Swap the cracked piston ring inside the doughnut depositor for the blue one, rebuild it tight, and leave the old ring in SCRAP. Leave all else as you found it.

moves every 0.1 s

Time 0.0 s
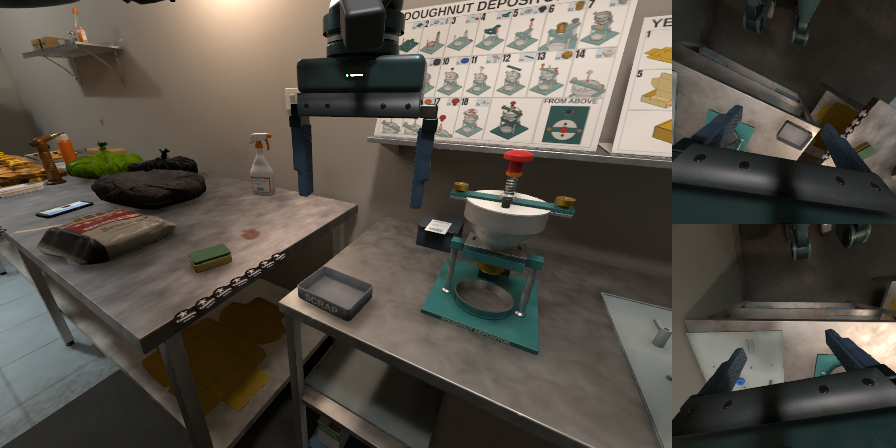C524 R603545288500600500405501532110e617493215 L509524321500600500405500532110e441483292 E518524

hold
E490502
E465507
E432514
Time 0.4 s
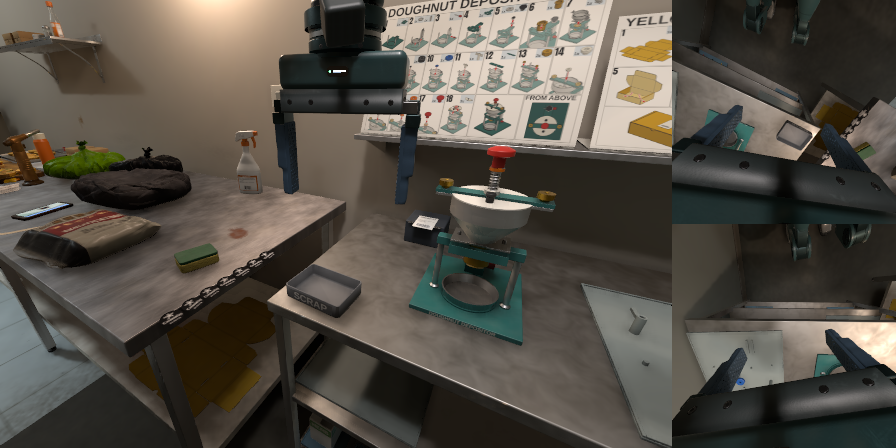C525 R598545295500600500403501525110e617493223 L502524322500600500403500525110e436483288 E514525

E402520
E387523
E392522
E416517
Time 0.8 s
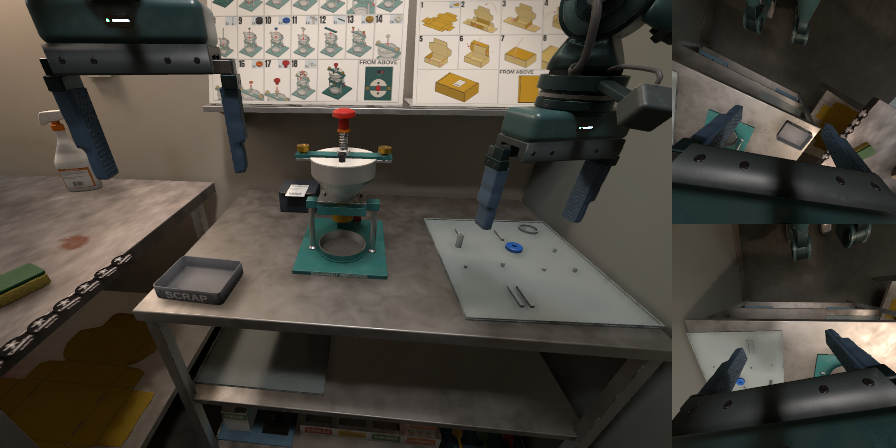C530 R558542330501600500402501481110e607490273 L461521312500600500402500480110e416480253 E489530

hold
hold
hold
hold
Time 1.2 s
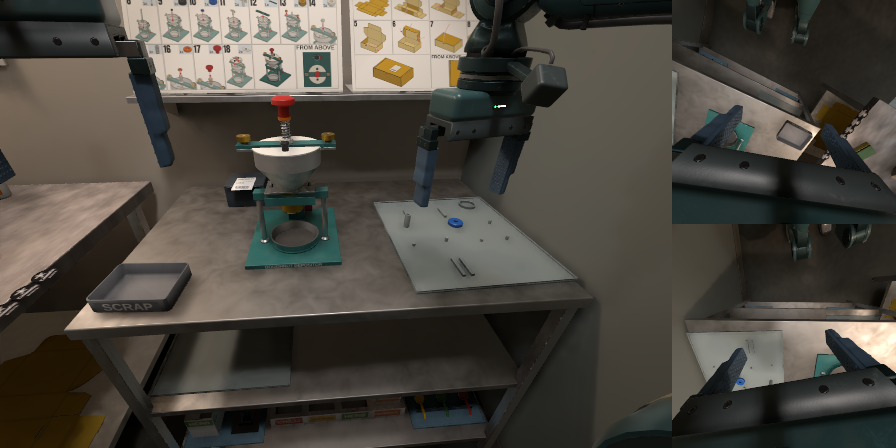C532 R545542336501600500405501469110e600490285 L451521307500600500405500469110e413480243 E482531

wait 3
R500499500 L500499500
R500496500e500496500 L500496500e500496500
R500490500e500490500 L500490500e500490500
R500484500e500484500 L500484500e500484500
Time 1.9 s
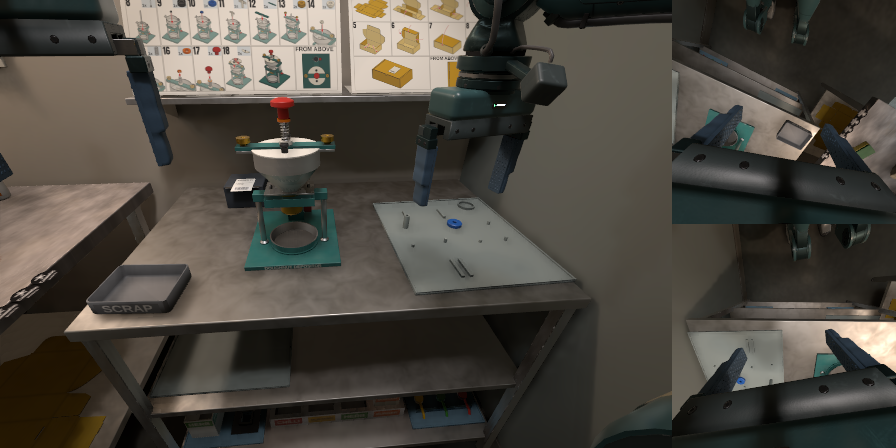C532 R545542336501600500405501469110e600490285 L451521307500600500405500469110e413480243 E482532

R500480500e500480500 L500480500e500480500
R500475500e499478500 L500476500e501478500
R500474500e499477499 L500474500e501478500
R500477500e500478500 L500476500e501479500
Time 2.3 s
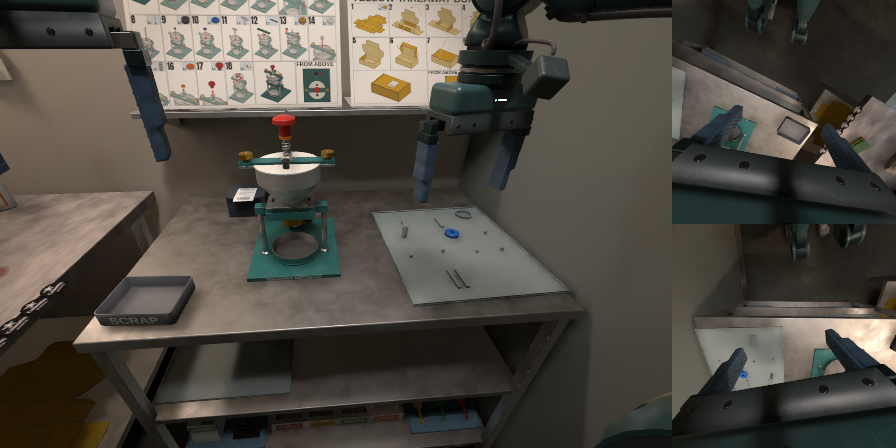C532 R545540336501600500405500469110e600489285 L451519307500600500405500469110e414480243 E482532

R500479500e500479500 L500479500e500479500
R500480500e500479500 L500480500e500479500
R500479500e500479500 L500479500e500479500
R500480500e500479500 L500480500e500479500
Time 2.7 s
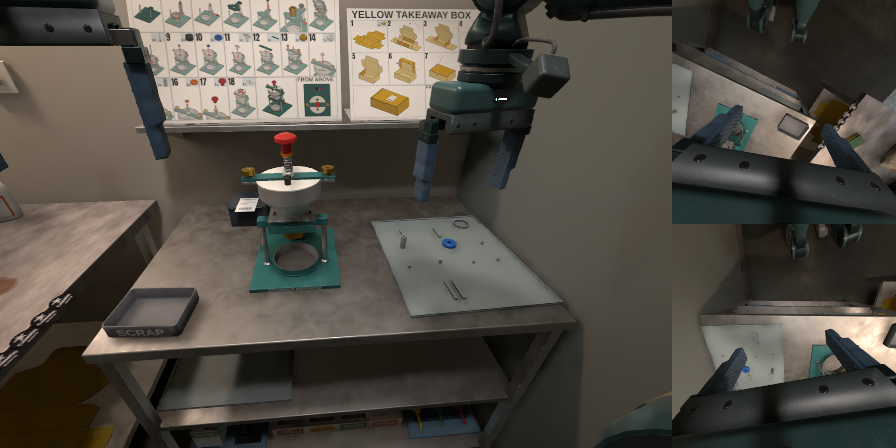C532 R545540336501600500405501469110e600489285 L451519307500600500405500469110e414480243 E482532

R500479500e500479500 L500479500e500479500
R500479500e500479500 L500479500e500479500
R500479500e500479500 L500480500e500479500
R500480500e500479500 L501480500e500479500
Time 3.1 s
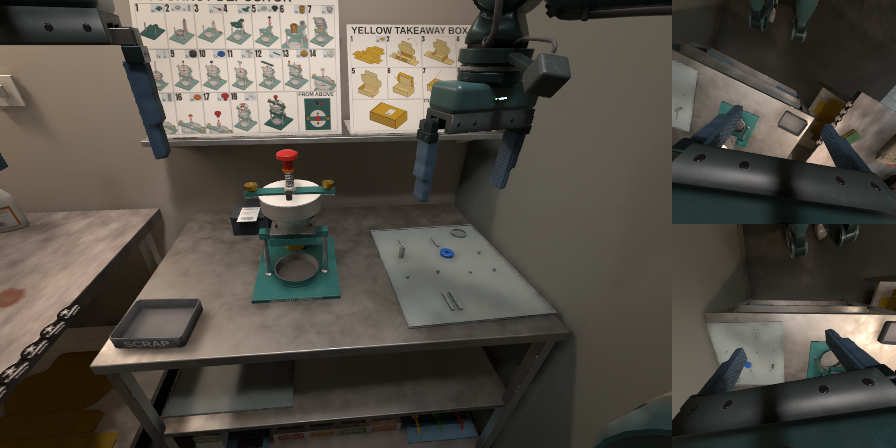C532 R545540336501600500405501469110e600489285 L451519307500600500405500469110e414480243 E482532

R500480500e500479500 L500479500e500479500
R500479500e500479500 L500478500e500479500
R500479500e500480500 L500480500e499479500
R500479500e500479500 L500480500e500479500
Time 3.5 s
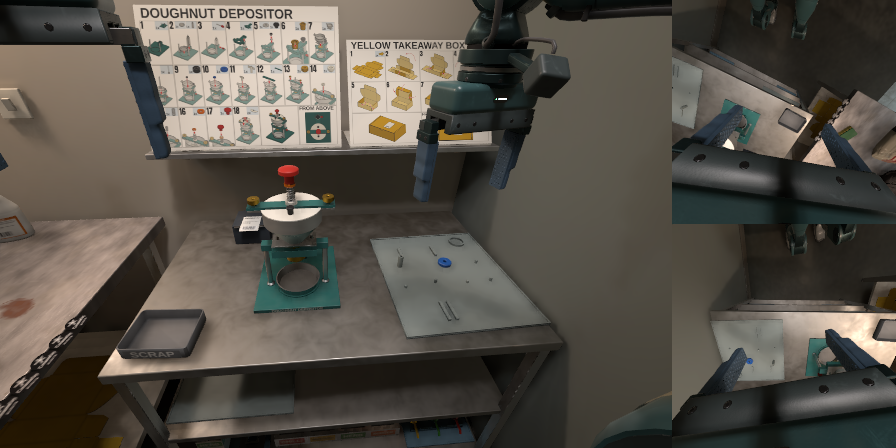C532 R545540336501600500405501469110e600489285 L451519307500600500405500469110e414480243 E482532

R500479500e500479500 L500479500e500479500
R500480500e500479500 L500479500e500479500
R500483500e501480501 L500483500e499480500
R500488500e501483501 L500489500e498483500
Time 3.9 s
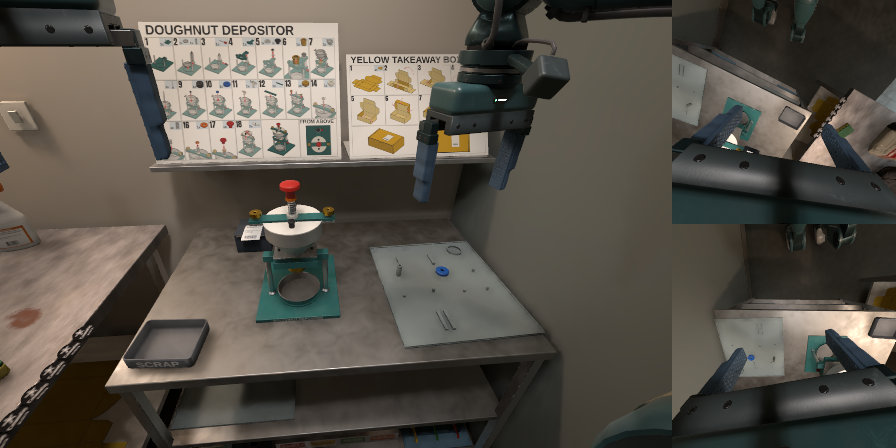C532 R545541336501600500405501469110e600489285 L451520307500600500405500469110e414480243 E482531

R500494500e501491501 L500494500e498490500
hold
hold
hold
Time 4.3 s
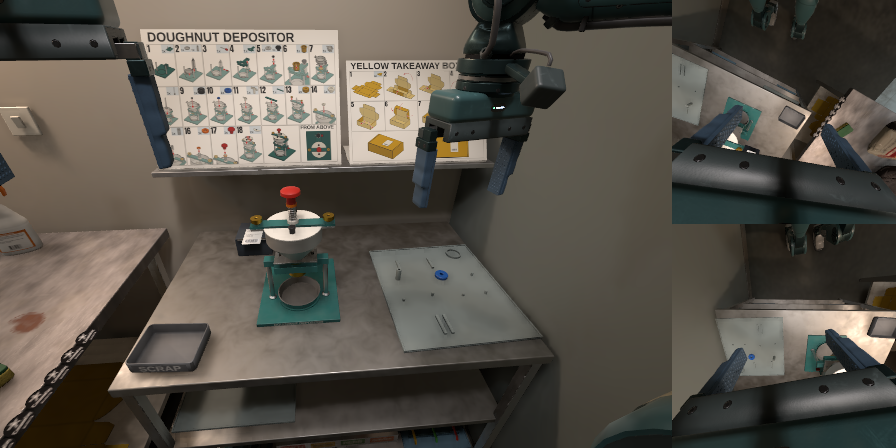C532 R545542336501600500405501469110e600490285 L451521306500600500405500469110e413480243 E482532

hold
B502501499
B509504493
B521508484
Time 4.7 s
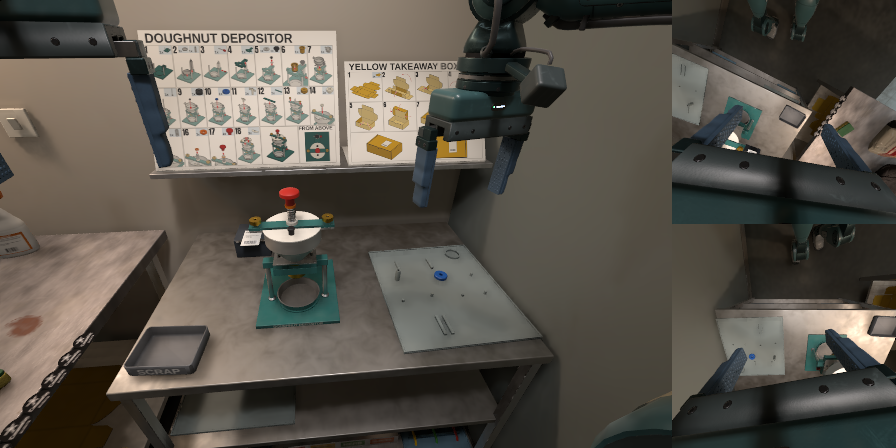C531 R545542336500600500405500469110e600490286 L451521307500600501405500469110e413480242 E482531

B535513475
B547517468
B555520462
B558522459
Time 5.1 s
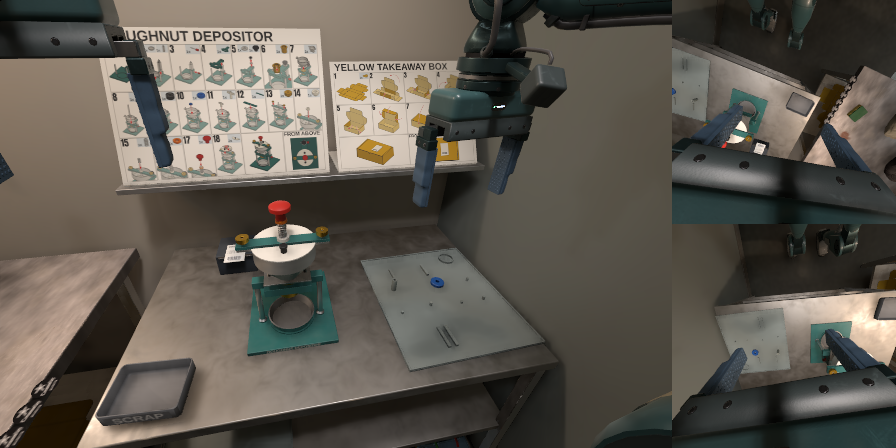C532 R545542336501600500405501469110e602490284 L451521306500600500405500469110e415480239 E482531

B557521459
B553520462
L501500500 B546517467
B535513475
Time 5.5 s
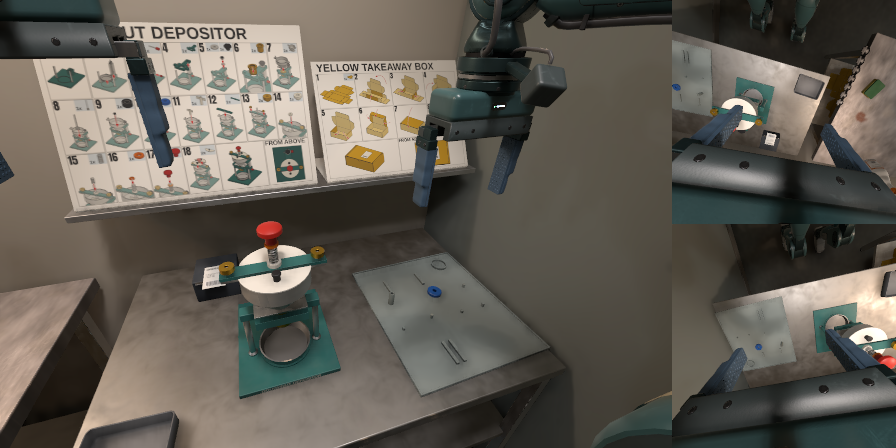C532 R545542336501600500405501469110e601490284 L451521307500600500405500469110e415480240 E482532

B522508484
hold
hold
hold
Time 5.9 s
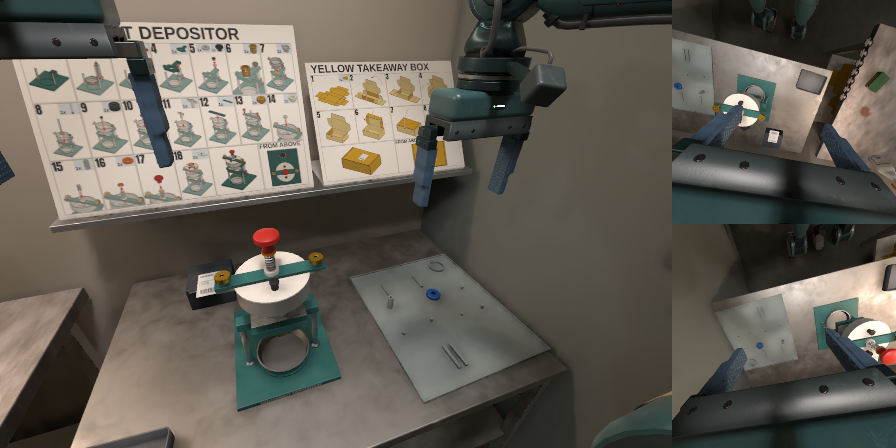C532 R545542336501600500405501469110e600490285 L451521307500600500405500469110e413480243 E482532

hold
hold
hold
hold
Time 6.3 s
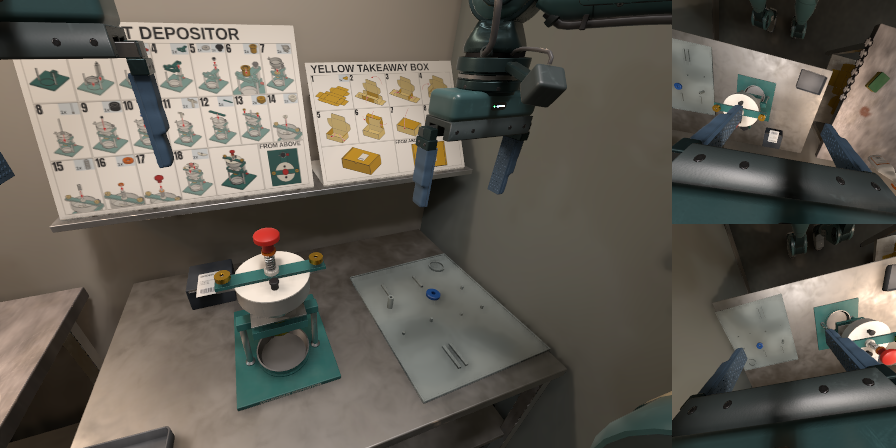C532 R545542336501600500405501469110e600490285 L451521307500600500405500469110e413480243 E482532

hold
E508509
E527530
E546551
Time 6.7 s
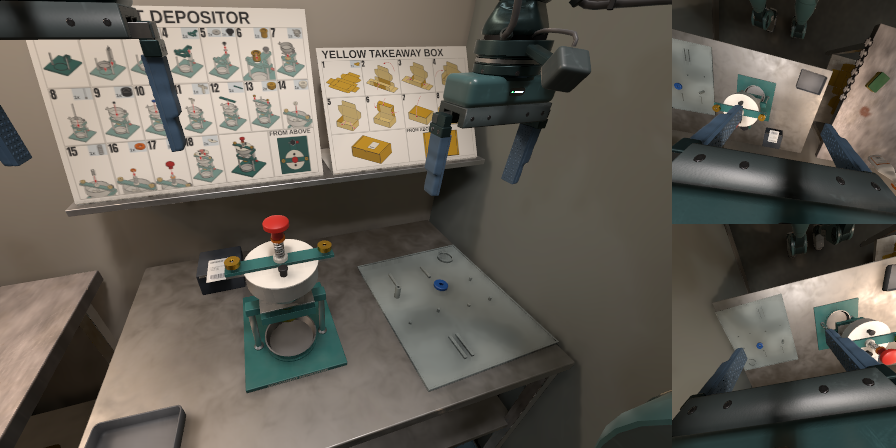C535 R551540334501600500403501474110e603488280 L455520310500600500403500474110e414478248 E485535

E552557
E539542
hold
hold
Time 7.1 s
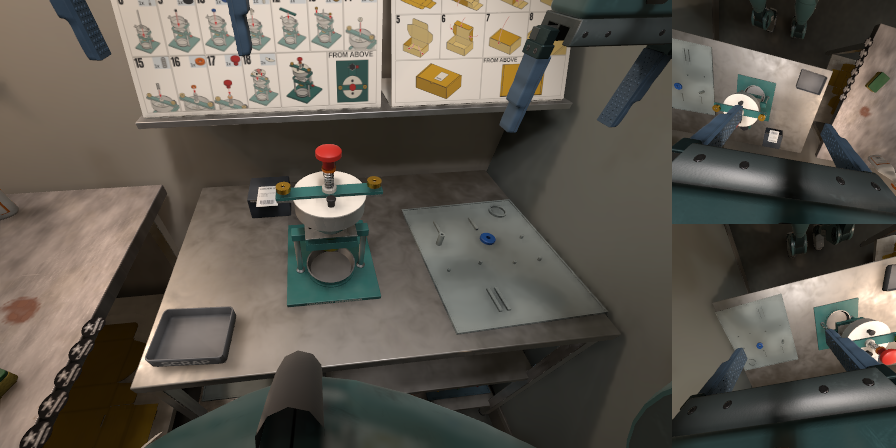C545 R568536327501600500400501490110e611484265 L469516318500600500401500490110e419474264 E494545

hold
hold
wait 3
R502500500500501501500
R508498501501505502500
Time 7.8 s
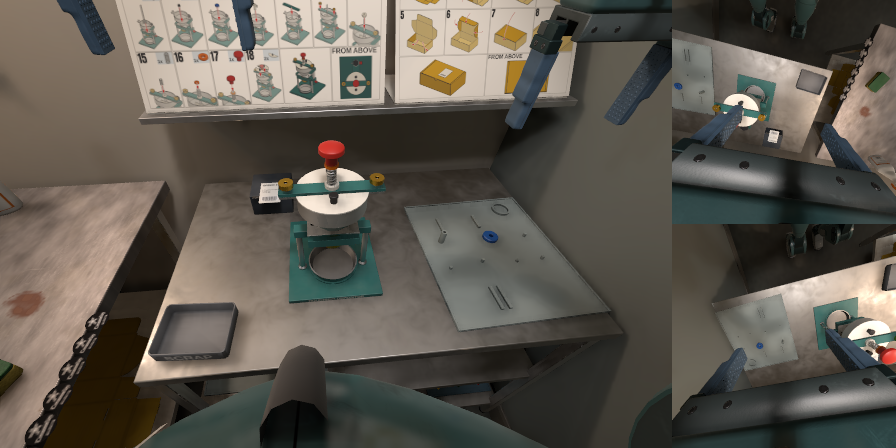C545 R569536327500600500400500492110e611485265 L470515319500600500400500490110e419474265 E494545

R516497502502510504500
R525496503502515506500e514509486
R533496503502520508500e518512482
R538498503502524511500e522518479
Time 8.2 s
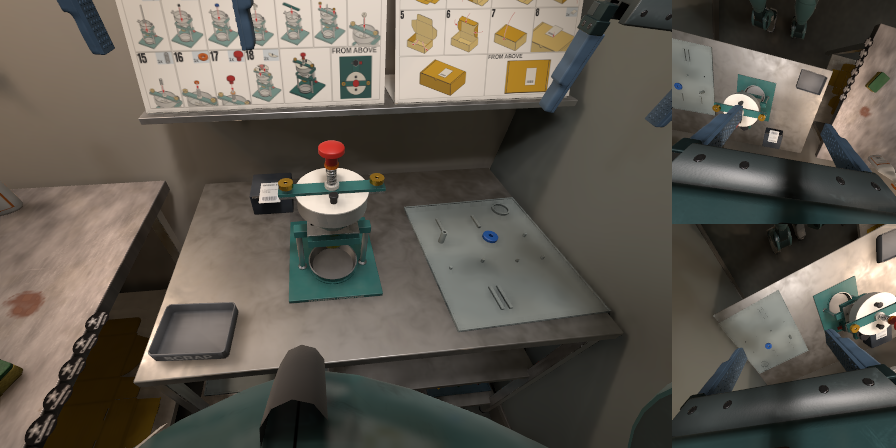C545 R580535328490599504402490516110e617489259 L470515319500600500400501490110e419474265 E494545

R542502502501527514500e525525477
R545508501500529516500e527532477
R545514500498530518500e527539479
R540522500496530520500e525545483
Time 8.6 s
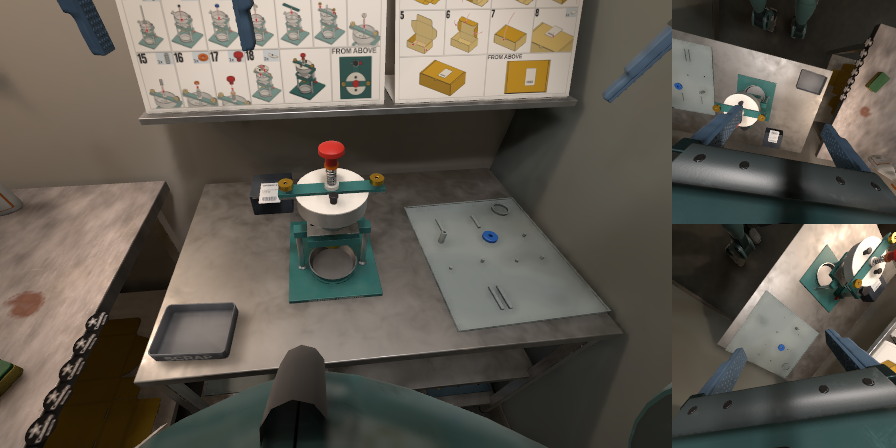C545 R599539328469594512423468555110e628502250 L470515319500600500400501490110e419474265 E494545

R533530502494529522500e522550488
R523536506491527523500e517551495
R512541510488523524500e512553504
R500543513486520523500e508554511
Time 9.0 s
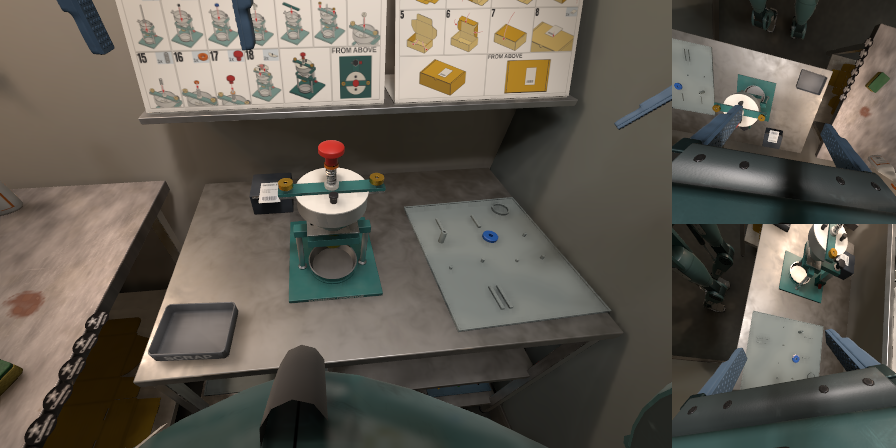C545 R607555331444581516463458583110e636524248 L470515319500600500400500490110e419474265 E494545

R487543517485516521500e502553517
R475540520484512519500e497547525 Le501499500
R466537521484508516500e492542530
R458529522485505513500e488535534
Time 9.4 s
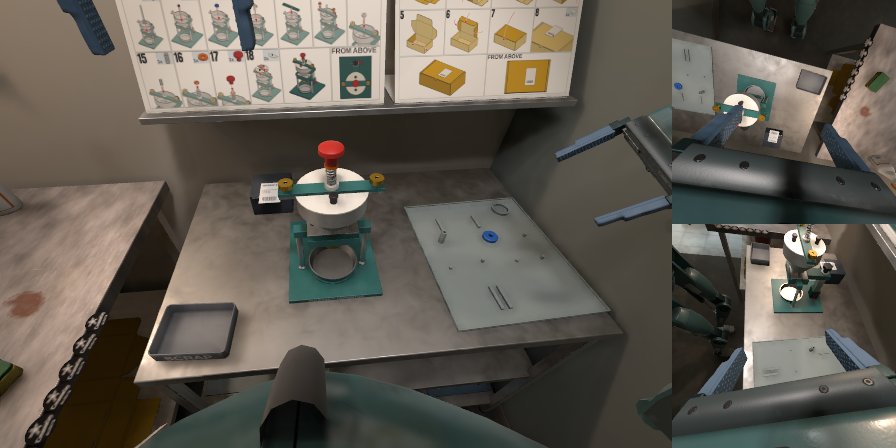C545 R595572339426567509487472595110e635544258 L470515319500600500400500490110e419474265 E494545

R456525520485503511500e486528533
R456518518486501508500e485518533
R459513516488499505500e484514530
R463509513490499503500e485510526
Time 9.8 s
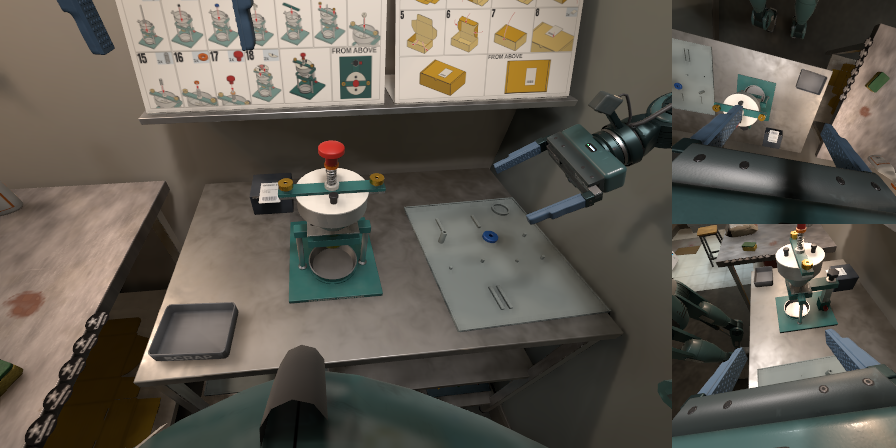C545 R577579346420559497489490599110e629554272 L470515319500600500400500490110e419474264 E494545

R470507509492499502500e488506520
R478504506495499501500e491503515
R486502504497499500500
R493501502
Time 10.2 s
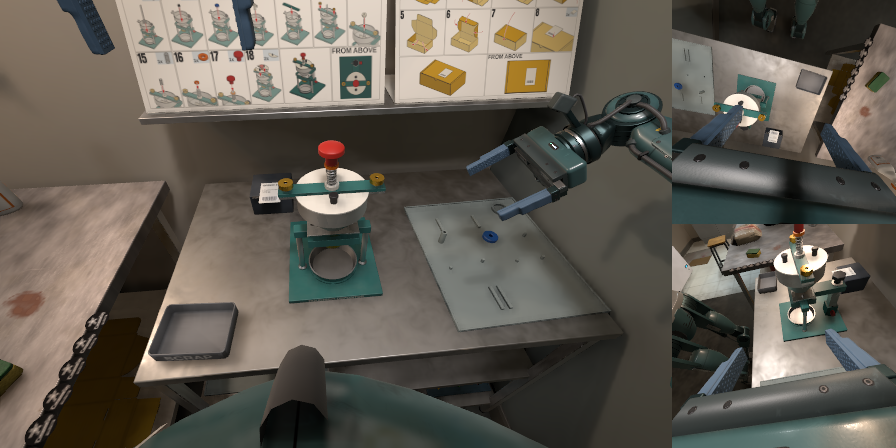C545 R568581349419558491488498599110e624555279 L470515319500600500400500490110e419474264 E494545

hold
hold
hold
hold
R497493500498502497460 L501503502501497498460
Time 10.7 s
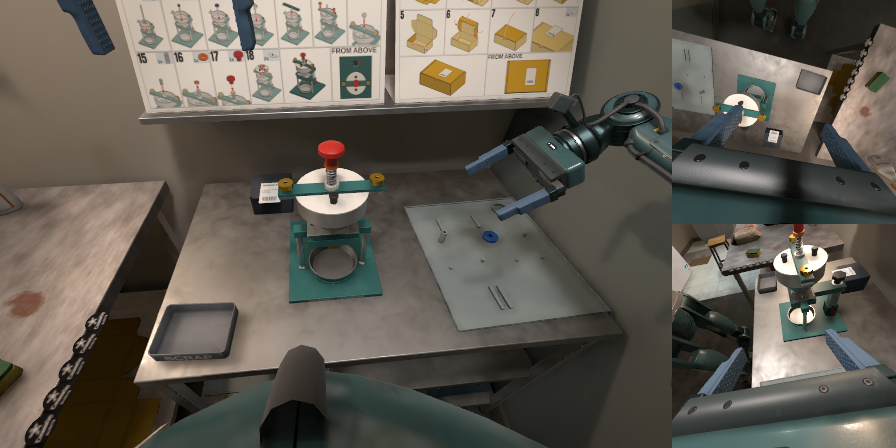C545 R568581349419559492488498599110e624556279 L470515319501600500401501490110e419474264 E494545

R492486501496503494460 L502506504503494496460
R483480503495505490460 L503510507504489493460
R474478505493507487464 L504513509505486491460
R467478506492509485500 L505515510505485490465e482510501
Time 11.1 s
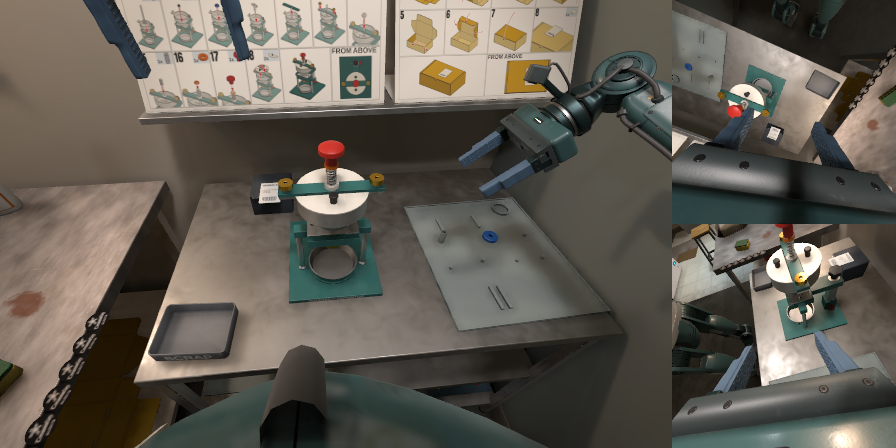C545 R560572350429570493497508600078e622552284 L471520322510599507404512474076e415475264 E494545

R464479506492510484500 L505515511505485489500e480512502
R463482506493510484500 L505515511505484488500
R462483507493511485500 L505515510504484487500
R462485507494511485500 L506514510503485487500
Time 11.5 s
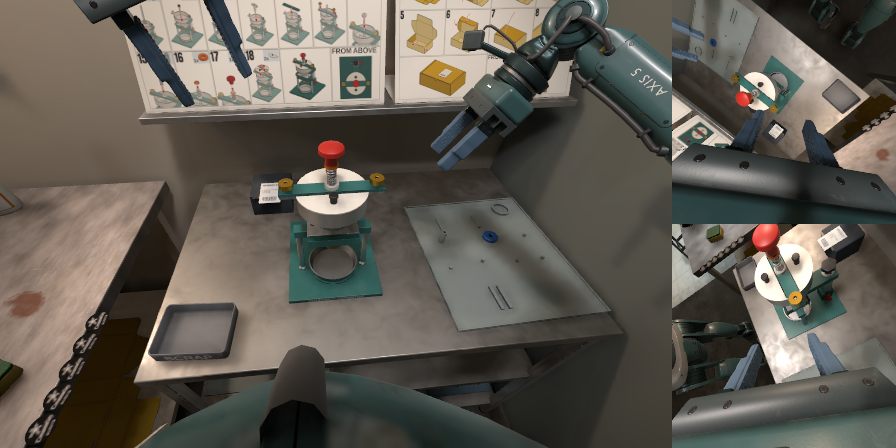C545 R544564353446584494515516597064e613547295 L474527326525595517416530454054e408480264 E494545

R461486508495511485500 L505514510503485487500
R461488508495512485500 L505515510502485487500
R461489507496512485500 L505515509502486487500
R461490507497512485500 L505515510501486486500e490506496
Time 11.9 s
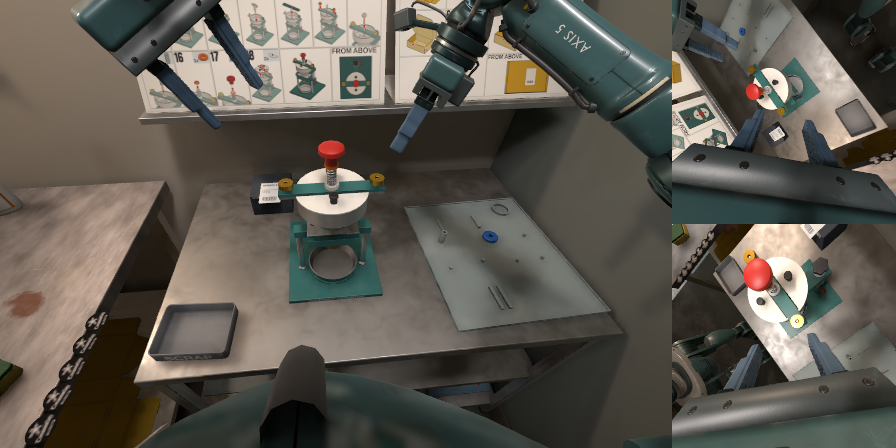C545 R527559356465594496535516592064e597538307 L476533331538589527435546439054e403483263 E494545

R460490507497513485500 L505515510501486485500e487510499
R460491508498513485500 L505514509500486485500e485515502
R460493508499513485500 L504514509500487485500
R460496507499513486500e446472507 L504514509499488485500
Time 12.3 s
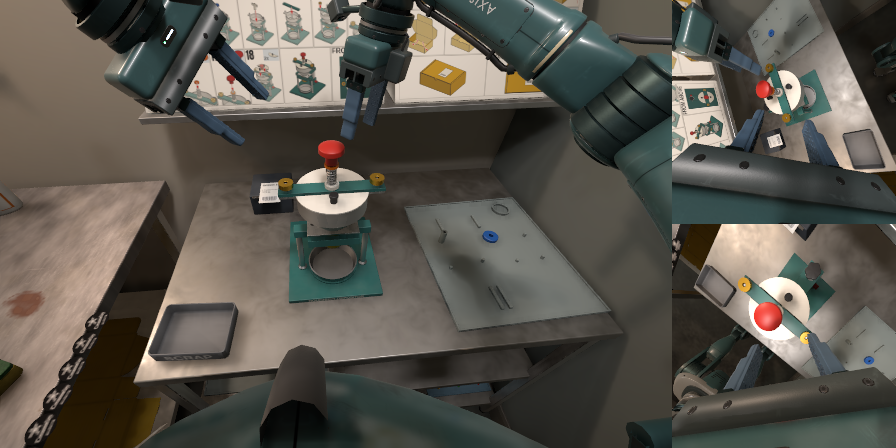C545 R511556360486599498555509583064e576529315 L478539335550579536460558429054e397488263 E494545

R464498507500512487500e446473503 L505514509499488485500
R475504506501509490500e460484500 L505514509498488484500
R487510503501506493500e477498500 L505514509498488483500
R496508502 L505514509498489483500
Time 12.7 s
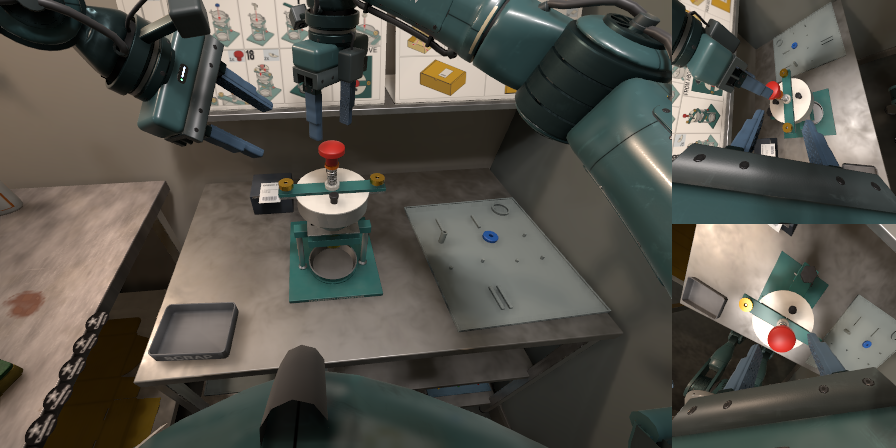C545 R501558361500600500565500576064e558521315 L480545339561567543488562422054e394492263 E494545

R499503500500501499500 L505514508497490484500
L504514508497490483500
L503514508497491483500
L504514508496492482500
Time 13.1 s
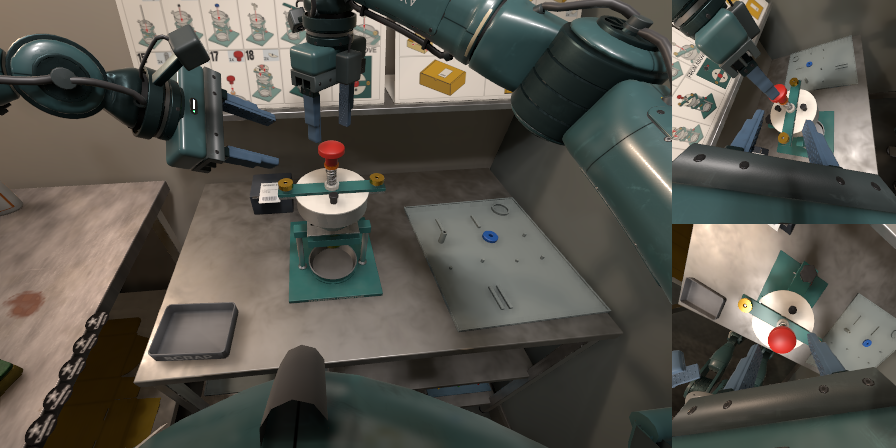C545 R501558361500600500566500576064e558522315 L481551342569553549513558419054e392497266 E494545

L504514508495492482500
L504514508495492482500
L504513508496493482500
L505514507496494482500
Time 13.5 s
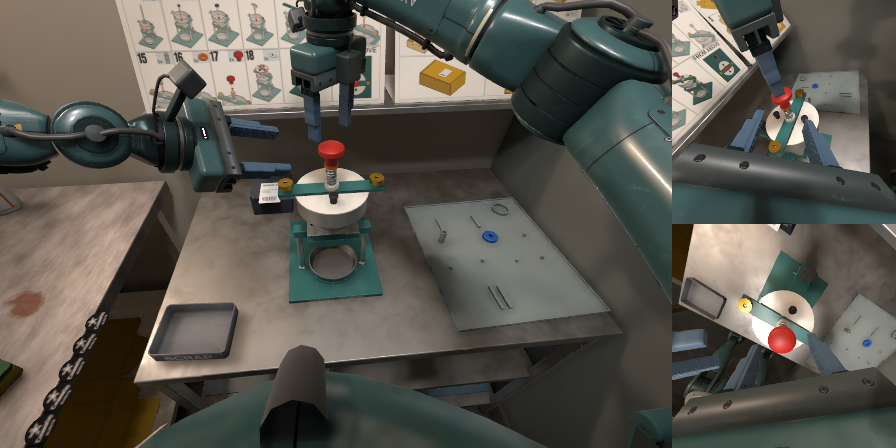C545 R501558361500600500565500576064e558522315 L483556346576537554536545419054e388508270 E494545

L504514507495495482500
L504514507494495481500
L504513507494496481500
L505513506495497482500
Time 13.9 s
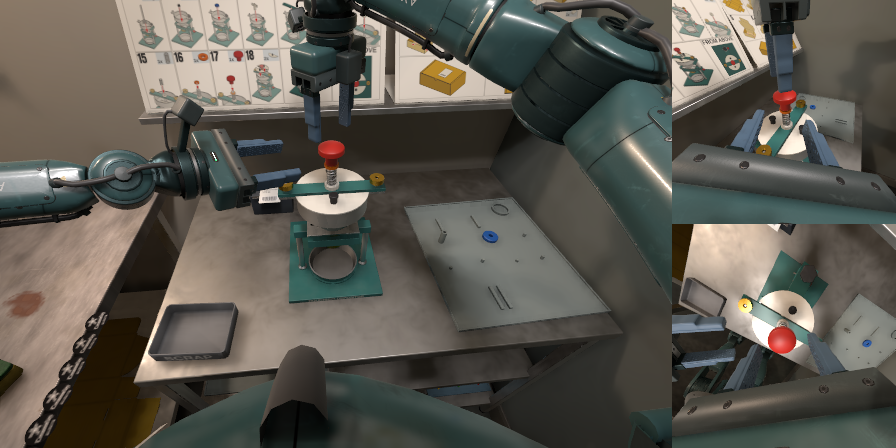C545 R501558361500600500565500576064e558522315 L485562349580520557551526418054e384530273 E494545

L505513505495497483500
L506512505495498483500
L507511506495499483500
L506509506495499485500
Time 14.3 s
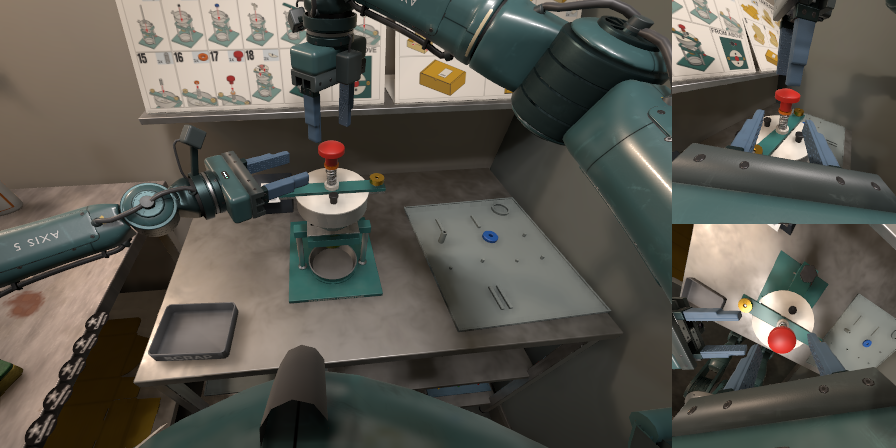C545 R501558361500600500565500576064e558522315 L487567351581505558558507418054e385557271 E494545

L505504505497499489500
L504501503498499493500
hold
hold
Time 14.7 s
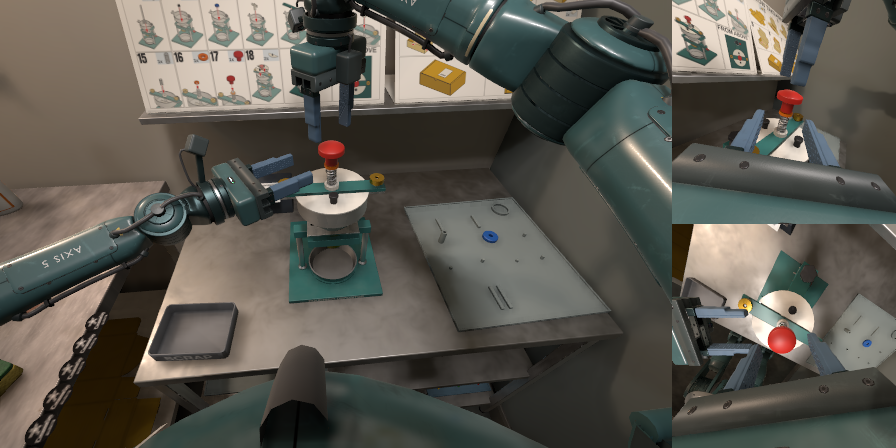C545 R501558361500600500565500576064e558522315 L489568353581500559559500419054e389568269 E494545

hold
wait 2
R501505496
R502511493
R502518495
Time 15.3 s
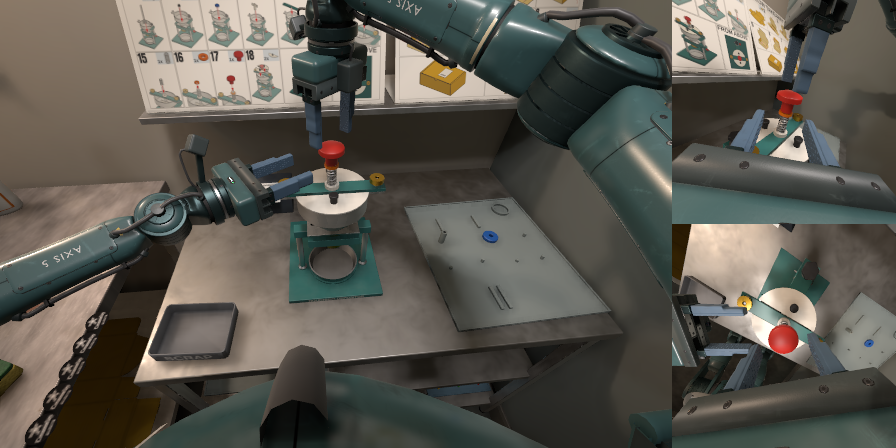C545 R502561360500600500565500576064e560523316 L489568352581500559559500419054e388568269 E494545

R501521498
R500520499
R500516500
R500509500
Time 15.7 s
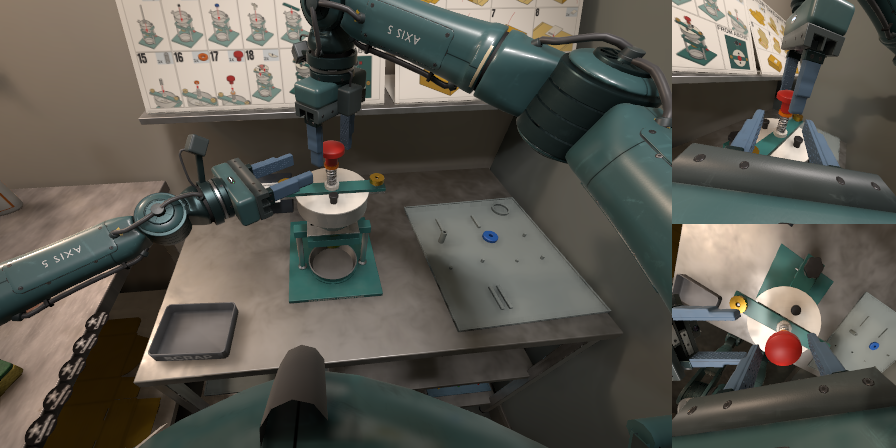C545 R502569359500600500565500576064e562527316 L489568352581500559559500419054e388568269 E494545

R500503500
hold
R500500500500500500460
R500500500500500500460
R500500500500500500460
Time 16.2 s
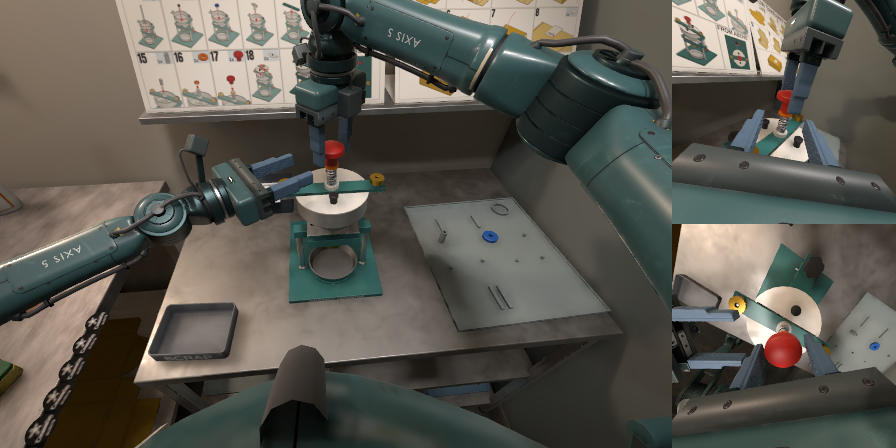C545 R502569359500600500565500576050e562528316 L489568352581500559559500419054e388568269 E494545

R500500500500500500460
R500500500500500500460
R500500500500500500490
R500496500500500500490 L503499500
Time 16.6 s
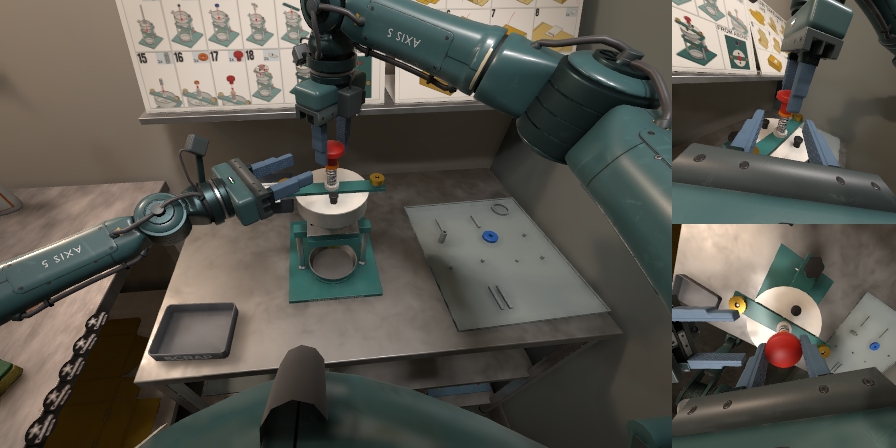C545 R502569359500600500565500576044e562528316 L489568352581500559559500419054e388568269 E494545

R500489500500500500490 L509497502
R500482500 L517497506
R500479499 L523498512
R500483499 L524499515
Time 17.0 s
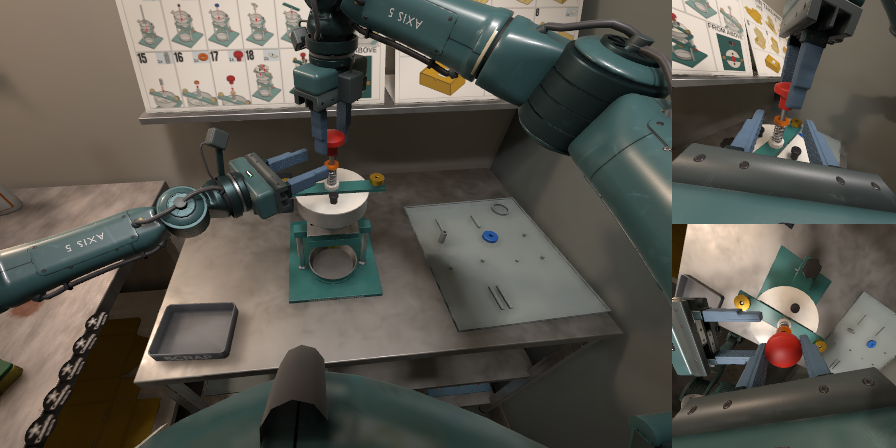C545 R502563359500600500565500576044e561525316 L496567356581500558558500419054e392565276 E494545

R500490500 L522499515
L518500513
L515500510
L510500507
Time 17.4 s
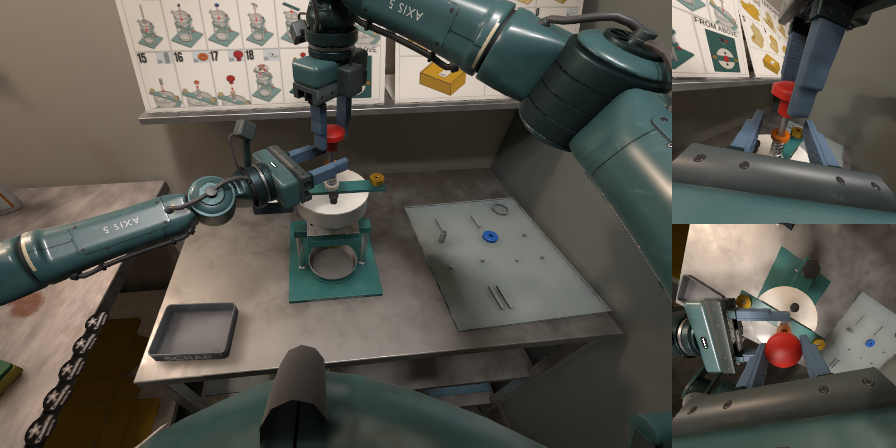C545 R502561359500600500565500576044e561524316 L504567361581500558558500419054e399563283 E494545

hold
hold
hold
L500500499501500500460
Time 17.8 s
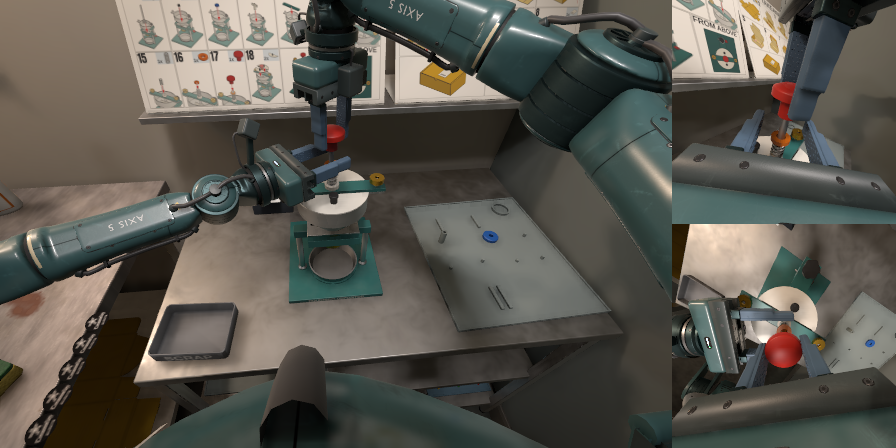C545 R502561359500600500565500576044e561524316 L504567362581500559559500419054e400563284 E494545

L500500500501501500460
L500500500500501500460
L500500500500500500460
L500500499500500500467
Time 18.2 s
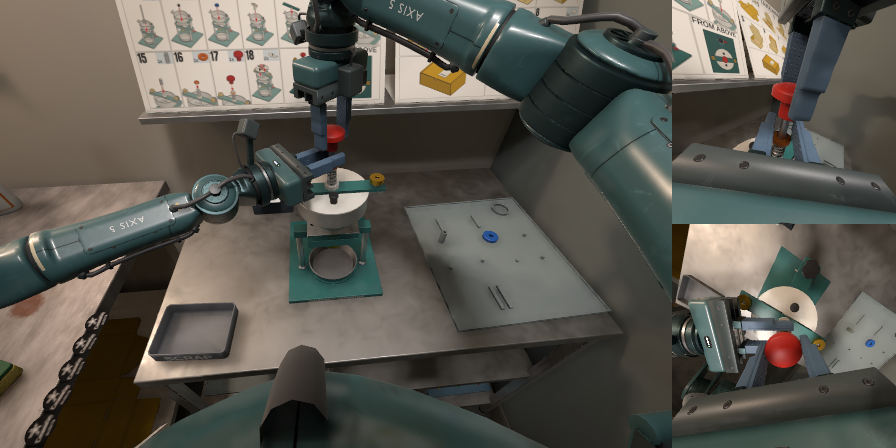C545 R502561359500600500565500576044e561524316 L504567362581500558558500419019e400564284 E494545

hold
hold
hold
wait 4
L500499499
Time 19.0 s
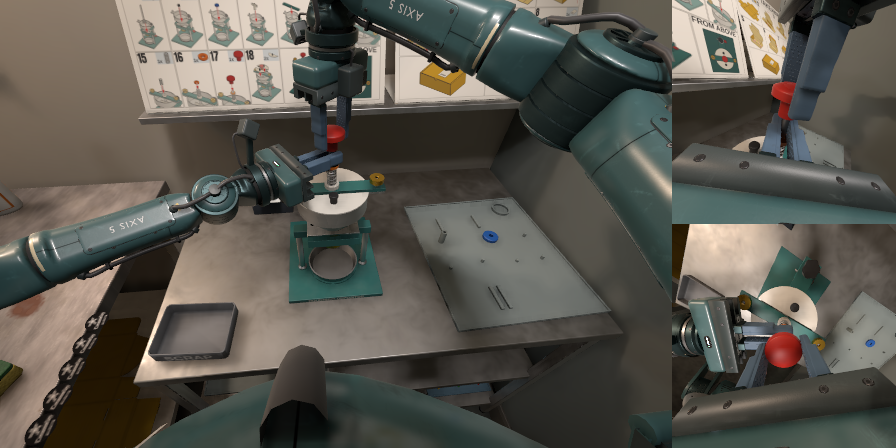C545 R502561359500600500566500576044e561524316 L504567362582500558558500418009e400564284 E494545

hold
hold
R500492500
R500485500
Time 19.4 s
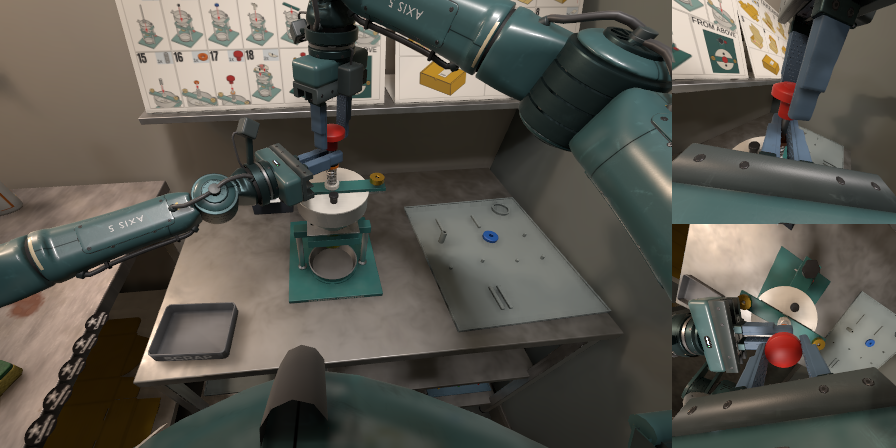C545 R502561359501600500566500576044e561524315 L504566362581500558558500419009e400564284 E494545

R500479500
R500474499e496482496
R500482498e497484496
R500484499e496487497 L500498500
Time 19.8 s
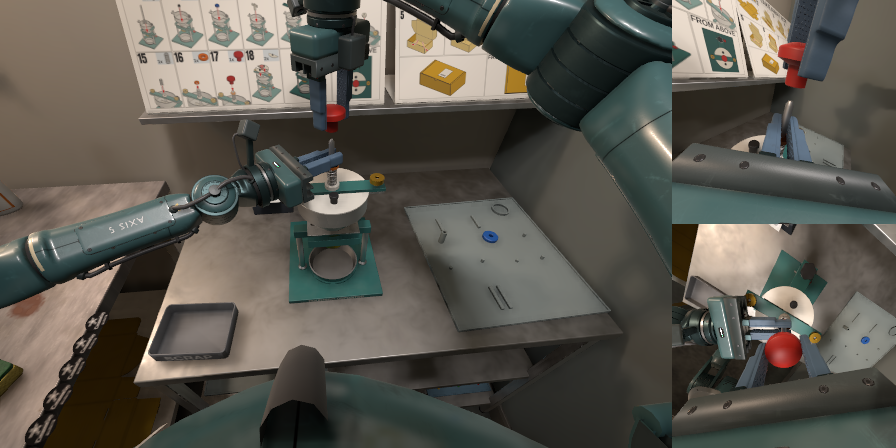C545 R502552359500600500566500576044e559518314 L504567361582500558558500418009e400564284 E494545

R500485500e495490497
R500486499
R500491499
hold
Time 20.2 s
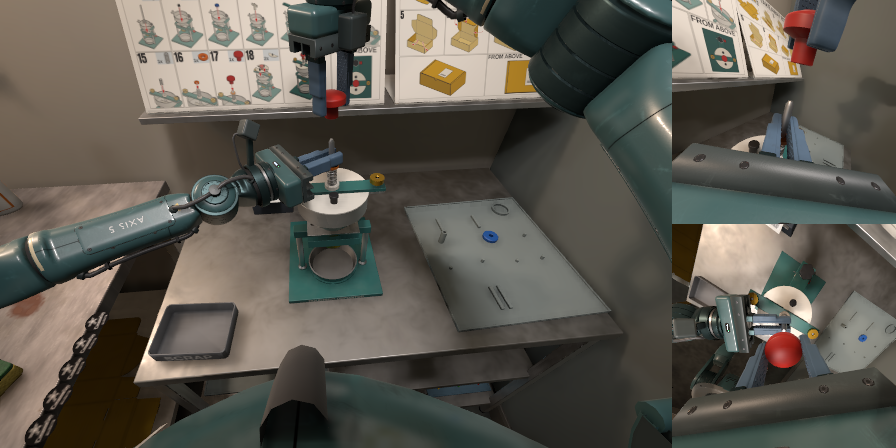C545 R502547359500600500566500576044e557514313 L504567361582500558558500418009e400564284 E494545

hold
hold
R507506499500503500509e511500500 L500499499500500500509
R516513498500508500509e523501500
R527523496500513500509e536507500 L501499500500500500509
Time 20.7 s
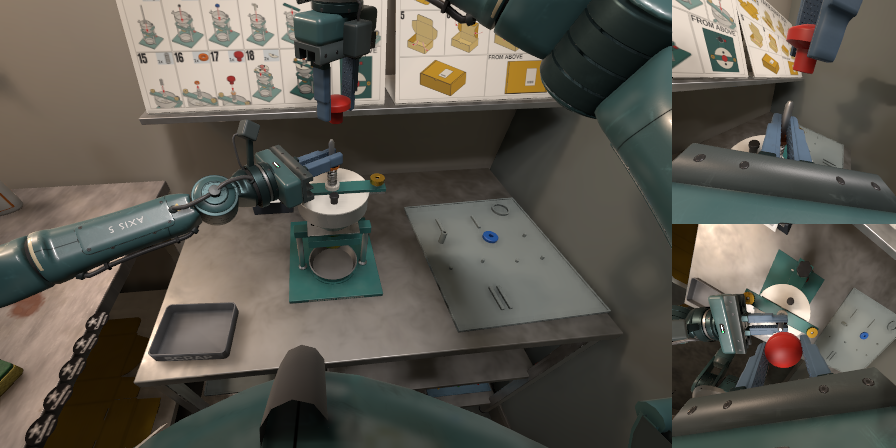C545 R505550359500600500569500572044e562515313 L504567361582500558558500418010e400564284 E494545

R534530494500517500509e543512499 L501499500500500500509
R538535493499519501509 L500498500500499500509
R539535493499519501509 L500498500500499499509
R539536493499519500509
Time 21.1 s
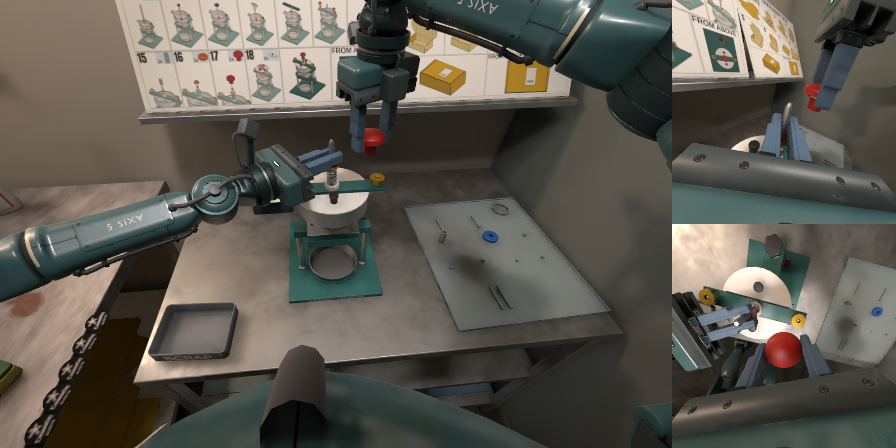C545 R520563357499600500586500552045e580521312 L504567361581500559559500419010e399562284 E494545

R539537493500520499509
R538539494500520499509
R537539494500520500509
R537539494499520500509 L500499499500500500509
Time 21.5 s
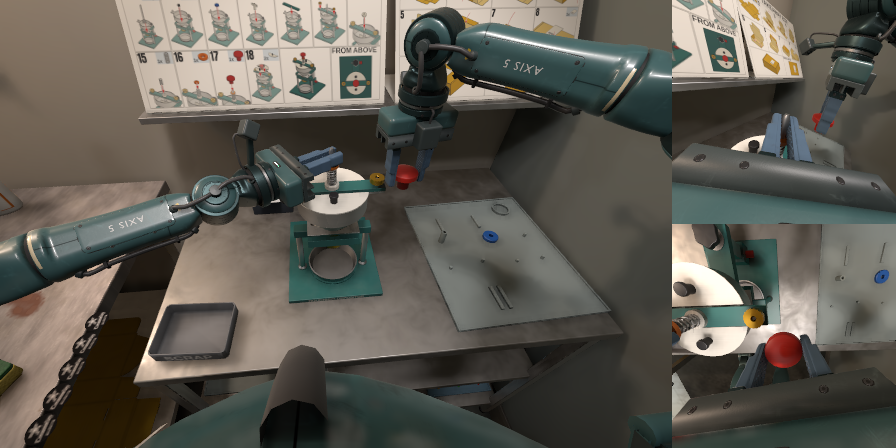C545 R536580354500600500597500525045e596529308 L504567361581500559559500419010e399563284 E494545

R536539494500519500509
R535539494500519500509
R535539494500519500509
R535541494500520500509
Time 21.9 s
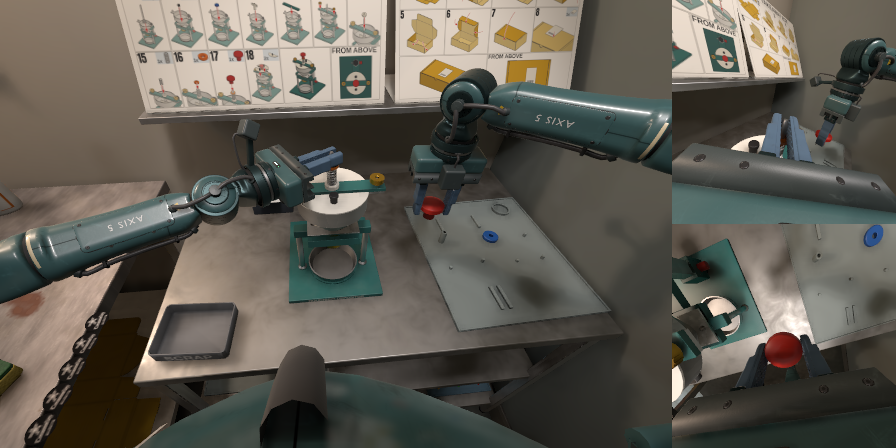C545 R551597351500600500600500497045e607536301 L504567361581500559559500419010e399563284 E494545

R534542494500520500509
R532542495500519500509
R531542495500519500509
R530543495500520500509
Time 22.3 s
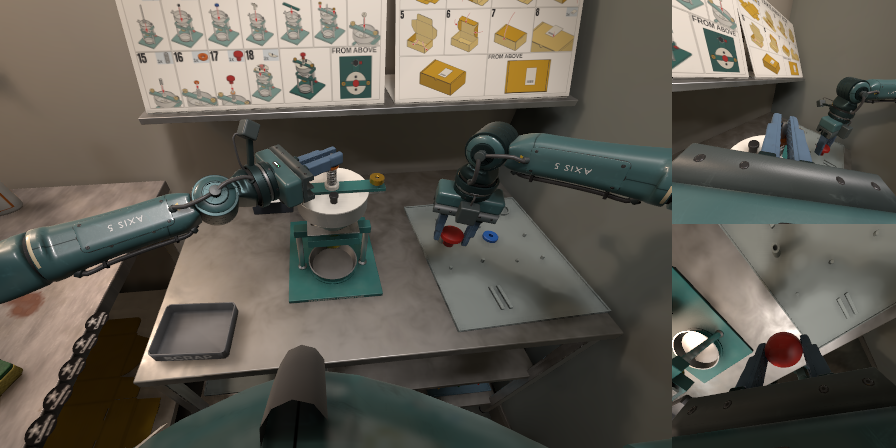C545 R565615349500600500595500468045e615543294 L504567361581500559559500419010e399563284 E494545

R529545496500520500509
R526547496500520500509
R522546497500519500509
R516542498500517500509
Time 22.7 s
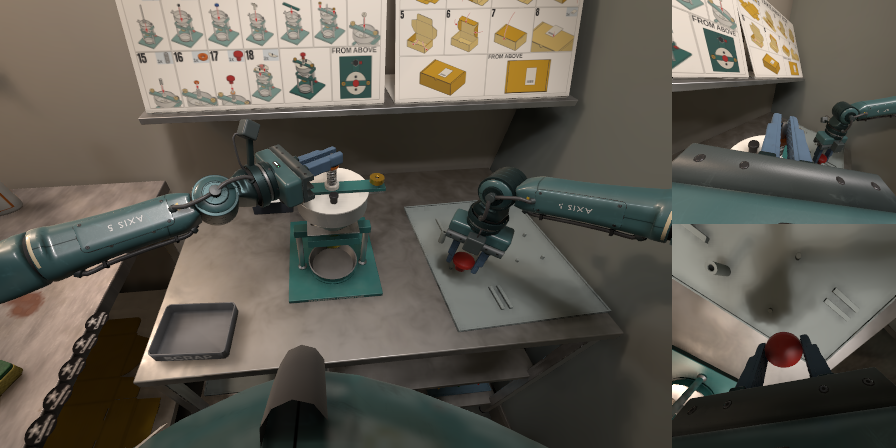C545 R576634347500600500582500442045e617550290 L504567361581500559559500419010e399563284 E494545

R509536499500513500509
R503526499500508500509
R501517499500503500509
R500508500500500500509
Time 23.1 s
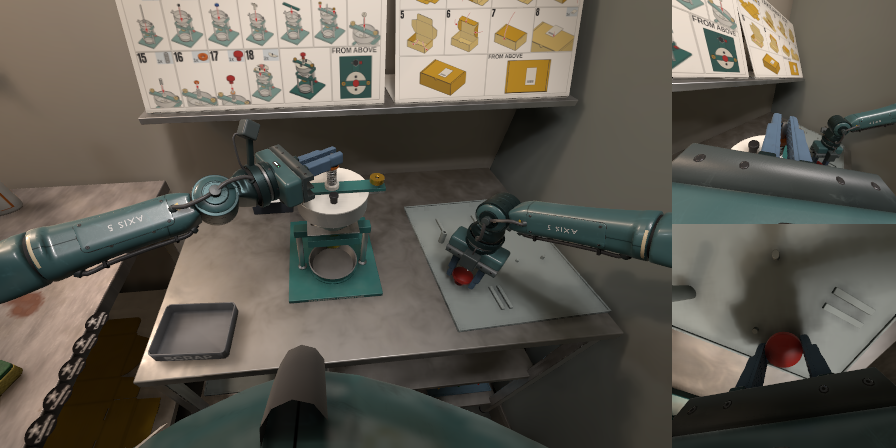C545 R579646347500600500574500432045e615555291 L504567361581500559559500419010e399563284 E494545

R501503500500500500509
L501499501500500500509
hold
L500499500
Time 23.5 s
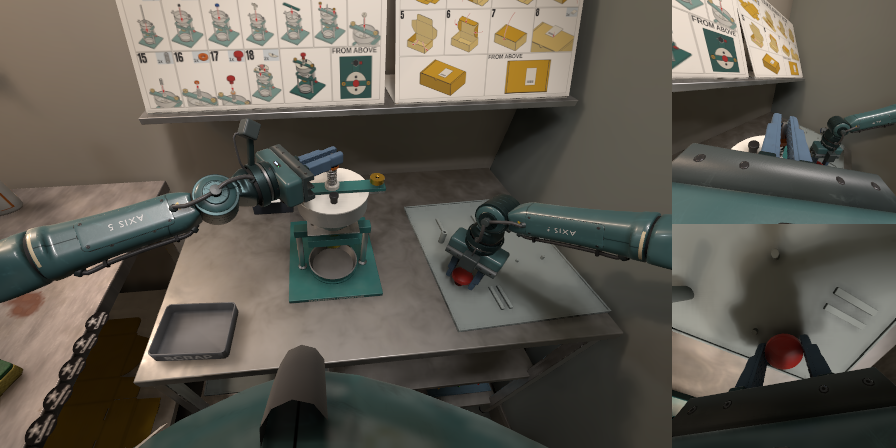C545 R579647347499600500573500432045e615556291 L504567361581500559559500419010e400562284 E494545

hold
R500501500
hold
hold
R500501500500499499515
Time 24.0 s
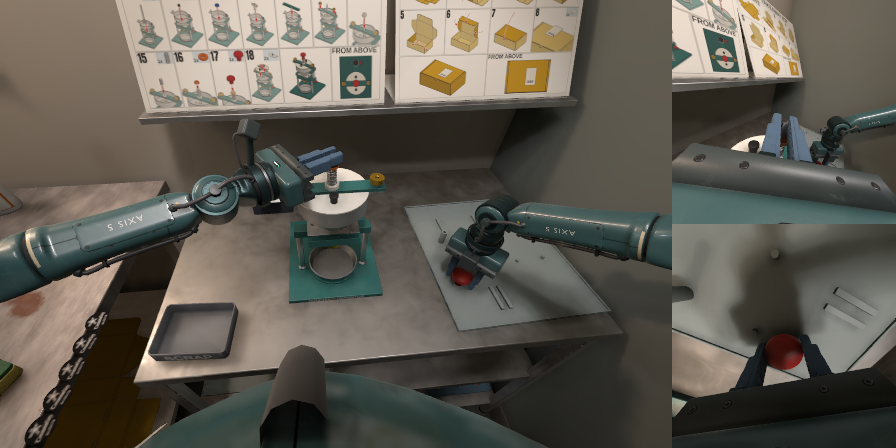C545 R579647347500600500573500432045e615556291 L504567361581500559559500419010e399562284 E494545

hold
hold
hold
R500499499
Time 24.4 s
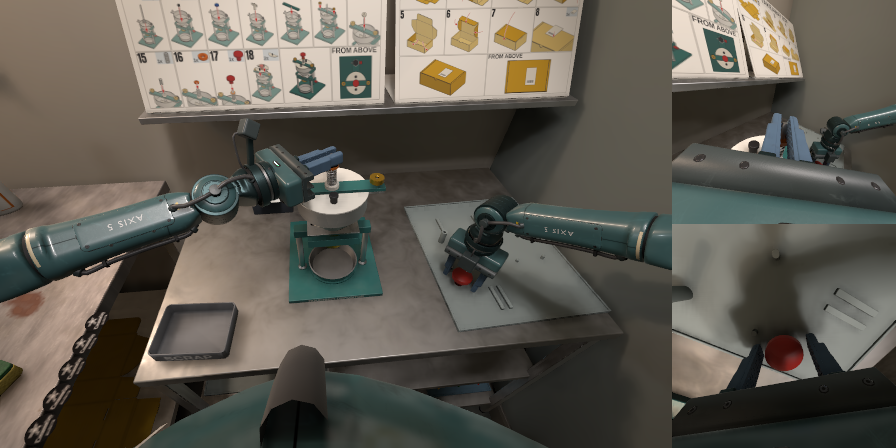C545 R579647347500600500574499433060e614556291 L504567361581500559559500419010e399562284 E494545

hold
R500494500 L500499500500500500516
R500485500
R498473501500503501497
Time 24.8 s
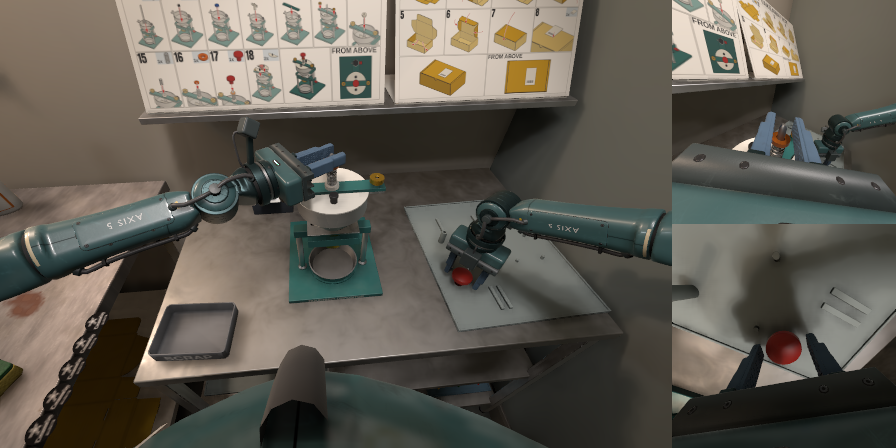C545 R579643347500600500574500432060e615554291 L504566361581500559559500419026e399562284 E494545

R494462501500509500496
R488454503500514500500 L495501496
R481452505500517500497e500482504 L487501490
R474453506499519500500e494482510 L483501487501501502514
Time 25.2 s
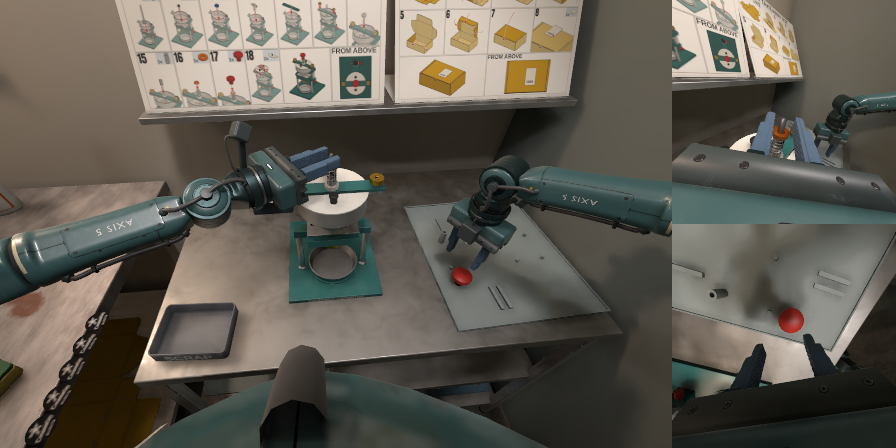C545 R573624349500600501558500418053e617548291 L501567359581501559559500419027e397563282 E494545

R469455507499519500497 L483501488501501507500
R467456509499518500500 L487503492501501512500
R466457509499518500497 L492502496501501517500
R465459509500519500500 L494504498501502519500
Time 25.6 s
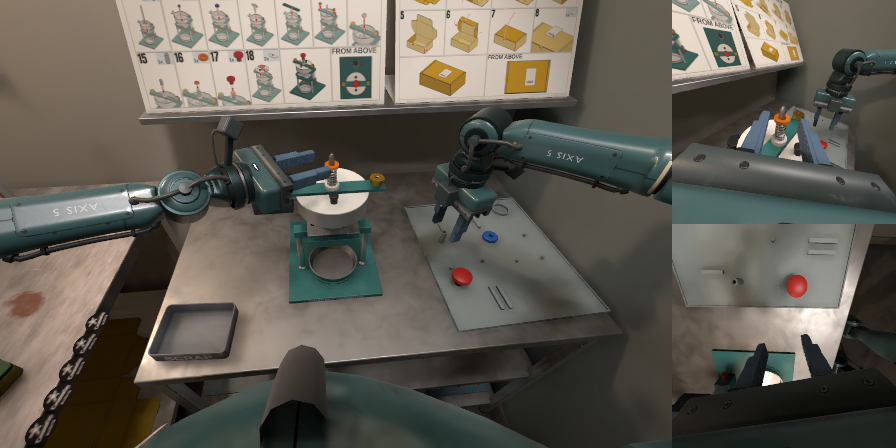C545 R559606352500600500533500406047e611542297 L496568356581515557556513418040e392547282 E494545

R464460509500519500497 L493503501502502520500
R463460510500519500500 L494504501501503520500
R462461510499519500497 L494503501501504520500
R461463510499519500500 L493503502501504520500
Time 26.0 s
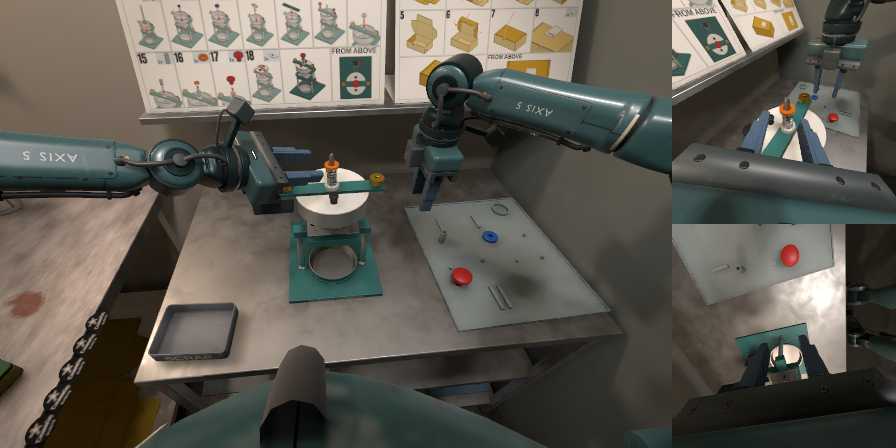C545 R543589356500600500506500400041e601536305 L494569356576536554546529416040e396522285 E494545

R460464511500519500497 L493503502501505520500
R461467510500518500500 L493502502500506520500
R464472509500516500500 L494502502500506520500
R472483508500512501500 L494502501500507519500
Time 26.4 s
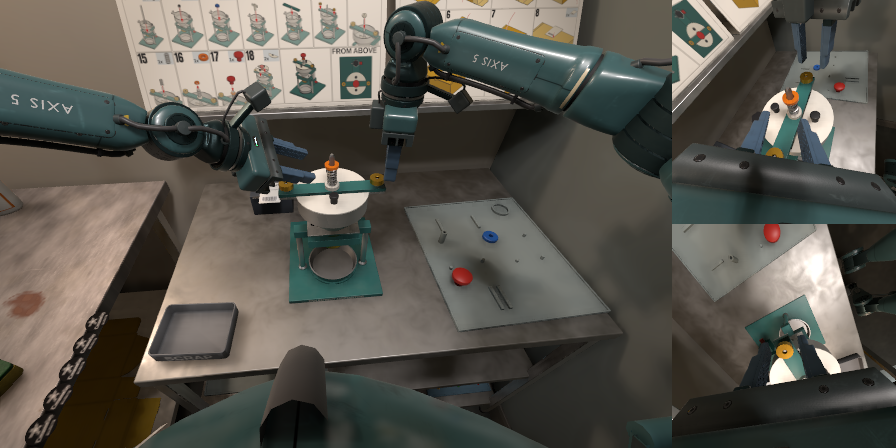C545 R527576360500600500481500402038e586530312 L491570357567557548528541413040e404505285 E494545

R482496505500509501500 L494502501499508519500
R492504503500505500500 L494503501499508518500
R497504501500502500503 L494502502499509518500e519485502
L494502501498509518500
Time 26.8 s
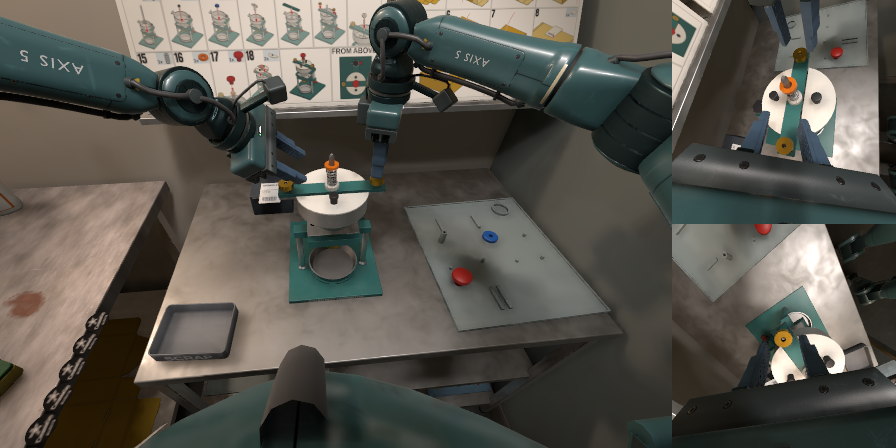C545 R523576361500600500474500403041e581529314 L488571357555574539505544410040e412498285 E494545

R500500500500500500497 L494501501498510517500
L494502501497510517500e511501506
L493502501497511517500e507508508
Re501496499 L493502501496511516500e508508509
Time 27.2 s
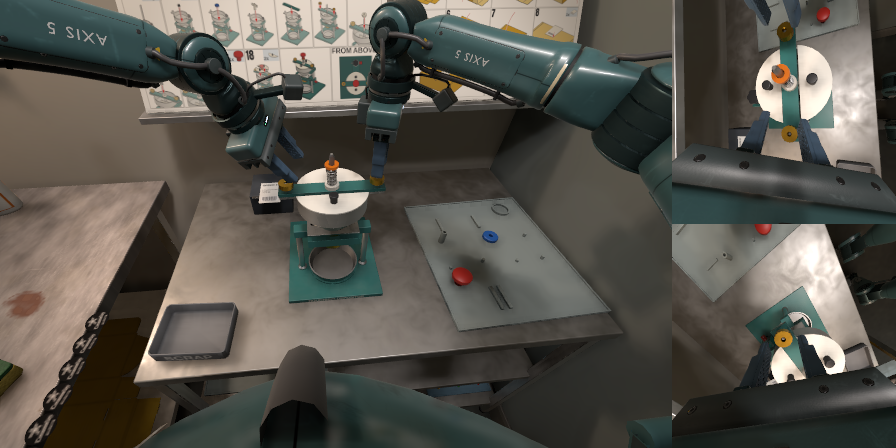C545 R523576361500600500474500403038e581529314 L486572357540587529481539410040e417497288 E494545

L493501501496511516500e513505509
L493501501496512516500e517503509
R500500500500500500503 L493501501495512515500
R500500500 L493502501494512514500e516509511
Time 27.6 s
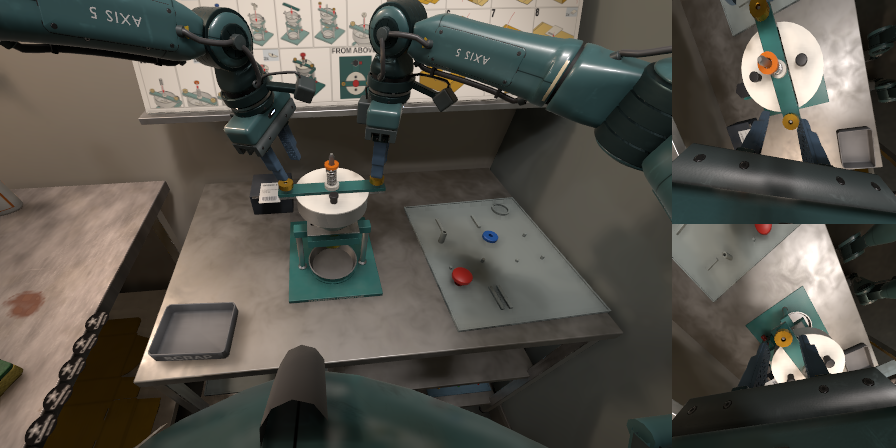C545 R523576362500600500474500403041e581528313 L483572358524596517458525413040e423499292 E494545

R500500500500500500497 L493502500494512514500e516510511
L494503500493512514500
L495503499493512514500
L497504498493511511500
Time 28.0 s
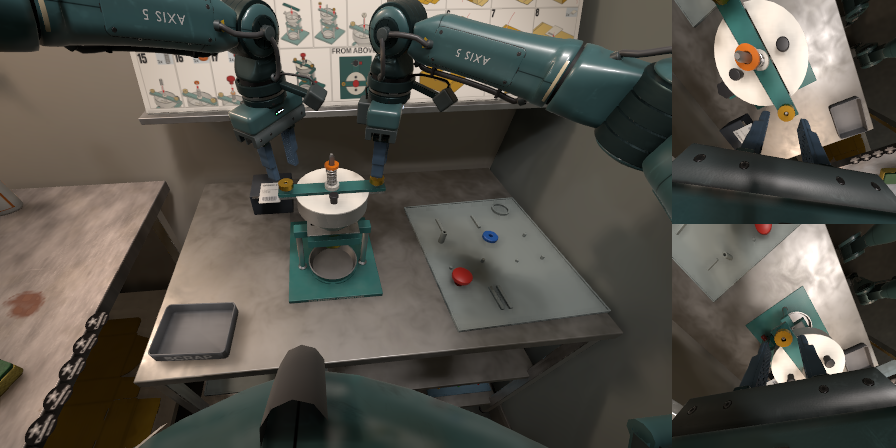C545 R523576362500600500474500403038e581528313 L480573357506600504440507420040e431503296 E494545

L498503499495508508500
L499502500497505505500
L499501500
R500500500500500500503
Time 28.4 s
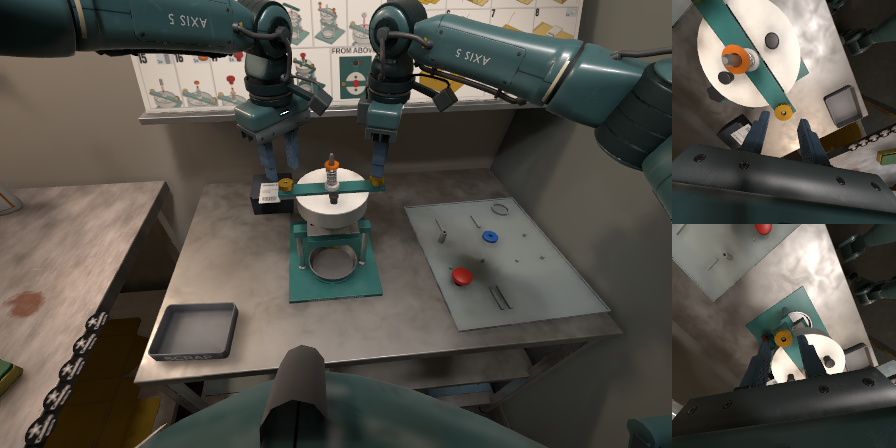C545 R523576361500600500474500403038e581528313 L480574357500600500435500424040e436505298 E494545

hold
hold
R500500500500500500497
hold
hold
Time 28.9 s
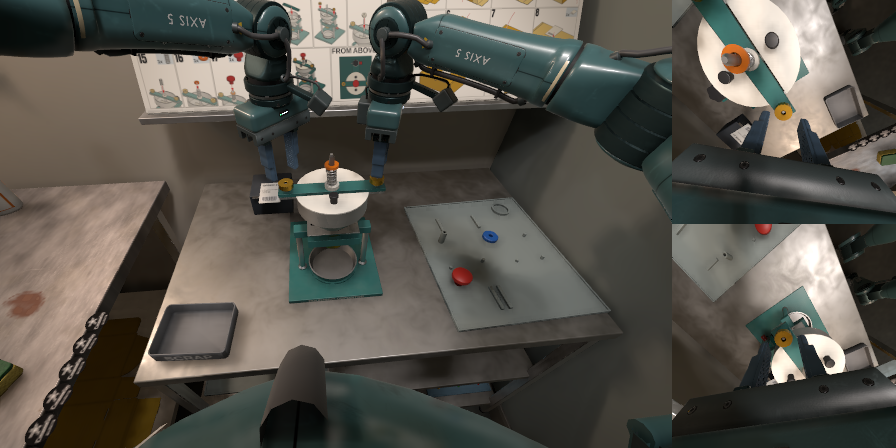C545 R524576362500600500474500403038e581528313 L480574357500600500435500424040e436505298 E494545

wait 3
L500501501
R500500500500500500503
hold
hold
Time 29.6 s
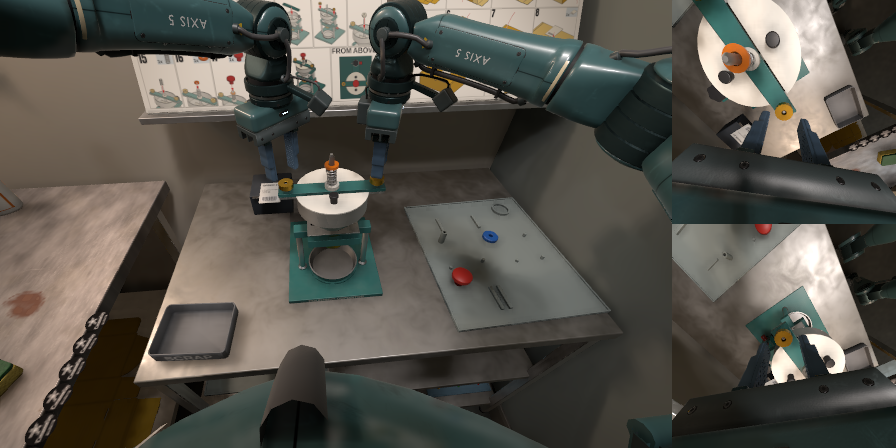C545 R523576361500600500474500403041e581528313 L480574357500600500435500424040e436505298 E494545

R500500500500500500497
hold
hold
R500509500 L501508499
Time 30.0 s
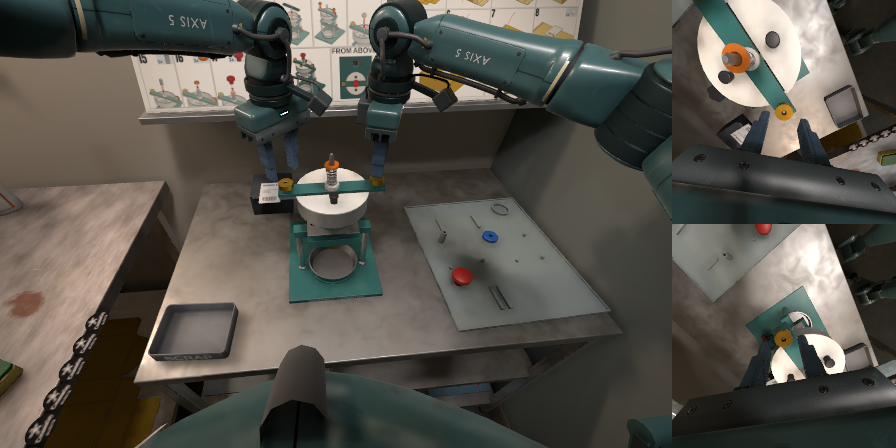C545 R524576362500600500474500403038e581528313 L480574357500600500435500424040e436505298 E494545

R500517501 L502516498
R500521501 L502521499
R500518501500500500503 L501519500
R500511500 L500512499
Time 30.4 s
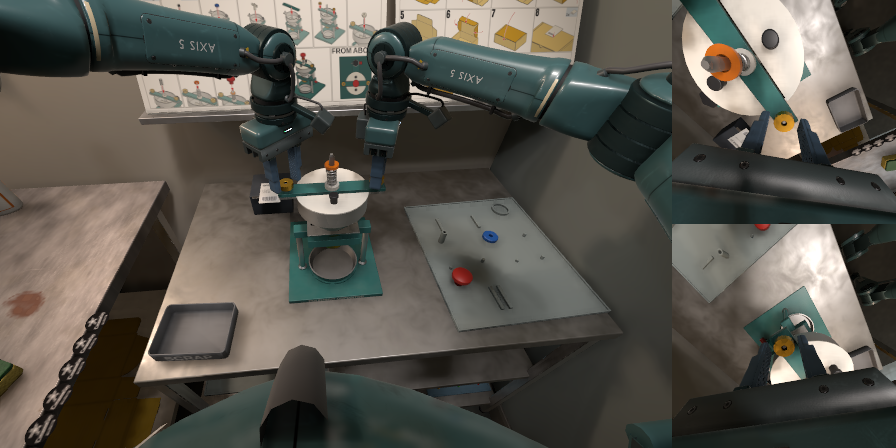C545 R523584362500600500474500403040e581532314 L481582357500600500435500424040e436508299 E494545

hold
hold
R500500500500500500460 L500500500500500500460
hold
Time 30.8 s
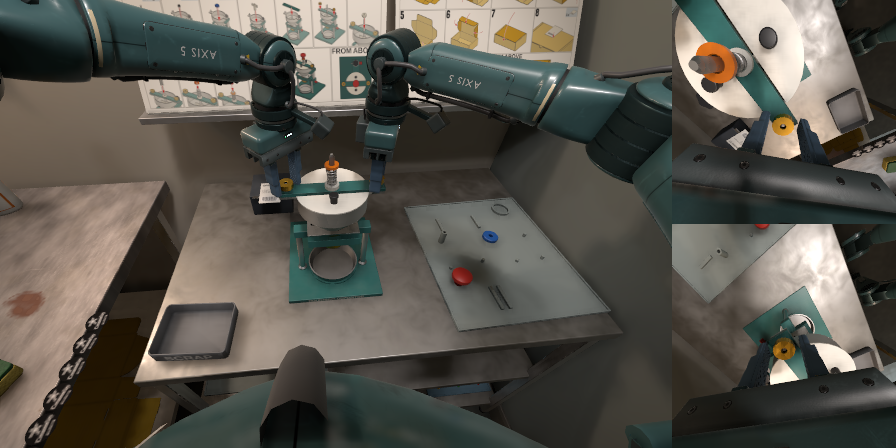C545 R523585362500600500475500403039e581532314 L480583357500600500435500424035e436509299 E494545

hold
hold
hold
hold
R500500500500499500500
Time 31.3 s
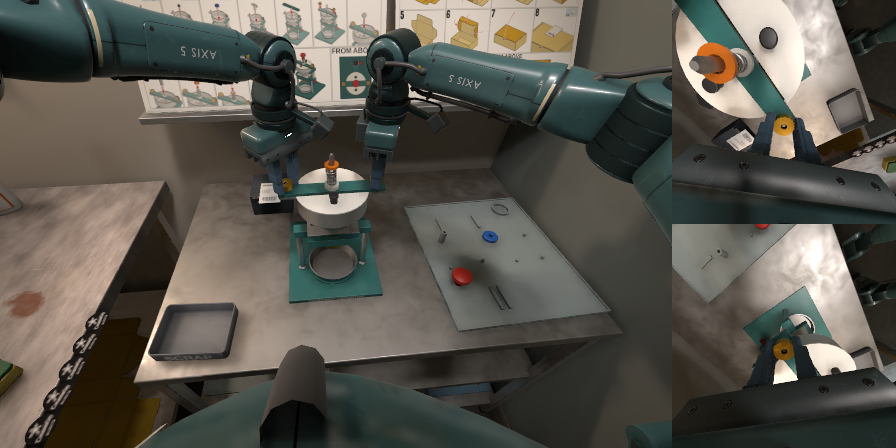C545 R523585362500600500474500403024e581532314 L480583357500600500435500424026e436509299 E494545

R500500500501495500500 L500500500500496500500
R500500500501488500500 L500500500500489500500e497504501
R500500500501472500500 L500500501500471500500
R500500500501455500500 L500500501500455500500
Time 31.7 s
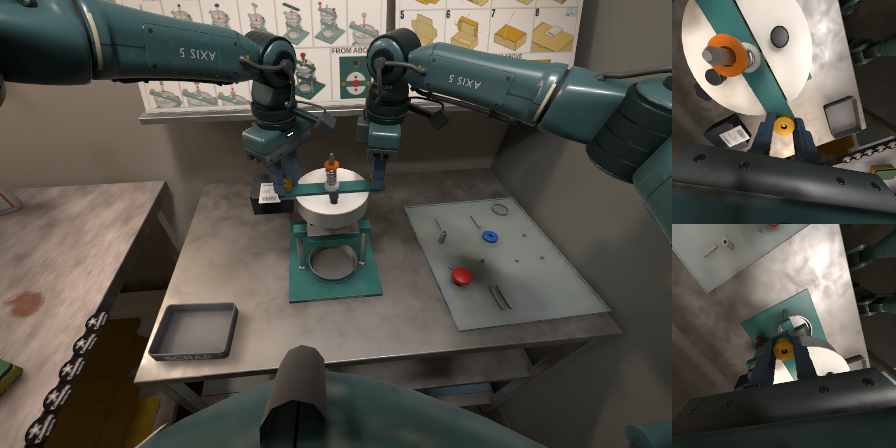C545 R524585362500600500494500400024e581532314 L481583357500600500451500413026e436509299 E494545

R500500500501447500500 L500500500500447500500e501499500
R500500500501446500500 L500500500500446500500
R499500500501446500500 L500500500500446500500e498502500
R500500500501446501500 L500500500500446500500
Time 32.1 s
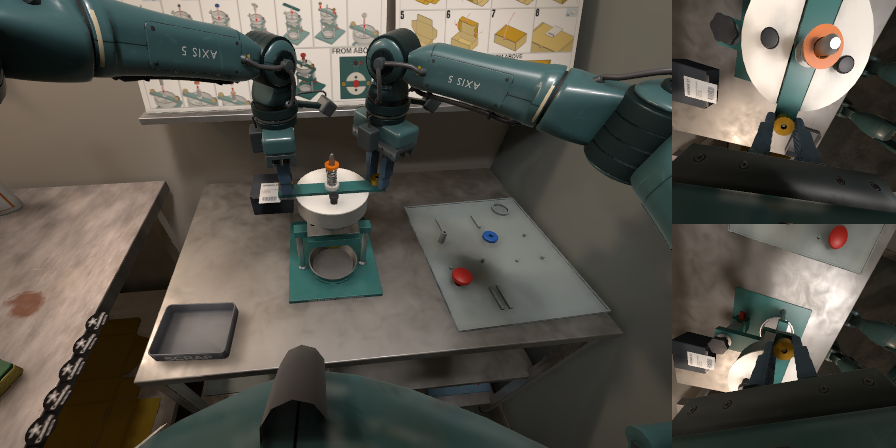C545 R523585362501600500566499425024e581533314 L481583357500600500526500403026e436509299 E494545

R500500500501446501500 L500500500500446500500e499501500
R500500500501446501500 L500500500500446500500
R500500500501446501500 L500500500500446500500e499500499
R500500500501446500500 L500500499500446500500
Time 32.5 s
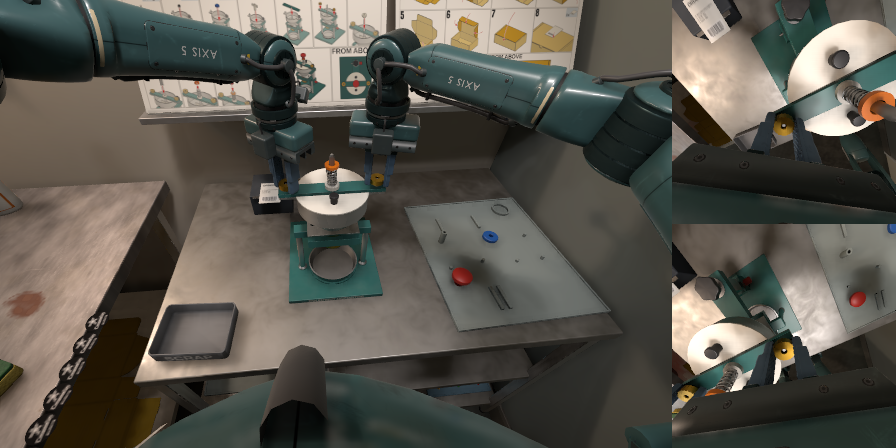C545 R523585362500600500600500493024e581533314 L481583357500600500586500450026e436509299 E494545

R500500500501446500500 L500500499500445500500e500500500
R500500500501446501500 L500500500500445500500e498502500
R500500500501445501500 L500500500500446500500
R500500500501445500500 L500500500500446500500e499502501
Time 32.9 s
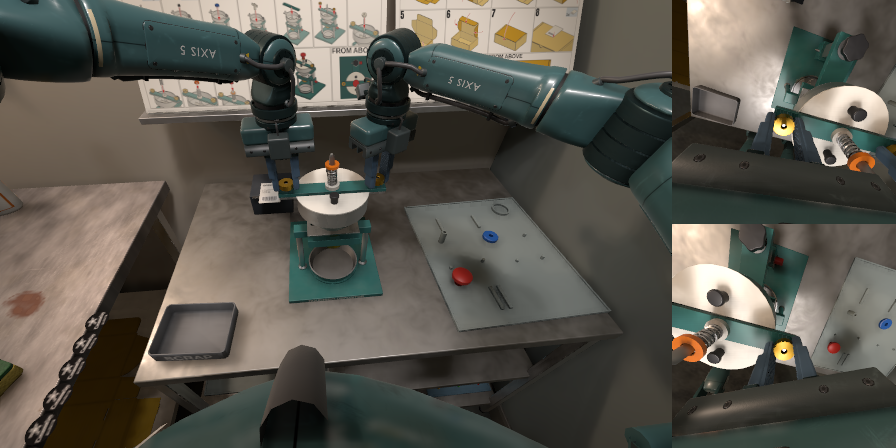C545 R523585362500600500575500566024e582534314 L480583357500600500596500526026e436509299 E494545

R501500500501446500500 L500500500500446500500
R501500500501446500500 L500501500500446500500e499502500
R501500500501446500500 L500500500500446500500
R501499500501446500500 L500500500500446500500e500501501
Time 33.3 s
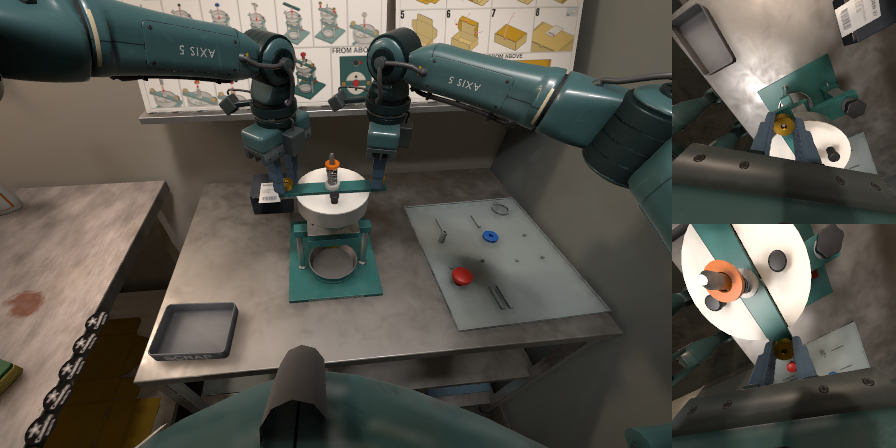C545 R523584362500600500507500600024e582534314 L480582357500600500550500587026e436508299 E494545

R501500501501446500500 L500500500500446500500
R500499501501446500500 L500500499500445500500
R500499501501446500500 L500500500500445500500
R500500501501450501510 L500500500500450500510
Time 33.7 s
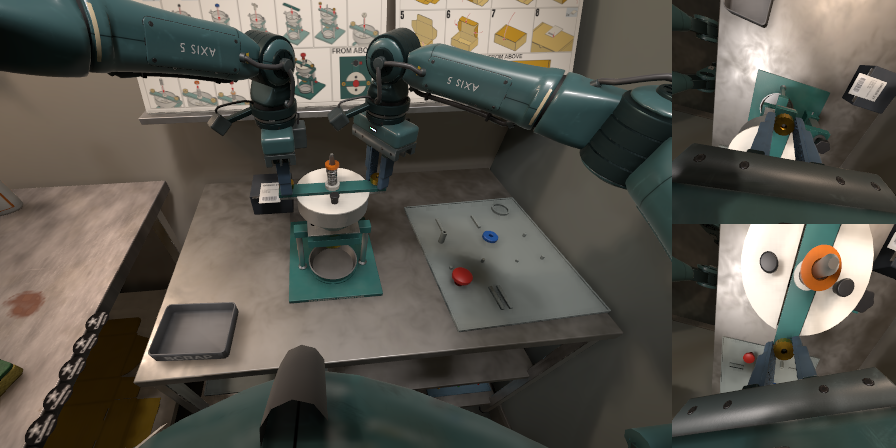C545 R523585362501600499434501576024e581534314 L480583357501600500473500596026e437507299 E494545

R500500500501472501509 L500500500500472501507
R500500500501499500500 L500500500500499501500
R500500500500527500500 L500500500500527500500
R500500500500546500500 L500500500499547500500
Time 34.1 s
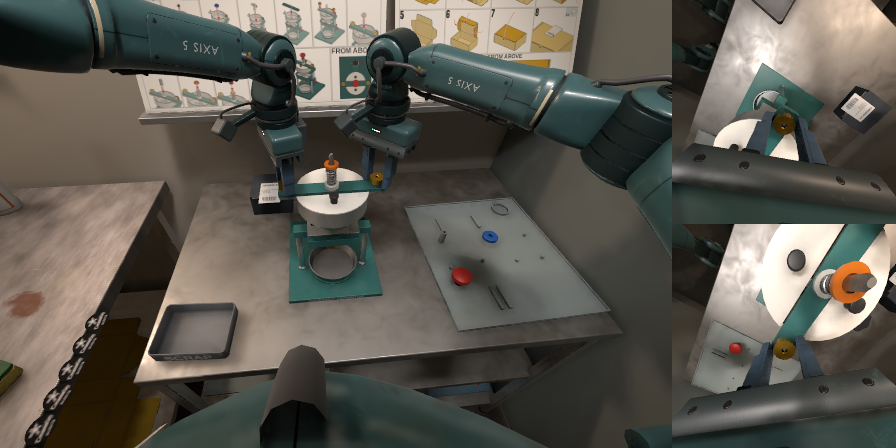C545 R523584362500600500428500570033e581534314 L480583357500600500465500594033e438507299 E494545

R500500500499555500500e501495499 L500500500499556500500
R500500500499557500500 L500500500500557500500
R500499500499558500500 L500500500500557500500
R499500500500557500500 L501500500500557500500
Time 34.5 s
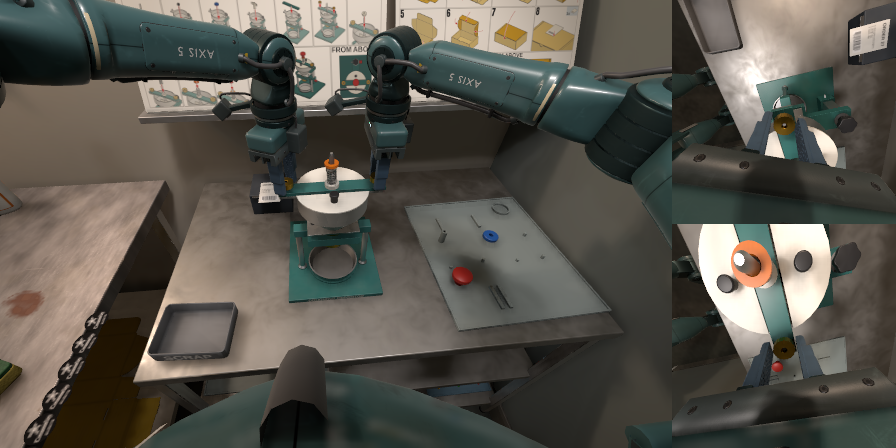C545 R523584362500600500501500600033e581533314 L480582357500600500544500590033e435510300 E494545

R500500500500558500500 L501500500500558500500
R500500500499557500500 L500500500500558500500
R500500500499557500500 L500500500499557500500
R500500500499557500500 L500501500499557500500
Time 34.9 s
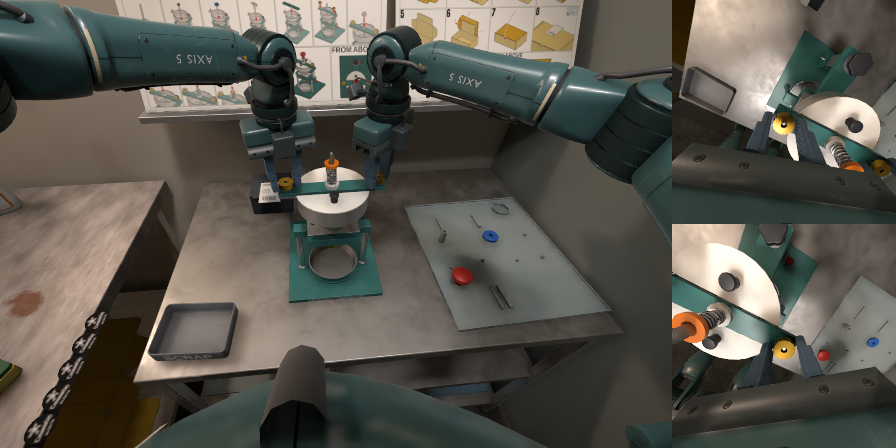C545 R523584362500600500575500566033e581533314 L481582357500600500596500527033e432514301 E494545

R500500500500557500500 L500500500500557500500
R500500500500558500500 L500500500500557500500
R500500500499558500500 L500500500500557500500e498503501
R500500500499557500500 L500501500500557500500
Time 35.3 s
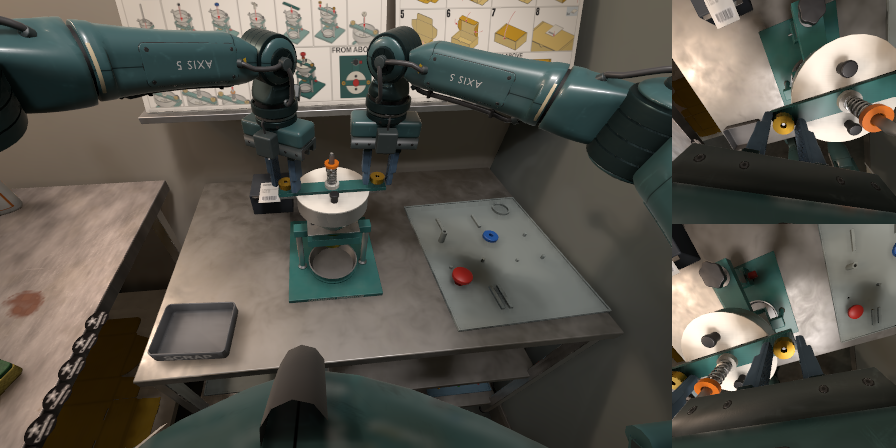C545 R523584362500600500599500489033e582532314 L480582357500600500585500447033e431517301 E494545

R500500500499557500500 L500500500500557500500
R500501500499557500500 L500500500499558500500
R500500500499557500500 L500500500500557500500
R500500500499558500500 L500501500500557500500
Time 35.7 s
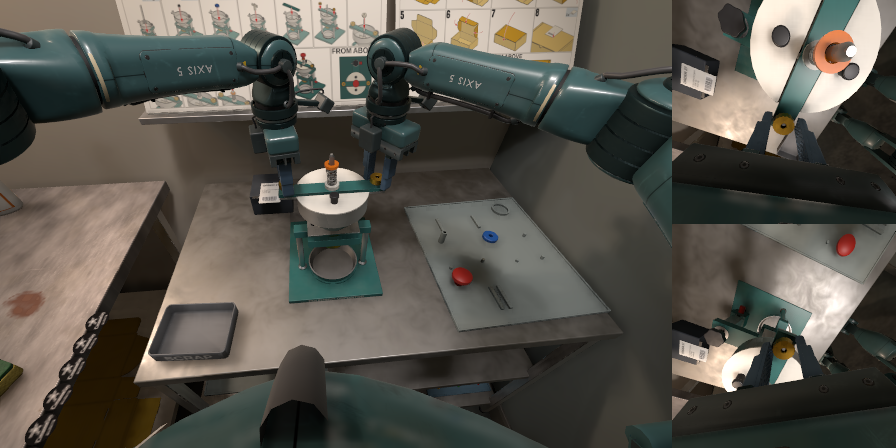C545 R523585362500600500559500419033e582532314 L480583357500600500518500402033e430520302 E494545

R500500500499558500500 L500500500500557500500
R500500500499553500467 L500500500499553500467
L500500500500530500500
R500500500500501500500 L500500500500502500500
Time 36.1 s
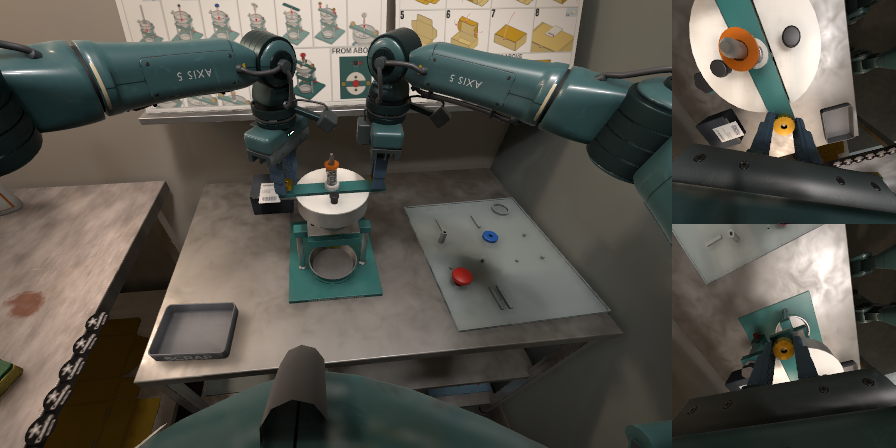C545 R523585362500600500495500400025e582532314 L480583357500600500453500412026e429522302 E494545

R500500500501473500500 L500500500500473500500
R500500500501454500500 L500500500500453500500e503492499
R500500500501445500500 L500500500500444500500
R500500500501443500500 L500500500500443500500
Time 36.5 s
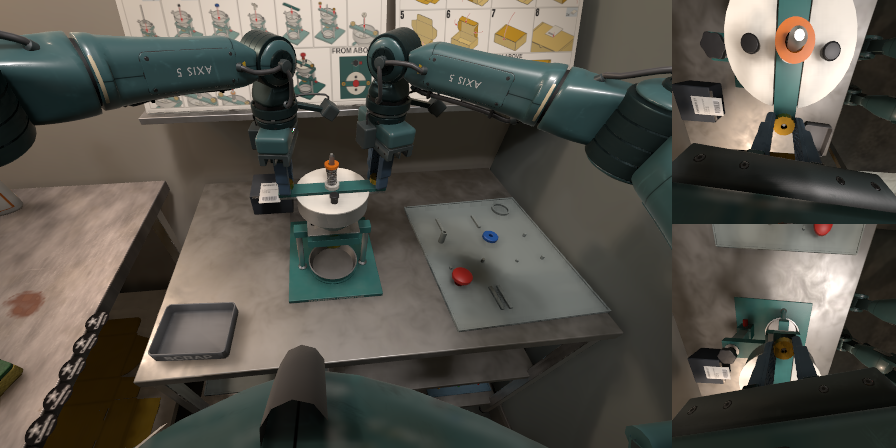C545 R523584362500600499549500413024e581533314 L480583357500600500507500400025e430520302 E494545

R500500500502442500500 L500500500500443500500
R500500500502442500500 L500500500500443500500
R500500500501442501500 L500500500500442500500
R500500500501443501500 L500500500500442500500
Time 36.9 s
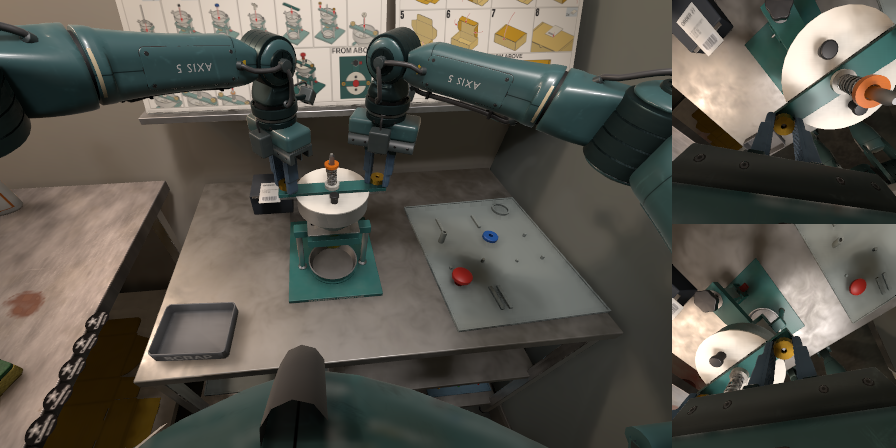C545 R523584362501600500598499478024e581533314 L480583357500600500578500438025e431518301 E494545

R500500500501443501500 L500500500500443500500
R500500500501442501500 L500500500500443500500e504490498
R500500500501443501500 L500500500500443500500
R500500500501443501500 L500500500500442501500
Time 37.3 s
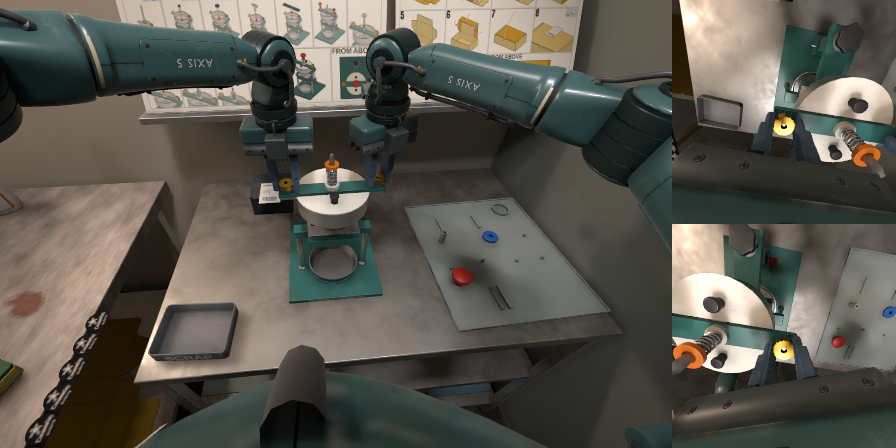C545 R523585362501600500582500557024e581534314 L480583357501600500599499516025e432515301 E494545

R500500500501443501500 L500500500500443501500
R500500500501442500500 L500500500500443500500
R500500500501442500500 L500500500500443500500
R500500500501443500500 L500500500500443501500
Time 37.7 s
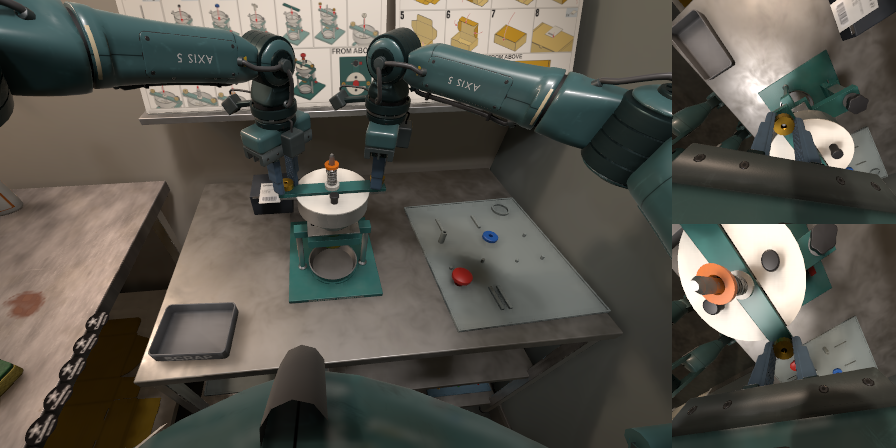C545 R524585362500600500513500599024e581534314 L480583357501600500555500584025e434512300 E494545

R500500500501443501500 L500500500500443501500
R500500500501443501500 L500499500500442500500e508489497
R500500500501442500500 L500500500500442500500
R500500500501446500500 L500499500500446500500
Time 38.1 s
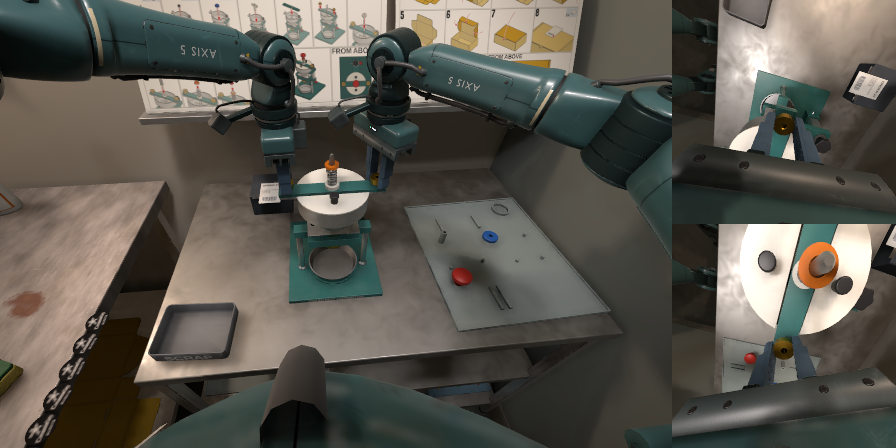C545 R523584362500600500436501576024e581534314 L480583357500600500475500597025e437508299 E494545

R500500500501466500500 L500500500500466500500
R500500500501487501500 L500500500500487500500
hold
hold
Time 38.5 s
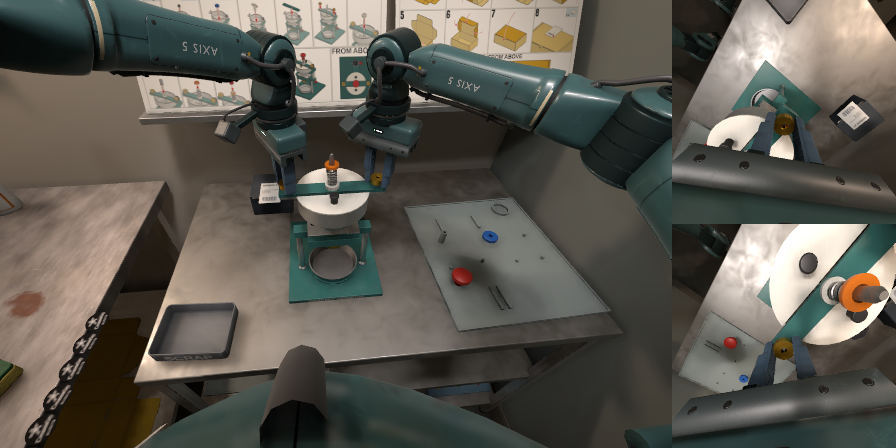C545 R524584362500600500416500554024e581535314 L480583357500600500447500585025e438507299 E494545

R500500501500504500510 L500500500500505500510
R500500501500512500509 L500500500500512500508
R499500500500530501500e502495499 L500500500500529500500
R500500500500547501500 L500500500500546500500
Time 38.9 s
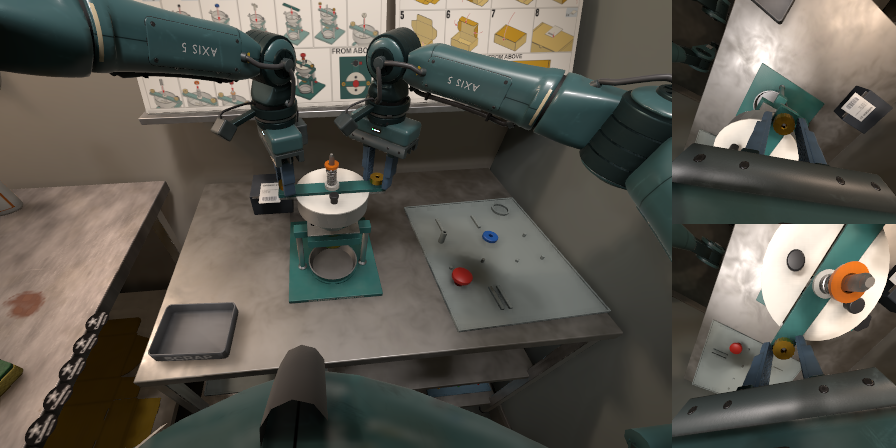C545 R523584362500600500429500570033e581534314 L480583357500600500466500594033e437508299 E494545

R500499500500555500500 L500500499500555500500
R500500500499557500500 L500500500499558500500
R500500500499557500500 L500500500499558500500
R500500500499557500500 L500500500500557500500
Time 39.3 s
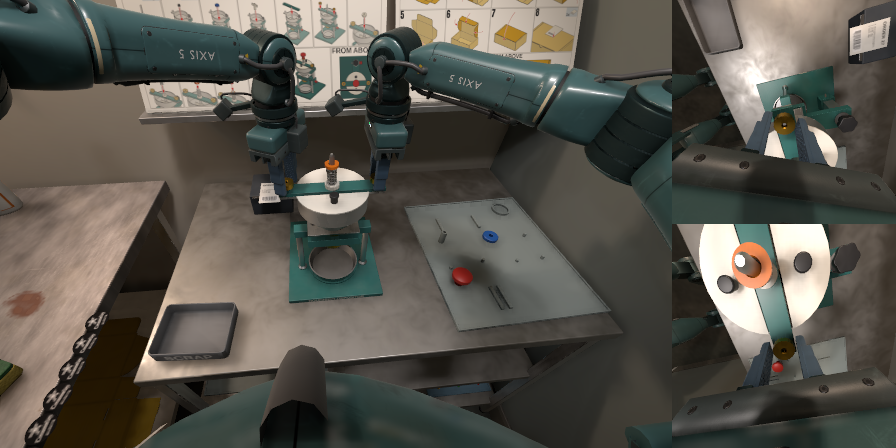C545 R523584362500600500502500600033e582533314 L480582357500600500545500589033e434512300 E494545

R500500500500557500500 L500500500500557500500
R500500500500557500500 L500500500500557500500
R500500500499558500500 L500500500500557500500e497505501
R500500500499558500500 L500500500500557500500
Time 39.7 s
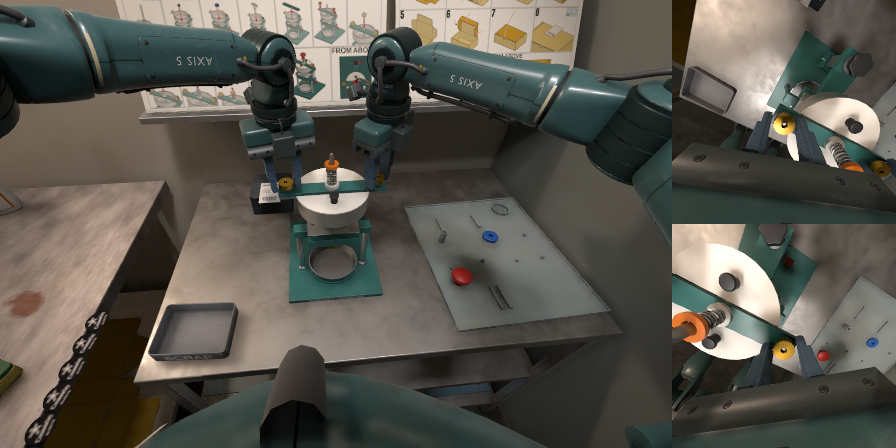C545 R523584362500600500575500566033e582533314 L480582357500600500596500527033e432515301 E494545

R500500500499557500500 L501500500500557500500
R500500500499557500500 L500501500500557500500
R500500500499557500500 L500500500500557500500
R500500500499557500500 L500500500499558500500
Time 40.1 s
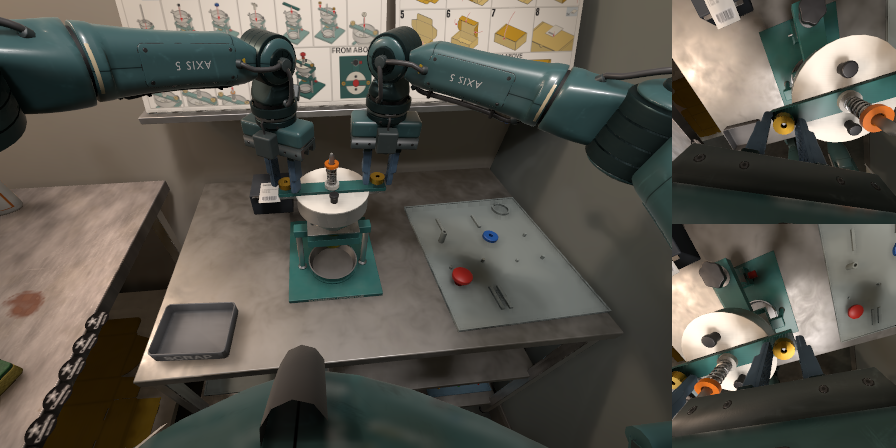C545 R523584362500600500599500489033e582533314 L480582357500600500585500447033e431518301 E494545

R500500500499557500500 L500500500500558500500
R500500500499557500500 L500500500500557500500e499503501
R500500500499558500500 L500500500500557500500
R500500500499558500500 L500500500500557500500
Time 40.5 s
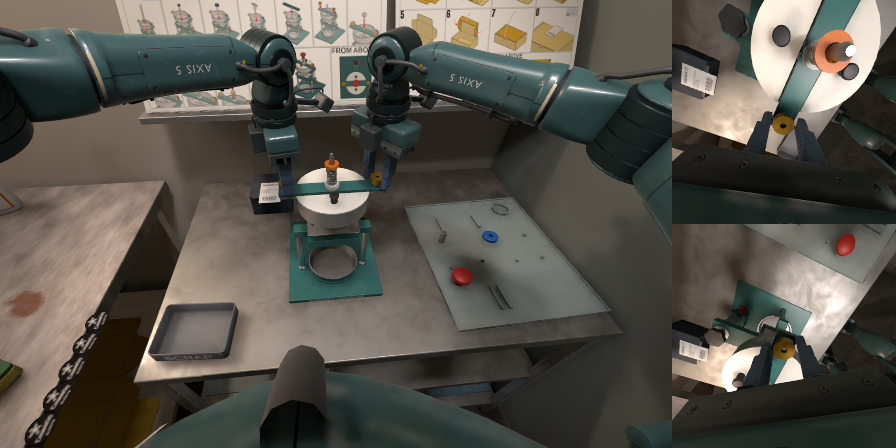C545 R523584362500600500559500419033e582533314 L480582357500600500518500402033e430520302 E494545

R500500500499557500500 L500501500500557500500
R500500500499552499467 L500500500500553500467
R500500500500530499500 L500500500500530500500
R500500500500502500500 L500500500500502500500
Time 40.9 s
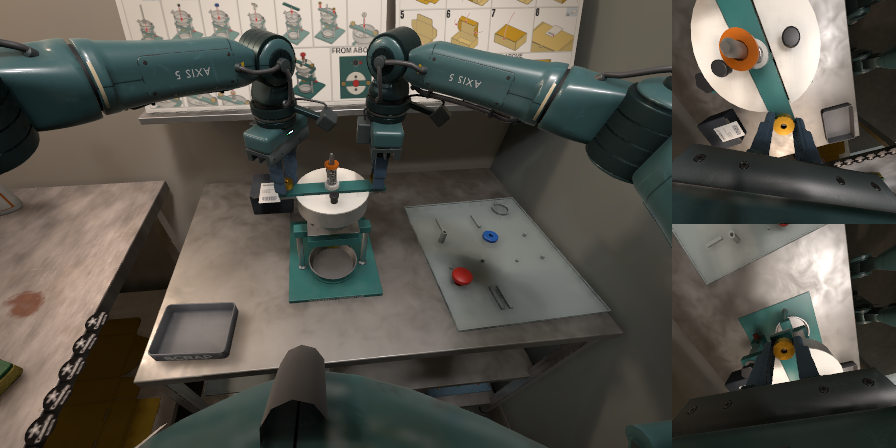C545 R523584362500600500495500400026e581532314 L480582357501600500452501412025e429522302 E494545

R500500500500473500500 L500500500500473501500
R500500500501453500500 L500500500500453501500
R500500500501444500500 L500500500500444500500e503492499
R500500500501443500500 L500500500500443500500
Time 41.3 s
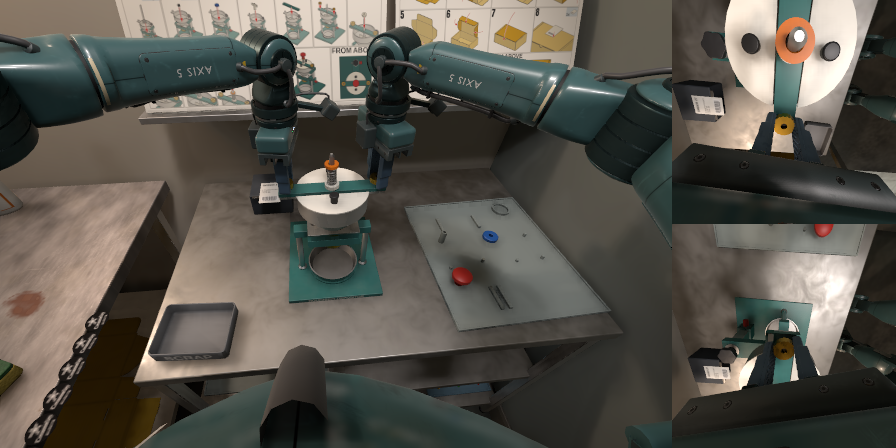C545 R523584362500600500549500413025e581533314 L480582357500600500506500400024e430520302 E494545

R500500500501443500500 L500500500500443500500
R500500500501443500500 L500500500500443500500
R500500500501442501500 L500500500500442500500
R500500500501442501500 L500500499501442500500
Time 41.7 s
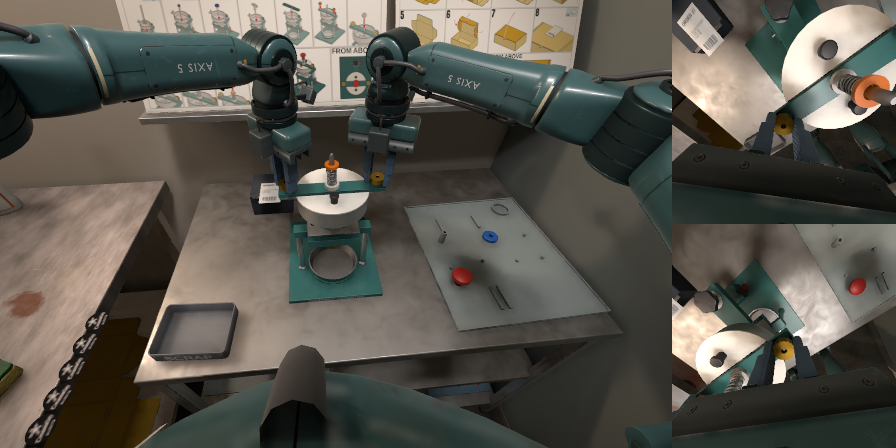C545 R523584362501600500597499478025e581533314 L480582357500600500578500437024e431518301 E494545

R500500500501443501500 L500500499501443500500e502491498
R500500500501443501500 L500500500500443500500
R500500500501443501500 L500500501500443500500
R500500500501442501500 L500500500501442500500
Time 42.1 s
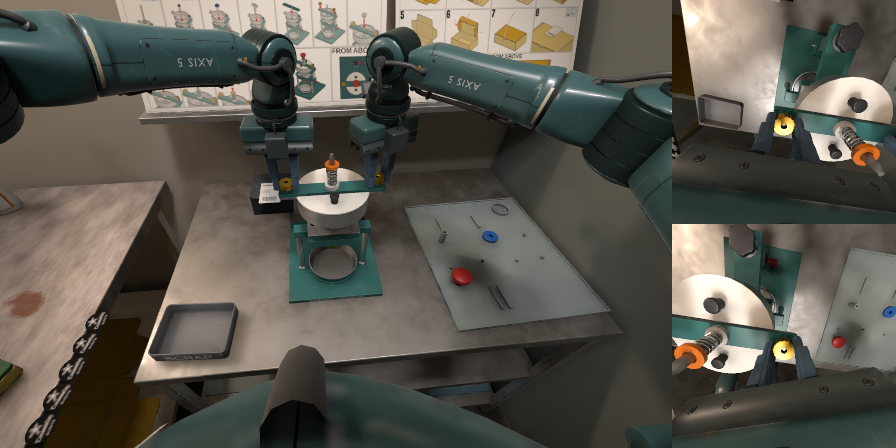C545 R523584362500600500582500557025e581534314 L480582357500600500599500515024e432515301 E494545

R500500500500442500500 L500500500501442500500
R500500500500443500500 L500501500501443500500
R500500500500443500500 L500500500500443500500e507490498
R500500500501443500500e500496500 L500500500500443501500
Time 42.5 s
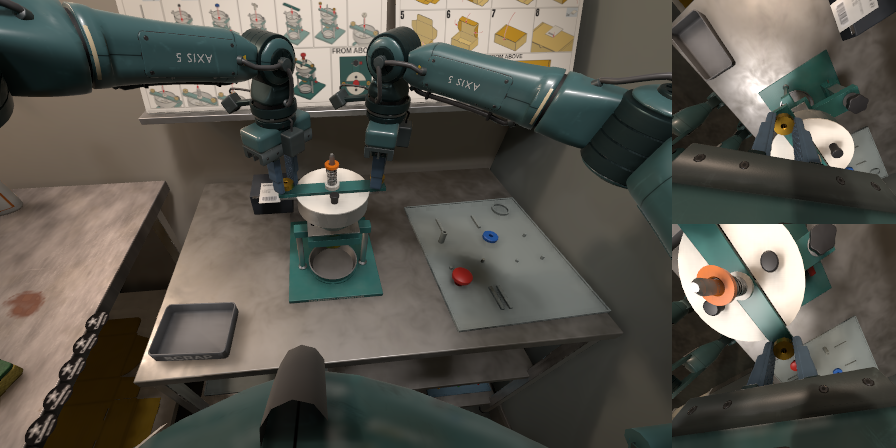C545 R523584362500600500513500599025e581534314 L480582357501600500555500584024e434512300 E494545

R500500500501442500500 L500500500500443501500
R500500500501442500500 L500500500500442500500
R500500500501443500500 L500500500500443500500
R500500500501447501510 L500500500500447501510
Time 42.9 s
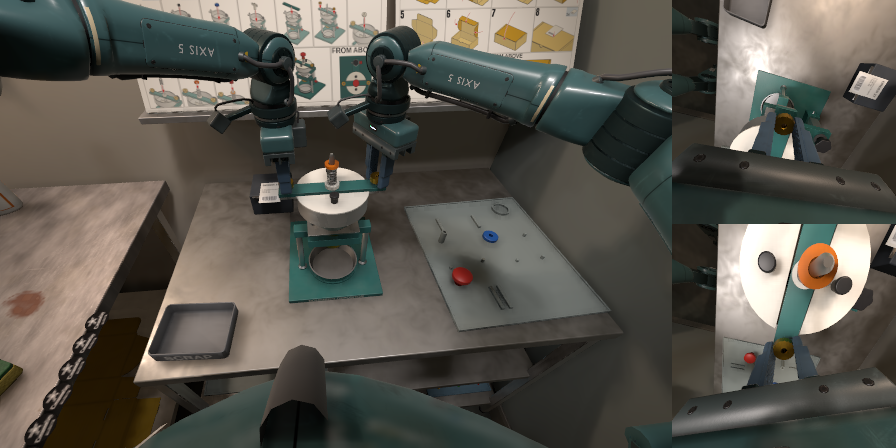C545 R523584362501600500436501577025e581533314 L480582357500600500475500597024e436508299 E494545

R500500500501470501508 L500500500500470501509
R500500500500498500500 L500500501500498500500
R500500500500527500500 L500500500500527500500
R500500500500547500500 L500500500500547500500
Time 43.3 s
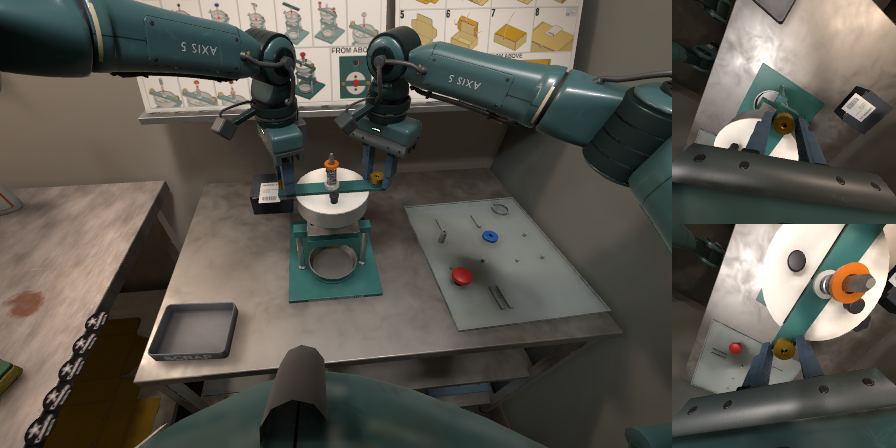C545 R523584362500600500428500569033e581534314 L481582357500600500465500594033e437508299 E494545

R500500500499556500500 L500500500500556500500
R500500500499557500500 L500500500500557500500
R500500500499557500500 L500500500500557500500
R500500500500557500500 L500500500500557500500
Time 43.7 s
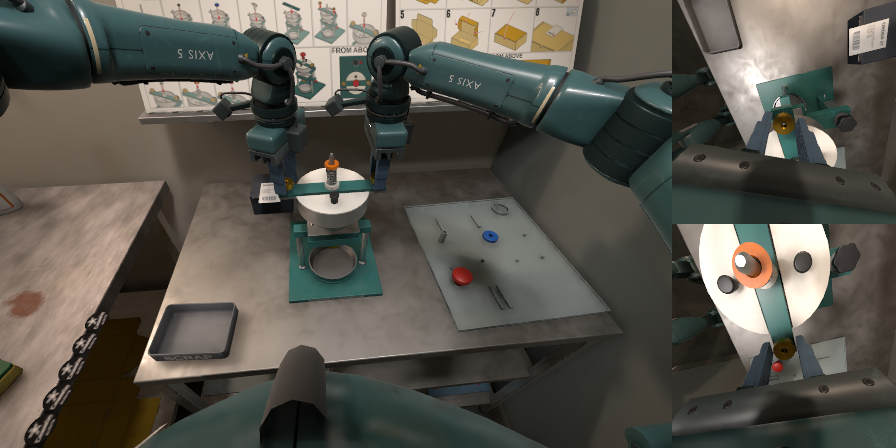C545 R523584362500600500501500600033e582534314 L481582357500600500545500589033e434512300 E494545

R500500500499558500500 L500500500500557500500
R500500500499558500500 L500501500500558500500e498505502
R500500500499557500500 L500501500500558500500
R500500500500557500500 L500500500500557501500
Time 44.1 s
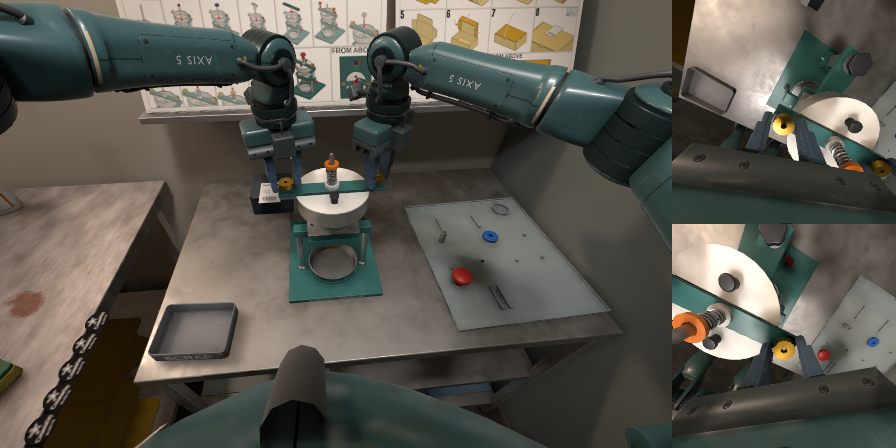C545 R523584362500600500575500566033e581534314 L480582357500600500596500527033e432514301 E494545

R500500500500557500500 L500500500499557501500
R500500500499557500500 L500500500499557500500
R500500500499558500500 L500500500500557499500
R500500500499558500500 L500500500500557500500
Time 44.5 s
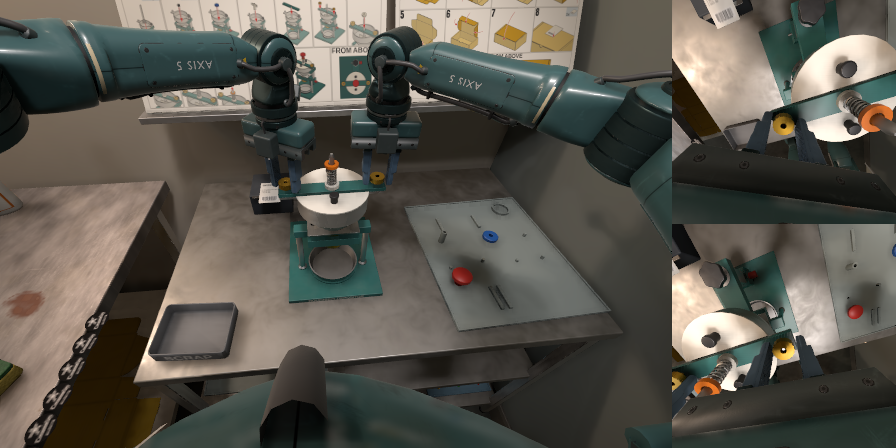C545 R523584362500600500599500489033e582533314 L480582357500600500585500447033e431518301 E494545

R500500500499557500500 L500500500500557500500
R500500500499557500500e501496499 L500500500500558500500
R500500500499557500500 L500500500500558500500
R500499500499557500500 L500500500500557500500
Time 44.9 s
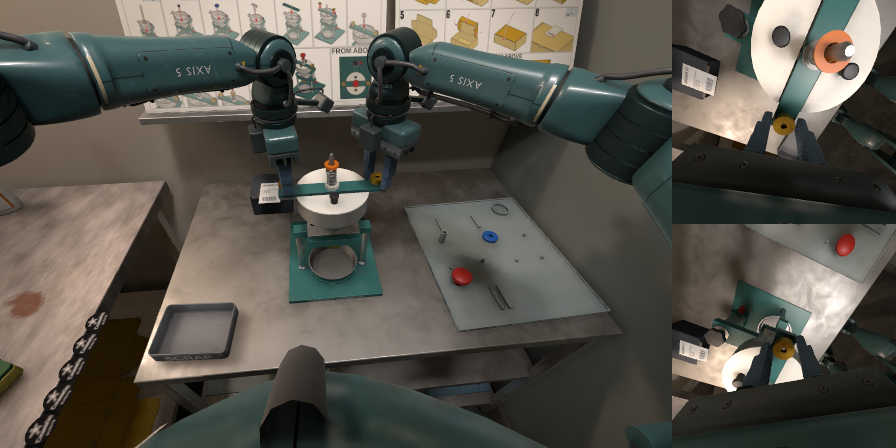C545 R523584362500600500559500419033e582533314 L480582357500600500518500402033e430521302 E494545

R500500500499558500500 L500500500499557500500
R500500500499554500500 L500500500499554500500e500502500
R500500500500534500500 L500500500500534500500
R500500500500513500500 L500500500500513500500
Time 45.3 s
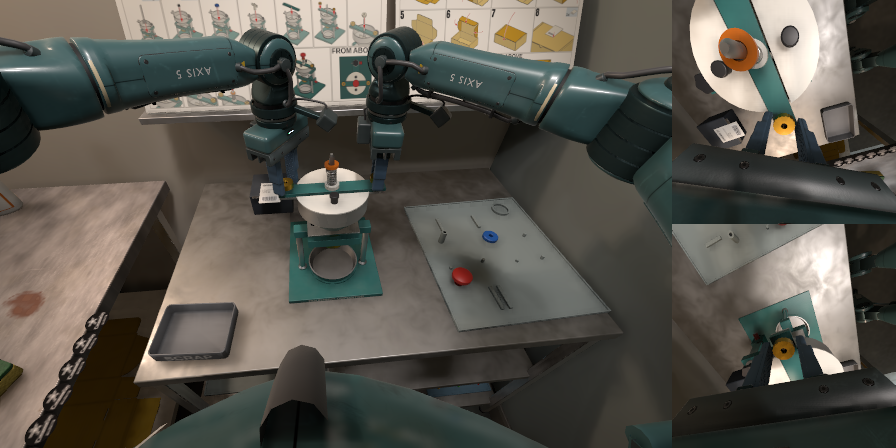C545 R523584362500600500493500400033e582532314 L480582357500600500450500413033e429522302 E494545

L500500500
L500500500500500500500
hold
R500500500500499500467 L500500500500499500467
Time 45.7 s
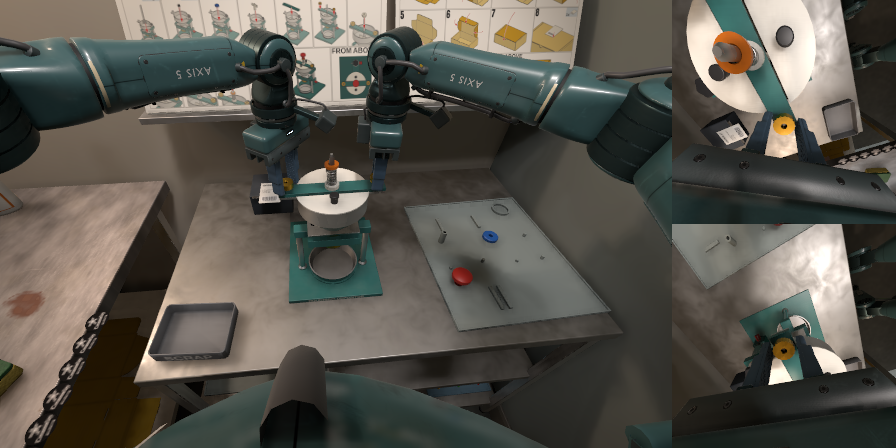C545 R523584362500600500491500400033e582532314 L480582357500600500448500414033e429522302 E494545

R500500500500496500500 L500500500500495500500
R500500500500489500500 L500500500500488500500
R500500500500470500500 L500500500500471500500
R500500500501453500500 L500500500500454500500
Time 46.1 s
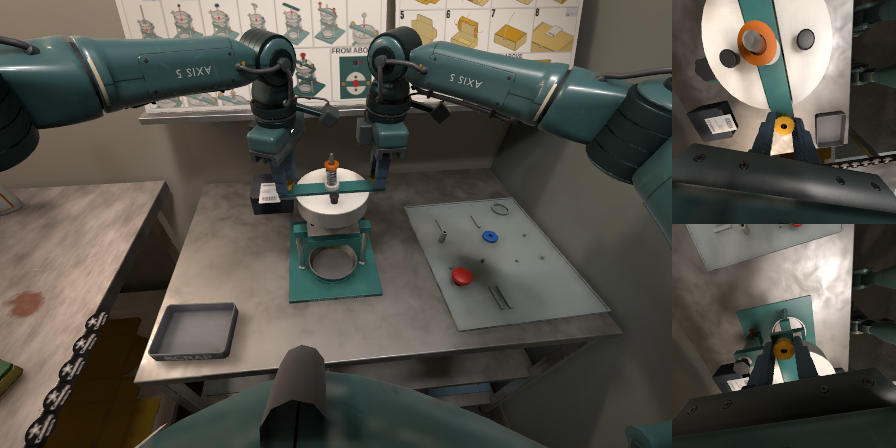C545 R523584362500600500521500402026e582533314 L480582357500600500476500403024e429521302 E494545

R500500500501445500500 L500500500500445500500
R500500500501443500500 L500500500500443500500
R500500500501442500500 L500500500500442500500
R500500500502443500500 L500500500500443500500e503492499
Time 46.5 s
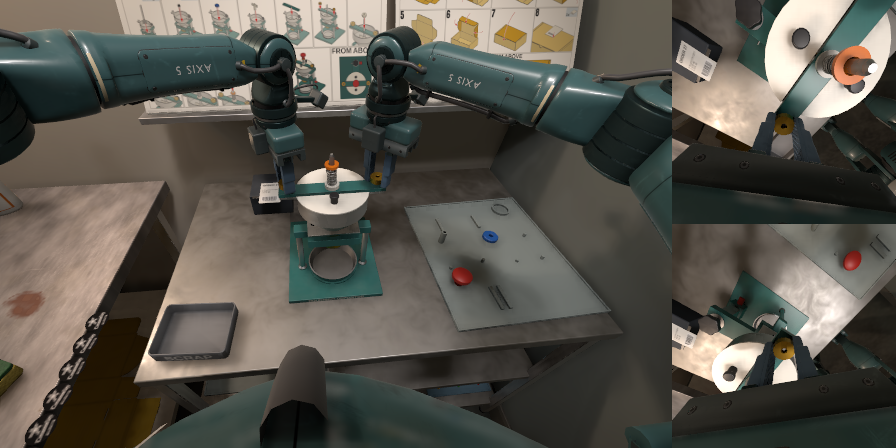C545 R524584362500600499586499449026e581533314 L480582357500600500555500417024e430520302 E494545

R500500500502443501500 L500500500500443500500
R500500500501443501500 L500500500500443501500
R500500500501442501500 L500500500500442500500
R500500500501442501500 L500500500500442500500
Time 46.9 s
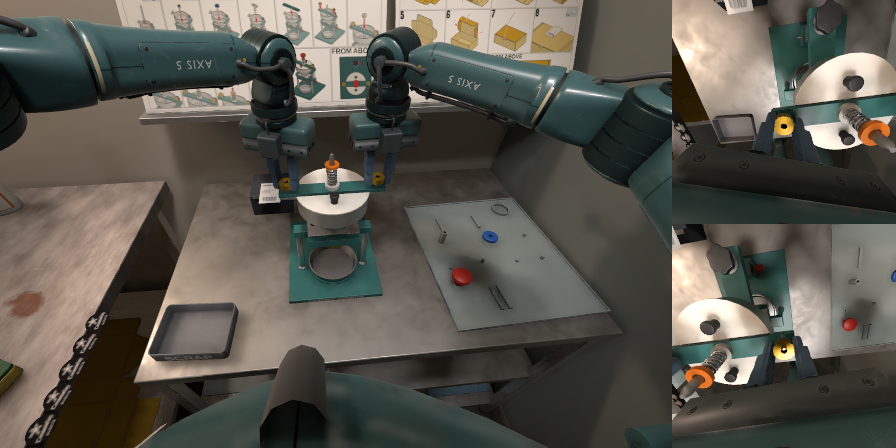C545 R523584362500600500596500529026e581534314 L480582357500600500599500485024e431517301 E494545

R500500500501442501500 L500500500500442500500
R500500500501443501500 L500500500500443500500e505491498
R500500500501443500500e500497500 L500500500500443501500
R500500500501443500500 L500500500500443501500
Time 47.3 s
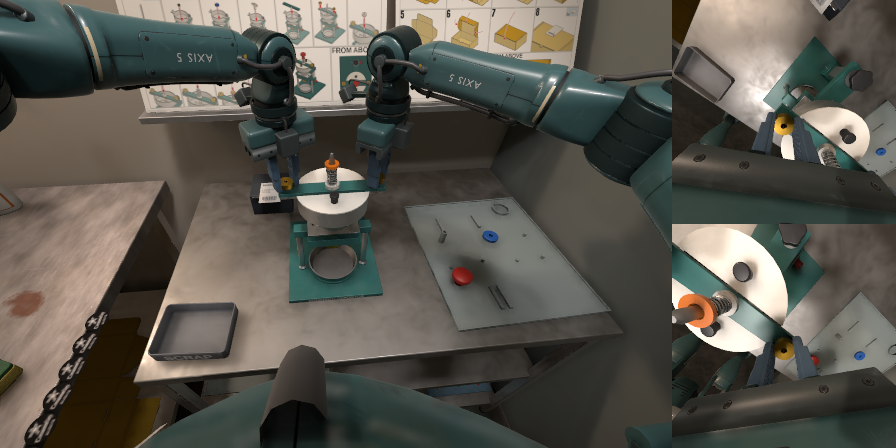C545 R523584362500600500543500590026e582533314 L480582357500600500578500563024e433513300 E494545

R500500500501442500500 L500500500500442500500
R500500500501442500500 L500500500500442500500
R500500500501443500500 L500500500500443501500
R500500500501443500500 L500500500500443500500
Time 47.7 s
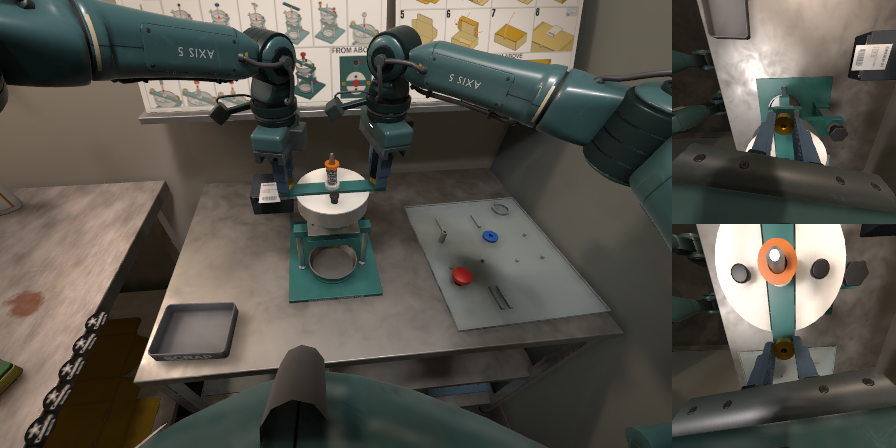C545 R523584362500600500462500593026e581533314 L480582357500600500506500600024e435510300 E494545

R500500500501443500500 L500500500500443500500
R500500501501447500510 L500500500500447500510
R500500501501470501507 L500500500500470500509
R500500501501498501500 L500500500500498500500
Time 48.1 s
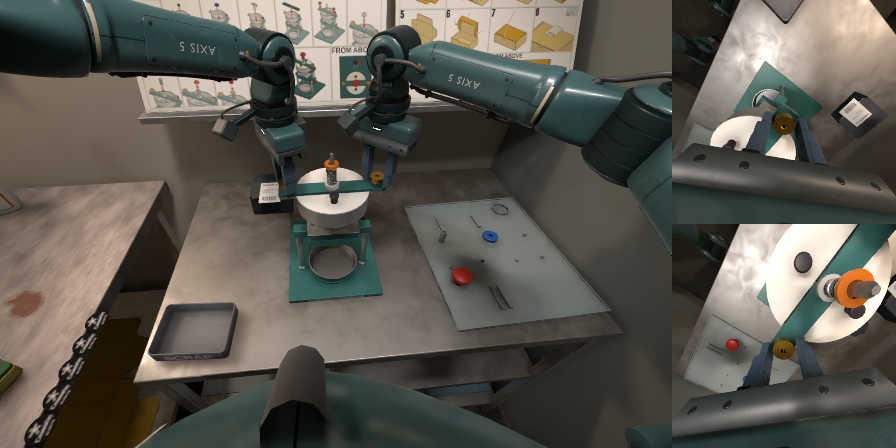C545 R523584362500600500418500558033e581534314 L480582357501600500451500587033e437508299 E494545

R500500500500527500500 L500500500500527501500
R500500500500547500500 L500500500500547500500
R500500500500556500500 L500500500500556500500
R500500500499557500500 L500500500500557500500e496506502
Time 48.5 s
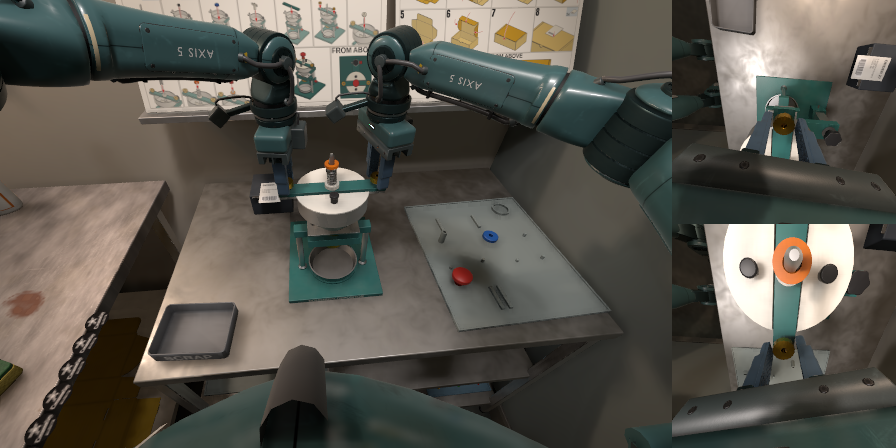C545 R523584362500600500471500596033e582534314 L481582357500600500515500599033e435510300 E494545

R500500500499557500500 L500500500500557500500
R500500500499557500500 L500500500500558500500
R500500500499557500500 L500501500499558500500
R500500500499557500500 L500500500499557500500
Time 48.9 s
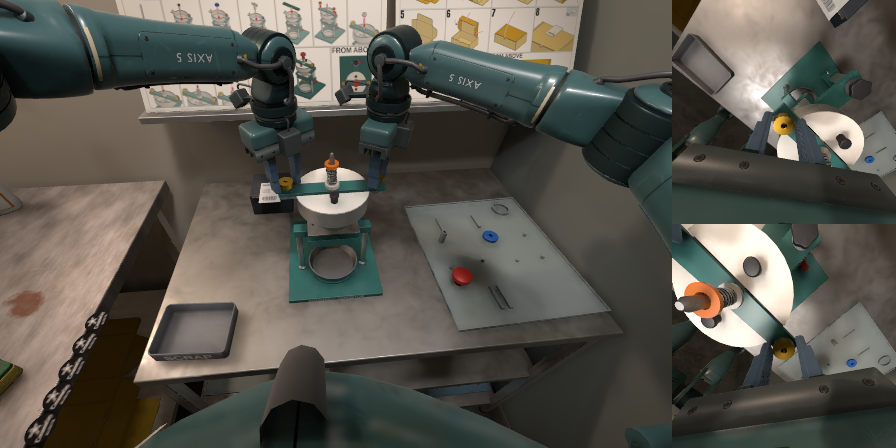C545 R523584362500600500551500586033e581534314 L480582357500600500583500555033e433513300 E494545

R500500500500558500500e500495500 L500500500500557500500
R500500500500558500500 L500500500501557500500
R500499500499557500500 L500501500500557500500
R500500500499557500500 L500500500500557500500e499503502
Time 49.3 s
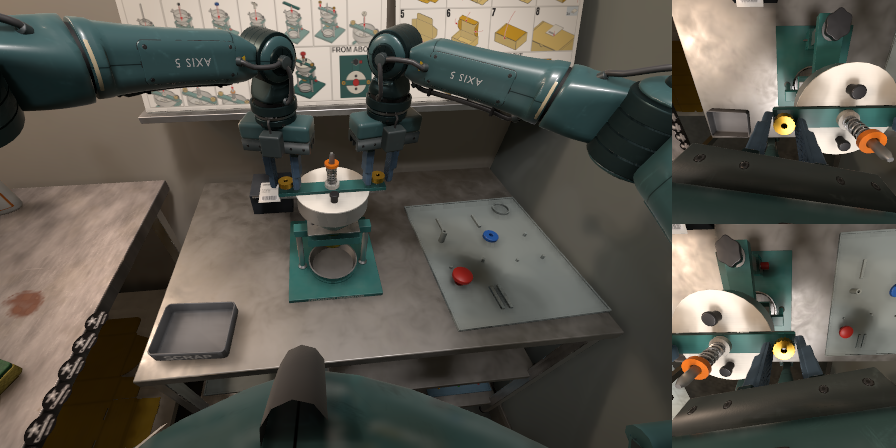C545 R523583362500600500598500520033e582532314 L480582357500600500597500476033e431516301 E494545

R500501500499557500500 L501500500500558500500
R500500500499557500500 L500500500500558500500
R500500500499557500500 L500501500499557500500
R500500500499558500500 L500500500500557500500
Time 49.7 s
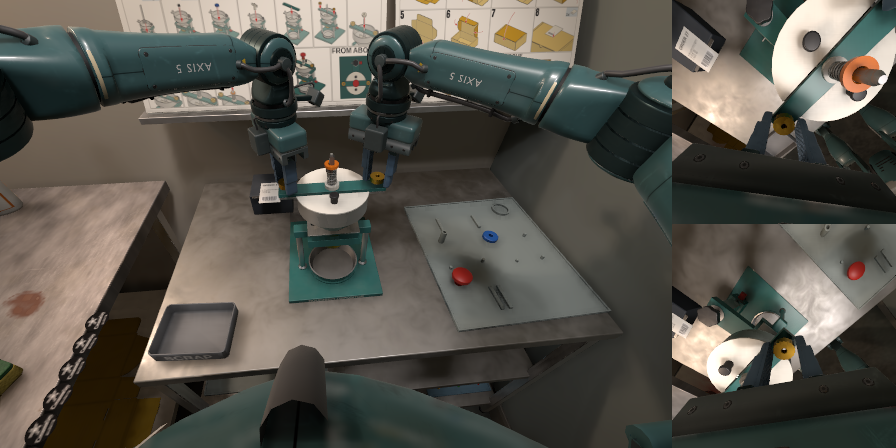C545 R523584362500600500581500442033e581532314 L480582357500600500547500412033e430519301 E494545

R500500500499557500500 L500500500500557500500
R500500500499558500500 L500500500500557500500
R500500500499558500500 L500500500500557500500
R500500500499553500467 L500500500500553500467
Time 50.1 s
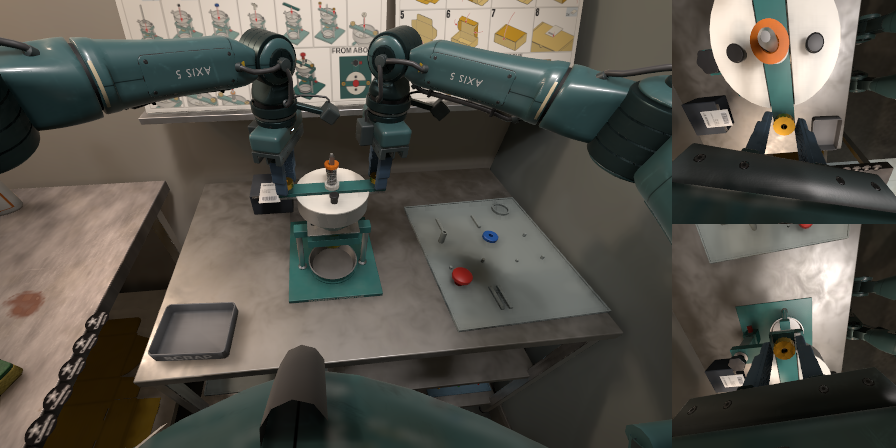C545 R523584362500600500511500401033e582532314 L480582357500600500467500405033e429522302 E494545

hold
R500500500500501499500 L500500500500502500500
R500500500501473499500 L500500500500473500500e502493499
R500500500501454500500 L500500500500453500500
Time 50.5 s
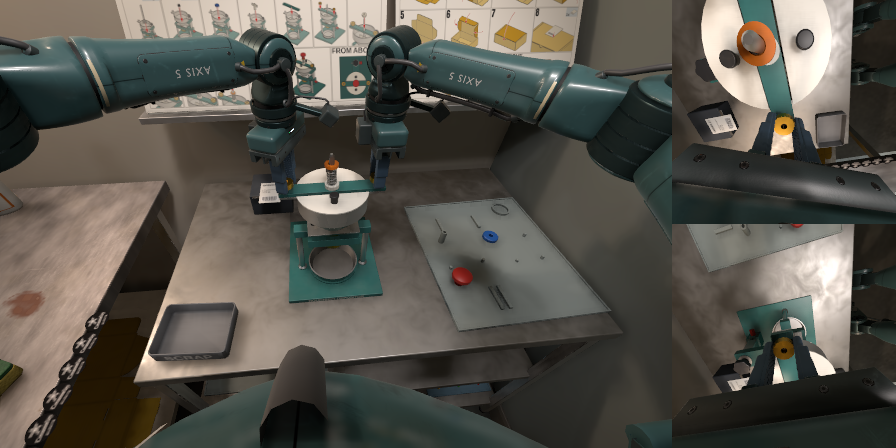C545 R523584362500600500520500402025e581532314 L480582357500600500476500403024e429522302 E494545

R500500500501445500500 L500500500500444500500
R500500500501443500500 L500500500500443500500
R500500500501442500500 L500500500500443500500
R500500500501442501500 L500500500500443500500
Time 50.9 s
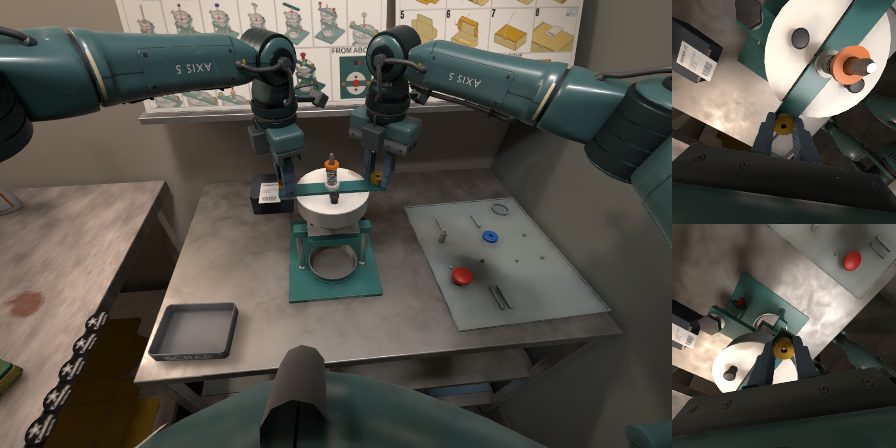C545 R523584362501600500586499449025e581532314 L480582357500600500555500416024e430519302 E494545

R500500500501442501500 L500500500500442500500
R500500500501443501500 L500500500500442500500
R500500500501443501500 L500500500500443500500e504491498
R500500500501443501500 L500500500500443500500
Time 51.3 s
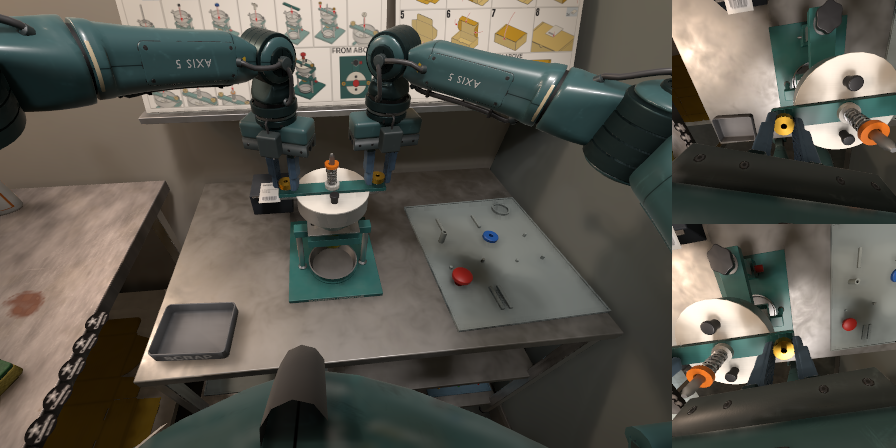C545 R523584362501600500596499529025e581533314 L480582357500600500599500484024e431517301 E494545

R500500500501442501500 L500500500500443500500
R500500500501442501500 L500500500500443500500
R500500500501443500500 L500500500500442500500
R500500500501443500500 L500500500501442501500
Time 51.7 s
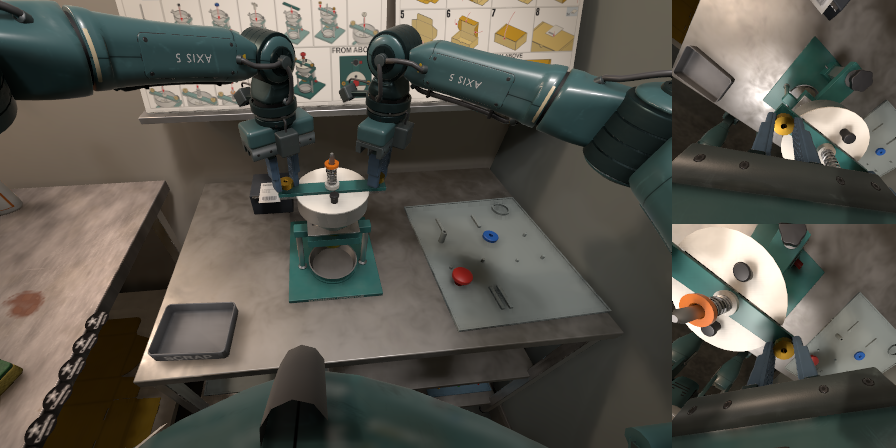C545 R523584362500600500543500590025e582534314 L480582357501600500578500563024e432514300 E494545

R500500500501443500500 L500500500501443501500
R500500500501442500500 L500500500500443500500
R500500500501442500500e500496500 L500500500500442500500
R500500500501443500500 L500500500500443500500e508489498
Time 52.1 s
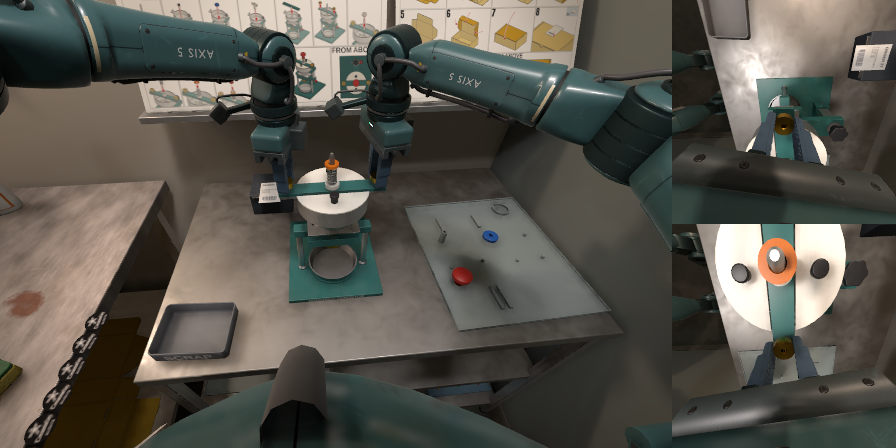C545 R523584362500600500462500593025e581533314 L480582357500600500506500600024e434511300 E494545

R500500500501443500500 L500500500500443500500
R500500500501446500500 L500500500500446500500
R500500500501466501500 L500500500500466500500
R500500500501487501500 L500500500500487500500
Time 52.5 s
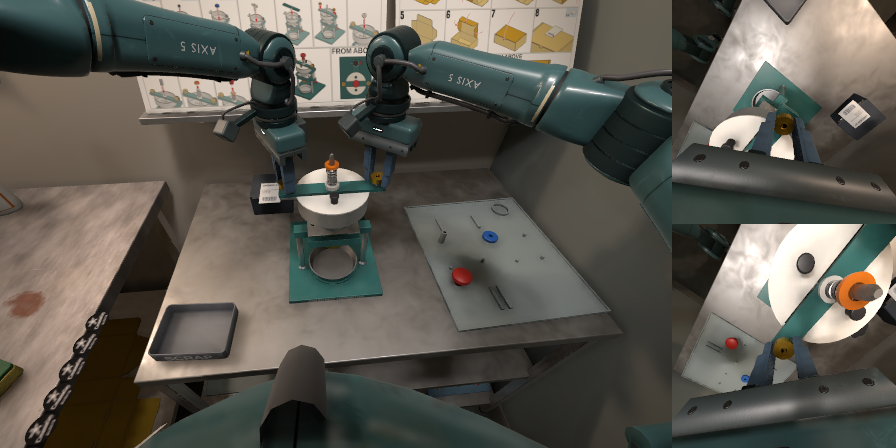C545 R523584362501600500416501554025e581533314 L480582357500600500448500585024e437507299 E494545

hold
hold
R500500500500504501510 L500500500500505500510
R500500500500512501507 L500500500500512500509
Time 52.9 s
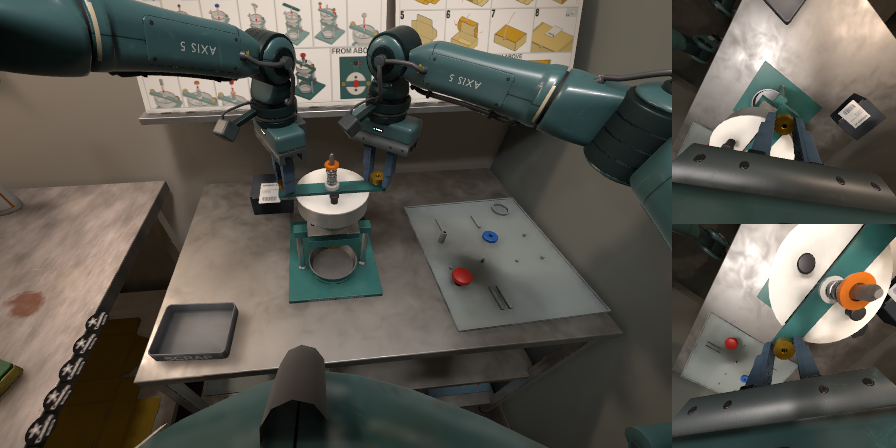C545 R523584362500600500418500557032e581533314 L480582357500600500451500587029e437507299 E494545

R500500501500530500500 L500500500500530500500
R500500500500547500500 L500500500500546500500
R499500500499555500500 L500500500500555500500
R500500500499557500500 L500500500500557500500
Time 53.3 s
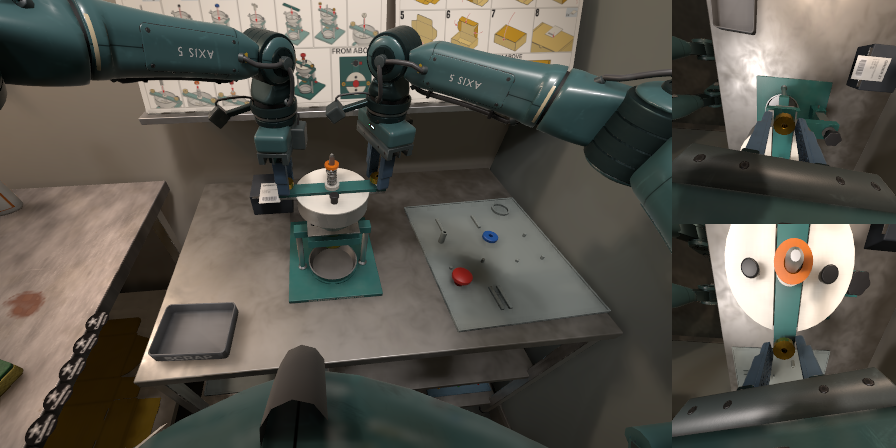C545 R523584362500600500471500596032e582533314 L480582357500600500515500599033e435510300 E494545

R500500500499557500500 L500500500500558500500
R500500500500557500500 L500501500500557500500
R500500500500557500500 L500500500500557500500
R500500500499557500500 L500500500500557500500
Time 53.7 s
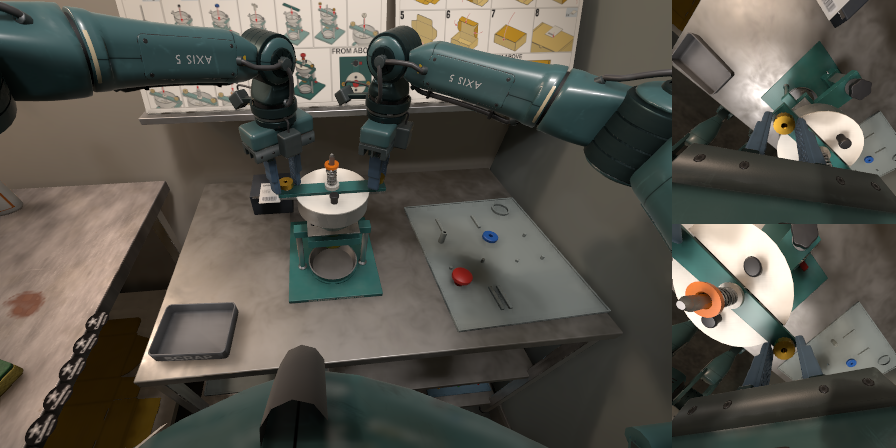C545 R523584362500600500551500586032e582533314 L480582357500600500583500555033e432514300 E494545

R500500500499558500500 L500500500500557500500
R500500500499558500500 L500501500500557500500e499505502
R500500500500557500500 L500500500500558501500
R500500500500557500500 L500500500500558501500
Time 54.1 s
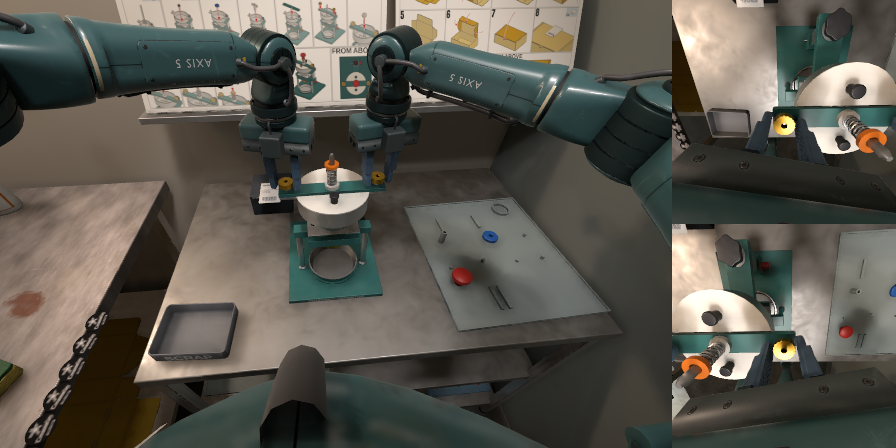C545 R523584362500600500598500520032e582533314 L480582357500600500597500475033e431516301 E494545

R500500500499558500500 L501500500499558500500
R500500500499557500500 L500500500499557500500
R500500500499557500500 L500500500500557500500
R500500500499557500500 L500500500500557500500
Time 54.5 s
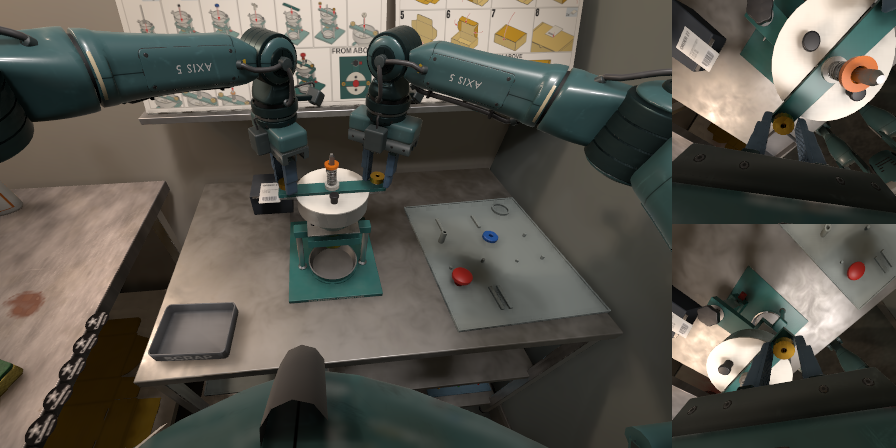C545 R523584362500600500581500441032e582533314 L480582357500600500547500412033e430519302 E494545

R500500500499558500500 L500500500500557500500
R500500500499557500500 L500500501499557500500
R500500500499557500500 L500501500499557500500e500502500
R500500500499553500467 L501500500500553500467
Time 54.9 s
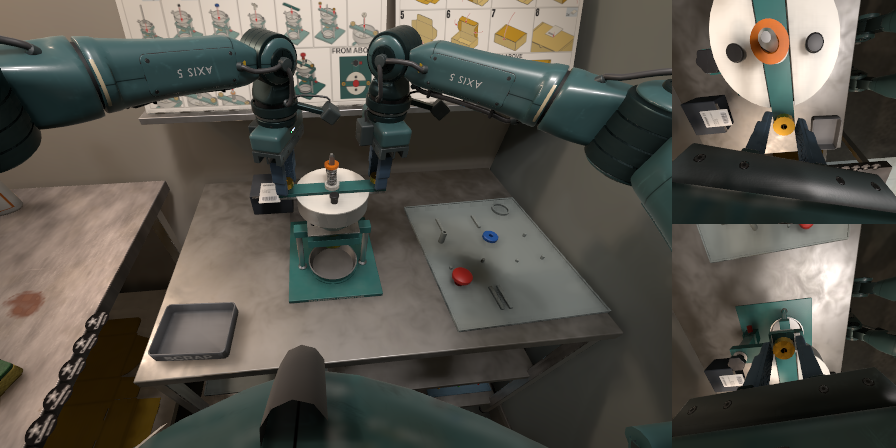C545 R523584362500600500512500401032e582533314 L480582357500600500467500406033e430521302 E494545

R500500500500530500500 L500499500500530500500
R500500500500502500500 L500500500500502500500
R500500500500473500500e501496499 L500501500500473500500
R500500500501453500500 L500500500500453500500
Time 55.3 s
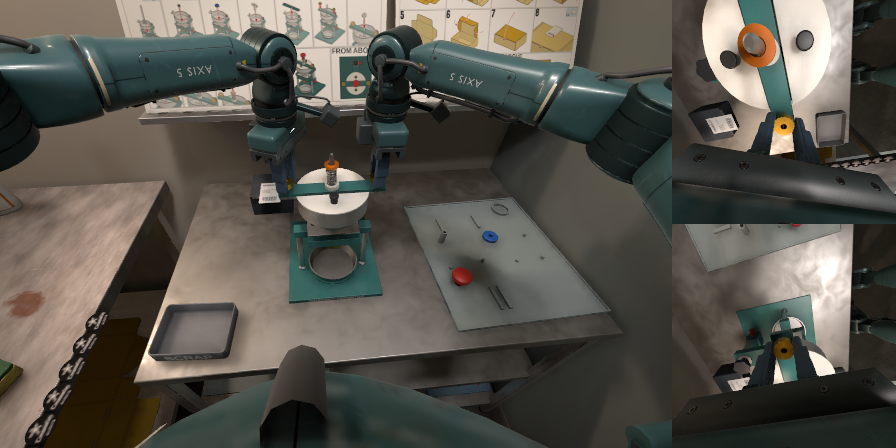C545 R523584362500600500521500402024e582533314 L481582357500600500476500403025e430521302 E494545

R500500500501444500500 L500500500500444500500
R500500500501443500500 L500501500500443500500
R500500500501442500500 L499501500500442500500
R500500500501443500500 L499500500500442500500
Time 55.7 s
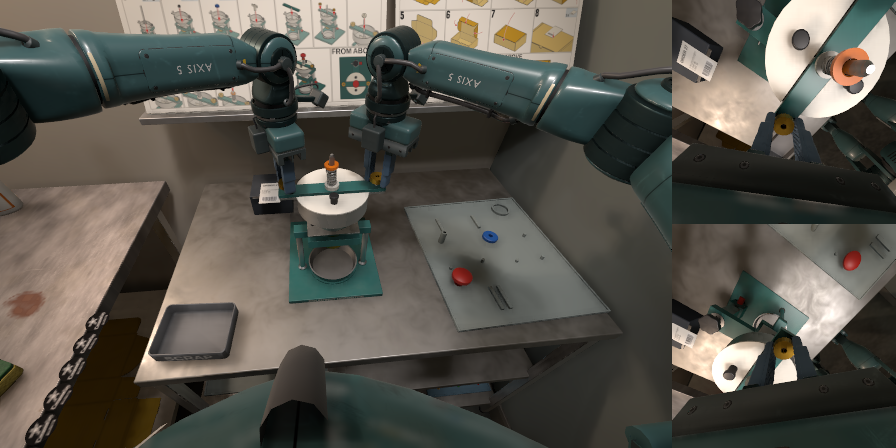C545 R523584362500600499586499449024e581533314 L480582357500600500555500417025e430520302 E494545

R500500501502443501500 L500500500500443500500
R500500501502443501500 L500500499500443500500e503491498
R500500500501442501500 L500501499501442500500
R500500500501442501500 L500501500501443500500
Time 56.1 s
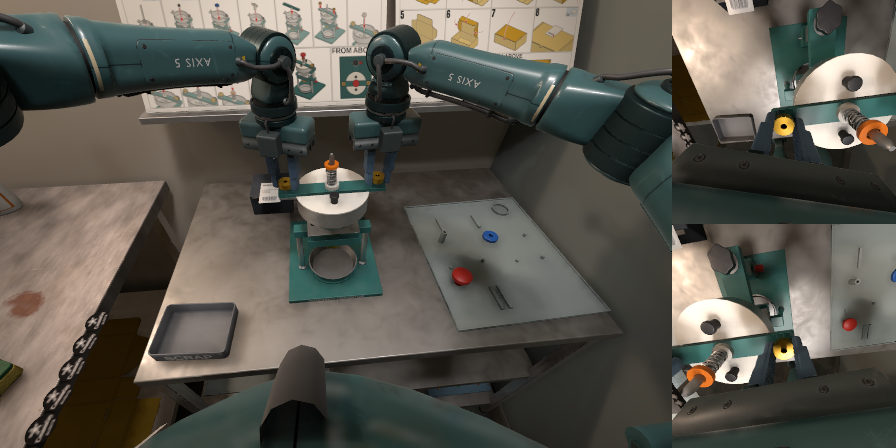C545 R523584362501600500596500529024e581533314 L480582357500600501599500485025e431516301 E494545

R500500500501442501500 L500501500500443500500
R500500500501443501500 L500501500500443500500
R500500500501443501500 L500501500500443500500
R500500500501443500500 L501501500500443500500
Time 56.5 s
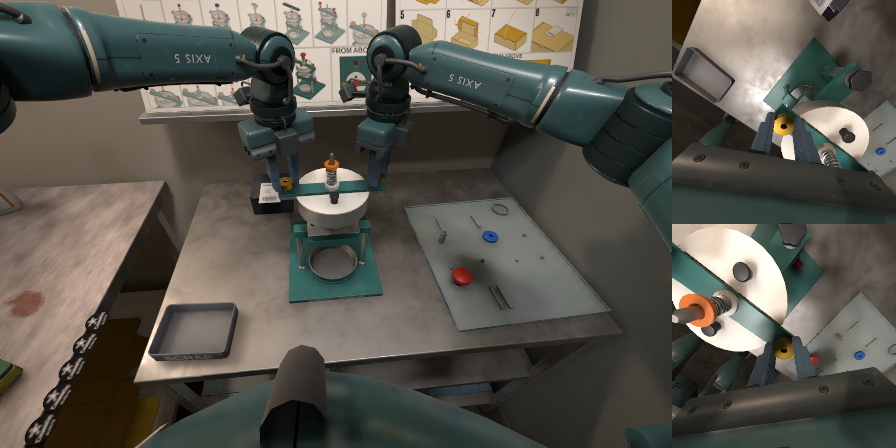C545 R523584362500600500543500590024e581534314 L480582357500600500578499562025e432514300 E494545

R500500500501442500500 L501501500500442500500
R500500500501442500500 L501500500500442500500e507490498
R500500500501443500500 L501500500500443500500
R500500500501443500500 L501500500500443500500
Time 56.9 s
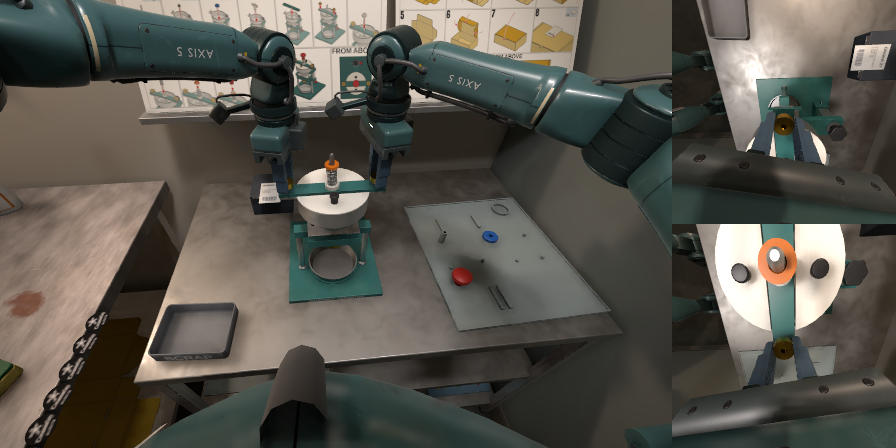C545 R524584362500600500462500593024e581534314 L480582357500600500506500600025e434510300 E494545

R500500500501442500500 L501500500500442500500
R500500501501447501510 L501500500500447500510
R500500501501470501509 L501500500500470500508
R500500500501498500500 L500501500500498500500
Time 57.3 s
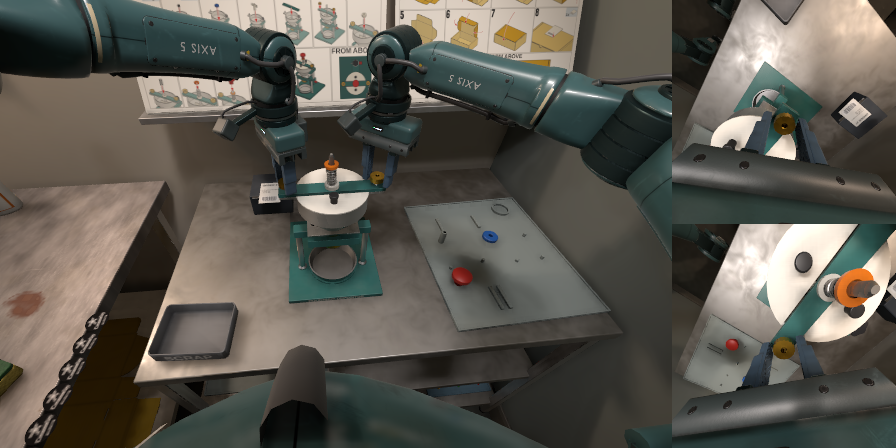C545 R523584362500600500418500557033e581534314 L481582357500600500451500587033e436508299 E494545

R500500500500526500500e500495500 L500500500500527500500
R500500500500546500500 L499500500500546500500
R500500500499555500500 L499500500500554500500
R500500500499556500500 L500500500500556500500
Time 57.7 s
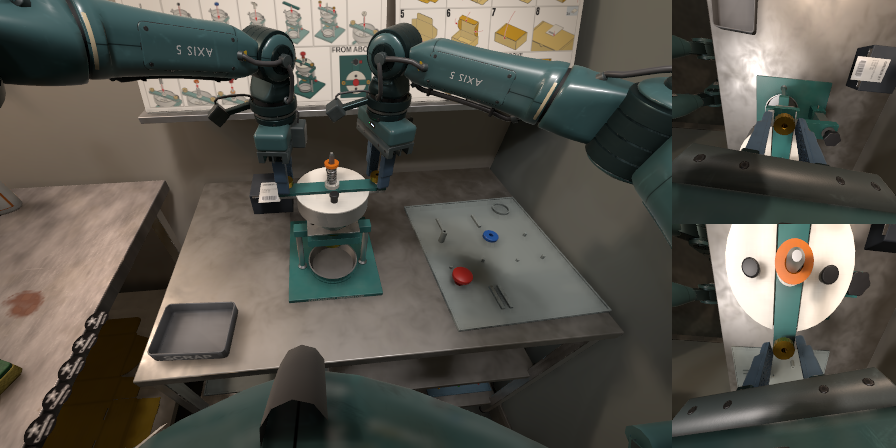C545 R523583362500600500470500595033e581532314 L480581357500600500514500599033e434510300 E494545

R500500500499555500500 L500500500500556500500e497505503
R500500500500556500500 L500500500499556500500
R500500500500556500500 L501500500500556500500
R500501500499556500500 L500501500500556500500
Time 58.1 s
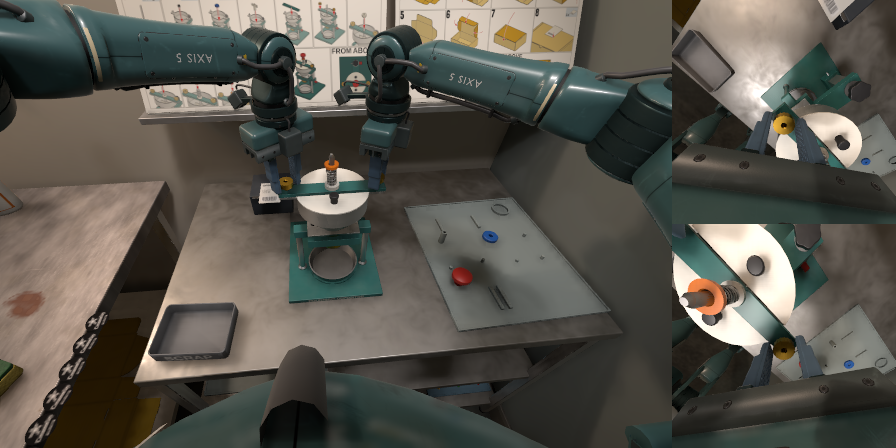C545 R523584362500600500548500588033e582533314 L481582357500600500582500558033e433513300 E494545

R500500500499556500500 L500500500500556500500
R500500500499556500500 L500500500500555500500
R500500500500556500500 L500500500500555500500
R500500500500551500467 L500500500500551500467
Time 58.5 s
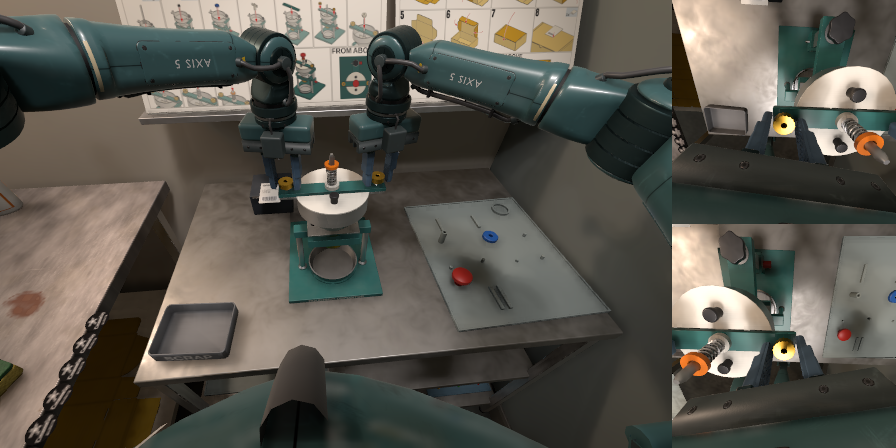C545 R523584362500600500597500526032e582533314 L480582357500600500598500482033e431517301 E494545

R500500500500529500500 L500500500500529500500
R500500500500501500500 L500500500500502500500
R500500500500473500500 L500500500500474500500
R500500500500454500500 L500500500500454500500e505492499
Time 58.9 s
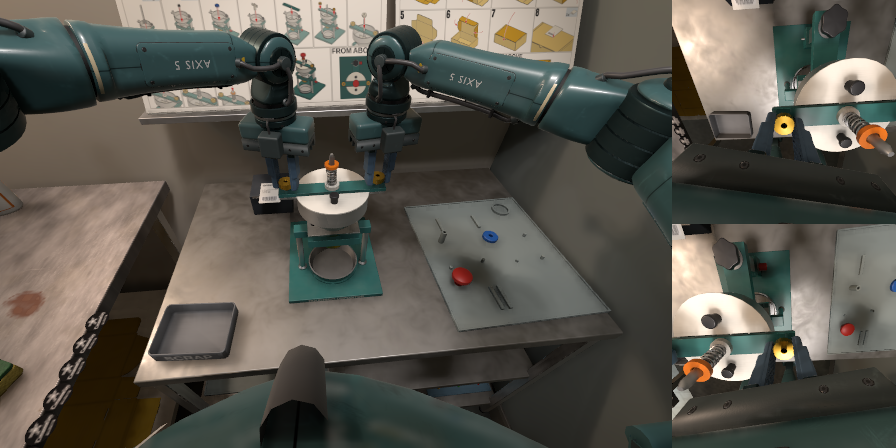C545 R523584362500600500594500535024e582533314 L480582357500600500600500490024e431517301 E494545

R500500500500446500500 L500500500500445500500
R500500500501444500500 L500500500500444500500
R500500500501444500500 L500500500500444500500
R500500500501444500500 L500500500500444500500
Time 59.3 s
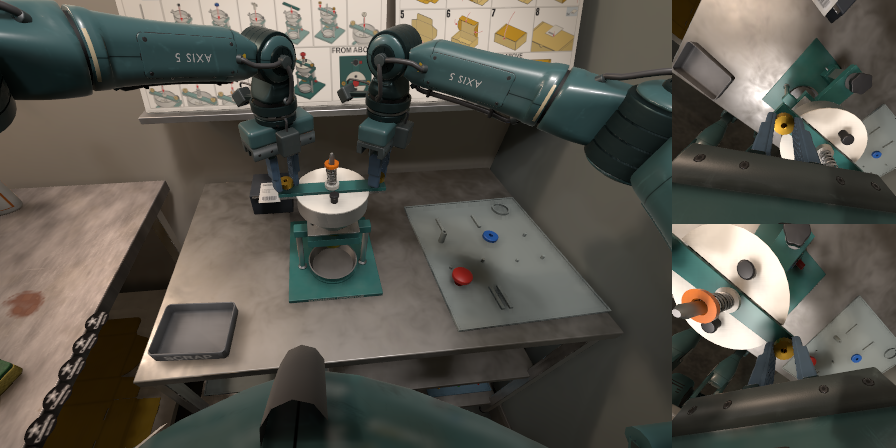C545 R523583362500600500539500592024e581533314 L480582357500600500575500566024e432514300 E494545

R500500500500444500500 L500500500500444500500
R500500500500444500500 L500500500500444500500
R500500500501445500500 L500500500500445500500
R500500500501444500500 L500500500500444500500e508489498
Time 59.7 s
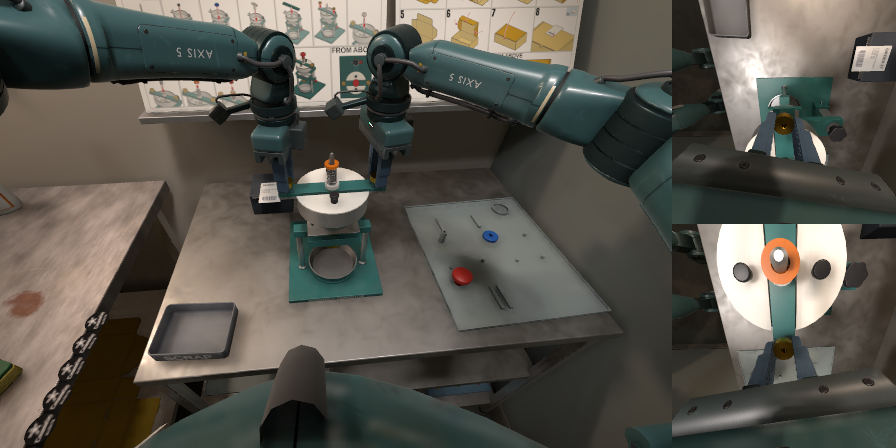C545 R523583362500600500461500592024e581534314 L480582357500600500505500600024e434511300 E494545

R500500500501444500500 L500500500500444500500
R500500500500448500500 L500499500500448500500
R500498500500467500500 L500498500500467500500
R500497500500487500500 L500497500500487500500
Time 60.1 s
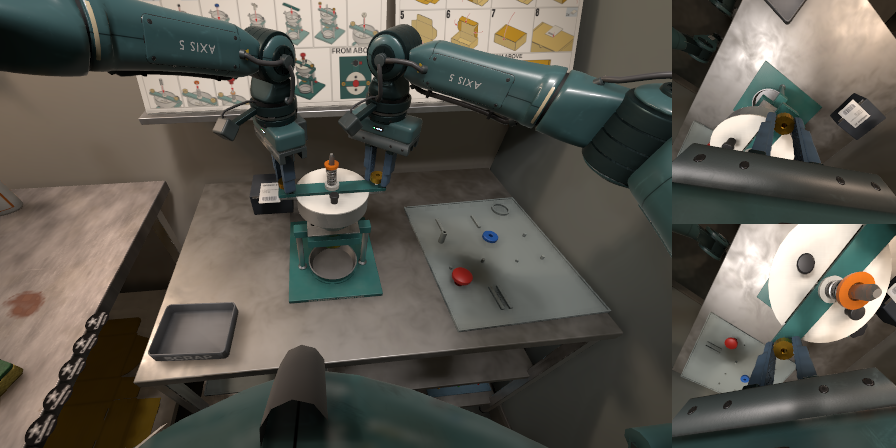C545 R523583362500600500416500554024e581534314 L481581357500600500447500585024e437507299 E494545

hold
R500499500
hold
hold
R500490500 L500491500
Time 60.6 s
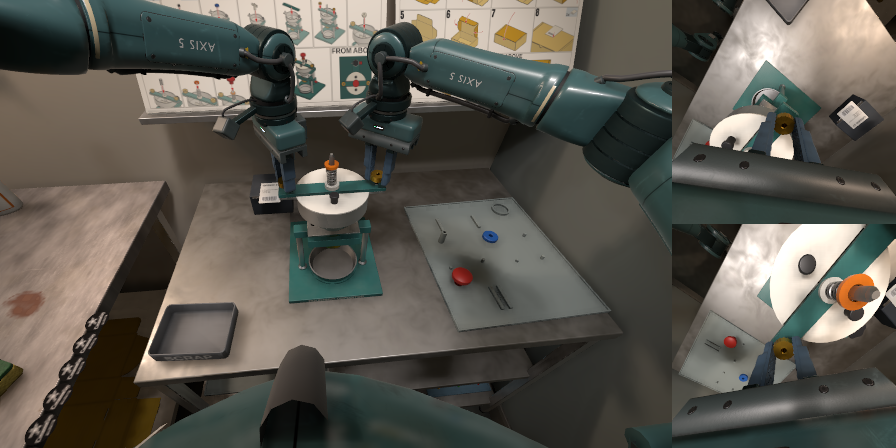C545 R523583362500600500415500553024e581534314 L481581357500600500447500585024e437507299 E494545

R501482500500501500500 L499483500500501500500
R509482501500502500500 L494482498500504500500
R520490502500504500500 L487489495500507500500
R534506505500506500500 L477505491500511500500
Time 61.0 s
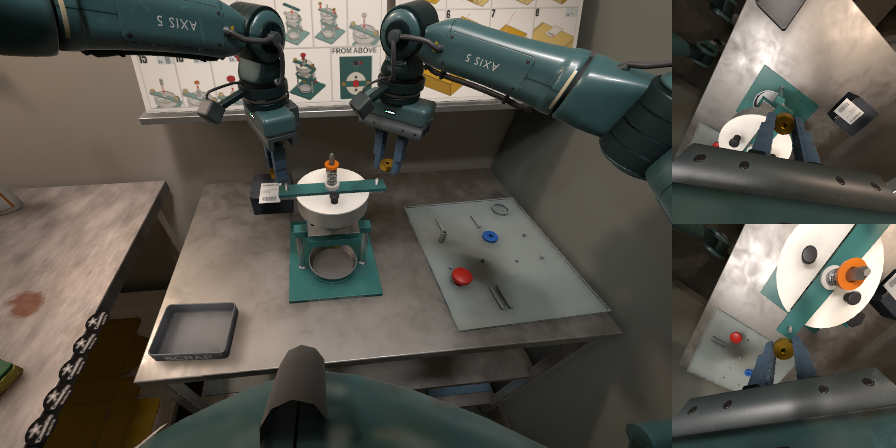C545 R529577363500600500418500557024e584531313 L477575356500600500453500588024e434504297 E494545

R543520506500507500500 L470521487500514500500
R546531507500508500500 L466533486499515500500
R545535507500508500500 L466538486499516500500
R543538506500508500500 L467542486500517500500e468519496
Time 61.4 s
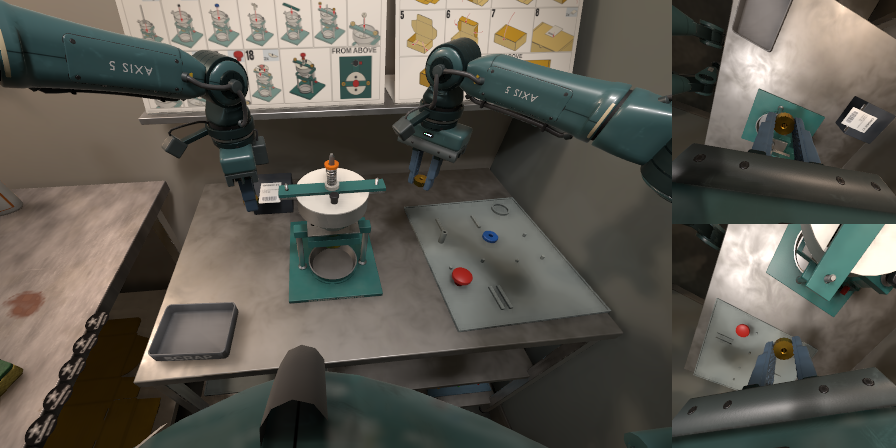C545 R548590365500600500425500566024e596536308 L463589350500600500475500597024e421507295 E494545

R541539506500508500500 L469542487500517500500e468525496
R540540506500508500500 L471543488500517500500e470531497
R539541506500509500500 L472544489500516500500e473532496
R538543506500509500500 L473546489500516501500e476534495
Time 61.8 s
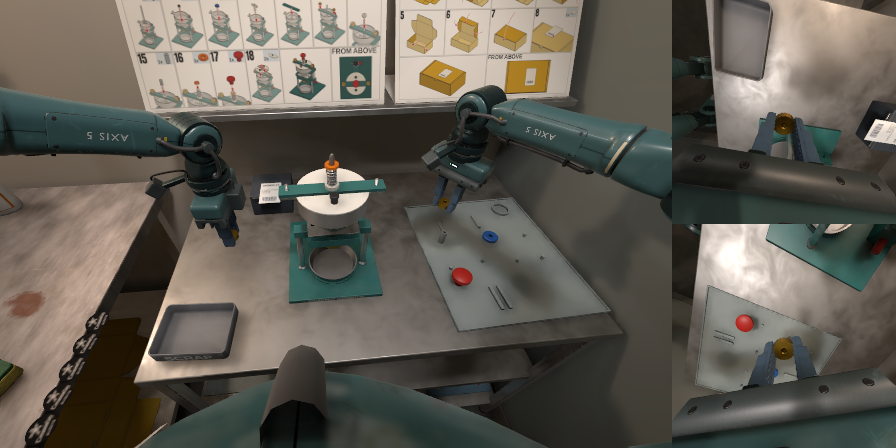C545 R565608368500600500433500575024e603544304 L450608345500600500498500600024e408519293 E494545

R536544505500508500500 L475546490500517500500e480535495
R533546505501508500500 L477548490500517500500
R531547505501508499500 L479548491500516500500
R528549505500508499500 L481549492500517500500
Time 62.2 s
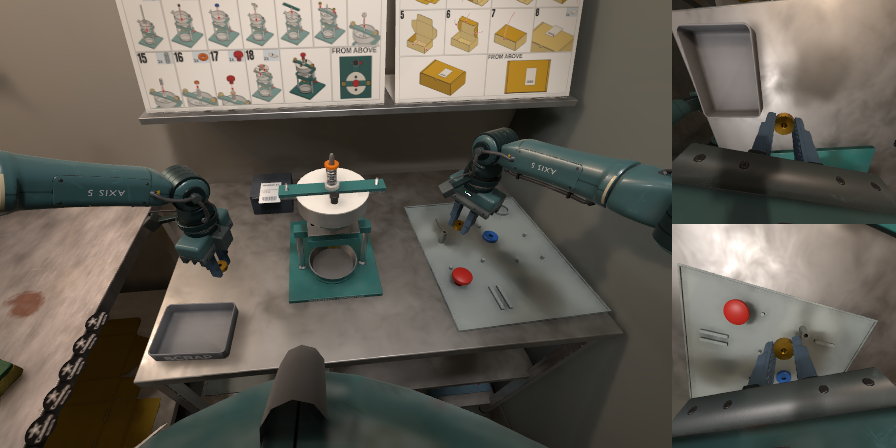C545 R579627370500600500442500582024e604551301 L441628341500600500523500597024e402532291 E494545

R524550504500508500500 L484549494500516500500
R518547503501507500500 L489545496501514500500e498533497
R511541502501506500500 L494537498501512500500
R504530501500504500500 L497527498500507500500
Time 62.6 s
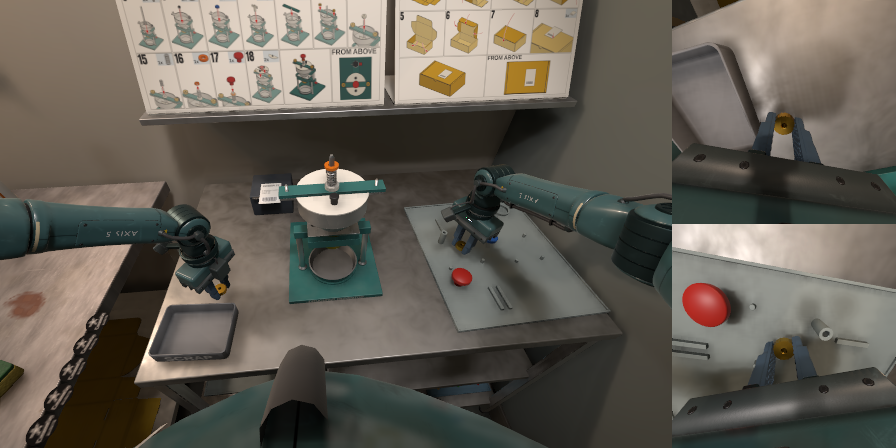C545 R586647370500600500451500587024e599561302 L437647340500600500542500591024e401546290 E494545

R501519501500502500500 L500517500500503500500
R500508501 L500508500
R500502500
hold
hold
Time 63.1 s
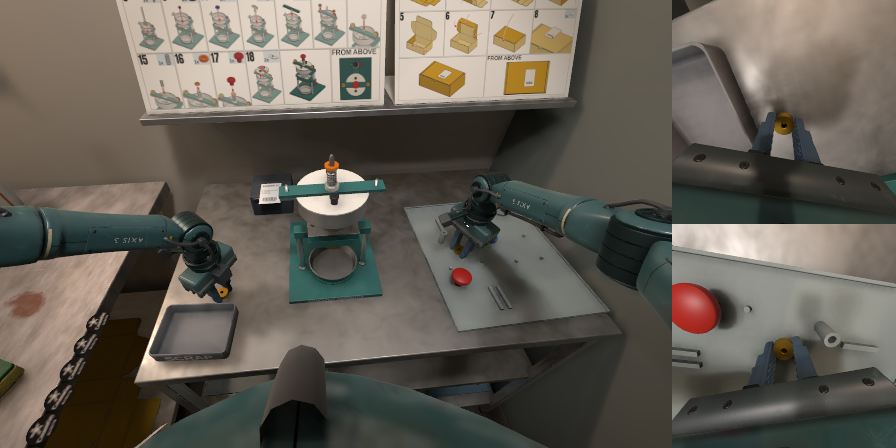C545 R586650371500600500451500587024e596564303 L437649340500600500543500590024e402549291 E494545

R500500501 L500500501500500500500
hold
hold
hold
R500501500500500500516 L500501500500500500516
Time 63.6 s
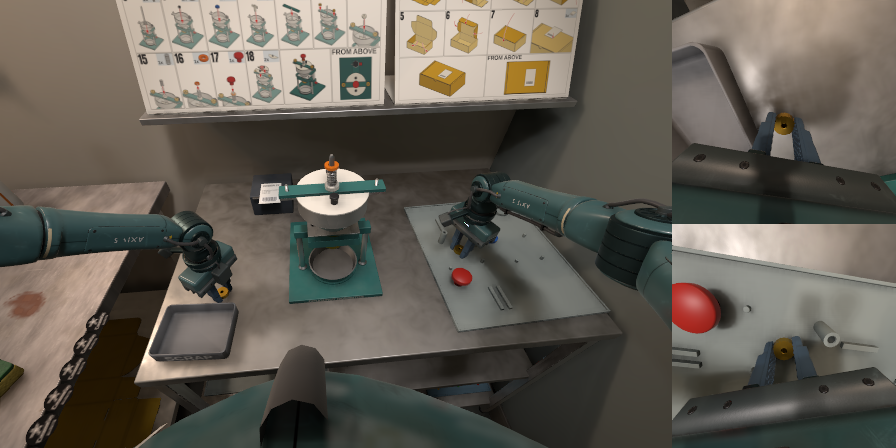C545 R586649371500600500451500587024e596564303 L437649340500600500543500590024e402548291 E494545

hold
hold
R500500500
L500499500
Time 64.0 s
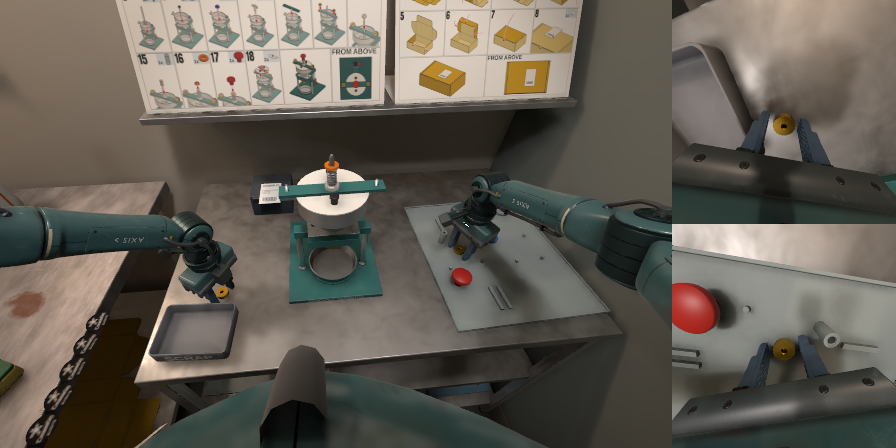C545 R586650371500600500451500587040e596564303 L437649340500600500543500590040e402549291 E494545

L500492499
L500483499500500500494
L502474494500502500500
L506469486500507500500
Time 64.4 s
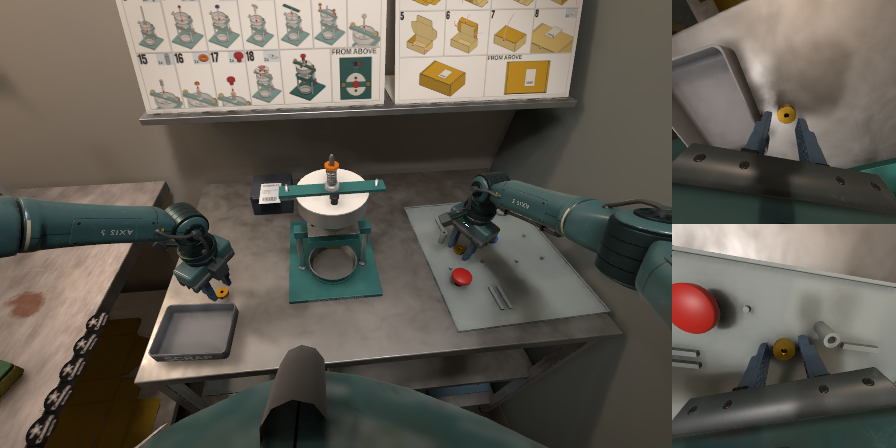C545 R586650371500600500451500587040e596564303 L437641338500600500545499589034e400544290 E494545

L513464479500511500500
L522460474500514500500
L529457475499515500500
L533458479499515500500e503474501
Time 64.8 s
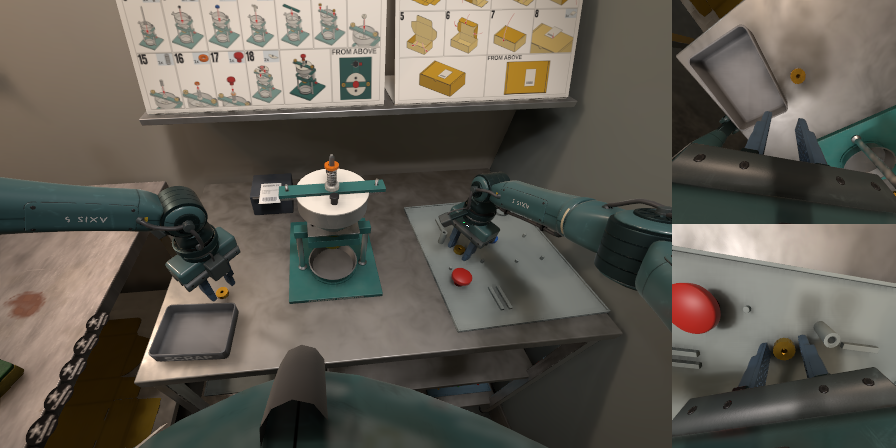C545 R586650371500600500451500587040e596564303 L447624328500600500562500578034e396534287 E494545

L537459485499515500500e510476506
L540459489500515500500e516476509
L541460494500516500500
L542460498499516500500
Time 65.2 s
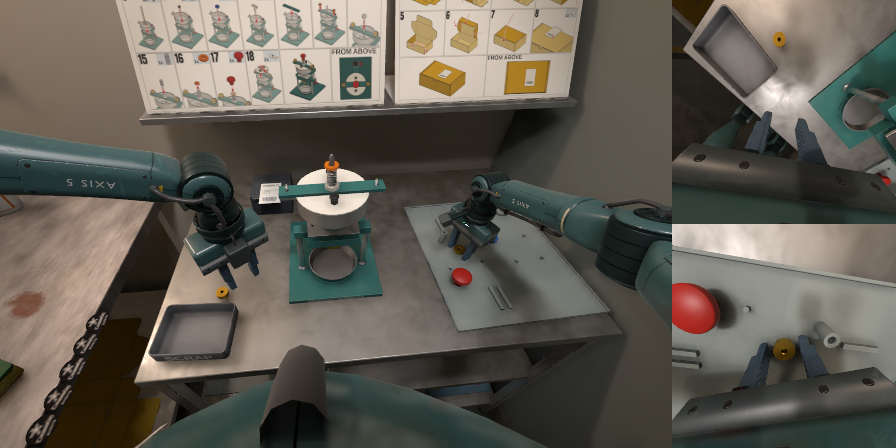C545 R586650371500600500451500587040e596564303 L464607324500600501579500562034e402524290 E494545

L543461502499515500500
L544462507500515500500
L544464511500515500500
L543465516500515500500
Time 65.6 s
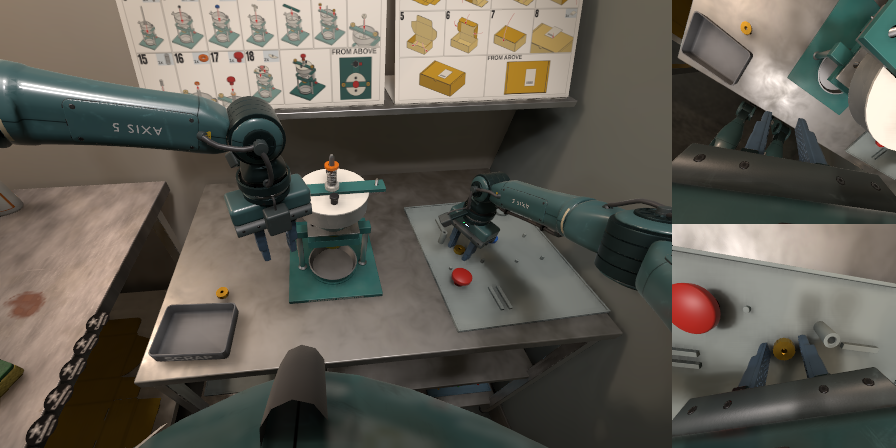C545 R586650371500600500451500587040e596564303 L482591327500600500590500543034e414517296 E494545

L542467521500515500500
L541469526500516499500
L537474533500515499500
L532480540500515500500
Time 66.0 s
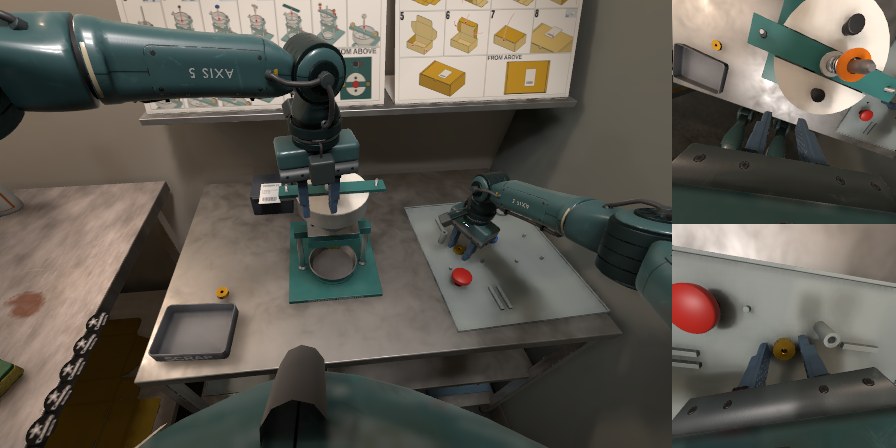C545 R586650371500600500451500587040e596564303 L499578339500600500598500522034e432515301 E494545

L522493537500513500500
L511507528501509500500
L502517517501505500500
L500520507
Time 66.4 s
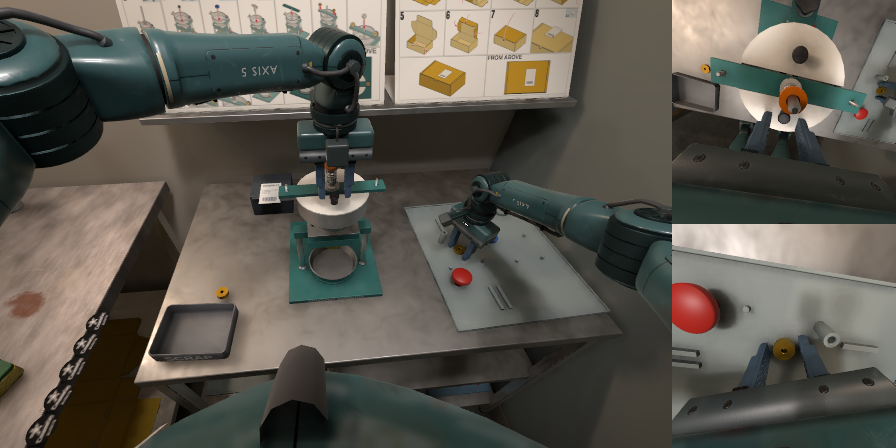C545 R586650371500600500451500587040e596564303 L503582349500600499600500510034e444520303 E494545

L500515501
L500507500
L499502501
hold
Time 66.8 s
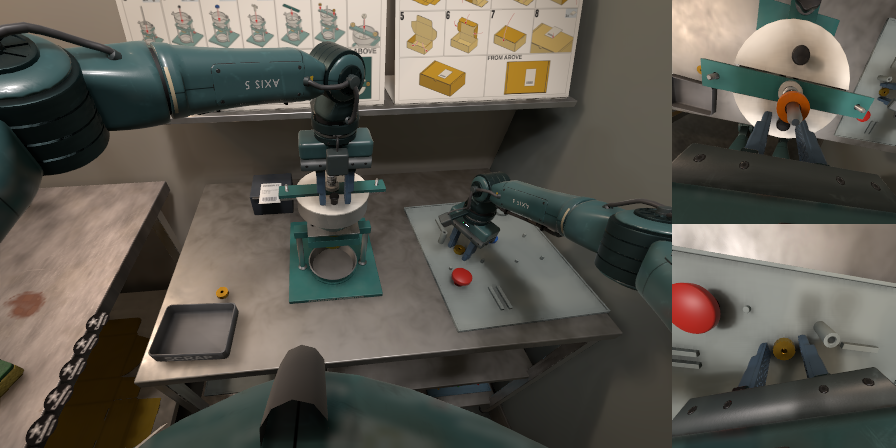C545 R586650371500600500451500587040e596564303 L503584349500600500600500510034e444522304 E494545

L499500500500500500466
R500493499
R500483499500500500494
R500468499500496500500
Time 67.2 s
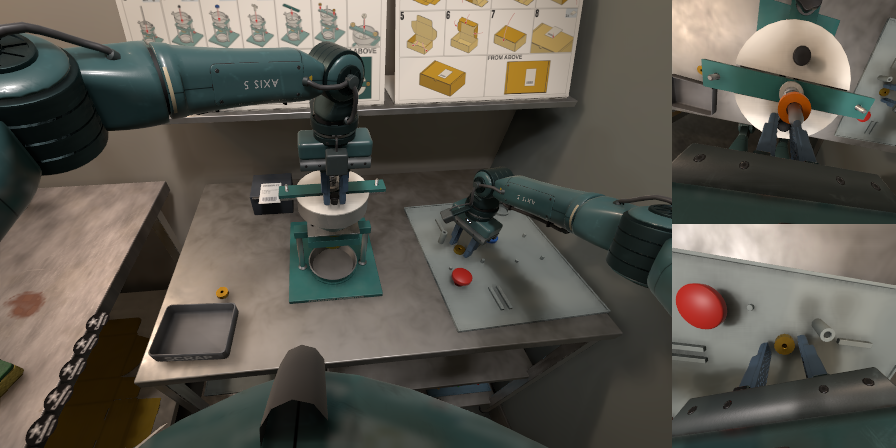C545 R586645371500600500451500587034e598562302 L503584349500600500600500510016e444522304 E494545

R497457499500491500500
R493448499500487500500
R488445499500485500500
R482445500500485500500 L500494500
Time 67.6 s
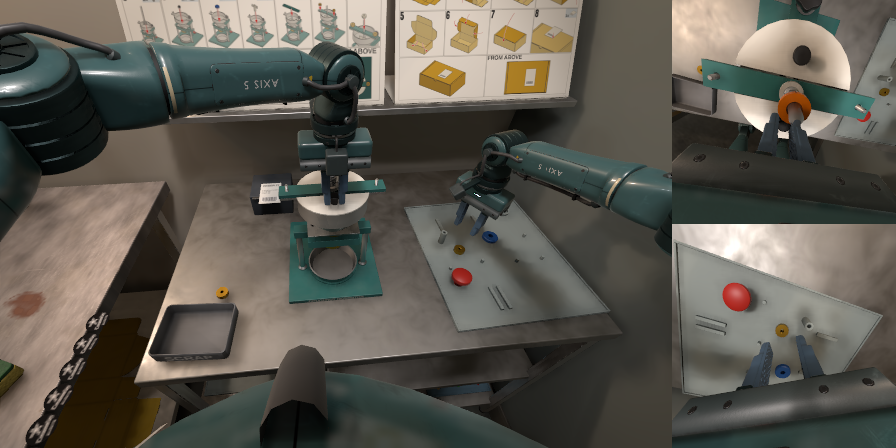C545 R582623370500600500435500576034e605552301 L503584349500600500600500510015e444522304 E494545

R478447499500485500500 L500486499
R474449499500484500500 L496480491
R470451499499484500500 L489480479
R464454499499485500500 L477486469
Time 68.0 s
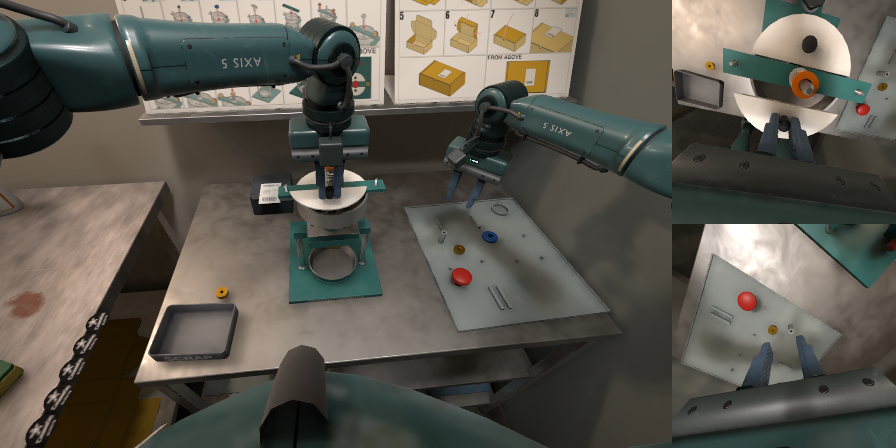C545 R570602370500600500420500560034e605543302 L500577343500600501600500510015e439517302 E494545

R460457499500485500500 L466494465e454483487
R457462499500485500500 L457504469e450491485
R455465500500485500500 L452513477
R451470500500484500500 L451523488
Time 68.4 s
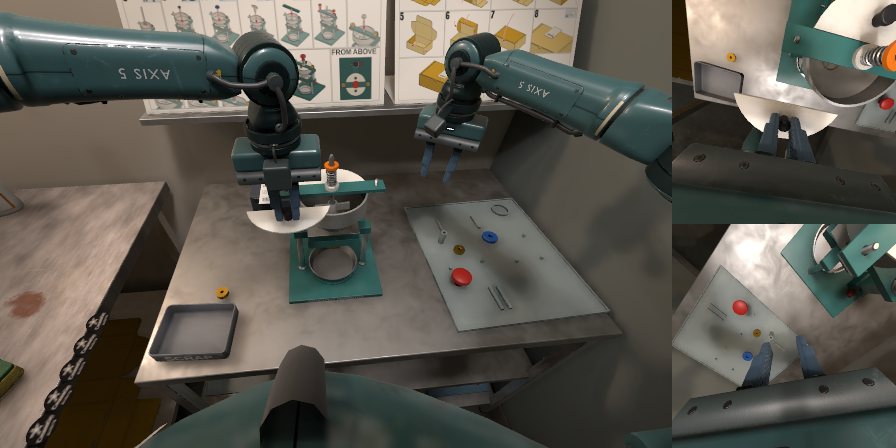C545 R552586370500600500409500541034e597537308 L482580332500600501600500510015e419514297 E494545

R449474500500484500500 L453530497
R447479499500485500500 L458536505
R446482499500485500500 L462539511
R444487500500485500500 L467542517
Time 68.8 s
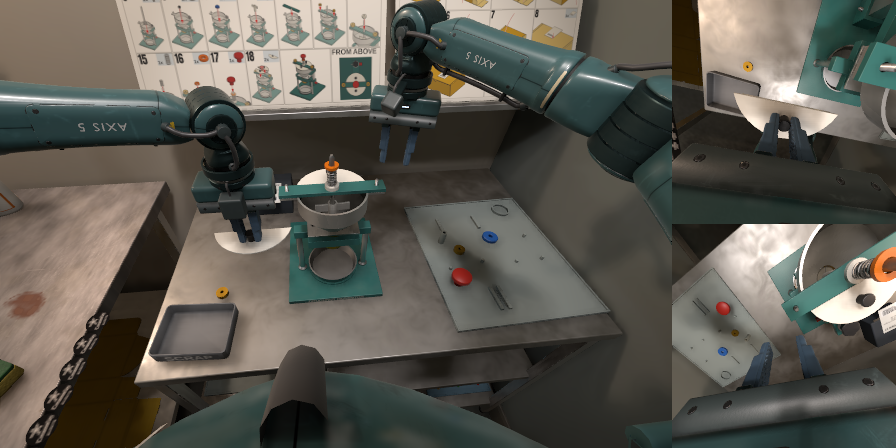C545 R529577370500600500402500519034e582532314 L464595335500600500600500510015e406521292 E494545

R443492500500485500500 L472544520
R443498500500485500500 L476545522500501500500
R445503500500485500500 L480546524
R456511500500487501500 L484547525e510526508
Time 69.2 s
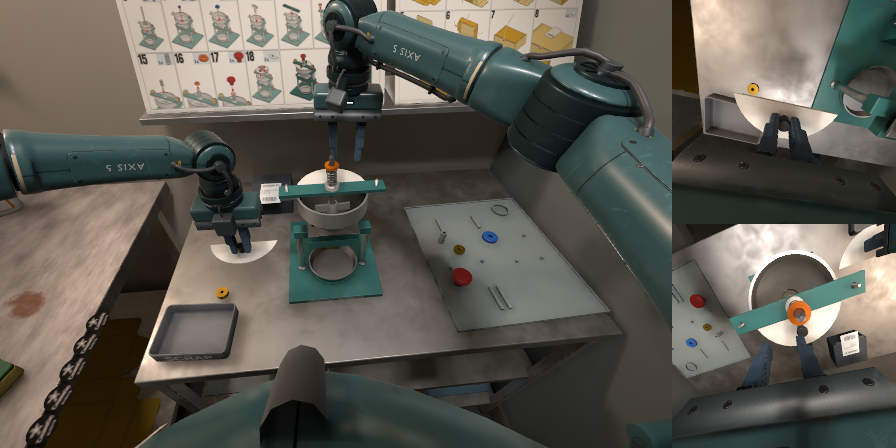C545 R506577370500600500400500497034e561530317 L455614345500600499600500509015e405533293 E494545

R472519500500490501500 L487548527e517526510
R488523500501495500500 L491548527e521529510
R496524500501498500500 L495548527
R499516500 L498545525
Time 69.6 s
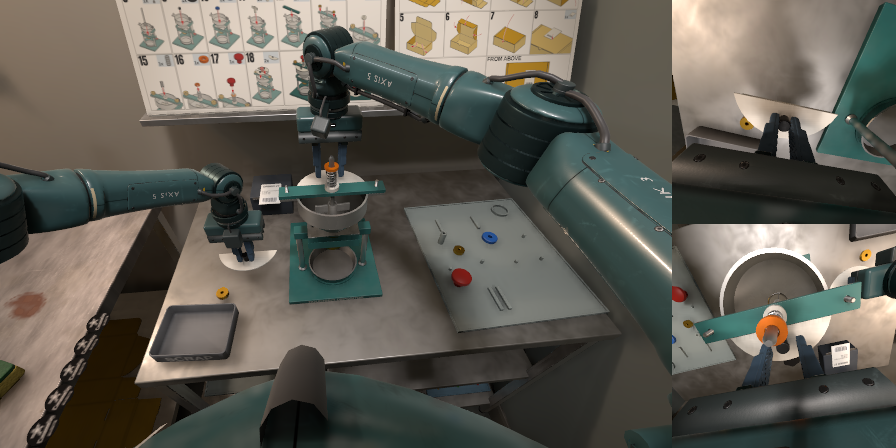C545 R500586369500600500401500490034e554535317 L451635355500600499600500509015e414546298 E494545

R500506501 L500539521
L502530514
L502521506
L502511502
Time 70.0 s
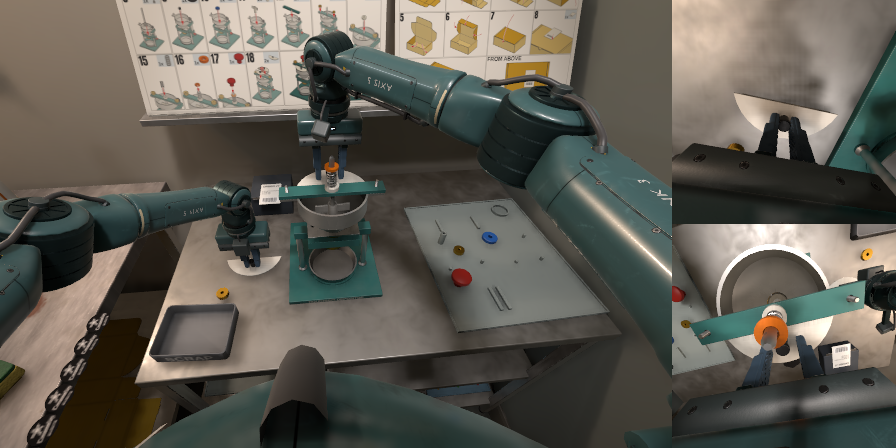C545 R500587370500600500401500490034e554536317 L451647360500600500600500509015e424557299 E494545

hold
hold
hold
R500500500500500500466 L500500500500500500515
hold
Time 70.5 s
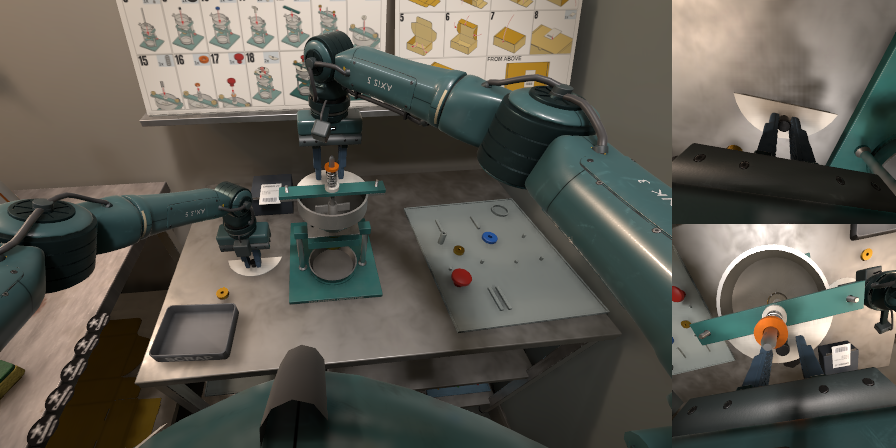C545 R500587370500600500401500490029e554536317 L451648360500600500600500509020e424558299 E494545

hold
hold
hold
hold
L500497500
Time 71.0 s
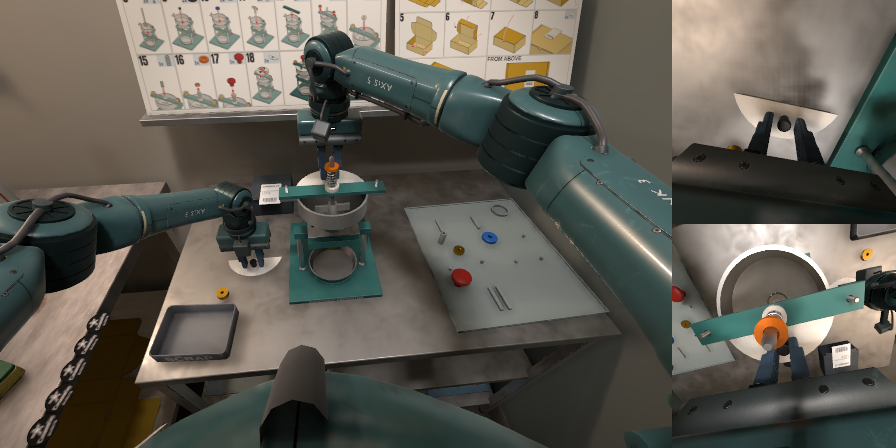C545 R500587370500600500401500490015e554536317 L451648360500600500600500509030e424558299 E494545

L500488500
R500498500 L500477500500502500518
R500489500500501500500 L501466500500508500500
R504481503500503500500 L502459500500513500500
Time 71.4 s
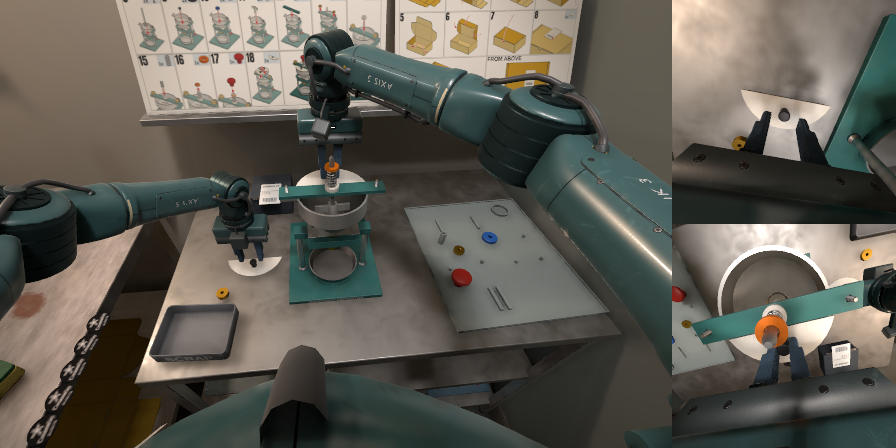C545 R500585370500600500400500491015e554535317 L451639360500600500600500504041e420552299 E494545

R514479511500508500500 L504454500500517500500
R527484519500514500500 L505453500500519500500
R540490520500518500500 L506452500500520500500
R547497515500520500500 L508453500499519500500
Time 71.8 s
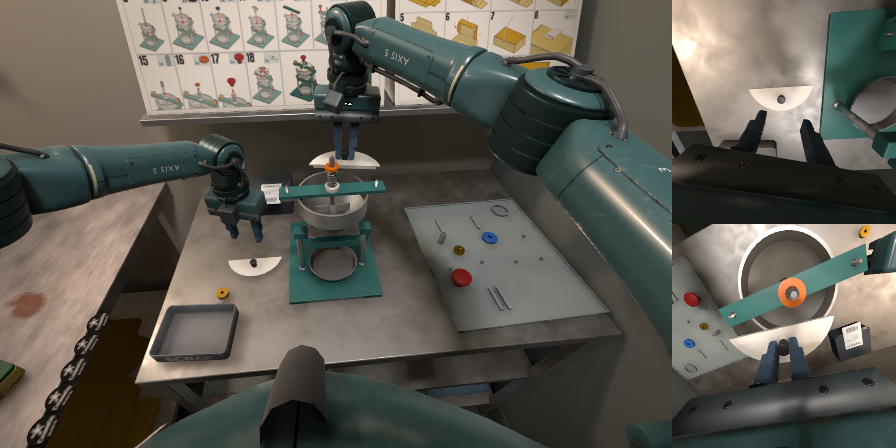C545 R511578376500600500400500508015e557531317 L453619360500600501597500478048e416540299 E494545

R551506507500520500500 L510453500499519500500
R550513498500520500500 L512454500499520500500
R548520490499520500500 L513454500500520500500
R544524484499520500500 L515454500500519500500
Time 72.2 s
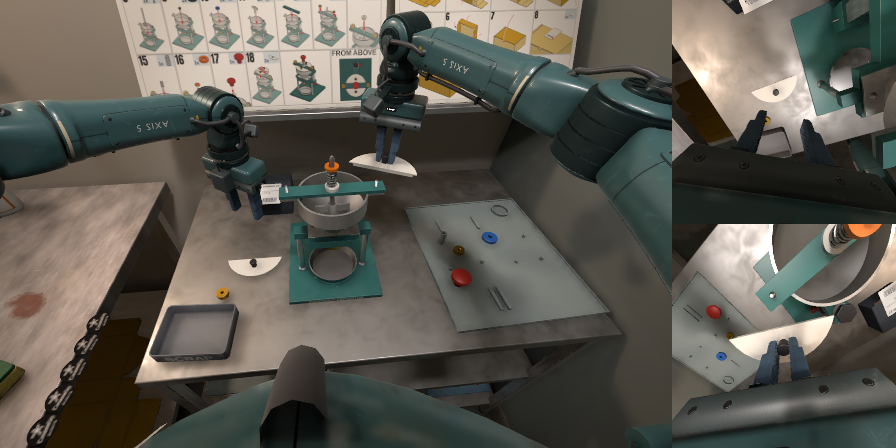C545 R531583376500600500407500537015e576534315 L458599360500600500587500451048e416531299 E494545

R539529480499520500500 L518456500500519500500
R534532477499520500500 L521457500500520500500
R529536474499520500500 L523458500500520500500
R525538472500520500500 L525459500499519500500
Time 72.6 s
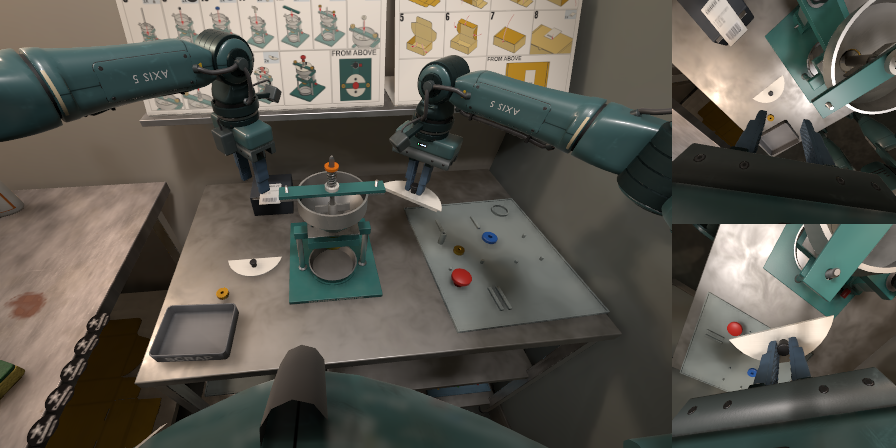C545 R546597367500600500422500562015e595541309 L466581360500600501569500428048e421523300 E494545

R521539471500521500500 L529462499499519500500
R517541471499521500500 L533466499500519500500
R513542472499520500500 L537471499500519500500
R509543472500520500500 L540476500500520500500
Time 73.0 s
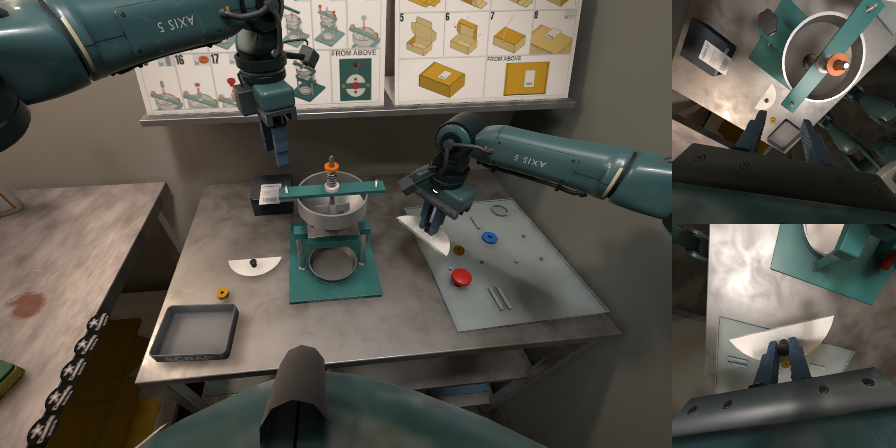C545 R554614355500600500444500583015e606548301 L480566360500600500546500411048e432517301 E494545

R506544471500520500500 L544483500500520500500
R503545472499520500500e509515489 L544492499500519500500
R500545474499520500500e505515492 L540504499500518500500
R497545476500520500500 L531517500501515500500
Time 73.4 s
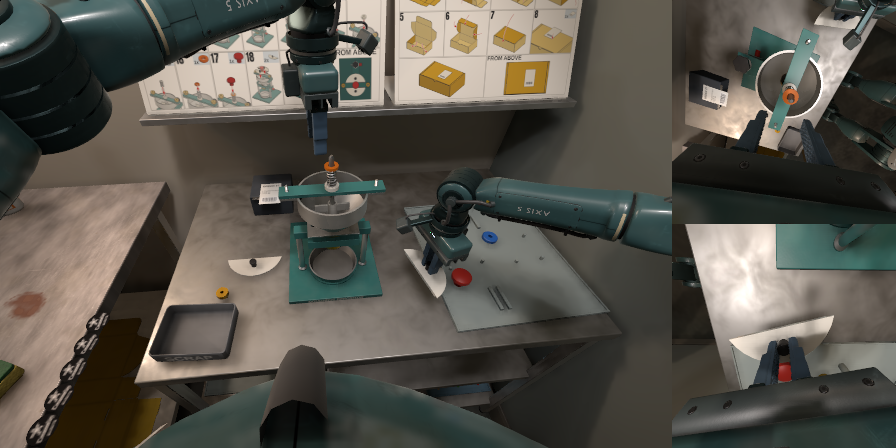C545 R555632343500600500470500595015e610555296 L498562359500600500519500402048e449517303 E494545

R495541479500518500500 L517528500501510500500e511511503
R495536484500515500500 L505536500500505500500e499513503
R496526492500509500500 L500539500
R498517497500504500500 L499538500
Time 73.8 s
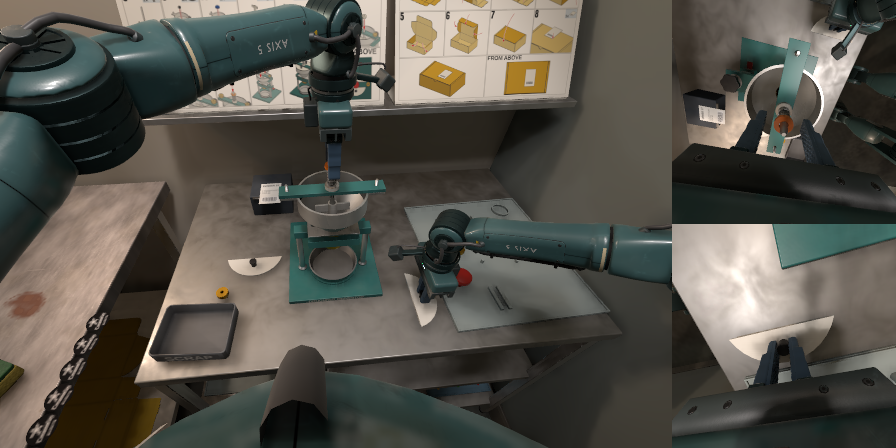C545 R554648336500600500491500600015e609562295 L502576359500600500510500400048e452522304 E494545

L499532500
R501503500 L500523500
L500512500
hold
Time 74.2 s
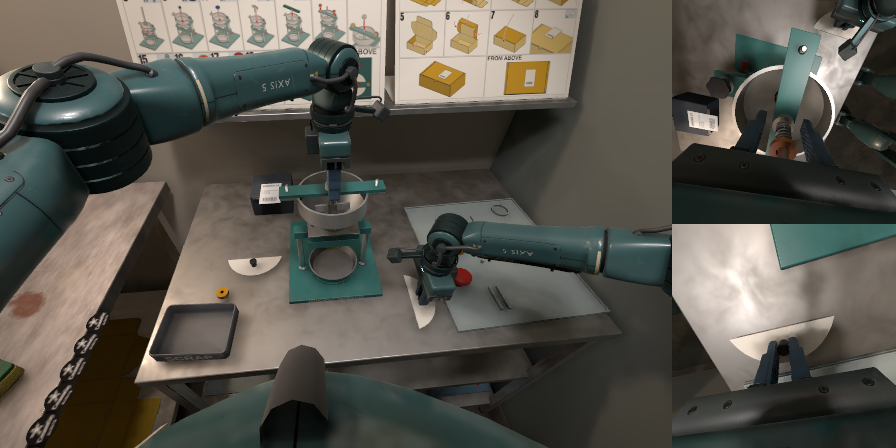C545 R553649336500600500492500600015e608562295 L502586359500600500510500401048e451527305 E494545

L500500501
hold
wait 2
R500500500
hold
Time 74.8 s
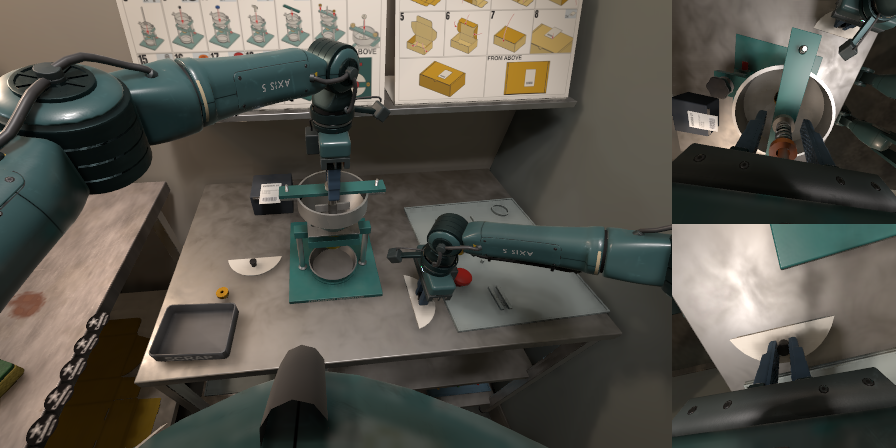C545 R553649336500600500492500600015e608562295 L502586359500600500510500401048e451527305 E494545

hold
hold
hold
R500500500500500500515 L500500500500500500460
L500500500500500500460
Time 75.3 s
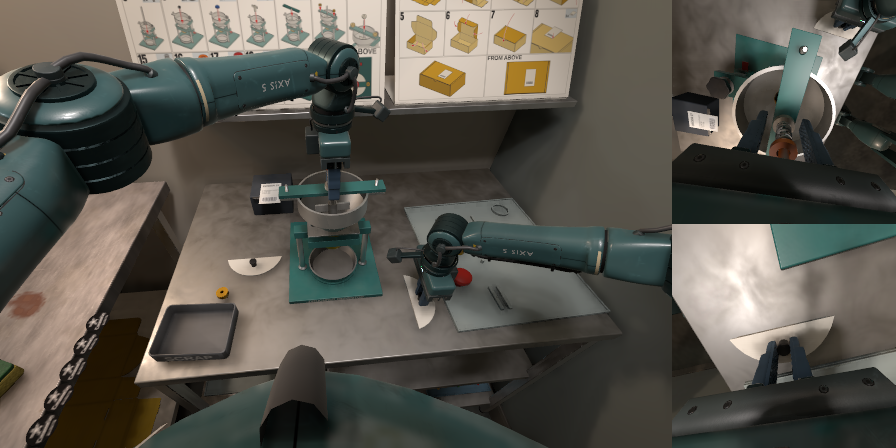C545 R553649336500600500492500600022e608562295 L502585359500600500510500401041e450527305 E494545

L500500500500500500460
L500500500500500500464
hold
hold
L500495500
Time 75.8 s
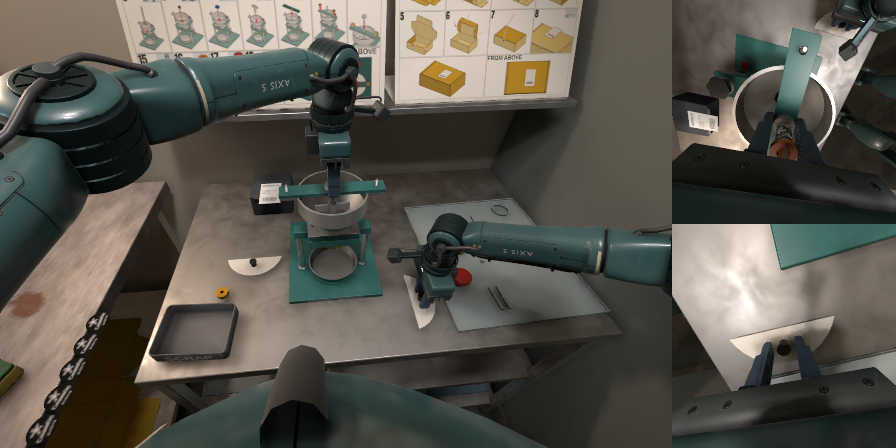C545 R553649336500600500492500600030e608562295 L502585359500600500510500401030e450527305 E494545

L500486500
L500475500
R500500500 L500468500
L500466500
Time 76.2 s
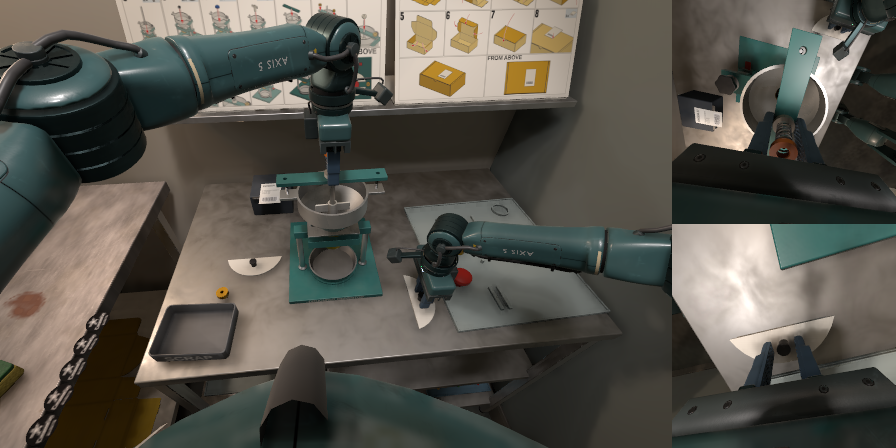C545 R553649336500600500492500600030e608562295 L502577359500600500510500401030e451523304 E494545

L500465500
L500465499
L499465496
R500495500 L494473487
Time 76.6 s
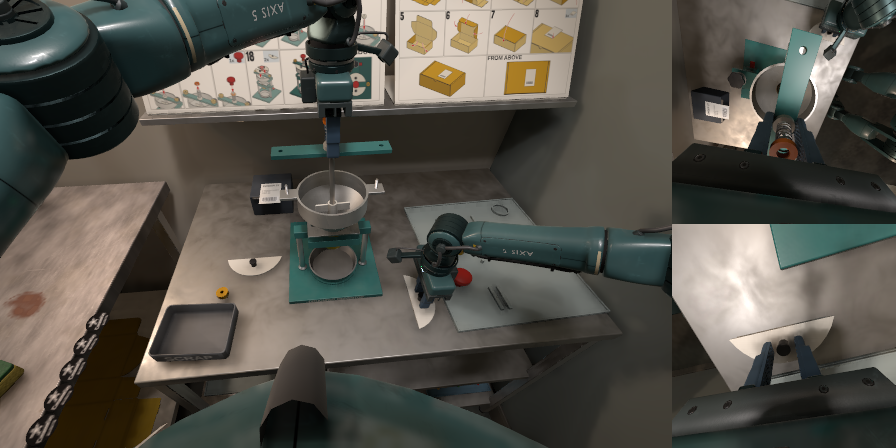C545 R553649336500600500492500600030e608562295 L502562358500600500510500400030e453516302 E494545

R501487499 L486485474
R499476500500501500503 L480499463
R496462501500504500500 L479515458
R492452503500506500500 L480529459
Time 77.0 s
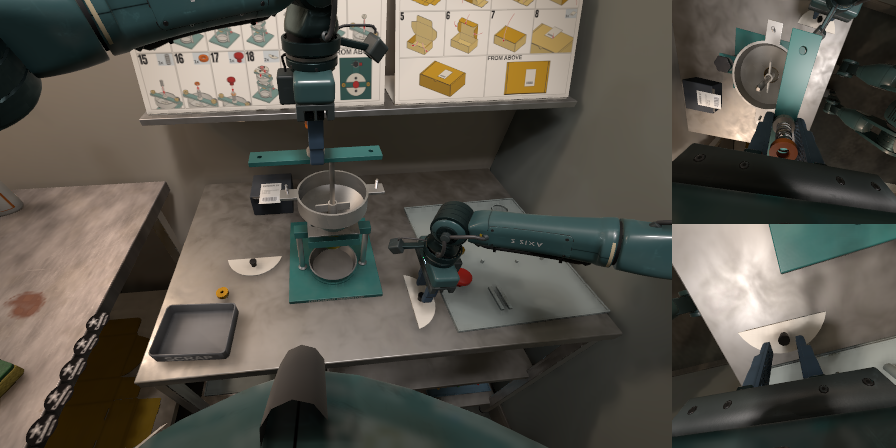C545 R553639336500600500494500600033e611558294 L495561345500600501510501400030e435512300 E494545

R487447506500507500500 L482539464
R481446509499508500500 L485545469
R477447510499508500500 L487549473e476517497
R476449511499508500500 L489551477e482517498
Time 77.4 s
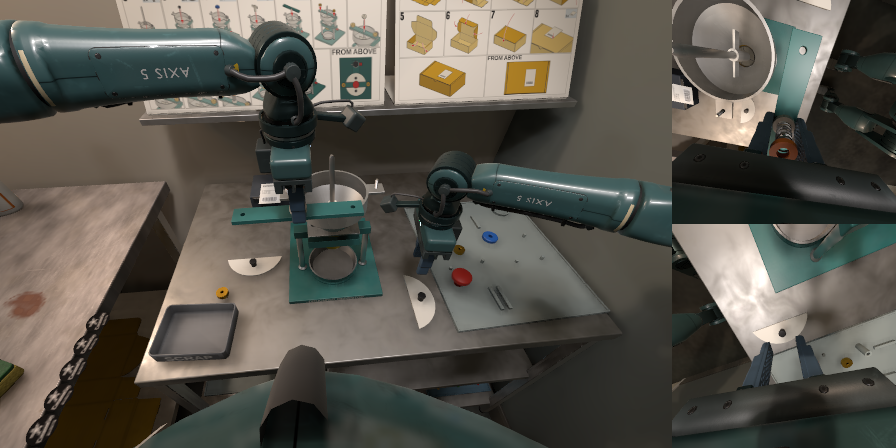C545 R546616339500600500506500600033e608551298 L488579332500600501510501401030e421518299 E494545

R473450512500508500500 L491552481
R471452514500508500500 L492553484499501500500
R469453514500508500500 L493554486
R468453515500508500500 L494554487
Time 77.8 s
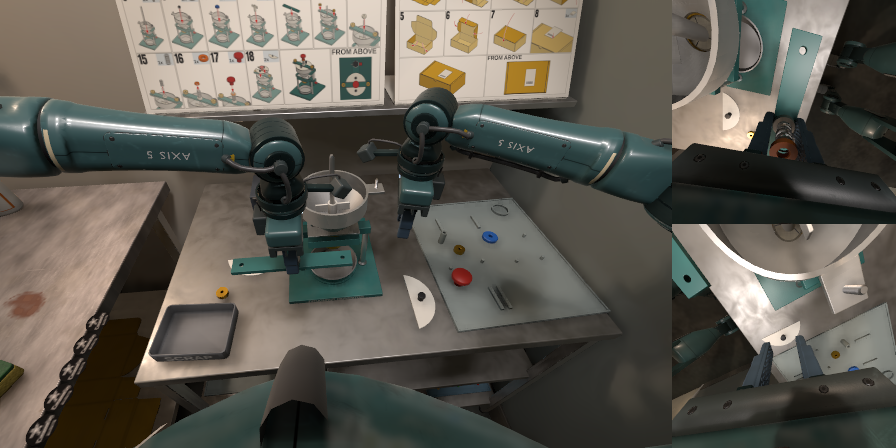C545 R534595345500600500518500598033e599544306 L485602324500600500509500400030e417528299 E494545

R467455515500508500500 L495554489
R465456516500508500500e462476517 L496555491
R464458516500508500500e459475515 L496555493
R463459518500508500500e456475512 L497554494
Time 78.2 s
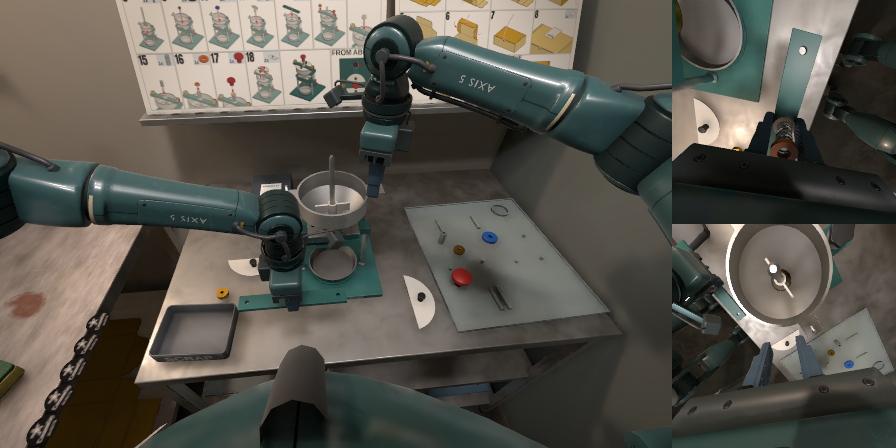C545 R519577352500600500529500596033e583534313 L483625321500600500509500400030e417541300 E494545

R461463518500508500500 L498553496
R463471517500507500500 L499547497
R470487514500506500500 L499536498
R480505510501504500500 L499525499501501500500
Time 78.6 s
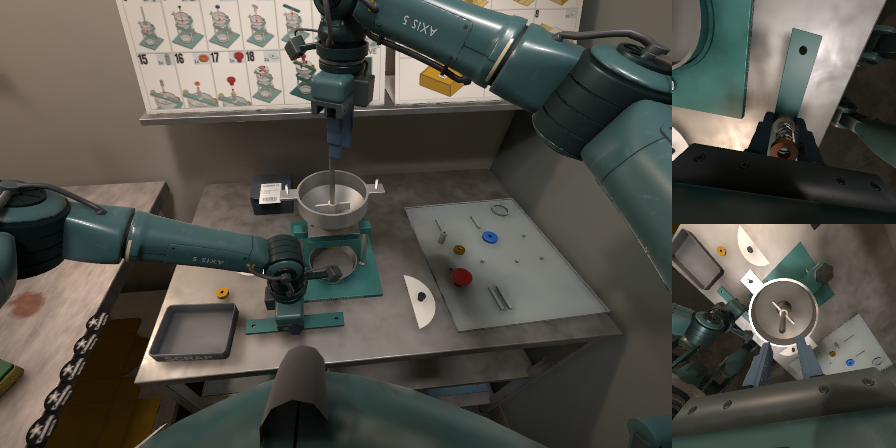C545 R504565358500600499539501592033e564526316 L482645319500600500510500400030e421553299 E494545

R490524505501502500500 L500516500
R498533502 L501510500
R501532501
R500523500
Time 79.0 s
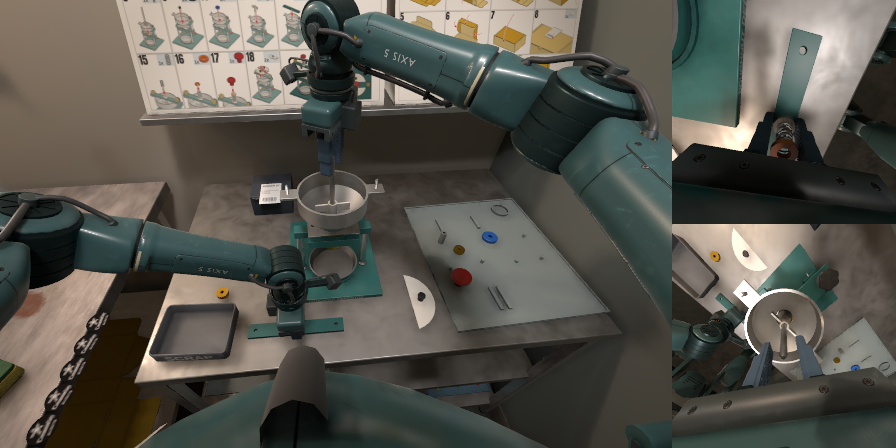C545 R501576360500600500541500591033e562532317 L482649320500600500509500400030e422555299 E494545

R500512500
hold
hold
hold
L500500500
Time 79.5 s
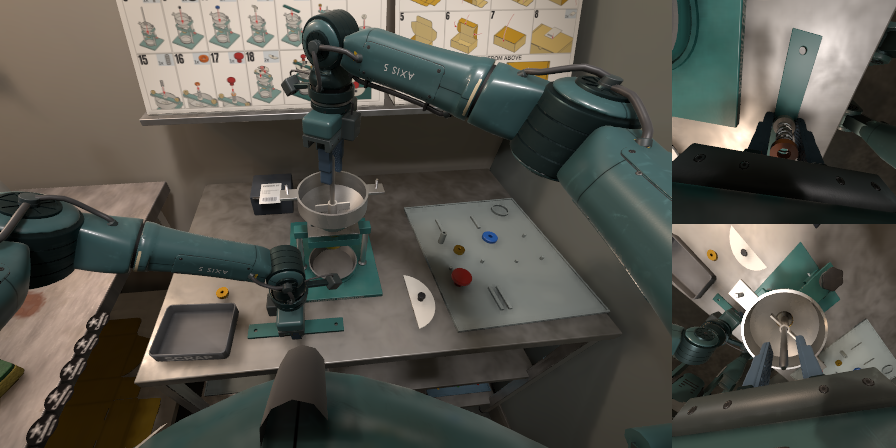C545 R501579360500600500541500591033e563533317 L482649319500600500509500400030e422555299 E494545

hold
hold
hold
R500500500500501500467 L500500500500500500514
hold
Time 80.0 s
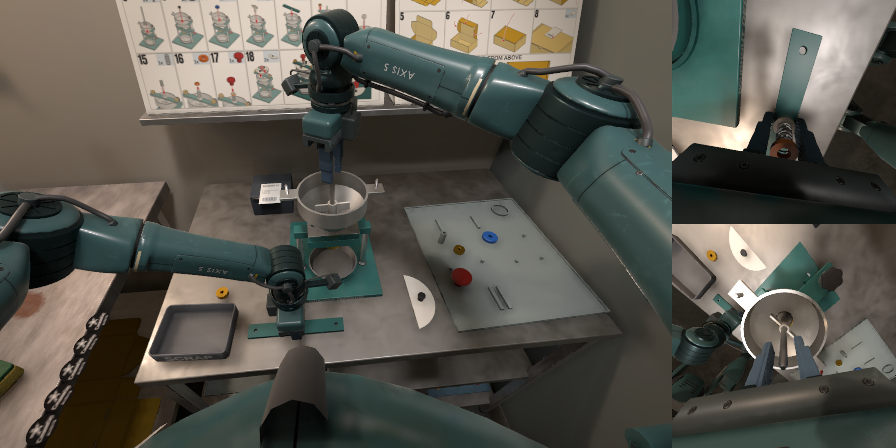C545 R502579360500600500542500591024e563533317 L482649319500600500509500400036e422555299 E494545

hold
hold
hold
hold
R500498500
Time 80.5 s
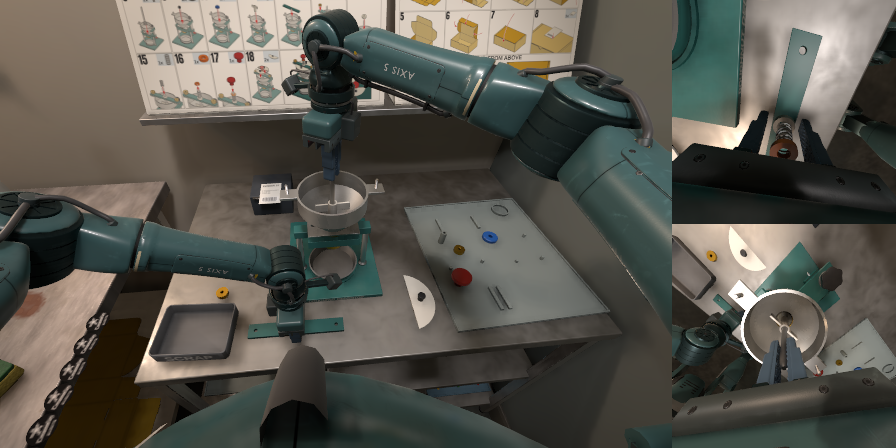C545 R502579360500600500542500591009e563533317 L482649319500600500509500400044e422555299 E494545

R500488500
R500475500
R500459500
R500449499
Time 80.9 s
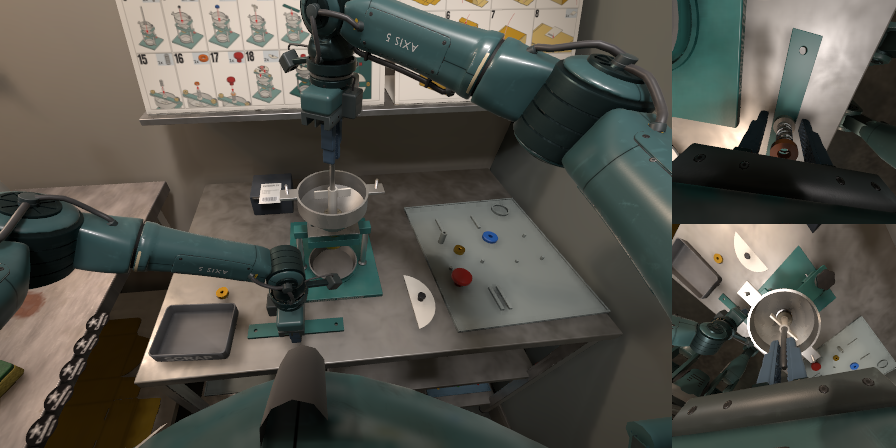C545 R502567360500600500542500591009e562529316 L482649319500600500509500400044e422555299 E494545

R500445499
R499446499e488466493
R499447500e488461489
R501447498e489460486
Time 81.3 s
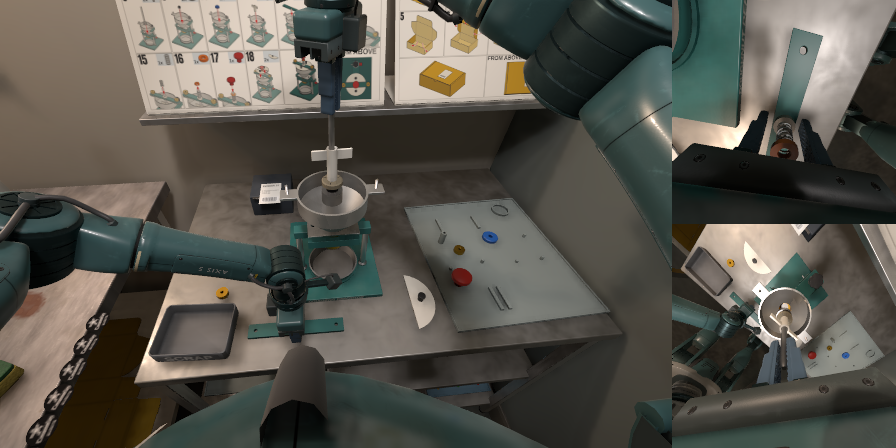C545 R502545360500600499542500591009e557515313 L482649319500600500509500400044e422555299 E494545

R508450492501504500500e499462486
R516458484501509500500e516464485
R528476474501513500500e541470485
R536497465500514500500e558483486
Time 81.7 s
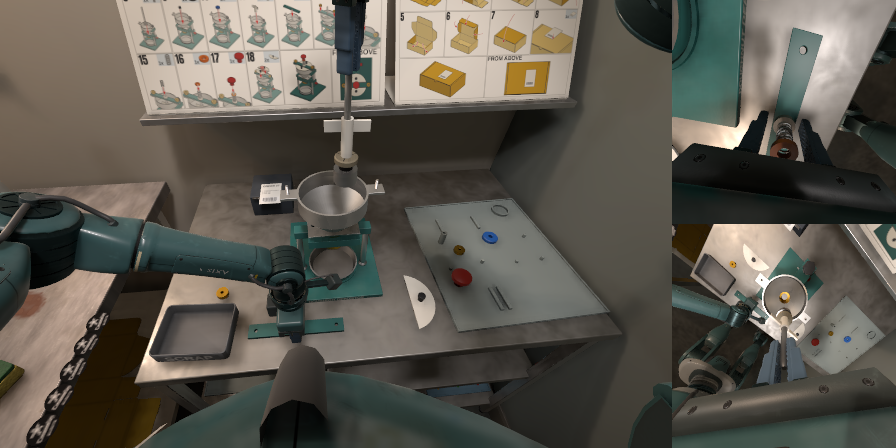C545 R510532352500600501554499584009e563500308 L482650319500600500509500400044e422555299 E494545

R538519464499514500500e561499489
R533533468499514500500e554510491
R526543474499514500500e545515493
R522549478499513500500e536517495
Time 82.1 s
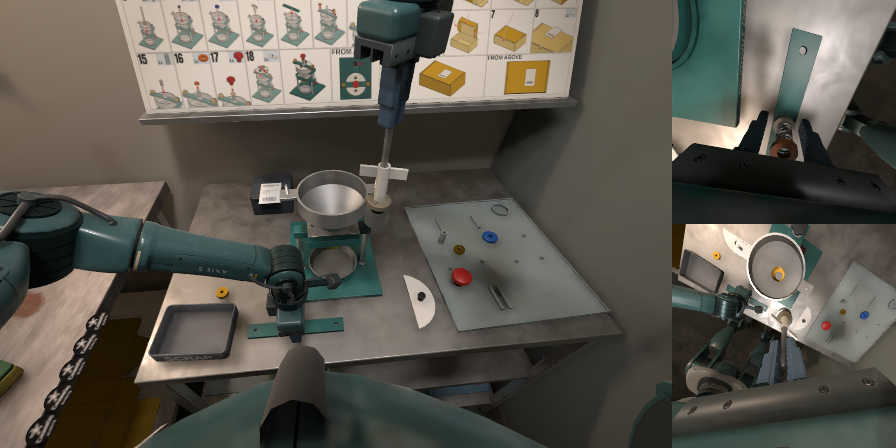C545 R523546339500600501570500572009e587502303 L482649319500600500509500400044e422555299 E494545

R518552481499513499500e529519496
R515553484499514499500e524523498
R512554487499514500500e519525500
R511555490499513500500
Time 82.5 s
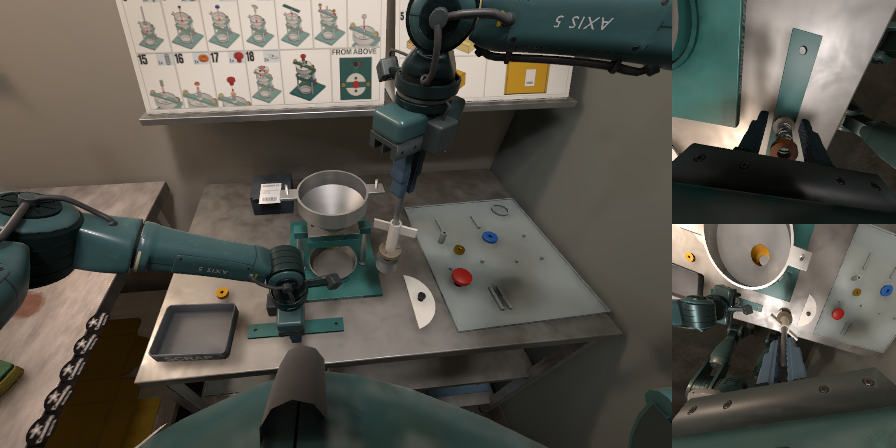C545 R529570333499600501582500557009e598512302 L482649319500600500509500400044e422555299 E494545

R509555492499513500500
R507555493499514499500
R505555494499514499500
R503551496499512500500
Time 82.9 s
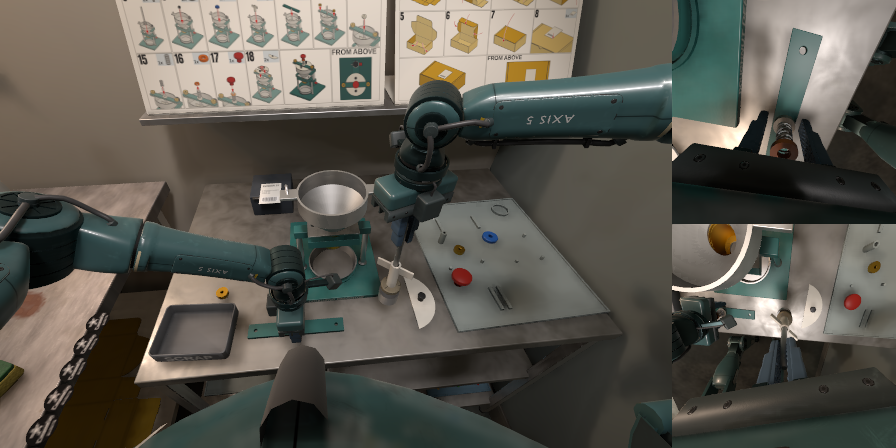C545 R532594330500600501592499539009e601522304 L482649319500600500509500400044e422555299 E494545

R502541498499510500500
R501529499499507500500
R500517500
R500510500500501500500e497502502
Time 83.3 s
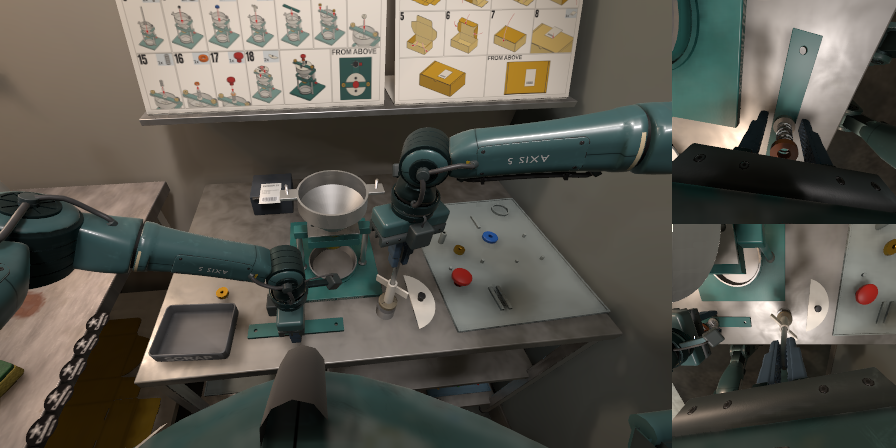C545 R532606330500600500595500532009e600529305 L482649319500600500509500400044e422555299 E494545

R500504500
hold
hold
hold
R500499500
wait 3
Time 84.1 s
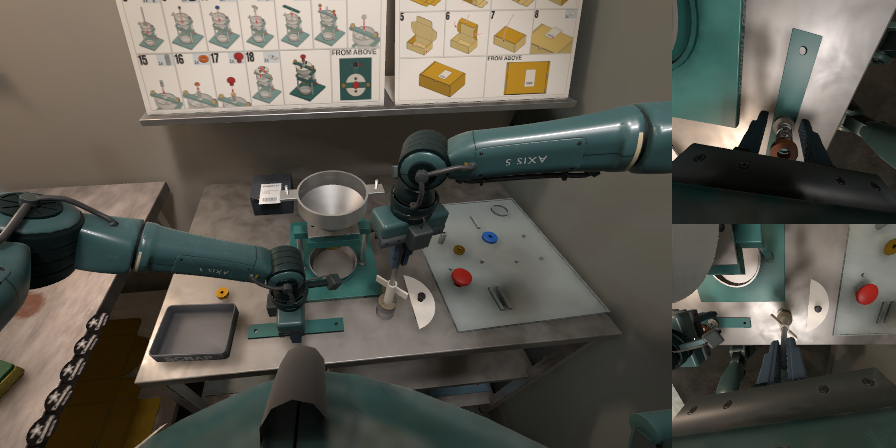C545 R532606330500600500595500531009e600529305 L482650319500600500509500400044e422555299 E494545

R500500500500500500519
hold
hold
hold
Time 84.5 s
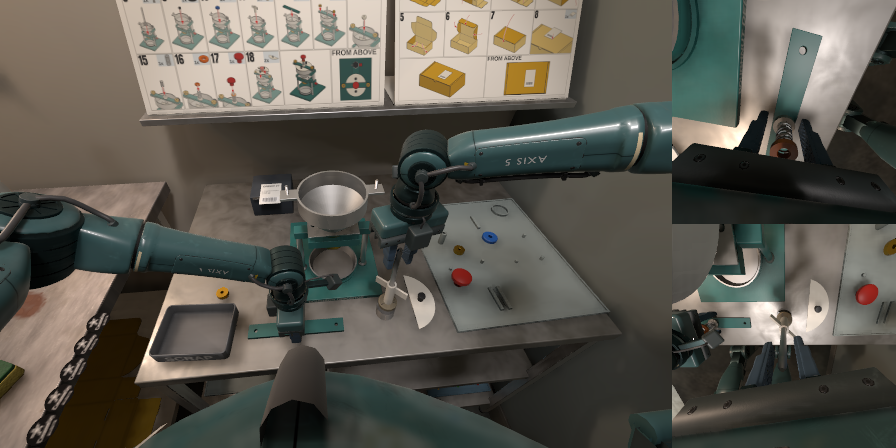C545 R532606330500600500595500531028e600529305 L482650319500600500509500400044e422555299 E494545

R500499500
R500492500
R500482500500500500512
R501471500
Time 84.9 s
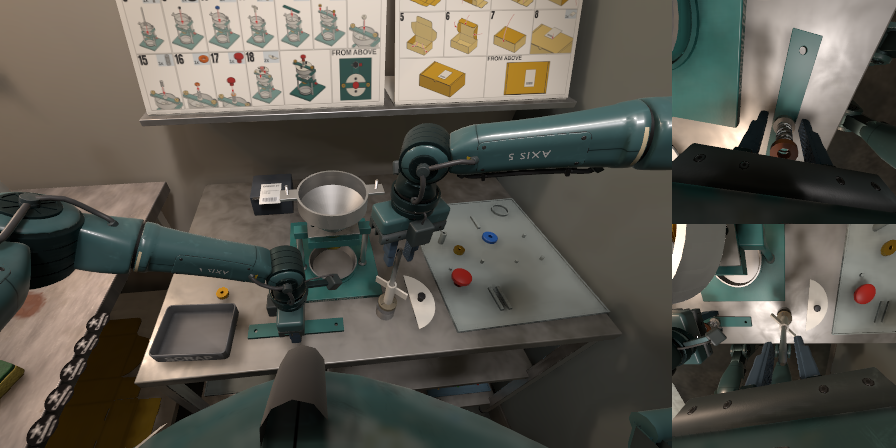C545 R532603330500600500595500531031e600527305 L482650319500600500509500400044e422555299 E494545

R502464502501498501500
R508461511505495505500
R516460520508492509500
R526460526510490512500
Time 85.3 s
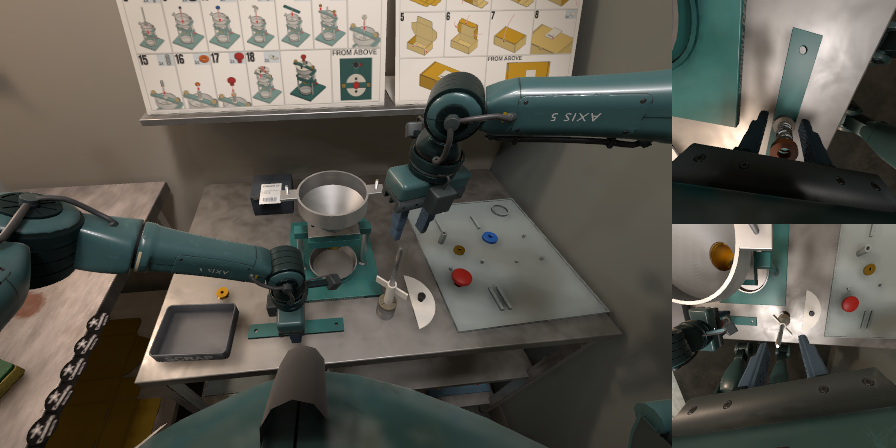C545 R535587334493600506593504538040e607522299 L482650319500600500509500400044e422555299 E494545

R531463528512489512500
R534476523512491510500e533505467
R533493515511492509500e530511467
R523516501511492509500e528517466
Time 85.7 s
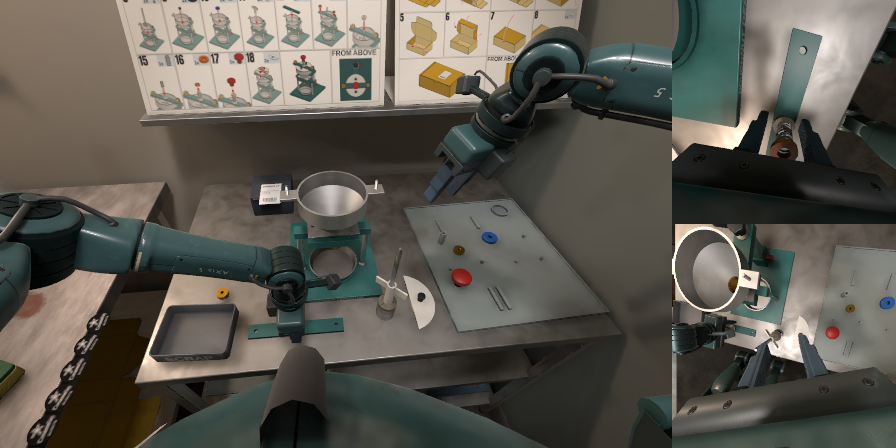C545 R549576344476595520585511551040e621525286 L482650319500600500509500400044e422555299 E494545

R512535488512491509500
R500546480514491509500
R491548477515491509500
R485548476515491509500
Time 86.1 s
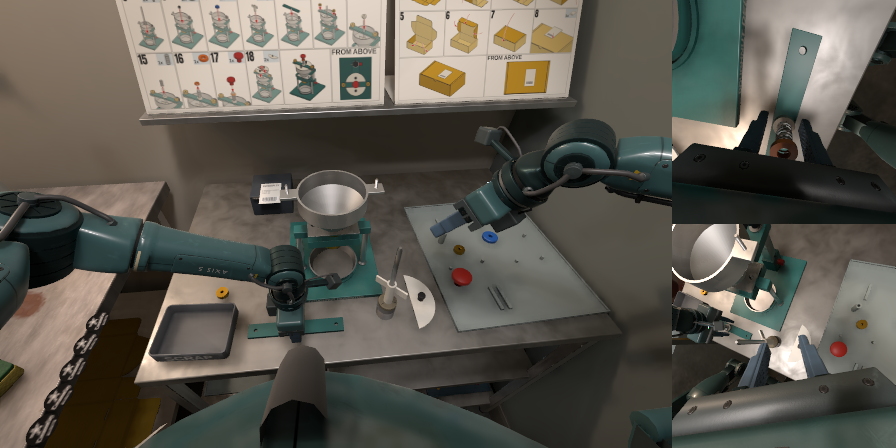C545 R550593337460586533576510564040e630534272 L482649319500600500509500400044e421555299 E494545

R482547477515492509500
R482541479514493508500
R482534483513493507500
R483530487511494506500
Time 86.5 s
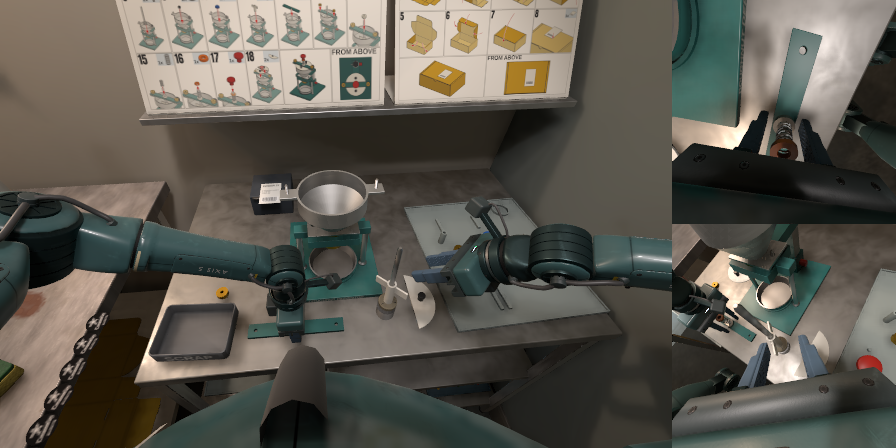C545 R543611328447572544567505574040e632542268 L482649319500600500509500400044e422555299 E494545

R484525491509495505500
R488518495507497503500
R494509499
R498502500502500500500
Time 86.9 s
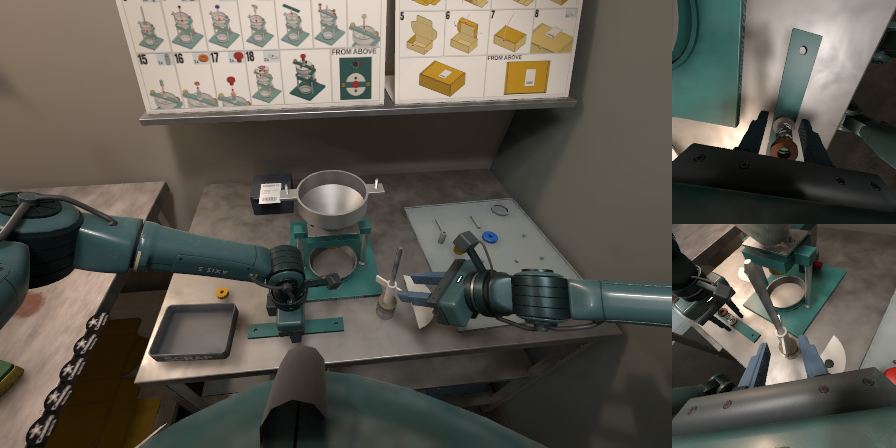C545 R538619325441565548563501578040e631549269 L482649319500600500509500400044e422555299 E494545

R500499501
hold
hold
R495506503e497510502
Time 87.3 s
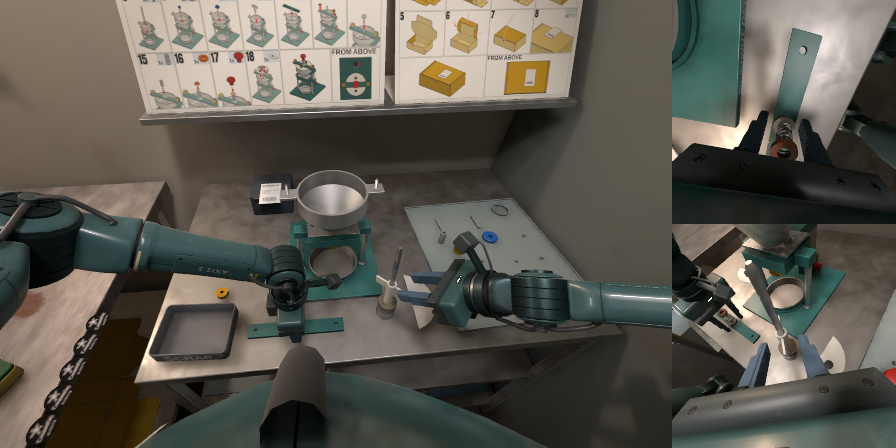C545 R537619325441565548563500578040e631549269 L482649319500600500509500400044e422555299 E494545

R490512506e493517507
R486516508e490522510
R486515511e490521510
R488513510e490519508
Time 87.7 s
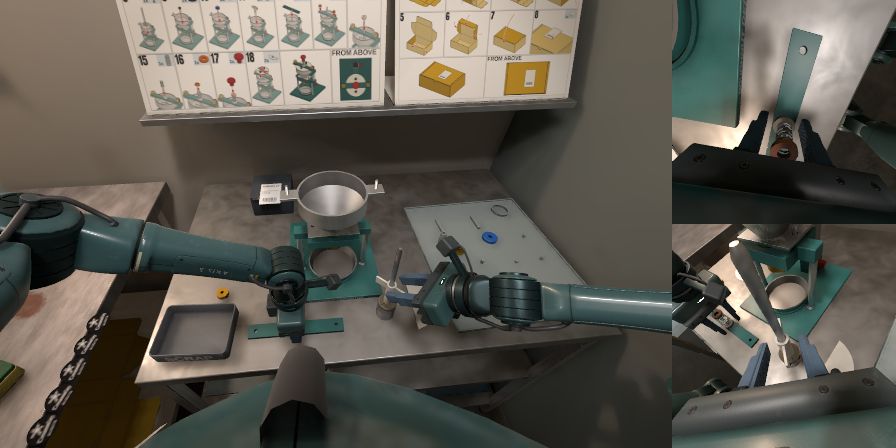C545 R532625328441565548563500578040e627558273 L482650319500600500509500400044e422555299 E494545

R490510508e492515506
R494506505e495510503
hold
hold
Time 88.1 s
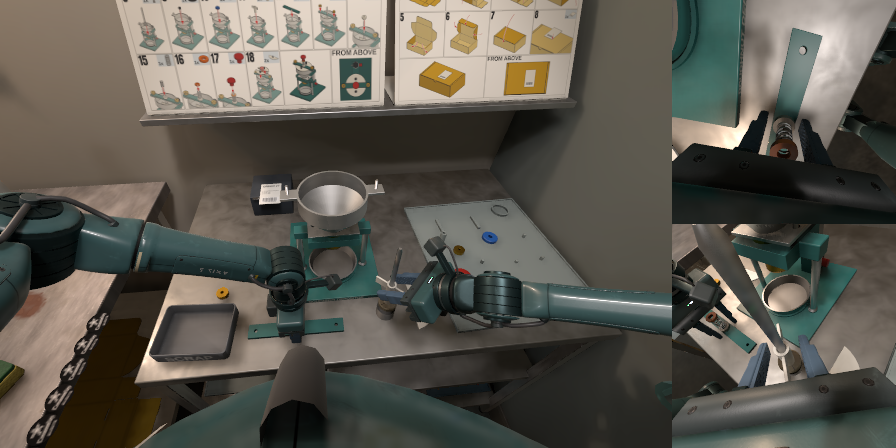C545 R530628330441565548563500577040e625562274 L482650319500600500509500400044e422555299 E494545

R500500500500500500460
hold
hold
hold
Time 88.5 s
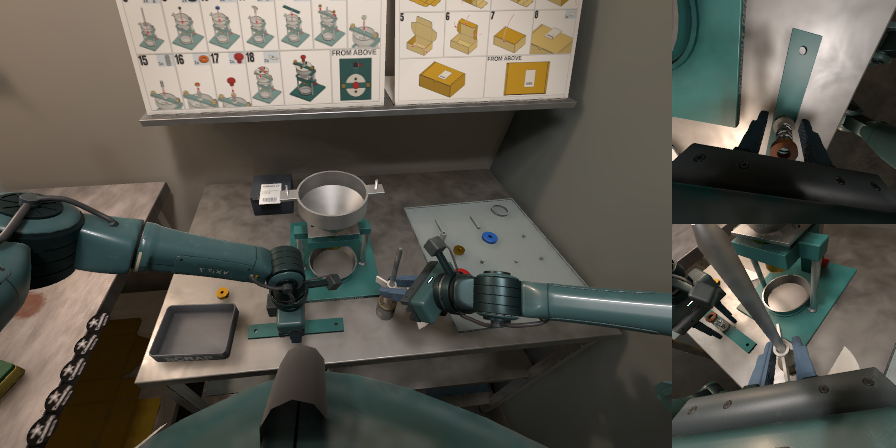C545 R529628330441565548563500577019e625562274 L482650319500600500509500400044e422555299 E494545

hold
hold
hold
hold
R501490500 L500492500
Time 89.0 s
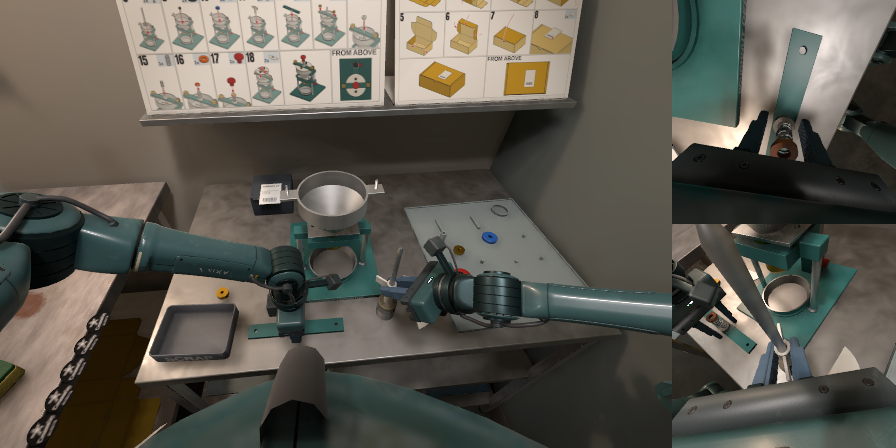C545 R529628330441565548563500577017e625562274 L482650319500600500509500400044e422555299 E494545

R501479499e505492496 L500482500
R500466499 L500471500
R500458499 L501465500500499499514
R500453500 L504465501501499495500
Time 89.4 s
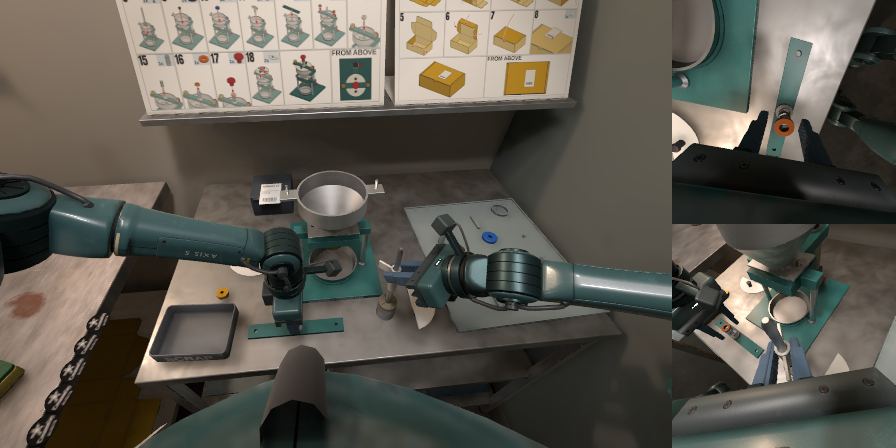C545 R530613330441565548563500577017e627556273 L483637319501600501509501400048e419549299 E494545

R500452500500499500500 L510470502502498490500
R500452499 L521479503503497486500
R499452499 L531487505504496483500
R500453500 L537494505504496481500
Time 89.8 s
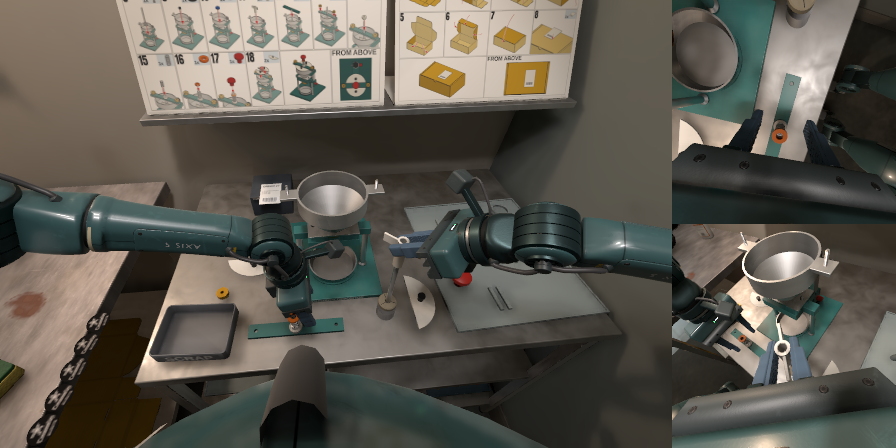C545 R530592330441565548563500578017e630548272 L492629321522597506514503401058e413547297 E494545

R500455501 L537496505503497481500
R500461502 L537497505503497481500e502515498
R501473507e500489503 L537498505504496481500e502517497
R503493518 L537498506504496480500e503520496
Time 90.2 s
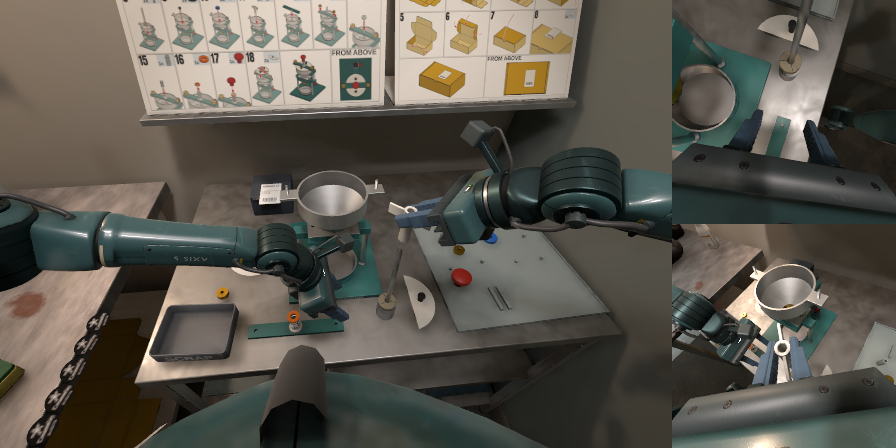C545 R530578333441565548563500578017e630543272 L508628323547587513520503402058e414554296 E494545

R504514529 L537499506503497480500
R505531534 L535501506502497481500
R506539536 L532503505502498482500
R506544534 L524504504502498486500
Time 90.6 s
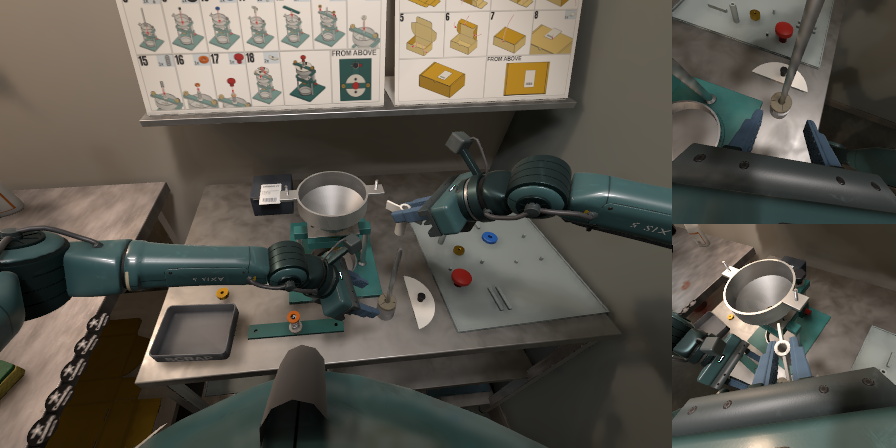C545 R532591347440565547563500578017e627546277 L522629326568571517524501403058e417564294 E494545

R506546531 L514505503502498491500
R505548529 L507503501501499495500
R505549527501501500500e486517515
R504550525e485516515
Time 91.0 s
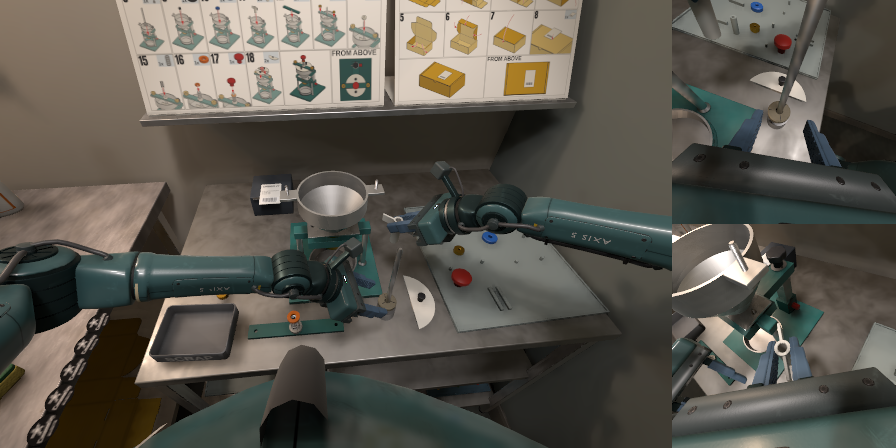C545 R534612358441565548563500578017e622554283 L525629326572567519526500403058e418568293 E494545

R504550523e483517515
R504552519
R504551515
R503543509
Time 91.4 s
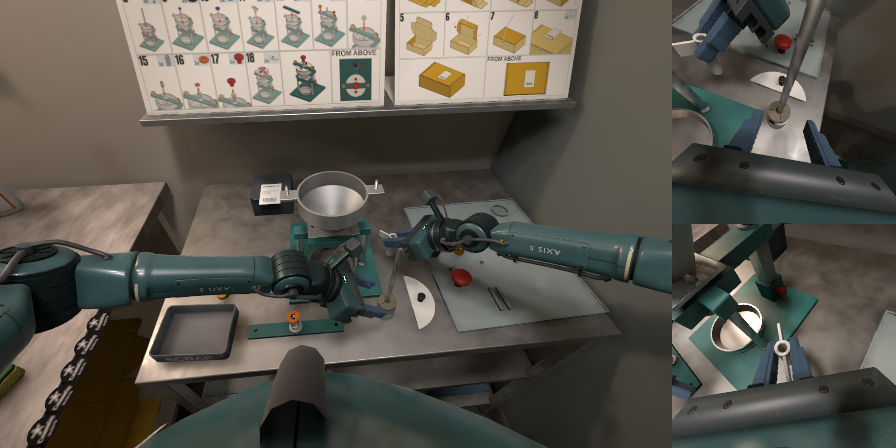C545 R535633365441565548563500578017e614562289 L525630326572567519526500403058e418569293 E494545

R502531504
R501520502
R500512501
R500506500
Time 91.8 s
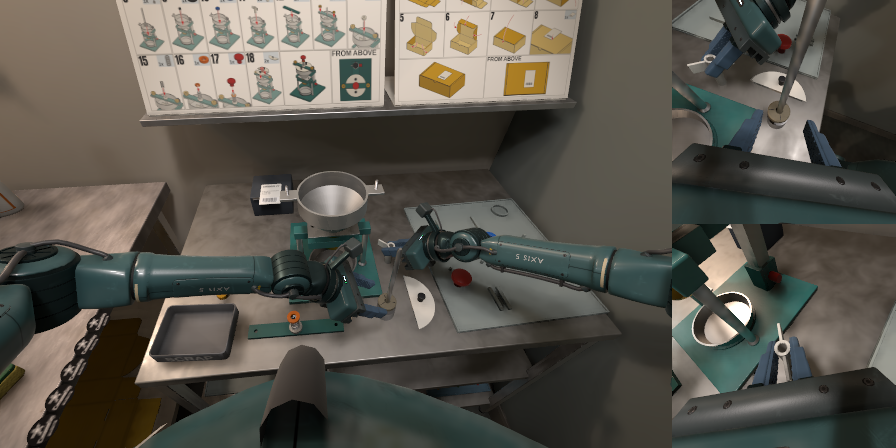C545 R535641366441565548563500578017e610568290 L525630326572567519526500403058e418569293 E494545

hold
hold
R500501500 L504506505
R500502500 L509511509
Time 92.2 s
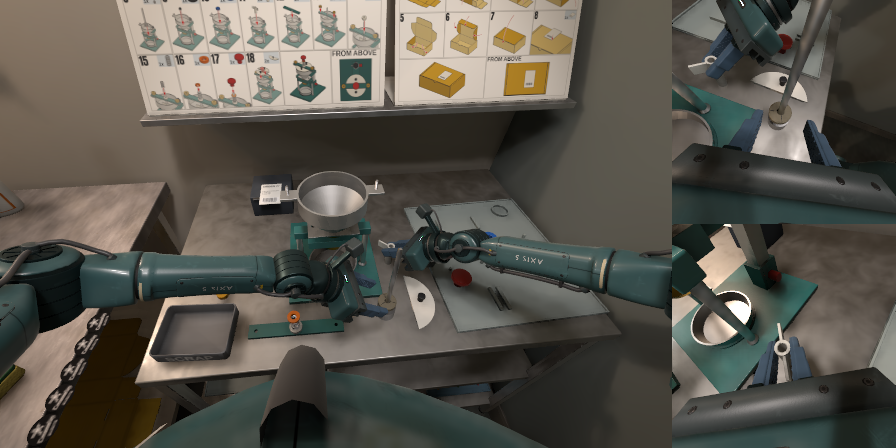C545 R536642366441565548563500578017e610568290 L526631327572567519526500403058e419569293 E494545

L514515508
L516515506
L515515504
L512512504
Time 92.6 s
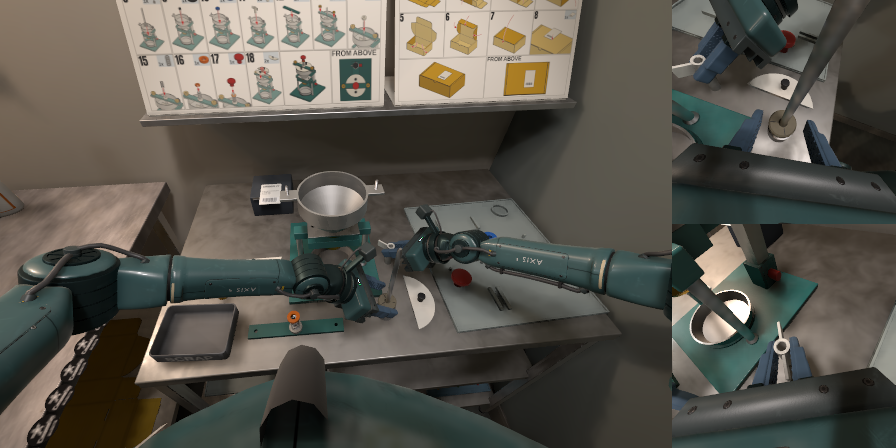C545 R535642366441565548563500578017e610568290 L532637330572567519526500403058e427572294 E494545

L507507502
hold
L500500500
L500500500500500500460
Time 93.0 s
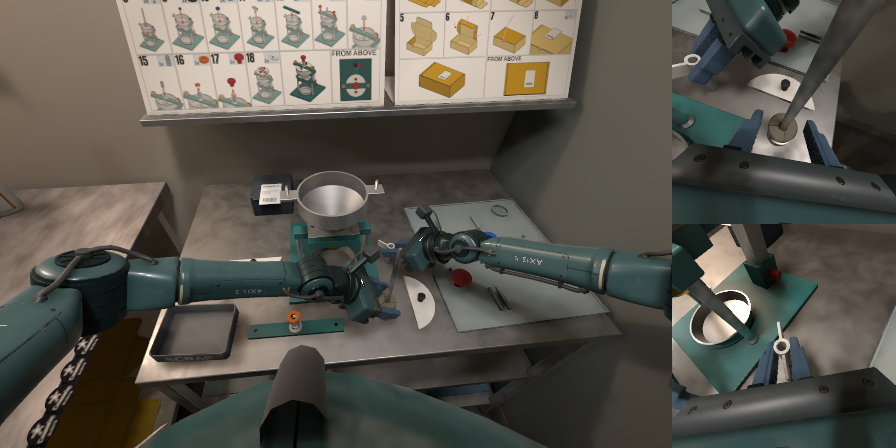C545 R535642366441565548563500578017e610568290 L533638330572567519526500403057e429573294 E494545

L500500500500500500460
L500500500500500500460
L500500500500500500460
L500500500500500500490
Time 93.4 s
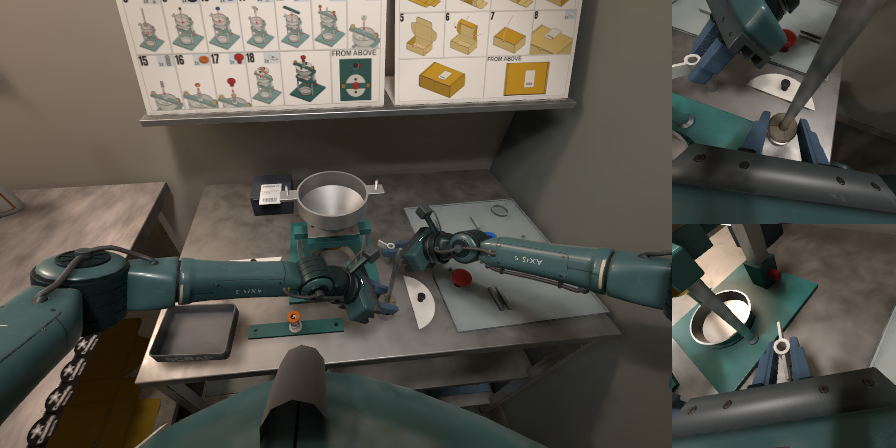C545 R535642366441565548563500578017e610568290 L533638330572567519526500403038e429573294 E494545

L500500500500500500490
L500500500500500500490
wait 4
R500501500 L500489500e498492504
R500502500 L500478500
R500502500 L500465501
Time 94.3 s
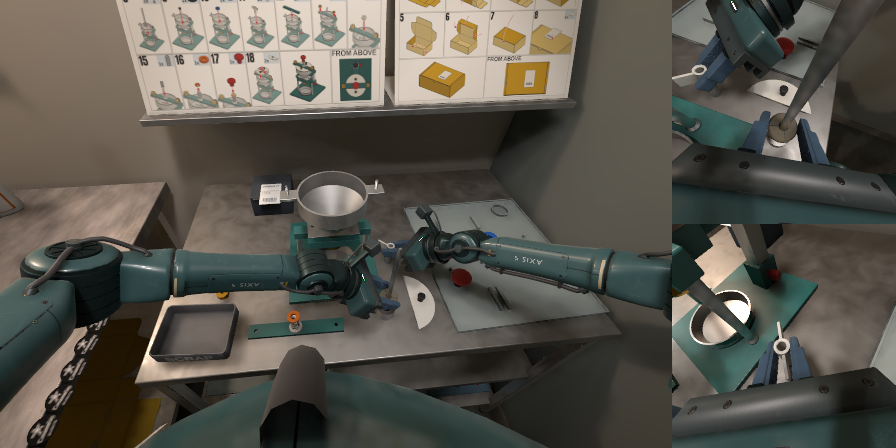C545 R535642366440564548563500578017e610569290 L533632330572567519526500403038e428570296 E494545

L500458500
L500452501
L500452501e492473508
L500452501e494471508
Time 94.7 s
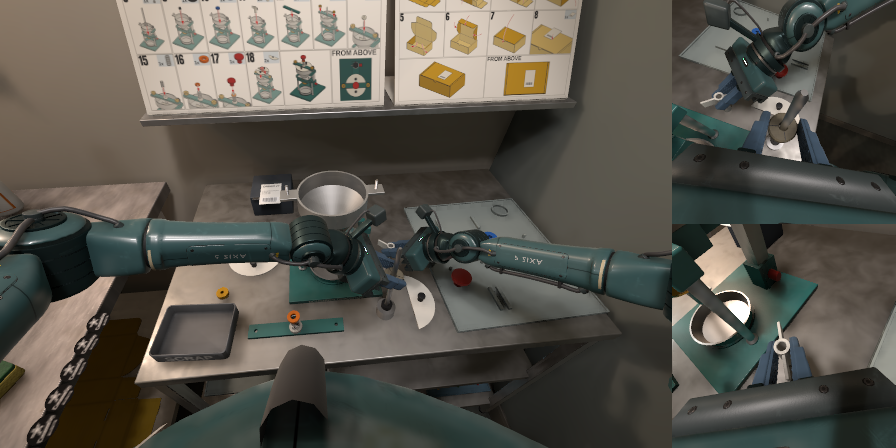C545 R535642366440564548563500578017e610568290 L533612330572567519526500403038e424561298 E494545

L500452501
L500452500
L500454500
L498461500
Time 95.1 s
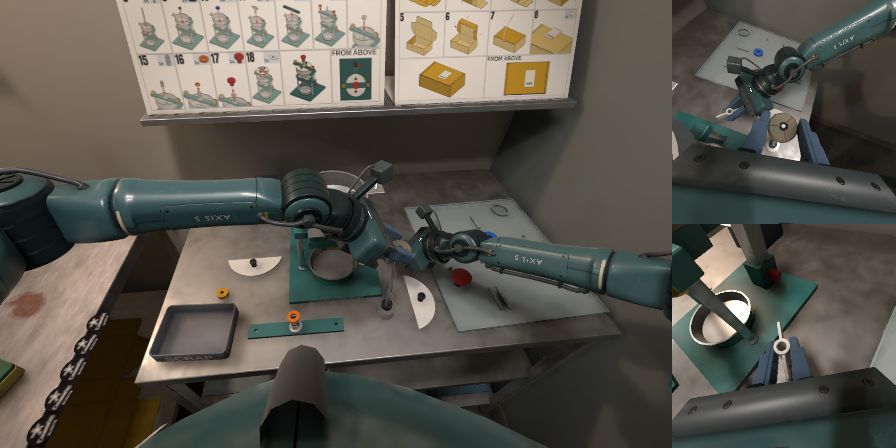C545 R535642366440564548563500578017e610569290 L533592330572567519526500403038e421550300 E494545

L493470500499499501500
L479486498499498502500
L464500496499497503500e471491489
L453511493498497503500
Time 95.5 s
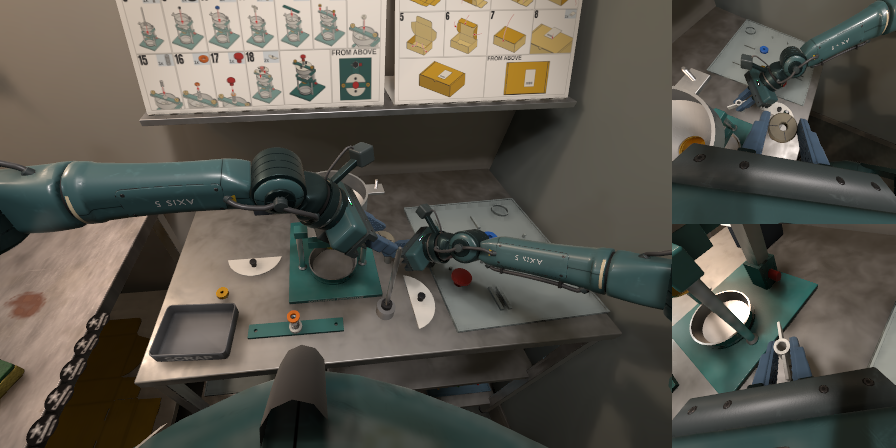C545 R535641366440564548563500578017e610568290 L522587329569569521529500404038e414544298 E494545

L447515493498497504500
L446518492497497504500
L446518492498496504500
L447520492498496504500e465500470
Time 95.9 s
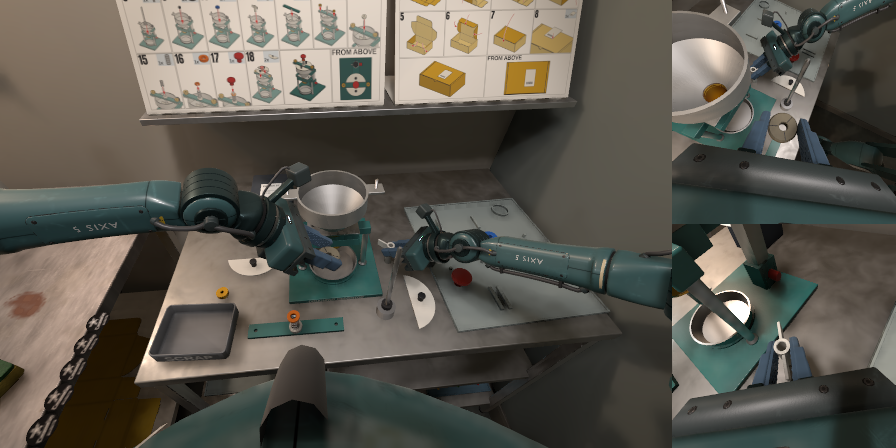C545 R535641366440564548563500578017e610568290 L499595325564573522534499406038e397545287 E494545

L447521493498496505500e466498468
L447521493498496505500e470500467
L446522492498496505500e472500465
L447522493498496504500
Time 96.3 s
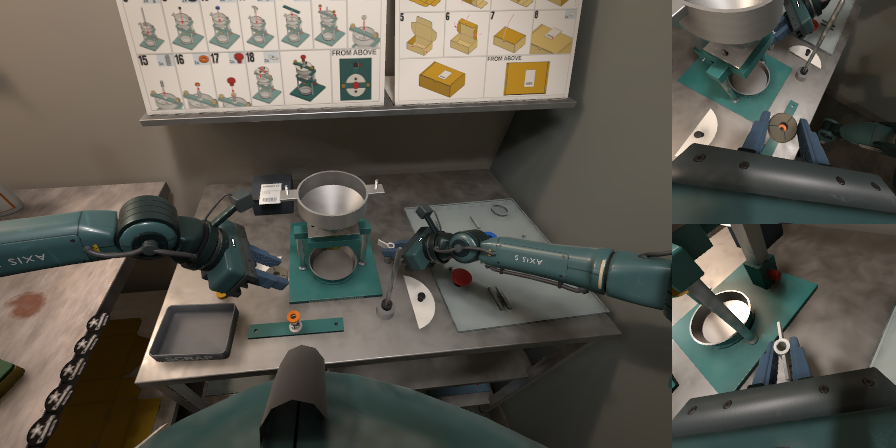C545 R535642366440564548563500578017e610569290 L477604322558578524540499408038e383545273 E494545

L448522493498496504500
L448524493498496504500
L448525493498496504500
L449527494498495504500
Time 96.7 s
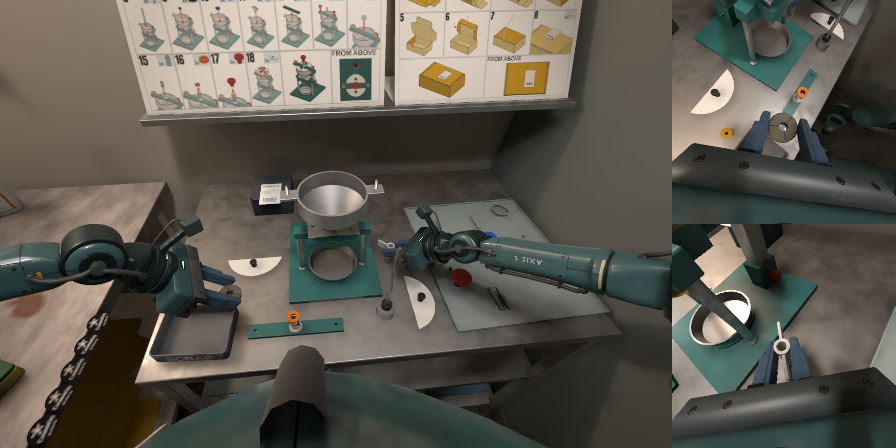C545 R535642366440564548563500578017e610569290 L454614319552582525545499411038e375546258 E494545

L451528494498495504500
L454530495499496504500
L460532496499496504500
L474530498499497504500e500503498
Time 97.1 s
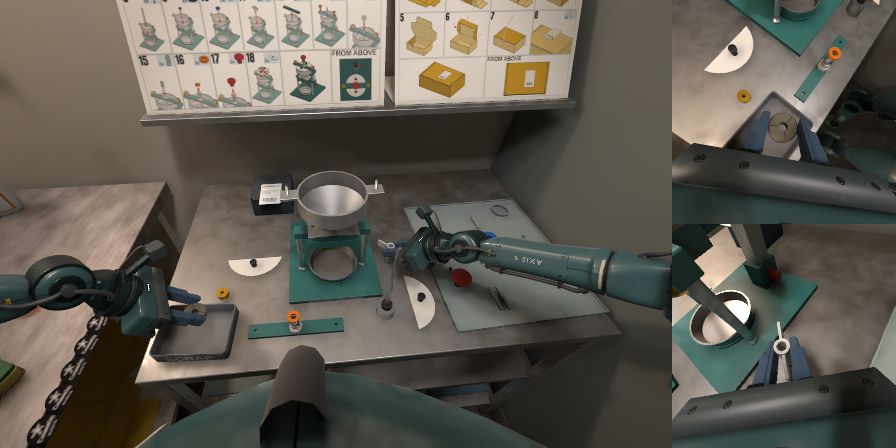C545 R535642366441564548563500578017e610569290 L436627317546585527551499414038e372547248 E494545

L489523501499498503500e502503506
L498512502
hold
hold
hold
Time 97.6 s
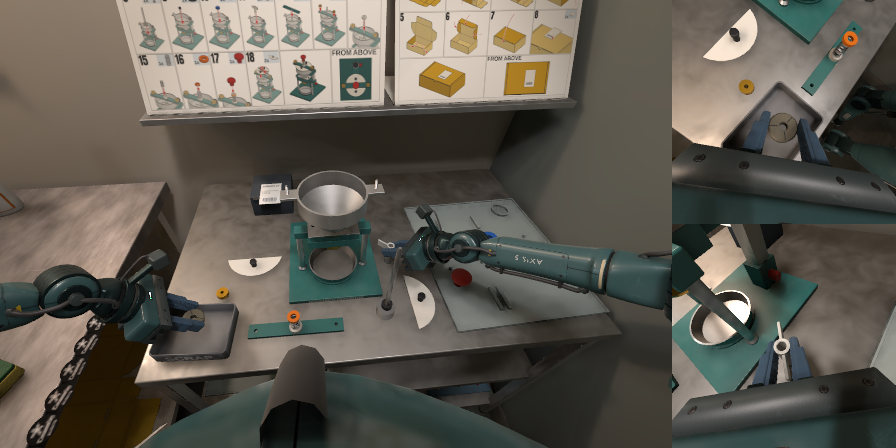C545 R535642366440564548563500578017e610568290 L435632317544586527552500414038e372548249 E494545

hold
hold
L501500501
hold
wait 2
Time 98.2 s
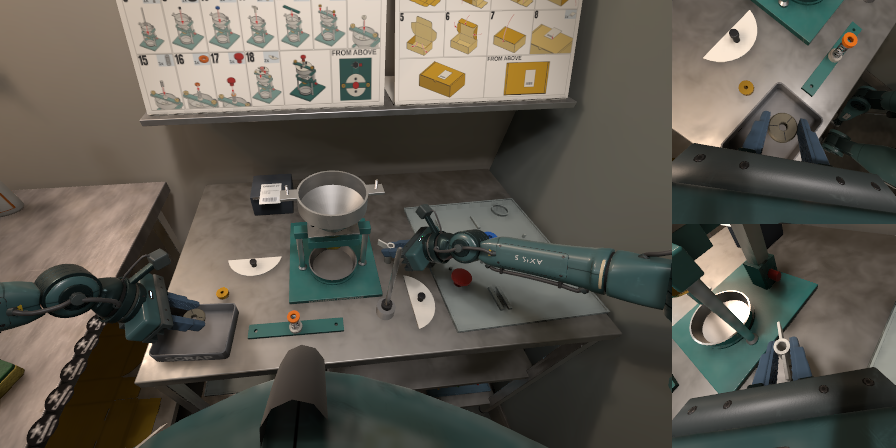C545 R535642366440564548563500578017e610568290 L435632317544586527552500414038e372548250 E494545

R500503500500500500519 L499506502
L499513504
L499519504
R500499500 L500521502
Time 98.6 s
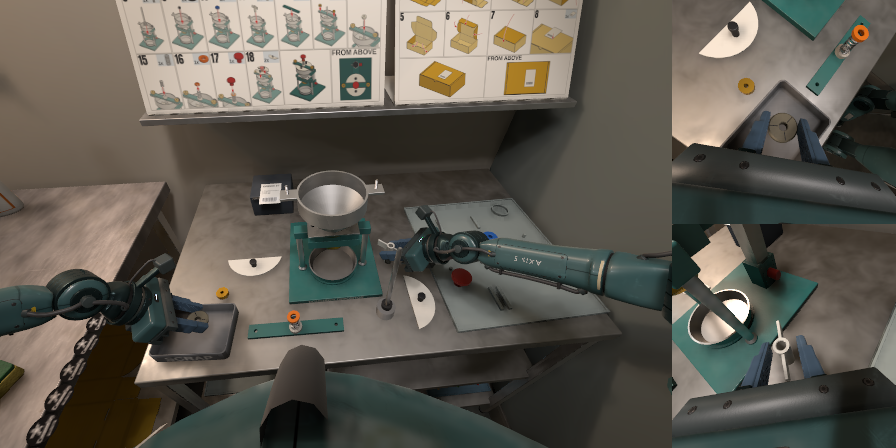C545 R535642366440564548563500578036e610569289 L435637319544586526552500414038e373550252 E494545

R506493495 L500521500
R512486490500501500522 L500518500
R519478487499503500500 L500515500
R523473487498506499500 L499513500
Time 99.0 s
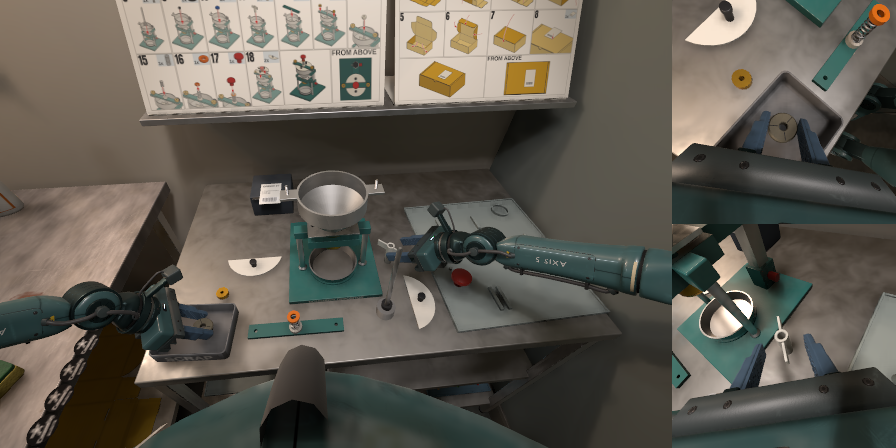C545 R541635362442565549565500576058e615564287 L435645319544586526552500414038e375553254 E494545

R533469493497511498500 L500508500
R542469500497516498500 L500503500500499500512
R550476506497518499500
R554484509497519499500 L500500499500500500500
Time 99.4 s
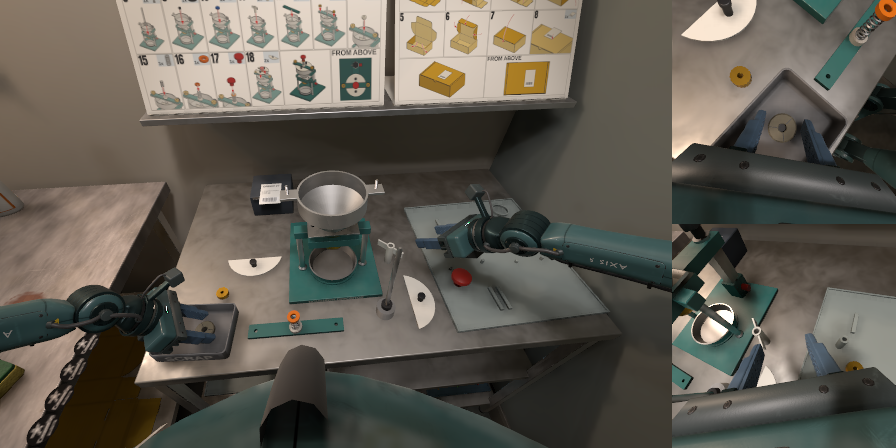C545 R560624363457568559581501559058e625556277 L435646319544586527552500415050e375554255 E494545

R557491510498519499500
R557496511499519499500e509491486 L499498500
R558503512500519499500e506494490 L499490500
R558508513500519499500 L498480499
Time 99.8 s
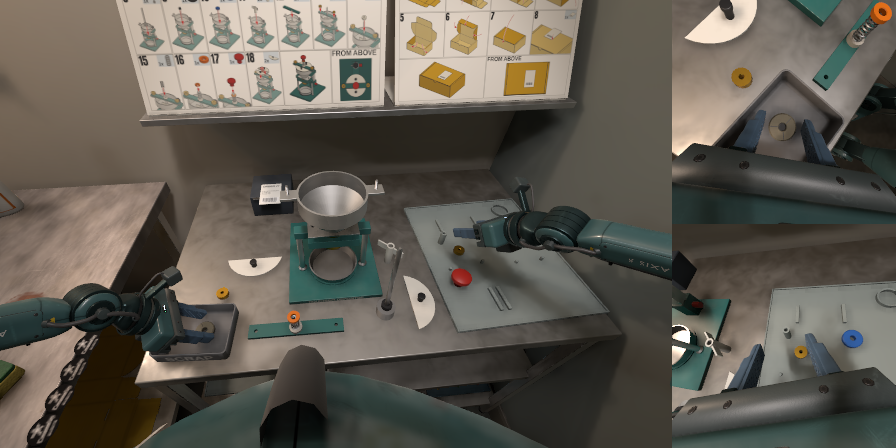C545 R584624368475570567594500534058e629553271 L435644318544586527552500415050e375554254 E494545

R557515512500519500500 L497471498500500500497
R554519513501519500500 L498466499500501501500
R548527514502519500500 L507470499499504505500
R539532514503517500500 L519478500498506509500
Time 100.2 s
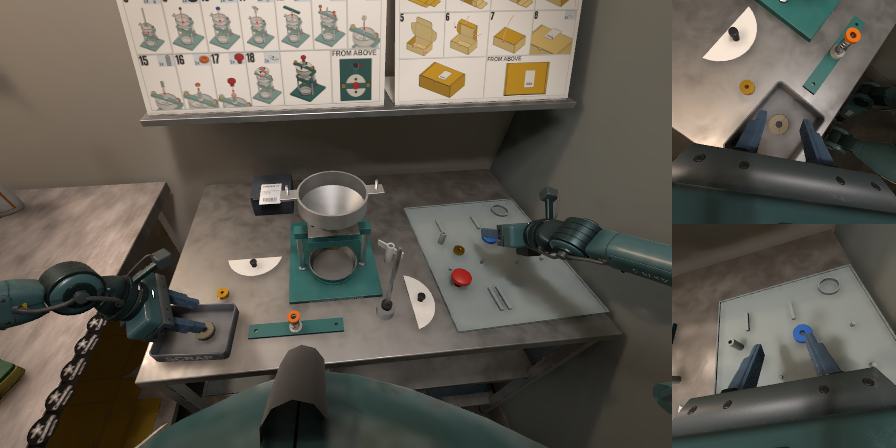C545 R606633373494568573600500508058e629557270 L436631318541588525549502413047e373549251 E494545

R525530513502514500500 L534486501497509512500e511496532
R512522510502510500500 L545492502497511514500e521499548
R503511506 L551495502496511515500e529500556
R501504502 L552497502496511514500e538501558
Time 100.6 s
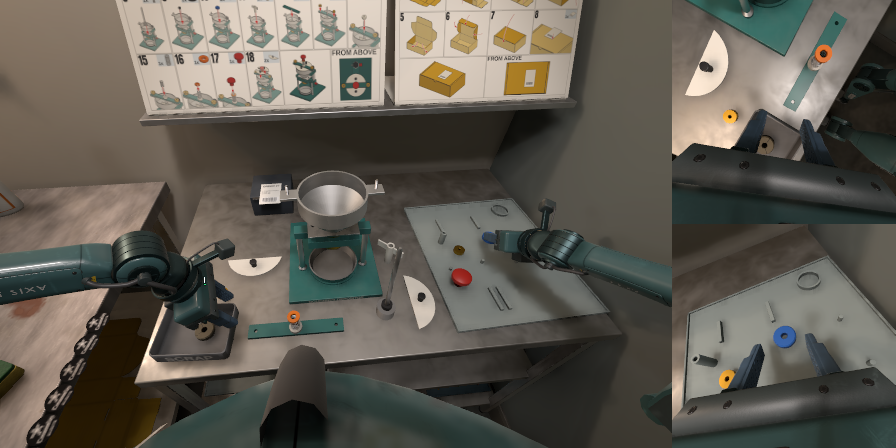C545 R611640376503567575600500496058e624565272 L455628318525596515535506406047e381548268 E494545

L551498502495512514500
L551500502495512514500
L549502502494512513500
L545505502494511512500
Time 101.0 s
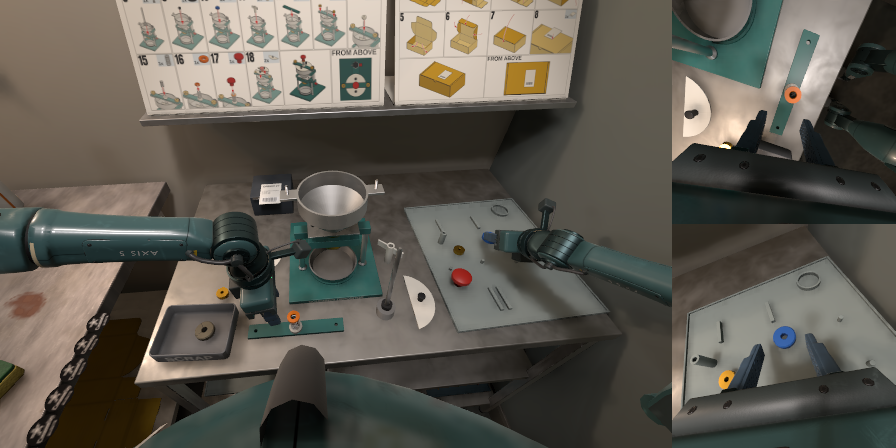C545 R611640376503567575600500496058e624566272 L476628319507600504517503401047e402549290 E494545

L531509501495509509500
L517512500497506506500
L505509500
hold
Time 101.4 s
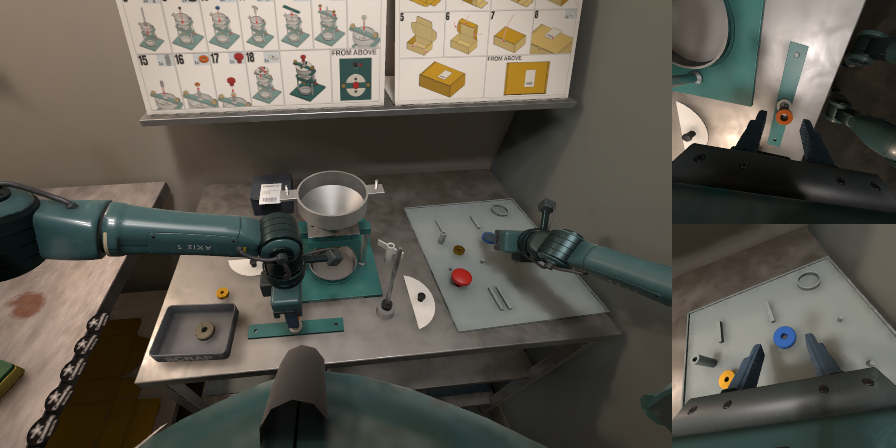C545 R611640376503567575600500496058e624566272 L483632319500600500510500400047e415551298 E494545

hold
hold
R500502510 L500507500500501500500
R500504520 L499515499
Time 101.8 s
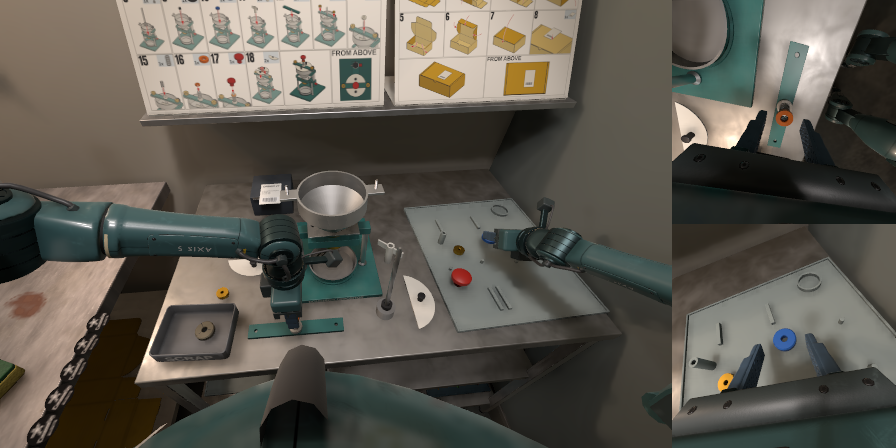C545 R611641379503567575600500496058e624566273 L482633320500600500509500400047e415551298 E494545

R500510523 L499522499
R501516518 L500524500
R501519509 L500525500
R500517503500501500460 L500525499
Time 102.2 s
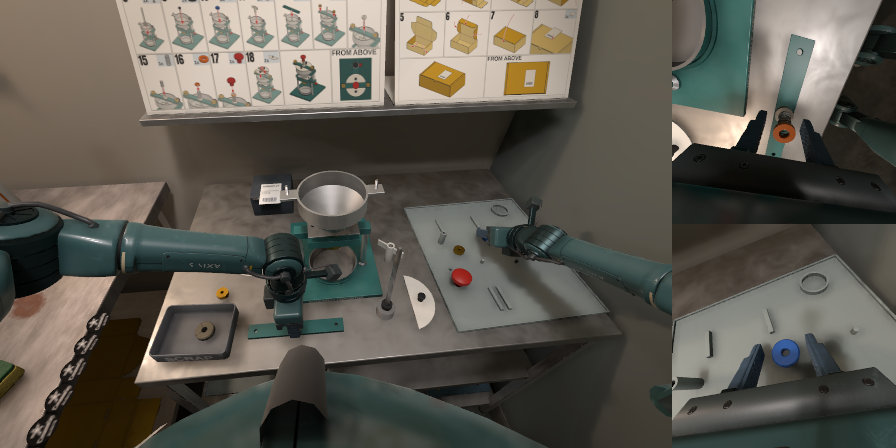C545 R611647385503567574600500496058e617570281 L482644319500600500509500400047e417557297 E494545

R500510500500501500460 L500522499
R500503500500500500460 L500517500
R500501500500500500460 L500510500
R500501500500500500460
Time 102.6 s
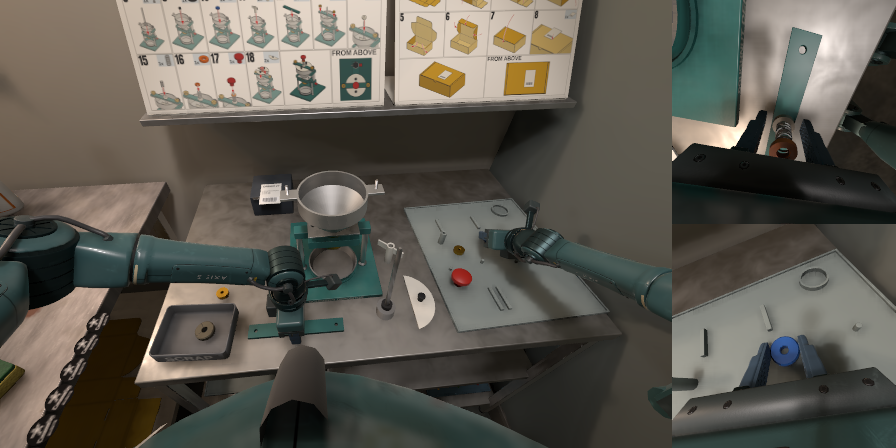C545 R611649385503567575600500496038e616572281 L482650319500600500509500400047e419561296 E494545

hold
L500500500500500500460
L500500501500500500460
L500500501500500500460
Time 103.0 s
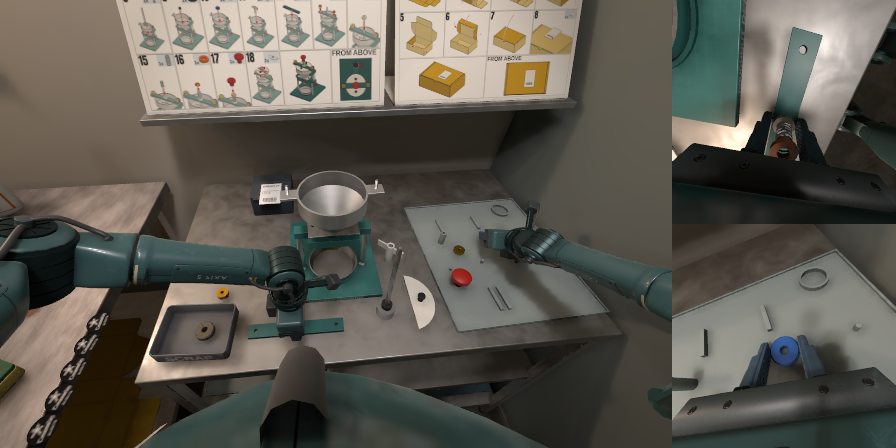C545 R611649385503566575600500496038e616572281 L482650319500600500509500400030e419561296 E494545

L500500500500500500466
hold
hold
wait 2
R499492500e505492500
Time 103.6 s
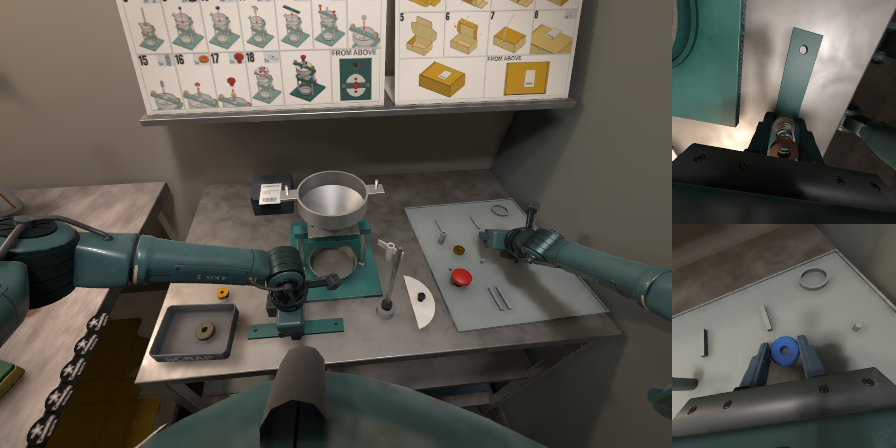C545 R611649385503567575600500496038e616572281 L482650319500600500509500400030e419561296 E494545

R498482499499499500500
R495470496498494500500
R489464491497489499500
R480461483496485499500
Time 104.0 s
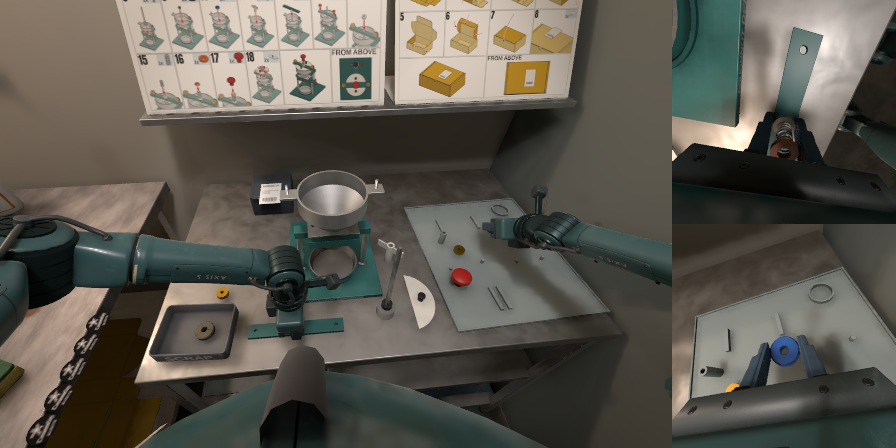C545 R608636383496569572600499506038e622562280 L482650319500600500509500400030e419561296 E494545

R471462475496482499500
R466464470496481499500
R463466469496481499500
R461467468497480500500
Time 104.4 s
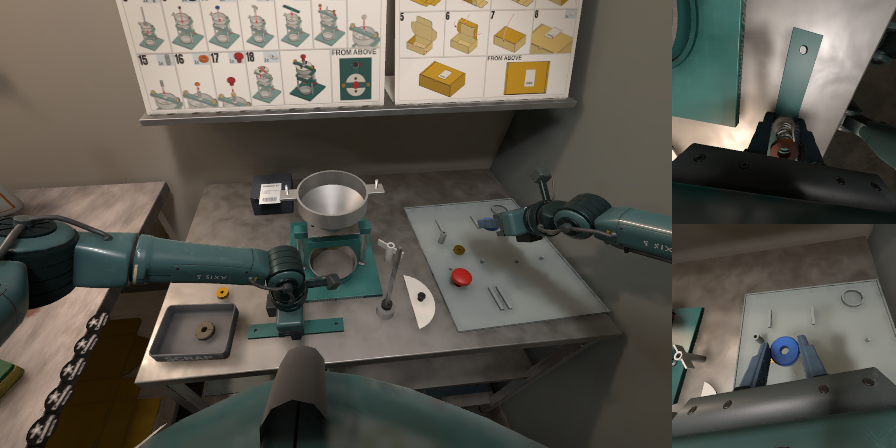C545 R594621371479573565595499532038e629549272 L482650319500600500509500400030e419561296 E494545

R461469467498480500500
R461470466498480500500
R460471466499480501500
R459471466500480501500
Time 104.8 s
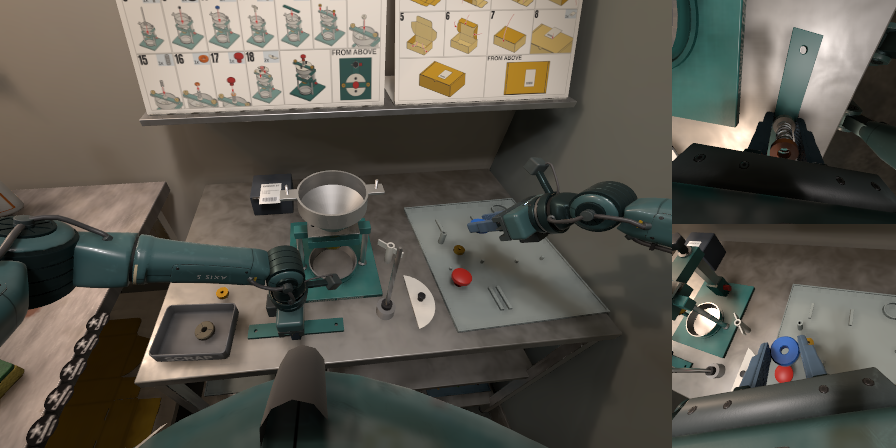C545 R578608356461574555582500558038e633544264 L482650319500600500509500400030e419561296 E494545

R459472466500480501500
R459472466500480502500
R459473466501481502500
R458474465502481503500
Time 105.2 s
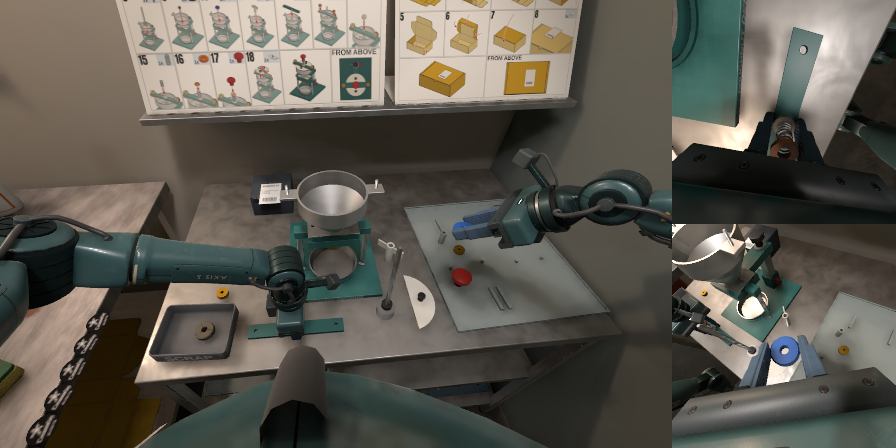C545 R560597342446573543563501578038e635541260 L482650319500600500509500400030e419561296 E494545

R459476465502481503500
R459478466503481504500
R460482469503482504500
R467490480502486503500e498500511
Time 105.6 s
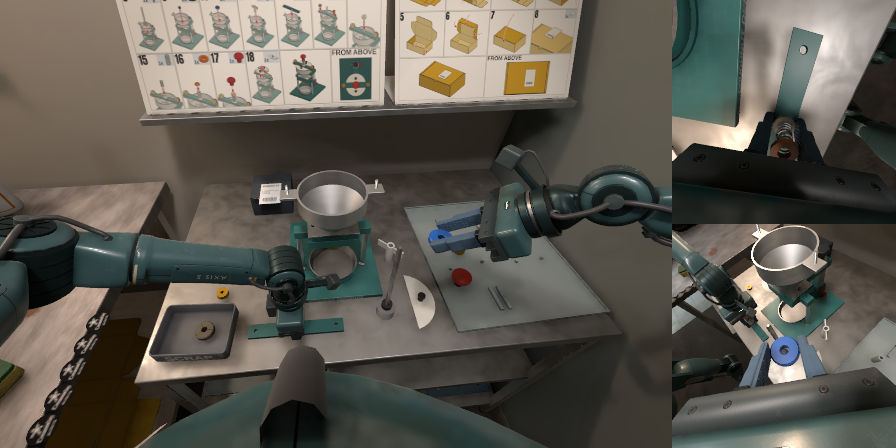C545 R544588328433568529540500592038e635541260 L482650319500600500509500400030e419561296 E494545

R477499490501491502500e496501513
R488502497e498500508
R496502499500499501500
hold
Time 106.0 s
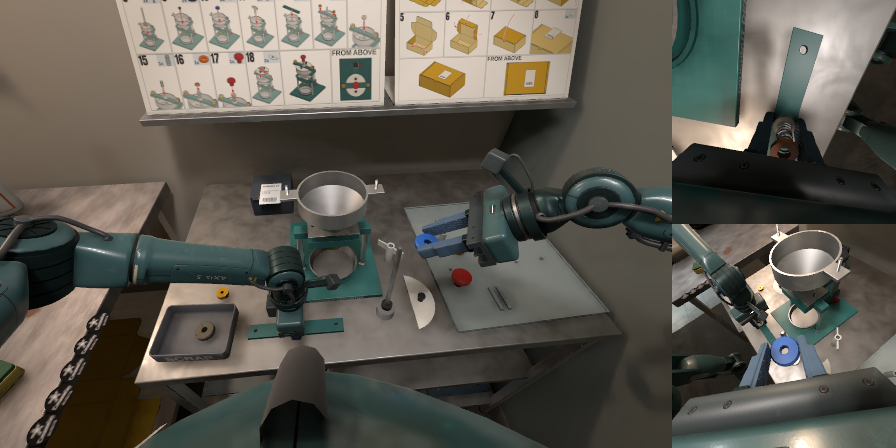C545 R539589327430567526535500594038e634541263 L482650319500600500509500400030e419561296 E494545

hold
R492500503
R484501506
R478503508
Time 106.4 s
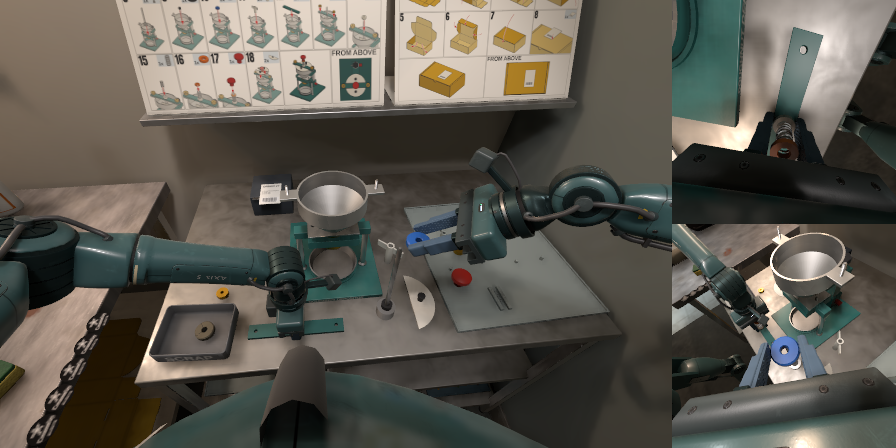C545 R535589328430567526535500594038e632542267 L482650319500600500509500400030e419561296 E494545

R478506507
R486510504
R495512502
R500511500
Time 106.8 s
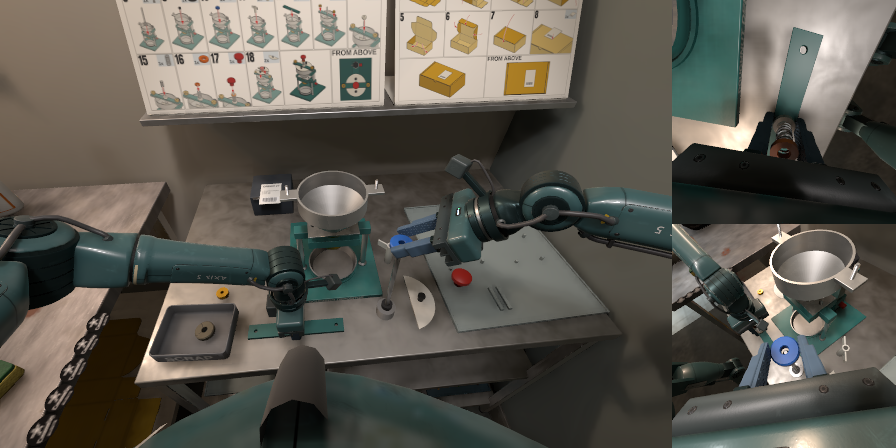C545 R530593330430567526535500594038e629544273 L482650319500600500509500400030e419561296 E494545

R500511500
R500516500
R500522501
R500531501
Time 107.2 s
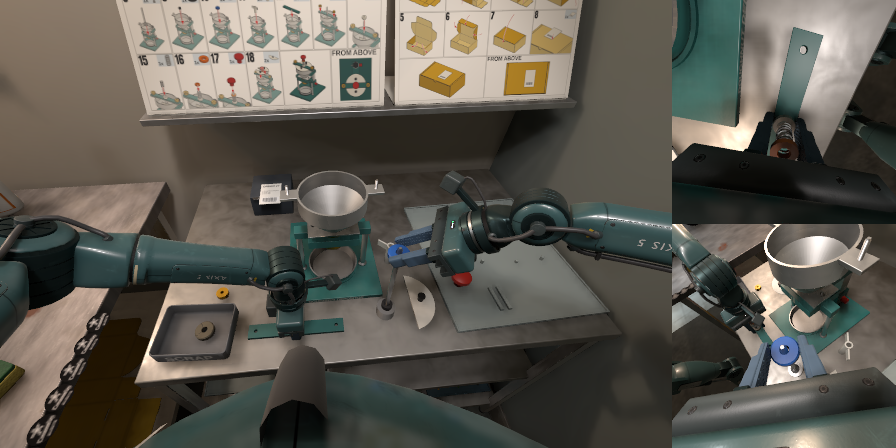C545 R530601330430567526535500594038e629546274 L482650319500600500509500400030e419561296 E494545

R500538501
R501542500
R501542500e493512508
R501542501
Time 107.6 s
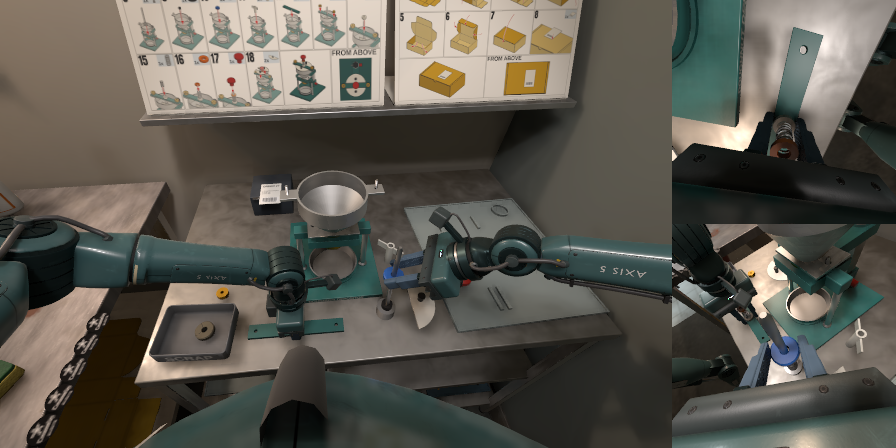C545 R530619330430567526535500594038e626552277 L482650319500600500509500400030e419561296 E494545

R500542501
R500543500
R501541501
R501533501
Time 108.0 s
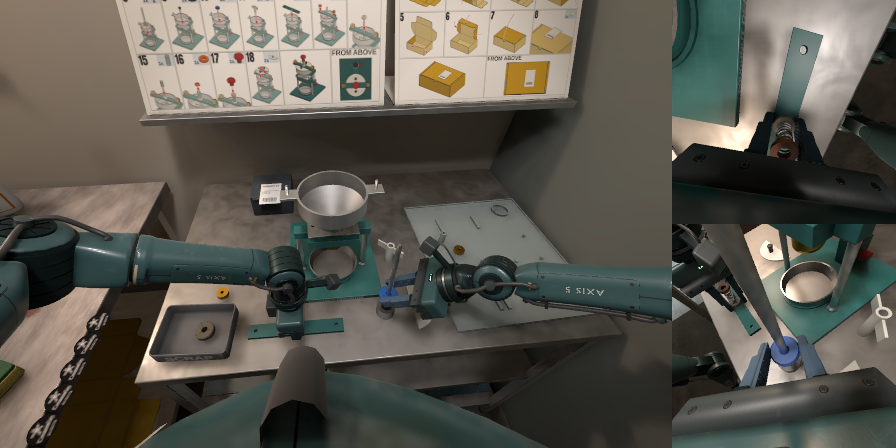C545 R530636330430567526535500594038e622559280 L482650319500600500509500400030e419561296 E494545

R501524501
R501513501
hold
R501502500500501499500
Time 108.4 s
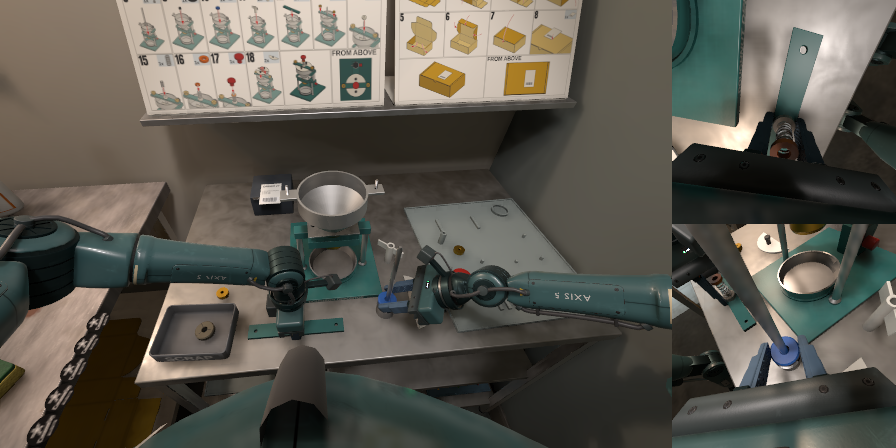C545 R530640330430566526535500594038e621563280 L482650319500600500509500400030e419561296 E494545

hold
hold
hold
R500500500500500500500
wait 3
R500500500500500500516
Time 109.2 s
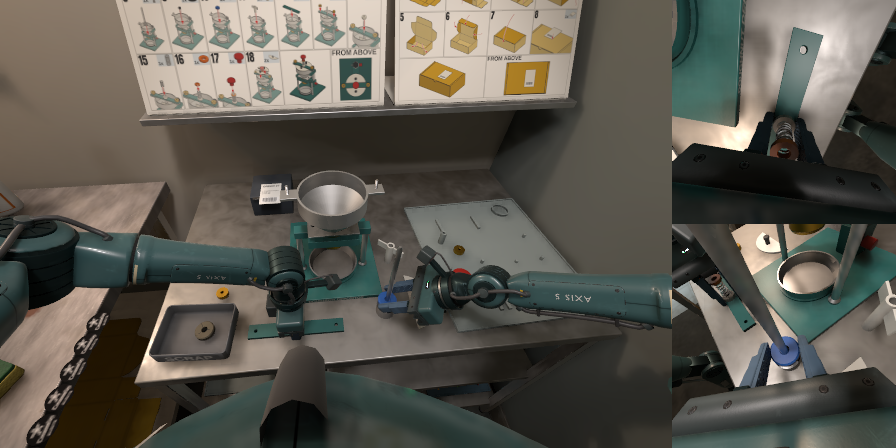C545 R529640330430566527535500594038e621562280 L482650319500600500509500400030e419561296 E494545

hold
hold
hold
hold
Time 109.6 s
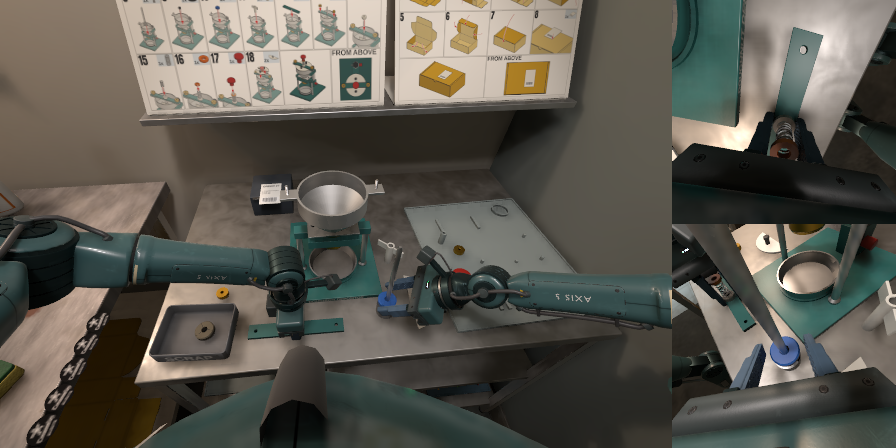C545 R530640330430566527535500594054e621562280 L482650319500600500509500400030e419561296 E494545

R506495498
R513489495500500500486
R520483493500500499500
R524478493499501499500
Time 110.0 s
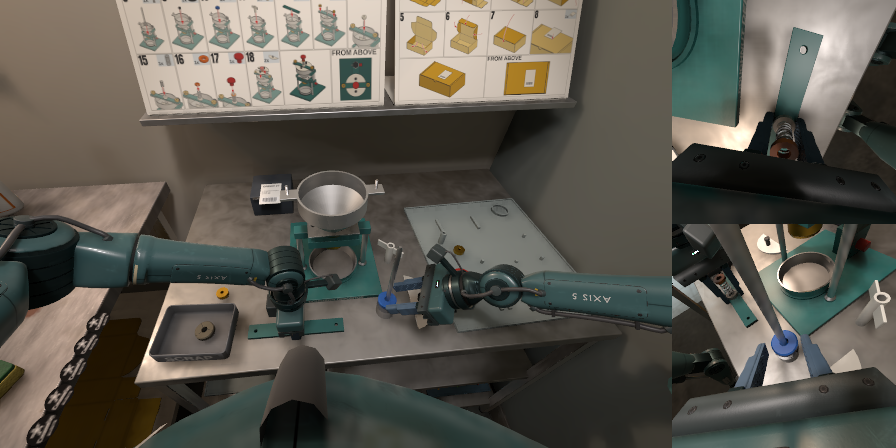C545 R534636328430567527535500593041e625559276 L482650319500600500509500400030e419561296 E494545

R522479505499504498500
R516484521498507497500
R511490539498510497500
R509494551497512496500
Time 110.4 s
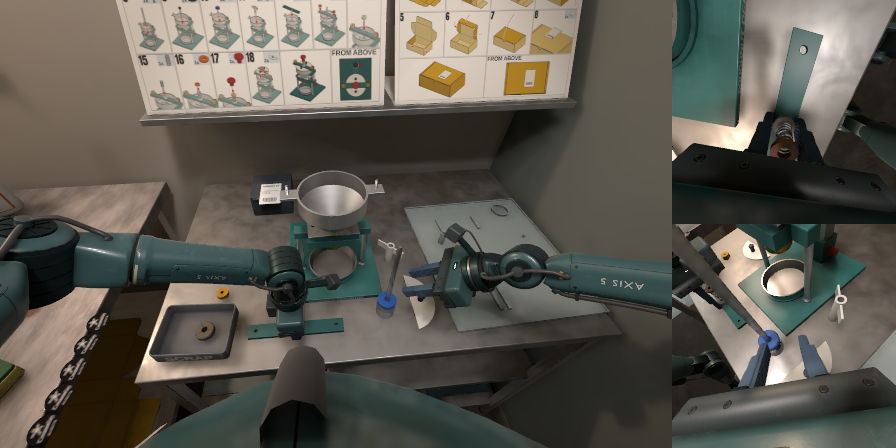C545 R542629336436570531544500590040e627554275 L482650319500600500509500400030e419561296 E494545

R507497556497512496500
R505500554498512496500
R500505541499510497500e482503524
R496509526499508498500
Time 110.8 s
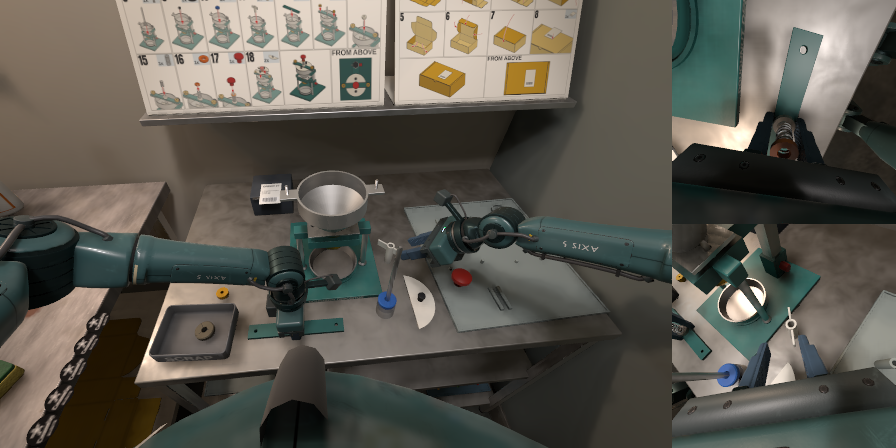C545 R544629357445574539559501581040e620556285 L482650319500600500509500400030e419561296 E494545

R496508513
R498504504500502499500
hold
hold
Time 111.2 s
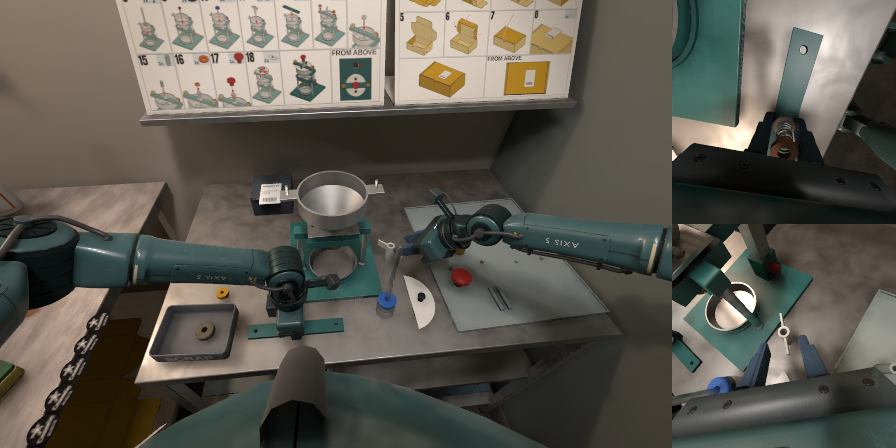C545 R542631361448575541562500579040e617557288 L482650319500600500509500400030e419561296 E494545

R496506503
R492513507
R488518509
R488518510
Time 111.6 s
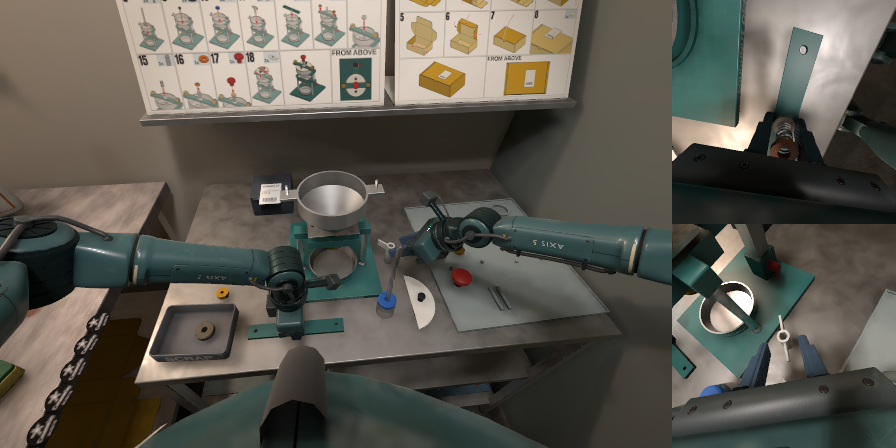C545 R540636363448575541562500579040e613560291 L482650319500600500509500400030e419561296 E494545

R489516509
R491513508
R495508505
hold
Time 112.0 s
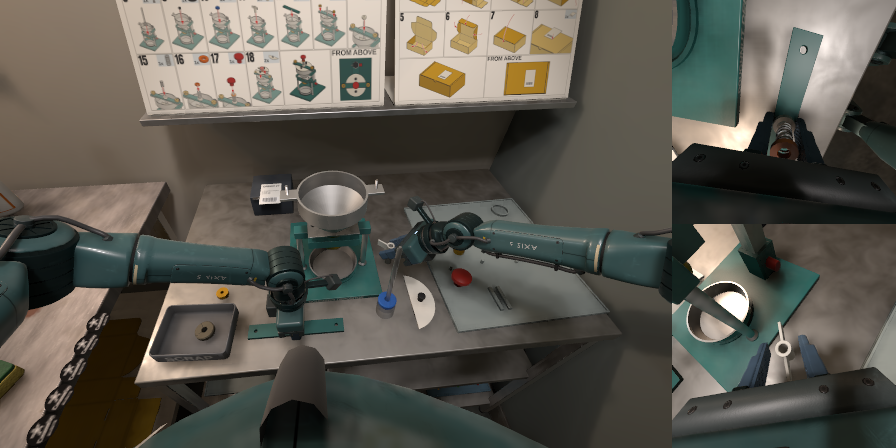C545 R536641366448575541562500579040e608564294 L482650319500600500509500400030e419561296 E494545

hold
R500499499500500500460
hold
R500500500
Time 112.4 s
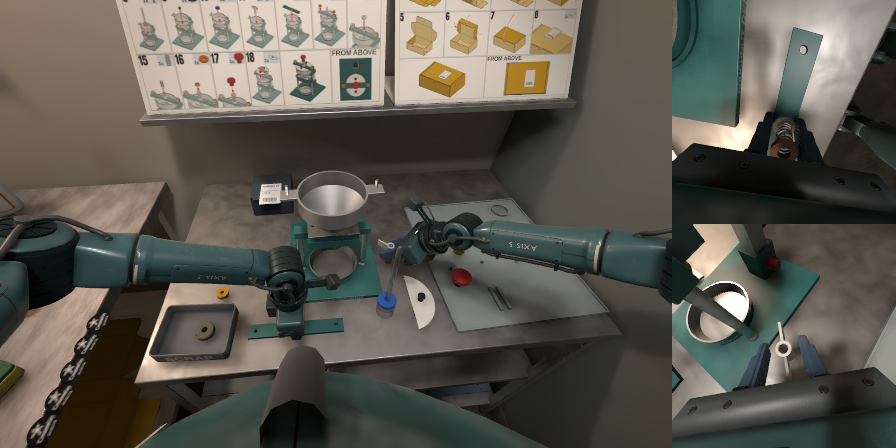C545 R536641366448575541562500579040e608564294 L482650319500600500509500400030e419561296 E494545

hold
hold
hold
hold
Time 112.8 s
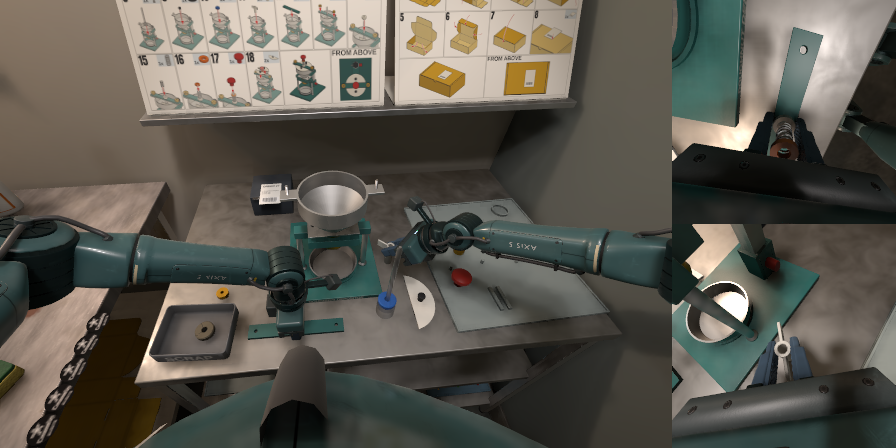C545 R536641366448575541562500579017e608564294 L482650319500600500509500400030e419561296 E494545

hold
hold
hold
R500490499500499500500
R500479498500497500500
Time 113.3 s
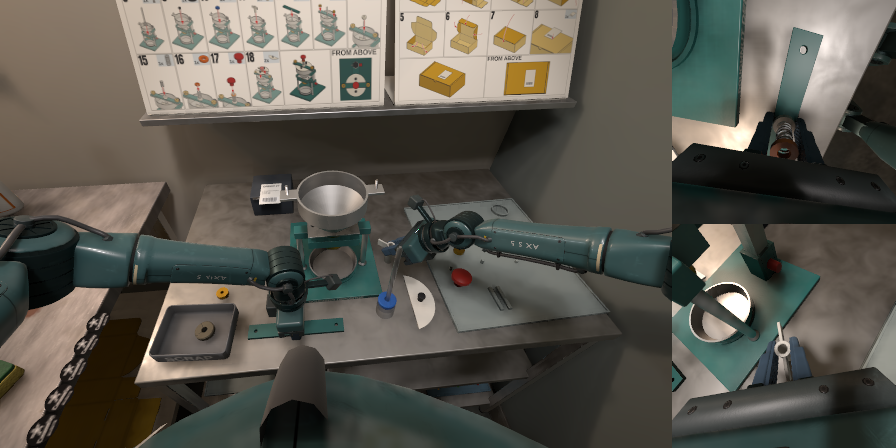C545 R536639366448575540561500579017e609563294 L482650319500600500509500400030e419561296 E494545

R502464493500493499500
R503455485499489499500
R504450478499487499500
R505450473500486499500
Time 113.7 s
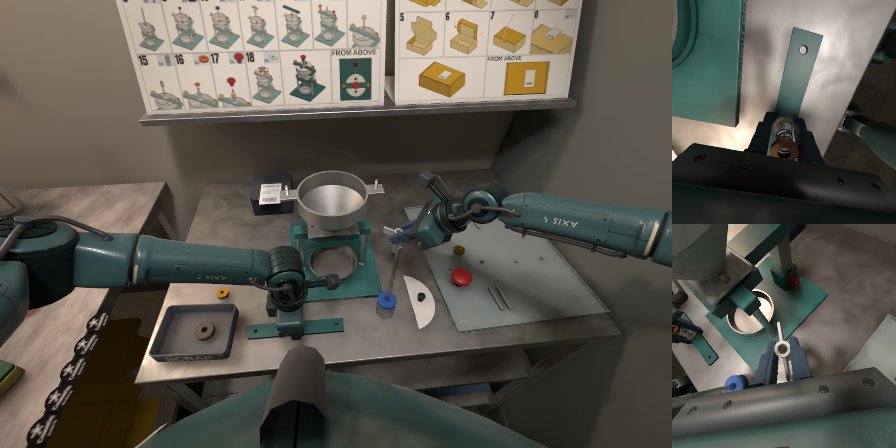C545 R537620359444576531548500587017e616555290 L482650319500600500509500400030e419561296 E494545

R506451469500486499500
R506452467499486500500e520479480
R507454466499486500500e518478480
R507455464500486501500
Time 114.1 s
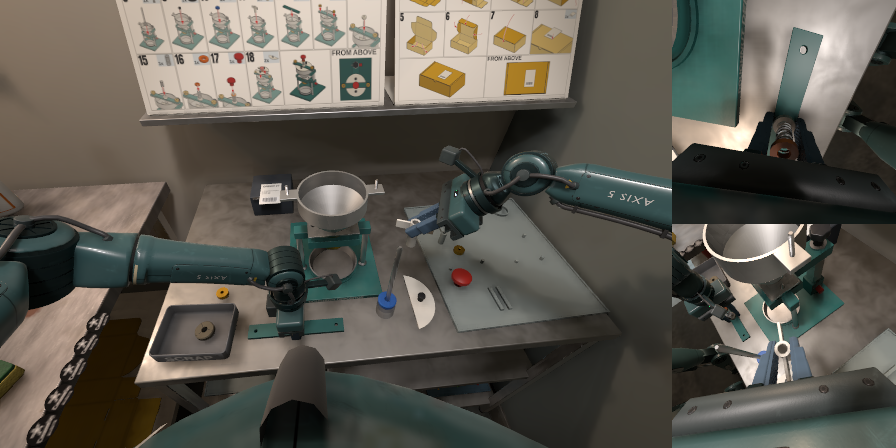C545 R540600345439577520531500595017e624546282 L482650319500600500509500400030e419561296 E494545

R507456463500486501500
R507458462500486501500
R506463464500487501500
R504470468500489501500
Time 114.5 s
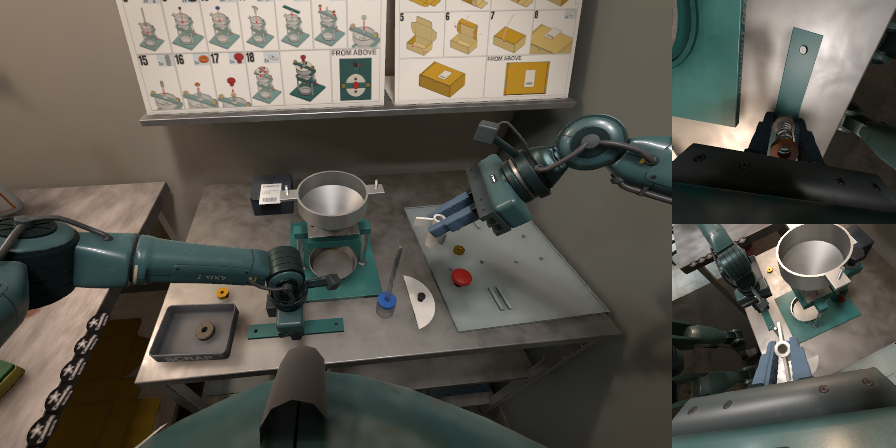C545 R543583330435576509512499599017e630541272 L482650319500600500509500400030e419561296 E494545

R499484478499492501500
R494496488499495501500
R494502495
hold
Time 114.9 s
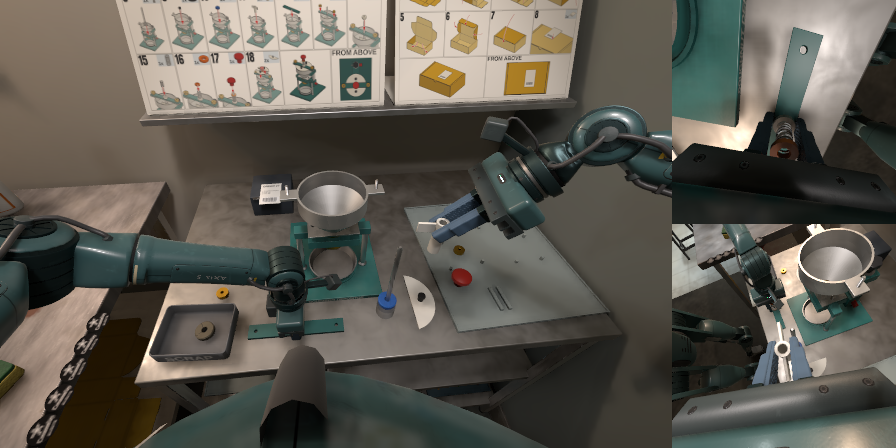C545 R542581325434575504506500600017e631540270 L482650319500600500509500400030e419561296 E494545

hold
hold
R491500504
R482501507
R474502510
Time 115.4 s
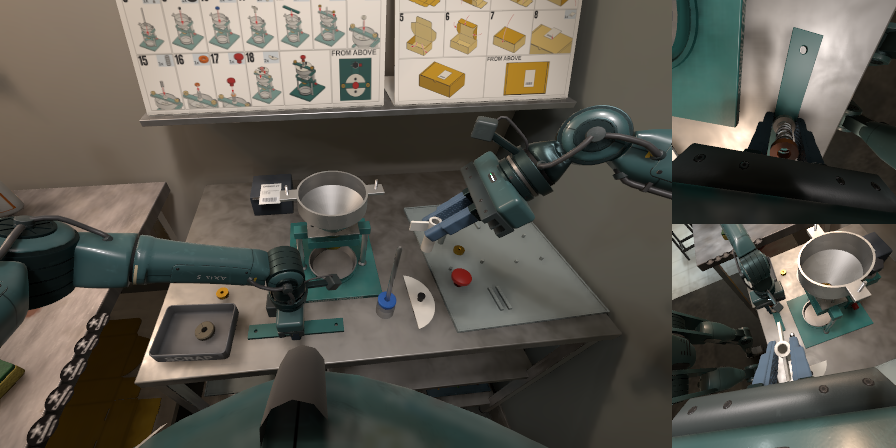C545 R538581327434575504506500600017e630541273 L482650319500600500509500400030e419561296 E494545

R473503511
R480506508
R490510504
R497512501
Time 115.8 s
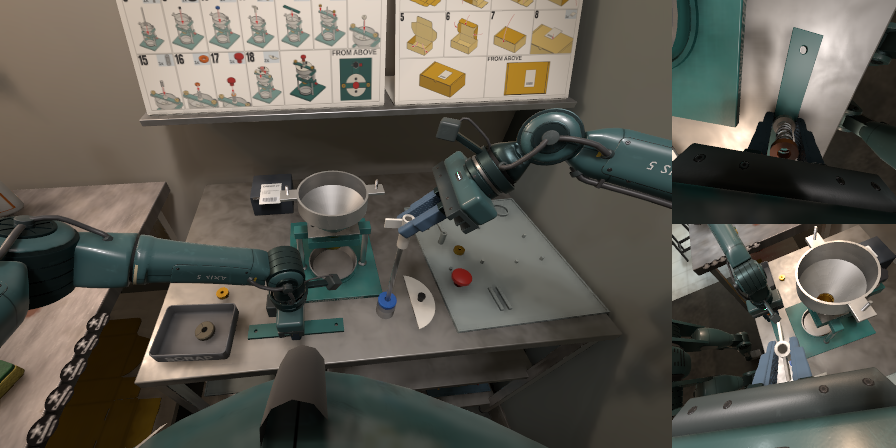C545 R530584330434575504506500600017e625542281 L482650319500600500509500400030e419561296 E494545

R500512500
R500516500
R500521500
R500529500e499505501
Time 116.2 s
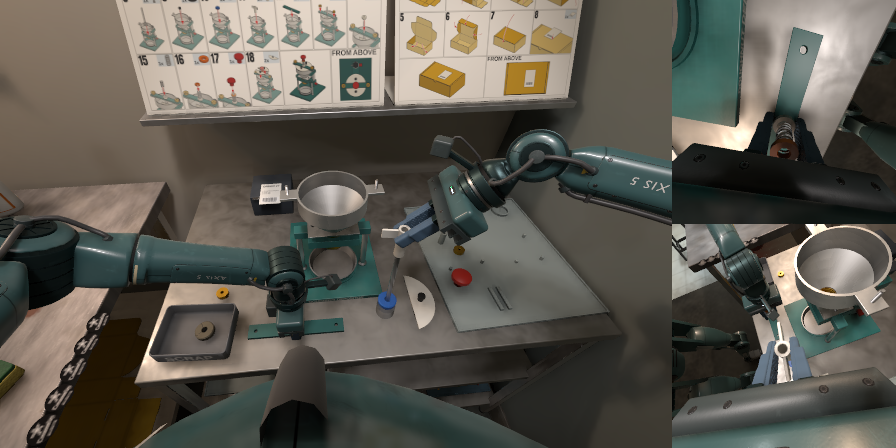C545 R529591330434575504506500600017e625545281 L482650319500600500509500400030e419561296 E494545

R500535501
R500538501
R501540501
R501540500
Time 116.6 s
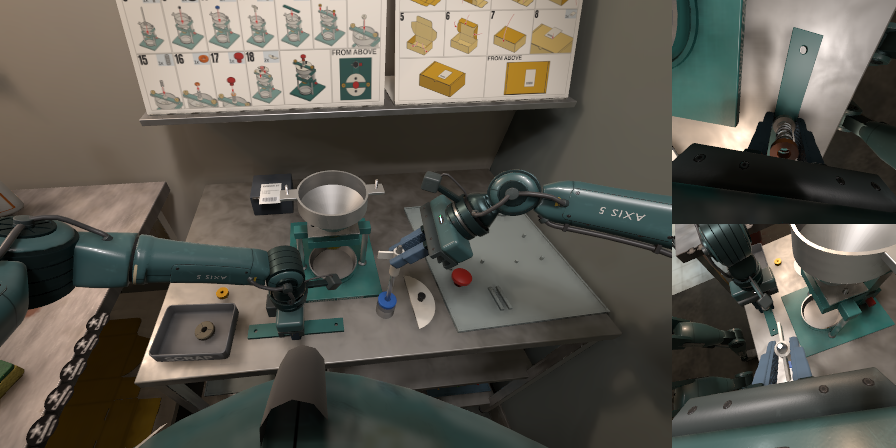C545 R529606330434575504506500600017e624549282 L482650319500600500509500400030e419561296 E494545

R500540500
R500539501
R500538501
R501531501
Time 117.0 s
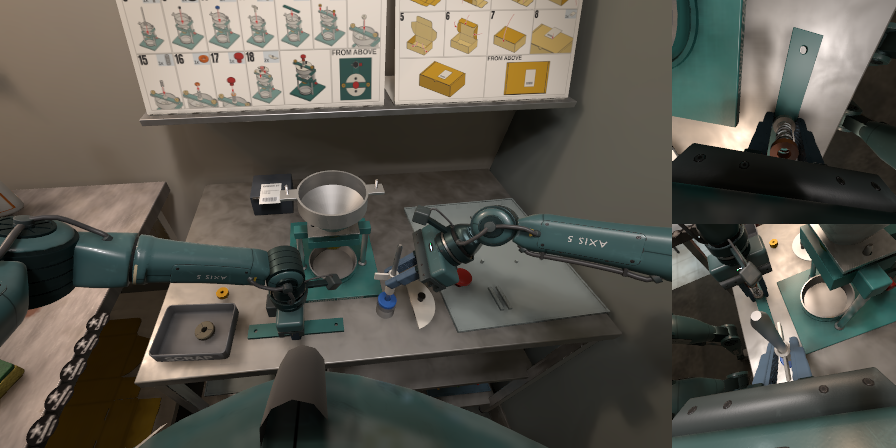C545 R529623330434575504506500600017e621556284 L482650319500600500509500400030e419561296 E494545

R500522500
R501511501
R500504500
hold
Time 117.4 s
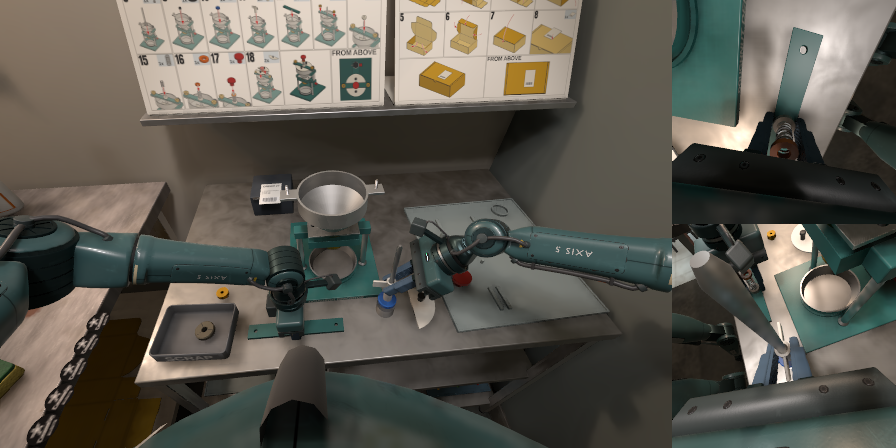C545 R529628330434575504506500600017e620558284 L482650319500600500509500400030e419561296 E494545

hold
R500500500500500500500
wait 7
R500500500500500500519
hold
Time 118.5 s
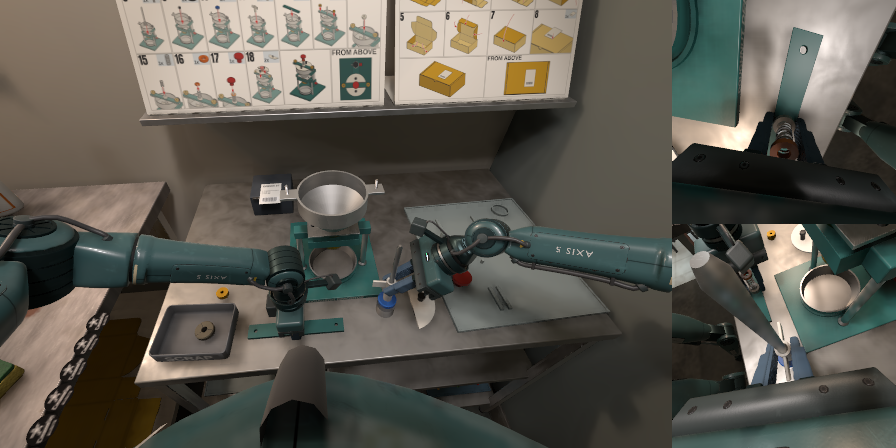C545 R529628330434575504506500600023e620558284 L482650319500600500509500400030e419561296 E494545

hold
hold
R501499500
R507495499500500499500
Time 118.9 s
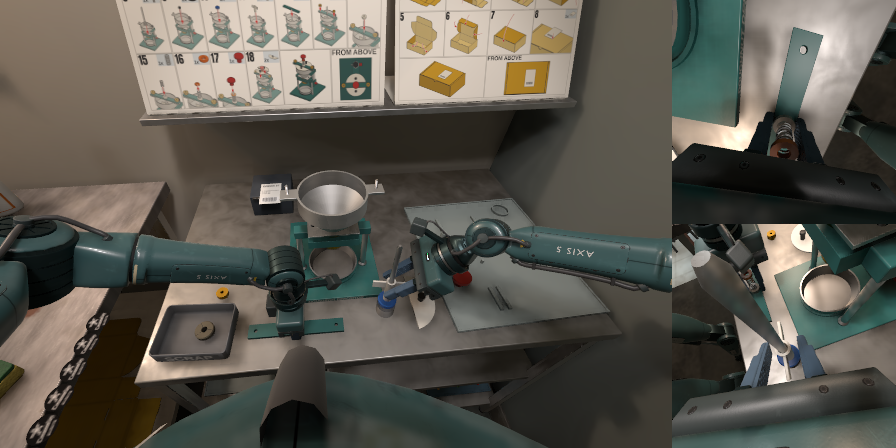C545 R530628330434575504506500600036e620558284 L482650319500600500509500400030e419561296 E494545

R514488499500500499496
R519480499500500498500
R520474498500500496500
R515469498499500491500
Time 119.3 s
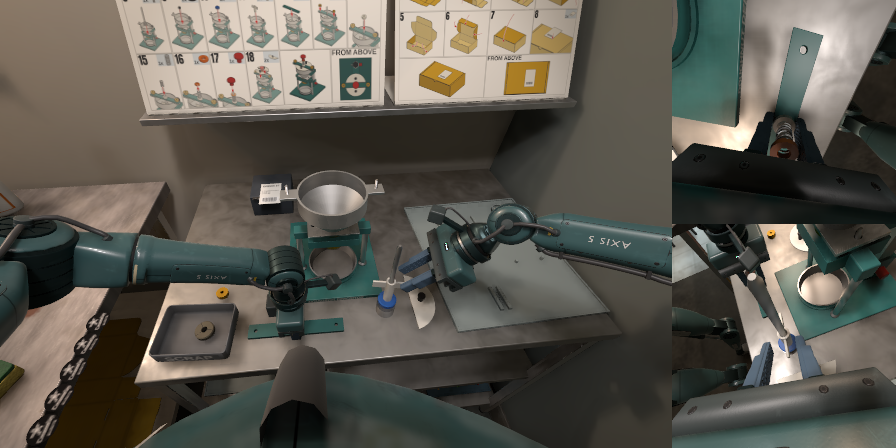C545 R538619329438578504506500600032e624553280 L482650319500600500509500400030e419561296 E494545

R510466499499499485500
R505465499499499482500
R502464499498500481500
R500464500498500481500
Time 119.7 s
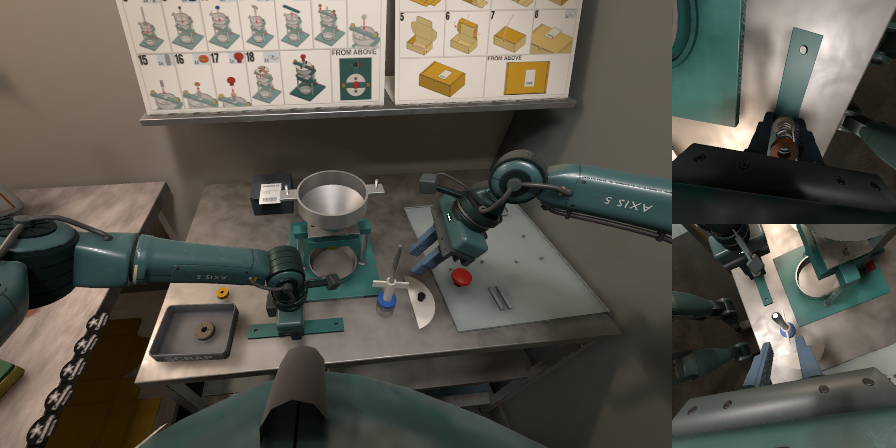C545 R540603329459591502506500600032e624546283 L482650319500600500509500400030e419561296 E494545

R497463500499500481500
R491465500499500481500e477479530
R487470500499500482500e470478534
R483483501498500483500e466482532
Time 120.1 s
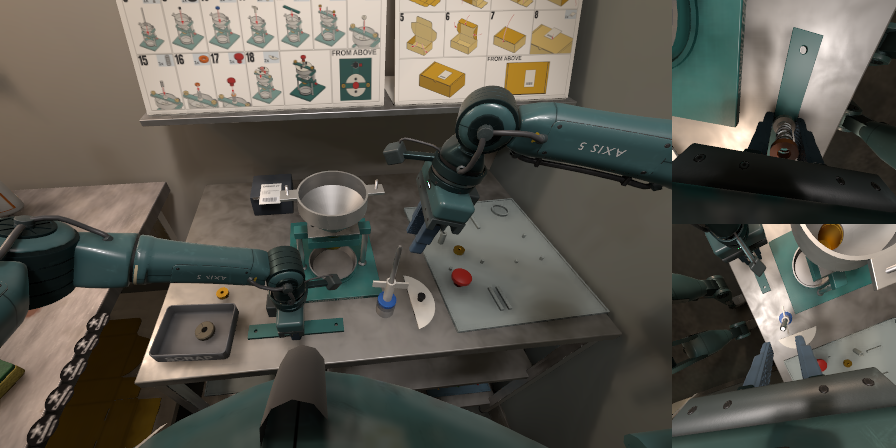C545 R536590330485599502506499600032e614538295 L482650319500600500509500400030e419561296 E494545

R482496500498500486500
R489507500499500489500
R496511501500500492500
R500509500
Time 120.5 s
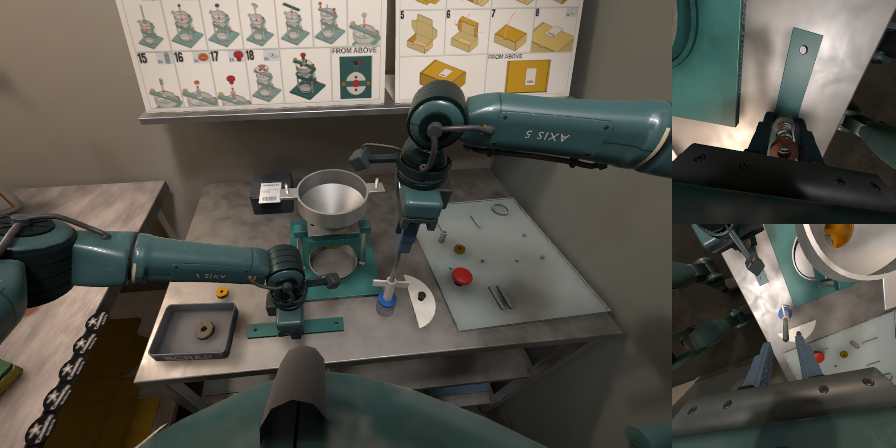C545 R532591330500600500507500600032e603534304 L482649319500600500509500400030e419561296 E494545

hold
hold
hold
R501508501
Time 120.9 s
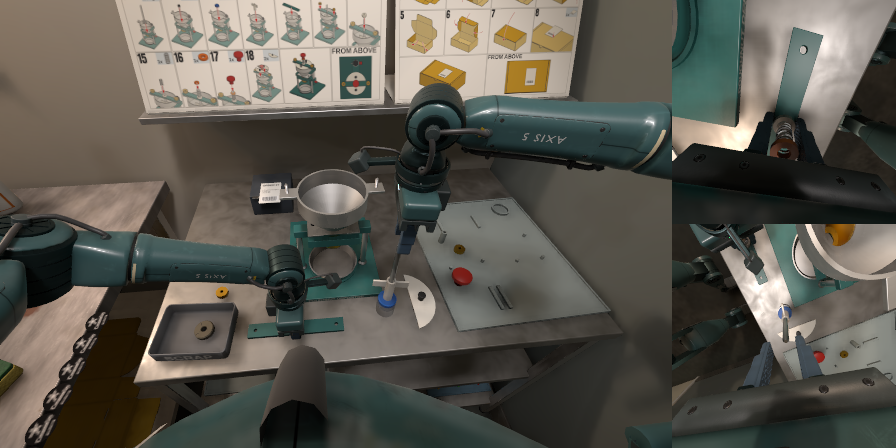C545 R532592330500600501506499600032e603534304 L482649319500600500509500400030e419561296 E494545

R501517502
R501524502
R500526501
R500525500
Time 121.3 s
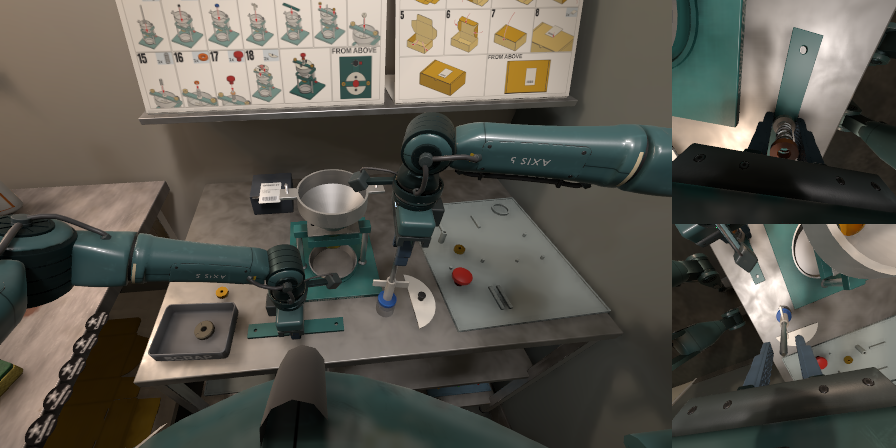C545 R532602330500600500506500600032e603538304 L482649319500600500509500400030e419561296 E494545

R500520500
R500512500
hold
hold
R500500500500500500468
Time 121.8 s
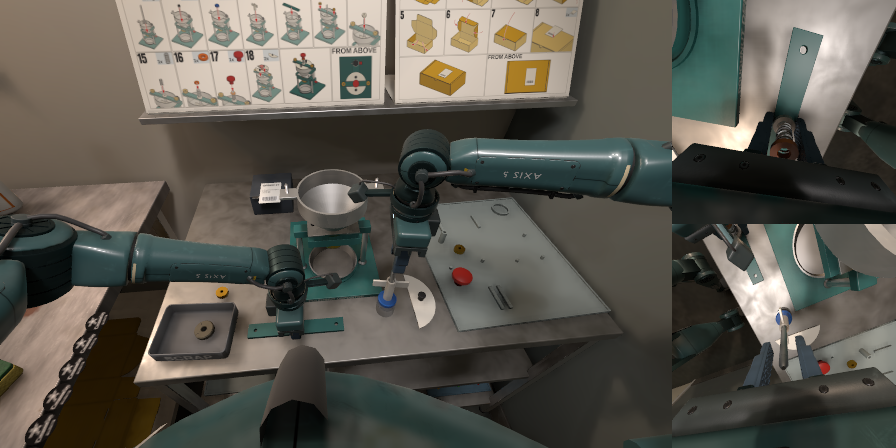C545 R532606330500600500506500600032e602541304 L482649319500600500509500400030e419561296 E494545

hold
hold
hold
hold
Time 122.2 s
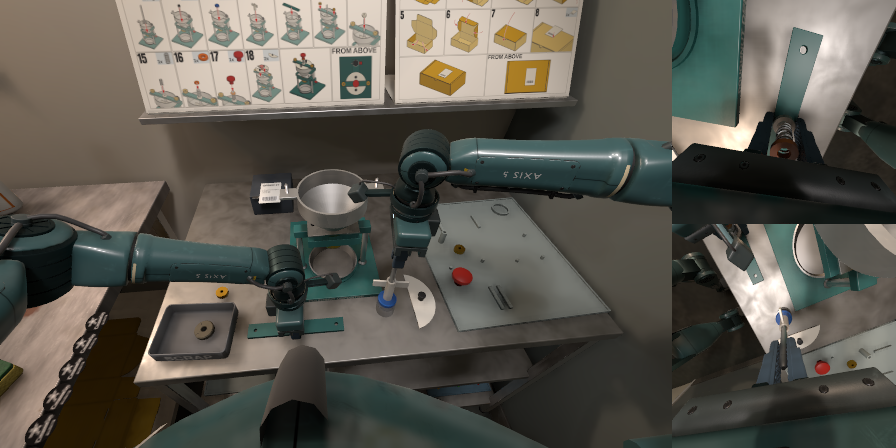C545 R532606331500600500506500600010e602541304 L482649319500600500509500400030e419561296 E494545

hold
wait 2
R500489500
R500477500500499500500
R499460502500498500500
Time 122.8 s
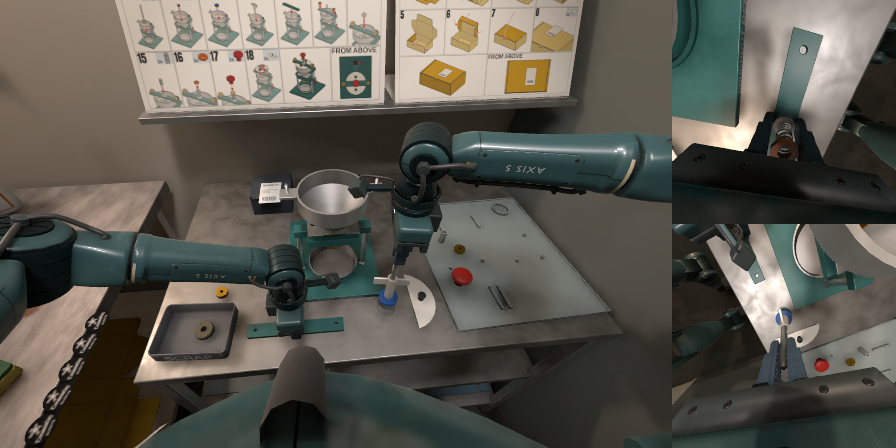C545 R532602330500600500506500600009e602539304 L482649319500600500509500400030e419561296 E494545

R498448502500497500500
R495442504501497500500
R494442505501497500500e494472502
R493442506501497501500e492472502
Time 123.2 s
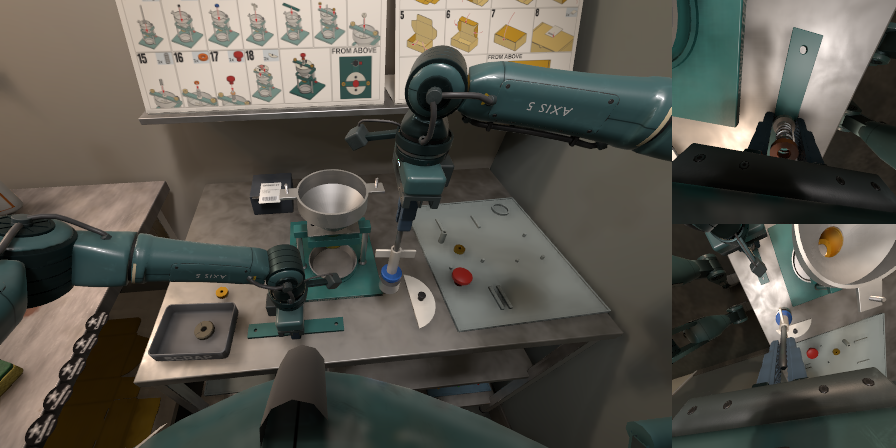C545 R531580332501600499502501600009e601530305 L482649319500600500509500400030e419561296 E494545

R492442508501497501500e488473503
R490443509501497500500e483473504
R487444511500497500500e480472504
R484445514500497501500e476464501
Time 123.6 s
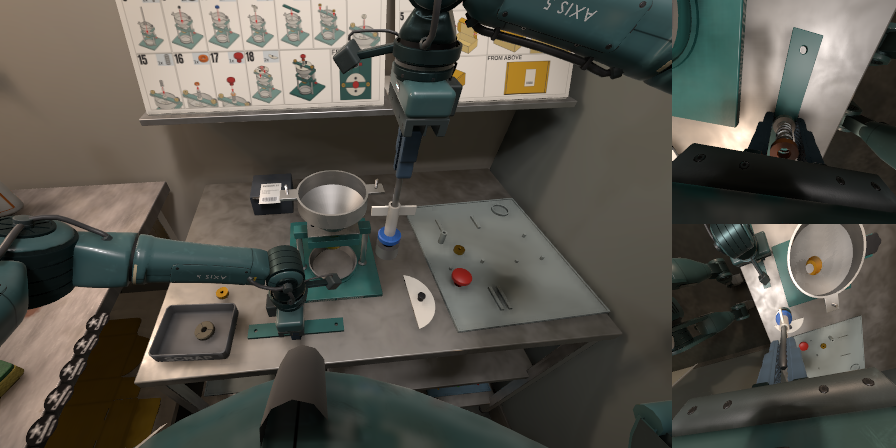C545 R526557336500600499498501600009e594518307 L482650319500600500509500400030e419561296 E494545

R482447517501497501500e472457497
R479450520502497500500e466457496
R475454524501497500500e458465498
R469463530501497500500e448477502
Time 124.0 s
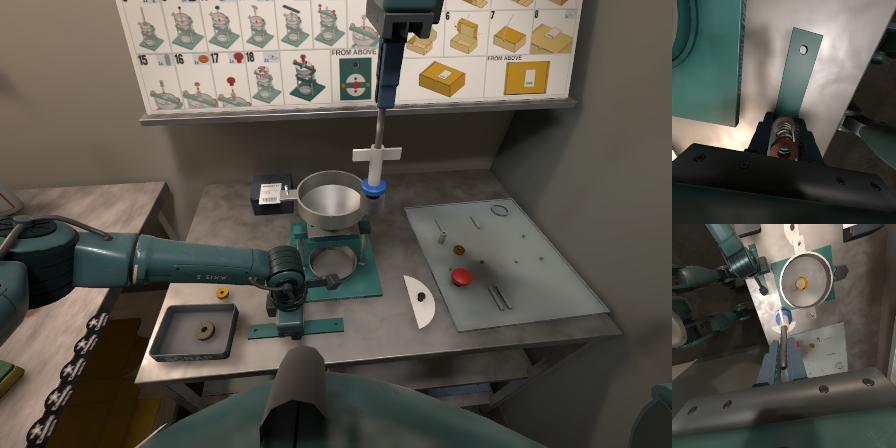C545 R518536344500600499493501600009e579502306 L482650319500600500509500400030e419561296 E494545

R465475535501497500500e440490503
R465496535501497500500
R469517531501498501500
R481535520501498501500
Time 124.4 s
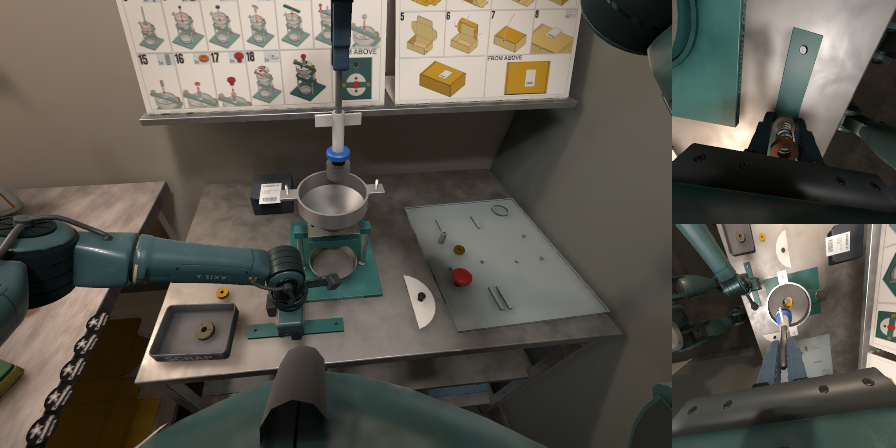C545 R503533357500600500489500599009e555501308 L482650319500600500509500400030e419561296 E494545

R493544509
R500547503
R501545501
R500536499
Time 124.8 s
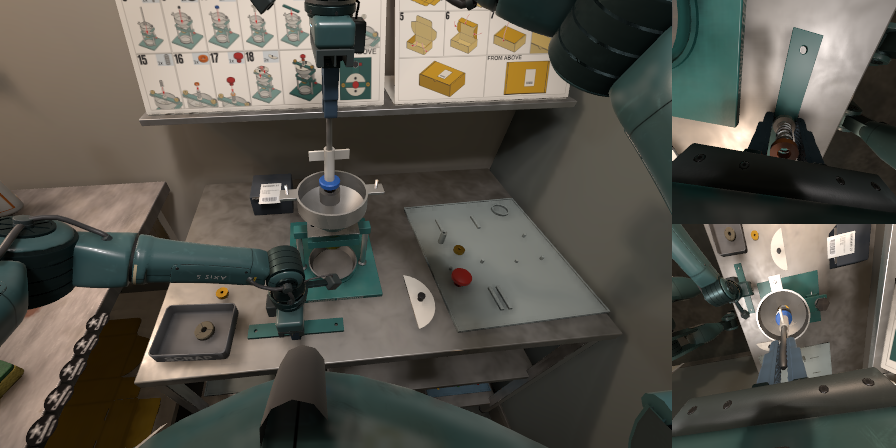C545 R501552360499600501487499599009e559510312 L482650319500600500509500400030e419561296 E494545

R501526499
R501513499
hold
hold
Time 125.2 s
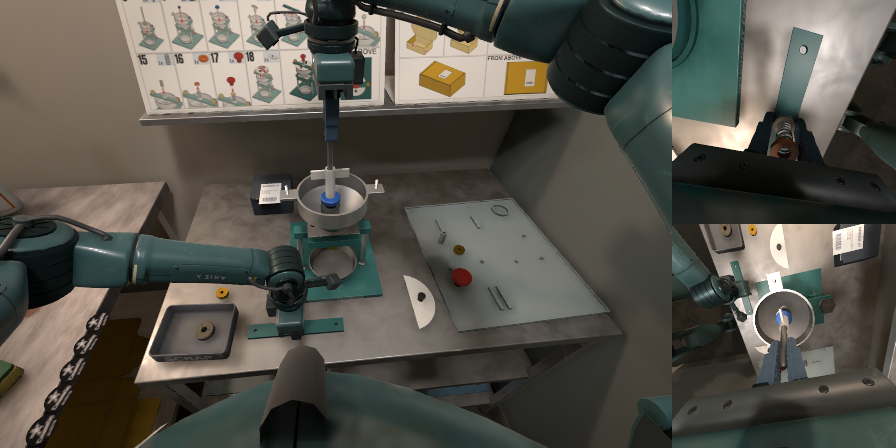C545 R501559360500600500487500599009e561513313 L482650319500600500509500400030e419561296 E494545

hold
R501507500
R503515500
R503520500
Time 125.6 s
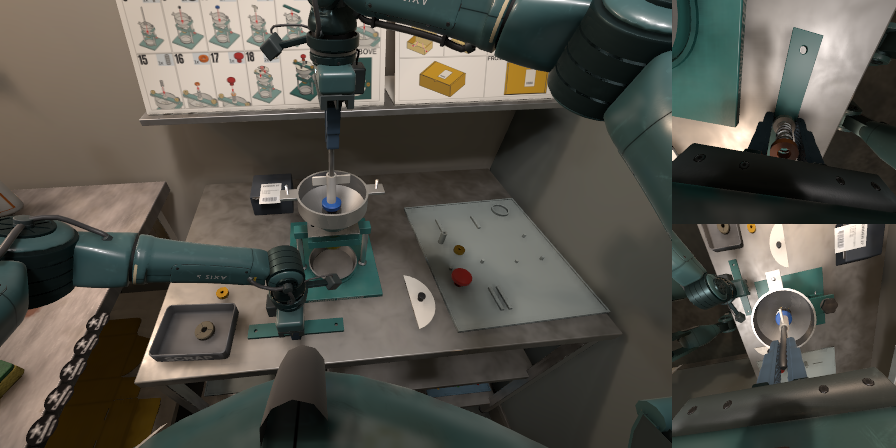C545 R502564360500600500488499599009e562515314 L482650319500600500509500400030e419561296 E494545

R501519500
R500519499499500499500
R500519500
R500518500
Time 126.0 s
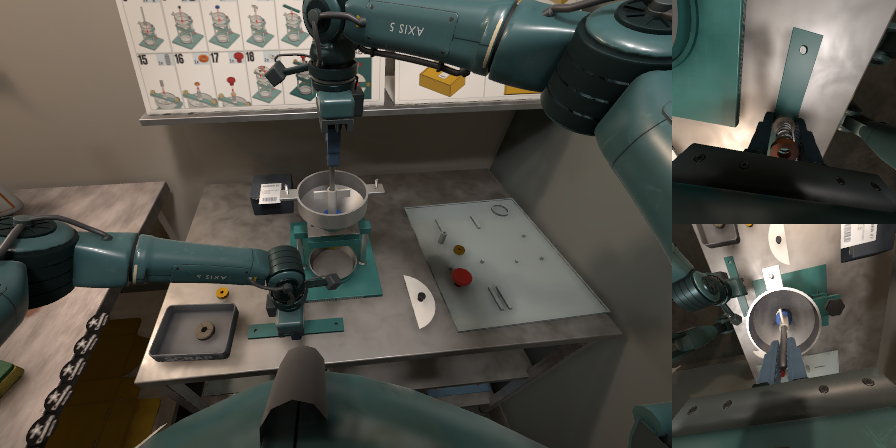C545 R502573360500600500487500599009e563519315 L482650319500600500509500400030e419561296 E494545

R500517499
R501516500
R501514500
R501508500
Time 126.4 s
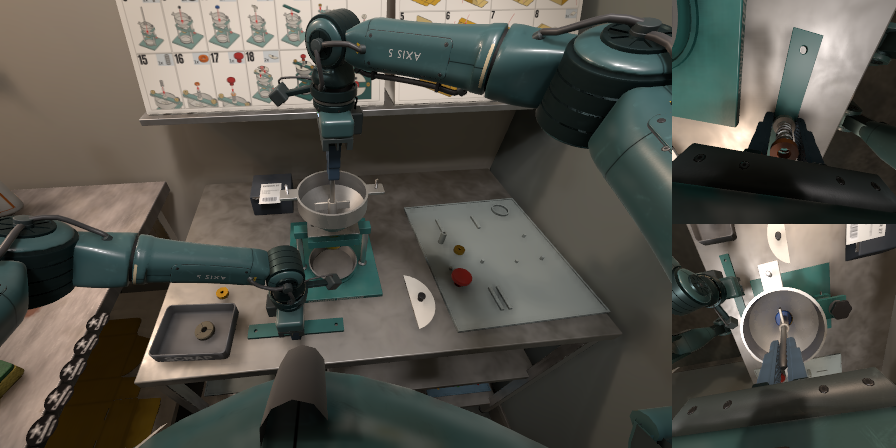C545 R502579360500600500487500599009e563523315 L482650319500600500509500400030e419561296 E494545

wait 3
R500499500
R500500500
hold
hold
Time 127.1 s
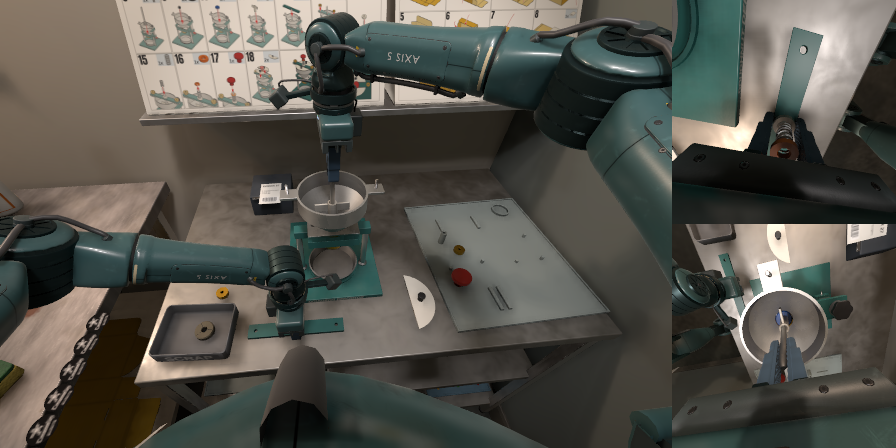C545 R502580360500600500487500599009e563523316 L482650319500600500509500400030e419561296 E494545

R500502500500500500519
hold
hold
hold
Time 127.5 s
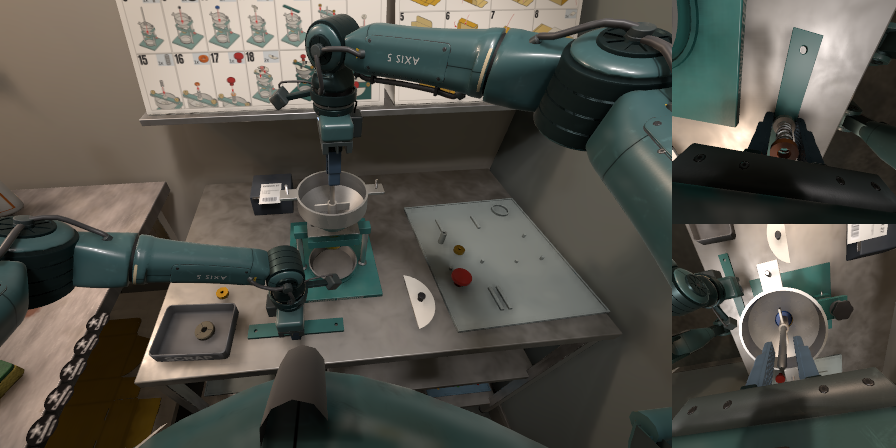C545 R502580360500600500487500599028e563523316 L482650319500600500509500400030e419561296 E494545

hold
hold
R500494499 L500494500
R500485499 L500484500
R500474500500500500516 L501470502
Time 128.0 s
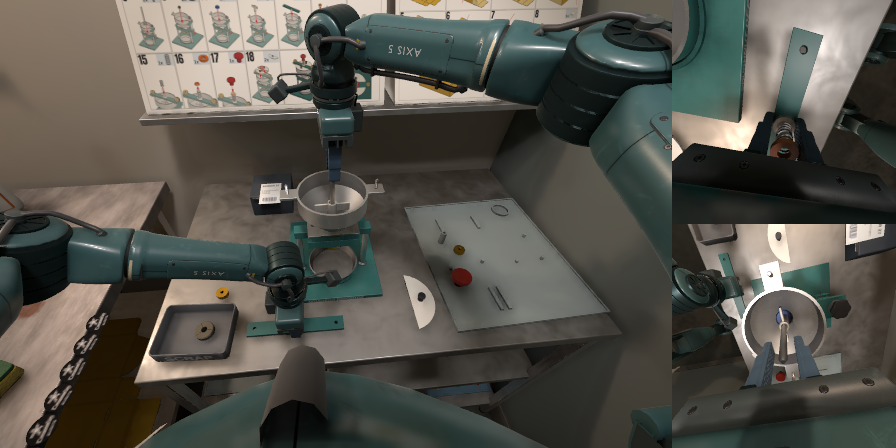C545 R502576360500600500487500599029e563522315 L482645319500600500509500400030e418560296 E494545

R500467500e496481496 L502455503
R504470500500501500500 L503446505
R512483501501503500500 L504443506
R524501503500505500500 L506443508
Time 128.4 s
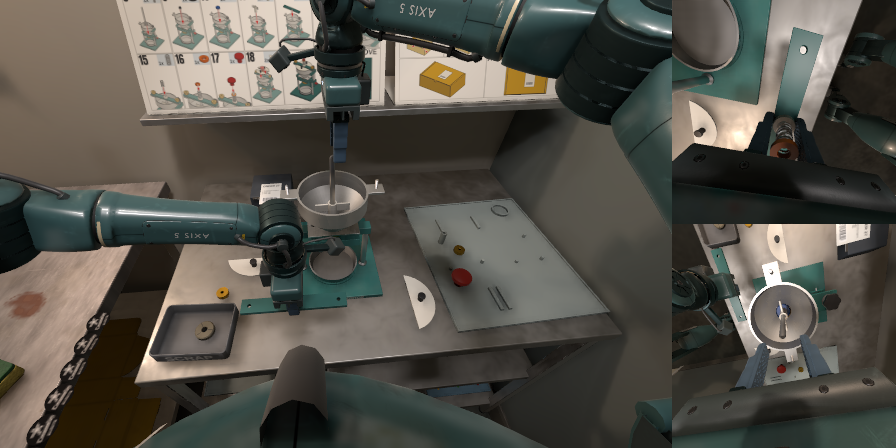C545 R506567360500600500490500600044e564516314 L484623321500600500509500400030e415549298 E494545

R536516505500506500500 L507443511
R544526506500507500500 L509444513
R547530506500508500500 L509445515
R547532506500508500500 L510445517500499500500
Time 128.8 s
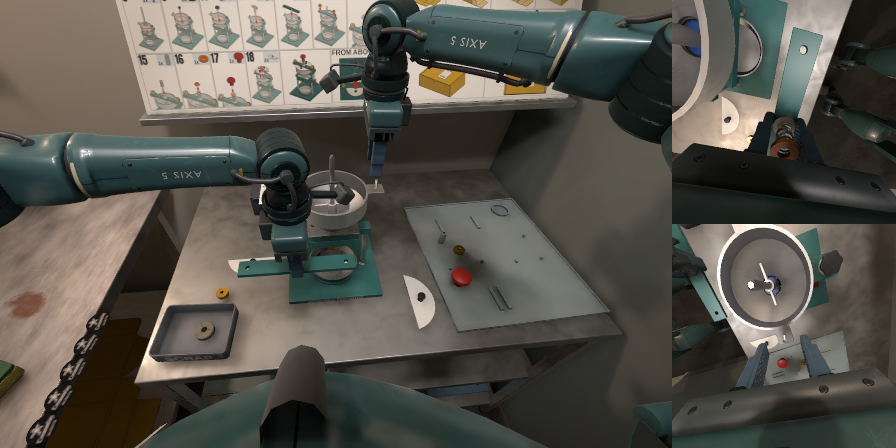C545 R524577363500600500501500600044e579520313 L487599327500600500509500400030e417537300 E494545

R546533506500508500500 L512446519
R546534507500509500500 L514447521
R545534506500509500500 L515449523
R544535506500508500500 L516451526
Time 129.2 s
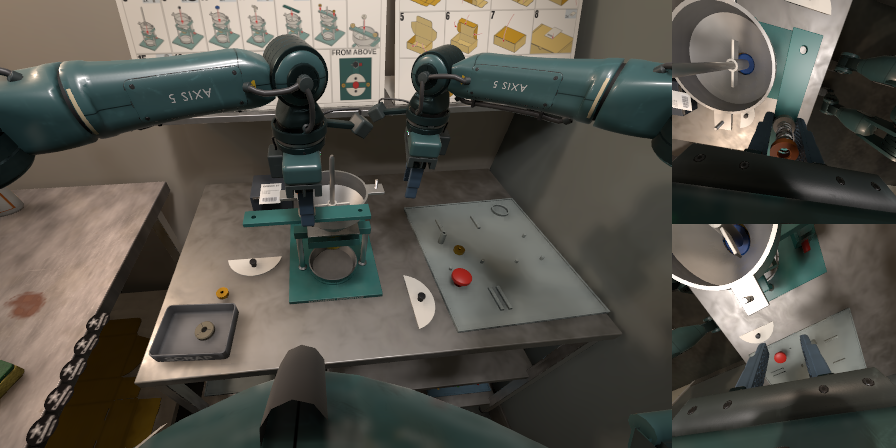C545 R543592365500600500513500599044e592527309 L493577336500600500510500400030e424527301 E494545

R543536506500508500500 L518453528
R543537506500508500500 L520458530
R543537506500508500500e515513492 L520465531
R542538506500508500500 L516479526501499500500e536488500
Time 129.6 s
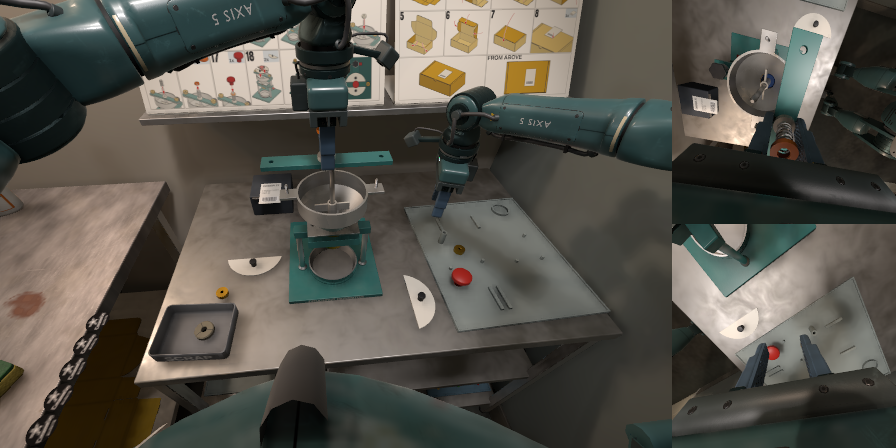C545 R561607367500600500525500597044e600534306 L501560348500600499509499400030e440518303 E494545

R540539506500509500500 L510496517
R539541505500509500500 L504505509
R537542505500508500500 L501506503
R534544505500508499500
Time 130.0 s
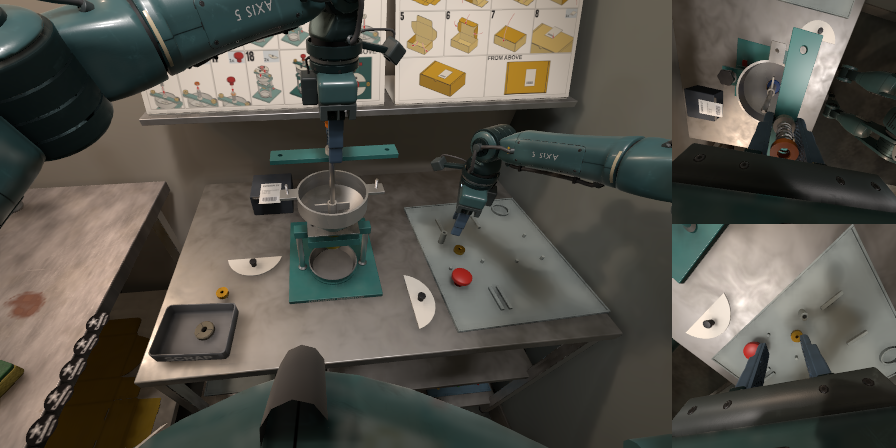C545 R578625369500600499536501593044e603542304 L503561351500600500510500401030e446518303 E494545

R529545504501508499500
R521541503501507500500
R513531502500505500500
R505519501500503500500
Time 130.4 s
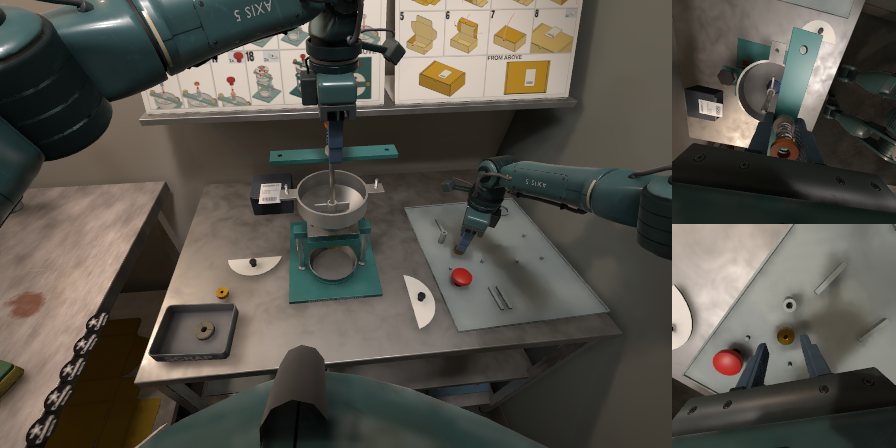C545 R586641370500600499545501590044e600552304 L503562351500600500510500401030e446518303 E494545

R501508501
hold
hold
hold
hold
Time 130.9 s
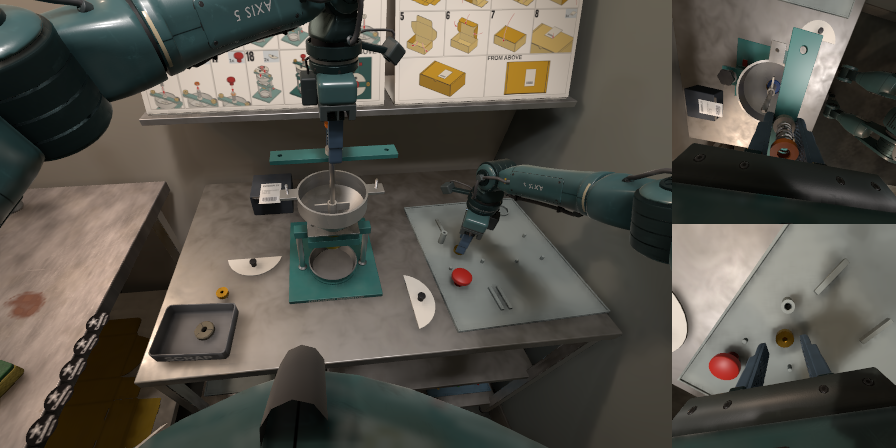C545 R586642371500600500545500589044e599553304 L503562351500600500510500401030e446518303 E494545

R500505500 L499500510
R501510501 L498502520
R500514501 L498508521
R500514500 L499514515
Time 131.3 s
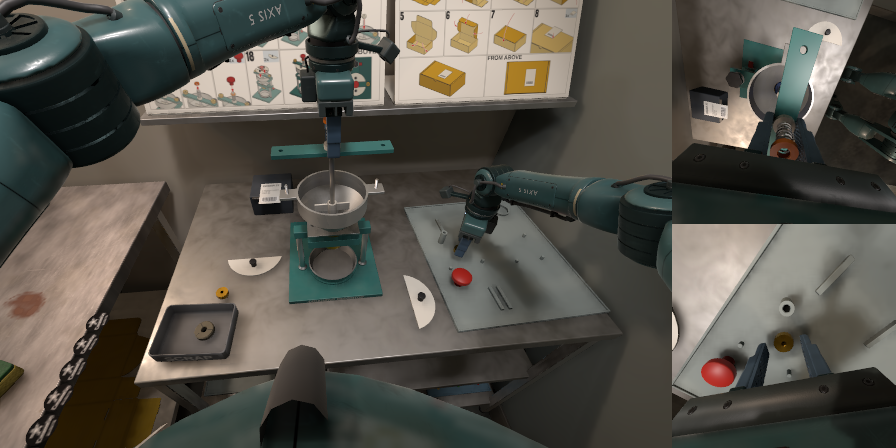C545 R586646371500600500545500589044e597555305 L502564358500600500510500401030e451519303 E494545

R500512500 L499518507
R500510500500500500460 L499520502
R500506500500500500460 L500520500
R500502500500500500460 L500520500
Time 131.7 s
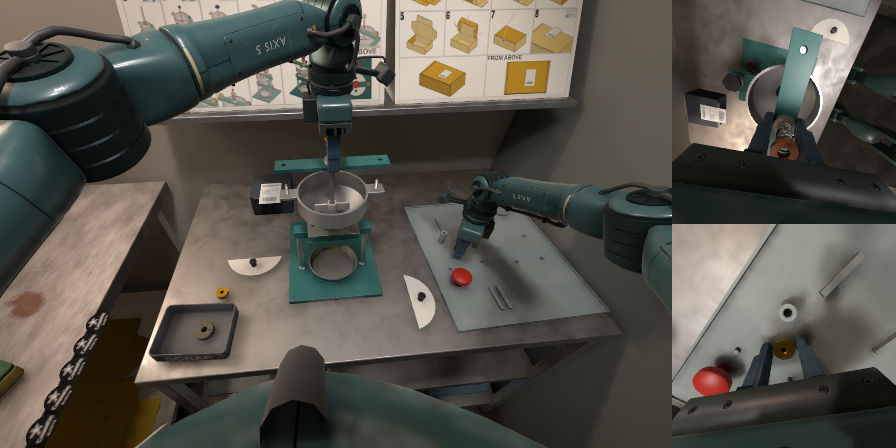C545 R586649371500600500545500589029e595558305 L502572359500600500510500401030e451524304 E494545

R501500500500500500466 L500519500
L500519500
L500519500
L500519499
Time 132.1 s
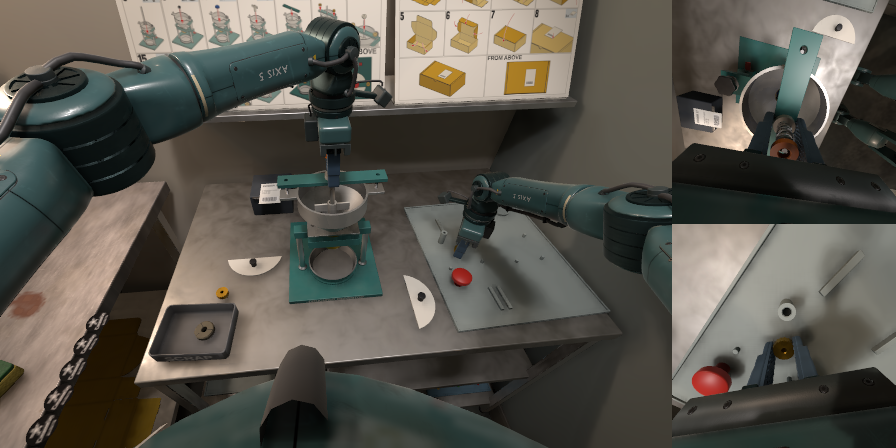C545 R586649371500600500545501589025e595558305 L502581359500600500510500401030e450528305 E494545

L500518499
L500516500
L500509500
hold
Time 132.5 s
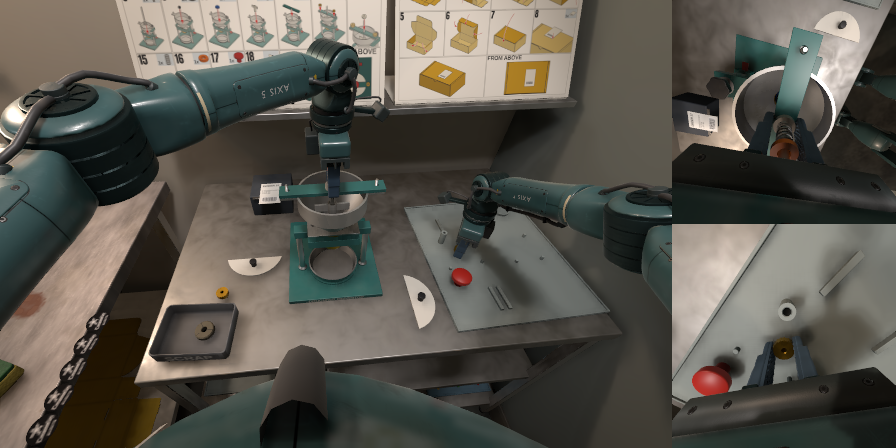C545 R586649371500600500545500589025e595558305 L502586359500600500510500401030e450531305 E494545

hold
L500500500
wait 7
L500500500500500500514
hold
hold
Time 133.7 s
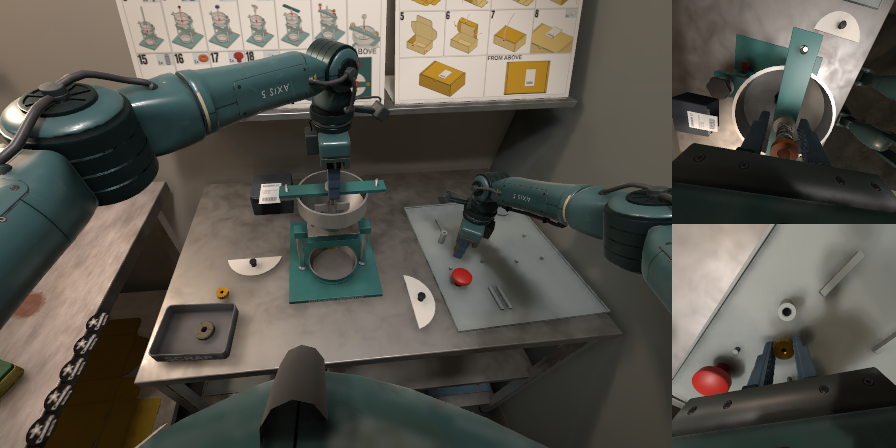C545 R586649371500600500545500589025e595558305 L502586359500600500510500401043e450531305 E494545

hold
hold
L500494500
L500485500
L500473500
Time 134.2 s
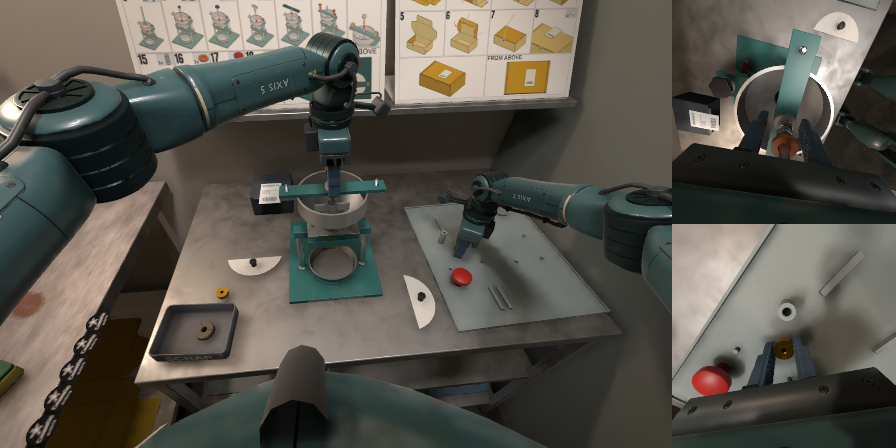C545 R586649371500600500545501589025e595558305 L502583359500600500510500401044e450530305 E494545

L500465500
L500461500
L500461500500499500500
L493470498500496500500
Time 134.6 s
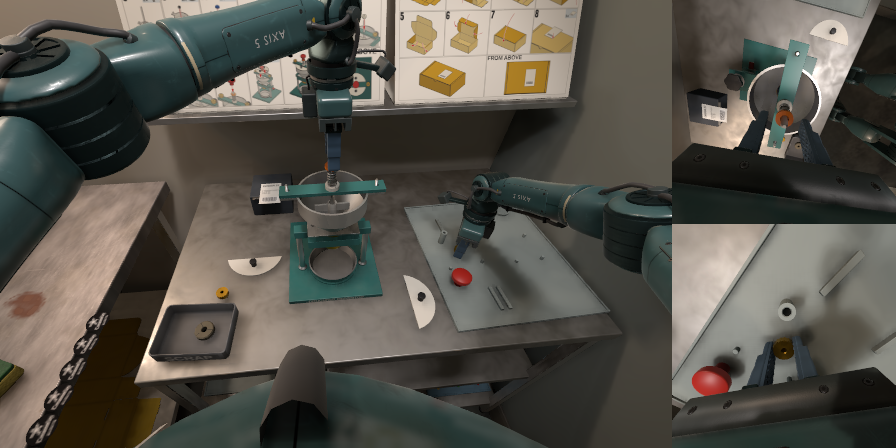C545 R586649371500600500545500589025e595558305 L502567359500600500511500401044e452522304 E494545

L483484495500494500500
L469503492500490500500
L460519489499487500500
L455531487499485500500
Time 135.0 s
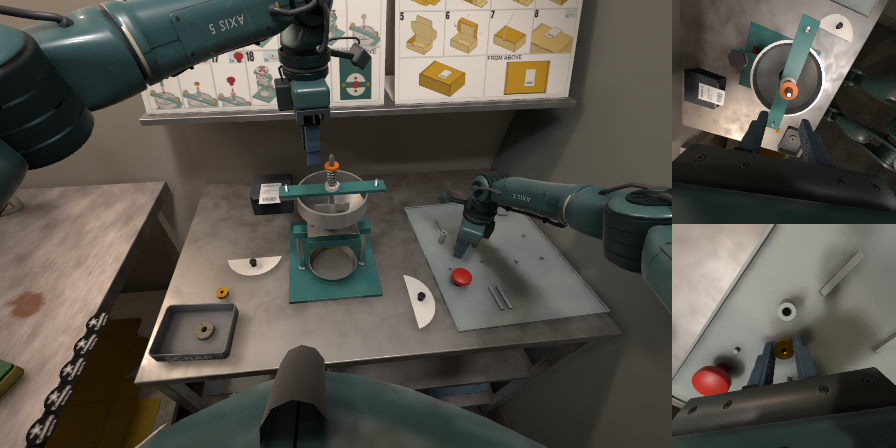C545 R586649371500600500545501589025e595558305 L491567356500600500524500403044e438521303 E494545

L456535486500485500500
L457538486500485500500
L459539487499485500500
L460541488499485500500
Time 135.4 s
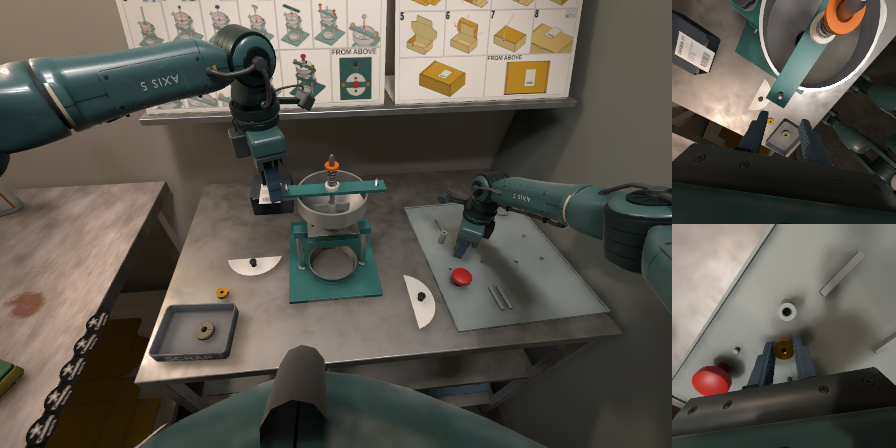C545 R586649371500600500545501589025e595558305 L473582351500600500545500411044e417528299 E494545

L461542488500485500500
L463543488500485500500
L464544489500484500500
L466545489500484500500
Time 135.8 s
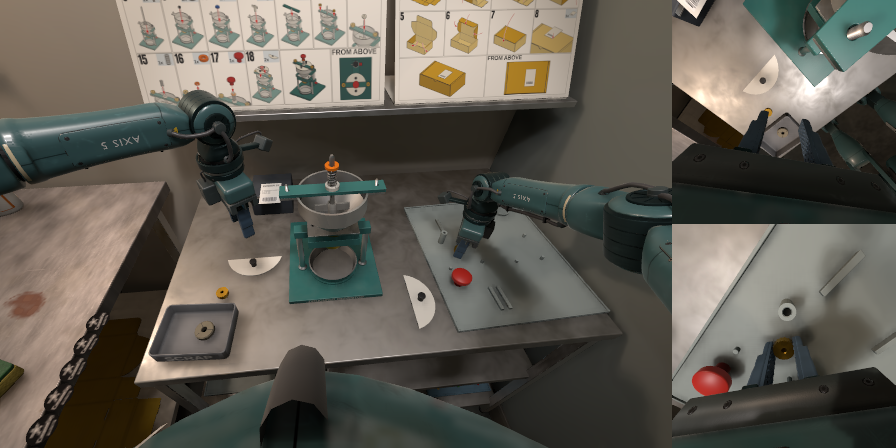C545 R586649371500600500545501589025e595558305 L457601346500600500564500423044e404537293 E494545

L467546490500485500500
L469549490499485500500
L471550491499485500500e488518489
L475550492500485501500
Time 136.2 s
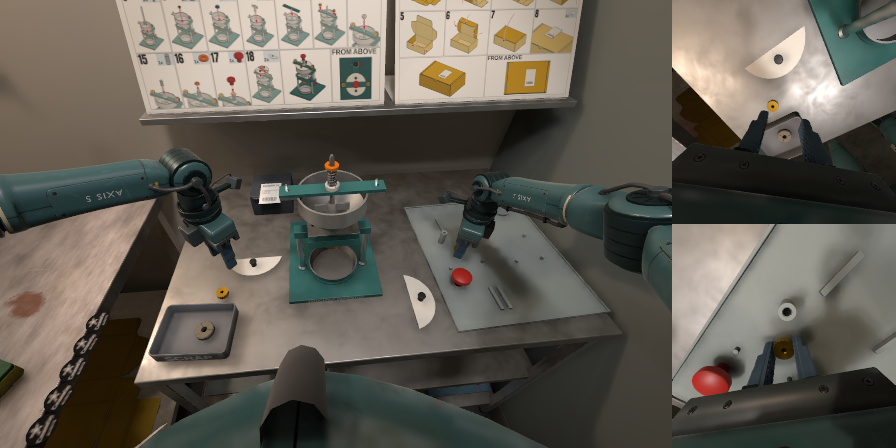C545 R586649371500600500545500589025e595558305 L443621342501600499580499440044e397545287 E494545

L479550494501485501500
L486544496500488500500
L493533498500491500500
L498519499501495500500
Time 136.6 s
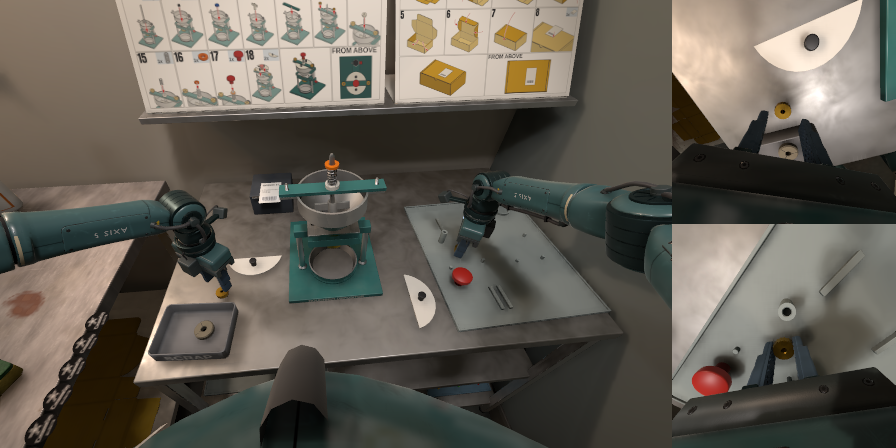C545 R586649371500600500545500589025e595558305 L437639340500600500589500455044e396553285 E494545

hold
hold
hold
L500501501
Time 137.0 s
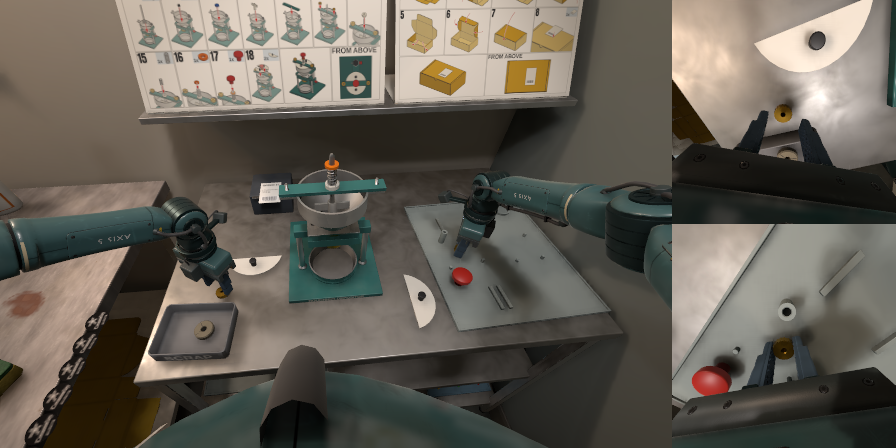C545 R586649371500600500545500589025e595558305 L437641340500600500590500457044e396554285 E494545

L500505501
L500510501
L499513501
L500514500
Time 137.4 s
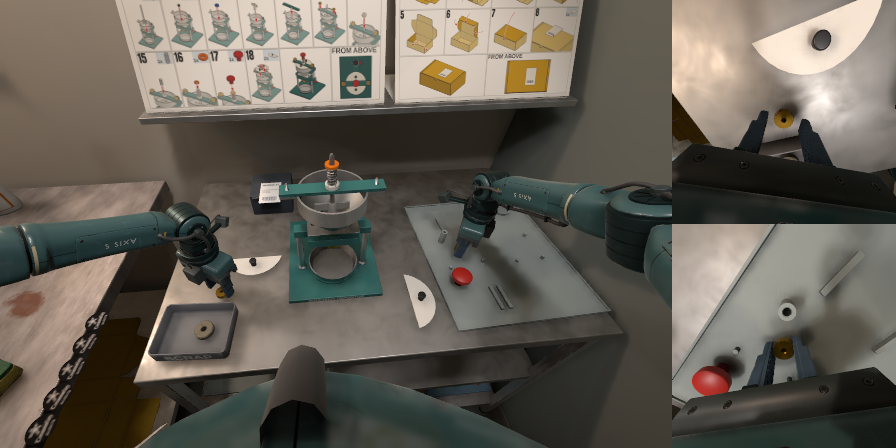C545 R586649371500600500545501589025e595558305 L437645340500600500590500456044e397555285 E494545

L500513500
L500511500
L500506500
hold
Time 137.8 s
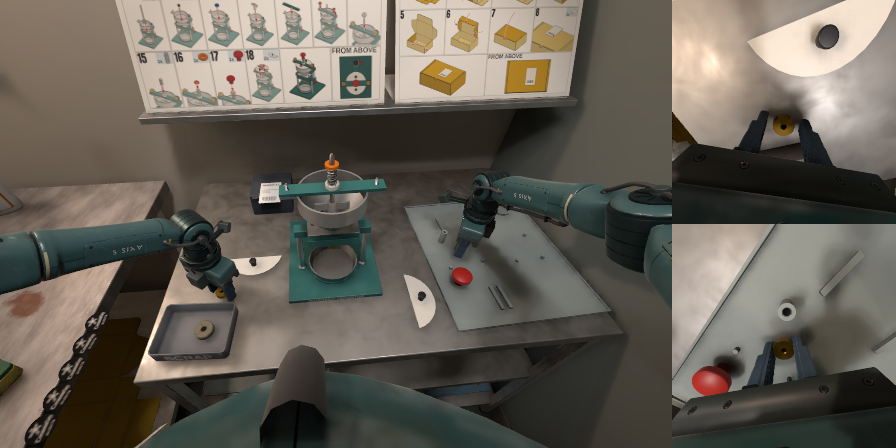C545 R586649371500600500545500589025e595558305 L437649340500600500590500456044e399558286 E494545

hold
L500500500500500500460
L500500500500500500460
L500500500500500500463
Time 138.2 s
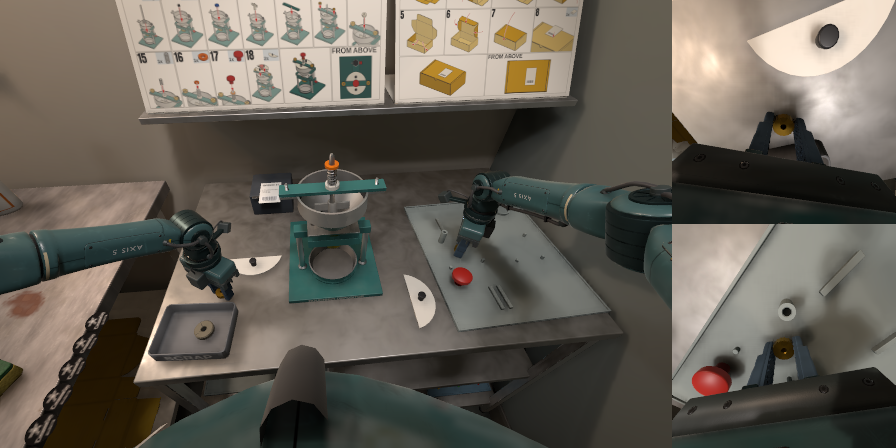C545 R586649371500600500545500589025e595558305 L437649340500600500590500456025e399558286 E494545

hold
hold
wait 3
R499490500 L500491500500498500500
R498478499500499500500 L501480500500495500500
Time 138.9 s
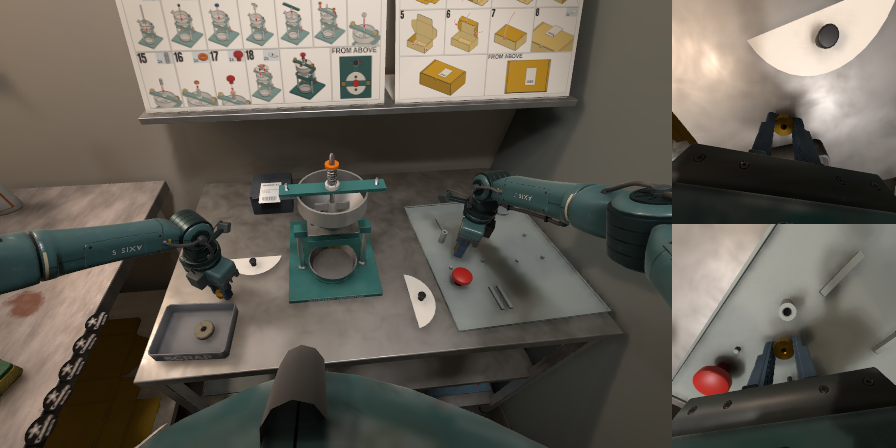C545 R586648371500600500545501589025e596557305 L437648340500600500590500457024e398557285 E494545

R492464499500498500500 L503466502500490500500
R485456497500497500500 L506457502499485500500
R478452496500497500500 L509452504500482500500
R473453495500497500500 L512451504500481500500e499475504
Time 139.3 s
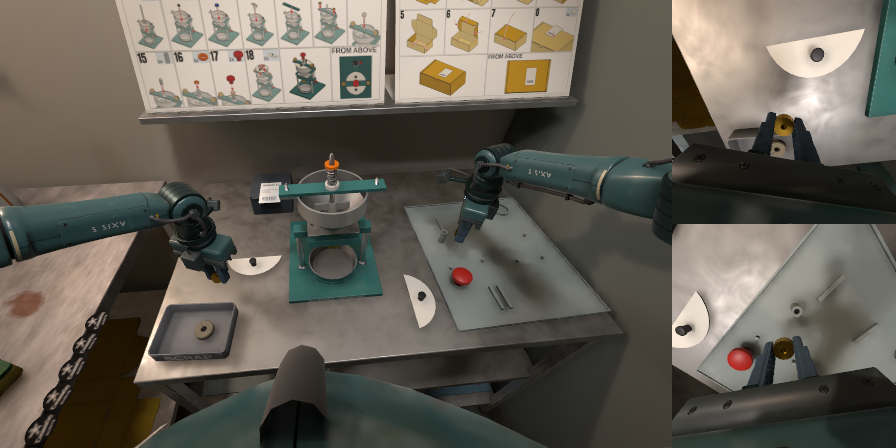C545 R580630370500600500542500591025e602546304 L439631341500600500597500476024e396550285 E494545

R469454494499496500500 L515451505500481500500
R467456494499496500500 L517452506500481500500
R465457494500496500500 L519454507500481500500
R463457494500496500500 L521454508500481500500
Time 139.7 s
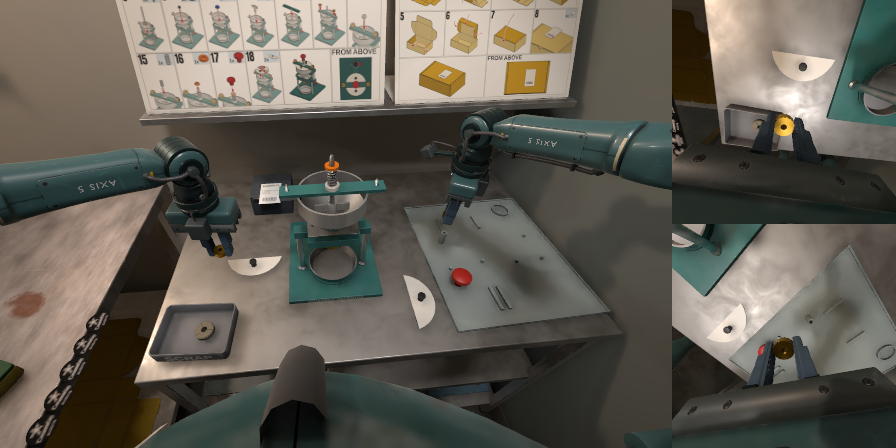C545 R566612368500600500537500593025e602537304 L446611343500600500600500504024e397541288 E494545

R462458494499496500500 L522455508499480500500
R462460494499497500500 L524456509500480500500
R461461494500497500500e484479507 L526457510500481500500
R461462493500496500500e482479507 L527458510500481500500
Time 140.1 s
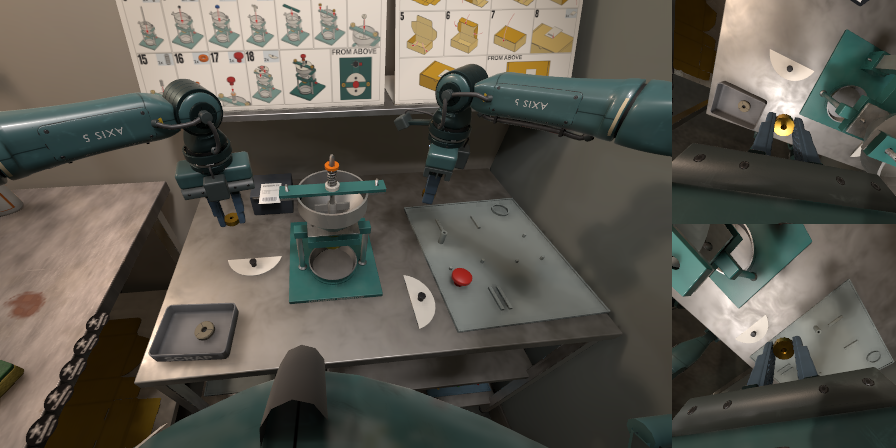C545 R550595365500600500532500595025e597529307 L456592347500600500595500532024e404533293 E494545

R460462493500496500500e479481508 L529459510500481500500
R460464494500496500500e477484508 L531461511500481500500
R461469494500497500500e476485507 L535465512500481500500
R465475494500497501500e477488507 L536470513500481500500
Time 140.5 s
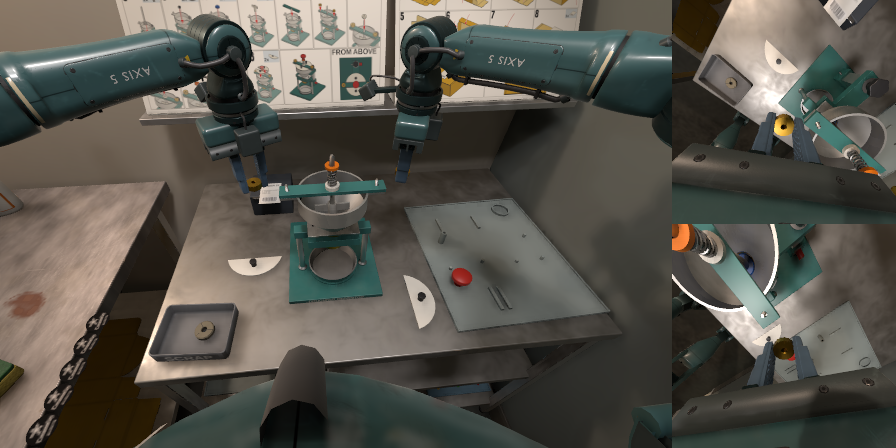C545 R533580363501600501527499596025e588522310 L469576351500600499582500557024e416525298 E494545

R476488496e484494505 L535483512501483500500
R487500498500499500500 L531497510501485500500
R495505499 L520510507500488500500
L509515504500492500500
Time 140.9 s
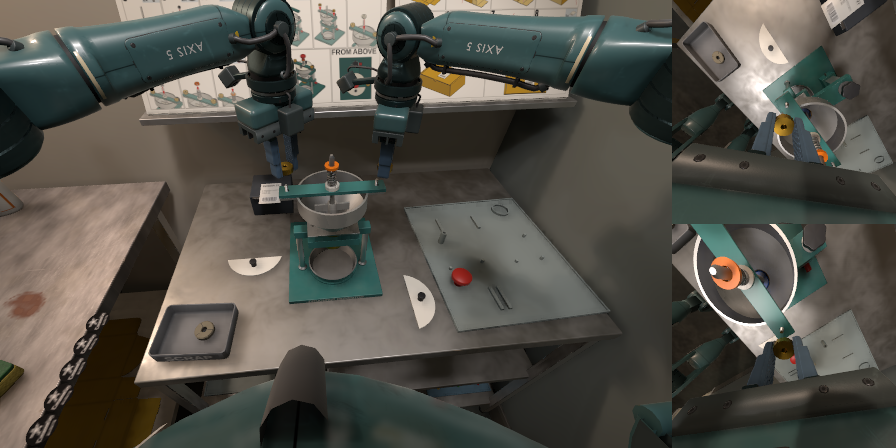C545 R526578361500600500525500597025e583520312 L482573355500600500568500574024e429524302 E494545

L501511501500496500500
hold
hold
hold
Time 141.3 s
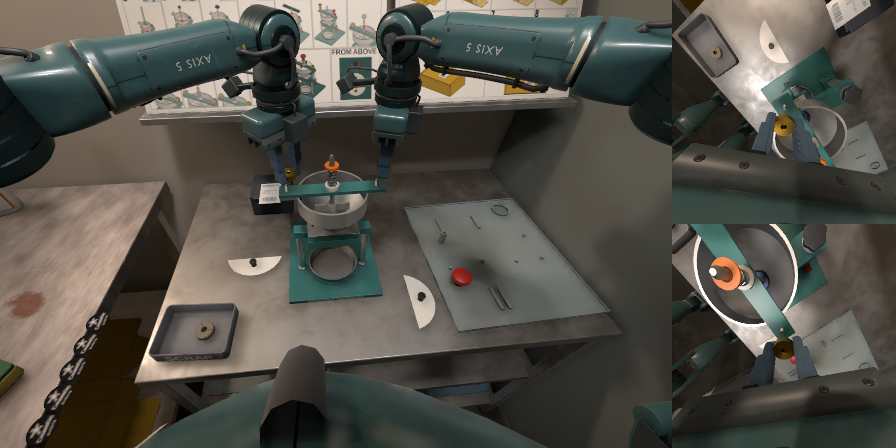C545 R526578361500600500525500597025e583521312 L482576356500600500565500576024e429525303 E494545

R493504503 L496504503
R488507504 L492508505
R490510503 L493511504
R496511501 L497511501501500500500
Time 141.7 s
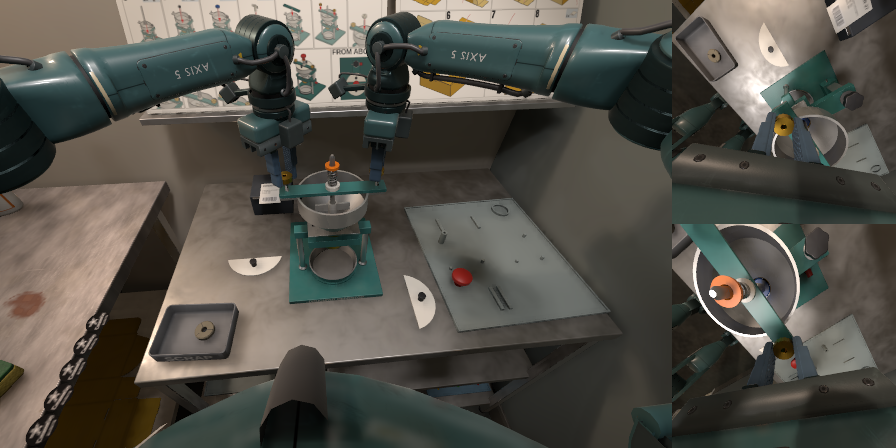C545 R523581363500600500525500597025e580522313 L480579357500600499565500576024e429527302 E494545

R500512500 L501511500
R500510500 L501509500
R500509500 L500506500
hold
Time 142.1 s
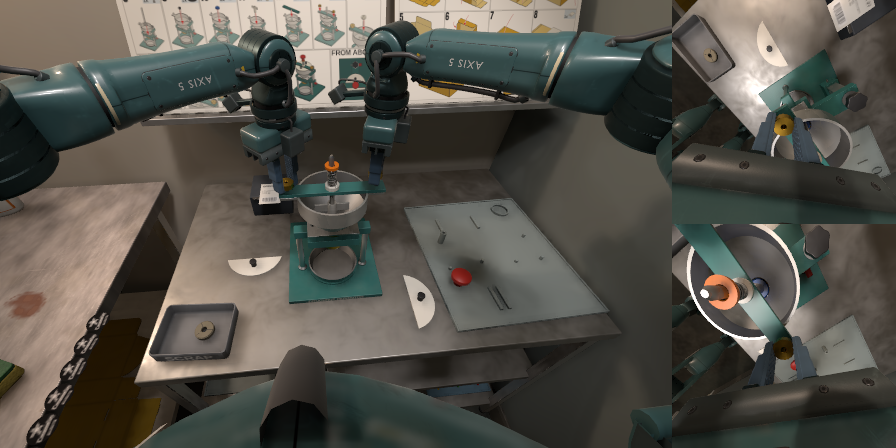C545 R523582363500600501525499597024e580523314 L480582357500600500565500576024e428528303 E494545

hold
R500505500
R500502500
R500499500
R500496499
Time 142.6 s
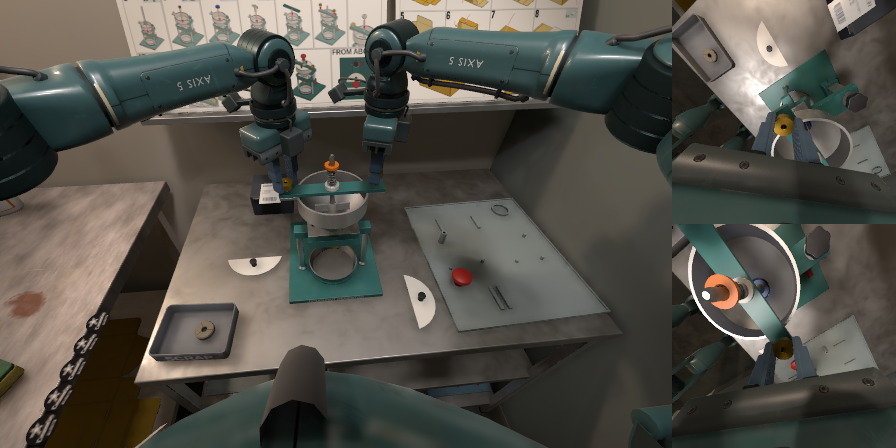C545 R523582363500600500525499597024e580523313 L480582357501600500565499576024e428528303 E494545

R502498499
R503502498
R503507499
R501508500
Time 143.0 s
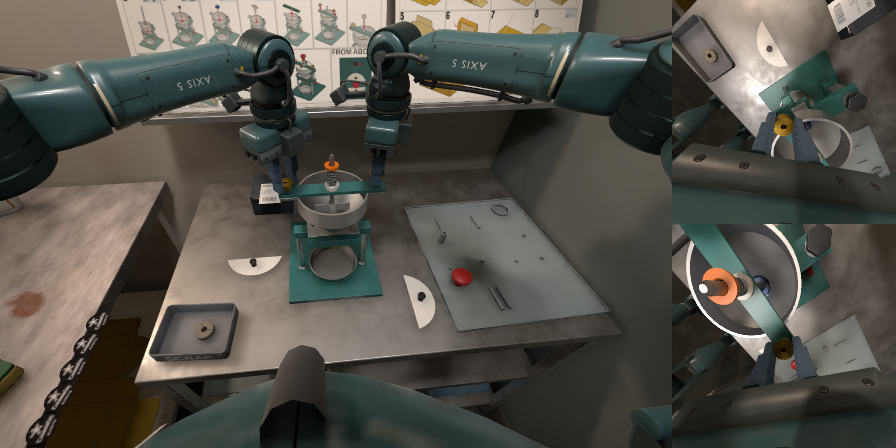C545 R523583362500600500525500597024e581523313 L480582357500600500565499576024e428528303 E494545

R501506500499500500500
R501503500
hold
hold
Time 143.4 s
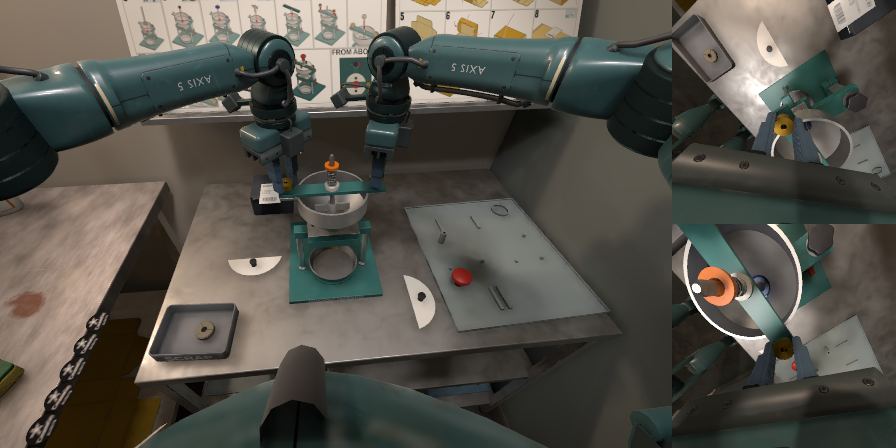C545 R523584362500600500525500597024e581524313 L480582357500600500565500576024e428528303 E494545

R501501500500504500500 L500501500500504500500
R500501500500512500500 L500501500500511500500
R500501500500529499500 L500501500500528501500
R500501500499544499500 L500501500500545501500
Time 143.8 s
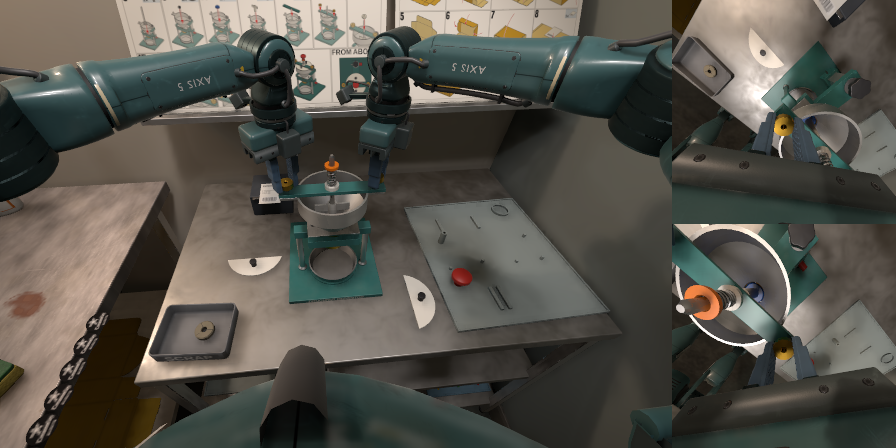C545 R523584362500600500552500586024e581524313 L480582357500600500584500555024e428529303 E494545

R500501500499552499500 L500501500499553501500
R500501500499554500500e499494499 L500501500499554501500
R500501500499554500500 L500501500500554500500
R500501500499554500500 L500501500500554500500
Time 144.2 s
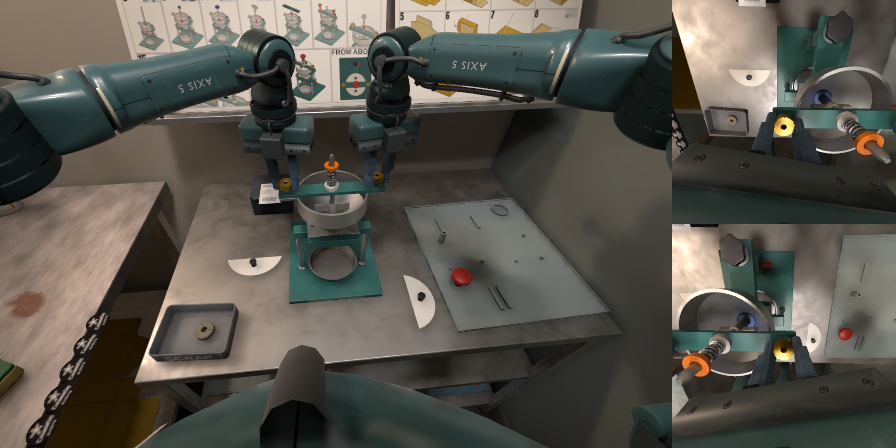C545 R523584362499600500597501524024e580522313 L480582357501600500598499480024e428530303 E494545

R500501500499554499500 L500501500500554501500
R500501499499554499500 L500501500500554501500
R500501499498555500500 L499501500500555501500
R500501499498555500500e497493499 L499501500500555501500
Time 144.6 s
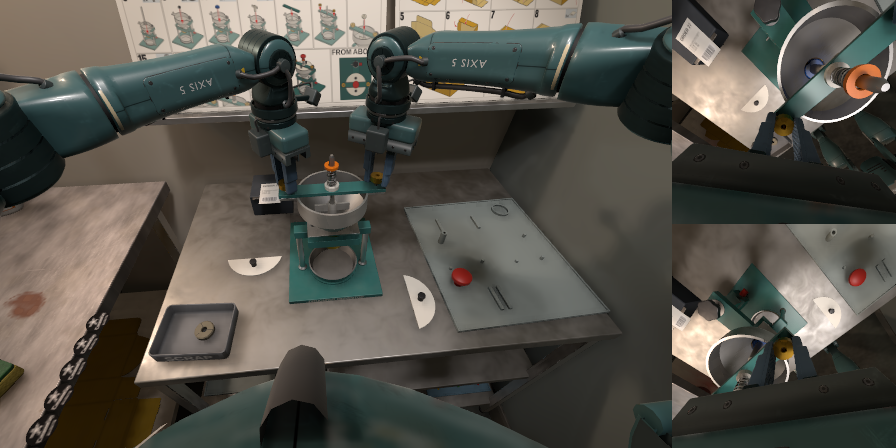C545 R523584362500600500586500448024e580520312 L480582357501600500554500416024e428530303 E494545

R500502500498554500500 L499501500500554501500
R500502500499554500500 L499501501500554501500
R500502500499554500500 L499501501500554501500
R499502500499554500500 L499501501500554501500
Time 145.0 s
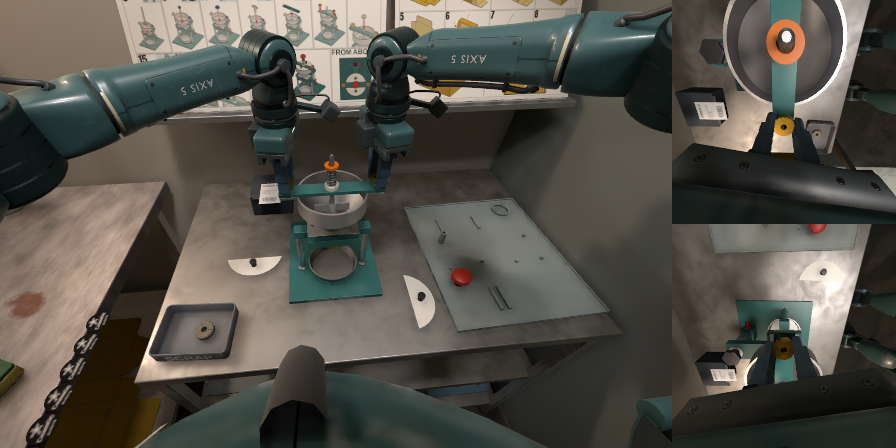C545 R523584362500600500524500403024e579517312 L480582357500600500479500402024e428531303 E494545

R499502500499555500500 L499501500500555501500
R499502500499550500510 L499501500500550500510
R500502501499528501509 L499501501500528500509
R500502501500501501500 L499501501500501501500
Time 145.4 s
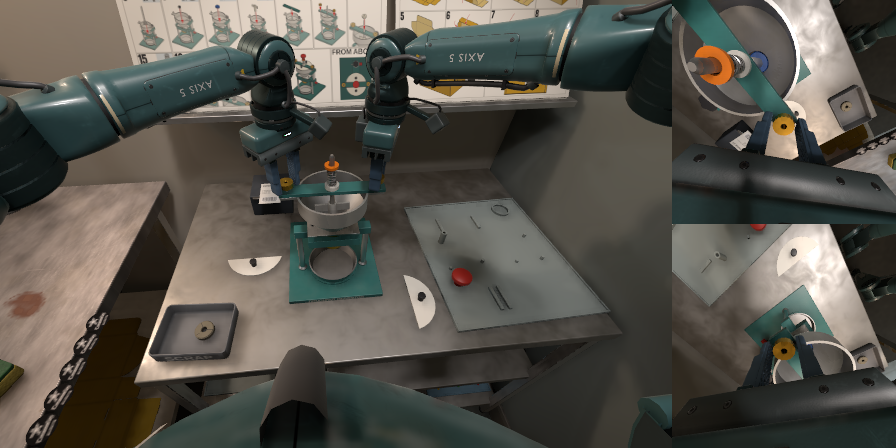C545 R524585362500600500471500404033e578515312 L480583357501600500432500426033e428532303 E494545

R500500501500473501500 L500500500500473501500
R500499500501453500500 L501499500500453500500
R500499500501445500500 L500499500501445500500
R500500500501443500500e501503501 L500500500501443500500
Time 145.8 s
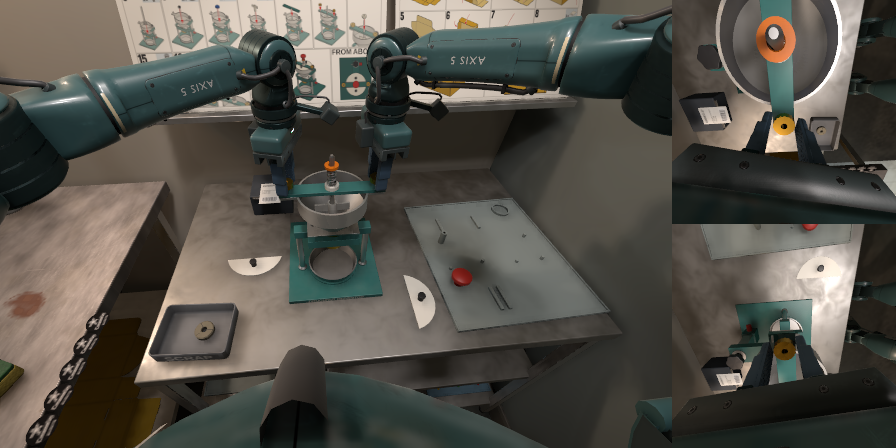C545 R523584362500600500535500406033e579518312 L480583357500600500491500400033e428531303 E494545

R500500500501442500500 L500500500500443500500
R500500500501442500500 L500500500500442499500
R500500500500443500500 L500500500500442500500e500494499
R500500500500443500500 L500500500500442500500
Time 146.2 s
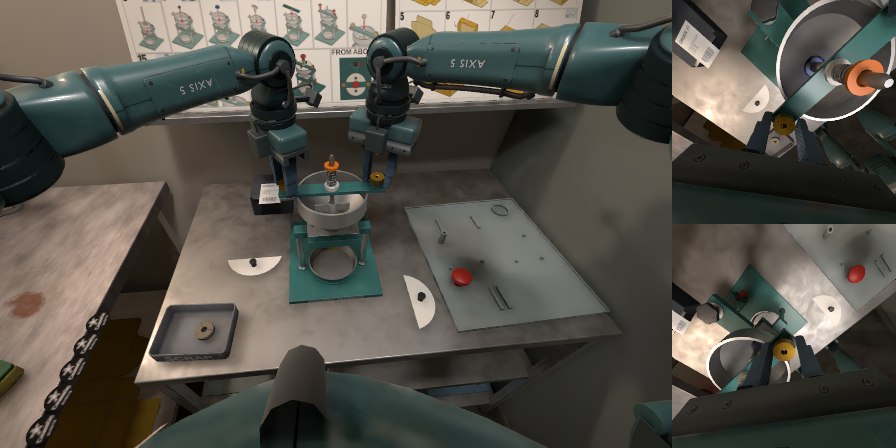C545 R524584362500600500593500463033e580520312 L480583357500600500568500427033e428530303 E494545

R499500500501442500500 L500500500501443500500
R500500500501442500500 L500500500501443500500
R500500500501443501500 L500500500500443500500
R501500500501443501500e502501500 L500500500500443500500
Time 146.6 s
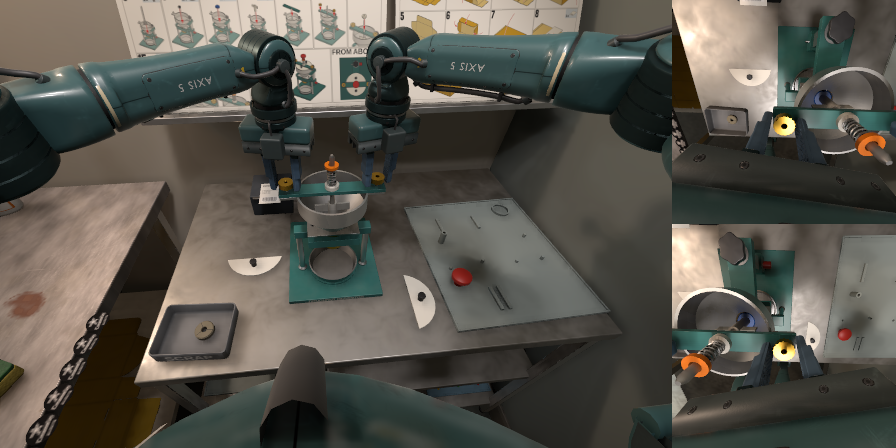C545 R523584362500600500590500544033e580522313 L480583357500600500600500500033e428529303 E494545

R501501500501443500500 L500500500500443500500
R500500500501443500500 L500500500500442500500
R499500500500443500500 L500500500500442500500
R500500500501442500500 L500500500500443500500
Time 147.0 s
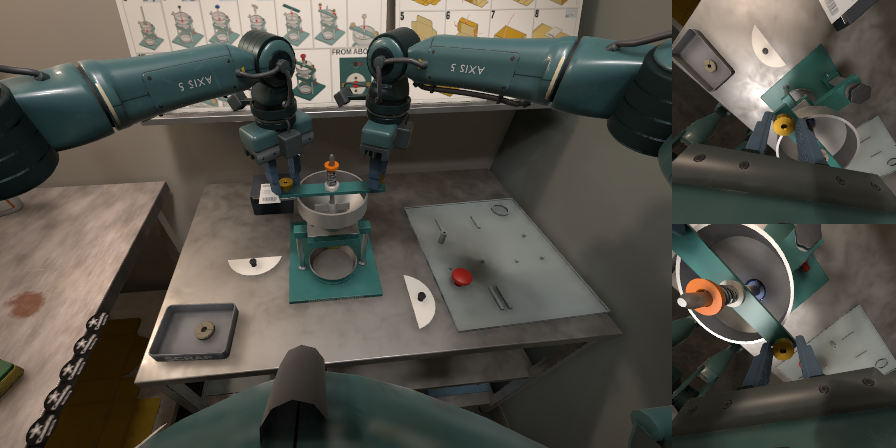C545 R523584362500600500528500596033e581524313 L480583357500600500567500574033e428528303 E494545

R500500500501442500500 L500500500500443500500
R500500500501443500500 L500500500500442500500
R500500500501443500500 L500500500500442500500
R500500500500447500467e500501500 L500500500500448500467
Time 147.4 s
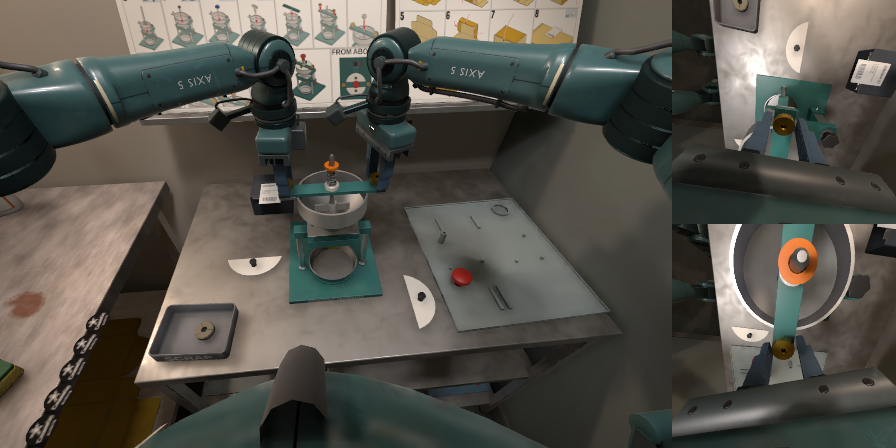C545 R523584362500600500448500586033e581526313 L480583357500600500490500600033e428527303 E494545

R500500500500470500500 L500500500500471500500
R500500500500498500500 L500500500500498500500
R500500500500527500500 L500501500500527500500
R500500500499547500500 L500501500500547500500
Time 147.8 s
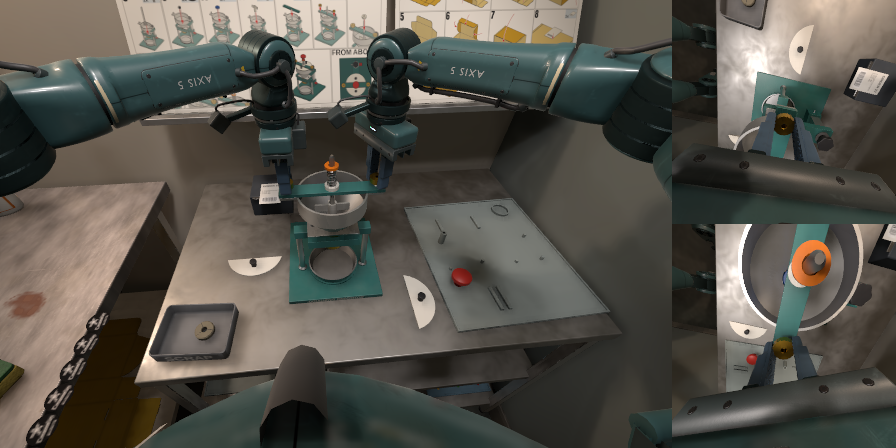C545 R524585362500600500456500590024e581526313 L480583357500600500500500600024e428527303 E494545

R499500500499556500500 L500501500500556500500
R499500500499557500500 L500501500500557500500
R499500500499557500500 L500501500500557500500
R500500500499557500500e499493499 L500500500500557500500
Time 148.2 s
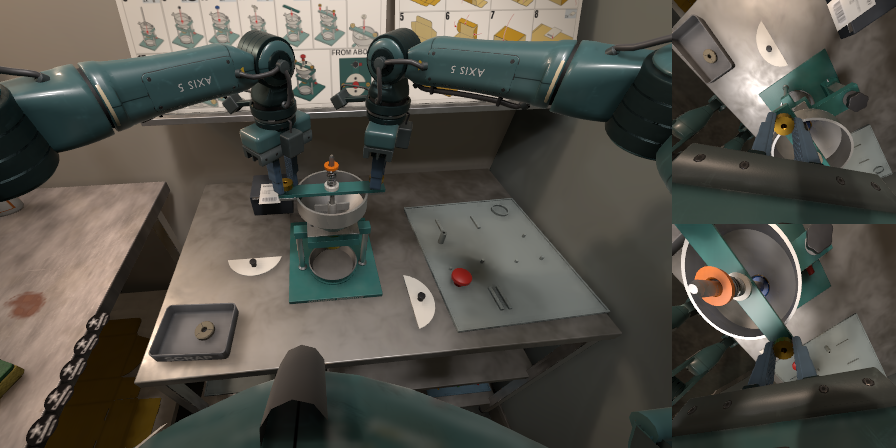C545 R523585362500600500537500593024e581525313 L480583357500600500573500568024e428529303 E494545

R500500501499557500500 L500501500500558500500
R500500500499557500500 L500501500500558500500
R500500500499558500500 L500501500500557501500
R500501500499558500500 L500501500500557501500
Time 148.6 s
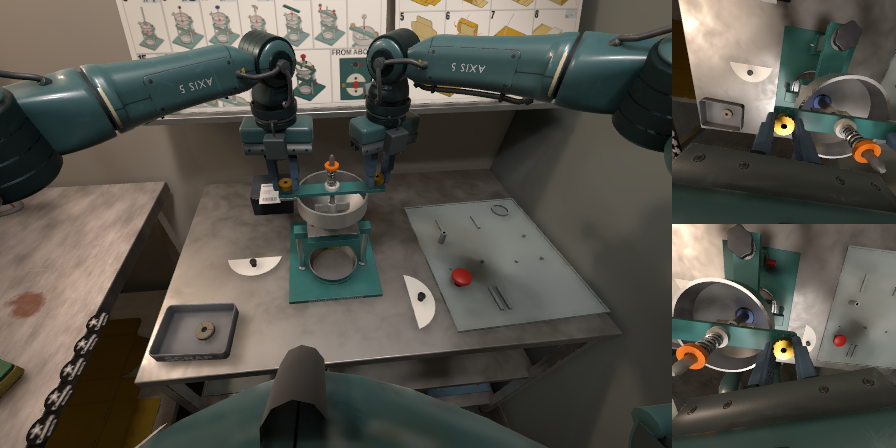C545 R524585362500600501594500535024e581522313 L480583357500600500600500491024e428530303 E494545

R500500501499557500500 L500501500500557500500
R500500501498557500500 L499501500500557500500
R500500501499558501500 L500501500500558500500
R500500501499558501500e499492498 L500501501500557501500
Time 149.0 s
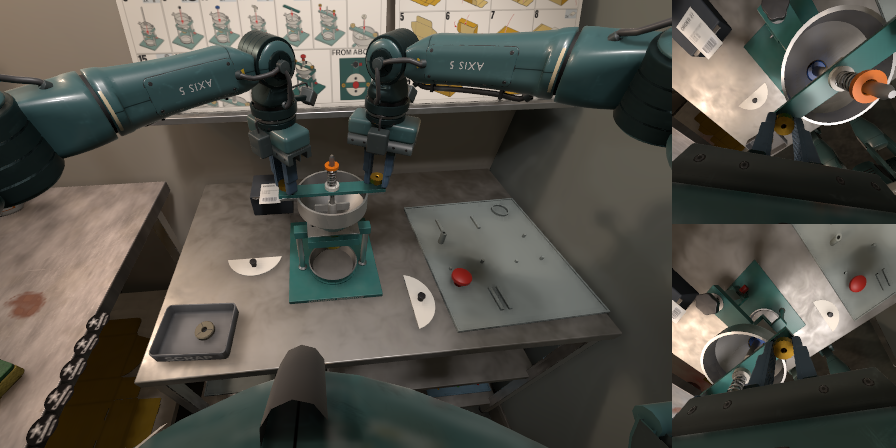C545 R523585362500600500589500455024e580521313 L480583357501600500561500421024e428531303 E494545

R500500501499557500500 L499501501500557501500
R500500501499557500500 L499501501500557500500
R501500500499557500500 L499501501500558500500
R501501500499557500500 L500501500500557501500
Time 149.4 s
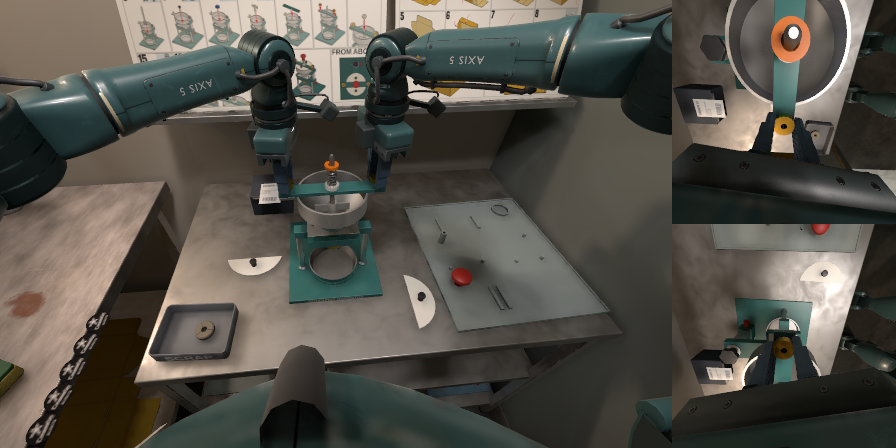C545 R523584362500600500527500404024e579517312 L480583357500600500482500402024e428531303 E494545

R501501500499558500500 L500501500500557501500
R501500500499554500500 L500501500500554500500
R501500500499534500500 L500501500500535500500
R501500500499513500500
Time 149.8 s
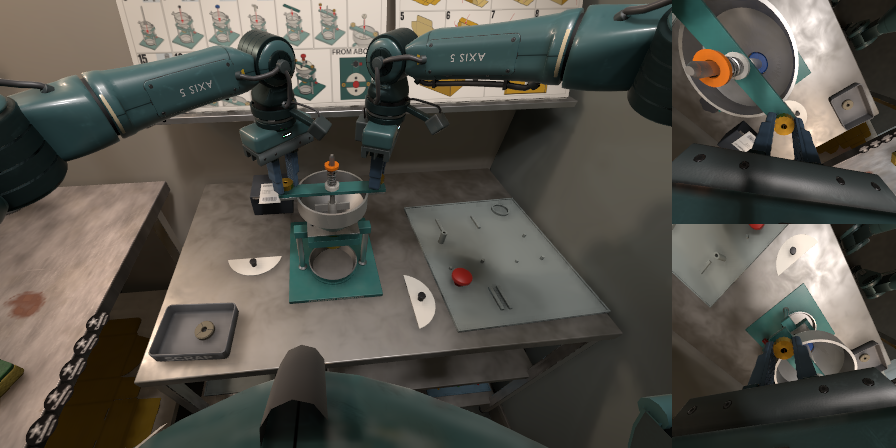C545 R523584362500600501467501406024e578515312 L480583357500600500429501430024e428532303 E494545

hold
hold
R501500500499496500510 L500501501500496500510
R501500500499488500509 L500500501500488500509
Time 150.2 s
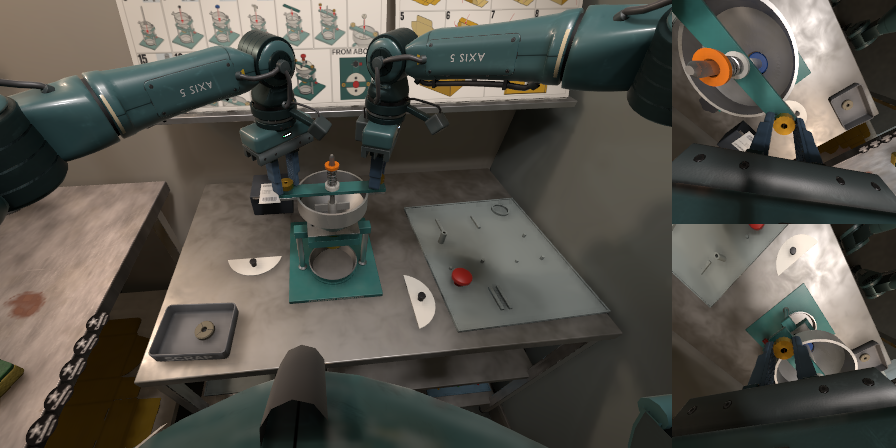C545 R524584362500600500470500405028e578515312 L480583357501600500432500427032e428532303 E494545

R501500500500470500500 L500500500500470500500
R500500500500453500500 L500500500500454500500
R499501499500445500500 L500500500500445500500
R499501500501443500500e501504501 L500500500500443500500
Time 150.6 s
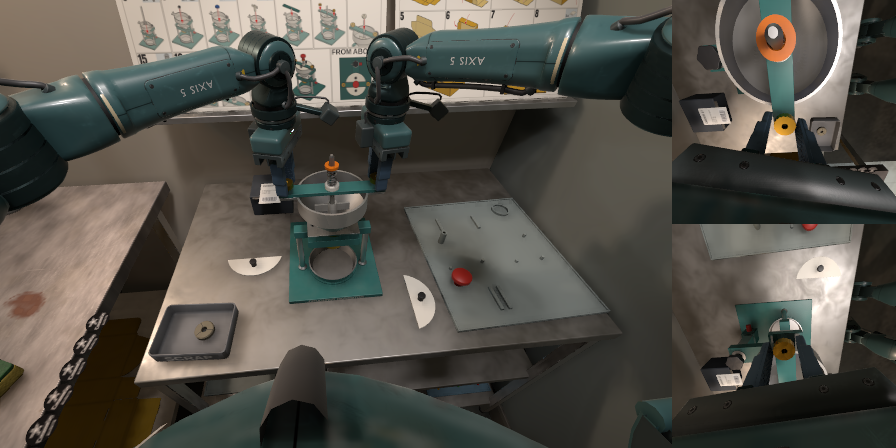C545 R523585362500600500535500406033e579518312 L480583357500600500491500400033e428532303 E494545

R500500500501442500500 L500500500500442500500
R500500500501442500500 L500499500500442500500
R500500500501443500500 L500499500500443500500e501494500
R500500500500443500500 L500500500500443500500
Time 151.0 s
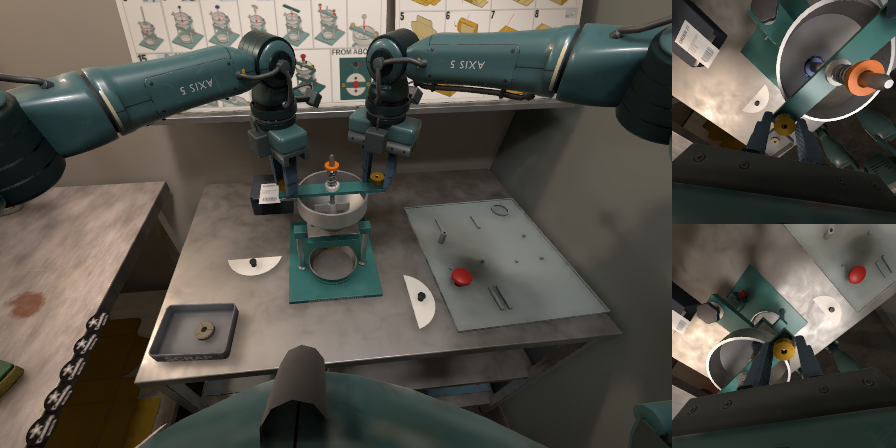C545 R523585362500600500593500463033e580520312 L480583357500600500568500427033e428530303 E494545

R500500500500443500500 L500500500501443500500
R500500500501443500500 L500500500501443500500
R500500500501443501500 L500500500500442500500
R500500500501442501500e502503500 L500500500500442500500
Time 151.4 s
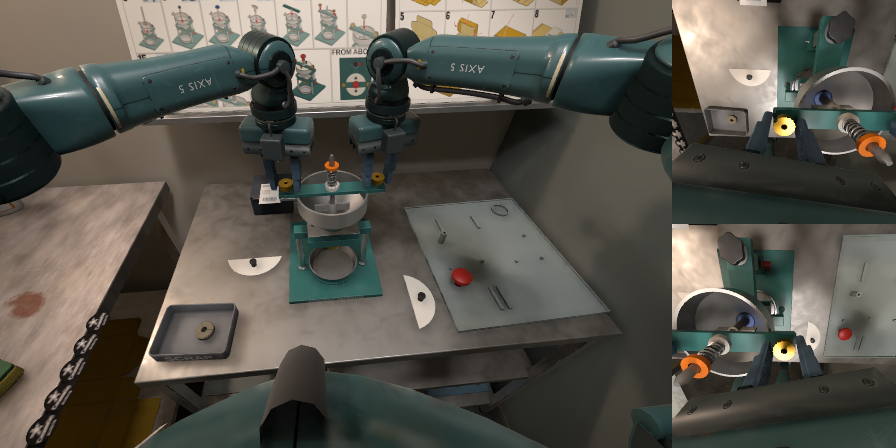C545 R523585362500600500590500544033e580523313 L480583357500600500600500501033e428529303 E494545

R500500500501442500500 L500500500500443500500
R500499500501443500500 L500500500500443500500
R500500500500443500500 L500500500500443500500
R500500500501443500500 L500500500500442500500
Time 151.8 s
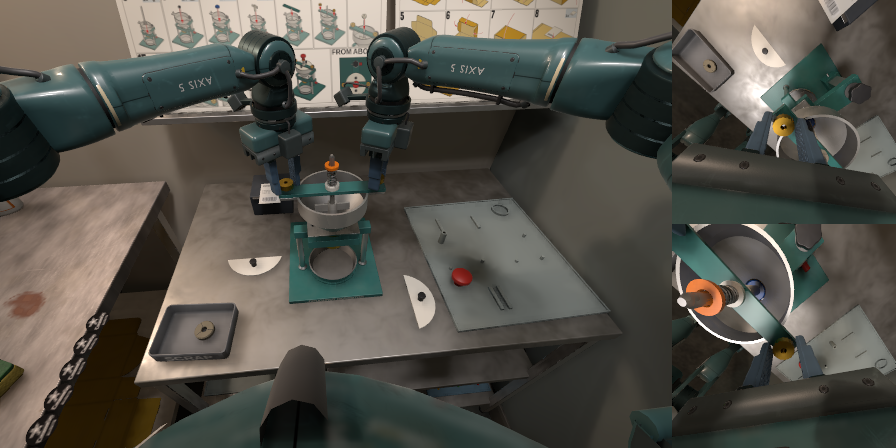C545 R523584362500600500528500596033e581524313 L480583357500600500567500574033e428529303 E494545

R500501500501442500500 L500500500500443500500
R500500500501442500500e501502500 L500500500500443500500
R500500500500443500500 L500500500500443500500
R500500500500447500467 L500500500500447500467
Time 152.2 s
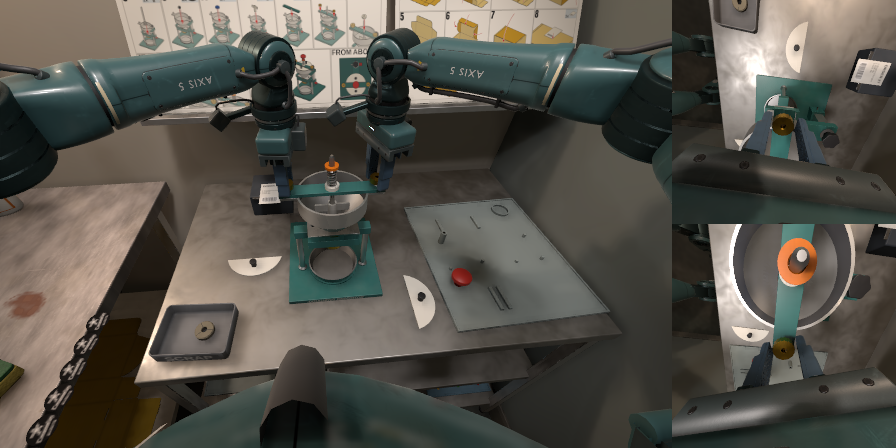C545 R523585362500600500448500586032e581526313 L480583357500600500491500600033e428528303 E494545

L500500500500470500500
R500500500500499500500 L500500500500498500500
R500500500500527500500 L500500500500527500500
R500500500500546500500 L500500500500547500500
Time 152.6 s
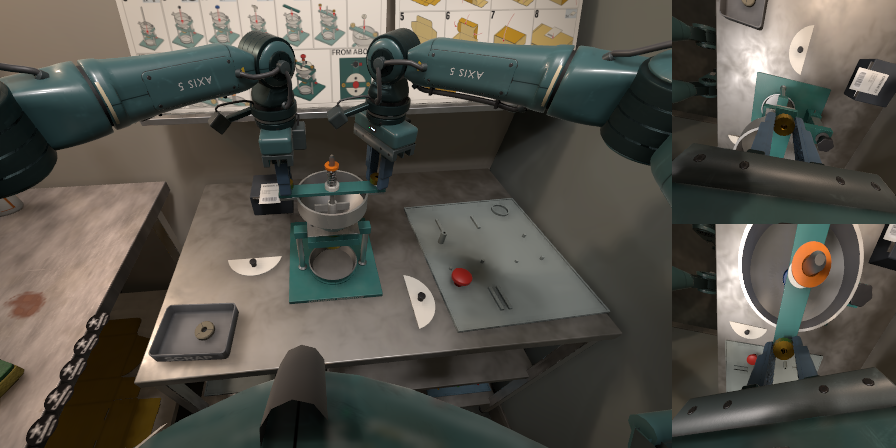C545 R523585362500600500456500590025e581526313 L480583357500600500500500600025e428528303 E494545

R500500500500556500500e500494499 L500500500500556500500
R500500500499557500500 L500500500500557500500
R500500500499557500500 L500500500500557500500
R500500500499558500500 L500500500500557500500
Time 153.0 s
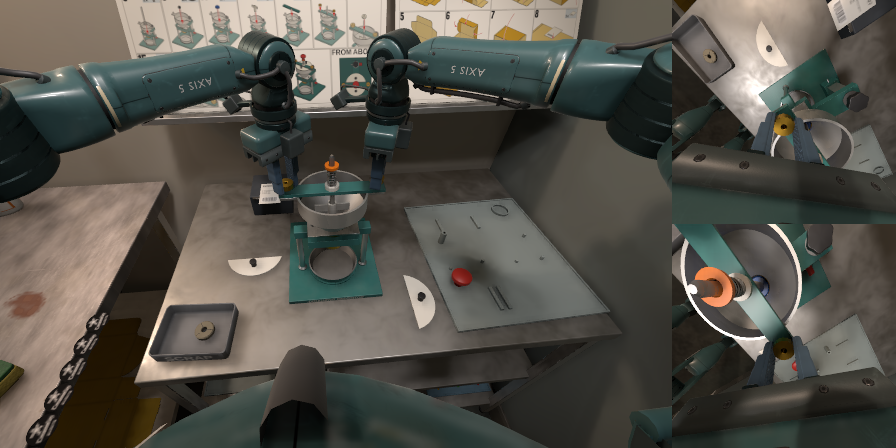C545 R523585362500600500536500593025e581524313 L480583357500600500573500568025e428529303 E494545

R500500500499558500500 L500500500500558500500
R500500500499557500500e498493499 L500500500500558500500
R500500500499557500500 L500500500500557500500
R500500500499557500500 L500500500500557500500
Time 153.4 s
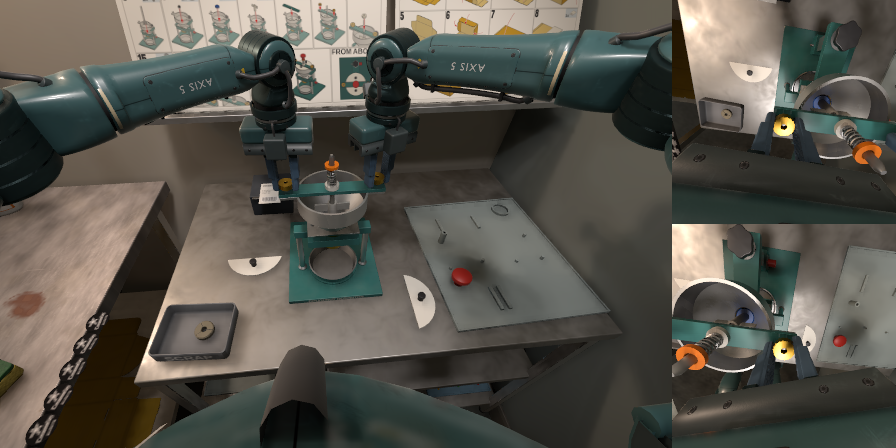C545 R523584362500600501593500536025e580522313 L480583357500600500600500492025e428530303 E494545

R500500500499558500500 L500500500500557501500
R500500500499558500500 L499500500500558501500
R500500500499557500500 L499500500500558500500
R500500500499557500500 L499500500500557500500
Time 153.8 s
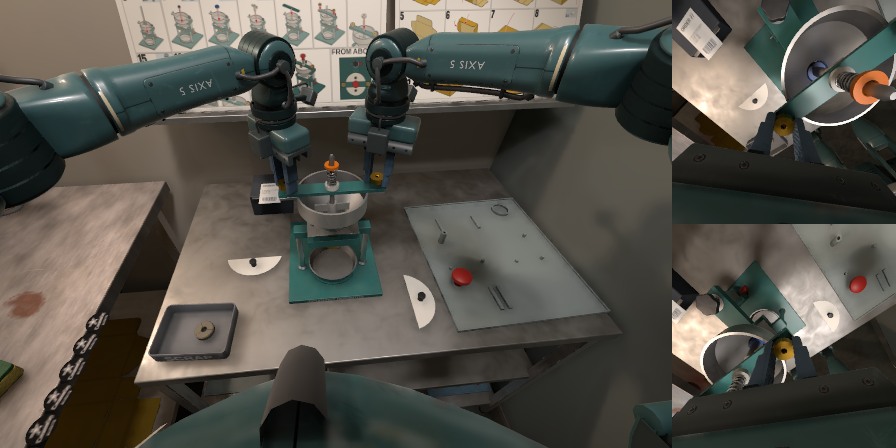C545 R523584362501600501589500455024e580520312 L480583357501600500561500420025e428531303 E494545

R500500500499557501500 L499500500500557501500
R500500500499558501500 L499500500500557501500
R500500500499558500500e497492499 L500500500500557500500
R500500500499557500500 L500500500499557500500
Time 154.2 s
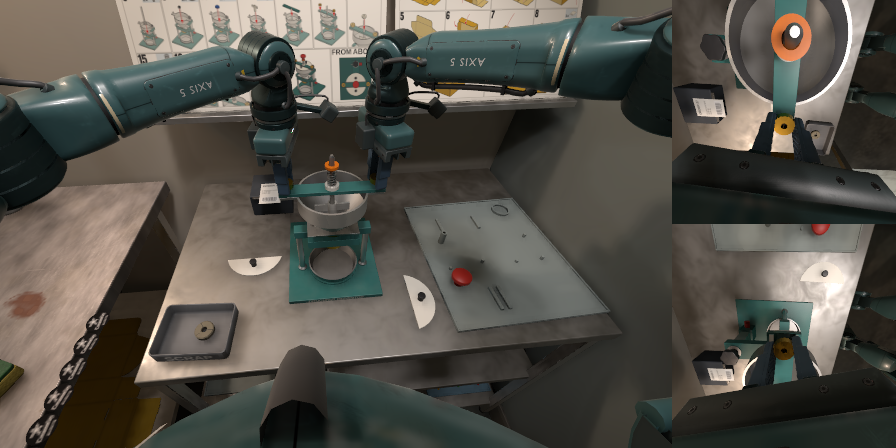C545 R523585362501600501527500404024e579518312 L480583357500600500483500402024e428531303 E494545

R500500500499557500500 L500500500500558500500
R500500500499553501510 L500500500500553500510
R500500500499530501509 L500500500500530500509
R500500500499502500500 L500500500500502501500
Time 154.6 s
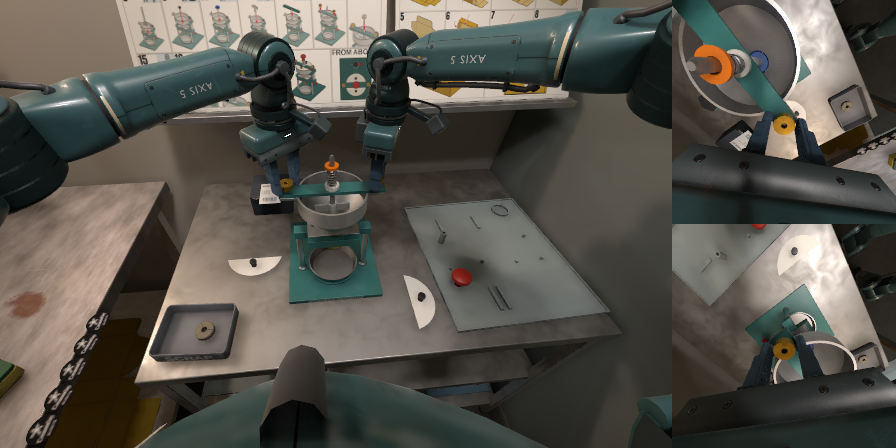C545 R524585362500600500471500404033e579516312 L480583357500600500432500427033e428532303 E494545

R500501500500473500500 L500500500500473501500
R499500500500453500500 L500500500500453500500
R500500500500444500500 L500500500500444499500
R500500500501443500500e502503500 L500500500500443500500
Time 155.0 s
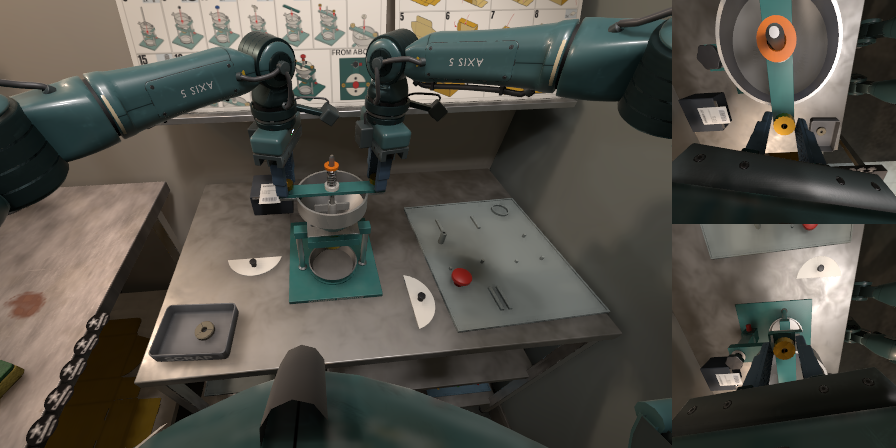C545 R523585362500600500536500407033e579518312 L480583357500600500492500400033e428532303 E494545

R501500500501443500500 L500500500500443500500
R500499500501443500500 L501500500501443500500
R500500500501442500500 L500500500501443500500e500495500
R500501500501442500500 L500500500500443500500
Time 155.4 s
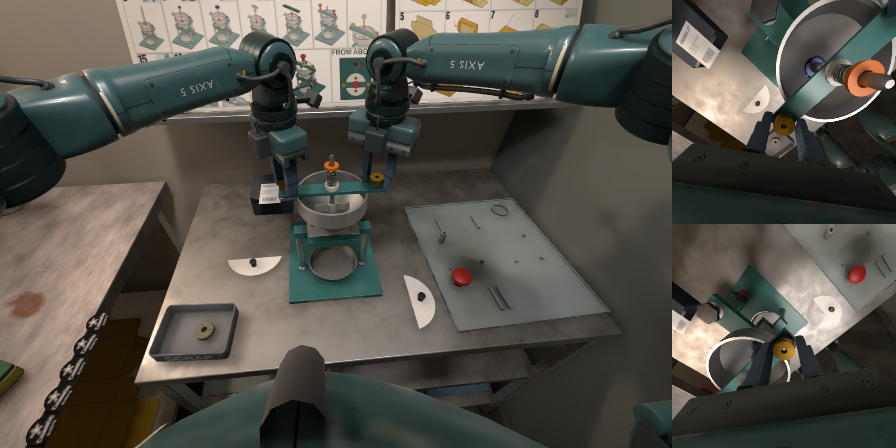C545 R523585362500600500593500464033e580520312 L480583357500600500568500426033e428531303 E494545

R500500500501443500500 L500500500500443500500
R500500500500443500500 L500500500500443500500
R500500500500443500500 L500500500500442500500
R500500500501443501500e502502500 L500500500501442500500
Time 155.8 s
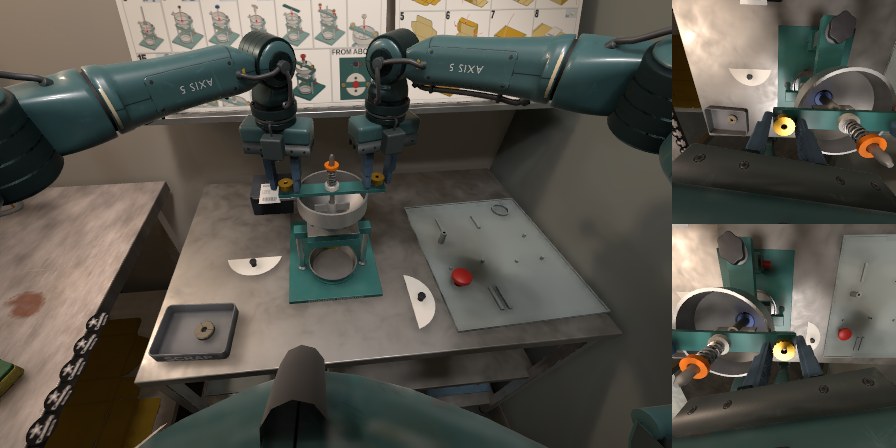C545 R523585362500600500590500544033e580523313 L480583357500600500600500501033e428530303 E494545

R501500500501443501500 L500500500501443500500
R500500500501443500500 L500500500500443500500
R500500500501442500500 L500500500500443500500
R500500500501442500500 L500500500500442500500
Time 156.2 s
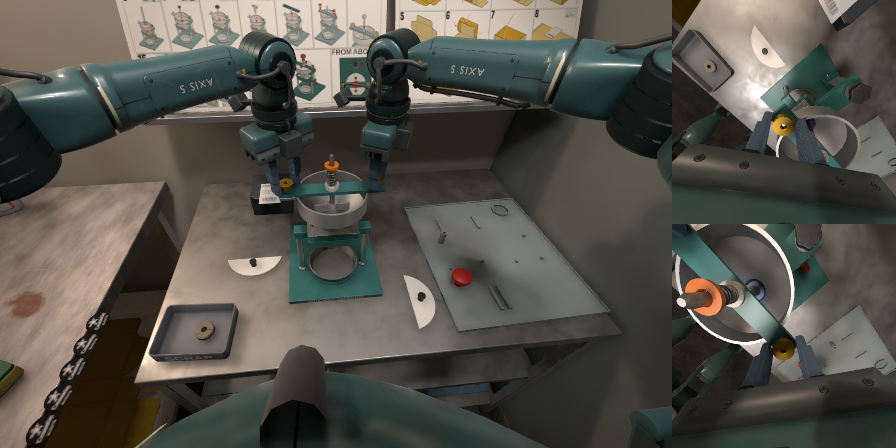C545 R524585362500600500528500596033e581524313 L480583357500600500567500574033e428529303 E494545

R500500500501443500500 L500500500500442500500
R499500500501443500500 L500500500500443500500
R500500500500443500500e500502500 L500500500500443500500
R500500500500446500500 L500500500500447500500
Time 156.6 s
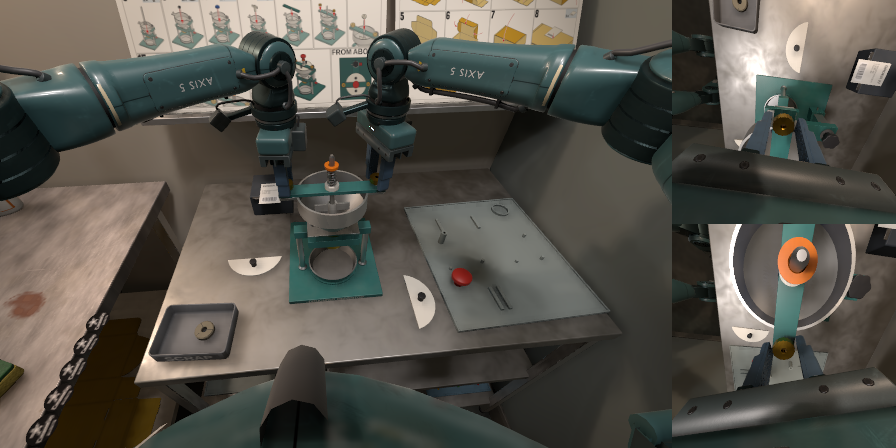C545 R524585362500600500448500586033e581526313 L480583357500600500490500600033e428528303 E494545

R500500500501466500500 L500500500500466500500
R500500500500487500500 L500500500500487500500
R500500500500498500500
hold
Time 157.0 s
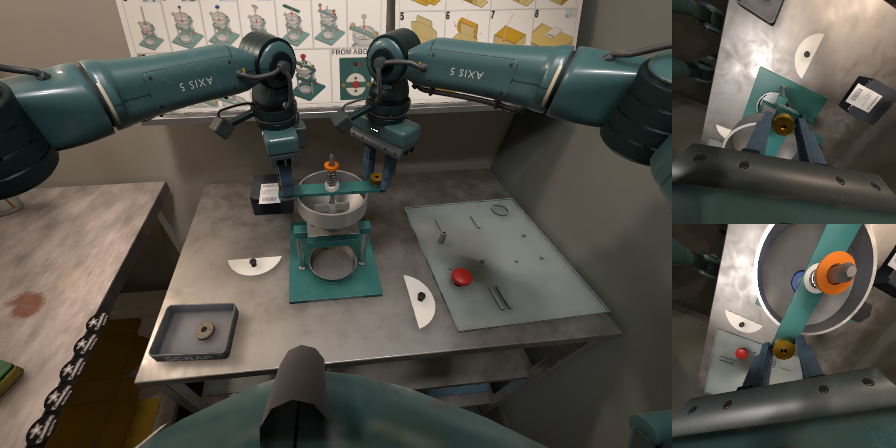C545 R523585362500600500431500573033e581526313 L480583357500600500470500595033e428528303 E494545

R500500500500501500467 L500500500500501500467
R500500500500505500500 L500500500500504500500
R500500500500512500500 L500500500500511500500
R500500500500529500500 L500500500500530500500
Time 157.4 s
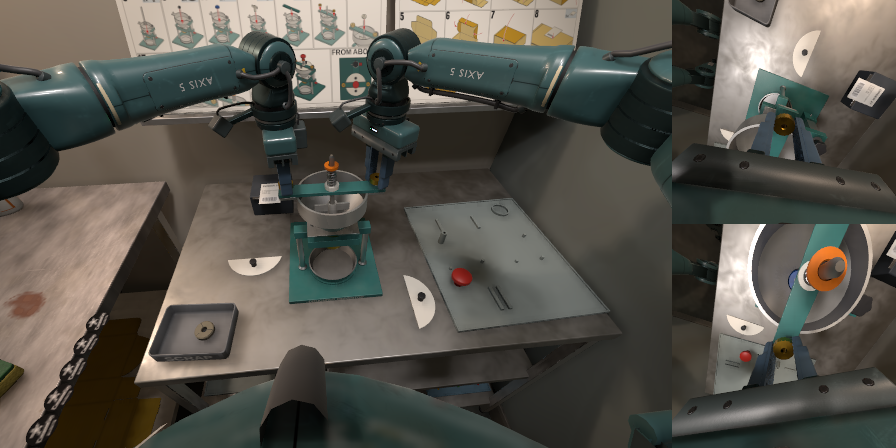C545 R523585362500600500441500581024e581526313 L480583357500600500482500598025e428528303 E494545

R500500500499546500500 L500500500500547500500
R500500500499555500500 L500500500500555500500
R500500500499557500500e499493499 L500500500500557500500
R500500500499558500500 L500500500500558500500
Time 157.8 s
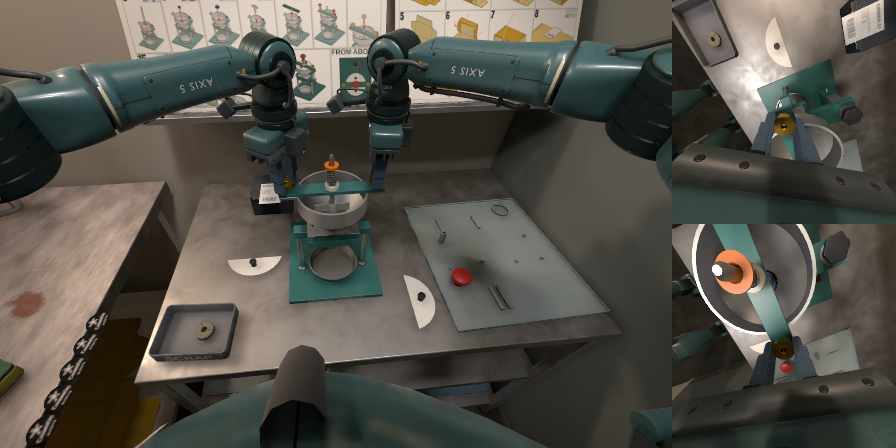C545 R523585362500600500516500599024e581525313 L480583357500600500558500582025e428529303 E494545

R500500500499558500500 L500500500500558500500
R500500500499558500500 L500500500500557500500
R500501500499557500500 L500500500500557500500
R500500500499557500500 L500500500500557500500
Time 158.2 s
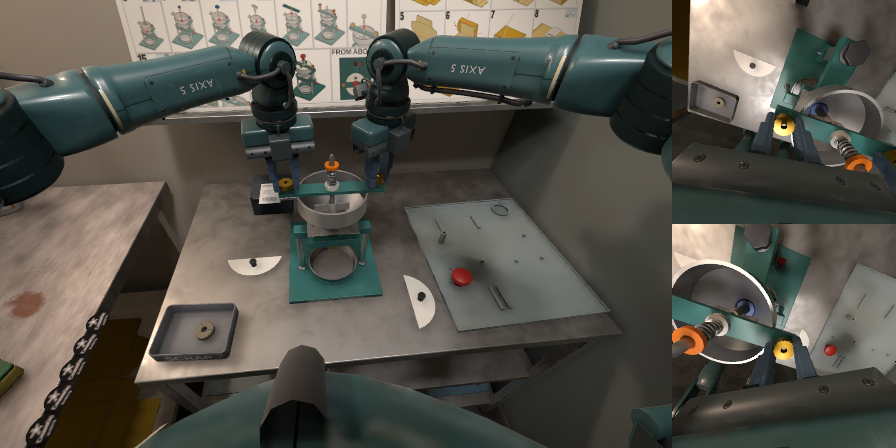C545 R523585362500600501584499555024e581523313 L480583357500600500599500513025e428530303 E494545

R500500500499558500500 L500500500500558500500
R500500500499558500500 L500500500499558500500
R500500500499557501500e499493499 L500500500499557500500
R500500500499557501500 L500500500500557500500
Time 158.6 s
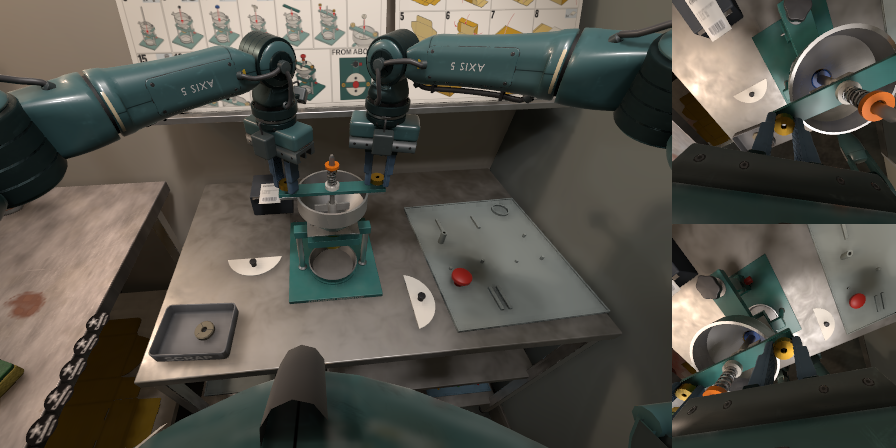C545 R523585362500600500597500475024e580521313 L480583357500600500576500435024e428531303 E494545

R500500500499558500500 L499501500500558500500
R500500500499558500500 L499501500500558500500
R500500501499557500500 L500500500500557500500
R500500501499557500500 L500500500500557501500
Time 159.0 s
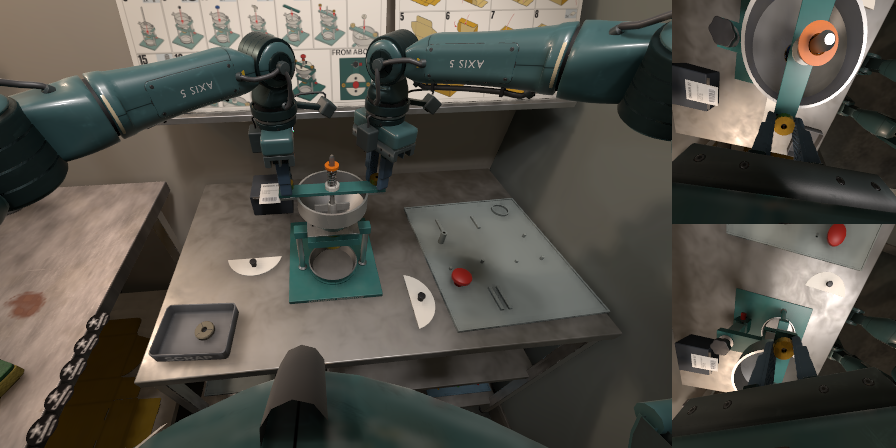C545 R523585362500600500546500411024e579519312 L480583357501600500503500400024e428532303 E494545

R500500500499557500500 L500500500500557501500
R500500500499558500500 L500500500500558500500
R500500500499553500510e497492498 L500500500500553500510
R500500500499530501509 L500500500500530500509
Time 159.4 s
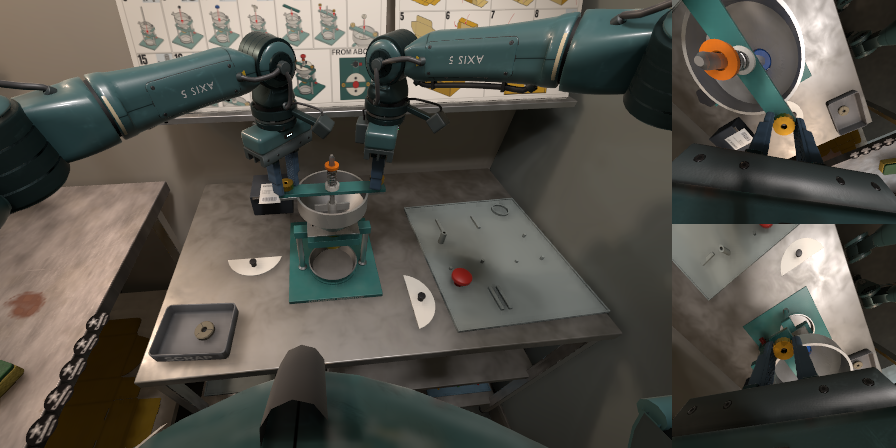C545 R523585362501600500472501404028e578516312 L480583357500600500433500426033e428532303 E494545

R500500500499502501500 L500500500500502500500
R501501500500473500500 L500500500500473500500
R500501500501453500500 L500500500500453500500
R500500499501444500500 L500500500500444500500e501494500
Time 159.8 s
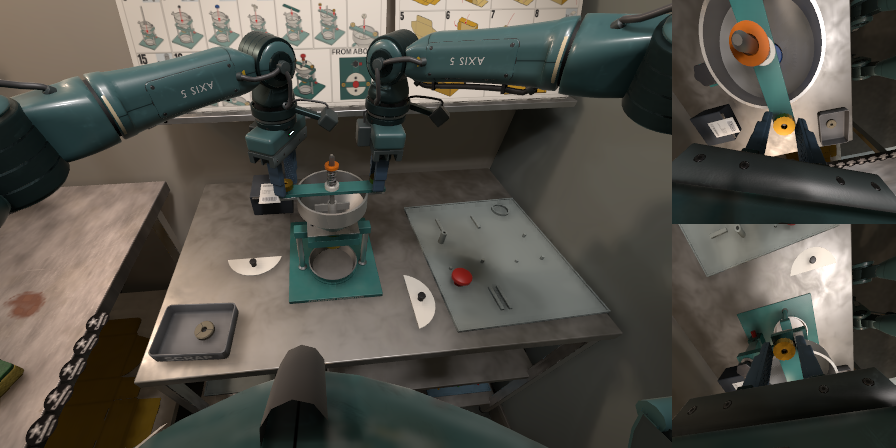C545 R523585362500600500516500401033e579517312 L480583357500600500471500404033e428532303 E494545

R500499500501443500500 L500500500501443500500
R500500500501443500500 L500500500501443500500
R500500500501443500500 L500500500500443500500
R500500500500443500500e500503501 L500500500500443500500
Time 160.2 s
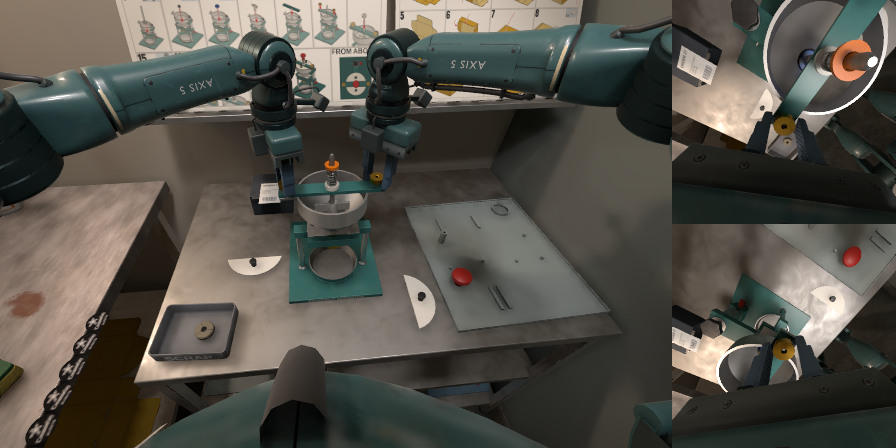C545 R523585362500600500583500445033e580520312 L480583357500600500551500414033e428530303 E494545

R500500500500442500500 L500500500500442500500
R500501500501443500500 L500500500500443500500
R500500500501443500500 L500500500500443500500
R500500500501442500500 L500500500501443500500
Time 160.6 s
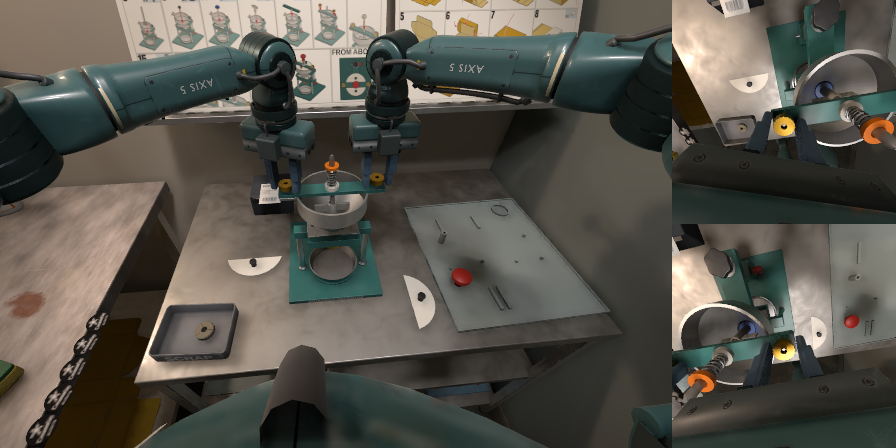C545 R523585362500600500597500524033e580522313 L480583357500600500598500480033e428530303 E494545

R500500500501442501500 L500500500501442500500
R500500500501443501500 L500500500500442500500
R500499500501443500500e500500500 L500500500500442500500
R500500500501442500500 L500500500500443500500
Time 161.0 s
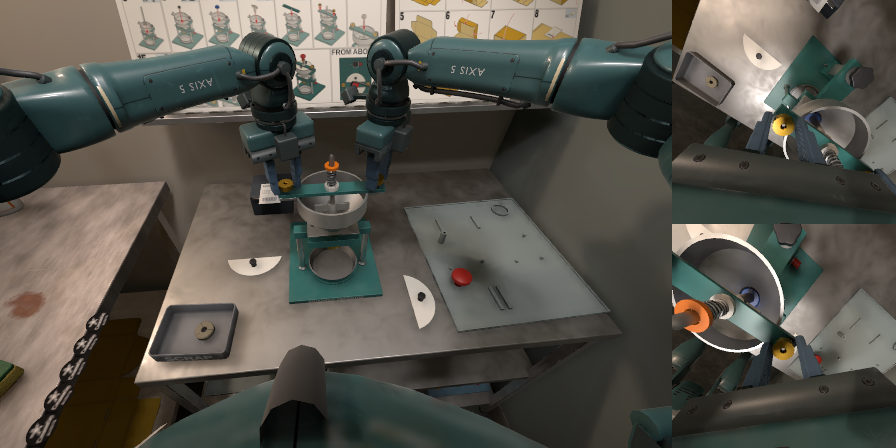C545 R523585362500600500547500588033e581524313 L480583357500600500581500559033e428529303 E494545

R500500500501442500500 L500500500500443500500
R500501500500443500500 L500500500500443500500
R500500500500443500500 L500500500500442500500
R500500500501443500500 L500500500501442500500
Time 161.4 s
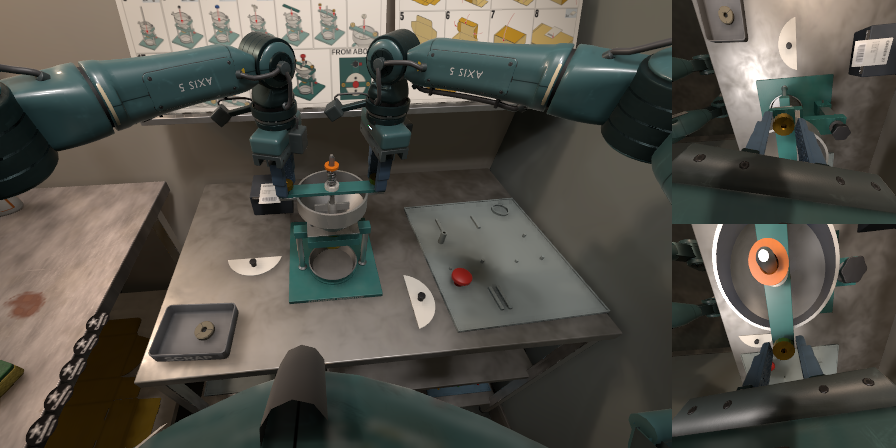C545 R523585362500600500467500594033e581526313 L480583357500600500511500599033e428528303 E494545

R500500500501447500467 L500500500501447500467
R500500500501470500500 L500500500500471500500
R500500500500498500500 L500500500499498500500
R500500500500527500500 L500500500499527500500
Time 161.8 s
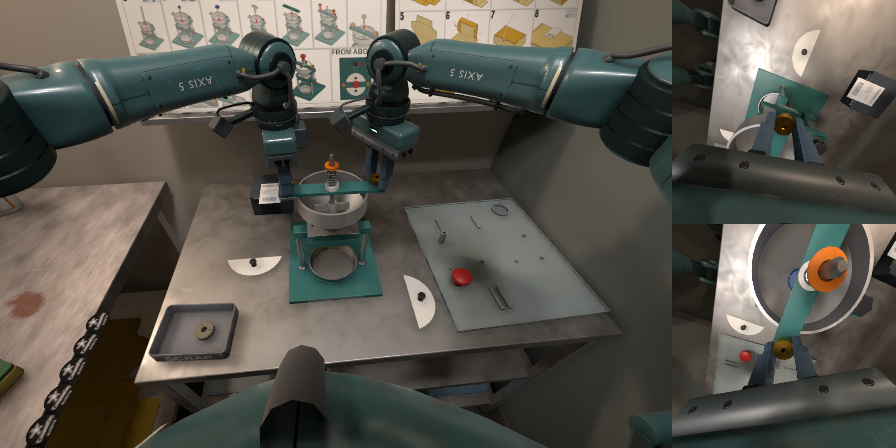C545 R523585362500600500441500581024e581527313 L480583357500600500482500598024e428528303 E494545

R500500500499547500500e500495499 L500500500500547500500
R500500500499556500500 L500500500500556500500
R500500500499557500500 L500500500499557500500
R500500500499557500500 L500500500500557500500
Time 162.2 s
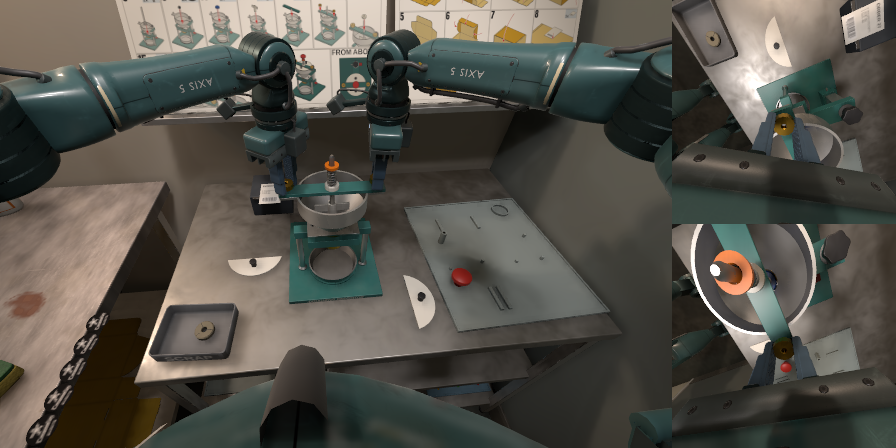C545 R524585362500600500516500599024e581525313 L480583357500600500557500582024e428529303 E494545

R500500500499557500500 L500500499500557500500
R499500500499558500500e499495499 L500500500500558500500
R499500500499558500500 L499500500500558501500
R499500500499558500500 L499500500500558501500
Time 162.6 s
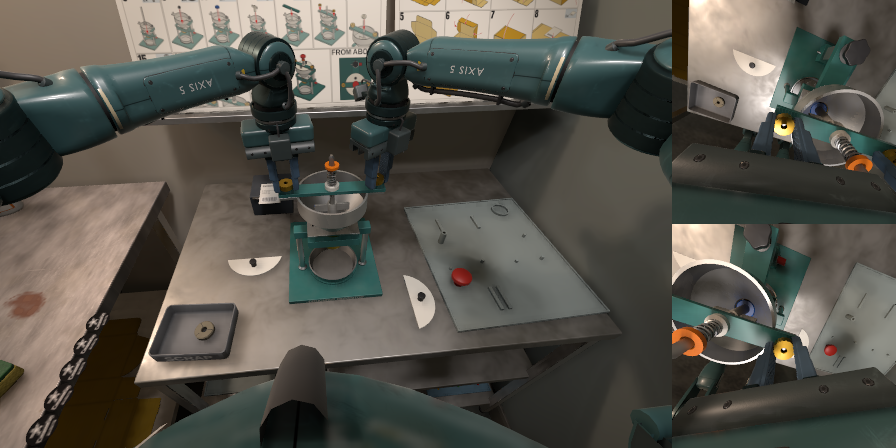C545 R523585362500600500584499554024e580523313 L480583357500600500599500512024e428530303 E494545

R500500500499557500500 L499501500500557500500
R500500500499557501500 L500501500500557500500
R500500500499558501500e499493499 L500500500500558501500
R500500501499558501500 L500500500500558501500
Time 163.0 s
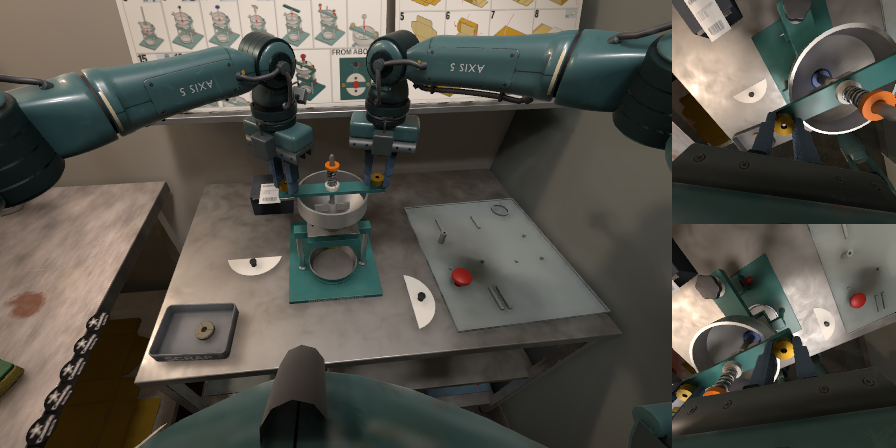C545 R523585362500600500597500474024e580521313 L480583357500600500576500435024e428531303 E494545

R500500501499558500500 L499501500500557501500
R500500500499557500500 L499501500500557500500
R500500500499557500500 L499500501500557500500
R501500500499557500500 L500500501500557501500
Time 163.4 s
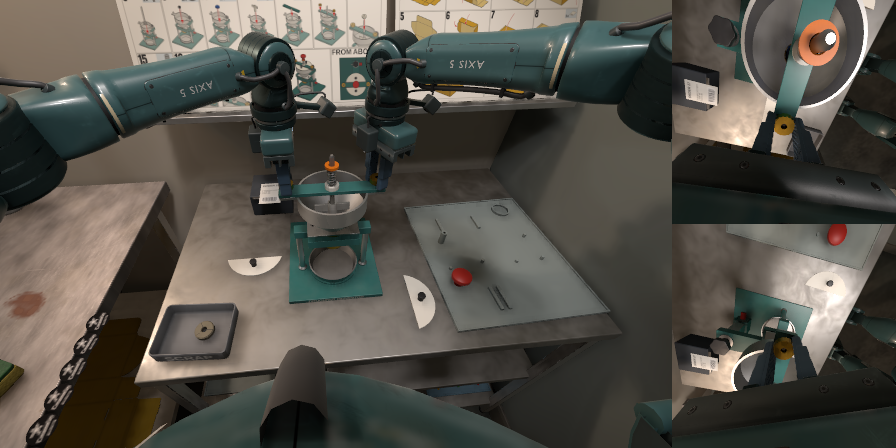C545 R523585362500600500546500411024e579519312 L480583357501600500503500400024e428531303 E494545

R501500500499557500500 L500500500500558501500
R501500500499558500500 L500500500500558500500
R500500500499554500500e496492499 L500501500500553500500
R500500500499534500500 L500501500500534500500
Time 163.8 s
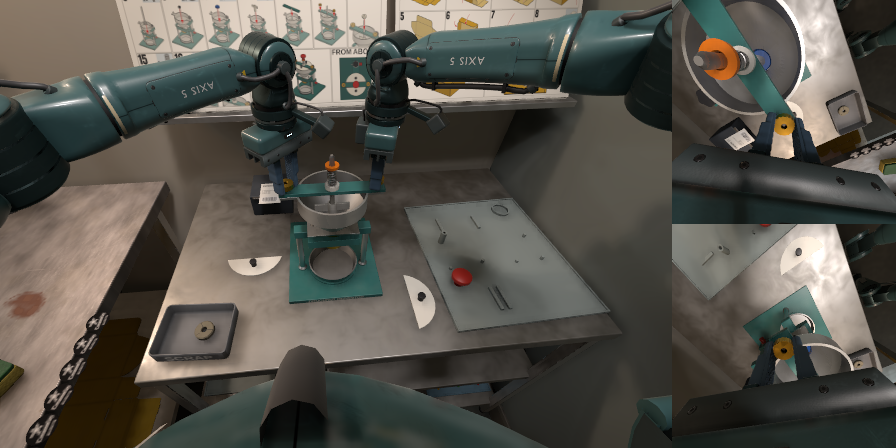C545 R523585362500600501471501404024e579517312 L480583357500600500432500426024e428532303 E494545

R501500500499513500500
L500500500
hold
R501500500499499500510 L500500500500500500510
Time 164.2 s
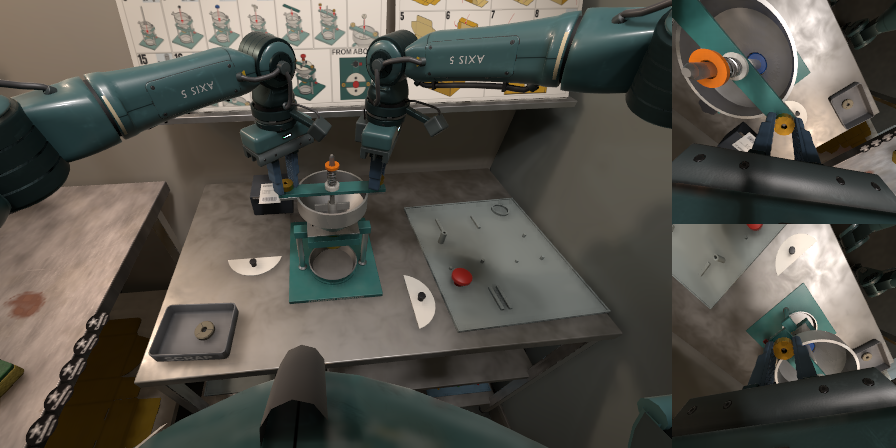C545 R523585362500600501466501406024e578516312 L480583357500600500429500430024e428532303 E494545

R501500500499496500509 L500500500500496500509
R500500499499488500500 L500500500500489500500
R499500499500471500500 L500500500501471500500
R500500500501453500500 L500500500501453500500
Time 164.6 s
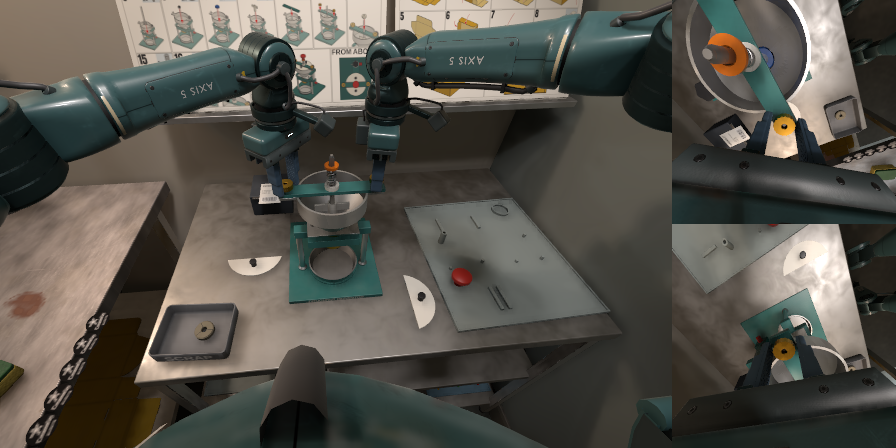C545 R523585362500600500495500400033e578517312 L480583357500600500452500412033e428532303 E494545

R500500500501444500500 L500500500500444500500
R500500500501443500500 L500500500500443500500
R500500500500443500500 L500500500500443500500
R500500500500443500500 L500500500500443500500
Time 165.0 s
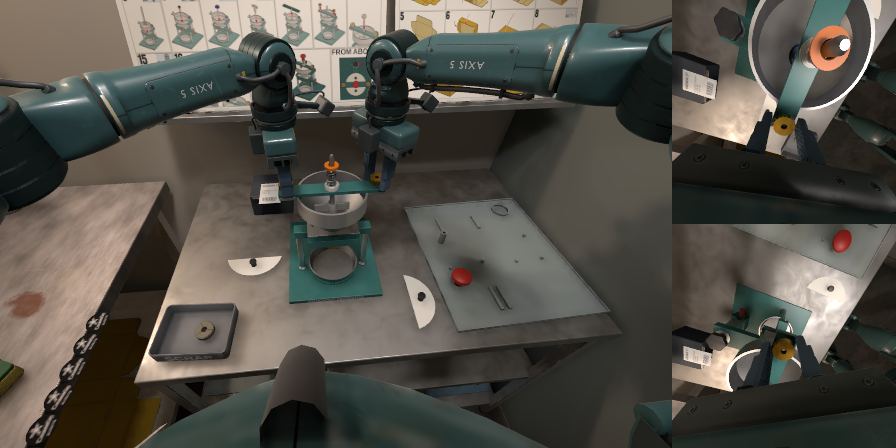C545 R524585362500600500570499429033e579520312 L480583357500600500533500405033e428532303 E494545

R500500500501443501500e501502500 L500500500500443500500e500495501
R500501500501443501500 L500500500500443500500
R500500500501442500500 L500500500501442500500
R500500500501442500500 L500500500501442500500
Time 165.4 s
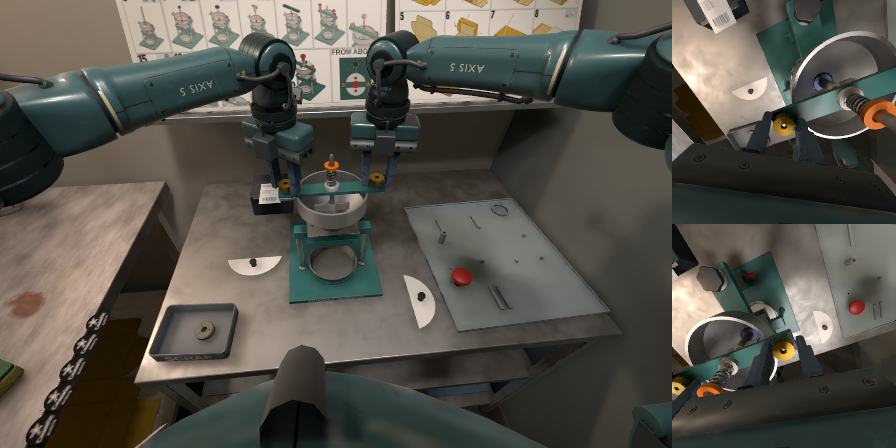C545 R523585362500600500600500505033e580521313 L480583357500600500592500461033e428530303 E494545

R500499501501443500500 L500500501500443500500
R500500500501443500500 L500500500500443500500
R500500500501443500500 L500500500500443500500
R500500500501443500500 L500500500500443500500
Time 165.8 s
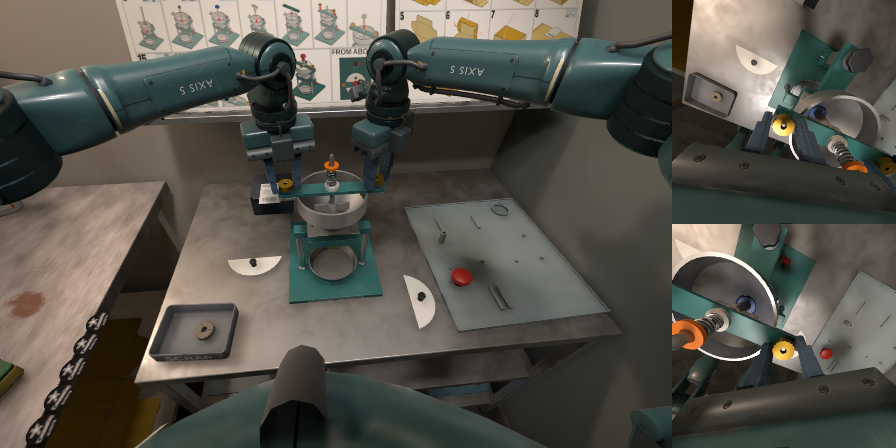C545 R523585362500600500564500577033e581524313 L480583357500600500591500541033e428530303 E494545

R500500500500443500500 L500500500500443500500
R500501500500443500500e500501500 L500500500500443500500
R500500500501442500500 L500500500500442500500
R500499500501442500500 L500500500500442500500
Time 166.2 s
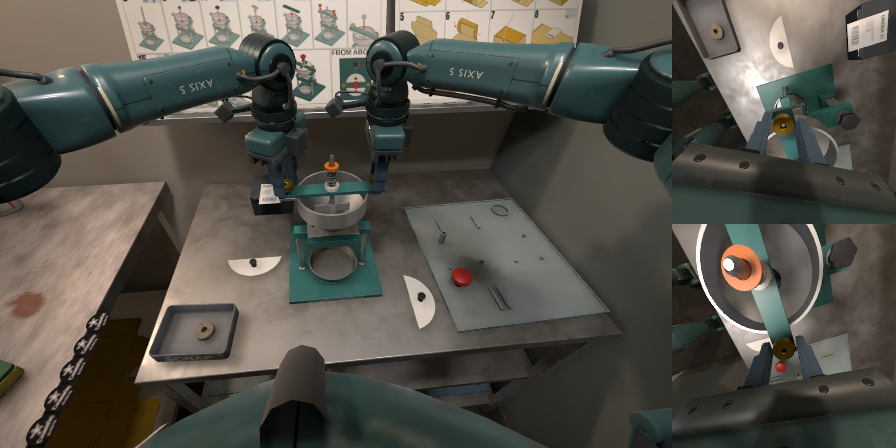C545 R523585362500600500486500599033e581525313 L480584357500600500531500595033e428529303 E494545

R500500500501443500500 L500500500500443500500
R500500500500448500467 L500500500500448500467
R500500500500470500500 L500500500500470500500
R500500500500498500500 L500500500500498500500
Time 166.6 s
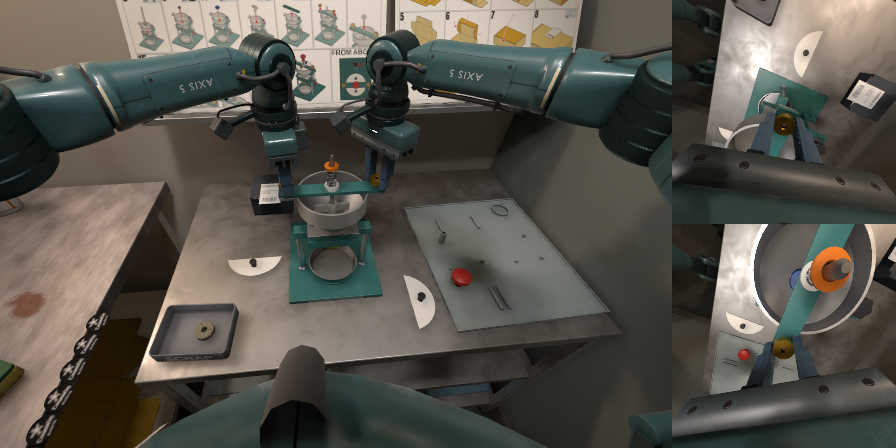C545 R523585362500600500435500576026e581527313 L480584357500600500475500597026e428528303 E494545

R500501500500527500500 L500500500500527500500
R500501500500547500500 L500500500500547500500
R500501500499556500500e499494499 L500500500500556500500
R499501500499557500500 L500500500500557500500
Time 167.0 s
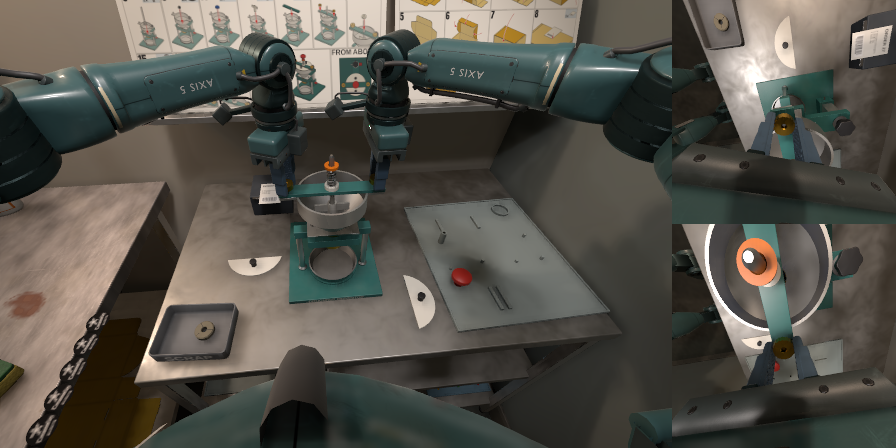C545 R524585362500600500496500600025e581525313 L480583357500600500540500592025e428529303 E494545

R499501500499557500500 L500500500500557500500
R499501500499557500500 L500500500500558500500
R499501500499558500500 L500500500500558500500
R499501500499558500500 L500500500500557500500
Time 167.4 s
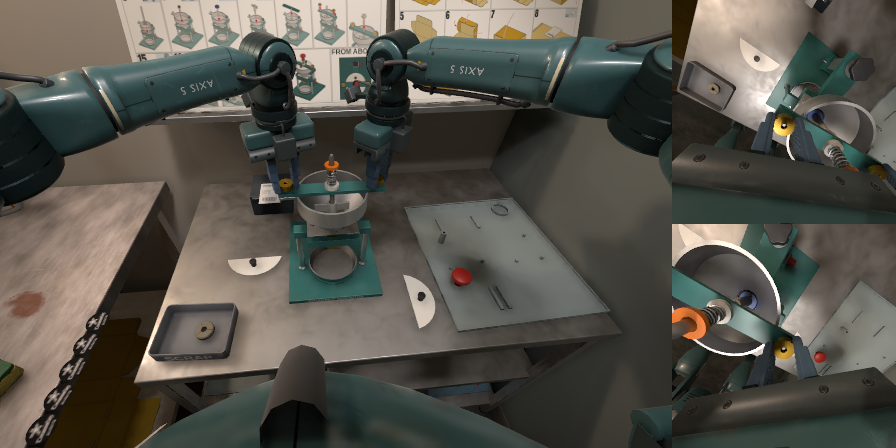C545 R523585362501600500571499570025e580524313 L480583357500600500595500532025e428530303 E494545

R499501500499557500500 L500500500500557500500
R500501500499557501500 L500500501500558500500
R500501500499557501500 L500500501500557500500
R500500501499558501500e499493499 L500500500500557500500
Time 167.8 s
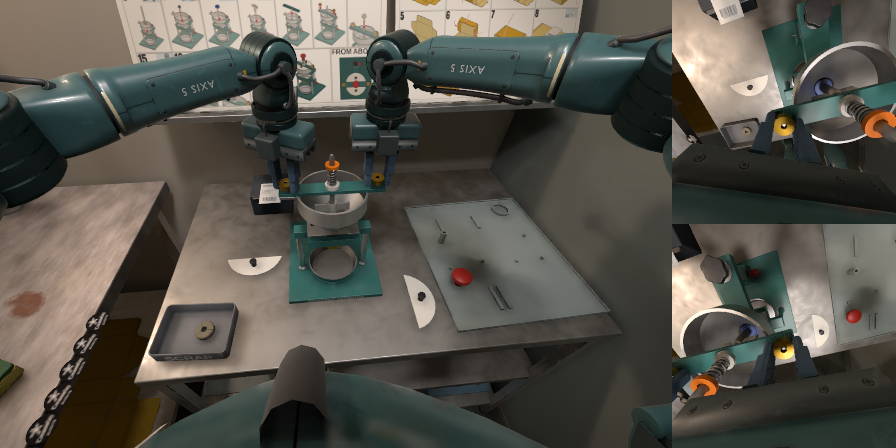C545 R524585362500600500600500495025e580522313 L480583357500600500588500452025e428531303 E494545

R500500501499558500500 L499501500500558500500
R500500501499557500500 L499501500500557500500
R500500500499557500500 L499501501500557500500
R500500501499558500500 L499500501500557501500
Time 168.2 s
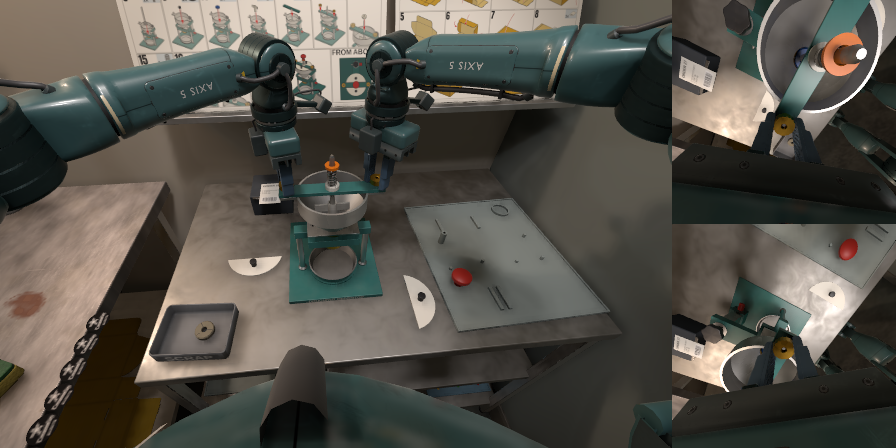C545 R523585362500600500564500423025e579520313 L480584357501600500524500403025e428532303 E494545

R501500501499558500500 L500500500500558501500
R501501501500557500500 L500500500500558501500
R501500500499557500500 L500500500500557500500
R501500500499553500510e497492499 L500500500500553500510
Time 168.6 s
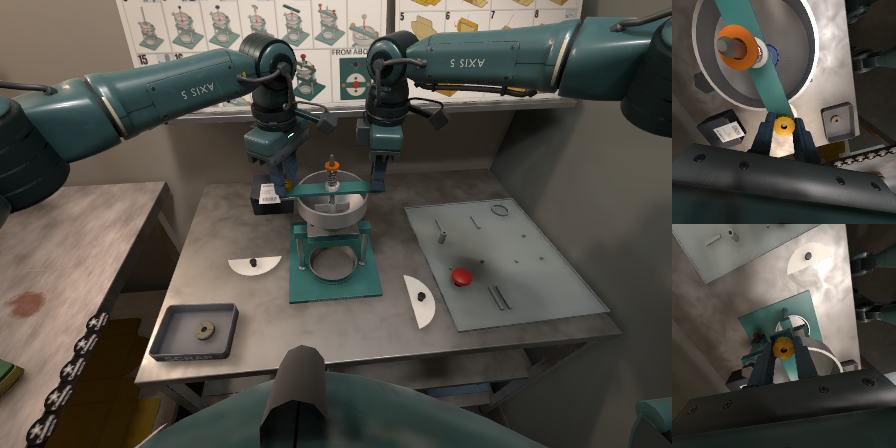C545 R523585362499600500486500401025e579518312 L480584357500600500445500417025e428532303 E494545

R501500500499530499508 L500500500500530500508
R501500500500502499500 L500500500500502500500
R500500500500473500500 L500500500500473500500
R500500500500453500500 L500500500500453500500
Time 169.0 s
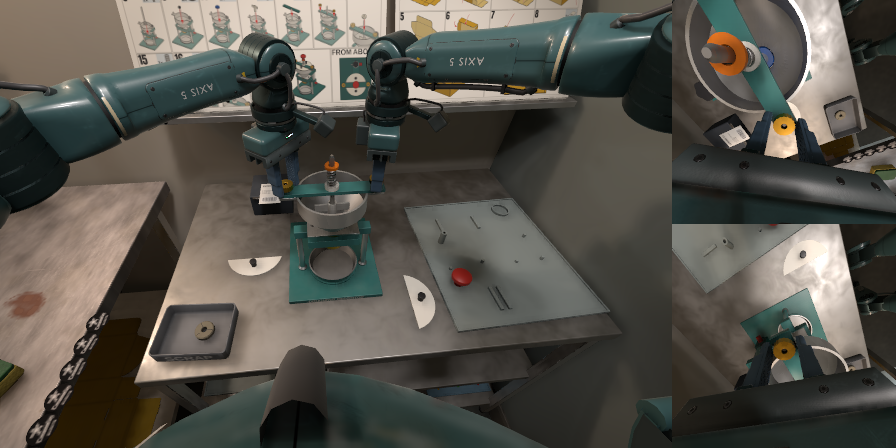C545 R523585362500600500495500400033e579517312 L480584357500600500452500412033e428532303 E494545

R500500500501445500500 L500500500500444500500
R500500500501443500500 L500500500500443500500
R500501500501442500500 L500500500500443500500e501494500
R500500500501442500500 L500500500501443500500
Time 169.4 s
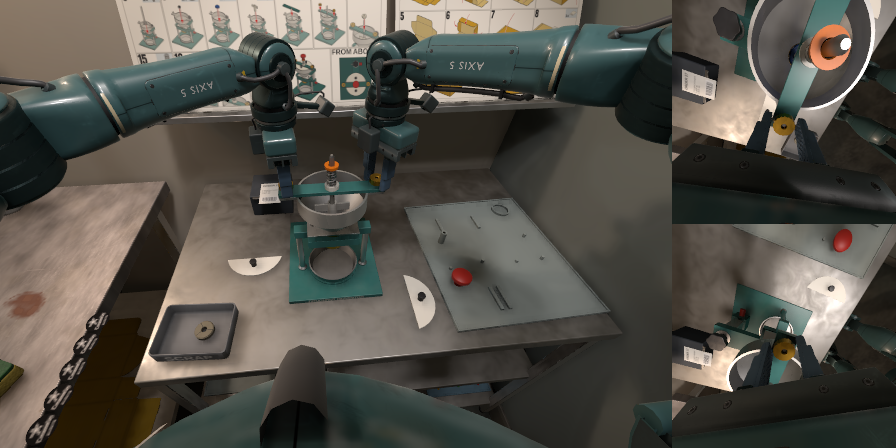C545 R523585362500600500570500429033e579520312 L480583357500600500532500405033e428531303 E494545

R500500500501443500500e502503500 L500500500501442500500
R500500500500443500500 L500500500500442500500
R500500500500442500500 L500500500500443500500
R500500500501443500500 L500500500500443500500
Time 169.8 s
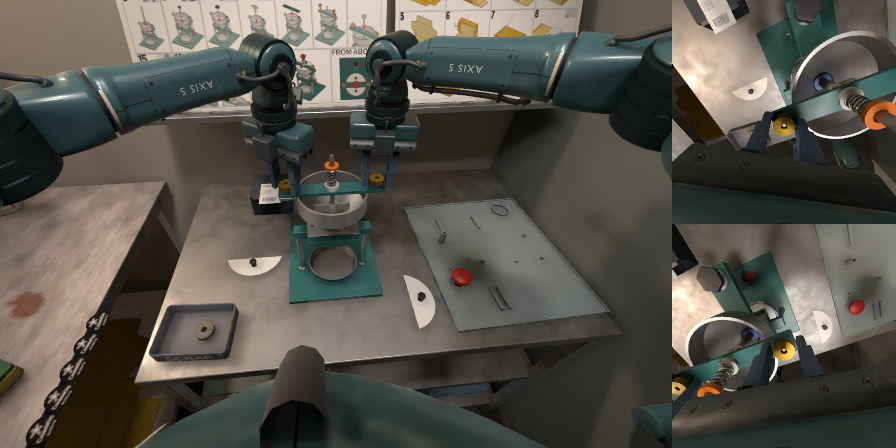C545 R523585362500600500600500504033e580522313 L480584357500600500592500460033e428530303 E494545

R500500500501443501500 L500500500500443500500
R500500500501443501500 L500500500500442500500
R501500500501443500500e501501500 L500500500500443500500
R500500500501442500500 L500500500501443500500
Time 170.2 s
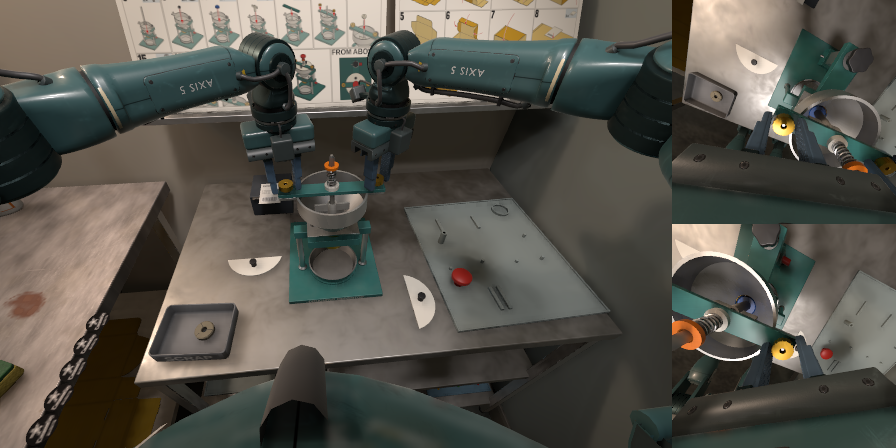C545 R524585362500600500564500577033e581524313 L480584357500600500591500541033e428529303 E494545

R499500500501442500500 L500500500501443500500
R500500500501443500500 L500500500500443500500
R500500500501443500500 L500500500500443500500
R500500500501443500500 L500500500500442500500
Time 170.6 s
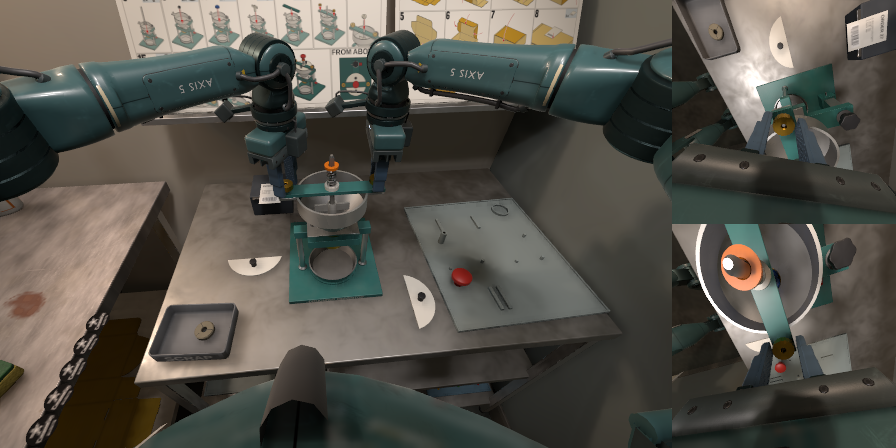C545 R523585362500600500487500599033e581526313 L480584357500600500531500595033e428528303 E494545

R500500500500443500500 L500500500500442500500
R500500500500446500500 L500500500500446500500
R500500500500466500500 L500500500500466500500
R500500500501487500500 L500500500500487500500
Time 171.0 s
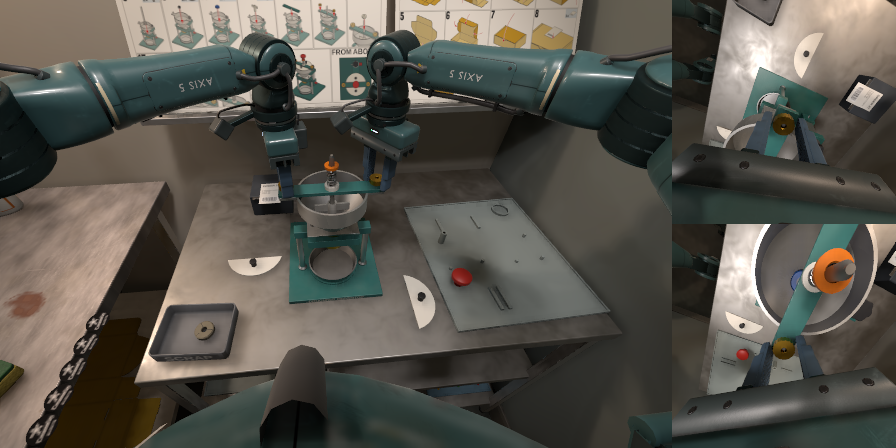C545 R523585362500600500432500573033e581527313 L480584357500600500470500596033e428528303 E494545

hold
R500500500500500500500
hold
R500500500500501500467e499496500 L500500500500501500467
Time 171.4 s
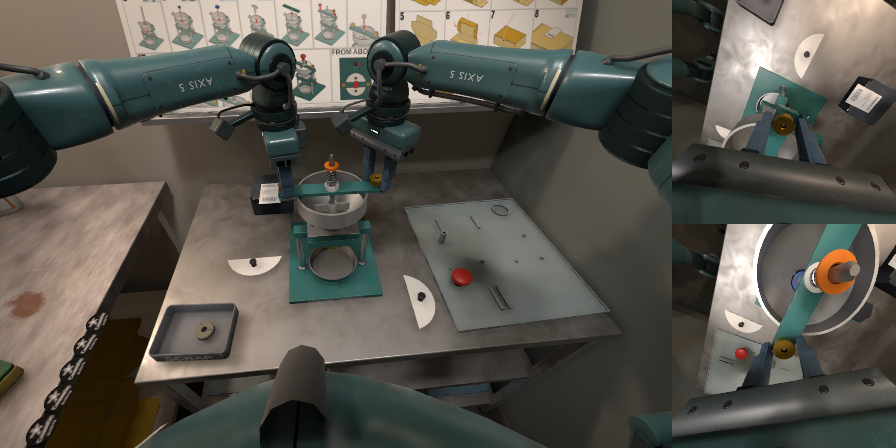C545 R524585362500600500432500573033e581527313 L480584357500600500470500595033e428528303 E494545

R500500500500505500500 L500500500500505500500
R499500500500512500500 L500500500500512500500
R500500500499529500500 L500500500500529500500
R500500500499546500500 L500500500500546500500
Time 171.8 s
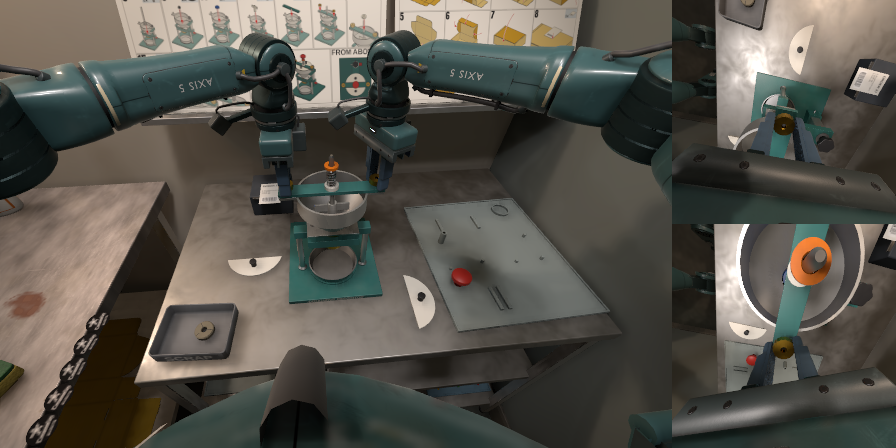C545 R524585362500600500456500590026e581526313 L480584357500600500500500600026e428528303 E494545

R499500500499555500500 L500500500500555500500
R499500500499557500500 L500500500500557500500
R499500500499557500500 L500500500500558500500
R499500500499558500500 L500500500500558500500
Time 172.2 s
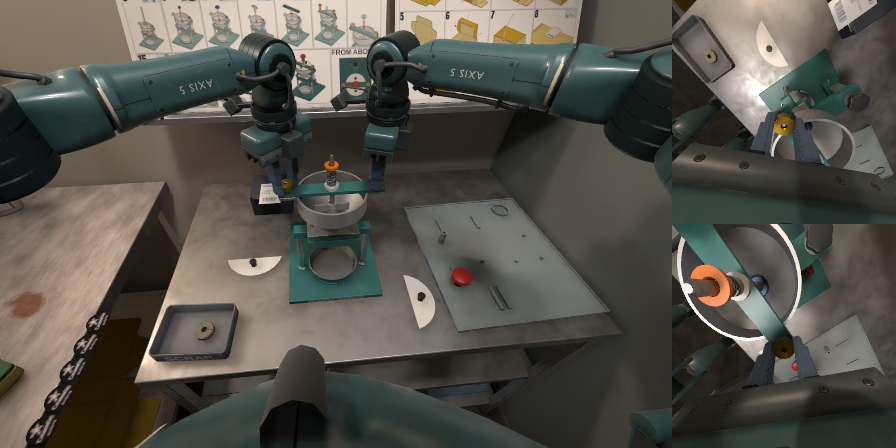C545 R524585362500600501536499593026e581525313 L480584357500600500573500568026e428529303 E494545

R499500500499558500500e497494500 L500500500500558500500
R499500500499557500500 L500500500500557500500
R499500500499557501500 L500500500500557500500
R499500500499558501500 L500501500500557500500
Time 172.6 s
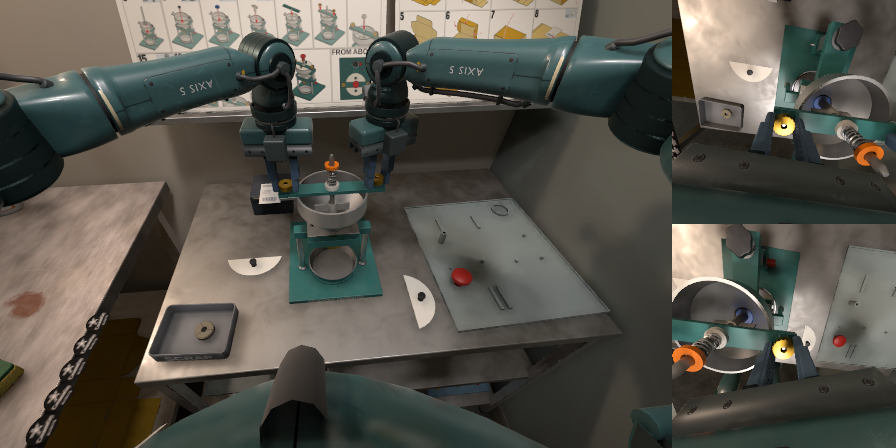C545 R523585362501600501593499536026e580523313 L480583357500600500600500492026e428530303 E494545

R500500500499558501500 L500501500500558500500
R500500501499557501500 L500501500500558500500
R500500501499557501500e499494499 L500500500500558501500
R500500500500486500500 L501500500500486500500
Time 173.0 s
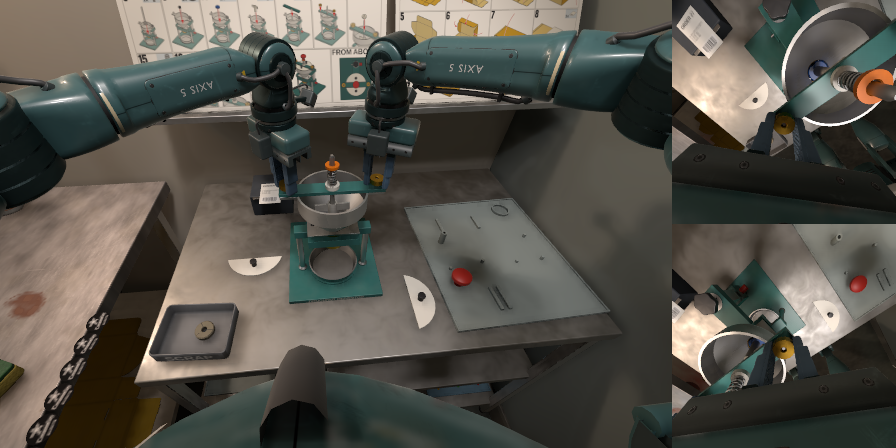C545 R523585362501600500593499462026e580521313 L480583357500600500566500425025e428531303 E494545

hold
hold
hold
hold
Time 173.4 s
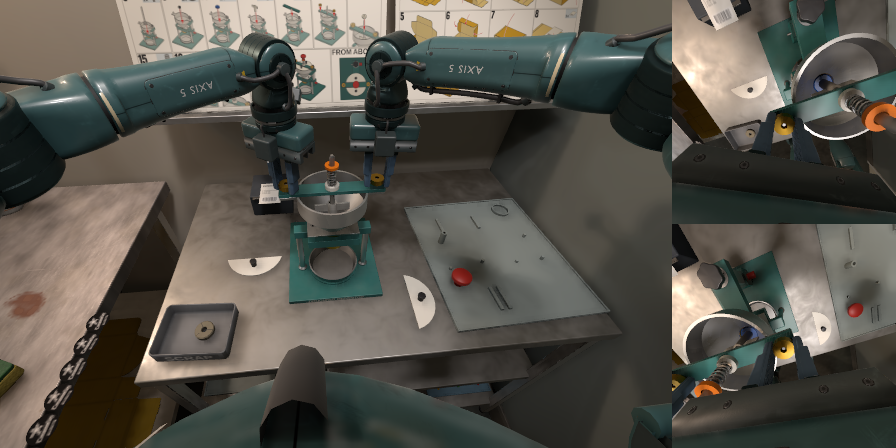C545 R523585362501600500600499497026e580522313 L480584357500600500589500454024e428531303 E494545

R500500501500506501500 L500500501500506500500
R500500501500512501500 L500500501500511500500
R500500501500510501500 L500500501500509500500
hold
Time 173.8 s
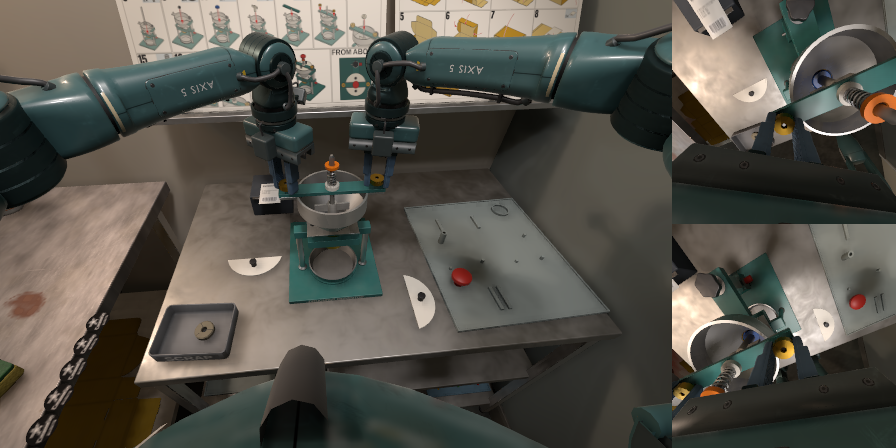C545 R523585362500600500599500486026e580522313 L480583357500600500583500445024e428531303 E494545

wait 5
L499501500
hold
hold
R500500501500517501500 L500501500500517500500
R500500501500531501500 L500501500500531500500
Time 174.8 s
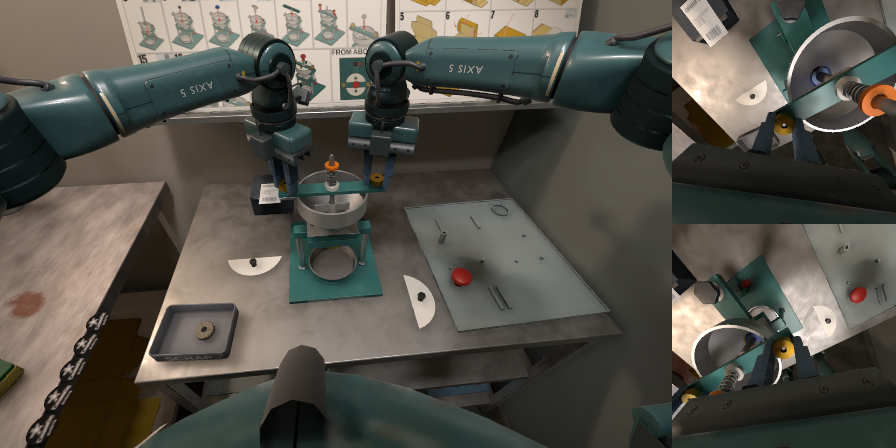C545 R523585362501600500596499471026e580522313 L480583357500600500574500433024e428531303 E494545

R500500501500524501500 L500501500500524500500
hold
R501500501500502501500 L500501500500502500500
hold
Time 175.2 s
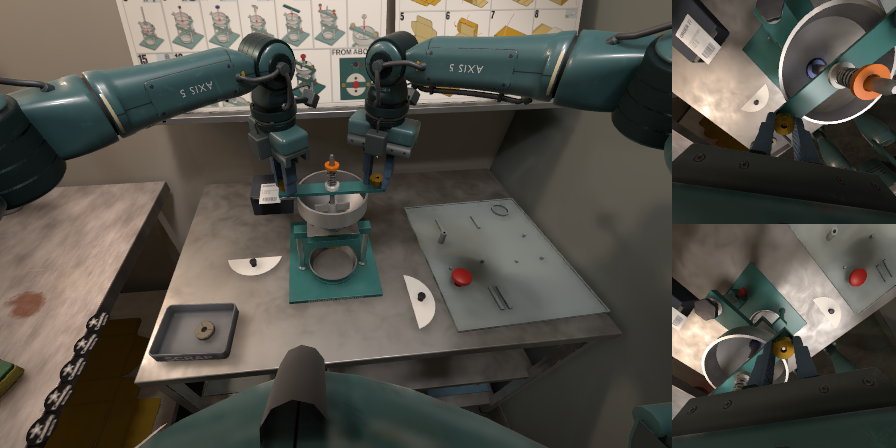C545 R523585362500600500591500458026e580521313 L480583357500600500564500423024e428531303 E494545

hold
R501500501500517500500 L500501500500508500500
R501500501500531500500 L500501500500514500500
R501500501500524500500 L500501500500512500500
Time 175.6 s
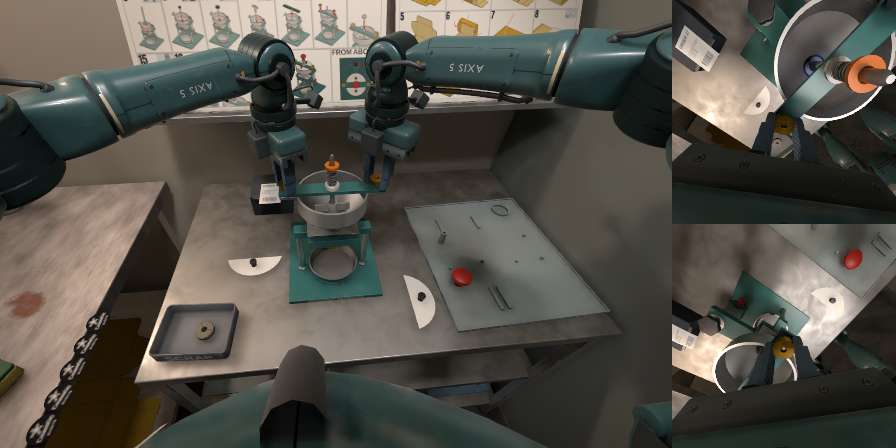C545 R523585362500600500577500436026e580521313 L480584357501600500555500417024e428531303 E494545

R501500501500510501500
hold
hold
R501500501500517500500
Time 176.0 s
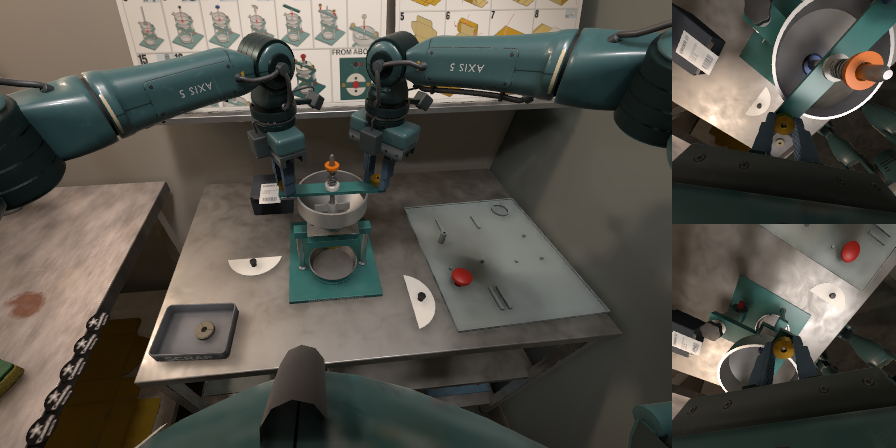C545 R523585362500600500573500431026e580521313 L480584357501600500554500416024e428531303 E494545

R501500501500531500500
R501500501500524500500
R501500501500510500500
hold
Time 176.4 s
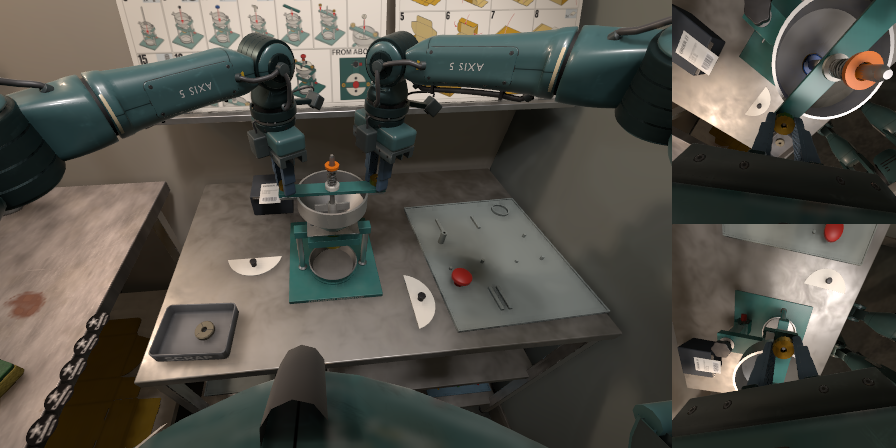C545 R523585362500600500551500414026e580520313 L480584357501600500553500416024e428531303 E494545

hold
R501500501500522500500 L500500500500504500500
R501500501499541500500 L500500500500506500500
R501500500499532500500
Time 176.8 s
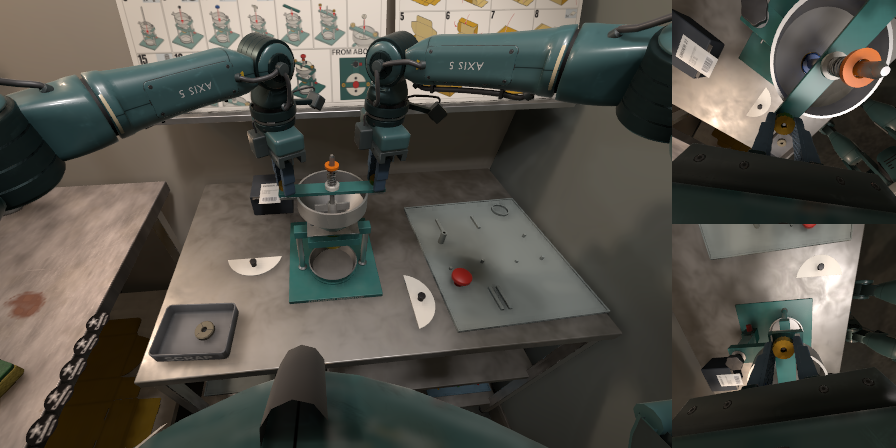C545 R523585362500600500518500402026e579520312 L480584357501600500550500414024e427531303 E494545

R501500500500513500500 L500500500500503500500
hold
hold
R501500501499522500500
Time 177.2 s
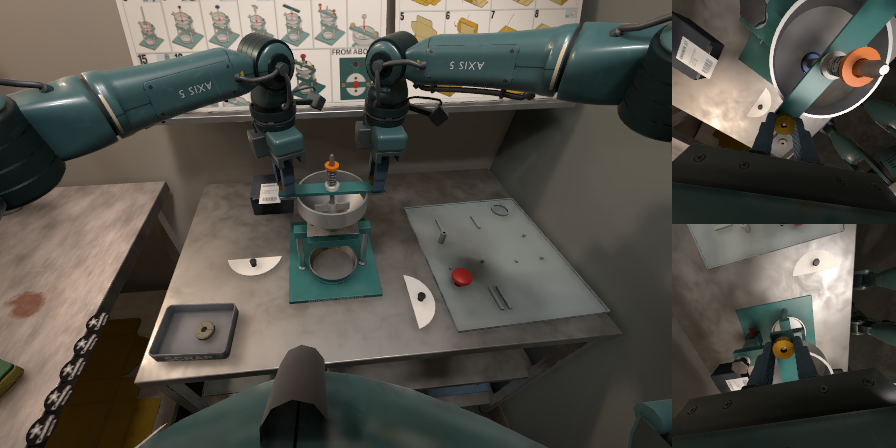C545 R523585362500600500511500401026e579519312 L480584357501600500550500413024e427531303 E494545

R501500501499541500500
R501500500499533500500
hold
hold
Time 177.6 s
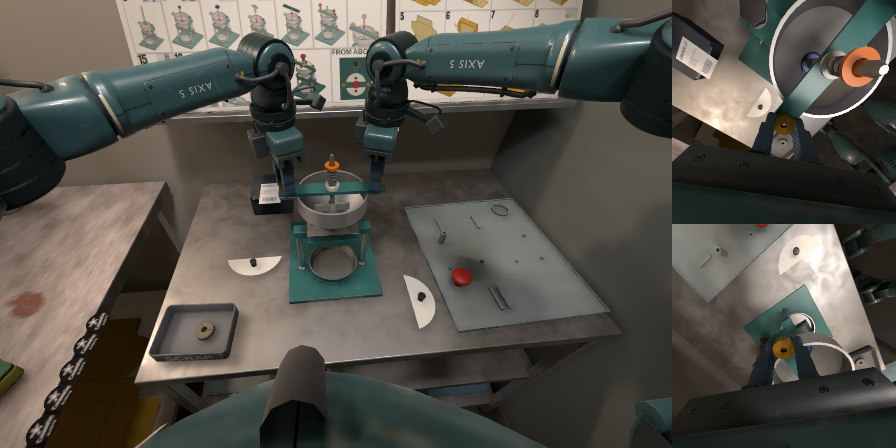C545 R523585362500600501474500403026e579518312 L480584357501600500549500413024e428531303 E494545

hold
R501500500500496500510
R501500500500489500507
R500500500500471500500
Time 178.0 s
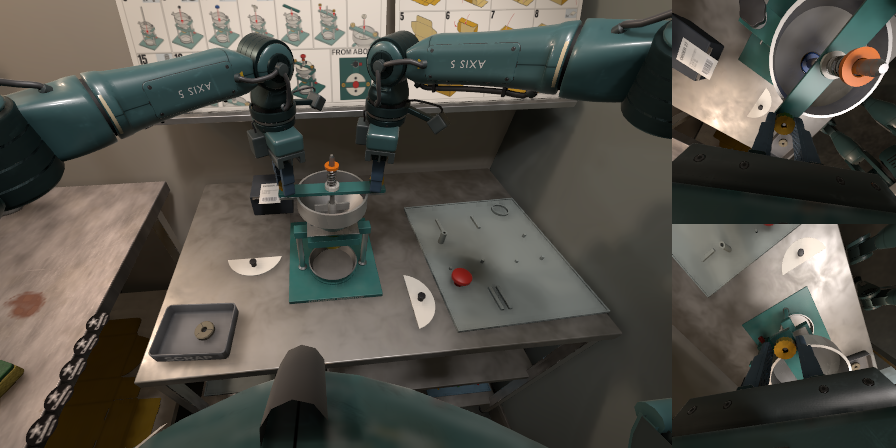C545 R523585362500600501486501401033e579518312 L480584357501600501549500413024e427531303 E494545

R500500500500453500500
R500500499500444500500e500503501
R500500499501443500500
R499500500501443500500
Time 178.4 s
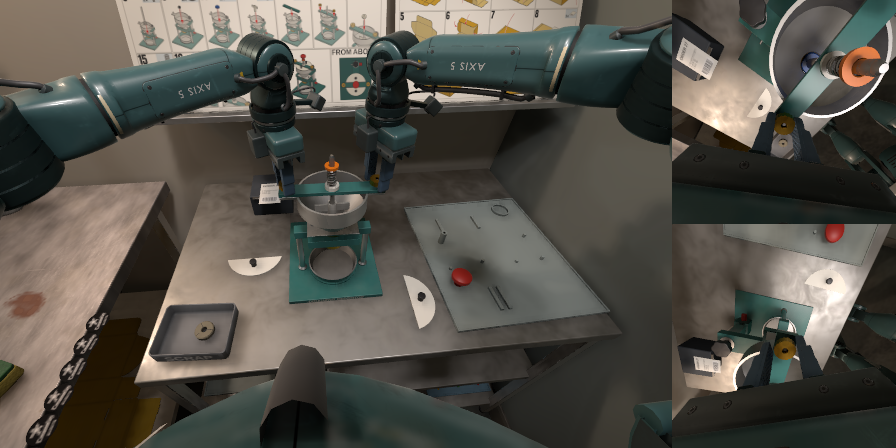C545 R523585362500600500560500420033e580520312 L480584357501600501549500413024e427531303 E494545

R500500500501442500500
R500500500501442500500
R500500500501443500500
R500501500501443500500
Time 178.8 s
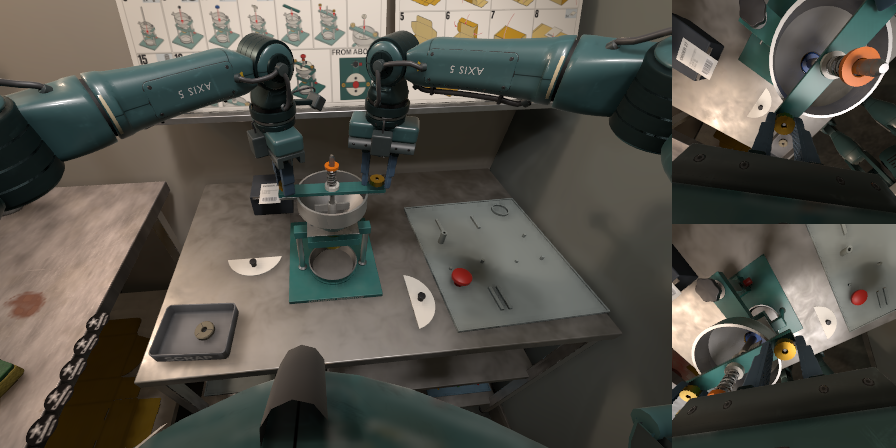C545 R523585362500600500600500491033e580523313 L480584357501600501549500413024e427531303 E494545

R500500500501447500467
hold
R500500500500498500500
R500500500499527500500e499495499
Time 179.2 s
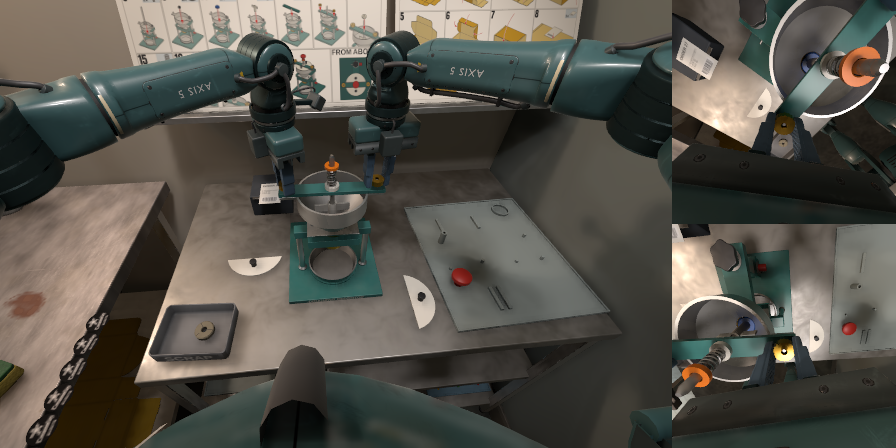C545 R523585362500600500598500520024e581524313 L480584357501600501549500413024e427531303 E494545

R500500500499547500500
R500500500499555500500
R499500500499557500500
R499500500499557500500
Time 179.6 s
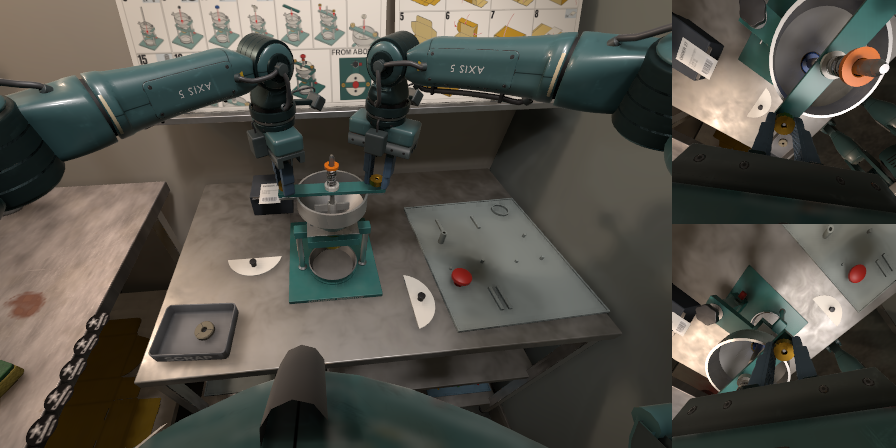C545 R524585362500600500583500444024e580522313 L480584357501600500549500413024e427531303 E494545

R499500500499558500500
R499500500499557501500
R498500500499557501500e497492499
R498500500499558501500
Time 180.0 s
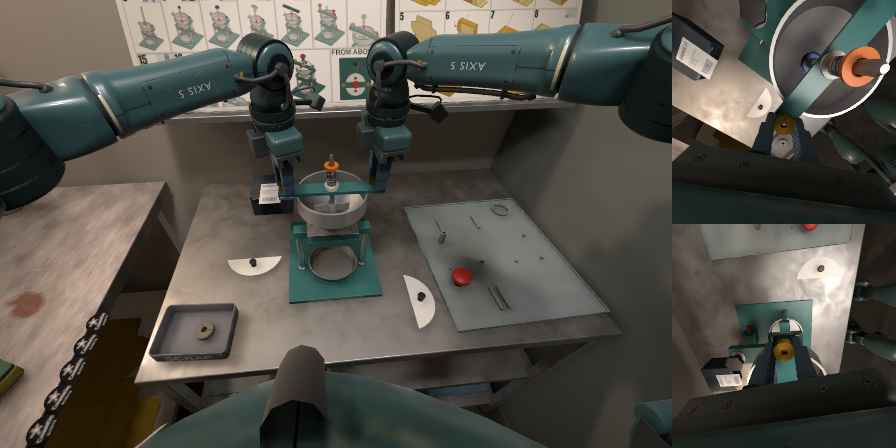C545 R524585362500600500515500401024e580520312 L480584357501600500549500413024e427531303 E494545

R500500500500498500500 L500500500500500500500
hold
hold
hold
hold
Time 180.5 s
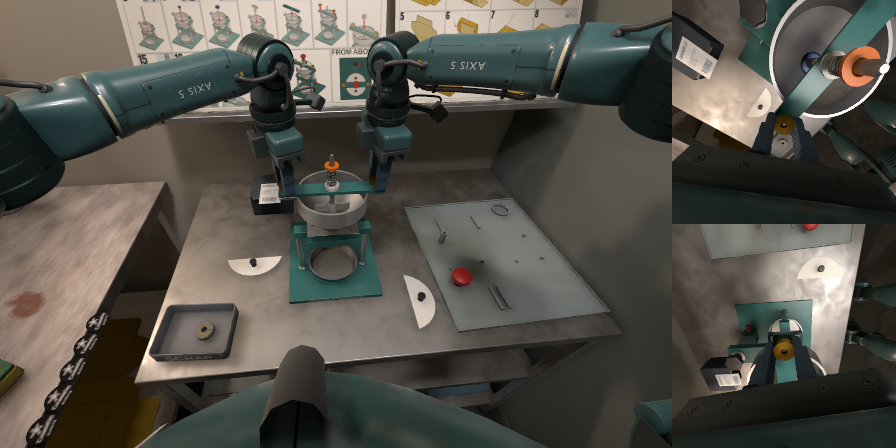C545 R524585362500600500526500403024e580519312 L480584357501600500549500413024e427531303 E494545

R499500500500505500500
R499500500500510500500
R499500501500509500500
hold
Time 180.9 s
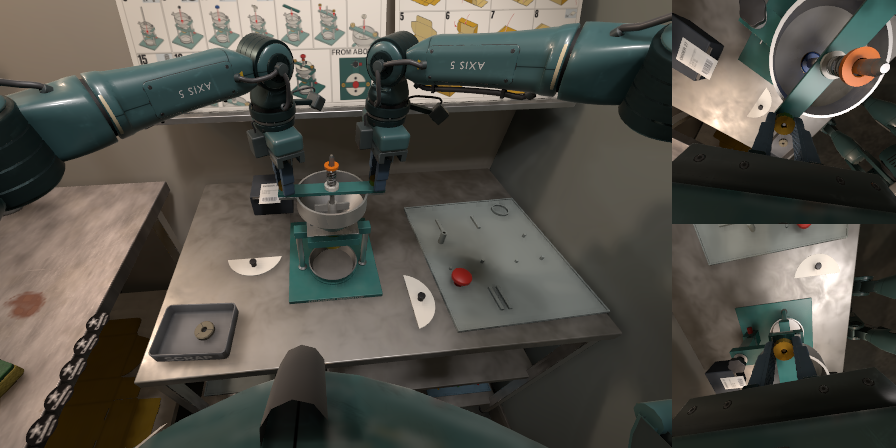C545 R524585362500600500519500402024e579519312 L480584357501600500549500413024e427531303 E494545

L500500500
hold
R499500501500502500514 L500500500500500500514
hold
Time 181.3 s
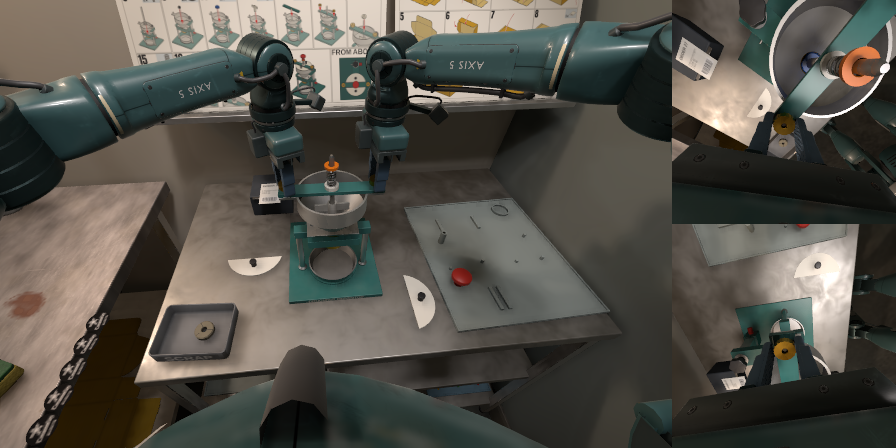C545 R523585362500600500518500402034e579519312 L480584357501600500549500413034e427531303 E494545

hold
hold
R500499500 L500498500
R500491500 L500490500
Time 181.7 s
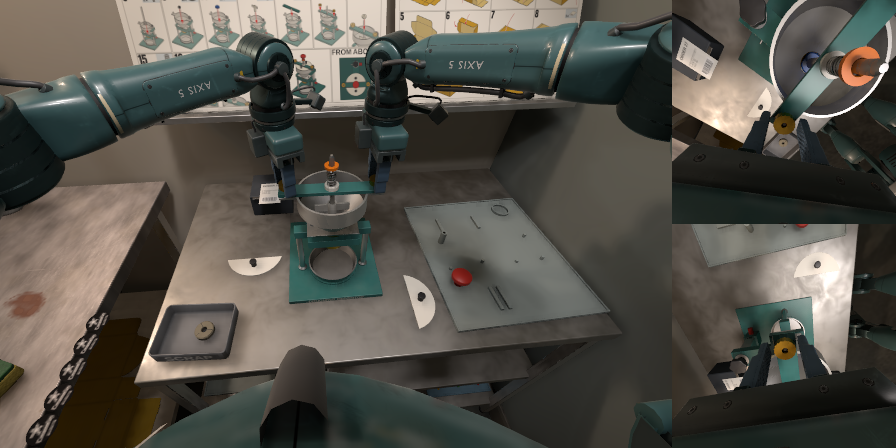C545 R523585362500600500517500401038e579519312 L480583357501600500549500413038e427531303 E494545

R501481500500500500496 L499480500500499500496
R504473497 L494472500500496500500
R508473493500501500500 L488474501500493500500
R518486484 L476493503500490500500
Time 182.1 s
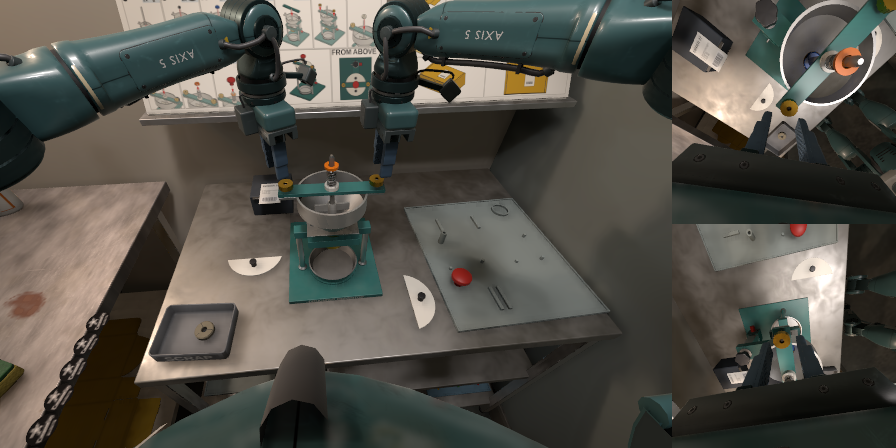C545 R526575360500600500516500401034e581515311 L476573358501600501555500416034e426527302 E494545

R528504476500501500500 L467516504500488500500
R532522473 L464535504500486500500
R531532474500501500500 L468545503500485500500
R528539476 L473551503500484500500
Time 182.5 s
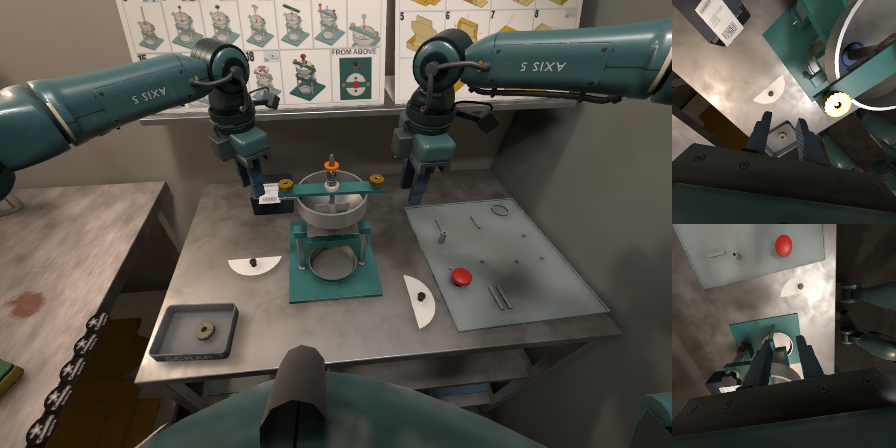C545 R539584349500600501515501401034e597516305 L462588359501600501571500429034e417532299 E494545

R525543478499501500500 L477553503499484500500
R522546481499502500500 L481554502500485500500
R519548484 L484555502500485500500
R516549486500501500500 L487556501500485500500
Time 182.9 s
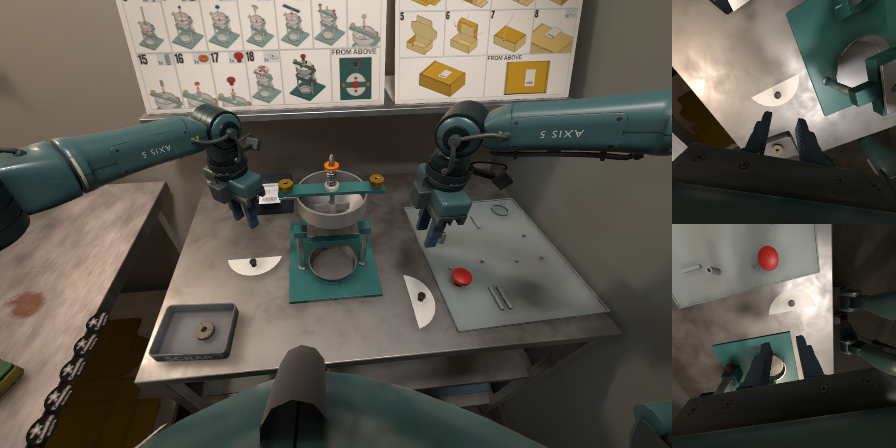C545 R548604341500600500513500401034e606524301 L454611360501600500585499448034e413544298 E494545

R514550488500501500500e508518497 L489556501500485500500
R512552490500501500500e503517500 L492556501500485500500
R510552493500501500500 L495552501501486500500
R508551495500501500500 L498541501501489500500
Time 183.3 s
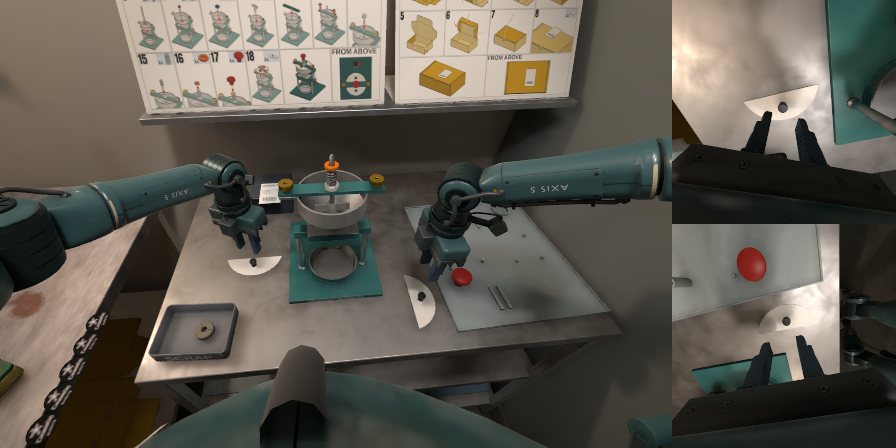C545 R552626337500600500512500401034e608533300 L451634361501600500594499466034e417555297 E494545

R505547496500501500500 L499528500500493500500
R503537497 L500514500500496500500
R501524499
R500512500
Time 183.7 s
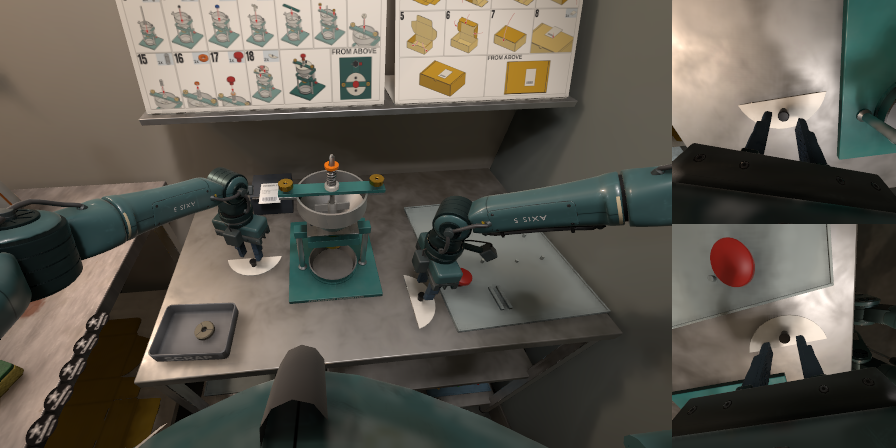C545 R554640336500600500511500401034e605541302 L451639361501600500596499471034e419559297 E494545

hold
hold
hold
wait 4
R499508500 L500508499
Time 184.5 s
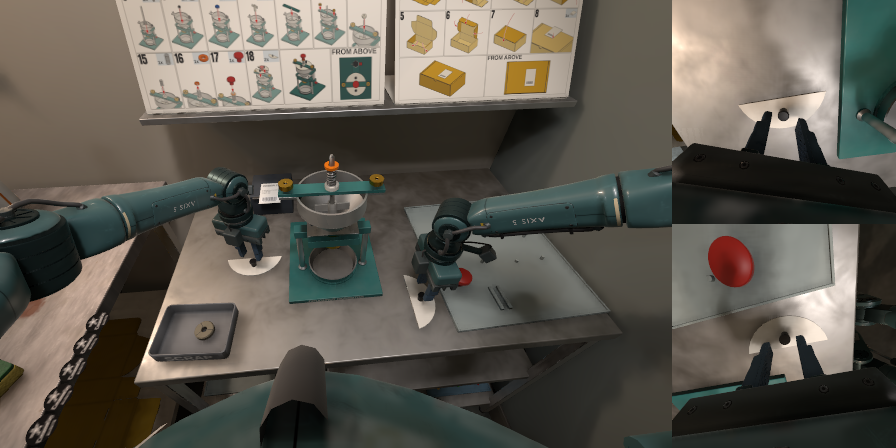C545 R554640336500600500511500401034e605541302 L451639361501600500596499471034e419559297 E494545

R498517500 L500516498
R498521500500501500500 L501520498
R499519500 L501518500
R500511500 L500511500
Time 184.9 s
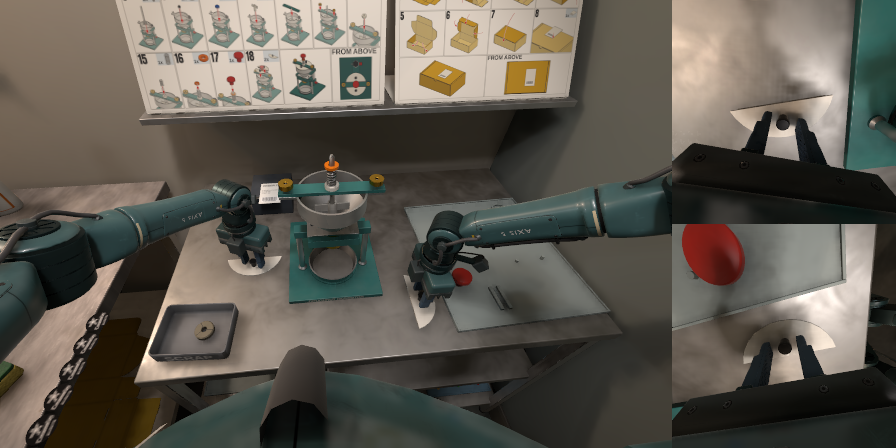C545 R553648336500600500511500401034e603546304 L451647360501600500596499471034e422563297 E494545

R500504499
R500500500
R500500500500500500466 L500500500500500500466
hold
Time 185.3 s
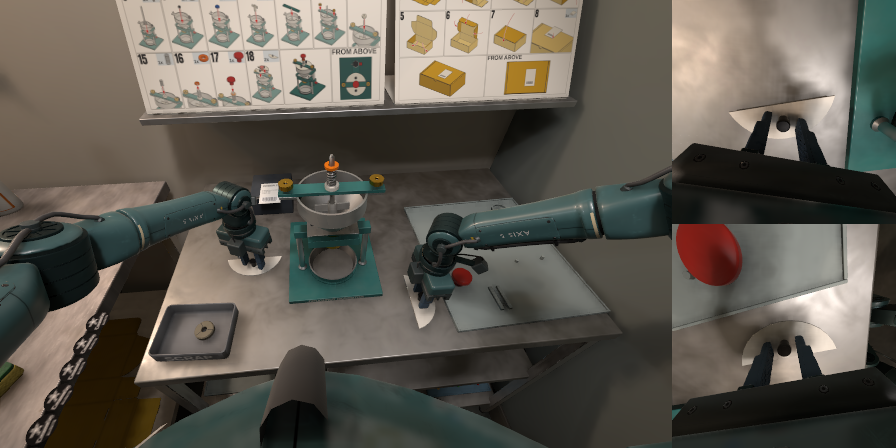C545 R553649336500600500511500401027e602546304 L451647360501600500596499471030e422563297 E494545

hold
hold
hold
hold
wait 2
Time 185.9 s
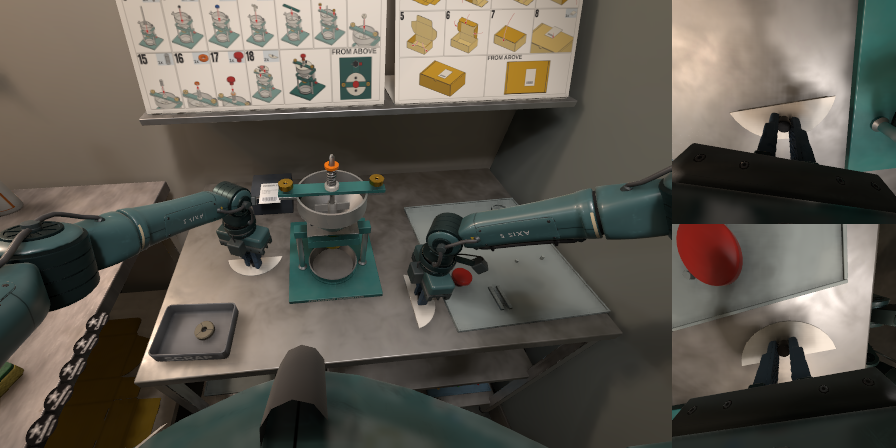C545 R553649336500600500511500401015e602546304 L451647360501600500596499471016e422563297 E494545

R501491501500498500500
R502480503500495500500e504486499
R503467509500490500500
R505459514500486500500
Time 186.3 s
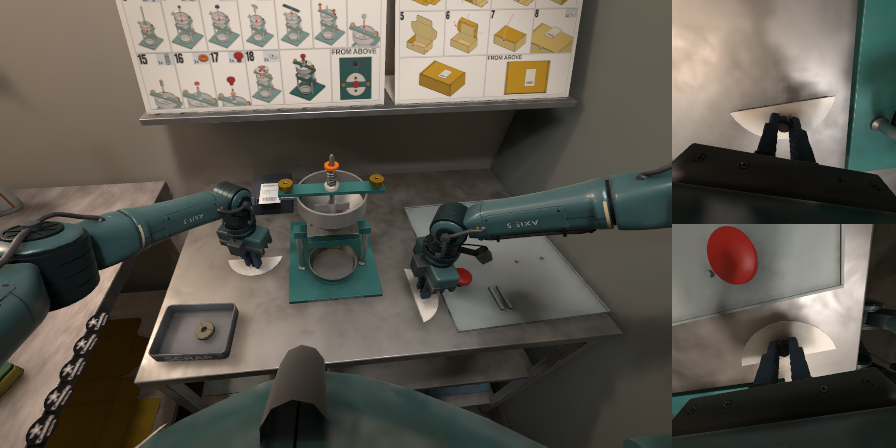C545 R554641338500600500518500402015e604542303 L451647360501600500596499471016e422564297 E494545

R505454519500482500500
R503453522500481500500
R501454524500481500500
R499454525500481500500
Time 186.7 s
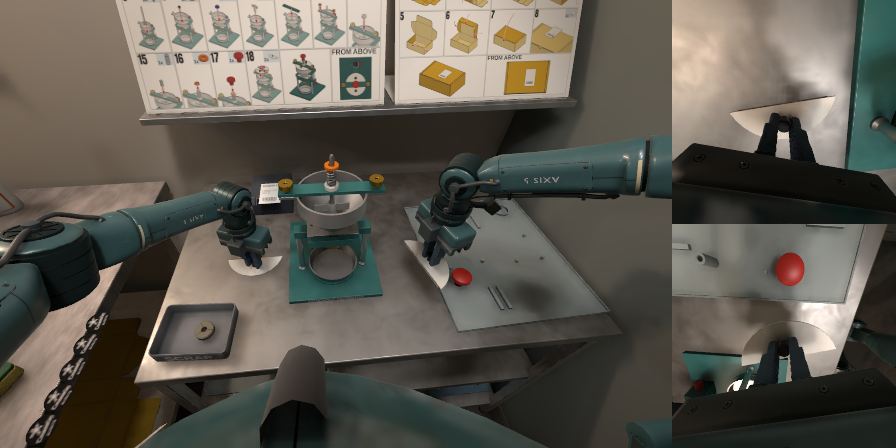C545 R555621347500600500543500410015e606534302 L451647360501600500596499471016e422564297 E494545

R496454526501481500500e491481505
R493455527501481500500
R490456527500481500500
R488457527500481500500
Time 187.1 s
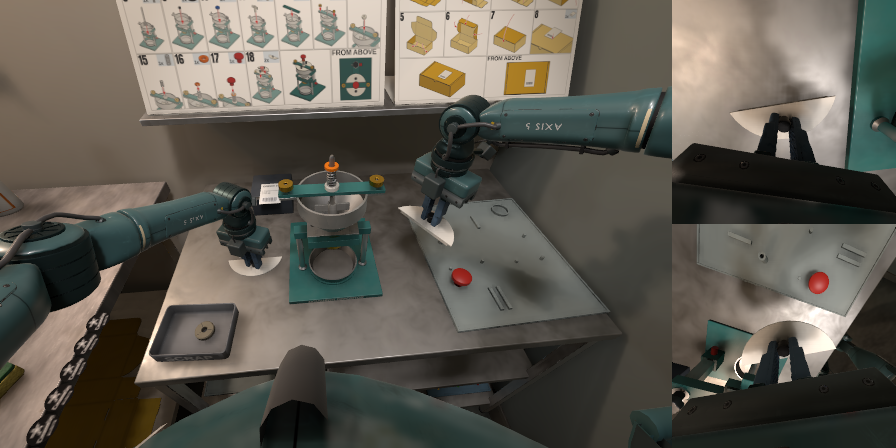C545 R553603358500600500566500425015e601527304 L451647360501600500596499471016e422564297 E494545

R484458528501481500500
R480460528501481500500
R476462527500481499500
R472464526501481500500
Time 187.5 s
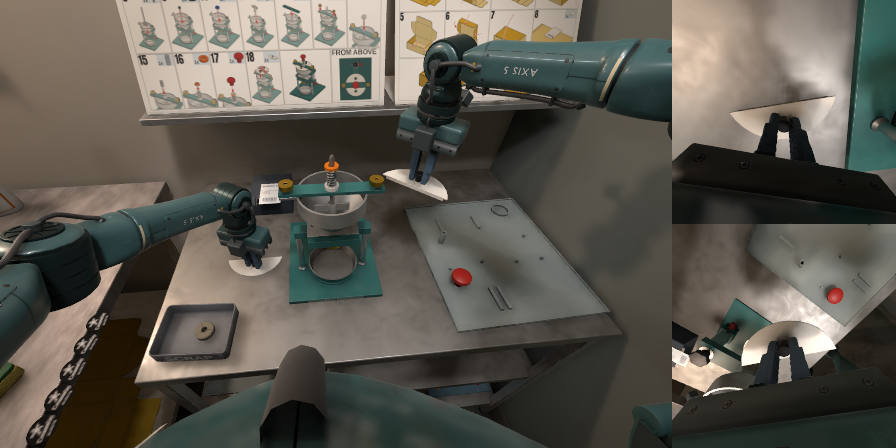C545 R544585370500600500584500446015e589522310 L451647360501600500596499471016e422564297 E494545

R466469524501481500500
R461474521501481500500
R455480517500481500500
R452486512501481500500
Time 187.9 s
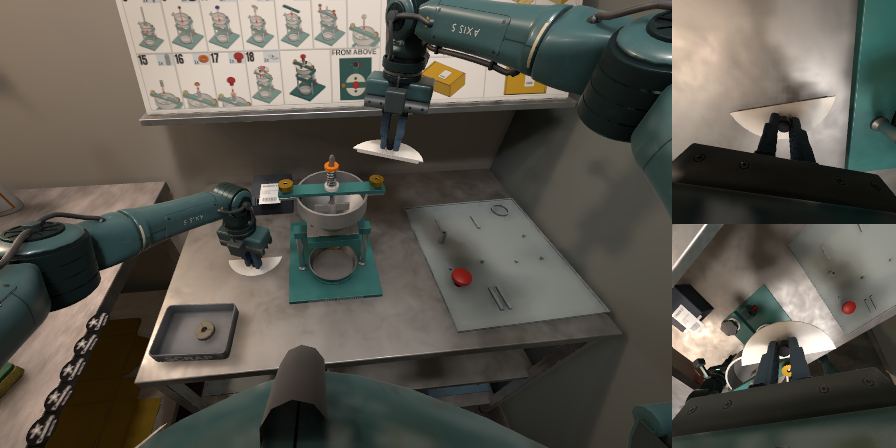C545 R528574378500600500596500471015e568520315 L451647360501600500596499471016e422564297 E494545

R450496504501481500500
R451505496501481500500
R456514488500482500500
R462519484500483500500
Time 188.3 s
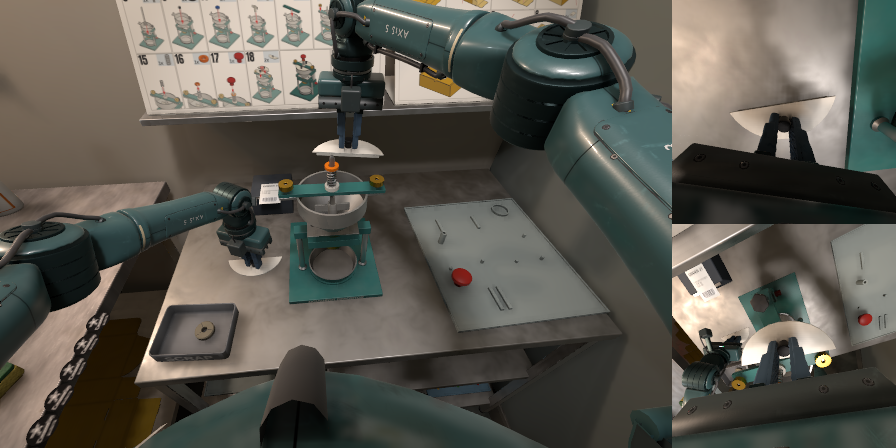C545 R508575377500600500600500499015e550523315 L451647360501600500596499471016e423564297 E494545

R475520485500487500500
R486516489500491500500
R496509495
hold
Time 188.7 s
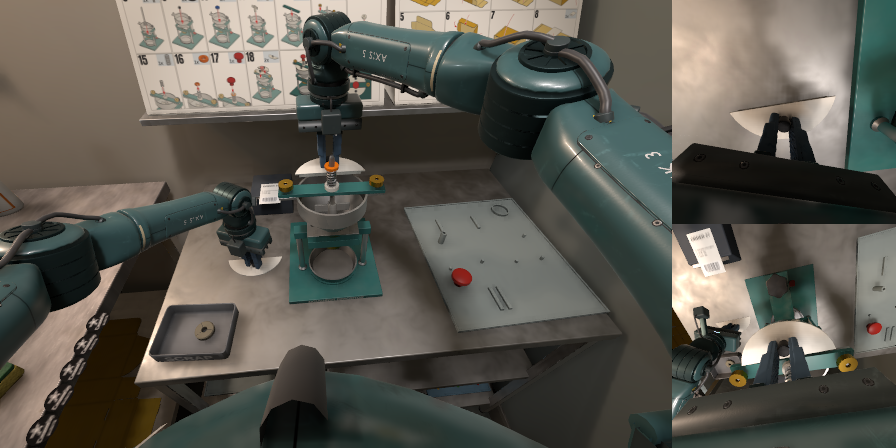C545 R500582372500600500599500513015e549525315 L451647360501600500596499471016e422564297 E494545

R500500500500500500500
hold
R500500499
R502504496500502500500
R503508493500504500500
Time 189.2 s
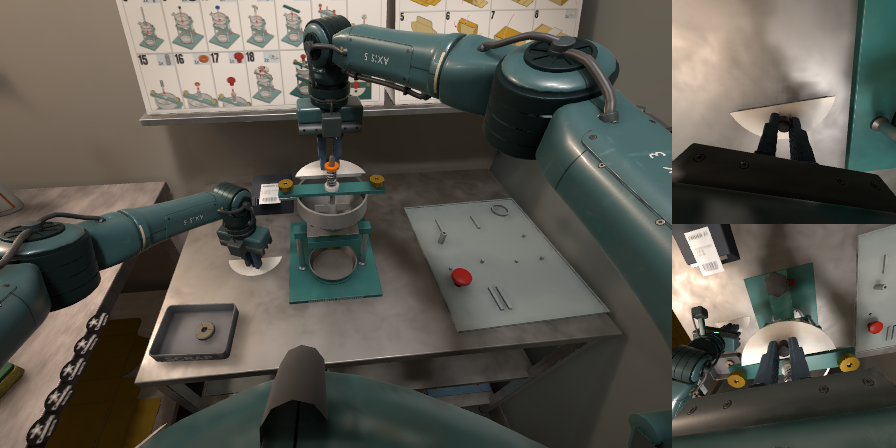C545 R501583371500600500599500511015e551525315 L451647360501600500596499471016e422564297 E494545

R502510493
R501509495
R500508497500501500500
R500507499
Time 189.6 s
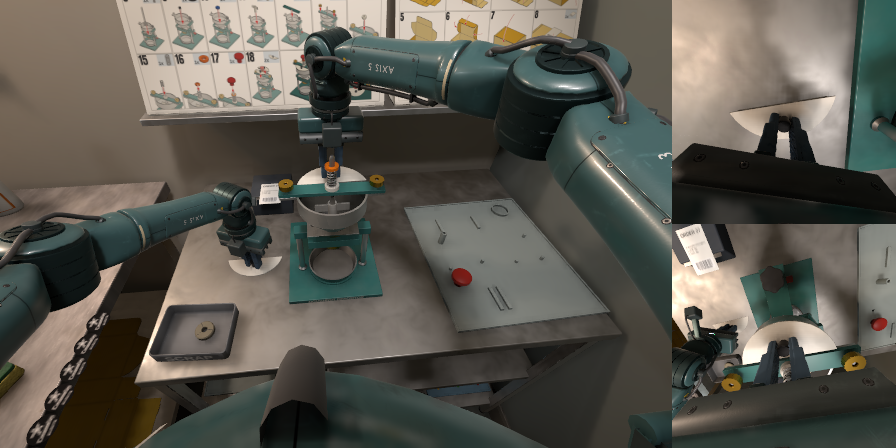C545 R501586370501600501600499509015e554526316 L451647360501600500596499471016e422564297 E494545

hold
R501505501
hold
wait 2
R501502500
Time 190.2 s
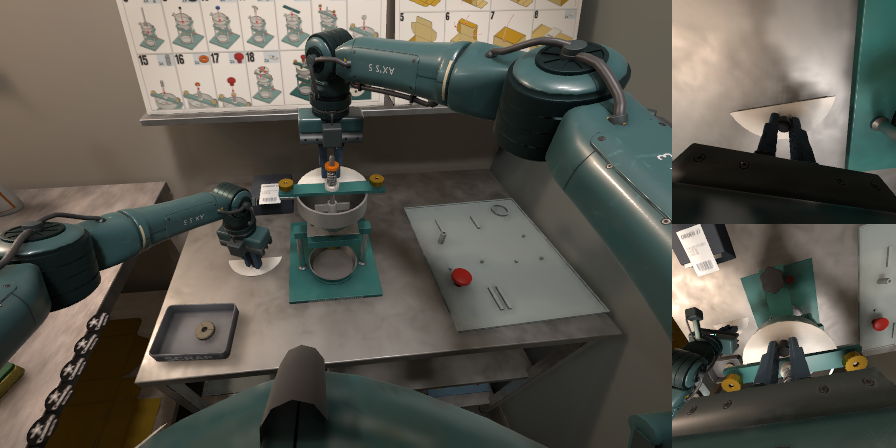C545 R501586370500600501600500509015e554526316 L451647360501600500596499471016e422564297 E494545

R501499500
R501498499
R501499499
R500502499
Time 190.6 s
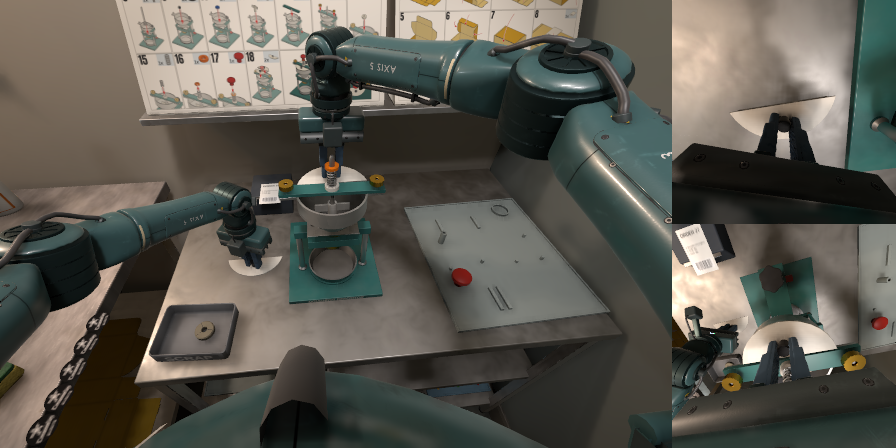C545 R501586369500600500600500509015e554526316 L451647360501600500596499471016e422564297 E494545

R500506500
hold
hold
hold
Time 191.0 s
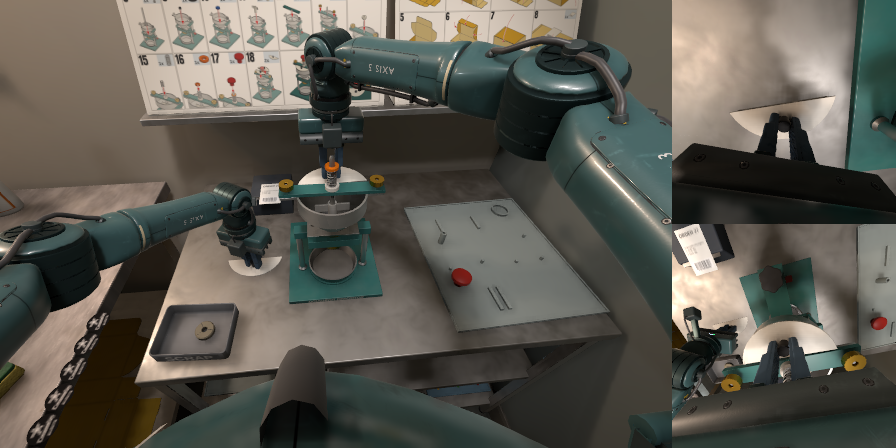C545 R501586370501600500600499509015e554526316 L451647360501600500596499471016e422564297 E494545

R500502500
R500499499
R500498499
R500498499
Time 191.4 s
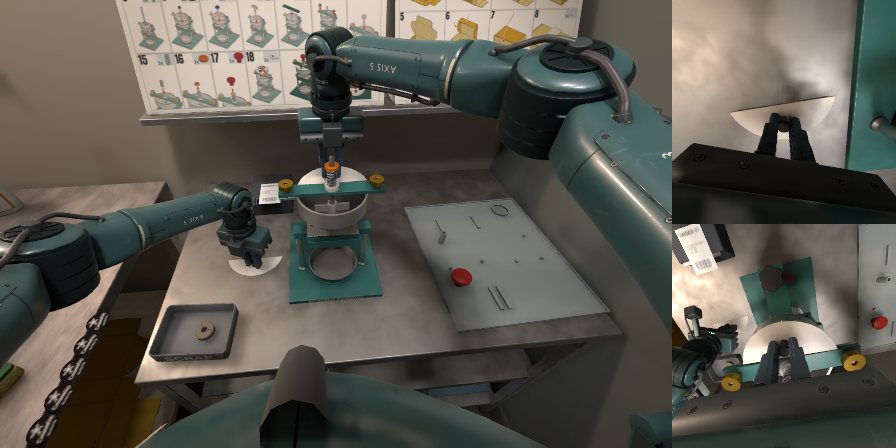C545 R501585369500600500600500509015e554526316 L451647360501600500596499471016e422564297 E494545

R500502499
R500506499
R500506500e500499499
hold
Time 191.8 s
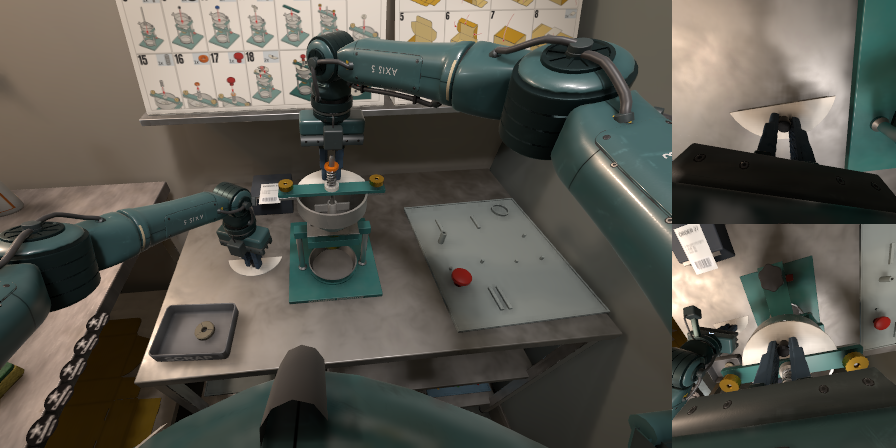C545 R501587369499600500600501509015e555526316 L451647360501600500596499471016e422564297 E494545

hold
hold
R500502500500499499515 L500491499
L499480496
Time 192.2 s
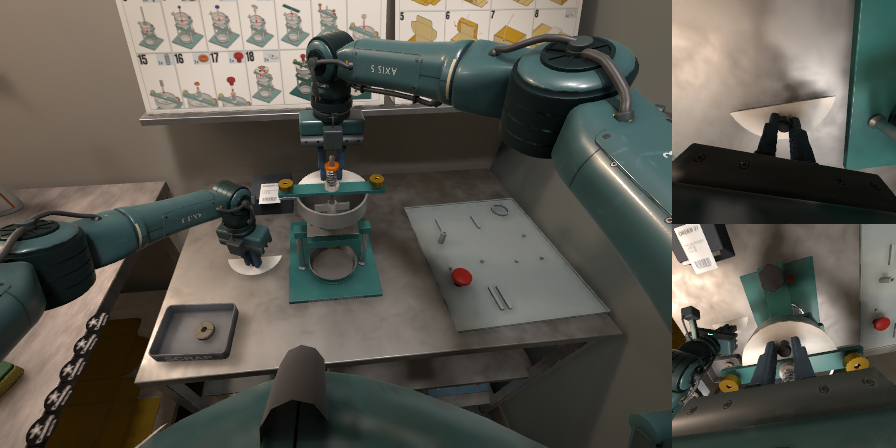C545 R501587369500600500600500509025e555525316 L451645360501600500596499471016e421563297 E494545

L499468488
R501499500 L500460479
R501490500 L503455473
R501479499500501500534 L506454471
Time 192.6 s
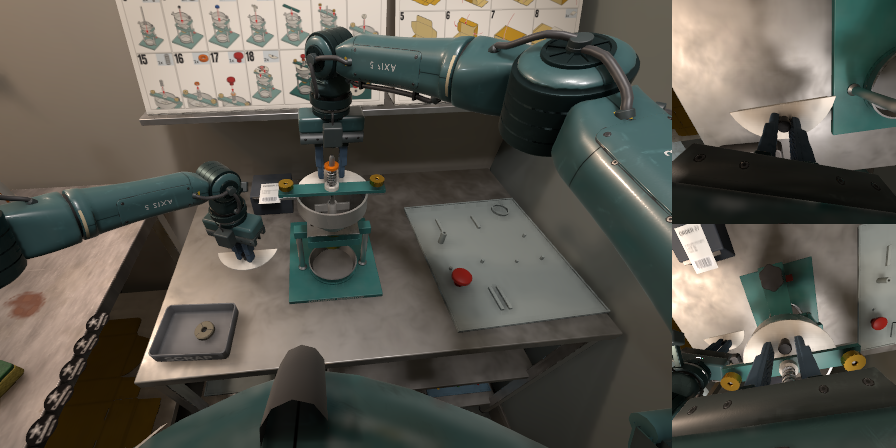C545 R501584369500600500600499509034e554525316 L452628351501600501596499471016e409554294 E494545

R505464498500503500500 L510454471
R512456496500505500500 L514454471e484474494
R525456493500506501500 L518455472
R537463489500506501500 L521456474
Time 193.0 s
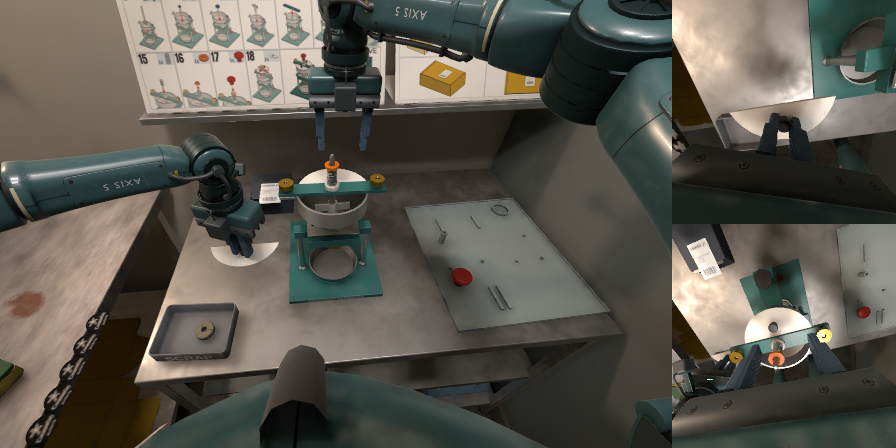C545 R509567367500600500600500502064e560516314 L458609339501600501596499471016e401543291 E494545

R548475487500506500500 L526457477
R552487485500507500500 L530458480
R554500484499507500500 L535460484
R554509485499507500500 L539462488
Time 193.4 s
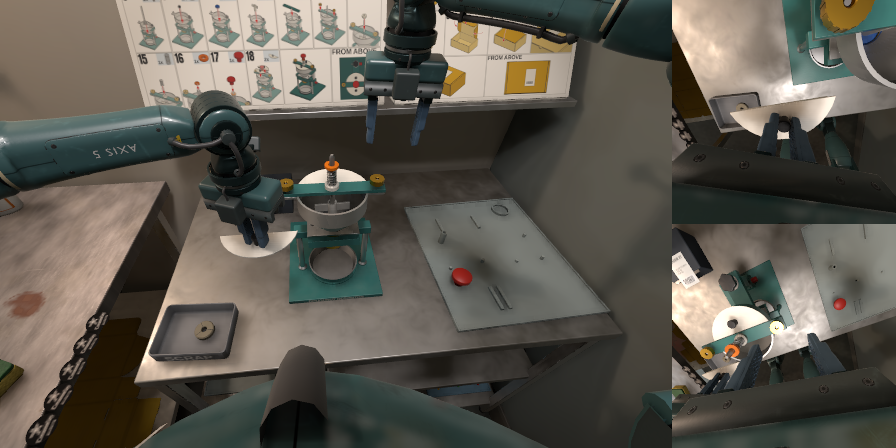C545 R530563361500600501600501492064e583511309 L471591331501600501596499471016e404535293 E494545

R552519486499507499500 L543466495
R549526486500507499500e543508481 L545470502
R546532487500506500500 L546475511
R543535488499506500500 L546480519
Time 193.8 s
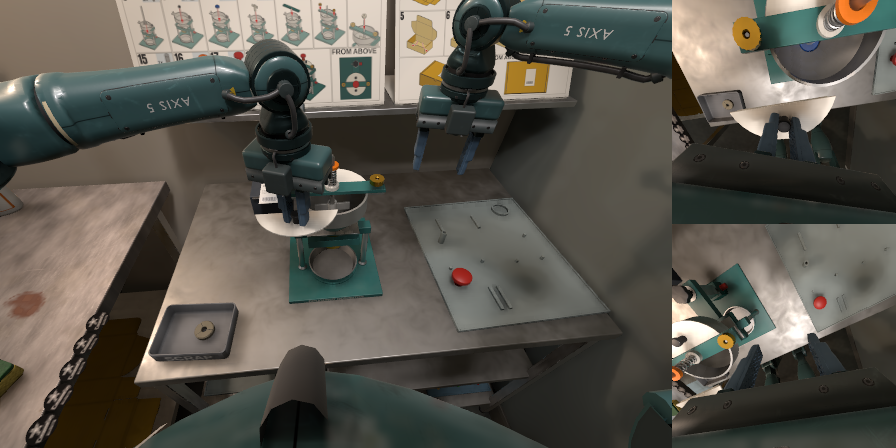C545 R551574355500600501598500483064e602515301 L490579333501600500596499471016e419529300 E494545

R540540489499507500500 L542489528
R536543490500507500500 L535497534
R533546491500507500500 L522504530
R530548492500507500500 L511508521
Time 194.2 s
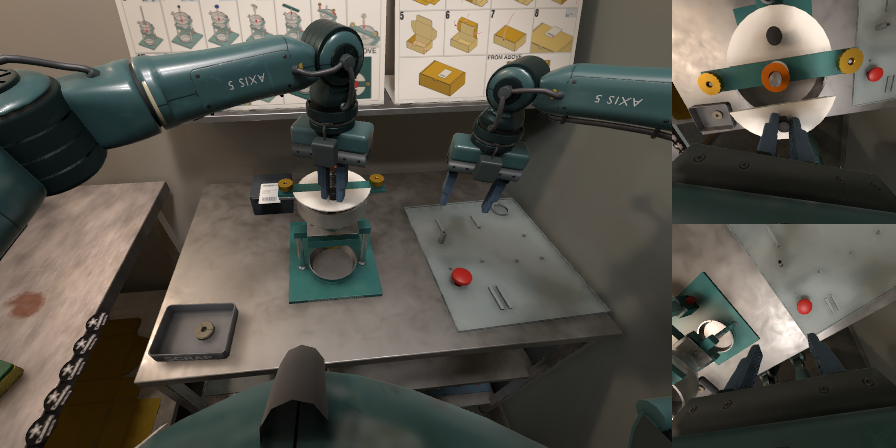C545 R566593351500600500596500473064e613524294 L503578345501600499596499471016e438528304 E494545

R526550493500507500500e512518492 L503507511
R523552494500507500500e508515494 L501503504501500500500
R520553495500507500500e504517498
R517554496500506500500
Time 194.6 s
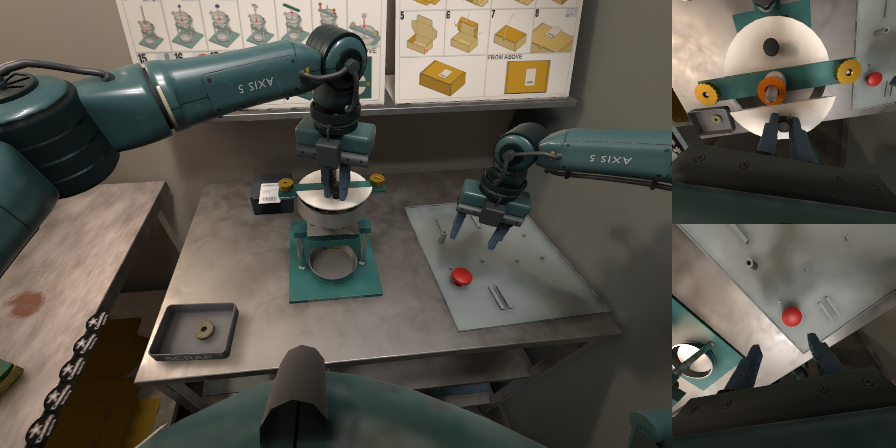C545 R575615348500600500593500463064e617531291 L504579347501600500596499471016e441529305 E494545

R512553497500506500500
R509551498500506499500
R505540499500505499500
R502528500501504500500
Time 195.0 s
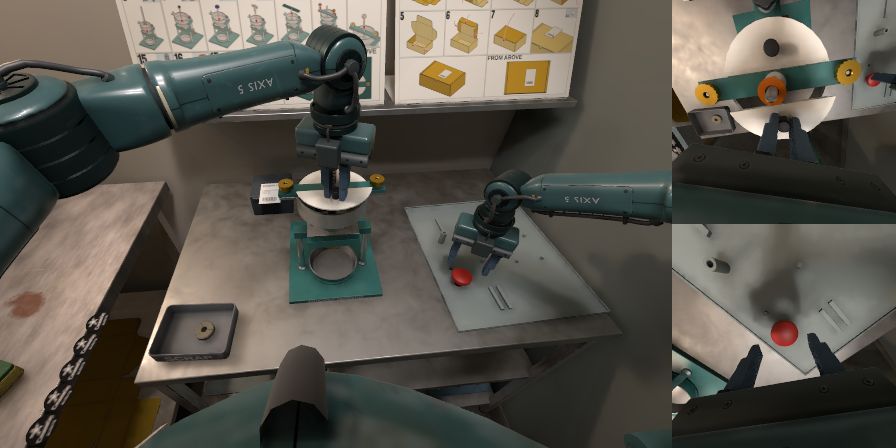C545 R579634347500600500590499456064e615540294 L504580347501600500596499471016e441529305 E494545

R501514500
hold
hold
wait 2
R499505500 L498505504
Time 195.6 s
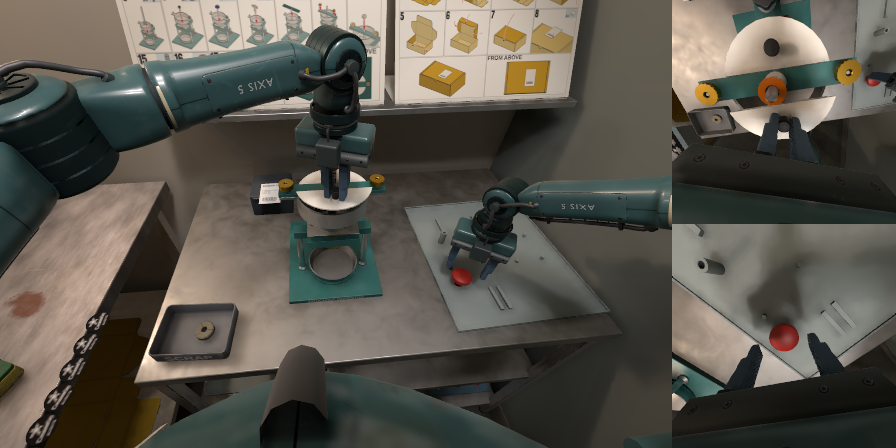C545 R579637347500600501589500455064e615541294 L504580347501600500596499471016e441529305 E494545

R499512500 L497510507500501500500
R499517500 L497511507
R500519500 L498509506
R500517500 L500507503
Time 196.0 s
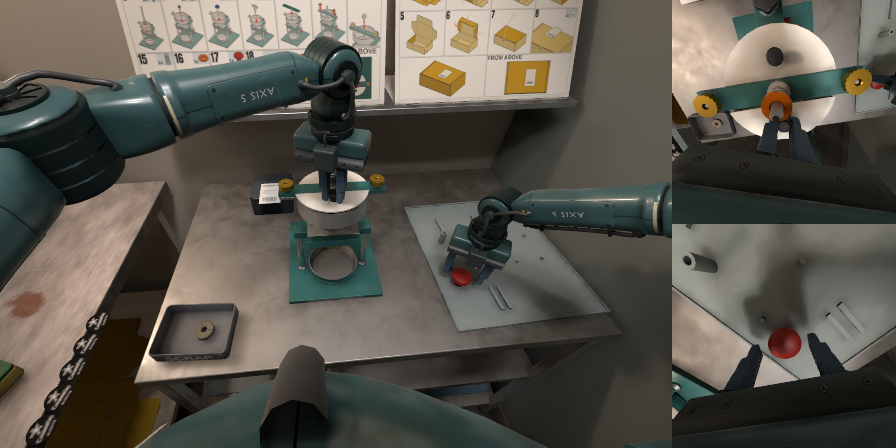C545 R579643347500600500589500455064e613544295 L502584350501600500595499470016e441531305 E494545

R500513500 L501506500
R500507500
L499501500
hold
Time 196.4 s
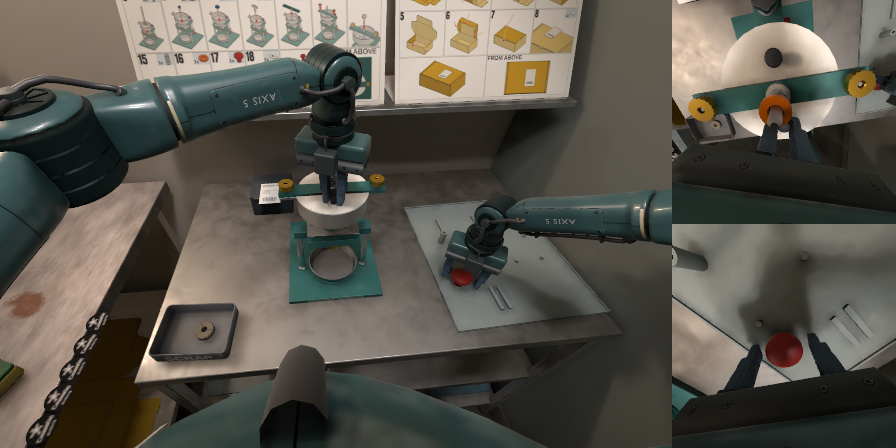C545 R579647347500600500590500455064e612546296 L503585350501600500595499470016e441532305 E494545

R500500501500500500460
R500500501500500500460 L500501500
R500500500500500500460 L500501499
R500500500500500500460
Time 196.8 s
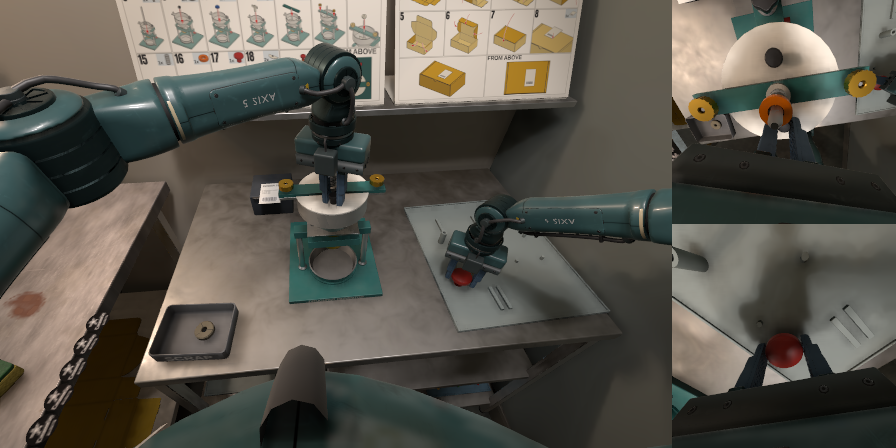C545 R579646347500600500590500455045e612547296 L503585350501600500595499470016e441532305 E494545

R500500500500500500490
R500500500500500500490
R500500500500500500490
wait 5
R499490500 L500501500500500500514
R498478500
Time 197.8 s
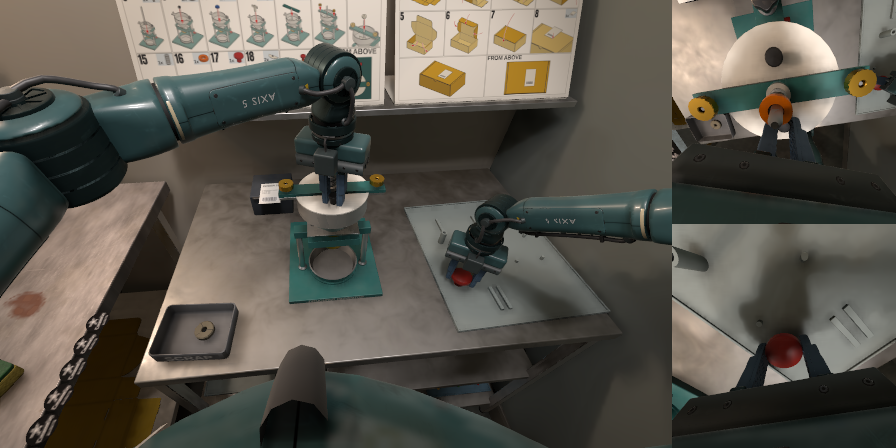C545 R579645347500600500590500455043e612546296 L503585350501600500595499470019e441532305 E494545

R493463501e505480498
R487454501 L500498500
R481449502 L500491500
R476449502499500500500 L500483499500500500540
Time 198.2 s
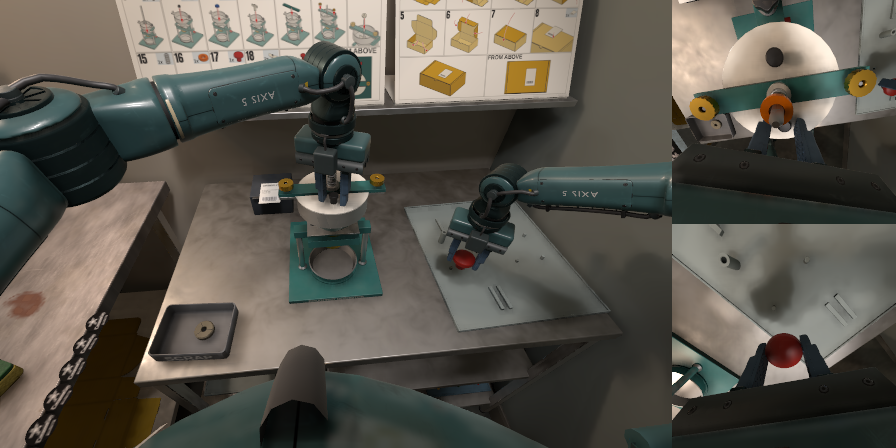C545 R574627348500600501589500455043e615537294 L502584350501600500596499470030e441531305 E494545

R472451503 L499476495
R469452504 L495474489
R467453504 L490479476
R465455504e483479512 L485485463
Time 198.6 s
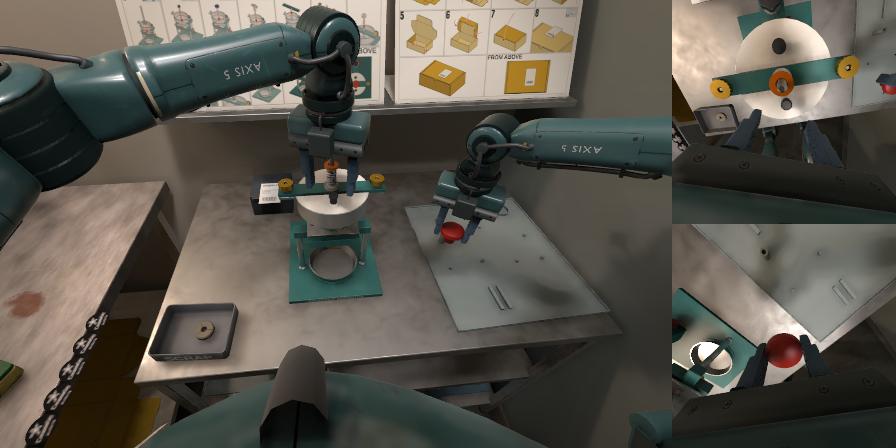C545 R561606349500600501589500455043e611529297 L501574344501600501595499470066e437526304 E494545

R464456504e480478513 L482491455
R463457505e477478513 L482495453
R462458505e475481513 L483500455
R461459505500499500500 L485503461
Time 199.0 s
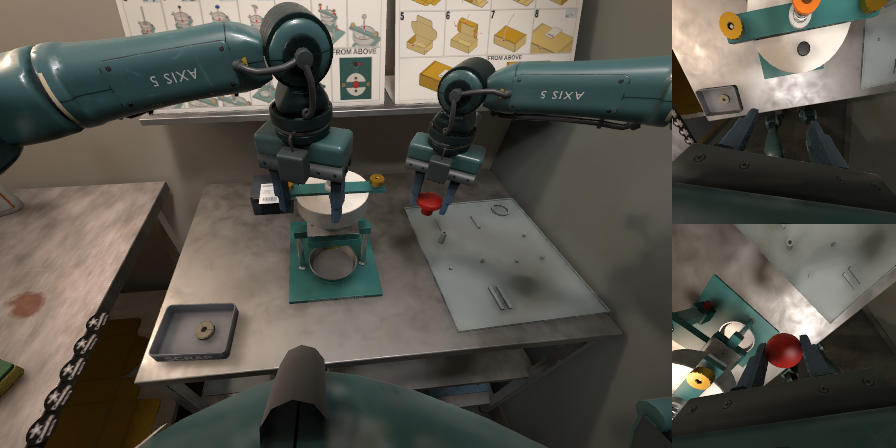C545 R545588351500600501589500455043e602520303 L493572326501600501595500470070e422525301 E494545

R460460506 L490509474
R459462506 L495513487
R458462506 L499510496
R458464506
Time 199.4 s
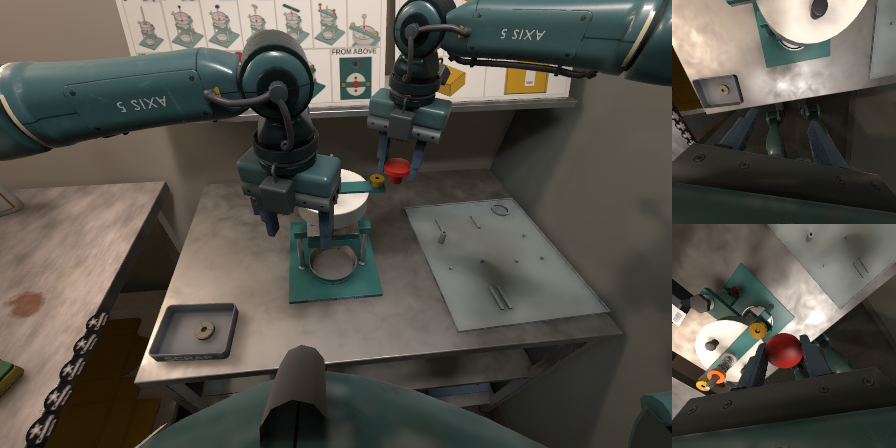C545 R528572354500600500590500455043e588513308 L490575318501600501596500470070e417526299 E494545

R456465506
R454467506
R455473506
R459481506
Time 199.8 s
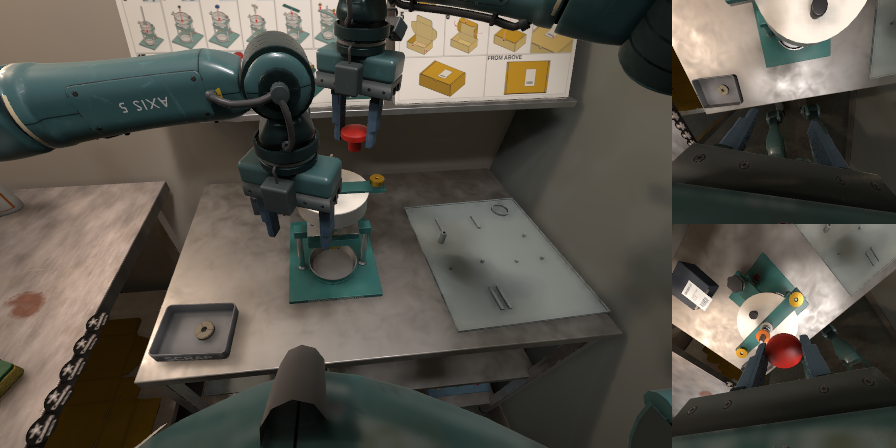C545 R509558356500600500589500455043e569508311 L491575318501600501595500470070e418526299 E494545

R472495504
R485506503 L500500500
R495508502
hold
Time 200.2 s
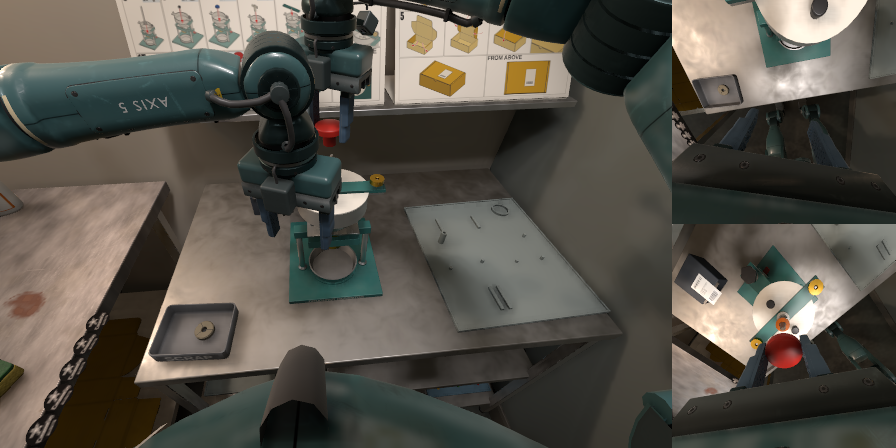C545 R501558358500600501589500455043e561509312 L491575318501600501595500470070e418526299 E494545

hold
hold
R502506504
R504511508499500500500
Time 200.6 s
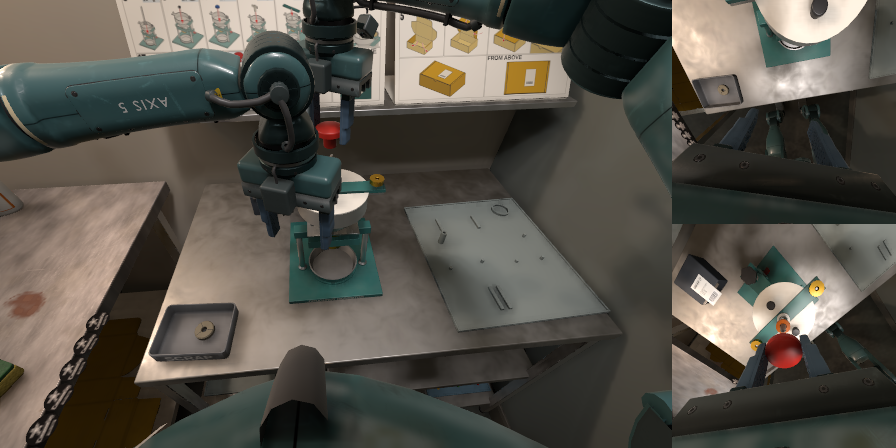C545 R501560359500600501590500455043e561509312 L491575318501600501595500470070e418527299 E494545

R504515507
R502515503
R500515500
R500514500
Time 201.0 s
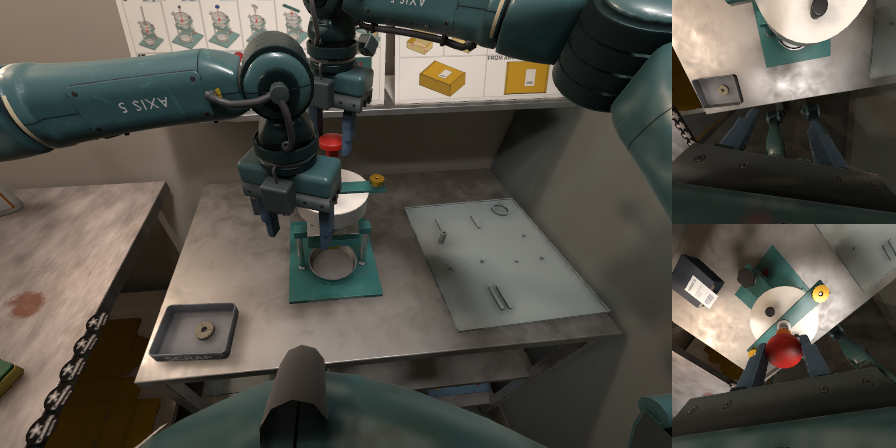C545 R502566360500600500590500455043e561513313 L490575318501600501595500470070e418527299 E494545

R500514500
R500513500
R500513500
R501514500
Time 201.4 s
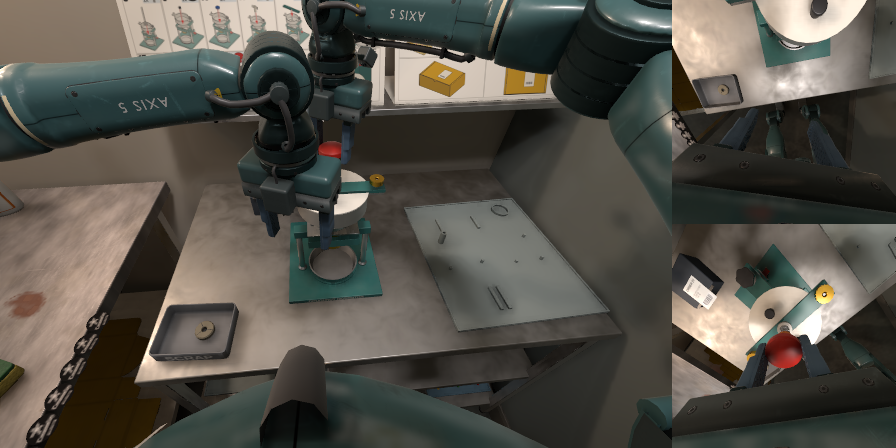C545 R502569360499600501589501455043e562515314 L490575319501600501595500470070e418527300 E494545

R501514500
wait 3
R501516500
R501518500
R501519500
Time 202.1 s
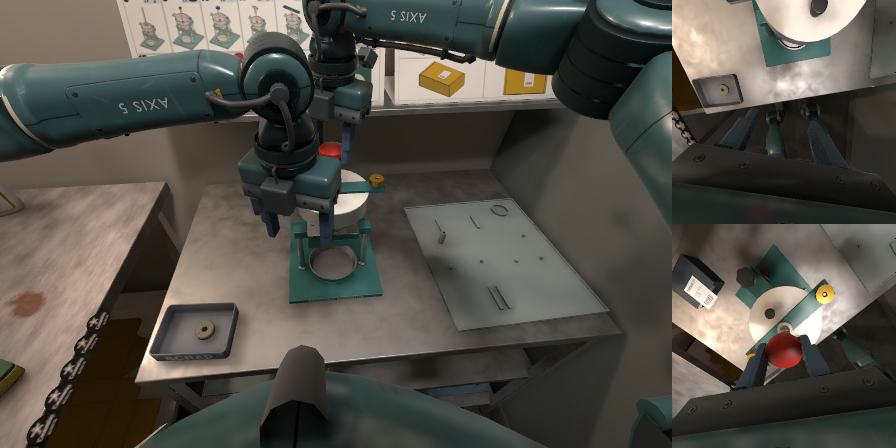C545 R502569360499600501589502455043e562515314 L491575319501600501595500470070e418527300 E494545

R501520501
hold
hold
hold
R501514500
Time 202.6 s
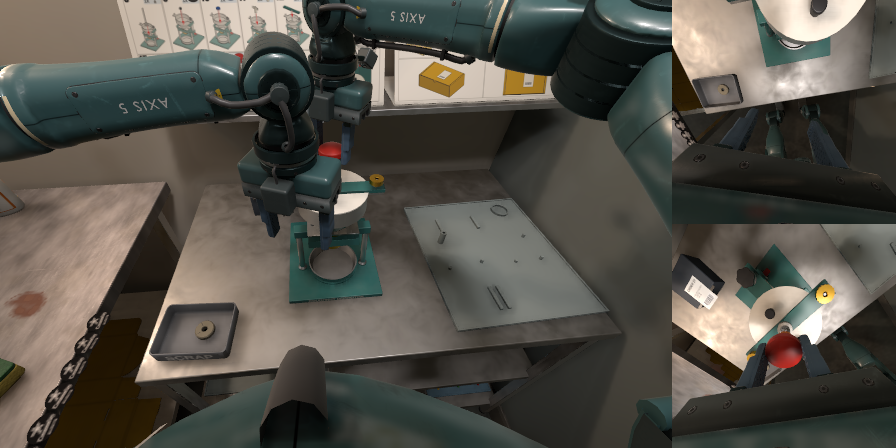C545 R502569361499600501589502455043e562515315 L490575319501600501595500470070e418527300 E494545

R501507500
R501501500
R501496500
R501495499
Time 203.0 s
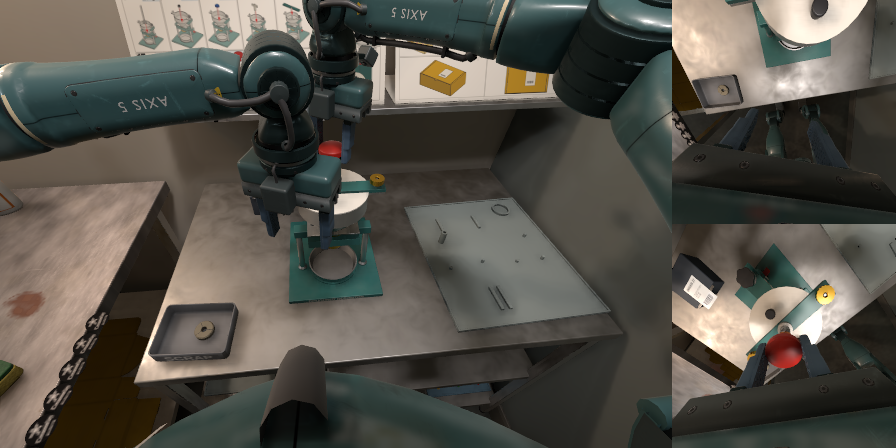C545 R502569360499600500590501455043e562514313 L491575318501600500595499470070e418526299 E494545

hold
hold
hold
R501501499
R501503499499500499516
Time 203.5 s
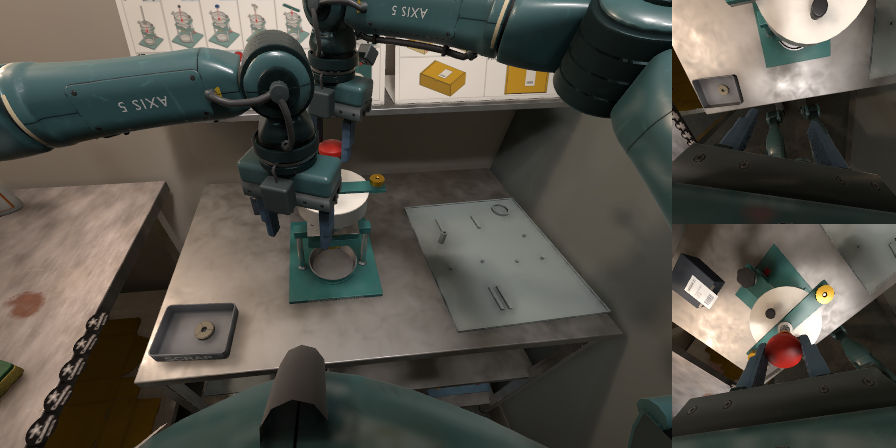C545 R502568360499600501590501455043e562514313 L491575318501600501595500470070e418526299 E494545

R501503499
hold
hold
R500500500
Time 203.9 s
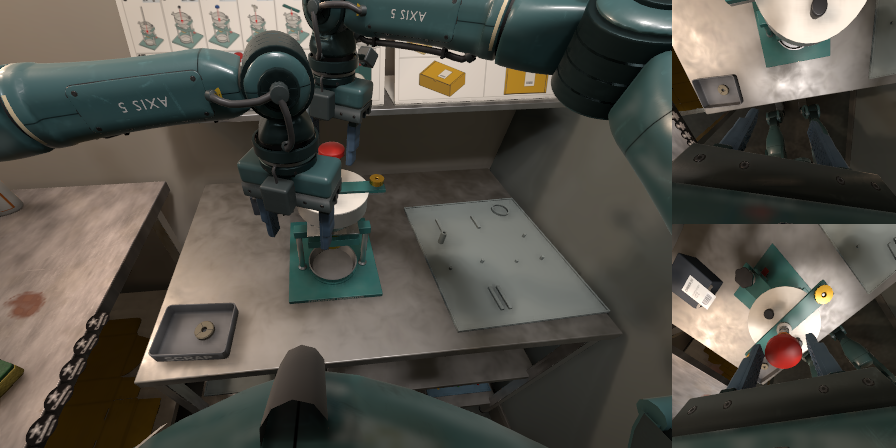C545 R502569360500600500590500455059e562515314 L491575318501600501595500470070e418526299 E494545

R500492500
R500481500500500500510e497488496
R501473499
R504471496
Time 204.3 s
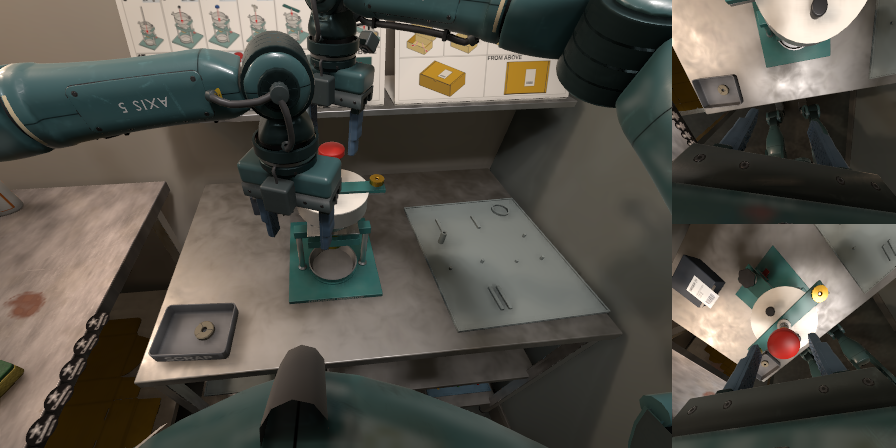C545 R502562360500600500590500455069e561511312 L491576318501600501595500470070e418527299 E494545

R515477488
R528486479
R537493472
R541497468
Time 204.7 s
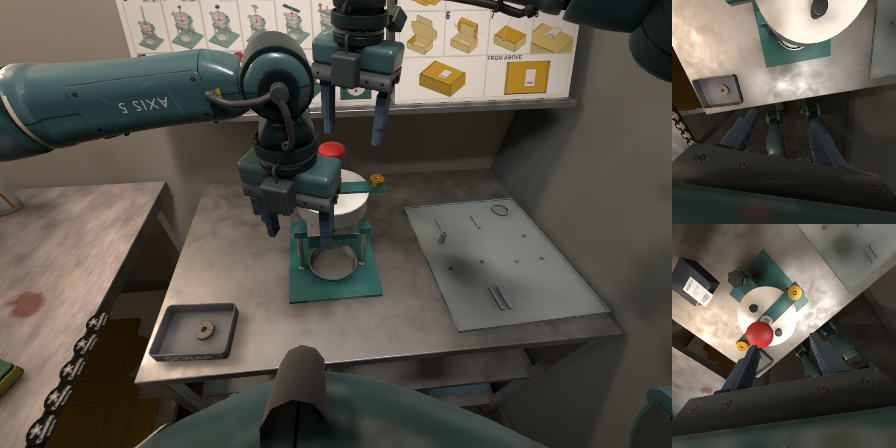C545 R512555352500600500589500455069e574506309 L490576318501600501595500470070e417527299 E494545

R543500467
R543502467
R541504468
R537507471
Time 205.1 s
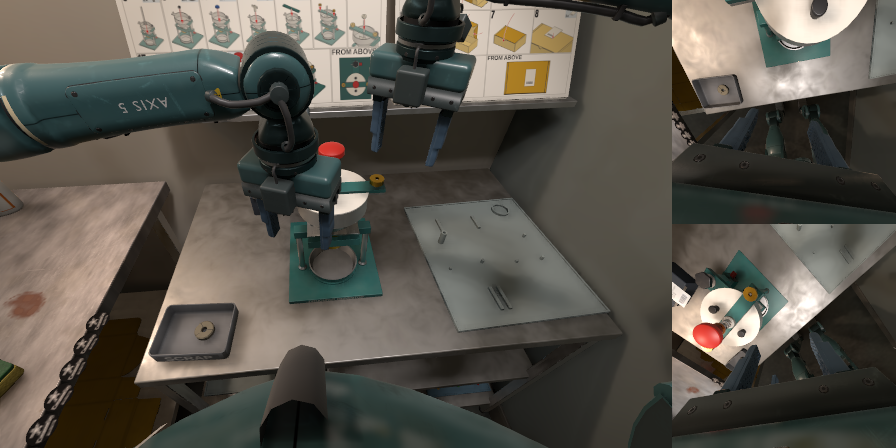C545 R530556339499600501589501455069e596506301 L490576318501600501595499470070e417527299 E494545

R526512480
R513514490
R504510497
hold
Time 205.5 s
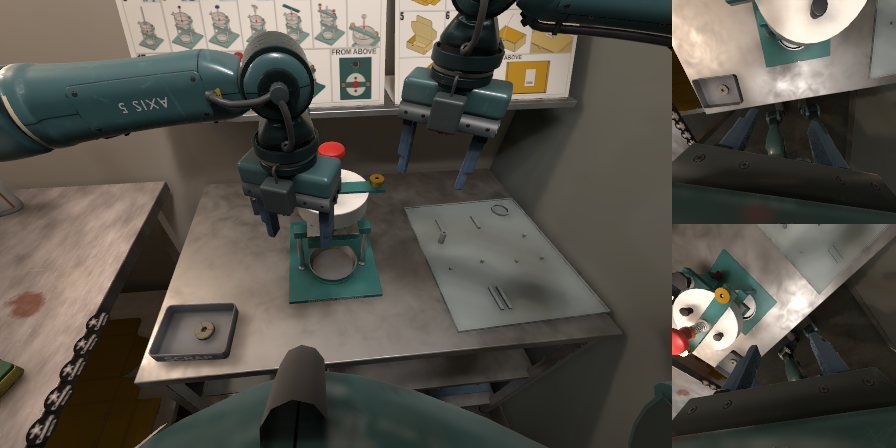C545 R537560333500600500589500455069e604509297 L490576318501600501596499470070e418527299 E494545

hold
hold
hold
hold
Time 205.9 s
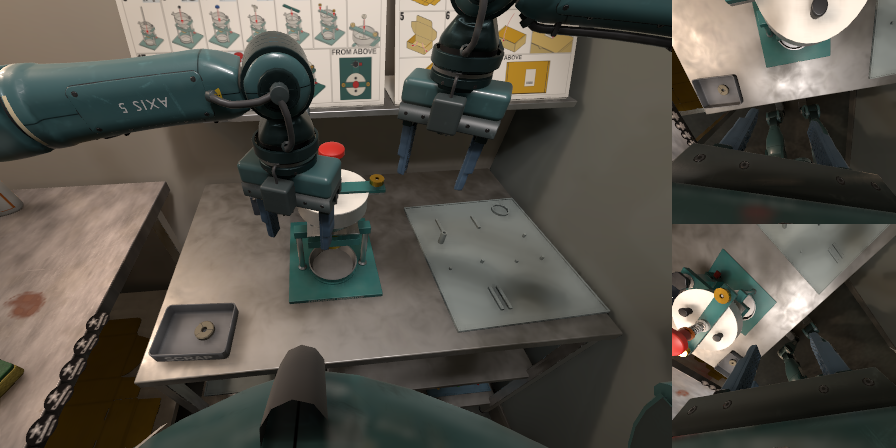C545 R537560333500600500589500455069e604509297 L491576318501600501595500470070e418527299 E494545

hold
hold
hold
hold
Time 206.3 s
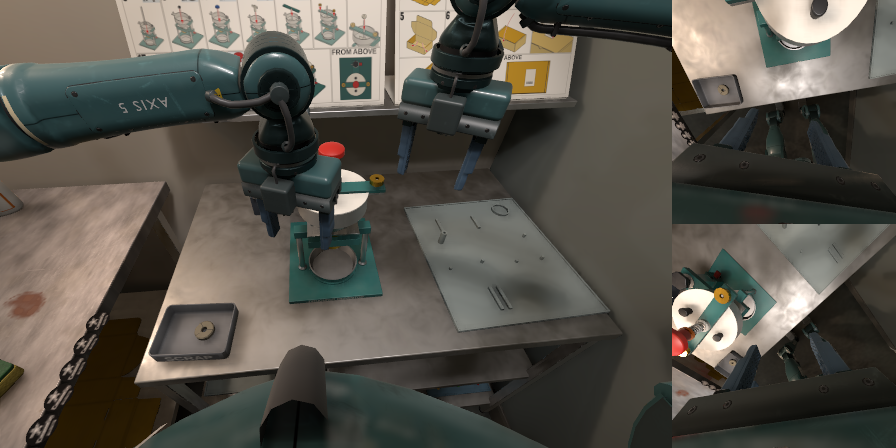C545 R537560333500600500589500455069e603509297 L491576318501600501595500470070e418527299 E494545

done
